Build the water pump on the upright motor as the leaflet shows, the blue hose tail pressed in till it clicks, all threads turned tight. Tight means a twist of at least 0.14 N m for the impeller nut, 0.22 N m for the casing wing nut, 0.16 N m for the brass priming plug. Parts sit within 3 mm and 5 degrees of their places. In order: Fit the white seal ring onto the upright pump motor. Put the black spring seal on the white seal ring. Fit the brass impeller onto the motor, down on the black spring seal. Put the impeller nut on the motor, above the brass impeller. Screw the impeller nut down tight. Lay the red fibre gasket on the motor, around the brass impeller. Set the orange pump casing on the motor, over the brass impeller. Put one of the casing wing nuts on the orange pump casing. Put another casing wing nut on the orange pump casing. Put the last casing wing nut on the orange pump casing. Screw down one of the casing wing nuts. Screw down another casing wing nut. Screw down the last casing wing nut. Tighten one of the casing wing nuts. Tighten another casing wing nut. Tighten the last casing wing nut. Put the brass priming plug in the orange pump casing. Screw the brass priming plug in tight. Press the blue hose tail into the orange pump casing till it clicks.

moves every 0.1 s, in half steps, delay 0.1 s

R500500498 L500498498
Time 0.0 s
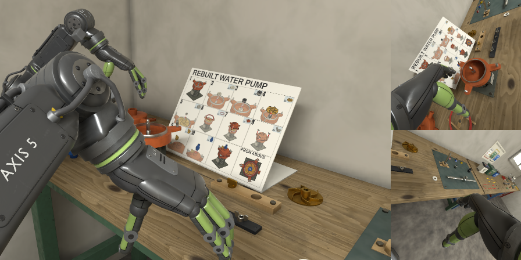C520 R494573335499600500600501508096t515488623i521606624m504606625r487607622l472604602e453550263 L446561487501600499400501492096t515512623i521394624m504394625r487393622l472396602e370566496

R500496498 L500496498
R500490498e500490500 L500488498e500490500
R500478498e500478500 L500478498e498478500
R500470498e500470500 L500468498e498468500
R500462498e500464500 L500460498e502464500
R500454498e500458502 L500452498e510462501
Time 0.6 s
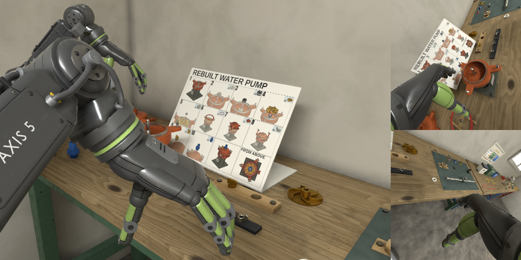C520 R494569335499600500600501508096t515488623i521606624m504606625r487607622l472604602e453546263 L446557487501600499400501492096t515512623i521394624m504394625r487393622l472396602e370562496

R500452498e500458502 L500450498e516464504
R500456498e500460500 L500454498e508464501
R500460498e500462500 L500458498e502462500
R498464498e500464500 L500462496e500464500
R498464498e500464500 L500464496e500464500
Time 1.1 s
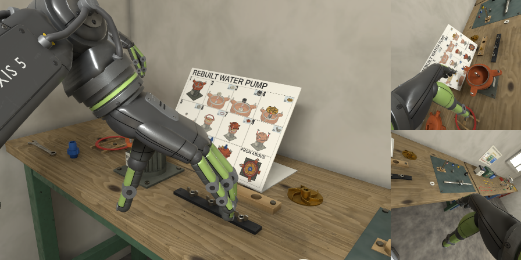C520 R494557335499600500600501508096t515488623i521606624m504606625r487607622l472604602e452535263 L446545487501600499400501492096t515512623i521394624m504394625r487393622l472396602e372551496

R500462498e500464500 L500460498e502464500
R500464498e500464500 L500462498e500464500
R500464498e500464500 L500464498e500464500
R498464498e500464500 L498462498e500464500
R498462498e502464500 L498460498e502464500
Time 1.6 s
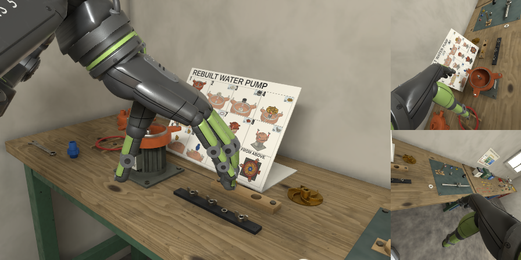C520 R494548335499600500600501508096t515488623i521606624m504606625r487607622l472604602e452525263 L447536487501600499400501492096t515512623i521394624m504394625r487393622l472396602e372542496

R498458498e502460500 L500456498e502462500
R500456498e500456500 L500454498e502456500
R500458498e500458500 L500458496e496456500
R498458498e500460500 L498458496e498458500
R498458496e500460500 L498456498e502460500
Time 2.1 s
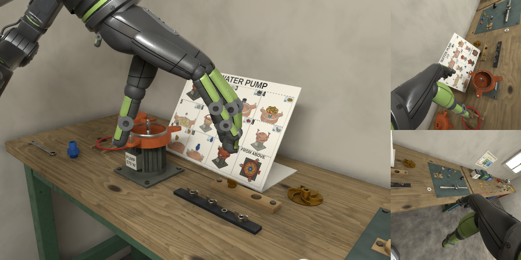C520 R494536336499600500600501508096t515488623i521606624m504606625r487607622l472604602e453514263 L447525487501600499400501492096t515512623i521394624m504394625r487393622l472396602e372531496

R498458498e500460500 L498456498e502460500
R500460498e500460500 L498458498e500460500
R498458498e500460500 L498456498e500460500
R498458498e500460500 L498456498e500460500
R498462498e500462500 L498462498e498460500
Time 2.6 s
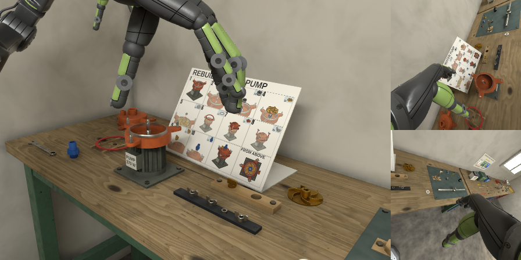C520 R494525335499600500600501508096t515488623i521606624m504606625r487607622l472604602e453503263 L447513487501600499400501492096t515512623i521394624m504394625r487393622l472396602e372520496

R498462498e500462500 L498460498e498462500
R498462496e500464500 L498460496e498462500
R498468496e500466498 L498466496e492462499
R498478498e500472496 L498476498e482464496
R496488498e500484498 L498486498e488478499
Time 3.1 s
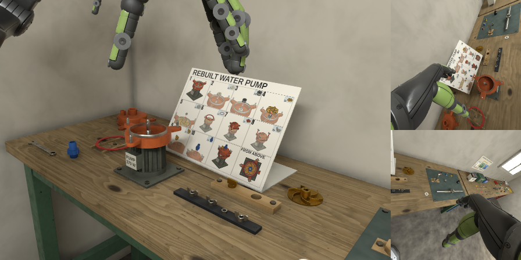C520 R494516335499600500600501508096t515488623i521606624m504606625r487607622l472604602e452493263 L447504487501600499400500492096t515512623i521394624m504394625r487393622l472396602e371509496

hold
hold
hold
hold
hold
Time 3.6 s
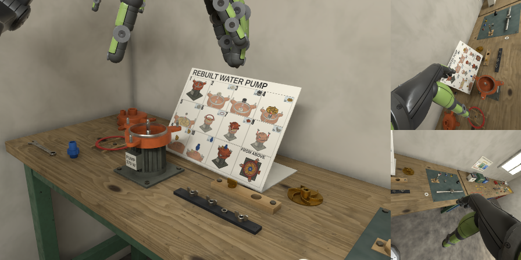C520 R494515335499600500600501508096t515488623i521606624m504606625r487607622l472604602e453491263 L447503487501600499400501492096t515512623i521394624m504394625r487393622l472396602e370506496

L498504484500502500500
L500516466500504500500
L505534440500508500500
L510552419500514498500
L521568410500516498500
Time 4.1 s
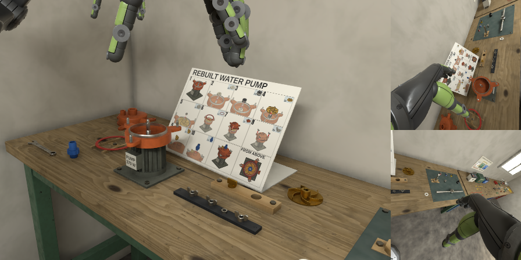C520 R494514335499600500600501508096t515488623i521606624m504606625r487607622l472604602e453491263 L448508478500600499400500496096t515512623i521394624m504394625r487393622l472396602e368506496

L533578409500518500500
L550584417500520500500
L561586427500520498500
L570586436498520498500
L575586447498520498500
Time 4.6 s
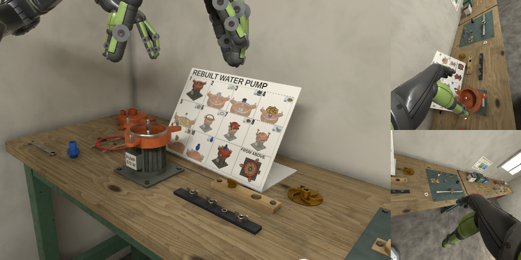C520 R494514335499600500600501508096t515488623i521606624m504606625r487607622l472604602e453491263 L461531457501600500401501514096t515512623i521394624m504394625r487393622l472396602e375510497

L581584460500520498500
L590580473500520498500
L590572489500516498500
L585562500502514498500
L562544506502510498500
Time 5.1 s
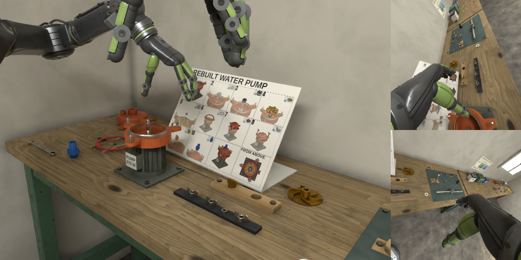C520 R494515335499600500600501508096t515488623i521606624m504606625r487607622l472604602e453491263 L485553449501600499405501531096t515512623i521394624m504394625r487393622l472396602e399527496

L538524505500506498500
R496496498 L516508504
hold
hold
hold
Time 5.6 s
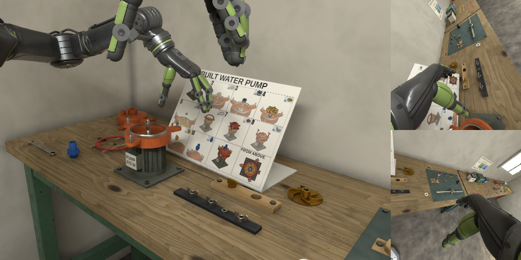C520 R494514335499600500600501508096t515488623i521606624m504606625r487607622l472604602e452491263 L493558450502600499406502535096t515512623i521394624m504394625r487393622l472396602e406533494

hold
hold
L498496498
L496494498
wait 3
B501500503
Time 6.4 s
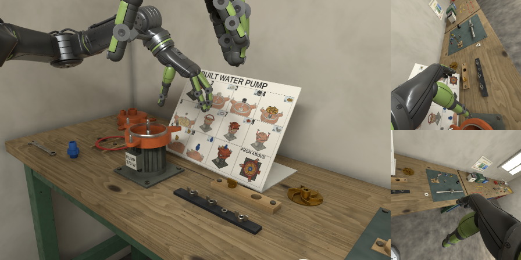C520 R494514335499600500600501508096t515488623i521606624m504606625r487607622l472604602e452491263 L493558450502600499406502535096t515512623i521394624m504394625r487393622l472396602e406533494

B504501510
B509503522
B514504534
B518505544
B522506553
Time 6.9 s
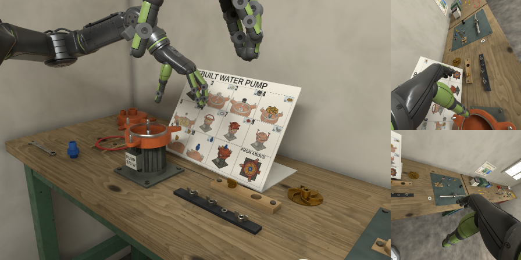C520 R500514345499600500599501516096t515488623i521606624m504606625r487607622l472604602e462491269 L490558460502600500404502528096t515512623i521394624m504394625r487393622l472396602e402533496

B525508561
B527509568
B529510574
B530510576
B531510578
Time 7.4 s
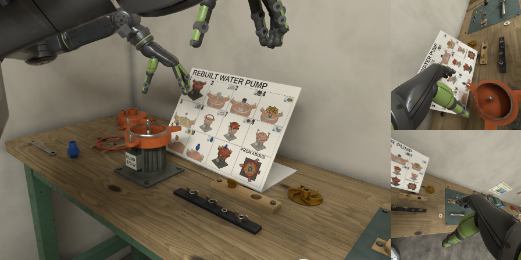C520 R515514383499600500592501540096t515488623i521606624m504606625r487607622l472604602e495491297 L476558491502600500400502503096t515512623i521394624m504394625r487393622l472396602e383533504

B531510578
B531510577
B529509572
B526509566
B524508559
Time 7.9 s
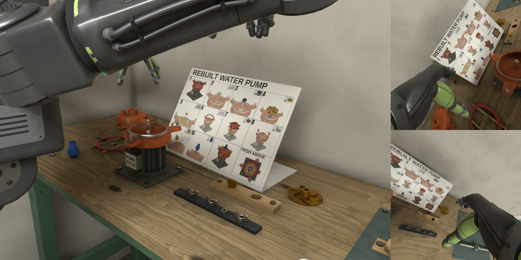C520 R519514428499600499577501564096t515488623i521606624m504606625r487607622l472604602e525491341 L451558521502600500403502474096t515512623i521394624m504394625r487393622l472396602e357533507

B521506551
L498496496 B517505542
B512504531
B508502520
B503500509
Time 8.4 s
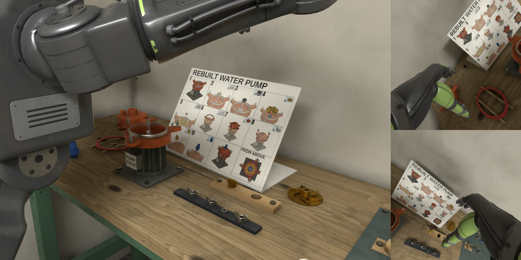C520 R515514454499600499566501575096t515488623i521606624m504606625r487607622l472604602e536491371 L434558535502600500409502459096t515512623i521394624m504394625r487393622l472396602e342533505

hold
hold
hold
hold
hold
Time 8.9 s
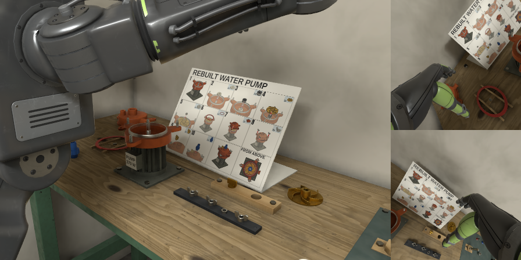C520 R515514454499600499565501576096t515488623i521606624m504606625r487607622l472604602e537491374 L433558535502600501409502458096t515512623i521394624m504394625r487393622l472396602e341533504

hold
hold
hold
Rm500499500
Ri498500500m500488501r500494501l500499500
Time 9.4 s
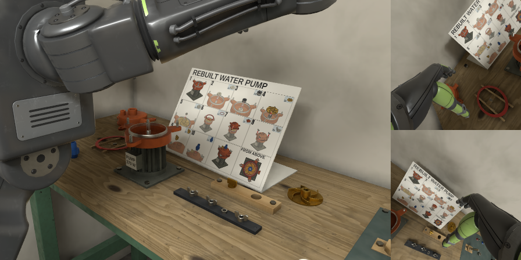C520 R515514455499600499565501576096t515488623i521606624m504606625r487607622l472604602e537491374 L433558535502600501409502458096t515512623i521394624m504394625r487393622l472396602e341533504

Ri496500500m500457488r500467498l501482507
Ri495500500m502443464r502439474l505451500
Rm502458455r502446453l507438474
Ri498500500m502482467r504472453l505458454
Rr502494474l503486460
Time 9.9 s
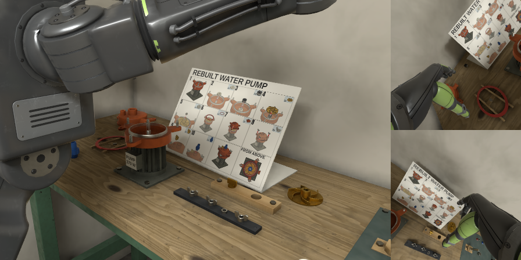C520 R515514455499600499565501576072t515488623i516604624m506546586r490542586l477543590e537491374 L433558535502600501409502458096t515512623i521394624m504394625r487393622l472396602e341533505

Rm500498493r500499492l500501483
Rr500500494l501500495
R503502492t500510501i500490501m500500497l501500497
R508508483t500512501i500489501
R517518464502500502500t500513500i500487499
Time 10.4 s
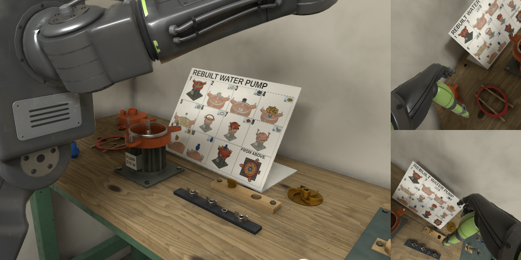C520 R515515454499600499565501576063t515494624i515599625m506544575r490540566l479539560e537491374 L433558535502600501409502458096t515512623i521394624m504394625r487393622l472396602e341533505

R529530441504500502500t500510496i500487489
R540544422504500502500t500511490i500485483
R543556411504500502500t501512484i501489486
R543568411504500502500t501510486i501497493
R543576415t500505492i500499498
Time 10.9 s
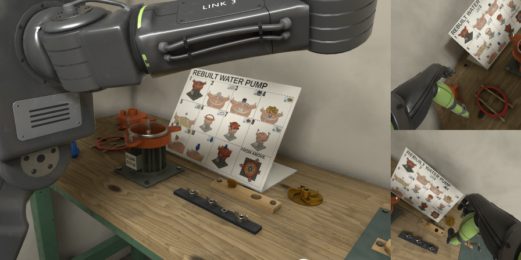C520 R524527436497600502565500576032t516514612i516577609m506544575r490540566l479539559e539502353 L433558535502600501409502458096t515512623i521394624m504394625r487393622l472396602e341533504

R540580418502500502500t499505498i500495498m500500499
R538584422502500502500t500501500i500499500
R535586424504500502500
R535586424
R537586426502502502500m500500501
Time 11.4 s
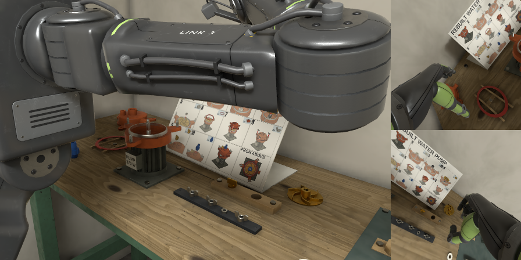C520 R535550415495600505565499576027t516518607i516576608m506544574r490540566l479539559e529515322 L433558535502600501409502458096t515512623i521394624m504394625r487393622l472396602e341533505

R535588426502502502500e430512427 Le500500500
R535590428504500502500e435508438
R533590431e445500453
R532594433502500502500e456496466 Le502502500
R530596437e472494479
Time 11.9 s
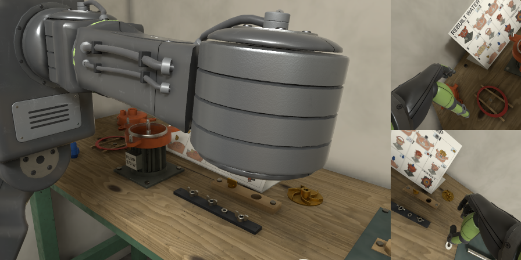C520 R545575396493599507565499576027t516518607i516576608m506544575r490540566l479539559e511518303 L433558535502600501409502458096t515512623i521394624m504394625r487393622l472396602e341533505

R529598441504500500500e484496486
R527602443e497498496
R525598445502500502500e509500505
R522588452502500502500
R518572464
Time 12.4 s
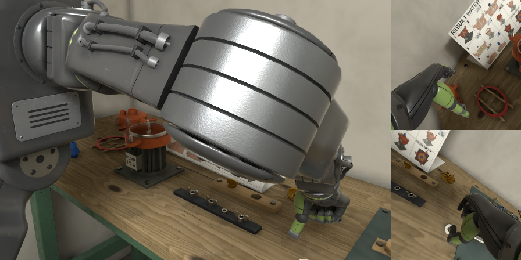C520 R552602381491599510565499576027t516518607i516576608m506544575r490540566l479539559e508517301 L433558535502600501409502458096t515512623i521394624m504394625r487393622l472396602e341534505

R508548481
R503526492
R500508498
R498500500
hold
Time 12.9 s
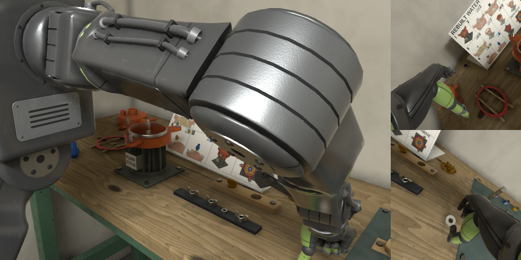C520 R554612377491599510566498575027t516518607i516576608m506544575r490540566l479539559e512517304 L433558535502600501409502458096t515512623i521394624m504394625r487393622l472396602e341534505

hold
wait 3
R498496500
R498494500
hold
hold
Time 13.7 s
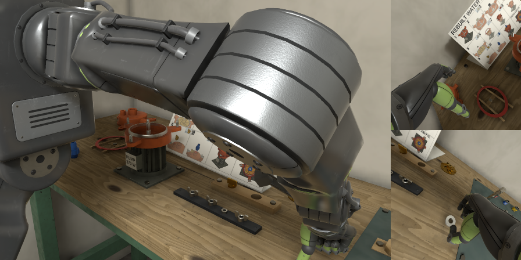C520 R554611377491599510566498575027t516518607i516576608m506544575r490540566l479539559e512517304 L433558535502600501409502458096t515512623i521394624m504394625r487393622l472396602e341534505

hold
R496508500
R492518499
R492528499502500500500
R494534499
R496528500
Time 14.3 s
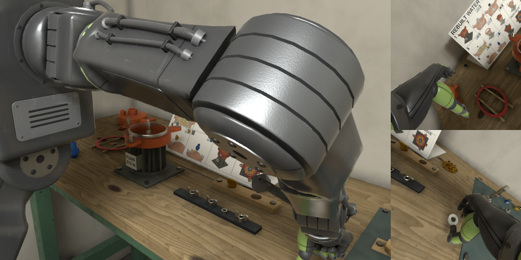C520 R553615377491599511566498575027t516518607i516576608m506544575r490540566l479539559e514518305 L433558535502600501409502458096t515512623i521394624m504394625r487393622l472396602e341534505

R498518500
R498508500
Rt499499500
hold
hold
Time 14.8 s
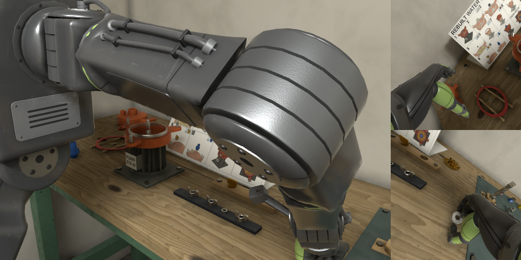C520 R553619377491599511566498575027t515518606i516576608m506544575r490540566l479539559e515520306 L433558535502600501409502458096t515512623i521394624m504394625r487393622l472396602e341534505

Rt501499500
hold
hold
R500502496
R503502494t502498501
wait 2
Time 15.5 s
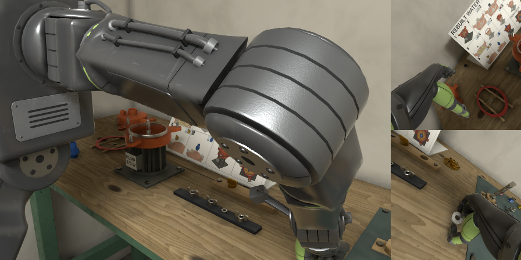C520 R553619377491599511566498575027t516518606i516576608m506544575r490540566l479539559e515520306 L433558535502600501409502458096t515512623i521394624m504394625r487393622l472396602e341534505

hold
Rt500505500i500495500
hold
Rt500505500i501495500
Ri501495500
Rt500503500i501495500
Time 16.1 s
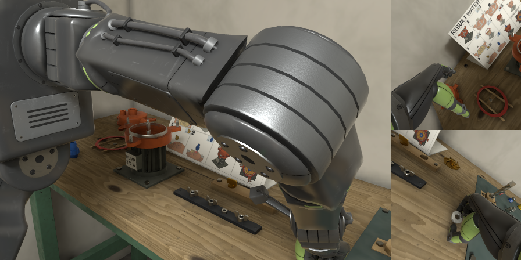C520 R553619377491599511566498575023t517520606i517571608m506544575r490540566l479539559e515520306 L433558535502600501409502458096t515512623i521394624m504394625r487393622l472396602e341534505

Rt500503500i501495500
Rt499498500i500495500
Ri500495500
Rt500502500i500499499m500500499
Rt500505500i500498498m500500497r500501498l500501498
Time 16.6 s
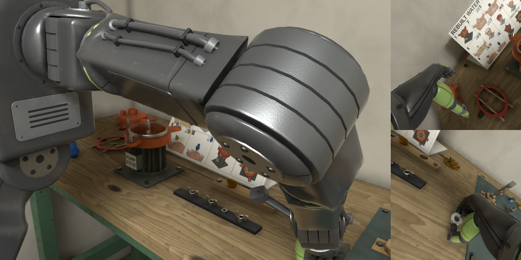C520 R553619377491599511566498575019t517520605i518564608m506544575r490540566l479539559e515520307 L433558535502600501409502458096t515512623i521394624m504394625r487393622l472396602e341534505

Rr500500497l501500497
Rt500504500i501497499m500500497r500500497l501500497
Ri501495499m500500497r500500497
Rt499502500m500500497r500500497l500500498
Rm500500497r500500497l500500498
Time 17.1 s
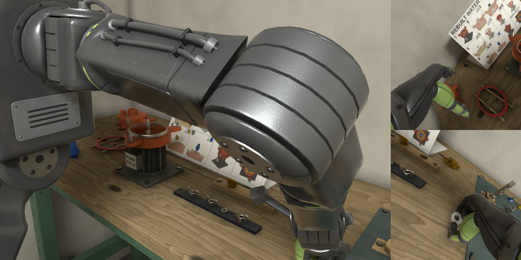C520 R553619377491599511566498575016t518524606i518566608m506544571r490540563l479539556e515520306 L433558535502600501409502458096t515512623i521394624m504394625r487393622l472396602e341534505

R500500498
R500492498m500500497r500501498l500501498
R500482500
R494470515
R488466533m500501498r499501499l500501499
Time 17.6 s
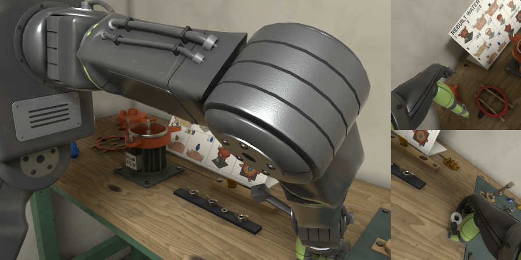C520 R553618377491599511566498575016t517525607i518566608m506544566r490541559l479540553e515519306 L433558535502600501409502458096t515512623i521394624m504394625r487393622l472396602e341534505

R483466558
R476468578e529504524
R470466597e545498544
R463466608
R456460610
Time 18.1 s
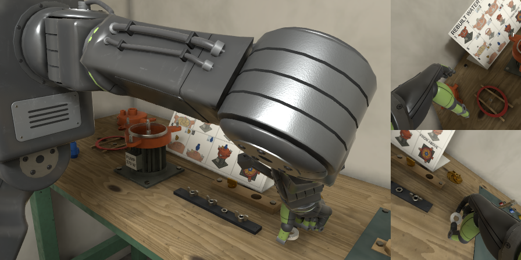C520 R549610391491599511565498576016t517524607i518566608m506545564r490541558l478541552e519520310 L433558535502600501409502458096t515512623i521394624m504394625r487393622l472396602e341534505

R449458607
R440454599
R432452594
R427452590502502500500
R423450587e542494602
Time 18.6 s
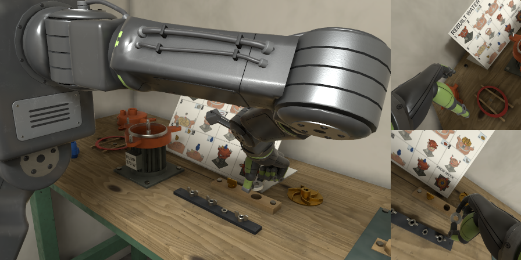C520 R534598422491599510565498576016t517524607i518566608m506545564r490541558l478541552e533520329 L433558535502600501409502458096t515512623i521394624m504394625r487393622l472396602e341533505

R423450585e537488611
R423450585e531484623
R421452587e520480631
R419452585e508482634
R416456580e496484632
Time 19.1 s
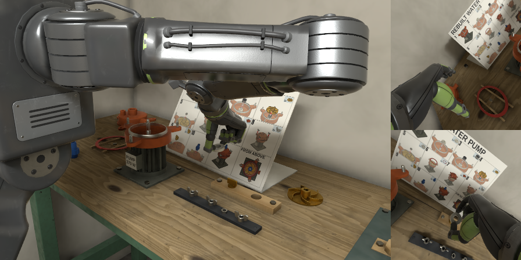C520 R513586446491599511566498575016t517524607i518566608m506545564r490541558l478541552e542517361 L433558535502600501409502458096t515512623i521394624m504394625r487393622l472396602e341534505

R408462573e482486635
R399468566e472486632
R394474560e458490630
R395478552502500500500e449494619
R402484544e445498604 Le502498500
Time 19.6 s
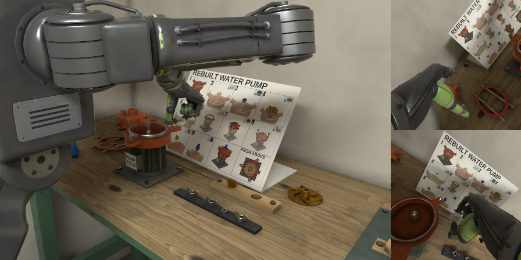C520 R491577464491599510566498575016t517524607i518566608m506545564r490541558l478541552e535513397 L433558535502600501409502458096t515512623i521394624m504394625r487393622l472396602e341534505

R419490532e448500582
R439492525
R464502512
R483508504
hold
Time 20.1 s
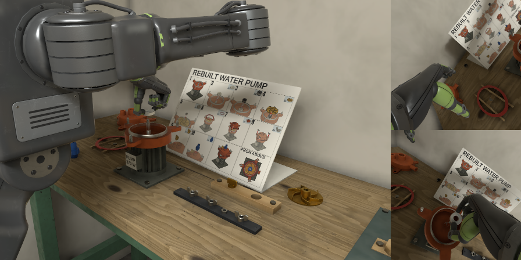C520 R468574475491599511566498575016t517524607i518566608m506545564r490541558l478541552e523513417 L432558535502600501409502458096t515512623i521394624m504394625r487393622l472396602e341534505

R500502498500498502500
hold
hold
hold
hold
Rt499502497i500496498r500501499
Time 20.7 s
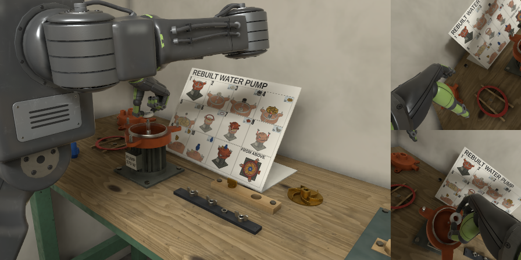C520 R468576475490599511566498575016t517524607i518566608m506545564r490541558l478541552e523514417 L433558535502600501409502458096t515512623i521394624m504394625r487393622l472396602e341534505

R501500494
hold
Rt500501499m500500501
Rt499500500i501497499m500500502r500500501l500500501
Rr500500502
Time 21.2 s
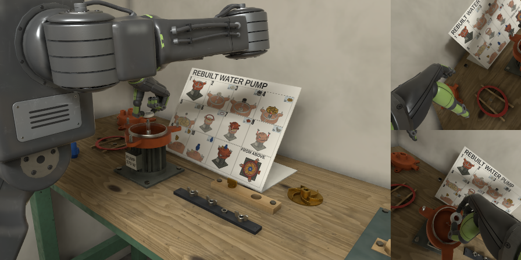C520 R468576475490599511566498575016t517525606i517567608m506545564r490542557l478541552e523514417 L433558535502600501409502458096t515512623i521394624m504394625r487393622l472396602e341534505

R500498496i501497499m500499502r500499502l501499502
R503508494t500501499m500499502
R503520494
R502528496
R500532496
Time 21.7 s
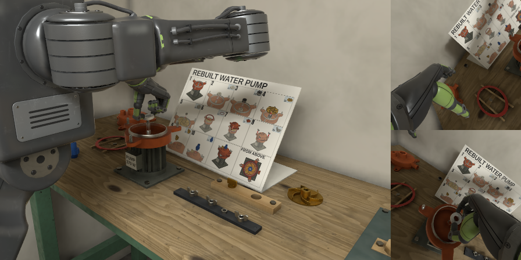C520 R468577475490599510566499576016t516524606i518566608m506544567r490541559l479540554e523516417 L433558535502600501409502458096t515512623i521394624m504394625r487393622l472396602e341534505

R500534496e495518505 Le504500500
R500534498e498516504
R500532498 Le498494500
R500526498
R502514498
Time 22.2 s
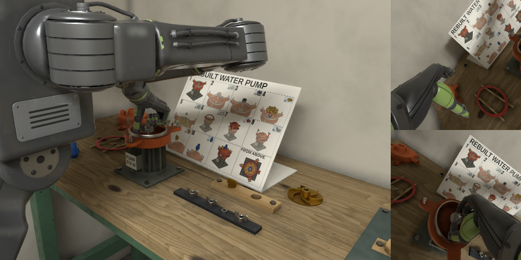C520 R468588474490599510566499576016t517524606i518566608m506544568r490541560l479540554e523521417 L433558535502600501409502458096t515512623i521394624m504394625r487393622l472396602e341534505

hold
hold
Rt500502499
Rt500503499i500497499m500500499
Lr500502500
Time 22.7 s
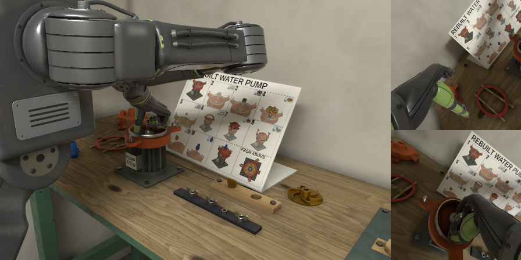C520 R468589475490599510566499575016t517523607i518565608m506544568r490541560l479540554e523522417 L433558535502600501409502458096t515512623i521394624m504394625r487393622l472396602e341533505

Rr500501499l500501499 Li501500500m501500500r500520501l501508504
Rt499502498 Li502500500m502500500r501551487l503537506
Li502500500r502561457l507561486
Rm500501499 Lr502540448l506552460
Lr502514464l504525456
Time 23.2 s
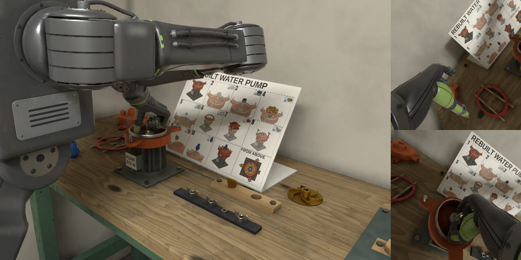C520 R468590475490599510566499576016t518524607i518565608m506544567r490542559l478541553e523522417 L433558535502600501409502458096t515512623i523395624m506394625r488447605l475437607e341533505

Lr501501487
hold
Ri500498499 L502498498t500495501i500507501m500506500r500499496l500499495
Rt500501500i500499500 L510504501t500488501i500515501m500512500
Rt500499500i500501500 L520514504t500486501i501514501m500512500r500500498
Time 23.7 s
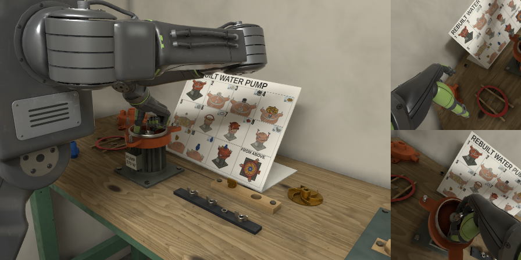C520 R468590475490599510566499576016t517524607i518565608m506545566r490542559l478541553e523522417 L433558535502600501409502458096t515511623i523397625m506395625r490460568l479461562e341533505

Rt500496500i500503500 L535528508500498500500t500487500i501511500m500512500
R500496498t499494500i499506500 L549538514t500488500i500511500m500512500
R498484496t498493500i499507500m500499504r500500502l500500502 L562548522500498500500t500487500i500511500m500512500
R499468494t497494499m500499505r500501503l500500503 L568554524502498500500t500488500i500510500m500512500
R503450488t498494499i500505500m500500506r500501504l500498505 L572558523502498500500t500494500i500502500m500503500r500500499
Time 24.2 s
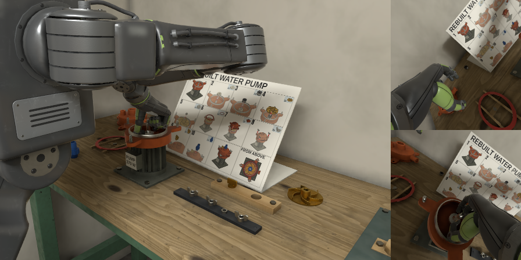C520 R469589475491599510566498575021t518522607i517570608m506544567r490542559l478541554e523522417 L443567540501600500410501457058t515490624i524418626m506416625r490460566l478461560e351540508

R513440479t499498499i500502499m500500504r500500502l501498503 L576560523502496500500t502476495i499512498m500511497r500500498l500500498
R535452462500500498500t501503500m500500503r500500502l501499503e527468461 L575560525t500496499i500504499m500504499r499500500l501500500
R556474440498500498500i500499500r500499501e544472435 L575560527502498498500t502478494i499514497m500514497r500500498l501500499
R574488424496500498500m500500501r500499501e553478410 L577562528502496498500t499510502i500496501m501498502r500500501l500500501
R587492418498500496500r500499501e556484386 L577558528l500500501
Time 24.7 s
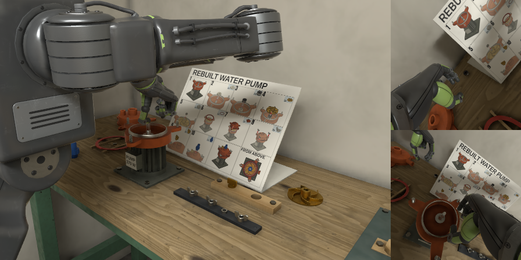C520 R475578467491599510566498575025t516519607i517574607m506544574r490542564l479539559e529514408 L463584548501600500411501455026t516471622i523431624m506429624r490460565l479461559e372549509

R594504421497502496500t500501500r500499501e552496371 L574562525502498500500m500493502
R599506431r500499501e537502365 L569556527
R604514444496500498500r500499501e524504366 L562550524502496498500
R610522453497500496500r500499501e511506374 L550544518
R612526457497500496500e500508387 L529538512
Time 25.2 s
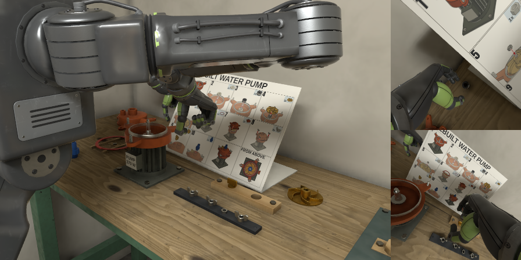C520 R501579448494600508566498575023t516521607i517573608m506544574r490541565l479539559e541512374 L483600556501600500412501453041t515481624i523425625m506425626r490460566l479461560e395553506

R612526461497500496500e494506399 L511524505
R611526463497500496500 L500512502
R611524465497500496500 L496502500
R612524473497502496500
R615522484497502496500
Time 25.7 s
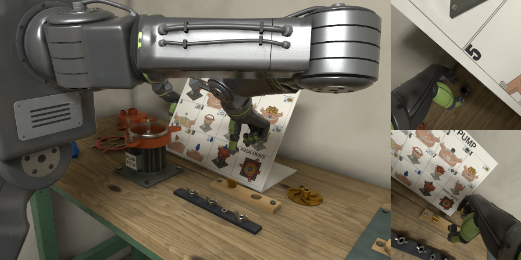C520 R532586438497600505566498575023t516521607i517573608m506544574r490540566l479539559e540515347 L487606557502600501412502452041t515481624i523425625m506424626r490460566l479461560e402553504

R617518496497500496500
R614514506e504492519
R605510513498500496500
R593506515
R565502512498500496500
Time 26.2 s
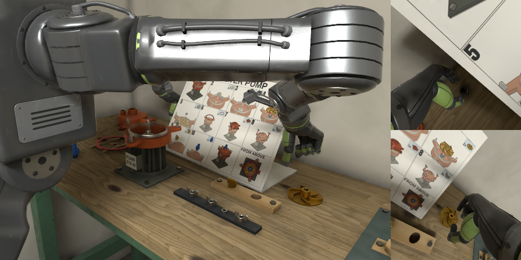C520 R564592437500600502566499575023t516521607i517573608m506544574r490540566l479539559e540514347 L487607557502600501412502452041t515481624i523425625m506424626r490460566l479461560e402554504

R539500507
R516500502
R502498500
hold
hold
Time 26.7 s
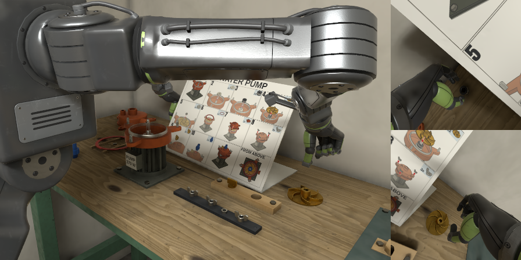C520 R574593439501600502566498575023t516521607i517573608m506544574r490540566l479539559e541514352 L487606557502600501412502452041t515481624i523425625m506424626r490460566l479461560e402554504

hold
hold
R494498501
R494496503 L496498500
R494496501
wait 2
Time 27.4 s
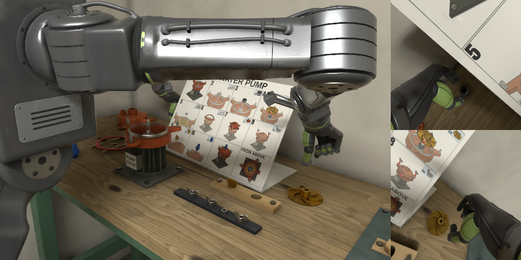C520 R574593440501600502566498575023t516521607i517573608m506544574r490540566l479539559e541515352 L487606557502600501412502452041t515481624i523425625m506424626r490460566l479461560e402554504

hold
Ri500501502m500500501
Rt501496507i500507509m500500510
Rt501486515i502518516m499507530
Rt502475516i503523514m499535546
Rt499473508i506520506m500555537
Rt499483502i505510501m501548518
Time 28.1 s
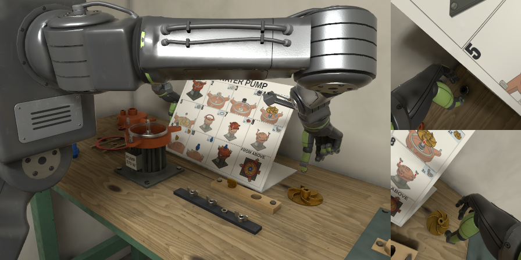C520 R574593440501600502566498575065t518501624i519597625m505563617r490540566l479539559e541515352 L487606557502600501412502452041t515481624i523425625m506424626r490460566l479461560e401554504

Rt497492499i504506499m501530503
Rm501513500
hold
Rt500499500
Rm500501500
Rt500511501i500489500m500489500 L498502498
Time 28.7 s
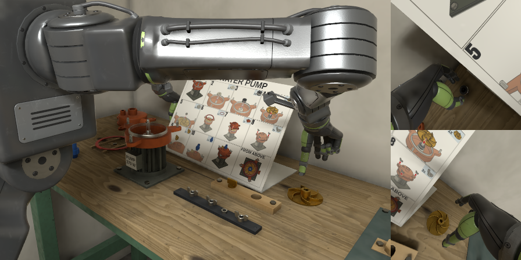C520 R574593440501600502566498575096t515488623i524604625m506606625r490540566l479539559e541515352 L487606557502600501412502452041t515481624i523425625m506424626r490460566l479461560e401554504

Rt500513502i500488501m500488500 L501514494
Rt500514501i500489500m500488500 L501526492
Ri500490500m500488500 L499532494
Ri500489500m500488500 L498530496
Ri500490500m500488500 L496526498
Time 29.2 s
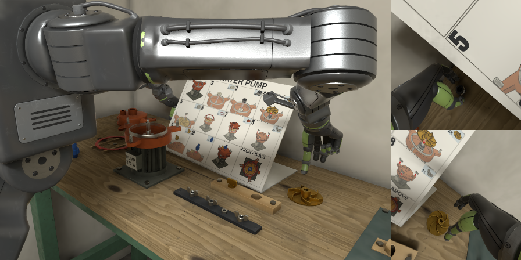C520 R574593440501600502566498575072t515503626i524589626m506590625r490540566l479539559e541515352 L488612557502600501412502452041t515481624i523425625m506424626r490460566l479461560e403556503

Rt500502498i500489500m500488500 L496518498
Rt500508500i500490500m500489500 L494520497
Rt500511500i500494500m500495500
Rt500511500i500496500m500497500
Rt500511500
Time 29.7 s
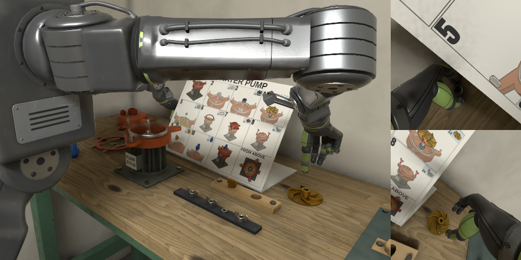C520 R574593439501600502566498575047t515511625i524573626m506573625r490540566l479539559e541515352 L488613556502600501412502452043t514482624i523425625m506424626r490460566l479461560e405556502

Rt500510498i499493498m500493498 L492518499500500500500
Rt500502500i500500499m500499500 Lt502498501
Rt500501500i500502500 Li501499500
hold
hold
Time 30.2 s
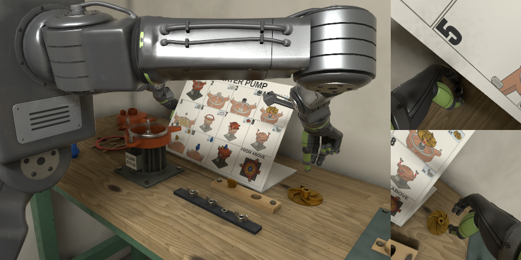C520 R574593439501600502566498575034t515521624i523570625m506570625r490540566l479539559e541515352 L488613557501600501412501452043t514483624i524425625m506425625r490460566l479461560e405555502

R500498502
hold
Lt502498501i499500500
R498498502 Lt502498500
Lt502497500
Lt501493500i500505500m500505500
L491508493t500494500
L489496491i500505500m500505500
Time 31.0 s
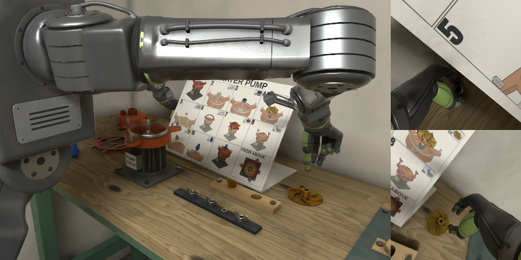C520 R574593440501600502566498575034t515522624i523571625m506571625r490540566l479539559e541515353 L488613557501600500412501452041t515482625i523426625m506426626r490460566l479461560e405555502

L491494493t501494500i500505500m500505500
Lt501495500i500505500m500505500
R496494498 Lt500495500i500505500m500505500
L496494498t500495500i500505500m500505500
Lt500495500i500505500m500506500
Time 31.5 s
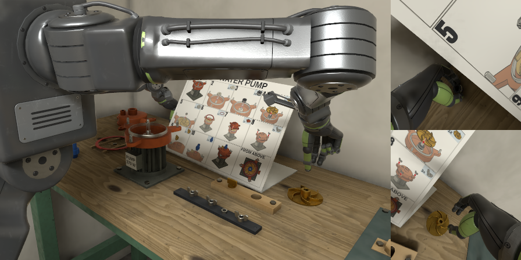C520 R574593440501600502566498575034t515522624i523571625m506571625r490540566l479539559e541515352 L487613555501600501412501452024t515473625i523434626m506434626r490460566l479461560e402557503

Lt500500499i500506500m500500499
Lt500494498i500502499m500503498
L498488500t501484496i499505498m500507497r500500498l500500498
L496478500t502477493i499508497m500510496r500500497l501500497e502486504
L486462496t502482495i499507498m500509497r500500497e484484512
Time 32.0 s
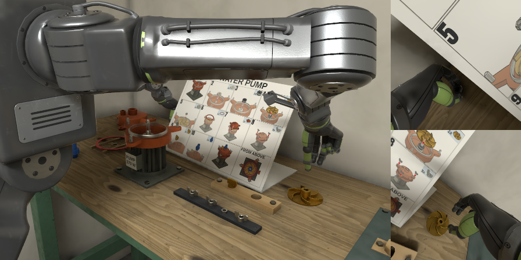C520 R574593440501600502566498575034t515522624i523571625m506571625r490540566l479539559e541514352 L487612555501600501412501452020t515472624i524438625m506436625r490460566l479461559e401557503

L475450493500502500500r500500497l501499497
L453442488500506500500i498508497r500500497
L438432482500508500500t502482494i498509497m499510496r500500497l500500498
L430428463498512500500t502480494m499511496r500500497l500500498
L433428441498518500500t503478492i498510496m499512495l500500498
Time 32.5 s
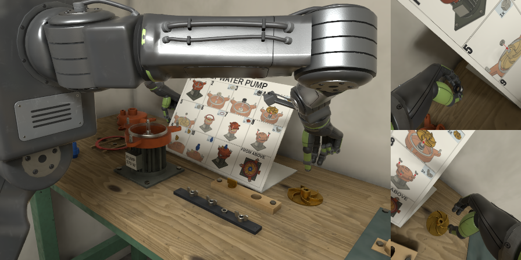C520 R574593440501600502566498575034t515522624i523571625m506571625r490540566l479539559e541514352 L478598553501600502411502455019t515471624i524438625m506436626r490460561l479460555e388553507

L445434419498522500500t503477492i498511496m500512495r500499497l500499498
L458444400498526500500l500499498
L467452393498528500500
L471454390498528502500r499499499l500499499
L471452390498528502500
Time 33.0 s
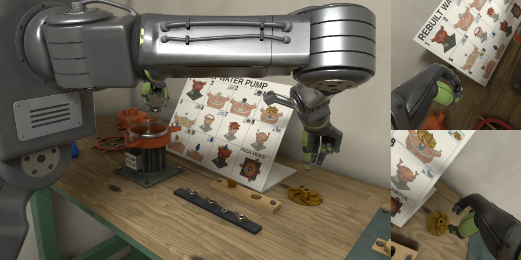C520 R574593440501600502566498575034t515522624i523571625m506571625r490540566l479539559e541514353 L465582531502600501403502475018t515470624i524438625m506436625r490459557l478459552e368551508

L471452390498528500500e473482503
L471454390498528500500r500498499
L471454390498526500500
L479456395498526500500
L488462402498524500500
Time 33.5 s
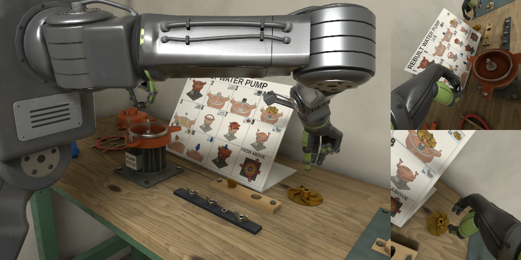C520 R574593440501600502566498575034t515522624i523571625m506571625r490540566l479539559e541514353 L458571501502600501400502500018t515470624i524438625m506436625r490457556l478458551e361547508

L511476411498520500500
L534490420498518500500
L544500433498514500500
L542506451498508500500
L525510473500504500500
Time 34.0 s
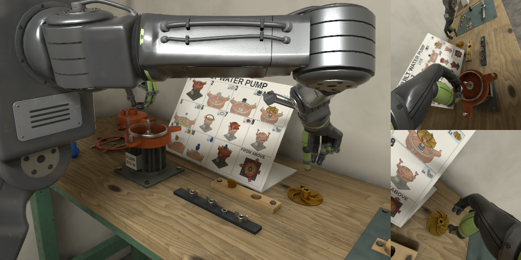C520 R574593440501600502566498575034t515522624i523571625m506571625r490540566l479539559e541514353 L462566478502600500402502518018t515470624i524438625m506436625r490457556l478458551e374549510

L510512487500502500500
L500508496
hold
L498500500
hold
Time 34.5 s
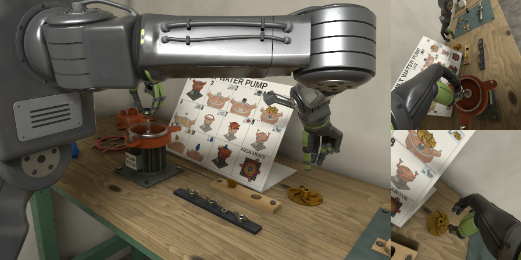C520 R574593440501600502566498575034t515522624i523571625m506571625r490540566l479539559e541514353 L467568474501600500402502520018t515470624i524438625m506436625r490457556l478458551e379551509

hold
L496498500
hold
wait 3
L500506504
L499516506
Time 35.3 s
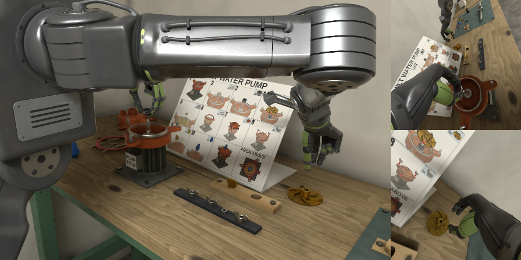C520 R574593440501600502566498575034t515522624i523571625m506571625r490540566l479539559e541514353 L467569474502600500402502520018t515470624i524438625m506436625r490457556l478458551e379551509

L500524504
L498526500
L496524500
L496518500
L498510500
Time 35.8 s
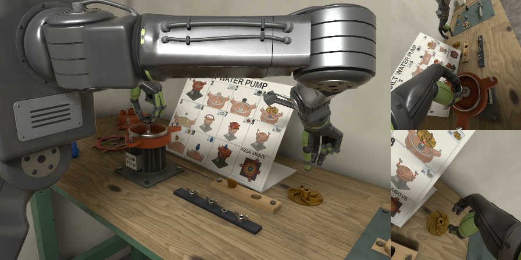C520 R574593440501600502566498575034t515522624i523571625m506571625r490540566l479539559e541514353 L467575475501600500402501520018t515470624i524438625m506436625r490457556l478458551e377554507

hold
hold
hold
L496504500
L498512500
L498518500
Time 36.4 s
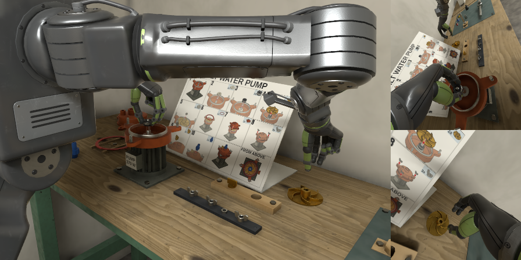C520 R574593440501600502566498575034t515522624i523571625m506571625r490540566l479539559e541514353 L467577475501600500402501520018t515470624i524438625m506436625r490457556l478458551e376555507

L498520500500496500500
L496516500500478500500
L496512500500468498500
L496510500500514500500e493490505
L496512500500562500500e495454524
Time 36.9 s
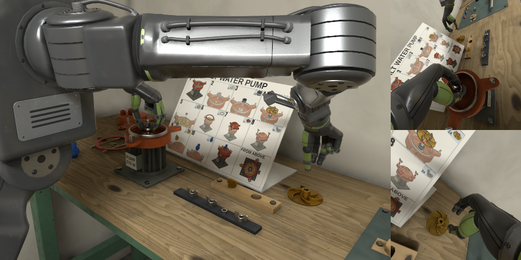C520 R574593440501600502566498575034t515522624i523571625m506571625r490540566l479539559e541514353 L467582475502600500400502508018t515470624i524438625m506436625r490457556l478458551e375558505

L498510502500520500500e495490505
L498510502500450500500e504554468
L496510502500474500500t500477492e501546474
L496512502500546500500e498498502
L498514502500530502500e498508496
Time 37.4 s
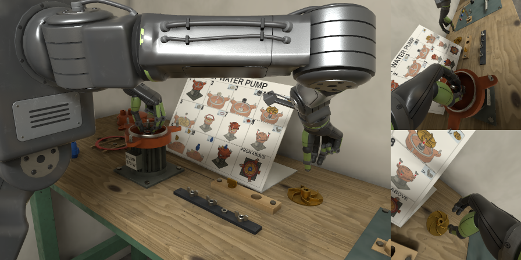C520 R574593440501600502566498575034t515522624i523571625m506571625r490540566l479539559e541514353 L467583475502600500402502518018t515470624i524438625m506437625r490457556l478458551e375560504

L498512502500458502500e503542472
L496512502500468500500
L496512502500540500500
L498512504500548502500
L498510504500498500500
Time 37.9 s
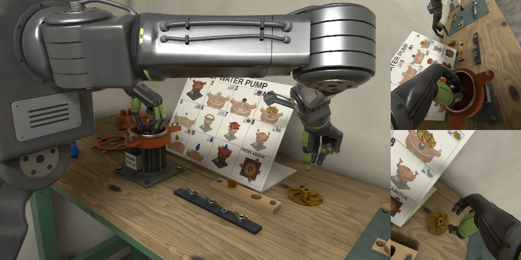C520 R574593440501600502566498575034t515522624i523571625m506571625r490540566l479539559e541514353 L467584475502600500405502530018t515471624i524438625m506437625r490457556l478458551e375561503

L496508502500474500500
L496508502500482500500
hold
Lt505477492i498509497m500511496
Lt505478493m500510497
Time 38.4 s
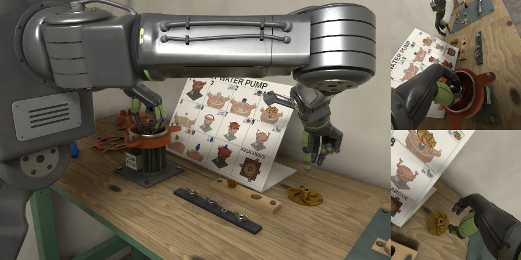C520 R574593440501600502566498575034t515522624i523571625m506571625r490540566l479539559e541514353 L467584475502600500402502519018t513471624i524439624m506437625r490457556l478458551e375562503

R498504500 Lt502489497i499504499m500505498
R498514500 Lt499500500i501500500m499500500
R496528500 Lt499502500i500498500m500498500
R496544502 Lt499504500i500496500m500496500
R496544502 L496494502t500507500i499492500m500492500r500502502l500501502
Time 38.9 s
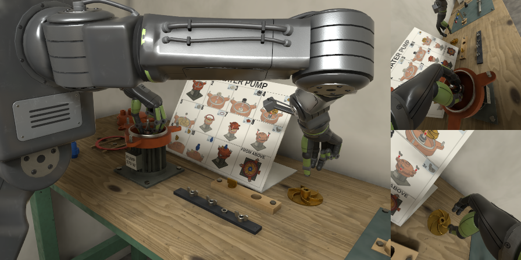C520 R574598440501600502566498575034t515522624i523571625m506571625r490540566l479539559e541515354 L467585476502600500402502519023t513473624i524436625m506435625r490457556l478458551e374562502

R496530500 L496476500t501507500i500491500r500501504l501502503
R496514498 L496456502t502504500i500494500m500496500r500503504l501503504
L495440505500500500500t501501500r500501505l501501505
R498498500 L489448527500496500500t501499500r500500504
L479470556500492500500r500500504l500500503
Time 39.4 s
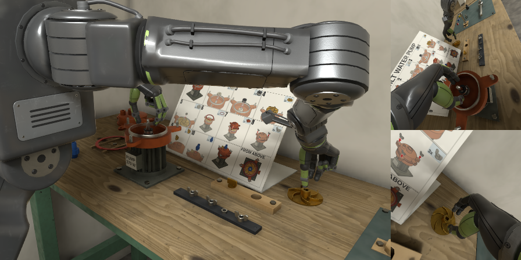C520 R574604440501600502566498575034t515522624i523571625m506571625r490540566l479539559e541519356 L467576477502600500402502519037t514480624i524427625m506428625r490460562l479461557e376559505

L468490585500488502500r500500502
L461500604500486500500r500500502l500500502
L458504612500484500500
L456504614500484500500
L458504616500484500500
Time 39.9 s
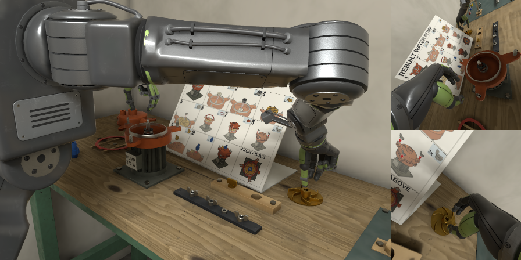C520 R574604440501600502566498575034t515522624i523571625m506571625r490540566l479539559e541519356 L458574502502600500400502507036t515479624i524427625m506428625r490459565l478461560e363552506

L458506616500484500500
L458504614500484500500
L458504614502482500500
L461504608502484500500
L464502598502486500500
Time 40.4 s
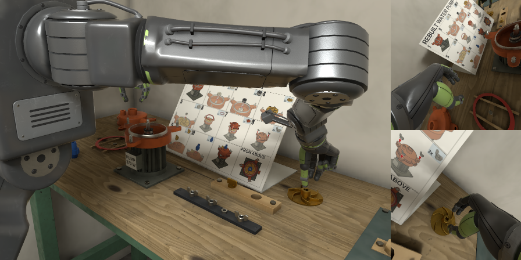C520 R574604440502600502566498575034t515522624i523571625m506571625r490540566l479539559e541519356 L446575534502600500400502491036t515479624i524427625m506428625r490459566l478461560e354547506

L471502573502488500500
L480500548
L489500523500496500500
L497498506
hold
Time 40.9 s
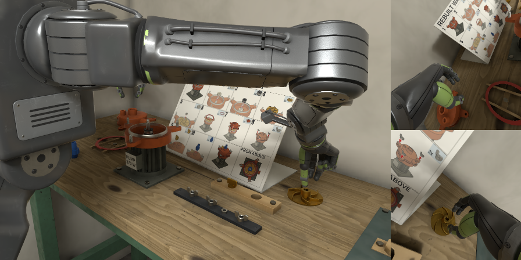C520 R574604440502600502566498575034t515522624i523571625m506571625r490540566l479539559e541519356 L441576549502600500401502484036t515479624i524427625m506428625r490459566l478461560e355546507

hold
hold
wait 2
R500498496
hold
hold
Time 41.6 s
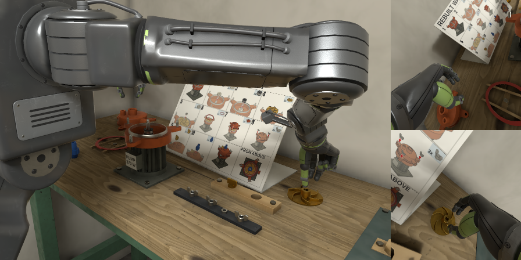C520 R574604440502600502566498575034t515522624i523571625m506571625r490540566l479539559e541519356 L441576549502600500401502483036t515479624i524427625m506428625r490459566l478461560e355546507

Li500500501
Lt500501500i500498501m500501500
Lt500509501i498489502m499510494
Lt500521501i495478501m499525476
Lt500528499i493473498m500527463
Lt500524497i493479496m501514463
Lm501502477
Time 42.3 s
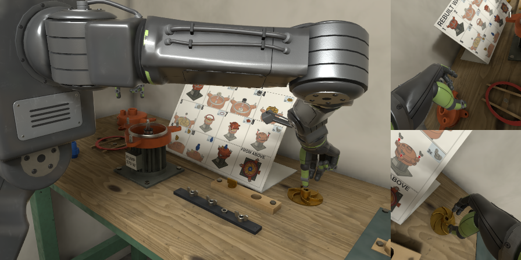C520 R574604440502600502566498575034t515522624i523571625m506571625r490540566l479539559e541519356 L441576549502600500401502483054t515498625i519405627m505453601r490459566l478461560e355546507

Lt500506499m500501490
Lm500501494
Lm500501496
hold
hold
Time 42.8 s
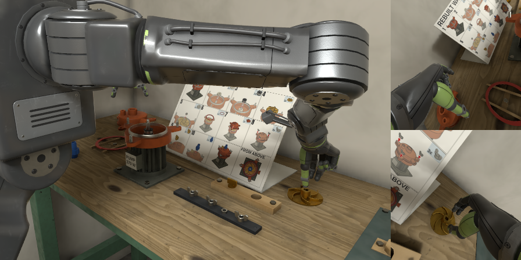C520 R574604440502600502566498575034t515522624i523571625m506571625r490540566l479539559e541519356 L441576549502600500401502483072t515512623i515394623m506456575r490459566l478461560e355546507

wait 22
R493506507 Lt500495501i500510502
R490514513 Lt500489501i500518502
R491522511500500502500 Lt500486501i500516501
R495526505 Lt500487500i500512500
R498524502 Lt500488500i500512500
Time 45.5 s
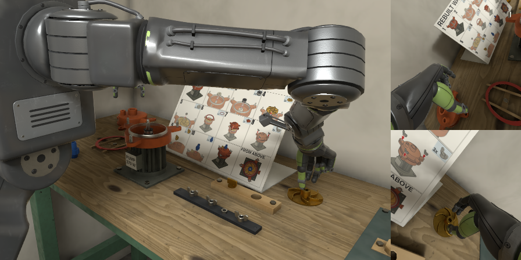C520 R573607442501600501566498575034t515522624i523571625m506571625r490540566l479539559e541521358 L441576549502600500401502483053t515501624i515410625m506456574r490459566l478461560e355546507

R498520498 Lt500488500i500512500
R498510498 Lt500488500i500512500
Lt500489500i500512500
Lt500491500i500511500
R498498498 Lt500491500i500506500
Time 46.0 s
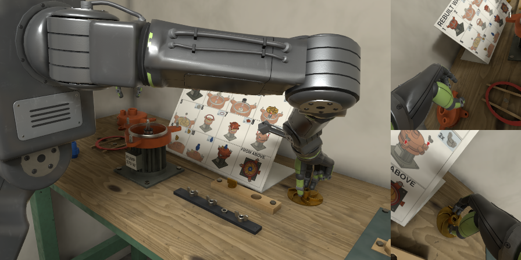C520 R573612442501600501566499575034t515522624i523571625m506571625r490540566l479539559e541523360 L441576548502600500401502483028t515485624i515426625m506457574r490459566l478461560e355546507

Lt500497500
Lt501486497i502517495m500500499r500500499l500500499
Lt500496500i500501500m500500501r500500501l501500500
Rt500505500i500495500m500495500 Lt500498500i500501500m500500501
Lt501483495i502513495m500500498r500500499l500500498
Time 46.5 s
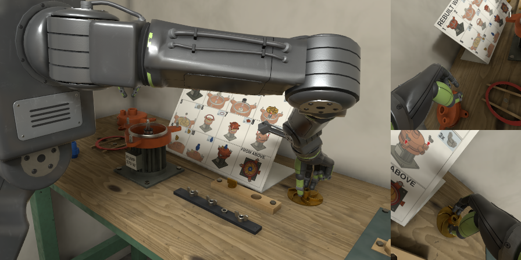C520 R573612442501600501566499575034t515522624i523571625m506571625r490540566l479539559e541523360 L441576549502600500401502483004t515469623i516443623m506457574r490459565l479461559e355546507

Rt500505500i500495500m500495500 Lt500500501i499496501m500500499r500501500l500501500
Rt500504500i500495500m500495500 Li499492502l500500501
Rt499504500i500495500m500495500 Lm500500501r500500501l500500501
Rt499504500i500495500m500497500
Rt500499500i500495500m500500499 Lt500502500
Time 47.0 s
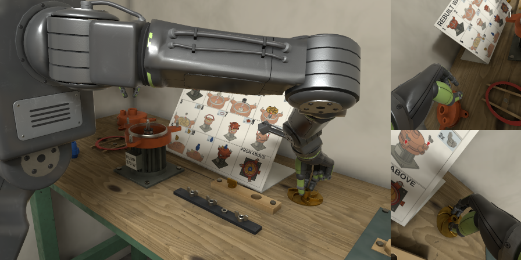C520 R573612442501600501566498575020t515529624i523563625m506564626r490540566l479539559e541523360 L441576549502600500401502483008t515470625i515437625m506456574r490460566l479461560e355546507

Ri500495500
Rt500505499i500499500m500496499
Rt501513497i499497498m500493498r500501498l500500498
Rt501515496i499496498m500493498r500500497
Rr500500497l501500497
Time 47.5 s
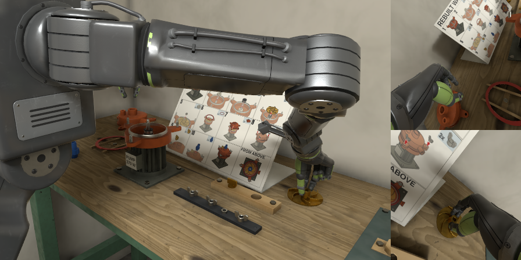C520 R573612442501600501566499575017t515529625i524560626m506563625r490540565l479539559e541523360 L441576549502600500401502483010t515471625i515436625m506456574r490460566l478461560e355546507

Ri499495498m500493497r500500497
Rr500500497l501501498
Rt501514496m499492497r500500497l500500498
R498496500r500500497l500500498
R498486500l500500498
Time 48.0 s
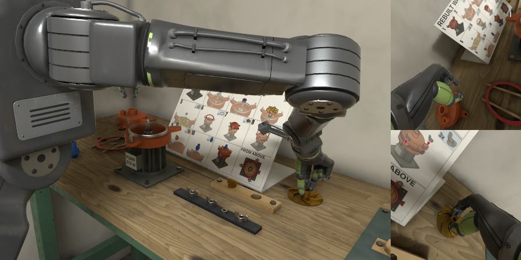C520 R573612442501600501566499575016t515530624i523560625m506563625r490540560l479540555e541523360 L441576549502600500401502483010t515471625i515436625m506456574r490460566l478461560e355546507

R496474498t501515496r500501497l500501498e500480496
R485462488500504498500t501516495i499494498m500491496l500501498
R467454476500508500500t501517495i499493498m500490496
R444448463500514500500r499501499l500501499
R426444459500520500500l500501499
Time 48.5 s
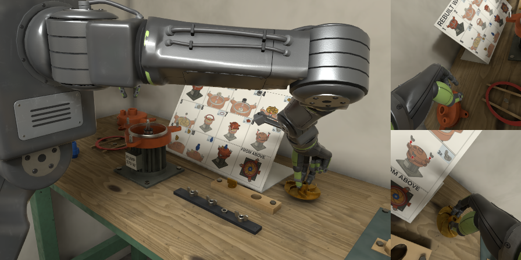C520 R568604439501600501569498572016t515531624i524560625m506563625r490541557l479541552e541520355 L441576549502600500401502484010t515471625i515436625m506456574r490460566l478461560e355546507

R407442473500528500500r499502499
R392440495500536500500e505490511
R383442518500542500500e511486560
R383446532500544502500e514484598
R383446538500544502500e509486624
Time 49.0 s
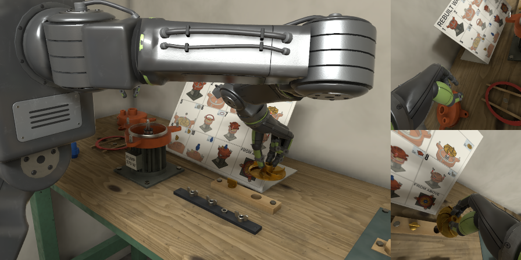C520 R541589436502600501588498547016t515531624i524560625m506563625r490543556l478542551e541517352 L441576548502600500401502483010t515471625i515436625m506456574r490460566l478461560e355546507

R383446538500542502500e499484639
R381448536500542502500e484488651
R381446538500544502500e467462659 L498494498502500500500
R379450536498544502500e442432662
R381446538498544500500e419406651
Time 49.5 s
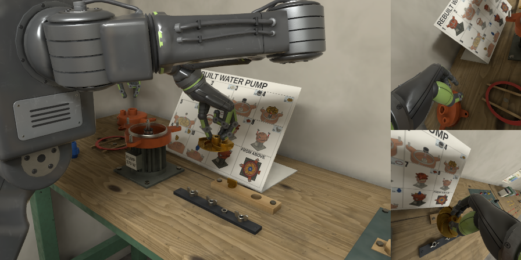C520 R511576446501600501600499509016t515531624i524560625m506563625r490543556l478542551e538512388 L441576549502600500401502484010t515471625i515436625m506456574r490460566l478461560e355546507

R383448536498544502500e397398631
R383448536500544502500e382398609
R389454535500542502500e385424587
R396462542500540502500e400472576
R416488560500536502500e425532573
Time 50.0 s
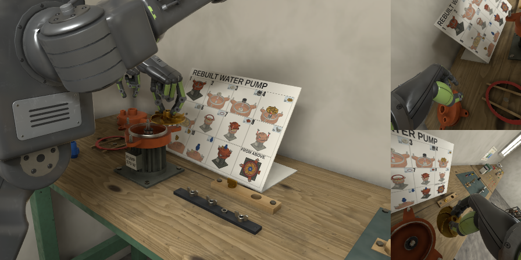C520 R480563457502600500595498469016t515531624i524560625m506563625r490543556l478542551e512487420 L440576549502600500401502484010t515471625i515436625m506456574r490460566l478461560e355546507

R438514575500530502500t500517495e433558568
R459526574500522502500e445568556
R473526559502516500500e461568540
R486524535502510500500e479556524
R494520513e490540513
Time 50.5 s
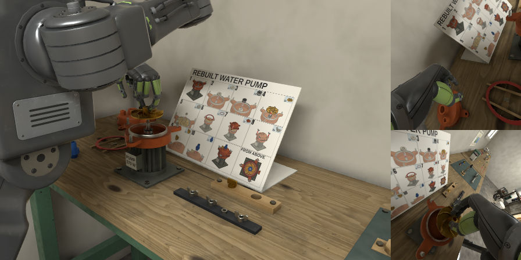C520 R467567475502600499586498448016t515531624i524560625m506563626r490543556l478542551e495500436 L441576549502600500401502484010t515471625i515436625m506456574r490460566l478461560e355546507

R500510502
hold
hold
hold
hold
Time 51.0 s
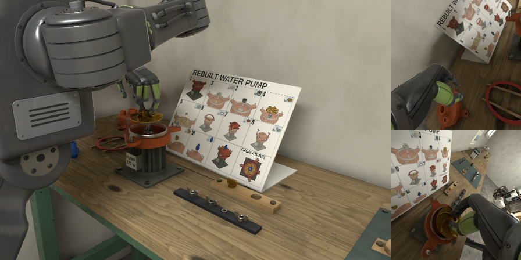C520 R467570476502600499585498448016t515531624i524560625m506563626r490543556l478542551e494505437 L441576549502600500401502484010t515471625i515436625m506456574r490460566l478461560e355546507

hold
Rm500489495
hold
R501496494
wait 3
R505502491498494500500
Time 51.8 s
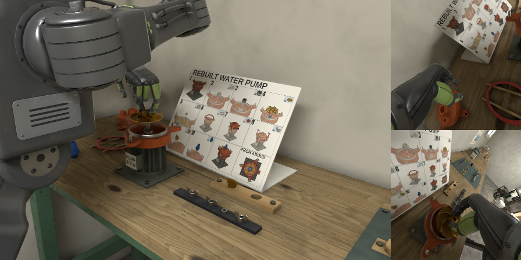C520 R467570476502600499585498448016t515531624i524560625m506563625r490543556l478542551e494505437 L441576549502600500401502484010t515471625i515436625m506456574r490460566l478461560e355546507

R508506487498490498500
R507512489498492498500
R503514494e502522502
Re502522502
R500502496t502516495i499495499m500489496
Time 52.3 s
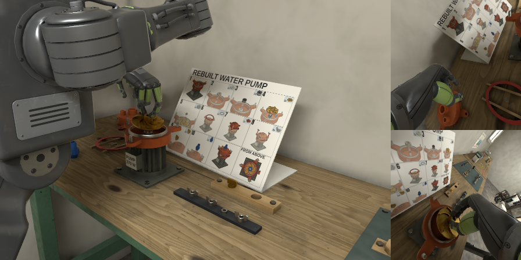C520 R468572474503600498588496453012t515533624i523557624m506563625r490543556l478542551e496507437 L441576549502600500401502484010t515471625i515436625m506456574r490460566l478461560e355546507

hold
hold
hold
R502504498
hold
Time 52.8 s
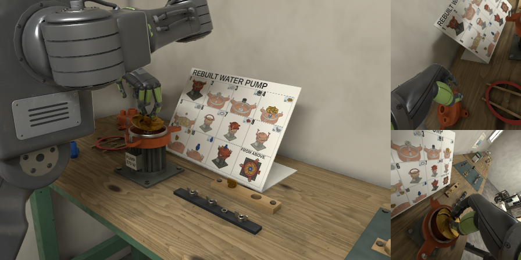C520 R468572474503600498588496453011t515533624i523557625m506562626r490543556l478542551e496508437 L441576549502600500401502484010t515471625i515436625m506456574r490460566l478461560e355546507

R500502498
R498502498
hold
R498504496
hold
hold
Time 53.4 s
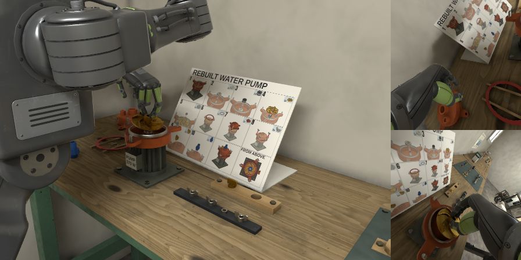C520 R468572474503600498588496453011t515533624i523557625m506563626r490543556l478542551e496508437 L441576549502600500401502484010t515471625i515436625m506456574r490460566l478461560e355546507

R499504494
hold
R501504494
Rt500515495i499496498m499488495
R502502496
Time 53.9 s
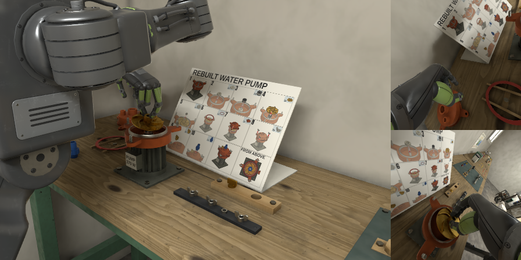C520 R468572474503600498588496453011t516533624i523557625m507562626r490543556l478542551e496508437 L441576549502600500401502484010t515471625i515436625m506456574r490460566l478461560e355546507

hold
R500504496
hold
hold
R500502498
R502502500
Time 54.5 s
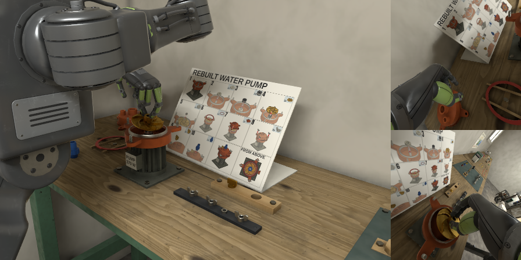C520 R468572474503600498588496453012t515533624i523557624m506562626r490543556l478542551e496508437 L441576549502600500401502484010t515471625i515436625m506456574r490460566l478461560e355546507

R500504500
R498504500
R496504500502500500500
R496504498
R497504496
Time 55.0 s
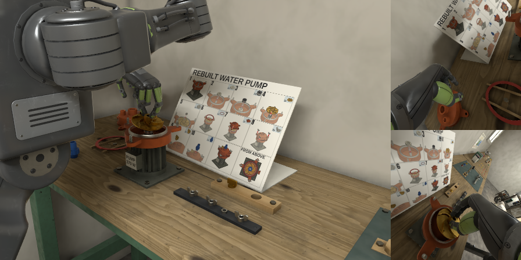C520 R468572474503600498588496453011t515533624i523557624m506562626r490543556l478542551e496508437 L441576549502600500401502484010t515471625i515436625m506456574r490460566l478461560e355546507

R497504496
R497504494
R497504492
R499504492
R501504492
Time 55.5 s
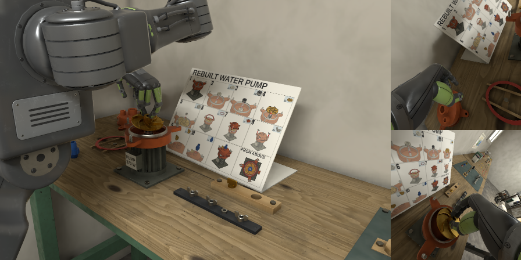C520 R468572474504600498588496453011t515533624i523557624m506562626r490543556l478542551e496508437 L441576549502600500401502484010t515471625i515436625m506456574r490460566l478461560e355546507

R503504494
Rt500515495i500497499m500488494
R502502496
R500502498
hold
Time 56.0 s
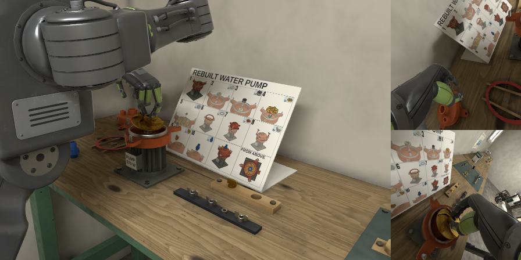C520 R468572474503600498588496453012t515533624i524556624m507562626r490543556l478542551e497508437 L441576549502600500401502483010t515471625i515436625m506456574r490460566l478461560e355546507

hold
hold
R502502500
R504502502
R502502502
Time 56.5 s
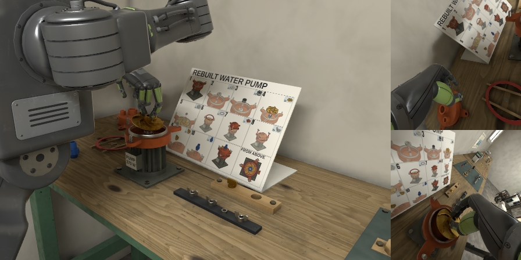C520 R469572474503600498588496453012t515533624i524556624m507562626r490543556l478542551e496508437 L441576549502600500401502484010t515471625i515436625m506456574r490460566l478461560e355546507

R498504502
R494504499
R492502497
R493502495
R493502493t502515495i499495498m499489496
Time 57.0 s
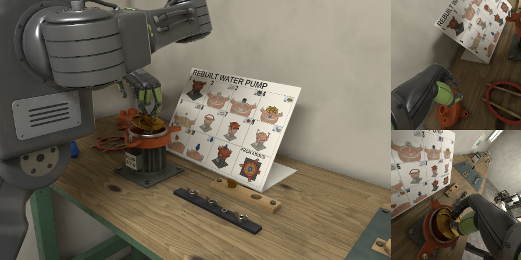C520 R468572475504600498588496452011t514534624i524557624m507563626r490543556l478542551e495508437 L441576549502600500401502484010t515471625i515436625m506456574r490460566l478461560e355546507

R495502491
R497502490
R499502488
R503504490
R505504493
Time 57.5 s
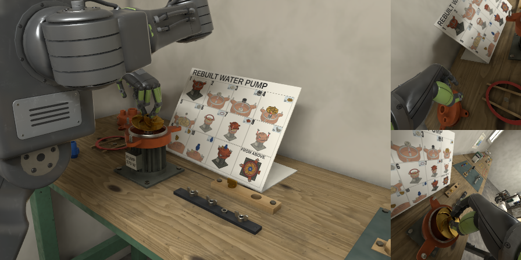C520 R468572474504600498588496453012t516533624i524556624m507562626r490543556l478542551e496508437 L441576549502600500401502483010t515471625i515436625m506456574r490460566l478461560e355546507

R505502495
R502502496
R500502498i499497499m499492496
R498502498
Rt501517494
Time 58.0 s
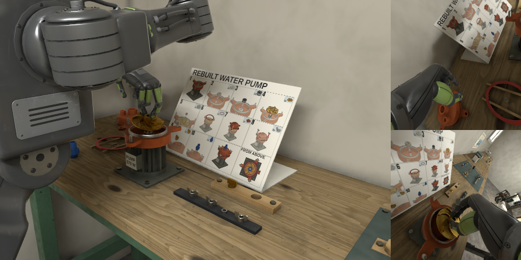C520 R468572474503600498588496453011t515533624i524556624m506562626r490543556l478542551e497508437 L441576549502600500401502484010t515471625i515436625m506456574r490460566l478461560e355546507

hold
hold
R498502496497500496500e481492508
R496502498493500491500e468486512
R496500498491500489500e462484514
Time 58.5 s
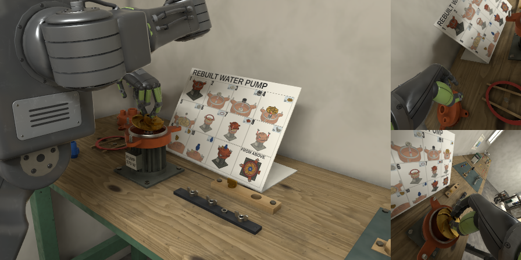C520 R468572474506600497588493453011t515534624i524556624m506563626r490543556l478542551e495508437 L441576549502600500401502484010t515471625i515436625m506456574r490460566l478461560e355546507

R496500498491500489500e460484513
R496500498493500489500t500515495i499495498m500490496
R498498498493500489500e462490512
R498498498491500489500e456486511
R498496498494500487500e456488511
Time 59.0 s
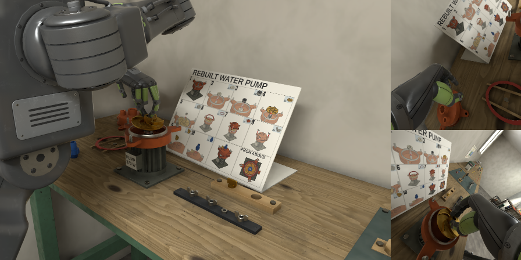C520 R468572475516598489587481454011t515534623i524557624m506563626r490543556l478542551e486504440 L441576549502600500401502484010t515471625i515436625m506456574r490460566l478461560e355546507

R498496496
R500496496498500498500
hold
hold
hold
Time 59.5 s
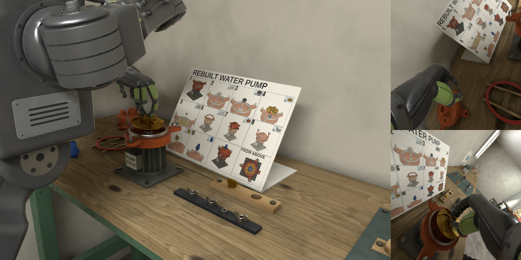C520 R467572475520597486586476455011t514534623i524557624m506563626r490543556l478542551e481502441 L441576549502600500401502484010t515471625i515436625m506456574r490460566l478461560e355546507

R503498494t500507498i499497499m500494498
Rt500499500i500499500m500499500
Rt500498500i500503500m500503500
Rt500497500i500506501m500506500
Rt500492500i501512501m500510500r500499502l500499501
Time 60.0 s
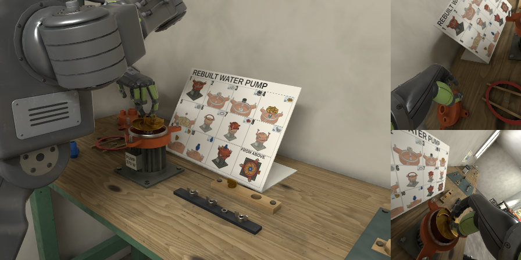C520 R467573475520597486586476455016t514530624i524558624m506564626r490543556l478542551e481502441 L441576549502600500401502484010t515471625i515436625m506456574r490460566l478461560e355546507

Rt501491500i500511501m500507499r501497503l500499503
R498498498r500498506l500499503
Rt501498500i500504500m500500499r500499504l501499505
hold
Ri500501500r500500502l500500503
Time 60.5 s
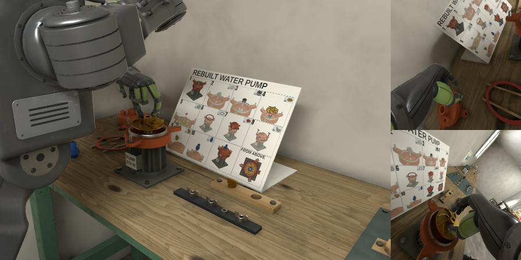C520 R467572475520597486586476455034t515522624i524570625m506572625r490540562l478540556e481502441 L441576549502600500401502484010t515471625i515436625m506456574r490460566l478461560e355546507

R500498496502500502500r500500502l500500502
R502498496505500507500r500500502
R505498495509500511500r500500502e529502491
R505498495508500513500r500500502l501500501
R503500494508500513500r500500502e533510490
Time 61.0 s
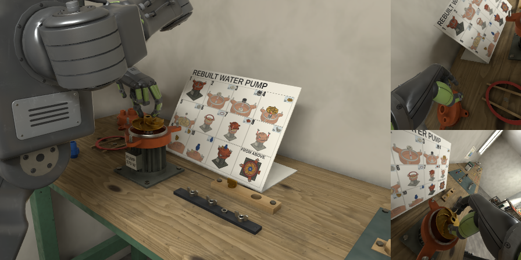C520 R468573475515598490587483454034t515522624i524571625m506571625r490540565l478540558e484502440 L441576549502600500401502483010t515471625i515436625m506456574r490460566l478461560e355546507

R503498494508500513500l500499501
R503500494508500513500e533514490
R502500496508500513500
R502500496507500511500e525514491
Rl501500500
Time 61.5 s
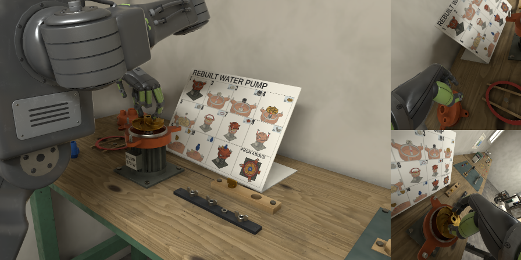C520 R468573475502600498588497453034t515522624i524571625m506571625r490540566l478539560e494504437 L441576549502600500401502484010t515471625i515436625m506456574r490460566l478461560e355546507

hold
hold
hold
hold
R500500496
R500504496e502518502
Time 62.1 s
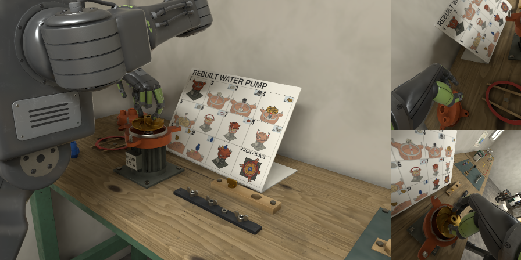C520 R468573474501600499588498453034t515522624i524571625m506571625r490540566l479539560e496505437 L441576549502600500401502483010t515471625i515436625m506456574r490460566l478461560e355546507

R500508496502500500500e504524502
R500506496e502520502
R500502496e500512502
Re498506502
hold
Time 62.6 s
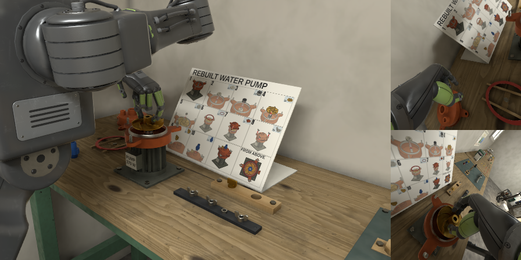C520 R468575474501600499588499453034t515522624i524571625m506571625r490540566l479539560e497509437 L441576549502600500401502484010t515471625i515436625m506456574r490460566l478461560e355546507

hold
hold
Rt500504500i500496500m500495500
hold
Ri500496500m500495500
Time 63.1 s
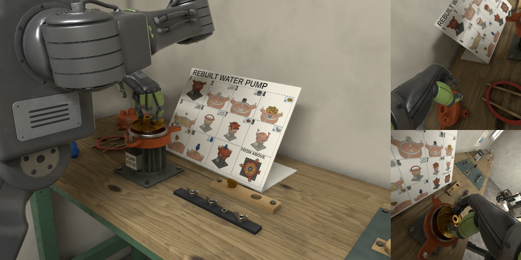C520 R468575474501600499588499453032t515523624i524570625m506570625r490540566l479539560e497509437 L441576549502600500401502484010t515471625i515436625m506456574r490460566l478461560e355546507

Rt500498500i500496500m500495500
Ri500496500m500495500
Ri500496500m500501500
Ri500495500m500502500
Ri500495500
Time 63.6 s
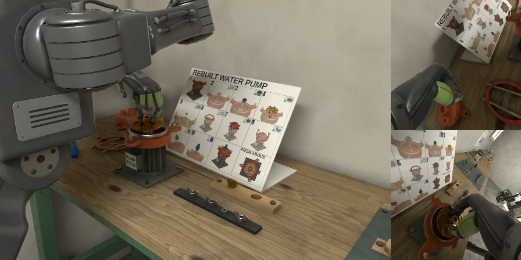C520 R468575474501600499588499453026t515522624i524563625m506564625r490540566l479539560e497509437 L441576549502600500401502484010t515471625i515436625m506456574r490460566l478461560e355546507

Ri500495500
Ri500495500
Ri500495500
Rt500504499i499498499m500498499
Rt501510498i499496498m500495498r500500498l500500498
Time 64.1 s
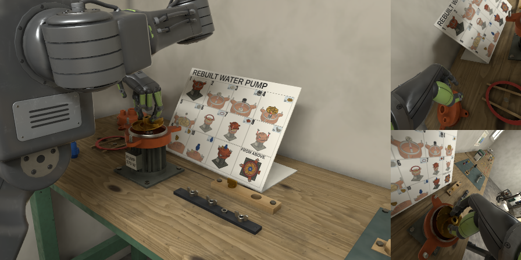C520 R468575474501600499588499453025t515522624i524557626m506566625r490540566l479539560e497509437 L441576549502600500401502484010t515471625i515436625m506456574r490460566l478461560e355546507

Rt501516497i498493497m500493498r500500497l500500497
Rt501512498i499494498r500500497l501500497
Rt500508499i499493498r500500497l501501497
Rm500495499r500500497
Rt500508498r500500497l500500498
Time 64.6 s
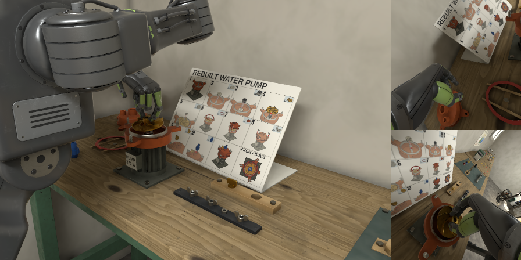C520 R468575474501600499588499453016t516529624i524557625m506562624r490540563l479539556e497509437 L441576549502600500401502484010t515471625i515436625m506456574r490460566l478461560e355546507

Rr500500497l500500498
Rm499496498l500500498
Rt500510498i498493497r500501497l500501498
R498500498t501512497i498492497m499495498l500501498
R497502496498504500500t500509498i498493498m500496499e471452507
R501502494500514500500t501510497i498492497m500495498r500501499l500501499e447406506
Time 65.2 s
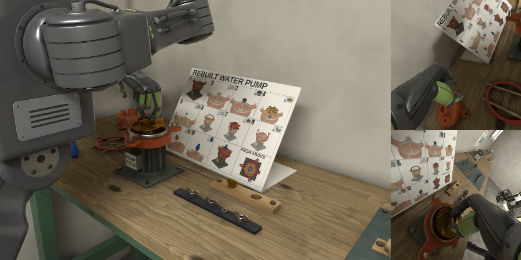C520 R468575474501600499588499453016t515528624i524556625m506562624r490541557l479541552e497509437 L441576549502600500401502484010t515471625i515436625m506456574r490460566l478461560e355546507

R503502494502520500500t500511497i498491497e449420502
R500504496500516500500t501513496m500493497r500501499e468466502
R500504496500496500500t501514496r499501499e494498501
R500506496500476500500r499502499e510512499
R500506496500472502500e514516500
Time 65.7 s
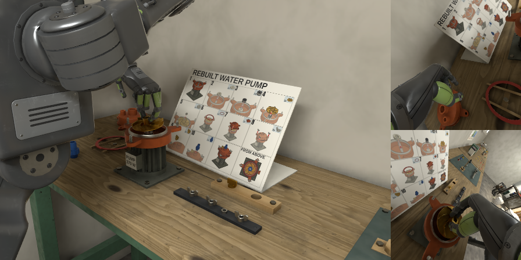C520 R468575474502600499584498445014t515529623i524555625m506561624r490542556l478542551e488494437 L440576549502600500401502483010t515471625i515436625m506456574r490460566l478461560e355546507

R498506496500480502500e512518501
R498508496500502500500e509530505
R498508496500520500500e509540507
Re505532507
R498506496500506502500
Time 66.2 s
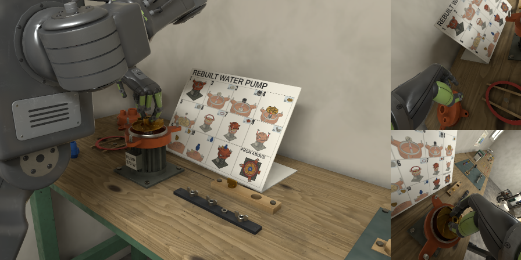C520 R468575474502600500588498453014t517529624i524555625m506561624r490543556l478542551e492499437 L441576549502600500401502484010t515471625i515436625m506456574r490460566l478461560e355546507

hold
hold
R500512496t499513497m500494498
R502518496e505530505
R502526496e505534505
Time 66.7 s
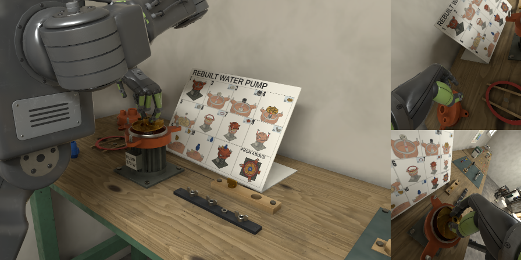C520 R468576474501600500586499448014t516529624i524555625m506561624r490543556l478542551e493500437 L441576549502600500401502484010t515471625i515436625m506456574r490460566l478461560e355546507

R500530496e501534506
R501530494e497524506
R501530494t501514496i498493497m499495498e493514505
Re491516507
hold
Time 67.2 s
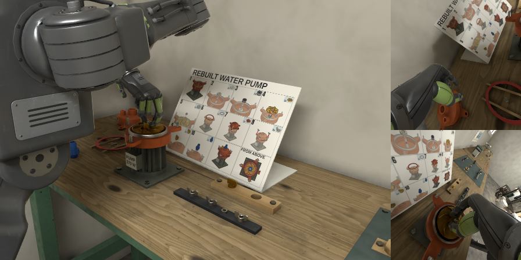C520 R469579475501600501585499448014t515529623i524555625m506561624r490543556l478542551e494504437 L441576548502600500401502484010t515471625i515436625m506456574r490460566l478461560e355546507

hold
hold
hold
R499528494498494500500t501517496i499491497m500494498
R499532494498490500500t502519494i498490496m500493497e497526506
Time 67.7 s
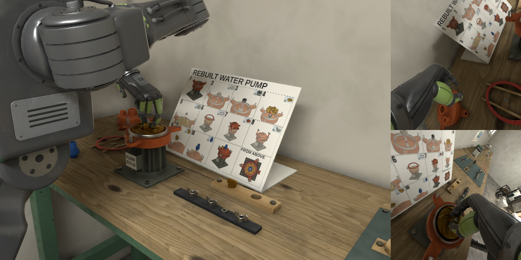C520 R469580475501600500586499448015t515529623i523555625m505561624r490543556l478542551e494504438 L441576549502600500401502484010t515471625i515436625m506456574r490460566l478461560e355546507

R499532494496502500500e483506508
R499534494496514500500e450464512
R499532494498508500500e456470511
R499532494498496500500
R499532492496492500500
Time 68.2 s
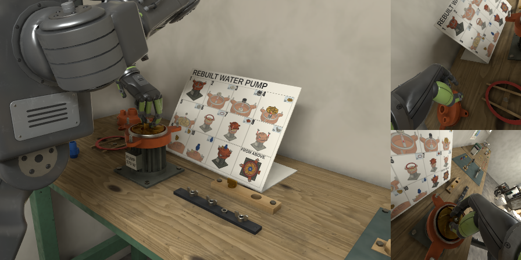C520 R469580475501600501584499446014t514529623i523555625m505561623r490543556l478542551e489497438 L440576549502600500401502484010t515471625i515436625m506456574r490460566l478461560e355546507

hold
hold
R499518492t502514496i499492497m500494498e503524504
R499506492t500505499i500497499m500498499e510526503
R501504494t500499500i500501500m500501500e506520503
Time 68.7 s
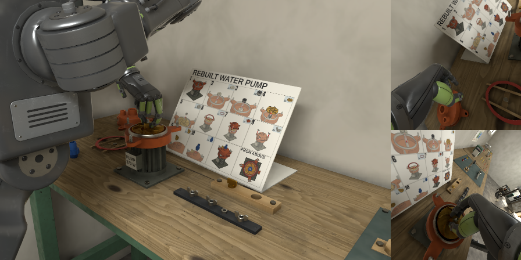C520 R469580475501600500585499448014t515529623i523555625m505561624r490543556l478542551e489498438 L441576549502600500401502484010t515471625i515436625m506456574r490460566l478461560e355546507

R499502494t499497500i500504500m500503500e502512502
R499496492t500495500i500506500m500505500e502510502
R499486494t499492501i500516500m500508501r500498504l501498502e506506499
R500468496t499492501i500515500r500499503l501498505e510506497
R502456496t500498501i500509500m501504501r500498507l501498505e515502494
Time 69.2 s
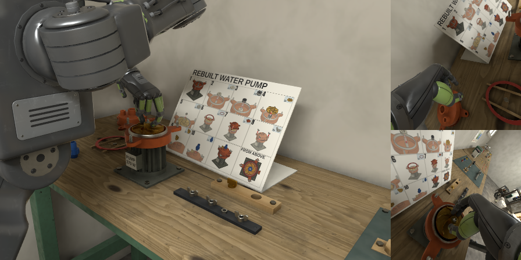C520 R468578474501600499586498448031t515522623i524567625m505568624r490542558l479540552e491500438 L441576549502600500401502484010t515471625i515436625m506456574r490460566l478461560e355546507

R502462496t500502501i500501501r500500504l500499502e511500495
R500474498r500500503l500500502e506506499
R498486498r500500502l500500502
Rt500501500r500500502
Rr500500502l501500502
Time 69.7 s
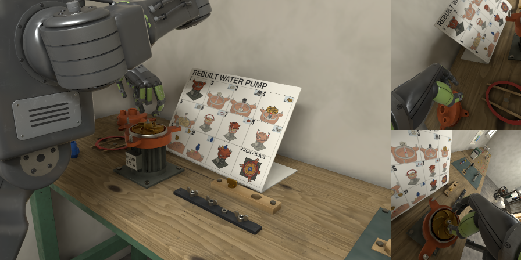C520 R469571474501600499586498448034t515522624i524571626m506571625r490541564l478539558e494501436 L441576549502600500401502484010t515471625i515436625m506456574r490460566l478461560e355546507

hold
Rr500499501
Rt500497501i500505501m499496498l500500501
Rt500486502i498516502m499484487
Rt500474501i495527500m499475469
Rt500471498i493527497m500479461
Rt501480497i494517496m501491470
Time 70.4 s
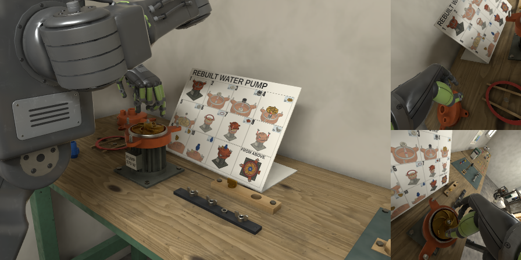C520 R469571474502600499586498448054t515502626i520594627m505548601r490540566l479539560e494501436 L441576549502600500401502484010t515471625i515436625m506456574r490460566l478461560e355546507

Rt500490497m501498482
Rt500496499m501500492
Rm500500495
Rm500500498
R502498496t500505501i499495501
R507498491502494500500t500512501i499489501
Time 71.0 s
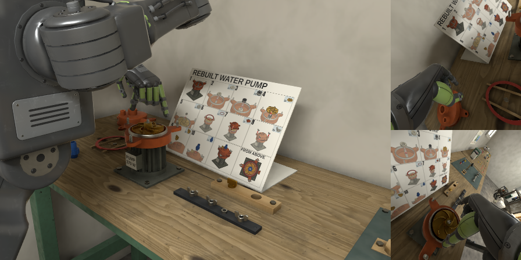C520 R469571474502600499586498448072t515488623i516605624m506544574r490540566l479539560e494501436 L441576549502600500401502484010t515471625i515436625m506456574r490460566l478461560e355546507

R512496483502486500500t500514501i500486501e521504491
R524492471500476500500t500512497i500488494e540514483
R533492462498468500500t500511491i500488487e554512472
R540494456500460500500t501513483i501489483e555488462
R544498451500454500500i501490489e550460454
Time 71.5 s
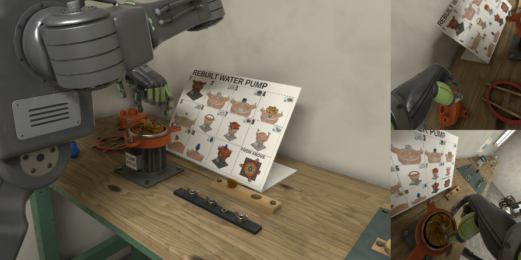C520 R472570470501600499592498460046t515505623i515586622m506544574r490540566l479539560e503502432 L441576549502600500401502484010t515471625i515436625m506456574r490460566l478461560e355546507

R549506448500450498500t501511491i502490495e553458446
R551512444500448498500t500510497i501490499
R553522442500446500500t501511499i501495500
R553530442500446500500t501508500i501495500
R553538442498448500500t500500499i501497499
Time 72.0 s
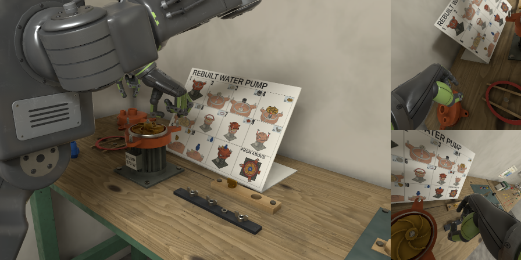C520 R487573456502600501599498510017t517524607i517569608m506544574r490540566l479539560e519495416 L441576549502600500401502483010t515471625i515436625m506456574r490460566l478461560e355546507

R551542444498448498500t500507496i502486494m500500497r500500498l500500498e563524413
R551544444500448498500t499500500i500498500m500500499r500500501l501500500e560526401
R551544444500448500500t500501501m500500501r500500501e559536378
R553546444500446500500t501505499i501497500m500500501r501500500l501500500e557558348
R553550444500446500500t501500501i500502501m500500501r500500501l500500501e541574326
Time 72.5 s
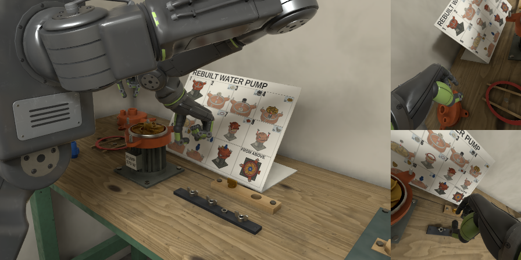C520 R501585441501600501583499556009t517529606i518563607m506543573r490540566l479539559e536501390 L441576549502600500401502484010t515471625i515436625m506456574r490460566l478461560e355546507

R553550442500446498500i499502501r500500501e516572317
R553552442502448498500t500497501e492560322
R553552446500450498500e470546345
R551552448500452498500r500500499l500500499e465530375
R544548457500458498500e468522414
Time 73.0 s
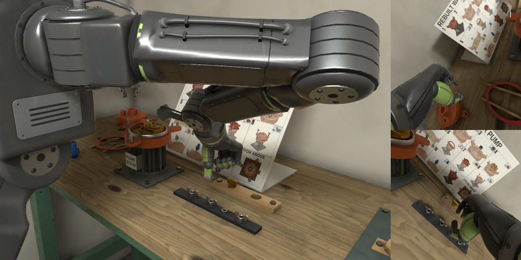C520 R514599426500600501545499589009t518529606i518564608m506543574r490540567l479539560e539518344 L441576548502600501401502483010t515471625i515436625m506456574r490460566l478461560e355545507

R534542466500466500500e476516447
R521534478500478500500
R507524489502490500500
R500512496
R498502498500500500500
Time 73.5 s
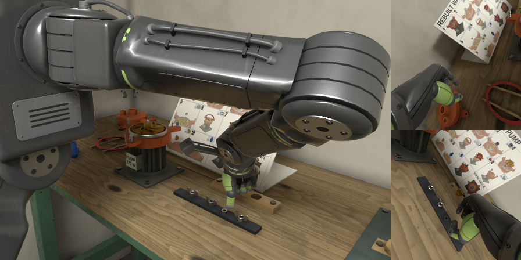C520 R522610418500600502520498598009t518529606i518564608m506543574r490540566l479539559e534522331 L441576549502600500401502484010t515471625i515436625m506456574r490460566l478461560e355546507

R498498500
hold
hold
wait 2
R500498500
R498498502
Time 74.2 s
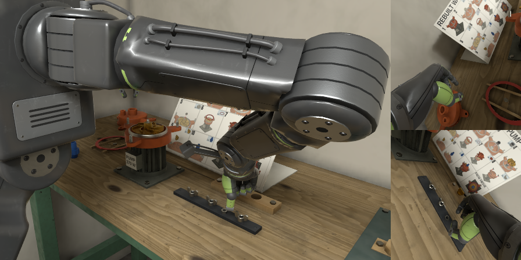C520 R522610418500600502520498598009t518529606i518564608m506543574r490540566l479539559e534522331 L441576549502600500401502484010t515471625i515436625m506456574r490460566l478461560e355546507

R498498502
hold
hold
R494504499
R486512498
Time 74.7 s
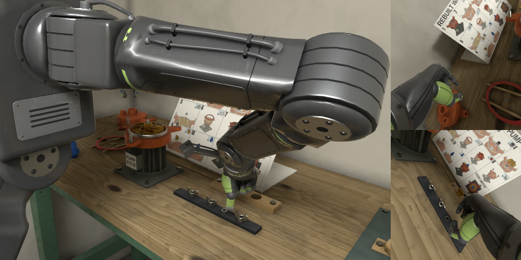C520 R522610419500600502520498598009t518529606i518564608m506543574r490540566l479539559e534522332 L441576549502600500401502484010t515471625i515436625m506456574r490460566l478461560e355546507

R480524500
R480530500
R488526499
R494518497
R498508498
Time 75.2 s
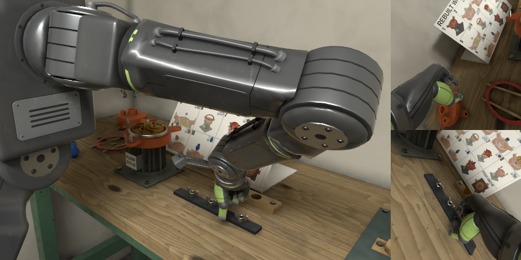C520 R518617419500600501520499598009t518529606i518564608m506543574r490540566l479539559e535526335 L441576549502600500401502484010t515471625i515436625m506456574r490460566l478461560e355546507

hold
Ri500501501
hold
Rt500500501
R498502498
hold
R500500496
R503498494i500502501
Ri499502501
R500498496
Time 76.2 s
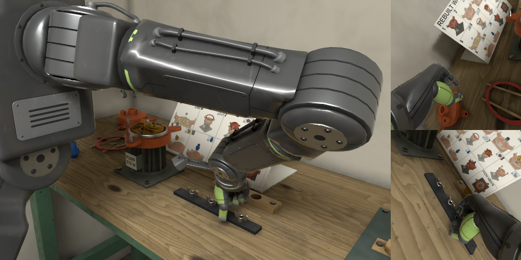C520 R518617419500600502520498598009t518530607i518565608m506543574r490540566l479539559e535526335 L441576549502600500401502484010t515471625i515436625m506456574r490460566l478461560e355546507

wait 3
Ri499500500
hold
R500500498i500499500
hold
hold
Rt500505500i501495500
hold
Ri501495500
Ri500495500
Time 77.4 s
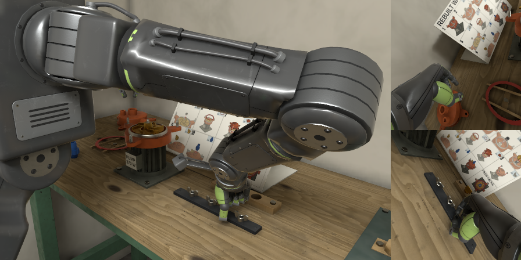C520 R519617418500600501520499598005t518533607i518561608m506543574r490540566l479539559e535526335 L441576549502600500401502484010t515471625i515436625m506456574r490460566l478461560e355546507

Ri500495500
Rt500498499i500499499
Rt500501498i500498498m500500497r500500497l500501498
Rl501500497
Rt500504499i500497499m500500497r500500497l501501497
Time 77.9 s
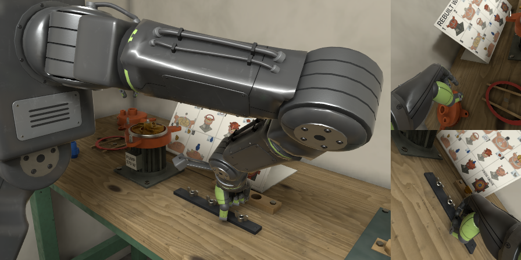C520 R519617418500600501520499598003t518532606i518558607m506543573r490540565l478539559e535526335 L441576549502600500401502483010t515471625i515436625m506456574r490460566l478461560e355546507

Rm500500497r500500497l501501498
Ri501496499m500500497r500500497l500500498
Rm500500497r500500497l500500498
Rt500504499m500500497l500500498
R498492498
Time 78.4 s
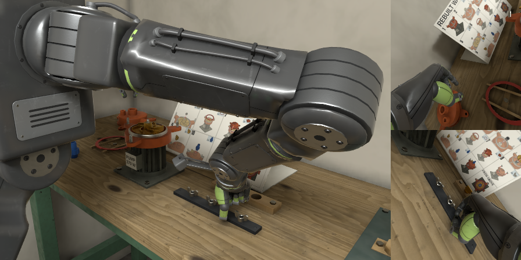C520 R519617418500600502520498598002t518534606i519558608m506544569r490540561l479540555e535526335 L441576549502600500401502484010t515471625i515436625m506456574r490460566l478461560e355546507

R498482498m500500497r500501499l500501498
R496466502500492498500
R489446509500480498500e494484485
R482432516500466500500t501504498i501495498m500501500r499501499
R477428523498452500500
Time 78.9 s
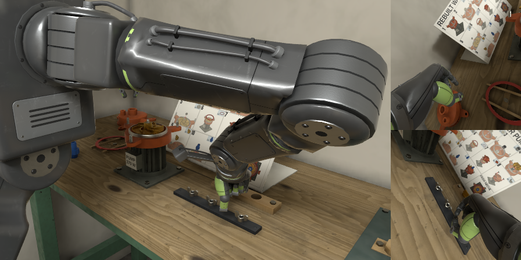C520 R518610419501600502514498599002t517534607i519558608m506544565r490541558l478541552e534523332 L441576549502600500401502484010t515471625i515436625m506456574r490460566l478461560e355546507

R474430529498444500500
R468444532498438500500
R466462532500434500500e520474551
R466472534500432500500e521494561
R464478534500430502500e520506569
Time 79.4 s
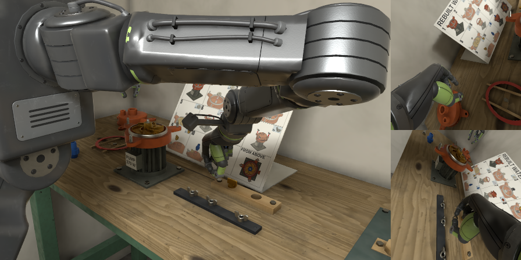C520 R511595426500600501468499595002t518534607i519557608m506545565r490542558l478541552e537514339 L441576549502600500401502484010t515471625i515436625m506456574r490460566l478461560e355546507

R463480536500430502500e519510577 L498498498
R463478536500430502500e516506581
R461476536500430500500e511506592
R463478536500430500500e506502597
R464480534500430500500e500504601
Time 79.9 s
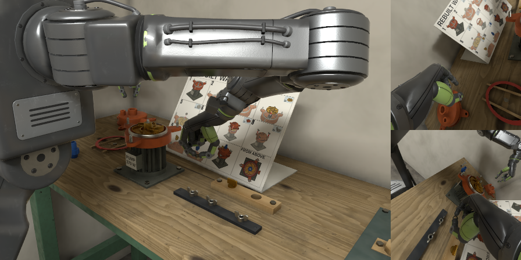C520 R502589436499600501417498556002t518534607i519557608m506545565r490542558l478541552e542515360 L441576549502600500401502484010t515471625i515436625m506456574r490460566l478461560e355546507

R465476536500430500500e494500600
R466480534500430500500e485500607
R466480534500430500500
R466480534500432500500
R466480534500432500500
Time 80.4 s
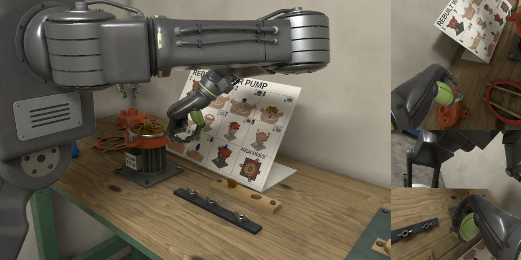C520 R493584446498600500400498493002t518534607i519557608m506545565r490542558l478541552e539516387 L441576549502600500401502484010t515471625i515436625m506456574r490460566l478461560e355546507

R466478534500430500500e456496599
R466478534500430498500e445488600
R466480534500432498500e440490593
R466482532498432498500e438494581
R466476534500432500500e430482580
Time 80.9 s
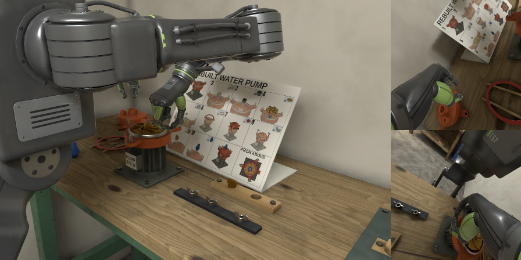C520 R483579457499600498430498429002t518534607i519557608m506545565r490542558l478541552e526515413 L441577549502600500401502484010t515471625i515436625m506456574r490460566l478461560e355546507

R466480532500432500500e427484574
R466480532500430498500
R466482532500430498500e431514554
R468492532500434500500e434522546
R470502531500438500500
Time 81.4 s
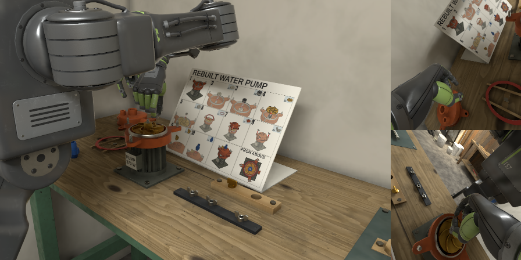C520 R474574466500600498481498402002t518534607i519557608m506545565r490542558l478541552e508513431 L441576549502600500401502484010t515471625i515436625m506456574r490460566l478461560e355546507

R475506523500448500500
R480506518502460500500e457498523
R489512509502476500500e472500515
R496514503502488498500e483502508
R498510498
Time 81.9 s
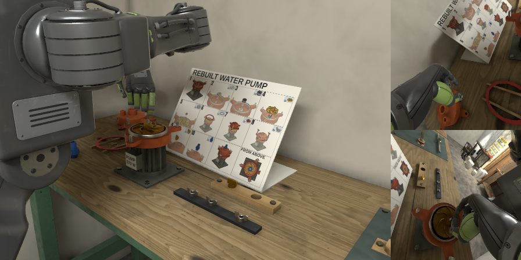C520 R467575474500600498529498404002t518534607i519557608m506545565r490542558l478541552e495514438 L441576549502600500401502484010t515471625i515436625m506456574r490460566l478461560e355546507

hold
hold
hold
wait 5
R503504492
R503512488e506516497
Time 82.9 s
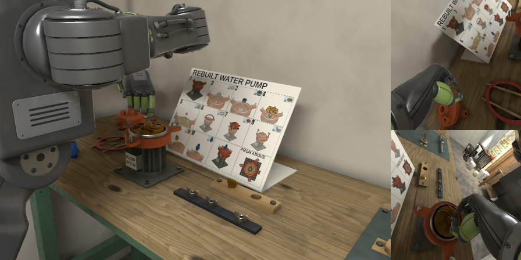C520 R467577474501600498532498405002t518534607i519557608m506545565r490542558l478541552e495514438 L441576549502600500401502484010t515471625i515436625m506456574r490460566l478461560e355546507

R503514490e504524500
R501512494e498520502
R503510494e496514503
hold
hold
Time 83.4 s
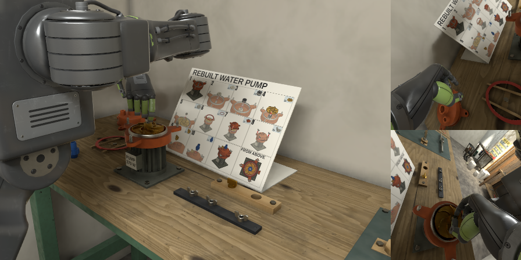C520 R467579474501600499532498405003t518533606i519557608m506545565r490542558l478541552e496518438 L440576549502600500401502483010t515471625i515436625m506456574r490460566l478461560e355546507

hold
hold
R502508496t502504499i500496498r500501499
hold
R501506494
hold
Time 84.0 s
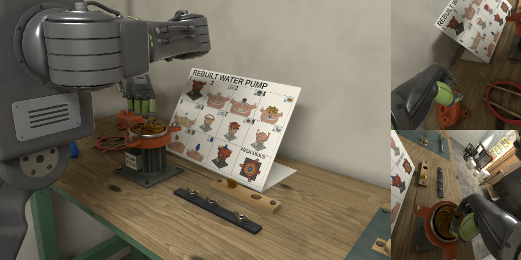C520 R467579474501600499532499405003t518534606i519557608m506545565r490542557l478541552e496518438 L441576549502600500401502484010t515471625i515436625m506456574r490460566l478461560e355546507

R499506492
hold
R501506490
R503506490
R505506493
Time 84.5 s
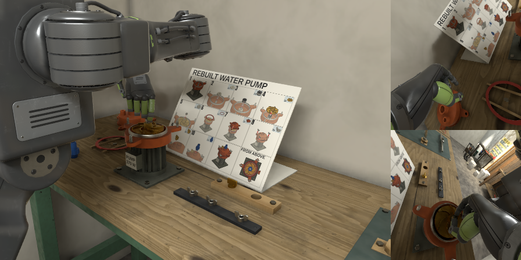C520 R467579473501600499532499405003t520533606i519557608m506545565r490543557l478541552e496518438 L441576549502600500401502484010t515471625i515436625m506456574r490460566l478461560e355546507

hold
R503506494
hold
Rt499504499
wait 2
R503504494498522502500t500507497i501494497
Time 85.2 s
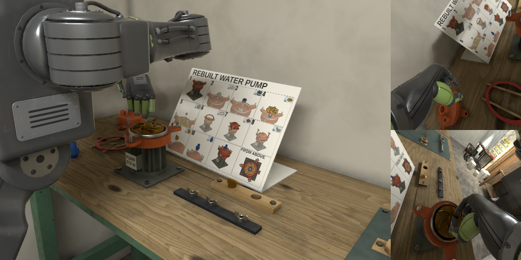C520 R467579474501600499532499405003t519533606i519557608m506545565r490543557l478541552e496518438 L441576549502600500401502484010t515471625i515436625m506456574r490460566l478461560e355546507

R503502494500548502500t500510496i501491496m500500499
R500502496500572502500l500501500e517516490
R500502496500590502500i502491495m500500499l500501499
R500504496500600500500m500500499r500501499e544518473
R502504498500600500500
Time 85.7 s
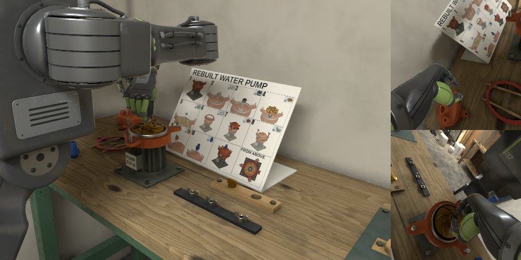C520 R467579474499600498474498403003t518533607i519557608m506545564r490543557l478542551e501521435 L441576549502600500401502484010t515471625i515436625m506456574r490460566l478461560e355546507

R502504498500600502500e562514455
R504504498502600502500
R504504498502600500500
R506504499502600500500e567502434
R506504499502600502500
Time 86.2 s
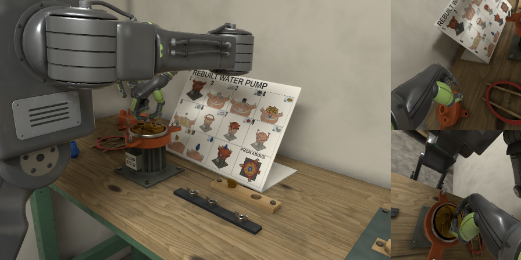C520 R467579474499600500411499453002t518534606i519557608m506545563r490543556l478542551e518524422 L441576549502600500401502484010t515471625i515436625m506456574r490460566l478461560e355546507

R506504499502600502500e555484432
R508504499502598502500
R508504499502594502500
R508502499500582502500e520452464
R506502497500564502500e508448481
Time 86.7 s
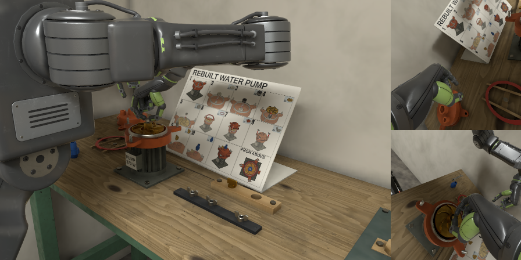C520 R467579475499600501409499541002t519534606i519558608m506545563r490543556l478542551e531518405 L440576549502600500401502484010t515471625i515436625m506456574r490460566l478461560e355546507

R506502497502536500500
R504502497502514500500
hold
hold
R502500498500522500500
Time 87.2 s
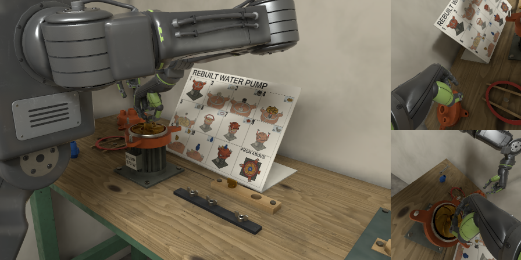C520 R468579475499600502425498566002t519534606i519558608m506545563r490543556l478542551e532510403 L441576549502600500401502484010t515471625i515436625m506456574r490460566l478461560e355546507

R498498498500546500500e491470507
R497498496500556500500e500504500
R498498496500560500500e509550495
R498498496502564502500
R500498496502576500500
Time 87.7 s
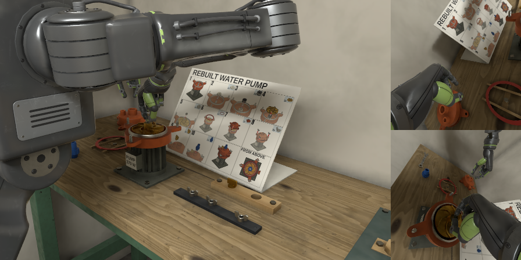C520 R468579475500600501460499592002t518534606i519558608m506545563r490543556l478542551e533511402 L441576549502600500401502484010t515471625i515436625m506456574r490460566l478461560e355546507

R500498496502588500500
R500498496502598502500
R500498496502600502500e453524569
R501498494500600500500
R501500494500600500500e437522573
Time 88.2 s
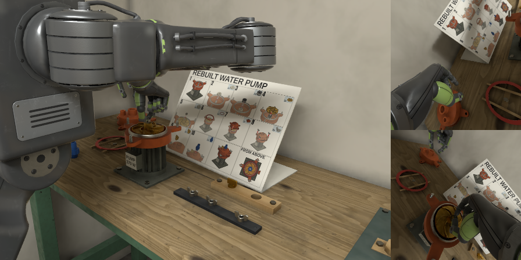C520 R468579474500600502534498594002t518534607i519558609m506545563r490543556l478542551e526520413 L441576549502600500401502484010t515471625i515436625m506456574r490460566l478461560e355546507

R501500492498600500500e431504570
R501500492498598500500e430466566
R501502492498598500500e435476555
R501502492500598500500e443502541
R501502492500584500500e454498531
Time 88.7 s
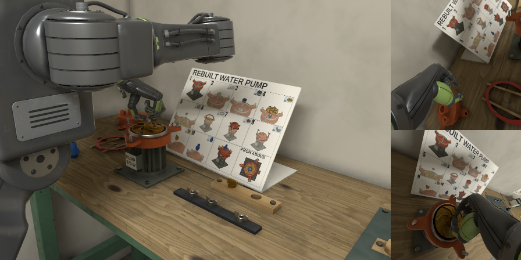C520 R468579474502600500595498530002t518534607i519557608m506545563r490543556l478542551e509519430 L440576549502600500401502483010t515471625i515436625m506456574r490460566l478461560e355546507

R501502492500564500500e465484524
R501502492500538502500e480490514
R501502494498516502500e493498505
hold
hold
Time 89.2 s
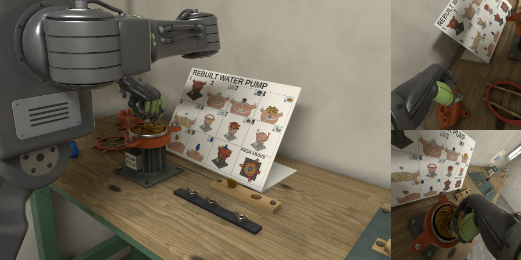C520 R468579473502600499598498480002t519534606i519557608m506545563r490543556l478542551e501517435 L441576549502600500401502484010t515471625i515436625m506456574r490460566l478461560e355546507

R500500496t500508497i501492495
R500498498t500503499i500496498
Rt500499500i500501500
R500498496502494500500t500497500i500503500
R500498496500474500500t500495500i500505500
R500498498500450500500t499492501i499510500m500499504r500498503l501498502e522504489
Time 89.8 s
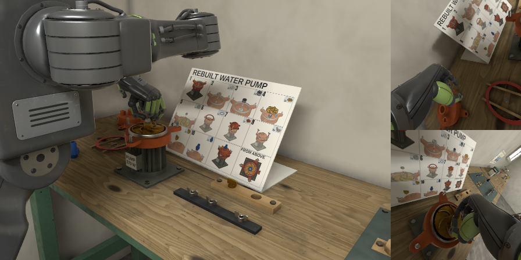C520 R468579473502600499599498484005t519531607i519559608m506545563r490543556l478542551e501517435 L441576549502600500401502484010t515471625i515436625m506456574r490460566l478461560e355546507

R500498498500424500500t499496500i499507500m500500506r500499503l500499503e539518475 Le500500500
R500498498500404500500m500500506r500498506l500498506
R500496498500396500500m500500506r500499504l500499504
R500496498500394498500m500499505r500500503
R500496498500394498500r500500502l501500502
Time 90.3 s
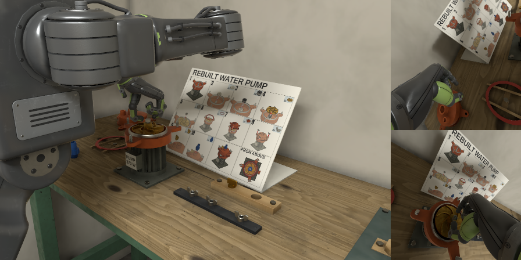C520 R468579474502600500586499552014t518526607i518567608m506544570r490541562l478539556e512515427 L441576549502600500401502484010t515471625i515436625m506456574r490460566l478461560e355546507

R500496498500394500500r500500502e570476424
R500498498500394500500r500500502
R500498500500394500500r500500502l500500502e549478427
R500498498500404500500
R500496498500416500500r500499501
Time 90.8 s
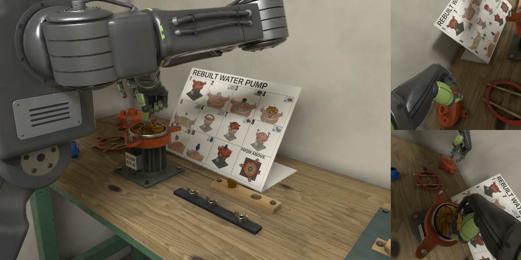C520 R468579474501600501503499600014t518526607i518567608m506543574r490541565l479539559e529509409 L441576549502600500401502484010t515471625i515436625m506456574r490460566l478461560e355545507

R500498500498426502500
R500498500500438502500
R500496500500446500500
R500498500500450500500e500510504
R500498502500448500500e510560501
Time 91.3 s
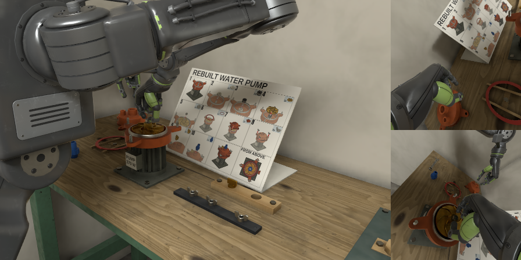C520 R468579474500600501437499578014t518526607i518567608m506543574r490540566l478539560e530501404 L441576549502600500401502483010t515471625i515436625m506456574r490460566l478461560e355545507

R500500498500438500500e514602500
R498498496500430500500e503616506
R498498496500422500500
R498500496500410500500
R496500498500398500500
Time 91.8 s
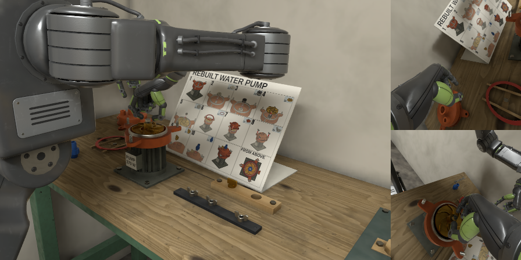C520 R467579475498600500403498526014t518526607i518567608m506543574r490540566l478539560e531522406 L441576549502600500401502484010t515471625i515436625m506456574r490460566l478461560e355545507

R497500496500392500500
R498500496500392498500
R501500494500392498500e424488579
R503498494500392498500
R503498494500392496500
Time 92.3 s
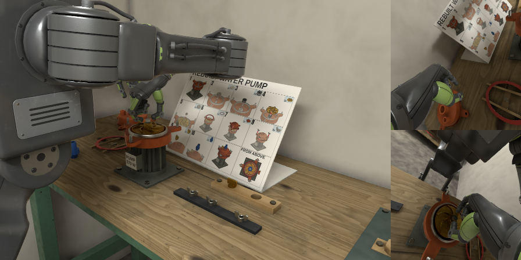C520 R467579474497600499426497433014t518526607i518567608m506543574r490540566l478539560e515526425 L441576549502600500401502484010t515471625i515436625m506456574r490460566l478461560e355545507

R501498494500394496500
R503498494500392496500e434478542
R504498497500398496500e450466528
R504498497500418496500e466462518
R503500494500440498500
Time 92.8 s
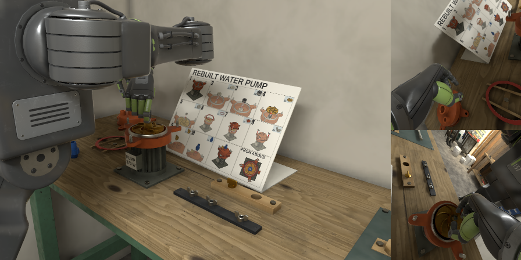C520 R467580474499600498512498401014t518526607i518567608m506543574r490540566l478539560e498521437 L441576549502600500401502484010t515471625i515436625m506456574r490460566l478461560e355546507

R502496496500468498500
hold
R500498498
hold
hold
R500498498t500503500i500497500
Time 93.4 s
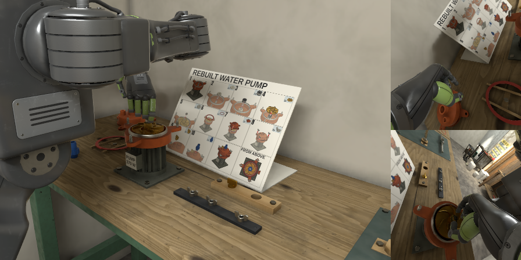C520 R467579474501600497532497405014t518526607i518567608m506543574r490540566l478539560e496518438 L441576549502600500401502484010t515471625i515436625m506456574r490460566l478461560e355545507

Rt500502499i500498499
R500502498t500505498i500495498m500500499r500500498l501500498
R500504498t500500499i500498499m500500501r500500499l501500500
R500504496t500503499i501496499m500500499r500500499l500500499
R500502496t500499501i500500501m500501501r500500501l500500501
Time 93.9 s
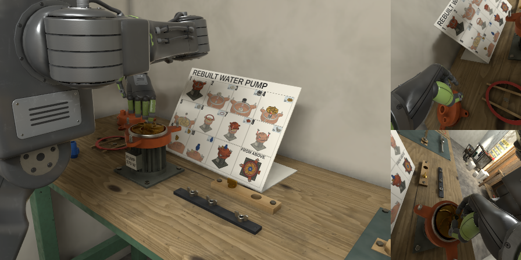C520 R467580474501600497532497405008t518530605i518563607m507543573r490540565l479539559e495519438 L441576549502600500401502484010t515471625i515436625m506456574r490460566l478461560e355545507

Rt500503499i500497499m500501499r500500499l500500499
Rt500500501i500499500m500500501r500500501l500500501
Ri500501501
hold
Rt500504501i500496501
hold
Rt500504500i501495500
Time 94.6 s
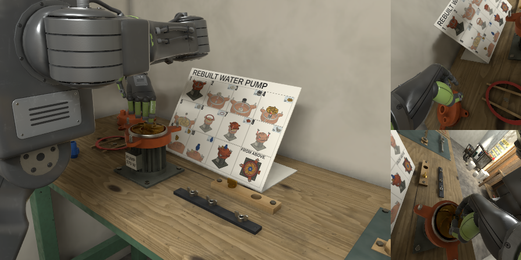C520 R467581474501600497532497405004t518533607i518560608m507543574r490540566l478539560e495519438 L441576549502600500401502484010t515471625i515436625m506456574r490460566l478461560e355545507

Rt500499499i500499499
Rt500503497i501496497m500500499r500500499l501500499
Rt501507496i501493496m500500497r500500497l501500497
Rt501509495i502491495
Rt501508496m500500497r500500497l501500497
R500496496502504500500t501509496i502491496m500500497r500500497
R500496498502524500500m500500497r500500497l500500498
R500498498500550502500m500500497r500500497l500500498e506508497
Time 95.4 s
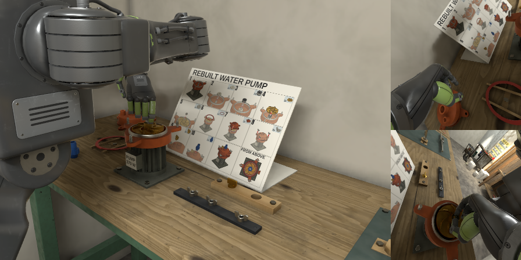C520 R467581474501600498531498405001t518534606i520557607m507543570r490540562l479539556e495519438 L441576549502600500401502484010t515471625i515436625m506456574r490460566l478461560e355545507

R500498498500578502500m500500497r500500497l500500498
R500496498502596500500e537514480
R500498498502604500500m500500497r500501498l500501498
R500498498502606502500e563514459
R500498498502606502500
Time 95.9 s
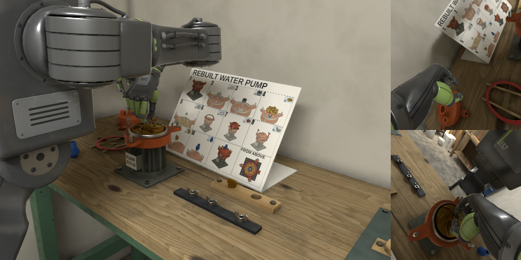C520 R467580474499600499459498409000t517535606i520557608m507543565r490540558l479540553e504522433 L441576549502600500401502483010t515471625i515436625m506456574r490460566l478461560e355545507

R500496500502606500500t502508496i500491495m500501499r499501499l500501499e572504442
R500496500502606500500
R500496498502608502500e569494426
R500496498502608502500m500501499r500502499l500501499
R502496498502604500500e551468432
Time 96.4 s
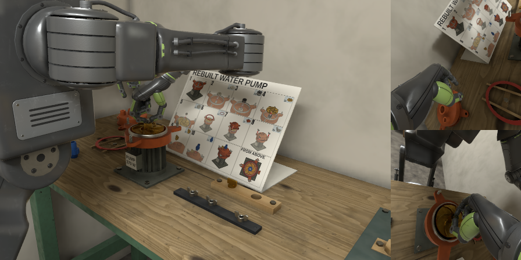C520 R467580475499600500401499485001t518534606i519557608m507544563r490541557l478541552e524523416 L441576549502600500401502484010t515471625i515436625m506456574r490460566l478461560e355545507

R500496498502590500500e532446452
R500496496502576500500e516430470
R500496496502570500500
R500496496502562502500
R500496496502554502500
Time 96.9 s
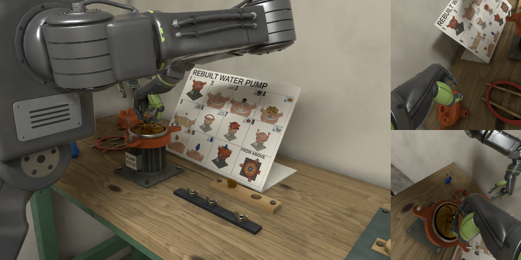C520 R467581475500600501421499561002t518534606i518557608m507545563r490543556l478542551e531508405 L441576549502600500401502484010t515471625i515436625m506456574r490460566l478461560e355546507

R501496494500548502500e498482498
R501496494500548502500e511534493
R501496494500562500500e519576490
R501496494502580500500e507590505
R502496496502594500500
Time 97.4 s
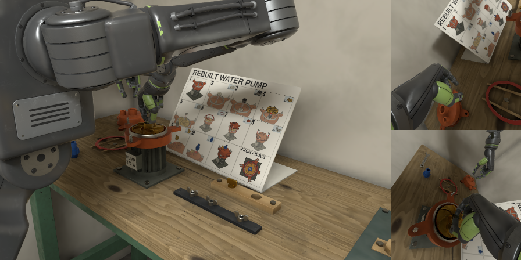C520 R467581474500600501460499592002t517535606i518557609m507545563r490543556l478542551e532508403 L441576549502600500401502484010t515471625i515436625m506456574r490460566l478461560e355546507

R502496496502604500500
R502498496502608500500e449530574
R503498494502608502500e438518579
R503498494500608500500e432514578
R501500494500608500500e424508575
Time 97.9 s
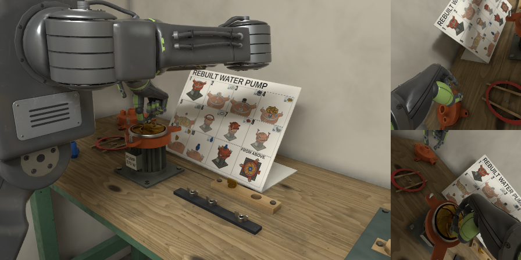C520 R468581474501600502550498587002t518535606i518558609m507545563r490543556l478542551e523520417 L441576549502600500401502484010t515471625i515436625m506456574r490460566l478461560e355546507

R501500494500608500500e423494567
R501500494500608500500e433504552
R501500494500600500500e441500541
R501500494500582500500e456484529
R501498494500554500500e470482518
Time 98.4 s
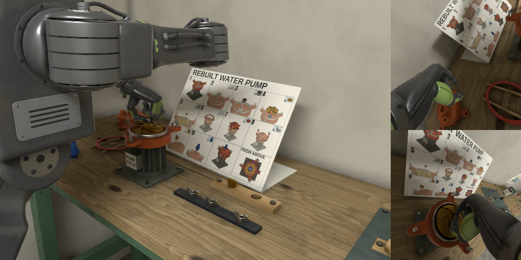C520 R468581474502600499600498506002t518534606i518557608m507545563r490543556l478542551e504521433 L441576549502600500401502484010t515471625i515436625m506456574r490460566l478461560e355546507

R501498494500528500500
Rt501508497i502491494
hold
hold
R500494496t500505499i501494497
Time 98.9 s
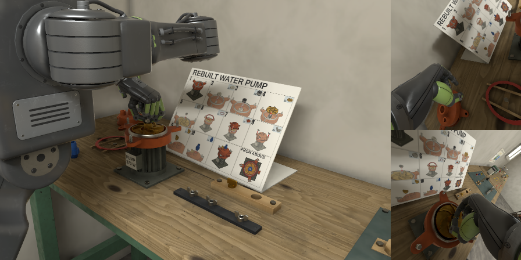C520 R468581474502600499598498479002t519534606i519557608m507545563r490543556l478542551e501519435 L441576549502600500401502484010t515471625i515436625m506456574r490460566l478461560e355546507

R500490496t500501500i500499500e500488502
R500490496t500498500i500502500
R500492496502494500500t500496501i500503499
R500496496502474500500t499493500i499509499m500499502r500499501l500499501
R500498498500450500500i499509500m500499505r500499502e524504489
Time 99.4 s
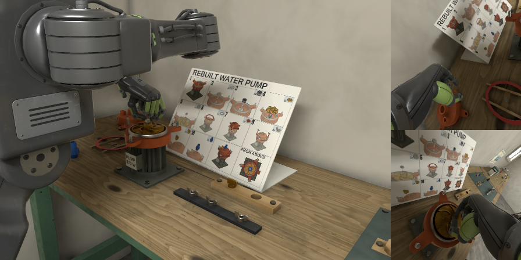C520 R468580473502600499599498483007t519531607i518560608m507545563r490543556l478542551e501517435 L441576549502600500401502484010t515471625i515436625m506456574r490460566l478461560e355545507

R502498498500422500500t499497499i499506500m500500506r500498506l500499504e541520475 Le502502500
R502498498500402500500m500500506r500499504l501497505
R502496498500394500500m500500506r500497504l501498505
R500496498500394498500m500499505r500498503l501499504
R498496498500394498500r500499503
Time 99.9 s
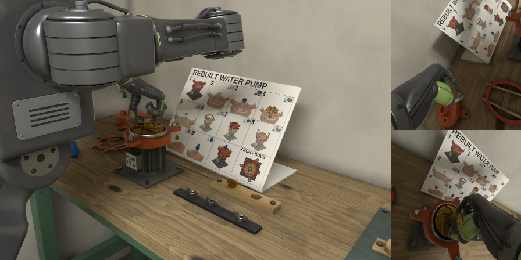C520 R468580474502600500580499560014t518527606i517567608m507544572r490539562l478539557e512516427 L441576549502600500401502484010t515471625i515436625m506456574r490460566l478461560e355546507

R498496498500394500500e567474426
R500498500500394500500r500501501l500500501
R500498500500394500500r500501501e551476426
R500498498500404500500r500501501
R500496498500416500500r500501501
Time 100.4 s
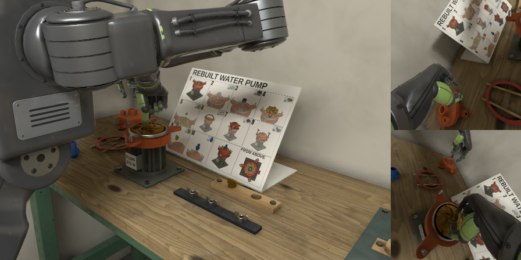C520 R468580474501600501503499600014t518527606i517567608m507543574r490540565l478539559e529509409 L441576549502600500401502484010t515471625i515436625m506456574r490460566l478461560e355546507

R500498500500426502500r500500501
R500498500500438502500
R502496500500446500500
R500496500500450500500
R500498502500450500500e510556501
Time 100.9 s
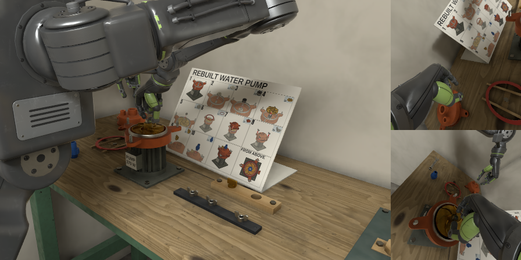C520 R468579474500600501438499578014t518527606i517567608m507543574r490540566l478539559e530500404 L441576549502600500401502483010t515471625i515436625m506456574r490460566l478461560e355546507

R498500498500442500500e516602498
R498500496500432500500e505618507 Le504502500
R500498496500422500500
R498500498500410500500
R496498498500398500500
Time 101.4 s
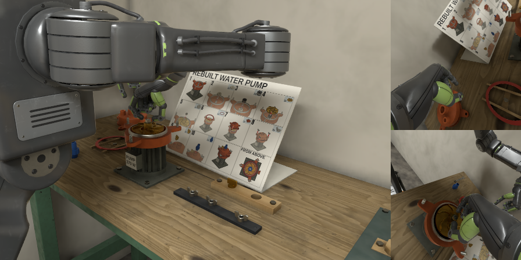C520 R468579475498600501404498527014t518527606i517567608m507543574r490540566l478539559e531521406 L441576549502600500401502484010t515471625i515436625m506456574r490460566l478461560e355546507

R496500498500392498500
R498500496500394498500
R501500494500394498500e424496577
R503498494500392498500
R503498494500392496500e420482565
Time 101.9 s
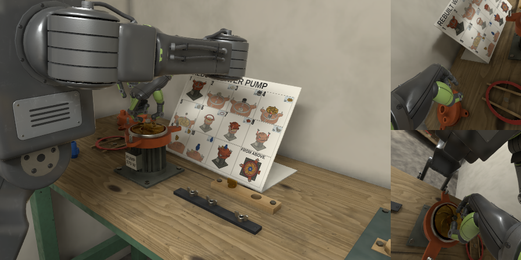C520 R467580475497600499418497443014t518527606i517567608m507543574r490540566l478539559e515527425 L441576549502600500401502483010t515471625i515436625m506456574r490460566l478461560e355546507

R503500494500392496500
R502498496500392496500e435478540
R502498496500396496500e446470532
R504498497500414496500e463470520
R505498495500438496500e476472513
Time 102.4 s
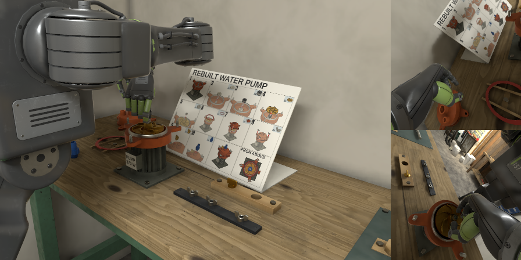C520 R467580474499600498512498401014t518527606i517567608m507543574r490540566l478539559e498521437 L441576549502600500401502484010t515471625i515436625m506456574r490460566l478461560e355546507

R502500496500468498500
hold
hold
R500498496
hold
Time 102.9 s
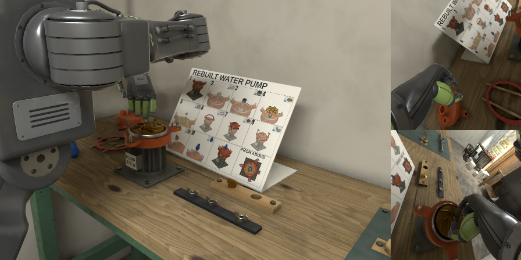C520 R467580474500600498532498405014t518527606i517567608m507543574r490540566l478539559e495518438 L441576549502600500401502484010t515471625i515436625m506456574r490460566l478461560e355546507

hold
Rt500505501i501495500
R501498494t500502500i501497499
R501500494t500504500i500496500
R500502496t500501499i500498499
R500504498t500504498i501495498m500500497r500500498l501501498
R500504498t500499500i500499500m499500500r500501500l501500500
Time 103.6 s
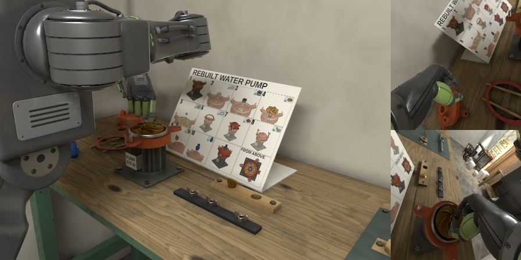C520 R467580474500600498531498405008t518530606i518563608m507543574r490540566l478539559e496518438 L441576549502600500401502484010t515471625i515436625m506456574r490460566l478461560e355546507

R500502496t500502499i500496499m500500499r500500499l500500499
Rt500499501i499502501m500500502r500500501l500500501
Rt500500501l500500501
hold
Rt500505501i501496501
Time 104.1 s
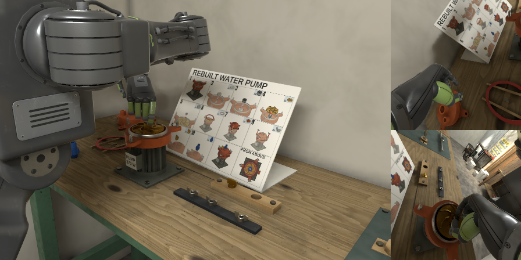C520 R468581474500600498531498405006t518531606i518562607m506543574r490540566l479539559e496518438 L441576549502600500401502484010t515471625i515436625m506456574r490460566l478461560e355546507

Rt500505500
Rt500499500i501495500
Rt500499499i500495500
Rt500501499i500498499
Rt501507497i501496497m500500498r500500498l500500498
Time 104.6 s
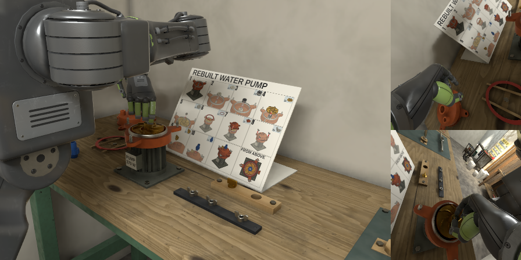C520 R468581474500600498531498405004t518532607i519557608m506543574r490540566l479539559e496518438 L441576549502600500401502484010t515471625i515436625m506456574r490460566l478461560e355546507

R498498498t501510495i501494495m500500497r500500497
Rt501510495i501493496m500500497l501500497
Rt501510496i501492496m500500497r500500497
Rm500500497r500500497l501501498
R500496496500502500500m500500497r500500497l500500498
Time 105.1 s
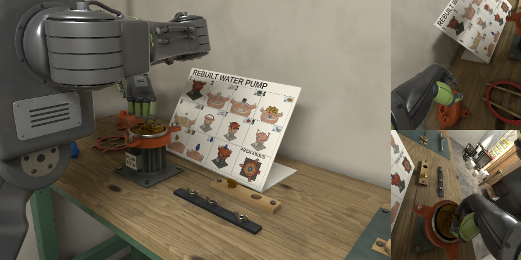C520 R467581474500600498531498405001t518534606i519557607m506543571r490540563l479539556e495519438 L441576549502600500401502484010t515471625i515436625m506456574r490460566l478461560e355546507

R500498496500524500500m500500497r500500497l500500498
R498498496502550500500
R500498498502576500500m500500497r500501497l500501498e519514490
R500498498502596500500
R500498498502604502500e552514470
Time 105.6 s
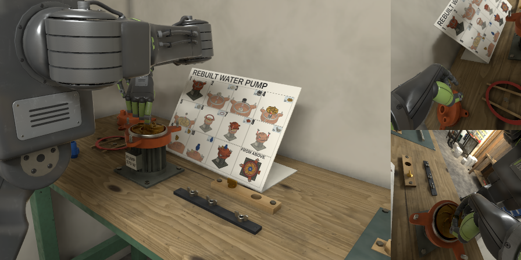C520 R467581474500600498498498400001t518534606i519556607m507543566r491540559l479540553e498521436 L441576549502600500401502484010t515471625i515436625m506456574r490460566l478461560e355546507

R500496498502606502500m500501498r499501499l500501499
R500496498500608500500
R500496500502608500500e572508440
R500496500502606500500m500501499r500501499l500501499e570496434
R500496498502606502500
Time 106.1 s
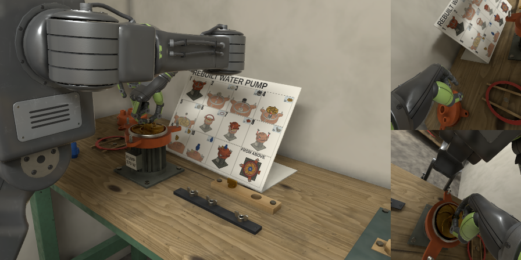C520 R467581474499600499415499447002t517534606i519557608m507544563r490542557l478541552e516524424 L441576549502600500401502484010t515471625i515436625m506456574r490460566l478461560e355546507

R502496498502606502500e562484425
R502494498504604500500
R500494498504590500500e534448450 Le504498502
R500496498502576500500
R502496498502568500500e504430484
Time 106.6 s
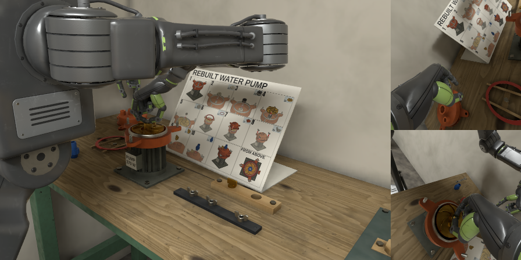C520 R467581475499600501408498538002t517534607i518557608m507545563r490542556l478542551e531517406 L441576549502600500401502484010t515471625i515436625m506456574r490460566l478461560e355545507

R502494498502560500500
R500494496502554500500
R501496494500550502500e496478500
R501496494500550502500e509526493
R500496496500560502500e517570490
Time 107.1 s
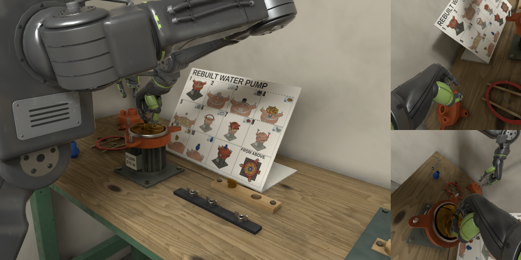C520 R467581474500600501441499581002t517534606i518557608m507545563r490542556l478542551e530502404 L440576549502600500401502483010t515471625i515436625m506456574r490460566l478461560e355545507

R500496496502578500500e507588505
R502496496502592500500
R502496496502602500500
R500496496502606500500t501507496i502490494r500501500e453530571
R500496496502608500500e442518580
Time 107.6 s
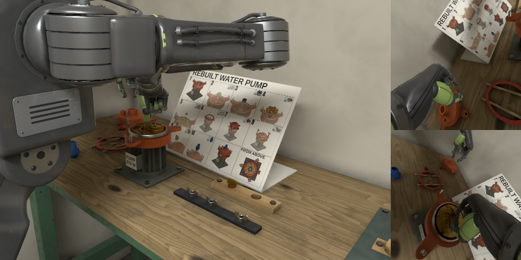C520 R468581474500600501511499599001t518535606i518558609m507545563r490542556l478542551e529519408 L441576549502600500401502484010t515471625i515436625m506456574r490460566l478461560e354545507

R500498496500606500500e430516580
R501498494500606502500e424496575
R501498494500608500500e425486567
R501498494500608500500e429504556
R499498494500602500500e438502543
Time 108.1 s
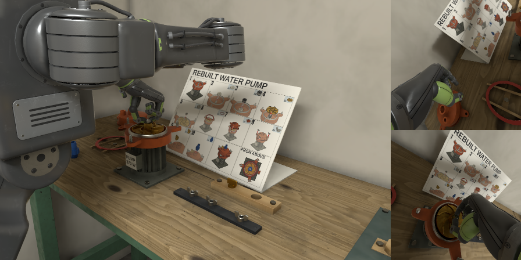C520 R468581474501600501589498545002t517534606i518557608m507545563r490543556l478542551e511521428 L441576549502600500401502484010t515471625i515436625m506456574r490460566l478461560e355545507

R501498494500584500500e454482531
R501498494500558500500e465476522
R501498494500530500500
hold
hold
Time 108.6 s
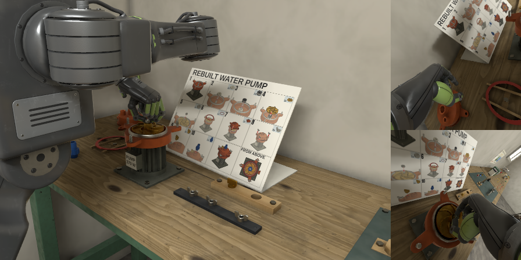C520 R468581474502600499598498480002t518534606i518557608m507545563r490543556l478542551e501518435 L441576549502600500401502483010t515471625i515436625m506456574r490460566l478461560e355545507

hold
R500494496t500506498i501494497
R500490496t500501499i500498499
Rt500498500i500501500
R500492496500494500500t500496500i500503499
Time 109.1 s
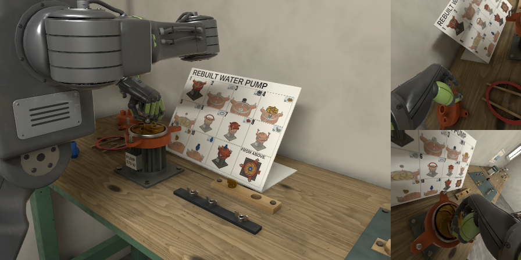C520 R468581474502600499598498480003t518534606i518558609m507545563r490543556l478542551e500518435 L441576549502600500401502484010t515471625i515436625m506456574r490460566l478461560e355545507

R500494496500474500500t500494501i499508499m500500501r500500501l500500501
R500498498502450500500t500493501i499509499m500499505r500497503l501498503e524498489
R502498498500424500500t499497500m500498507r500498506l501497504e541514475 Le504504500
R502498498500404500500m500498508r500500504l500499504
R502496498500396500500m500500506r500500503l500499502
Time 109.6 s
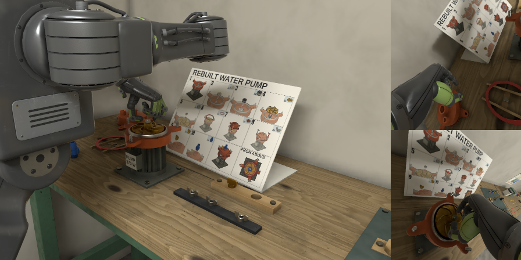C520 R468580474502600499599498515014t517526607i517567607m507544567r490541559l479540554e506518432 L441576549502600500401502484010t515471625i515436625m506456574r490460566l478461560e355546507

R500496498500392500500m500500504r500500502l500500502
R498496498500392498500r500500502
R498496498500394498500r500500502l500500502e563474429
R500498498500394500500r500500502
R500498500500396500500l501500502e551476428
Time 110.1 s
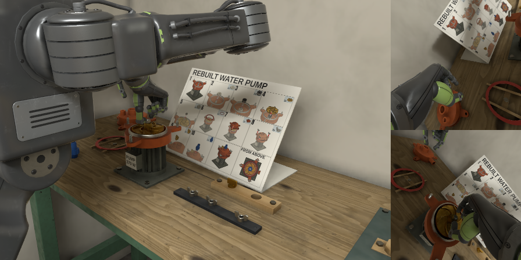C520 R468580474502600501542498591014t517527607i517567607m507543574r490541563l478540557e523512417 L441576549502600500401502484010t515471625i515436625m506456574r490460566l478461560e355546507

R500496498500404500500r500500502
R500498498500414502500r500499501
R500500500498426502500r500499501
R500496502500438500500
R500496500500448500500
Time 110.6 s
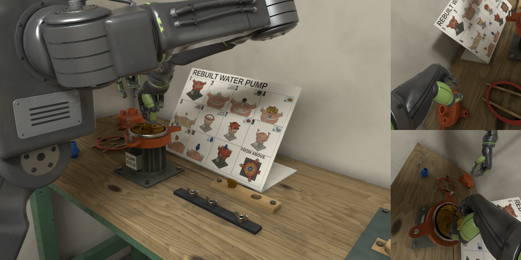C520 R467580474500600501453499588014t517527607i517567607m507543574r490540566l479540559e531503404 L441576549502600500401502484010t515471625i515436625m506456574r490460566l478461560e355545507

R502498500500452500500e500510502
R502498500500450500500e515560494
R500500496500440500500e517602496
R498498496500430500500e503614506
R498500496500424500500m500500501
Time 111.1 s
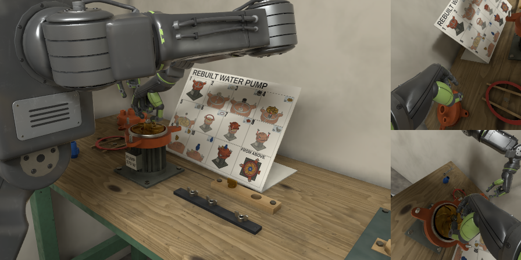C520 R467579475499600501420499560014t517527607i517567607m507543574r490540566l479540559e532511404 L441576549502600500401502483010t515471625i515436625m506456574r490460566l478461560e355546507

R498500498500410500500
R498498498500398500500
R497500496498394500500
R498500496498392498500e428504582
R501500494500392498500
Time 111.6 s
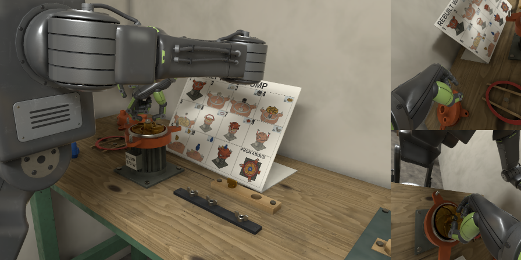C520 R467580475497600499405497469014t517527607i517568607m507543574r490540566l479540559e523527417 L441576549502600500401502483010t515471625i515436625m506456574r490460566l478461560e355546507

R501500494500392498500e421488569
R501500494500392498500
R503498494500392496500
R505500495500392496500e437480539
R505500495500398496500e448470532
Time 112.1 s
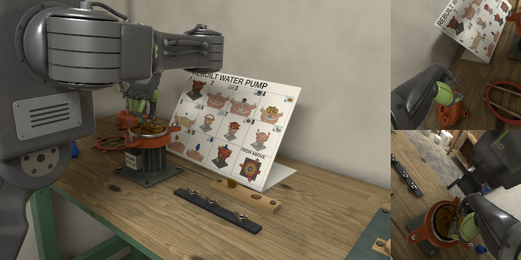C520 R467580474497600498475497403014t517527607i517568607m507543574r490540566l479540559e503525433 L441576549502600500401502484010t515471625i515436625m506456574r490460566l478461560e355546507

R504498497500414496500e461466521
R502498496500438498500
R502498496500466498500
hold
R500498498
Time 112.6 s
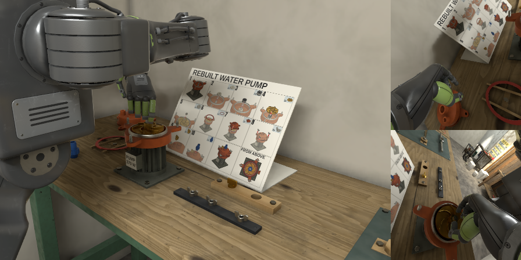C520 R468580474500600497532497405014t517527607i517568607m507543574r490540566l479540559e496519438 L441576549502600500401502484010t515471625i515436625m506456574r490460566l478461560e355545507

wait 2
Rt501501500i500499500
Rt501504500i501495500
R500498498
R500500498t500502499i500499499m500500499
R500502498t500501500i500499500m500501500
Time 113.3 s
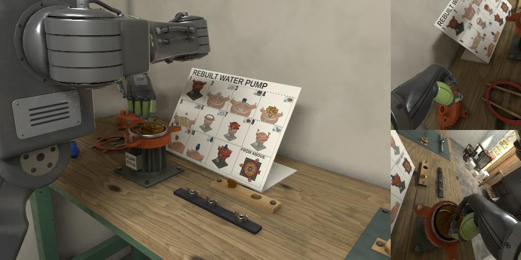C520 R467580474500600497532497405009t518530607i518564607m507543574r490540566l479540559e495519438 L441576549502600500401502484010t515471625i515436625m506456574r490460566l478461560e355545507

R500504496t500500499i500497499m500500499r500500499
R498504496t500504498i501494498m500500497r500500497l500500498
Rt500501500i500499500m499500500r499500500l500499500
Rt500500501i500502502r500500501
Ri499503502m500500502
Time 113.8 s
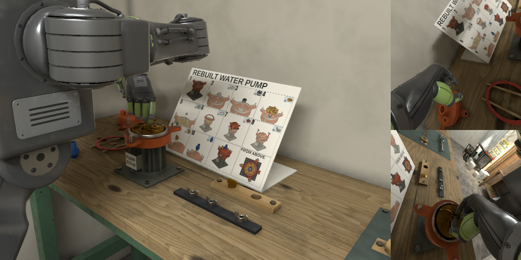C520 R467581474501600497532497405004t518533605i518560606m506543572r490540564l479539558e495519438 L441576549502600500401502484010t515471625i515436625m506456574r490460566l478461560e355545507

Rt500499501l500500501
Rt500504501i500496501
hold
Rt500501500i501495500
Rt500499500i501495500
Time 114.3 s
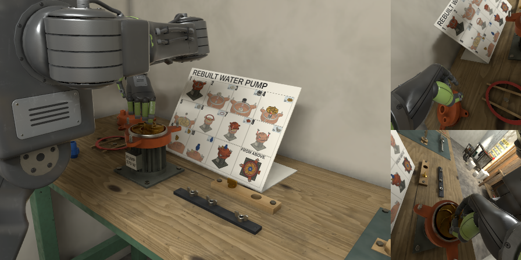C520 R467581474501600498532498405003t518534607i518559608m506543574r490540566l479539560e495519438 L441576549502600500401502484010t515471625i515436625m506456574r490460566l478461560e355545507

Rt500502498i500497498l500500499
Rt501506497i501494497m500500497r500500497l501500497
R500500498t501510495i501492495
Rm500500497r500500497l501501497
R500498498502504500500t501510496i502492496m500500497r500500497l501501497
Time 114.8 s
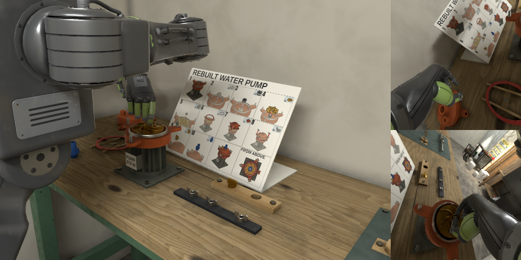C520 R467581474501600497532497405001t518534606i518557607m506543571r490540563l479539557e495519438 L441576549502600500401502484010t515471625i515436625m506456574r490460566l478461560e355545507

R500498498502524500500t501509496m500500497r500500497
R500498498502550502500m500500497r500500497l500500498e508506497
R500498498500578502500i501491496m500500497r500500497l500500498
R500498498500596500500
R500498498502604500500m500500497r499501498l500501498e552512470
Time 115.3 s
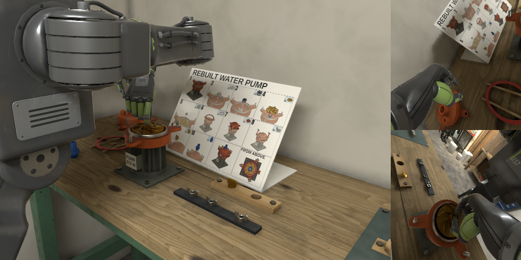C520 R467581474500600498488498401000t517535606i519557608m507543567r491540559l479540553e498521437 L441576549502600500401502484010t515471625i515436625m506456574r490460566l478461560e355546507

R500498498502606500500
R500498498502606502500
R500498498502606502500m500501498r500501499l500501499e574508438
R500498498502606502500
R500498498502606500500e570494424
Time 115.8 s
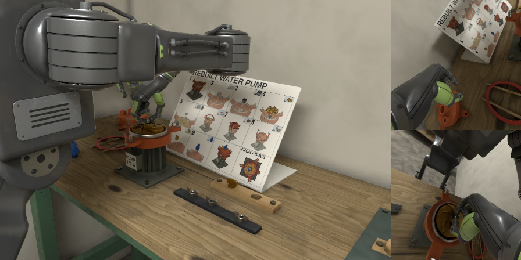C520 R467581475499600499410498456001t517535606i519557608m507544563r490541557l478541551e516524424 L441576549502600500401502484010t515471625i515436625m506456574r490460566l478461560e355546507

R500498498502608500500t502509496m500501500r500502499
R500496498502606502500e551472432
R500496498502590502500e534448450 Le504502500
R500496498502574500500
R500496498502568500500e504428484
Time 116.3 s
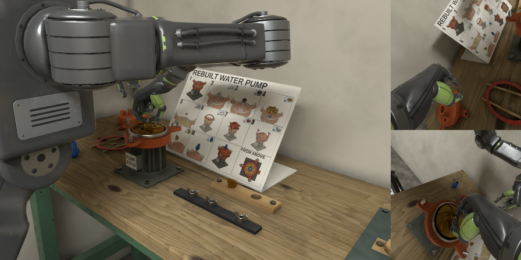C520 R467581475499600501410499544002t517534606i519557608m507545563r490543556l478542551e531517406 L441576549502600500401502484010t515471625i515436625m506456574r490460566l478461560e355546507

R500496496502562500500
R500496496502554500500e492446499
R501498494500552502500e500488496
R499498494500552502500e511530491
R499498494500564500500e513574495
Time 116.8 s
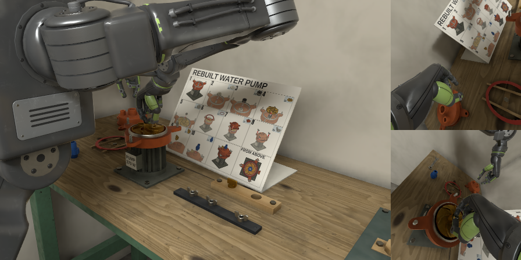C520 R468581474499600501445499584002t516535606i519557609m507545563r490543556l478542551e531503404 L441576549502600500401502483010t515471625i515436625m506456574r490460566l478461560e355546507

R500498496500582500500e505594509
R502498496502598500500t504508496i501491494
R504498498502606500500
R504498498502608500500e451526573
R504498497502610500500t502507497i501492494e440516579
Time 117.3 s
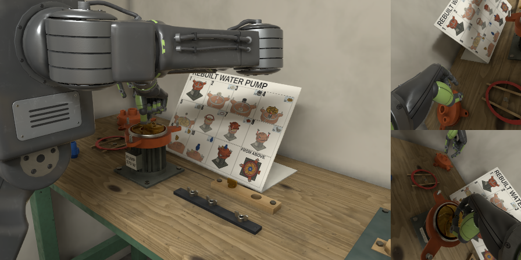C520 R467581474500600501524499597002t518535606i519558609m507545563r490543556l478542551e529521409 L440576549502600500401502483010t515471625i515436625m506456574r490460566l478461560e355546507

R505498495500608500500i501492495e430514578
R505498491500608500500t500507497i501492495e427490574
R505498491500608500500e421474569
R503498490498608500500i502491495e431494554
R503498488498600500500e441500541
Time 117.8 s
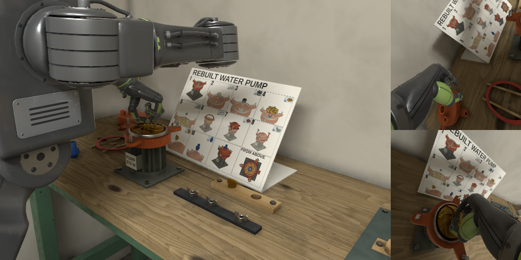C520 R468581475502600501595498532000t520536606i519556608m507545563r490543556l478542551e511521429 L441576549502600500401502484010t515471625i515436625m506456574r490460566l478461560e355545507

R501498488498580502500e456486529
R501500490498554502500e467480520 Le502498500
R499500490498526502500
R499500490498508502500
hold
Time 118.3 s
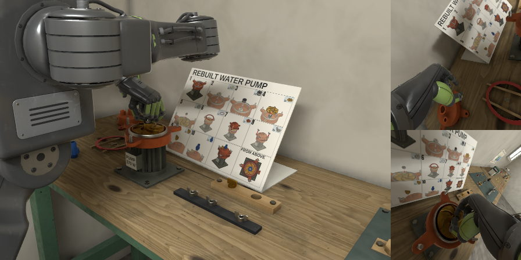C520 R468581474502600500598498481000t520536606i520555608m507545563r490543556l478542551e501519435 L441576549502600500401502484010t515471625i515436625m506456574r490460566l478461560e355545507

hold
R499494490t499504498i500495497
R499492490t500501500i500499500
R499492490t500498500i500502500
R499492490498496502500t500496501i500504499
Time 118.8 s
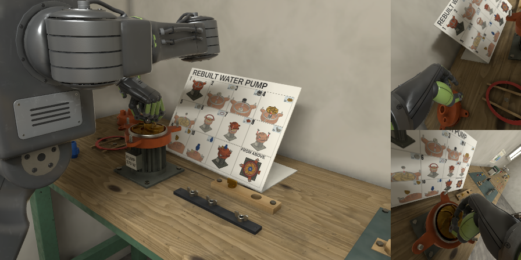C520 R468581474502600500598498480000t520535607i519555609m507545563r490543556l478542551e501519435 L441576549502600500401502484010t515471625i515436625m506456574r490460566l478461560e355546507

R499492490498476500500t499491500i499512499m500499502r500499502l500499501
R501492492498450500500t498490500i499513498m500499505r500498504l500499503e524496489
R505492493498424500500t498495500i498512498m500500506r500499503l500499503e544512473 Le504504500
R502498496500404502500t498500500i498503500m500500506r500499506l501499505e555500464
R500498500500394500500i499499501m500500505l500499503
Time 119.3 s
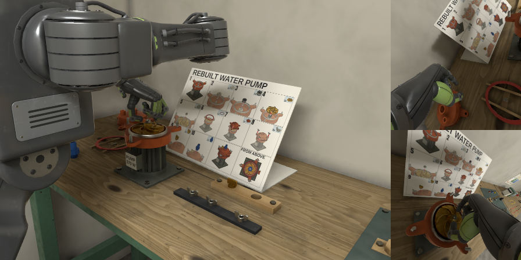C520 R468580473502600500597498524017t518525607i518570607m507544569r490541560l478540554e506519432 L441576548502600500401502484010t515471625i515436625m506456574r490460566l478461560e355546507

R500498502500394500500i500497500m500499504r500499505l500500503
R498498500500394500500i500498500m500499503r500500502l500500502e566470436
R498498498500394498500r500500502
R500496496500392498500
R500498498498394500500l501500501e551476426
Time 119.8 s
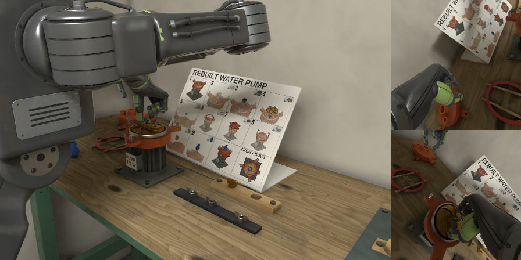C520 R468580474502600501532498595013t517527607i517567608m507543574r490540566l478540558e523512417 L441576549502600500401502484010t515471625i515436625m506456574r490460566l478461560e355546507

R500498498498404502500
R498498498500416502500
R498496500500426502500e500456486
R500496502500438502500l500499501
R502496502500450500500
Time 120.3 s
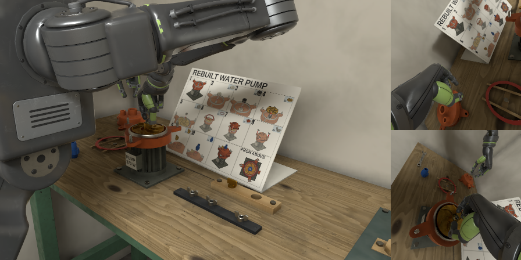C520 R467580474500600501453499588013t517527607i517567608m507543574r490540566l479540559e530503404 L441576549502600500401502484010t515471625i515436625m506456574r490460566l478461560e355546507

R502498500500454500500e502508500
R500498500500452500500e515558496
R498500498500442500500e519598494
R498500496500432500500e507616505 Le504504500
R498498496500424500500e489596523
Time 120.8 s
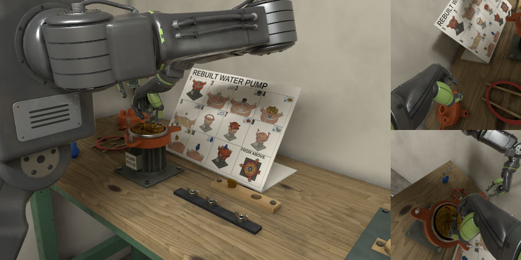C520 R467580475499600501421499561013t517527607i517567608m507543574r490540566l479539560e532510404 L441576549502600500401502484010t515471625i515436625m506456574r490460566l478461560e355546507

R500498498500412500500
R498500498500398500500
R496500498500392500500
R497500496500392498500e430502580
R499500494500392498500
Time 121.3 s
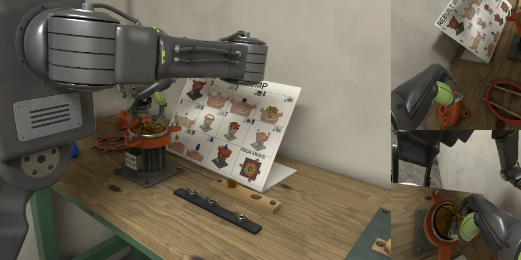C520 R467580475497600500404497471013t517527607i517567608m507543574r490540566l479539560e523527416 L441576549502600500401502484010t515471625i515436625m506456574r490460566l478461560e355546507

R503498494500392496500
R503500494500394496500e422482563
R503500494500394496500
R503498494500392496500
R502498496500394496500e446478530
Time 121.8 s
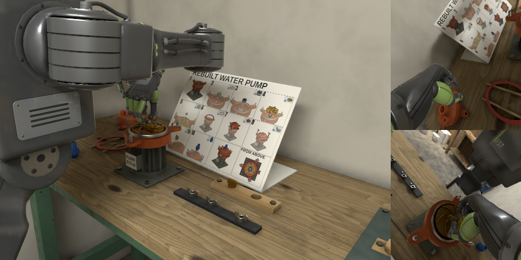C520 R467580474498600498473498404013t517527607i517567608m507543574r490540566l479539560e504524433 L441576549502600500401502484010t515471625i515436625m506456574r490460566l478461560e355546507

R504498497500412496500e461466521
R502498496500434498500
R502498496500464498500
hold
hold
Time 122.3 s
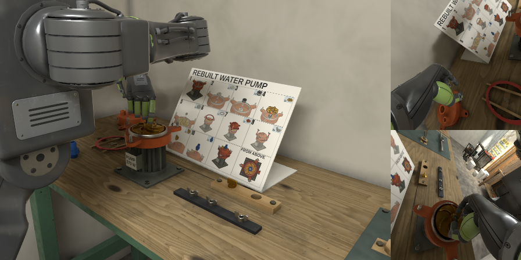C520 R467580474500600498532498405013t517527607i517567608m507543574r490540566l479539560e496519438 L441576549502600500401502484010t515471625i515436625m506456574r490460566l478461560e355546507

hold
R500498496500452500500t500501499i500499499e492480503
R501498494500426500500t501504498i501496498m500500499r500500499l500501499
R499498492500454500500t500501500i500499500m500501500r499500500
Rt500504499i500496499m500500499r500500498l500500499
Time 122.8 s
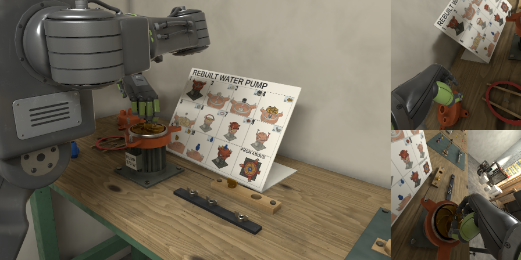C520 R468580474501600498558498418011t517528606i518566607m507543574r490540566l479539560e495516438 L441576549502600500401502484010t515471625i515436625m506456574r490460566l478461560e355546507

Rt501507498i501494498m500500497r500500497l500500497
Rt500499500i500500501m500500501r500500501l500500501
R500496498t500497501i500498502
R500494496i500497502
R498492496
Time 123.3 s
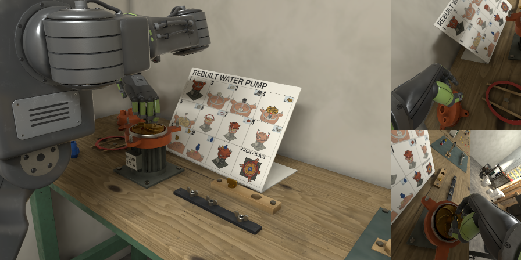C520 R468580473501600498562498421008t517529606i518562608m507543574r490540566l478539559e495515438 L441576549502600500401502484010t515471625i515436625m506456574r490460566l478461560e355546507

Ri501495500
R500496498500504500500i501495500
R500498498500524500500i500495500
R500498498502548500500t500501500i500499499
R500498498502572500500t501504499i501496497m500500498r500500498l501500499e504516500
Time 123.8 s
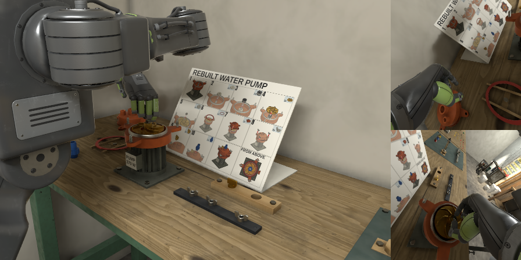C520 R468579473501600498552498414006t517529606i518556609m507544574r490540566l478539560e495516438 L441576549502600500401502484010t515471625i515436625m506456574r490460566l478461560e355546507

R498498498500592500500t501508497i502493495m500500497r500500497l501500497
R500498498500600500500t501509496i502491495m500500497r500500497
R500498498502600502500t500508497i501493497m500500497r500500497l501500497e539518481
R500498498502602502500t499502503i499501504m500500503r500500502l500500502
R500498498502602500500r500500503e559510461
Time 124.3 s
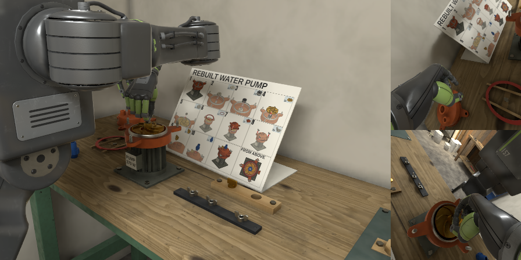C520 R467579474499600499468498405000t518537604i521549605m507544570r490540563l479539556e501521435 L441576549502600500401502484010t515471625i515436625m506456574r490460566l478461560e355546507

R500498498500600500500t500503502i499502502
R500500498500600500500t500504501e567502444
R500500498502602502500t500505500
R500500498502602500500t501500500i500499500
R500500498502600500500t501503498i501495498m500500498r500500499l500500499e559490429
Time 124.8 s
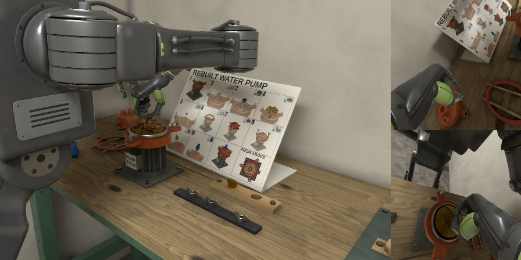C520 R467579475499600499404498471000t517541606i519552608m507544574r490540566l479539559e519522421 L441576549502600500401502484010t515471625i515436625m506456574r490460566l478461560e355546507

R500500496502598500500t501507495i501492495m500500497r500500497l500500497
R500500496502590500500t501509495i501491494m500500497l501500497e537460444 Le504502500
R498498496504580502500i500492495m500500497r500500497e520440464
R500498496502572500500m500500497r500500497l501501498
R500498496502560500500m500500497l500500498e495426491
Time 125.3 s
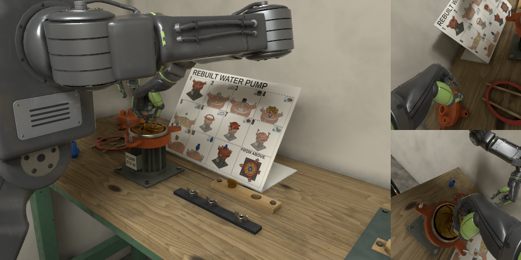C520 R467579474499600501415499552000t516541605i521550607m507544570r490540562l479539556e531513405 L441576549502600500401502484010t515471625i515436625m506456574r490460566l478461560e355546507

R500498498502552502500m500500497r500500497l500500498
R500498496500548502500i501493496m500500497l500500498e485448504
R499498494500550502500t503506497i501494497m500500497r500501497l500501498e498492500
R498500496500558500500t502506497i500495497m500500497l500501498e517548492
R500498498502566500500i500495497m500500497r500501498l500501498e519586496
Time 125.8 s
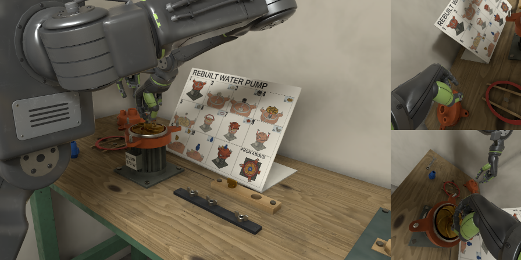C520 R467579474499600501449499586000t516540606i520550607m507544565r490541558l479540553e529499404 L441576549502600500401502484010t515471625i515436625m506456574r490460566l478461560e355546507

R504498498502568500500t502507496i501494496m500501498r500501499e507578507
R504498498502564500500t503508496i502493496l500501499
R500498500502554500500t503509495i502492495r499501499
R498498500502532500500r499501499
Rr500501499
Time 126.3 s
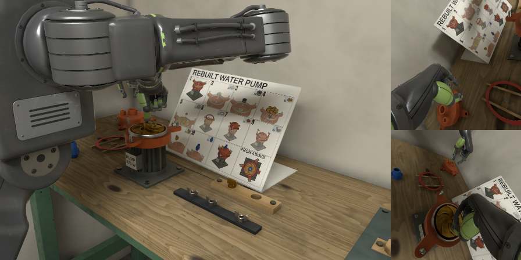C520 R468579474500600502502498600000t516540606i519550607m507545563r490542556l478542551e530515407 L441576549502600500401502484010t515471625i515436625m506456574r490460566l478461560e355546507

hold
Rr500501500
hold
R500498496
R500496496t502507496i501495496m500500501r500500501l500500501
R500492496t502498499i500505499m500500504r500499502l501499504
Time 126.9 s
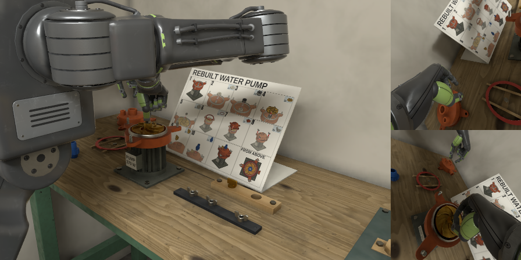C520 R468579474500600502503498600000t516540606i519550607m507545563r490543556l478542551e530515407 L441576549502600500401502484010t515471625i515436625m506456574r490460566l478461560e355546507

R500490498t501488500i498515500m499499508r500498505l501497507
Rt500485502i498517501m499499509r500498508l500498504
R500498498500484500500
R498498498498460500500t500495500r500499505l500500502
R500498496498444500500t500499499i500501500m500500502r500500502e509472479
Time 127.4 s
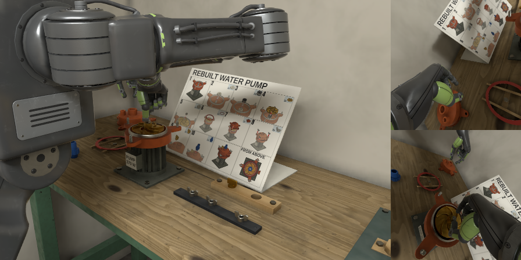C520 R468578474500600502499498600013t517527607i517567608m506543573r490541564l478539556e530514406 L441576549502600500401502484010t515471625i515436625m506456574r490460566l478461560e355546507

R500498496500438500500r500500501e506458481
R500498498500436500500l501500501
R500498498500436500500t500501500i500499500l501500501
R500498500500440500500
R500498498500442500500
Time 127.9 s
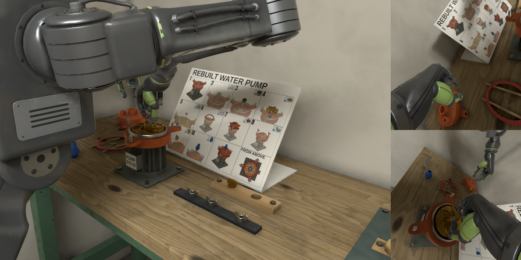C520 R467578474500600501446499584015t517526606i517568608m506543574r490540566l479539559e532506403 L441576549502600500401502484010t515471625i515436625m506456574r490460566l478461560e355546507

R498498498500442500500e501536508
R498498496500436500500
R498498496500424500500
R498500496500414500500
R497500496500404500500e460540560
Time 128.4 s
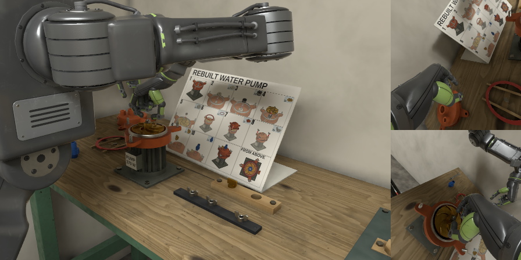C520 R467578475499600501408499539014t517527606i517567608m506543574r490540566l479539559e531516406 L441576549502600500401502484010t515471625i515436625m506456574r490460566l478461560e355546507

R497500496500394500500
R498498496500390498500e432512580
R500498496498390498500
R501498494498404498500
R501500494500426498500e444494548
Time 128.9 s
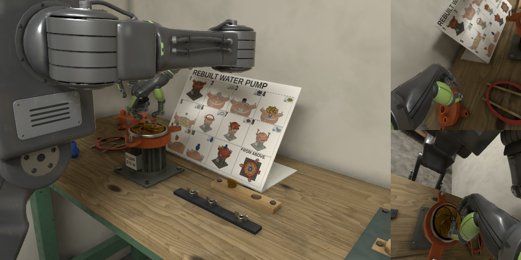C520 R467578474498600500411498455014t517527606i517567608m506543574r490540566l479539559e516522424 L441576549502600500401502483010t515471625i515436625m506456574r490460566l478461560e355546507

R503500494500458498500 Le502498502
R502498496500484498500
hold
hold
hold
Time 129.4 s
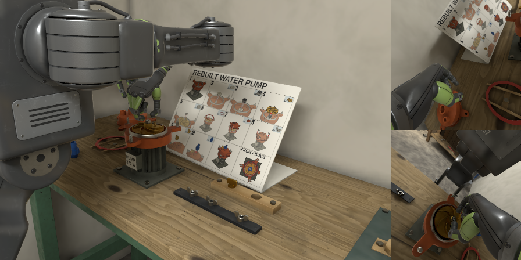C520 R467578474498600499440498420014t517527606i517567608m506543574r490540566l479539559e509521430 L441576549502600500401502484010t515471625i515436625m506456574r490460566l478461560e355545507

hold
R500498496t500504500i500495500
hold
Rt500502500i500498500
Rt500501499i500498499m500500499r500500499
Rt500499500i500499500m500501500r500499500
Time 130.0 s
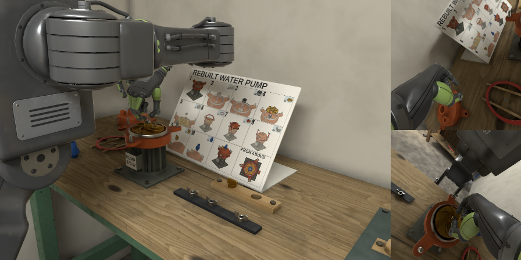C520 R467578474499600499440498420009t517530606i518564608m506543574r490540566l479539559e509521430 L441576549502600500401502484010t515471625i515436625m506456574r490460566l478461560e355546507

Rt500500499i500497499r500500499
Rt500501500i500499500m500500501r500500501
Rt500502500i500498499m500499500r500501500
R500500496t500501501i500501500m500499500
R500502496m500501500
R500504496m500501500
R500504496
Rr500499500
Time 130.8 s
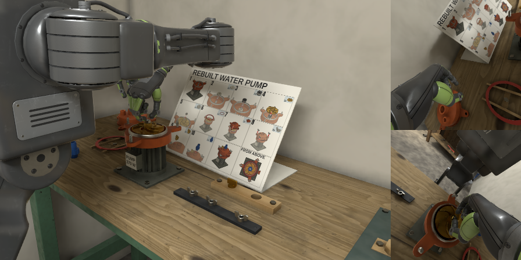C520 R467579474499600499440498420007t517531606i518563607m506544574r490541566l479539559e509521430 L441576549502600500401502484010t515471625i515436625m506456574r490460566l478461560e355546507

Ri500499500
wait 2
R500496498t500505500i500495500
R500492498
Ri500495500
Ri500495500
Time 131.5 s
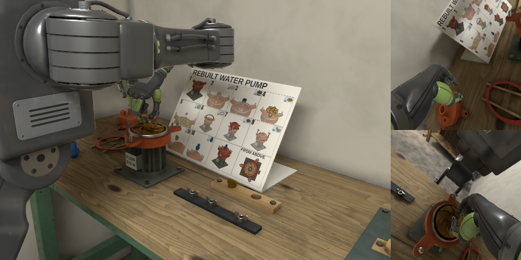C520 R467579474499600499440498420002t517535606i518559608m506544574r490540566l479539559e509521430 L441576549502600500401502484010t515471625i515436625m506456574r490460566l478461560e355546507

Rt500501500i500495500
Rt500499500i500495500
Rt501500499i501497499
Rt502512493i503488492m500500498r500501498l500500499
Rt500504500i500498500m500500501r500501500l500500501
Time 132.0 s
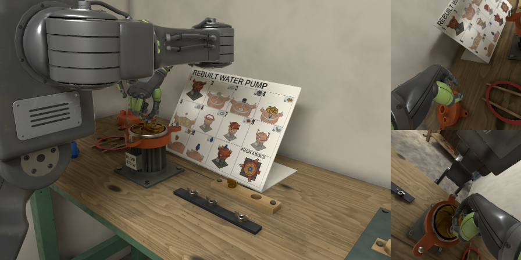C520 R467579474499600499440498420000t517536606i519553608m506544574r490540566l479539559e509521430 L441576549502600500401502484010t515471625i515436625m506456574r490460566l478461560e355546507

Rt500502502m500500501l500500501
Rt500503501r500500501
Ri500499499
Rt500502498i501497498m500500498r500500498l500500498
Ri501496498m500500497r500500497
Rm500500497l500500497
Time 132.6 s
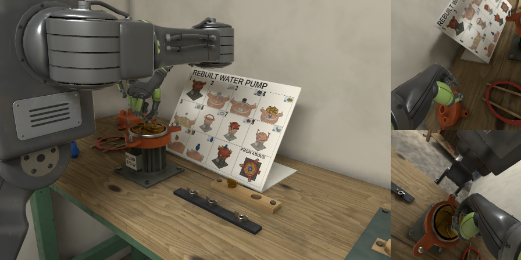C520 R467579474499600499440498420000t518540606i519552608m506544573r490541565l479539559e509521430 L441576549502600500401502484010t515471625i515436625m506456574r490460566l478461560e355546507

Rm500500497r500500497
Rm500500497l501501498
Ri500498499r500501498l500501498
hold
Rl500500499
hold
hold
Rt500502499
hold
Ri500499499
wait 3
R500498496500502500500
R500498496500514500500
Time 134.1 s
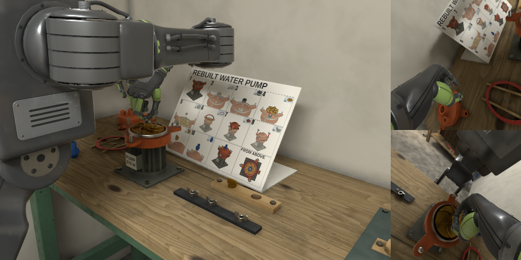C520 R467579474499600499440498420000t517539606i519551608m506544568r490541561l479540555e509521430 L441576549502600500401502484010t515471625i515436625m506456574r490460566l478461560e355546507

R498498496500526500500
R500498496502540500500
R500498498502548500500t501501499
R500496498500544502500e527498477
R498496498500534502500
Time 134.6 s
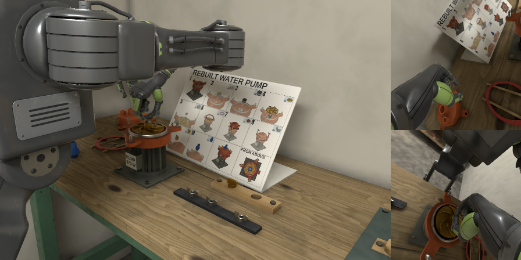C520 R467579474499600499420499440000t517539606i519551608m506544568r490541561l479540555e514523425 L441576549502600500401502484010t515471625i515436625m506456574r490460566l478461560e355546507

R498498498502518500500
Rt500502499
R500498496500500500500
hold
hold
R500494496t500498500i500503500m500500501r500500501l500500501
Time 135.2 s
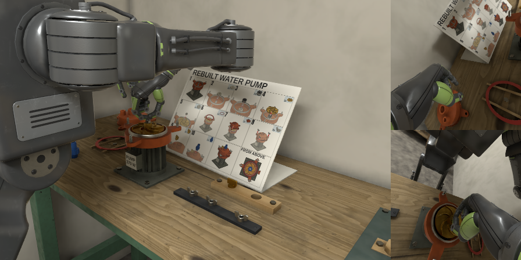C520 R467578474498600499412498453000t518539606i519551607m506544568r490541561l479540555e518522423 L441576549502600500401502484010t515471625i515436625m506456574r490460566l478461560e355546507

R500490498t500492501i499511500m500499503r499500502l501499503
Rt500488502i498516500m500500505r499500503l500499504
R500496496500498500500t499490500m500500505l500499503
R500498496500488500500t500494500m500500502r500500502
R500498496500474500500m500500501
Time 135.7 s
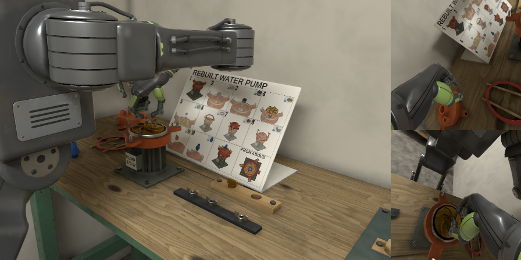C520 R467577474498600499412498452011t517529607i518566607m506543573r490541564l478539558e518521423 L441576549502600500401502484010t515471625i515436625m506456574r490460566l478461560e355546507

R498498496500460500500l501500501
R498498496500452500500i500499500r500499501
R500498496500456500500
R500498496500466498500r500499501e471492523
R500498496500482498500
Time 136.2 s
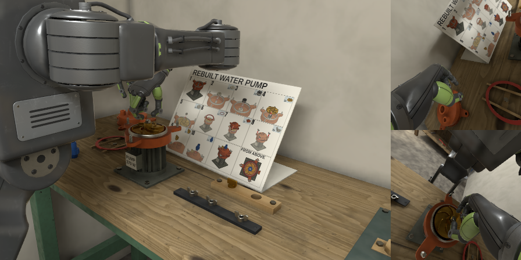C520 R467577474498600499434498425014t518526607i517567607m506543574r490540566l479539560e511522429 L441576549502600500401502484010t515471625i515436625m506456574r490460566l478461560e355546507

hold
R502500496500500500500t500501500
R500498496
hold
hold
Rt500504500i501496501
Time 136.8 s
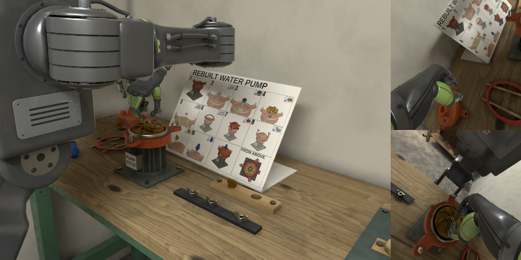C520 R467577474499600499440498420013t518527607i517567607m506543574r490540566l479539560e509521430 L441576549502600500401502484010t515471625i515436625m506456574r490460566l478461560e355545507

R498498496t500503499i501498499l500500499
R498500496t500503500i500497500l500501500
R500502496t500502499i500497499m500500499r500500499l500500499
R500504496t500501500i500499500m500501500r500501500l500500501
R500504496t500501499i500497499l500500499
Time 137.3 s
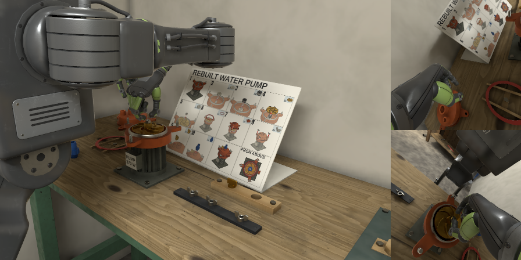C520 R467578474499600499440498420008t518531606i518563607m506543574r490540566l479539559e509521430 L441576549502600500401502484010t515471625i515436625m506456574r490460566l478461560e355545507

Rt500499500i500500501m500500501r500500501l500500501
Rt500502499i500497499m500500499r500500499l500500499
Rt500500501i500501501m499500500r500499500l501500500
hold
Rt500504501i501496501m500500501
R500494498i500495500
R500492498t500504500i500495500
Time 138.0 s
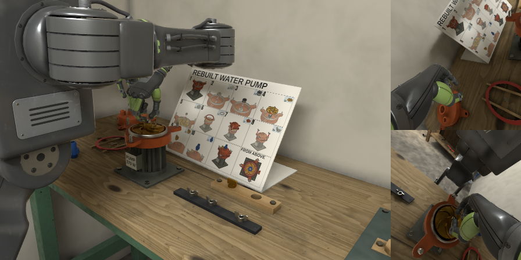C520 R467579474499600499440498420003t518534607i519560608m506544574r490540566l479539559e509522430 L441576549502600500401502484010t515471625i515436625m506456574r490460566l478461560e355545507

Rt500502500i500495500
R500496496i501495500
Rt500502499i501494499
Rt500501498i501496498
Rt501512493i502487492m500500497r500501498l500500498
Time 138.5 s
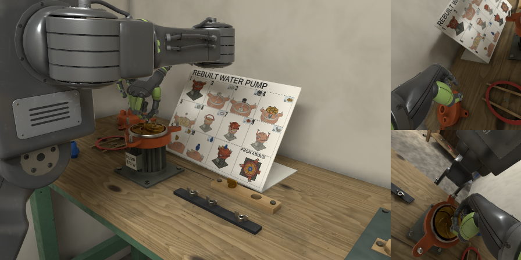C520 R467578474499600499440498420000t518538606i519552608m506544574r490540566l479539559e509521430 L441576549502600500401502484010t515471625i515436625m506456574r490460566l478461560e355545507

Rt504522484i505480483r500500497
Rt504525481i505478480m500500497r500500497l501500497
Rt503522485i504482485m500500497r500500497
Rt503518488i504485488m500500497r500500497l501500498
Rt502514491i503489491m500500497r500500497l500500498
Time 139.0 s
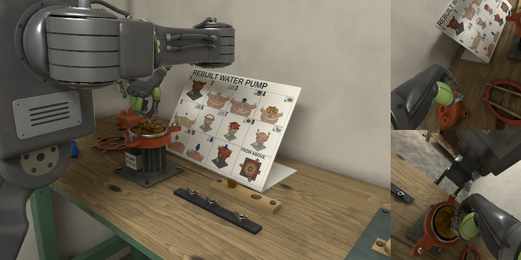C520 R467578474499600499440498420000t517540605i520549607m506544570r490540562l479539556e509521430 L441576549502600500401502484010t515471625i515436625m506456574r490460566l478461560e355545507

Rt502509494i502493495m500500497r500500497l500500498
Rt501504497i501497498m500500497r500500497l500500498
Rt500499499i500502500m500500497r500501497l500501498
Rm500500497l500501498
Ri500501500m500501499r499502500l500501500
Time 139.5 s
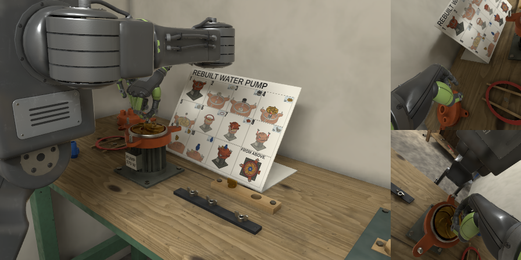C520 R467578474499600499440498420000t517539605i520551607m507544565r490540558l479540553e509521430 L441576549502600500401502484010t515471625i515436625m506456574r490460566l478461560e355545507

Rt501506497i501495497m500500502r499501501l500500501
Rt503517489i504485488r500501502l500500502
Rt505525480i506478479m500500501r500501500l500500501
Rt504523482i505480481m500500497r500501497l500501498
Rt504519486i505484487r500501497
Rt503514490i504487491m500500497
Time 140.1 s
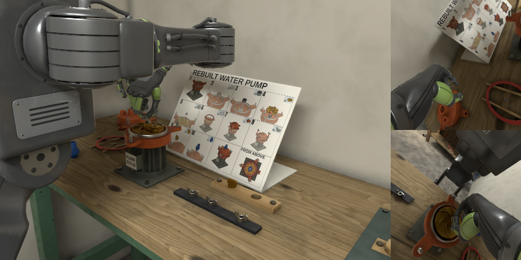C520 R467578474499600499440498420000t517540604i520550606m507544566r490542559l478540554e509521430 L441576549502600500401502484010t515471625i515436625m506456574r490460566l478461560e355545507

Rt502510493i503491494m500501497r500501498l500501498
Rt501505496i502495497r500501498
Rt500500499i501500500m500501497r500501498l500501498
Rt500497500i500503501m500501499r499501499l500501499
Ri498504502m500500503r500500502l501499501
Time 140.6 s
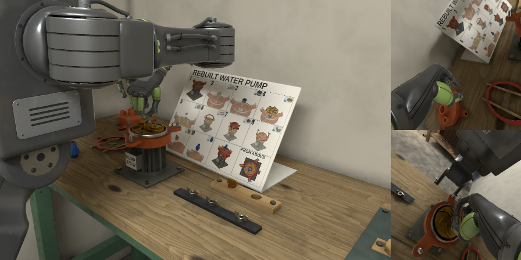C520 R467578474499600499440498420000t517540604i522550605m507545561r490543555l478542550e509521430 L441576549502600500401502484010t515471625i515436625m506456574r490460566l478461560e355545507

R500498496500502500500i499502501m500499505r500499504l501498503
R500498498500512500500t502511494i502490493m500499506r500498505l501498504
R498498498500526500500t504522485i505479483r500499503
R498496496502540500500t499499502i500503502m500499510r500498508l501498507
R500496496502548502500e533498474
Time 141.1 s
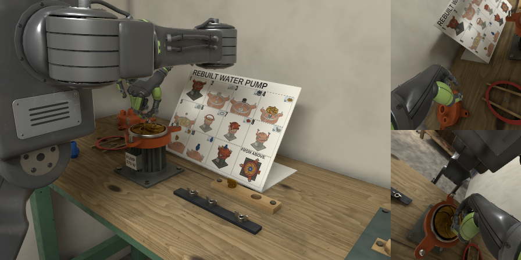C520 R467578474499600498432498426000t518540603i520551605m507544566r490542559l478541553e511522429 L441576549502600500401502484010t515471625i515436625m506456574r490460566l478461560e355545507

R500498496500544502500
R500498498500534500500t500500501l500500502
R498496498502518500500t501499500i500501500
R500498498t502512492i502489492m500500497r500500498l500501499
Rt504523482i505479482r500500497l501500497
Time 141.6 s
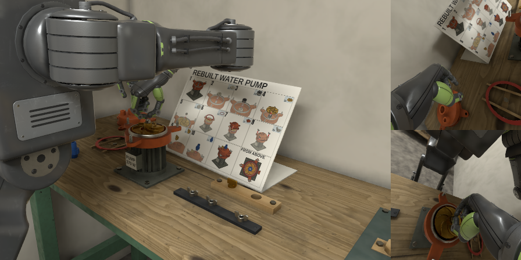C520 R467577474499600499412498453000t517539605i519554608m507543575r490540566l479539560e518522423 L441576549502600500401502484010t515471625i515436625m506456574r490460566l478461560e355546507

R500498496500500500500t505525479i506477479m500500497r500500497l501500497
R500498496t504521483i505481483m500500497r500500497l501501497
Rt504518486i505483486l500500498
R500494496t502511492i503491492m500500499r500500499l501500500
R500490496t500495499i500506499m499500502r500500502l500500502
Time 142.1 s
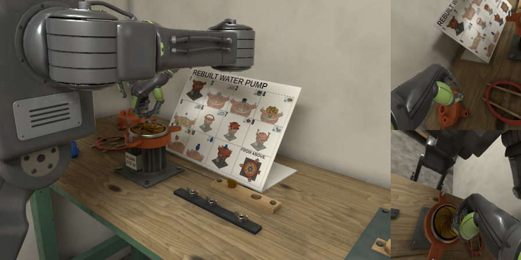C520 R467577474498600499412498453000t517542604i519552606m507544570r490540561l479539555e518522422 L441576549502600500401502483010t515471625i515436625m506456574r490460566l478461560e355546507

Rt500483502i499517502r500501504l500500504
R500496498500498500500t499481504i498518503m500500502
R498498498500488500500m500500502r500500502
R498498496500474500500t500496501i499504501m500500503r500499501
R500498496500460500500m500500502
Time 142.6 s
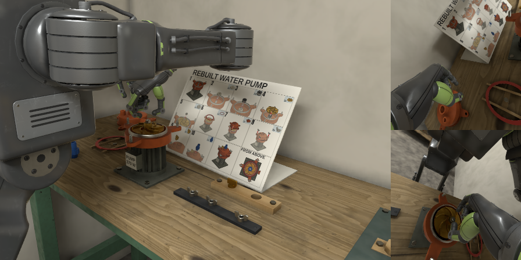C520 R467576474498600499415498448018t516524606i518570608m506543573r490541566l479539559e517521423 L441576549502600500401502484010t515471625i515436625m506456574r490460566l478461560e355546507

R500498496500452500500t501501500i500499500
R500498496500456500500t500501500i500498500e464494532
R500498496500466500500t500501500
R500498496500482498500t500501500
Ri500499500
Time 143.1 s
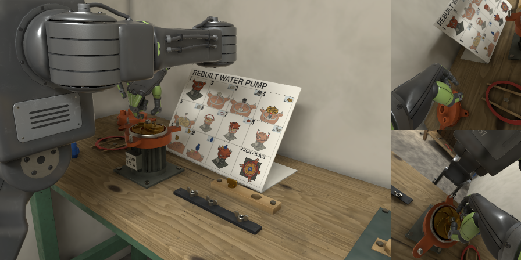C520 R467576474498600499439498421016t517525606i517569608m506543574r490540566l479539559e510521429 L441576549502600500401502484010t515471625i515436625m506456574r490460566l478461560e355546507

Rt500501500
R500498496500500500500
Rt500501500i500499500
hold
Rt500504500i500495500
Rt500504500
Rt500501500i500499499
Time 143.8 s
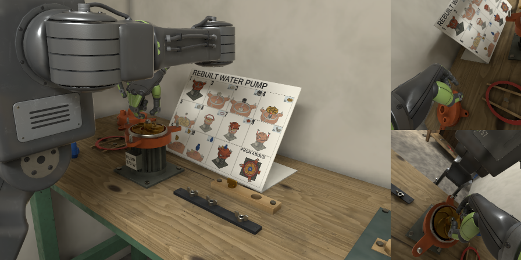C520 R467576474499600499440498420011t517529606i517565608m506543574r490540566l479539559e509521430 L441576549502600500401502484010t515471625i515436625m506456574r490460566l478461560e355546507

R500500498t500502499i500497498m500500499r500500499l500500499
R500504498t500501500i500499500m500501500r499500500l500499500
R500504496t500501499i500497499m500500499l500500499
R500504496t500500501i500500501m500500501r500500501l500500501
hold
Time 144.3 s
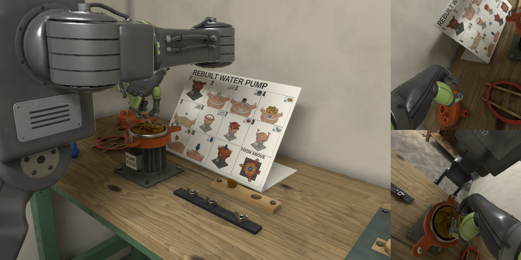C520 R467577474499600499440498420007t517531606i518562607m506544573r490540566l479539559e509521430 L441576549502600500401502484010t515471625i515436625m506456574r490460566l478461560e355546507

hold
hold
R500494496t500505500i500495500
R500492496
R500492496i501495500
Ri501494500
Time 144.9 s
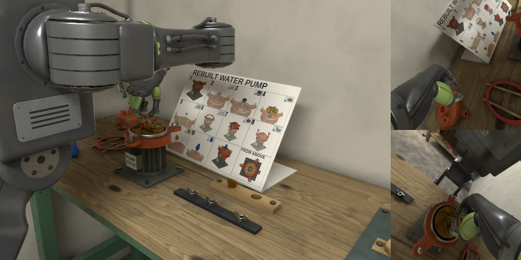C520 R467577474499600499440498420002t517534607i518559608m506543574r490540566l479539560e509521430 L441576549502600500401502484010t515471625i515436625m506456574r490460566l478461560e355546507

Rt500501500
Rt500502499i500494499
Rt500503499
Rt500503500
Rt500504500i500499500
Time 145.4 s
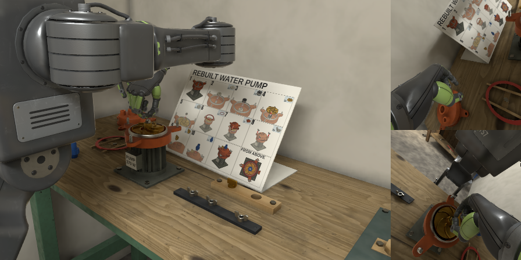C520 R467577474499600499440498420000t517538606i519552608m506543574r490540566l479539560e509521430 L441576549502600500401502484010t515471625i515436625m506456574r490460566l478461560e355546507

Rt500504500
Rt501503498i501497498r500500499
Rt501502498m500500497r500500497l500500498
Rl501500497
Rm500500497r500500497
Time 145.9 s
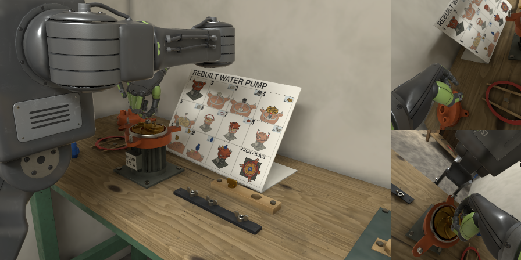C520 R467577474499600499440498420000t518540606i520551608m506544573r490540564l478539559e509521430 L441576549502600500401502484010t515471625i515436625m506456574r490460566l478461560e355546507

Rm500500497r500501498l501501498
Rm500500497r500501498l500501498
Rr500501498
Rl500500499
Ri500498499
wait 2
Rt500501499
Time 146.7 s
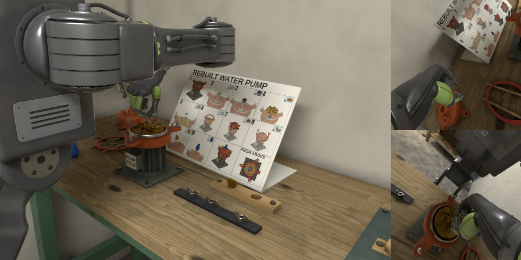C520 R467577474499600499440498420000t518540606i520551608m506544569r490541561l479540555e509521430 L441576549502600500401502484010t515471625i515436625m506456574r490460566l478461560e355546507

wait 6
R500498498500502500500
R500498498500512500500
R498498496500526500500
R500498496500540500500
R500498498502548500500e531498474
R500498498502544500500
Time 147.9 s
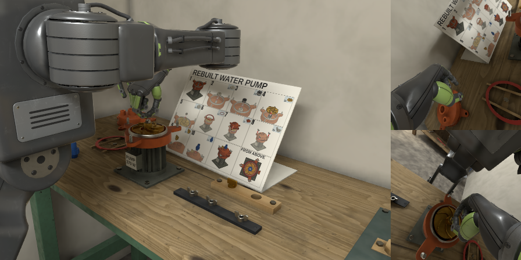C520 R467577474499600498426498432000t517539606i519551607m506544568r490541561l479540555e513522427 L441576549502600500401502484010t515471625i515436625m506456574r490460566l478461560e355546507

R500496496502534502500
R500498496500518502500
hold
hold
hold
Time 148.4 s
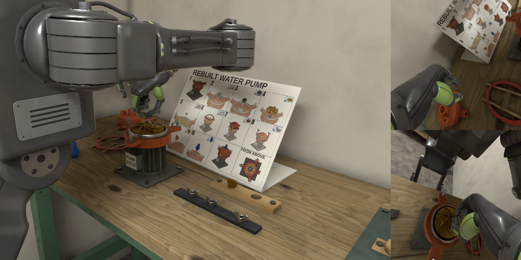C520 R467577474498600499412498453000t517539606i519551607m506544568r490541561l479540555e518522422 L441576549502600500401502484010t515471625i515436625m506456574r490460566l478461560e355546507

R500494498i500499499
R500490496t500498500i499503500m500500501r500500501l500500501
Rt500492501i499511501m500500502r500500502l500500502
R500496496500498500500t500488502i498516501m500500502
R500496498500488500500t500490500m500500502r500500502l500500502
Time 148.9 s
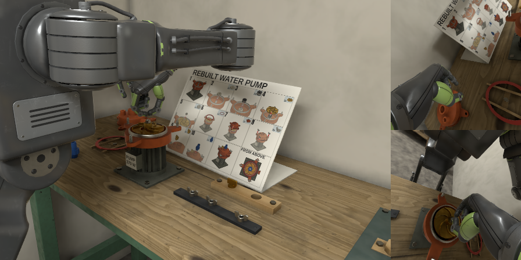C520 R467576474498600499412498453000t517537606i519555608m506543569r490541562l479540556e518521422 L441576549502600500401502484010t515471625i515436625m506456574r490460566l478461560e355546507

R500498498500474500500t500494500m500500504r500500502l500500502
R498498496500460500500i500502499
R498498496500452500500i500500499r500500502e462494534
R500498496500456498500l500499501
R500498496500468498500r500499501
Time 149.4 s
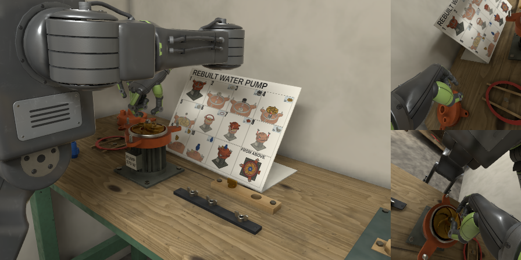C520 R467576474498600498428497431014t517526607i517568608m506543574r490541565l478540559e512521428 L441576549502600500401502484010t515471625i515436625m506456574r490460566l478461560e355546507

R500498496500482500500l501499501
hold
hold
hold
hold
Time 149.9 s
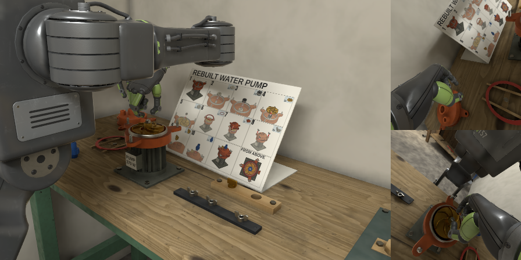C520 R467576474499600498440498420014t517526607i517568607m506543574r490540566l479539560e509520430 L441576549502600500401502484010t515471625i515436625m506456574r490460566l478461560e355546507

R500498496500514500500t500505499i500495500
R500500496502526500500
R500502496502520500500t500501499i500499499
R500502496500508500500t500503499i500498499m500500498r500501499l500501498
R500502498t500498500i500499500m499500500r499500500l500500499
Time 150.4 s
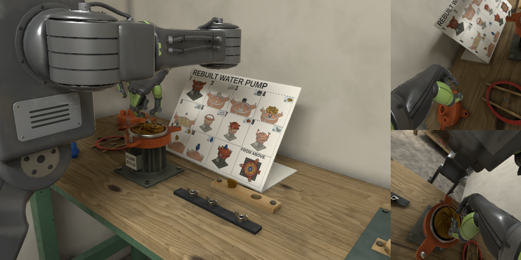C520 R467576474499600499430498429009t517530606i518564607m507543574r490540566l479539560e512521428 L441576549502600500401502484010t515471625i515436625m506456574r490460566l478461560e355546507

R500504498t500502499i501495499m500500499r500500499l500500499
Rt500500501i500500501m500500501r500500501l500500501
Rt500503500i500498500r500501500l500501500
Rt500500501i499501501r500500501l500500501
hold
Rt500504500i500496500
R498494498
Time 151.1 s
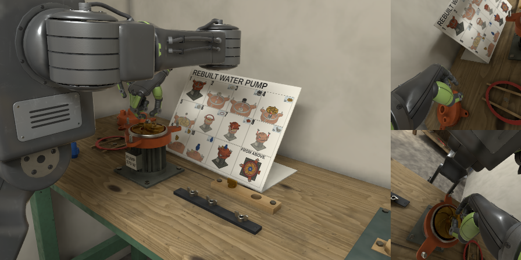C520 R467577474499600499430498429006t517532606i518562608m506543574r490540566l479539560e512522428 L441576549502600500401502483010t515471625i515436625m506456574r490460566l478461560e355546507

R498492498t500504500i501495500
Rt500502500i500495500
R500496496t500502500i500495500
Ri501495500
Rt501501498i501497498
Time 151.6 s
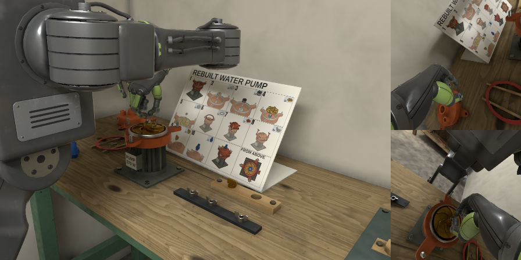C520 R467576474499600499430498429000t517537606i519555608m506543574r490540566l479539560e512521428 L441576549502600500401502484010t515471625i515436625m506456574r490460566l478461560e355546507

Rt502511493i503488492m500500498r500500498l500500498
Rt500503501i500499500m500500501r499500500l501500500
Rm500500501r500500501
Rt500503502r500500501l500500501
Rt500500499i500499500
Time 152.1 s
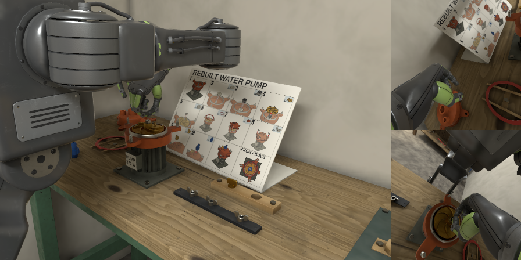C520 R467576474499600499430498429000t518539606i519552608m506543574r490540566l479539560e512521428 L441576549502600500401502484010t515471625i515436625m506456574r490460566l478461560e355546507

Rt500502498i500497498m500500498r500500498l500500498
Rm500500497r500500497
Rm500500497r500500497l501500497
Rm500500497r500500497
Rm500500497r500501498l500501498
Rr500501498
Rl500501499
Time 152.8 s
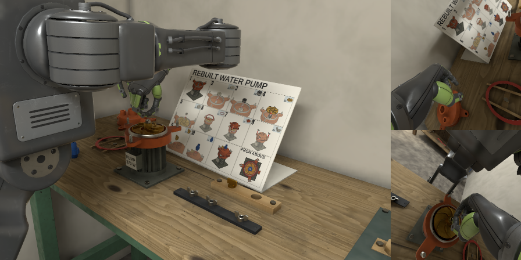C520 R467576474499600499430498429000t517540606i519551607m507543569r490540562l479540556e512521428 L441576549502600500401502484010t515471625i515436625m506456574r490460566l478461560e355546507

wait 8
Rt500501499
hold
R500498496500502500500
R500498496500514500500e507496495
R500498498502526500500
R500498498502540500500
R500498496500548500500
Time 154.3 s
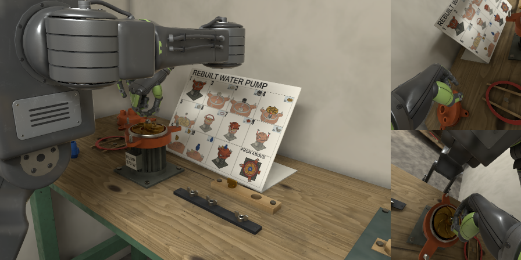C520 R467576474499600499421499439000t517539606i519551607m507543569r490541561l479540555e514521426 L441576549502600500401502484010t515471625i515436625m506456574r490460566l478461560e355545507

R500496496500544502500e527498475
R500496498502534502500
R500498498502518500500
R500498498500506500500
hold
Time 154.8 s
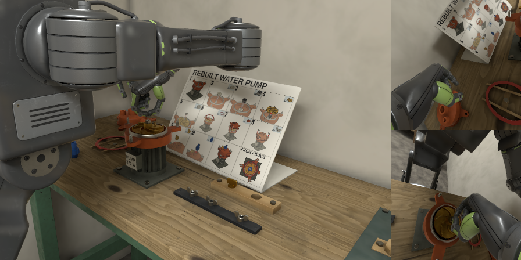C520 R467576474498600500406498465000t517539606i519551607m507543569r490541561l479540555e520521420 L441576549502600500401502484010t515471625i515436625m506456574r490460566l478461560e355546507

hold
R500502496
R500504496t500498500i500503500m500500501r500500501l500500501
R500506496t500491501i499511501m500500502r500500502l500500502
R500506498t500487501i498516501m500499504r500498503
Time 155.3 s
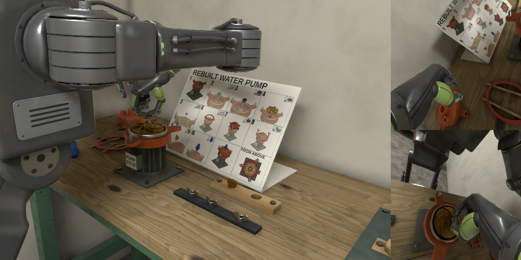C520 R467577474498600499406498466000t517539606i519552607m507543569r490541561l479540555e520521420 L441576549502600500401502483010t515471625i515436625m506456574r490460566l478461560e355546507

R500506498t500489502r500499503l500500502
R500506498t500494500i499507500m500501503
Rr500500502
Rt500500499i500500499r500501501l500499501
hold
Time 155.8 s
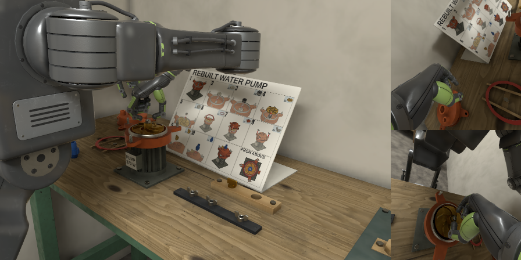C520 R467579474498600499406498466015t517526606i517568608m507544574r490540566l478540559e520522420 L441576549502600500401502484010t515471625i515436625m506456574r490460566l478461560e355546507

hold
Rl501500501
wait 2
R500500496500506500500t500505500i500496500
R500504496500510500500
R500506496t500502500i500500501
R498504498502502500500t500501499i500498499l500500499
R498504498t500501500i500498500l500499500
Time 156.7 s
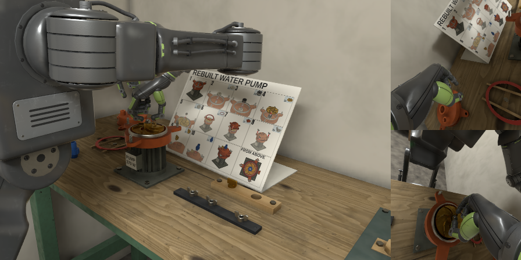C520 R467580474498600499405498470009t517530606i518565608m507544574r490541566l479539560e521523419 L441576549502600500401502484010t515471625i515436625m506456574r490460566l478461560e355546507

R500504496t500500499i500497499
R500502496t500500501i500499501
R500502496t500502499i500497499l500500499
Rt500500501i500500501l500501500
hold
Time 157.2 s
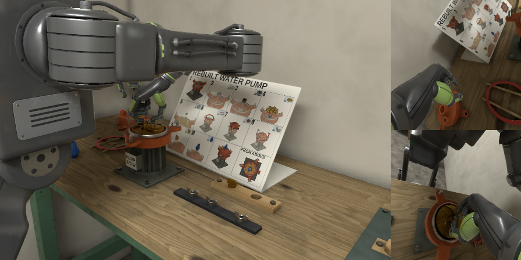C520 R467581474498600500405498470007t517531606i518562607m507544574r490541566l479539559e521524419 L441576549502600500401502484010t515471625i515436625m506456574r490460566l478461560e355546507

hold
R500498498t500504500i500495500
hold
Rt500503500
Rt500499500i500499500
Rt501511494i502489494m500500499r500500499l500500499
Rt503522485i505480485m500500497r500500497l500500497
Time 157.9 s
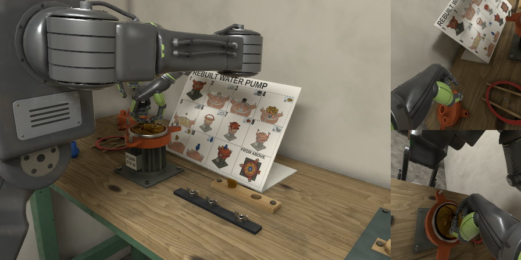C520 R467581474498600500405498470003t517533607i518558608m507544574r490541566l479539560e521524419 L441576549502600500401502484010t515471625i515436625m506456574r490460566l478461560e355546507

Rt505530478i507474478
Rm500500497r500500497l501501497
Rt504529478i507473478m500500497r500500497
Ri507472477m500500497l501501498
Rm500500497r500500497l500500498
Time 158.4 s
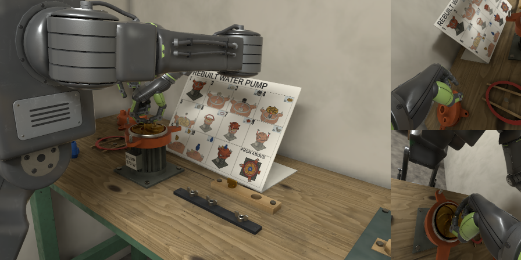C520 R467581475497600500405498470000t519536606i518558607m507544569r490541561l479540555e521524419 L441576549502600500401502484010t515471625i515436625m506456574r490460566l478461560e355546507

hold
Rm500500497r500501497l500500498
R498500496500508498500
R498500496500522498500i507472476m500500497l500501498
R498500496500538498500m500501498r499501498e521494474
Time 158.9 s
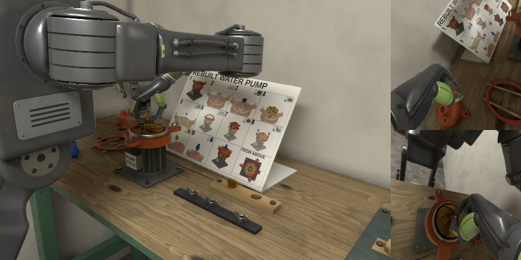C520 R467581475498600500403498474000t519536606i518558608m507544565r491541557l479541553e521524418 L441576549502600500401502484010t515471625i515436625m506456574r490460566l478461560e355545507

R498500496500552500500
R498500496500554500500e526486467
R498500496502544500500
R498500496500530498500
R498500496500514498500
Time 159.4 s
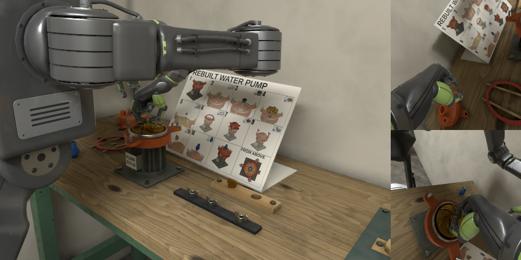C520 R467581475497600501401497515000t519536606i518558608m507545563r490542556l478541551e528522410 L441576549502600500401502484010t515471625i515436625m506456574r490460566l478461560e354545507

hold
hold
R498500496500514500500
R498500496500530500500
R498500496500546498500e512470483
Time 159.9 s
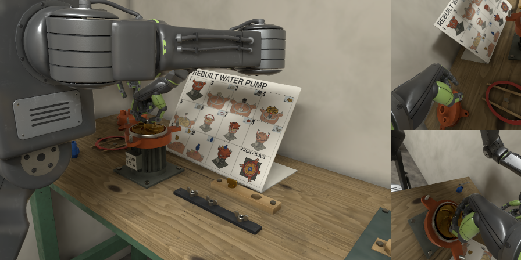C520 R467581475497600501403497525000t519536606i518558608m507545563r490542556l478541551e529521408 L441576549502600500401502484010t515471625i515436625m506456574r490460566l478461560e354545507

R498500496500556498500
R498500496500550498500
R498500496500538500500e501458494
R498498496500522500500
hold
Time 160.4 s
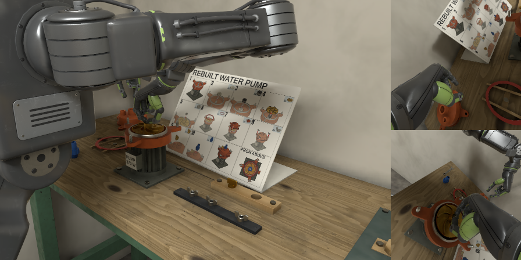C520 R468581475498600502421497561000t519536606i518558608m507545563r490542556l478541551e532511404 L441576549502600500401502484010t515471625i515436625m506456574r490460566l478461560e354545507

Rt502527478m500500499r500501500
hold
R497500496498502500500
R497500496498514500500
R498500496498528498500
R498500496498540498500e494468503
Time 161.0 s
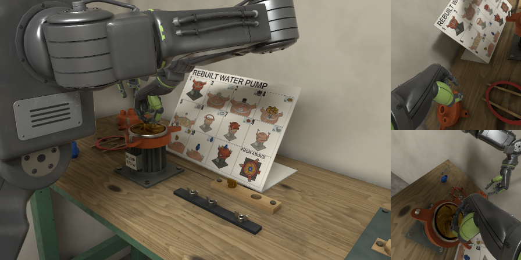C520 R468581475498600502423497564000t519536606i518558608m507545562r490543556l478541551e532509404 L441576549502600500401502484010t515471625i515436625m506456574r490460566l478461560e355545507

R497500496500550500500e498496502
R498500496500548500500
R498500496500540500500
R496498498500526500500
R496498498500512500500
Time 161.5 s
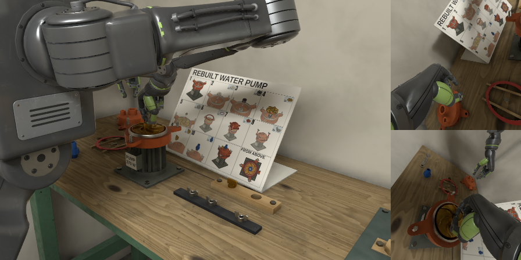C520 R468581474499600502456498590000t519536606i518558608m507545562r490543556l478541551e532507403 L441576549502600500401502484010t515471625i515436625m506456574r490460566l478461560e355545507

hold
hold
R496498498498514500500
R498498498498530500500
R498498498500546500500i507471475
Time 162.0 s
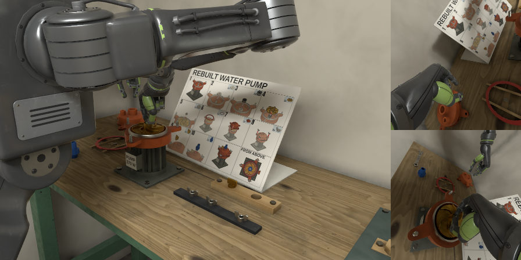C520 R468581474499600502464498593000t519536606i518558608m507545562r490543556l478541551e532509403 L441576549502600500401502484010t515471625i515436625m506456574r490460566l478461560e355545507

R498498498500556500500e487520527
R498498498500550500500
R498498498500538500500
R498498498500522500500
hold
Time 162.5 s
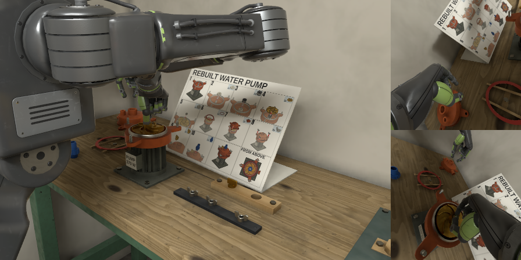C520 R468581474500600502504498600000t519537606i519558608m507545562r490543556l478541551e530514408 L441576549502600500401502483010t515471625i515436625m506456574r490460566l478461560e354545507

hold
R498498498498516502500
R498498498498532502500
R498500498500546500500
R498500496500554500500e469510543
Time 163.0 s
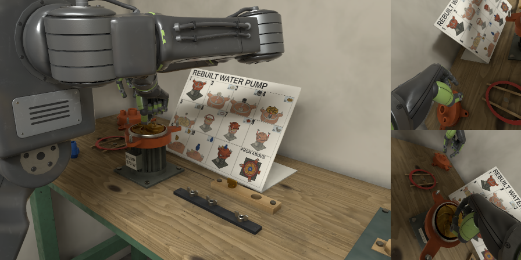C520 R468581474501600502519498598000t518536606i519558608m507545562r490543556l478541551e528516411 L441576549502600500401502484010t515471625i515436625m506456574r490460566l478461560e355545507

R498500496500550502500
R498500496500538502500
R498500496498522502500
R498500498498508500500
hold
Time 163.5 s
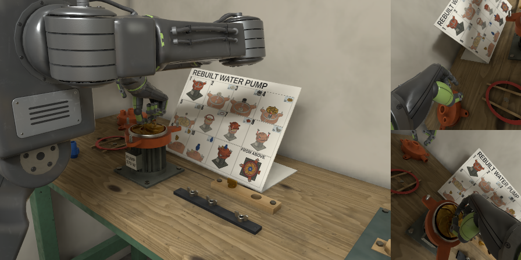C520 R468581474501600502552497585000t518537606i519559608m507545562r490543556l478541551e522518419 L441576549502600500401502483010t515471625i515436625m506456574r490460566l478461560e355545507

hold
R500500496500512502500
R500500496500526502500
R500500496498532502500t502527479i507471474
R500500496498528502500
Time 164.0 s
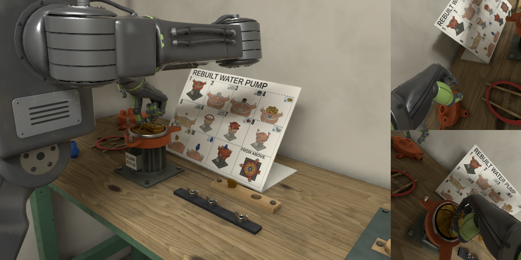C520 R468581474502600502561497579000t518537606i519559608m507545562r490543556l478541551e520519421 L441576549502600500401502484010t515471625i515436625m506456574r490460566l478461560e355545507

R500500496500518500500
hold
R500500496
hold
R500500496500502502500
R500500496500514502500
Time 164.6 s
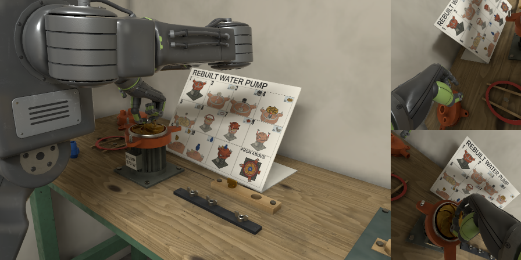C520 R468581474502600502571497570000t518537606i519559608m507545562r490543556l478541551e517521423 L441576549502600500401502484010t515471625i515436625m506456574r490460566l478461560e355545507

R500500496500524502500e484504514
R500500496498530502500
R500500496498530502500e480500518
R500500496500518502500
hold
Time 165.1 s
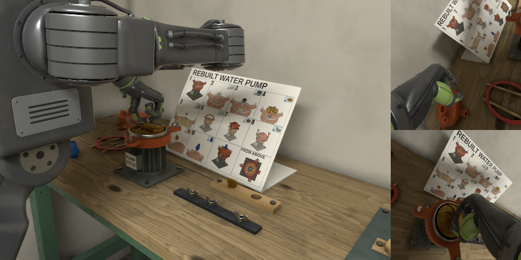C520 R468581474502600501584498554000t517537606i519559608m507545562r490543556l478541551e513522427 L441576549502600500401502484010t515471625i515436625m506456574r490460566l478461560e355545507

hold
R500500496500514500500e489486511
R501500494500526500500e480478518
R501500494500530502500e478482517
R503502494500528502500
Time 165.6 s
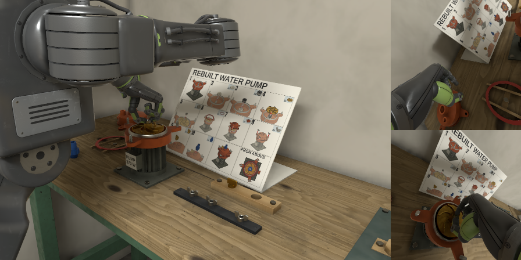C520 R468581474503600501590497544000t517537606i519559608m507545562r490543556l478541551e510519429 L441576549502600500401502484010t515471625i515436625m506456574r490460566l478461560e355545507

R503500494500518502500
hold
hold
R501500494500514502500e496528502
R501502494500526502500
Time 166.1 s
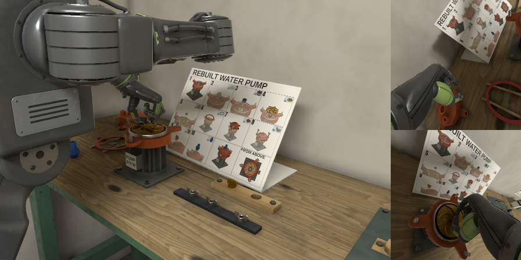C520 R468581474502600500595498532000t517537606i519559608m507545562r490543556l478541551e508518431 L441576549502600500401502483010t515471625i515436625m506456574r490460566l478461560e355545507

R501502494500530502500
R503502494500528500500e487508508
R503502494500518502500
R503502494500508502500
hold
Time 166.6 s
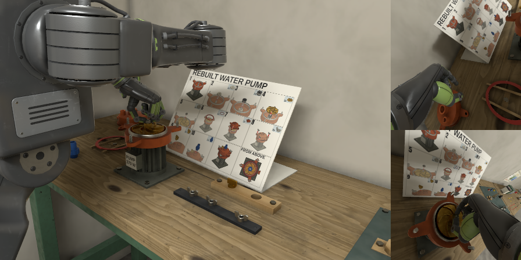C520 R468581474503600500599497511000t516537606i519559607m507545562r490543556l478541551e505523432 L440576549502600500401502484010t515471625i515436625m506456574r490460566l478461560e355545507

hold
R503502494500514502500e496492503
R501502494500526502500e482484512
R501502494500530502500e485486510
R501502494500528502500e489490507
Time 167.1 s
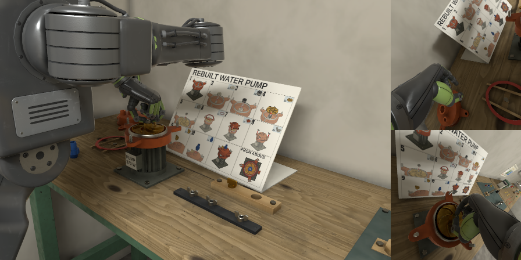C520 R468581474503600499600497500000t516537606i519559607m507545562r490543556l478541551e503521434 L441576549502600500401502484010t515471625i515436625m506456574r490460566l478461560e355545507

R501502494500518502500
hold
R503502494502502502500
Rt505526480
hold
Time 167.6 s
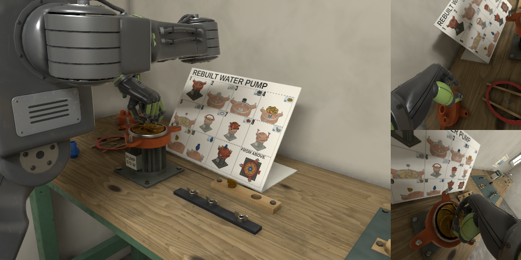C520 R468581474503600499599497487000t516537606i519559607m507545562r490543556l478541551e501520435 L441576549502600500401502484010t515471625i515436625m506456574r490460566l478461560e355545507

Rt504521486i505476482
R501500494t501508496i501490495
R501496494t500499500i500501500
R501494494t500497500i500504500
R501492494500496502500t500495500i500506500
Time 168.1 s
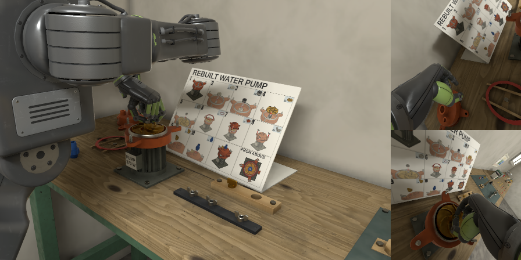C520 R468581474502600499599498487002t516535606i518559607m507545562r490543556l478541551e501520435 L441576549502600500401502484010t515471625i515436625m506456574r490460566l478461560e355545507

R501490494500476500500t500489501i499508500m500499505r500499502l500499502
R498492496502452500500t500489501i499505500m500498507r500498506l500498505e520494488
R494492497502426500500t500490500m499499509r500499504l500499504e537500476
R498494498502408500500t500498499e553498462
R502494500500402500500t500502499m500500504r500500502l501500502
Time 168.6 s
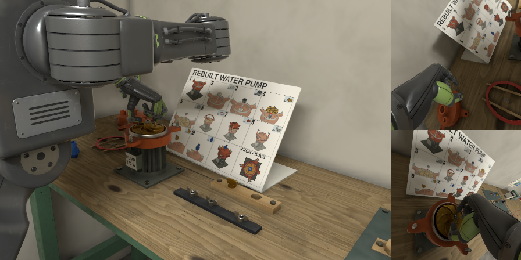C520 R468581473502600500596498528017t517523607i518567607m506543571r490541561l478540556e506519432 L441576549502600500401502484010t515471625i515436625m506456574r490460566l478461560e354545507

R504496500500400500500t500504499m500500502
R502498500500398500500m500500502r500500502
R500498498500398498500r500500502l500500502e561474433
R498496498500400498500r500500502
R498496498500400500500r500500502e549474431
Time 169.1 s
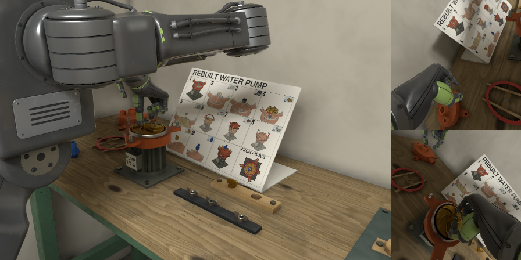C520 R468580474502600501533499594013t517527606i518567607m506543574r490541564l478540558e523513417 L441576549502600500401502484010t515471625i515436625m506456574r490460566l478461560e355545507

R500498500500406502500
R500498500500410502500r500499501l501499501
R500500498500424502500r500499501e502458482
R500496500500440500500
R500496500500452500500
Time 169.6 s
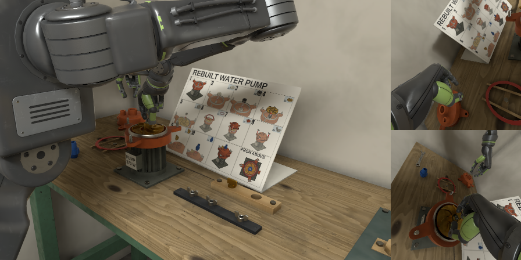C520 R467580474500600501455499589013t517527606i518567607m506543574r490540566l479539560e531504404 L441576549502600500401502484010t515471625i515436625m506456574r490460566l478461560e355545507

R502496500500454500500e498494502
R502498498500450500500e510546497
R500498498500444500500e519582492
R500500496500442502500
R498500496500436500500
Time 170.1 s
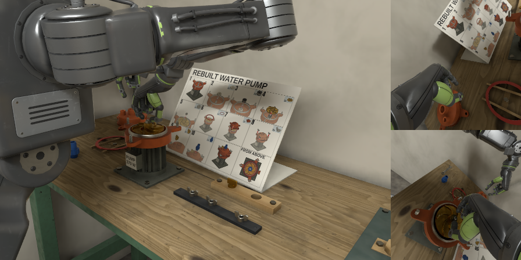C520 R467580475499600501419499559013t517527606i518567607m506543574r490540566l479539560e531508404 L441576549502600500401502484010t515471625i515436625m506456574r490460566l478461560e355545507

R497500496500420500500
R497498496500406500500
R498498496500400500500e452528565
R498498496500398498500
R500498496500400498500
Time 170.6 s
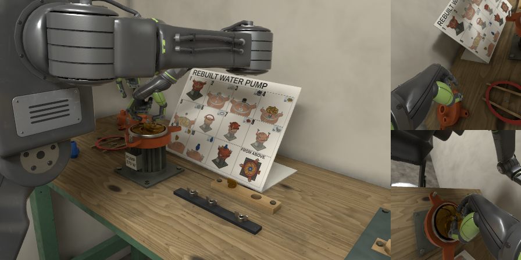C520 R467580474498600500402498482013t517527606i518567607m506543574r490540566l479539560e525522414 L441576549502600500401502483010t515471625i515436625m506456574r490460566l478461560e354545507

R501500494500404498500e431498568
R501500494500420498500
R500498496498440498500
R502498496500468498500
R502500496500490498500
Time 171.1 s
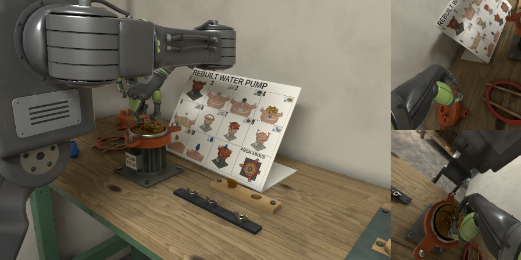C520 R467580474498600498438497422013t517527606i518567607m506543574r490540566l479539560e510522429 L441576549502600500401502484010t515471625i515436625m506456574r490460566l478461560e355545507

hold
hold
hold
R498498498500498500500t501501500i500499500
R500498496500488500500t500501500
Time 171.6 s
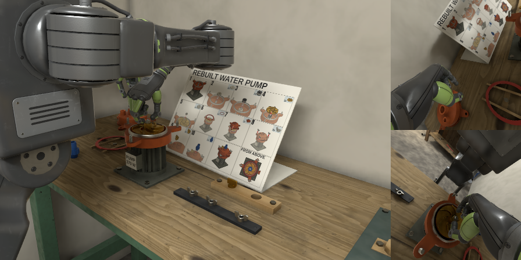C520 R467580474499600498439498421013t517527606i518567607m506543574r490540566l479539560e509522430 L441576549502600500401502484010t515471625i515436625m506456574r490460566l478461560e355545507

R500498496500476500500t500504499i500496499m500500498r500500499l500501499
R500500496500468500500t500501500i500499500m500501500r499500500
R500500496500466500500t500504499i500496499m500500499r500500499l500500499e474492517
R500502496500478500500t500499500i500499500m500500501r500500501l500500501
R500502498t501503499i501496499m500500499r500500499l500500499
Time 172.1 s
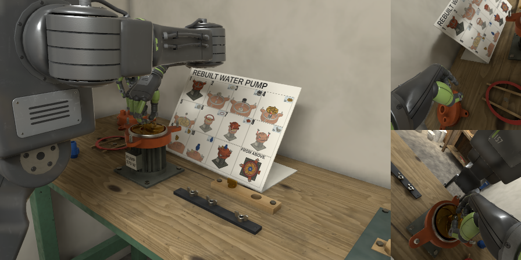C520 R467580474499600498460498408008t517531606i518564607m506543573r490540565l479539559e504522433 L441576549502600500401502483010t515471625i515436625m506456574r490460566l478461560e355545507

R500504496t500499500i500499500m500500501r500500501l500500501
R500502496t500503499i500496499m500500499r500500498l500500499
Rt500500501i500500501m500500501r500500501l501500501
Rt500504499i500496499m500500499r500500499l501500499
Rt500499501i500501501m500500501r500500501l500500501
Ri500502501
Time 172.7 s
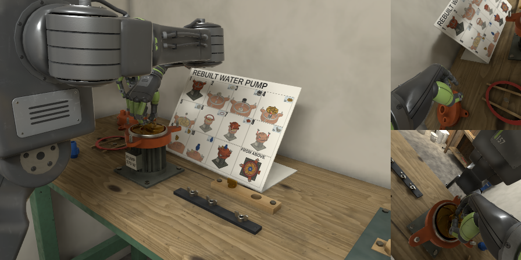C520 R467581474499600498461498408004t518533605i518560607m506543573r490540565l479539559e503522433 L441576549502600500401502484010t515471625i515436625m506456574r490460566l478461560e355545507

Ri500497501
hold
R500500496
Rt501506498i501496498l501500499
Rt502518491i503485491m500500498r500501498l501500498
Rt504528482i506476482m500500497r500500497l501500497
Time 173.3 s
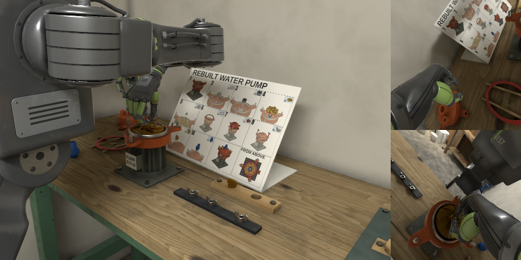C520 R467581474499600498461497408005t518531606i518559608m506543574r490540566l478539560e504522433 L441576549502600500401502483010t515471625i515436625m506456574r490460566l478461560e355545507

Rt504529479i506476480m500500497r500500497
Rt505530478i506474479m500500497r500500497l501500497
Rm500500497r500500497
Rm500500497r500500497l500500498
Ri507473477m500500497r500500497l500500498
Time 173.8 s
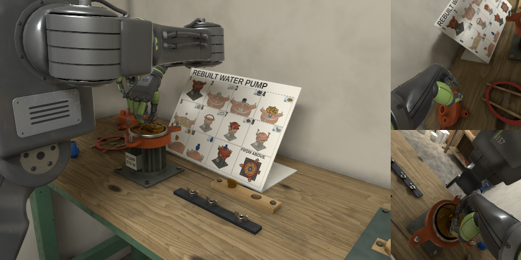C520 R467581474499600498461498408001t518535606i518559607m506543569r490540561l479539555e504522433 L441576549502600500401502484010t515471625i515436625m506456574r490460566l478461560e355545507

R499502494500502500500
R499502494500510500500t504529477m500500497r500501497l500501498
R499502494500520500500
R498502496500532500500
R498502496500540500500m500501498r500501499l500501499
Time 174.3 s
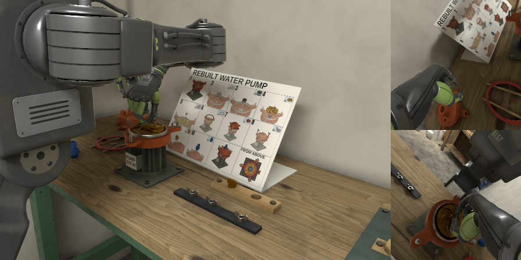C520 R467581474499600498454498411001t518535606i518559608m506543565r490541557l479540552e505522432 L441576549502600500401502484010t515471625i515436625m506456574r490460566l478461560e355545507

R498502496500536500500
R498502496500528502500e515498490
R498502496500516502500m500501500r499501499l500501499
hold
hold
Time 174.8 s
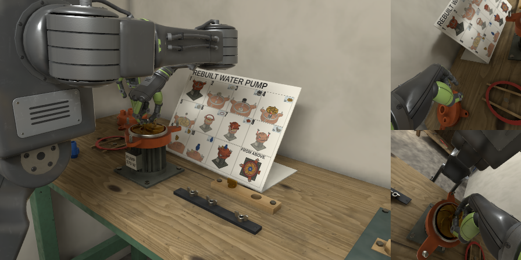C520 R467581474498600498432498427001t517535606i518559608m506544563r490542556l478542551e510522429 L441576549502600500401502484010t515471625i515436625m506456574r490460566l478461560e355545507

R497502496502512500500
R497502496502526500500
R497500496500530500500
R496500498500528500500
R496500498500518502500
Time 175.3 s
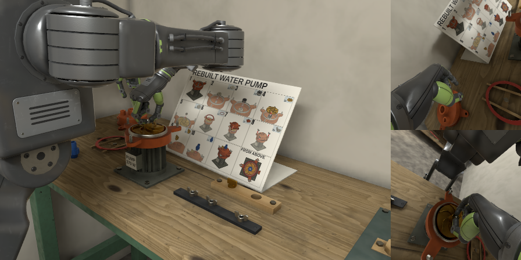C520 R467581474499600499422498438002t516535607i519559608m506545563r490542556l478542551e514522426 L441576549502600500401502484010t515471625i515436625m506456574r490460566l478461560e354545507

R496500498500508502500
hold
hold
R496500498502512500500
R496500498502524500500
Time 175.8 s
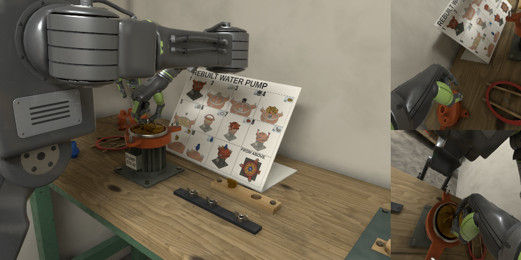C520 R467581474498600499417498444002t516535606i519559608m506545563r490542556l478542551e515523425 L441576549502600500401502484010t515471625i515436625m506456574r490460566l478461560e354545507

R496500498500528500500
R496500498500526500500
R496500498502516500500
hold
R496500498500502500500
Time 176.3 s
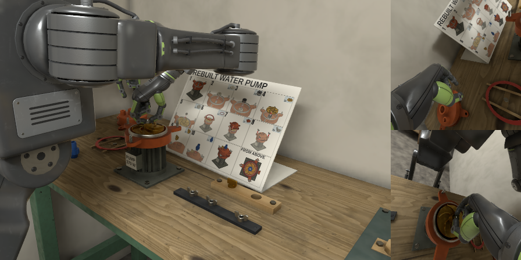C520 R467581474498600500408498462002t515535607i519559608m506545563r490542556l478542551e519523421 L441576549502600500401502484010t515471625i515436625m506456574r490460566l478461560e354545507

hold
R496500498500502500500
R496500498500510502500t508529476r500501500
R496500500502520502500
R496500498502524500500e514496486
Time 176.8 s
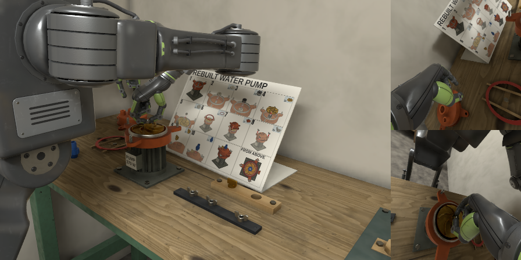C520 R467581474498600499406498467002t516535607i519559608m506545563r490543556l478542551e520524420 L441576549502600500401502484010t515471625i515436625m506456574r490460566l478461560e354545507

R496500498500522500500
R498500498500514500500
hold
hold
R496500498500512500500
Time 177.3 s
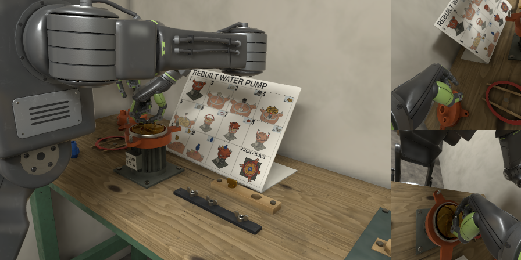C520 R467581474498600500402498479002t516535607i519559608m506545563r490543556l478542551e523523417 L441576549502600500401502484010t515471625i515436625m506456574r490460566l478461560e354545507

R496500498500522500500
R498500498502534500500
R498500498502540500500e521490472
R498500498500536502500
R498500500500528502500
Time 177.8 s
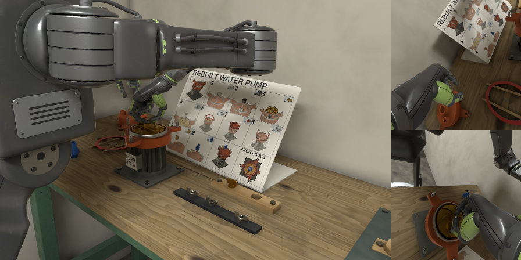C520 R467581474498600500400498504002t516535607i519559608m506545563r490543556l478542551e526522412 L441576549502600500401502484010t515471625i515436625m506456574r490460566l478461560e354545507

R498500500500516500500
hold
hold
R498500500502512500500
R498500500502524500500
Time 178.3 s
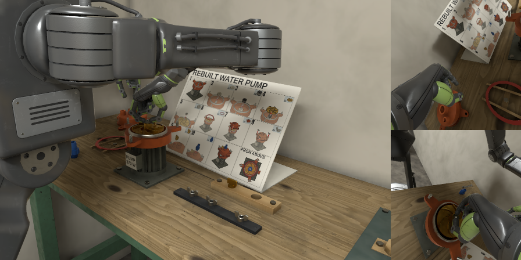C520 R467581474498600500401498513002t516535607i519559608m506545563r490543556l478542551e528521410 L441576549502600500401502484010t515471625i515436625m506456574r490460566l478461560e354545507

R498500500500534500500
R498498500500540500500e512478481
R498498500502536500500
R498498500502528500500
R498498500500516500500
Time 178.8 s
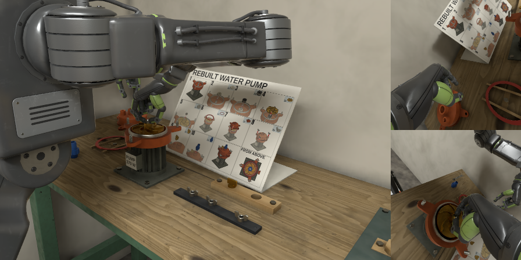C520 R467581474499600501409498542002t516535607i519559608m506545563r490543556l478542551e531517406 L441576549502600500401502484010t515471625i515436625m506456574r490460566l478461560e355545507

hold
hold
R498498500502512500500
R498498500502524500500e503478494
R498498500500534500500
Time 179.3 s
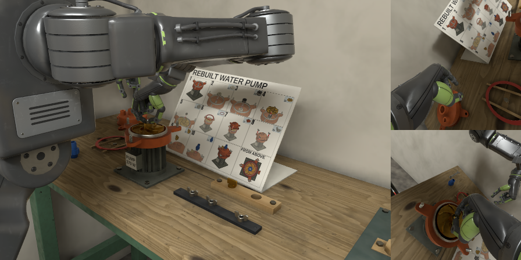C520 R467581474499600501414498551002t516535607i519559608m506545563r490543556l478542551e532515405 L441576549502600500401502484010t515471625i515436625m506456574r490460566l478461560e355545507

R500498500500540500500e496452500
R500498500502538502500
R500498500502530500500
R500498500500516500500
R500498500500506500500
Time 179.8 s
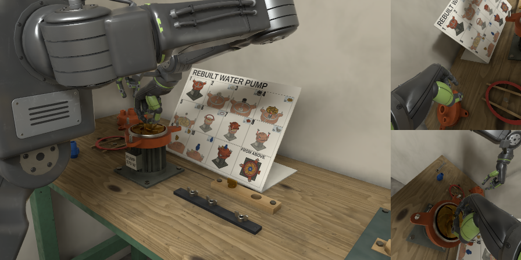C520 R467581474499600502432498573002t514535607i519559608m506545563r490543556l478542551e531505404 L441576549502600500401502483010t515471625i515436625m506456574r490460566l478461560e355545507

hold
Rt510529475i507473478
R500498500500504500500
R500498500500514500500
R500500500500524500500
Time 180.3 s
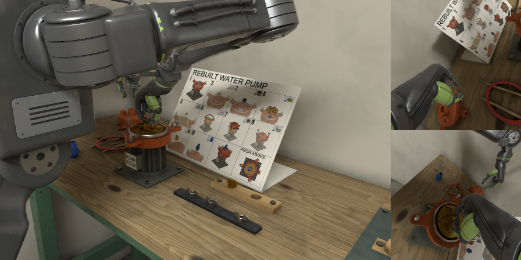C520 R467581474499600501434498575002t515535607i519559608m506545563r490543556l478542551e531504404 L441576549502600500401502484010t515471625i515436625m506456574r490460566l478461560e355545507

R500500500500528500500
R502498500500528500500
R502498500502520500500e498502504
hold
hold
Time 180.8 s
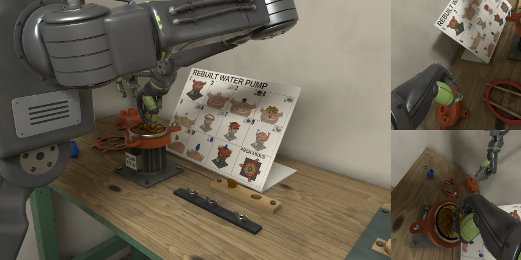C520 R467581474499600502449498586002t514535607i519559608m506545563r490543556l478542551e531503404 L441576549502600500401502483010t515471625i515436625m506456574r490460566l478461560e355545507

hold
R502500500500514500500
R502500500500526500500
R502500500500530500500t512530474
R504500500500528500500
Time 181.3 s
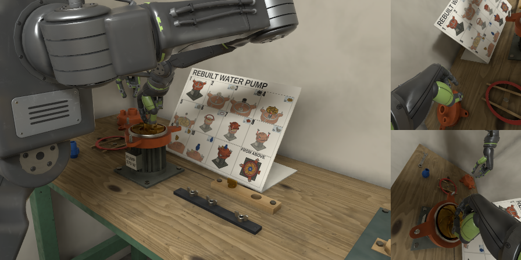C520 R467581474499600502459498591002t513535607i519559608m506545563r490543556l478542551e531505404 L441576549502600500401502484010t515471625i515436625m506456574r490460566l478461560e355545507

R504498500500520500500
hold
R506498503502504498500
hold
hold
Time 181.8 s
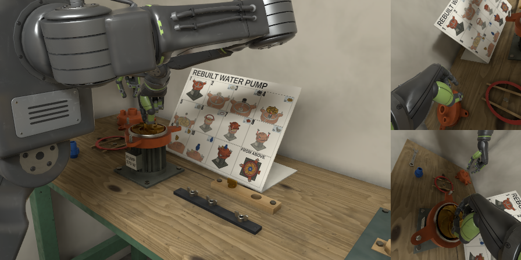C520 R467581474499600502468498595002t514535607i519559608m506545563r490543556l478542551e531507405 L441576549502600500401502483010t515471625i515436625m506456574r490460566l478461560e355545507

Rt510524482i505479485
Rt504509495i501492496
Rt500499500i500501500
R506500501t500497500i500503500
Rt500495501i500506500
Rt501490500i499509500m500499505r500498504l500498503
R500498498t502490501i499506500m500500506r500499504l501497505
Rt503492500i499503500m500500506r500498507l500499503
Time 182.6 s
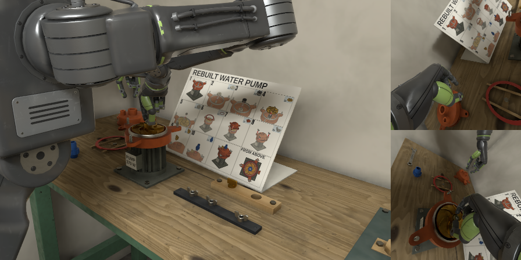C520 R467581474500600502469498595008t514531607i519563608m506545563r490543556l478542551e531508404 L441576549502600500401502484010t515471625i515436625m506456574r490460566l478461560e355545507

Rt502499500m500500506l501499505
Rt501503499m500499505r500500503
Rr500500502l501499504
Rr500500502
Rm500500501
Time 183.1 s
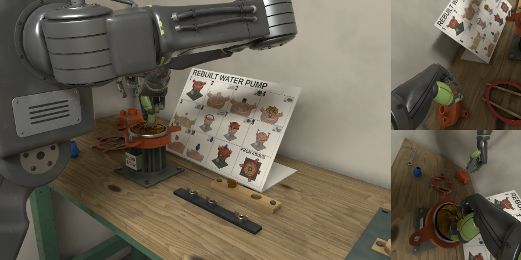C520 R467581474500600502469498595016t517525607i517567608m506544573r490541564l479539558e531508405 L441576549502600500401502484010t515471625i515436625m506456574r490460566l478461560e355545507

R500494496r500500501
R500492496
R500492498
hold
hold
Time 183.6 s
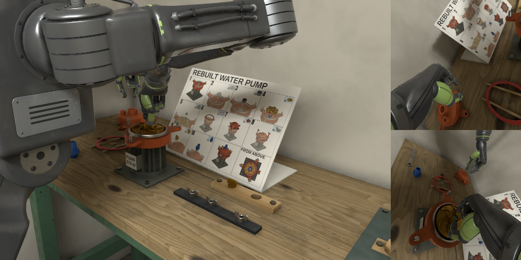C520 R467580474500600502469498595015t517526606i517567608m506544574r490540566l479539560e531507404 L441576549502600500401502484010t515471625i515436625m506456574r490460566l478461560e355545507

hold
R500498496498478500500t500501500
R500496496498456500500
R500496496500450500500e487450505
R500496498500452500500
R500496500500454500500e500506504
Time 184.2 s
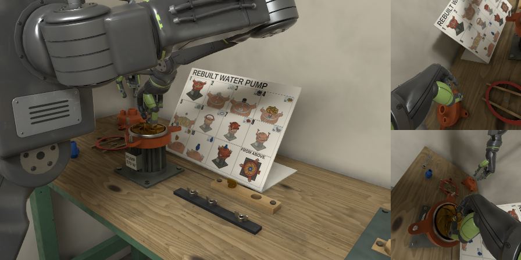C520 R467580474499600501447499585014t517527606i517567608m506544574r490540566l479539560e530501405 L441576549502600500401502484010t515471625i515436625m506456574r490460566l478461560e355545507

R498498498500458500500
R501500494500466500500
R500498496502482500500
hold
hold
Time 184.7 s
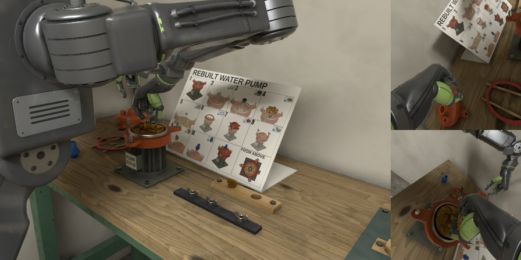C520 R468580475499600501423498563014t517527606i517567608m506544574r490540566l479539560e531506404 L441576549502600500401502484010t515471625i515436625m506456574r490460566l478461560e355545507

hold
hold
hold
R500500496500498500500t500501500i500499499
R500502496500496500500t500503499i500497498m500500499r500500499l500500499
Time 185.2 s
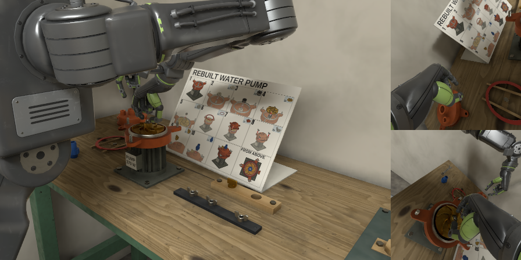C520 R467580475499600502422498563014t517527606i517567608m506544574r490540566l479539560e531506405 L441576549502600500401502484010t515471625i515436625m506456574r490460566l478461560e354545507

R500502496t500504500i500495500m499500500r500500501l500501500
R500504496t500502500i500498500m500500499r500499500
R500504496t500502501i500498501m500500501r500500501l500500501
R500502498t500501499i500498499m501500500r500500499l500500499
R498500498t500501500i500499500m500500501r500501500l500499500
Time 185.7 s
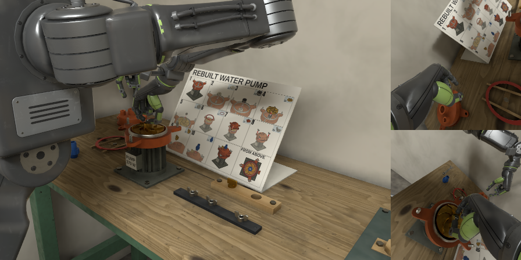C520 R467581474499600501421498562008t517531606i518564608m506543574r490540566l479539560e531507405 L441576549502600500401502484010t515471625i515436625m506456574r490460566l478461560e355545507

Rt500502499i500497499m500500499r500500499l500500499
Rt500499501i500501501m499500500r500500501l501500500
Rt500503499i500497499m500500499r500500499
Rt500504501i500496501m500500501r500500501
hold
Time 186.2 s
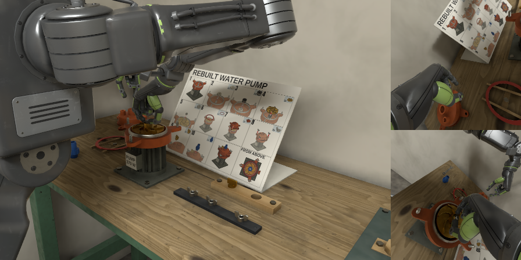C520 R467581474499600501421498562005t517533606i518561607m506543573r490540565l479539559e531507405 L441576549502600500401502484010t515471625i515436625m506456574r490460566l478461560e354545507

Rt500498501i500496501
Rt500499500i500499500
Rt501511493i502489493m500500498r500500498l500500499
Rt503524485i505480485m500500497r500500497l500500498
Rt505530478i507474478m500500497r500500497l500500497
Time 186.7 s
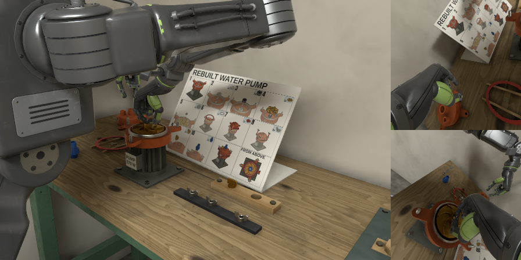C520 R467581475499600501421498562002t517533606i518558607m506543573r490540565l479539559e531507405 L441576549502600500401502483010t515471625i515436625m506456574r490460566l478461560e354545507

Rm500500497r500500497
Rt505530477i507473477m500500497r500500497l501501498
Rm500500497r500500497l501501498
Rm500500497r500500497l500501498
R500500498500504500500
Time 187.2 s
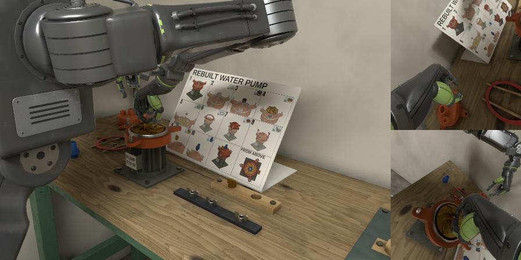C520 R467581474499600501421498562001t517535607i518558608m506543568r490540561l479540555e531507405 L441576549502600500401502484010t515471625i515436625m506456574r490460566l478461560e355545507

R500500498500520500500i507472476m500500497r500501497l500500498
R500500498500538500500
R498500496500546500500m500500497l500501498e485454508
R500500496500546500500e496488502
R500500498502534502500m500501499r499501499l500501499
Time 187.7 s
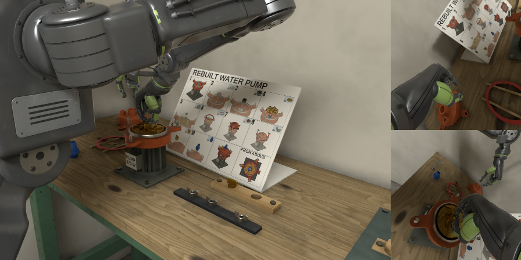C520 R467581474500600501441499580001t514535607i519559608m506543564r490541557l478541552e529499405 L440576549502600500401502483010t515471625i515436625m506456574r490460566l478461560e355545507

R500500500502518500500
R502500500500506500500
Rm500501499r500501499
hold
hold
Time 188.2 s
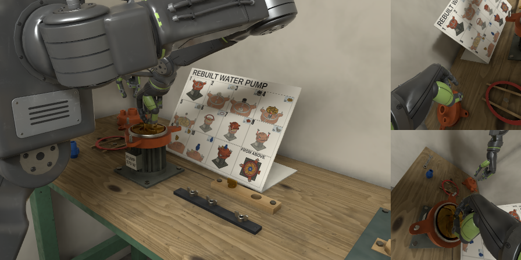C520 R467581474499600502450498586002t513535607i519559608m506545563r490542556l478542551e530501405 L441576549502600500401502484010t515471625i515436625m506456574r490460566l478461560e355545507

R502500498500514500500
R500500498500526500500
R502500500500532500500
R502498500500530500500t511529476r500501500
R502498500500520500500
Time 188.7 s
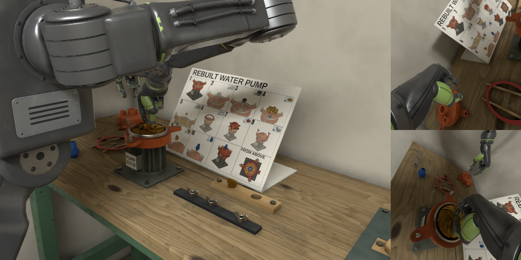C520 R467581474499600502465498594002t511535607i519559608m506545562r490542556l478542551e531505405 L441576549502600500401502483010t515471625i515436625m506456574r490460566l478461560e355545507

Re500500502
hold
hold
R502498500502512500500t513529475
R502498500502524500500
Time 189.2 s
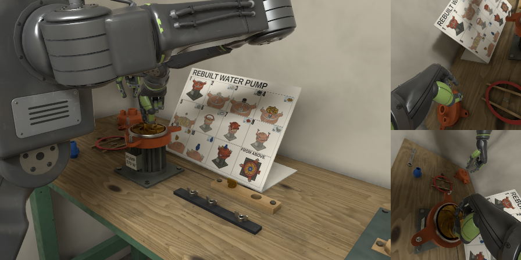C520 R467581474499600502472498596001t511535607i519558608m506545562r490543556l478542551e530506405 L441576549502600500401502483010t515471625i515436625m506456574r490460566l478461560e355545507

R504498500500530500500
R504498500500528498500
R504498500500518498500
hold
Rt504525481i506477482
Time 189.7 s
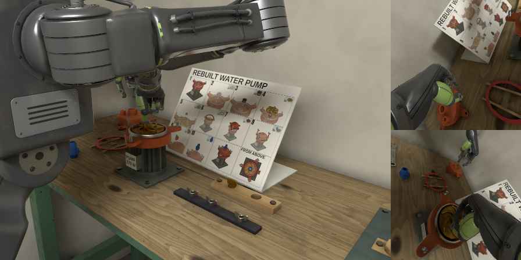C520 R466581474500600502491498600000t519541603i520552604m506545562r490543556l478542551e529509408 L440576549502600500401502483010t515471625i515436625m506456574r490460566l478461560e355545507

hold
Rt504525480i506476481
Rt504527478i506475479
Rt504526478
R504500498t503519485i504482486m500500502r500499502l500499501 L501506492500494500500
R498496498t500502496i500499497m500499508r500496504l501497503 L501520488500484500500
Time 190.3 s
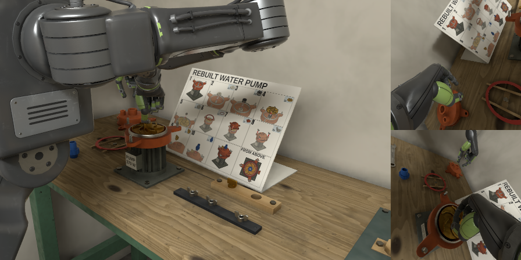C520 R466581474500600502491498600000t519542605i520552606m506545562r490543556l478542551e529509408 L441576549502600500401502483010t515471625i515436625m506456574r490460566l478461560e355545507

R497484496t499489502i498512501m500497508r500498508l501498507e495484505 L501540478500470500500
R501466492t499487502i498513502m500499508r500499507e498472496 L498556468500456500500
R521448480t499489502m500500505l500500504e512462469 L497568457500446500500
R547442465500502500500m500500502r500500502l500500502e526460439 L500576454500442500500
R577458449m500501501e538468406 L503572456502444498500
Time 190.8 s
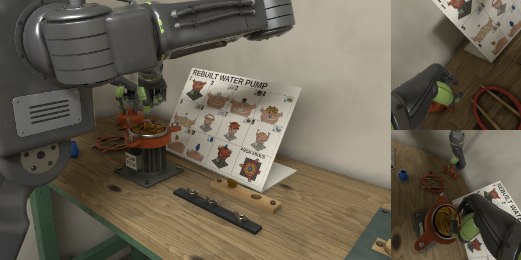C520 R469573472501600502492498600009t517530606i518564608m507543573r490540565l479539559e530504405 L441591542501600500414501448010t515471625i515436625m506456574r490460566l478461560e349549503

R596486437500504500500r500500501e542490386 L503566462502452500500
R607502430e535504375 L503548478500470500500
R609508429498504500500e528510366 L501532492500486500500
R607510428498504500500e514514369 L498516498
R607512428498504500500e501516373
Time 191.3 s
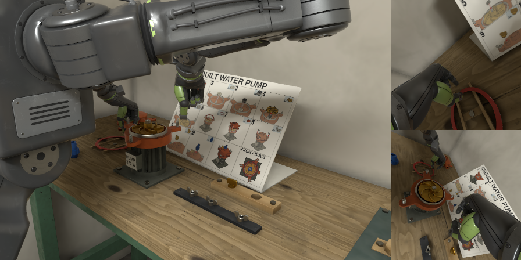C520 R493570457500600502495498600010t517529606i518564608m507544574r490540566l479539559e540501374 L441605536501600501433502426010t515471625i515436625m506456574r490460566l478461560e350558497

R607510428500504500500e491518378
R607510430500504498500
R603508434498504498500
R592506441
R566502456500502500500
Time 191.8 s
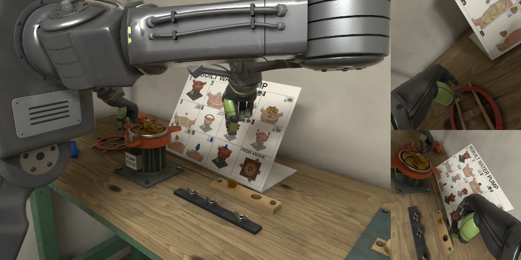C520 R524574437500600502500498600010t517529606i518564608m507544574r490540566l479539559e538507342 L441605535501600501433502425010t515471625i515436625m506456574r490460566l478461560e350559497

R540500473
R518498488
R502498496498500498500
hold
hold
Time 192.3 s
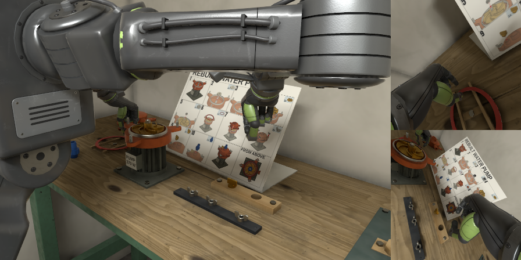C520 R532574432500600502500498600010t517529606i518564608m507544574r490540566l479539559e535510333 L441605535501600501433502425010t515471625i515436625m506456574r490460566l478461560e350559497

hold
L498498498
R498498500
hold
R498498500
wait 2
Rt500499501i500501502m500500501
Rt501493509i499509511m499501512
Rt501478517i501524517m498509532
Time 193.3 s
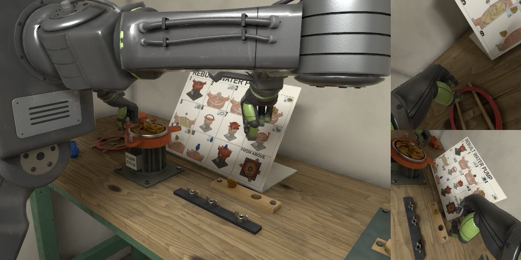C520 R531574432500600502500498600011t517529607i517566610m506544575r490540566l479539559e535510333 L441605535501600501433502425010t515471625i515436625m506456574r490460566l478461560e350559497

Rt499467516i504534513m499538547
Rt498468507i505527504m501561536
Rt497481500i505512499m502550516
Rt498491498i503506498m501527501
Rt499497499i502504499m500508499
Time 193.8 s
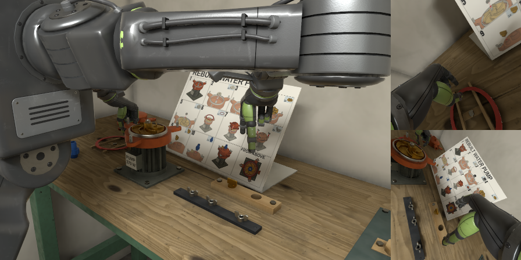C520 R531574432500600502500498600096t516490624i522602625m506602626r490540566l479539559e535510333 L441605535501600501433502425010t515471625i515436625m506456574r490460566l478461560e350559497

hold
Rt500511501i500484501m500488500 L498506500
Rt500516501 L498518500
Rt500514500i500487500m500488500 L498528500
Rt500512500i500488500m500488500 L498532502
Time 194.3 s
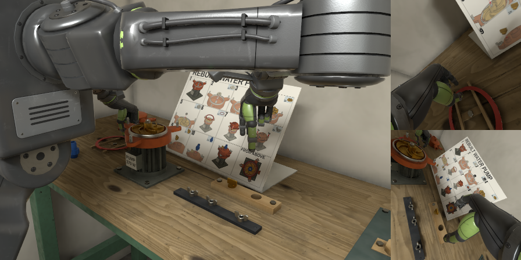C520 R531574432500600502500498600077t515501624i523590625m506595625r490540566l479539559e535510333 L441608536501600501433502425010t515471625i515436625m506456574r490460566l478461560e350559497

Rt500514500i500487500m500488500 L498524500
Rt500514500i500487500m500488500 L498510500
Rt500511500i500488500m500488500
Rt500509500i500489500m500488500
Rt500509500i500494500m500488500 L498498498
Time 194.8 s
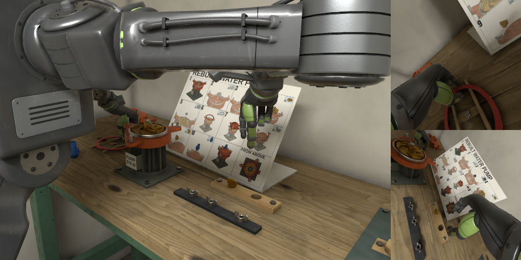C520 R531574432500600502500498600040t515519624i523572625m506576625r490540566l479539559e535510333 L441613536501600501433502425010t515471625i515436625m506456574r490460566l478461560e350561496

Rt500509500i500495500m500495500
Rt500503500m500495500
Rt500503500m500497500
Rt501512497i500494499m500493498r500500499l500500499
Rt500507498i500497499m500497498l501500500 Lt500494500i500505500
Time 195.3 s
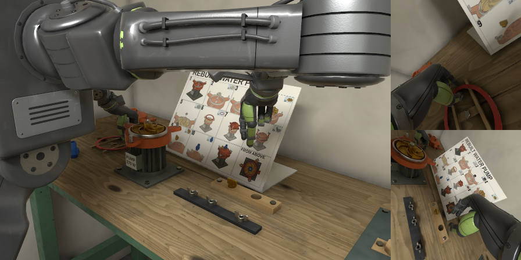C520 R531574432500600502500498600022t515528624i523565625m506565625r490540566l479539559e535510333 L441613536501600501433502425010t515471625i515436625m506456574r490460566l478461560e350561496

Rt501517495i499491498m500492497r500500498l500500498
Rt499494502i500503501m500502502r500500501l500500501 Lt500494500i500505500
Rl500500501 Lt500495500i501505500
Lt500495500i501505500
Lt500499500i500503500
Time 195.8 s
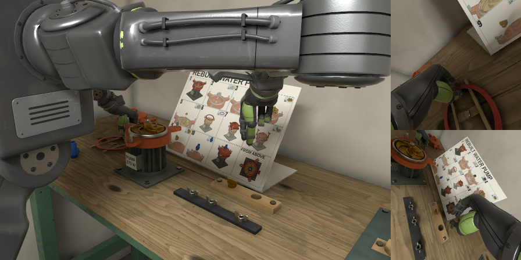C520 R531574432500600502500498600017t515532624i523563625m506564625r490540566l479539560e535510333 L441613536501600501433502425000t515465625i516442626m506456574r490460566l478461560e350561496

Lt501495498i501505498r500500499
Lt501490496i501509496m500500497r500500497l501500498
Lt501487495i502511495
Lt501488496i502511496m500500497r500500497l501499497
Lm500500497r500500497
Lm500500497r500500497l501500497
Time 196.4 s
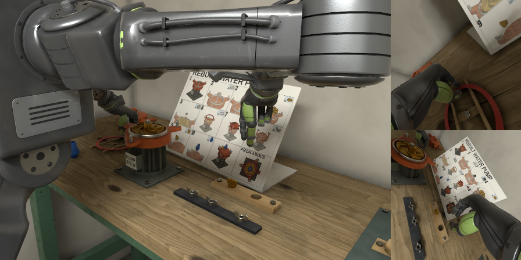C520 R531574432500600502500498600020t515529625i523564625m506564626r490540566l479539560e535510333 L441613536501600501433502425000t515463624i516443625m506456571r490460563l479461557e350561496

Lm500500497r500500497l500500498
hold
Lm500500497r500499497l500500498
L498492500
L498482500m500500497l500499498
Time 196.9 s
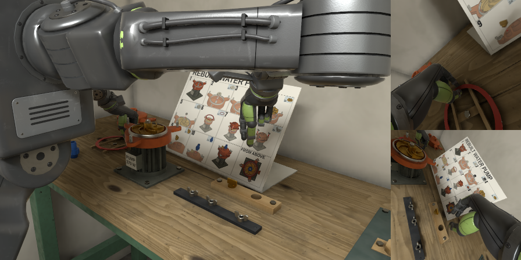C520 R531574432500600502500498600020t515529625i523564626m506564626r490540566l479539560e535510333 L441613536501600501433502425000t515463624i516443625m506456567r490460559l479460554e350561496

L500464496500498500500m500500497r499499498
L505446491500496500500
L510424483500492500500t502489496m500499498r500499499l500499499
L513402473500486500500t501493498r500498499l500499499
L516388468500484500500
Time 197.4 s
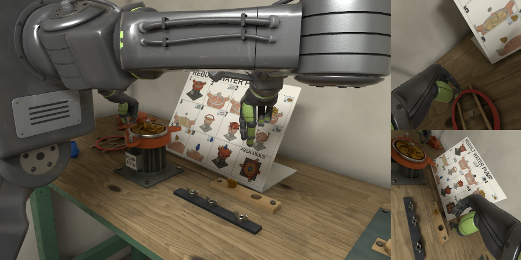C520 R531574432500600502500498600020t515529625i523564625m506564626r490540566l479539560e535510333 L442598533501600501437502422000t515459623i517448624m506455563r490458556l478459552e351559498

L518382464500482500500t499500502i499500502m500501512r500502510l501502508
L526388453500476500500t499499502
R498498500 L534404434500468500500i500502500e598496526
L537430428500466500500t501494498i501507498m500500502r500500502
L529462445500474500500t502490497i502510497m500500498r500500498l500500498
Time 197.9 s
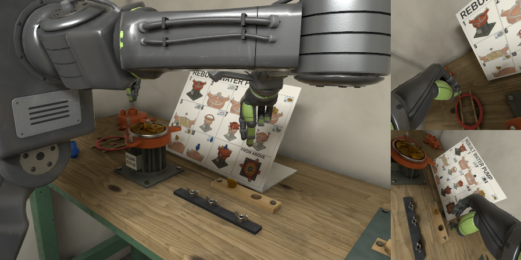C520 R531574432500600502500498600020t515529625i523564626m506564626r490540566l479539560e535510334 L449571520501600502456503410000t514460625i516447626m506456574r490460566l479461559e366556504

L514488471t501494498i501506498m500500497r500500497
Lt501495498i501505498m500500497r500500497l500500497
Lt501496498i500502499l500500499
Lt501497499i500499500m500500501r500500501l500500501
Lm500500502r500500502
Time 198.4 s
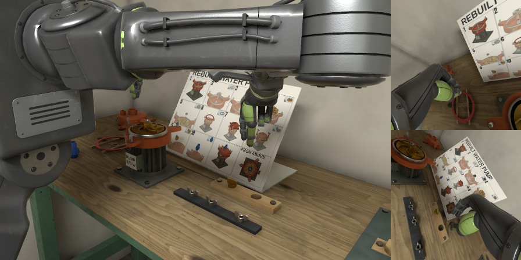C520 R531574432500600502500498600020t515529625i523564626m506564626r490540566l479539560e535510334 L452568515501600502464502407000t514461625i517450625m506456571r490460562l478461556e377557505

Lt500497499m500500502r500500502l501500502
Li500498501m500500502r500500502
Ll500500501
Lt501495499i500499500l500500501
Lt501492498i501504498m500500499r500500499l500500499
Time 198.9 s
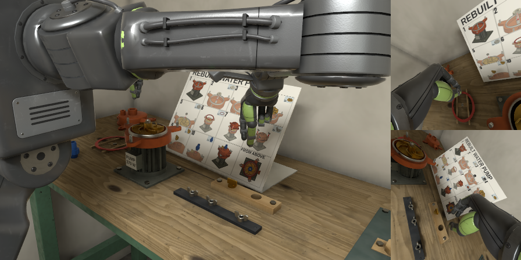C520 R531574432500600502500498600020t515529625i523564626m506564626r490540566l479539560e535510334 L452568515501600502464502407000t514461625i517448626m506456574r490460565l479461559e377557505

L494506503500502500500t501495498i500502499l500500499
L491518511500506500500t501503499i499494501r499500500l501500500
L483542526500512500500t500510500i498486501m500500501r500500501l500500501
L473568541500520500500t500511500i498484501
L465588552500526500500r500500501l500500501
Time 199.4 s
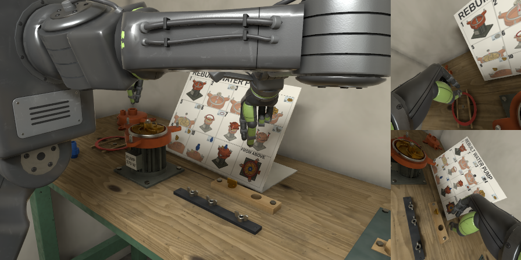C520 R532574432500600502500498600020t515529625i523564625m506564626r490540566l479539560e535510334 L451573518501600502459502409000t515464624i517445626m506456573r490460565l479461559e371558504

L463600558500530500500i499495499
L463600558500530498500
L465594554500528498500t501500500
L475574539500520498500
L485552520500510500500
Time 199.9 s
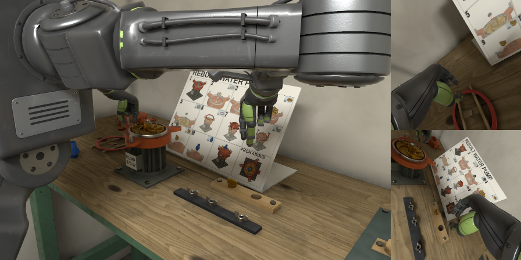C520 R531574432500600502500498600020t515529625i523564626m506564626r490540566l479539560e535510334 L441601534501600501436501423012t515472625i515435625m506456574r490460566l479461560e351558498

L493528505
L498510500
Lt500499500
hold
hold
L500512498
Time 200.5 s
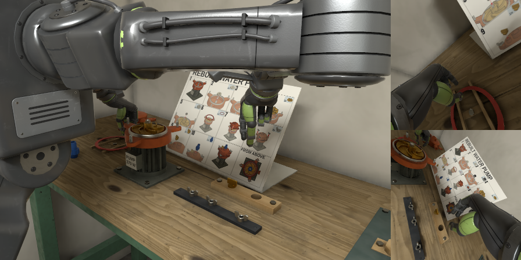C520 R531574432500600502500498600020t515529625i523564626m506564626r490540566l479539560e535510334 L440606536501600501434501425011t515471625i515435625m506456574r490460566l479461560e349558497

L500528496
L500534496
L500530498
L500518500
hold
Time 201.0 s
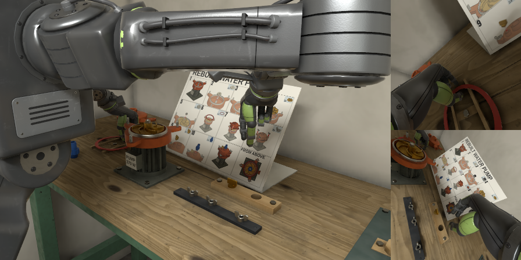C520 R531574432500600502500498600020t515529625i523564626m506564626r490540566l479539560e535510334 L441613535501600501434501425011t515471625i515435625m506456574r490460566l479461560e350561495

hold
hold
Lt500495500i501504500
Li500504500
L498500498t500494499i500504500
Lt500493499i500504500
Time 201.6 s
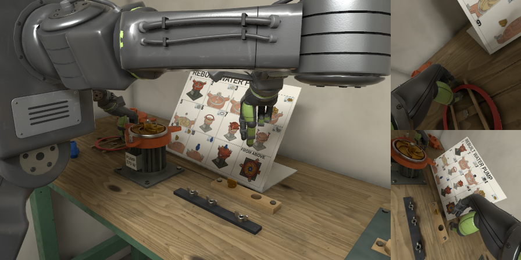C520 R531574432500600502500498600020t515529625i523564626m506564626r490540566l479539560e535510334 L441613535501600501434501425007t515469625i516438625m506456574r490460566l479461560e350561495

L498500500i501504500
Lt500496500i501504500
Lt500497500i501505500
Lt500499500i500503499
Lt501495498i501507497m500500499r500500499l500500499
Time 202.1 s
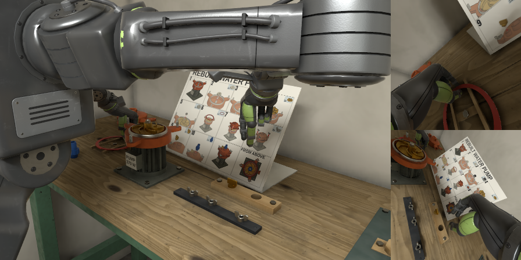C520 R531574432500600502500498600020t515529625i523564625m506564626r490540566l479539560e535510334 L441613536501600501434502425000t515464625i516442626m506456574r490460566l479461560e350561495

Lt501491497i501510496m500500497r500500497l501500497
Lt501489496i501510496
Lm500500497r500500497l501500497
Li501506498m500500497r500500497
Lm500500497r500500497l500500498
Lt500501502i500499502m500500504r500500504l500500504
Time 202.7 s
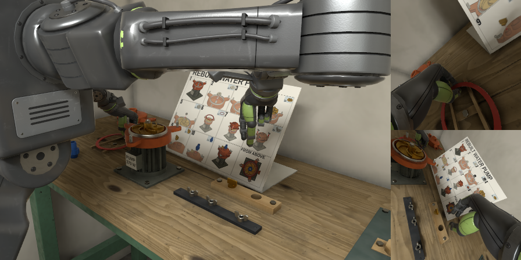C520 R531574432500600502500498600020t515529625i523564626m506564626r490540566l479539560e535510334 L441614535501600501434501425000t516459622i517448624m507456569r490460562l479461556e350562495

hold
Lt500499501i500501501
L498498500t499500500
L498490500t500496498i500505498r500499499l500500499
L498476498t501491496i501509496m500500497r500500497l500500497
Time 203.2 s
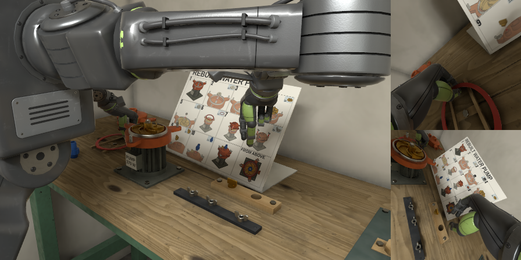C520 R531574432500600502500498600020t515529625i523564625m506564626r490540566l479539560e535510334 L441613535501600501434501425000t515461624i516447626m506456574r490460566l479461560e350561495

L503454494500498498500t502489496i502509496e499482512
L506434487500494498500t501490497m500500497r500500497l501500497
L513410477500490500500m500500497r500500497
L516394472500486500500i501509497m500500497r500500497l501499498
L518384466500484500500m500500497r500500497l500500498
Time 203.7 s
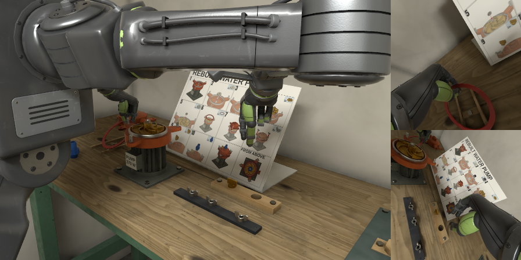C520 R531574432500600502500498600020t515529625i523564626m506564626r490540566l479539560e535510334 L443596532501600501438502421000t515458624i517448625m507456569r490460561l479461556e351558498

L521384460500480500500m500500497l500500498
L531392445500472500500i502510496m500500497r500499497l500500498
L538412432500466500500t501491496m500500497l500499498
L537444432500468502500m500500497e607500515
L532474439500472502500m500499498r499499499l500499499e583488514
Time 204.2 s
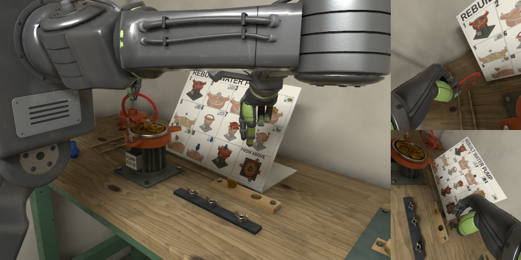C520 R531574432500600502500498600020t515529625i523564626m506564626r490540566l479539560e535510334 L449572520502600502456503410000t515458624i517449625m507456565r490459558l479460553e369557504

L529488445498476500500t502491497l500499499e561452526
L529490445498478500500r500499499e551406543
L529494443500474500500r500498499e561374544
L532500437498468500500e581370528
L532504433498466500500e598386504
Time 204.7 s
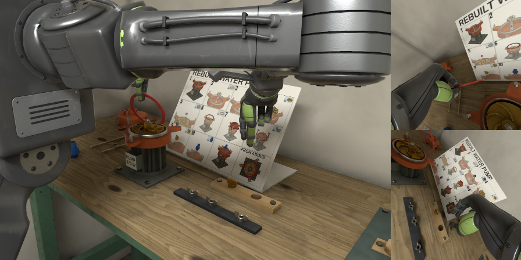C520 R531574432500600502500498600020t515529625i523564626m506564626r490540566l479539560e535510334 L459568503501600503483503402000t514458623i517450625m507455563r490458556l478458551e387539512

L532506437500468500500e596414488
L527510445500472500500e585438478
Re502498502 L517514464498480500500e557468483
L504514482498490500500e528488489
Re502496504 L499510494
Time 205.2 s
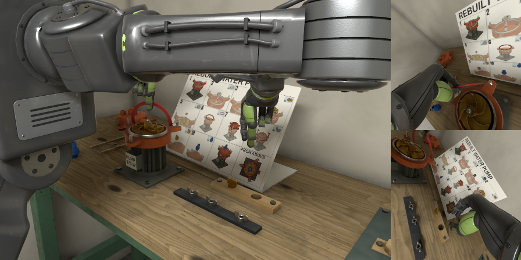C520 R532574432500600502500498600020t515529625i523564626m506564626r490540566l479539560e535511333 L467571489500600503507503400000t514458623i517450625m507455563r490457556l478458551e409518510

hold
hold
hold
hold
hold
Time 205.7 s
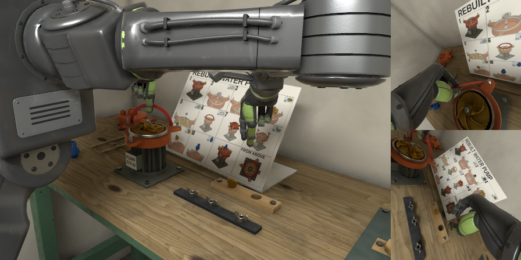C520 R531574432500600502500498600020t515529625i523564626m506564626r490540566l479539560e535510334 L467572489500600502508502400000t514458623i517450625m507455563r490457556l478458551e411518510

hold
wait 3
L496498502
hold
hold
hold
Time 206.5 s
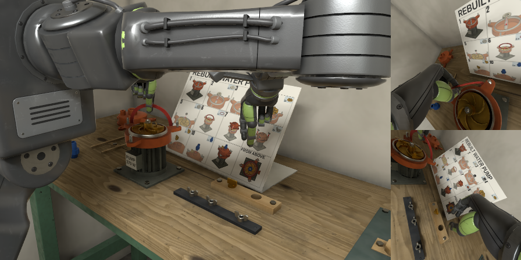C520 R531574432500600502500498600020t515529625i523564626m506564626r490540566l479539560e535510334 L467572489500600502507502400000t514458623i517450625m507455563r490457556l478458551e410518510

L499498506
L501496512500502500500e496488503
L502496520500506500500e492470503
L505494529500508500500e483458506
Re500502502 L506490535500510500500e481458506
L504484533500510500500e477470507
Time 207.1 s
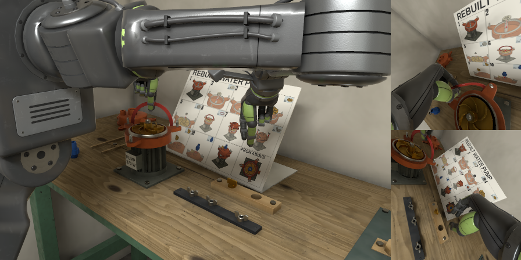C520 R532574432500600502500498600020t515529625i523564626m506564626r490540566l479539560e535510334 L468572493500600502504502400000t514458623i517450625m507455563r490457556l478458551e408512511

L503466523500510498500
L501458512500512500500
L500446504500512500500
L498438500500512500500
L496436500500512500500
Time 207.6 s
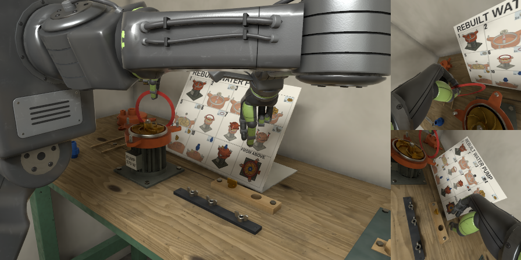C520 R531574432500600502500498600020t515529625i523564626m506564626r490540566l479539560e535510334 L469563499500600502493502400000t514458623i517450625m507455563r490457556l478458551e403504512

L496436502500512500500
L496442500500514500500e482468498
L496450500500514500500e482470498
L494468499500516500500
L492484497500520500500
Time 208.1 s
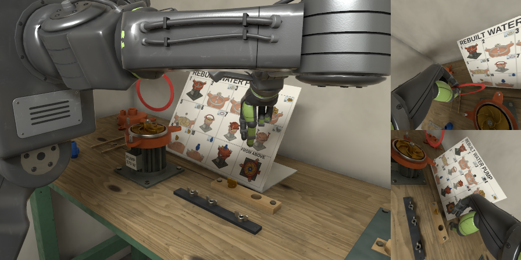C520 R531574432500600502500498600020t515529625i523564626m506564626r490540566l479539560e535510334 L469547498500600502481502402000t514458623i517450625m507455563r490457556l478458551e398496511

L492492497500522500500
L492496497500524498500
L491498495500524498500
L489498495500524500500
L491498495500524500500
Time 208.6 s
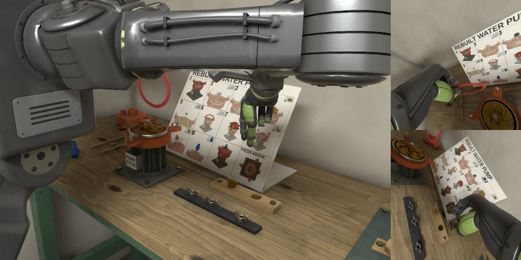C520 R531574432500600502500498600020t515529625i523564626m506564626r490540566l479539560e535510334 L468545498501600502463502407000t514458623i517450625m507455563r490457556l478458551e391496513

L491498495500524500500
L490498497498524500500
L491498495498524500500
L491500495500524500500
L490498497500524500500
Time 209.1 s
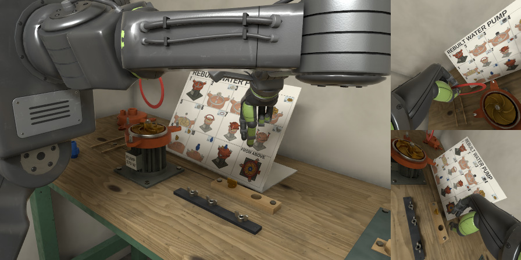C520 R531574432500600502500498600020t515529625i523564626m506564626r490540566l479539560e535510334 L466545496501600501441501419000t514458623i517450625m507455563r490457556l478458551e384498514

L491498495500524500500
L491498495500524498500
L490498497500524498500
L490498497500524500500
L493498495500524500500
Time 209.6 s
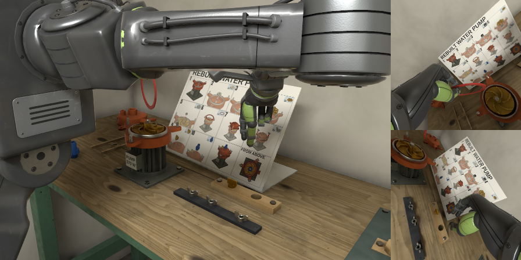C520 R531574432500600502500498600020t515529625i523564626m506564626r490540566l479539560e535510334 L464545495501600502424502435000t514458623i517450625m507455563r490457556l478458551e376501515

L493498495500524500500
L491498495498524500500
L491498495498524500500
L491498495500524500500
L492498497500524500500
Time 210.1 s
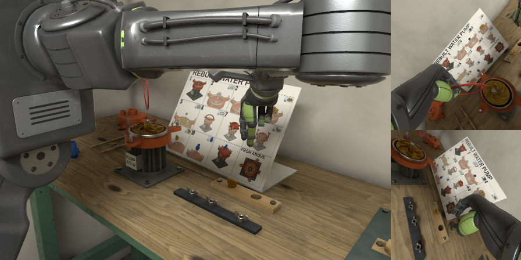C520 R531574432500600502500498600020t515529625i523564626m506564626r490540566l479539560e535510334 L462545494501600501411501454000t514458623i517450625m507455563r490457556l478458551e370503515

L494498497
L496498500500504498500
hold
L498498498500500500500
L498498498500502500500
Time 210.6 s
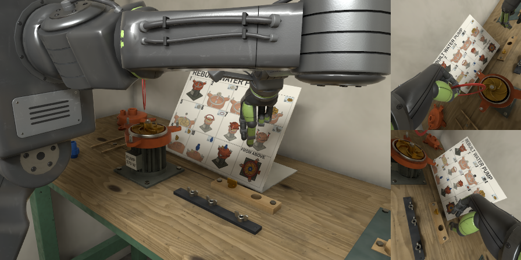C520 R531574432500600502500498600020t515529625i523564626m506564626r490540566l479539560e535510334 L462545494502600501407502464000t514458623i517450625m507455563r490457556l478458551e367505514

L494498497500510500500
L492498497500518500500
L491498495500524500500
L491498495500526500500
L491498495500524500500
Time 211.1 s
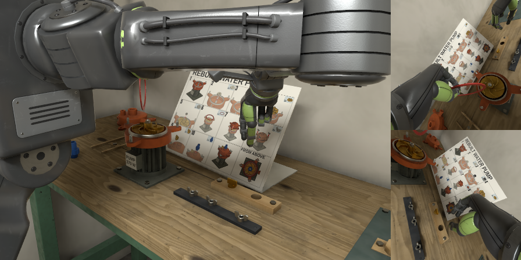C520 R531574432500600502500498600020t515529625i523564626m506564626r490540566l479539560e535510334 L461545493502600501403502475000t514458623i517450625m507455563r490457556l478458551e365506514

L493500495500524500500
L492500497500524500500
L490498497498524500500
L491498495498524500500
L493498495500524500500
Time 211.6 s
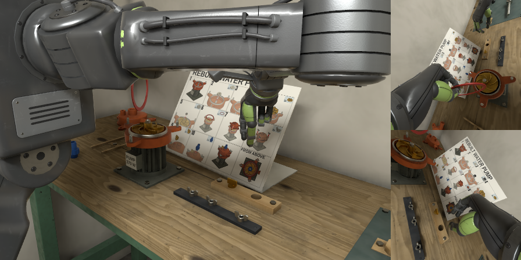C520 R531574432500600502500498600020t515529625i523564626m506564626r490540566l479539560e535510334 L459545492502600500400502498000t514458623i517450625m507455563r490457556l478458551e362508514

L493498495500524500500
L491498495500524500500
L491498495500524500500
L493498495500524500500
L493498495500524500500
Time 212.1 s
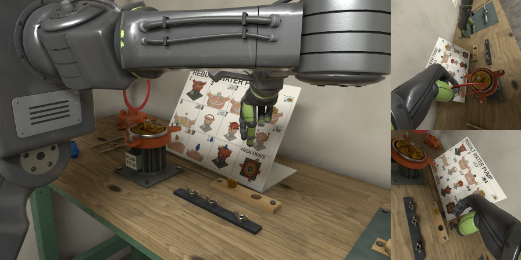C520 R531574432500600502500498600020t515529625i523564626m506564626r490540566l479539560e535510334 L457545491502600500402502521000t514458623i517450625m507455563r490457556l478458551e361510514

L493498495500524500500
L491498495500524500500e504500500
L491498495500524500500e506500501
L493498495500524500500e504504502
L493500493500524500500
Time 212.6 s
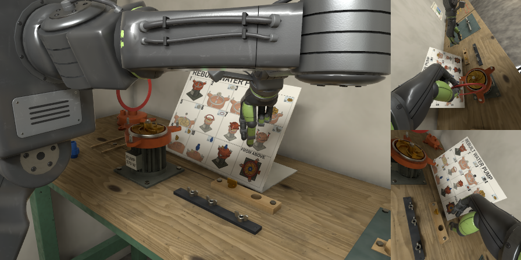C520 R531574432500600502500498600020t515529625i523564626m506564626r490540566l479539560e535510334 L456545490502600500410502543000t514458623i517450625m507455563r490457556l478458551e362511514

L493500495500524500500
L493500495500524500500
L493500495500522500500
L493506495500516500500
L494516497500510500500
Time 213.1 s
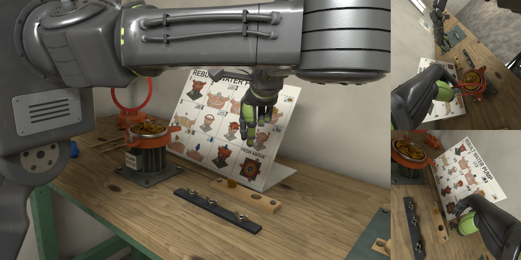C520 R531574432500600502500498600020t515529625i523564626m506564626r490540566l479539560e535509334 L454545489502600499422502562000t514458623i517450625m507455563r490457556l478458551e364512515

L496524498
L496522500
L496514500
L498506500500500500500
hold
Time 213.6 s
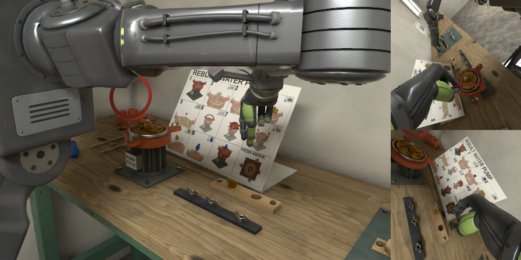C520 R531574432500600502500498600020t515529625i523564626m506564626r490540566l479539560e535509334 L454551488501600499424502566000t514458623i517450625m507455563r490457556l478458551e364515515

hold
hold
hold
hold
hold
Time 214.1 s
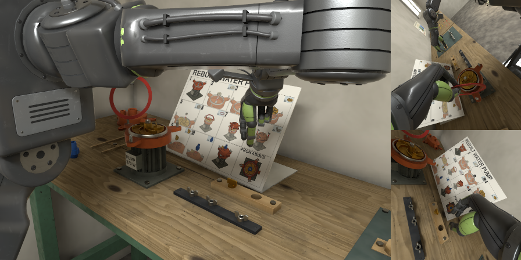C520 R531574432500600502500498600020t515529625i523564626m506564626r490540566l479539560e535509334 L454551488501600499425502566000t514458623i517450625m507455563r490457556l478458551e364515515

hold
hold
L498498498
hold
L498498498
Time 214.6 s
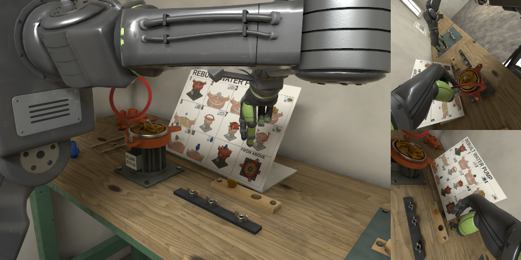C520 R531574432500600502500498600020t515529625i523564626m506564626r490540566l479539560e535509334 L454551488501600499425502566000t514458623i517450625m507455563r490457556l478458551e364515515

hold
hold
hold
L496498498500498500500
L496498498500494500500
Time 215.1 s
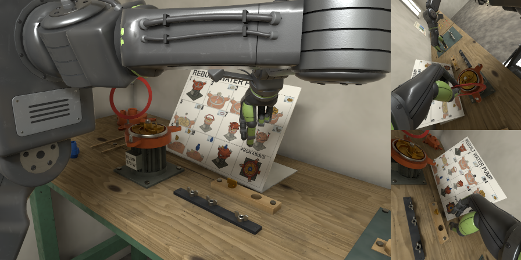C520 R531574432500600502500498600020t515529625i523564626m506564626r490540566l479539560e535509334 L454551488501600499425502566000t514458623i517450625m507455563r490457556l478458551e364515515

L496500498500492500500
L496500498500494500500
L496500498500494500500
L496500498500492500500
L496500498500492500500
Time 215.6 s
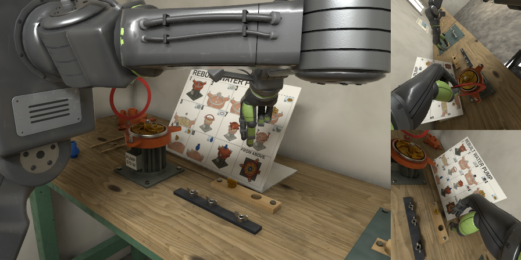C520 R531574432500600502500498600020t515529625i523564626m506564626r490540566l479539560e535509334 L454551488501600499421502561000t514458623i517450625m507455563r490457556l478458551e363515514

L496498498500492500500
L496498498500492500500
L496500498500494500500
L496500498500494500500
L496500498500492500500
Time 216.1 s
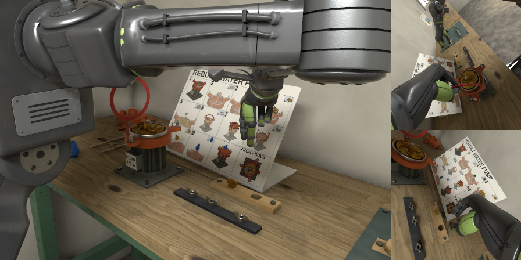C520 R531574432500600502500498600020t515529625i523564626m506564626r490540566l479539560e535509334 L453552487501600499417502556000t514458623i517450625m507455563r490457556l478458551e361515514

L496500498500492498500
L496500498500492498500
L496500498500492500500
Re500500500 L498500498500494500500e498492500
L498500498500494500500
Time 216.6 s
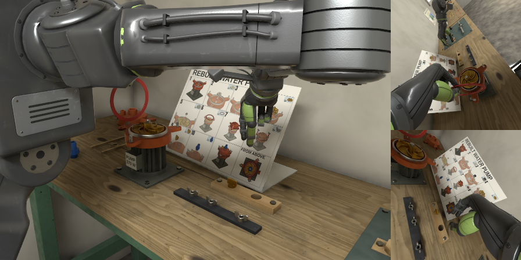C520 R531574432500600502500498600020t515529625i523564626m506564626r490540566l479539560e535509334 L453552487502600499413502549000t514458623i517450625m507455563r490457556l478458551e359515514

L496498498500492500500
L496498498500492500500
L496500498500492500500
L496500498500494500500
L496500498500494500500
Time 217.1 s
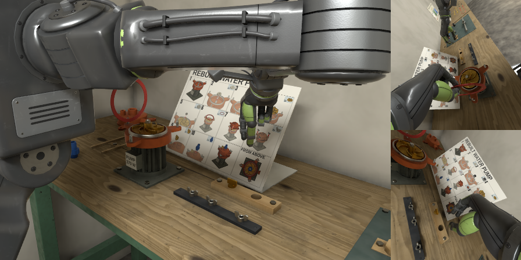C520 R531574432500600502500498600020t515529625i523564626m506564626r490540566l479539560e535509334 L453553487501600499410502543000t514458623i517450625m507455563r490457556l478458551e358514513

L496500498500492500500
L496500498500492500500
L496500498500492500500
L496500498500492500500
L496500498500494500500
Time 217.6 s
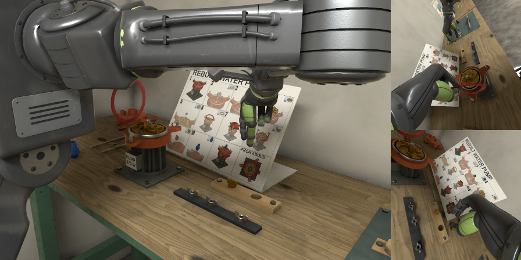C520 R531574432500600502500498600020t515529625i523564626m506564626r490540566l479539560e535509334 L452553486501600499407502536000t514458623i517450625m507455563r490457556l478458551e357513513

L496504500500496498500
L498508500
L498506498500498500500
L498502498
hold
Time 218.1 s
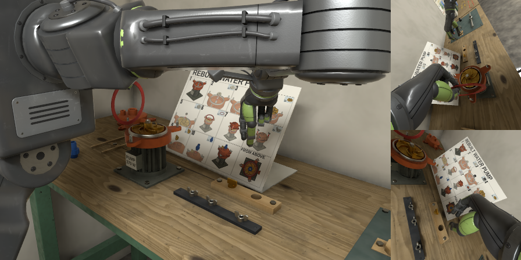C520 R531574432500600502500498600020t515529625i523564626m506564626r490540566l479539560e535509334 L452555486502600499406502533000t514458623i517450625m507455563r490457556l478458551e356514513

hold
L498504500
L498510498
L503510494
L509506491
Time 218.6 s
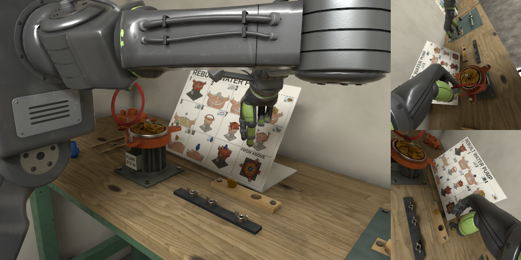C520 R531574432500600502500498600020t515529625i523564626m506564626r490540566l479539560e535509334 L452556486502600499406502533000t514458623i517450625m507455563r490457556l478458551e356515513

L516502488
L518502486
L518504486
L518504486
L518506484
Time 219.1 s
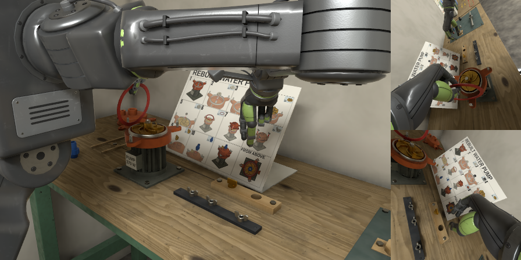C520 R531574432500600502500498600020t515529625i523564626m506564626r490540566l479539560e535509334 L456558484502600499406502533000t513458623i517449625m507455563r490457556l478458551e361515514

L520508482t502494498i500506498m500499499r500499499l500499499
L520510482t502499500i500501500m500500501r500500501l501500500e532498504
L522512483m500501503r500501502l501501502e534500504
L522512483t502499499m500501504r500502503l501501503e532504504
L520514484t502498499m500501503r500501503l500501503e528506503
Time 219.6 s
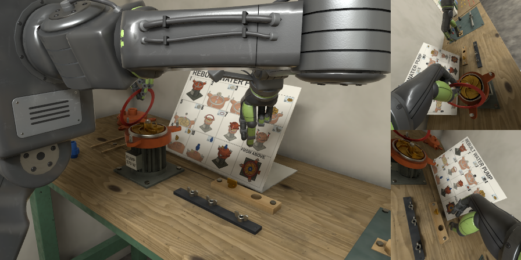C520 R531574432500600502500498600020t515529625i523564626m506564626r490540566l479539560e535509334 L463561479501600499406502533000t513459624i517448625m507455564r490457557l479459551e369515516

L518514486e528504501
L509508491i500502499m500500501
Lm500500501r500500501
hold
hold
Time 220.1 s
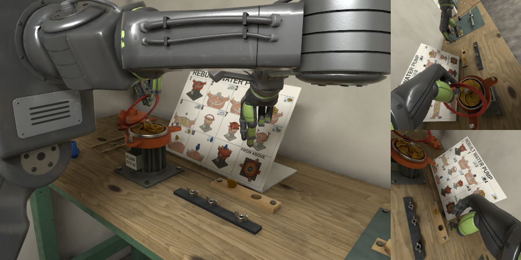C520 R531574432500600502500498600020t515529625i523564626m506564626r490540566l479539560e535509334 L467564477501600499405502533000t514459623i517448625m507456567r490458560l478460554e375516516

L500500498
L504504497500502500500
L509508493
L511510489500504500500
L513512490
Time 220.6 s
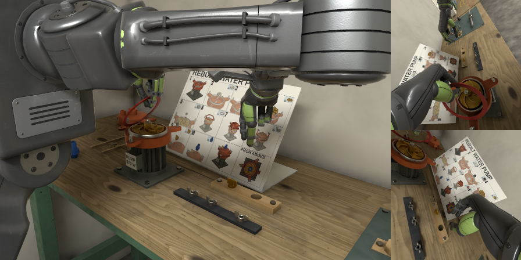C520 R531574432500600502500498600020t515529625i523564626m506564626r490540566l479539560e535509334 L469565476501600499406502534000t514459623i517448625m507456568r490458560l478460554e376517516

L513514490500504498500
L511514489
L511516489
L511516489
L509516491
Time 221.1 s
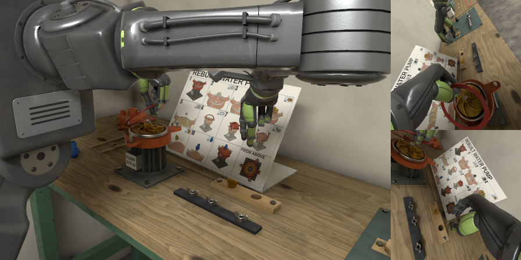C520 R531574432500600502500498600020t515529625i523564626m506564626r490540566l479539560e535509334 L473570473502600499407502536000t514459623i517448625m507456568r490458560l478460554e381519516

L507516491
L507518491
L507516491
L505514493
L503512494
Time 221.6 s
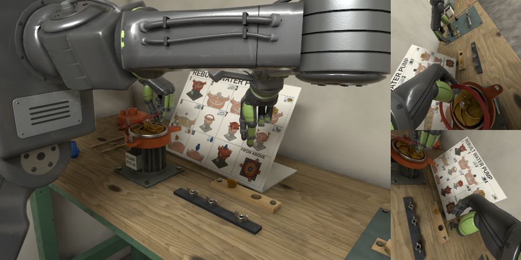C520 R531574432500600502500498600020t515529625i523564626m506564626r490540566l479539560e535509334 L476574471502600499407502536000t514459623i517448625m507456568r490458560l478460554e386522516

L502508496t502495499i501504499m500500501
Lt502491498i501508497m500500499r500500499
Lt502489497i501510496m500500497r500500498l500499498
Li501510496r500499497
Lm500500497l500499498
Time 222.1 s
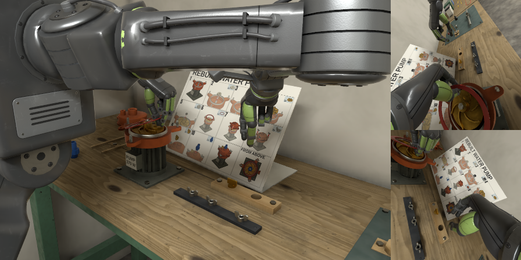C520 R531574432500600502500498600020t515529625i523564626m506564626r490540566l479539560e535509334 L477576470502600499407502536000t513458624i517449625m507456566r490458559l478459553e387523515

Lm500499498r499499498l500500498
Lm500499498
hold
L498500500500502500500r500500499
L498502498
L499502494500502500500
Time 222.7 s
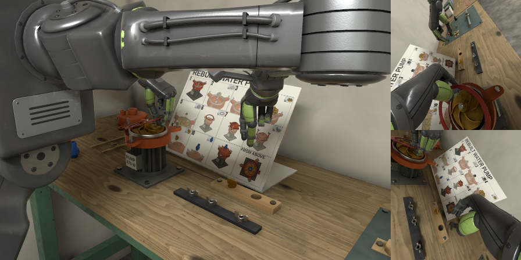C520 R531574432500600502500498600020t515529625i523564626m506564626r490540566l479539560e535509334 L477576470502600499407502537000t513458624i517449625m507455563r490457556l478459551e387523515

L501502494500504500500
L501502494500504500500
L501502494500504500500
L501502494500504500500
L500502496500504500500
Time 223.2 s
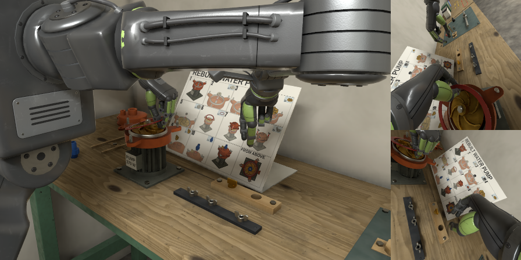C520 R531574432500600502500498600020t515529625i523564626m506564626r490540566l479539560e535509334 L478577469501600499408502540000t513458624i517449625m507455563r490457556l478459551e389524515

L500502496
L500502496500504500500
hold
L498502498500504500500
L498502498
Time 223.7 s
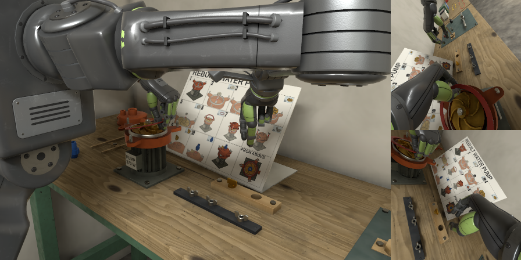C520 R531574432500600502500498600020t515529625i523564626m506564626r490540566l479539560e535509334 L478578468501600499410501543000t513458624i517449625m507455563r490457556l478459551e390525515

L500502498500502500500
L500502498500504498500
L500502498t503494498i501506498
L500500498500502500500t503497499i501503499m500500501r500500501l501500501
Lm500501502r500500502l501500502
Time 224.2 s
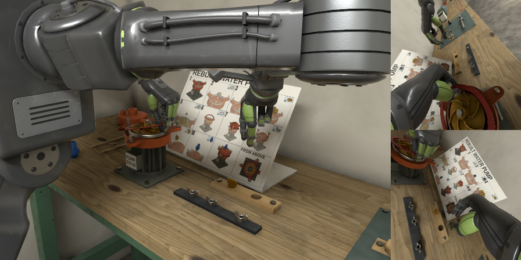C520 R531574432500600502500498600020t515529625i523564626m506564626r490540566l479539560e535509334 L479580467502600499411502545000t513459624i517448625m507455563r490457556l478459551e391525515

Lm500501503r500501502
L498498500t502494498i500505498
Lt502493498i501506498m500500501
Lt502492497i501507497m500499499r500499499l500500499
Lt502491497i501508497m500499498r500499498
Lt502490497i501509497m500499498
Lt502489497i501509497
L498498498500502500500t502495498i501503498m500501502r500501501l500500501
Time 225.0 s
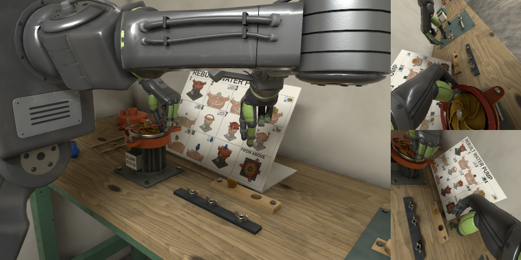C520 R531574432500600502500498600020t515529625i523564626m506564626r490540566l479539560e535509334 L479580467501600499411502545000t513459624i517449625m507455564r490457557l478459552e391525515

Lt502505500i500493500m500501506r500501504l501502503
L498500496500504500500t502512500i499486501m500502508r500502508l500501504
L498500496i498487501m500500504l500501503
L498500496500504500500m500500502r500501505l500500502
Lm500500502l501500502
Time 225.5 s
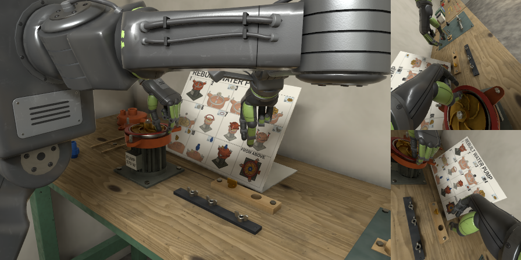C520 R531574432500600502500498600020t515529625i523564626m506564626r490540566l479539560e535509334 L479580467501600499412501548008t515470624i516436626m507456571r490460564l478460556e392526515

L496498498m500500502
Lm500500502l500500502
Lt500500501l500500502
hold
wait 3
L496488500t501501500
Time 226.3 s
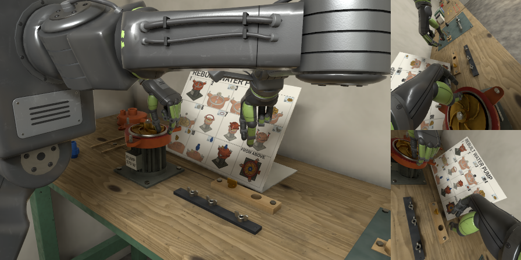C520 R531574432500600502500498600020t515529625i523564626m506564626r490540566l479539560e535509334 L479580466501600499413501549010t514470625i515435626m507456574r490460566l478460559e392526515

L496476500e500482502
L498458500
L498448500
L498452500
L498466502
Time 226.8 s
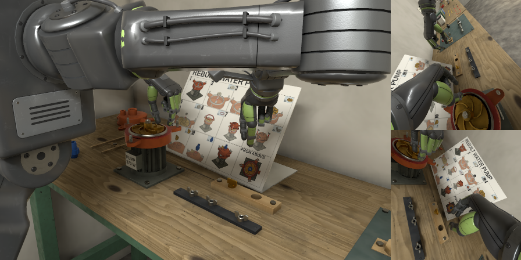C520 R531574432500600502500498600020t515529625i523564626m506564626r490540566l479539560e535509334 L479572466501600499413502549011t515471625i515435626m507456574r490460566l478460559e392521515

L498482500
hold
L496498500
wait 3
Lt500501500i500498500m499500501
Lt500509501i500488502m499499512
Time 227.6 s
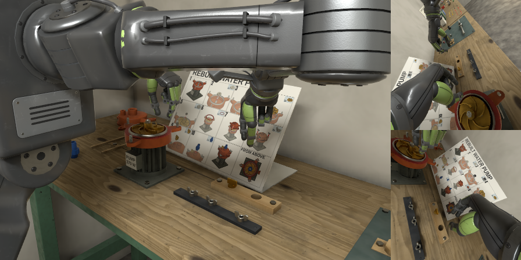C520 R531574432500600502500498600020t515529625i523564626m506564626r490540566l479539560e535509334 L479568466501600499413501549011t515471625i515435626m507456574r490460566l478460559e392519515

Lt499524502i501475502m498488533
Lt500534500i504467499m499459547
Lt500531497i508473496m500446537
Lm502453516
Lm502473501
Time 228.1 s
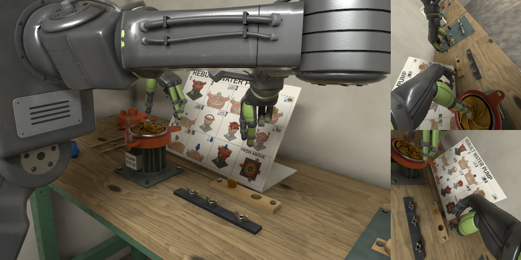C520 R531574432500600502500498600020t515529625i523564626m506564626r490540566l479539560e535509334 L479568466501600499413501549088t515508624i521399626m505411626r490460566l478460559e392519515

Lm501489499
hold
hold
hold
L492498513500494500500t500484502i501509500m500512500
L488498531500486500500
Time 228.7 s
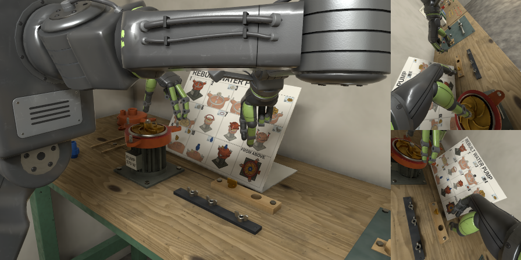C520 R531574432500600502500498600020t515529625i523564626m506564626r490540566l479539560e535509334 L479568467501600499412501548096t515511623i523398626m506394625r490460566l478460559e392519515

L477496558500472498500t500487500i500509499m500511499
L468496583502460498500t500491499i500508499m500512500
L461498602502450500500t500489500i500511500m500512500e427490503
L458502610500446500500t500493500i500511500m500512500e426488499
L458508612500446500500t500495500i500505500m500505500
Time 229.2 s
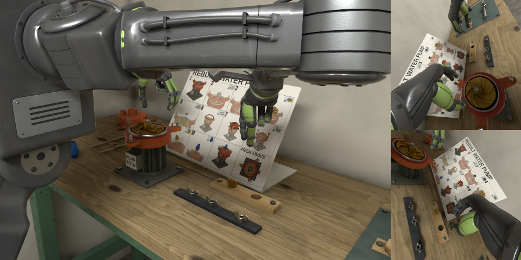C520 R531574432500600502500498600020t515529625i523564626m506564626r490540566l479539560e535509334 L472568487502600500401502516058t515489624i524416625m506416625r490460566l478460559e378518516

L460514612500446500500t500496500i500502500m500502500
L460522612500444500500t501479497i499509499m500509498r500499498l501500499
L460526610502446500500t500494500i500504500m500504500r500500499l500501500
L458528610502446502500t500505500i500499500m500499500r500500501l500501501
L460530610502446500500r500500501
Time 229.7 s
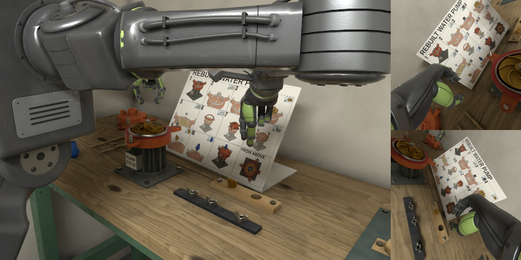C520 R531574432500600502500498600020t515529625i523564626m506564626r490540566l479539560e535509334 L461573518502600500406502465037t515476624i523425625m506424625r490460565l479461559e362519514

L460530610502446500500e488508497
L461530608502446500500e500504500
L460528610502446500500
L461530608502446500500
L461526608502446500500
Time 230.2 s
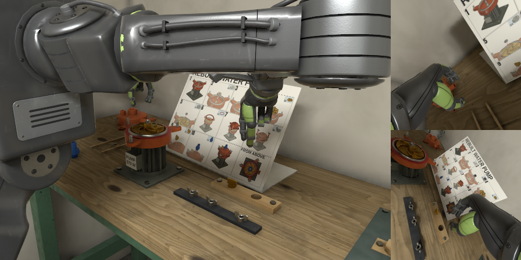C520 R531574432500600502500498600020t515529625i523564626m506564626r490540566l479539560e535510333 L450582548501600501436502423050t515485624i523421625m506421625r490460566l478461560e359522514

L460524610502446500500
L462522610502446500500
L463520608502446500500e555508509
L466516595502452500500
L474514577502460500500
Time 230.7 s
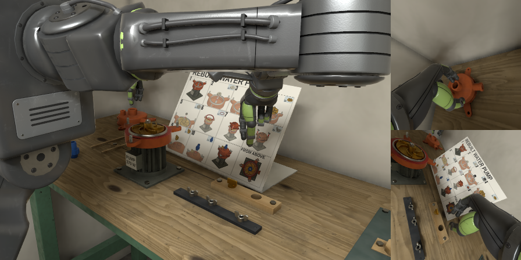C520 R531574432500600502500498600020t515529625i523564626m506564626r490540566l479539560e535510333 L440588575500600501477501403050t515485624i523421625m506421625r490460566l478461560e368526515

L484522546500476502500
L494520519500490500500
L498512504502496500500
hold
hold
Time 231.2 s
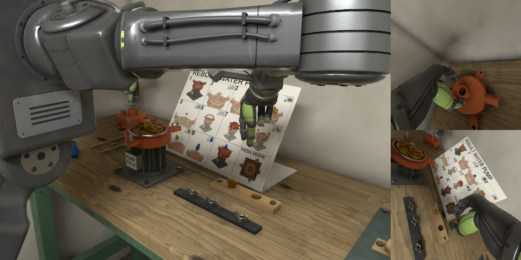C520 R531574432500600502500498600020t515529625i523564626m506564626r490540566l479539560e535510333 L436593588500600502498502400050t515485624i523421625m506421625r490460566l478461560e376528515

hold
hold
L500498498
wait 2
L498506498
L496514500500500498500
L496520500
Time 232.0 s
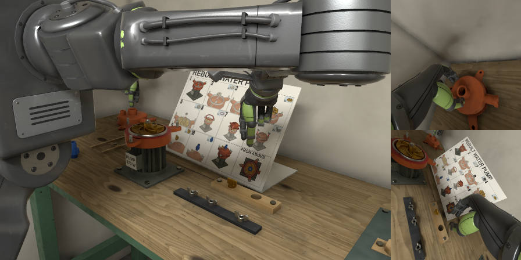C520 R531574432500600502500498600020t515529625i523564626m506564626r490540566l479539560e535510333 L436594588499600502498502400050t515485624i523421625m506421625r490460566l478461560e377529515

L496522498
L498522498
L498522498
L498520498
L498516498
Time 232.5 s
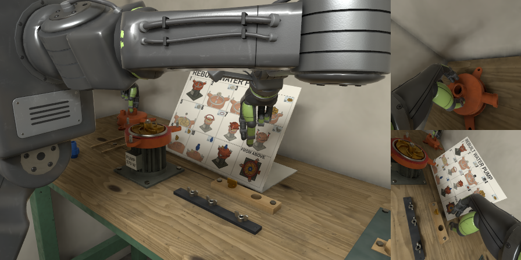C520 R531574432500600502500498600020t515529625i523564626m506564626r490540566l479539560e535510333 L436600588500600502498502400050t515485624i523421625m506421625r490460566l478461560e378532515

L498508498
hold
hold
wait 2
Lt500494500i500505500m500504500
hold
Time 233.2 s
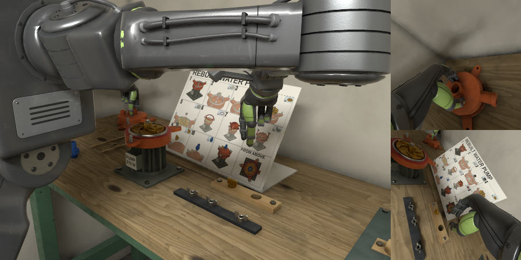C520 R531574432500600502500498600020t515529625i523564626m506564626r490540566l479539560e535510333 L436603588500600502498502400049t515485624i523421625m506421625r490460566l478461560e378533514

Li500505500m500504500
Lt500496500i500505500m500504500
Lt500497500i500505500m500504500
Lt500497500i500505500m500504500
Lt500496500i500505500m500504500
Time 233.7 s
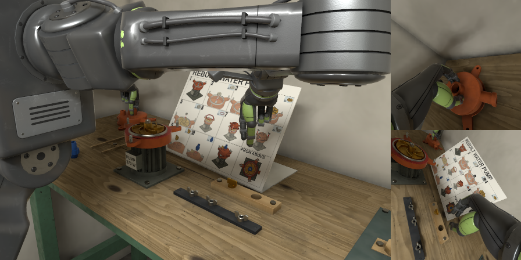C520 R531574432500600502500498600020t515529625i523564626m506564626r490540566l479539560e535510333 L436603588500600502498502400034t515478624i523430625m506428625r490460566l478461560e378533514

Lt500501500i500505500m500504500
Lt500491498i500504499m500503499
Lt503471491i498513496m499512496r500500498l501499498
Lt505454479i497521492m499520491r500500497
Lt506452475i497524490m499523489r500500497l501500497
Lt506452475i497526490m499525489r500500497l501500497
Lr500500497
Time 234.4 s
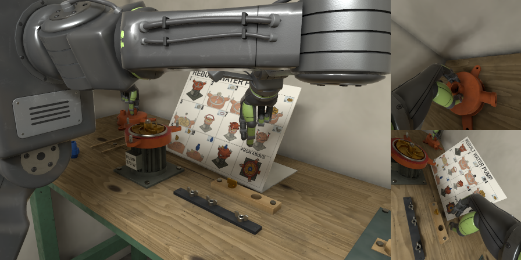C520 R531574432500600502500498600020t515529625i523564626m506564626r490540566l479539560e535510333 L436603587500600502498502400028t515475624i523433625m506430625r490460564l479460558e378533514

Lr500500497l500500498
L498498500500500500500r500500497l500500498
hold
Lr500499497l500499498
L498496500
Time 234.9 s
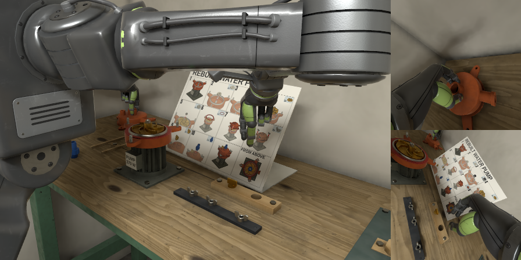C520 R531574432500600502500498600020t515529625i523564626m506564626r490540566l479539560e535510333 L436603588500600502498502400027t514475624i523434625m503431625r490460559l479461554e378533514

L498492500
L498486498r499499499l500499499
L498478498
L498470500
L498464500m503527487r500499499l500499499
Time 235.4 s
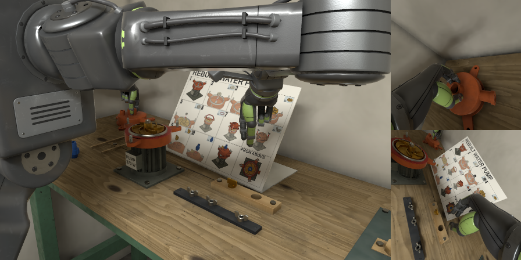C520 R531574433500600502500498600020t515529625i523564626m506564626r490540566l479539560e535510333 L436602587500600501498501400026t514474624i524436625m502430625r490458557l478459552e378533514

L502464496
L502470496
L500470498t504455476i497521491m504528486r500499500
Le506490503
Lm506528485
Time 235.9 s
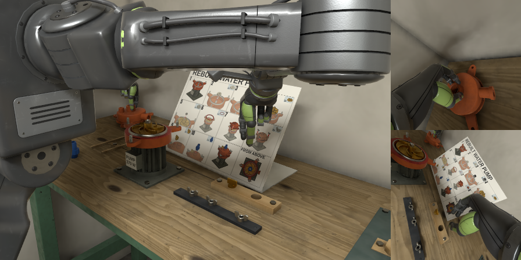C520 R531574433500600502500498600020t515529625i523564626m506564626r490540566l479539560e535510333 L436597588500600502498502400023t516472624i524438624m499430626r490458556l478458551e376531515

Lt502456475i497518492m508535481
hold
L497510492t504477485i496518492m502508498
L498516496498500502500t504487493i495514494m500500505
L500514498498500504500t498522514i500493505m501486513r500503510l501503509
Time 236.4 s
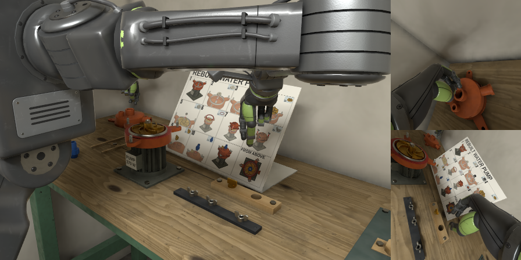C520 R531574432500600502500498600020t515529625i523564626m506564626r490540566l479539560e535510333 L436595588501600502498502400000t517439611i524451620m505458612r490457556l478458551e376530515

Lt498520513i501495505m501487513
Lt499518511i500498503m501490510
L496498498t499516509i499504500m501493507
L498496498t499513506i498505498m501492504
Lt498521506i500497500m501485504
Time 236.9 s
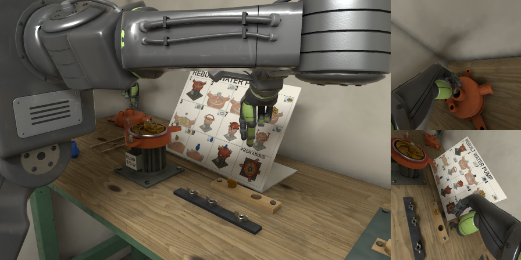C520 R531574432500600502500498600020t515529625i523564626m506564626r490540566l479539560e535510333 L436597588499600501498501400000t517441617i525444626m505457620r490460566l479461560e378531515

Lt497536506i501485501m501472505
Lt497545506i500476501m500468505
Lt497541505i500479501m500473504
L498498498i499488499m500486500
Lt500507500i499496499
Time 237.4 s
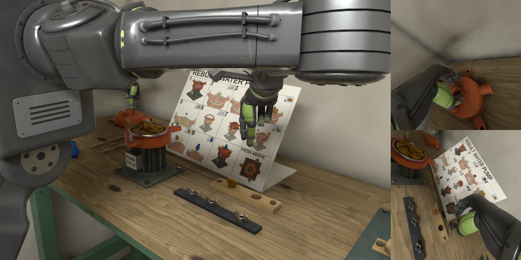C520 R531574432500600502500498600020t515529625i523564626m506564626r490540566l479539560e535509334 L436597588499600501498501400041t514481623i526423627m506426625r490460566l479461560e378531515

Lt500502501
Lt500500501
Li499500500
Lt501499501i499500499m500501500
L496502500500498500500
L494508499500496498500
L494512499500496498500
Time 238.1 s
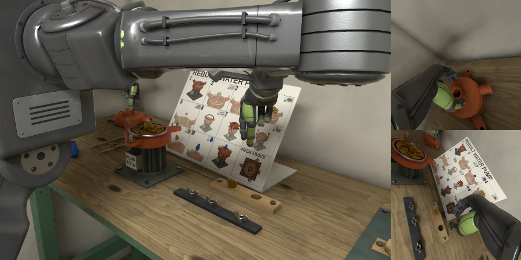C520 R531574432500600502500498600020t515529625i523564626m506564626r490540566l479539560e535509334 L436598588499600501498501400052t515487624i524420625m506420625r490460566l479461560e378531515

L494510499502496500500
L494510499502496500500
L494510499500496498500
hold
hold
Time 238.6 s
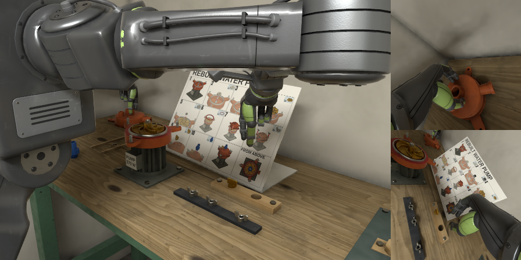C520 R531574432500600502500498600020t515529625i523564626m506564626r490540566l479539560e535509333 L435601588500600502502502400052t515487624i524420625m506420625r490460566l479461560e378533514

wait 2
L498498498500496500500
L496498498500494500500
L497498496502492500500
L497498496502492500500
L497498496500490500500
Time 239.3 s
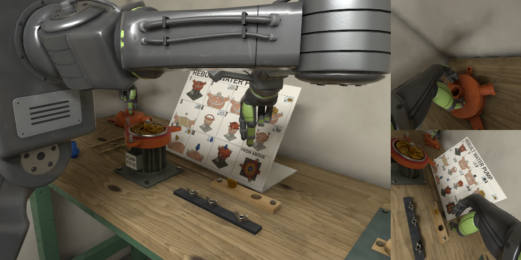C520 R531574432500600502500498600020t515529625i523564626m506564626r490540566l479539560e535509333 L434602588500600502506502400052t515487624i524420625m506420625r490460566l479461560e379533514

L495498495500490500500
L495498495500490500500
L494498497500490500500
L496498498500492500500
L495498495500492500500
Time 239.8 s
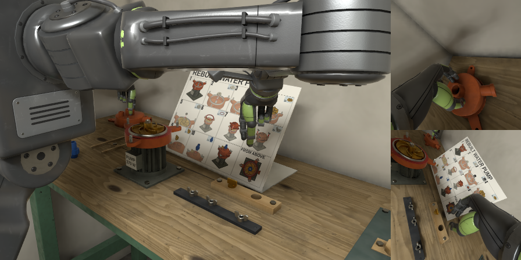C520 R531574432500600502500498600020t515529625i523564626m506564626r490540566l479539560e535509333 L434602587500600502516502401052t515487624i524420625m506420625r490460566l479461560e380533514

L495496495500490500500
L497498496500490500500
L498502498500494500500
L498504498500496500500
L498502498
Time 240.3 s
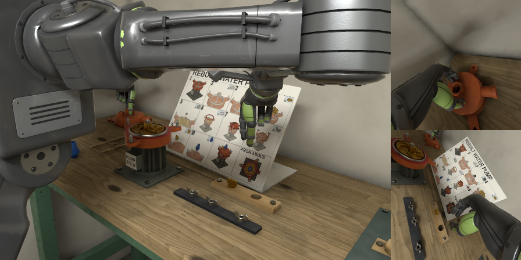C520 R531574432500600502500498600020t515529625i523564626m506564626r490540566l479539560e535509333 L433602587499600502523502403052t515487624i524420625m506420625r490460566l479461560e381534514

hold
hold
hold
L496498500t500488500i500512500m500511500
hold
Lt500493500i500507500m500507500
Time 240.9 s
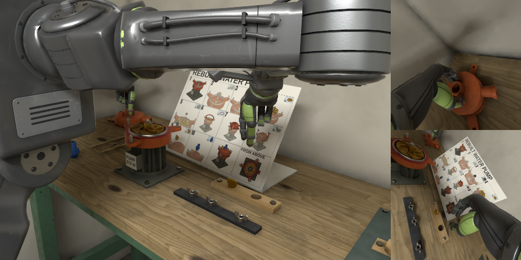C520 R531574432500600502500498600020t515529625i523564626m506564626r490540566l479539560e535509333 L433603587499600502524502403047t515484625i524422625m506423625r490460566l479461560e381534514

Lt501493498i499502499m500502499r500500499l500500499
Lt502480494i499508498m500507497r500500497l500500497
Lt503467489i498514496m500513495l501500497
Lt503467488i498515496m500514495r500500497
Lt503466487i498518495m500516494r500500497l501499497
Lm500517494
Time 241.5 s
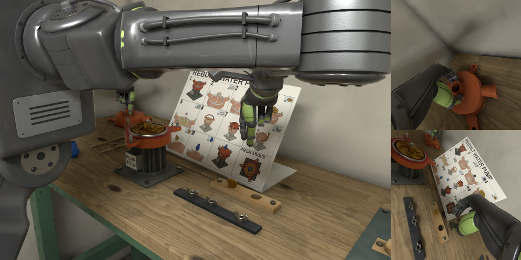C520 R531574432500600502500498600020t515529625i523564626m506564626r490540566l479539560e535509333 L433603587499600502524502403030t515475624i523430625m506430624r490460562l479461557e381534514

Lr500500497l500500498
Lr500499497l500500498
hold
Lt502469489i498516496m499515495r500499498l500499498
L498496498t502471490i498515496m499514495r500499498
Lt502473491i498514496
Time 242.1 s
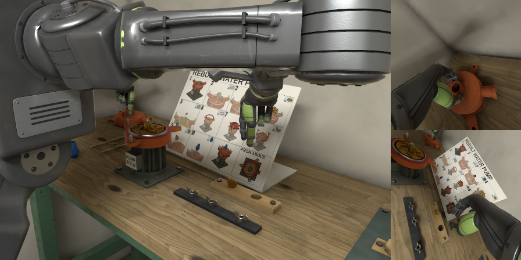C520 R531574432500600502500498600020t515529625i523564626m506564626r490540566l479539560e535509334 L432603587499600502524502403030t515475624i524431625m507430625r490459558l479460552e381534514

Lt502475492i498513496m499513496r500499499l500499499
Lt501476493i498512497m499512496r499499499
Lt501477493
Lt501481495i499510498m500510497r500499499
Lt501480495
Lt502477493i499512497m500511496
L498496496
hold
Lt502475493m500512496
Lt502474492i498513496
hold
L498494498t502476493
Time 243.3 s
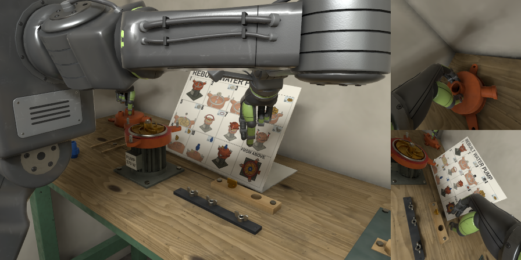C520 R531574432500600502500498600020t515529625i523564626m506564626r490540566l479539560e535510333 L432603587499600502524502403030t515476624i524431625m506430625r490457556l478458551e381534514

L498490498i498512497
L498484498
L500474498t502473491i498513496m499513495
L500468500
L498470498
L498472498t501475492
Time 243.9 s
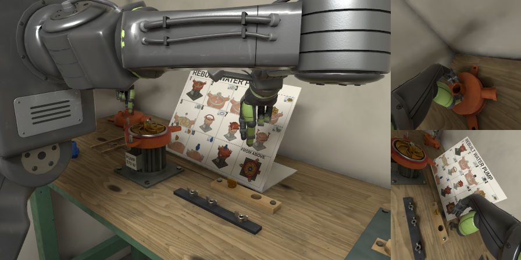C520 R531574433500600502500498600020t515529625i523564626m506564626r490540566l479539560e535510333 L432601587499600502524502403029t516475624i524431625m505430625r490457556l478458551e380533514

Lt502478493i499508498m501513496
L498506498t499517506i501491504m501493504r500503510l501502509
Lt498521507m501490505
Lr500501508
Lt499508501r500500502
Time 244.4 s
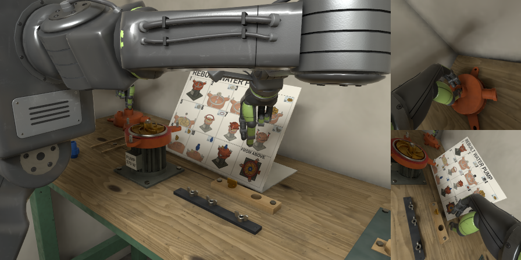C520 R531574432500600502500498600020t515529625i523564626m506564626r490540566l479539560e535509334 L432598587499600502524502403016t516466623i523435625m506435625r490460564l479461558e380532515

Lr500500501
L498498498t500505500i500496500m500495500
L496496500t500512500i500487500m500485500
Lm500485500
L494496499m500492500
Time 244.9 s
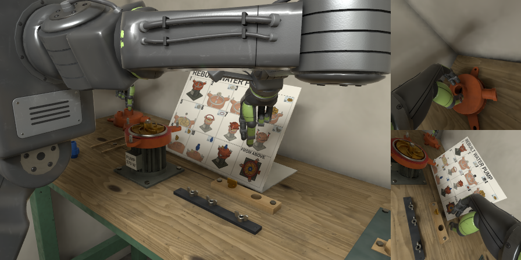C520 R531574432500600502500498600020t515529625i523564626m506564626r490540566l479539560e535509334 L432598587499600502524502403036t515478624i524428626m506427625r490460566l479460560e380532515

L494496499m500499500
Lm500502500
hold
hold
hold
L498502498
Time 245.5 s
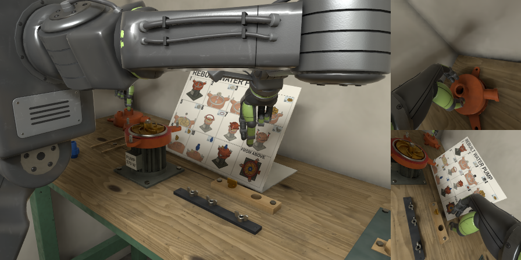C520 R531574432500600502500498600020t515529625i523564626m506564626r490540566l479539560e535509333 L431598587499600502524502403050t515486624i524420626m506420625r490460566l479460560e379532515

L498506498
L498510498
L498512498
L498512498
L498512498
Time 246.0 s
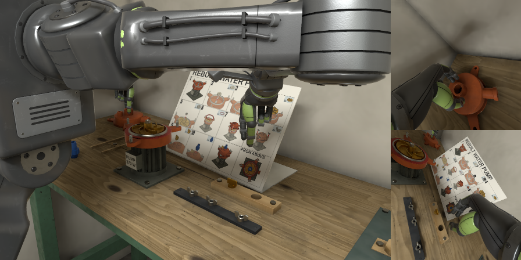C520 R531574432500600502500498600020t515529625i523564626m506564626r490540566l479539560e535509333 L431600587499600502524502403050t515486624i524420626m506420625r490460566l479460560e379533514

L498510500
L498508500
hold
hold
hold
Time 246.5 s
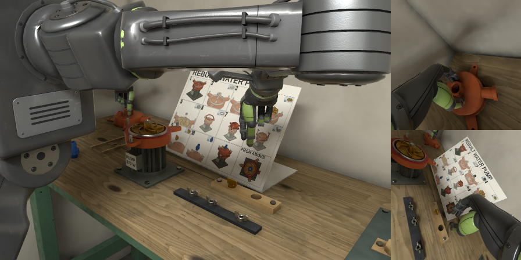C520 R531574432500600502500498600020t515529625i523564626m506564626r490540566l479539560e535509333 L431603587499600502524502403050t515486624i524420626m506420625r490460566l479460560e380534514

Lt500495500i500505500m500505500
hold
Lt500495500i500506500m500505500
Lt500496500i500506500m500505500
Lt500497500i500506500m500505500
Lt500497500i500507500m500505500
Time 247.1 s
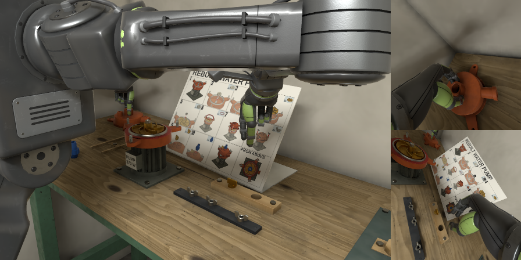C520 R531574432500600502500498600020t515529625i523564626m506564626r490540566l479539560e535509333 L431603587499600502524502403037t515480624i524429626m506428625r490460566l479460560e380534514

Lt500501500i500507500m500505500
Lt501500500i500502499m500501500
Lt501483496i499509497m500507497r500499499l500500498
Lt503467489i498515494m499514494r500500497
Lt504457482i497522492m499519491l500500497
Lt504459483r500500497
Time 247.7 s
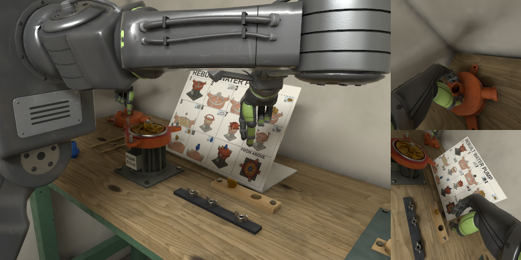C520 R531574432500600502500498600020t515529625i523564626m506564626r490540566l479539560e535510333 L431603587499600502524502403031t515478624i524433625m506432625r490460565l479460559e380534514

L498496498i497522492m499520492r500500497l501500498
Lr500500497l501499498
Lr500500497l501499498
Lr500500497l500500498
hold
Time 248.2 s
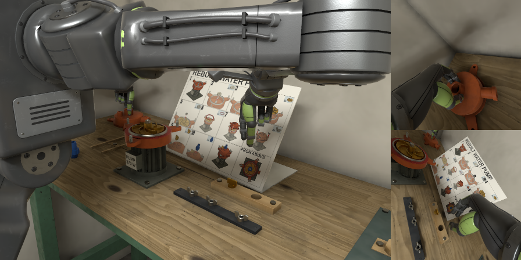C520 R531574432500600502500498600020t515529625i523564626m506564626r490540566l479539560e535510333 L432603587499600502524502403029t516476624i524433625m505432625r491460560l479460555e380534514

Lr499499498l500500498
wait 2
Lt503460483r500499499l500499498
hold
L498494498
L498490498r500499499
L498486498
L498480498
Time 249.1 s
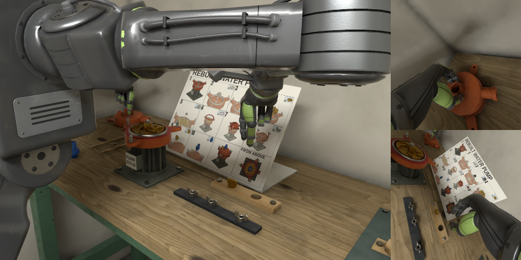C520 R531574432500600502500498600020t515529625i523564626m506564626r490540566l479539560e535510333 L432603587499600502524502403029t515476624i524433625m505432625r490458557l478459551e380534514

L498474498
L500472498
L500478498t502461483i497518493m502522489r500499499
L502474498
hold
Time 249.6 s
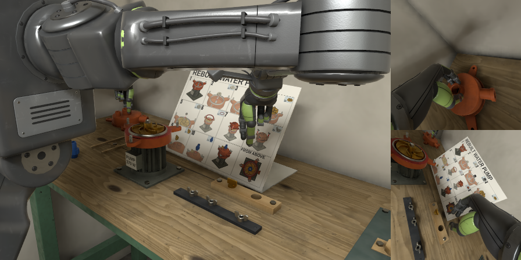C520 R531574433500600502500498600020t515529625i523564626m506564626r490540566l479539560e535510333 L431601587499600502524502403025t515475624i524438624m504431626r490458556l478459551e379533514

Li497515495
L498490496
hold
Lt507461483m497525488
hold
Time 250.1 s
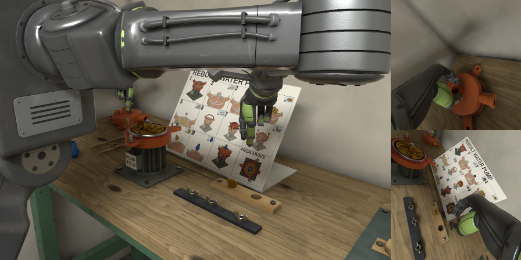C520 R531574433500600502500498600020t515529625i523564626m506564626r490540566l479539560e535510333 L431599587499600502524502403025t511475624i524439625m508430626r490457556l478459551e379533514

hold
Lt508461483
L501486494
hold
hold
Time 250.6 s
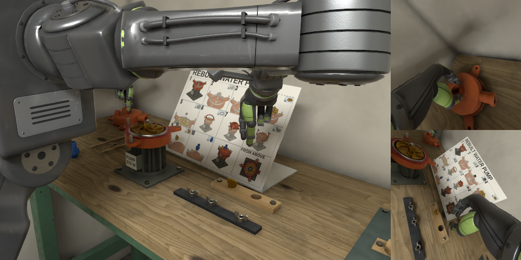C520 R531574433500600502500498600020t515529625i523564626m506564626r490540566l479539560e535510333 L431599587499600502524502403025t513475624i524439625m508430626r490457556l478459551e379533514

L500488496
hold
Lt507461483m498525487
L500492496
L500496496
L498498496
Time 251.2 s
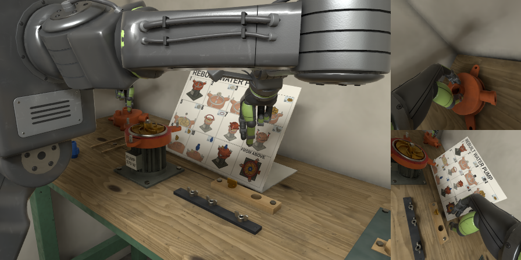C520 R531574433500600502500498600020t515529625i523564626m506564626r490540566l479539560e535510333 L432600587499600502524502403026t515475624i524439625m509430626r490457556l478459551e379533514

L498498498
hold
Lt503468485i497515494m495527487
L495510491t501482491i497516494m498510498
Li497518493m499503502
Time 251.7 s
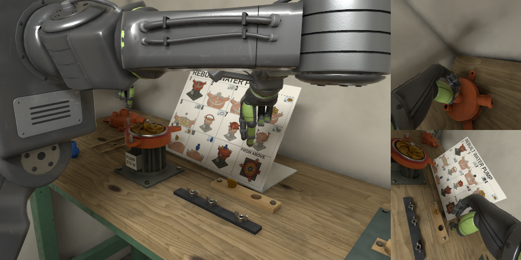C520 R531574432500600502500498600020t515529625i523564626m506564626r490540566l479539560e535510333 L432599587500600502524502403000t518450616i522444623m506454615r490457556l478459551e379533514

Lt497513508i502499502m501490510r500503511l501502509
Lt498511507m501491509
L496504498t498508506i505502501m501492509
L498502500500500500500t497502503i502505500m501494507
L498504500i501506500m501495506
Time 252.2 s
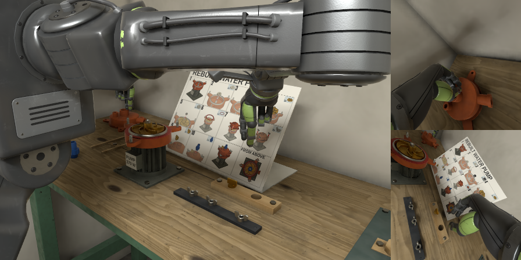C520 R531574432500600502500498600020t515529625i523564626m506564626r490540566l479539560e535509334 L432599587500600502524502403000t518456623i523443626m505455620r490460566l479461559e380533514

Lt498491496i499508497m500497502r500500499l500500499
Lt501474487i496515493m499505498r500500497l500500497
Lt503462476i494521489m499511493
Lt504468480i495518491m500508495
Lt502494495i498503497m500492502r500500501l500500501
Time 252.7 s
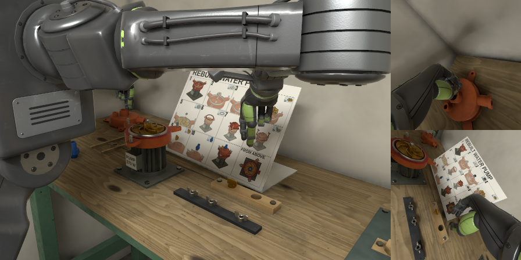C520 R531574432500600502500498600020t515529625i523564626m506564626r490540566l479539560e535509334 L432599587500600502524502403000t516449621i524447626m505460619r490460564l479461557e380533514

Lt501528505i502482501m501470507r500500502l500500502
Lt500541505i501478501m501465507
Li501478501l500500502
Lt498522501i499486500m501471505r500500501
Lt500507500m501487502
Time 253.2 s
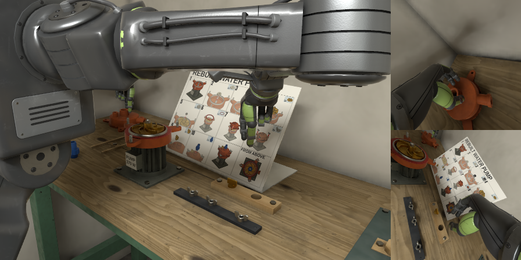C520 R531574432500600502500498600020t515529625i523564626m506564626r490540566l479539560e535509334 L432600587499600502524502403043t515483624i525424626m506427625r490460566l479461559e380533514

Lt500502500m500496500
hold
hold
Lm500501500
hold
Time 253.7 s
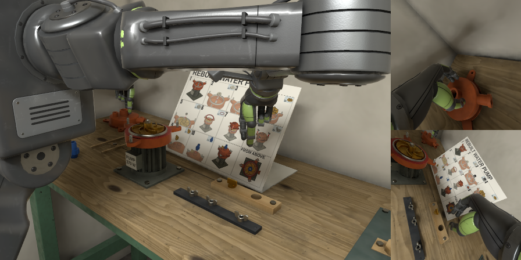C520 R531574432500600502500498600020t515529625i523564626m506564626r490540566l479539560e535510333 L432600587500600502524502403053t515487624i524420626m506419625r490460566l479461560e380534514

hold
hold
hold
L498498500
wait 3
L493498495t500496500i499503500m500502500
L485498490t501483498i499509499m500508499r500499498l500500498
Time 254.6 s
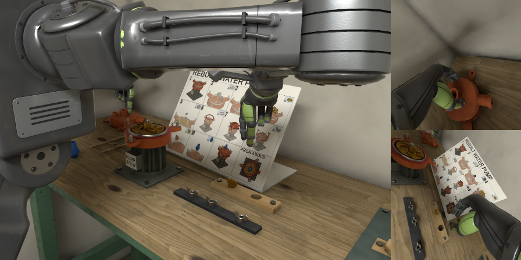C520 R531574432500600502500498600020t515529625i523564626m506564626r490540566l479539560e535509333 L432600587500600502524502403053t515487624i524420626m506419625r490460566l479461560e380534514

L479498487t500493499i500504499m500503499r500500499l500500499
L479498487t500503500i500499500m500500501r500500501
L481504492t499508501m500497501r500500501l500500501
L487510492498500500500t499506501
L495510495t499502500
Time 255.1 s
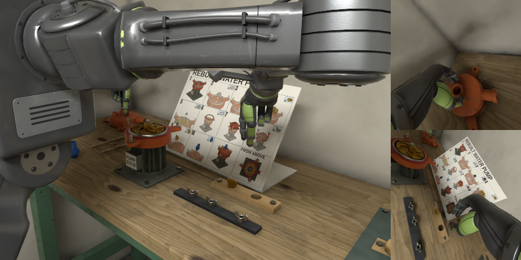C520 R531574432500600502500498600020t515529625i523564626m506564626r490540566l479539560e535509333 L428601585500600502524502403045t515483624i523423625m506423625r490460566l478461559e374533514

L498508498
Lt500499500
hold
hold
L498498498t500495500i500505500m500505500
L498500500t500495500
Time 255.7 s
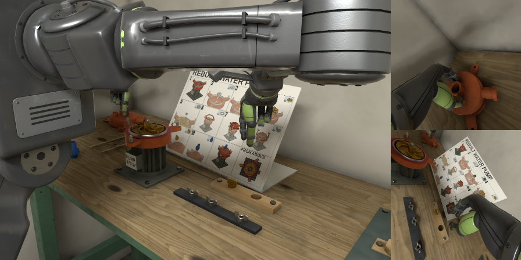C520 R531574432500600502500498600020t515529625i523564626m506564626r490540566l479539560e535509334 L427603584499600501524502403047t515484625i523423626m506422625r490460566l478461560e374534514

Lt500495500i500505500m500505500
Lt500496500i500505500m500505500
L498498498t500501500i500505500m500505500
L498498498i500506500m500505500
Li500501500m500505500
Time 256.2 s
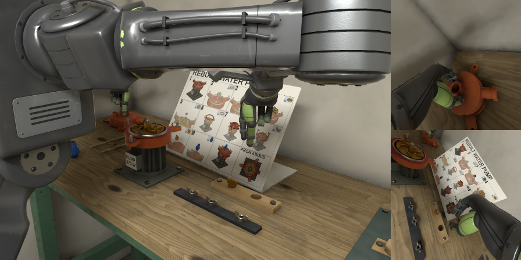C520 R531574432500600502500498600020t515529625i523564626m506564626r490540566l479539560e535509334 L427603585500600501524502403034t515480625i523430626m506430626r490460566l478461560e374535514

Lt502477494i499510497m500510496r500500499l501500499
Lt505456483i498521493m499519491r500500497l501500497
Lt508444469i496529487m499527485
Lt507446470r500500497l501500497
Lt507446469i492528488m500530484r500500497
Li488519492m502532483l500500498
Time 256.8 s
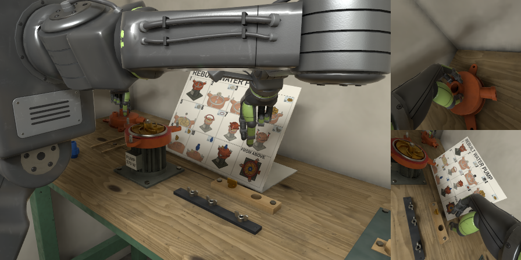C520 R531574432500600502500498600020t515529625i523564626m506564626r490540566l479539560e535509333 L428604584500600501524501403023t516474624i532441623m503431625r491460563l479461557e374535514

Lm502535481r500500497l500500498
Lt507452471i496520490m501537479l500500498
Lt504473482i499522490m499516492r499500497l500499498
Lt497522510i500496502m501481512r499500504l500501504
L498494496t498527514i499489505m501476514l500501504
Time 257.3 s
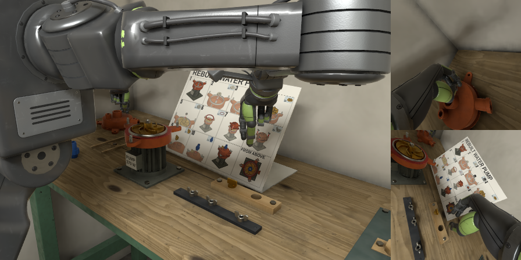C520 R531574433500600502500498600020t515529625i523564626m506564626r490540566l479539560e535510333 L427604585500600502524502403000t518439610i525449621m505458613r490460559l479460553e374534514

L498488498t498527513m501480511
L500488500t498526511r500500502l500500502
Lm501495502r500500502
L498498498t500506501l500500502
Lr500499502
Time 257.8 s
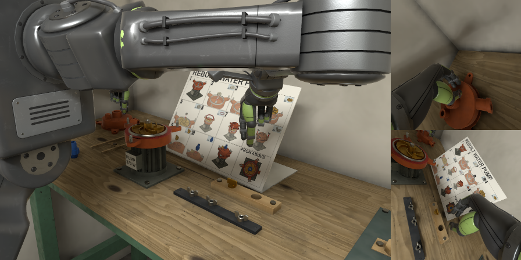C520 R531574432500600502500498600020t515529625i523564626m506564626r490540566l479539560e535509334 L427602585500600501524502403013t515466624i524439625m506438625r490460564l478461558e374534514

Lm500501500
L500492498
L500484498
L496476498
L492472497498500498500
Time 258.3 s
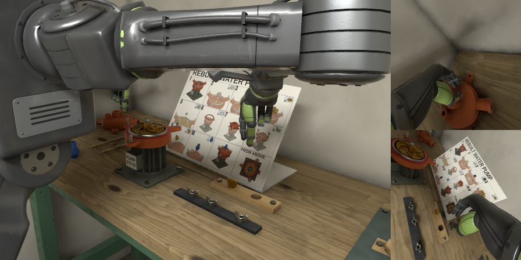C520 R531574432500600502500498600020t515529625i523564626m506564626r490540566l479539560e535509334 L427600584499600501524502403015t515468624i524439626m506438626r490460566l478461559e374533514

L484476496497500496500
L472488495495500493500
L469498492495500493500
L471500492495500493500
L480498496497500494500
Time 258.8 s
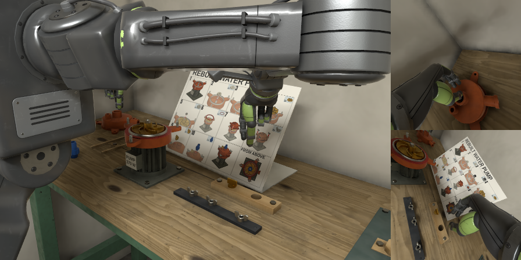C520 R531574432500600502500498600020t515529625i523564626m506564626r490540566l479539560e535509334 L423597583504600498524497403015t515468624i524439626m506438626r490460566l478461559e367531514

hold
L498498498498500500500
hold
hold
hold
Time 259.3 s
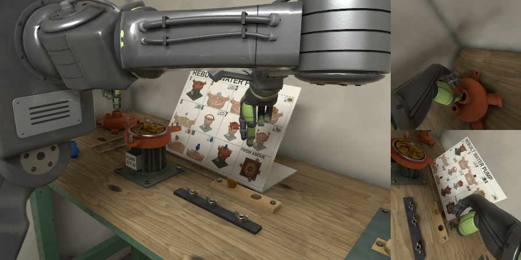C520 R531574432500600502500498600020t515529625i523564626m506564626r490540566l479539560e535509334 L420597583506600496524495403015t515468624i524439626m506438626r490460566l478461559e364531513

L498504496
L497510494
L499516494
L498518496
L500516498
L498514498
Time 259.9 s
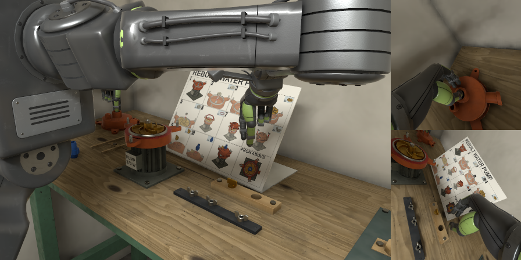C520 R531574432500600502500498600020t515529625i523564626m506564626r490540566l479539560e535509334 L420600582506600496524495403015t515468624i524439626m506438626r490460566l478461559e364533513

hold
hold
hold
hold
Lt500496500i500505500m500506500
hold
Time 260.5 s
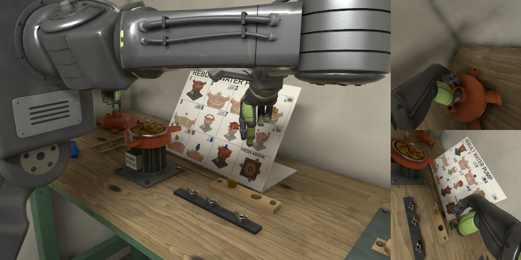C520 R531574432500600502500498600020t515529625i523564626m506564626r490540566l479539560e535509334 L420602582506600496524495403014t515468624i524439626m506439626r490460566l478461559e364534513

Lt500496500i500506499m500506499
Lt500496500i500506499m500506499
Lt500496500i500505500m500505500
Lt500496500i500504500m499500500
Lt501490496i498504498m499505497r500500499
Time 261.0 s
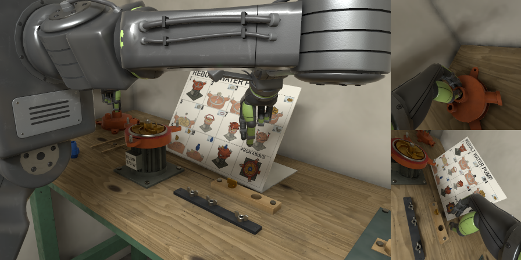C520 R531574432500600502500498600020t515529625i523564626m506564626r490540566l479539560e535509334 L420602582506600496524495403002t515463625i524447626m507447626r490460566l478461559e364533513

Lt504469484i496514493m499515490r500500497l501499498
Lt508454468i494523486m498524484
Lt509451463i493526484m499526482r500500497l501499497
Lr500500497
Ll500500498
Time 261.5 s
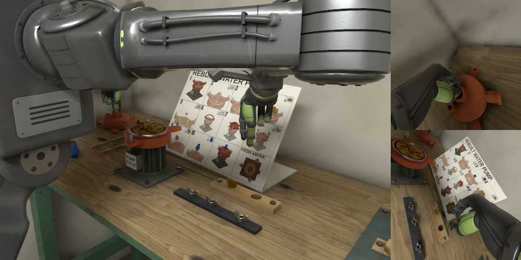C520 R531574432500600502500498600020t515529625i523564626m506564626r490540566l479539560e535509334 L420603582506600496524495403000t515460623i524448625m506448624r490459563l479460557e364534513

Lr500500497l500500498
L500498500500500500500l500500498
hold
Lr500499497l500499498
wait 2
Lr500499499l500499498
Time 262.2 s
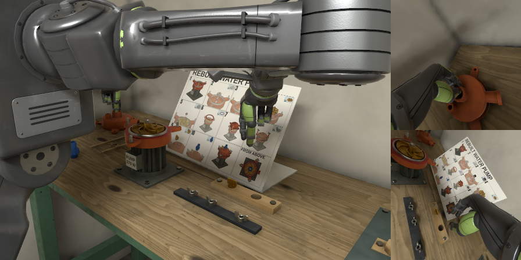C520 R531574432500600502500498600020t515529625i523564626m506564626r490540566l479539560e535509334 L420603582506600497524495403000t515460623i524448625m506448624r490459558l478459553e365534513

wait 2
L498494498i493526484r500499499
L498492498
L498486498
L500480498
L500474498
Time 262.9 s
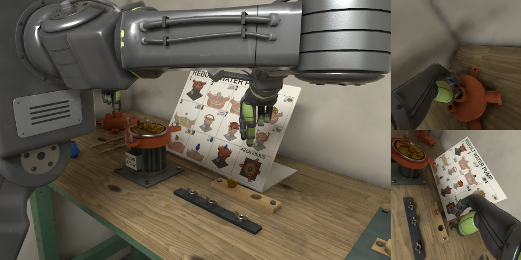C520 R531574433500600502500498600020t515529625i523564626m506564626r490540566l479539560e535510334 L420602582505600496524495403000t515460623i524448625m506448625r490457556l478458551e364533513

L500470498
L500472498
L500478498
L502474498
hold
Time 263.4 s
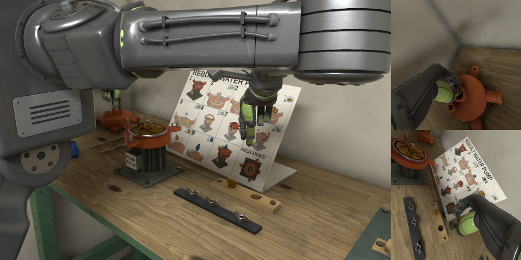C520 R531574433500600502500498600020t515529625i523564626m506564626r490540566l479539560e535510333 L420599582506600497524495403000t515460623i524448625m506447625r490457556l478458551e363532513

L500484496t508452464
hold
hold
hold
hold
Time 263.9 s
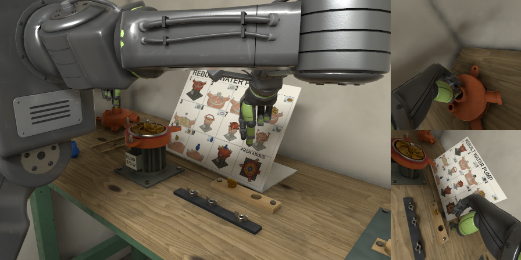C520 R531574433500600502500498600020t515529625i523564626m506564626r490540566l479539560e535510333 L420598582506600497524495403000t515460623i524448625m506447625r490457556l478458551e363532513

hold
L501486494
hold
L500486496
hold
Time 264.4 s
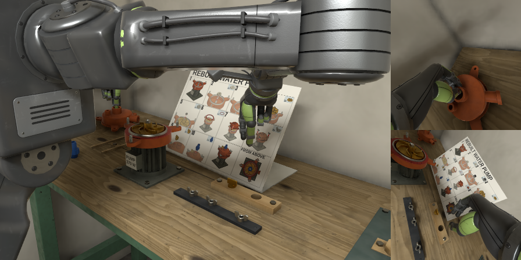C520 R531574433500600502500498600020t515529625i523564626m506564626r490540566l479539560e535510333 L420598582506600497524495403000t515460623i524448625m506447625r490457556l478458551e363532513

hold
L500488496498500500500
hold
L500486496496500500500
L500484496
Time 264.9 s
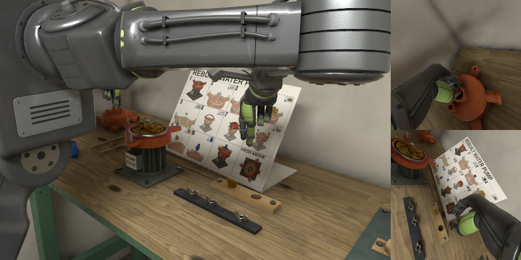C520 R531574433500600502500498600020t515529625i523564626m506564626r490540566l479539560e535510333 L420598582505600496524495403000t515460623i524448625m506447625r490457556l478458551e363532513

L500484498
L500484498496500500500
hold
L500486496496500500500
L500486496496500500500t508453465m498527481
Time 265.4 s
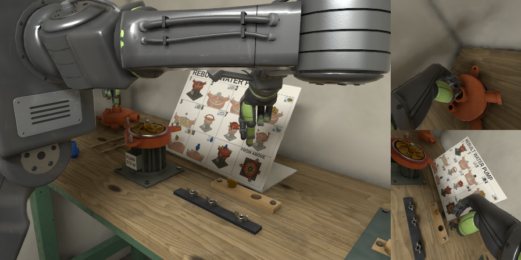C520 R531574433500600502500498600020t515529625i523564626m506564626r490540566l479539560e535510333 L420597582506600493524492403000t515460623i524448625m506447625r490457556l478458551e364531513

L500484496496500500500
L498484498
L498484498496500500500
hold
L500484496496500500500
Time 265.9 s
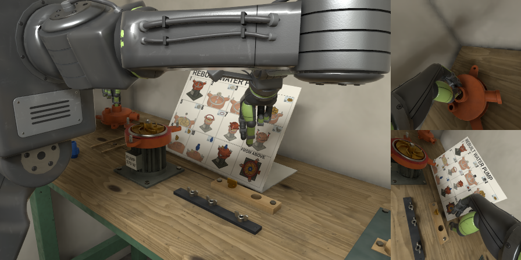C520 R531574433500600502500498600020t515529625i523564626m506564626r490540566l479539560e535510333 L420596582505599491524490403000t515460623i524448625m506447625r490457556l478458551e365531513

L500484496496500502500
L500484498
L500484498496500500500
hold
L500486496
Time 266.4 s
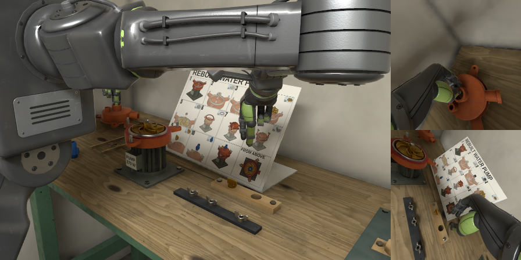C520 R531574433500600502500498600020t515529625i523564626m506564626r490540566l479539560e535510333 L420595582505599488524487404000t515460623i524448625m506447625r490457556l478458551e366531514

L500486496498500500500
hold
hold
hold
hold
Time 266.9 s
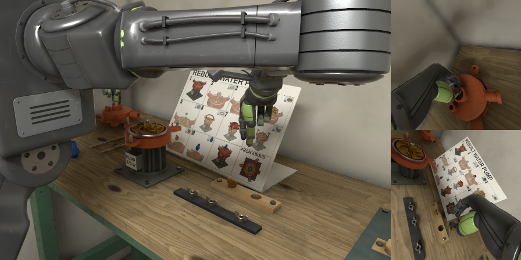C520 R531574433500600502500498600020t515529625i523564626m506564626r490540566l479539560e535510333 L420595582505599487524486404000t515460623i524448625m506447625r490457556l478458551e366530514

hold
L500484496
L500478496
L501468494e500484502
L501462490498502500500e498484502
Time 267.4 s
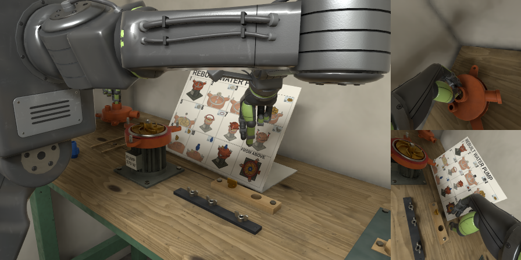C520 R531574433500600502500498600020t515529625i523564626m506564626r490540566l479539560e535510333 L420593582505599487524486404000t515460623i524448625m506447625r490457556l478458551e366530514

L506458483e498486502
L512460471498504500500t507453466m498527480e496488502
L519460460500506500500e494488501
L522458452500506500500e488486499
L525454445498508500500e494484501
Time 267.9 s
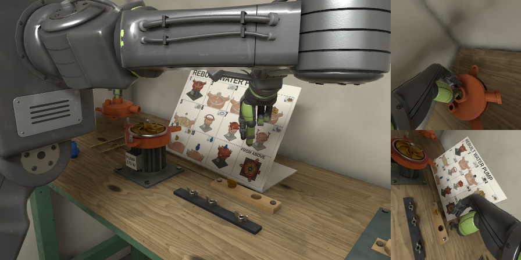C520 R531574433500600502500498600020t515529625i523564626m506564626r490540566l479539560e535509333 L424586576504599487520487403000t515460623i524448625m506447625r490457556l478458551e363527514

L528452439498508500500e492486499
L532452435498510498500e500486502
L532452435498510500500e504486502
L530454435498510500500e506486503
L532454435498510500500
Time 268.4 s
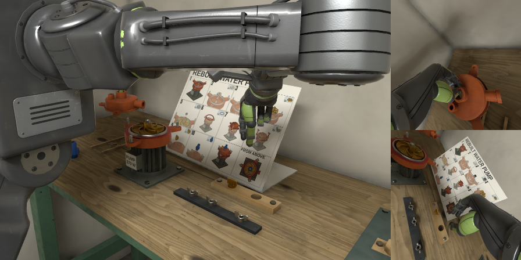C520 R531574432500600502500498600020t515529625i523564626m506564626r490540566l479539560e535510333 L431576559502599487512487402000t515460623i524448625m506447625r490457556l478458551e361523514

L530456433498510500500
L532456433498510500500
L532456433498510500500
L532458433498510500500
L533458431498510500500
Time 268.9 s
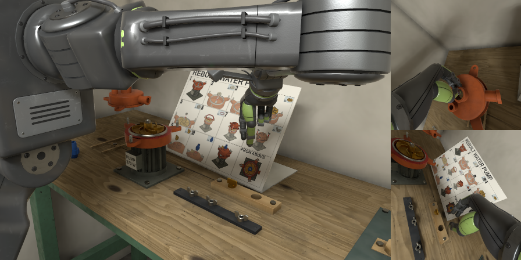C520 R531574432500600502500498600020t515529625i523564626m506564626r490540566l479539560e535510333 L440567542501599487503487401000t515460623i524448625m506447625r490457556l478458551e363521514

L530458433498510500500e528484505
L530458433498510500500e530480506
L531460431498510500500e536486504
L533466429498510500500e542488505
L533470429498510500500e546490504
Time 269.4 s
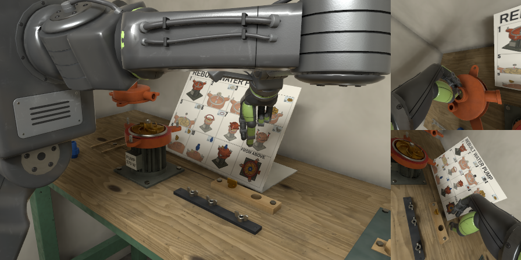C520 R531574432500600502500498600020t515529625i523564626m506564626r490540566l479539560e535510333 L449558524500599487493487401000t515460623i524448624m506447625r490457556l478458551e371518516

L533478429498510500500e546494502
L533484427498512500500e553482498
L531490429498512500500e547470498
L530492435498510500500e547468496
L525498443498508500500e545474493
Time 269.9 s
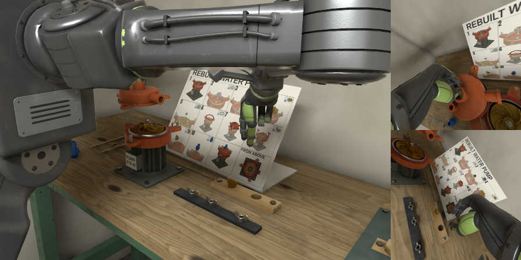C520 R531574432500600502500498600020t515529625i523564626m506564626r490540566l479539560e535509333 L458557505498599487483487402000t515460623i524448624m506447625r490457556l478458551e383513516

L520498450498508500500e543480491
L515500460498506500500e533492494
L512496471498504500500e529498493
L506494481498504500500t507453466i493526484m497528479e517496496
L503492488e508488497
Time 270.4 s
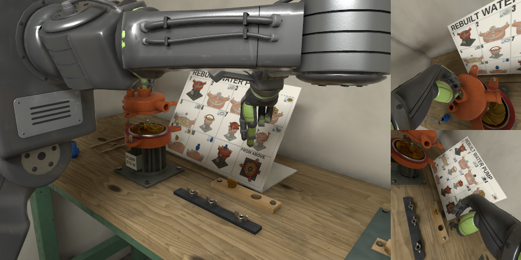C520 R532574432500600502500498600020t515529625i523564626m506564626r490540566l479539560e535509333 L464558494497599488478487403000t515460623i524448625m506447625r490457556l478458551e393510515

L499492494e504486497
Le502494498
hold
hold
hold
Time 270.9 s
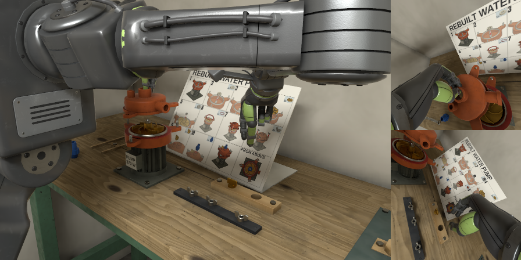C520 R531574432500600502500498600020t515529625i523564626m506564626r490540566l479539560e535509333 L465559493497599488477487403000t515460623i524448624m506447625r490457556l478458551e395509514

hold
hold
hold
hold
L494492501
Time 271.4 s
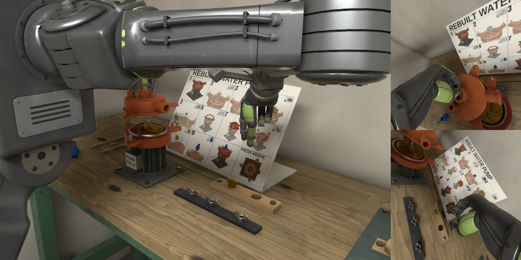C520 R531574432500600502500498600020t515529625i523564626m506564626r490540566l479539560e535509333 L464559493497599488477487403000t515460623i524448624m506447625r490457556l478458551e395509514

hold
hold
L496490500
hold
hold
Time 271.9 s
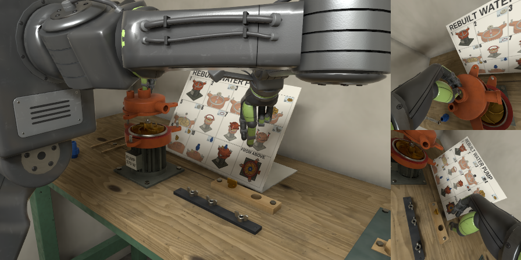C520 R531574432500600502500498600020t515529625i523564626m506564626r490540566l479539560e535509333 L464559494497599487477487404000t515460623i524448624m506447625r490457556l478458551e394509514

L498490498
L499490492
L502490482500498502500e519486494
L505490474e528472489
L508490465498496502500e532472488
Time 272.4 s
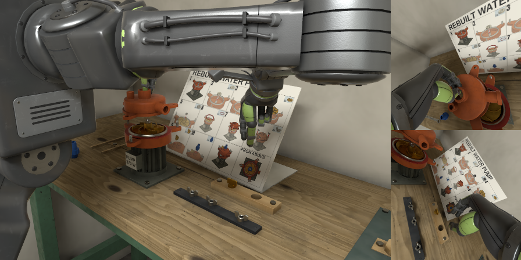C520 R531574432500600502500498600020t515529625i523564626m506564626r490540566l479539560e535509333 L465559491496599488478487403000t515460623i524448624m506447625r490457556l478458551e396508514

L509490457e538476485
L509492457498496502500e538470483
L507496463e532472484
L503504474498498500500e526490487
L500512486
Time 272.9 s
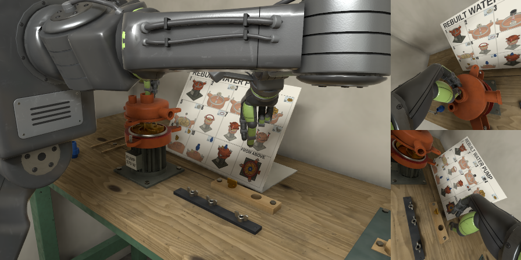C520 R532574432500600502500498600020t515529625i523564626m506564626r490540566l479539560e535510333 L468560481495599487481487403000t515460623i524448624m506447625r490457556l478458551e405501510

L498512496
L496506502
L496498502
hold
L498490498
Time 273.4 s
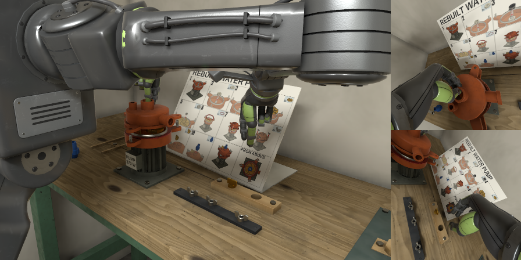C520 R531574432500600502500498600020t515529625i523564626m506564626r490540566l479539560e535509334 L468564480496599487481487403000t515460623i524448624m506447625r490457556l478458551e407503510

hold
Lt506453467m497528478
hold
hold
L496494500
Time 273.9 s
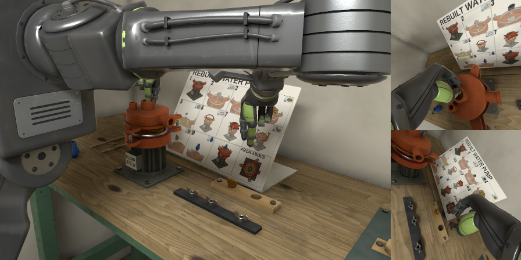C520 R532574432500600502500498600020t515529625i523564626m506564626r490540566l479539560e535509333 L468564480496599487481487403000t515460623i524448624m506447625r490457556l478458551e408503510

L496496500
L496500500
L496504500
L496504500
L496502498
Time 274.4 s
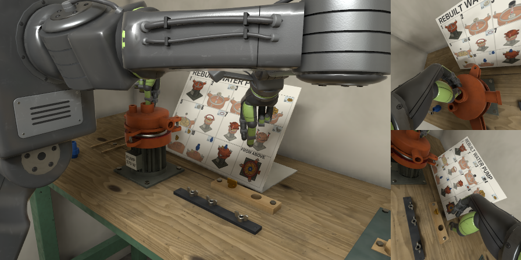C520 R532574432500600502500498600020t515529625i523564626m506564626r490540566l479539560e535509333 L468566480496599487481487403000t515460623i524448624m506448625r490457556l478458551e408504510

L498498500
hold
hold
L496490500
hold
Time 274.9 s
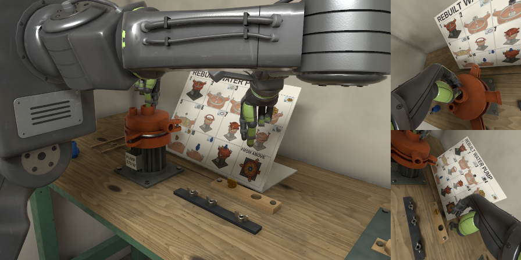C520 R532574432500600502500498600020t515529625i523564626m506564626r490540566l479539560e535509333 L468568480496599487481487403000t514460623i524448624m506447625r490457556l478458551e408505510

L496494500
L496500500
L496506500
L498506500
L498500500
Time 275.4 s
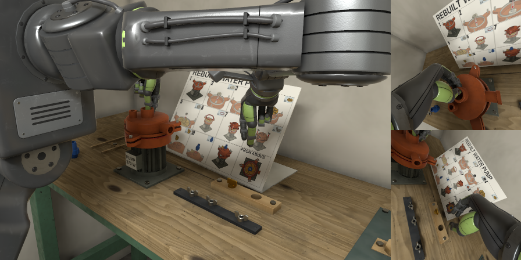C520 R532574432500600502500498600020t515529625i523564626m506564626r490540566l479539560e535509333 L468569480496599487481487403000t514460623i524448624m506447625r490457556l478458551e408506510

hold
hold
L496500500
L496502500
L496502498
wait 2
R486508500500508500500 L496504498t502473487i496513493m499516490
R473520503500516500500e505514509 L496500498t500499500i500500501m500501500
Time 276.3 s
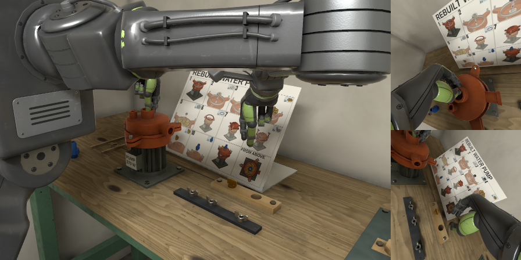C520 R531574432500600502500498600020t515529625i523564626m506564626r490540566l479539560e535509334 L468570480496599488481487403000t514461623i523449624m506448625r490457556l478458551e408507510

R455534505500528500500e508526515 L496498498t500502500i501498500m500498500
R441546507500538500500e514534530 Lt500504500i503497500m500496500
R428556509500546500500e520546551 Lt500505500i501494500m500493500r500501502l500501501e500502500
R422560511502552500500e523554575 L496496500t501505500i501492500m500492500r500503503l501503503
R420566512504556500500 Lt501503500i500495500m501495500r500502506l500501504
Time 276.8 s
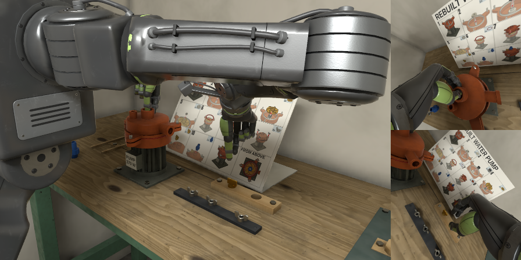C520 R519585433501600500528500596020t515529625i523564626m506564626r490540566l479539560e538517340 L468570480496599487481486403007t514465624i523444625m506443625r490458556l478458551e408507510

R422564515504556500500 Lr500501504l500501503
R432558512502546500500 Lr500500503l501501505
R459544505502528498500 Lr500500502
R484528500500512498500 L496492498r500500502l501500504
R494512497 L498480498r500500502l500500502
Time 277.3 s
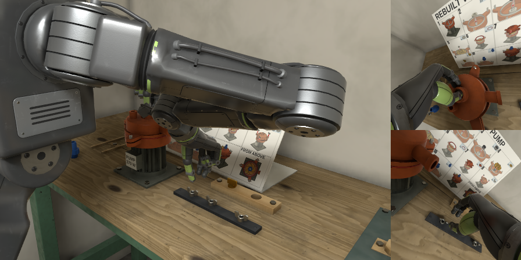C520 R502601436501600502565498576020t515529625i523564626m506564626r490540566l479539560e540535365 L468570480496599487481486403015t515468624i523439625m507438625r490460563l479461558e408507510

L498468502r500500502
L495454511502502500500r500500502
L486456529502508500500
R498498500 L475480553504516498500e440488517
L467504577504522497500e415502522
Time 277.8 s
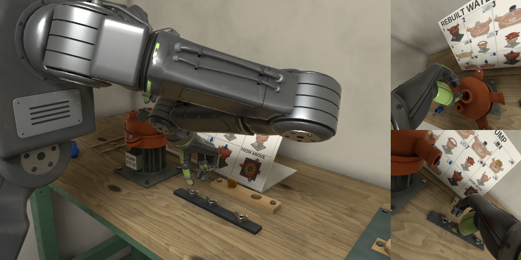C520 R502603436502600501566498575020t515529625i523564626m506564626r490540566l479539560e539536367 L467563481495599488480487403015t515468624i523439625m507438625r490460565l479461560e404503511

L461518592504528497500e397512522
L457522602506530497500
L457522606506530497500
L457522604506530497500
L457522604506530497500
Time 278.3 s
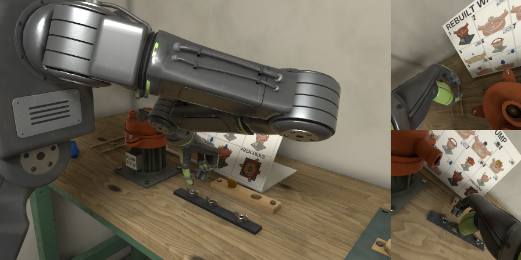C520 R501603436502600501566498575020t515529625i523564626m506564626r490540566l479539560e539536367 L457566508496600493455492411015t515468624i523439625m507438625r490460566l479461560e377506515

L457522602507530495500
L457522602505530495500
L458522600505530495500e443514485
L463520592505528495500e458508485
L471516573504522497500e473504491
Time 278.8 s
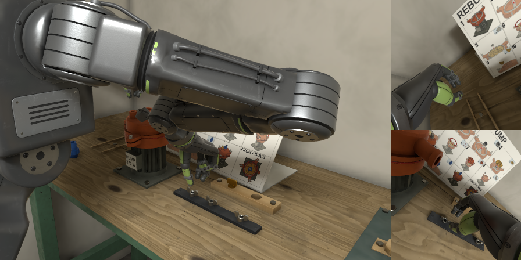C520 R501603436502600501566498575020t515529625i523564626m506564626r490540566l479539560e539536367 L446573536499600498432498427015t515468624i523439625m507438625r490460566l479461560e354512512

L480510546504516498500
L491498525
L495502509500504498500
hold
hold
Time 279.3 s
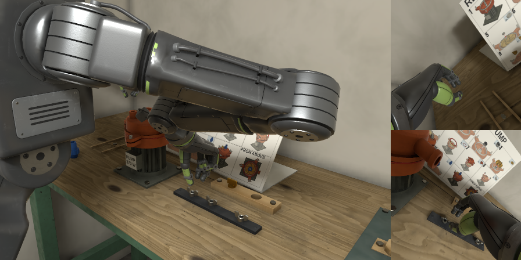C520 R501603436502600501566498575020t515529625i523564626m506564626r490540566l479539560e539536367 L441576549501600501423501436015t515468624i523439625m507438625r490460566l479461560e350513511

L500496496
hold
hold
L502496496
L505496495
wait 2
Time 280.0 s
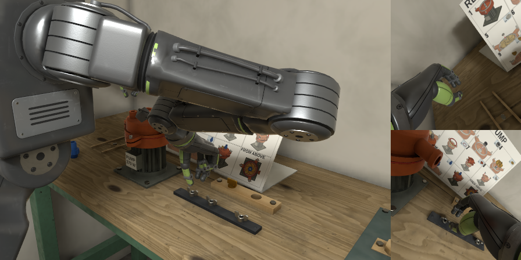C520 R501603436502600501566498575020t515529625i523564626m506564626r490540566l479539560e539536367 L441575549501600501423501436015t515468624i523439625m507438625r490460566l479461560e350513511

hold
Lt500500501i500499501
Lt500506502i500491503m499505497
Lt500521503i498476503m498516482
Lt500534500i494465499m499517466
Lt500536497i494467496m502511458
Li494480496m501503473
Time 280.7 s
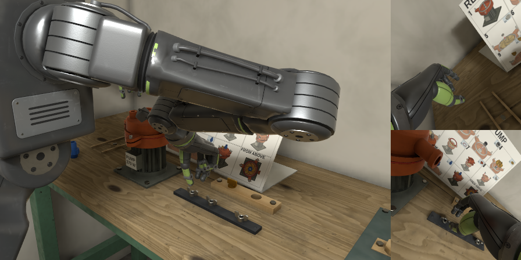C520 R501603436502600501566498575020t515529625i523564626m506564626r490540566l479539560e539536367 L441575548501600501423501436039t515488627i521415628m505454605r490460566l479461560e350513511

Lm500501488
Li498498499m500500495
Lm500499496
R498502498 Lt500493501i500507501
R492512501 Lt500489501i500512501
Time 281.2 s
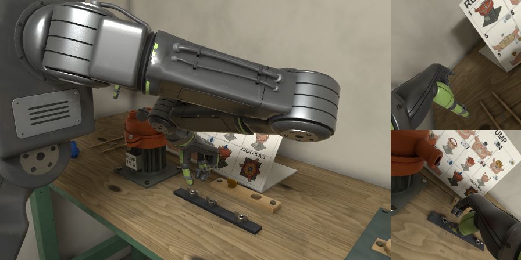C520 R501603436502600501566498575020t515529625i523564626m506564626r490540566l479539560e539536367 L441575548501600501423501436070t515512623i515396624m506457575r490460566l479461560e350513511

R488522503502498502500 Lt500486501i500511500
R488530503e494514513 Lt500488500i500507499
R492534501500498500500 Lt500488500i500508499
R496528500 Lt500496500i500502500
R498520498 Lt501482499i501519499m500500499r500500499l500499499
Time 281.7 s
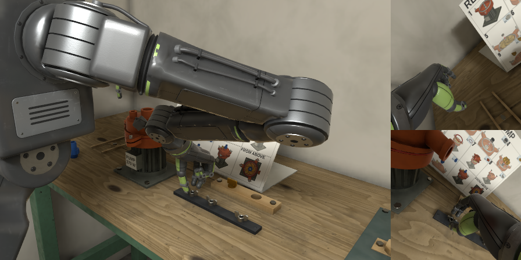C520 R499610437501600501565498576020t515529625i523564626m506564626r490540566l479539560e538540369 L441575548501600501423501436044t515493624i515412625m506456574r490460566l479461560e350513511

Lt500496500i500505500m500500501r499500500l500499500
R500502498 Lt500497500i500503500m500500501
Lr500500501l500500501
hold
hold
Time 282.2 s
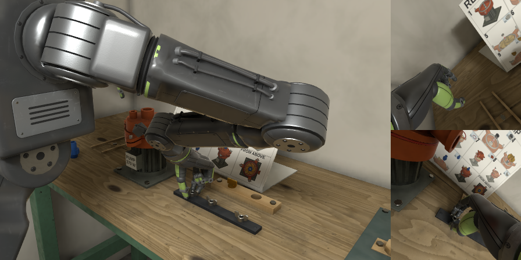C520 R499613437501600501565498576020t515529625i523564626m506564626r490540566l479539560e538542369 L441575548501600501423501436032t515485625i515421626m506456575r490460566l478461560e350513511

hold
hold
R502498498
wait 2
Rt500503500i500497500m500497500
Rt500506500i500495500m500494500
Rt500506500i500494500
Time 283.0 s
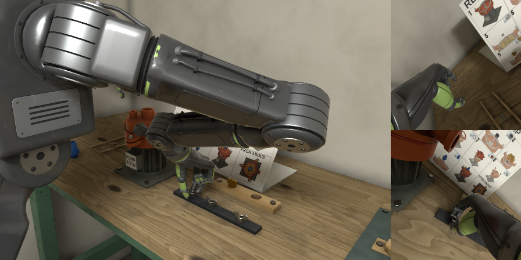C520 R499613437501600501565498576019t515530625i523564626m506564626r490540566l479539560e538541369 L441575548501600501423501436032t515485625i515421626m506456575r490460566l478461560e350513511

Rt500506500i500494500m500494500
R500498498t500502499i500494499m500499499
Rt500504499i500497500m500498499
Rt501511497i499497499m500495498r500500499l500500499
Rt502517495i499495498m500492497r500500497l501500497
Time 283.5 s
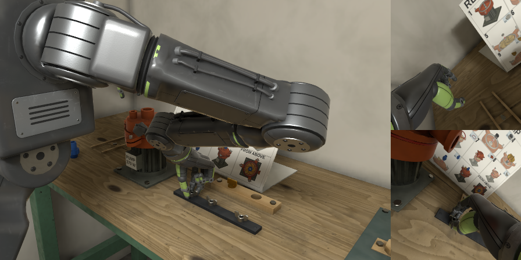C520 R499613437501600501565499576011t514532625i524557626m506559626r490540566l479539560e538541369 L441575549501600501423501436032t515485625i515421626m506456575r490460566l478461560e350513511

Rm500493497
Ri499494498m500493497r500500497l501501497
Rr500500497l501500497
Rm499492497r500500497l500500498
Rr500500497l500500498
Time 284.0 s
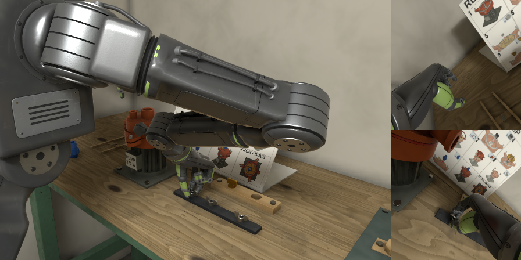C520 R499612437501600501565499576008t515534625i524556626m506558626r490540561l479539555e538541369 L441575548501600501423501436032t515485625i515421626m506456575r490460566l478461560e350513511

hold
R500492498m500492496r500501497l500501498
R500480498
R499460506
R498442518r499501498l500501499
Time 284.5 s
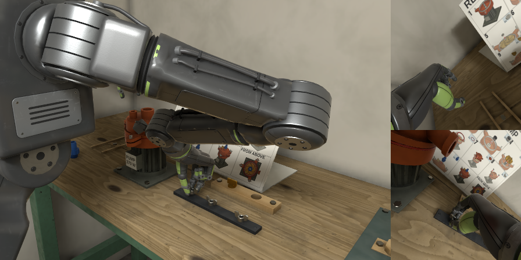C520 R499610437501600501565498576008t515534625i524556626m506558626r490541558l479540552e538541369 L441575548501600501423501436032t515485625i515421626m506456575r490460566l478461560e350513511

R498422536500498500500e510458533
R498406550500496500500e508444547
R495394560500496500500t500515495r500502499l500501499
R494390564500496500500
R488392567500496500500
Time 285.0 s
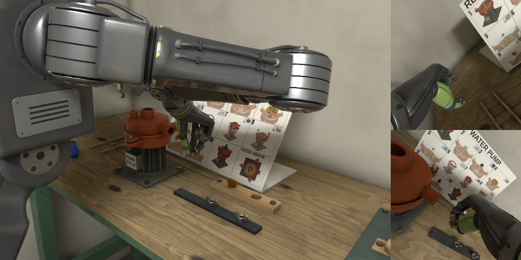C520 R498586450501600501563498578008t515534625i524556626m506558626r490543556l478542551e540529378 L441575549501600501423501436032t515485625i515421626m506456575r490460566l478461560e350513511

R475398572500496500500e485442577
R459410576500494500500e475446588
R444422582500492500500e462454594
R432434582500492500500e452464599
R424444581502492500500e442472598
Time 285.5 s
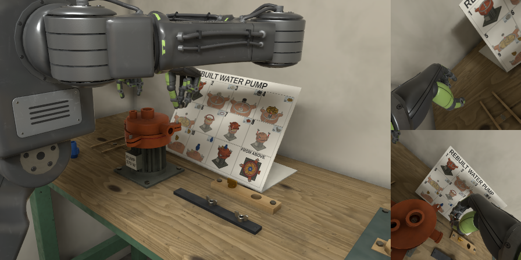C520 R488562471501600501559499581008t515534625i524556626m506558626r490543556l478542551e534515399 L441575549501600501423501436032t515485625i515421626m506456575r490460566l478461560e350513511

R410470574502492500500e434484595
R402498563502492500500e427498590
R400534544502494500500t501516495i498493497m500491496e430520576
R406558525502494500500t501518494i498492497m500490495e432532564
R420564512t501519494e444534550
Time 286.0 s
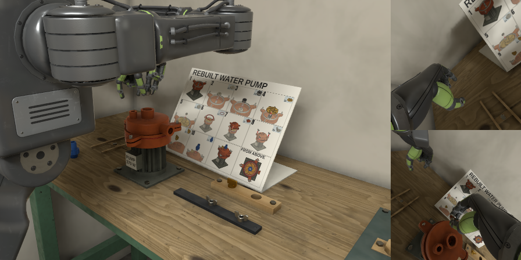C520 R463562489501600501553498585008t515534625i523556625m506558626r490543556l478542551e516512424 L441576549501600501423501436032t515485625i515421626m506456575r490460566l478461560e350513511

R439558507502496500500t501518494
R459542503t500513496i499495498m499491496
R482528500e485534508
R494516497
hold
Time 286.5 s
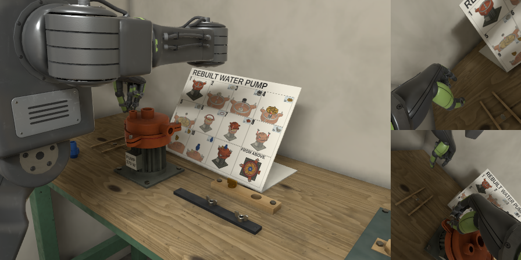C520 R451574491501600502551498586008t515535625i523556625m506559626r490543556l478542551e506521432 L441575549501600501423502436032t515485625i515421626m506456575r490460566l478461560e350513511

hold
hold
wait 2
R499504494
R495510491e494524501
R495516491e498532498
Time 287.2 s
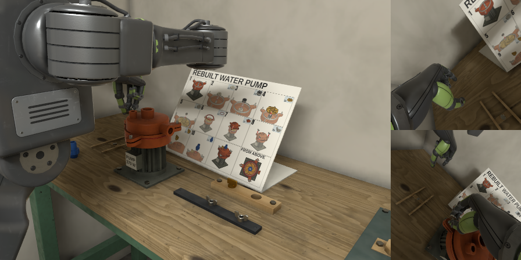C520 R450576490501600502551498586008t515535625i523556625m506559626r490543556l478542551e505523432 L441575549501600501423501436032t515485625i515421626m506456575r490460566l478461560e350513511

R497520494e496532498
R500518496e496526498
R502514498e500512498
R504508502t500514496i499497499e500502500
R503506504t500516495i499497499e500502500
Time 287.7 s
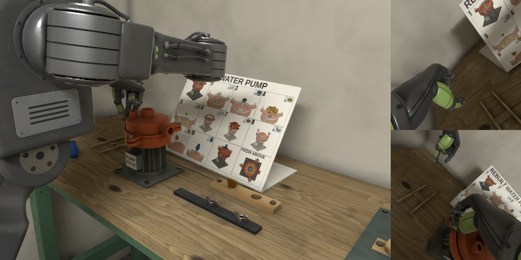C520 R450580490501600502551498586007t515534625i523554624m506558625r490543556l478542551e505529432 L441575548501600501423501436032t515485625i515421626m506456575r490460566l478461560e350513511

R500506502t500519494i499497499
R496504500t500520493i500497499m500491496
R495504495
R495504491
R499504490 L498498498
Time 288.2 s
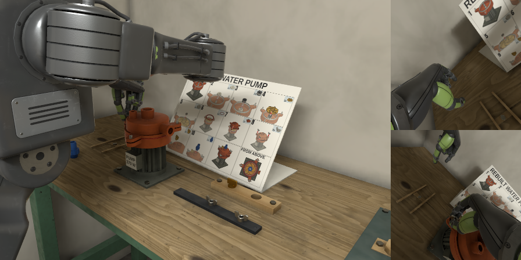C520 R450580490501600502551498586007t515534625i523553624m506558625r490543556l478542551e504529432 L442575548501600501423501436032t515485625i515421626m506456575r490460566l478461560e351513511

R503504490
R507504493
R508504497
R504504498
R500504498
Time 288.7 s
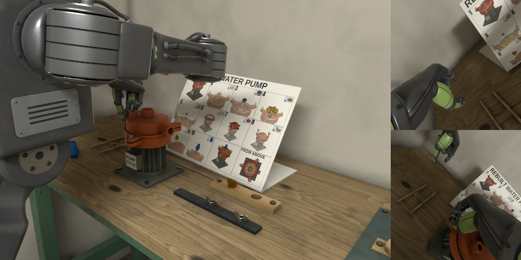C520 R450580490501600502551498586007t516535625i524554625m507558625r490543556l478542551e505529431 L441575549502600501423502436032t515485625i515421626m506456575r490460566l478461560e350513511

hold
R500504498
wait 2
Rt499509497i499498499m499494498
Rt500499500i500499500m500499500
Rt500498500i500502500m500502500
Rt500497500i500505500m501504500
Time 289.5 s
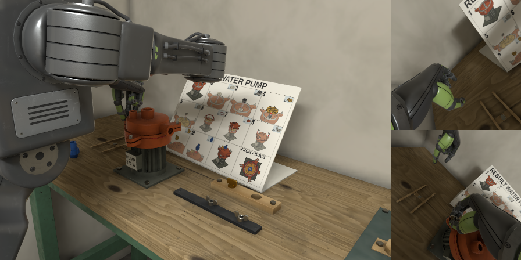C520 R450580490501600502551498586008t516534625i524554625m506559625r490543556l478542551e505530432 L441575549501600501423501436032t515485625i515421626m506456575r490460566l478461560e350513511

R500500496t500495499i500509500m500507499r500499502l500499501
Rt499495499m500507500r500496504l501497503
Rt499498500i500505501m499503500r500499505l500499504
Rr500499503l500500505
Rm500499500r500501505l501499504
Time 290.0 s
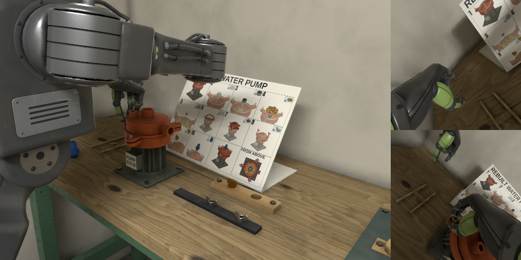C520 R450581490501600502551498586022t515528624i524563625m507566625r490541559l478540553e505530432 L441575549501600501423501436032t515485625i515421626m506456575r490460566l478461560e350513511

Rt500501500l501499504
R500490498l501499503
R500476498r500500502
R511456495500490500500
R529436491500476500500r500499501
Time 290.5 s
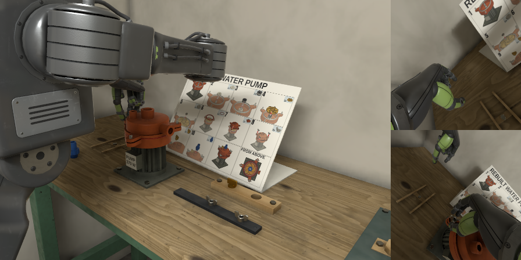C520 R450579490501600502551498586021t515529624i524564626m506565625r490541565l479539559e505529432 L441575549501600501423501436032t515485625i515421626m506456575r490460566l478461560e350513511

R554426486498458500500r500499501
R573424483498442500500e590454424
R581428480500434500500e590458410
R580438475500432500500
R574456471500432500500
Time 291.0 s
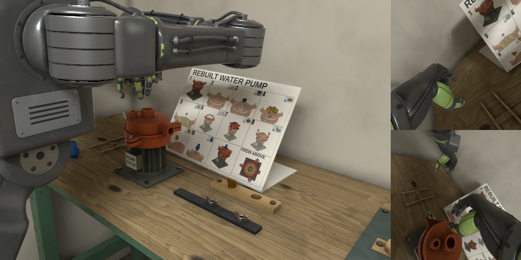C520 R465560487500600501511499599021t515529624i524564626m506565625r490540566l479539560e524518416 L442575549501600501423502436032t515485625i515421626m506456575r490460566l478461560e350514511

R568474468500432500500
R563504463500432500500
R558526457500430500500
R552540450498430498500
R549546448498432498500
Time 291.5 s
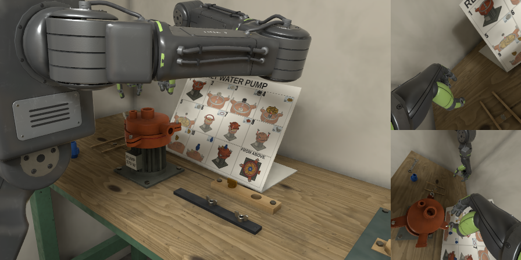C520 R483557478499600501450498587021t515529624i524564626m506565625r490540566l479539560e536521395 L441575549501600501423502436032t515485625i515421626m506456575r490460566l478461560e350514511

R549550448500432500500
R549550448500430500500
R549548448500430498500e497524492
R549548448500430498500e496514500
R547550445498430498500
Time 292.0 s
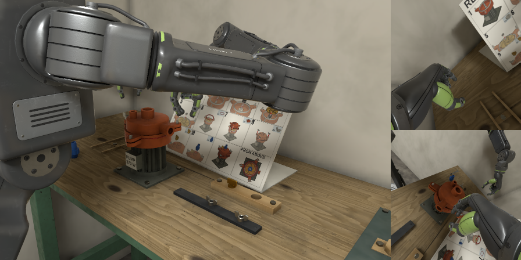C520 R496570465498600501408498540021t515529624i524564626m506565625r490540566l479539560e538531386 L441575548501600501423501436032t515485625i515421626m506456575r490460566l478461560e350514511

R541554443498430498500
R536552438500430500500
R529554431500432500500
R523556424500432498500
R520558420498432498500
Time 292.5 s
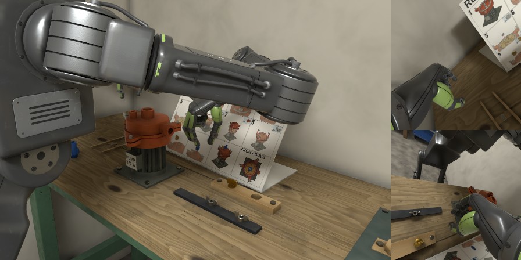C520 R507585449498600500403498476021t515529624i524564626m506565625r490540566l479539560e537536385 L441576549501600501423501436032t515485625i515421626m506456575r490460566l478461560e350513511

R516556421498434498500e500512482
R513552425500438498500e502508480
R509546443500454500500e500510484
R504538468500476500500
R502524486500490500500
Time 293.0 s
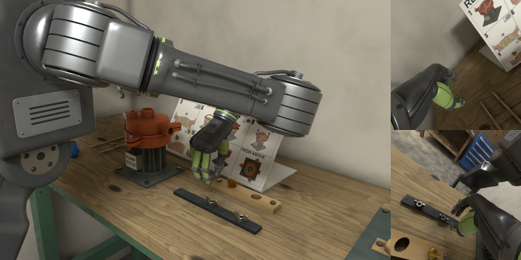C520 R511600430499600499431499428021t515529624i524564626m506565625r490540566l479539560e537540380 L441575548501600501423501436032t515485625i515421626m506456575r490460566l478461560e350513511

R500510496
hold
hold
hold
hold
R503510494500504500500
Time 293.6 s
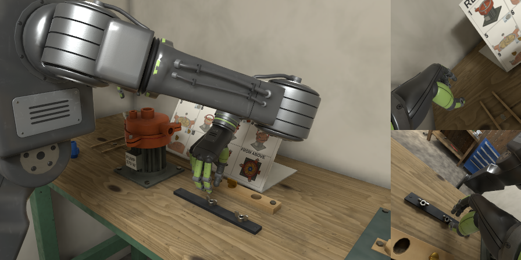C520 R511603428499600499434498425021t515529624i524564626m506565625r490540566l479539560e537541379 L441575549501600501423501436032t515485625i515421626m506456575r490460566l478461560e350513511

R503524490500506500500
R503532488
R501532492500504500500
R500528496
R500522498
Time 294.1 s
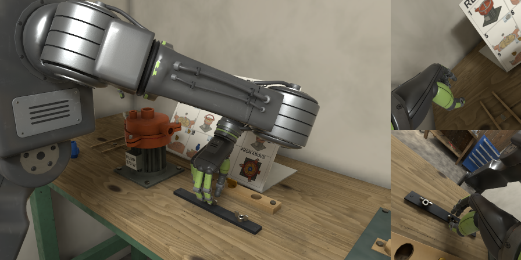C520 R512609427499600499431498428021t515529624i524564626m506565625r490540566l479539560e536544378 L441575549501600501423501436032t515485625i515421626m506456575r490460566l478461560e350513511

hold
R498502498
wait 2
Rt500505500i500495500m500496500
hold
Rt500505500i500494500m500496500
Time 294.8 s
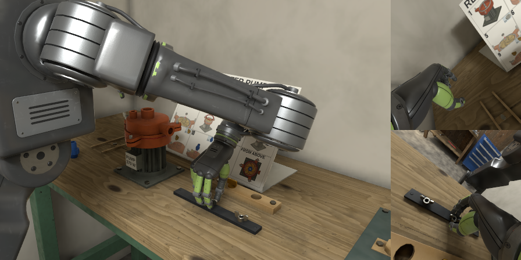C520 R512612427499600499431498428019t515530624i524564626m506564625r490540566l479539560e535545378 L441575549501600501423501436032t515485625i515421626m506456575r490460566l478461560e350513511

Rt500505500i500494500m500496500
Rt500500499i500494500m500495501
Rt500504499i500497499m500499500
Rt501511497i499496498m500497498r500500498l500500498
Rt502518494i498495497m499495496r500500497
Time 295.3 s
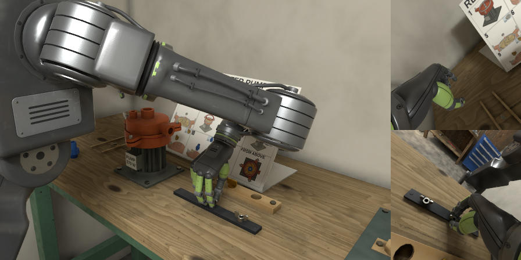C520 R512612427499600499431498428011t515532625i524557626m507559626r490540566l479539559e535545378 L441575549501600501423501436032t515485625i515421626m506456575r490460566l478461560e350513511

Rt502516495r500500497l501500497
Rt501511496r500500497
Rt500509497i499495498r500500497l501501497
Rr500500497
Rr500500497l500500498
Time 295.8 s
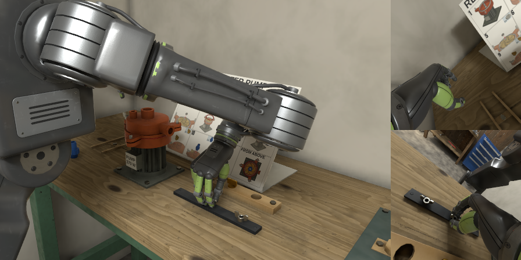C520 R512612427499600499431498428008t515536624i523557625m506560625r490540562l479539556e535545378 L441575549501600501423501436032t515485625i515421626m506456575r490460566l478461560e350513511

Rt501510497r500501497l500500498
R500490498
R500478498
R497460508500508500500r499501498l500501499
R492444519500520500500
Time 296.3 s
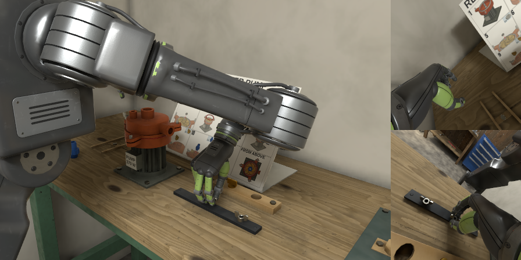C520 R512610427499600499431498428008t515536624i523557625m506560625r490541558l479540553e536545378 L441575549501600501423501436032t515485625i515421626m506456575r490460566l478461560e350513511

R483428536500536500500e507476509
R478420552500550500500r500501499l500501499e506474515
R472418561500558500500e506472517
R472420565500562500500t500512496r500502499
R472430567502566502500t501514495i499494498m500493497
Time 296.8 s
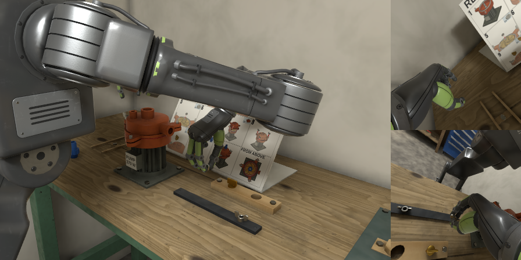C520 R507592438499600499410499457008t515536624i523557625m506560625r490542556l478542551e537538381 L441575549501600501423501436032t515485625i515421626m506456575r490460566l478461560e350513511

R469444569502566502500t501516495m500492497
R471452569502566500500t501515495
R472456567502566500500i499493498
R472458567502566500500m500491496e500482516
R470462567502566500500e500478520
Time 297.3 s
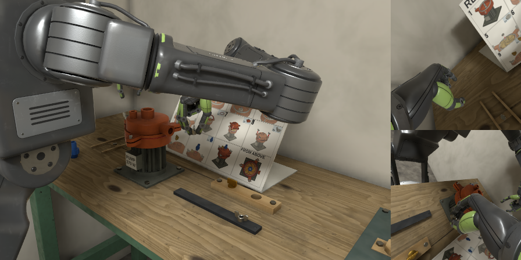C520 R499577458498600500402498517007t515536624i524556625m506561625r490543556l478542551e537534385 L441575549501600501423501436032t515485625i515421626m506456575r490460566l478461560e350513511

R472470567502566500500
R472482567502564500500
R474496563502562500500
R475506559502558500500
R480510548502548500500
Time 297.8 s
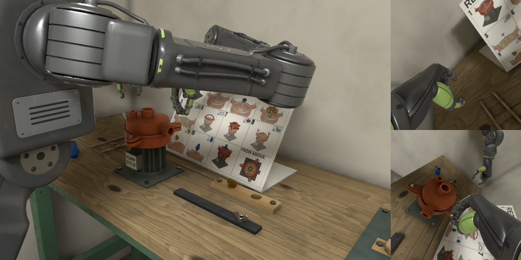C520 R492571477498600501429498570007t515536624i524556625m506561625r490543556l478542551e536530391 L441575549501600501423501436032t515485625i515421626m506456575r490460566l478461560e350513511

R486512535502536498500
R492514519500522498500
R495516507500510500500e495502511
Re497500506
R500502498
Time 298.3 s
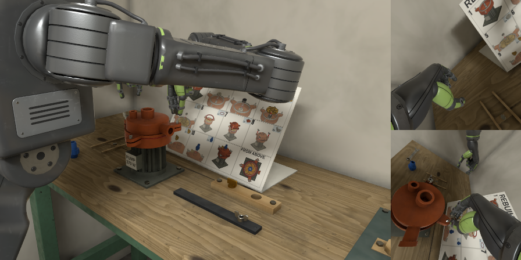C520 R488574485499600501451499587007t515536624i524556625m506561625r490543556l478542551e534530397 L441576549501600501423501436032t515485625i515421626m506456575r490460566l478461560e350513511

hold
hold
hold
R497504492
R495510487
R497516490
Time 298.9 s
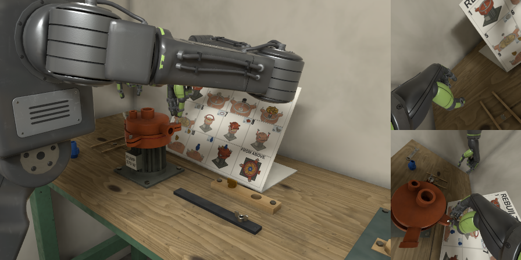C520 R488575485499600501452498588007t515536624i524556625m506561625r490543556l478542551e534530397 L441575549501600501423501436032t515485625i515421626m506456575r490460566l478461560e350513511

R499518494
R500516496
R500512498
R498508502
R498506504
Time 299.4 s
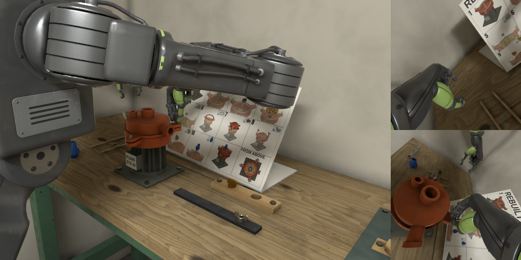C520 R487579484499600501452498588007t515536624i524555625m506560624r490543556l478542551e534532396 L441575548501600501423502436032t515485625i515421626m506456575r490460566l478461560e350513511

R496506500
R497504494
R499504492
R501504490
R505504491
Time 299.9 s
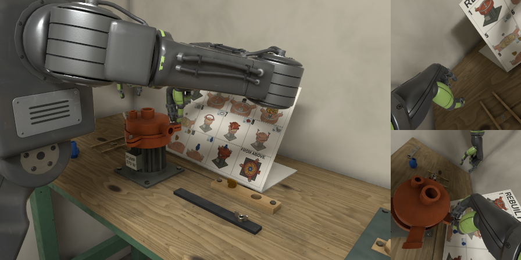C520 R487580485499600502452498588006t515535624i524554624m506559624r490543556l478542551e534533396 L441576549501600500423501436032t515485625i515421626m506456575r490460566l478461560e350513511

R509504495
R508504499
R506504503
R502504500
R500504498
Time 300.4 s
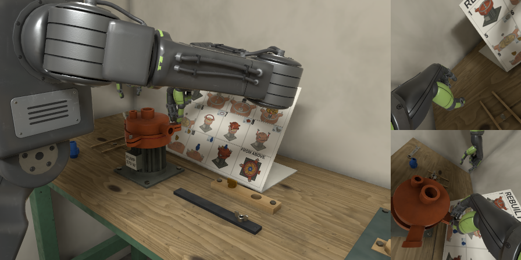C520 R487580485498600501452498587006t516536624i524555625m506560624r490543556l478542551e534533396 L441575548502600501423502436032t515485625i515421626m506456575r490460566l478461560e350513511

hold
R500504496
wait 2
Rt500508498i499498499m500496499
Rt501500500i501500500m500499500
Rt500498500i500502500m500502500
Rt500496500i500504500m500504500
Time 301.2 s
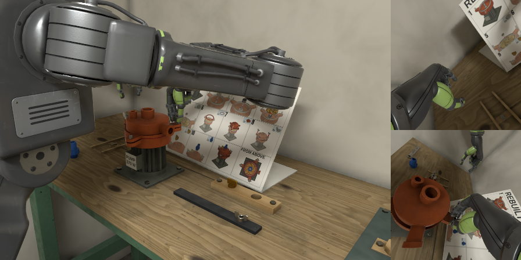C520 R487580485499600502452498588008t516535624i524555625m506560625r490543556l478542551e534533396 L441575549501600501423501436032t515485625i515421626m506456575r490460566l478461560e350513511

Rt500496500i500505500m500505500
Rm500503500
Ri500502500m500499500
hold
Ri500503500r500499502l500499501
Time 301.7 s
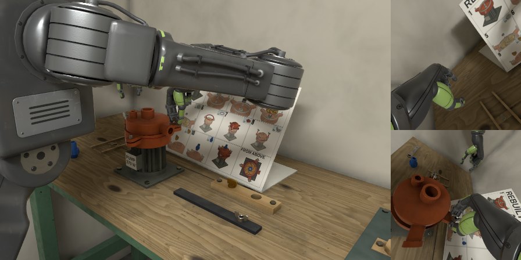C520 R487580484499600501452498588017t516530624i524560625m506564625r490543556l478542551e534533396 L441575549501600501423501436032t515485625i515421626m506456575r490460566l478461560e350513511

Rt499499500m500501500r500496504l500500503
R500490498i500503501r500499505l500499503
R500476498m500501501r500499503l501498506
R506466487500492500500r500501504
R516464468500478500500
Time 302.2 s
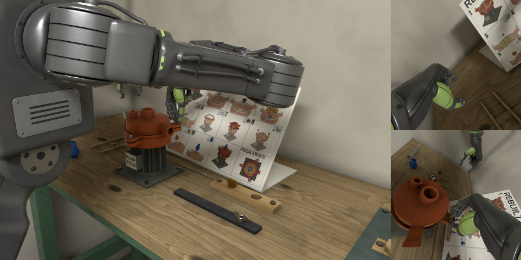C520 R487577484499600501451498587020t515530624i524564626m506564625r490541561l478539556e534532396 L441575549501600501423501436032t515485625i515421626m506456575r490460566l478461560e350513511

R531474445500462500500r500501503l500500502
R541490424500446500500r500500502
R547508413500436500500
R549522409500432500500r500499501
R550534407498430500500r500499501e507510461
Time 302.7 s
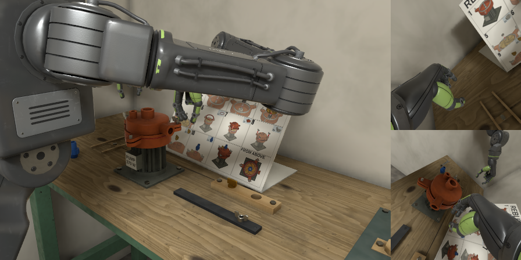C520 R497575467499600501418498558020t515530624i524564626m506564626r490541565l478539559e538532385 L441575548501600501423501436032t515485625i515421626m506456575r490460566l478461560e350513511

R549542409498430500500
R549546409498430500500
R552550408498430500500
R552550408498430500500
R550550407498430500500
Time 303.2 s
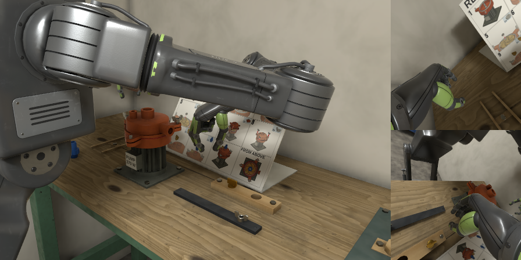C520 R511586443498600501400498496020t515530624i524564626m506564626r490540566l478539559e539535375 L441575549501600501423501436032t515485625i515421626m506456575r490460566l478461560e350513511

R550546407498430500500
R550542407498430498500e501500476
R547536411498432498500e503494478
R544530421498440498500e503492478
R534528440498456498500e500500484
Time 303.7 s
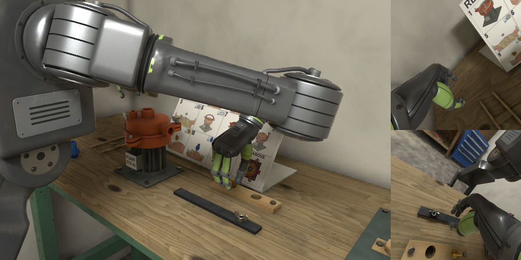C520 R524598420498600500421498438020t515530624i524564626m506564626r490540566l478539559e539536367 L441575548501600501423501436032t515485625i515421626m506456575r490460566l478461560e350513511

R518530466498474500500
R506524485498488500500
R501510494
hold
hold
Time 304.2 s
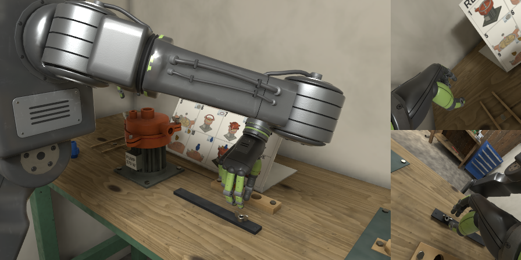C520 R527603413498600499433498425020t515530624i524564626m506564626r490540566l478539559e539537365 L441576549501600501423501436032t515485625i515421626m506456575r490460566l478461560e350513511

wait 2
R501510492500494500500
R502522486500488498500
R502532486500490498500
R501534490500494500500
R499528494500496500500
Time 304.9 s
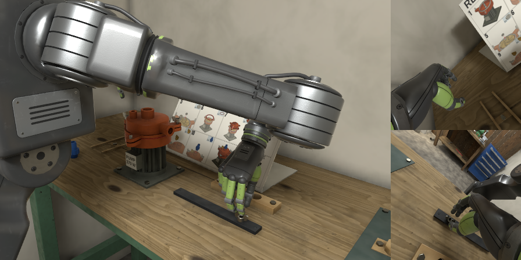C520 R528606412499600499437498422020t515530624i524564626m506564626r490540566l478539559e539539364 L441575548501600501423501436032t515485625i515421626m506456575r490460566l478461560e350513511

R498520498
R498512498
hold
hold
hold
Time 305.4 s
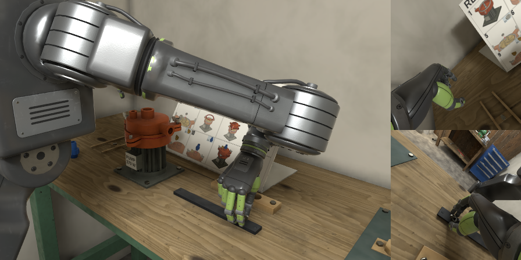C520 R528613411499600498439498421020t515530624i524564626m506564626r490540566l478539559e538541365 L441575548501600501423501436032t515485625i515421626m506456575r490460566l478461560e350513511

Rt500505500i500494500m500494500
hold
R500498500t500505500i499493500m500499500
Rt500505500i499498499m500500499
Rt500505498i499494498m500494498
Rt501511496i498491497m499491497r500500497l501500498
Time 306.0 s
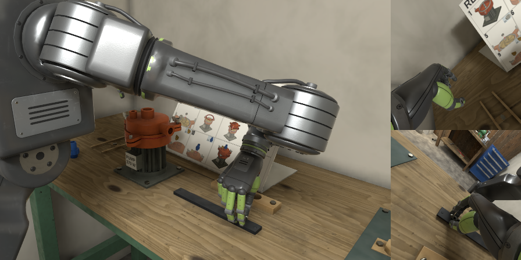C520 R528612411499600498439498421013t515534625i524561626m507563626r490540566l478539559e538541365 L441575548501600501423502436032t515485625i515421626m506456575r490460566l478461560e350513511

Rt502516494i498488496m499488496
Rm499488495r500500497l501501497
Rr500500497
Rt499512496i498489496l501500498
Rr500500497l500500498
Rl500500498
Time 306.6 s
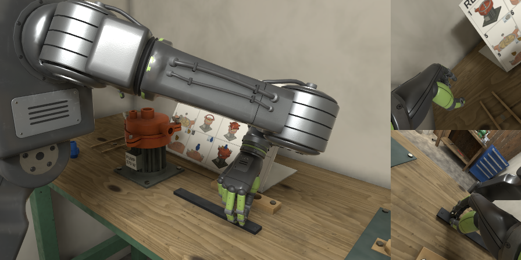C520 R527612410499600498439498421008t517538623i524560626m506562626r490540561l479540556e538541365 L441575548501600501423501436032t515485625i515421626m506456575r490460566l478461560e350513511

Rr500501497l500500498
R502494502
R502484502r500501498l500501498
R493470507502504500500
R476462511500508500500t499511496i499495498m500491496r499501499
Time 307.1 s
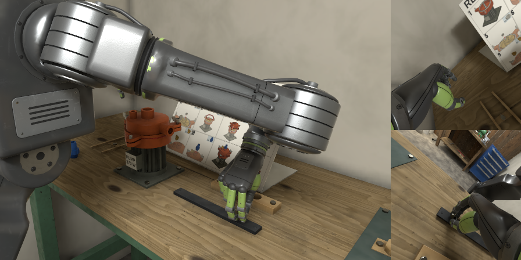C520 R528610411499600499439498421007t516537624i523557625m506561626r490541557l479541552e538540365 L441575549501600501423501436032t515485625i515421626m506456575r490460566l478461560e350513511

R457458523500516500500t500509497i500497499m500493497r499501499l500501499
R435456534500524500500
R420452545500530500500t500510496r500501499e501496524
R409444553502536500500e502492534
R404440559502538500500t500512496m500492497
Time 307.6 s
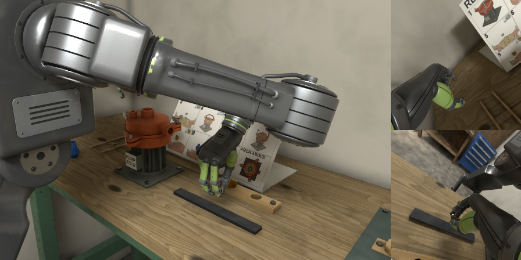C520 R512599420499600499424498435007t515536624i524557625m506561626r490542556l478542551e539539368 L441575548501600501423501436032t515485625i515421626m506456575r490460566l478461560e350513511

R404440557500538502500t501513495i499496499m500491496
R402438557500538502500t501515494i498495498
R402438557502538502500m499490495
R402440557502538502500t501514495e491488557
R402440557502540500500e491482559
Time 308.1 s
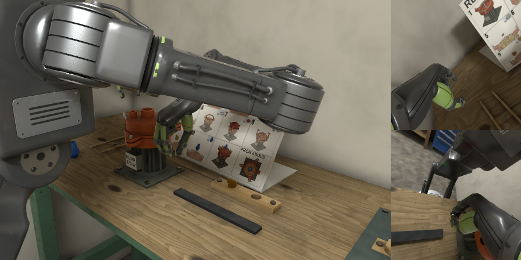C520 R486583436499600499406498465007t515537623i523557625m506561626r490543556l478542551e538538380 L441575549501600501423501436032t515485625i515421626m506456575r490460566l478461560e350513511

R409444553502538500500e487484561
R418452548502532502500e485488557
R428470542502528502500e484490550
R437494535502526500500
R455510525502520500500
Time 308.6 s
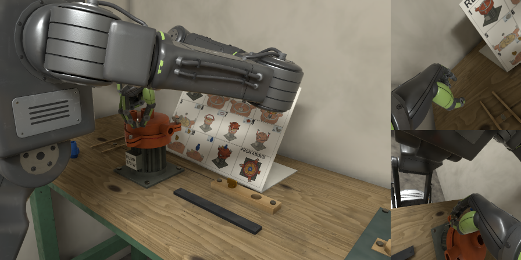C520 R463571450499600499400499495007t515537623i523557625m506561626r490543556l478542551e534534396 L441576549501600501423501436032t515485625i515421626m506456575r490460566l478461560e350513511

R476518513
R492516503500504502500t500512496i500496499m500492497
Rt500509497i500498500m500493497
R500500496502500500500
hold
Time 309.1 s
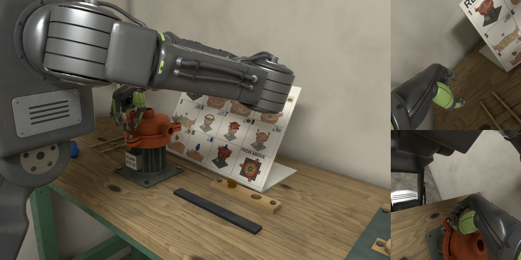C520 R458575453498600499400498503008t515537623i524557625m506561626r490543556l478542551e531536400 L441575549501600501423501436032t515485625i515421626m506456575r490460566l478461560e350513511

hold
R500498498
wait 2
R505504493
R507512491
R505518493
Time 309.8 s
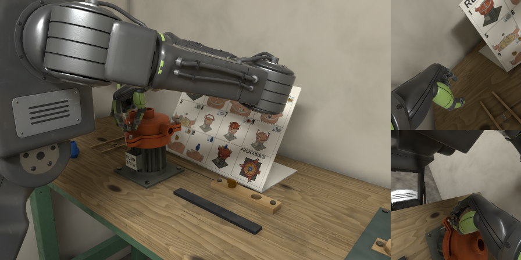C520 R459576453498600500400498502008t515537623i524557626m506561626r490543556l478542551e532536399 L441575549501600501423501436032t515485625i515421626m506456575r490460566l478461560e350513511

R502520496
R500518498
R498514498
R496508498t499512496i499497499
R494506497t499514495i499496499m500493498
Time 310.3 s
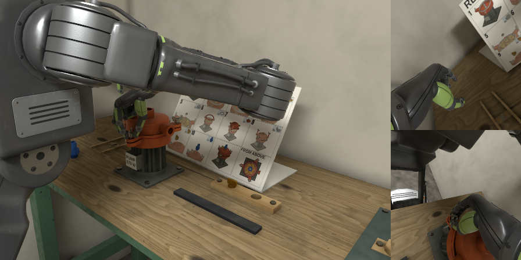C520 R459580452498600500400498502007t516536623i524557625m506560625r490543556l478542551e532539398 L441575548501600501423502436032t515485625i515421626m506456575r490460566l478461560e350513511

R497504496t500516494i499496498m500492497
R499504492t499515495
R503504492t499516494
R506504497i500497499
R508504501
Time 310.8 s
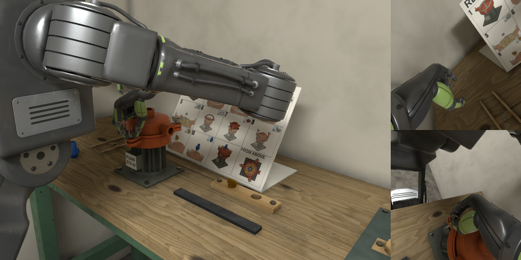C520 R459580452498600500400498502007t516537623i523556625m506560625r490543556l478542551e532539397 L441576549501600500423501436032t515485625i515421626m506456575r490460566l478461560e350513511

R505504505
R500504504
R495504505
R498504502
R498502498
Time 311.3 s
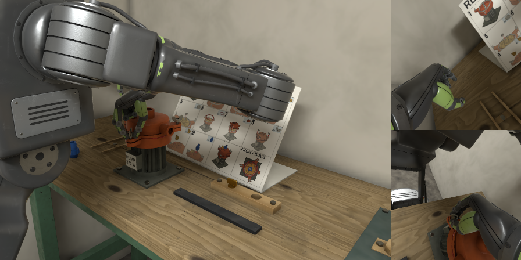C520 R460580452498600500400498502007t517537623i524557625m507560625r490543556l478542551e531539398 L442575548501600501423501436032t515485625i515421626m506456575r490460566l478461560e350513511

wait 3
R500504498t498511496i499497499m499494498
Rt499504499i500499500m500498500
Rt500499500i500501500m500501500
Rt500497500i500503500m501503500
Rt500497500i500504500m500504500
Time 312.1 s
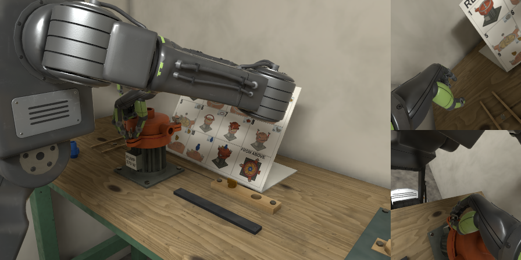C520 R459580452498600500400498502008t517536623i524557625m506561625r490543556l478542551e531539398 L441575549501600501423502436032t515485625i515421626m506456575r490460566l478461560e350513511

hold
Ri500502500m500504501
Rm500504502
Rm500505502
hold
R498498498m501505503
R498486496m501506503
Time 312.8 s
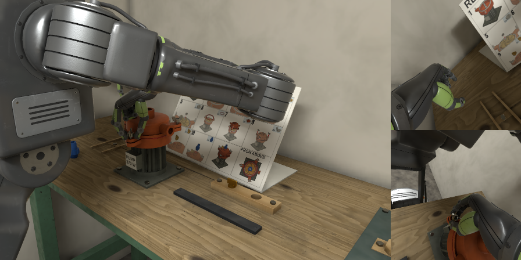C520 R460581452498600500400498502014t517533623i524562625m506563623r490543556l478542551e531539398 L441575549501600501423501436032t515485625i515421626m506456575r490460566l478461560e350513511

R502474496500502500500
R519464492500512500500t500499500i500502500m500499500r500499502l500499502
R540464485500526500500t499498501r500499504l501498503
R567476476500542500500t499497501i500502500m499497499l501498505e534476422
R590492471500552500500e535478393
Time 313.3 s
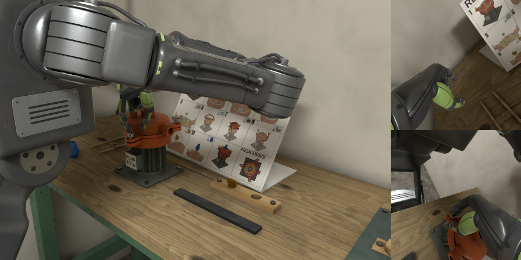C520 R465574451498600500401498516020t516531624i524565625m507567626r490542559l478540553e534536393 L441576549502600500423501436032t515485625i515421626m506456575r490460566l478461560e350513511

R601498468500560500500i499500500r500500502l500499504
R603500468500564500500t499499500l500500503
R602500470500564500500r500500502
R602500470500562500500r500500502l501500502
R602498470500562500500r500500502
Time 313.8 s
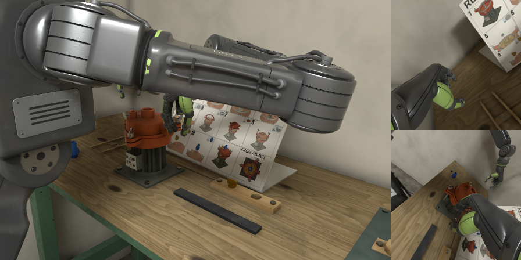C520 R493574443498600501426498567020t515530624i523564625m506565625r490542562l478539558e540531362 L441575548501600501423501436032t515485625i515421626m506456575r490460566l478461560e350513511

R605498468500564500500r500500502
R605500468500564500500r500500502
R603498468502562500500
R594498471502558498500r500499501
R580500475500550498500r500499501
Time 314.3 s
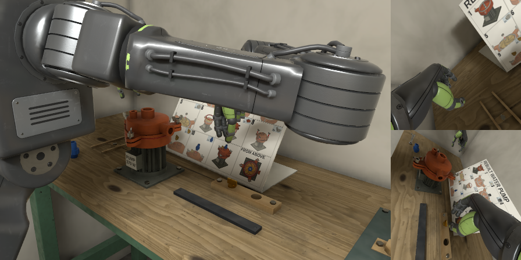C520 R521574435499600502477498597020t515529624i523564625m506565625r490541565l479539560e536525338 L441575548501600501423501436032t515485625i515421626m506456575r490460566l478461560e350513511

R557498483500536500500
R533498490500522500500
R515498494500512498500
hold
hold
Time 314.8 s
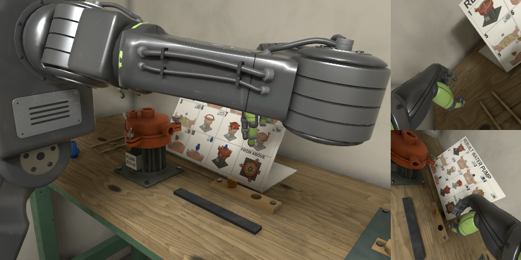C520 R532574432500600502502498600020t515529624i523564625m506565625r490540566l479539560e534523331 L441575548501600501423501436032t515485625i515421626m506456575r490460566l478461560e350513511

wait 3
R498498500
hold
R498498500
hold
hold
L499496492502508500500
L502492484502518500500
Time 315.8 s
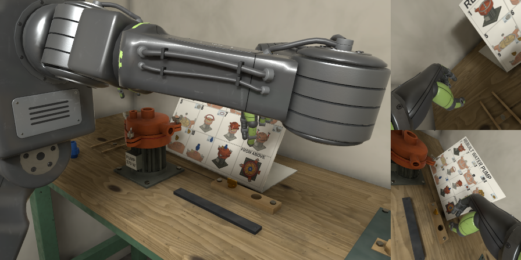C520 R532574432500600502501498600020t515529624i523564625m506565625r490540566l479539560e534523331 L441575548501600501423501437032t515485625i515421626m506456575r490460566l478461560e350513511

L506486470500532500500
L507484459498546500500
L508482449498558500500
L509480445500564500500
L511480445500568500500
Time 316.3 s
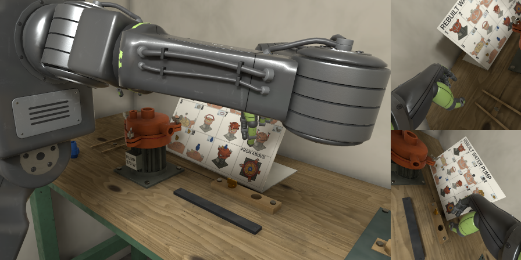C520 R532574432500600502501498600020t515529624i523564625m506565625r490540566l479539560e534523331 L444572538501600500404502472032t515485625i515421626m506456575r490460566l478461560e348513510

L511480443500568500500
L511480443500568500500
Re502500502 L509480443498568500500e531498512
L511480443498568502500
R498498498 L511478445500566500500
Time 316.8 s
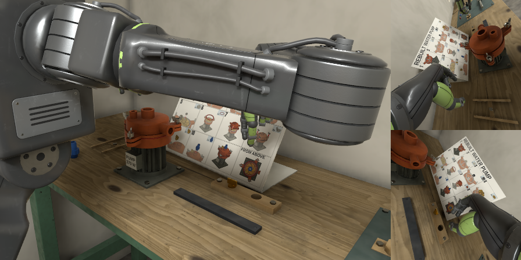C520 R532574432500600502501498600020t515529624i523564625m506565625r490540566l479539560e534523332 L447567523502600499406502535032t515485625i515421626m506456575r490460566l478461560e353514512

L511478443500566500500
L511478445500566500500
L511478443498566500500e555494511
L511478443498566500500e561490509
L511478445500566502500
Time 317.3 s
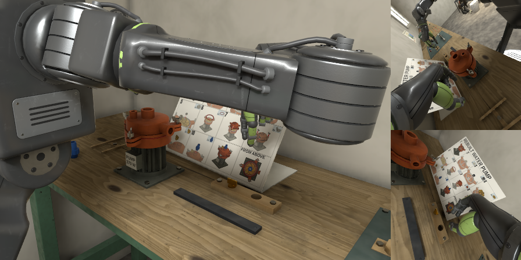C520 R532574432500600502501498600020t515529624i523564625m506565625r490540566l479539560e534523331 L450561508501600499444502583032t515485625i515421626m506456575r490460566l478461560e365514515

L509480445500566502500
L509478443500566500500
L511478443500566500500e569492498
L511478443500566500500e577484493
L511478445498566500500
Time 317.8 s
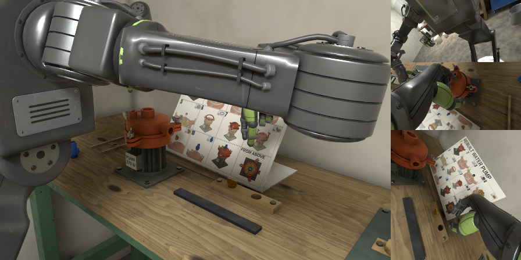C520 R532574432500600502501498600020t515529624i523564625m506565625r490540566l479539560e534522331 L454555493500600499504501600032t515485625i515421626m506456575r490460566l478461560e383512516

L509480445500566502500
R498494500500500500500 L509476443500566500500
L509488443500566500500e575490479
L509498445500566500500e574488475
L509510445500566500500e570478470
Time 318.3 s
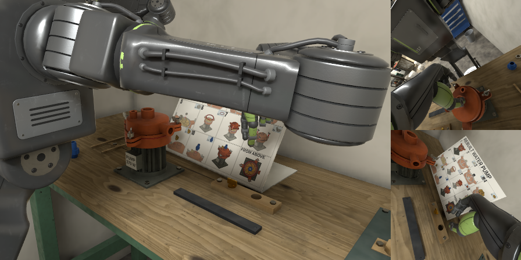C520 R532574432500600502501498600020t515529624i523564625m506565625r490540566l479539560e534523332 L457551478499600499562501578032t515485625i515421626m506456575r490460566l478461560e403509512

L509520445498566500500e569466464
L509526445500566500500e568462458
L507536444500566500500e568480456
L507538444500566500500e566500456
L509538445498566500500e564500451
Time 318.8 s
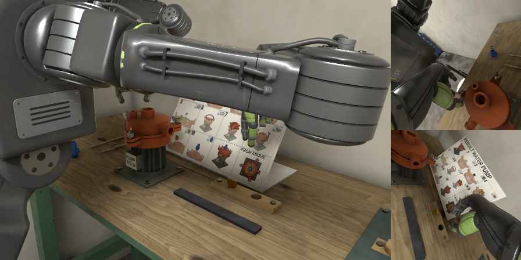C520 R532574432500600502501498600020t515529624i523564625m506565625r490540566l479539560e534523332 L460558464498600500595502532032t515485625i515421626m506456575r490460566l478461560e422502502

L508538449498562500500e558506453
L505532456500552498500
L502530470500534498500e531528476
L500526486500516500500e515538492
L498516496e506532499
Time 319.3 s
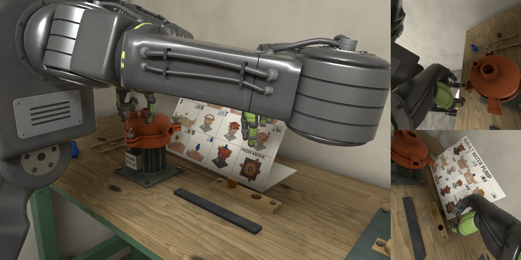C520 R532574432500600502501498600020t515529624i523564625m506565625r490540566l479539560e534523332 L463569452498600500598502481032t515485625i515421626m506456575r490460566l478461560e435505492

hold
hold
hold
hold
hold
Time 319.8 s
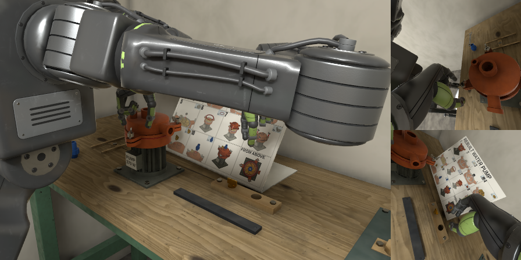C520 R532574432500600502501498600020t515529624i523564625m506565625r490540566l479539560e534523332 L463570452498600500598502480032t515485625i515421626m506456575r490460566l478461560e436509492

hold
hold
hold
L494500503
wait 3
Rt500499500i500501500
Rt500492501i500510502m500493495
Rt500479502i497524502m499482480
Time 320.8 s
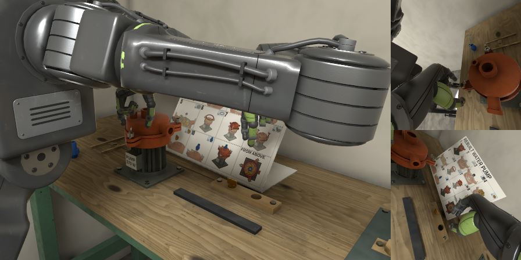C520 R532574432500600502501498600020t515529624i523564625m506565625r490540566l479539560e534523332 L463571452498600500598502480032t515485625i515421626m506456575r490460566l478461560e436509492

Rt500467500i495533499m499479463
Rt500467497i495529496m500487461
Rm501497475
Ri496507498m501500489
Rm501500495
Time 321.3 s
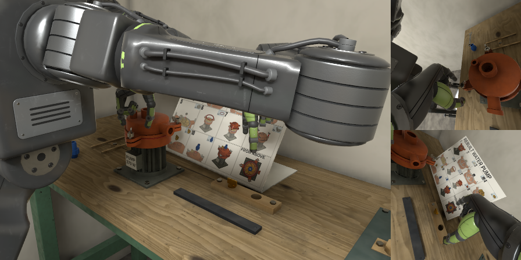C520 R532574432500600502501498600067t515491624i518603624m506543580r490540566l479539560e534523332 L463571452498600500598502480032t515485625i515421626m506456575r490460566l478461560e436509492

Rm500501496
hold
hold
hold
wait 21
Rt500504501i500496501 L497506508e498496502
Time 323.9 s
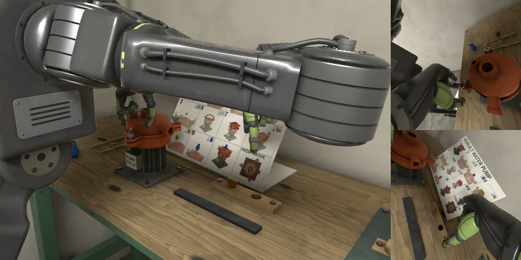C520 R532574432500600502501498600072t515488623i515605624m506544574r490540566l479539560e534523332 L463571452498600500598502480032t515485625i515421626m506456575r490460566l478461560e436509492

Rt500518502i500482502 L498516516e498496502
L499524512e498506504
Rt500513500i500487500 L498526504498500498500e500514502
Rt500511500i500489500 L503516506
Rt500513500i500488500 L511504511
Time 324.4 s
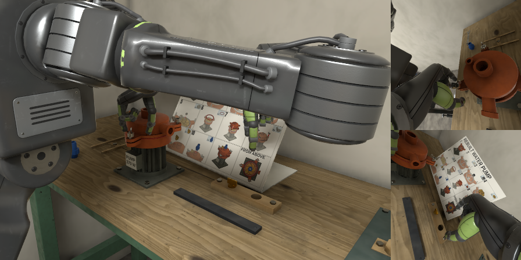C520 R532574432500600502501498600044t515506624i515586625m506544574r490540566l479539560e534523332 L463576454499600500598501481032t515485625i515421626m506456575r490460566l478461560e435510493

Rt500513500i500488500 L515496510
Rt500510500i500488500 L517498506e507514495
Rt500509500i500488500 L518498502i500501500e509522493
Rt500509500i500495500 L519500496i500504500e512520487
Rt500499500e500506500 L515500490e512520483
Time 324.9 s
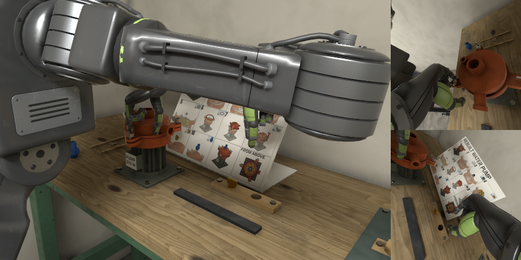C520 R532574432500600502501498600017t515523625i515567626m506544574r490540566l479539560e534522332 L468576456499600500598501481034t515485625i515416626m506456575r490460566l478461560e436513492

Rt501514496i502484495m500500499r500500499l500500499 L512498483i500507500e514518486
Rt500504500i500497500m501500500r500500501l500501500 L506496481i500507499e514508486
Rt502519495i502485495m500500499r500500499l500500499 L501500476i500508499
Rt500497501i499506502m500500501r500500501l500500501 L495498475i499506499
L489496476
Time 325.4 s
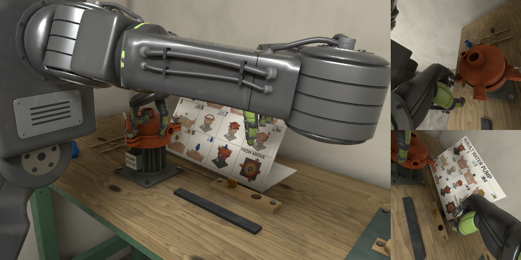C520 R532574432500600502501498600000t516538622i517555622m506544574r490540565l479539559e534523332 L471576452499600500598501480031t515485625i516423625m506456575r490460566l478461560e439517489

L482498480
L476498483i499499500
L473498489i499497501
L474500495i499495501
L475500503i498493501
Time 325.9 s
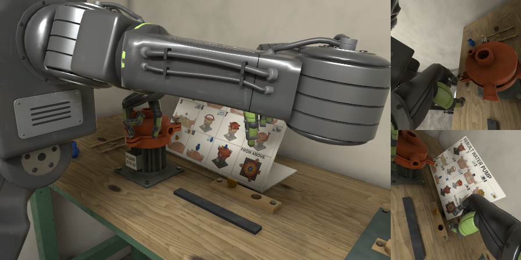C520 R532574432500600502501498600009t515529624i516563625m506544575r490540566l479539560e534523332 L467576449499600500598501480029t515485625i516427625m506456575r490460566l478461560e439517489

L477500509i498492501
L480500514i499492500e490492513
L484500518i499492500e493482507
L491498523e491478509
L499498522e496478503
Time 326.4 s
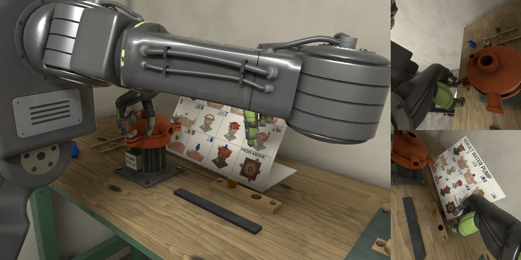C520 R532574432500600502501498600009t515529624i516563625m506544575r490540566l479539560e534522332 L463576451499600500598501481032t515485625i513419625m506456575r490460566l478461560e436515492

L506498521i501498500e502482496
L510498519i502501500e505486495
L512498514e507498493
L517498510i502504500e507512495
L518498502e509522493
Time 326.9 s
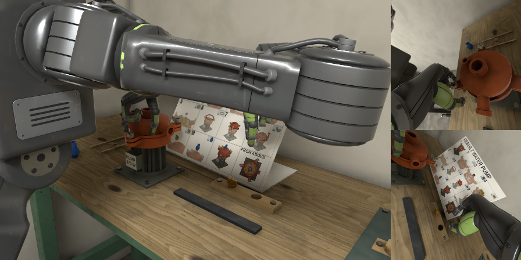C520 R532574432500600502501498600009t515529624i516563625m506544575r490540566l479539560e534523332 L465577456498600500598501481034t515485625i514416625m506456575r490460566l478461560e435511493

L519498496i502506500e514520488
L515502490i501507500e514520486
L514498486i501508500e514516486
L508498481i500508499
L503498478i500508499
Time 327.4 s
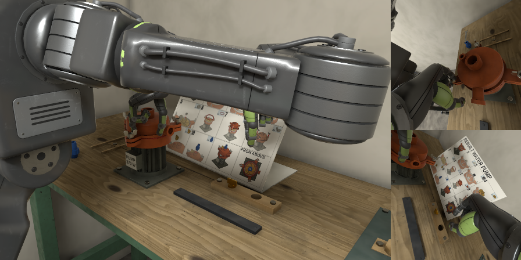C520 R532574432500600502501498600009t515529624i516563625m506544575r490540566l479539560e534523332 L470577455498600500598501481033t515485625i516418626m506456575r490460566l478461560e438516490

L497498477i499507499
L491498477
L483498478
L478498481
L475500489i498497501
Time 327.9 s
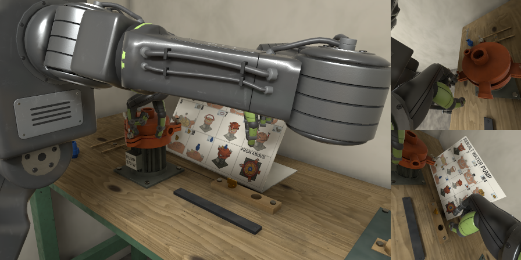C520 R532574432500600502501498600009t515529624i516563625m506544575r490540566l479539560e534523332 L469576450499600500598501480029t515485625i516427624m506456575r490460566l478461560e440517488

L475500493i498495501
L474500499i498493501
L475500505i498493501
L478500511i499492501
L482500516i499492500
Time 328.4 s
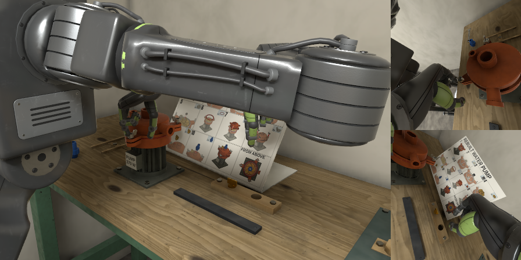C520 R532574432500600502501498600009t515529624i516563625m506544575r490540566l479539560e534523332 L464577449499600500598501480030t515485625i514425626m506456575r490460566l478461560e437518491

L487500521i500493500e491488511
L493498521i500495500e493480507
L498498516e498484502
Li501499500e500496500
hold
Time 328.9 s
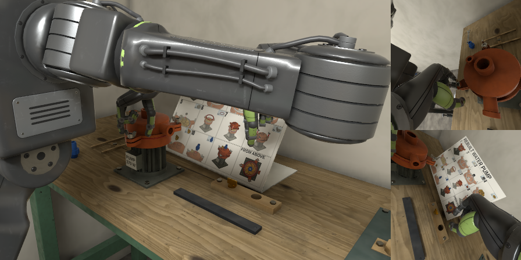C520 R532574432500600502501498600009t515529624i516563625m506544575r490540566l479539560e534523332 L463577453499600500598501481034t515485625i513416626m506456575r490460566l478461560e435515493

Li502503499
Li502504499
Li502505500
Li501506500
L503496508i501507500e502494498
L508496515i501508500e505484495
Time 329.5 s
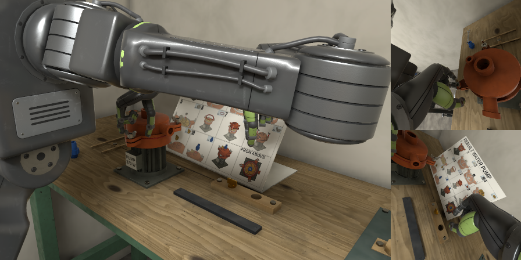C520 R532574432500600502501498600009t515529624i516563625m506544575r490540566l479539560e534523332 L462577453499600500598501481034t515485625i515416625m506456575r490460566l478461560e435515493

L514498516i501509500
L517498508
L520496502i501507500
L518498498i500506500e514516488
L517498492e516514484
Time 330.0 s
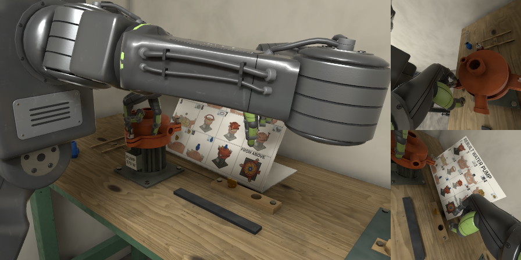C520 R532574432500600502501498600009t515529624i516563625m506544575r490540566l479539560e534523332 L466577456499600500598501481032t515485625i516420625m506456575r490460566l478461560e436513492

L516498488i500506499
L510498483
L503498478
L497500477500500500500i499503500
L491498479i499501500
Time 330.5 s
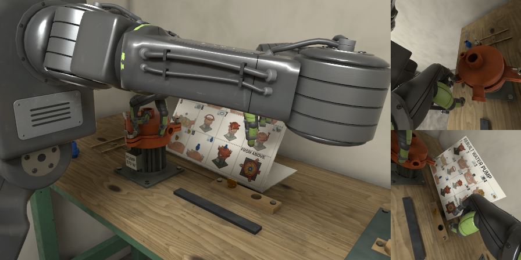C520 R532574432500600502501498600009t515529624i516563625m506544575r490540566l479539560e534523332 L470577453499600500598501480030t515485625i516424625m506456575r490460566l478461560e439515489

L486498480i499499500
L482498482
L477498487i498496500
L475498493i498495501
L474500499i498494501
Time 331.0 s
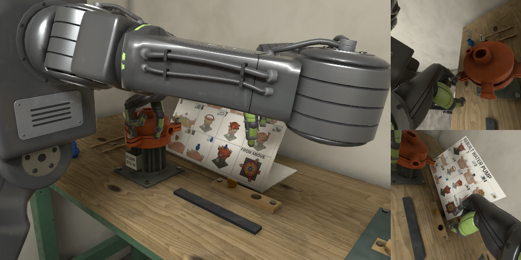C520 R532574432500600502501498600009t515529624i516563625m506544575r490540566l479539560e534523332 L468577449499600500598501480029t515485625i516427625m506456575r490460566l478461560e440516488

L473500503i499493501e490510513
L476500511i499493500e486514514
L482500516i499493500e488506513
L489500521i500494500e491492511
L495500524e491484509
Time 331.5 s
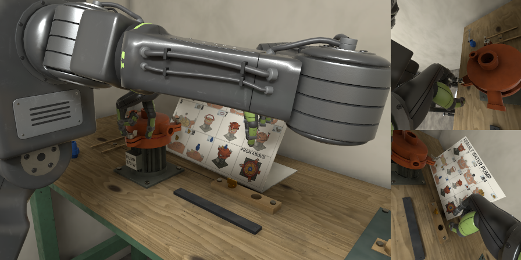C520 R532574432500600502501498600009t515529624i516563625m506544575r490540566l479539560e534523332 L463577450499600500598501480032t515485625i514421626m506456575r490460566l478461560e436517492

L502498520e498482502
L508498519i501500500e498482502
L512498516e505490495
L514498514i502503500
L517500506i502504500
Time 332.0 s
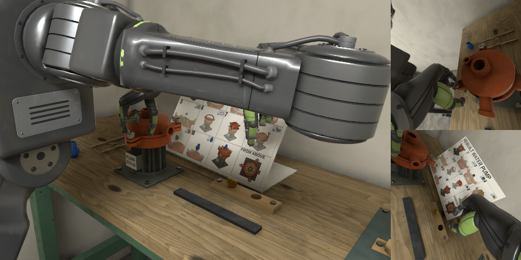C520 R532574432500600502501498600009t515529624i516563625m506544575r490540566l479539560e534523332 L464577455499600500598501481034t515485625i514416626m506456575r490460566l478461560e435513493

L518496500i502506499e511512489
L517498494i501507499
L515498490i501507499
L512498485i501508500
L507498479i500508500
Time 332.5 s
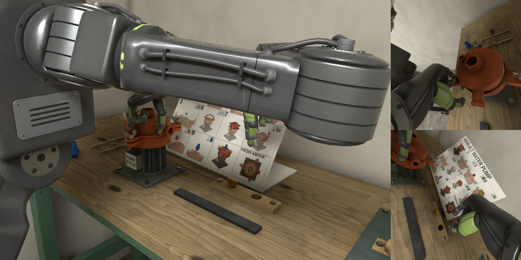C520 R532574432500600502501498600009t515529624i516563625m506544575r490540566l479539560e534523332 L469577456498600500598502480034t515485625i516417625m506456575r490460566l478461560e438515490

L499498476
L493498475
L489498476i499503500
L482498480i498501500
L478500485i498499500
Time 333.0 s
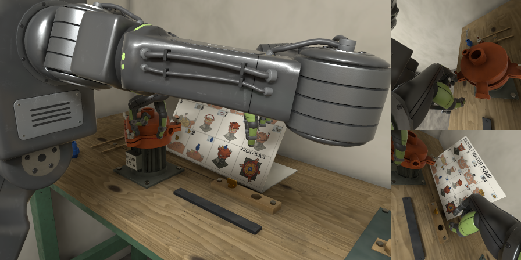C520 R532574432500600502501498600009t515529624i516563625m506544575r490540566l479539560e534523332 L470577451499600500598501480029t515485625i517426625m506456575r490460566l478461560e440516488

L475500489i498497500
L474500495i498495501
L474498501i498493501e489512511
L477500509i499492501
L480500516i499492500
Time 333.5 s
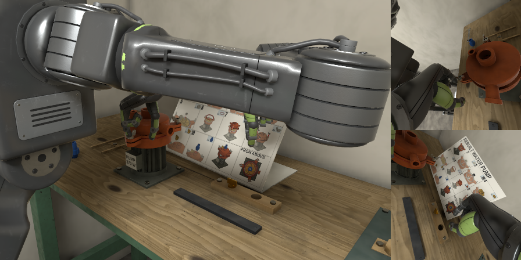C520 R532574432500600502501498600009t515529624i516563625m506544575r490540566l479539560e534523332 L465577449499600500598501480029t515485625i515426625m506456575r490460566l478461560e438517490

L486500518e491492511
L491500521i500494500e493484507
L499500522i501496500e498482502
L506502521i501498500e498484502
L510500517i502501500
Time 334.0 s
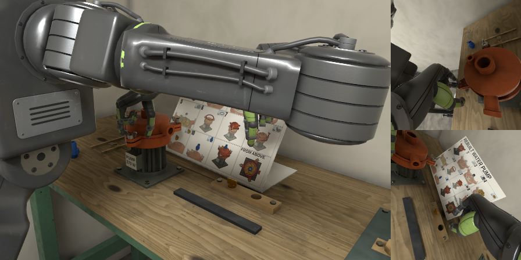C520 R532574432500600502501498600009t515529624i516563625m506544575r490540566l479539560e534523332 L463577453498600500598501480034t515485625i513417626m506456575r490460566l478461560e435515493

L515498512i502503500
L509500507i502505500
Li501507500
Li501507500
Li501508500
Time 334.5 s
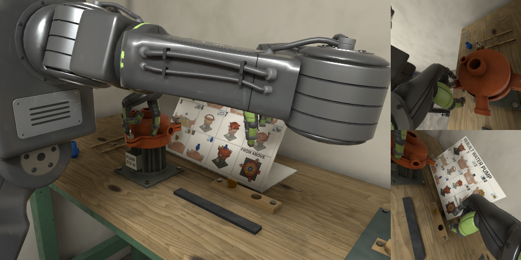C520 R532574432500600502501498600009t515529624i516563625m506544575r490540566l479539560e534523332 L465578456498600500598502481034t515485625i515416625m506456575r490460566l478461560e435514493

hold
Li501507499
Li500507499
hold
L498498498
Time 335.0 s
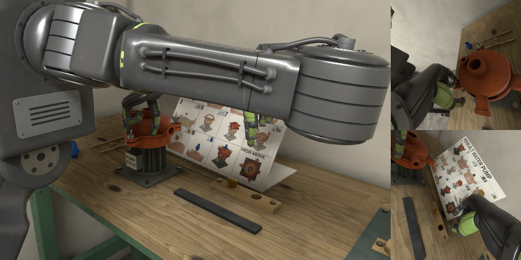C520 R532574432500600502501498600009t515529624i516563625m506544575r490540566l479539560e534523332 L465578456499600500598501480032t515485625i516420625m506456575r490460566l478461560e435514493

hold
L498490498
L498476498e502480496
L503458506500490500500i500506500e498456498
L510438517500472500500e490446503
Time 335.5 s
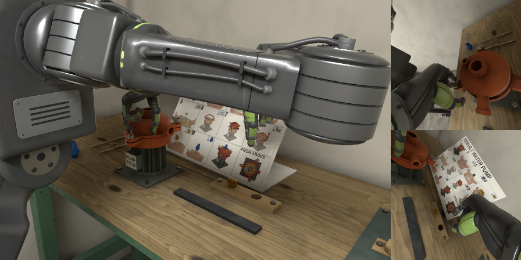C520 R532574432500600502501498600009t515529624i516563625m506544575r490540566l479539560e534523332 L465575456499600500598501481031t515485625i515422625m506456575r490460566l478461560e435512493

L514432530500454500500i500499501e483458510
L519438539500442500500i500496501e478474515
L521452543500436500500i500496500e480486516
L521468543500434500500e478494517
L523486541500432500500e482504516
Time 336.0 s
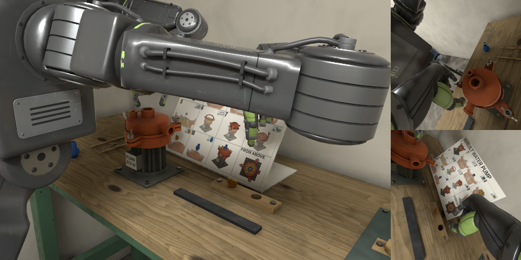C520 R532574432500600502501498600009t515529624i516563625m506544575r490540566l479539560e534523332 L471560465499600499596501530031t515485625i515422625m506456575r490460566l478461560e430502496

L523500541500432500500e484510516
L521510541502434500500e480514518
L523510541502434498500e479522520
L523510541500434498500
L521512543500434498500
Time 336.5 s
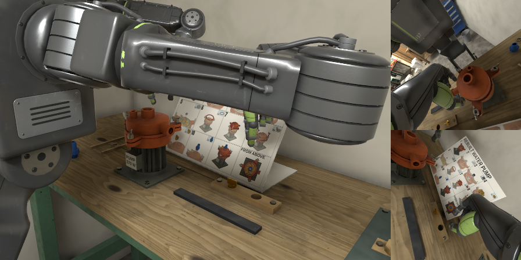C520 R532574432500600502501498600009t515529624i516563625m506544575r490540566l479539560e534523332 L478561477499600499559501581031t515485625i515421625m506456575r490460566l478461560e425505501

L521514541500434500500
L521518541500434500500e474512517
L521520539502436498500e472506517
L520520537502442498500e472508515
L513522526500458498500e483510510
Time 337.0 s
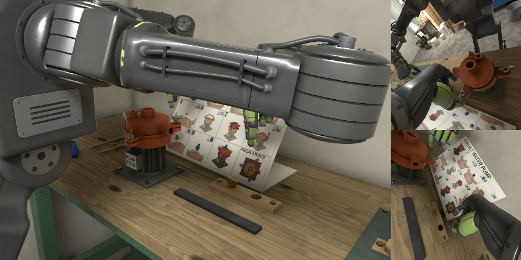C520 R532574432500600502501498600009t515529624i516563625m506544575r490540566l479539560e534523332 L485565488500600499501501600031t515485625i515421625m506456575r490460566l478461560e417509506

L504524515500476498500
L502520504500490498500
hold
L498500500
L496498500
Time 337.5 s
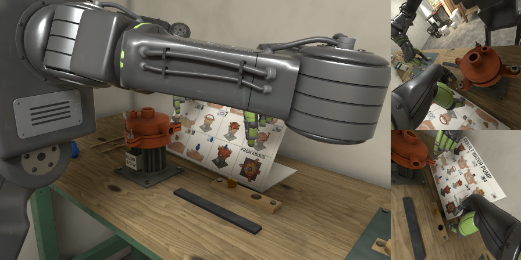C520 R532574432500600502501498600009t515529624i516563625m506544575r490540566l479539560e534523332 L487570491501600499485501599031t515485625i515421625m506456575r490460566l478461560e414512508

L496498500500500500500
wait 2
L497508496
L499518492
L499522494
L496522498
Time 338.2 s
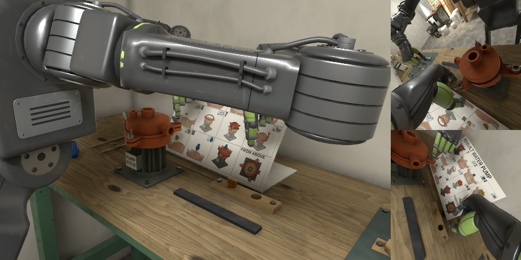C520 R532574432500600502501498600009t515529624i516563625m506544575r490540566l479539560e534523332 L487573490500600499485502599031t515485625i515421625m506456575r490460566l478461560e414513508

L488514503500500500500
L479504506
L477498509
L480496514
L484498518
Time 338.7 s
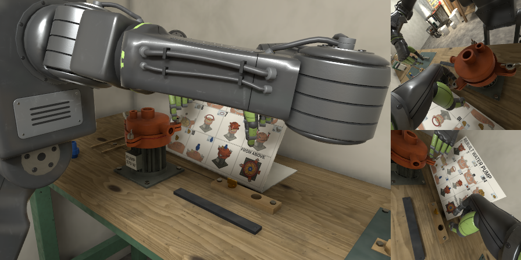C520 R532574432500600502501498600009t515529624i516563625m506544575r490540566l479539560e534523332 L484576492500600499485502599033t515485625i515419625m506456575r490460566l478461560e412515509

L489498521
L495498522
L500498520i501506500
L506498519i500507500
L512498516500500500500i500508500
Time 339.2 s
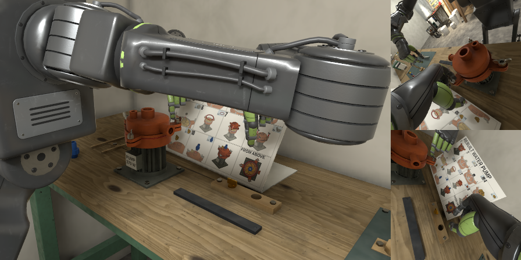C520 R532574432500600502501498600009t515529624i516563625m506544575r490540566l479539560e534523332 L483576496500600498485502599034t515485625i516417625m506456575r490460566l478461560e411516509

L519500510e530502488
L522500503i499506500e530500486
L523498497e528500485
L521498491
L516498486i498498500
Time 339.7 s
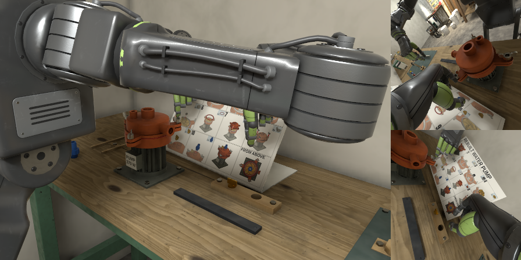C520 R532574432500600502501498600009t515529624i516563625m506544575r490540566l479539560e534523332 L487576498500600498485502599029t515485625i516426626m506456575r490460566l478461560e417516506

L512498481i498496500
L507498477i498494500
L501498476i499493500
L495498477i499492500
L489498478i499492500
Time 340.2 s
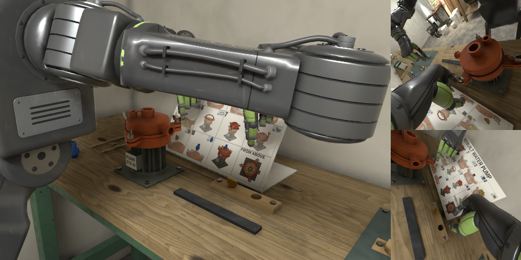C520 R532574432500600502501498600009t515529624i516563625m506544575r490540566l479539560e534523332 L490576493500600498485502599029t515485625i515426625m506456575r490460566l478461560e419516505

L482498484i500492500
L477498489
L474498497
L473498503
Re502502504 L477498509i501502500e487492506
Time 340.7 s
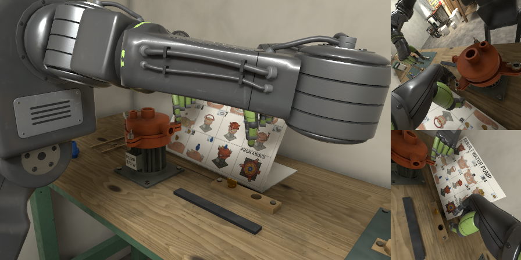C520 R532574432500600502501498600009t515529624i516563625m506544575r490540566l479539560e534523331 L486576490500600498485502599035t515485625i514415625m506456575r490460566l478461560e414516508

L480498514i502505500
L486496518i501507500
L491498521i501507500
L496500520i500503500
L500498518
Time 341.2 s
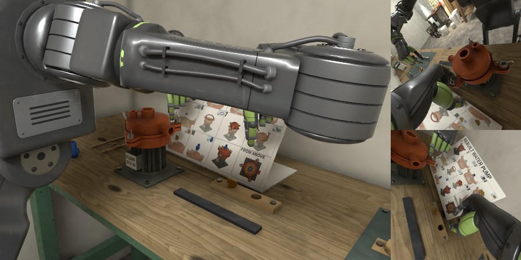C520 R532574432500600502501498600009t515529624i516563625m506544575r490540566l479539560e534523332 L483576495500600498485502599032t515485625i516421625m506456575r490460566l478461560e411515509

L506498515
L511498511
L515498508
L518498504
L518498498
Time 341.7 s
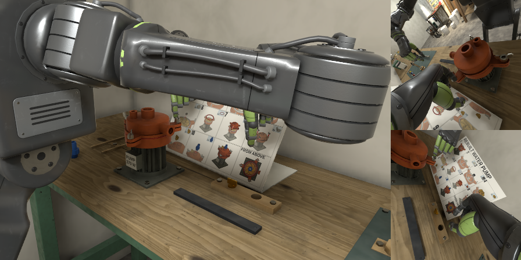C520 R532574432500600502501498600009t515529624i516563625m506544575r490540566l479539560e534523332 L486576498500600498485502599032t515485625i516421625m506456575r490460566l478461560e414516508

L519498492i498499500
L518498486
L516500482
L509500477i498495501
L501500476i498494501
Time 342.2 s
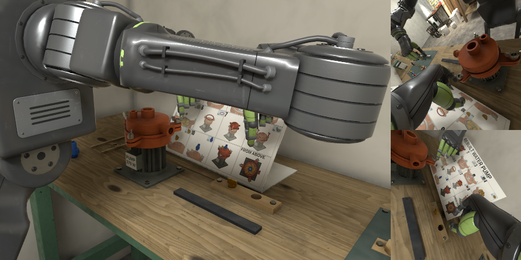C520 R532574432500600502501498600009t515529624i516563625m506544575r490540566l479539560e534523332 L490576496500600498485502599030t515485625i515424625m506456575r490460566l478461560e419517505

L495498477i498494500
L489498478i499495500e493492505
L482498484i500496500e485492506
L479498489e487492506
L485498494i501498500e489500505
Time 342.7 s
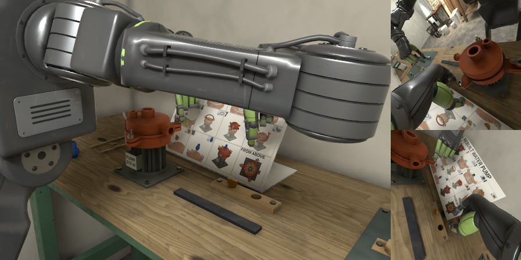C520 R532574432500600502501498600009t515529624i516563625m506544575r490540566l479539560e534522331 L489576491500600498485502599033t515485625i513419626m506456575r490460566l478461560e417515506

Le502502500
Li502501500
hold
L494498499i502503499
L486498500i502504499
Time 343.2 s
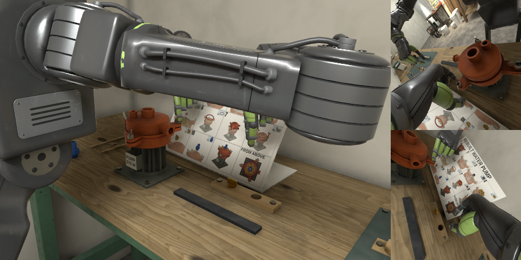C520 R532574432500600502501498600009t515529624i516563625m506544575r490540566l479539560e534523332 L488576490500600498485502599034t515485625i514417626m506456575r490460566l478461560e416515507

L477498503i501505500
L475498509i501505500
L478498513i501505500
L482498516
L486498518i500505500
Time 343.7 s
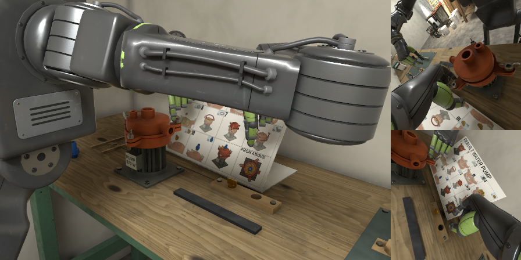C520 R532574432500600502501498600009t515529624i516563625m506544575r490540566l479539560e534523332 L484576492500600498485502599033t515485625i515419625m506456575r490460566l478461560e412515509

L493498521
L497498522
L504498519i501506500
L510498515i500507500
L517498512
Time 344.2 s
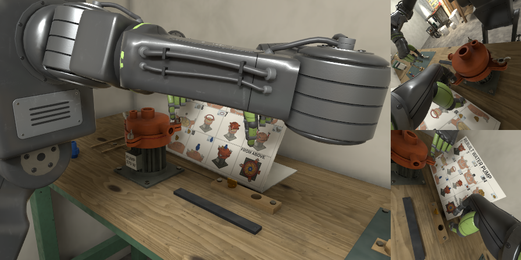C520 R532574432500600502501498600009t515529624i516563625m506544575r490540566l479539560e534523332 L483576497500600498485502599032t515485625i516420625m506456575r490460566l478461560e412516509

L519498506
L520498498
L521498494
L520498488i499499500
L514498484i498497500e519494490
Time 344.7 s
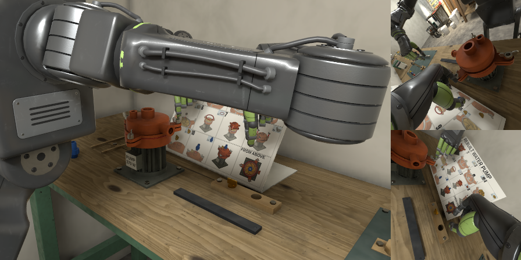C520 R532574432500600502501498600009t515529624i516563625m506544575r490540566l479539560e534523332 L488576498500600498485502599029t515485625i516426625m506456575r490460566l478461560e417517506

L509498477i498495500
L505498476i498494500
L499500476i499492500
L491498477i499492500
L484498480i499492500
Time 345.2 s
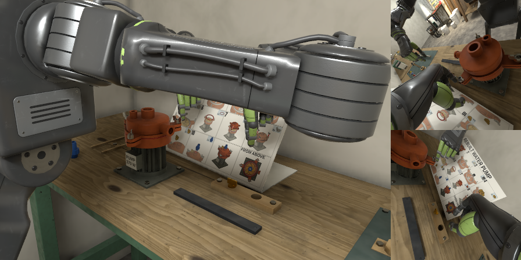C520 R532574432500600502501498600009t515529624i516563625m506544575r490540566l479539560e534522332 L490577493500600498485502599030t515485625i515424625m506456575r490460566l478461560e419516505

L480498485i500494500
L477498491i500495500
L474498497i501497500
L475498503
L479498509i502502501
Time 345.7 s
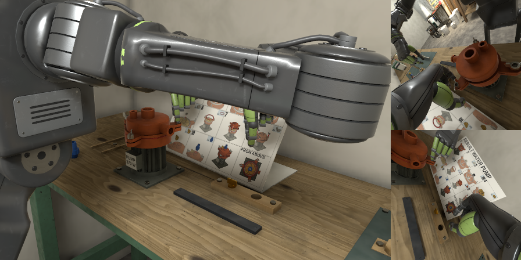C520 R532574432500600502501498600009t515529624i516563625m506544575r490540566l479539560e534522331 L486577491500600498485502599035t515485625i514415625m506456575r490460566l478461560e414515508

L482498516i502504501
L484498518i502506501
L489498521i501508500
L495498522i501508500
L504500519i501509500
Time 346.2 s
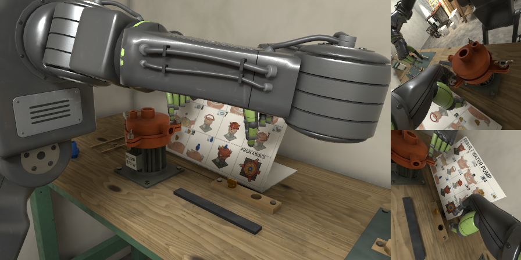C520 R532574432500600502501498600009t515529624i516563625m506544575r490540566l479539560e534522332 L483577495500600498485502599034t515485625i515416626m506456575r490460566l478461560e411516510

L508500515
L512498514i500509499
L519498510
L522498503i499505499e530498486
L521498494i498502499
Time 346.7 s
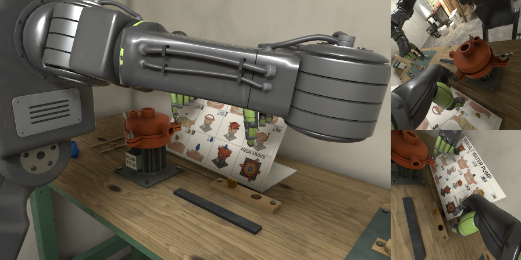C520 R532574432500600502501498600009t515529624i516563625m506544575r490540566l479539560e534522332 L486577498500600498485502599030t515485625i517425625m506456575r490460566l478461560e415517508

L520498488
L516498484i498498500
L511498479i498496501
L507498479i498494501
L501498476i499493501
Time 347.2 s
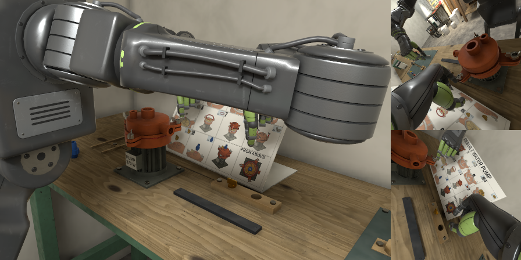C520 R532574432500600502501498600009t515529624i516563625m506544575r490540566l479539560e534523332 L490577496500600498485502599028t515485625i515428624m506456575r490460566l478461560e419517505

L495500475i499492501
L487500478i499491501
L480500481
L477498489i500495500
L474500497i501497499
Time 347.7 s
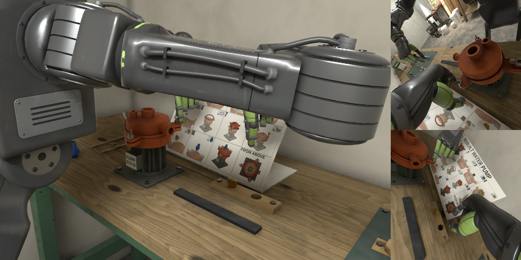C520 R532574432500600502501498600009t515529624i516563625m506544575r490540566l479539560e534523331 L488577491500600498485502599033t515485625i513419626m506456575r490460566l478461560e417516507

Re502502504 L475500503e485494506
L477500507i502501500
L485498506i502503500
Li502505500
Li502506500
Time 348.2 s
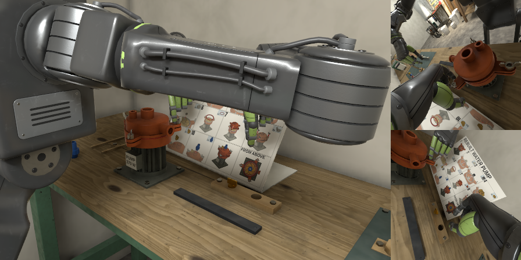C520 R532574432500600502501498600009t515529624i516563625m506544575r490540566l479539560e534523332 L484577491500600498485502599035t515485625i515415625m506456575r490460566l478461560e412515509

Li501506500
Li501506500
Li501506500
Li500506500
Li500506500
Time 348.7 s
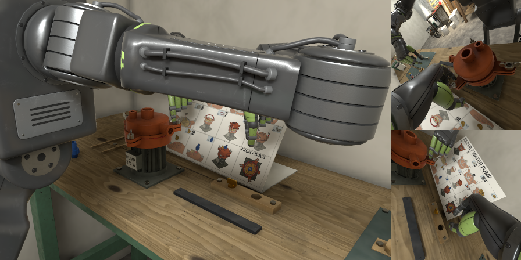C520 R532574432500600502501498600009t515529624i516563625m506544575r490540566l479539560e534523332 L484577491500600498485502599033t515485625i516419625m506456575r490460566l478461560e412515509

Li500506500
Li500506500
hold
hold
hold
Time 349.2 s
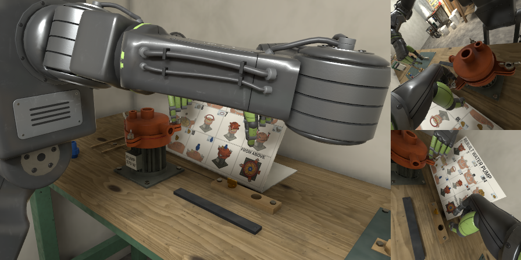C520 R532574432500600502501498600009t515529624i516563625m506544575r490540566l479539560e534523332 L484577491500600498485502599032t515485625i515421626m506456575r490460566l478461560e412515509

hold
hold
L498486502
L496472502
L483452506500498500500i500505499
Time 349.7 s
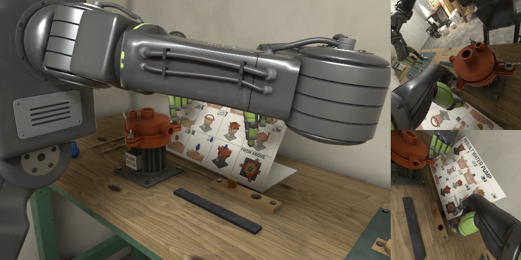C520 R532574432500600502501498600009t515529624i516563625m506544575r490540566l479539560e534523332 L484576491500600498485502599032t515485625i515421626m506456575r490460566l478461560e412515509

L465438510500494500500
L438440517500490500500i500499500e433464522
L413454524500488500500i500496501e406468525
L400474526500486500500e395480521
L398492528498484500500e391492515
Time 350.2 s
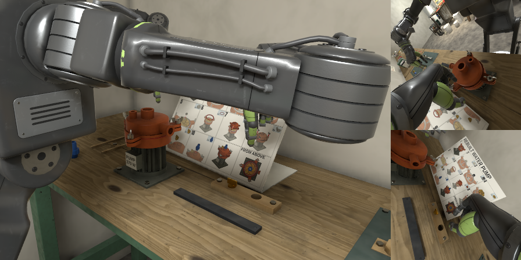C520 R532574432500600502501498600009t515529624i516563625m506544575r490540566l479539560e534523332 L472564495500600499479501598030t515485625i515423625m506456575r490460566l478461560e397507514

L411514523498486500500i500499500
L429530518500490500500
L459534509500494502500
L483526504
L496514500
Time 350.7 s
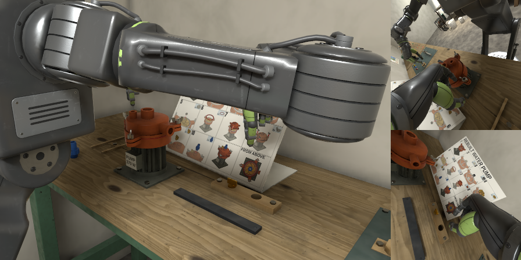C520 R532574432500600502501498600009t515529624i516563625m506544575r490540566l479539560e534523332 L451569500501600498468502595032t515485625i515421626m506456575r490460566l478461560e375509516

hold
hold
hold
hold
hold
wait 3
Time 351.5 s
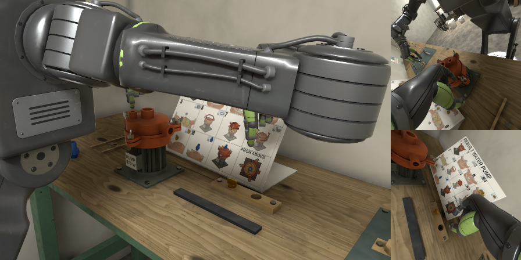C520 R532574432500600502501498600009t515529624i516563625m506544575r490540566l479539560e534523332 L451570500500600498468502595032t515485625i515421626m506456575r490460566l478461560e375509516

L500498498
hold
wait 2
L498510500
L500522500
L500526500
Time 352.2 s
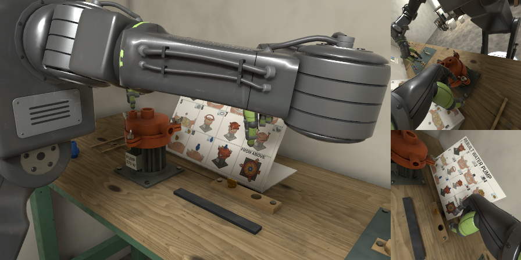C520 R532574432500600502501498600009t515529624i516563625m506544575r490540566l479539560e534523332 L451570500500600498468502595032t515485625i515421626m506456575r490460566l478461560e375510516

L498524498e504508500
L501514490e504502500
L502504480e506500501
L501498478e500498500
L494498479e494500499
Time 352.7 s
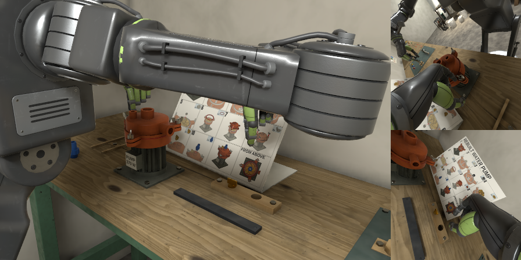C520 R532574432500600502501498600009t515529624i516563625m506544575r490540566l479539560e534522332 L452576499500600498468502595032t515485625i515421626m506456575r490460566l478461560e376512516

L488498480e492496499
L484498484i500497500
L479496487
L477498493
L476498501
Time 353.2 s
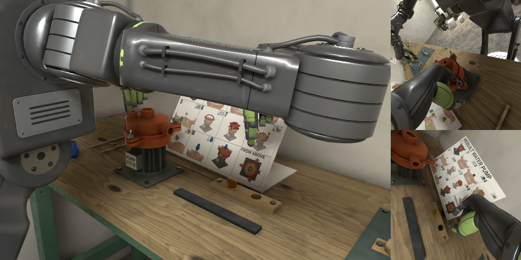C520 R532574432500600502501498600009t515529624i516563625m506544575r490540566l479539560e534522332 L450576494500600498468502595031t515485625i515421626m506456575r490460566l478461560e374511516

L477498505i501499500
L479498509
L482500514i501502500
L488500519
L491500521i502505500
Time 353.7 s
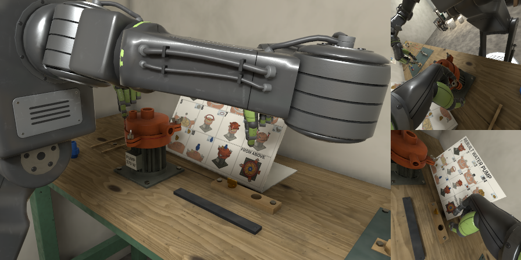C520 R532574432500600502501498600009t515529624i516563625m506544575r490540566l479539560e534522332 L445576496500600498468502595034t515485625i514417625m506456575r490460566l478461560e369511515

L497500522i501506500
L506500521i501508500
L512500520i500509499
L518500518i499511499
L525500513
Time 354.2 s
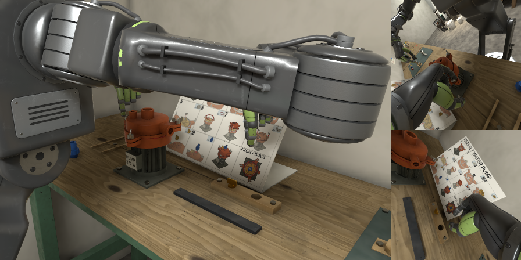C520 R532574432500600502501498600009t515529624i516563625m506544575r490540566l479539560e534523332 L445576500500600497468502595035t515485625i518415626m506456575r490460566l478461560e370512516

L528498505502498498500
L525496497i498502500e520490500
L522498489i497499500
L516498482i497497500
L511498479i498494501
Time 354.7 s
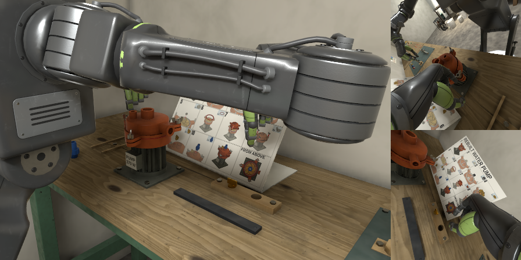C520 R532574432500600502501498600009t515529624i516563625m506544575r490540566l479539560e534523332 L451576501500600498468502595028t515485625i516428625m506456575r490460566l478461560e375511516

L505498478i498493501
L501498478i499492501
L492498479i499492500
L486498482i500493500
L482498486
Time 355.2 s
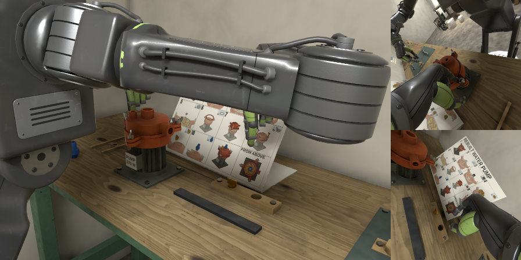C520 R532574432500600502501498600009t515529624i516563625m506544575r490540566l479539560e534523332 L452576496500600499468502595031t515485625i514422625m506456575r490460566l478461560e376511516

L479498489
Li502499500
Li502502500
Li502503500
Li501504500
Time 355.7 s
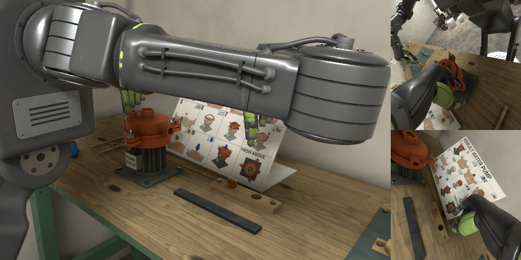C520 R532574432500600502501498600009t515529624i516563625m506544575r490540566l479539560e534523332 L449576494501600499468502595034t515485625i514415625m506456575r490460566l478461560e373511516

L496498502i501505500
L488498503i501506500
L479498506i501507500
L477500509i501509500
L478500515i500510500
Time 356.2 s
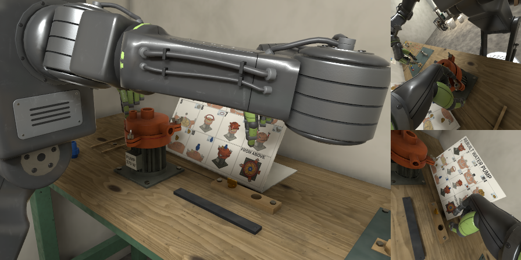C520 R532574432500600502501498600009t515529624i516563625m506544575r490540566l479539560e534523332 L448576494500600498468502595035t515485625i515415625m506456575r490460566l478461560e371512516

L483498522i500512500
L491498525i500514499
L499498528i499515499
L507498529i499515499e508496501
L517496524i498511499e514494502
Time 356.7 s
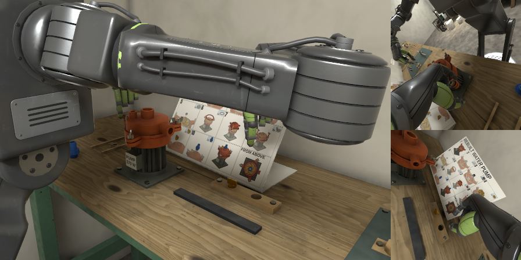C520 R532574432500600502501498600009t515529624i516563625m506544575r490540566l479539560e534523332 L443577498500600498469502595032t515485625i518420626m506456575r490460566l478461560e368512515

L522498515i497503499e520498502
L521498507i497500500e522502503
L520498502i497498500e520500500
Re500506500 L519498496i498495500
L517498490i498493500
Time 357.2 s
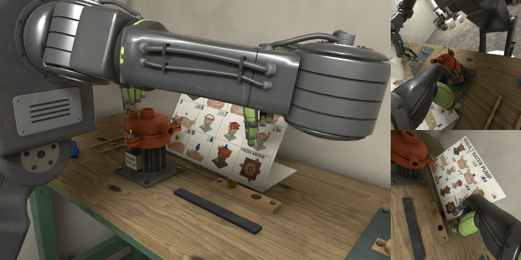C520 R532574432500600502501498600009t515529624i516563625m506544575r490540566l479539560e534523332 L448576502501600498468502595027t515485625i515431625m506456575r490460566l478461560e373512516

L516496486i499491501
L512502481i499490501
L507500479i499490501
L501500476i499490500
L495498477i500492500
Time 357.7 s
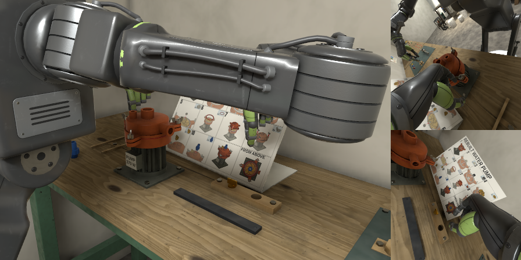C520 R532574432500600502501498600009t515529624i516563625m506544575r490540566l479539560e534523332 L452576499501600498468502595030t515485625i514424625m506456575r490460566l478461560e377511516

L489498478
L484498484i501497500
L479500487i502499500
L477500493
L478498499i501503500
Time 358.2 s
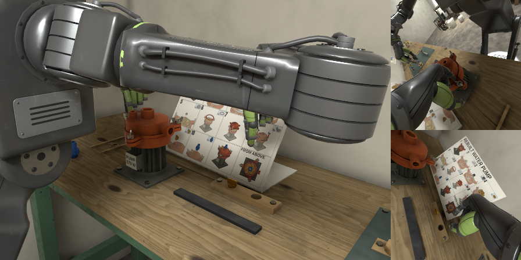C520 R532574432500600502501498600009t515529624i516563625m506544575r490540566l479539560e534523331 L450577494500600499468502595034t515485625i514416625m506456575r490460566l478461560e374511516

L477498505i500504500
L479498509
L484498514i500502500
L488498517
L494500519
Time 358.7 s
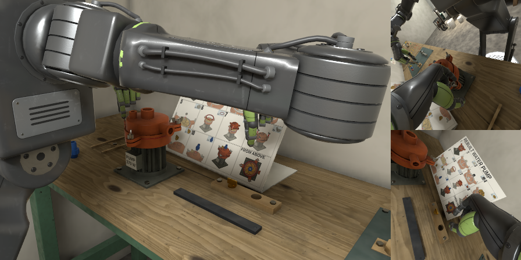C520 R532574432500600502501498600009t515529624i516563625m506544575r490540566l479539560e534523332 L445576496501600499468502595032t515485625i515420625m506456575r490460566l478461560e369511515

L500500518
L506498517
L512498516i499502500
L518498514i498505500
L523498511
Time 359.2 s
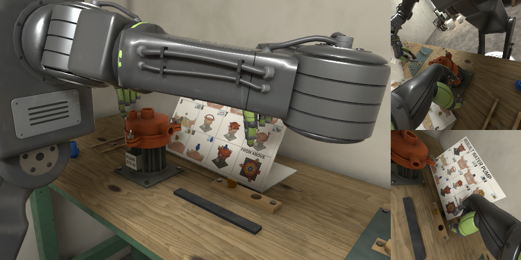C520 R532574432500600502501498600009t515529624i516563625m506544575r490540566l479539560e534523332 L444577500500600498468502595034t515485625i517417625m506456575r490460566l478461560e370512515

L519498506i497504500
L508498501i498502500
Li499499500
Li499497500
hold
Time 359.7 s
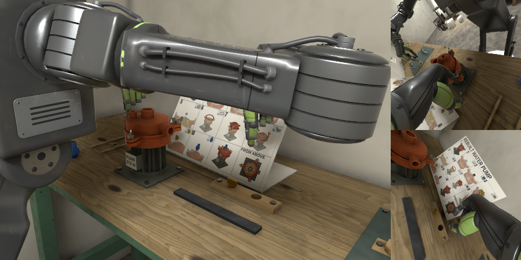C520 R532574432500600502501498600009t515529624i516563625m506544575r490540566l479539560e534523332 L448577502500600498468502595030t515485625i515424625m506456575r490460566l478461560e373512516

L509498495i500496500
L517498494
L520500488e522492501
L518500484i499495500e520492500
L513498479
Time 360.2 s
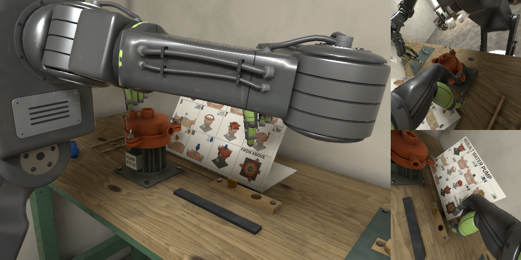C520 R532574432500600502501498600009t515529624i516563625m506544575r490540566l479539560e534523332 L450577501501600498468502595030t515485625i516423625m506456575r490460566l478461560e375512516

L505498478i499494500
L497498477i499494500
L492498479
L486498482
L482500486
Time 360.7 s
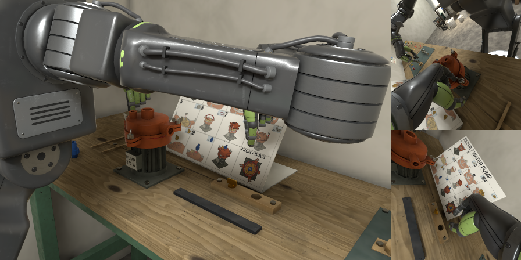C520 R532574432500600502501498600009t515529624i516563625m506544575r490540566l479539560e534523332 L452577496501600499468502595033t515485625i514419625m506456575r490460566l478461560e376511516

L477500489i501499500
L476498495
L477498503i502503500
L479498509i501505500
L482498514
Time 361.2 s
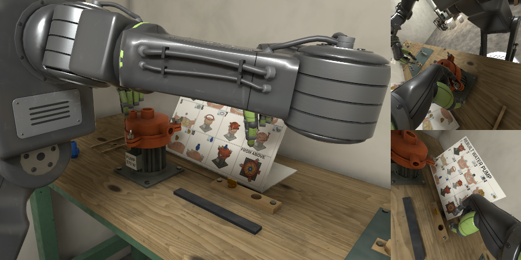C520 R532574432500600502501498600009t515529624i516563625m506544575r490540566l479539560e534523332 L447577494501600499468501595034t515485625i515417625m506456575r490460566l478461560e371511516

L486498514i500502500
L490498517
L496498518
L502500516
L506500515
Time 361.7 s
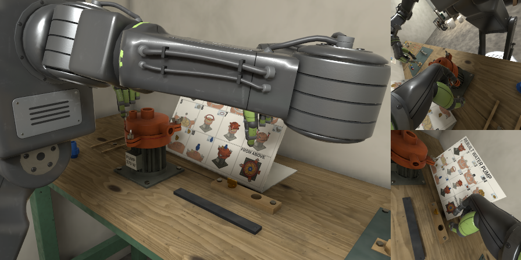C520 R532574432500600502501498600009t515529624i516563625m506544575r490540566l479539560e534523332 L444577498501600498468502595032t515485625i515420625m506456575r490460566l478461560e368512515

L512498514i499501500
L521498513e526496503
Re500502502 L525498507i498503500e526496501
L526500501i498502500e524496501
L521502491
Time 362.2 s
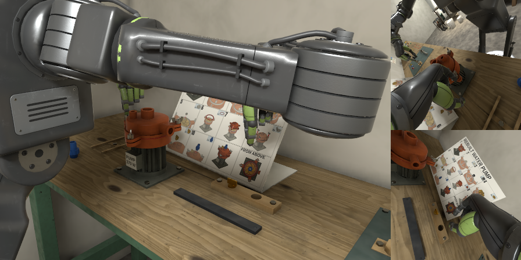C520 R532573432500600502501498600009t515529624i516563625m506544575r490540566l479539560e534522332 L448577502500600498468502595031t515485625i516422626m506456575r490460566l478461560e373512516

L518498484i498497500
L513498479i498496500
L509500479i498495500
L503500478i499494500
L497500477i499494500
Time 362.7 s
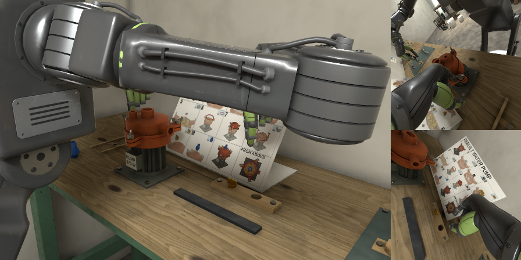C520 R532574432500600502501498600009t515529624i516563625m506544575r490540566l479539560e534523332 L452577500501600498468502595030t515485625i515425625m506456575r490460566l478461560e376512516

L491500479i500494500
L484498482
L479498487
L479498491i501498500
hold
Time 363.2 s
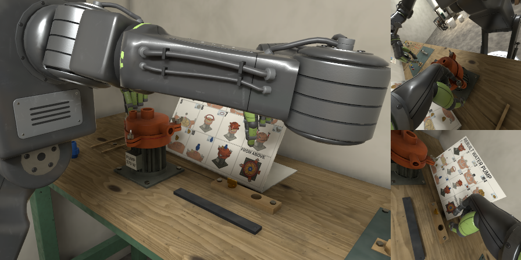C520 R532574432500600502501498600009t515529624i516563625m506544575r490540566l479539560e534523331 L451577495501600499468502595033t515485625i513418625m506456575r490460566l478461560e374512516

Li502502500
L496498500i502503500
Li502504500
Li502505500
Li501505500
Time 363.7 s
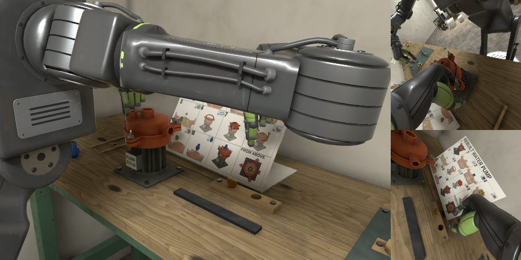C520 R532574432500600502501498600009t515529624i516563625m506544575r490540566l479539560e534523332 L449577494500600499468502595034t515485625i515417625m506456575r490460566l478461560e372512516

Li501505500
Li501506500
hold
L494498501i500506500
L487498505
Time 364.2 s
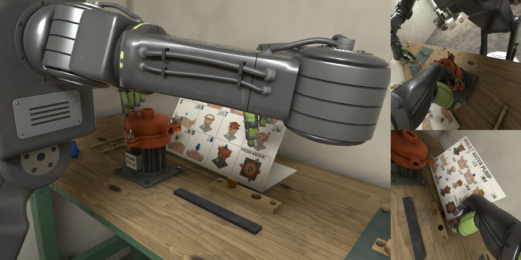C520 R532574432500600502501498600009t515529624i516563625m506544575r490540566l479539560e534523332 L449577494500600499468502595033t515485625i516419625m506456575r490460566l478461560e372512516

L483498508i500506500
L481500510
L482500512
L486498514i501506499e492496499
L490498513e496496500
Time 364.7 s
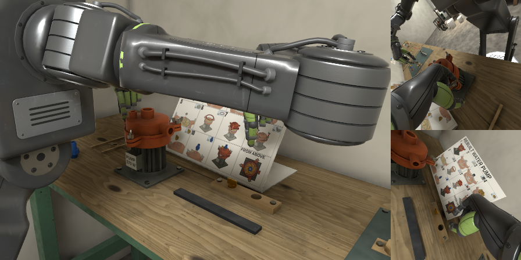C520 R532574432500600502501498600009t515529624i516563625m506544575r490540566l479539560e534523332 L445577496501600498468502595032t515485625i515420626m506456575r490460566l478461560e369512515

L495498509i501506499e498498500
Le500500500
hold
hold
L499498512i500505500
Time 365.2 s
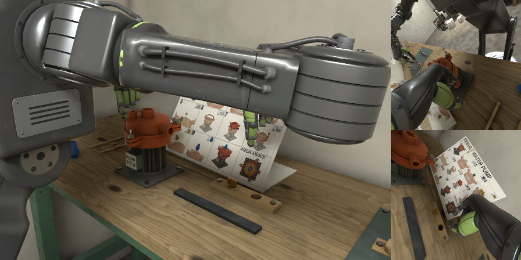C520 R532574432500600502501498600009t515529624i516563625m506544575r490540566l479539560e534523332 L444577497500600498468502595032t515485625i515421625m506456575r490460566l478461560e369512515

L500498518
L504498519
L510500517
L514500514
L515498510
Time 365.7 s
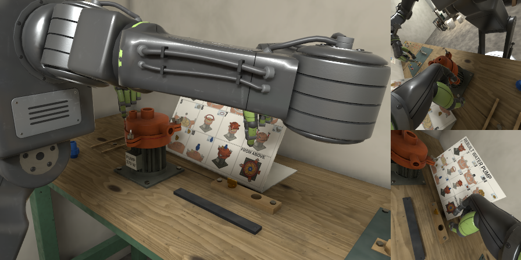C520 R532574432500600502501498600009t515529624i516563625m506544575r490540566l479539560e534523332 L445578500500600498468502595031t515485625i516422625m506456575r490460566l478461560e370512516

Li499501500
Li498499500
Li498498500
Li498497500
hold
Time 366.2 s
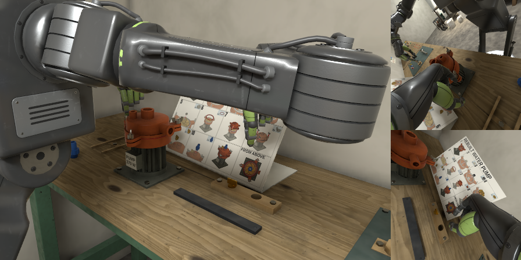C520 R532574432500600502501498600009t515529624i516563625m506544575r490540566l479539560e534523332 L447578502500600498468502595029t515485625i515425625m506456575r490460566l478461560e372512516

Li499496500
Li499495500
hold
Li499495500
L506498497i499494500
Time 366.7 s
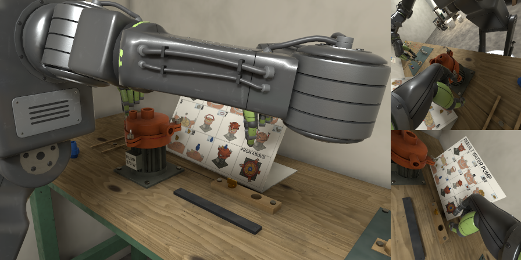C520 R532574432500600502501498600009t515529624i516563625m506544575r490540566l479539560e534523332 L447578502500600499468502595030t515485625i515424625m506456575r490460566l478461560e372512516

L513498495
L517496492i498494500
L519496490i498494500
L520498486i498493500
L518498482i498493500e518494500
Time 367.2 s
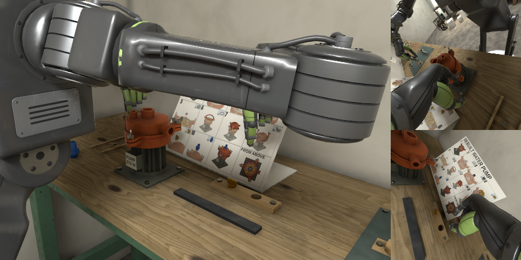C520 R532574432500600502501498600009t515529624i516563625m506544575r490540566l479539560e534523332 L449577501500600498468502595031t515485625i515423625m506456575r490460566l478461560e374513516

L512498483i499492500
L505498491
hold
hold
L497498496i501498500
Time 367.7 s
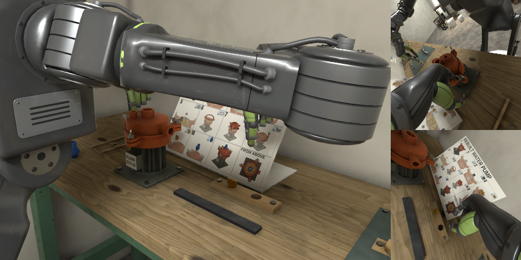C520 R532574432500600502501498600009t515529624i516563625m506544575r490540566l479539560e534523331 L452577499501600499468502595033t515485625i514418625m506456575r490460566l478461560e377512516

L496498485
L493498477
L489498478i501499501
L486498484
L481498490i502500500
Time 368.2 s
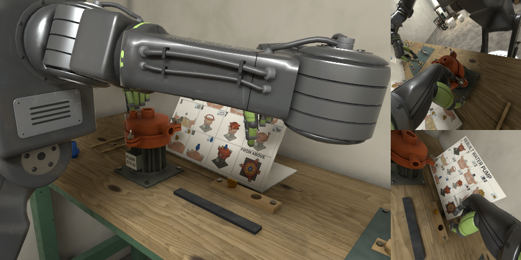C520 R532574432500600502501498600009t515529624i516563625m506544575r490540566l479539560e534523331 L452578496501600499468501595033t515485625i514418625m506456575r490460566l478461560e375512516

L479498491
L486498498i502504500
L494498501i501505500
Li500503500
Li499501500
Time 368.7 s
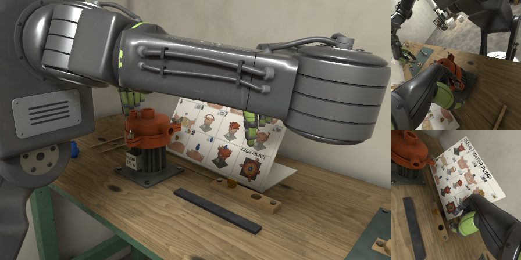C520 R532574432500600502501498600009t515529624i516563625m506544575r490540566l479539560e534523332 L448578494501600499468501595033t515485625i516419626m506456575r490460566l478461560e372512516

L498498500
L487498505i499501500
L477498507
L478498511
L484498514
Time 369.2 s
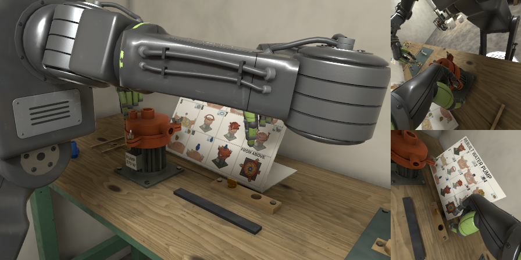C520 R532574432500600502501498600009t515529624i516563625m506544575r490540566l479539560e534523332 L446577495501600499468502595032t515485625i515420626m506456575r490460566l478461560e370512516

L492498513
L496500514
Li500501499
hold
hold
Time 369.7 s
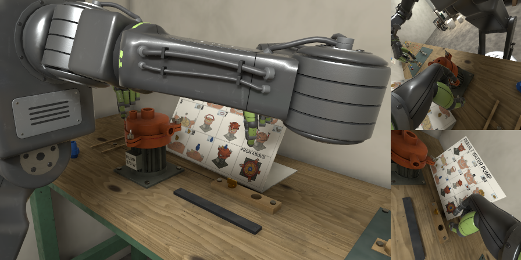C520 R532574432500600502501498600009t515529624i516563625m506544575r490540566l479539560e534523332 L444577499501600498468502595032t515485625i515420626m506456575r490460566l478461560e369512515

L503498508i499501500e508496501
L506498515e512496501
L512498516e516496502
L517498512
L521500511i497505500
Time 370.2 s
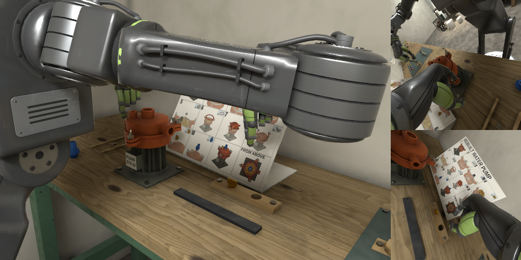C520 R532574432500600502501498600009t515529624i516563625m506544575r490540566l479539560e534522332 L445577500500600498469502595034t515485625i518417625m506456575r490460566l478461560e370512516

L525500509i496506500
L523500507i495507500
Li493506499
Li492506499
hold
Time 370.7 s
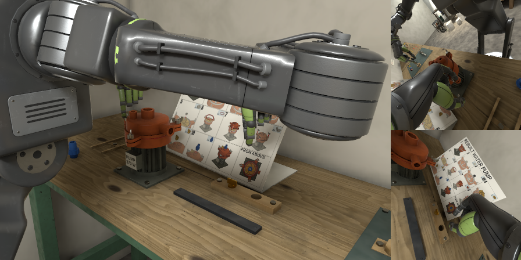C520 R531574432500600502501498600009t515529624i516563625m506544575r490540566l479539560e534522332 L446577501499600497470503595032t515485625i521420626m506456575r490460566l478461560e373512516

Li493503499
Li494501499
Li493500499
L515498508i493500499
L517498508i493500499
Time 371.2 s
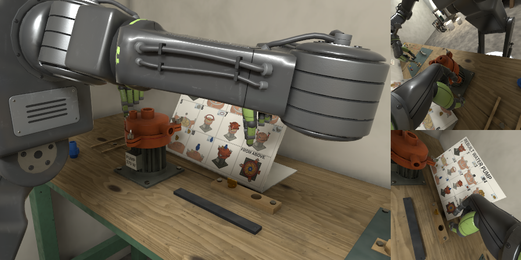C520 R531574432500600502501498600009t515529624i516563625m506544575r490540566l479539560e534522332 L447577501500600497470502595030t515485625i517423625m506456575r490460566l478461560e373512516

L521498507i493500499
L523498507i492500499
hold
Li491499499
hold
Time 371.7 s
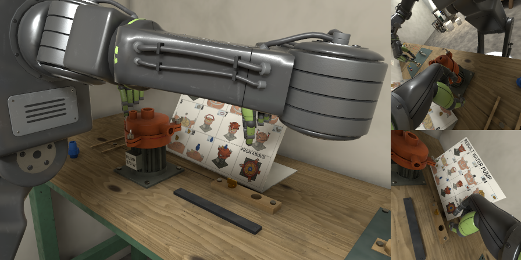C520 R531573432500600502501498600009t515529624i516563625m506544575r490540566l479539560e534522332 L447577501499600497471502596031t515485625i517422625m506456575r490460566l478461560e374512516

Li491499499
L520498504i491499499
L510498501i490498499
L498498496
L494496497
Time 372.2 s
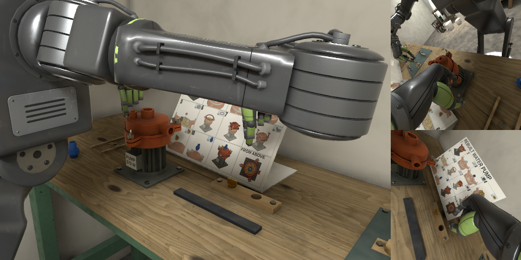C520 R531573432500600502501498600009t515529624i516563625m506544575r490540566l479539560e534522332 L446578501500600498471502596031t515485625i514423625m506456575r490460566l478461560e373512516

L492492497i493497499
L492480497i493496499
L499462494i494497499
L521448491500502500500e520478500
L550440486500506500500i500502500e554468501
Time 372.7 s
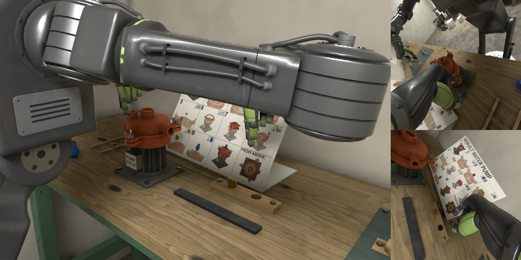C520 R532574432500600502501498600009t515529624i516563625m506544575r490540566l479539560e534522332 L445574500501600499468502595033t515485625i513418626m506456575r490460566l478461560e369511515

L583448480500508500500i502503500e591472499
L608462475500512500500
L620480470500514500500
L621496468500514500500e632510474
L606514473500512498500e621516466
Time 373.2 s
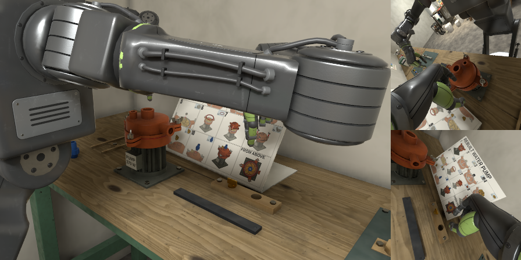C520 R532574432500600502501498600009t515529624i516563625m506544575r490540566l479539560e534523332 L465562496500600498476502597032t515485625i514420625m506456575r490460566l478461560e394506514

L585528478500510498500e603520462
L550536486e564526474
L521530494
L502518500500500498500
hold
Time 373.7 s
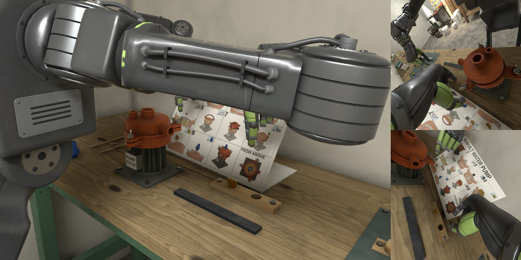C520 R532574432500600502501498600009t515529624i516563625m506544575r490540566l479539560e534523332 L489568490500600498484502599032t515485625i515421625m506456575r490460566l478461560e416511507

hold
hold
hold
L496512500
L492526499
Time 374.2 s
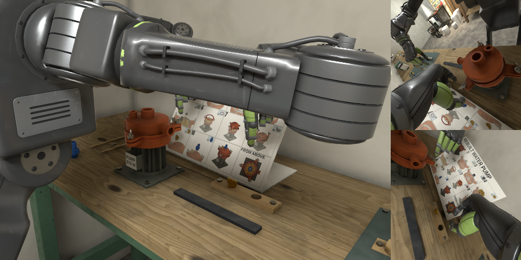C520 R532574432500600502501498600009t515529624i516563625m506544575r490540566l479539560e534523332 L489570490500600498484502599032t515485625i515421625m506456575r490460566l478461560e416512507

L492532499
L494528499
L488518499502502500500
L482506500
L477500503500500500500
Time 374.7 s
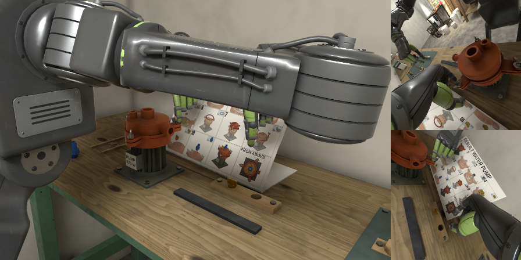C520 R532574432500600502501498600009t515529624i516563625m506544575r490540566l479539560e534523332 L488577490500600498485502599032t515485625i515421625m506456575r490460566l478461560e415516507

L479500509
Re502500502 L482500514e491496505
L486498516
L490498517i501502500
L492498519i502504500
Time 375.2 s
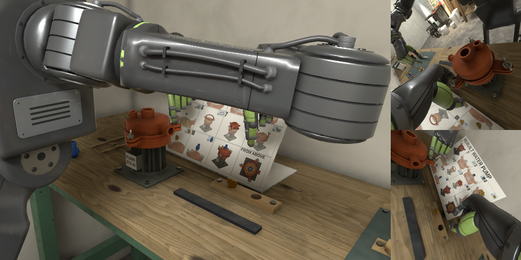C520 R532574432500600502501498600009t515529624i516563625m506544575r490540566l479539560e534523332 L484578493500600498485502599034t515485625i514417625m506456575r490460566l478461560e412515509

Li502506500
Li501508500
Li500509500
hold
Li500508499
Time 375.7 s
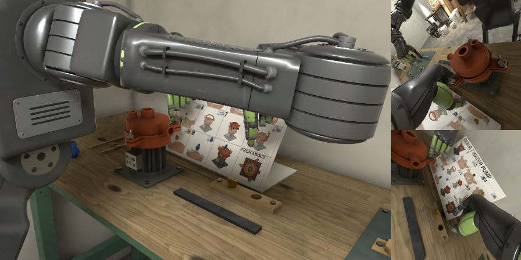C520 R532574432500600502501498600009t515529624i516563625m506544575r490540566l479539560e534523332 L483578495500600498485502599033t515485625i515418626m506456575r490460566l478461560e411515509

Li500507499
hold
hold
hold
L499498506
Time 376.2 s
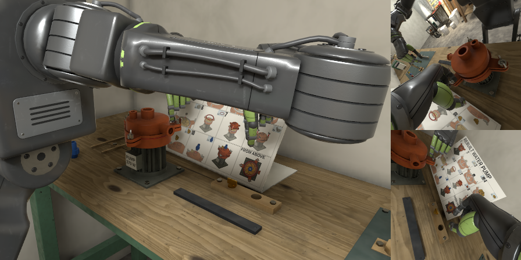C520 R532574432500600502501498600009t515529624i516563625m506544575r490540566l479539560e534523332 L483578495500600498485502599031t515485625i515422625m506456575r490460566l478461560e411515509

L503498510
L506498513
L509498511
L513498510i499504500
L513498506
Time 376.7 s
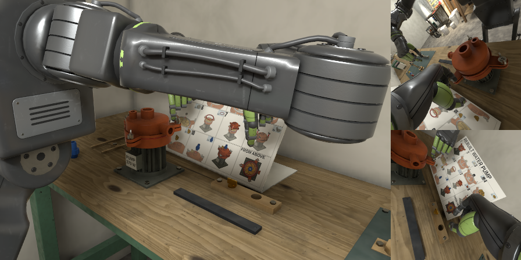C520 R532574432500600502501498600009t515529624i516563625m506544575r490540566l479539560e534523332 L484578497500600498485502599031t515485625i516423625m506456575r490460566l478461560e413516508

L508498503i499501500
hold
L500498500i498498500
hold
Li498497500
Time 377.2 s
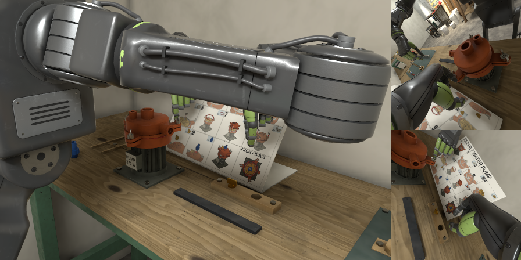C520 R532574432500600502501498600009t515529624i516563625m506544575r490540566l479539560e534523332 L486578498500600498485502599030t515485625i516424625m506456575r490460566l478461560e415517507

hold
Li498497500
Li498497500
Li499496500
L504498497i499496500
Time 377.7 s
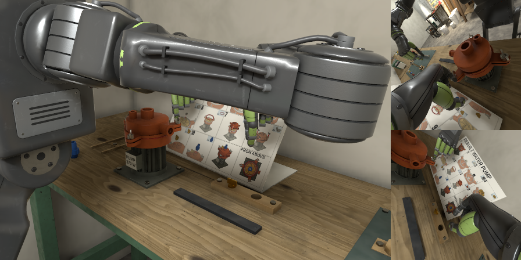C520 R532574432500600502501498600009t515529624i516563625m506544575r490540566l479539560e534522332 L486578498500600498485502599031t515485625i515423625m506456575r490460566l478461560e415517507

L511498495
L515498494i498496500
L515498490i498495500
L516498486i498495499
L516498482i498493499
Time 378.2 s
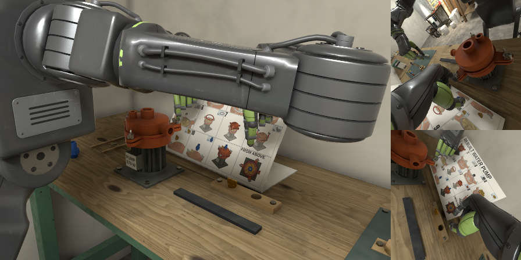C520 R532574432500600502501498600009t515529624i516563625m506544575r490540566l479539560e534522332 L488578498500600498485502599030t515485625i516424626m506456575r490460566l478461560e418517506

L512498481i497491500
L508500487i497489500
Li497487500
Li497486500
Li497485500
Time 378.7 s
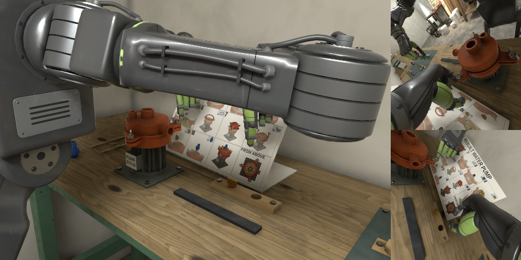C520 R532574432500600502501498600009t515529624i516563625m506544575r490540566l479539560e534522332 L490577497500600498485502599029t515485625i515426625m506456575r490460566l478461560e419517505

Li497484500
L504500486
L505500478i497484499
L505500472i497483499
L502500470e504492498
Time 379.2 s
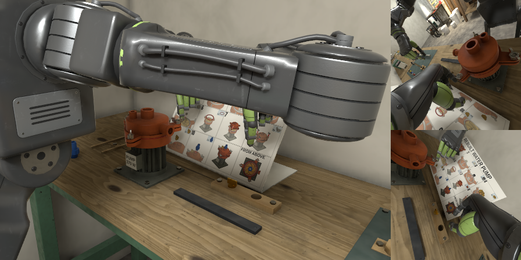C520 R532574432500600502501498600009t515529624i516563625m506544575r490540566l479539560e534522331 L490578496500600498485502599030t515485625i515425625m506456575r490460566l478461560e419517505

L500500468i497481499
L496500465i498479499
L494502467
Li499476499
Li499474499
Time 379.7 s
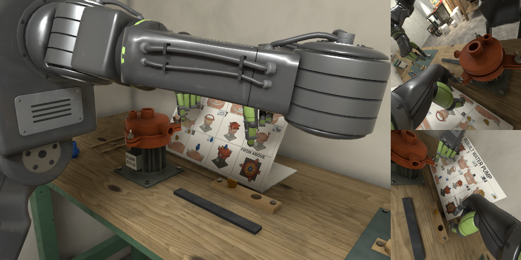C520 R532574432500600502501498600009t515529624i516563625m506544575r490540566l479539560e534522331 L490577493501600499483501599028t515485625i514428625m506457574r490460566l478461560e418515506

Li500473499
Li500471499
Li501470498
Li501469498
Li502469497
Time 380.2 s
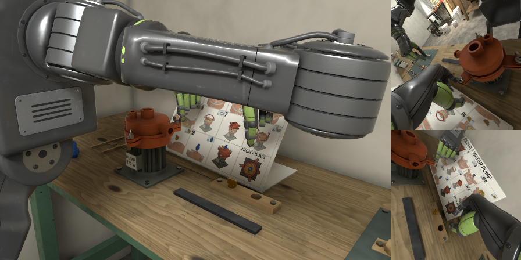C520 R532574432500600502501498600009t515529624i516563625m506544575r490540566l479539560e534522331 L490577493501600499483501599029t515485625i514426625m506457574r490460566l478461560e417515506

Li502468497
Li503482497
Li500515502
Li499523503
Li499520502
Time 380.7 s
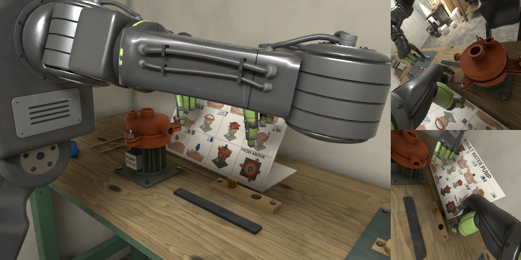C520 R532574431500600502501498600009t515529624i516563625m506544575r490540566l479539560e534522331 L490577489500600499485501599042t515485625i516401624m506456575r490460566l478461560e418516506

hold
hold
L499496512
L499496526
L499496528
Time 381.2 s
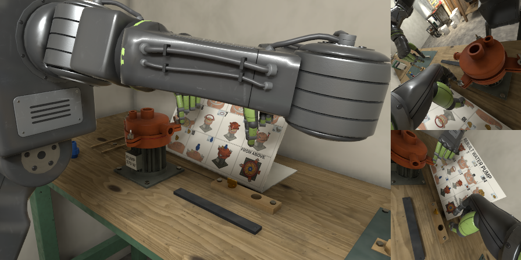C520 R532574432500600502501498600009t515529624i516563625m506544575r490540566l479539560e534522332 L490578491500600498485502599033t515485625i515419626m506456575r490460566l478461560e418516506

L499494526i501506499
L496484518i502507499
L496468502500502500500i500502500
L490448485500516500500i500499500
L481438472500534500500
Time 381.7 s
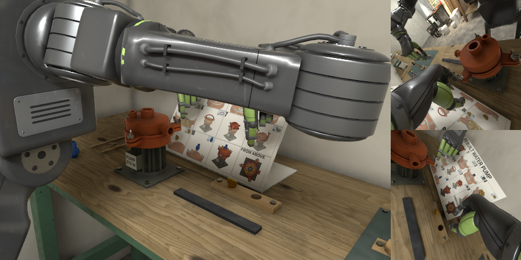C520 R532574432500600502501498600009t515529624i516563625m506544575r490540566l479539560e534522332 L491574496500600498485502599031t515485625i516422625m506456575r490460566l478461560e419515505

L475438461500550500500i500499500e516466486
L469444456500560500500e520464482
L468458452500564500500e524472481
L466470451500566500500e522482483
L466486451500566502500e520492482
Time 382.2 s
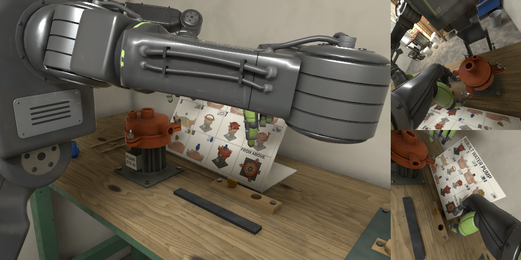C520 R532574432500600502501498600009t515529624i516563625m506544575r490540566l479539560e534522332 L484560485500600499531501595032t515485625i515420625m506456575r490460566l478461560e423507502

L466496451498566502500e520494482
L466504449498566502500e520496482
L466508449500564500500e520498484
L468508450500564500500e520496482
L468508452500564500500e520498482
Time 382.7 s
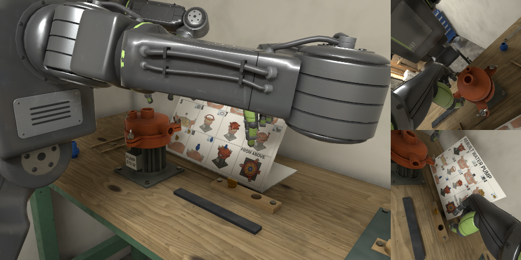C520 R532574432500600502501498600009t515529624i516563625m506544575r490540566l479539560e534522332 L476560472499600499581501559032t515485625i515420625m506456575r490460566l478461560e428504498

L466510451500564500500e523498481
L466512449498566500500e523486477
L466516451500566502500e526474469
L466518451500564502500e525498475
L469518456500558500500e522536487
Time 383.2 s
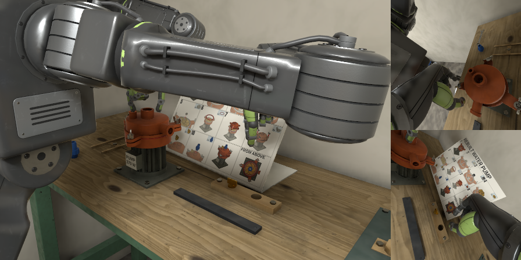C520 R532574432500600502501498600009t515529624i516563625m506544575r490540566l479539560e534522332 L468563459499600500600501501032t515485625i515420625m506456575r490460566l478461560e433501493

L474518463498548500500e517552494
L483522476498530500500e513540494
L489522489500514500500e511524491
L495514495
hold
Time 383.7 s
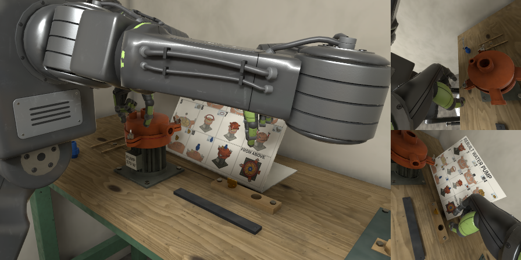C520 R532574432500600502501498600009t515529624i516563625m506544575r490540566l479539560e534523332 L462569451498600501593502464032t515485625i515420625m506456575r490460566l478461560e437509490

hold
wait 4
L496498502
hold
hold
hold
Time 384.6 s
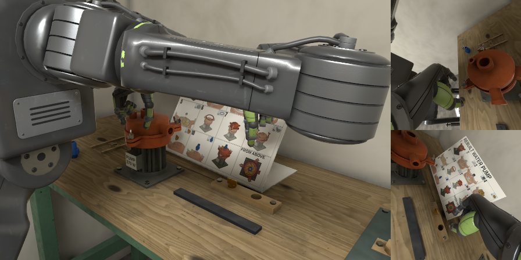C520 R532574432500600502501498600009t515529624i516563625m506544575r490540566l479539560e534523332 L462570450498600501593502464032t515485625i515420625m506456575r490460566l478461560e437510491

L496512503
L495526507
L497532506e497534506
L498530502e502542502
L501518506e498532502
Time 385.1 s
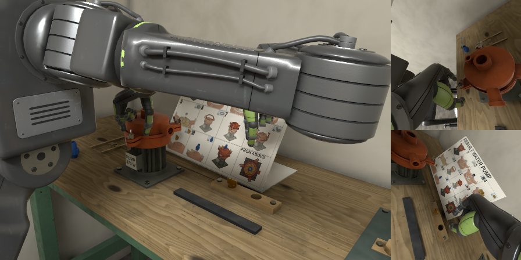C520 R532574432500600502501498600009t515529624i516563625m506544575r490540566l479539560e534522332 L462575452498600501593502464032t515485625i515420625m506456575r490460566l478461560e437514491

L506506513
L510500513
L513502512
L515500506
L516498502500502498500
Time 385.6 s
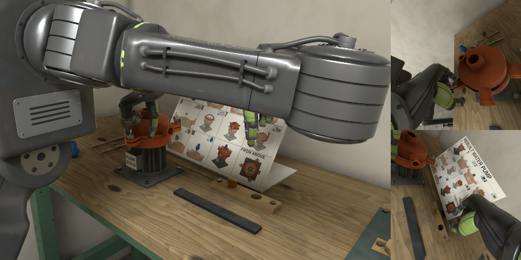C520 R532574432500600502501498600009t515529624i516563625m506544575r490540566l479539560e534523332 L465578454498600500593502464033t515485625i514418625m506456575r490460566l478461560e437518491

L516498498i501505500
L517498496
L512498497i502510500
Li502513500
Li503515500
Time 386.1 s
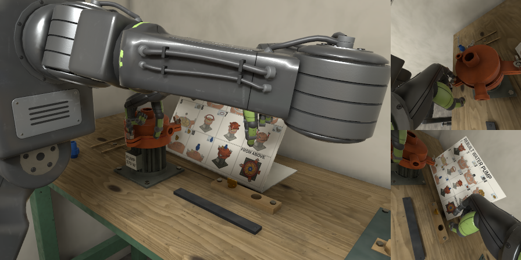C520 R532574432500600502501498600009t515529624i516563625m506544575r490540566l479539560e534523332 L468578454498600500593502464036t515485625i514412625m506456575r490460566l478461560e439518489

L502498498i503517500
Li503519500
Li502520499
Li502520499
Li502521498
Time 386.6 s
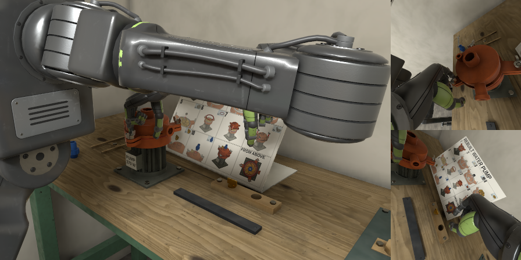C520 R532574432500600502501498600009t515529624i516563625m506544575r490540566l479539560e534523332 L468578454498600501593502464035t515485625i515415626m506456575r490460566l478461560e439518489

Li502521498
L507498495i502522498
L513498492i502522497
L515498490i503523497
L516498486
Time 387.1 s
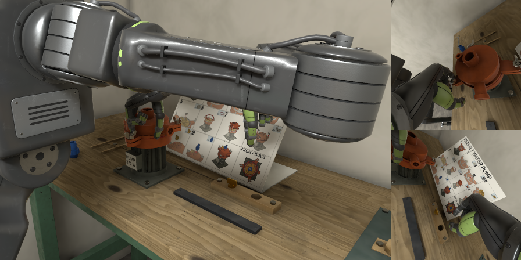C520 R532574432500600502501498600009t515529624i516563625m506544575r490540566l479539560e534523332 L469578454498600501593503464034t515485625i515416626m506456575r490460566l478461560e439519489

L514498482i502525496
L515498478i501527496
L513498479i501529496
Li500530495
L508498483i500532495
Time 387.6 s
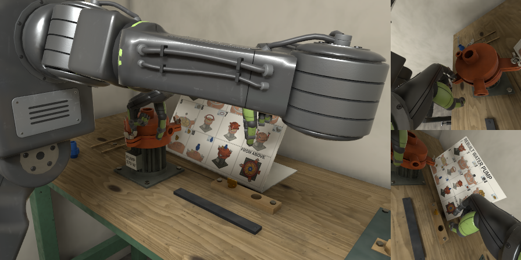C520 R532574433500600502501498600009t515529624i516563625m506544575r490540566l479539560e534523332 L470578453498600501593503463035t515485625i518413626m506456575r490460566l478461560e441519487

Li500533494
Li500534493
Li500535493
Li500536492
Li501536492
Li501536492
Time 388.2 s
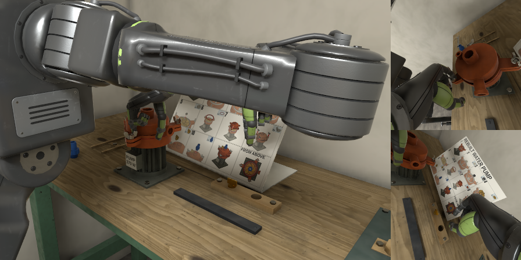C520 R532574432500600502501498600009t515529624i516563625m506544575r490540566l479539560e534522332 L470578453498600502593503463035t515485625i517415625m506456575r490460566l478461560e441519486

L510498481
L509498479i500534492
L507498475
L500498480i499501500
L495498491i497478507
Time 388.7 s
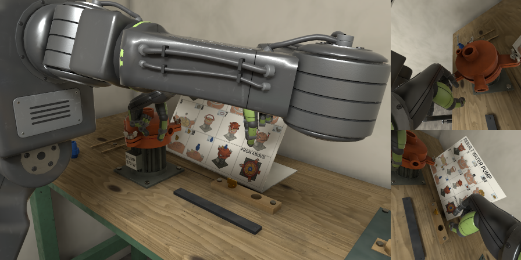C520 R532574432500600502501498600009t515529624i516563625m506544575r490540566l479539560e534522331 L472578450499600501593502463018t515485625i518448618m506456575r490460566l478461560e442519485

L492498501i498475506
Li499482503
hold
hold
hold
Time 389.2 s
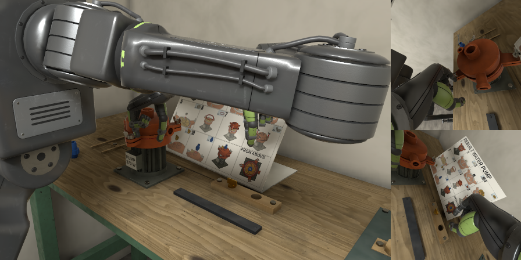C520 R532574432500600502501498600009t515529624i516563625m506544575r490540566l479539560e534523332 L471578449499600500593501463031t515485625i515422626m506456575r490460566l478461560e442519485

hold
L496498498
hold
hold
hold
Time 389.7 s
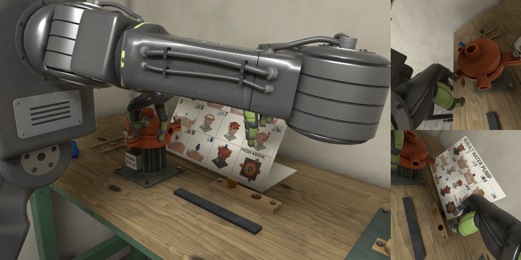C520 R532574432500600502501498600009t515529624i516563625m506544575r490540566l479539560e534523332 L471578449499600501593502463032t515485625i515421626m506456575r490460566l478461560e442519485

L496498500
L486498496
L477498493
L475498493
L479498493
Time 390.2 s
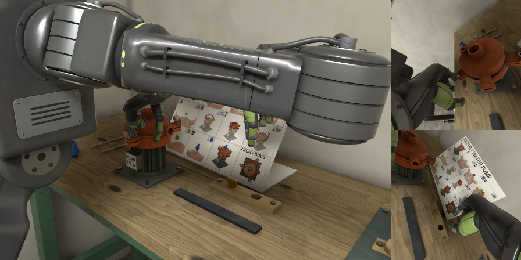C520 R532574432500600502501498600009t515529624i516563625m506544575r490540566l479539560e534523332 L468578448499600501593501463032t515485625i515421626m506456575r490460566l478461560e441519486

L482498496
L482498498e498492504
L488498501e498490504
Le500500500
hold
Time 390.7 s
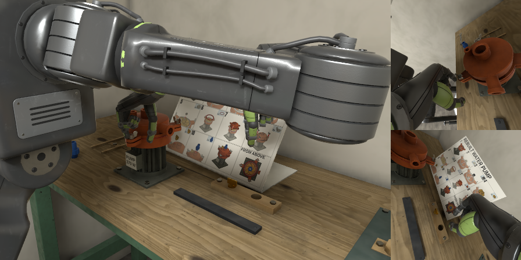C520 R532574432500600502501498600009t515529624i516563625m506544575r490540566l479539560e534523332 L465578447499600501593501463032t515485625i515421626m506456575r490460566l478461560e440518488

hold
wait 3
L496498502
hold
hold
hold
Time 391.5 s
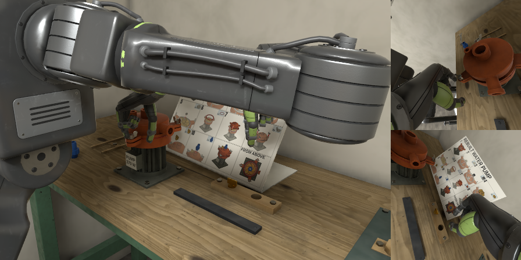C520 R532574432500600502501498600009t515529624i516563625m506544575r490540566l479539560e534523332 L465578447499600501593502463032t515485625i515421626m506456575r490460566l478461560e440519488

L489498507
L482498516
L484498518
L489500521
L497500524i501493500
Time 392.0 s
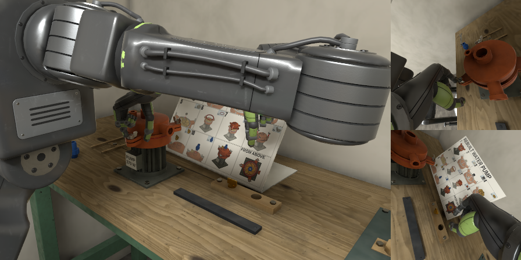C520 R532574432500600502501498600009t515529624i516563625m506544575r490540566l479539560e534523332 L463578449499600500593501464029t515485625i514427625m506457575r490460566l478461560e438519490

L501500528i502490500
Li502489501
Li502488501
Li503486501
Li503486501
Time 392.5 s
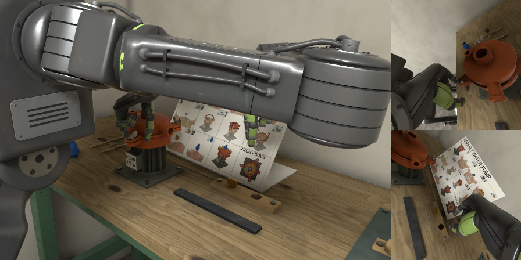C520 R532574431500600502501498600009t515529624i516563625m506544575r490540566l479539560e534523332 L463578449499600499594501465029t515485625i514427625m506457575r490460566l478461560e437519491

Li504484500
Li504484500
Li504483500
Li505482500
Li505481500
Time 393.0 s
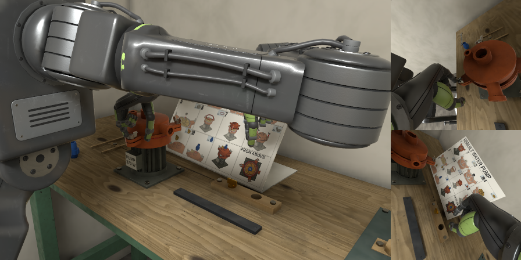C520 R532574431500600502501498600009t515529624i516563625m506544575r490540566l479539560e534523332 L463578449499600499594501465029t515485625i514426625m506456575r490460566l478461560e437519491

L493500527i506480500
L488500529i506480500
L486500531i507478500e495486505
L484500530i507477500e498480504
Li508475500e498486504
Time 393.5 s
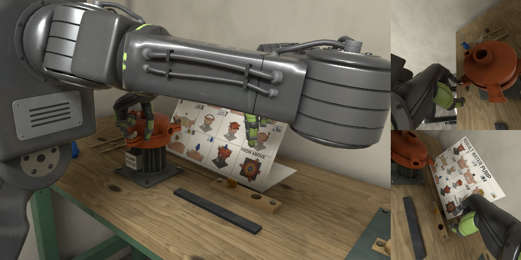C520 R532574431500600502501498600009t515529624i516563625m506544575r490540566l479539560e534523333 L463578450499600499594500465029t515485625i514427625m506457575r490460566l478461560e436518492

Li508473499
Li508471499
Li508470498
Li508468498
Li509467498
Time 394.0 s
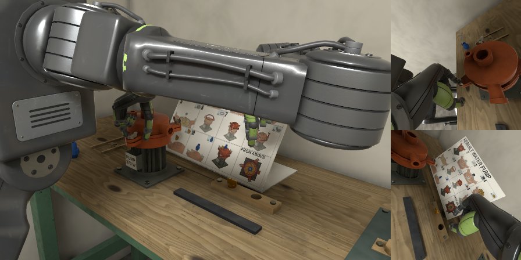C520 R532574431500600502501498600009t515529624i516563625m506544575r490540566l479539560e534523333 L462578450499600499594500465028t515485625i515428625m506457575r490460566l478461560e436517492

Li509466497
Li509465496
Li509464496
hold
L494500519
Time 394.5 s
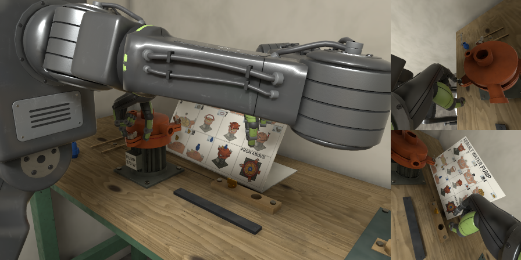C520 R532574431500600502501498600009t515529624i516563625m506544575r490540566l479539560e534523333 L462578451498600501594502465038t515485625i518409625m506456575r490460566l478461560e436517492

L508500483i497511502
L515496463i492525504
L511494463i494524503
L503486478500500500500i497513500
L498474496i499511500
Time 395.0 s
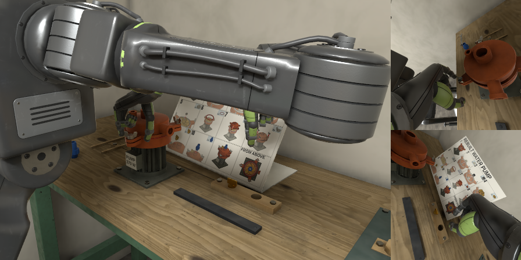C520 R532574432500600502501498600009t515529624i516563625m506544575r490540566l479539560e534523332 L463577448498600501593502464034t515485625i516416626m506456575r490460566l478461560e439517489

L487464506500490500500i499503500
L474458513500474500500e481476520
L462462515500456500500i500499500e466466534
L452472516500444500500e450474546
L447478518500436500500e439484551
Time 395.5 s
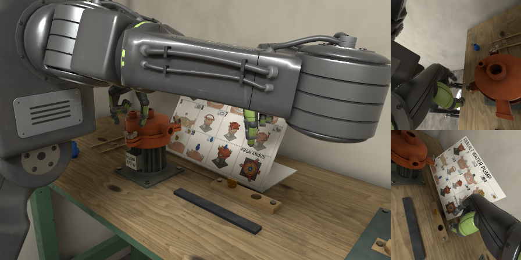C520 R532574432500600502501498600009t515529624i516563625m506544575r490540566l479539560e534522332 L458568450499600500599502487032t515485625i515421626m506456575r490460566l478461560e435511493

L447478520500434500500e429488554
L451482524500434500500e423492551
L458486527500434500500e420496547
L466488528498432502500e419498540
L474492531498434502500e415500536
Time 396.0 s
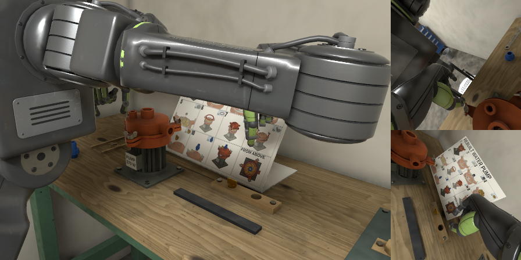C520 R532574432500600502501498600009t515529624i516563625m506544575r490540566l479539560e534523332 L446564456499600500588501548032t515485625i515421626m506456575r490460566l478461560e415508507

L480494532500434500500e418500528
L484496532500434500500e414498524
L484496534500434500500
L485498537500434500500
L486496535500434500500
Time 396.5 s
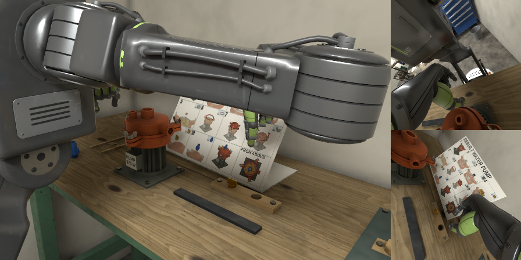C520 R532574432500600502501498600009t515529624i516563625m506544575r490540566l479539560e534523332 L441563465499600498543502590032t515485625i515421626m506456575r490460566l478461560e391508515

L484496534502434500500e415500502
L486496535502434500500e412496497
L486496535500434500500e416500492
L492500535500434498500e421502488
L497502538500434498500e431502486
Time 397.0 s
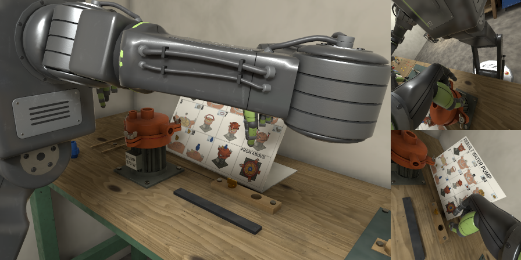C520 R532574432500600502501498600009t515529624i516563625m506544575r490540566l479539560e534523332 L438562474500600498481502598032t515485625i515421626m506456575r490460566l478461560e367508515

L505504541500434500500e439502487
L513508544500434500500e457500487
L521512545502434500500e465504490
L525514545502434500500e479500491
L525512541500438500500
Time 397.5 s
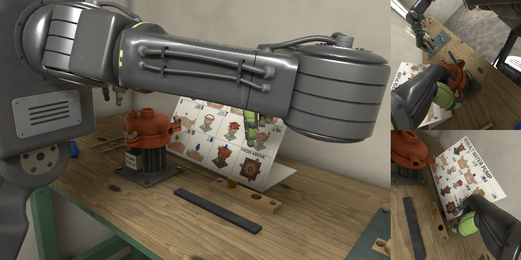C520 R532574432500600502501498600009t515529624i516563625m506544575r490540566l479539560e534523332 L442565487501600499427501568032t515485625i515421626m506456575r490460566l478461560e353509511

L522510537500446498500
L515514528502460498500
L506522515502476500500
L502518504
L500508500
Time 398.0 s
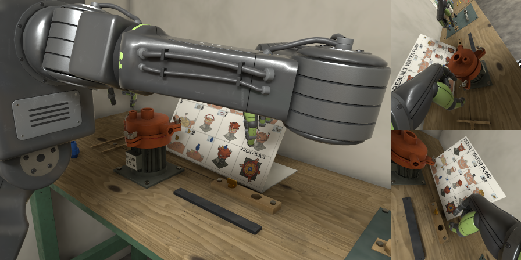C520 R532574432500600502501498600009t515529624i516563625m506544575r490540566l479539560e534523332 L446569494501600499407501537032t515485625i515421626m506456575r490460566l478461560e351509510

hold
hold
hold
L499510492
L501522488500500498500
L501530490
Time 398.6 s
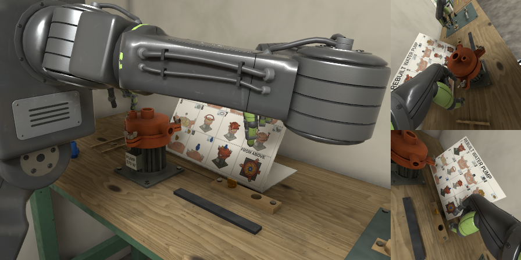C520 R532574432500600502501498600009t515529624i516563625m506544575r490540566l479539560e534523332 L447572494501600500407501536032t515485625i515421626m506456575r490460566l478461560e351509511

L499532494
L493522491
L488508486
L484500486
L481498488
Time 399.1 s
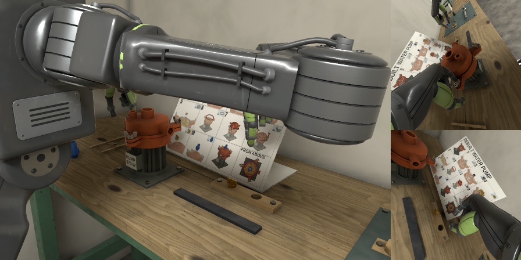C520 R532574432500600502501498600009t515529624i516563625m506544575r490540566l479539560e534523332 L446578491502600500407502536032t515485625i515421626m506456575r490460566l478461560e351512511

L481498492
L482498496
L486500498i500503500
Li501506500
Li501508500
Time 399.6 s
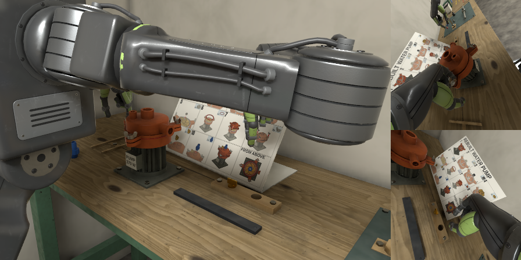C520 R532574432500600502501498600009t515529624i516563625m506544575r490540566l479539560e534523332 L443578490502600500407502536035t515485625i514415625m506456575r490460566l478461560e347512509

Li502509500
Li502510500
Li502511500
Li502512499
Li502513499
Li502514499
L490498499i502514499
L488498499i503515499
L484500502i503516499
L479500506i503517499
L479500509i502520498
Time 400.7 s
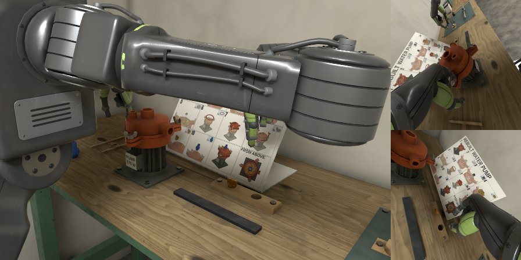C520 R533574432500600502501498600009t515529624i516563625m506544575r490540566l479539560e534523332 L442578490502600500407502536035t515485625i515415625m506456575r490460566l478461560e346512509

L480500514i502523498e488494497
L482500514i502526498
Li502530497
Li502533496
L485500508i502535496
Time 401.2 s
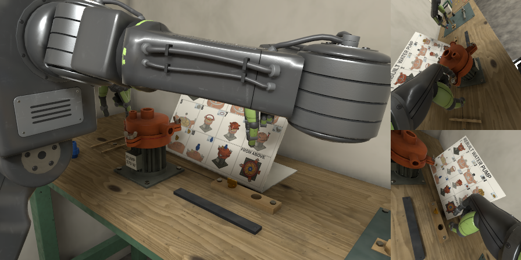C520 R533574432500600502501498600009t515529624i516563625m506544575r490540566l479539560e534522332 L441578492502600499407502537038t515485625i516409625m506456575r490460566l478461560e345512508

Li502537495
Li502539494
Li503541493
Li503542493
hold
Li503541492
L479500509500498502500i503541492
L477502509
L477502509
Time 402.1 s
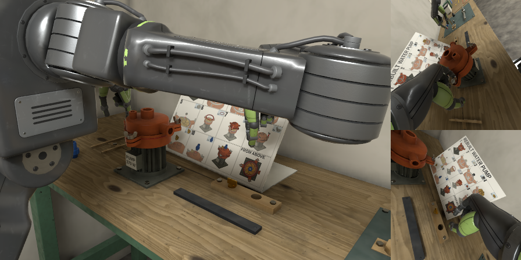C520 R533574432500600502501498600009t515529624i516563625m506544575r490540566l479539560e534522332 L441578491502600499407503537037t515485625i515410625m506456575r490460566l478461560e345512508

L474500511
L474500513
hold
L476500511i503543493
hold
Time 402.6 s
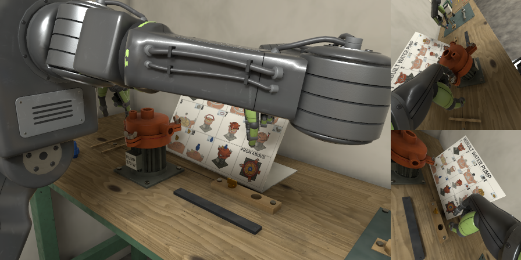C520 R533574432500600502501498600009t515529624i516563625m506544575r490540566l479539560e534522332 L440578492502600499407502536039t515485625i515407625m506456575r490460566l478461560e344512508

L478500511
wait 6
L478502511i505545493
L477502509
hold
hold
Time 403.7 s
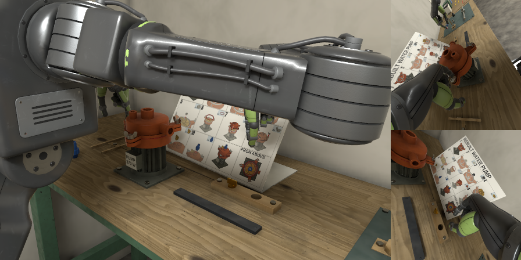C520 R533574432500600502501498600009t515529624i516563625m506544575r490540566l479539560e534522332 L440578492502600499407502537039t515485625i513406624m506456575r490460566l478461560e343512507

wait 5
L477500509
hold
L477500509
hold
L477500509
Li506547494
hold
hold
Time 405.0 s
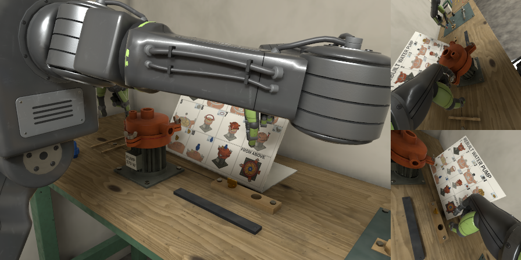C520 R533574432500600502501498600009t515529624i516563625m506544575r490540566l479539560e534522332 L439578492502600499407502536040t515485625i514404624m506456575r490460566l478461560e343512507

hold
hold
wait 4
L477500505
L475500507i503548494
hold
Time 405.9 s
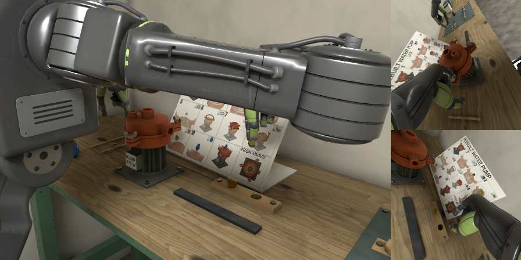C520 R533574432500600502501498600009t515529624i516563625m506544575r490540566l479539560e534522332 L439578492502600500407502536041t515485625i515403624m506456575r490460566l478461560e342512507

hold
L479500509
hold
hold
hold
hold
hold
hold
hold
hold
L477500507
hold
hold
hold
hold
hold
L479500509
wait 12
L477500507
hold
hold
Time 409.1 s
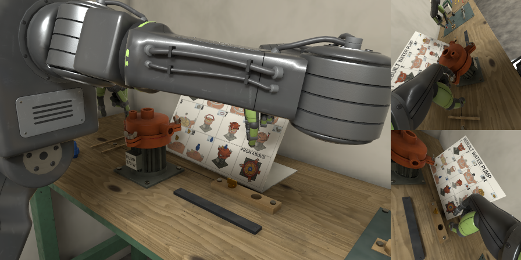C520 R533574432500600502501498600009t515529624i516563625m506544575r490540566l479539560e534522332 L439578492502600499407502536041t515485625i513402624m506456575r490460566l478461560e342513507

hold
hold
hold
hold
hold
hold
hold
L479500509
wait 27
Li506549494
hold
hold
Li503549494
hold
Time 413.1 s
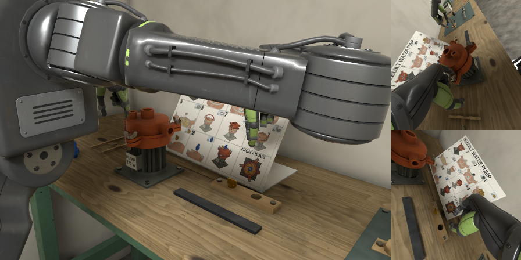C520 R533574432500600502501498600009t515529624i516563625m506544575r490540566l479539560e534522332 L439578492502600500407502536041t515485625i517402624m506456575r490460566l478461560e342513507

hold
hold
Li502549494
hold
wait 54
R491504505500506500500 L496500502
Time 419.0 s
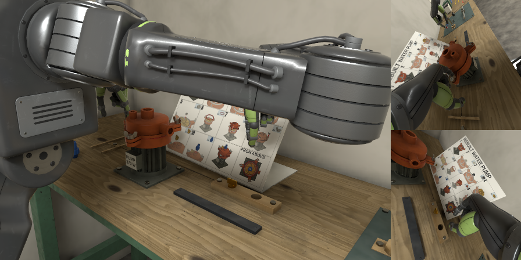C520 R533574432500600502501498600009t515529624i516563625m506544575r490540566l479539560e534522332 L439578492502600499407502536041t515485625i513403624m506456575r490460566l478461560e342513507

R489516511500516500500 L513498494
R487534523500532500500 L521498491
R486550531500544500500 L519496490i505538492
R483562536500554500500 L509484495i505531492
R481566540500562500500 L496472500500502500500i504525493
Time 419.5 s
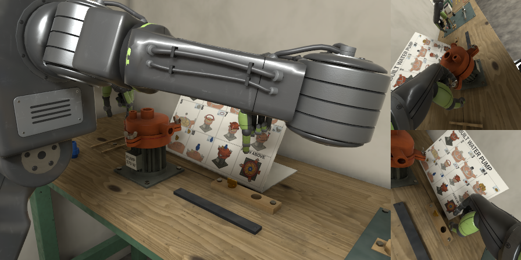C520 R531582436500600501523499597009t515529624i516563625m506544575r490540566l479539560e536526337 L444577490502600499407502536029t515485625i514425625m506456575r490460566l478461560e349512510

R481562538502560498500 L479462504500514500500i503521494
R484556532502552498500 L463464506500530500500i502512496
R489546521502534498500 L452476510500546498500i499484504
R497534510500516498500 L444498511498558500500i497476506
R500518500 L440520511498564502500i497480504e496512498
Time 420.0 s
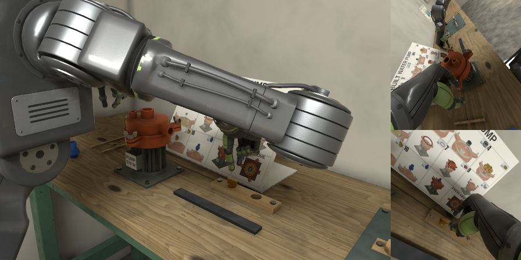C520 R527598445501600502564498576009t515529624i516563625m506544575r490540566l479539560e537541353 L438570491502600500416502554021t515485625i518442621m506456575r490460566l478461560e345511508

R502504498500500500500 L440536511500566500500i498490501e500510500
L438546513500568500500e509514505
L434548512500568500500i500498500e513514506
L436546512500568500500
R498500498 L436544512502566502500
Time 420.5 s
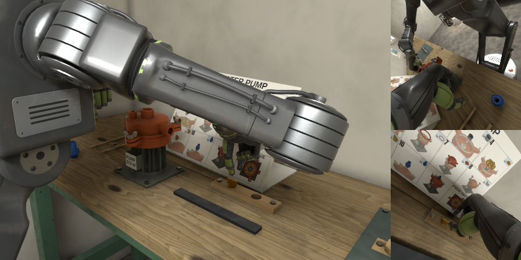C520 R527600445501600502566498575009t515529624i516563625m506544575r490540566l479539560e536542354 L424578494501600498457503590031t515485625i515422625m506456575r490460566l478461560e345515508

L442536511502560502500
L451528508500554500500
L465518506500540500500
L477510503500524500500
L488504501500512500500
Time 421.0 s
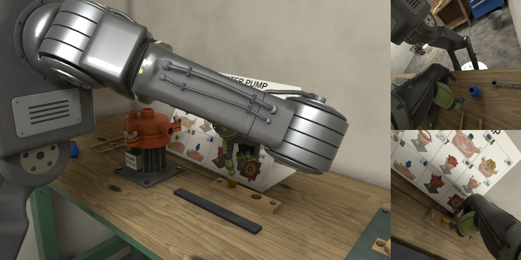C520 R527601445501600502566498575009t515529624i516563625m506544575r490540566l479539560e536543354 L408589497500600498511502599032t515485625i515421625m506456575r490460566l478461560e347518509

hold
hold
hold
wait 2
L502496496
hold
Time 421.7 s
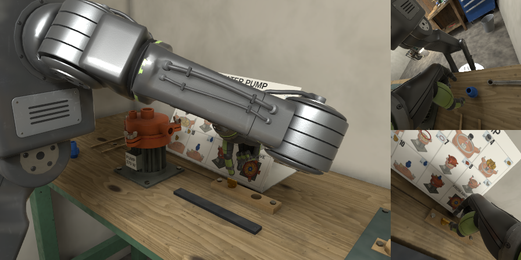C520 R527601445501600502566498575009t515529624i516563625m506544575r490540566l479539560e536543354 L406590498500600498519502598032t515485625i515421625m506456575r490460566l478461560e347518509

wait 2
Lt500501500i500499500
Lt500507501i502492501m500499511
Lt500516501i505484501m499488533
Lt500522499i507478499m499459546
Lt500519497i506484498m501445535
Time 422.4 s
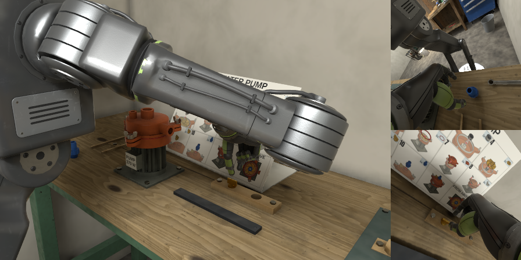C520 R527601445501600502566498575009t515529624i516563625m506544575r490540566l479539560e536543354 L407590497500600498519502598045t515493626i517412626m506455590r490460566l478461560e347518510

Li504490498m501453516
Lm501474502
hold
hold
hold
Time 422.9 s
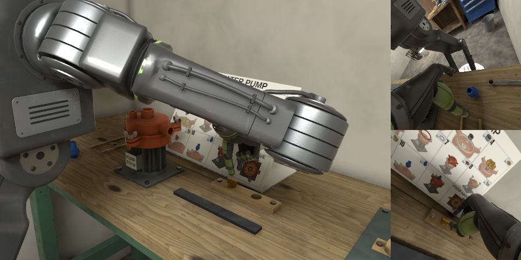C520 R527601445501600502566498575009t515529624i516563625m506544575r490540566l479539560e536543354 L407590497500600498519502598096t515512623i524394624m506395625r490460566l478461560e347518510

hold
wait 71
R492508501500494500500 Lt500492502i500504501m500505500
R484518502500488500500 Lt500482502i500512501m500513500
R486526500500490500500 Li500513501m500513500
R494530499 Lt500488500i500511500m500512500
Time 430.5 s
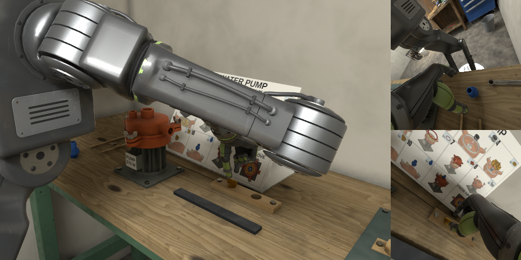C520 R525603446501600501562498579009t515529624i516563625m506544575r490540566l479539560e536543354 L407590497500600498519502598082t515500625i524403626m506403625r490460566l478461560e347518510

R498530500500498500500 Lt500489500i500511500m500512501
R500526498e499504506 Lt500487500i500511500m500512500
R498512498 Lt500488500i500511500m500512500
R500502498 Lt500497500i500511500m500507500
Lt500498500i500505500m500505500
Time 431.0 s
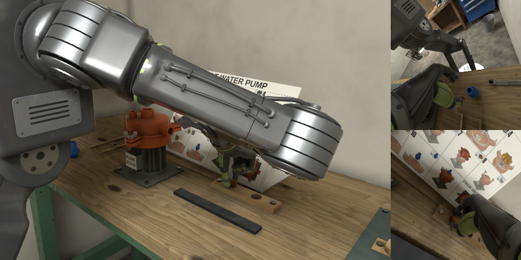C520 R525610446501600501561498579009t515529624i516563625m506544575r490540566l479539560e536545355 L407590497500600498519502598045t515482625i524421626m506422625r490460566l478461560e347518510

Lt500501500i500501500m500501500
Lt501487497i500506498m500507498r500500499l501500499
Lt500498500i500502500m500502500r499500500l501500500
Lt501487497i499508499m500507498r500500499l500500499
R500496498 Lt499504501i500499501m500499501r500500501l500501500
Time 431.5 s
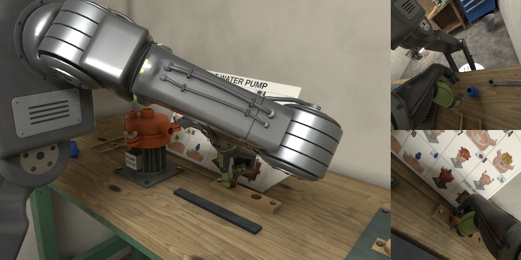C520 R525610446501600501561498579009t515529624i516563625m506544575r490540566l479539560e535545355 L407590497500600498519502598033t516476624i524428625m506428625r490460566l479461560e347518510

Lm500498501
hold
hold
Rt500504500i500495500 Li500499500
Lr500500499
Ri500495500
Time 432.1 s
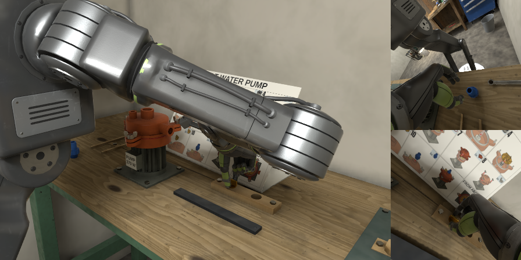C520 R525609446501600501561498579008t515530624i516563625m506544575r490540566l479539560e536545355 L407590497500600498519502598037t515479624i524427626m506427625r490460567l479461560e347518510

Rt500503500i501495500
Rt500503500i501495500
Rt500503500i501495500
Rt499503501i500495500
Rt500503501i500499500
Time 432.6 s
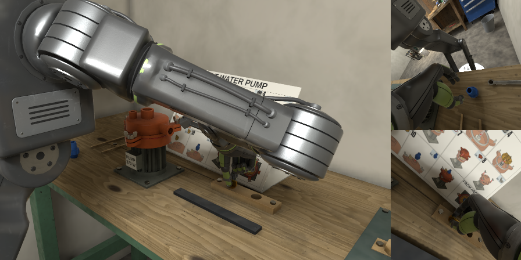C520 R525609446501600501561498579000t516535624i516555626m506544575r490540566l479539560e536545355 L407590497500600498519502598037t515479624i524427626m506427625r490460566l479462559e347518510

Rt500505500
Rt501507497i502490497m500500499r500500499l500500499
Rt501514494i503482493m500500497r500500497l501500497
Rt502520491i504475489
Ri504477490m500500497r500500497l501500497
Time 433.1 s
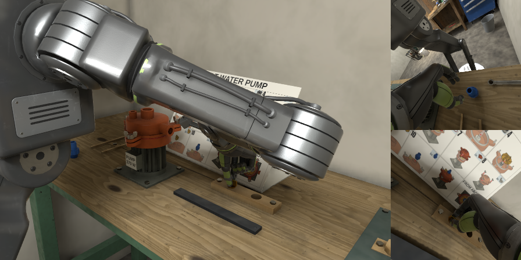C520 R525609446501600501561498579000t515538624i517553626m506544573r490540565l479539559e536545355 L407590497500600498519502598037t515479624i524427626m506427625r490460566l479462559e347518510

Rt502521492m500500497r500500497l501500497
Rm500500497r500500497
Rm500500497r500500497l500500498
Rm500500497r500500497l500500498
hold
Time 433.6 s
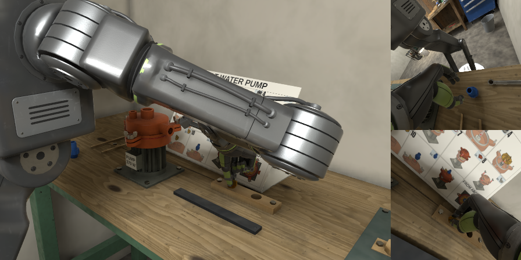C520 R525609446501600501561498579000t515538624i517552626m506544569r490540560l479539555e536545355 L407590497500600498519502598037t515479624i524427626m506427625r490460566l479462559e347518510

R498490498t503520492m500500497r500501498l500501498
R498476498
R490456501500496500500m500500497r499501498
R479436506500490500500
R466418514500482500500m500501498r500501499l500501499
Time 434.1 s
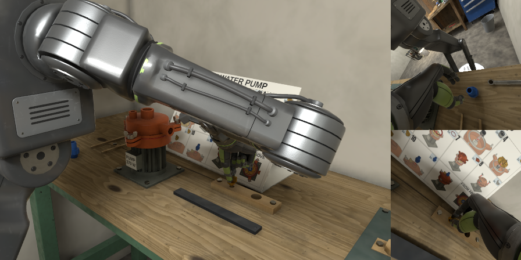C520 R524605446501600501560498580000t515538624i517552626m506544564r490541557l479540552e536544354 L407590497500600498519502598037t515479624i524427626m506427625r490460566l479462559e347518510

R453404520500476500500
R441398523500470500500
R432400526500466500500r499502499e515462544
R422410531500462500500 Le504496502
R411420534500456500500
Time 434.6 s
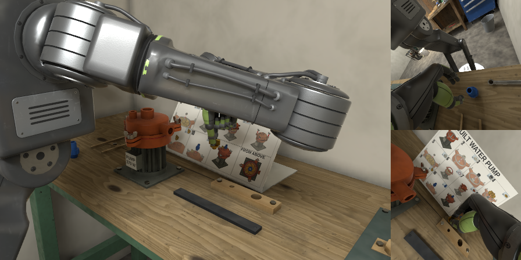C520 R511580452501600502539498592000t515538624i517552626m506545562r490542556l478541551e539536361 L407590497500600498519502598037t515479624i524427626m506427625r490460566l479462559e347518510

R403432537500452500500
R398444540500450500500t504521492
R394450542500446500500
R394456542500446502500
R394472540500448502500
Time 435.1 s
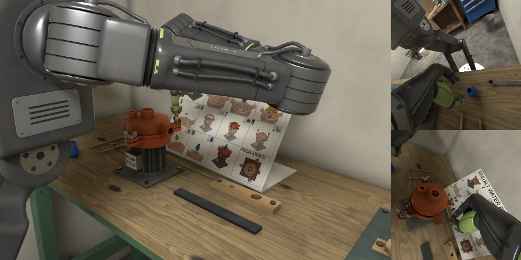C520 R485563462501600502495498600000t515538624i517552626m506545562r490543556l478541551e539530383 L407590497500600498519502598037t515479624i524427626m506427625r490460566l479462559e348517510

R401488536500450500500
R420498531500458500500
R439502523502470502500e476502547
R465508510502482502500e485502526
R486512502502492500500
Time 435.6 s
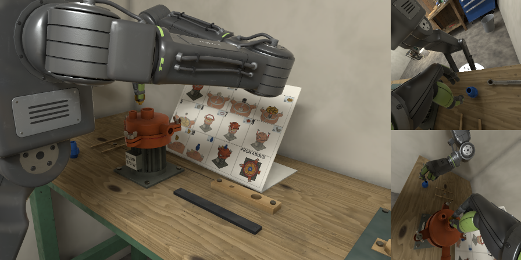C520 R461560472499600501455499589000t515538624i517552626m506545562r490543556l478541551e531528404 L406590498500600497519502598037t515479624i524427626m506427625r490460566l479462559e347517510

R496510498
hold
R500498498
hold
Rt505521491i504479490
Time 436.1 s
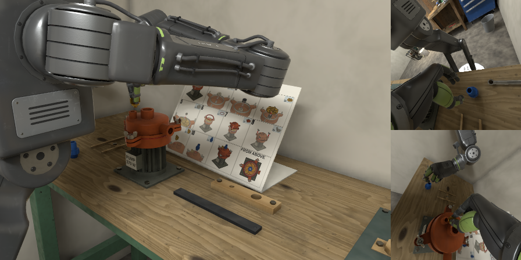C520 R459562473499600502451498587000t515538624i517552626m506545562r490543556l478541551e530529405 L407590497500600498519502598037t515479624i524427626m506427625r490460566l479462559e347517510

hold
hold
R500498496
hold
R501498494
hold
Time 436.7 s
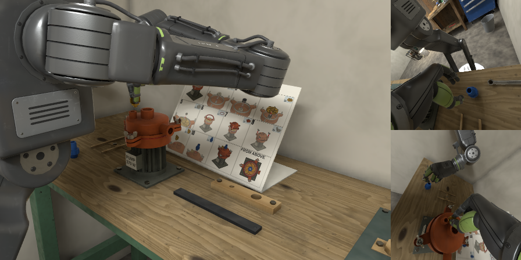C520 R459562473499600502451498587000t515538624i517552626m506545562r490543556l478541551e530529405 L406590497500600498519502598037t515479624i524427626m506427625r490460566l479462559e347517510

hold
hold
R495502495
R489506493
R491512493
R495516495
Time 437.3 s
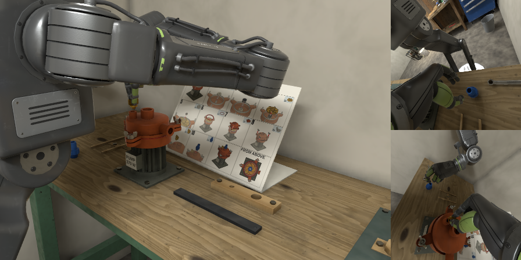C520 R458563472499600502451498587000t515538624i517552626m506545562r490543556l478541551e530530405 L406590498500600498519502598037t515479624i524427626m506427625r490460566l479462559e347517510

R498516496
R500514498
R500512500
R498512502
R496512500
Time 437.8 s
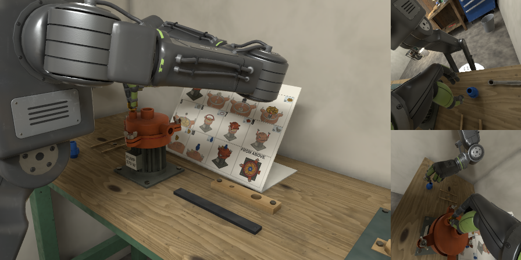C520 R457565472499600502452498587000t515537624i517551625m506545562r490543556l478541551e529532405 L406590497500600498519502598037t515479624i524427626m506427625r490460566l479462559e348517510

R497512496i504481491
R499512492
R501512492
R505512493
R507512495
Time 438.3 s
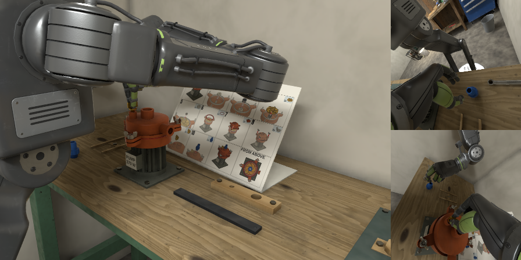C520 R457565472499600502452498587000t515537624i517551625m506545562r490543556l478541551e530532405 L406590498500600497519502598037t515479624i524427626m506427625r490460566l479462559e348517510

R506512499
R504512500498500500500
hold
R500512498
hold
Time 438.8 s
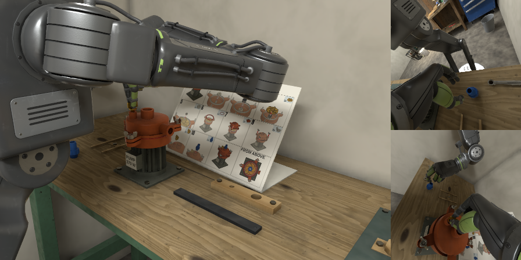C520 R457565472499600502451498587000t515537624i517551625m506545562r490543556l478541551e530532405 L406590497500600498519502598037t515479624i524427626m506427625r490460566l479462559e348517510

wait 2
Rt503511496i502490496
Rt501500500i500499500
Rt500498500i500502500
Rt500496500i499504500
Rt500490500i498513499m500499503r500499502l500499502
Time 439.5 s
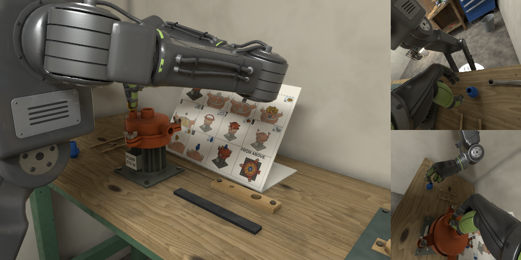C520 R457565472499600502451498587000t515536624i517552626m506545562r490543556l478541551e529532405 L406590497500600498519502598037t515479624i524427626m506427625r490460566l479462559e348517510

Rt500482500i498523498m500499507r501496503l501497503
Rt500482500i498526496m500497505r500499505l501498505
Ri499517498m500500505r500499503
Rt500501500i500501501m500500505r500501505
Rt500506501i500494503m500501505l500500502
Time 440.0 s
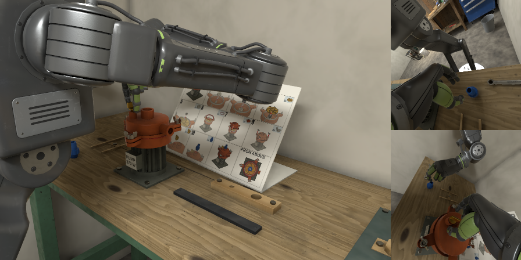C520 R457567472499600501451498587029t515516624i514578623m506543570r490541561l479539556e529533405 L407590498500600497519502598037t515479624i524427626m506427625r490460566l479462559e347517510

R500498496t500507501
Rt500504500r500500502l500500502
hold
Ri500499500r500499501l500500502
Rr500499501
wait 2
R503496494l501500500
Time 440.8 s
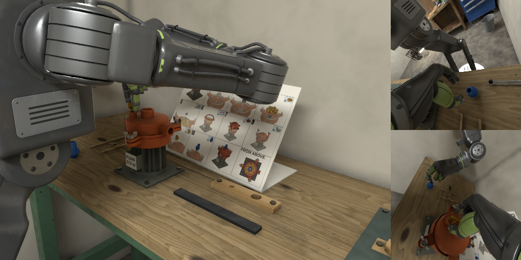C520 R457567472499600501451498587019t515524624i515571626m506543574r490540566l478539560e530533405 L406590498500600498519502598037t515479624i524427626m506427625r490460566l479462559e347517510

R505494493
R507492491
R507492491
R507492491
R507494493
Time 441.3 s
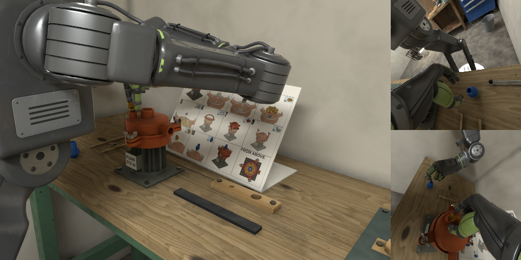C520 R459566471499600501451498587019t515524624i515571626m506543574r490540566l479539560e530532403 L406590497500600498519502598037t515479624i524427626m506427625r490460566l479462559e347517510

R505494493
R509494493
R515496494
R517498494
R517500490
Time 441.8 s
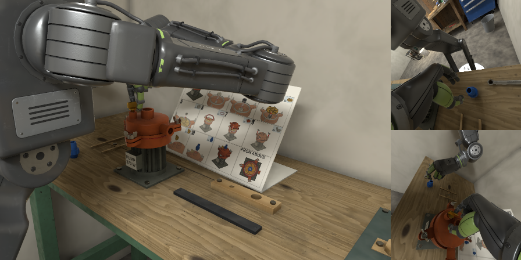C520 R461565470499600501451498587019t515524624i515571626m506543574r490540566l479539560e532531401 L406590498500600497519502598037t515479624i524427626m506427625r490460566l479462559e347517510

R516500488
R512498483i501496499
R508498481
R502498480i501495499
R496498479i500494499
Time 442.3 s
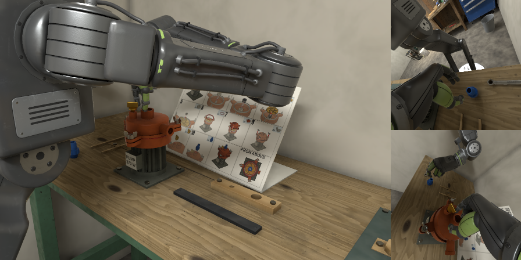C520 R464565468499600502451498587020t515524624i515574626m506544574r490540566l479539560e534532397 L406590498500600497519502598037t515479624i524427626m506427625r490460566l479462559e347517510

R492498481
R490500483
R486500486i501495499
R481498488
R479498491
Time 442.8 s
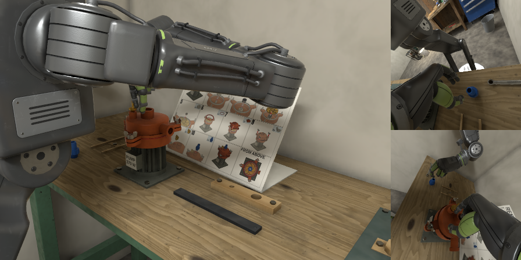C520 R463565464499600502452498588018t515524624i514570625m506544574r490540566l479539560e534532396 L407590498500600498519502598037t515479624i524427626m506427625r490460566l479462559e347517510

R478500497
R477500503i501501501
R483500508i501503501
R486500512i500505501
R490500515i500506501
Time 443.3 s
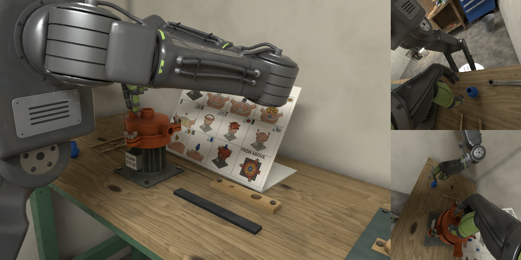C520 R458565463499600501452498587016t515524624i516565624m506544574r490540566l479539560e532532400 L407590497500600498519502598037t515479624i524427626m506427625r490460566l479462559e347517510

R496498516i499507501
R502498514i499507501
R506498513
R511498511i499505501
R515498510i498504501
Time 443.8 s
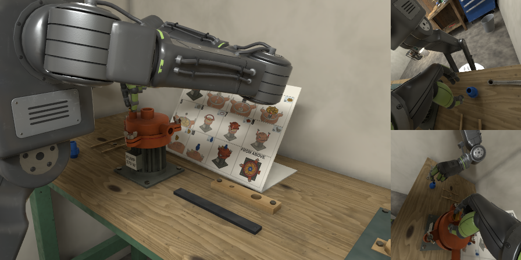C520 R457565468499600501451498587018t515524624i516570625m506544574r490540566l479539560e531532403 L406590497500600498519502598037t515479624i524427626m506427625r490460566l479462559e347517510

R519498506
R520498500
R521498496
R519498492i499499499
R515498490i500497499
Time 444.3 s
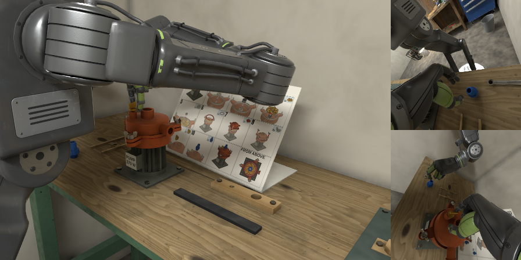C520 R461565470499600501451498587021t515523624i514575626m506544574r490540566l479539560e532532401 L406590498500600497519502598037t515479624i524427626m506427625r490460566l479462559e348517510

Ri500495499
Ri501494499
Ri501493499
Ri501493499
Ri501493499
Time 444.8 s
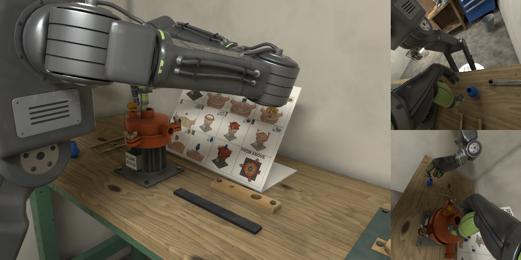C520 R463565469499600502451498587021t515523624i514574626m506544574r490540566l479539560e533532399 L407590498500600497519502598037t515479624i524427626m506427625r490460566l479462559e347517510

R500498496i501493499
Ri501493499
hold
hold
R503498490
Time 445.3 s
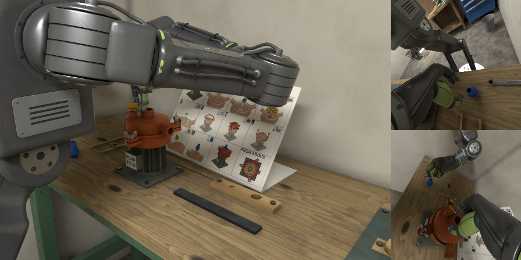C520 R463565469499600501451498587019t515523624i515570625m506544574r490540566l479539560e533532399 L407590498500600498519502598037t515479624i524427626m506427625r490460566l479462559e347517510

R506498485
R506498481i501495500e505492489
R505498478
R498498480
R492498481
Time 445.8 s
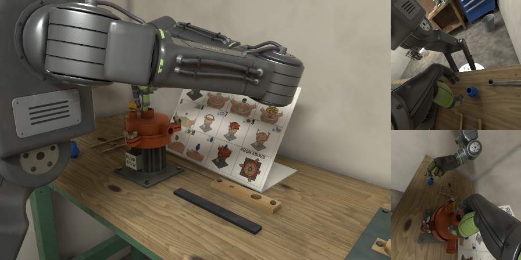C520 R464565466499600502451498587018t515523624i515569626m506544574r490540566l479539560e534531396 L406590497500600497519502598037t515479624i524427626m506427625r490460566l479462559e347517510

R488498484i500497499
R485498488i500498499
R481498490i500500499
R481498494
R480498498i501502500
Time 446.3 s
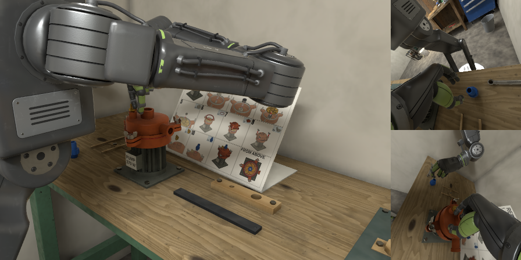C520 R462565463499600502452498588017t515523624i515566624m506544574r490540566l479539560e534532396 L407590498500600498519502598037t515479624i524427626m506427625r490460566l479462559e347517510

R479500504i500504501
R483500508
R486500512i500506502
R492500515
R498498516i500506501
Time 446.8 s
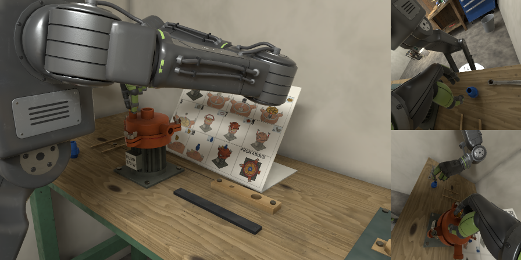C520 R457565464499600501451498587017t515524624i516567625m506544574r490540566l479539560e532532401 L406590497500600498519502598037t515479624i524427626m506427625r490460566l479462559e347517510

R502498514i499506501
R506498513
R511498511
R515498510i499503500
R519498506
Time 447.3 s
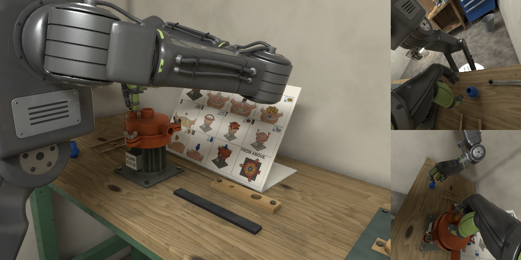C520 R458566469499600501451498587019t515524624i516571626m506544574r490540566l479539560e531532403 L406590497500600498519502598037t515479624i524427626m506427625r490460566l479462559e347517510

R522498501
R521498494i499500499
R519498492i499498499
R516498488i499496499
R514498484i499495499
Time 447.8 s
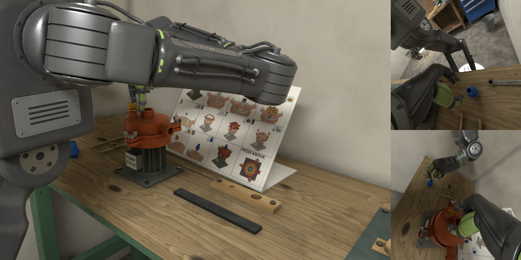C520 R462566469499600501451498587021t515523624i515575626m506544574r490540566l479539560e533532400 L406590498500600497519502598037t515479624i524427626m506427625r490460566l479462559e347517510

R508500481i500494499
R504500480i500494499
R498498480i501493499
R494498481i501493500
R490498483i501493500
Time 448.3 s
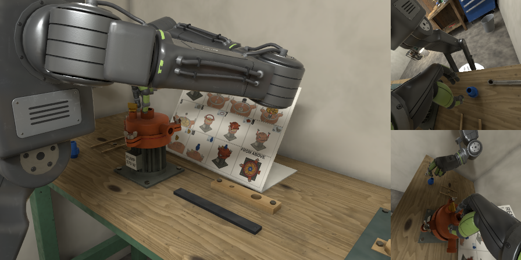C520 R464566466499600502451498587020t515523624i514573625m506544574r490540566l479539560e534532396 L407590498500600497519502598037t515479624i524427626m506427625r490460566l479462559e347517510

R486498484i501494500
R481500488
R479500491
R478500495
R480498502i501501500
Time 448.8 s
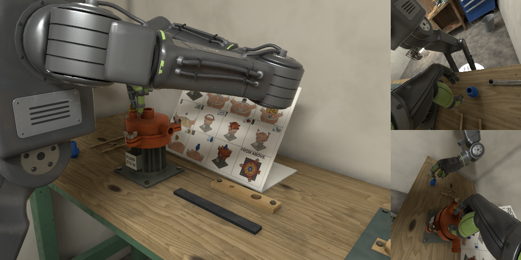C520 R461566463499600502452498588017t515523624i515566625m506544574r490540566l479539560e534532397 L407590497500600498519502598037t515479624i524427626m506427625r490460566l479462559e347517510

R481498506i501503500
R485500510i500504500
R488500513i500506501
R494500513i499507501
R497498510i499508501
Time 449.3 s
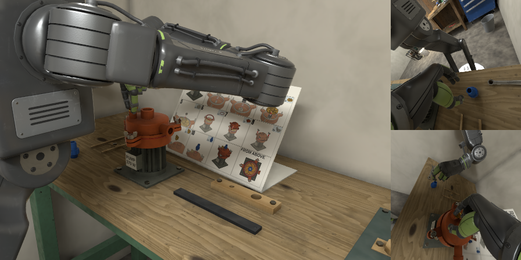C520 R457566465499600501451498587016t515524624i516565624m506544574r490540566l479539560e531533401 L406590497500600498519502598037t515479624i524427626m506427625r490460566l479462559e347517510

R500498504i499508501
Ri499507501
Ri499505501
hold
R504498502i499502500
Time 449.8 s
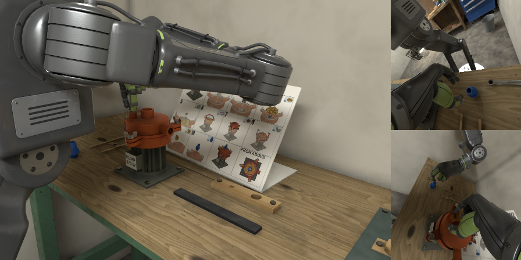C520 R457566467499600501451498587019t515524624i515572626m506544574r490540566l479539560e531533403 L406590497500600498519502598037t515479624i524427626m506427625r490460566l479462559e347517510

R507498509
R511498511i499501500
R513498512i499501500
R517498508i499501500
R520498502i499500500
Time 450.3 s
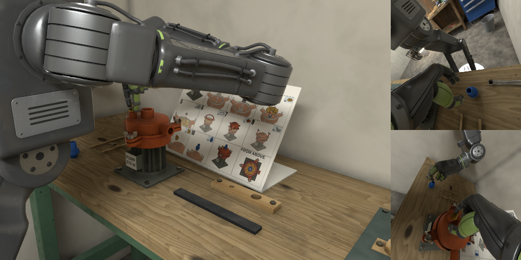C520 R458566469499600501451498587020t515523624i515572626m506544574r490540566l479539560e531533403 L406590497500600498519502598037t515479624i524427626m506427625r490460566l479462559e347517510

R521498496
R519498492i499498500
R518500488i499497500
R514500486i500496499
R510498483i500495499
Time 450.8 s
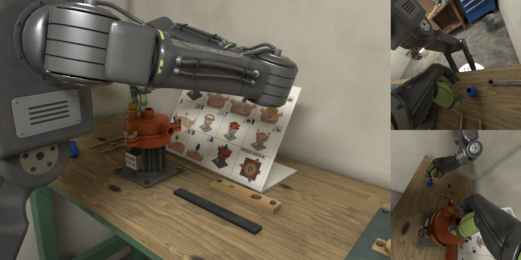C520 R463566469499600502451498587021t515523624i514574626m506544574r490540566l479539560e533533399 L406590498500600497519502598037t515479624i524427626m506427625r490460566l479462559e347517510

R506498481i501494499e505492489
R500498480i501494499
R494498479i501494499
R490498481i501494499
R488498484
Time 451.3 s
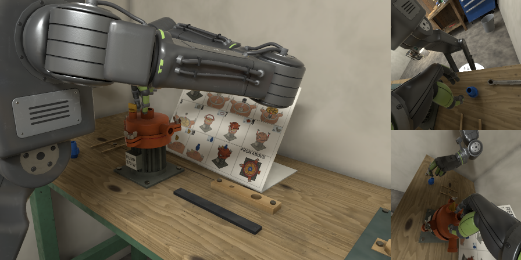C520 R464566465499600502451498587020t515523624i514572625m506544574r490540566l479539560e534532396 L407590498500600498519502598037t515479624i524427626m506427625r490460566l479462559e347517510

R483498488i501495500
R481498490
R479500493
R478500499i501500500
R479500506i501502500
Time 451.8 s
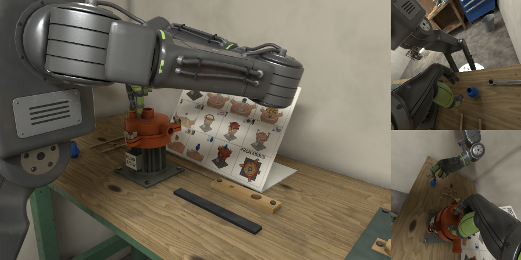C520 R461566463499600502452498588016t515523624i515565625m506544574r490540566l479539560e534532397 L407590497500600498519502598037t515479624i524427626m506427625r490460566l479462559e347517510

R485500510i500504501
R488500513i500506501
R492498513i499507501
R496498516i499507501
R502498516i499507501
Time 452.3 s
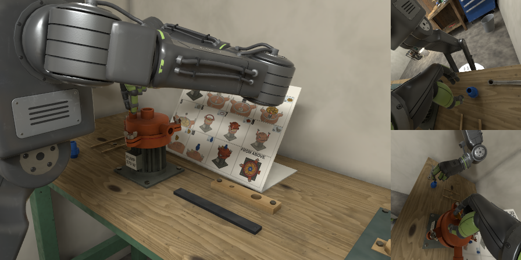C520 R457566466499600501451498587016t515524624i516566625m506544574r490540566l479539560e531532402 L406590497500600498519502598037t515479624i524427626m506427625r490460566l479462559e347517510

R508500513i499507501
R513498510
R517498506i499505500
R522498505
R525500493i499501500
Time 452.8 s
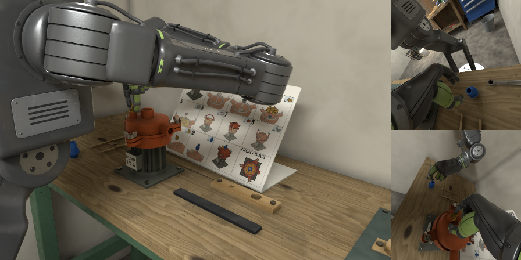C520 R459566469499600501451498587020t515524624i516573626m506544574r490540566l479539560e531532402 L406590497500600497519502598037t515479624i524427626m506427625r490460566l479462559e347517510

R527502479i499499500
R524502471i499496500
R524502469i499491499
R519502476i500484499
Ri500476498
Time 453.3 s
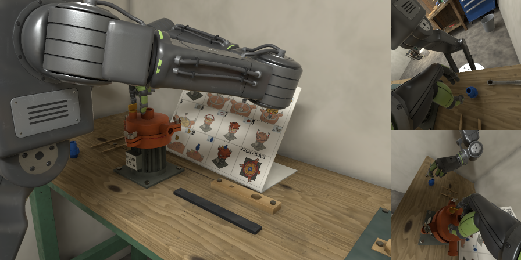C520 R463566466498600502451497587028t515523624i514589626m506544574r490540566l479539560e534533395 L406590498500600497519502598037t515479624i524427626m506427625r490460566l479462559e347517510

Ri501471498
Ri501467497
Ri502464495
R512502487i503461494
Ri504458492
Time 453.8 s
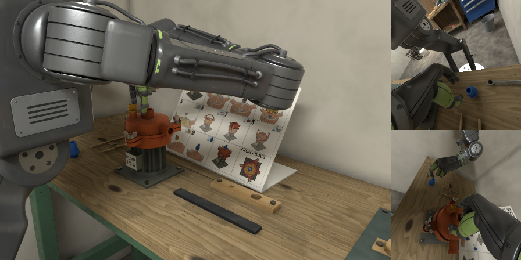C520 R464566466498600502450497587028t515523624i514589626m506544574r490540566l479539560e535533395 L406590498500600497519503598037t515479624i524427626m506427625r490460566l479462559e348517510

Ri505456491
Ri506454489
hold
hold
hold
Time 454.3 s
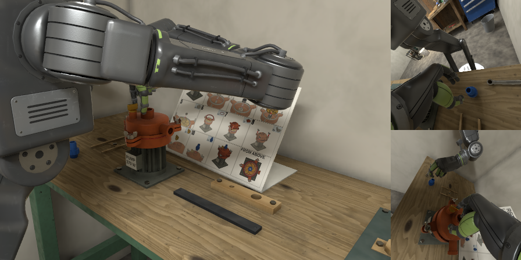C520 R464566466498600503450497587026t515523624i514585626m506544574r490540566l479539560e535533394 L406590498500600497519503598037t515479624i524427626m506427625r490460566l479462559e348517510

hold
hold
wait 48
R496502503t500498500i501468494 L503508494
R479502522t501511498i501482498m500500499r500500499l500500499 L503522494
R477500523t502527491i504476495m500500497r500500497l500500497 L500528496
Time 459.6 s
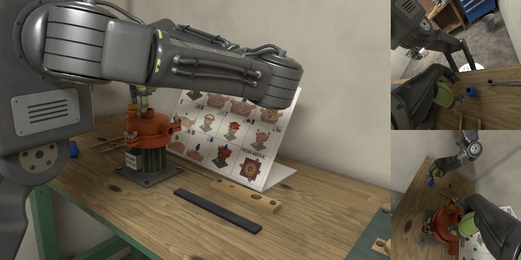C520 R463566467498600502451497587024t515523624i513580626m506544574r490540566l479539560e534533396 L406591498500600497519502598037t515479624i524427626m506427625r490460566l479462559e348518510

R478496517t500492500i501502500m500500501r500500501l500501500 L498524498
R483486510t499482503i500508502r500500501l500500501 L496514500
R494472499i499512502r500500502
R518462488500504500500i500505500e511470489
R541458475500508500500
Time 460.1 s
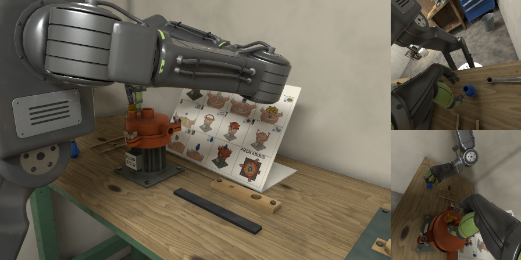C520 R459564471499600501451498587026t515519624i515576626m506543574r490540566l479539559e530531404 L406596497500600497519502598037t515479624i524427626m506427625r490460566l479462559e349520510

R569462460500514500500
R589470450500518500500
R599484446500520500500 L502498496
R602496444500520500500
R602506442500520500500
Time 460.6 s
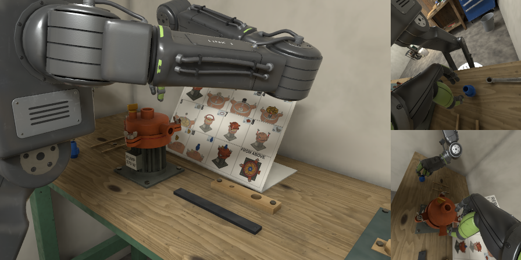C520 R478556462499600502464498593029t515517625i515577625m506543574r490540566l479539560e539526385 L407596497500600498519502598037t515479624i524427626m506427625r490460566l479462559e349520510

R604514442498522500500
R602516444498520500500
R602514444500520500500e491490394
R604510444500522500500e487482396
R602508444500522500500
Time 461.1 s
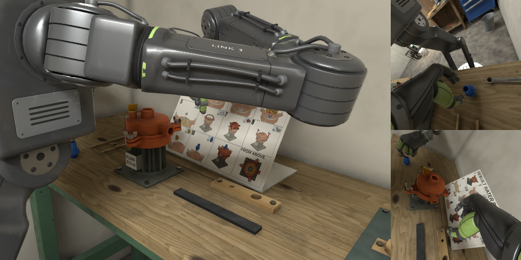C520 R506559447499600502482498598029t515517625i515577625m506543574r490540566l479539560e540526354 L407596497500600498518502598037t515479624i524427626m506427625r490460566l479462559e349520510

R593506449500518500500
R580502455500516500500
R558500467498512498500
R535498480498508498500
R515498492
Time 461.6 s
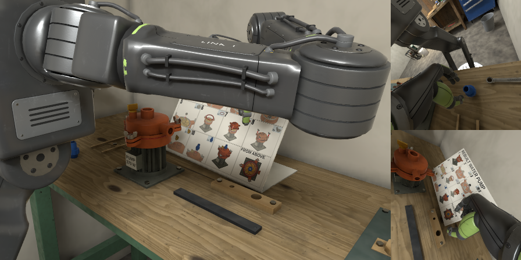C520 R529561434499600502499498600029t515517625i515577625m506543574r490540566l479539560e536522335 L407596497500600498519502598037t515479624i524427626m506427625r490460566l479462559e349520510

hold
hold
hold
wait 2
R496498500
R496498502
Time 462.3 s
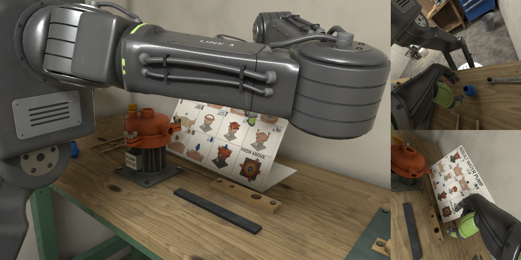C520 R531561433500600501500499600029t515517625i515577625m506543574r490540566l479539560e535522334 L407596497500600498519502598037t515479624i524427626m506427625r490460566l479462559e349520510

hold
hold
hold
L488504503502500500500e500492500
L479510506e494494497
L481518504e496506498
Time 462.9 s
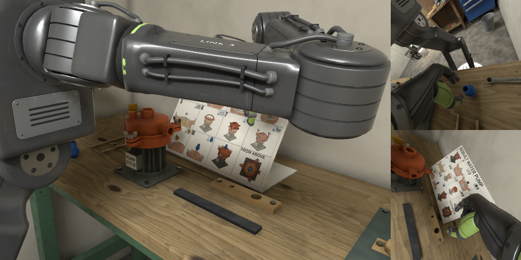C520 R531561434500600501500499600029t515517625i515577625m506543574r490540566l479539560e535522335 L406597498500600498519502598037t515479624i524427626m506427625r490460566l479462559e349519510

L490526501500500502500
L496530498
L498528498
L498524498
L498520498
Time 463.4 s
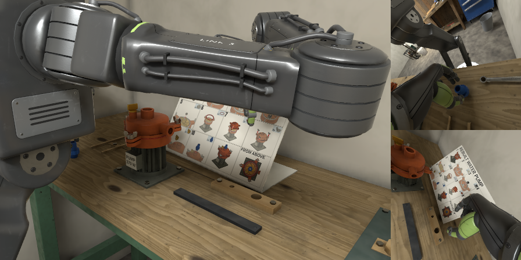C520 R531561434500600501500499600029t515517625i515577625m506543574r490540566l479539560e535522334 L403604498499600498518502598037t515479624i524427626m506427625r490460566l479462559e349521510

L498512498
hold
hold
R498498498 Lt500494500i500506500m500505500
hold
Li500506500m500506500
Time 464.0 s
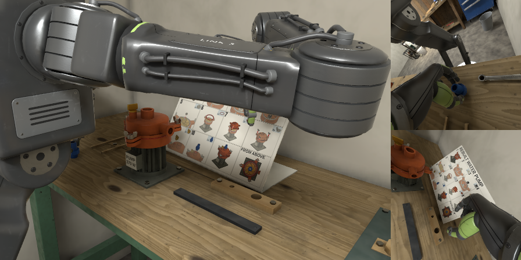C520 R531561434500600501500499600029t515517625i515577625m506543574r490540566l479539560e535522334 L403607498499600498518502598037t515479624i524427626m506427626r490460566l479462559e350523510

Lt500495500i500506500m500505500
Lt500496500i500506500m500505500
Lt500498500i500506500m500501500
Lt500501499i500506499
hold
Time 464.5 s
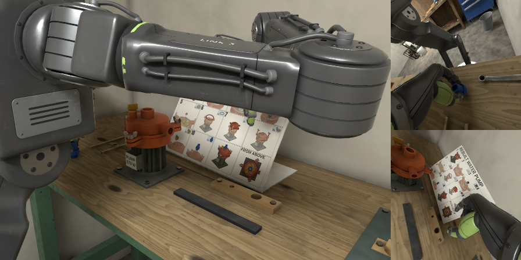C520 R531561434500600501500499600029t515517625i515577625m506543574r490540566l479539560e535522334 L403607498499600498518502598022t515472625i524437626m506434626r490460566l479462559e350523510

Lt501492498m500504498l500499500
Lt502484497i499504499m500507498r500500497l501499498
Lt501488498i499503499m500504499l501500497
Li499506498m500503499r500500497l501500497
Lt501490497i499507497m500504498r500500497l500500497
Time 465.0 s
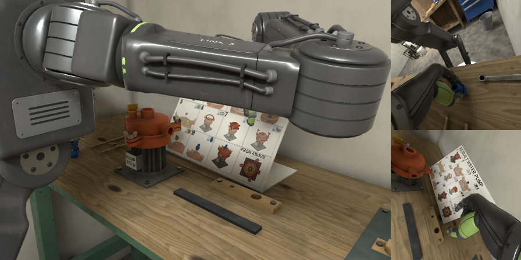C520 R531561434500600501500499600029t515517625i515577625m506543574r490540566l479539560e535522334 L403607498499600498518502598018t515470624i524439626m506437625r490460564l479461558e350523510

Lr500500497
Lt502489497r500500497l500500498
Lr500499497l500499498
L498488498t502488497m500504498l501499498
L502474498r500499498l500499498
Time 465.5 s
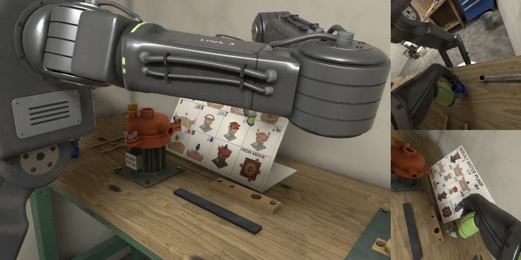C520 R531561434500600501500499600029t515517625i515577625m506543574r490540566l479539560e535522334 L403607498499600498518502598017t515471624i524439625m506437624r490460559l479460554e350523510

L515456494i498507498m500505498r500499498l500499498
L530442488500496500500t501487497
L549426480500492500500r499499499l500499499e515474508
L564414474500488500500i499508498r499499499e529472512
L574406471500488500500r500498499e539470513
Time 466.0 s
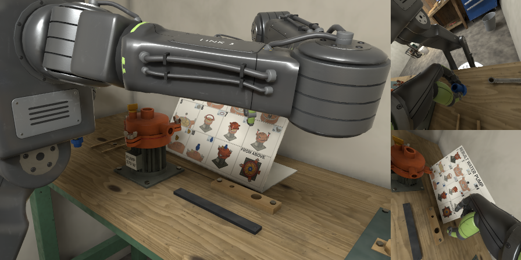C520 R531561434500600501500499600029t515517625i515577625m506543574r490540566l479539560e535522334 L410594496499600498516502599017t515470624i524439625m506437624r490459557l478459551e351519511

L577404467500488500500t502487496e545468514
L577402467500488500500e551462512
L576402469500488500500t502485496i498509497m500506498e553462511
L578400469500486498500e558460507
L577402467500486498500e560458503
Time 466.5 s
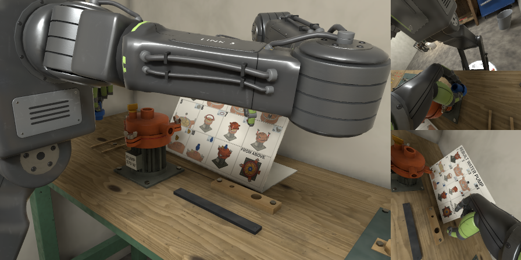C520 R531561434500600501500499600029t515517625i515577625m506543574r490540566l479539560e535522334 L431568488499600499504502600017t515470624i524439626m506437624r490457556l478458551e364509514

L574410469500488500500e564458500
L572422471500488500500e567458496
L579452467500488498500e571470495
L585484464500486498500e577486493
L577510467498488498500e571500493
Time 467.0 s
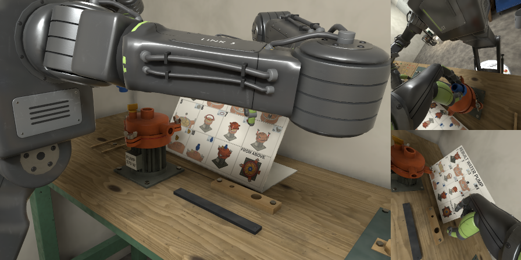C520 R531561434500600501500499600029t515517625i515577625m506543574r490540566l479539560e535521334 L452547480499600499493501600017t515470624i524439626m507437624r490457556l478458551e381498514

L559522475498490498500e557506493
L534526484
L513522494500496498500
L500512498
hold
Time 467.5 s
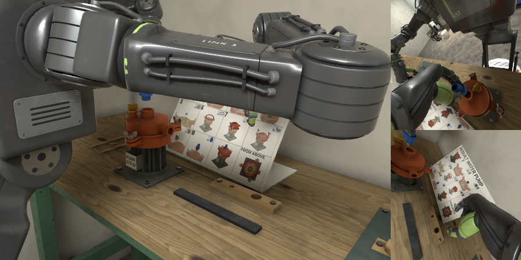C520 R531561434500600501500499600029t515517625i515577625m506543574r490540566l479539560e535522334 L467551474500600498485502599017t515470624i524439626m507437624r490457556l478458551e394499513

hold
L498498500
hold
Lt503485496m499507498
hold
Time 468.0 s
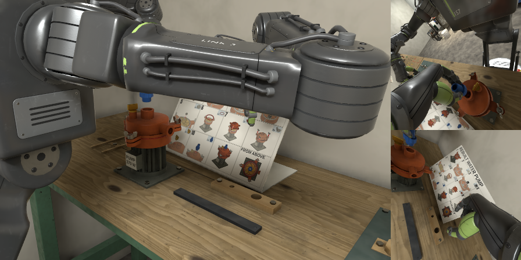C520 R531561434500600501500499600029t515517625i515577625m506543574r490540566l479539560e535522334 L467552474500600498484502599017t515470624i524439626m506437624r490457556l478458551e394500513

hold
hold
hold
L494498501
hold
L496498502
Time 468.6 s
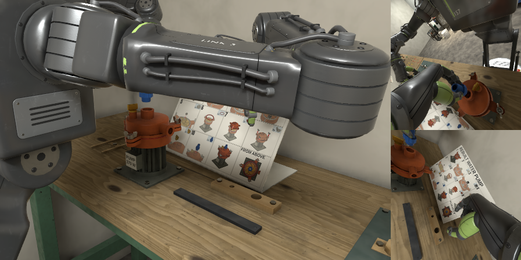C520 R531561434500600501500499600029t515517625i515577625m506543574r490540566l479539560e535522334 L466552474500600498484502599017t516470624i524439626m506438625r490457556l478458551e394500513

hold
hold
L500510502498500500500
L501522506494500499500
L502532504
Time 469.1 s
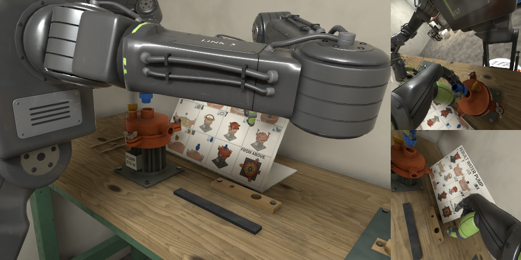C520 R531561434500600501500499600029t515517625i515577625m506543574r490540566l479539560e535522334 L467554474500600497485503599017t516470624i524439626m506438625r490457556l478458551e394501513

L498536502
L496536500t501485496m500506497
L496528500e506510501
L498514498
L498510500
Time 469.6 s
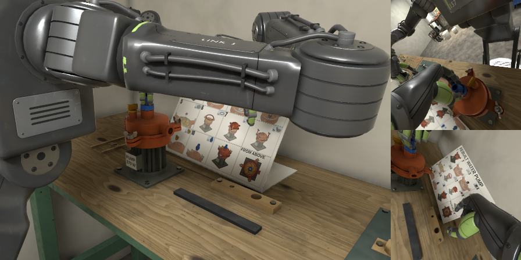C520 R531561434500600501500499600029t515517625i515577625m506543574r490540566l479539560e535522334 L467561475500600495484505599017t516471625i524440625m506438624r490457556l478458551e394506514

hold
hold
L498514500t502475490i498512495m500509496r499500501
L496516500t503465484i497517493m500514494
L496520500i496518493
L496522500t504464484i496518493m499515493r500500499
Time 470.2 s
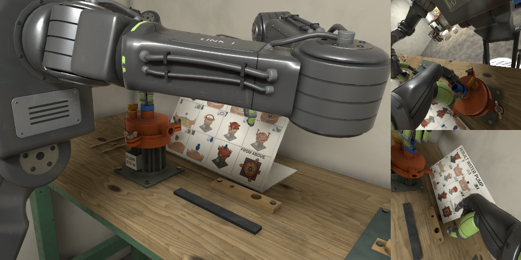C520 R531561434500600501500499600029t515517625i515577625m506543574r490540566l479539560e535521334 L467562475501600495484505599016t515470624i525440625m506439624r490457556l478458551e395506514

L498526500
L498530500
L498532500
L498534500
L498538500
L498542500
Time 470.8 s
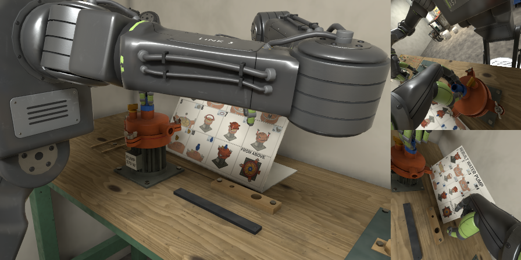C520 R531561434500600501500499600029t515517625i515577625m506543574r490540566l479539560e535522335 L467562475501600495484505599015t515470624i524441625m505439624r490457556l478458551e395506514

hold
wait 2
L498534500
L498524500
L498516500500502502500
L498506500
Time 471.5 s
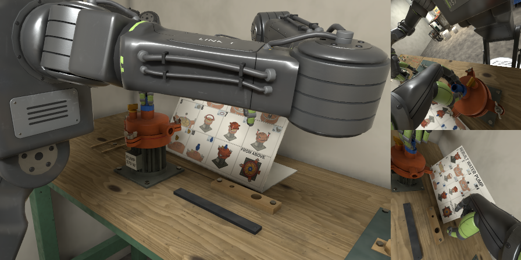C520 R531561433500600501500499600029t515517625i515577625m506543574r490540566l479539560e535522335 L467562475501600495484505599015t515470624i524441625m505439624r490457556l478458551e395506514

L498498500
L498490500e500488498
hold
L498492498
hold
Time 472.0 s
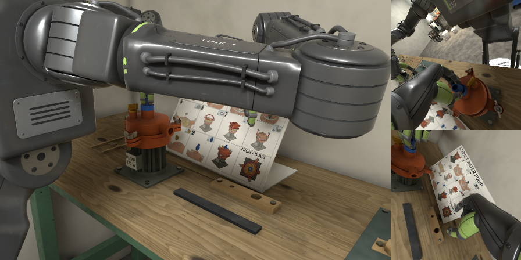C520 R531561434500600501500499600029t515517625i515577625m506543574r490540566l479539560e535522334 L467561475500600495485505599015t515469624i524440625m505439624r490457556l478458551e395505514

hold
L498496498t503473490i497515495m500511495
L498498498t501491498i499505499m500504499
L498500498t500501500i500499500m500499500
Lt500503500i500497500m500497500
Lt500504499i500495499m500495499
L496496500t500515499i500482499m500483500r500502504l500502504
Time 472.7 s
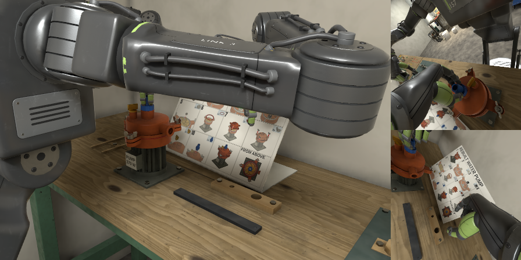C520 R531561434500600501500499600029t515517625i515577625m506543574r490540566l479539560e535522334 L467561475500600495485505599021t515473625i524437626m505437625r490457556l478458551e395505514

L496486500t500515500m501485501r500501504l500501503
L496472503500498500500t500509500i500489500r500502507l501502506
L489460521500488500500l501501504
L483456542502474500500r500501505l500500503
L473464569502458500500r500500502l500500502e433478504
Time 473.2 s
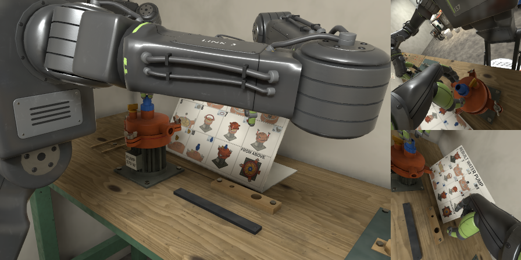C520 R531561434500600501500499600029t515517625i515577625m506543574r490540566l479539560e535522334 L466555478500600495479505598050t515486624i524421625m506421625r490460563l479461557e392503514

L465478590502444500500r500500502
L461494602502438500500
L461506604502436500500l501500501
L461518604502436500500e426504493
L461524604502436500500
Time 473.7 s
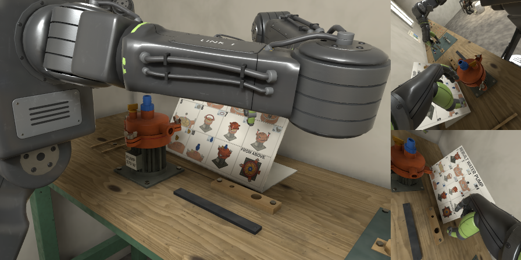C520 R531561434500600501500499600029t515517625i515577625m506543574r490540566l479539560e535522334 L457552503502600497431504572050t515486624i524421625m506421625r490460566l479461559e371502514

L463524602502436500500
L463524602502436500500
L461522602502436502500
L461520602502436502500e469496490
L466514595502442500500
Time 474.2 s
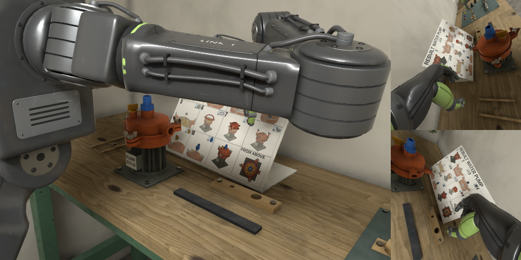C520 R531561434500600501500499600029t515517625i515577625m506543574r490540566l479539560e535522334 L447560532502600498402502520050t515486624i524421625m506421625r490460566l479461559e355504512

L472508581504450500500
L479506558502464502500
L488500535502478500500
L494498513502490500500
L498498502
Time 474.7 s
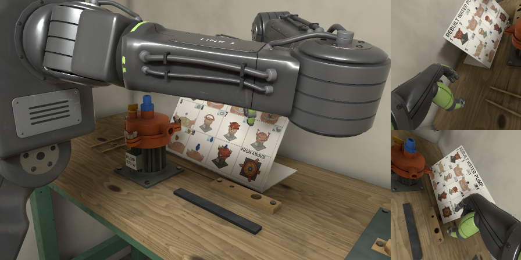C520 R531561434500600501500499600029t515517625i515577625m506543574r490540566l479539560e535522334 L441562549502600500401502484050t515486624i524421625m506421625r490460566l479461559e352504510

hold
hold
L498498498500500500500
hold
L500498496
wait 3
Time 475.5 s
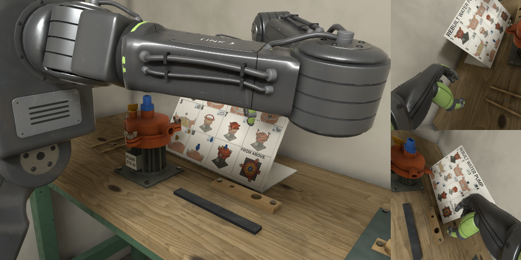C520 R531561434500600501500499600029t515517625i515577625m506543574r490540566l479539560e535522334 L441562549502600500401502484050t515486624i524421625m506421625r490460566l479461559e352504510

hold
hold
hold
hold
hold
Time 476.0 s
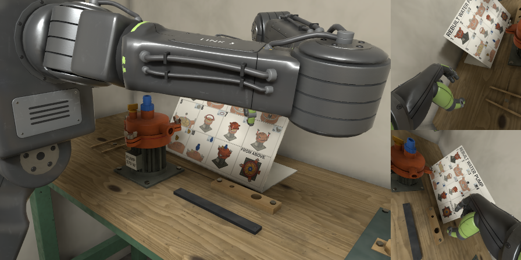C520 R531561434500600501500499600029t515517625i515577625m506543574r490540566l479539560e535522334 L441562549502600500401502484050t515486624i524421625m506421625r490460566l479461559e352504510

hold
hold
hold
hold
hold
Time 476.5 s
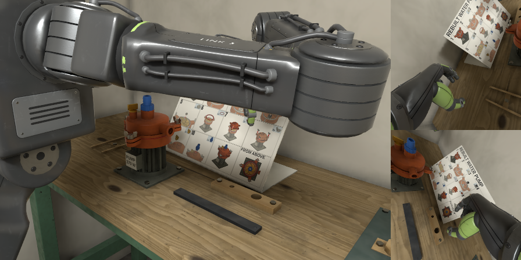C520 R531561434500600501500499600029t515517625i515577625m506543574r490540566l479539560e535522334 L441562549502600500401502484050t515486624i524421625m506421625r490460566l479461559e352504510

done
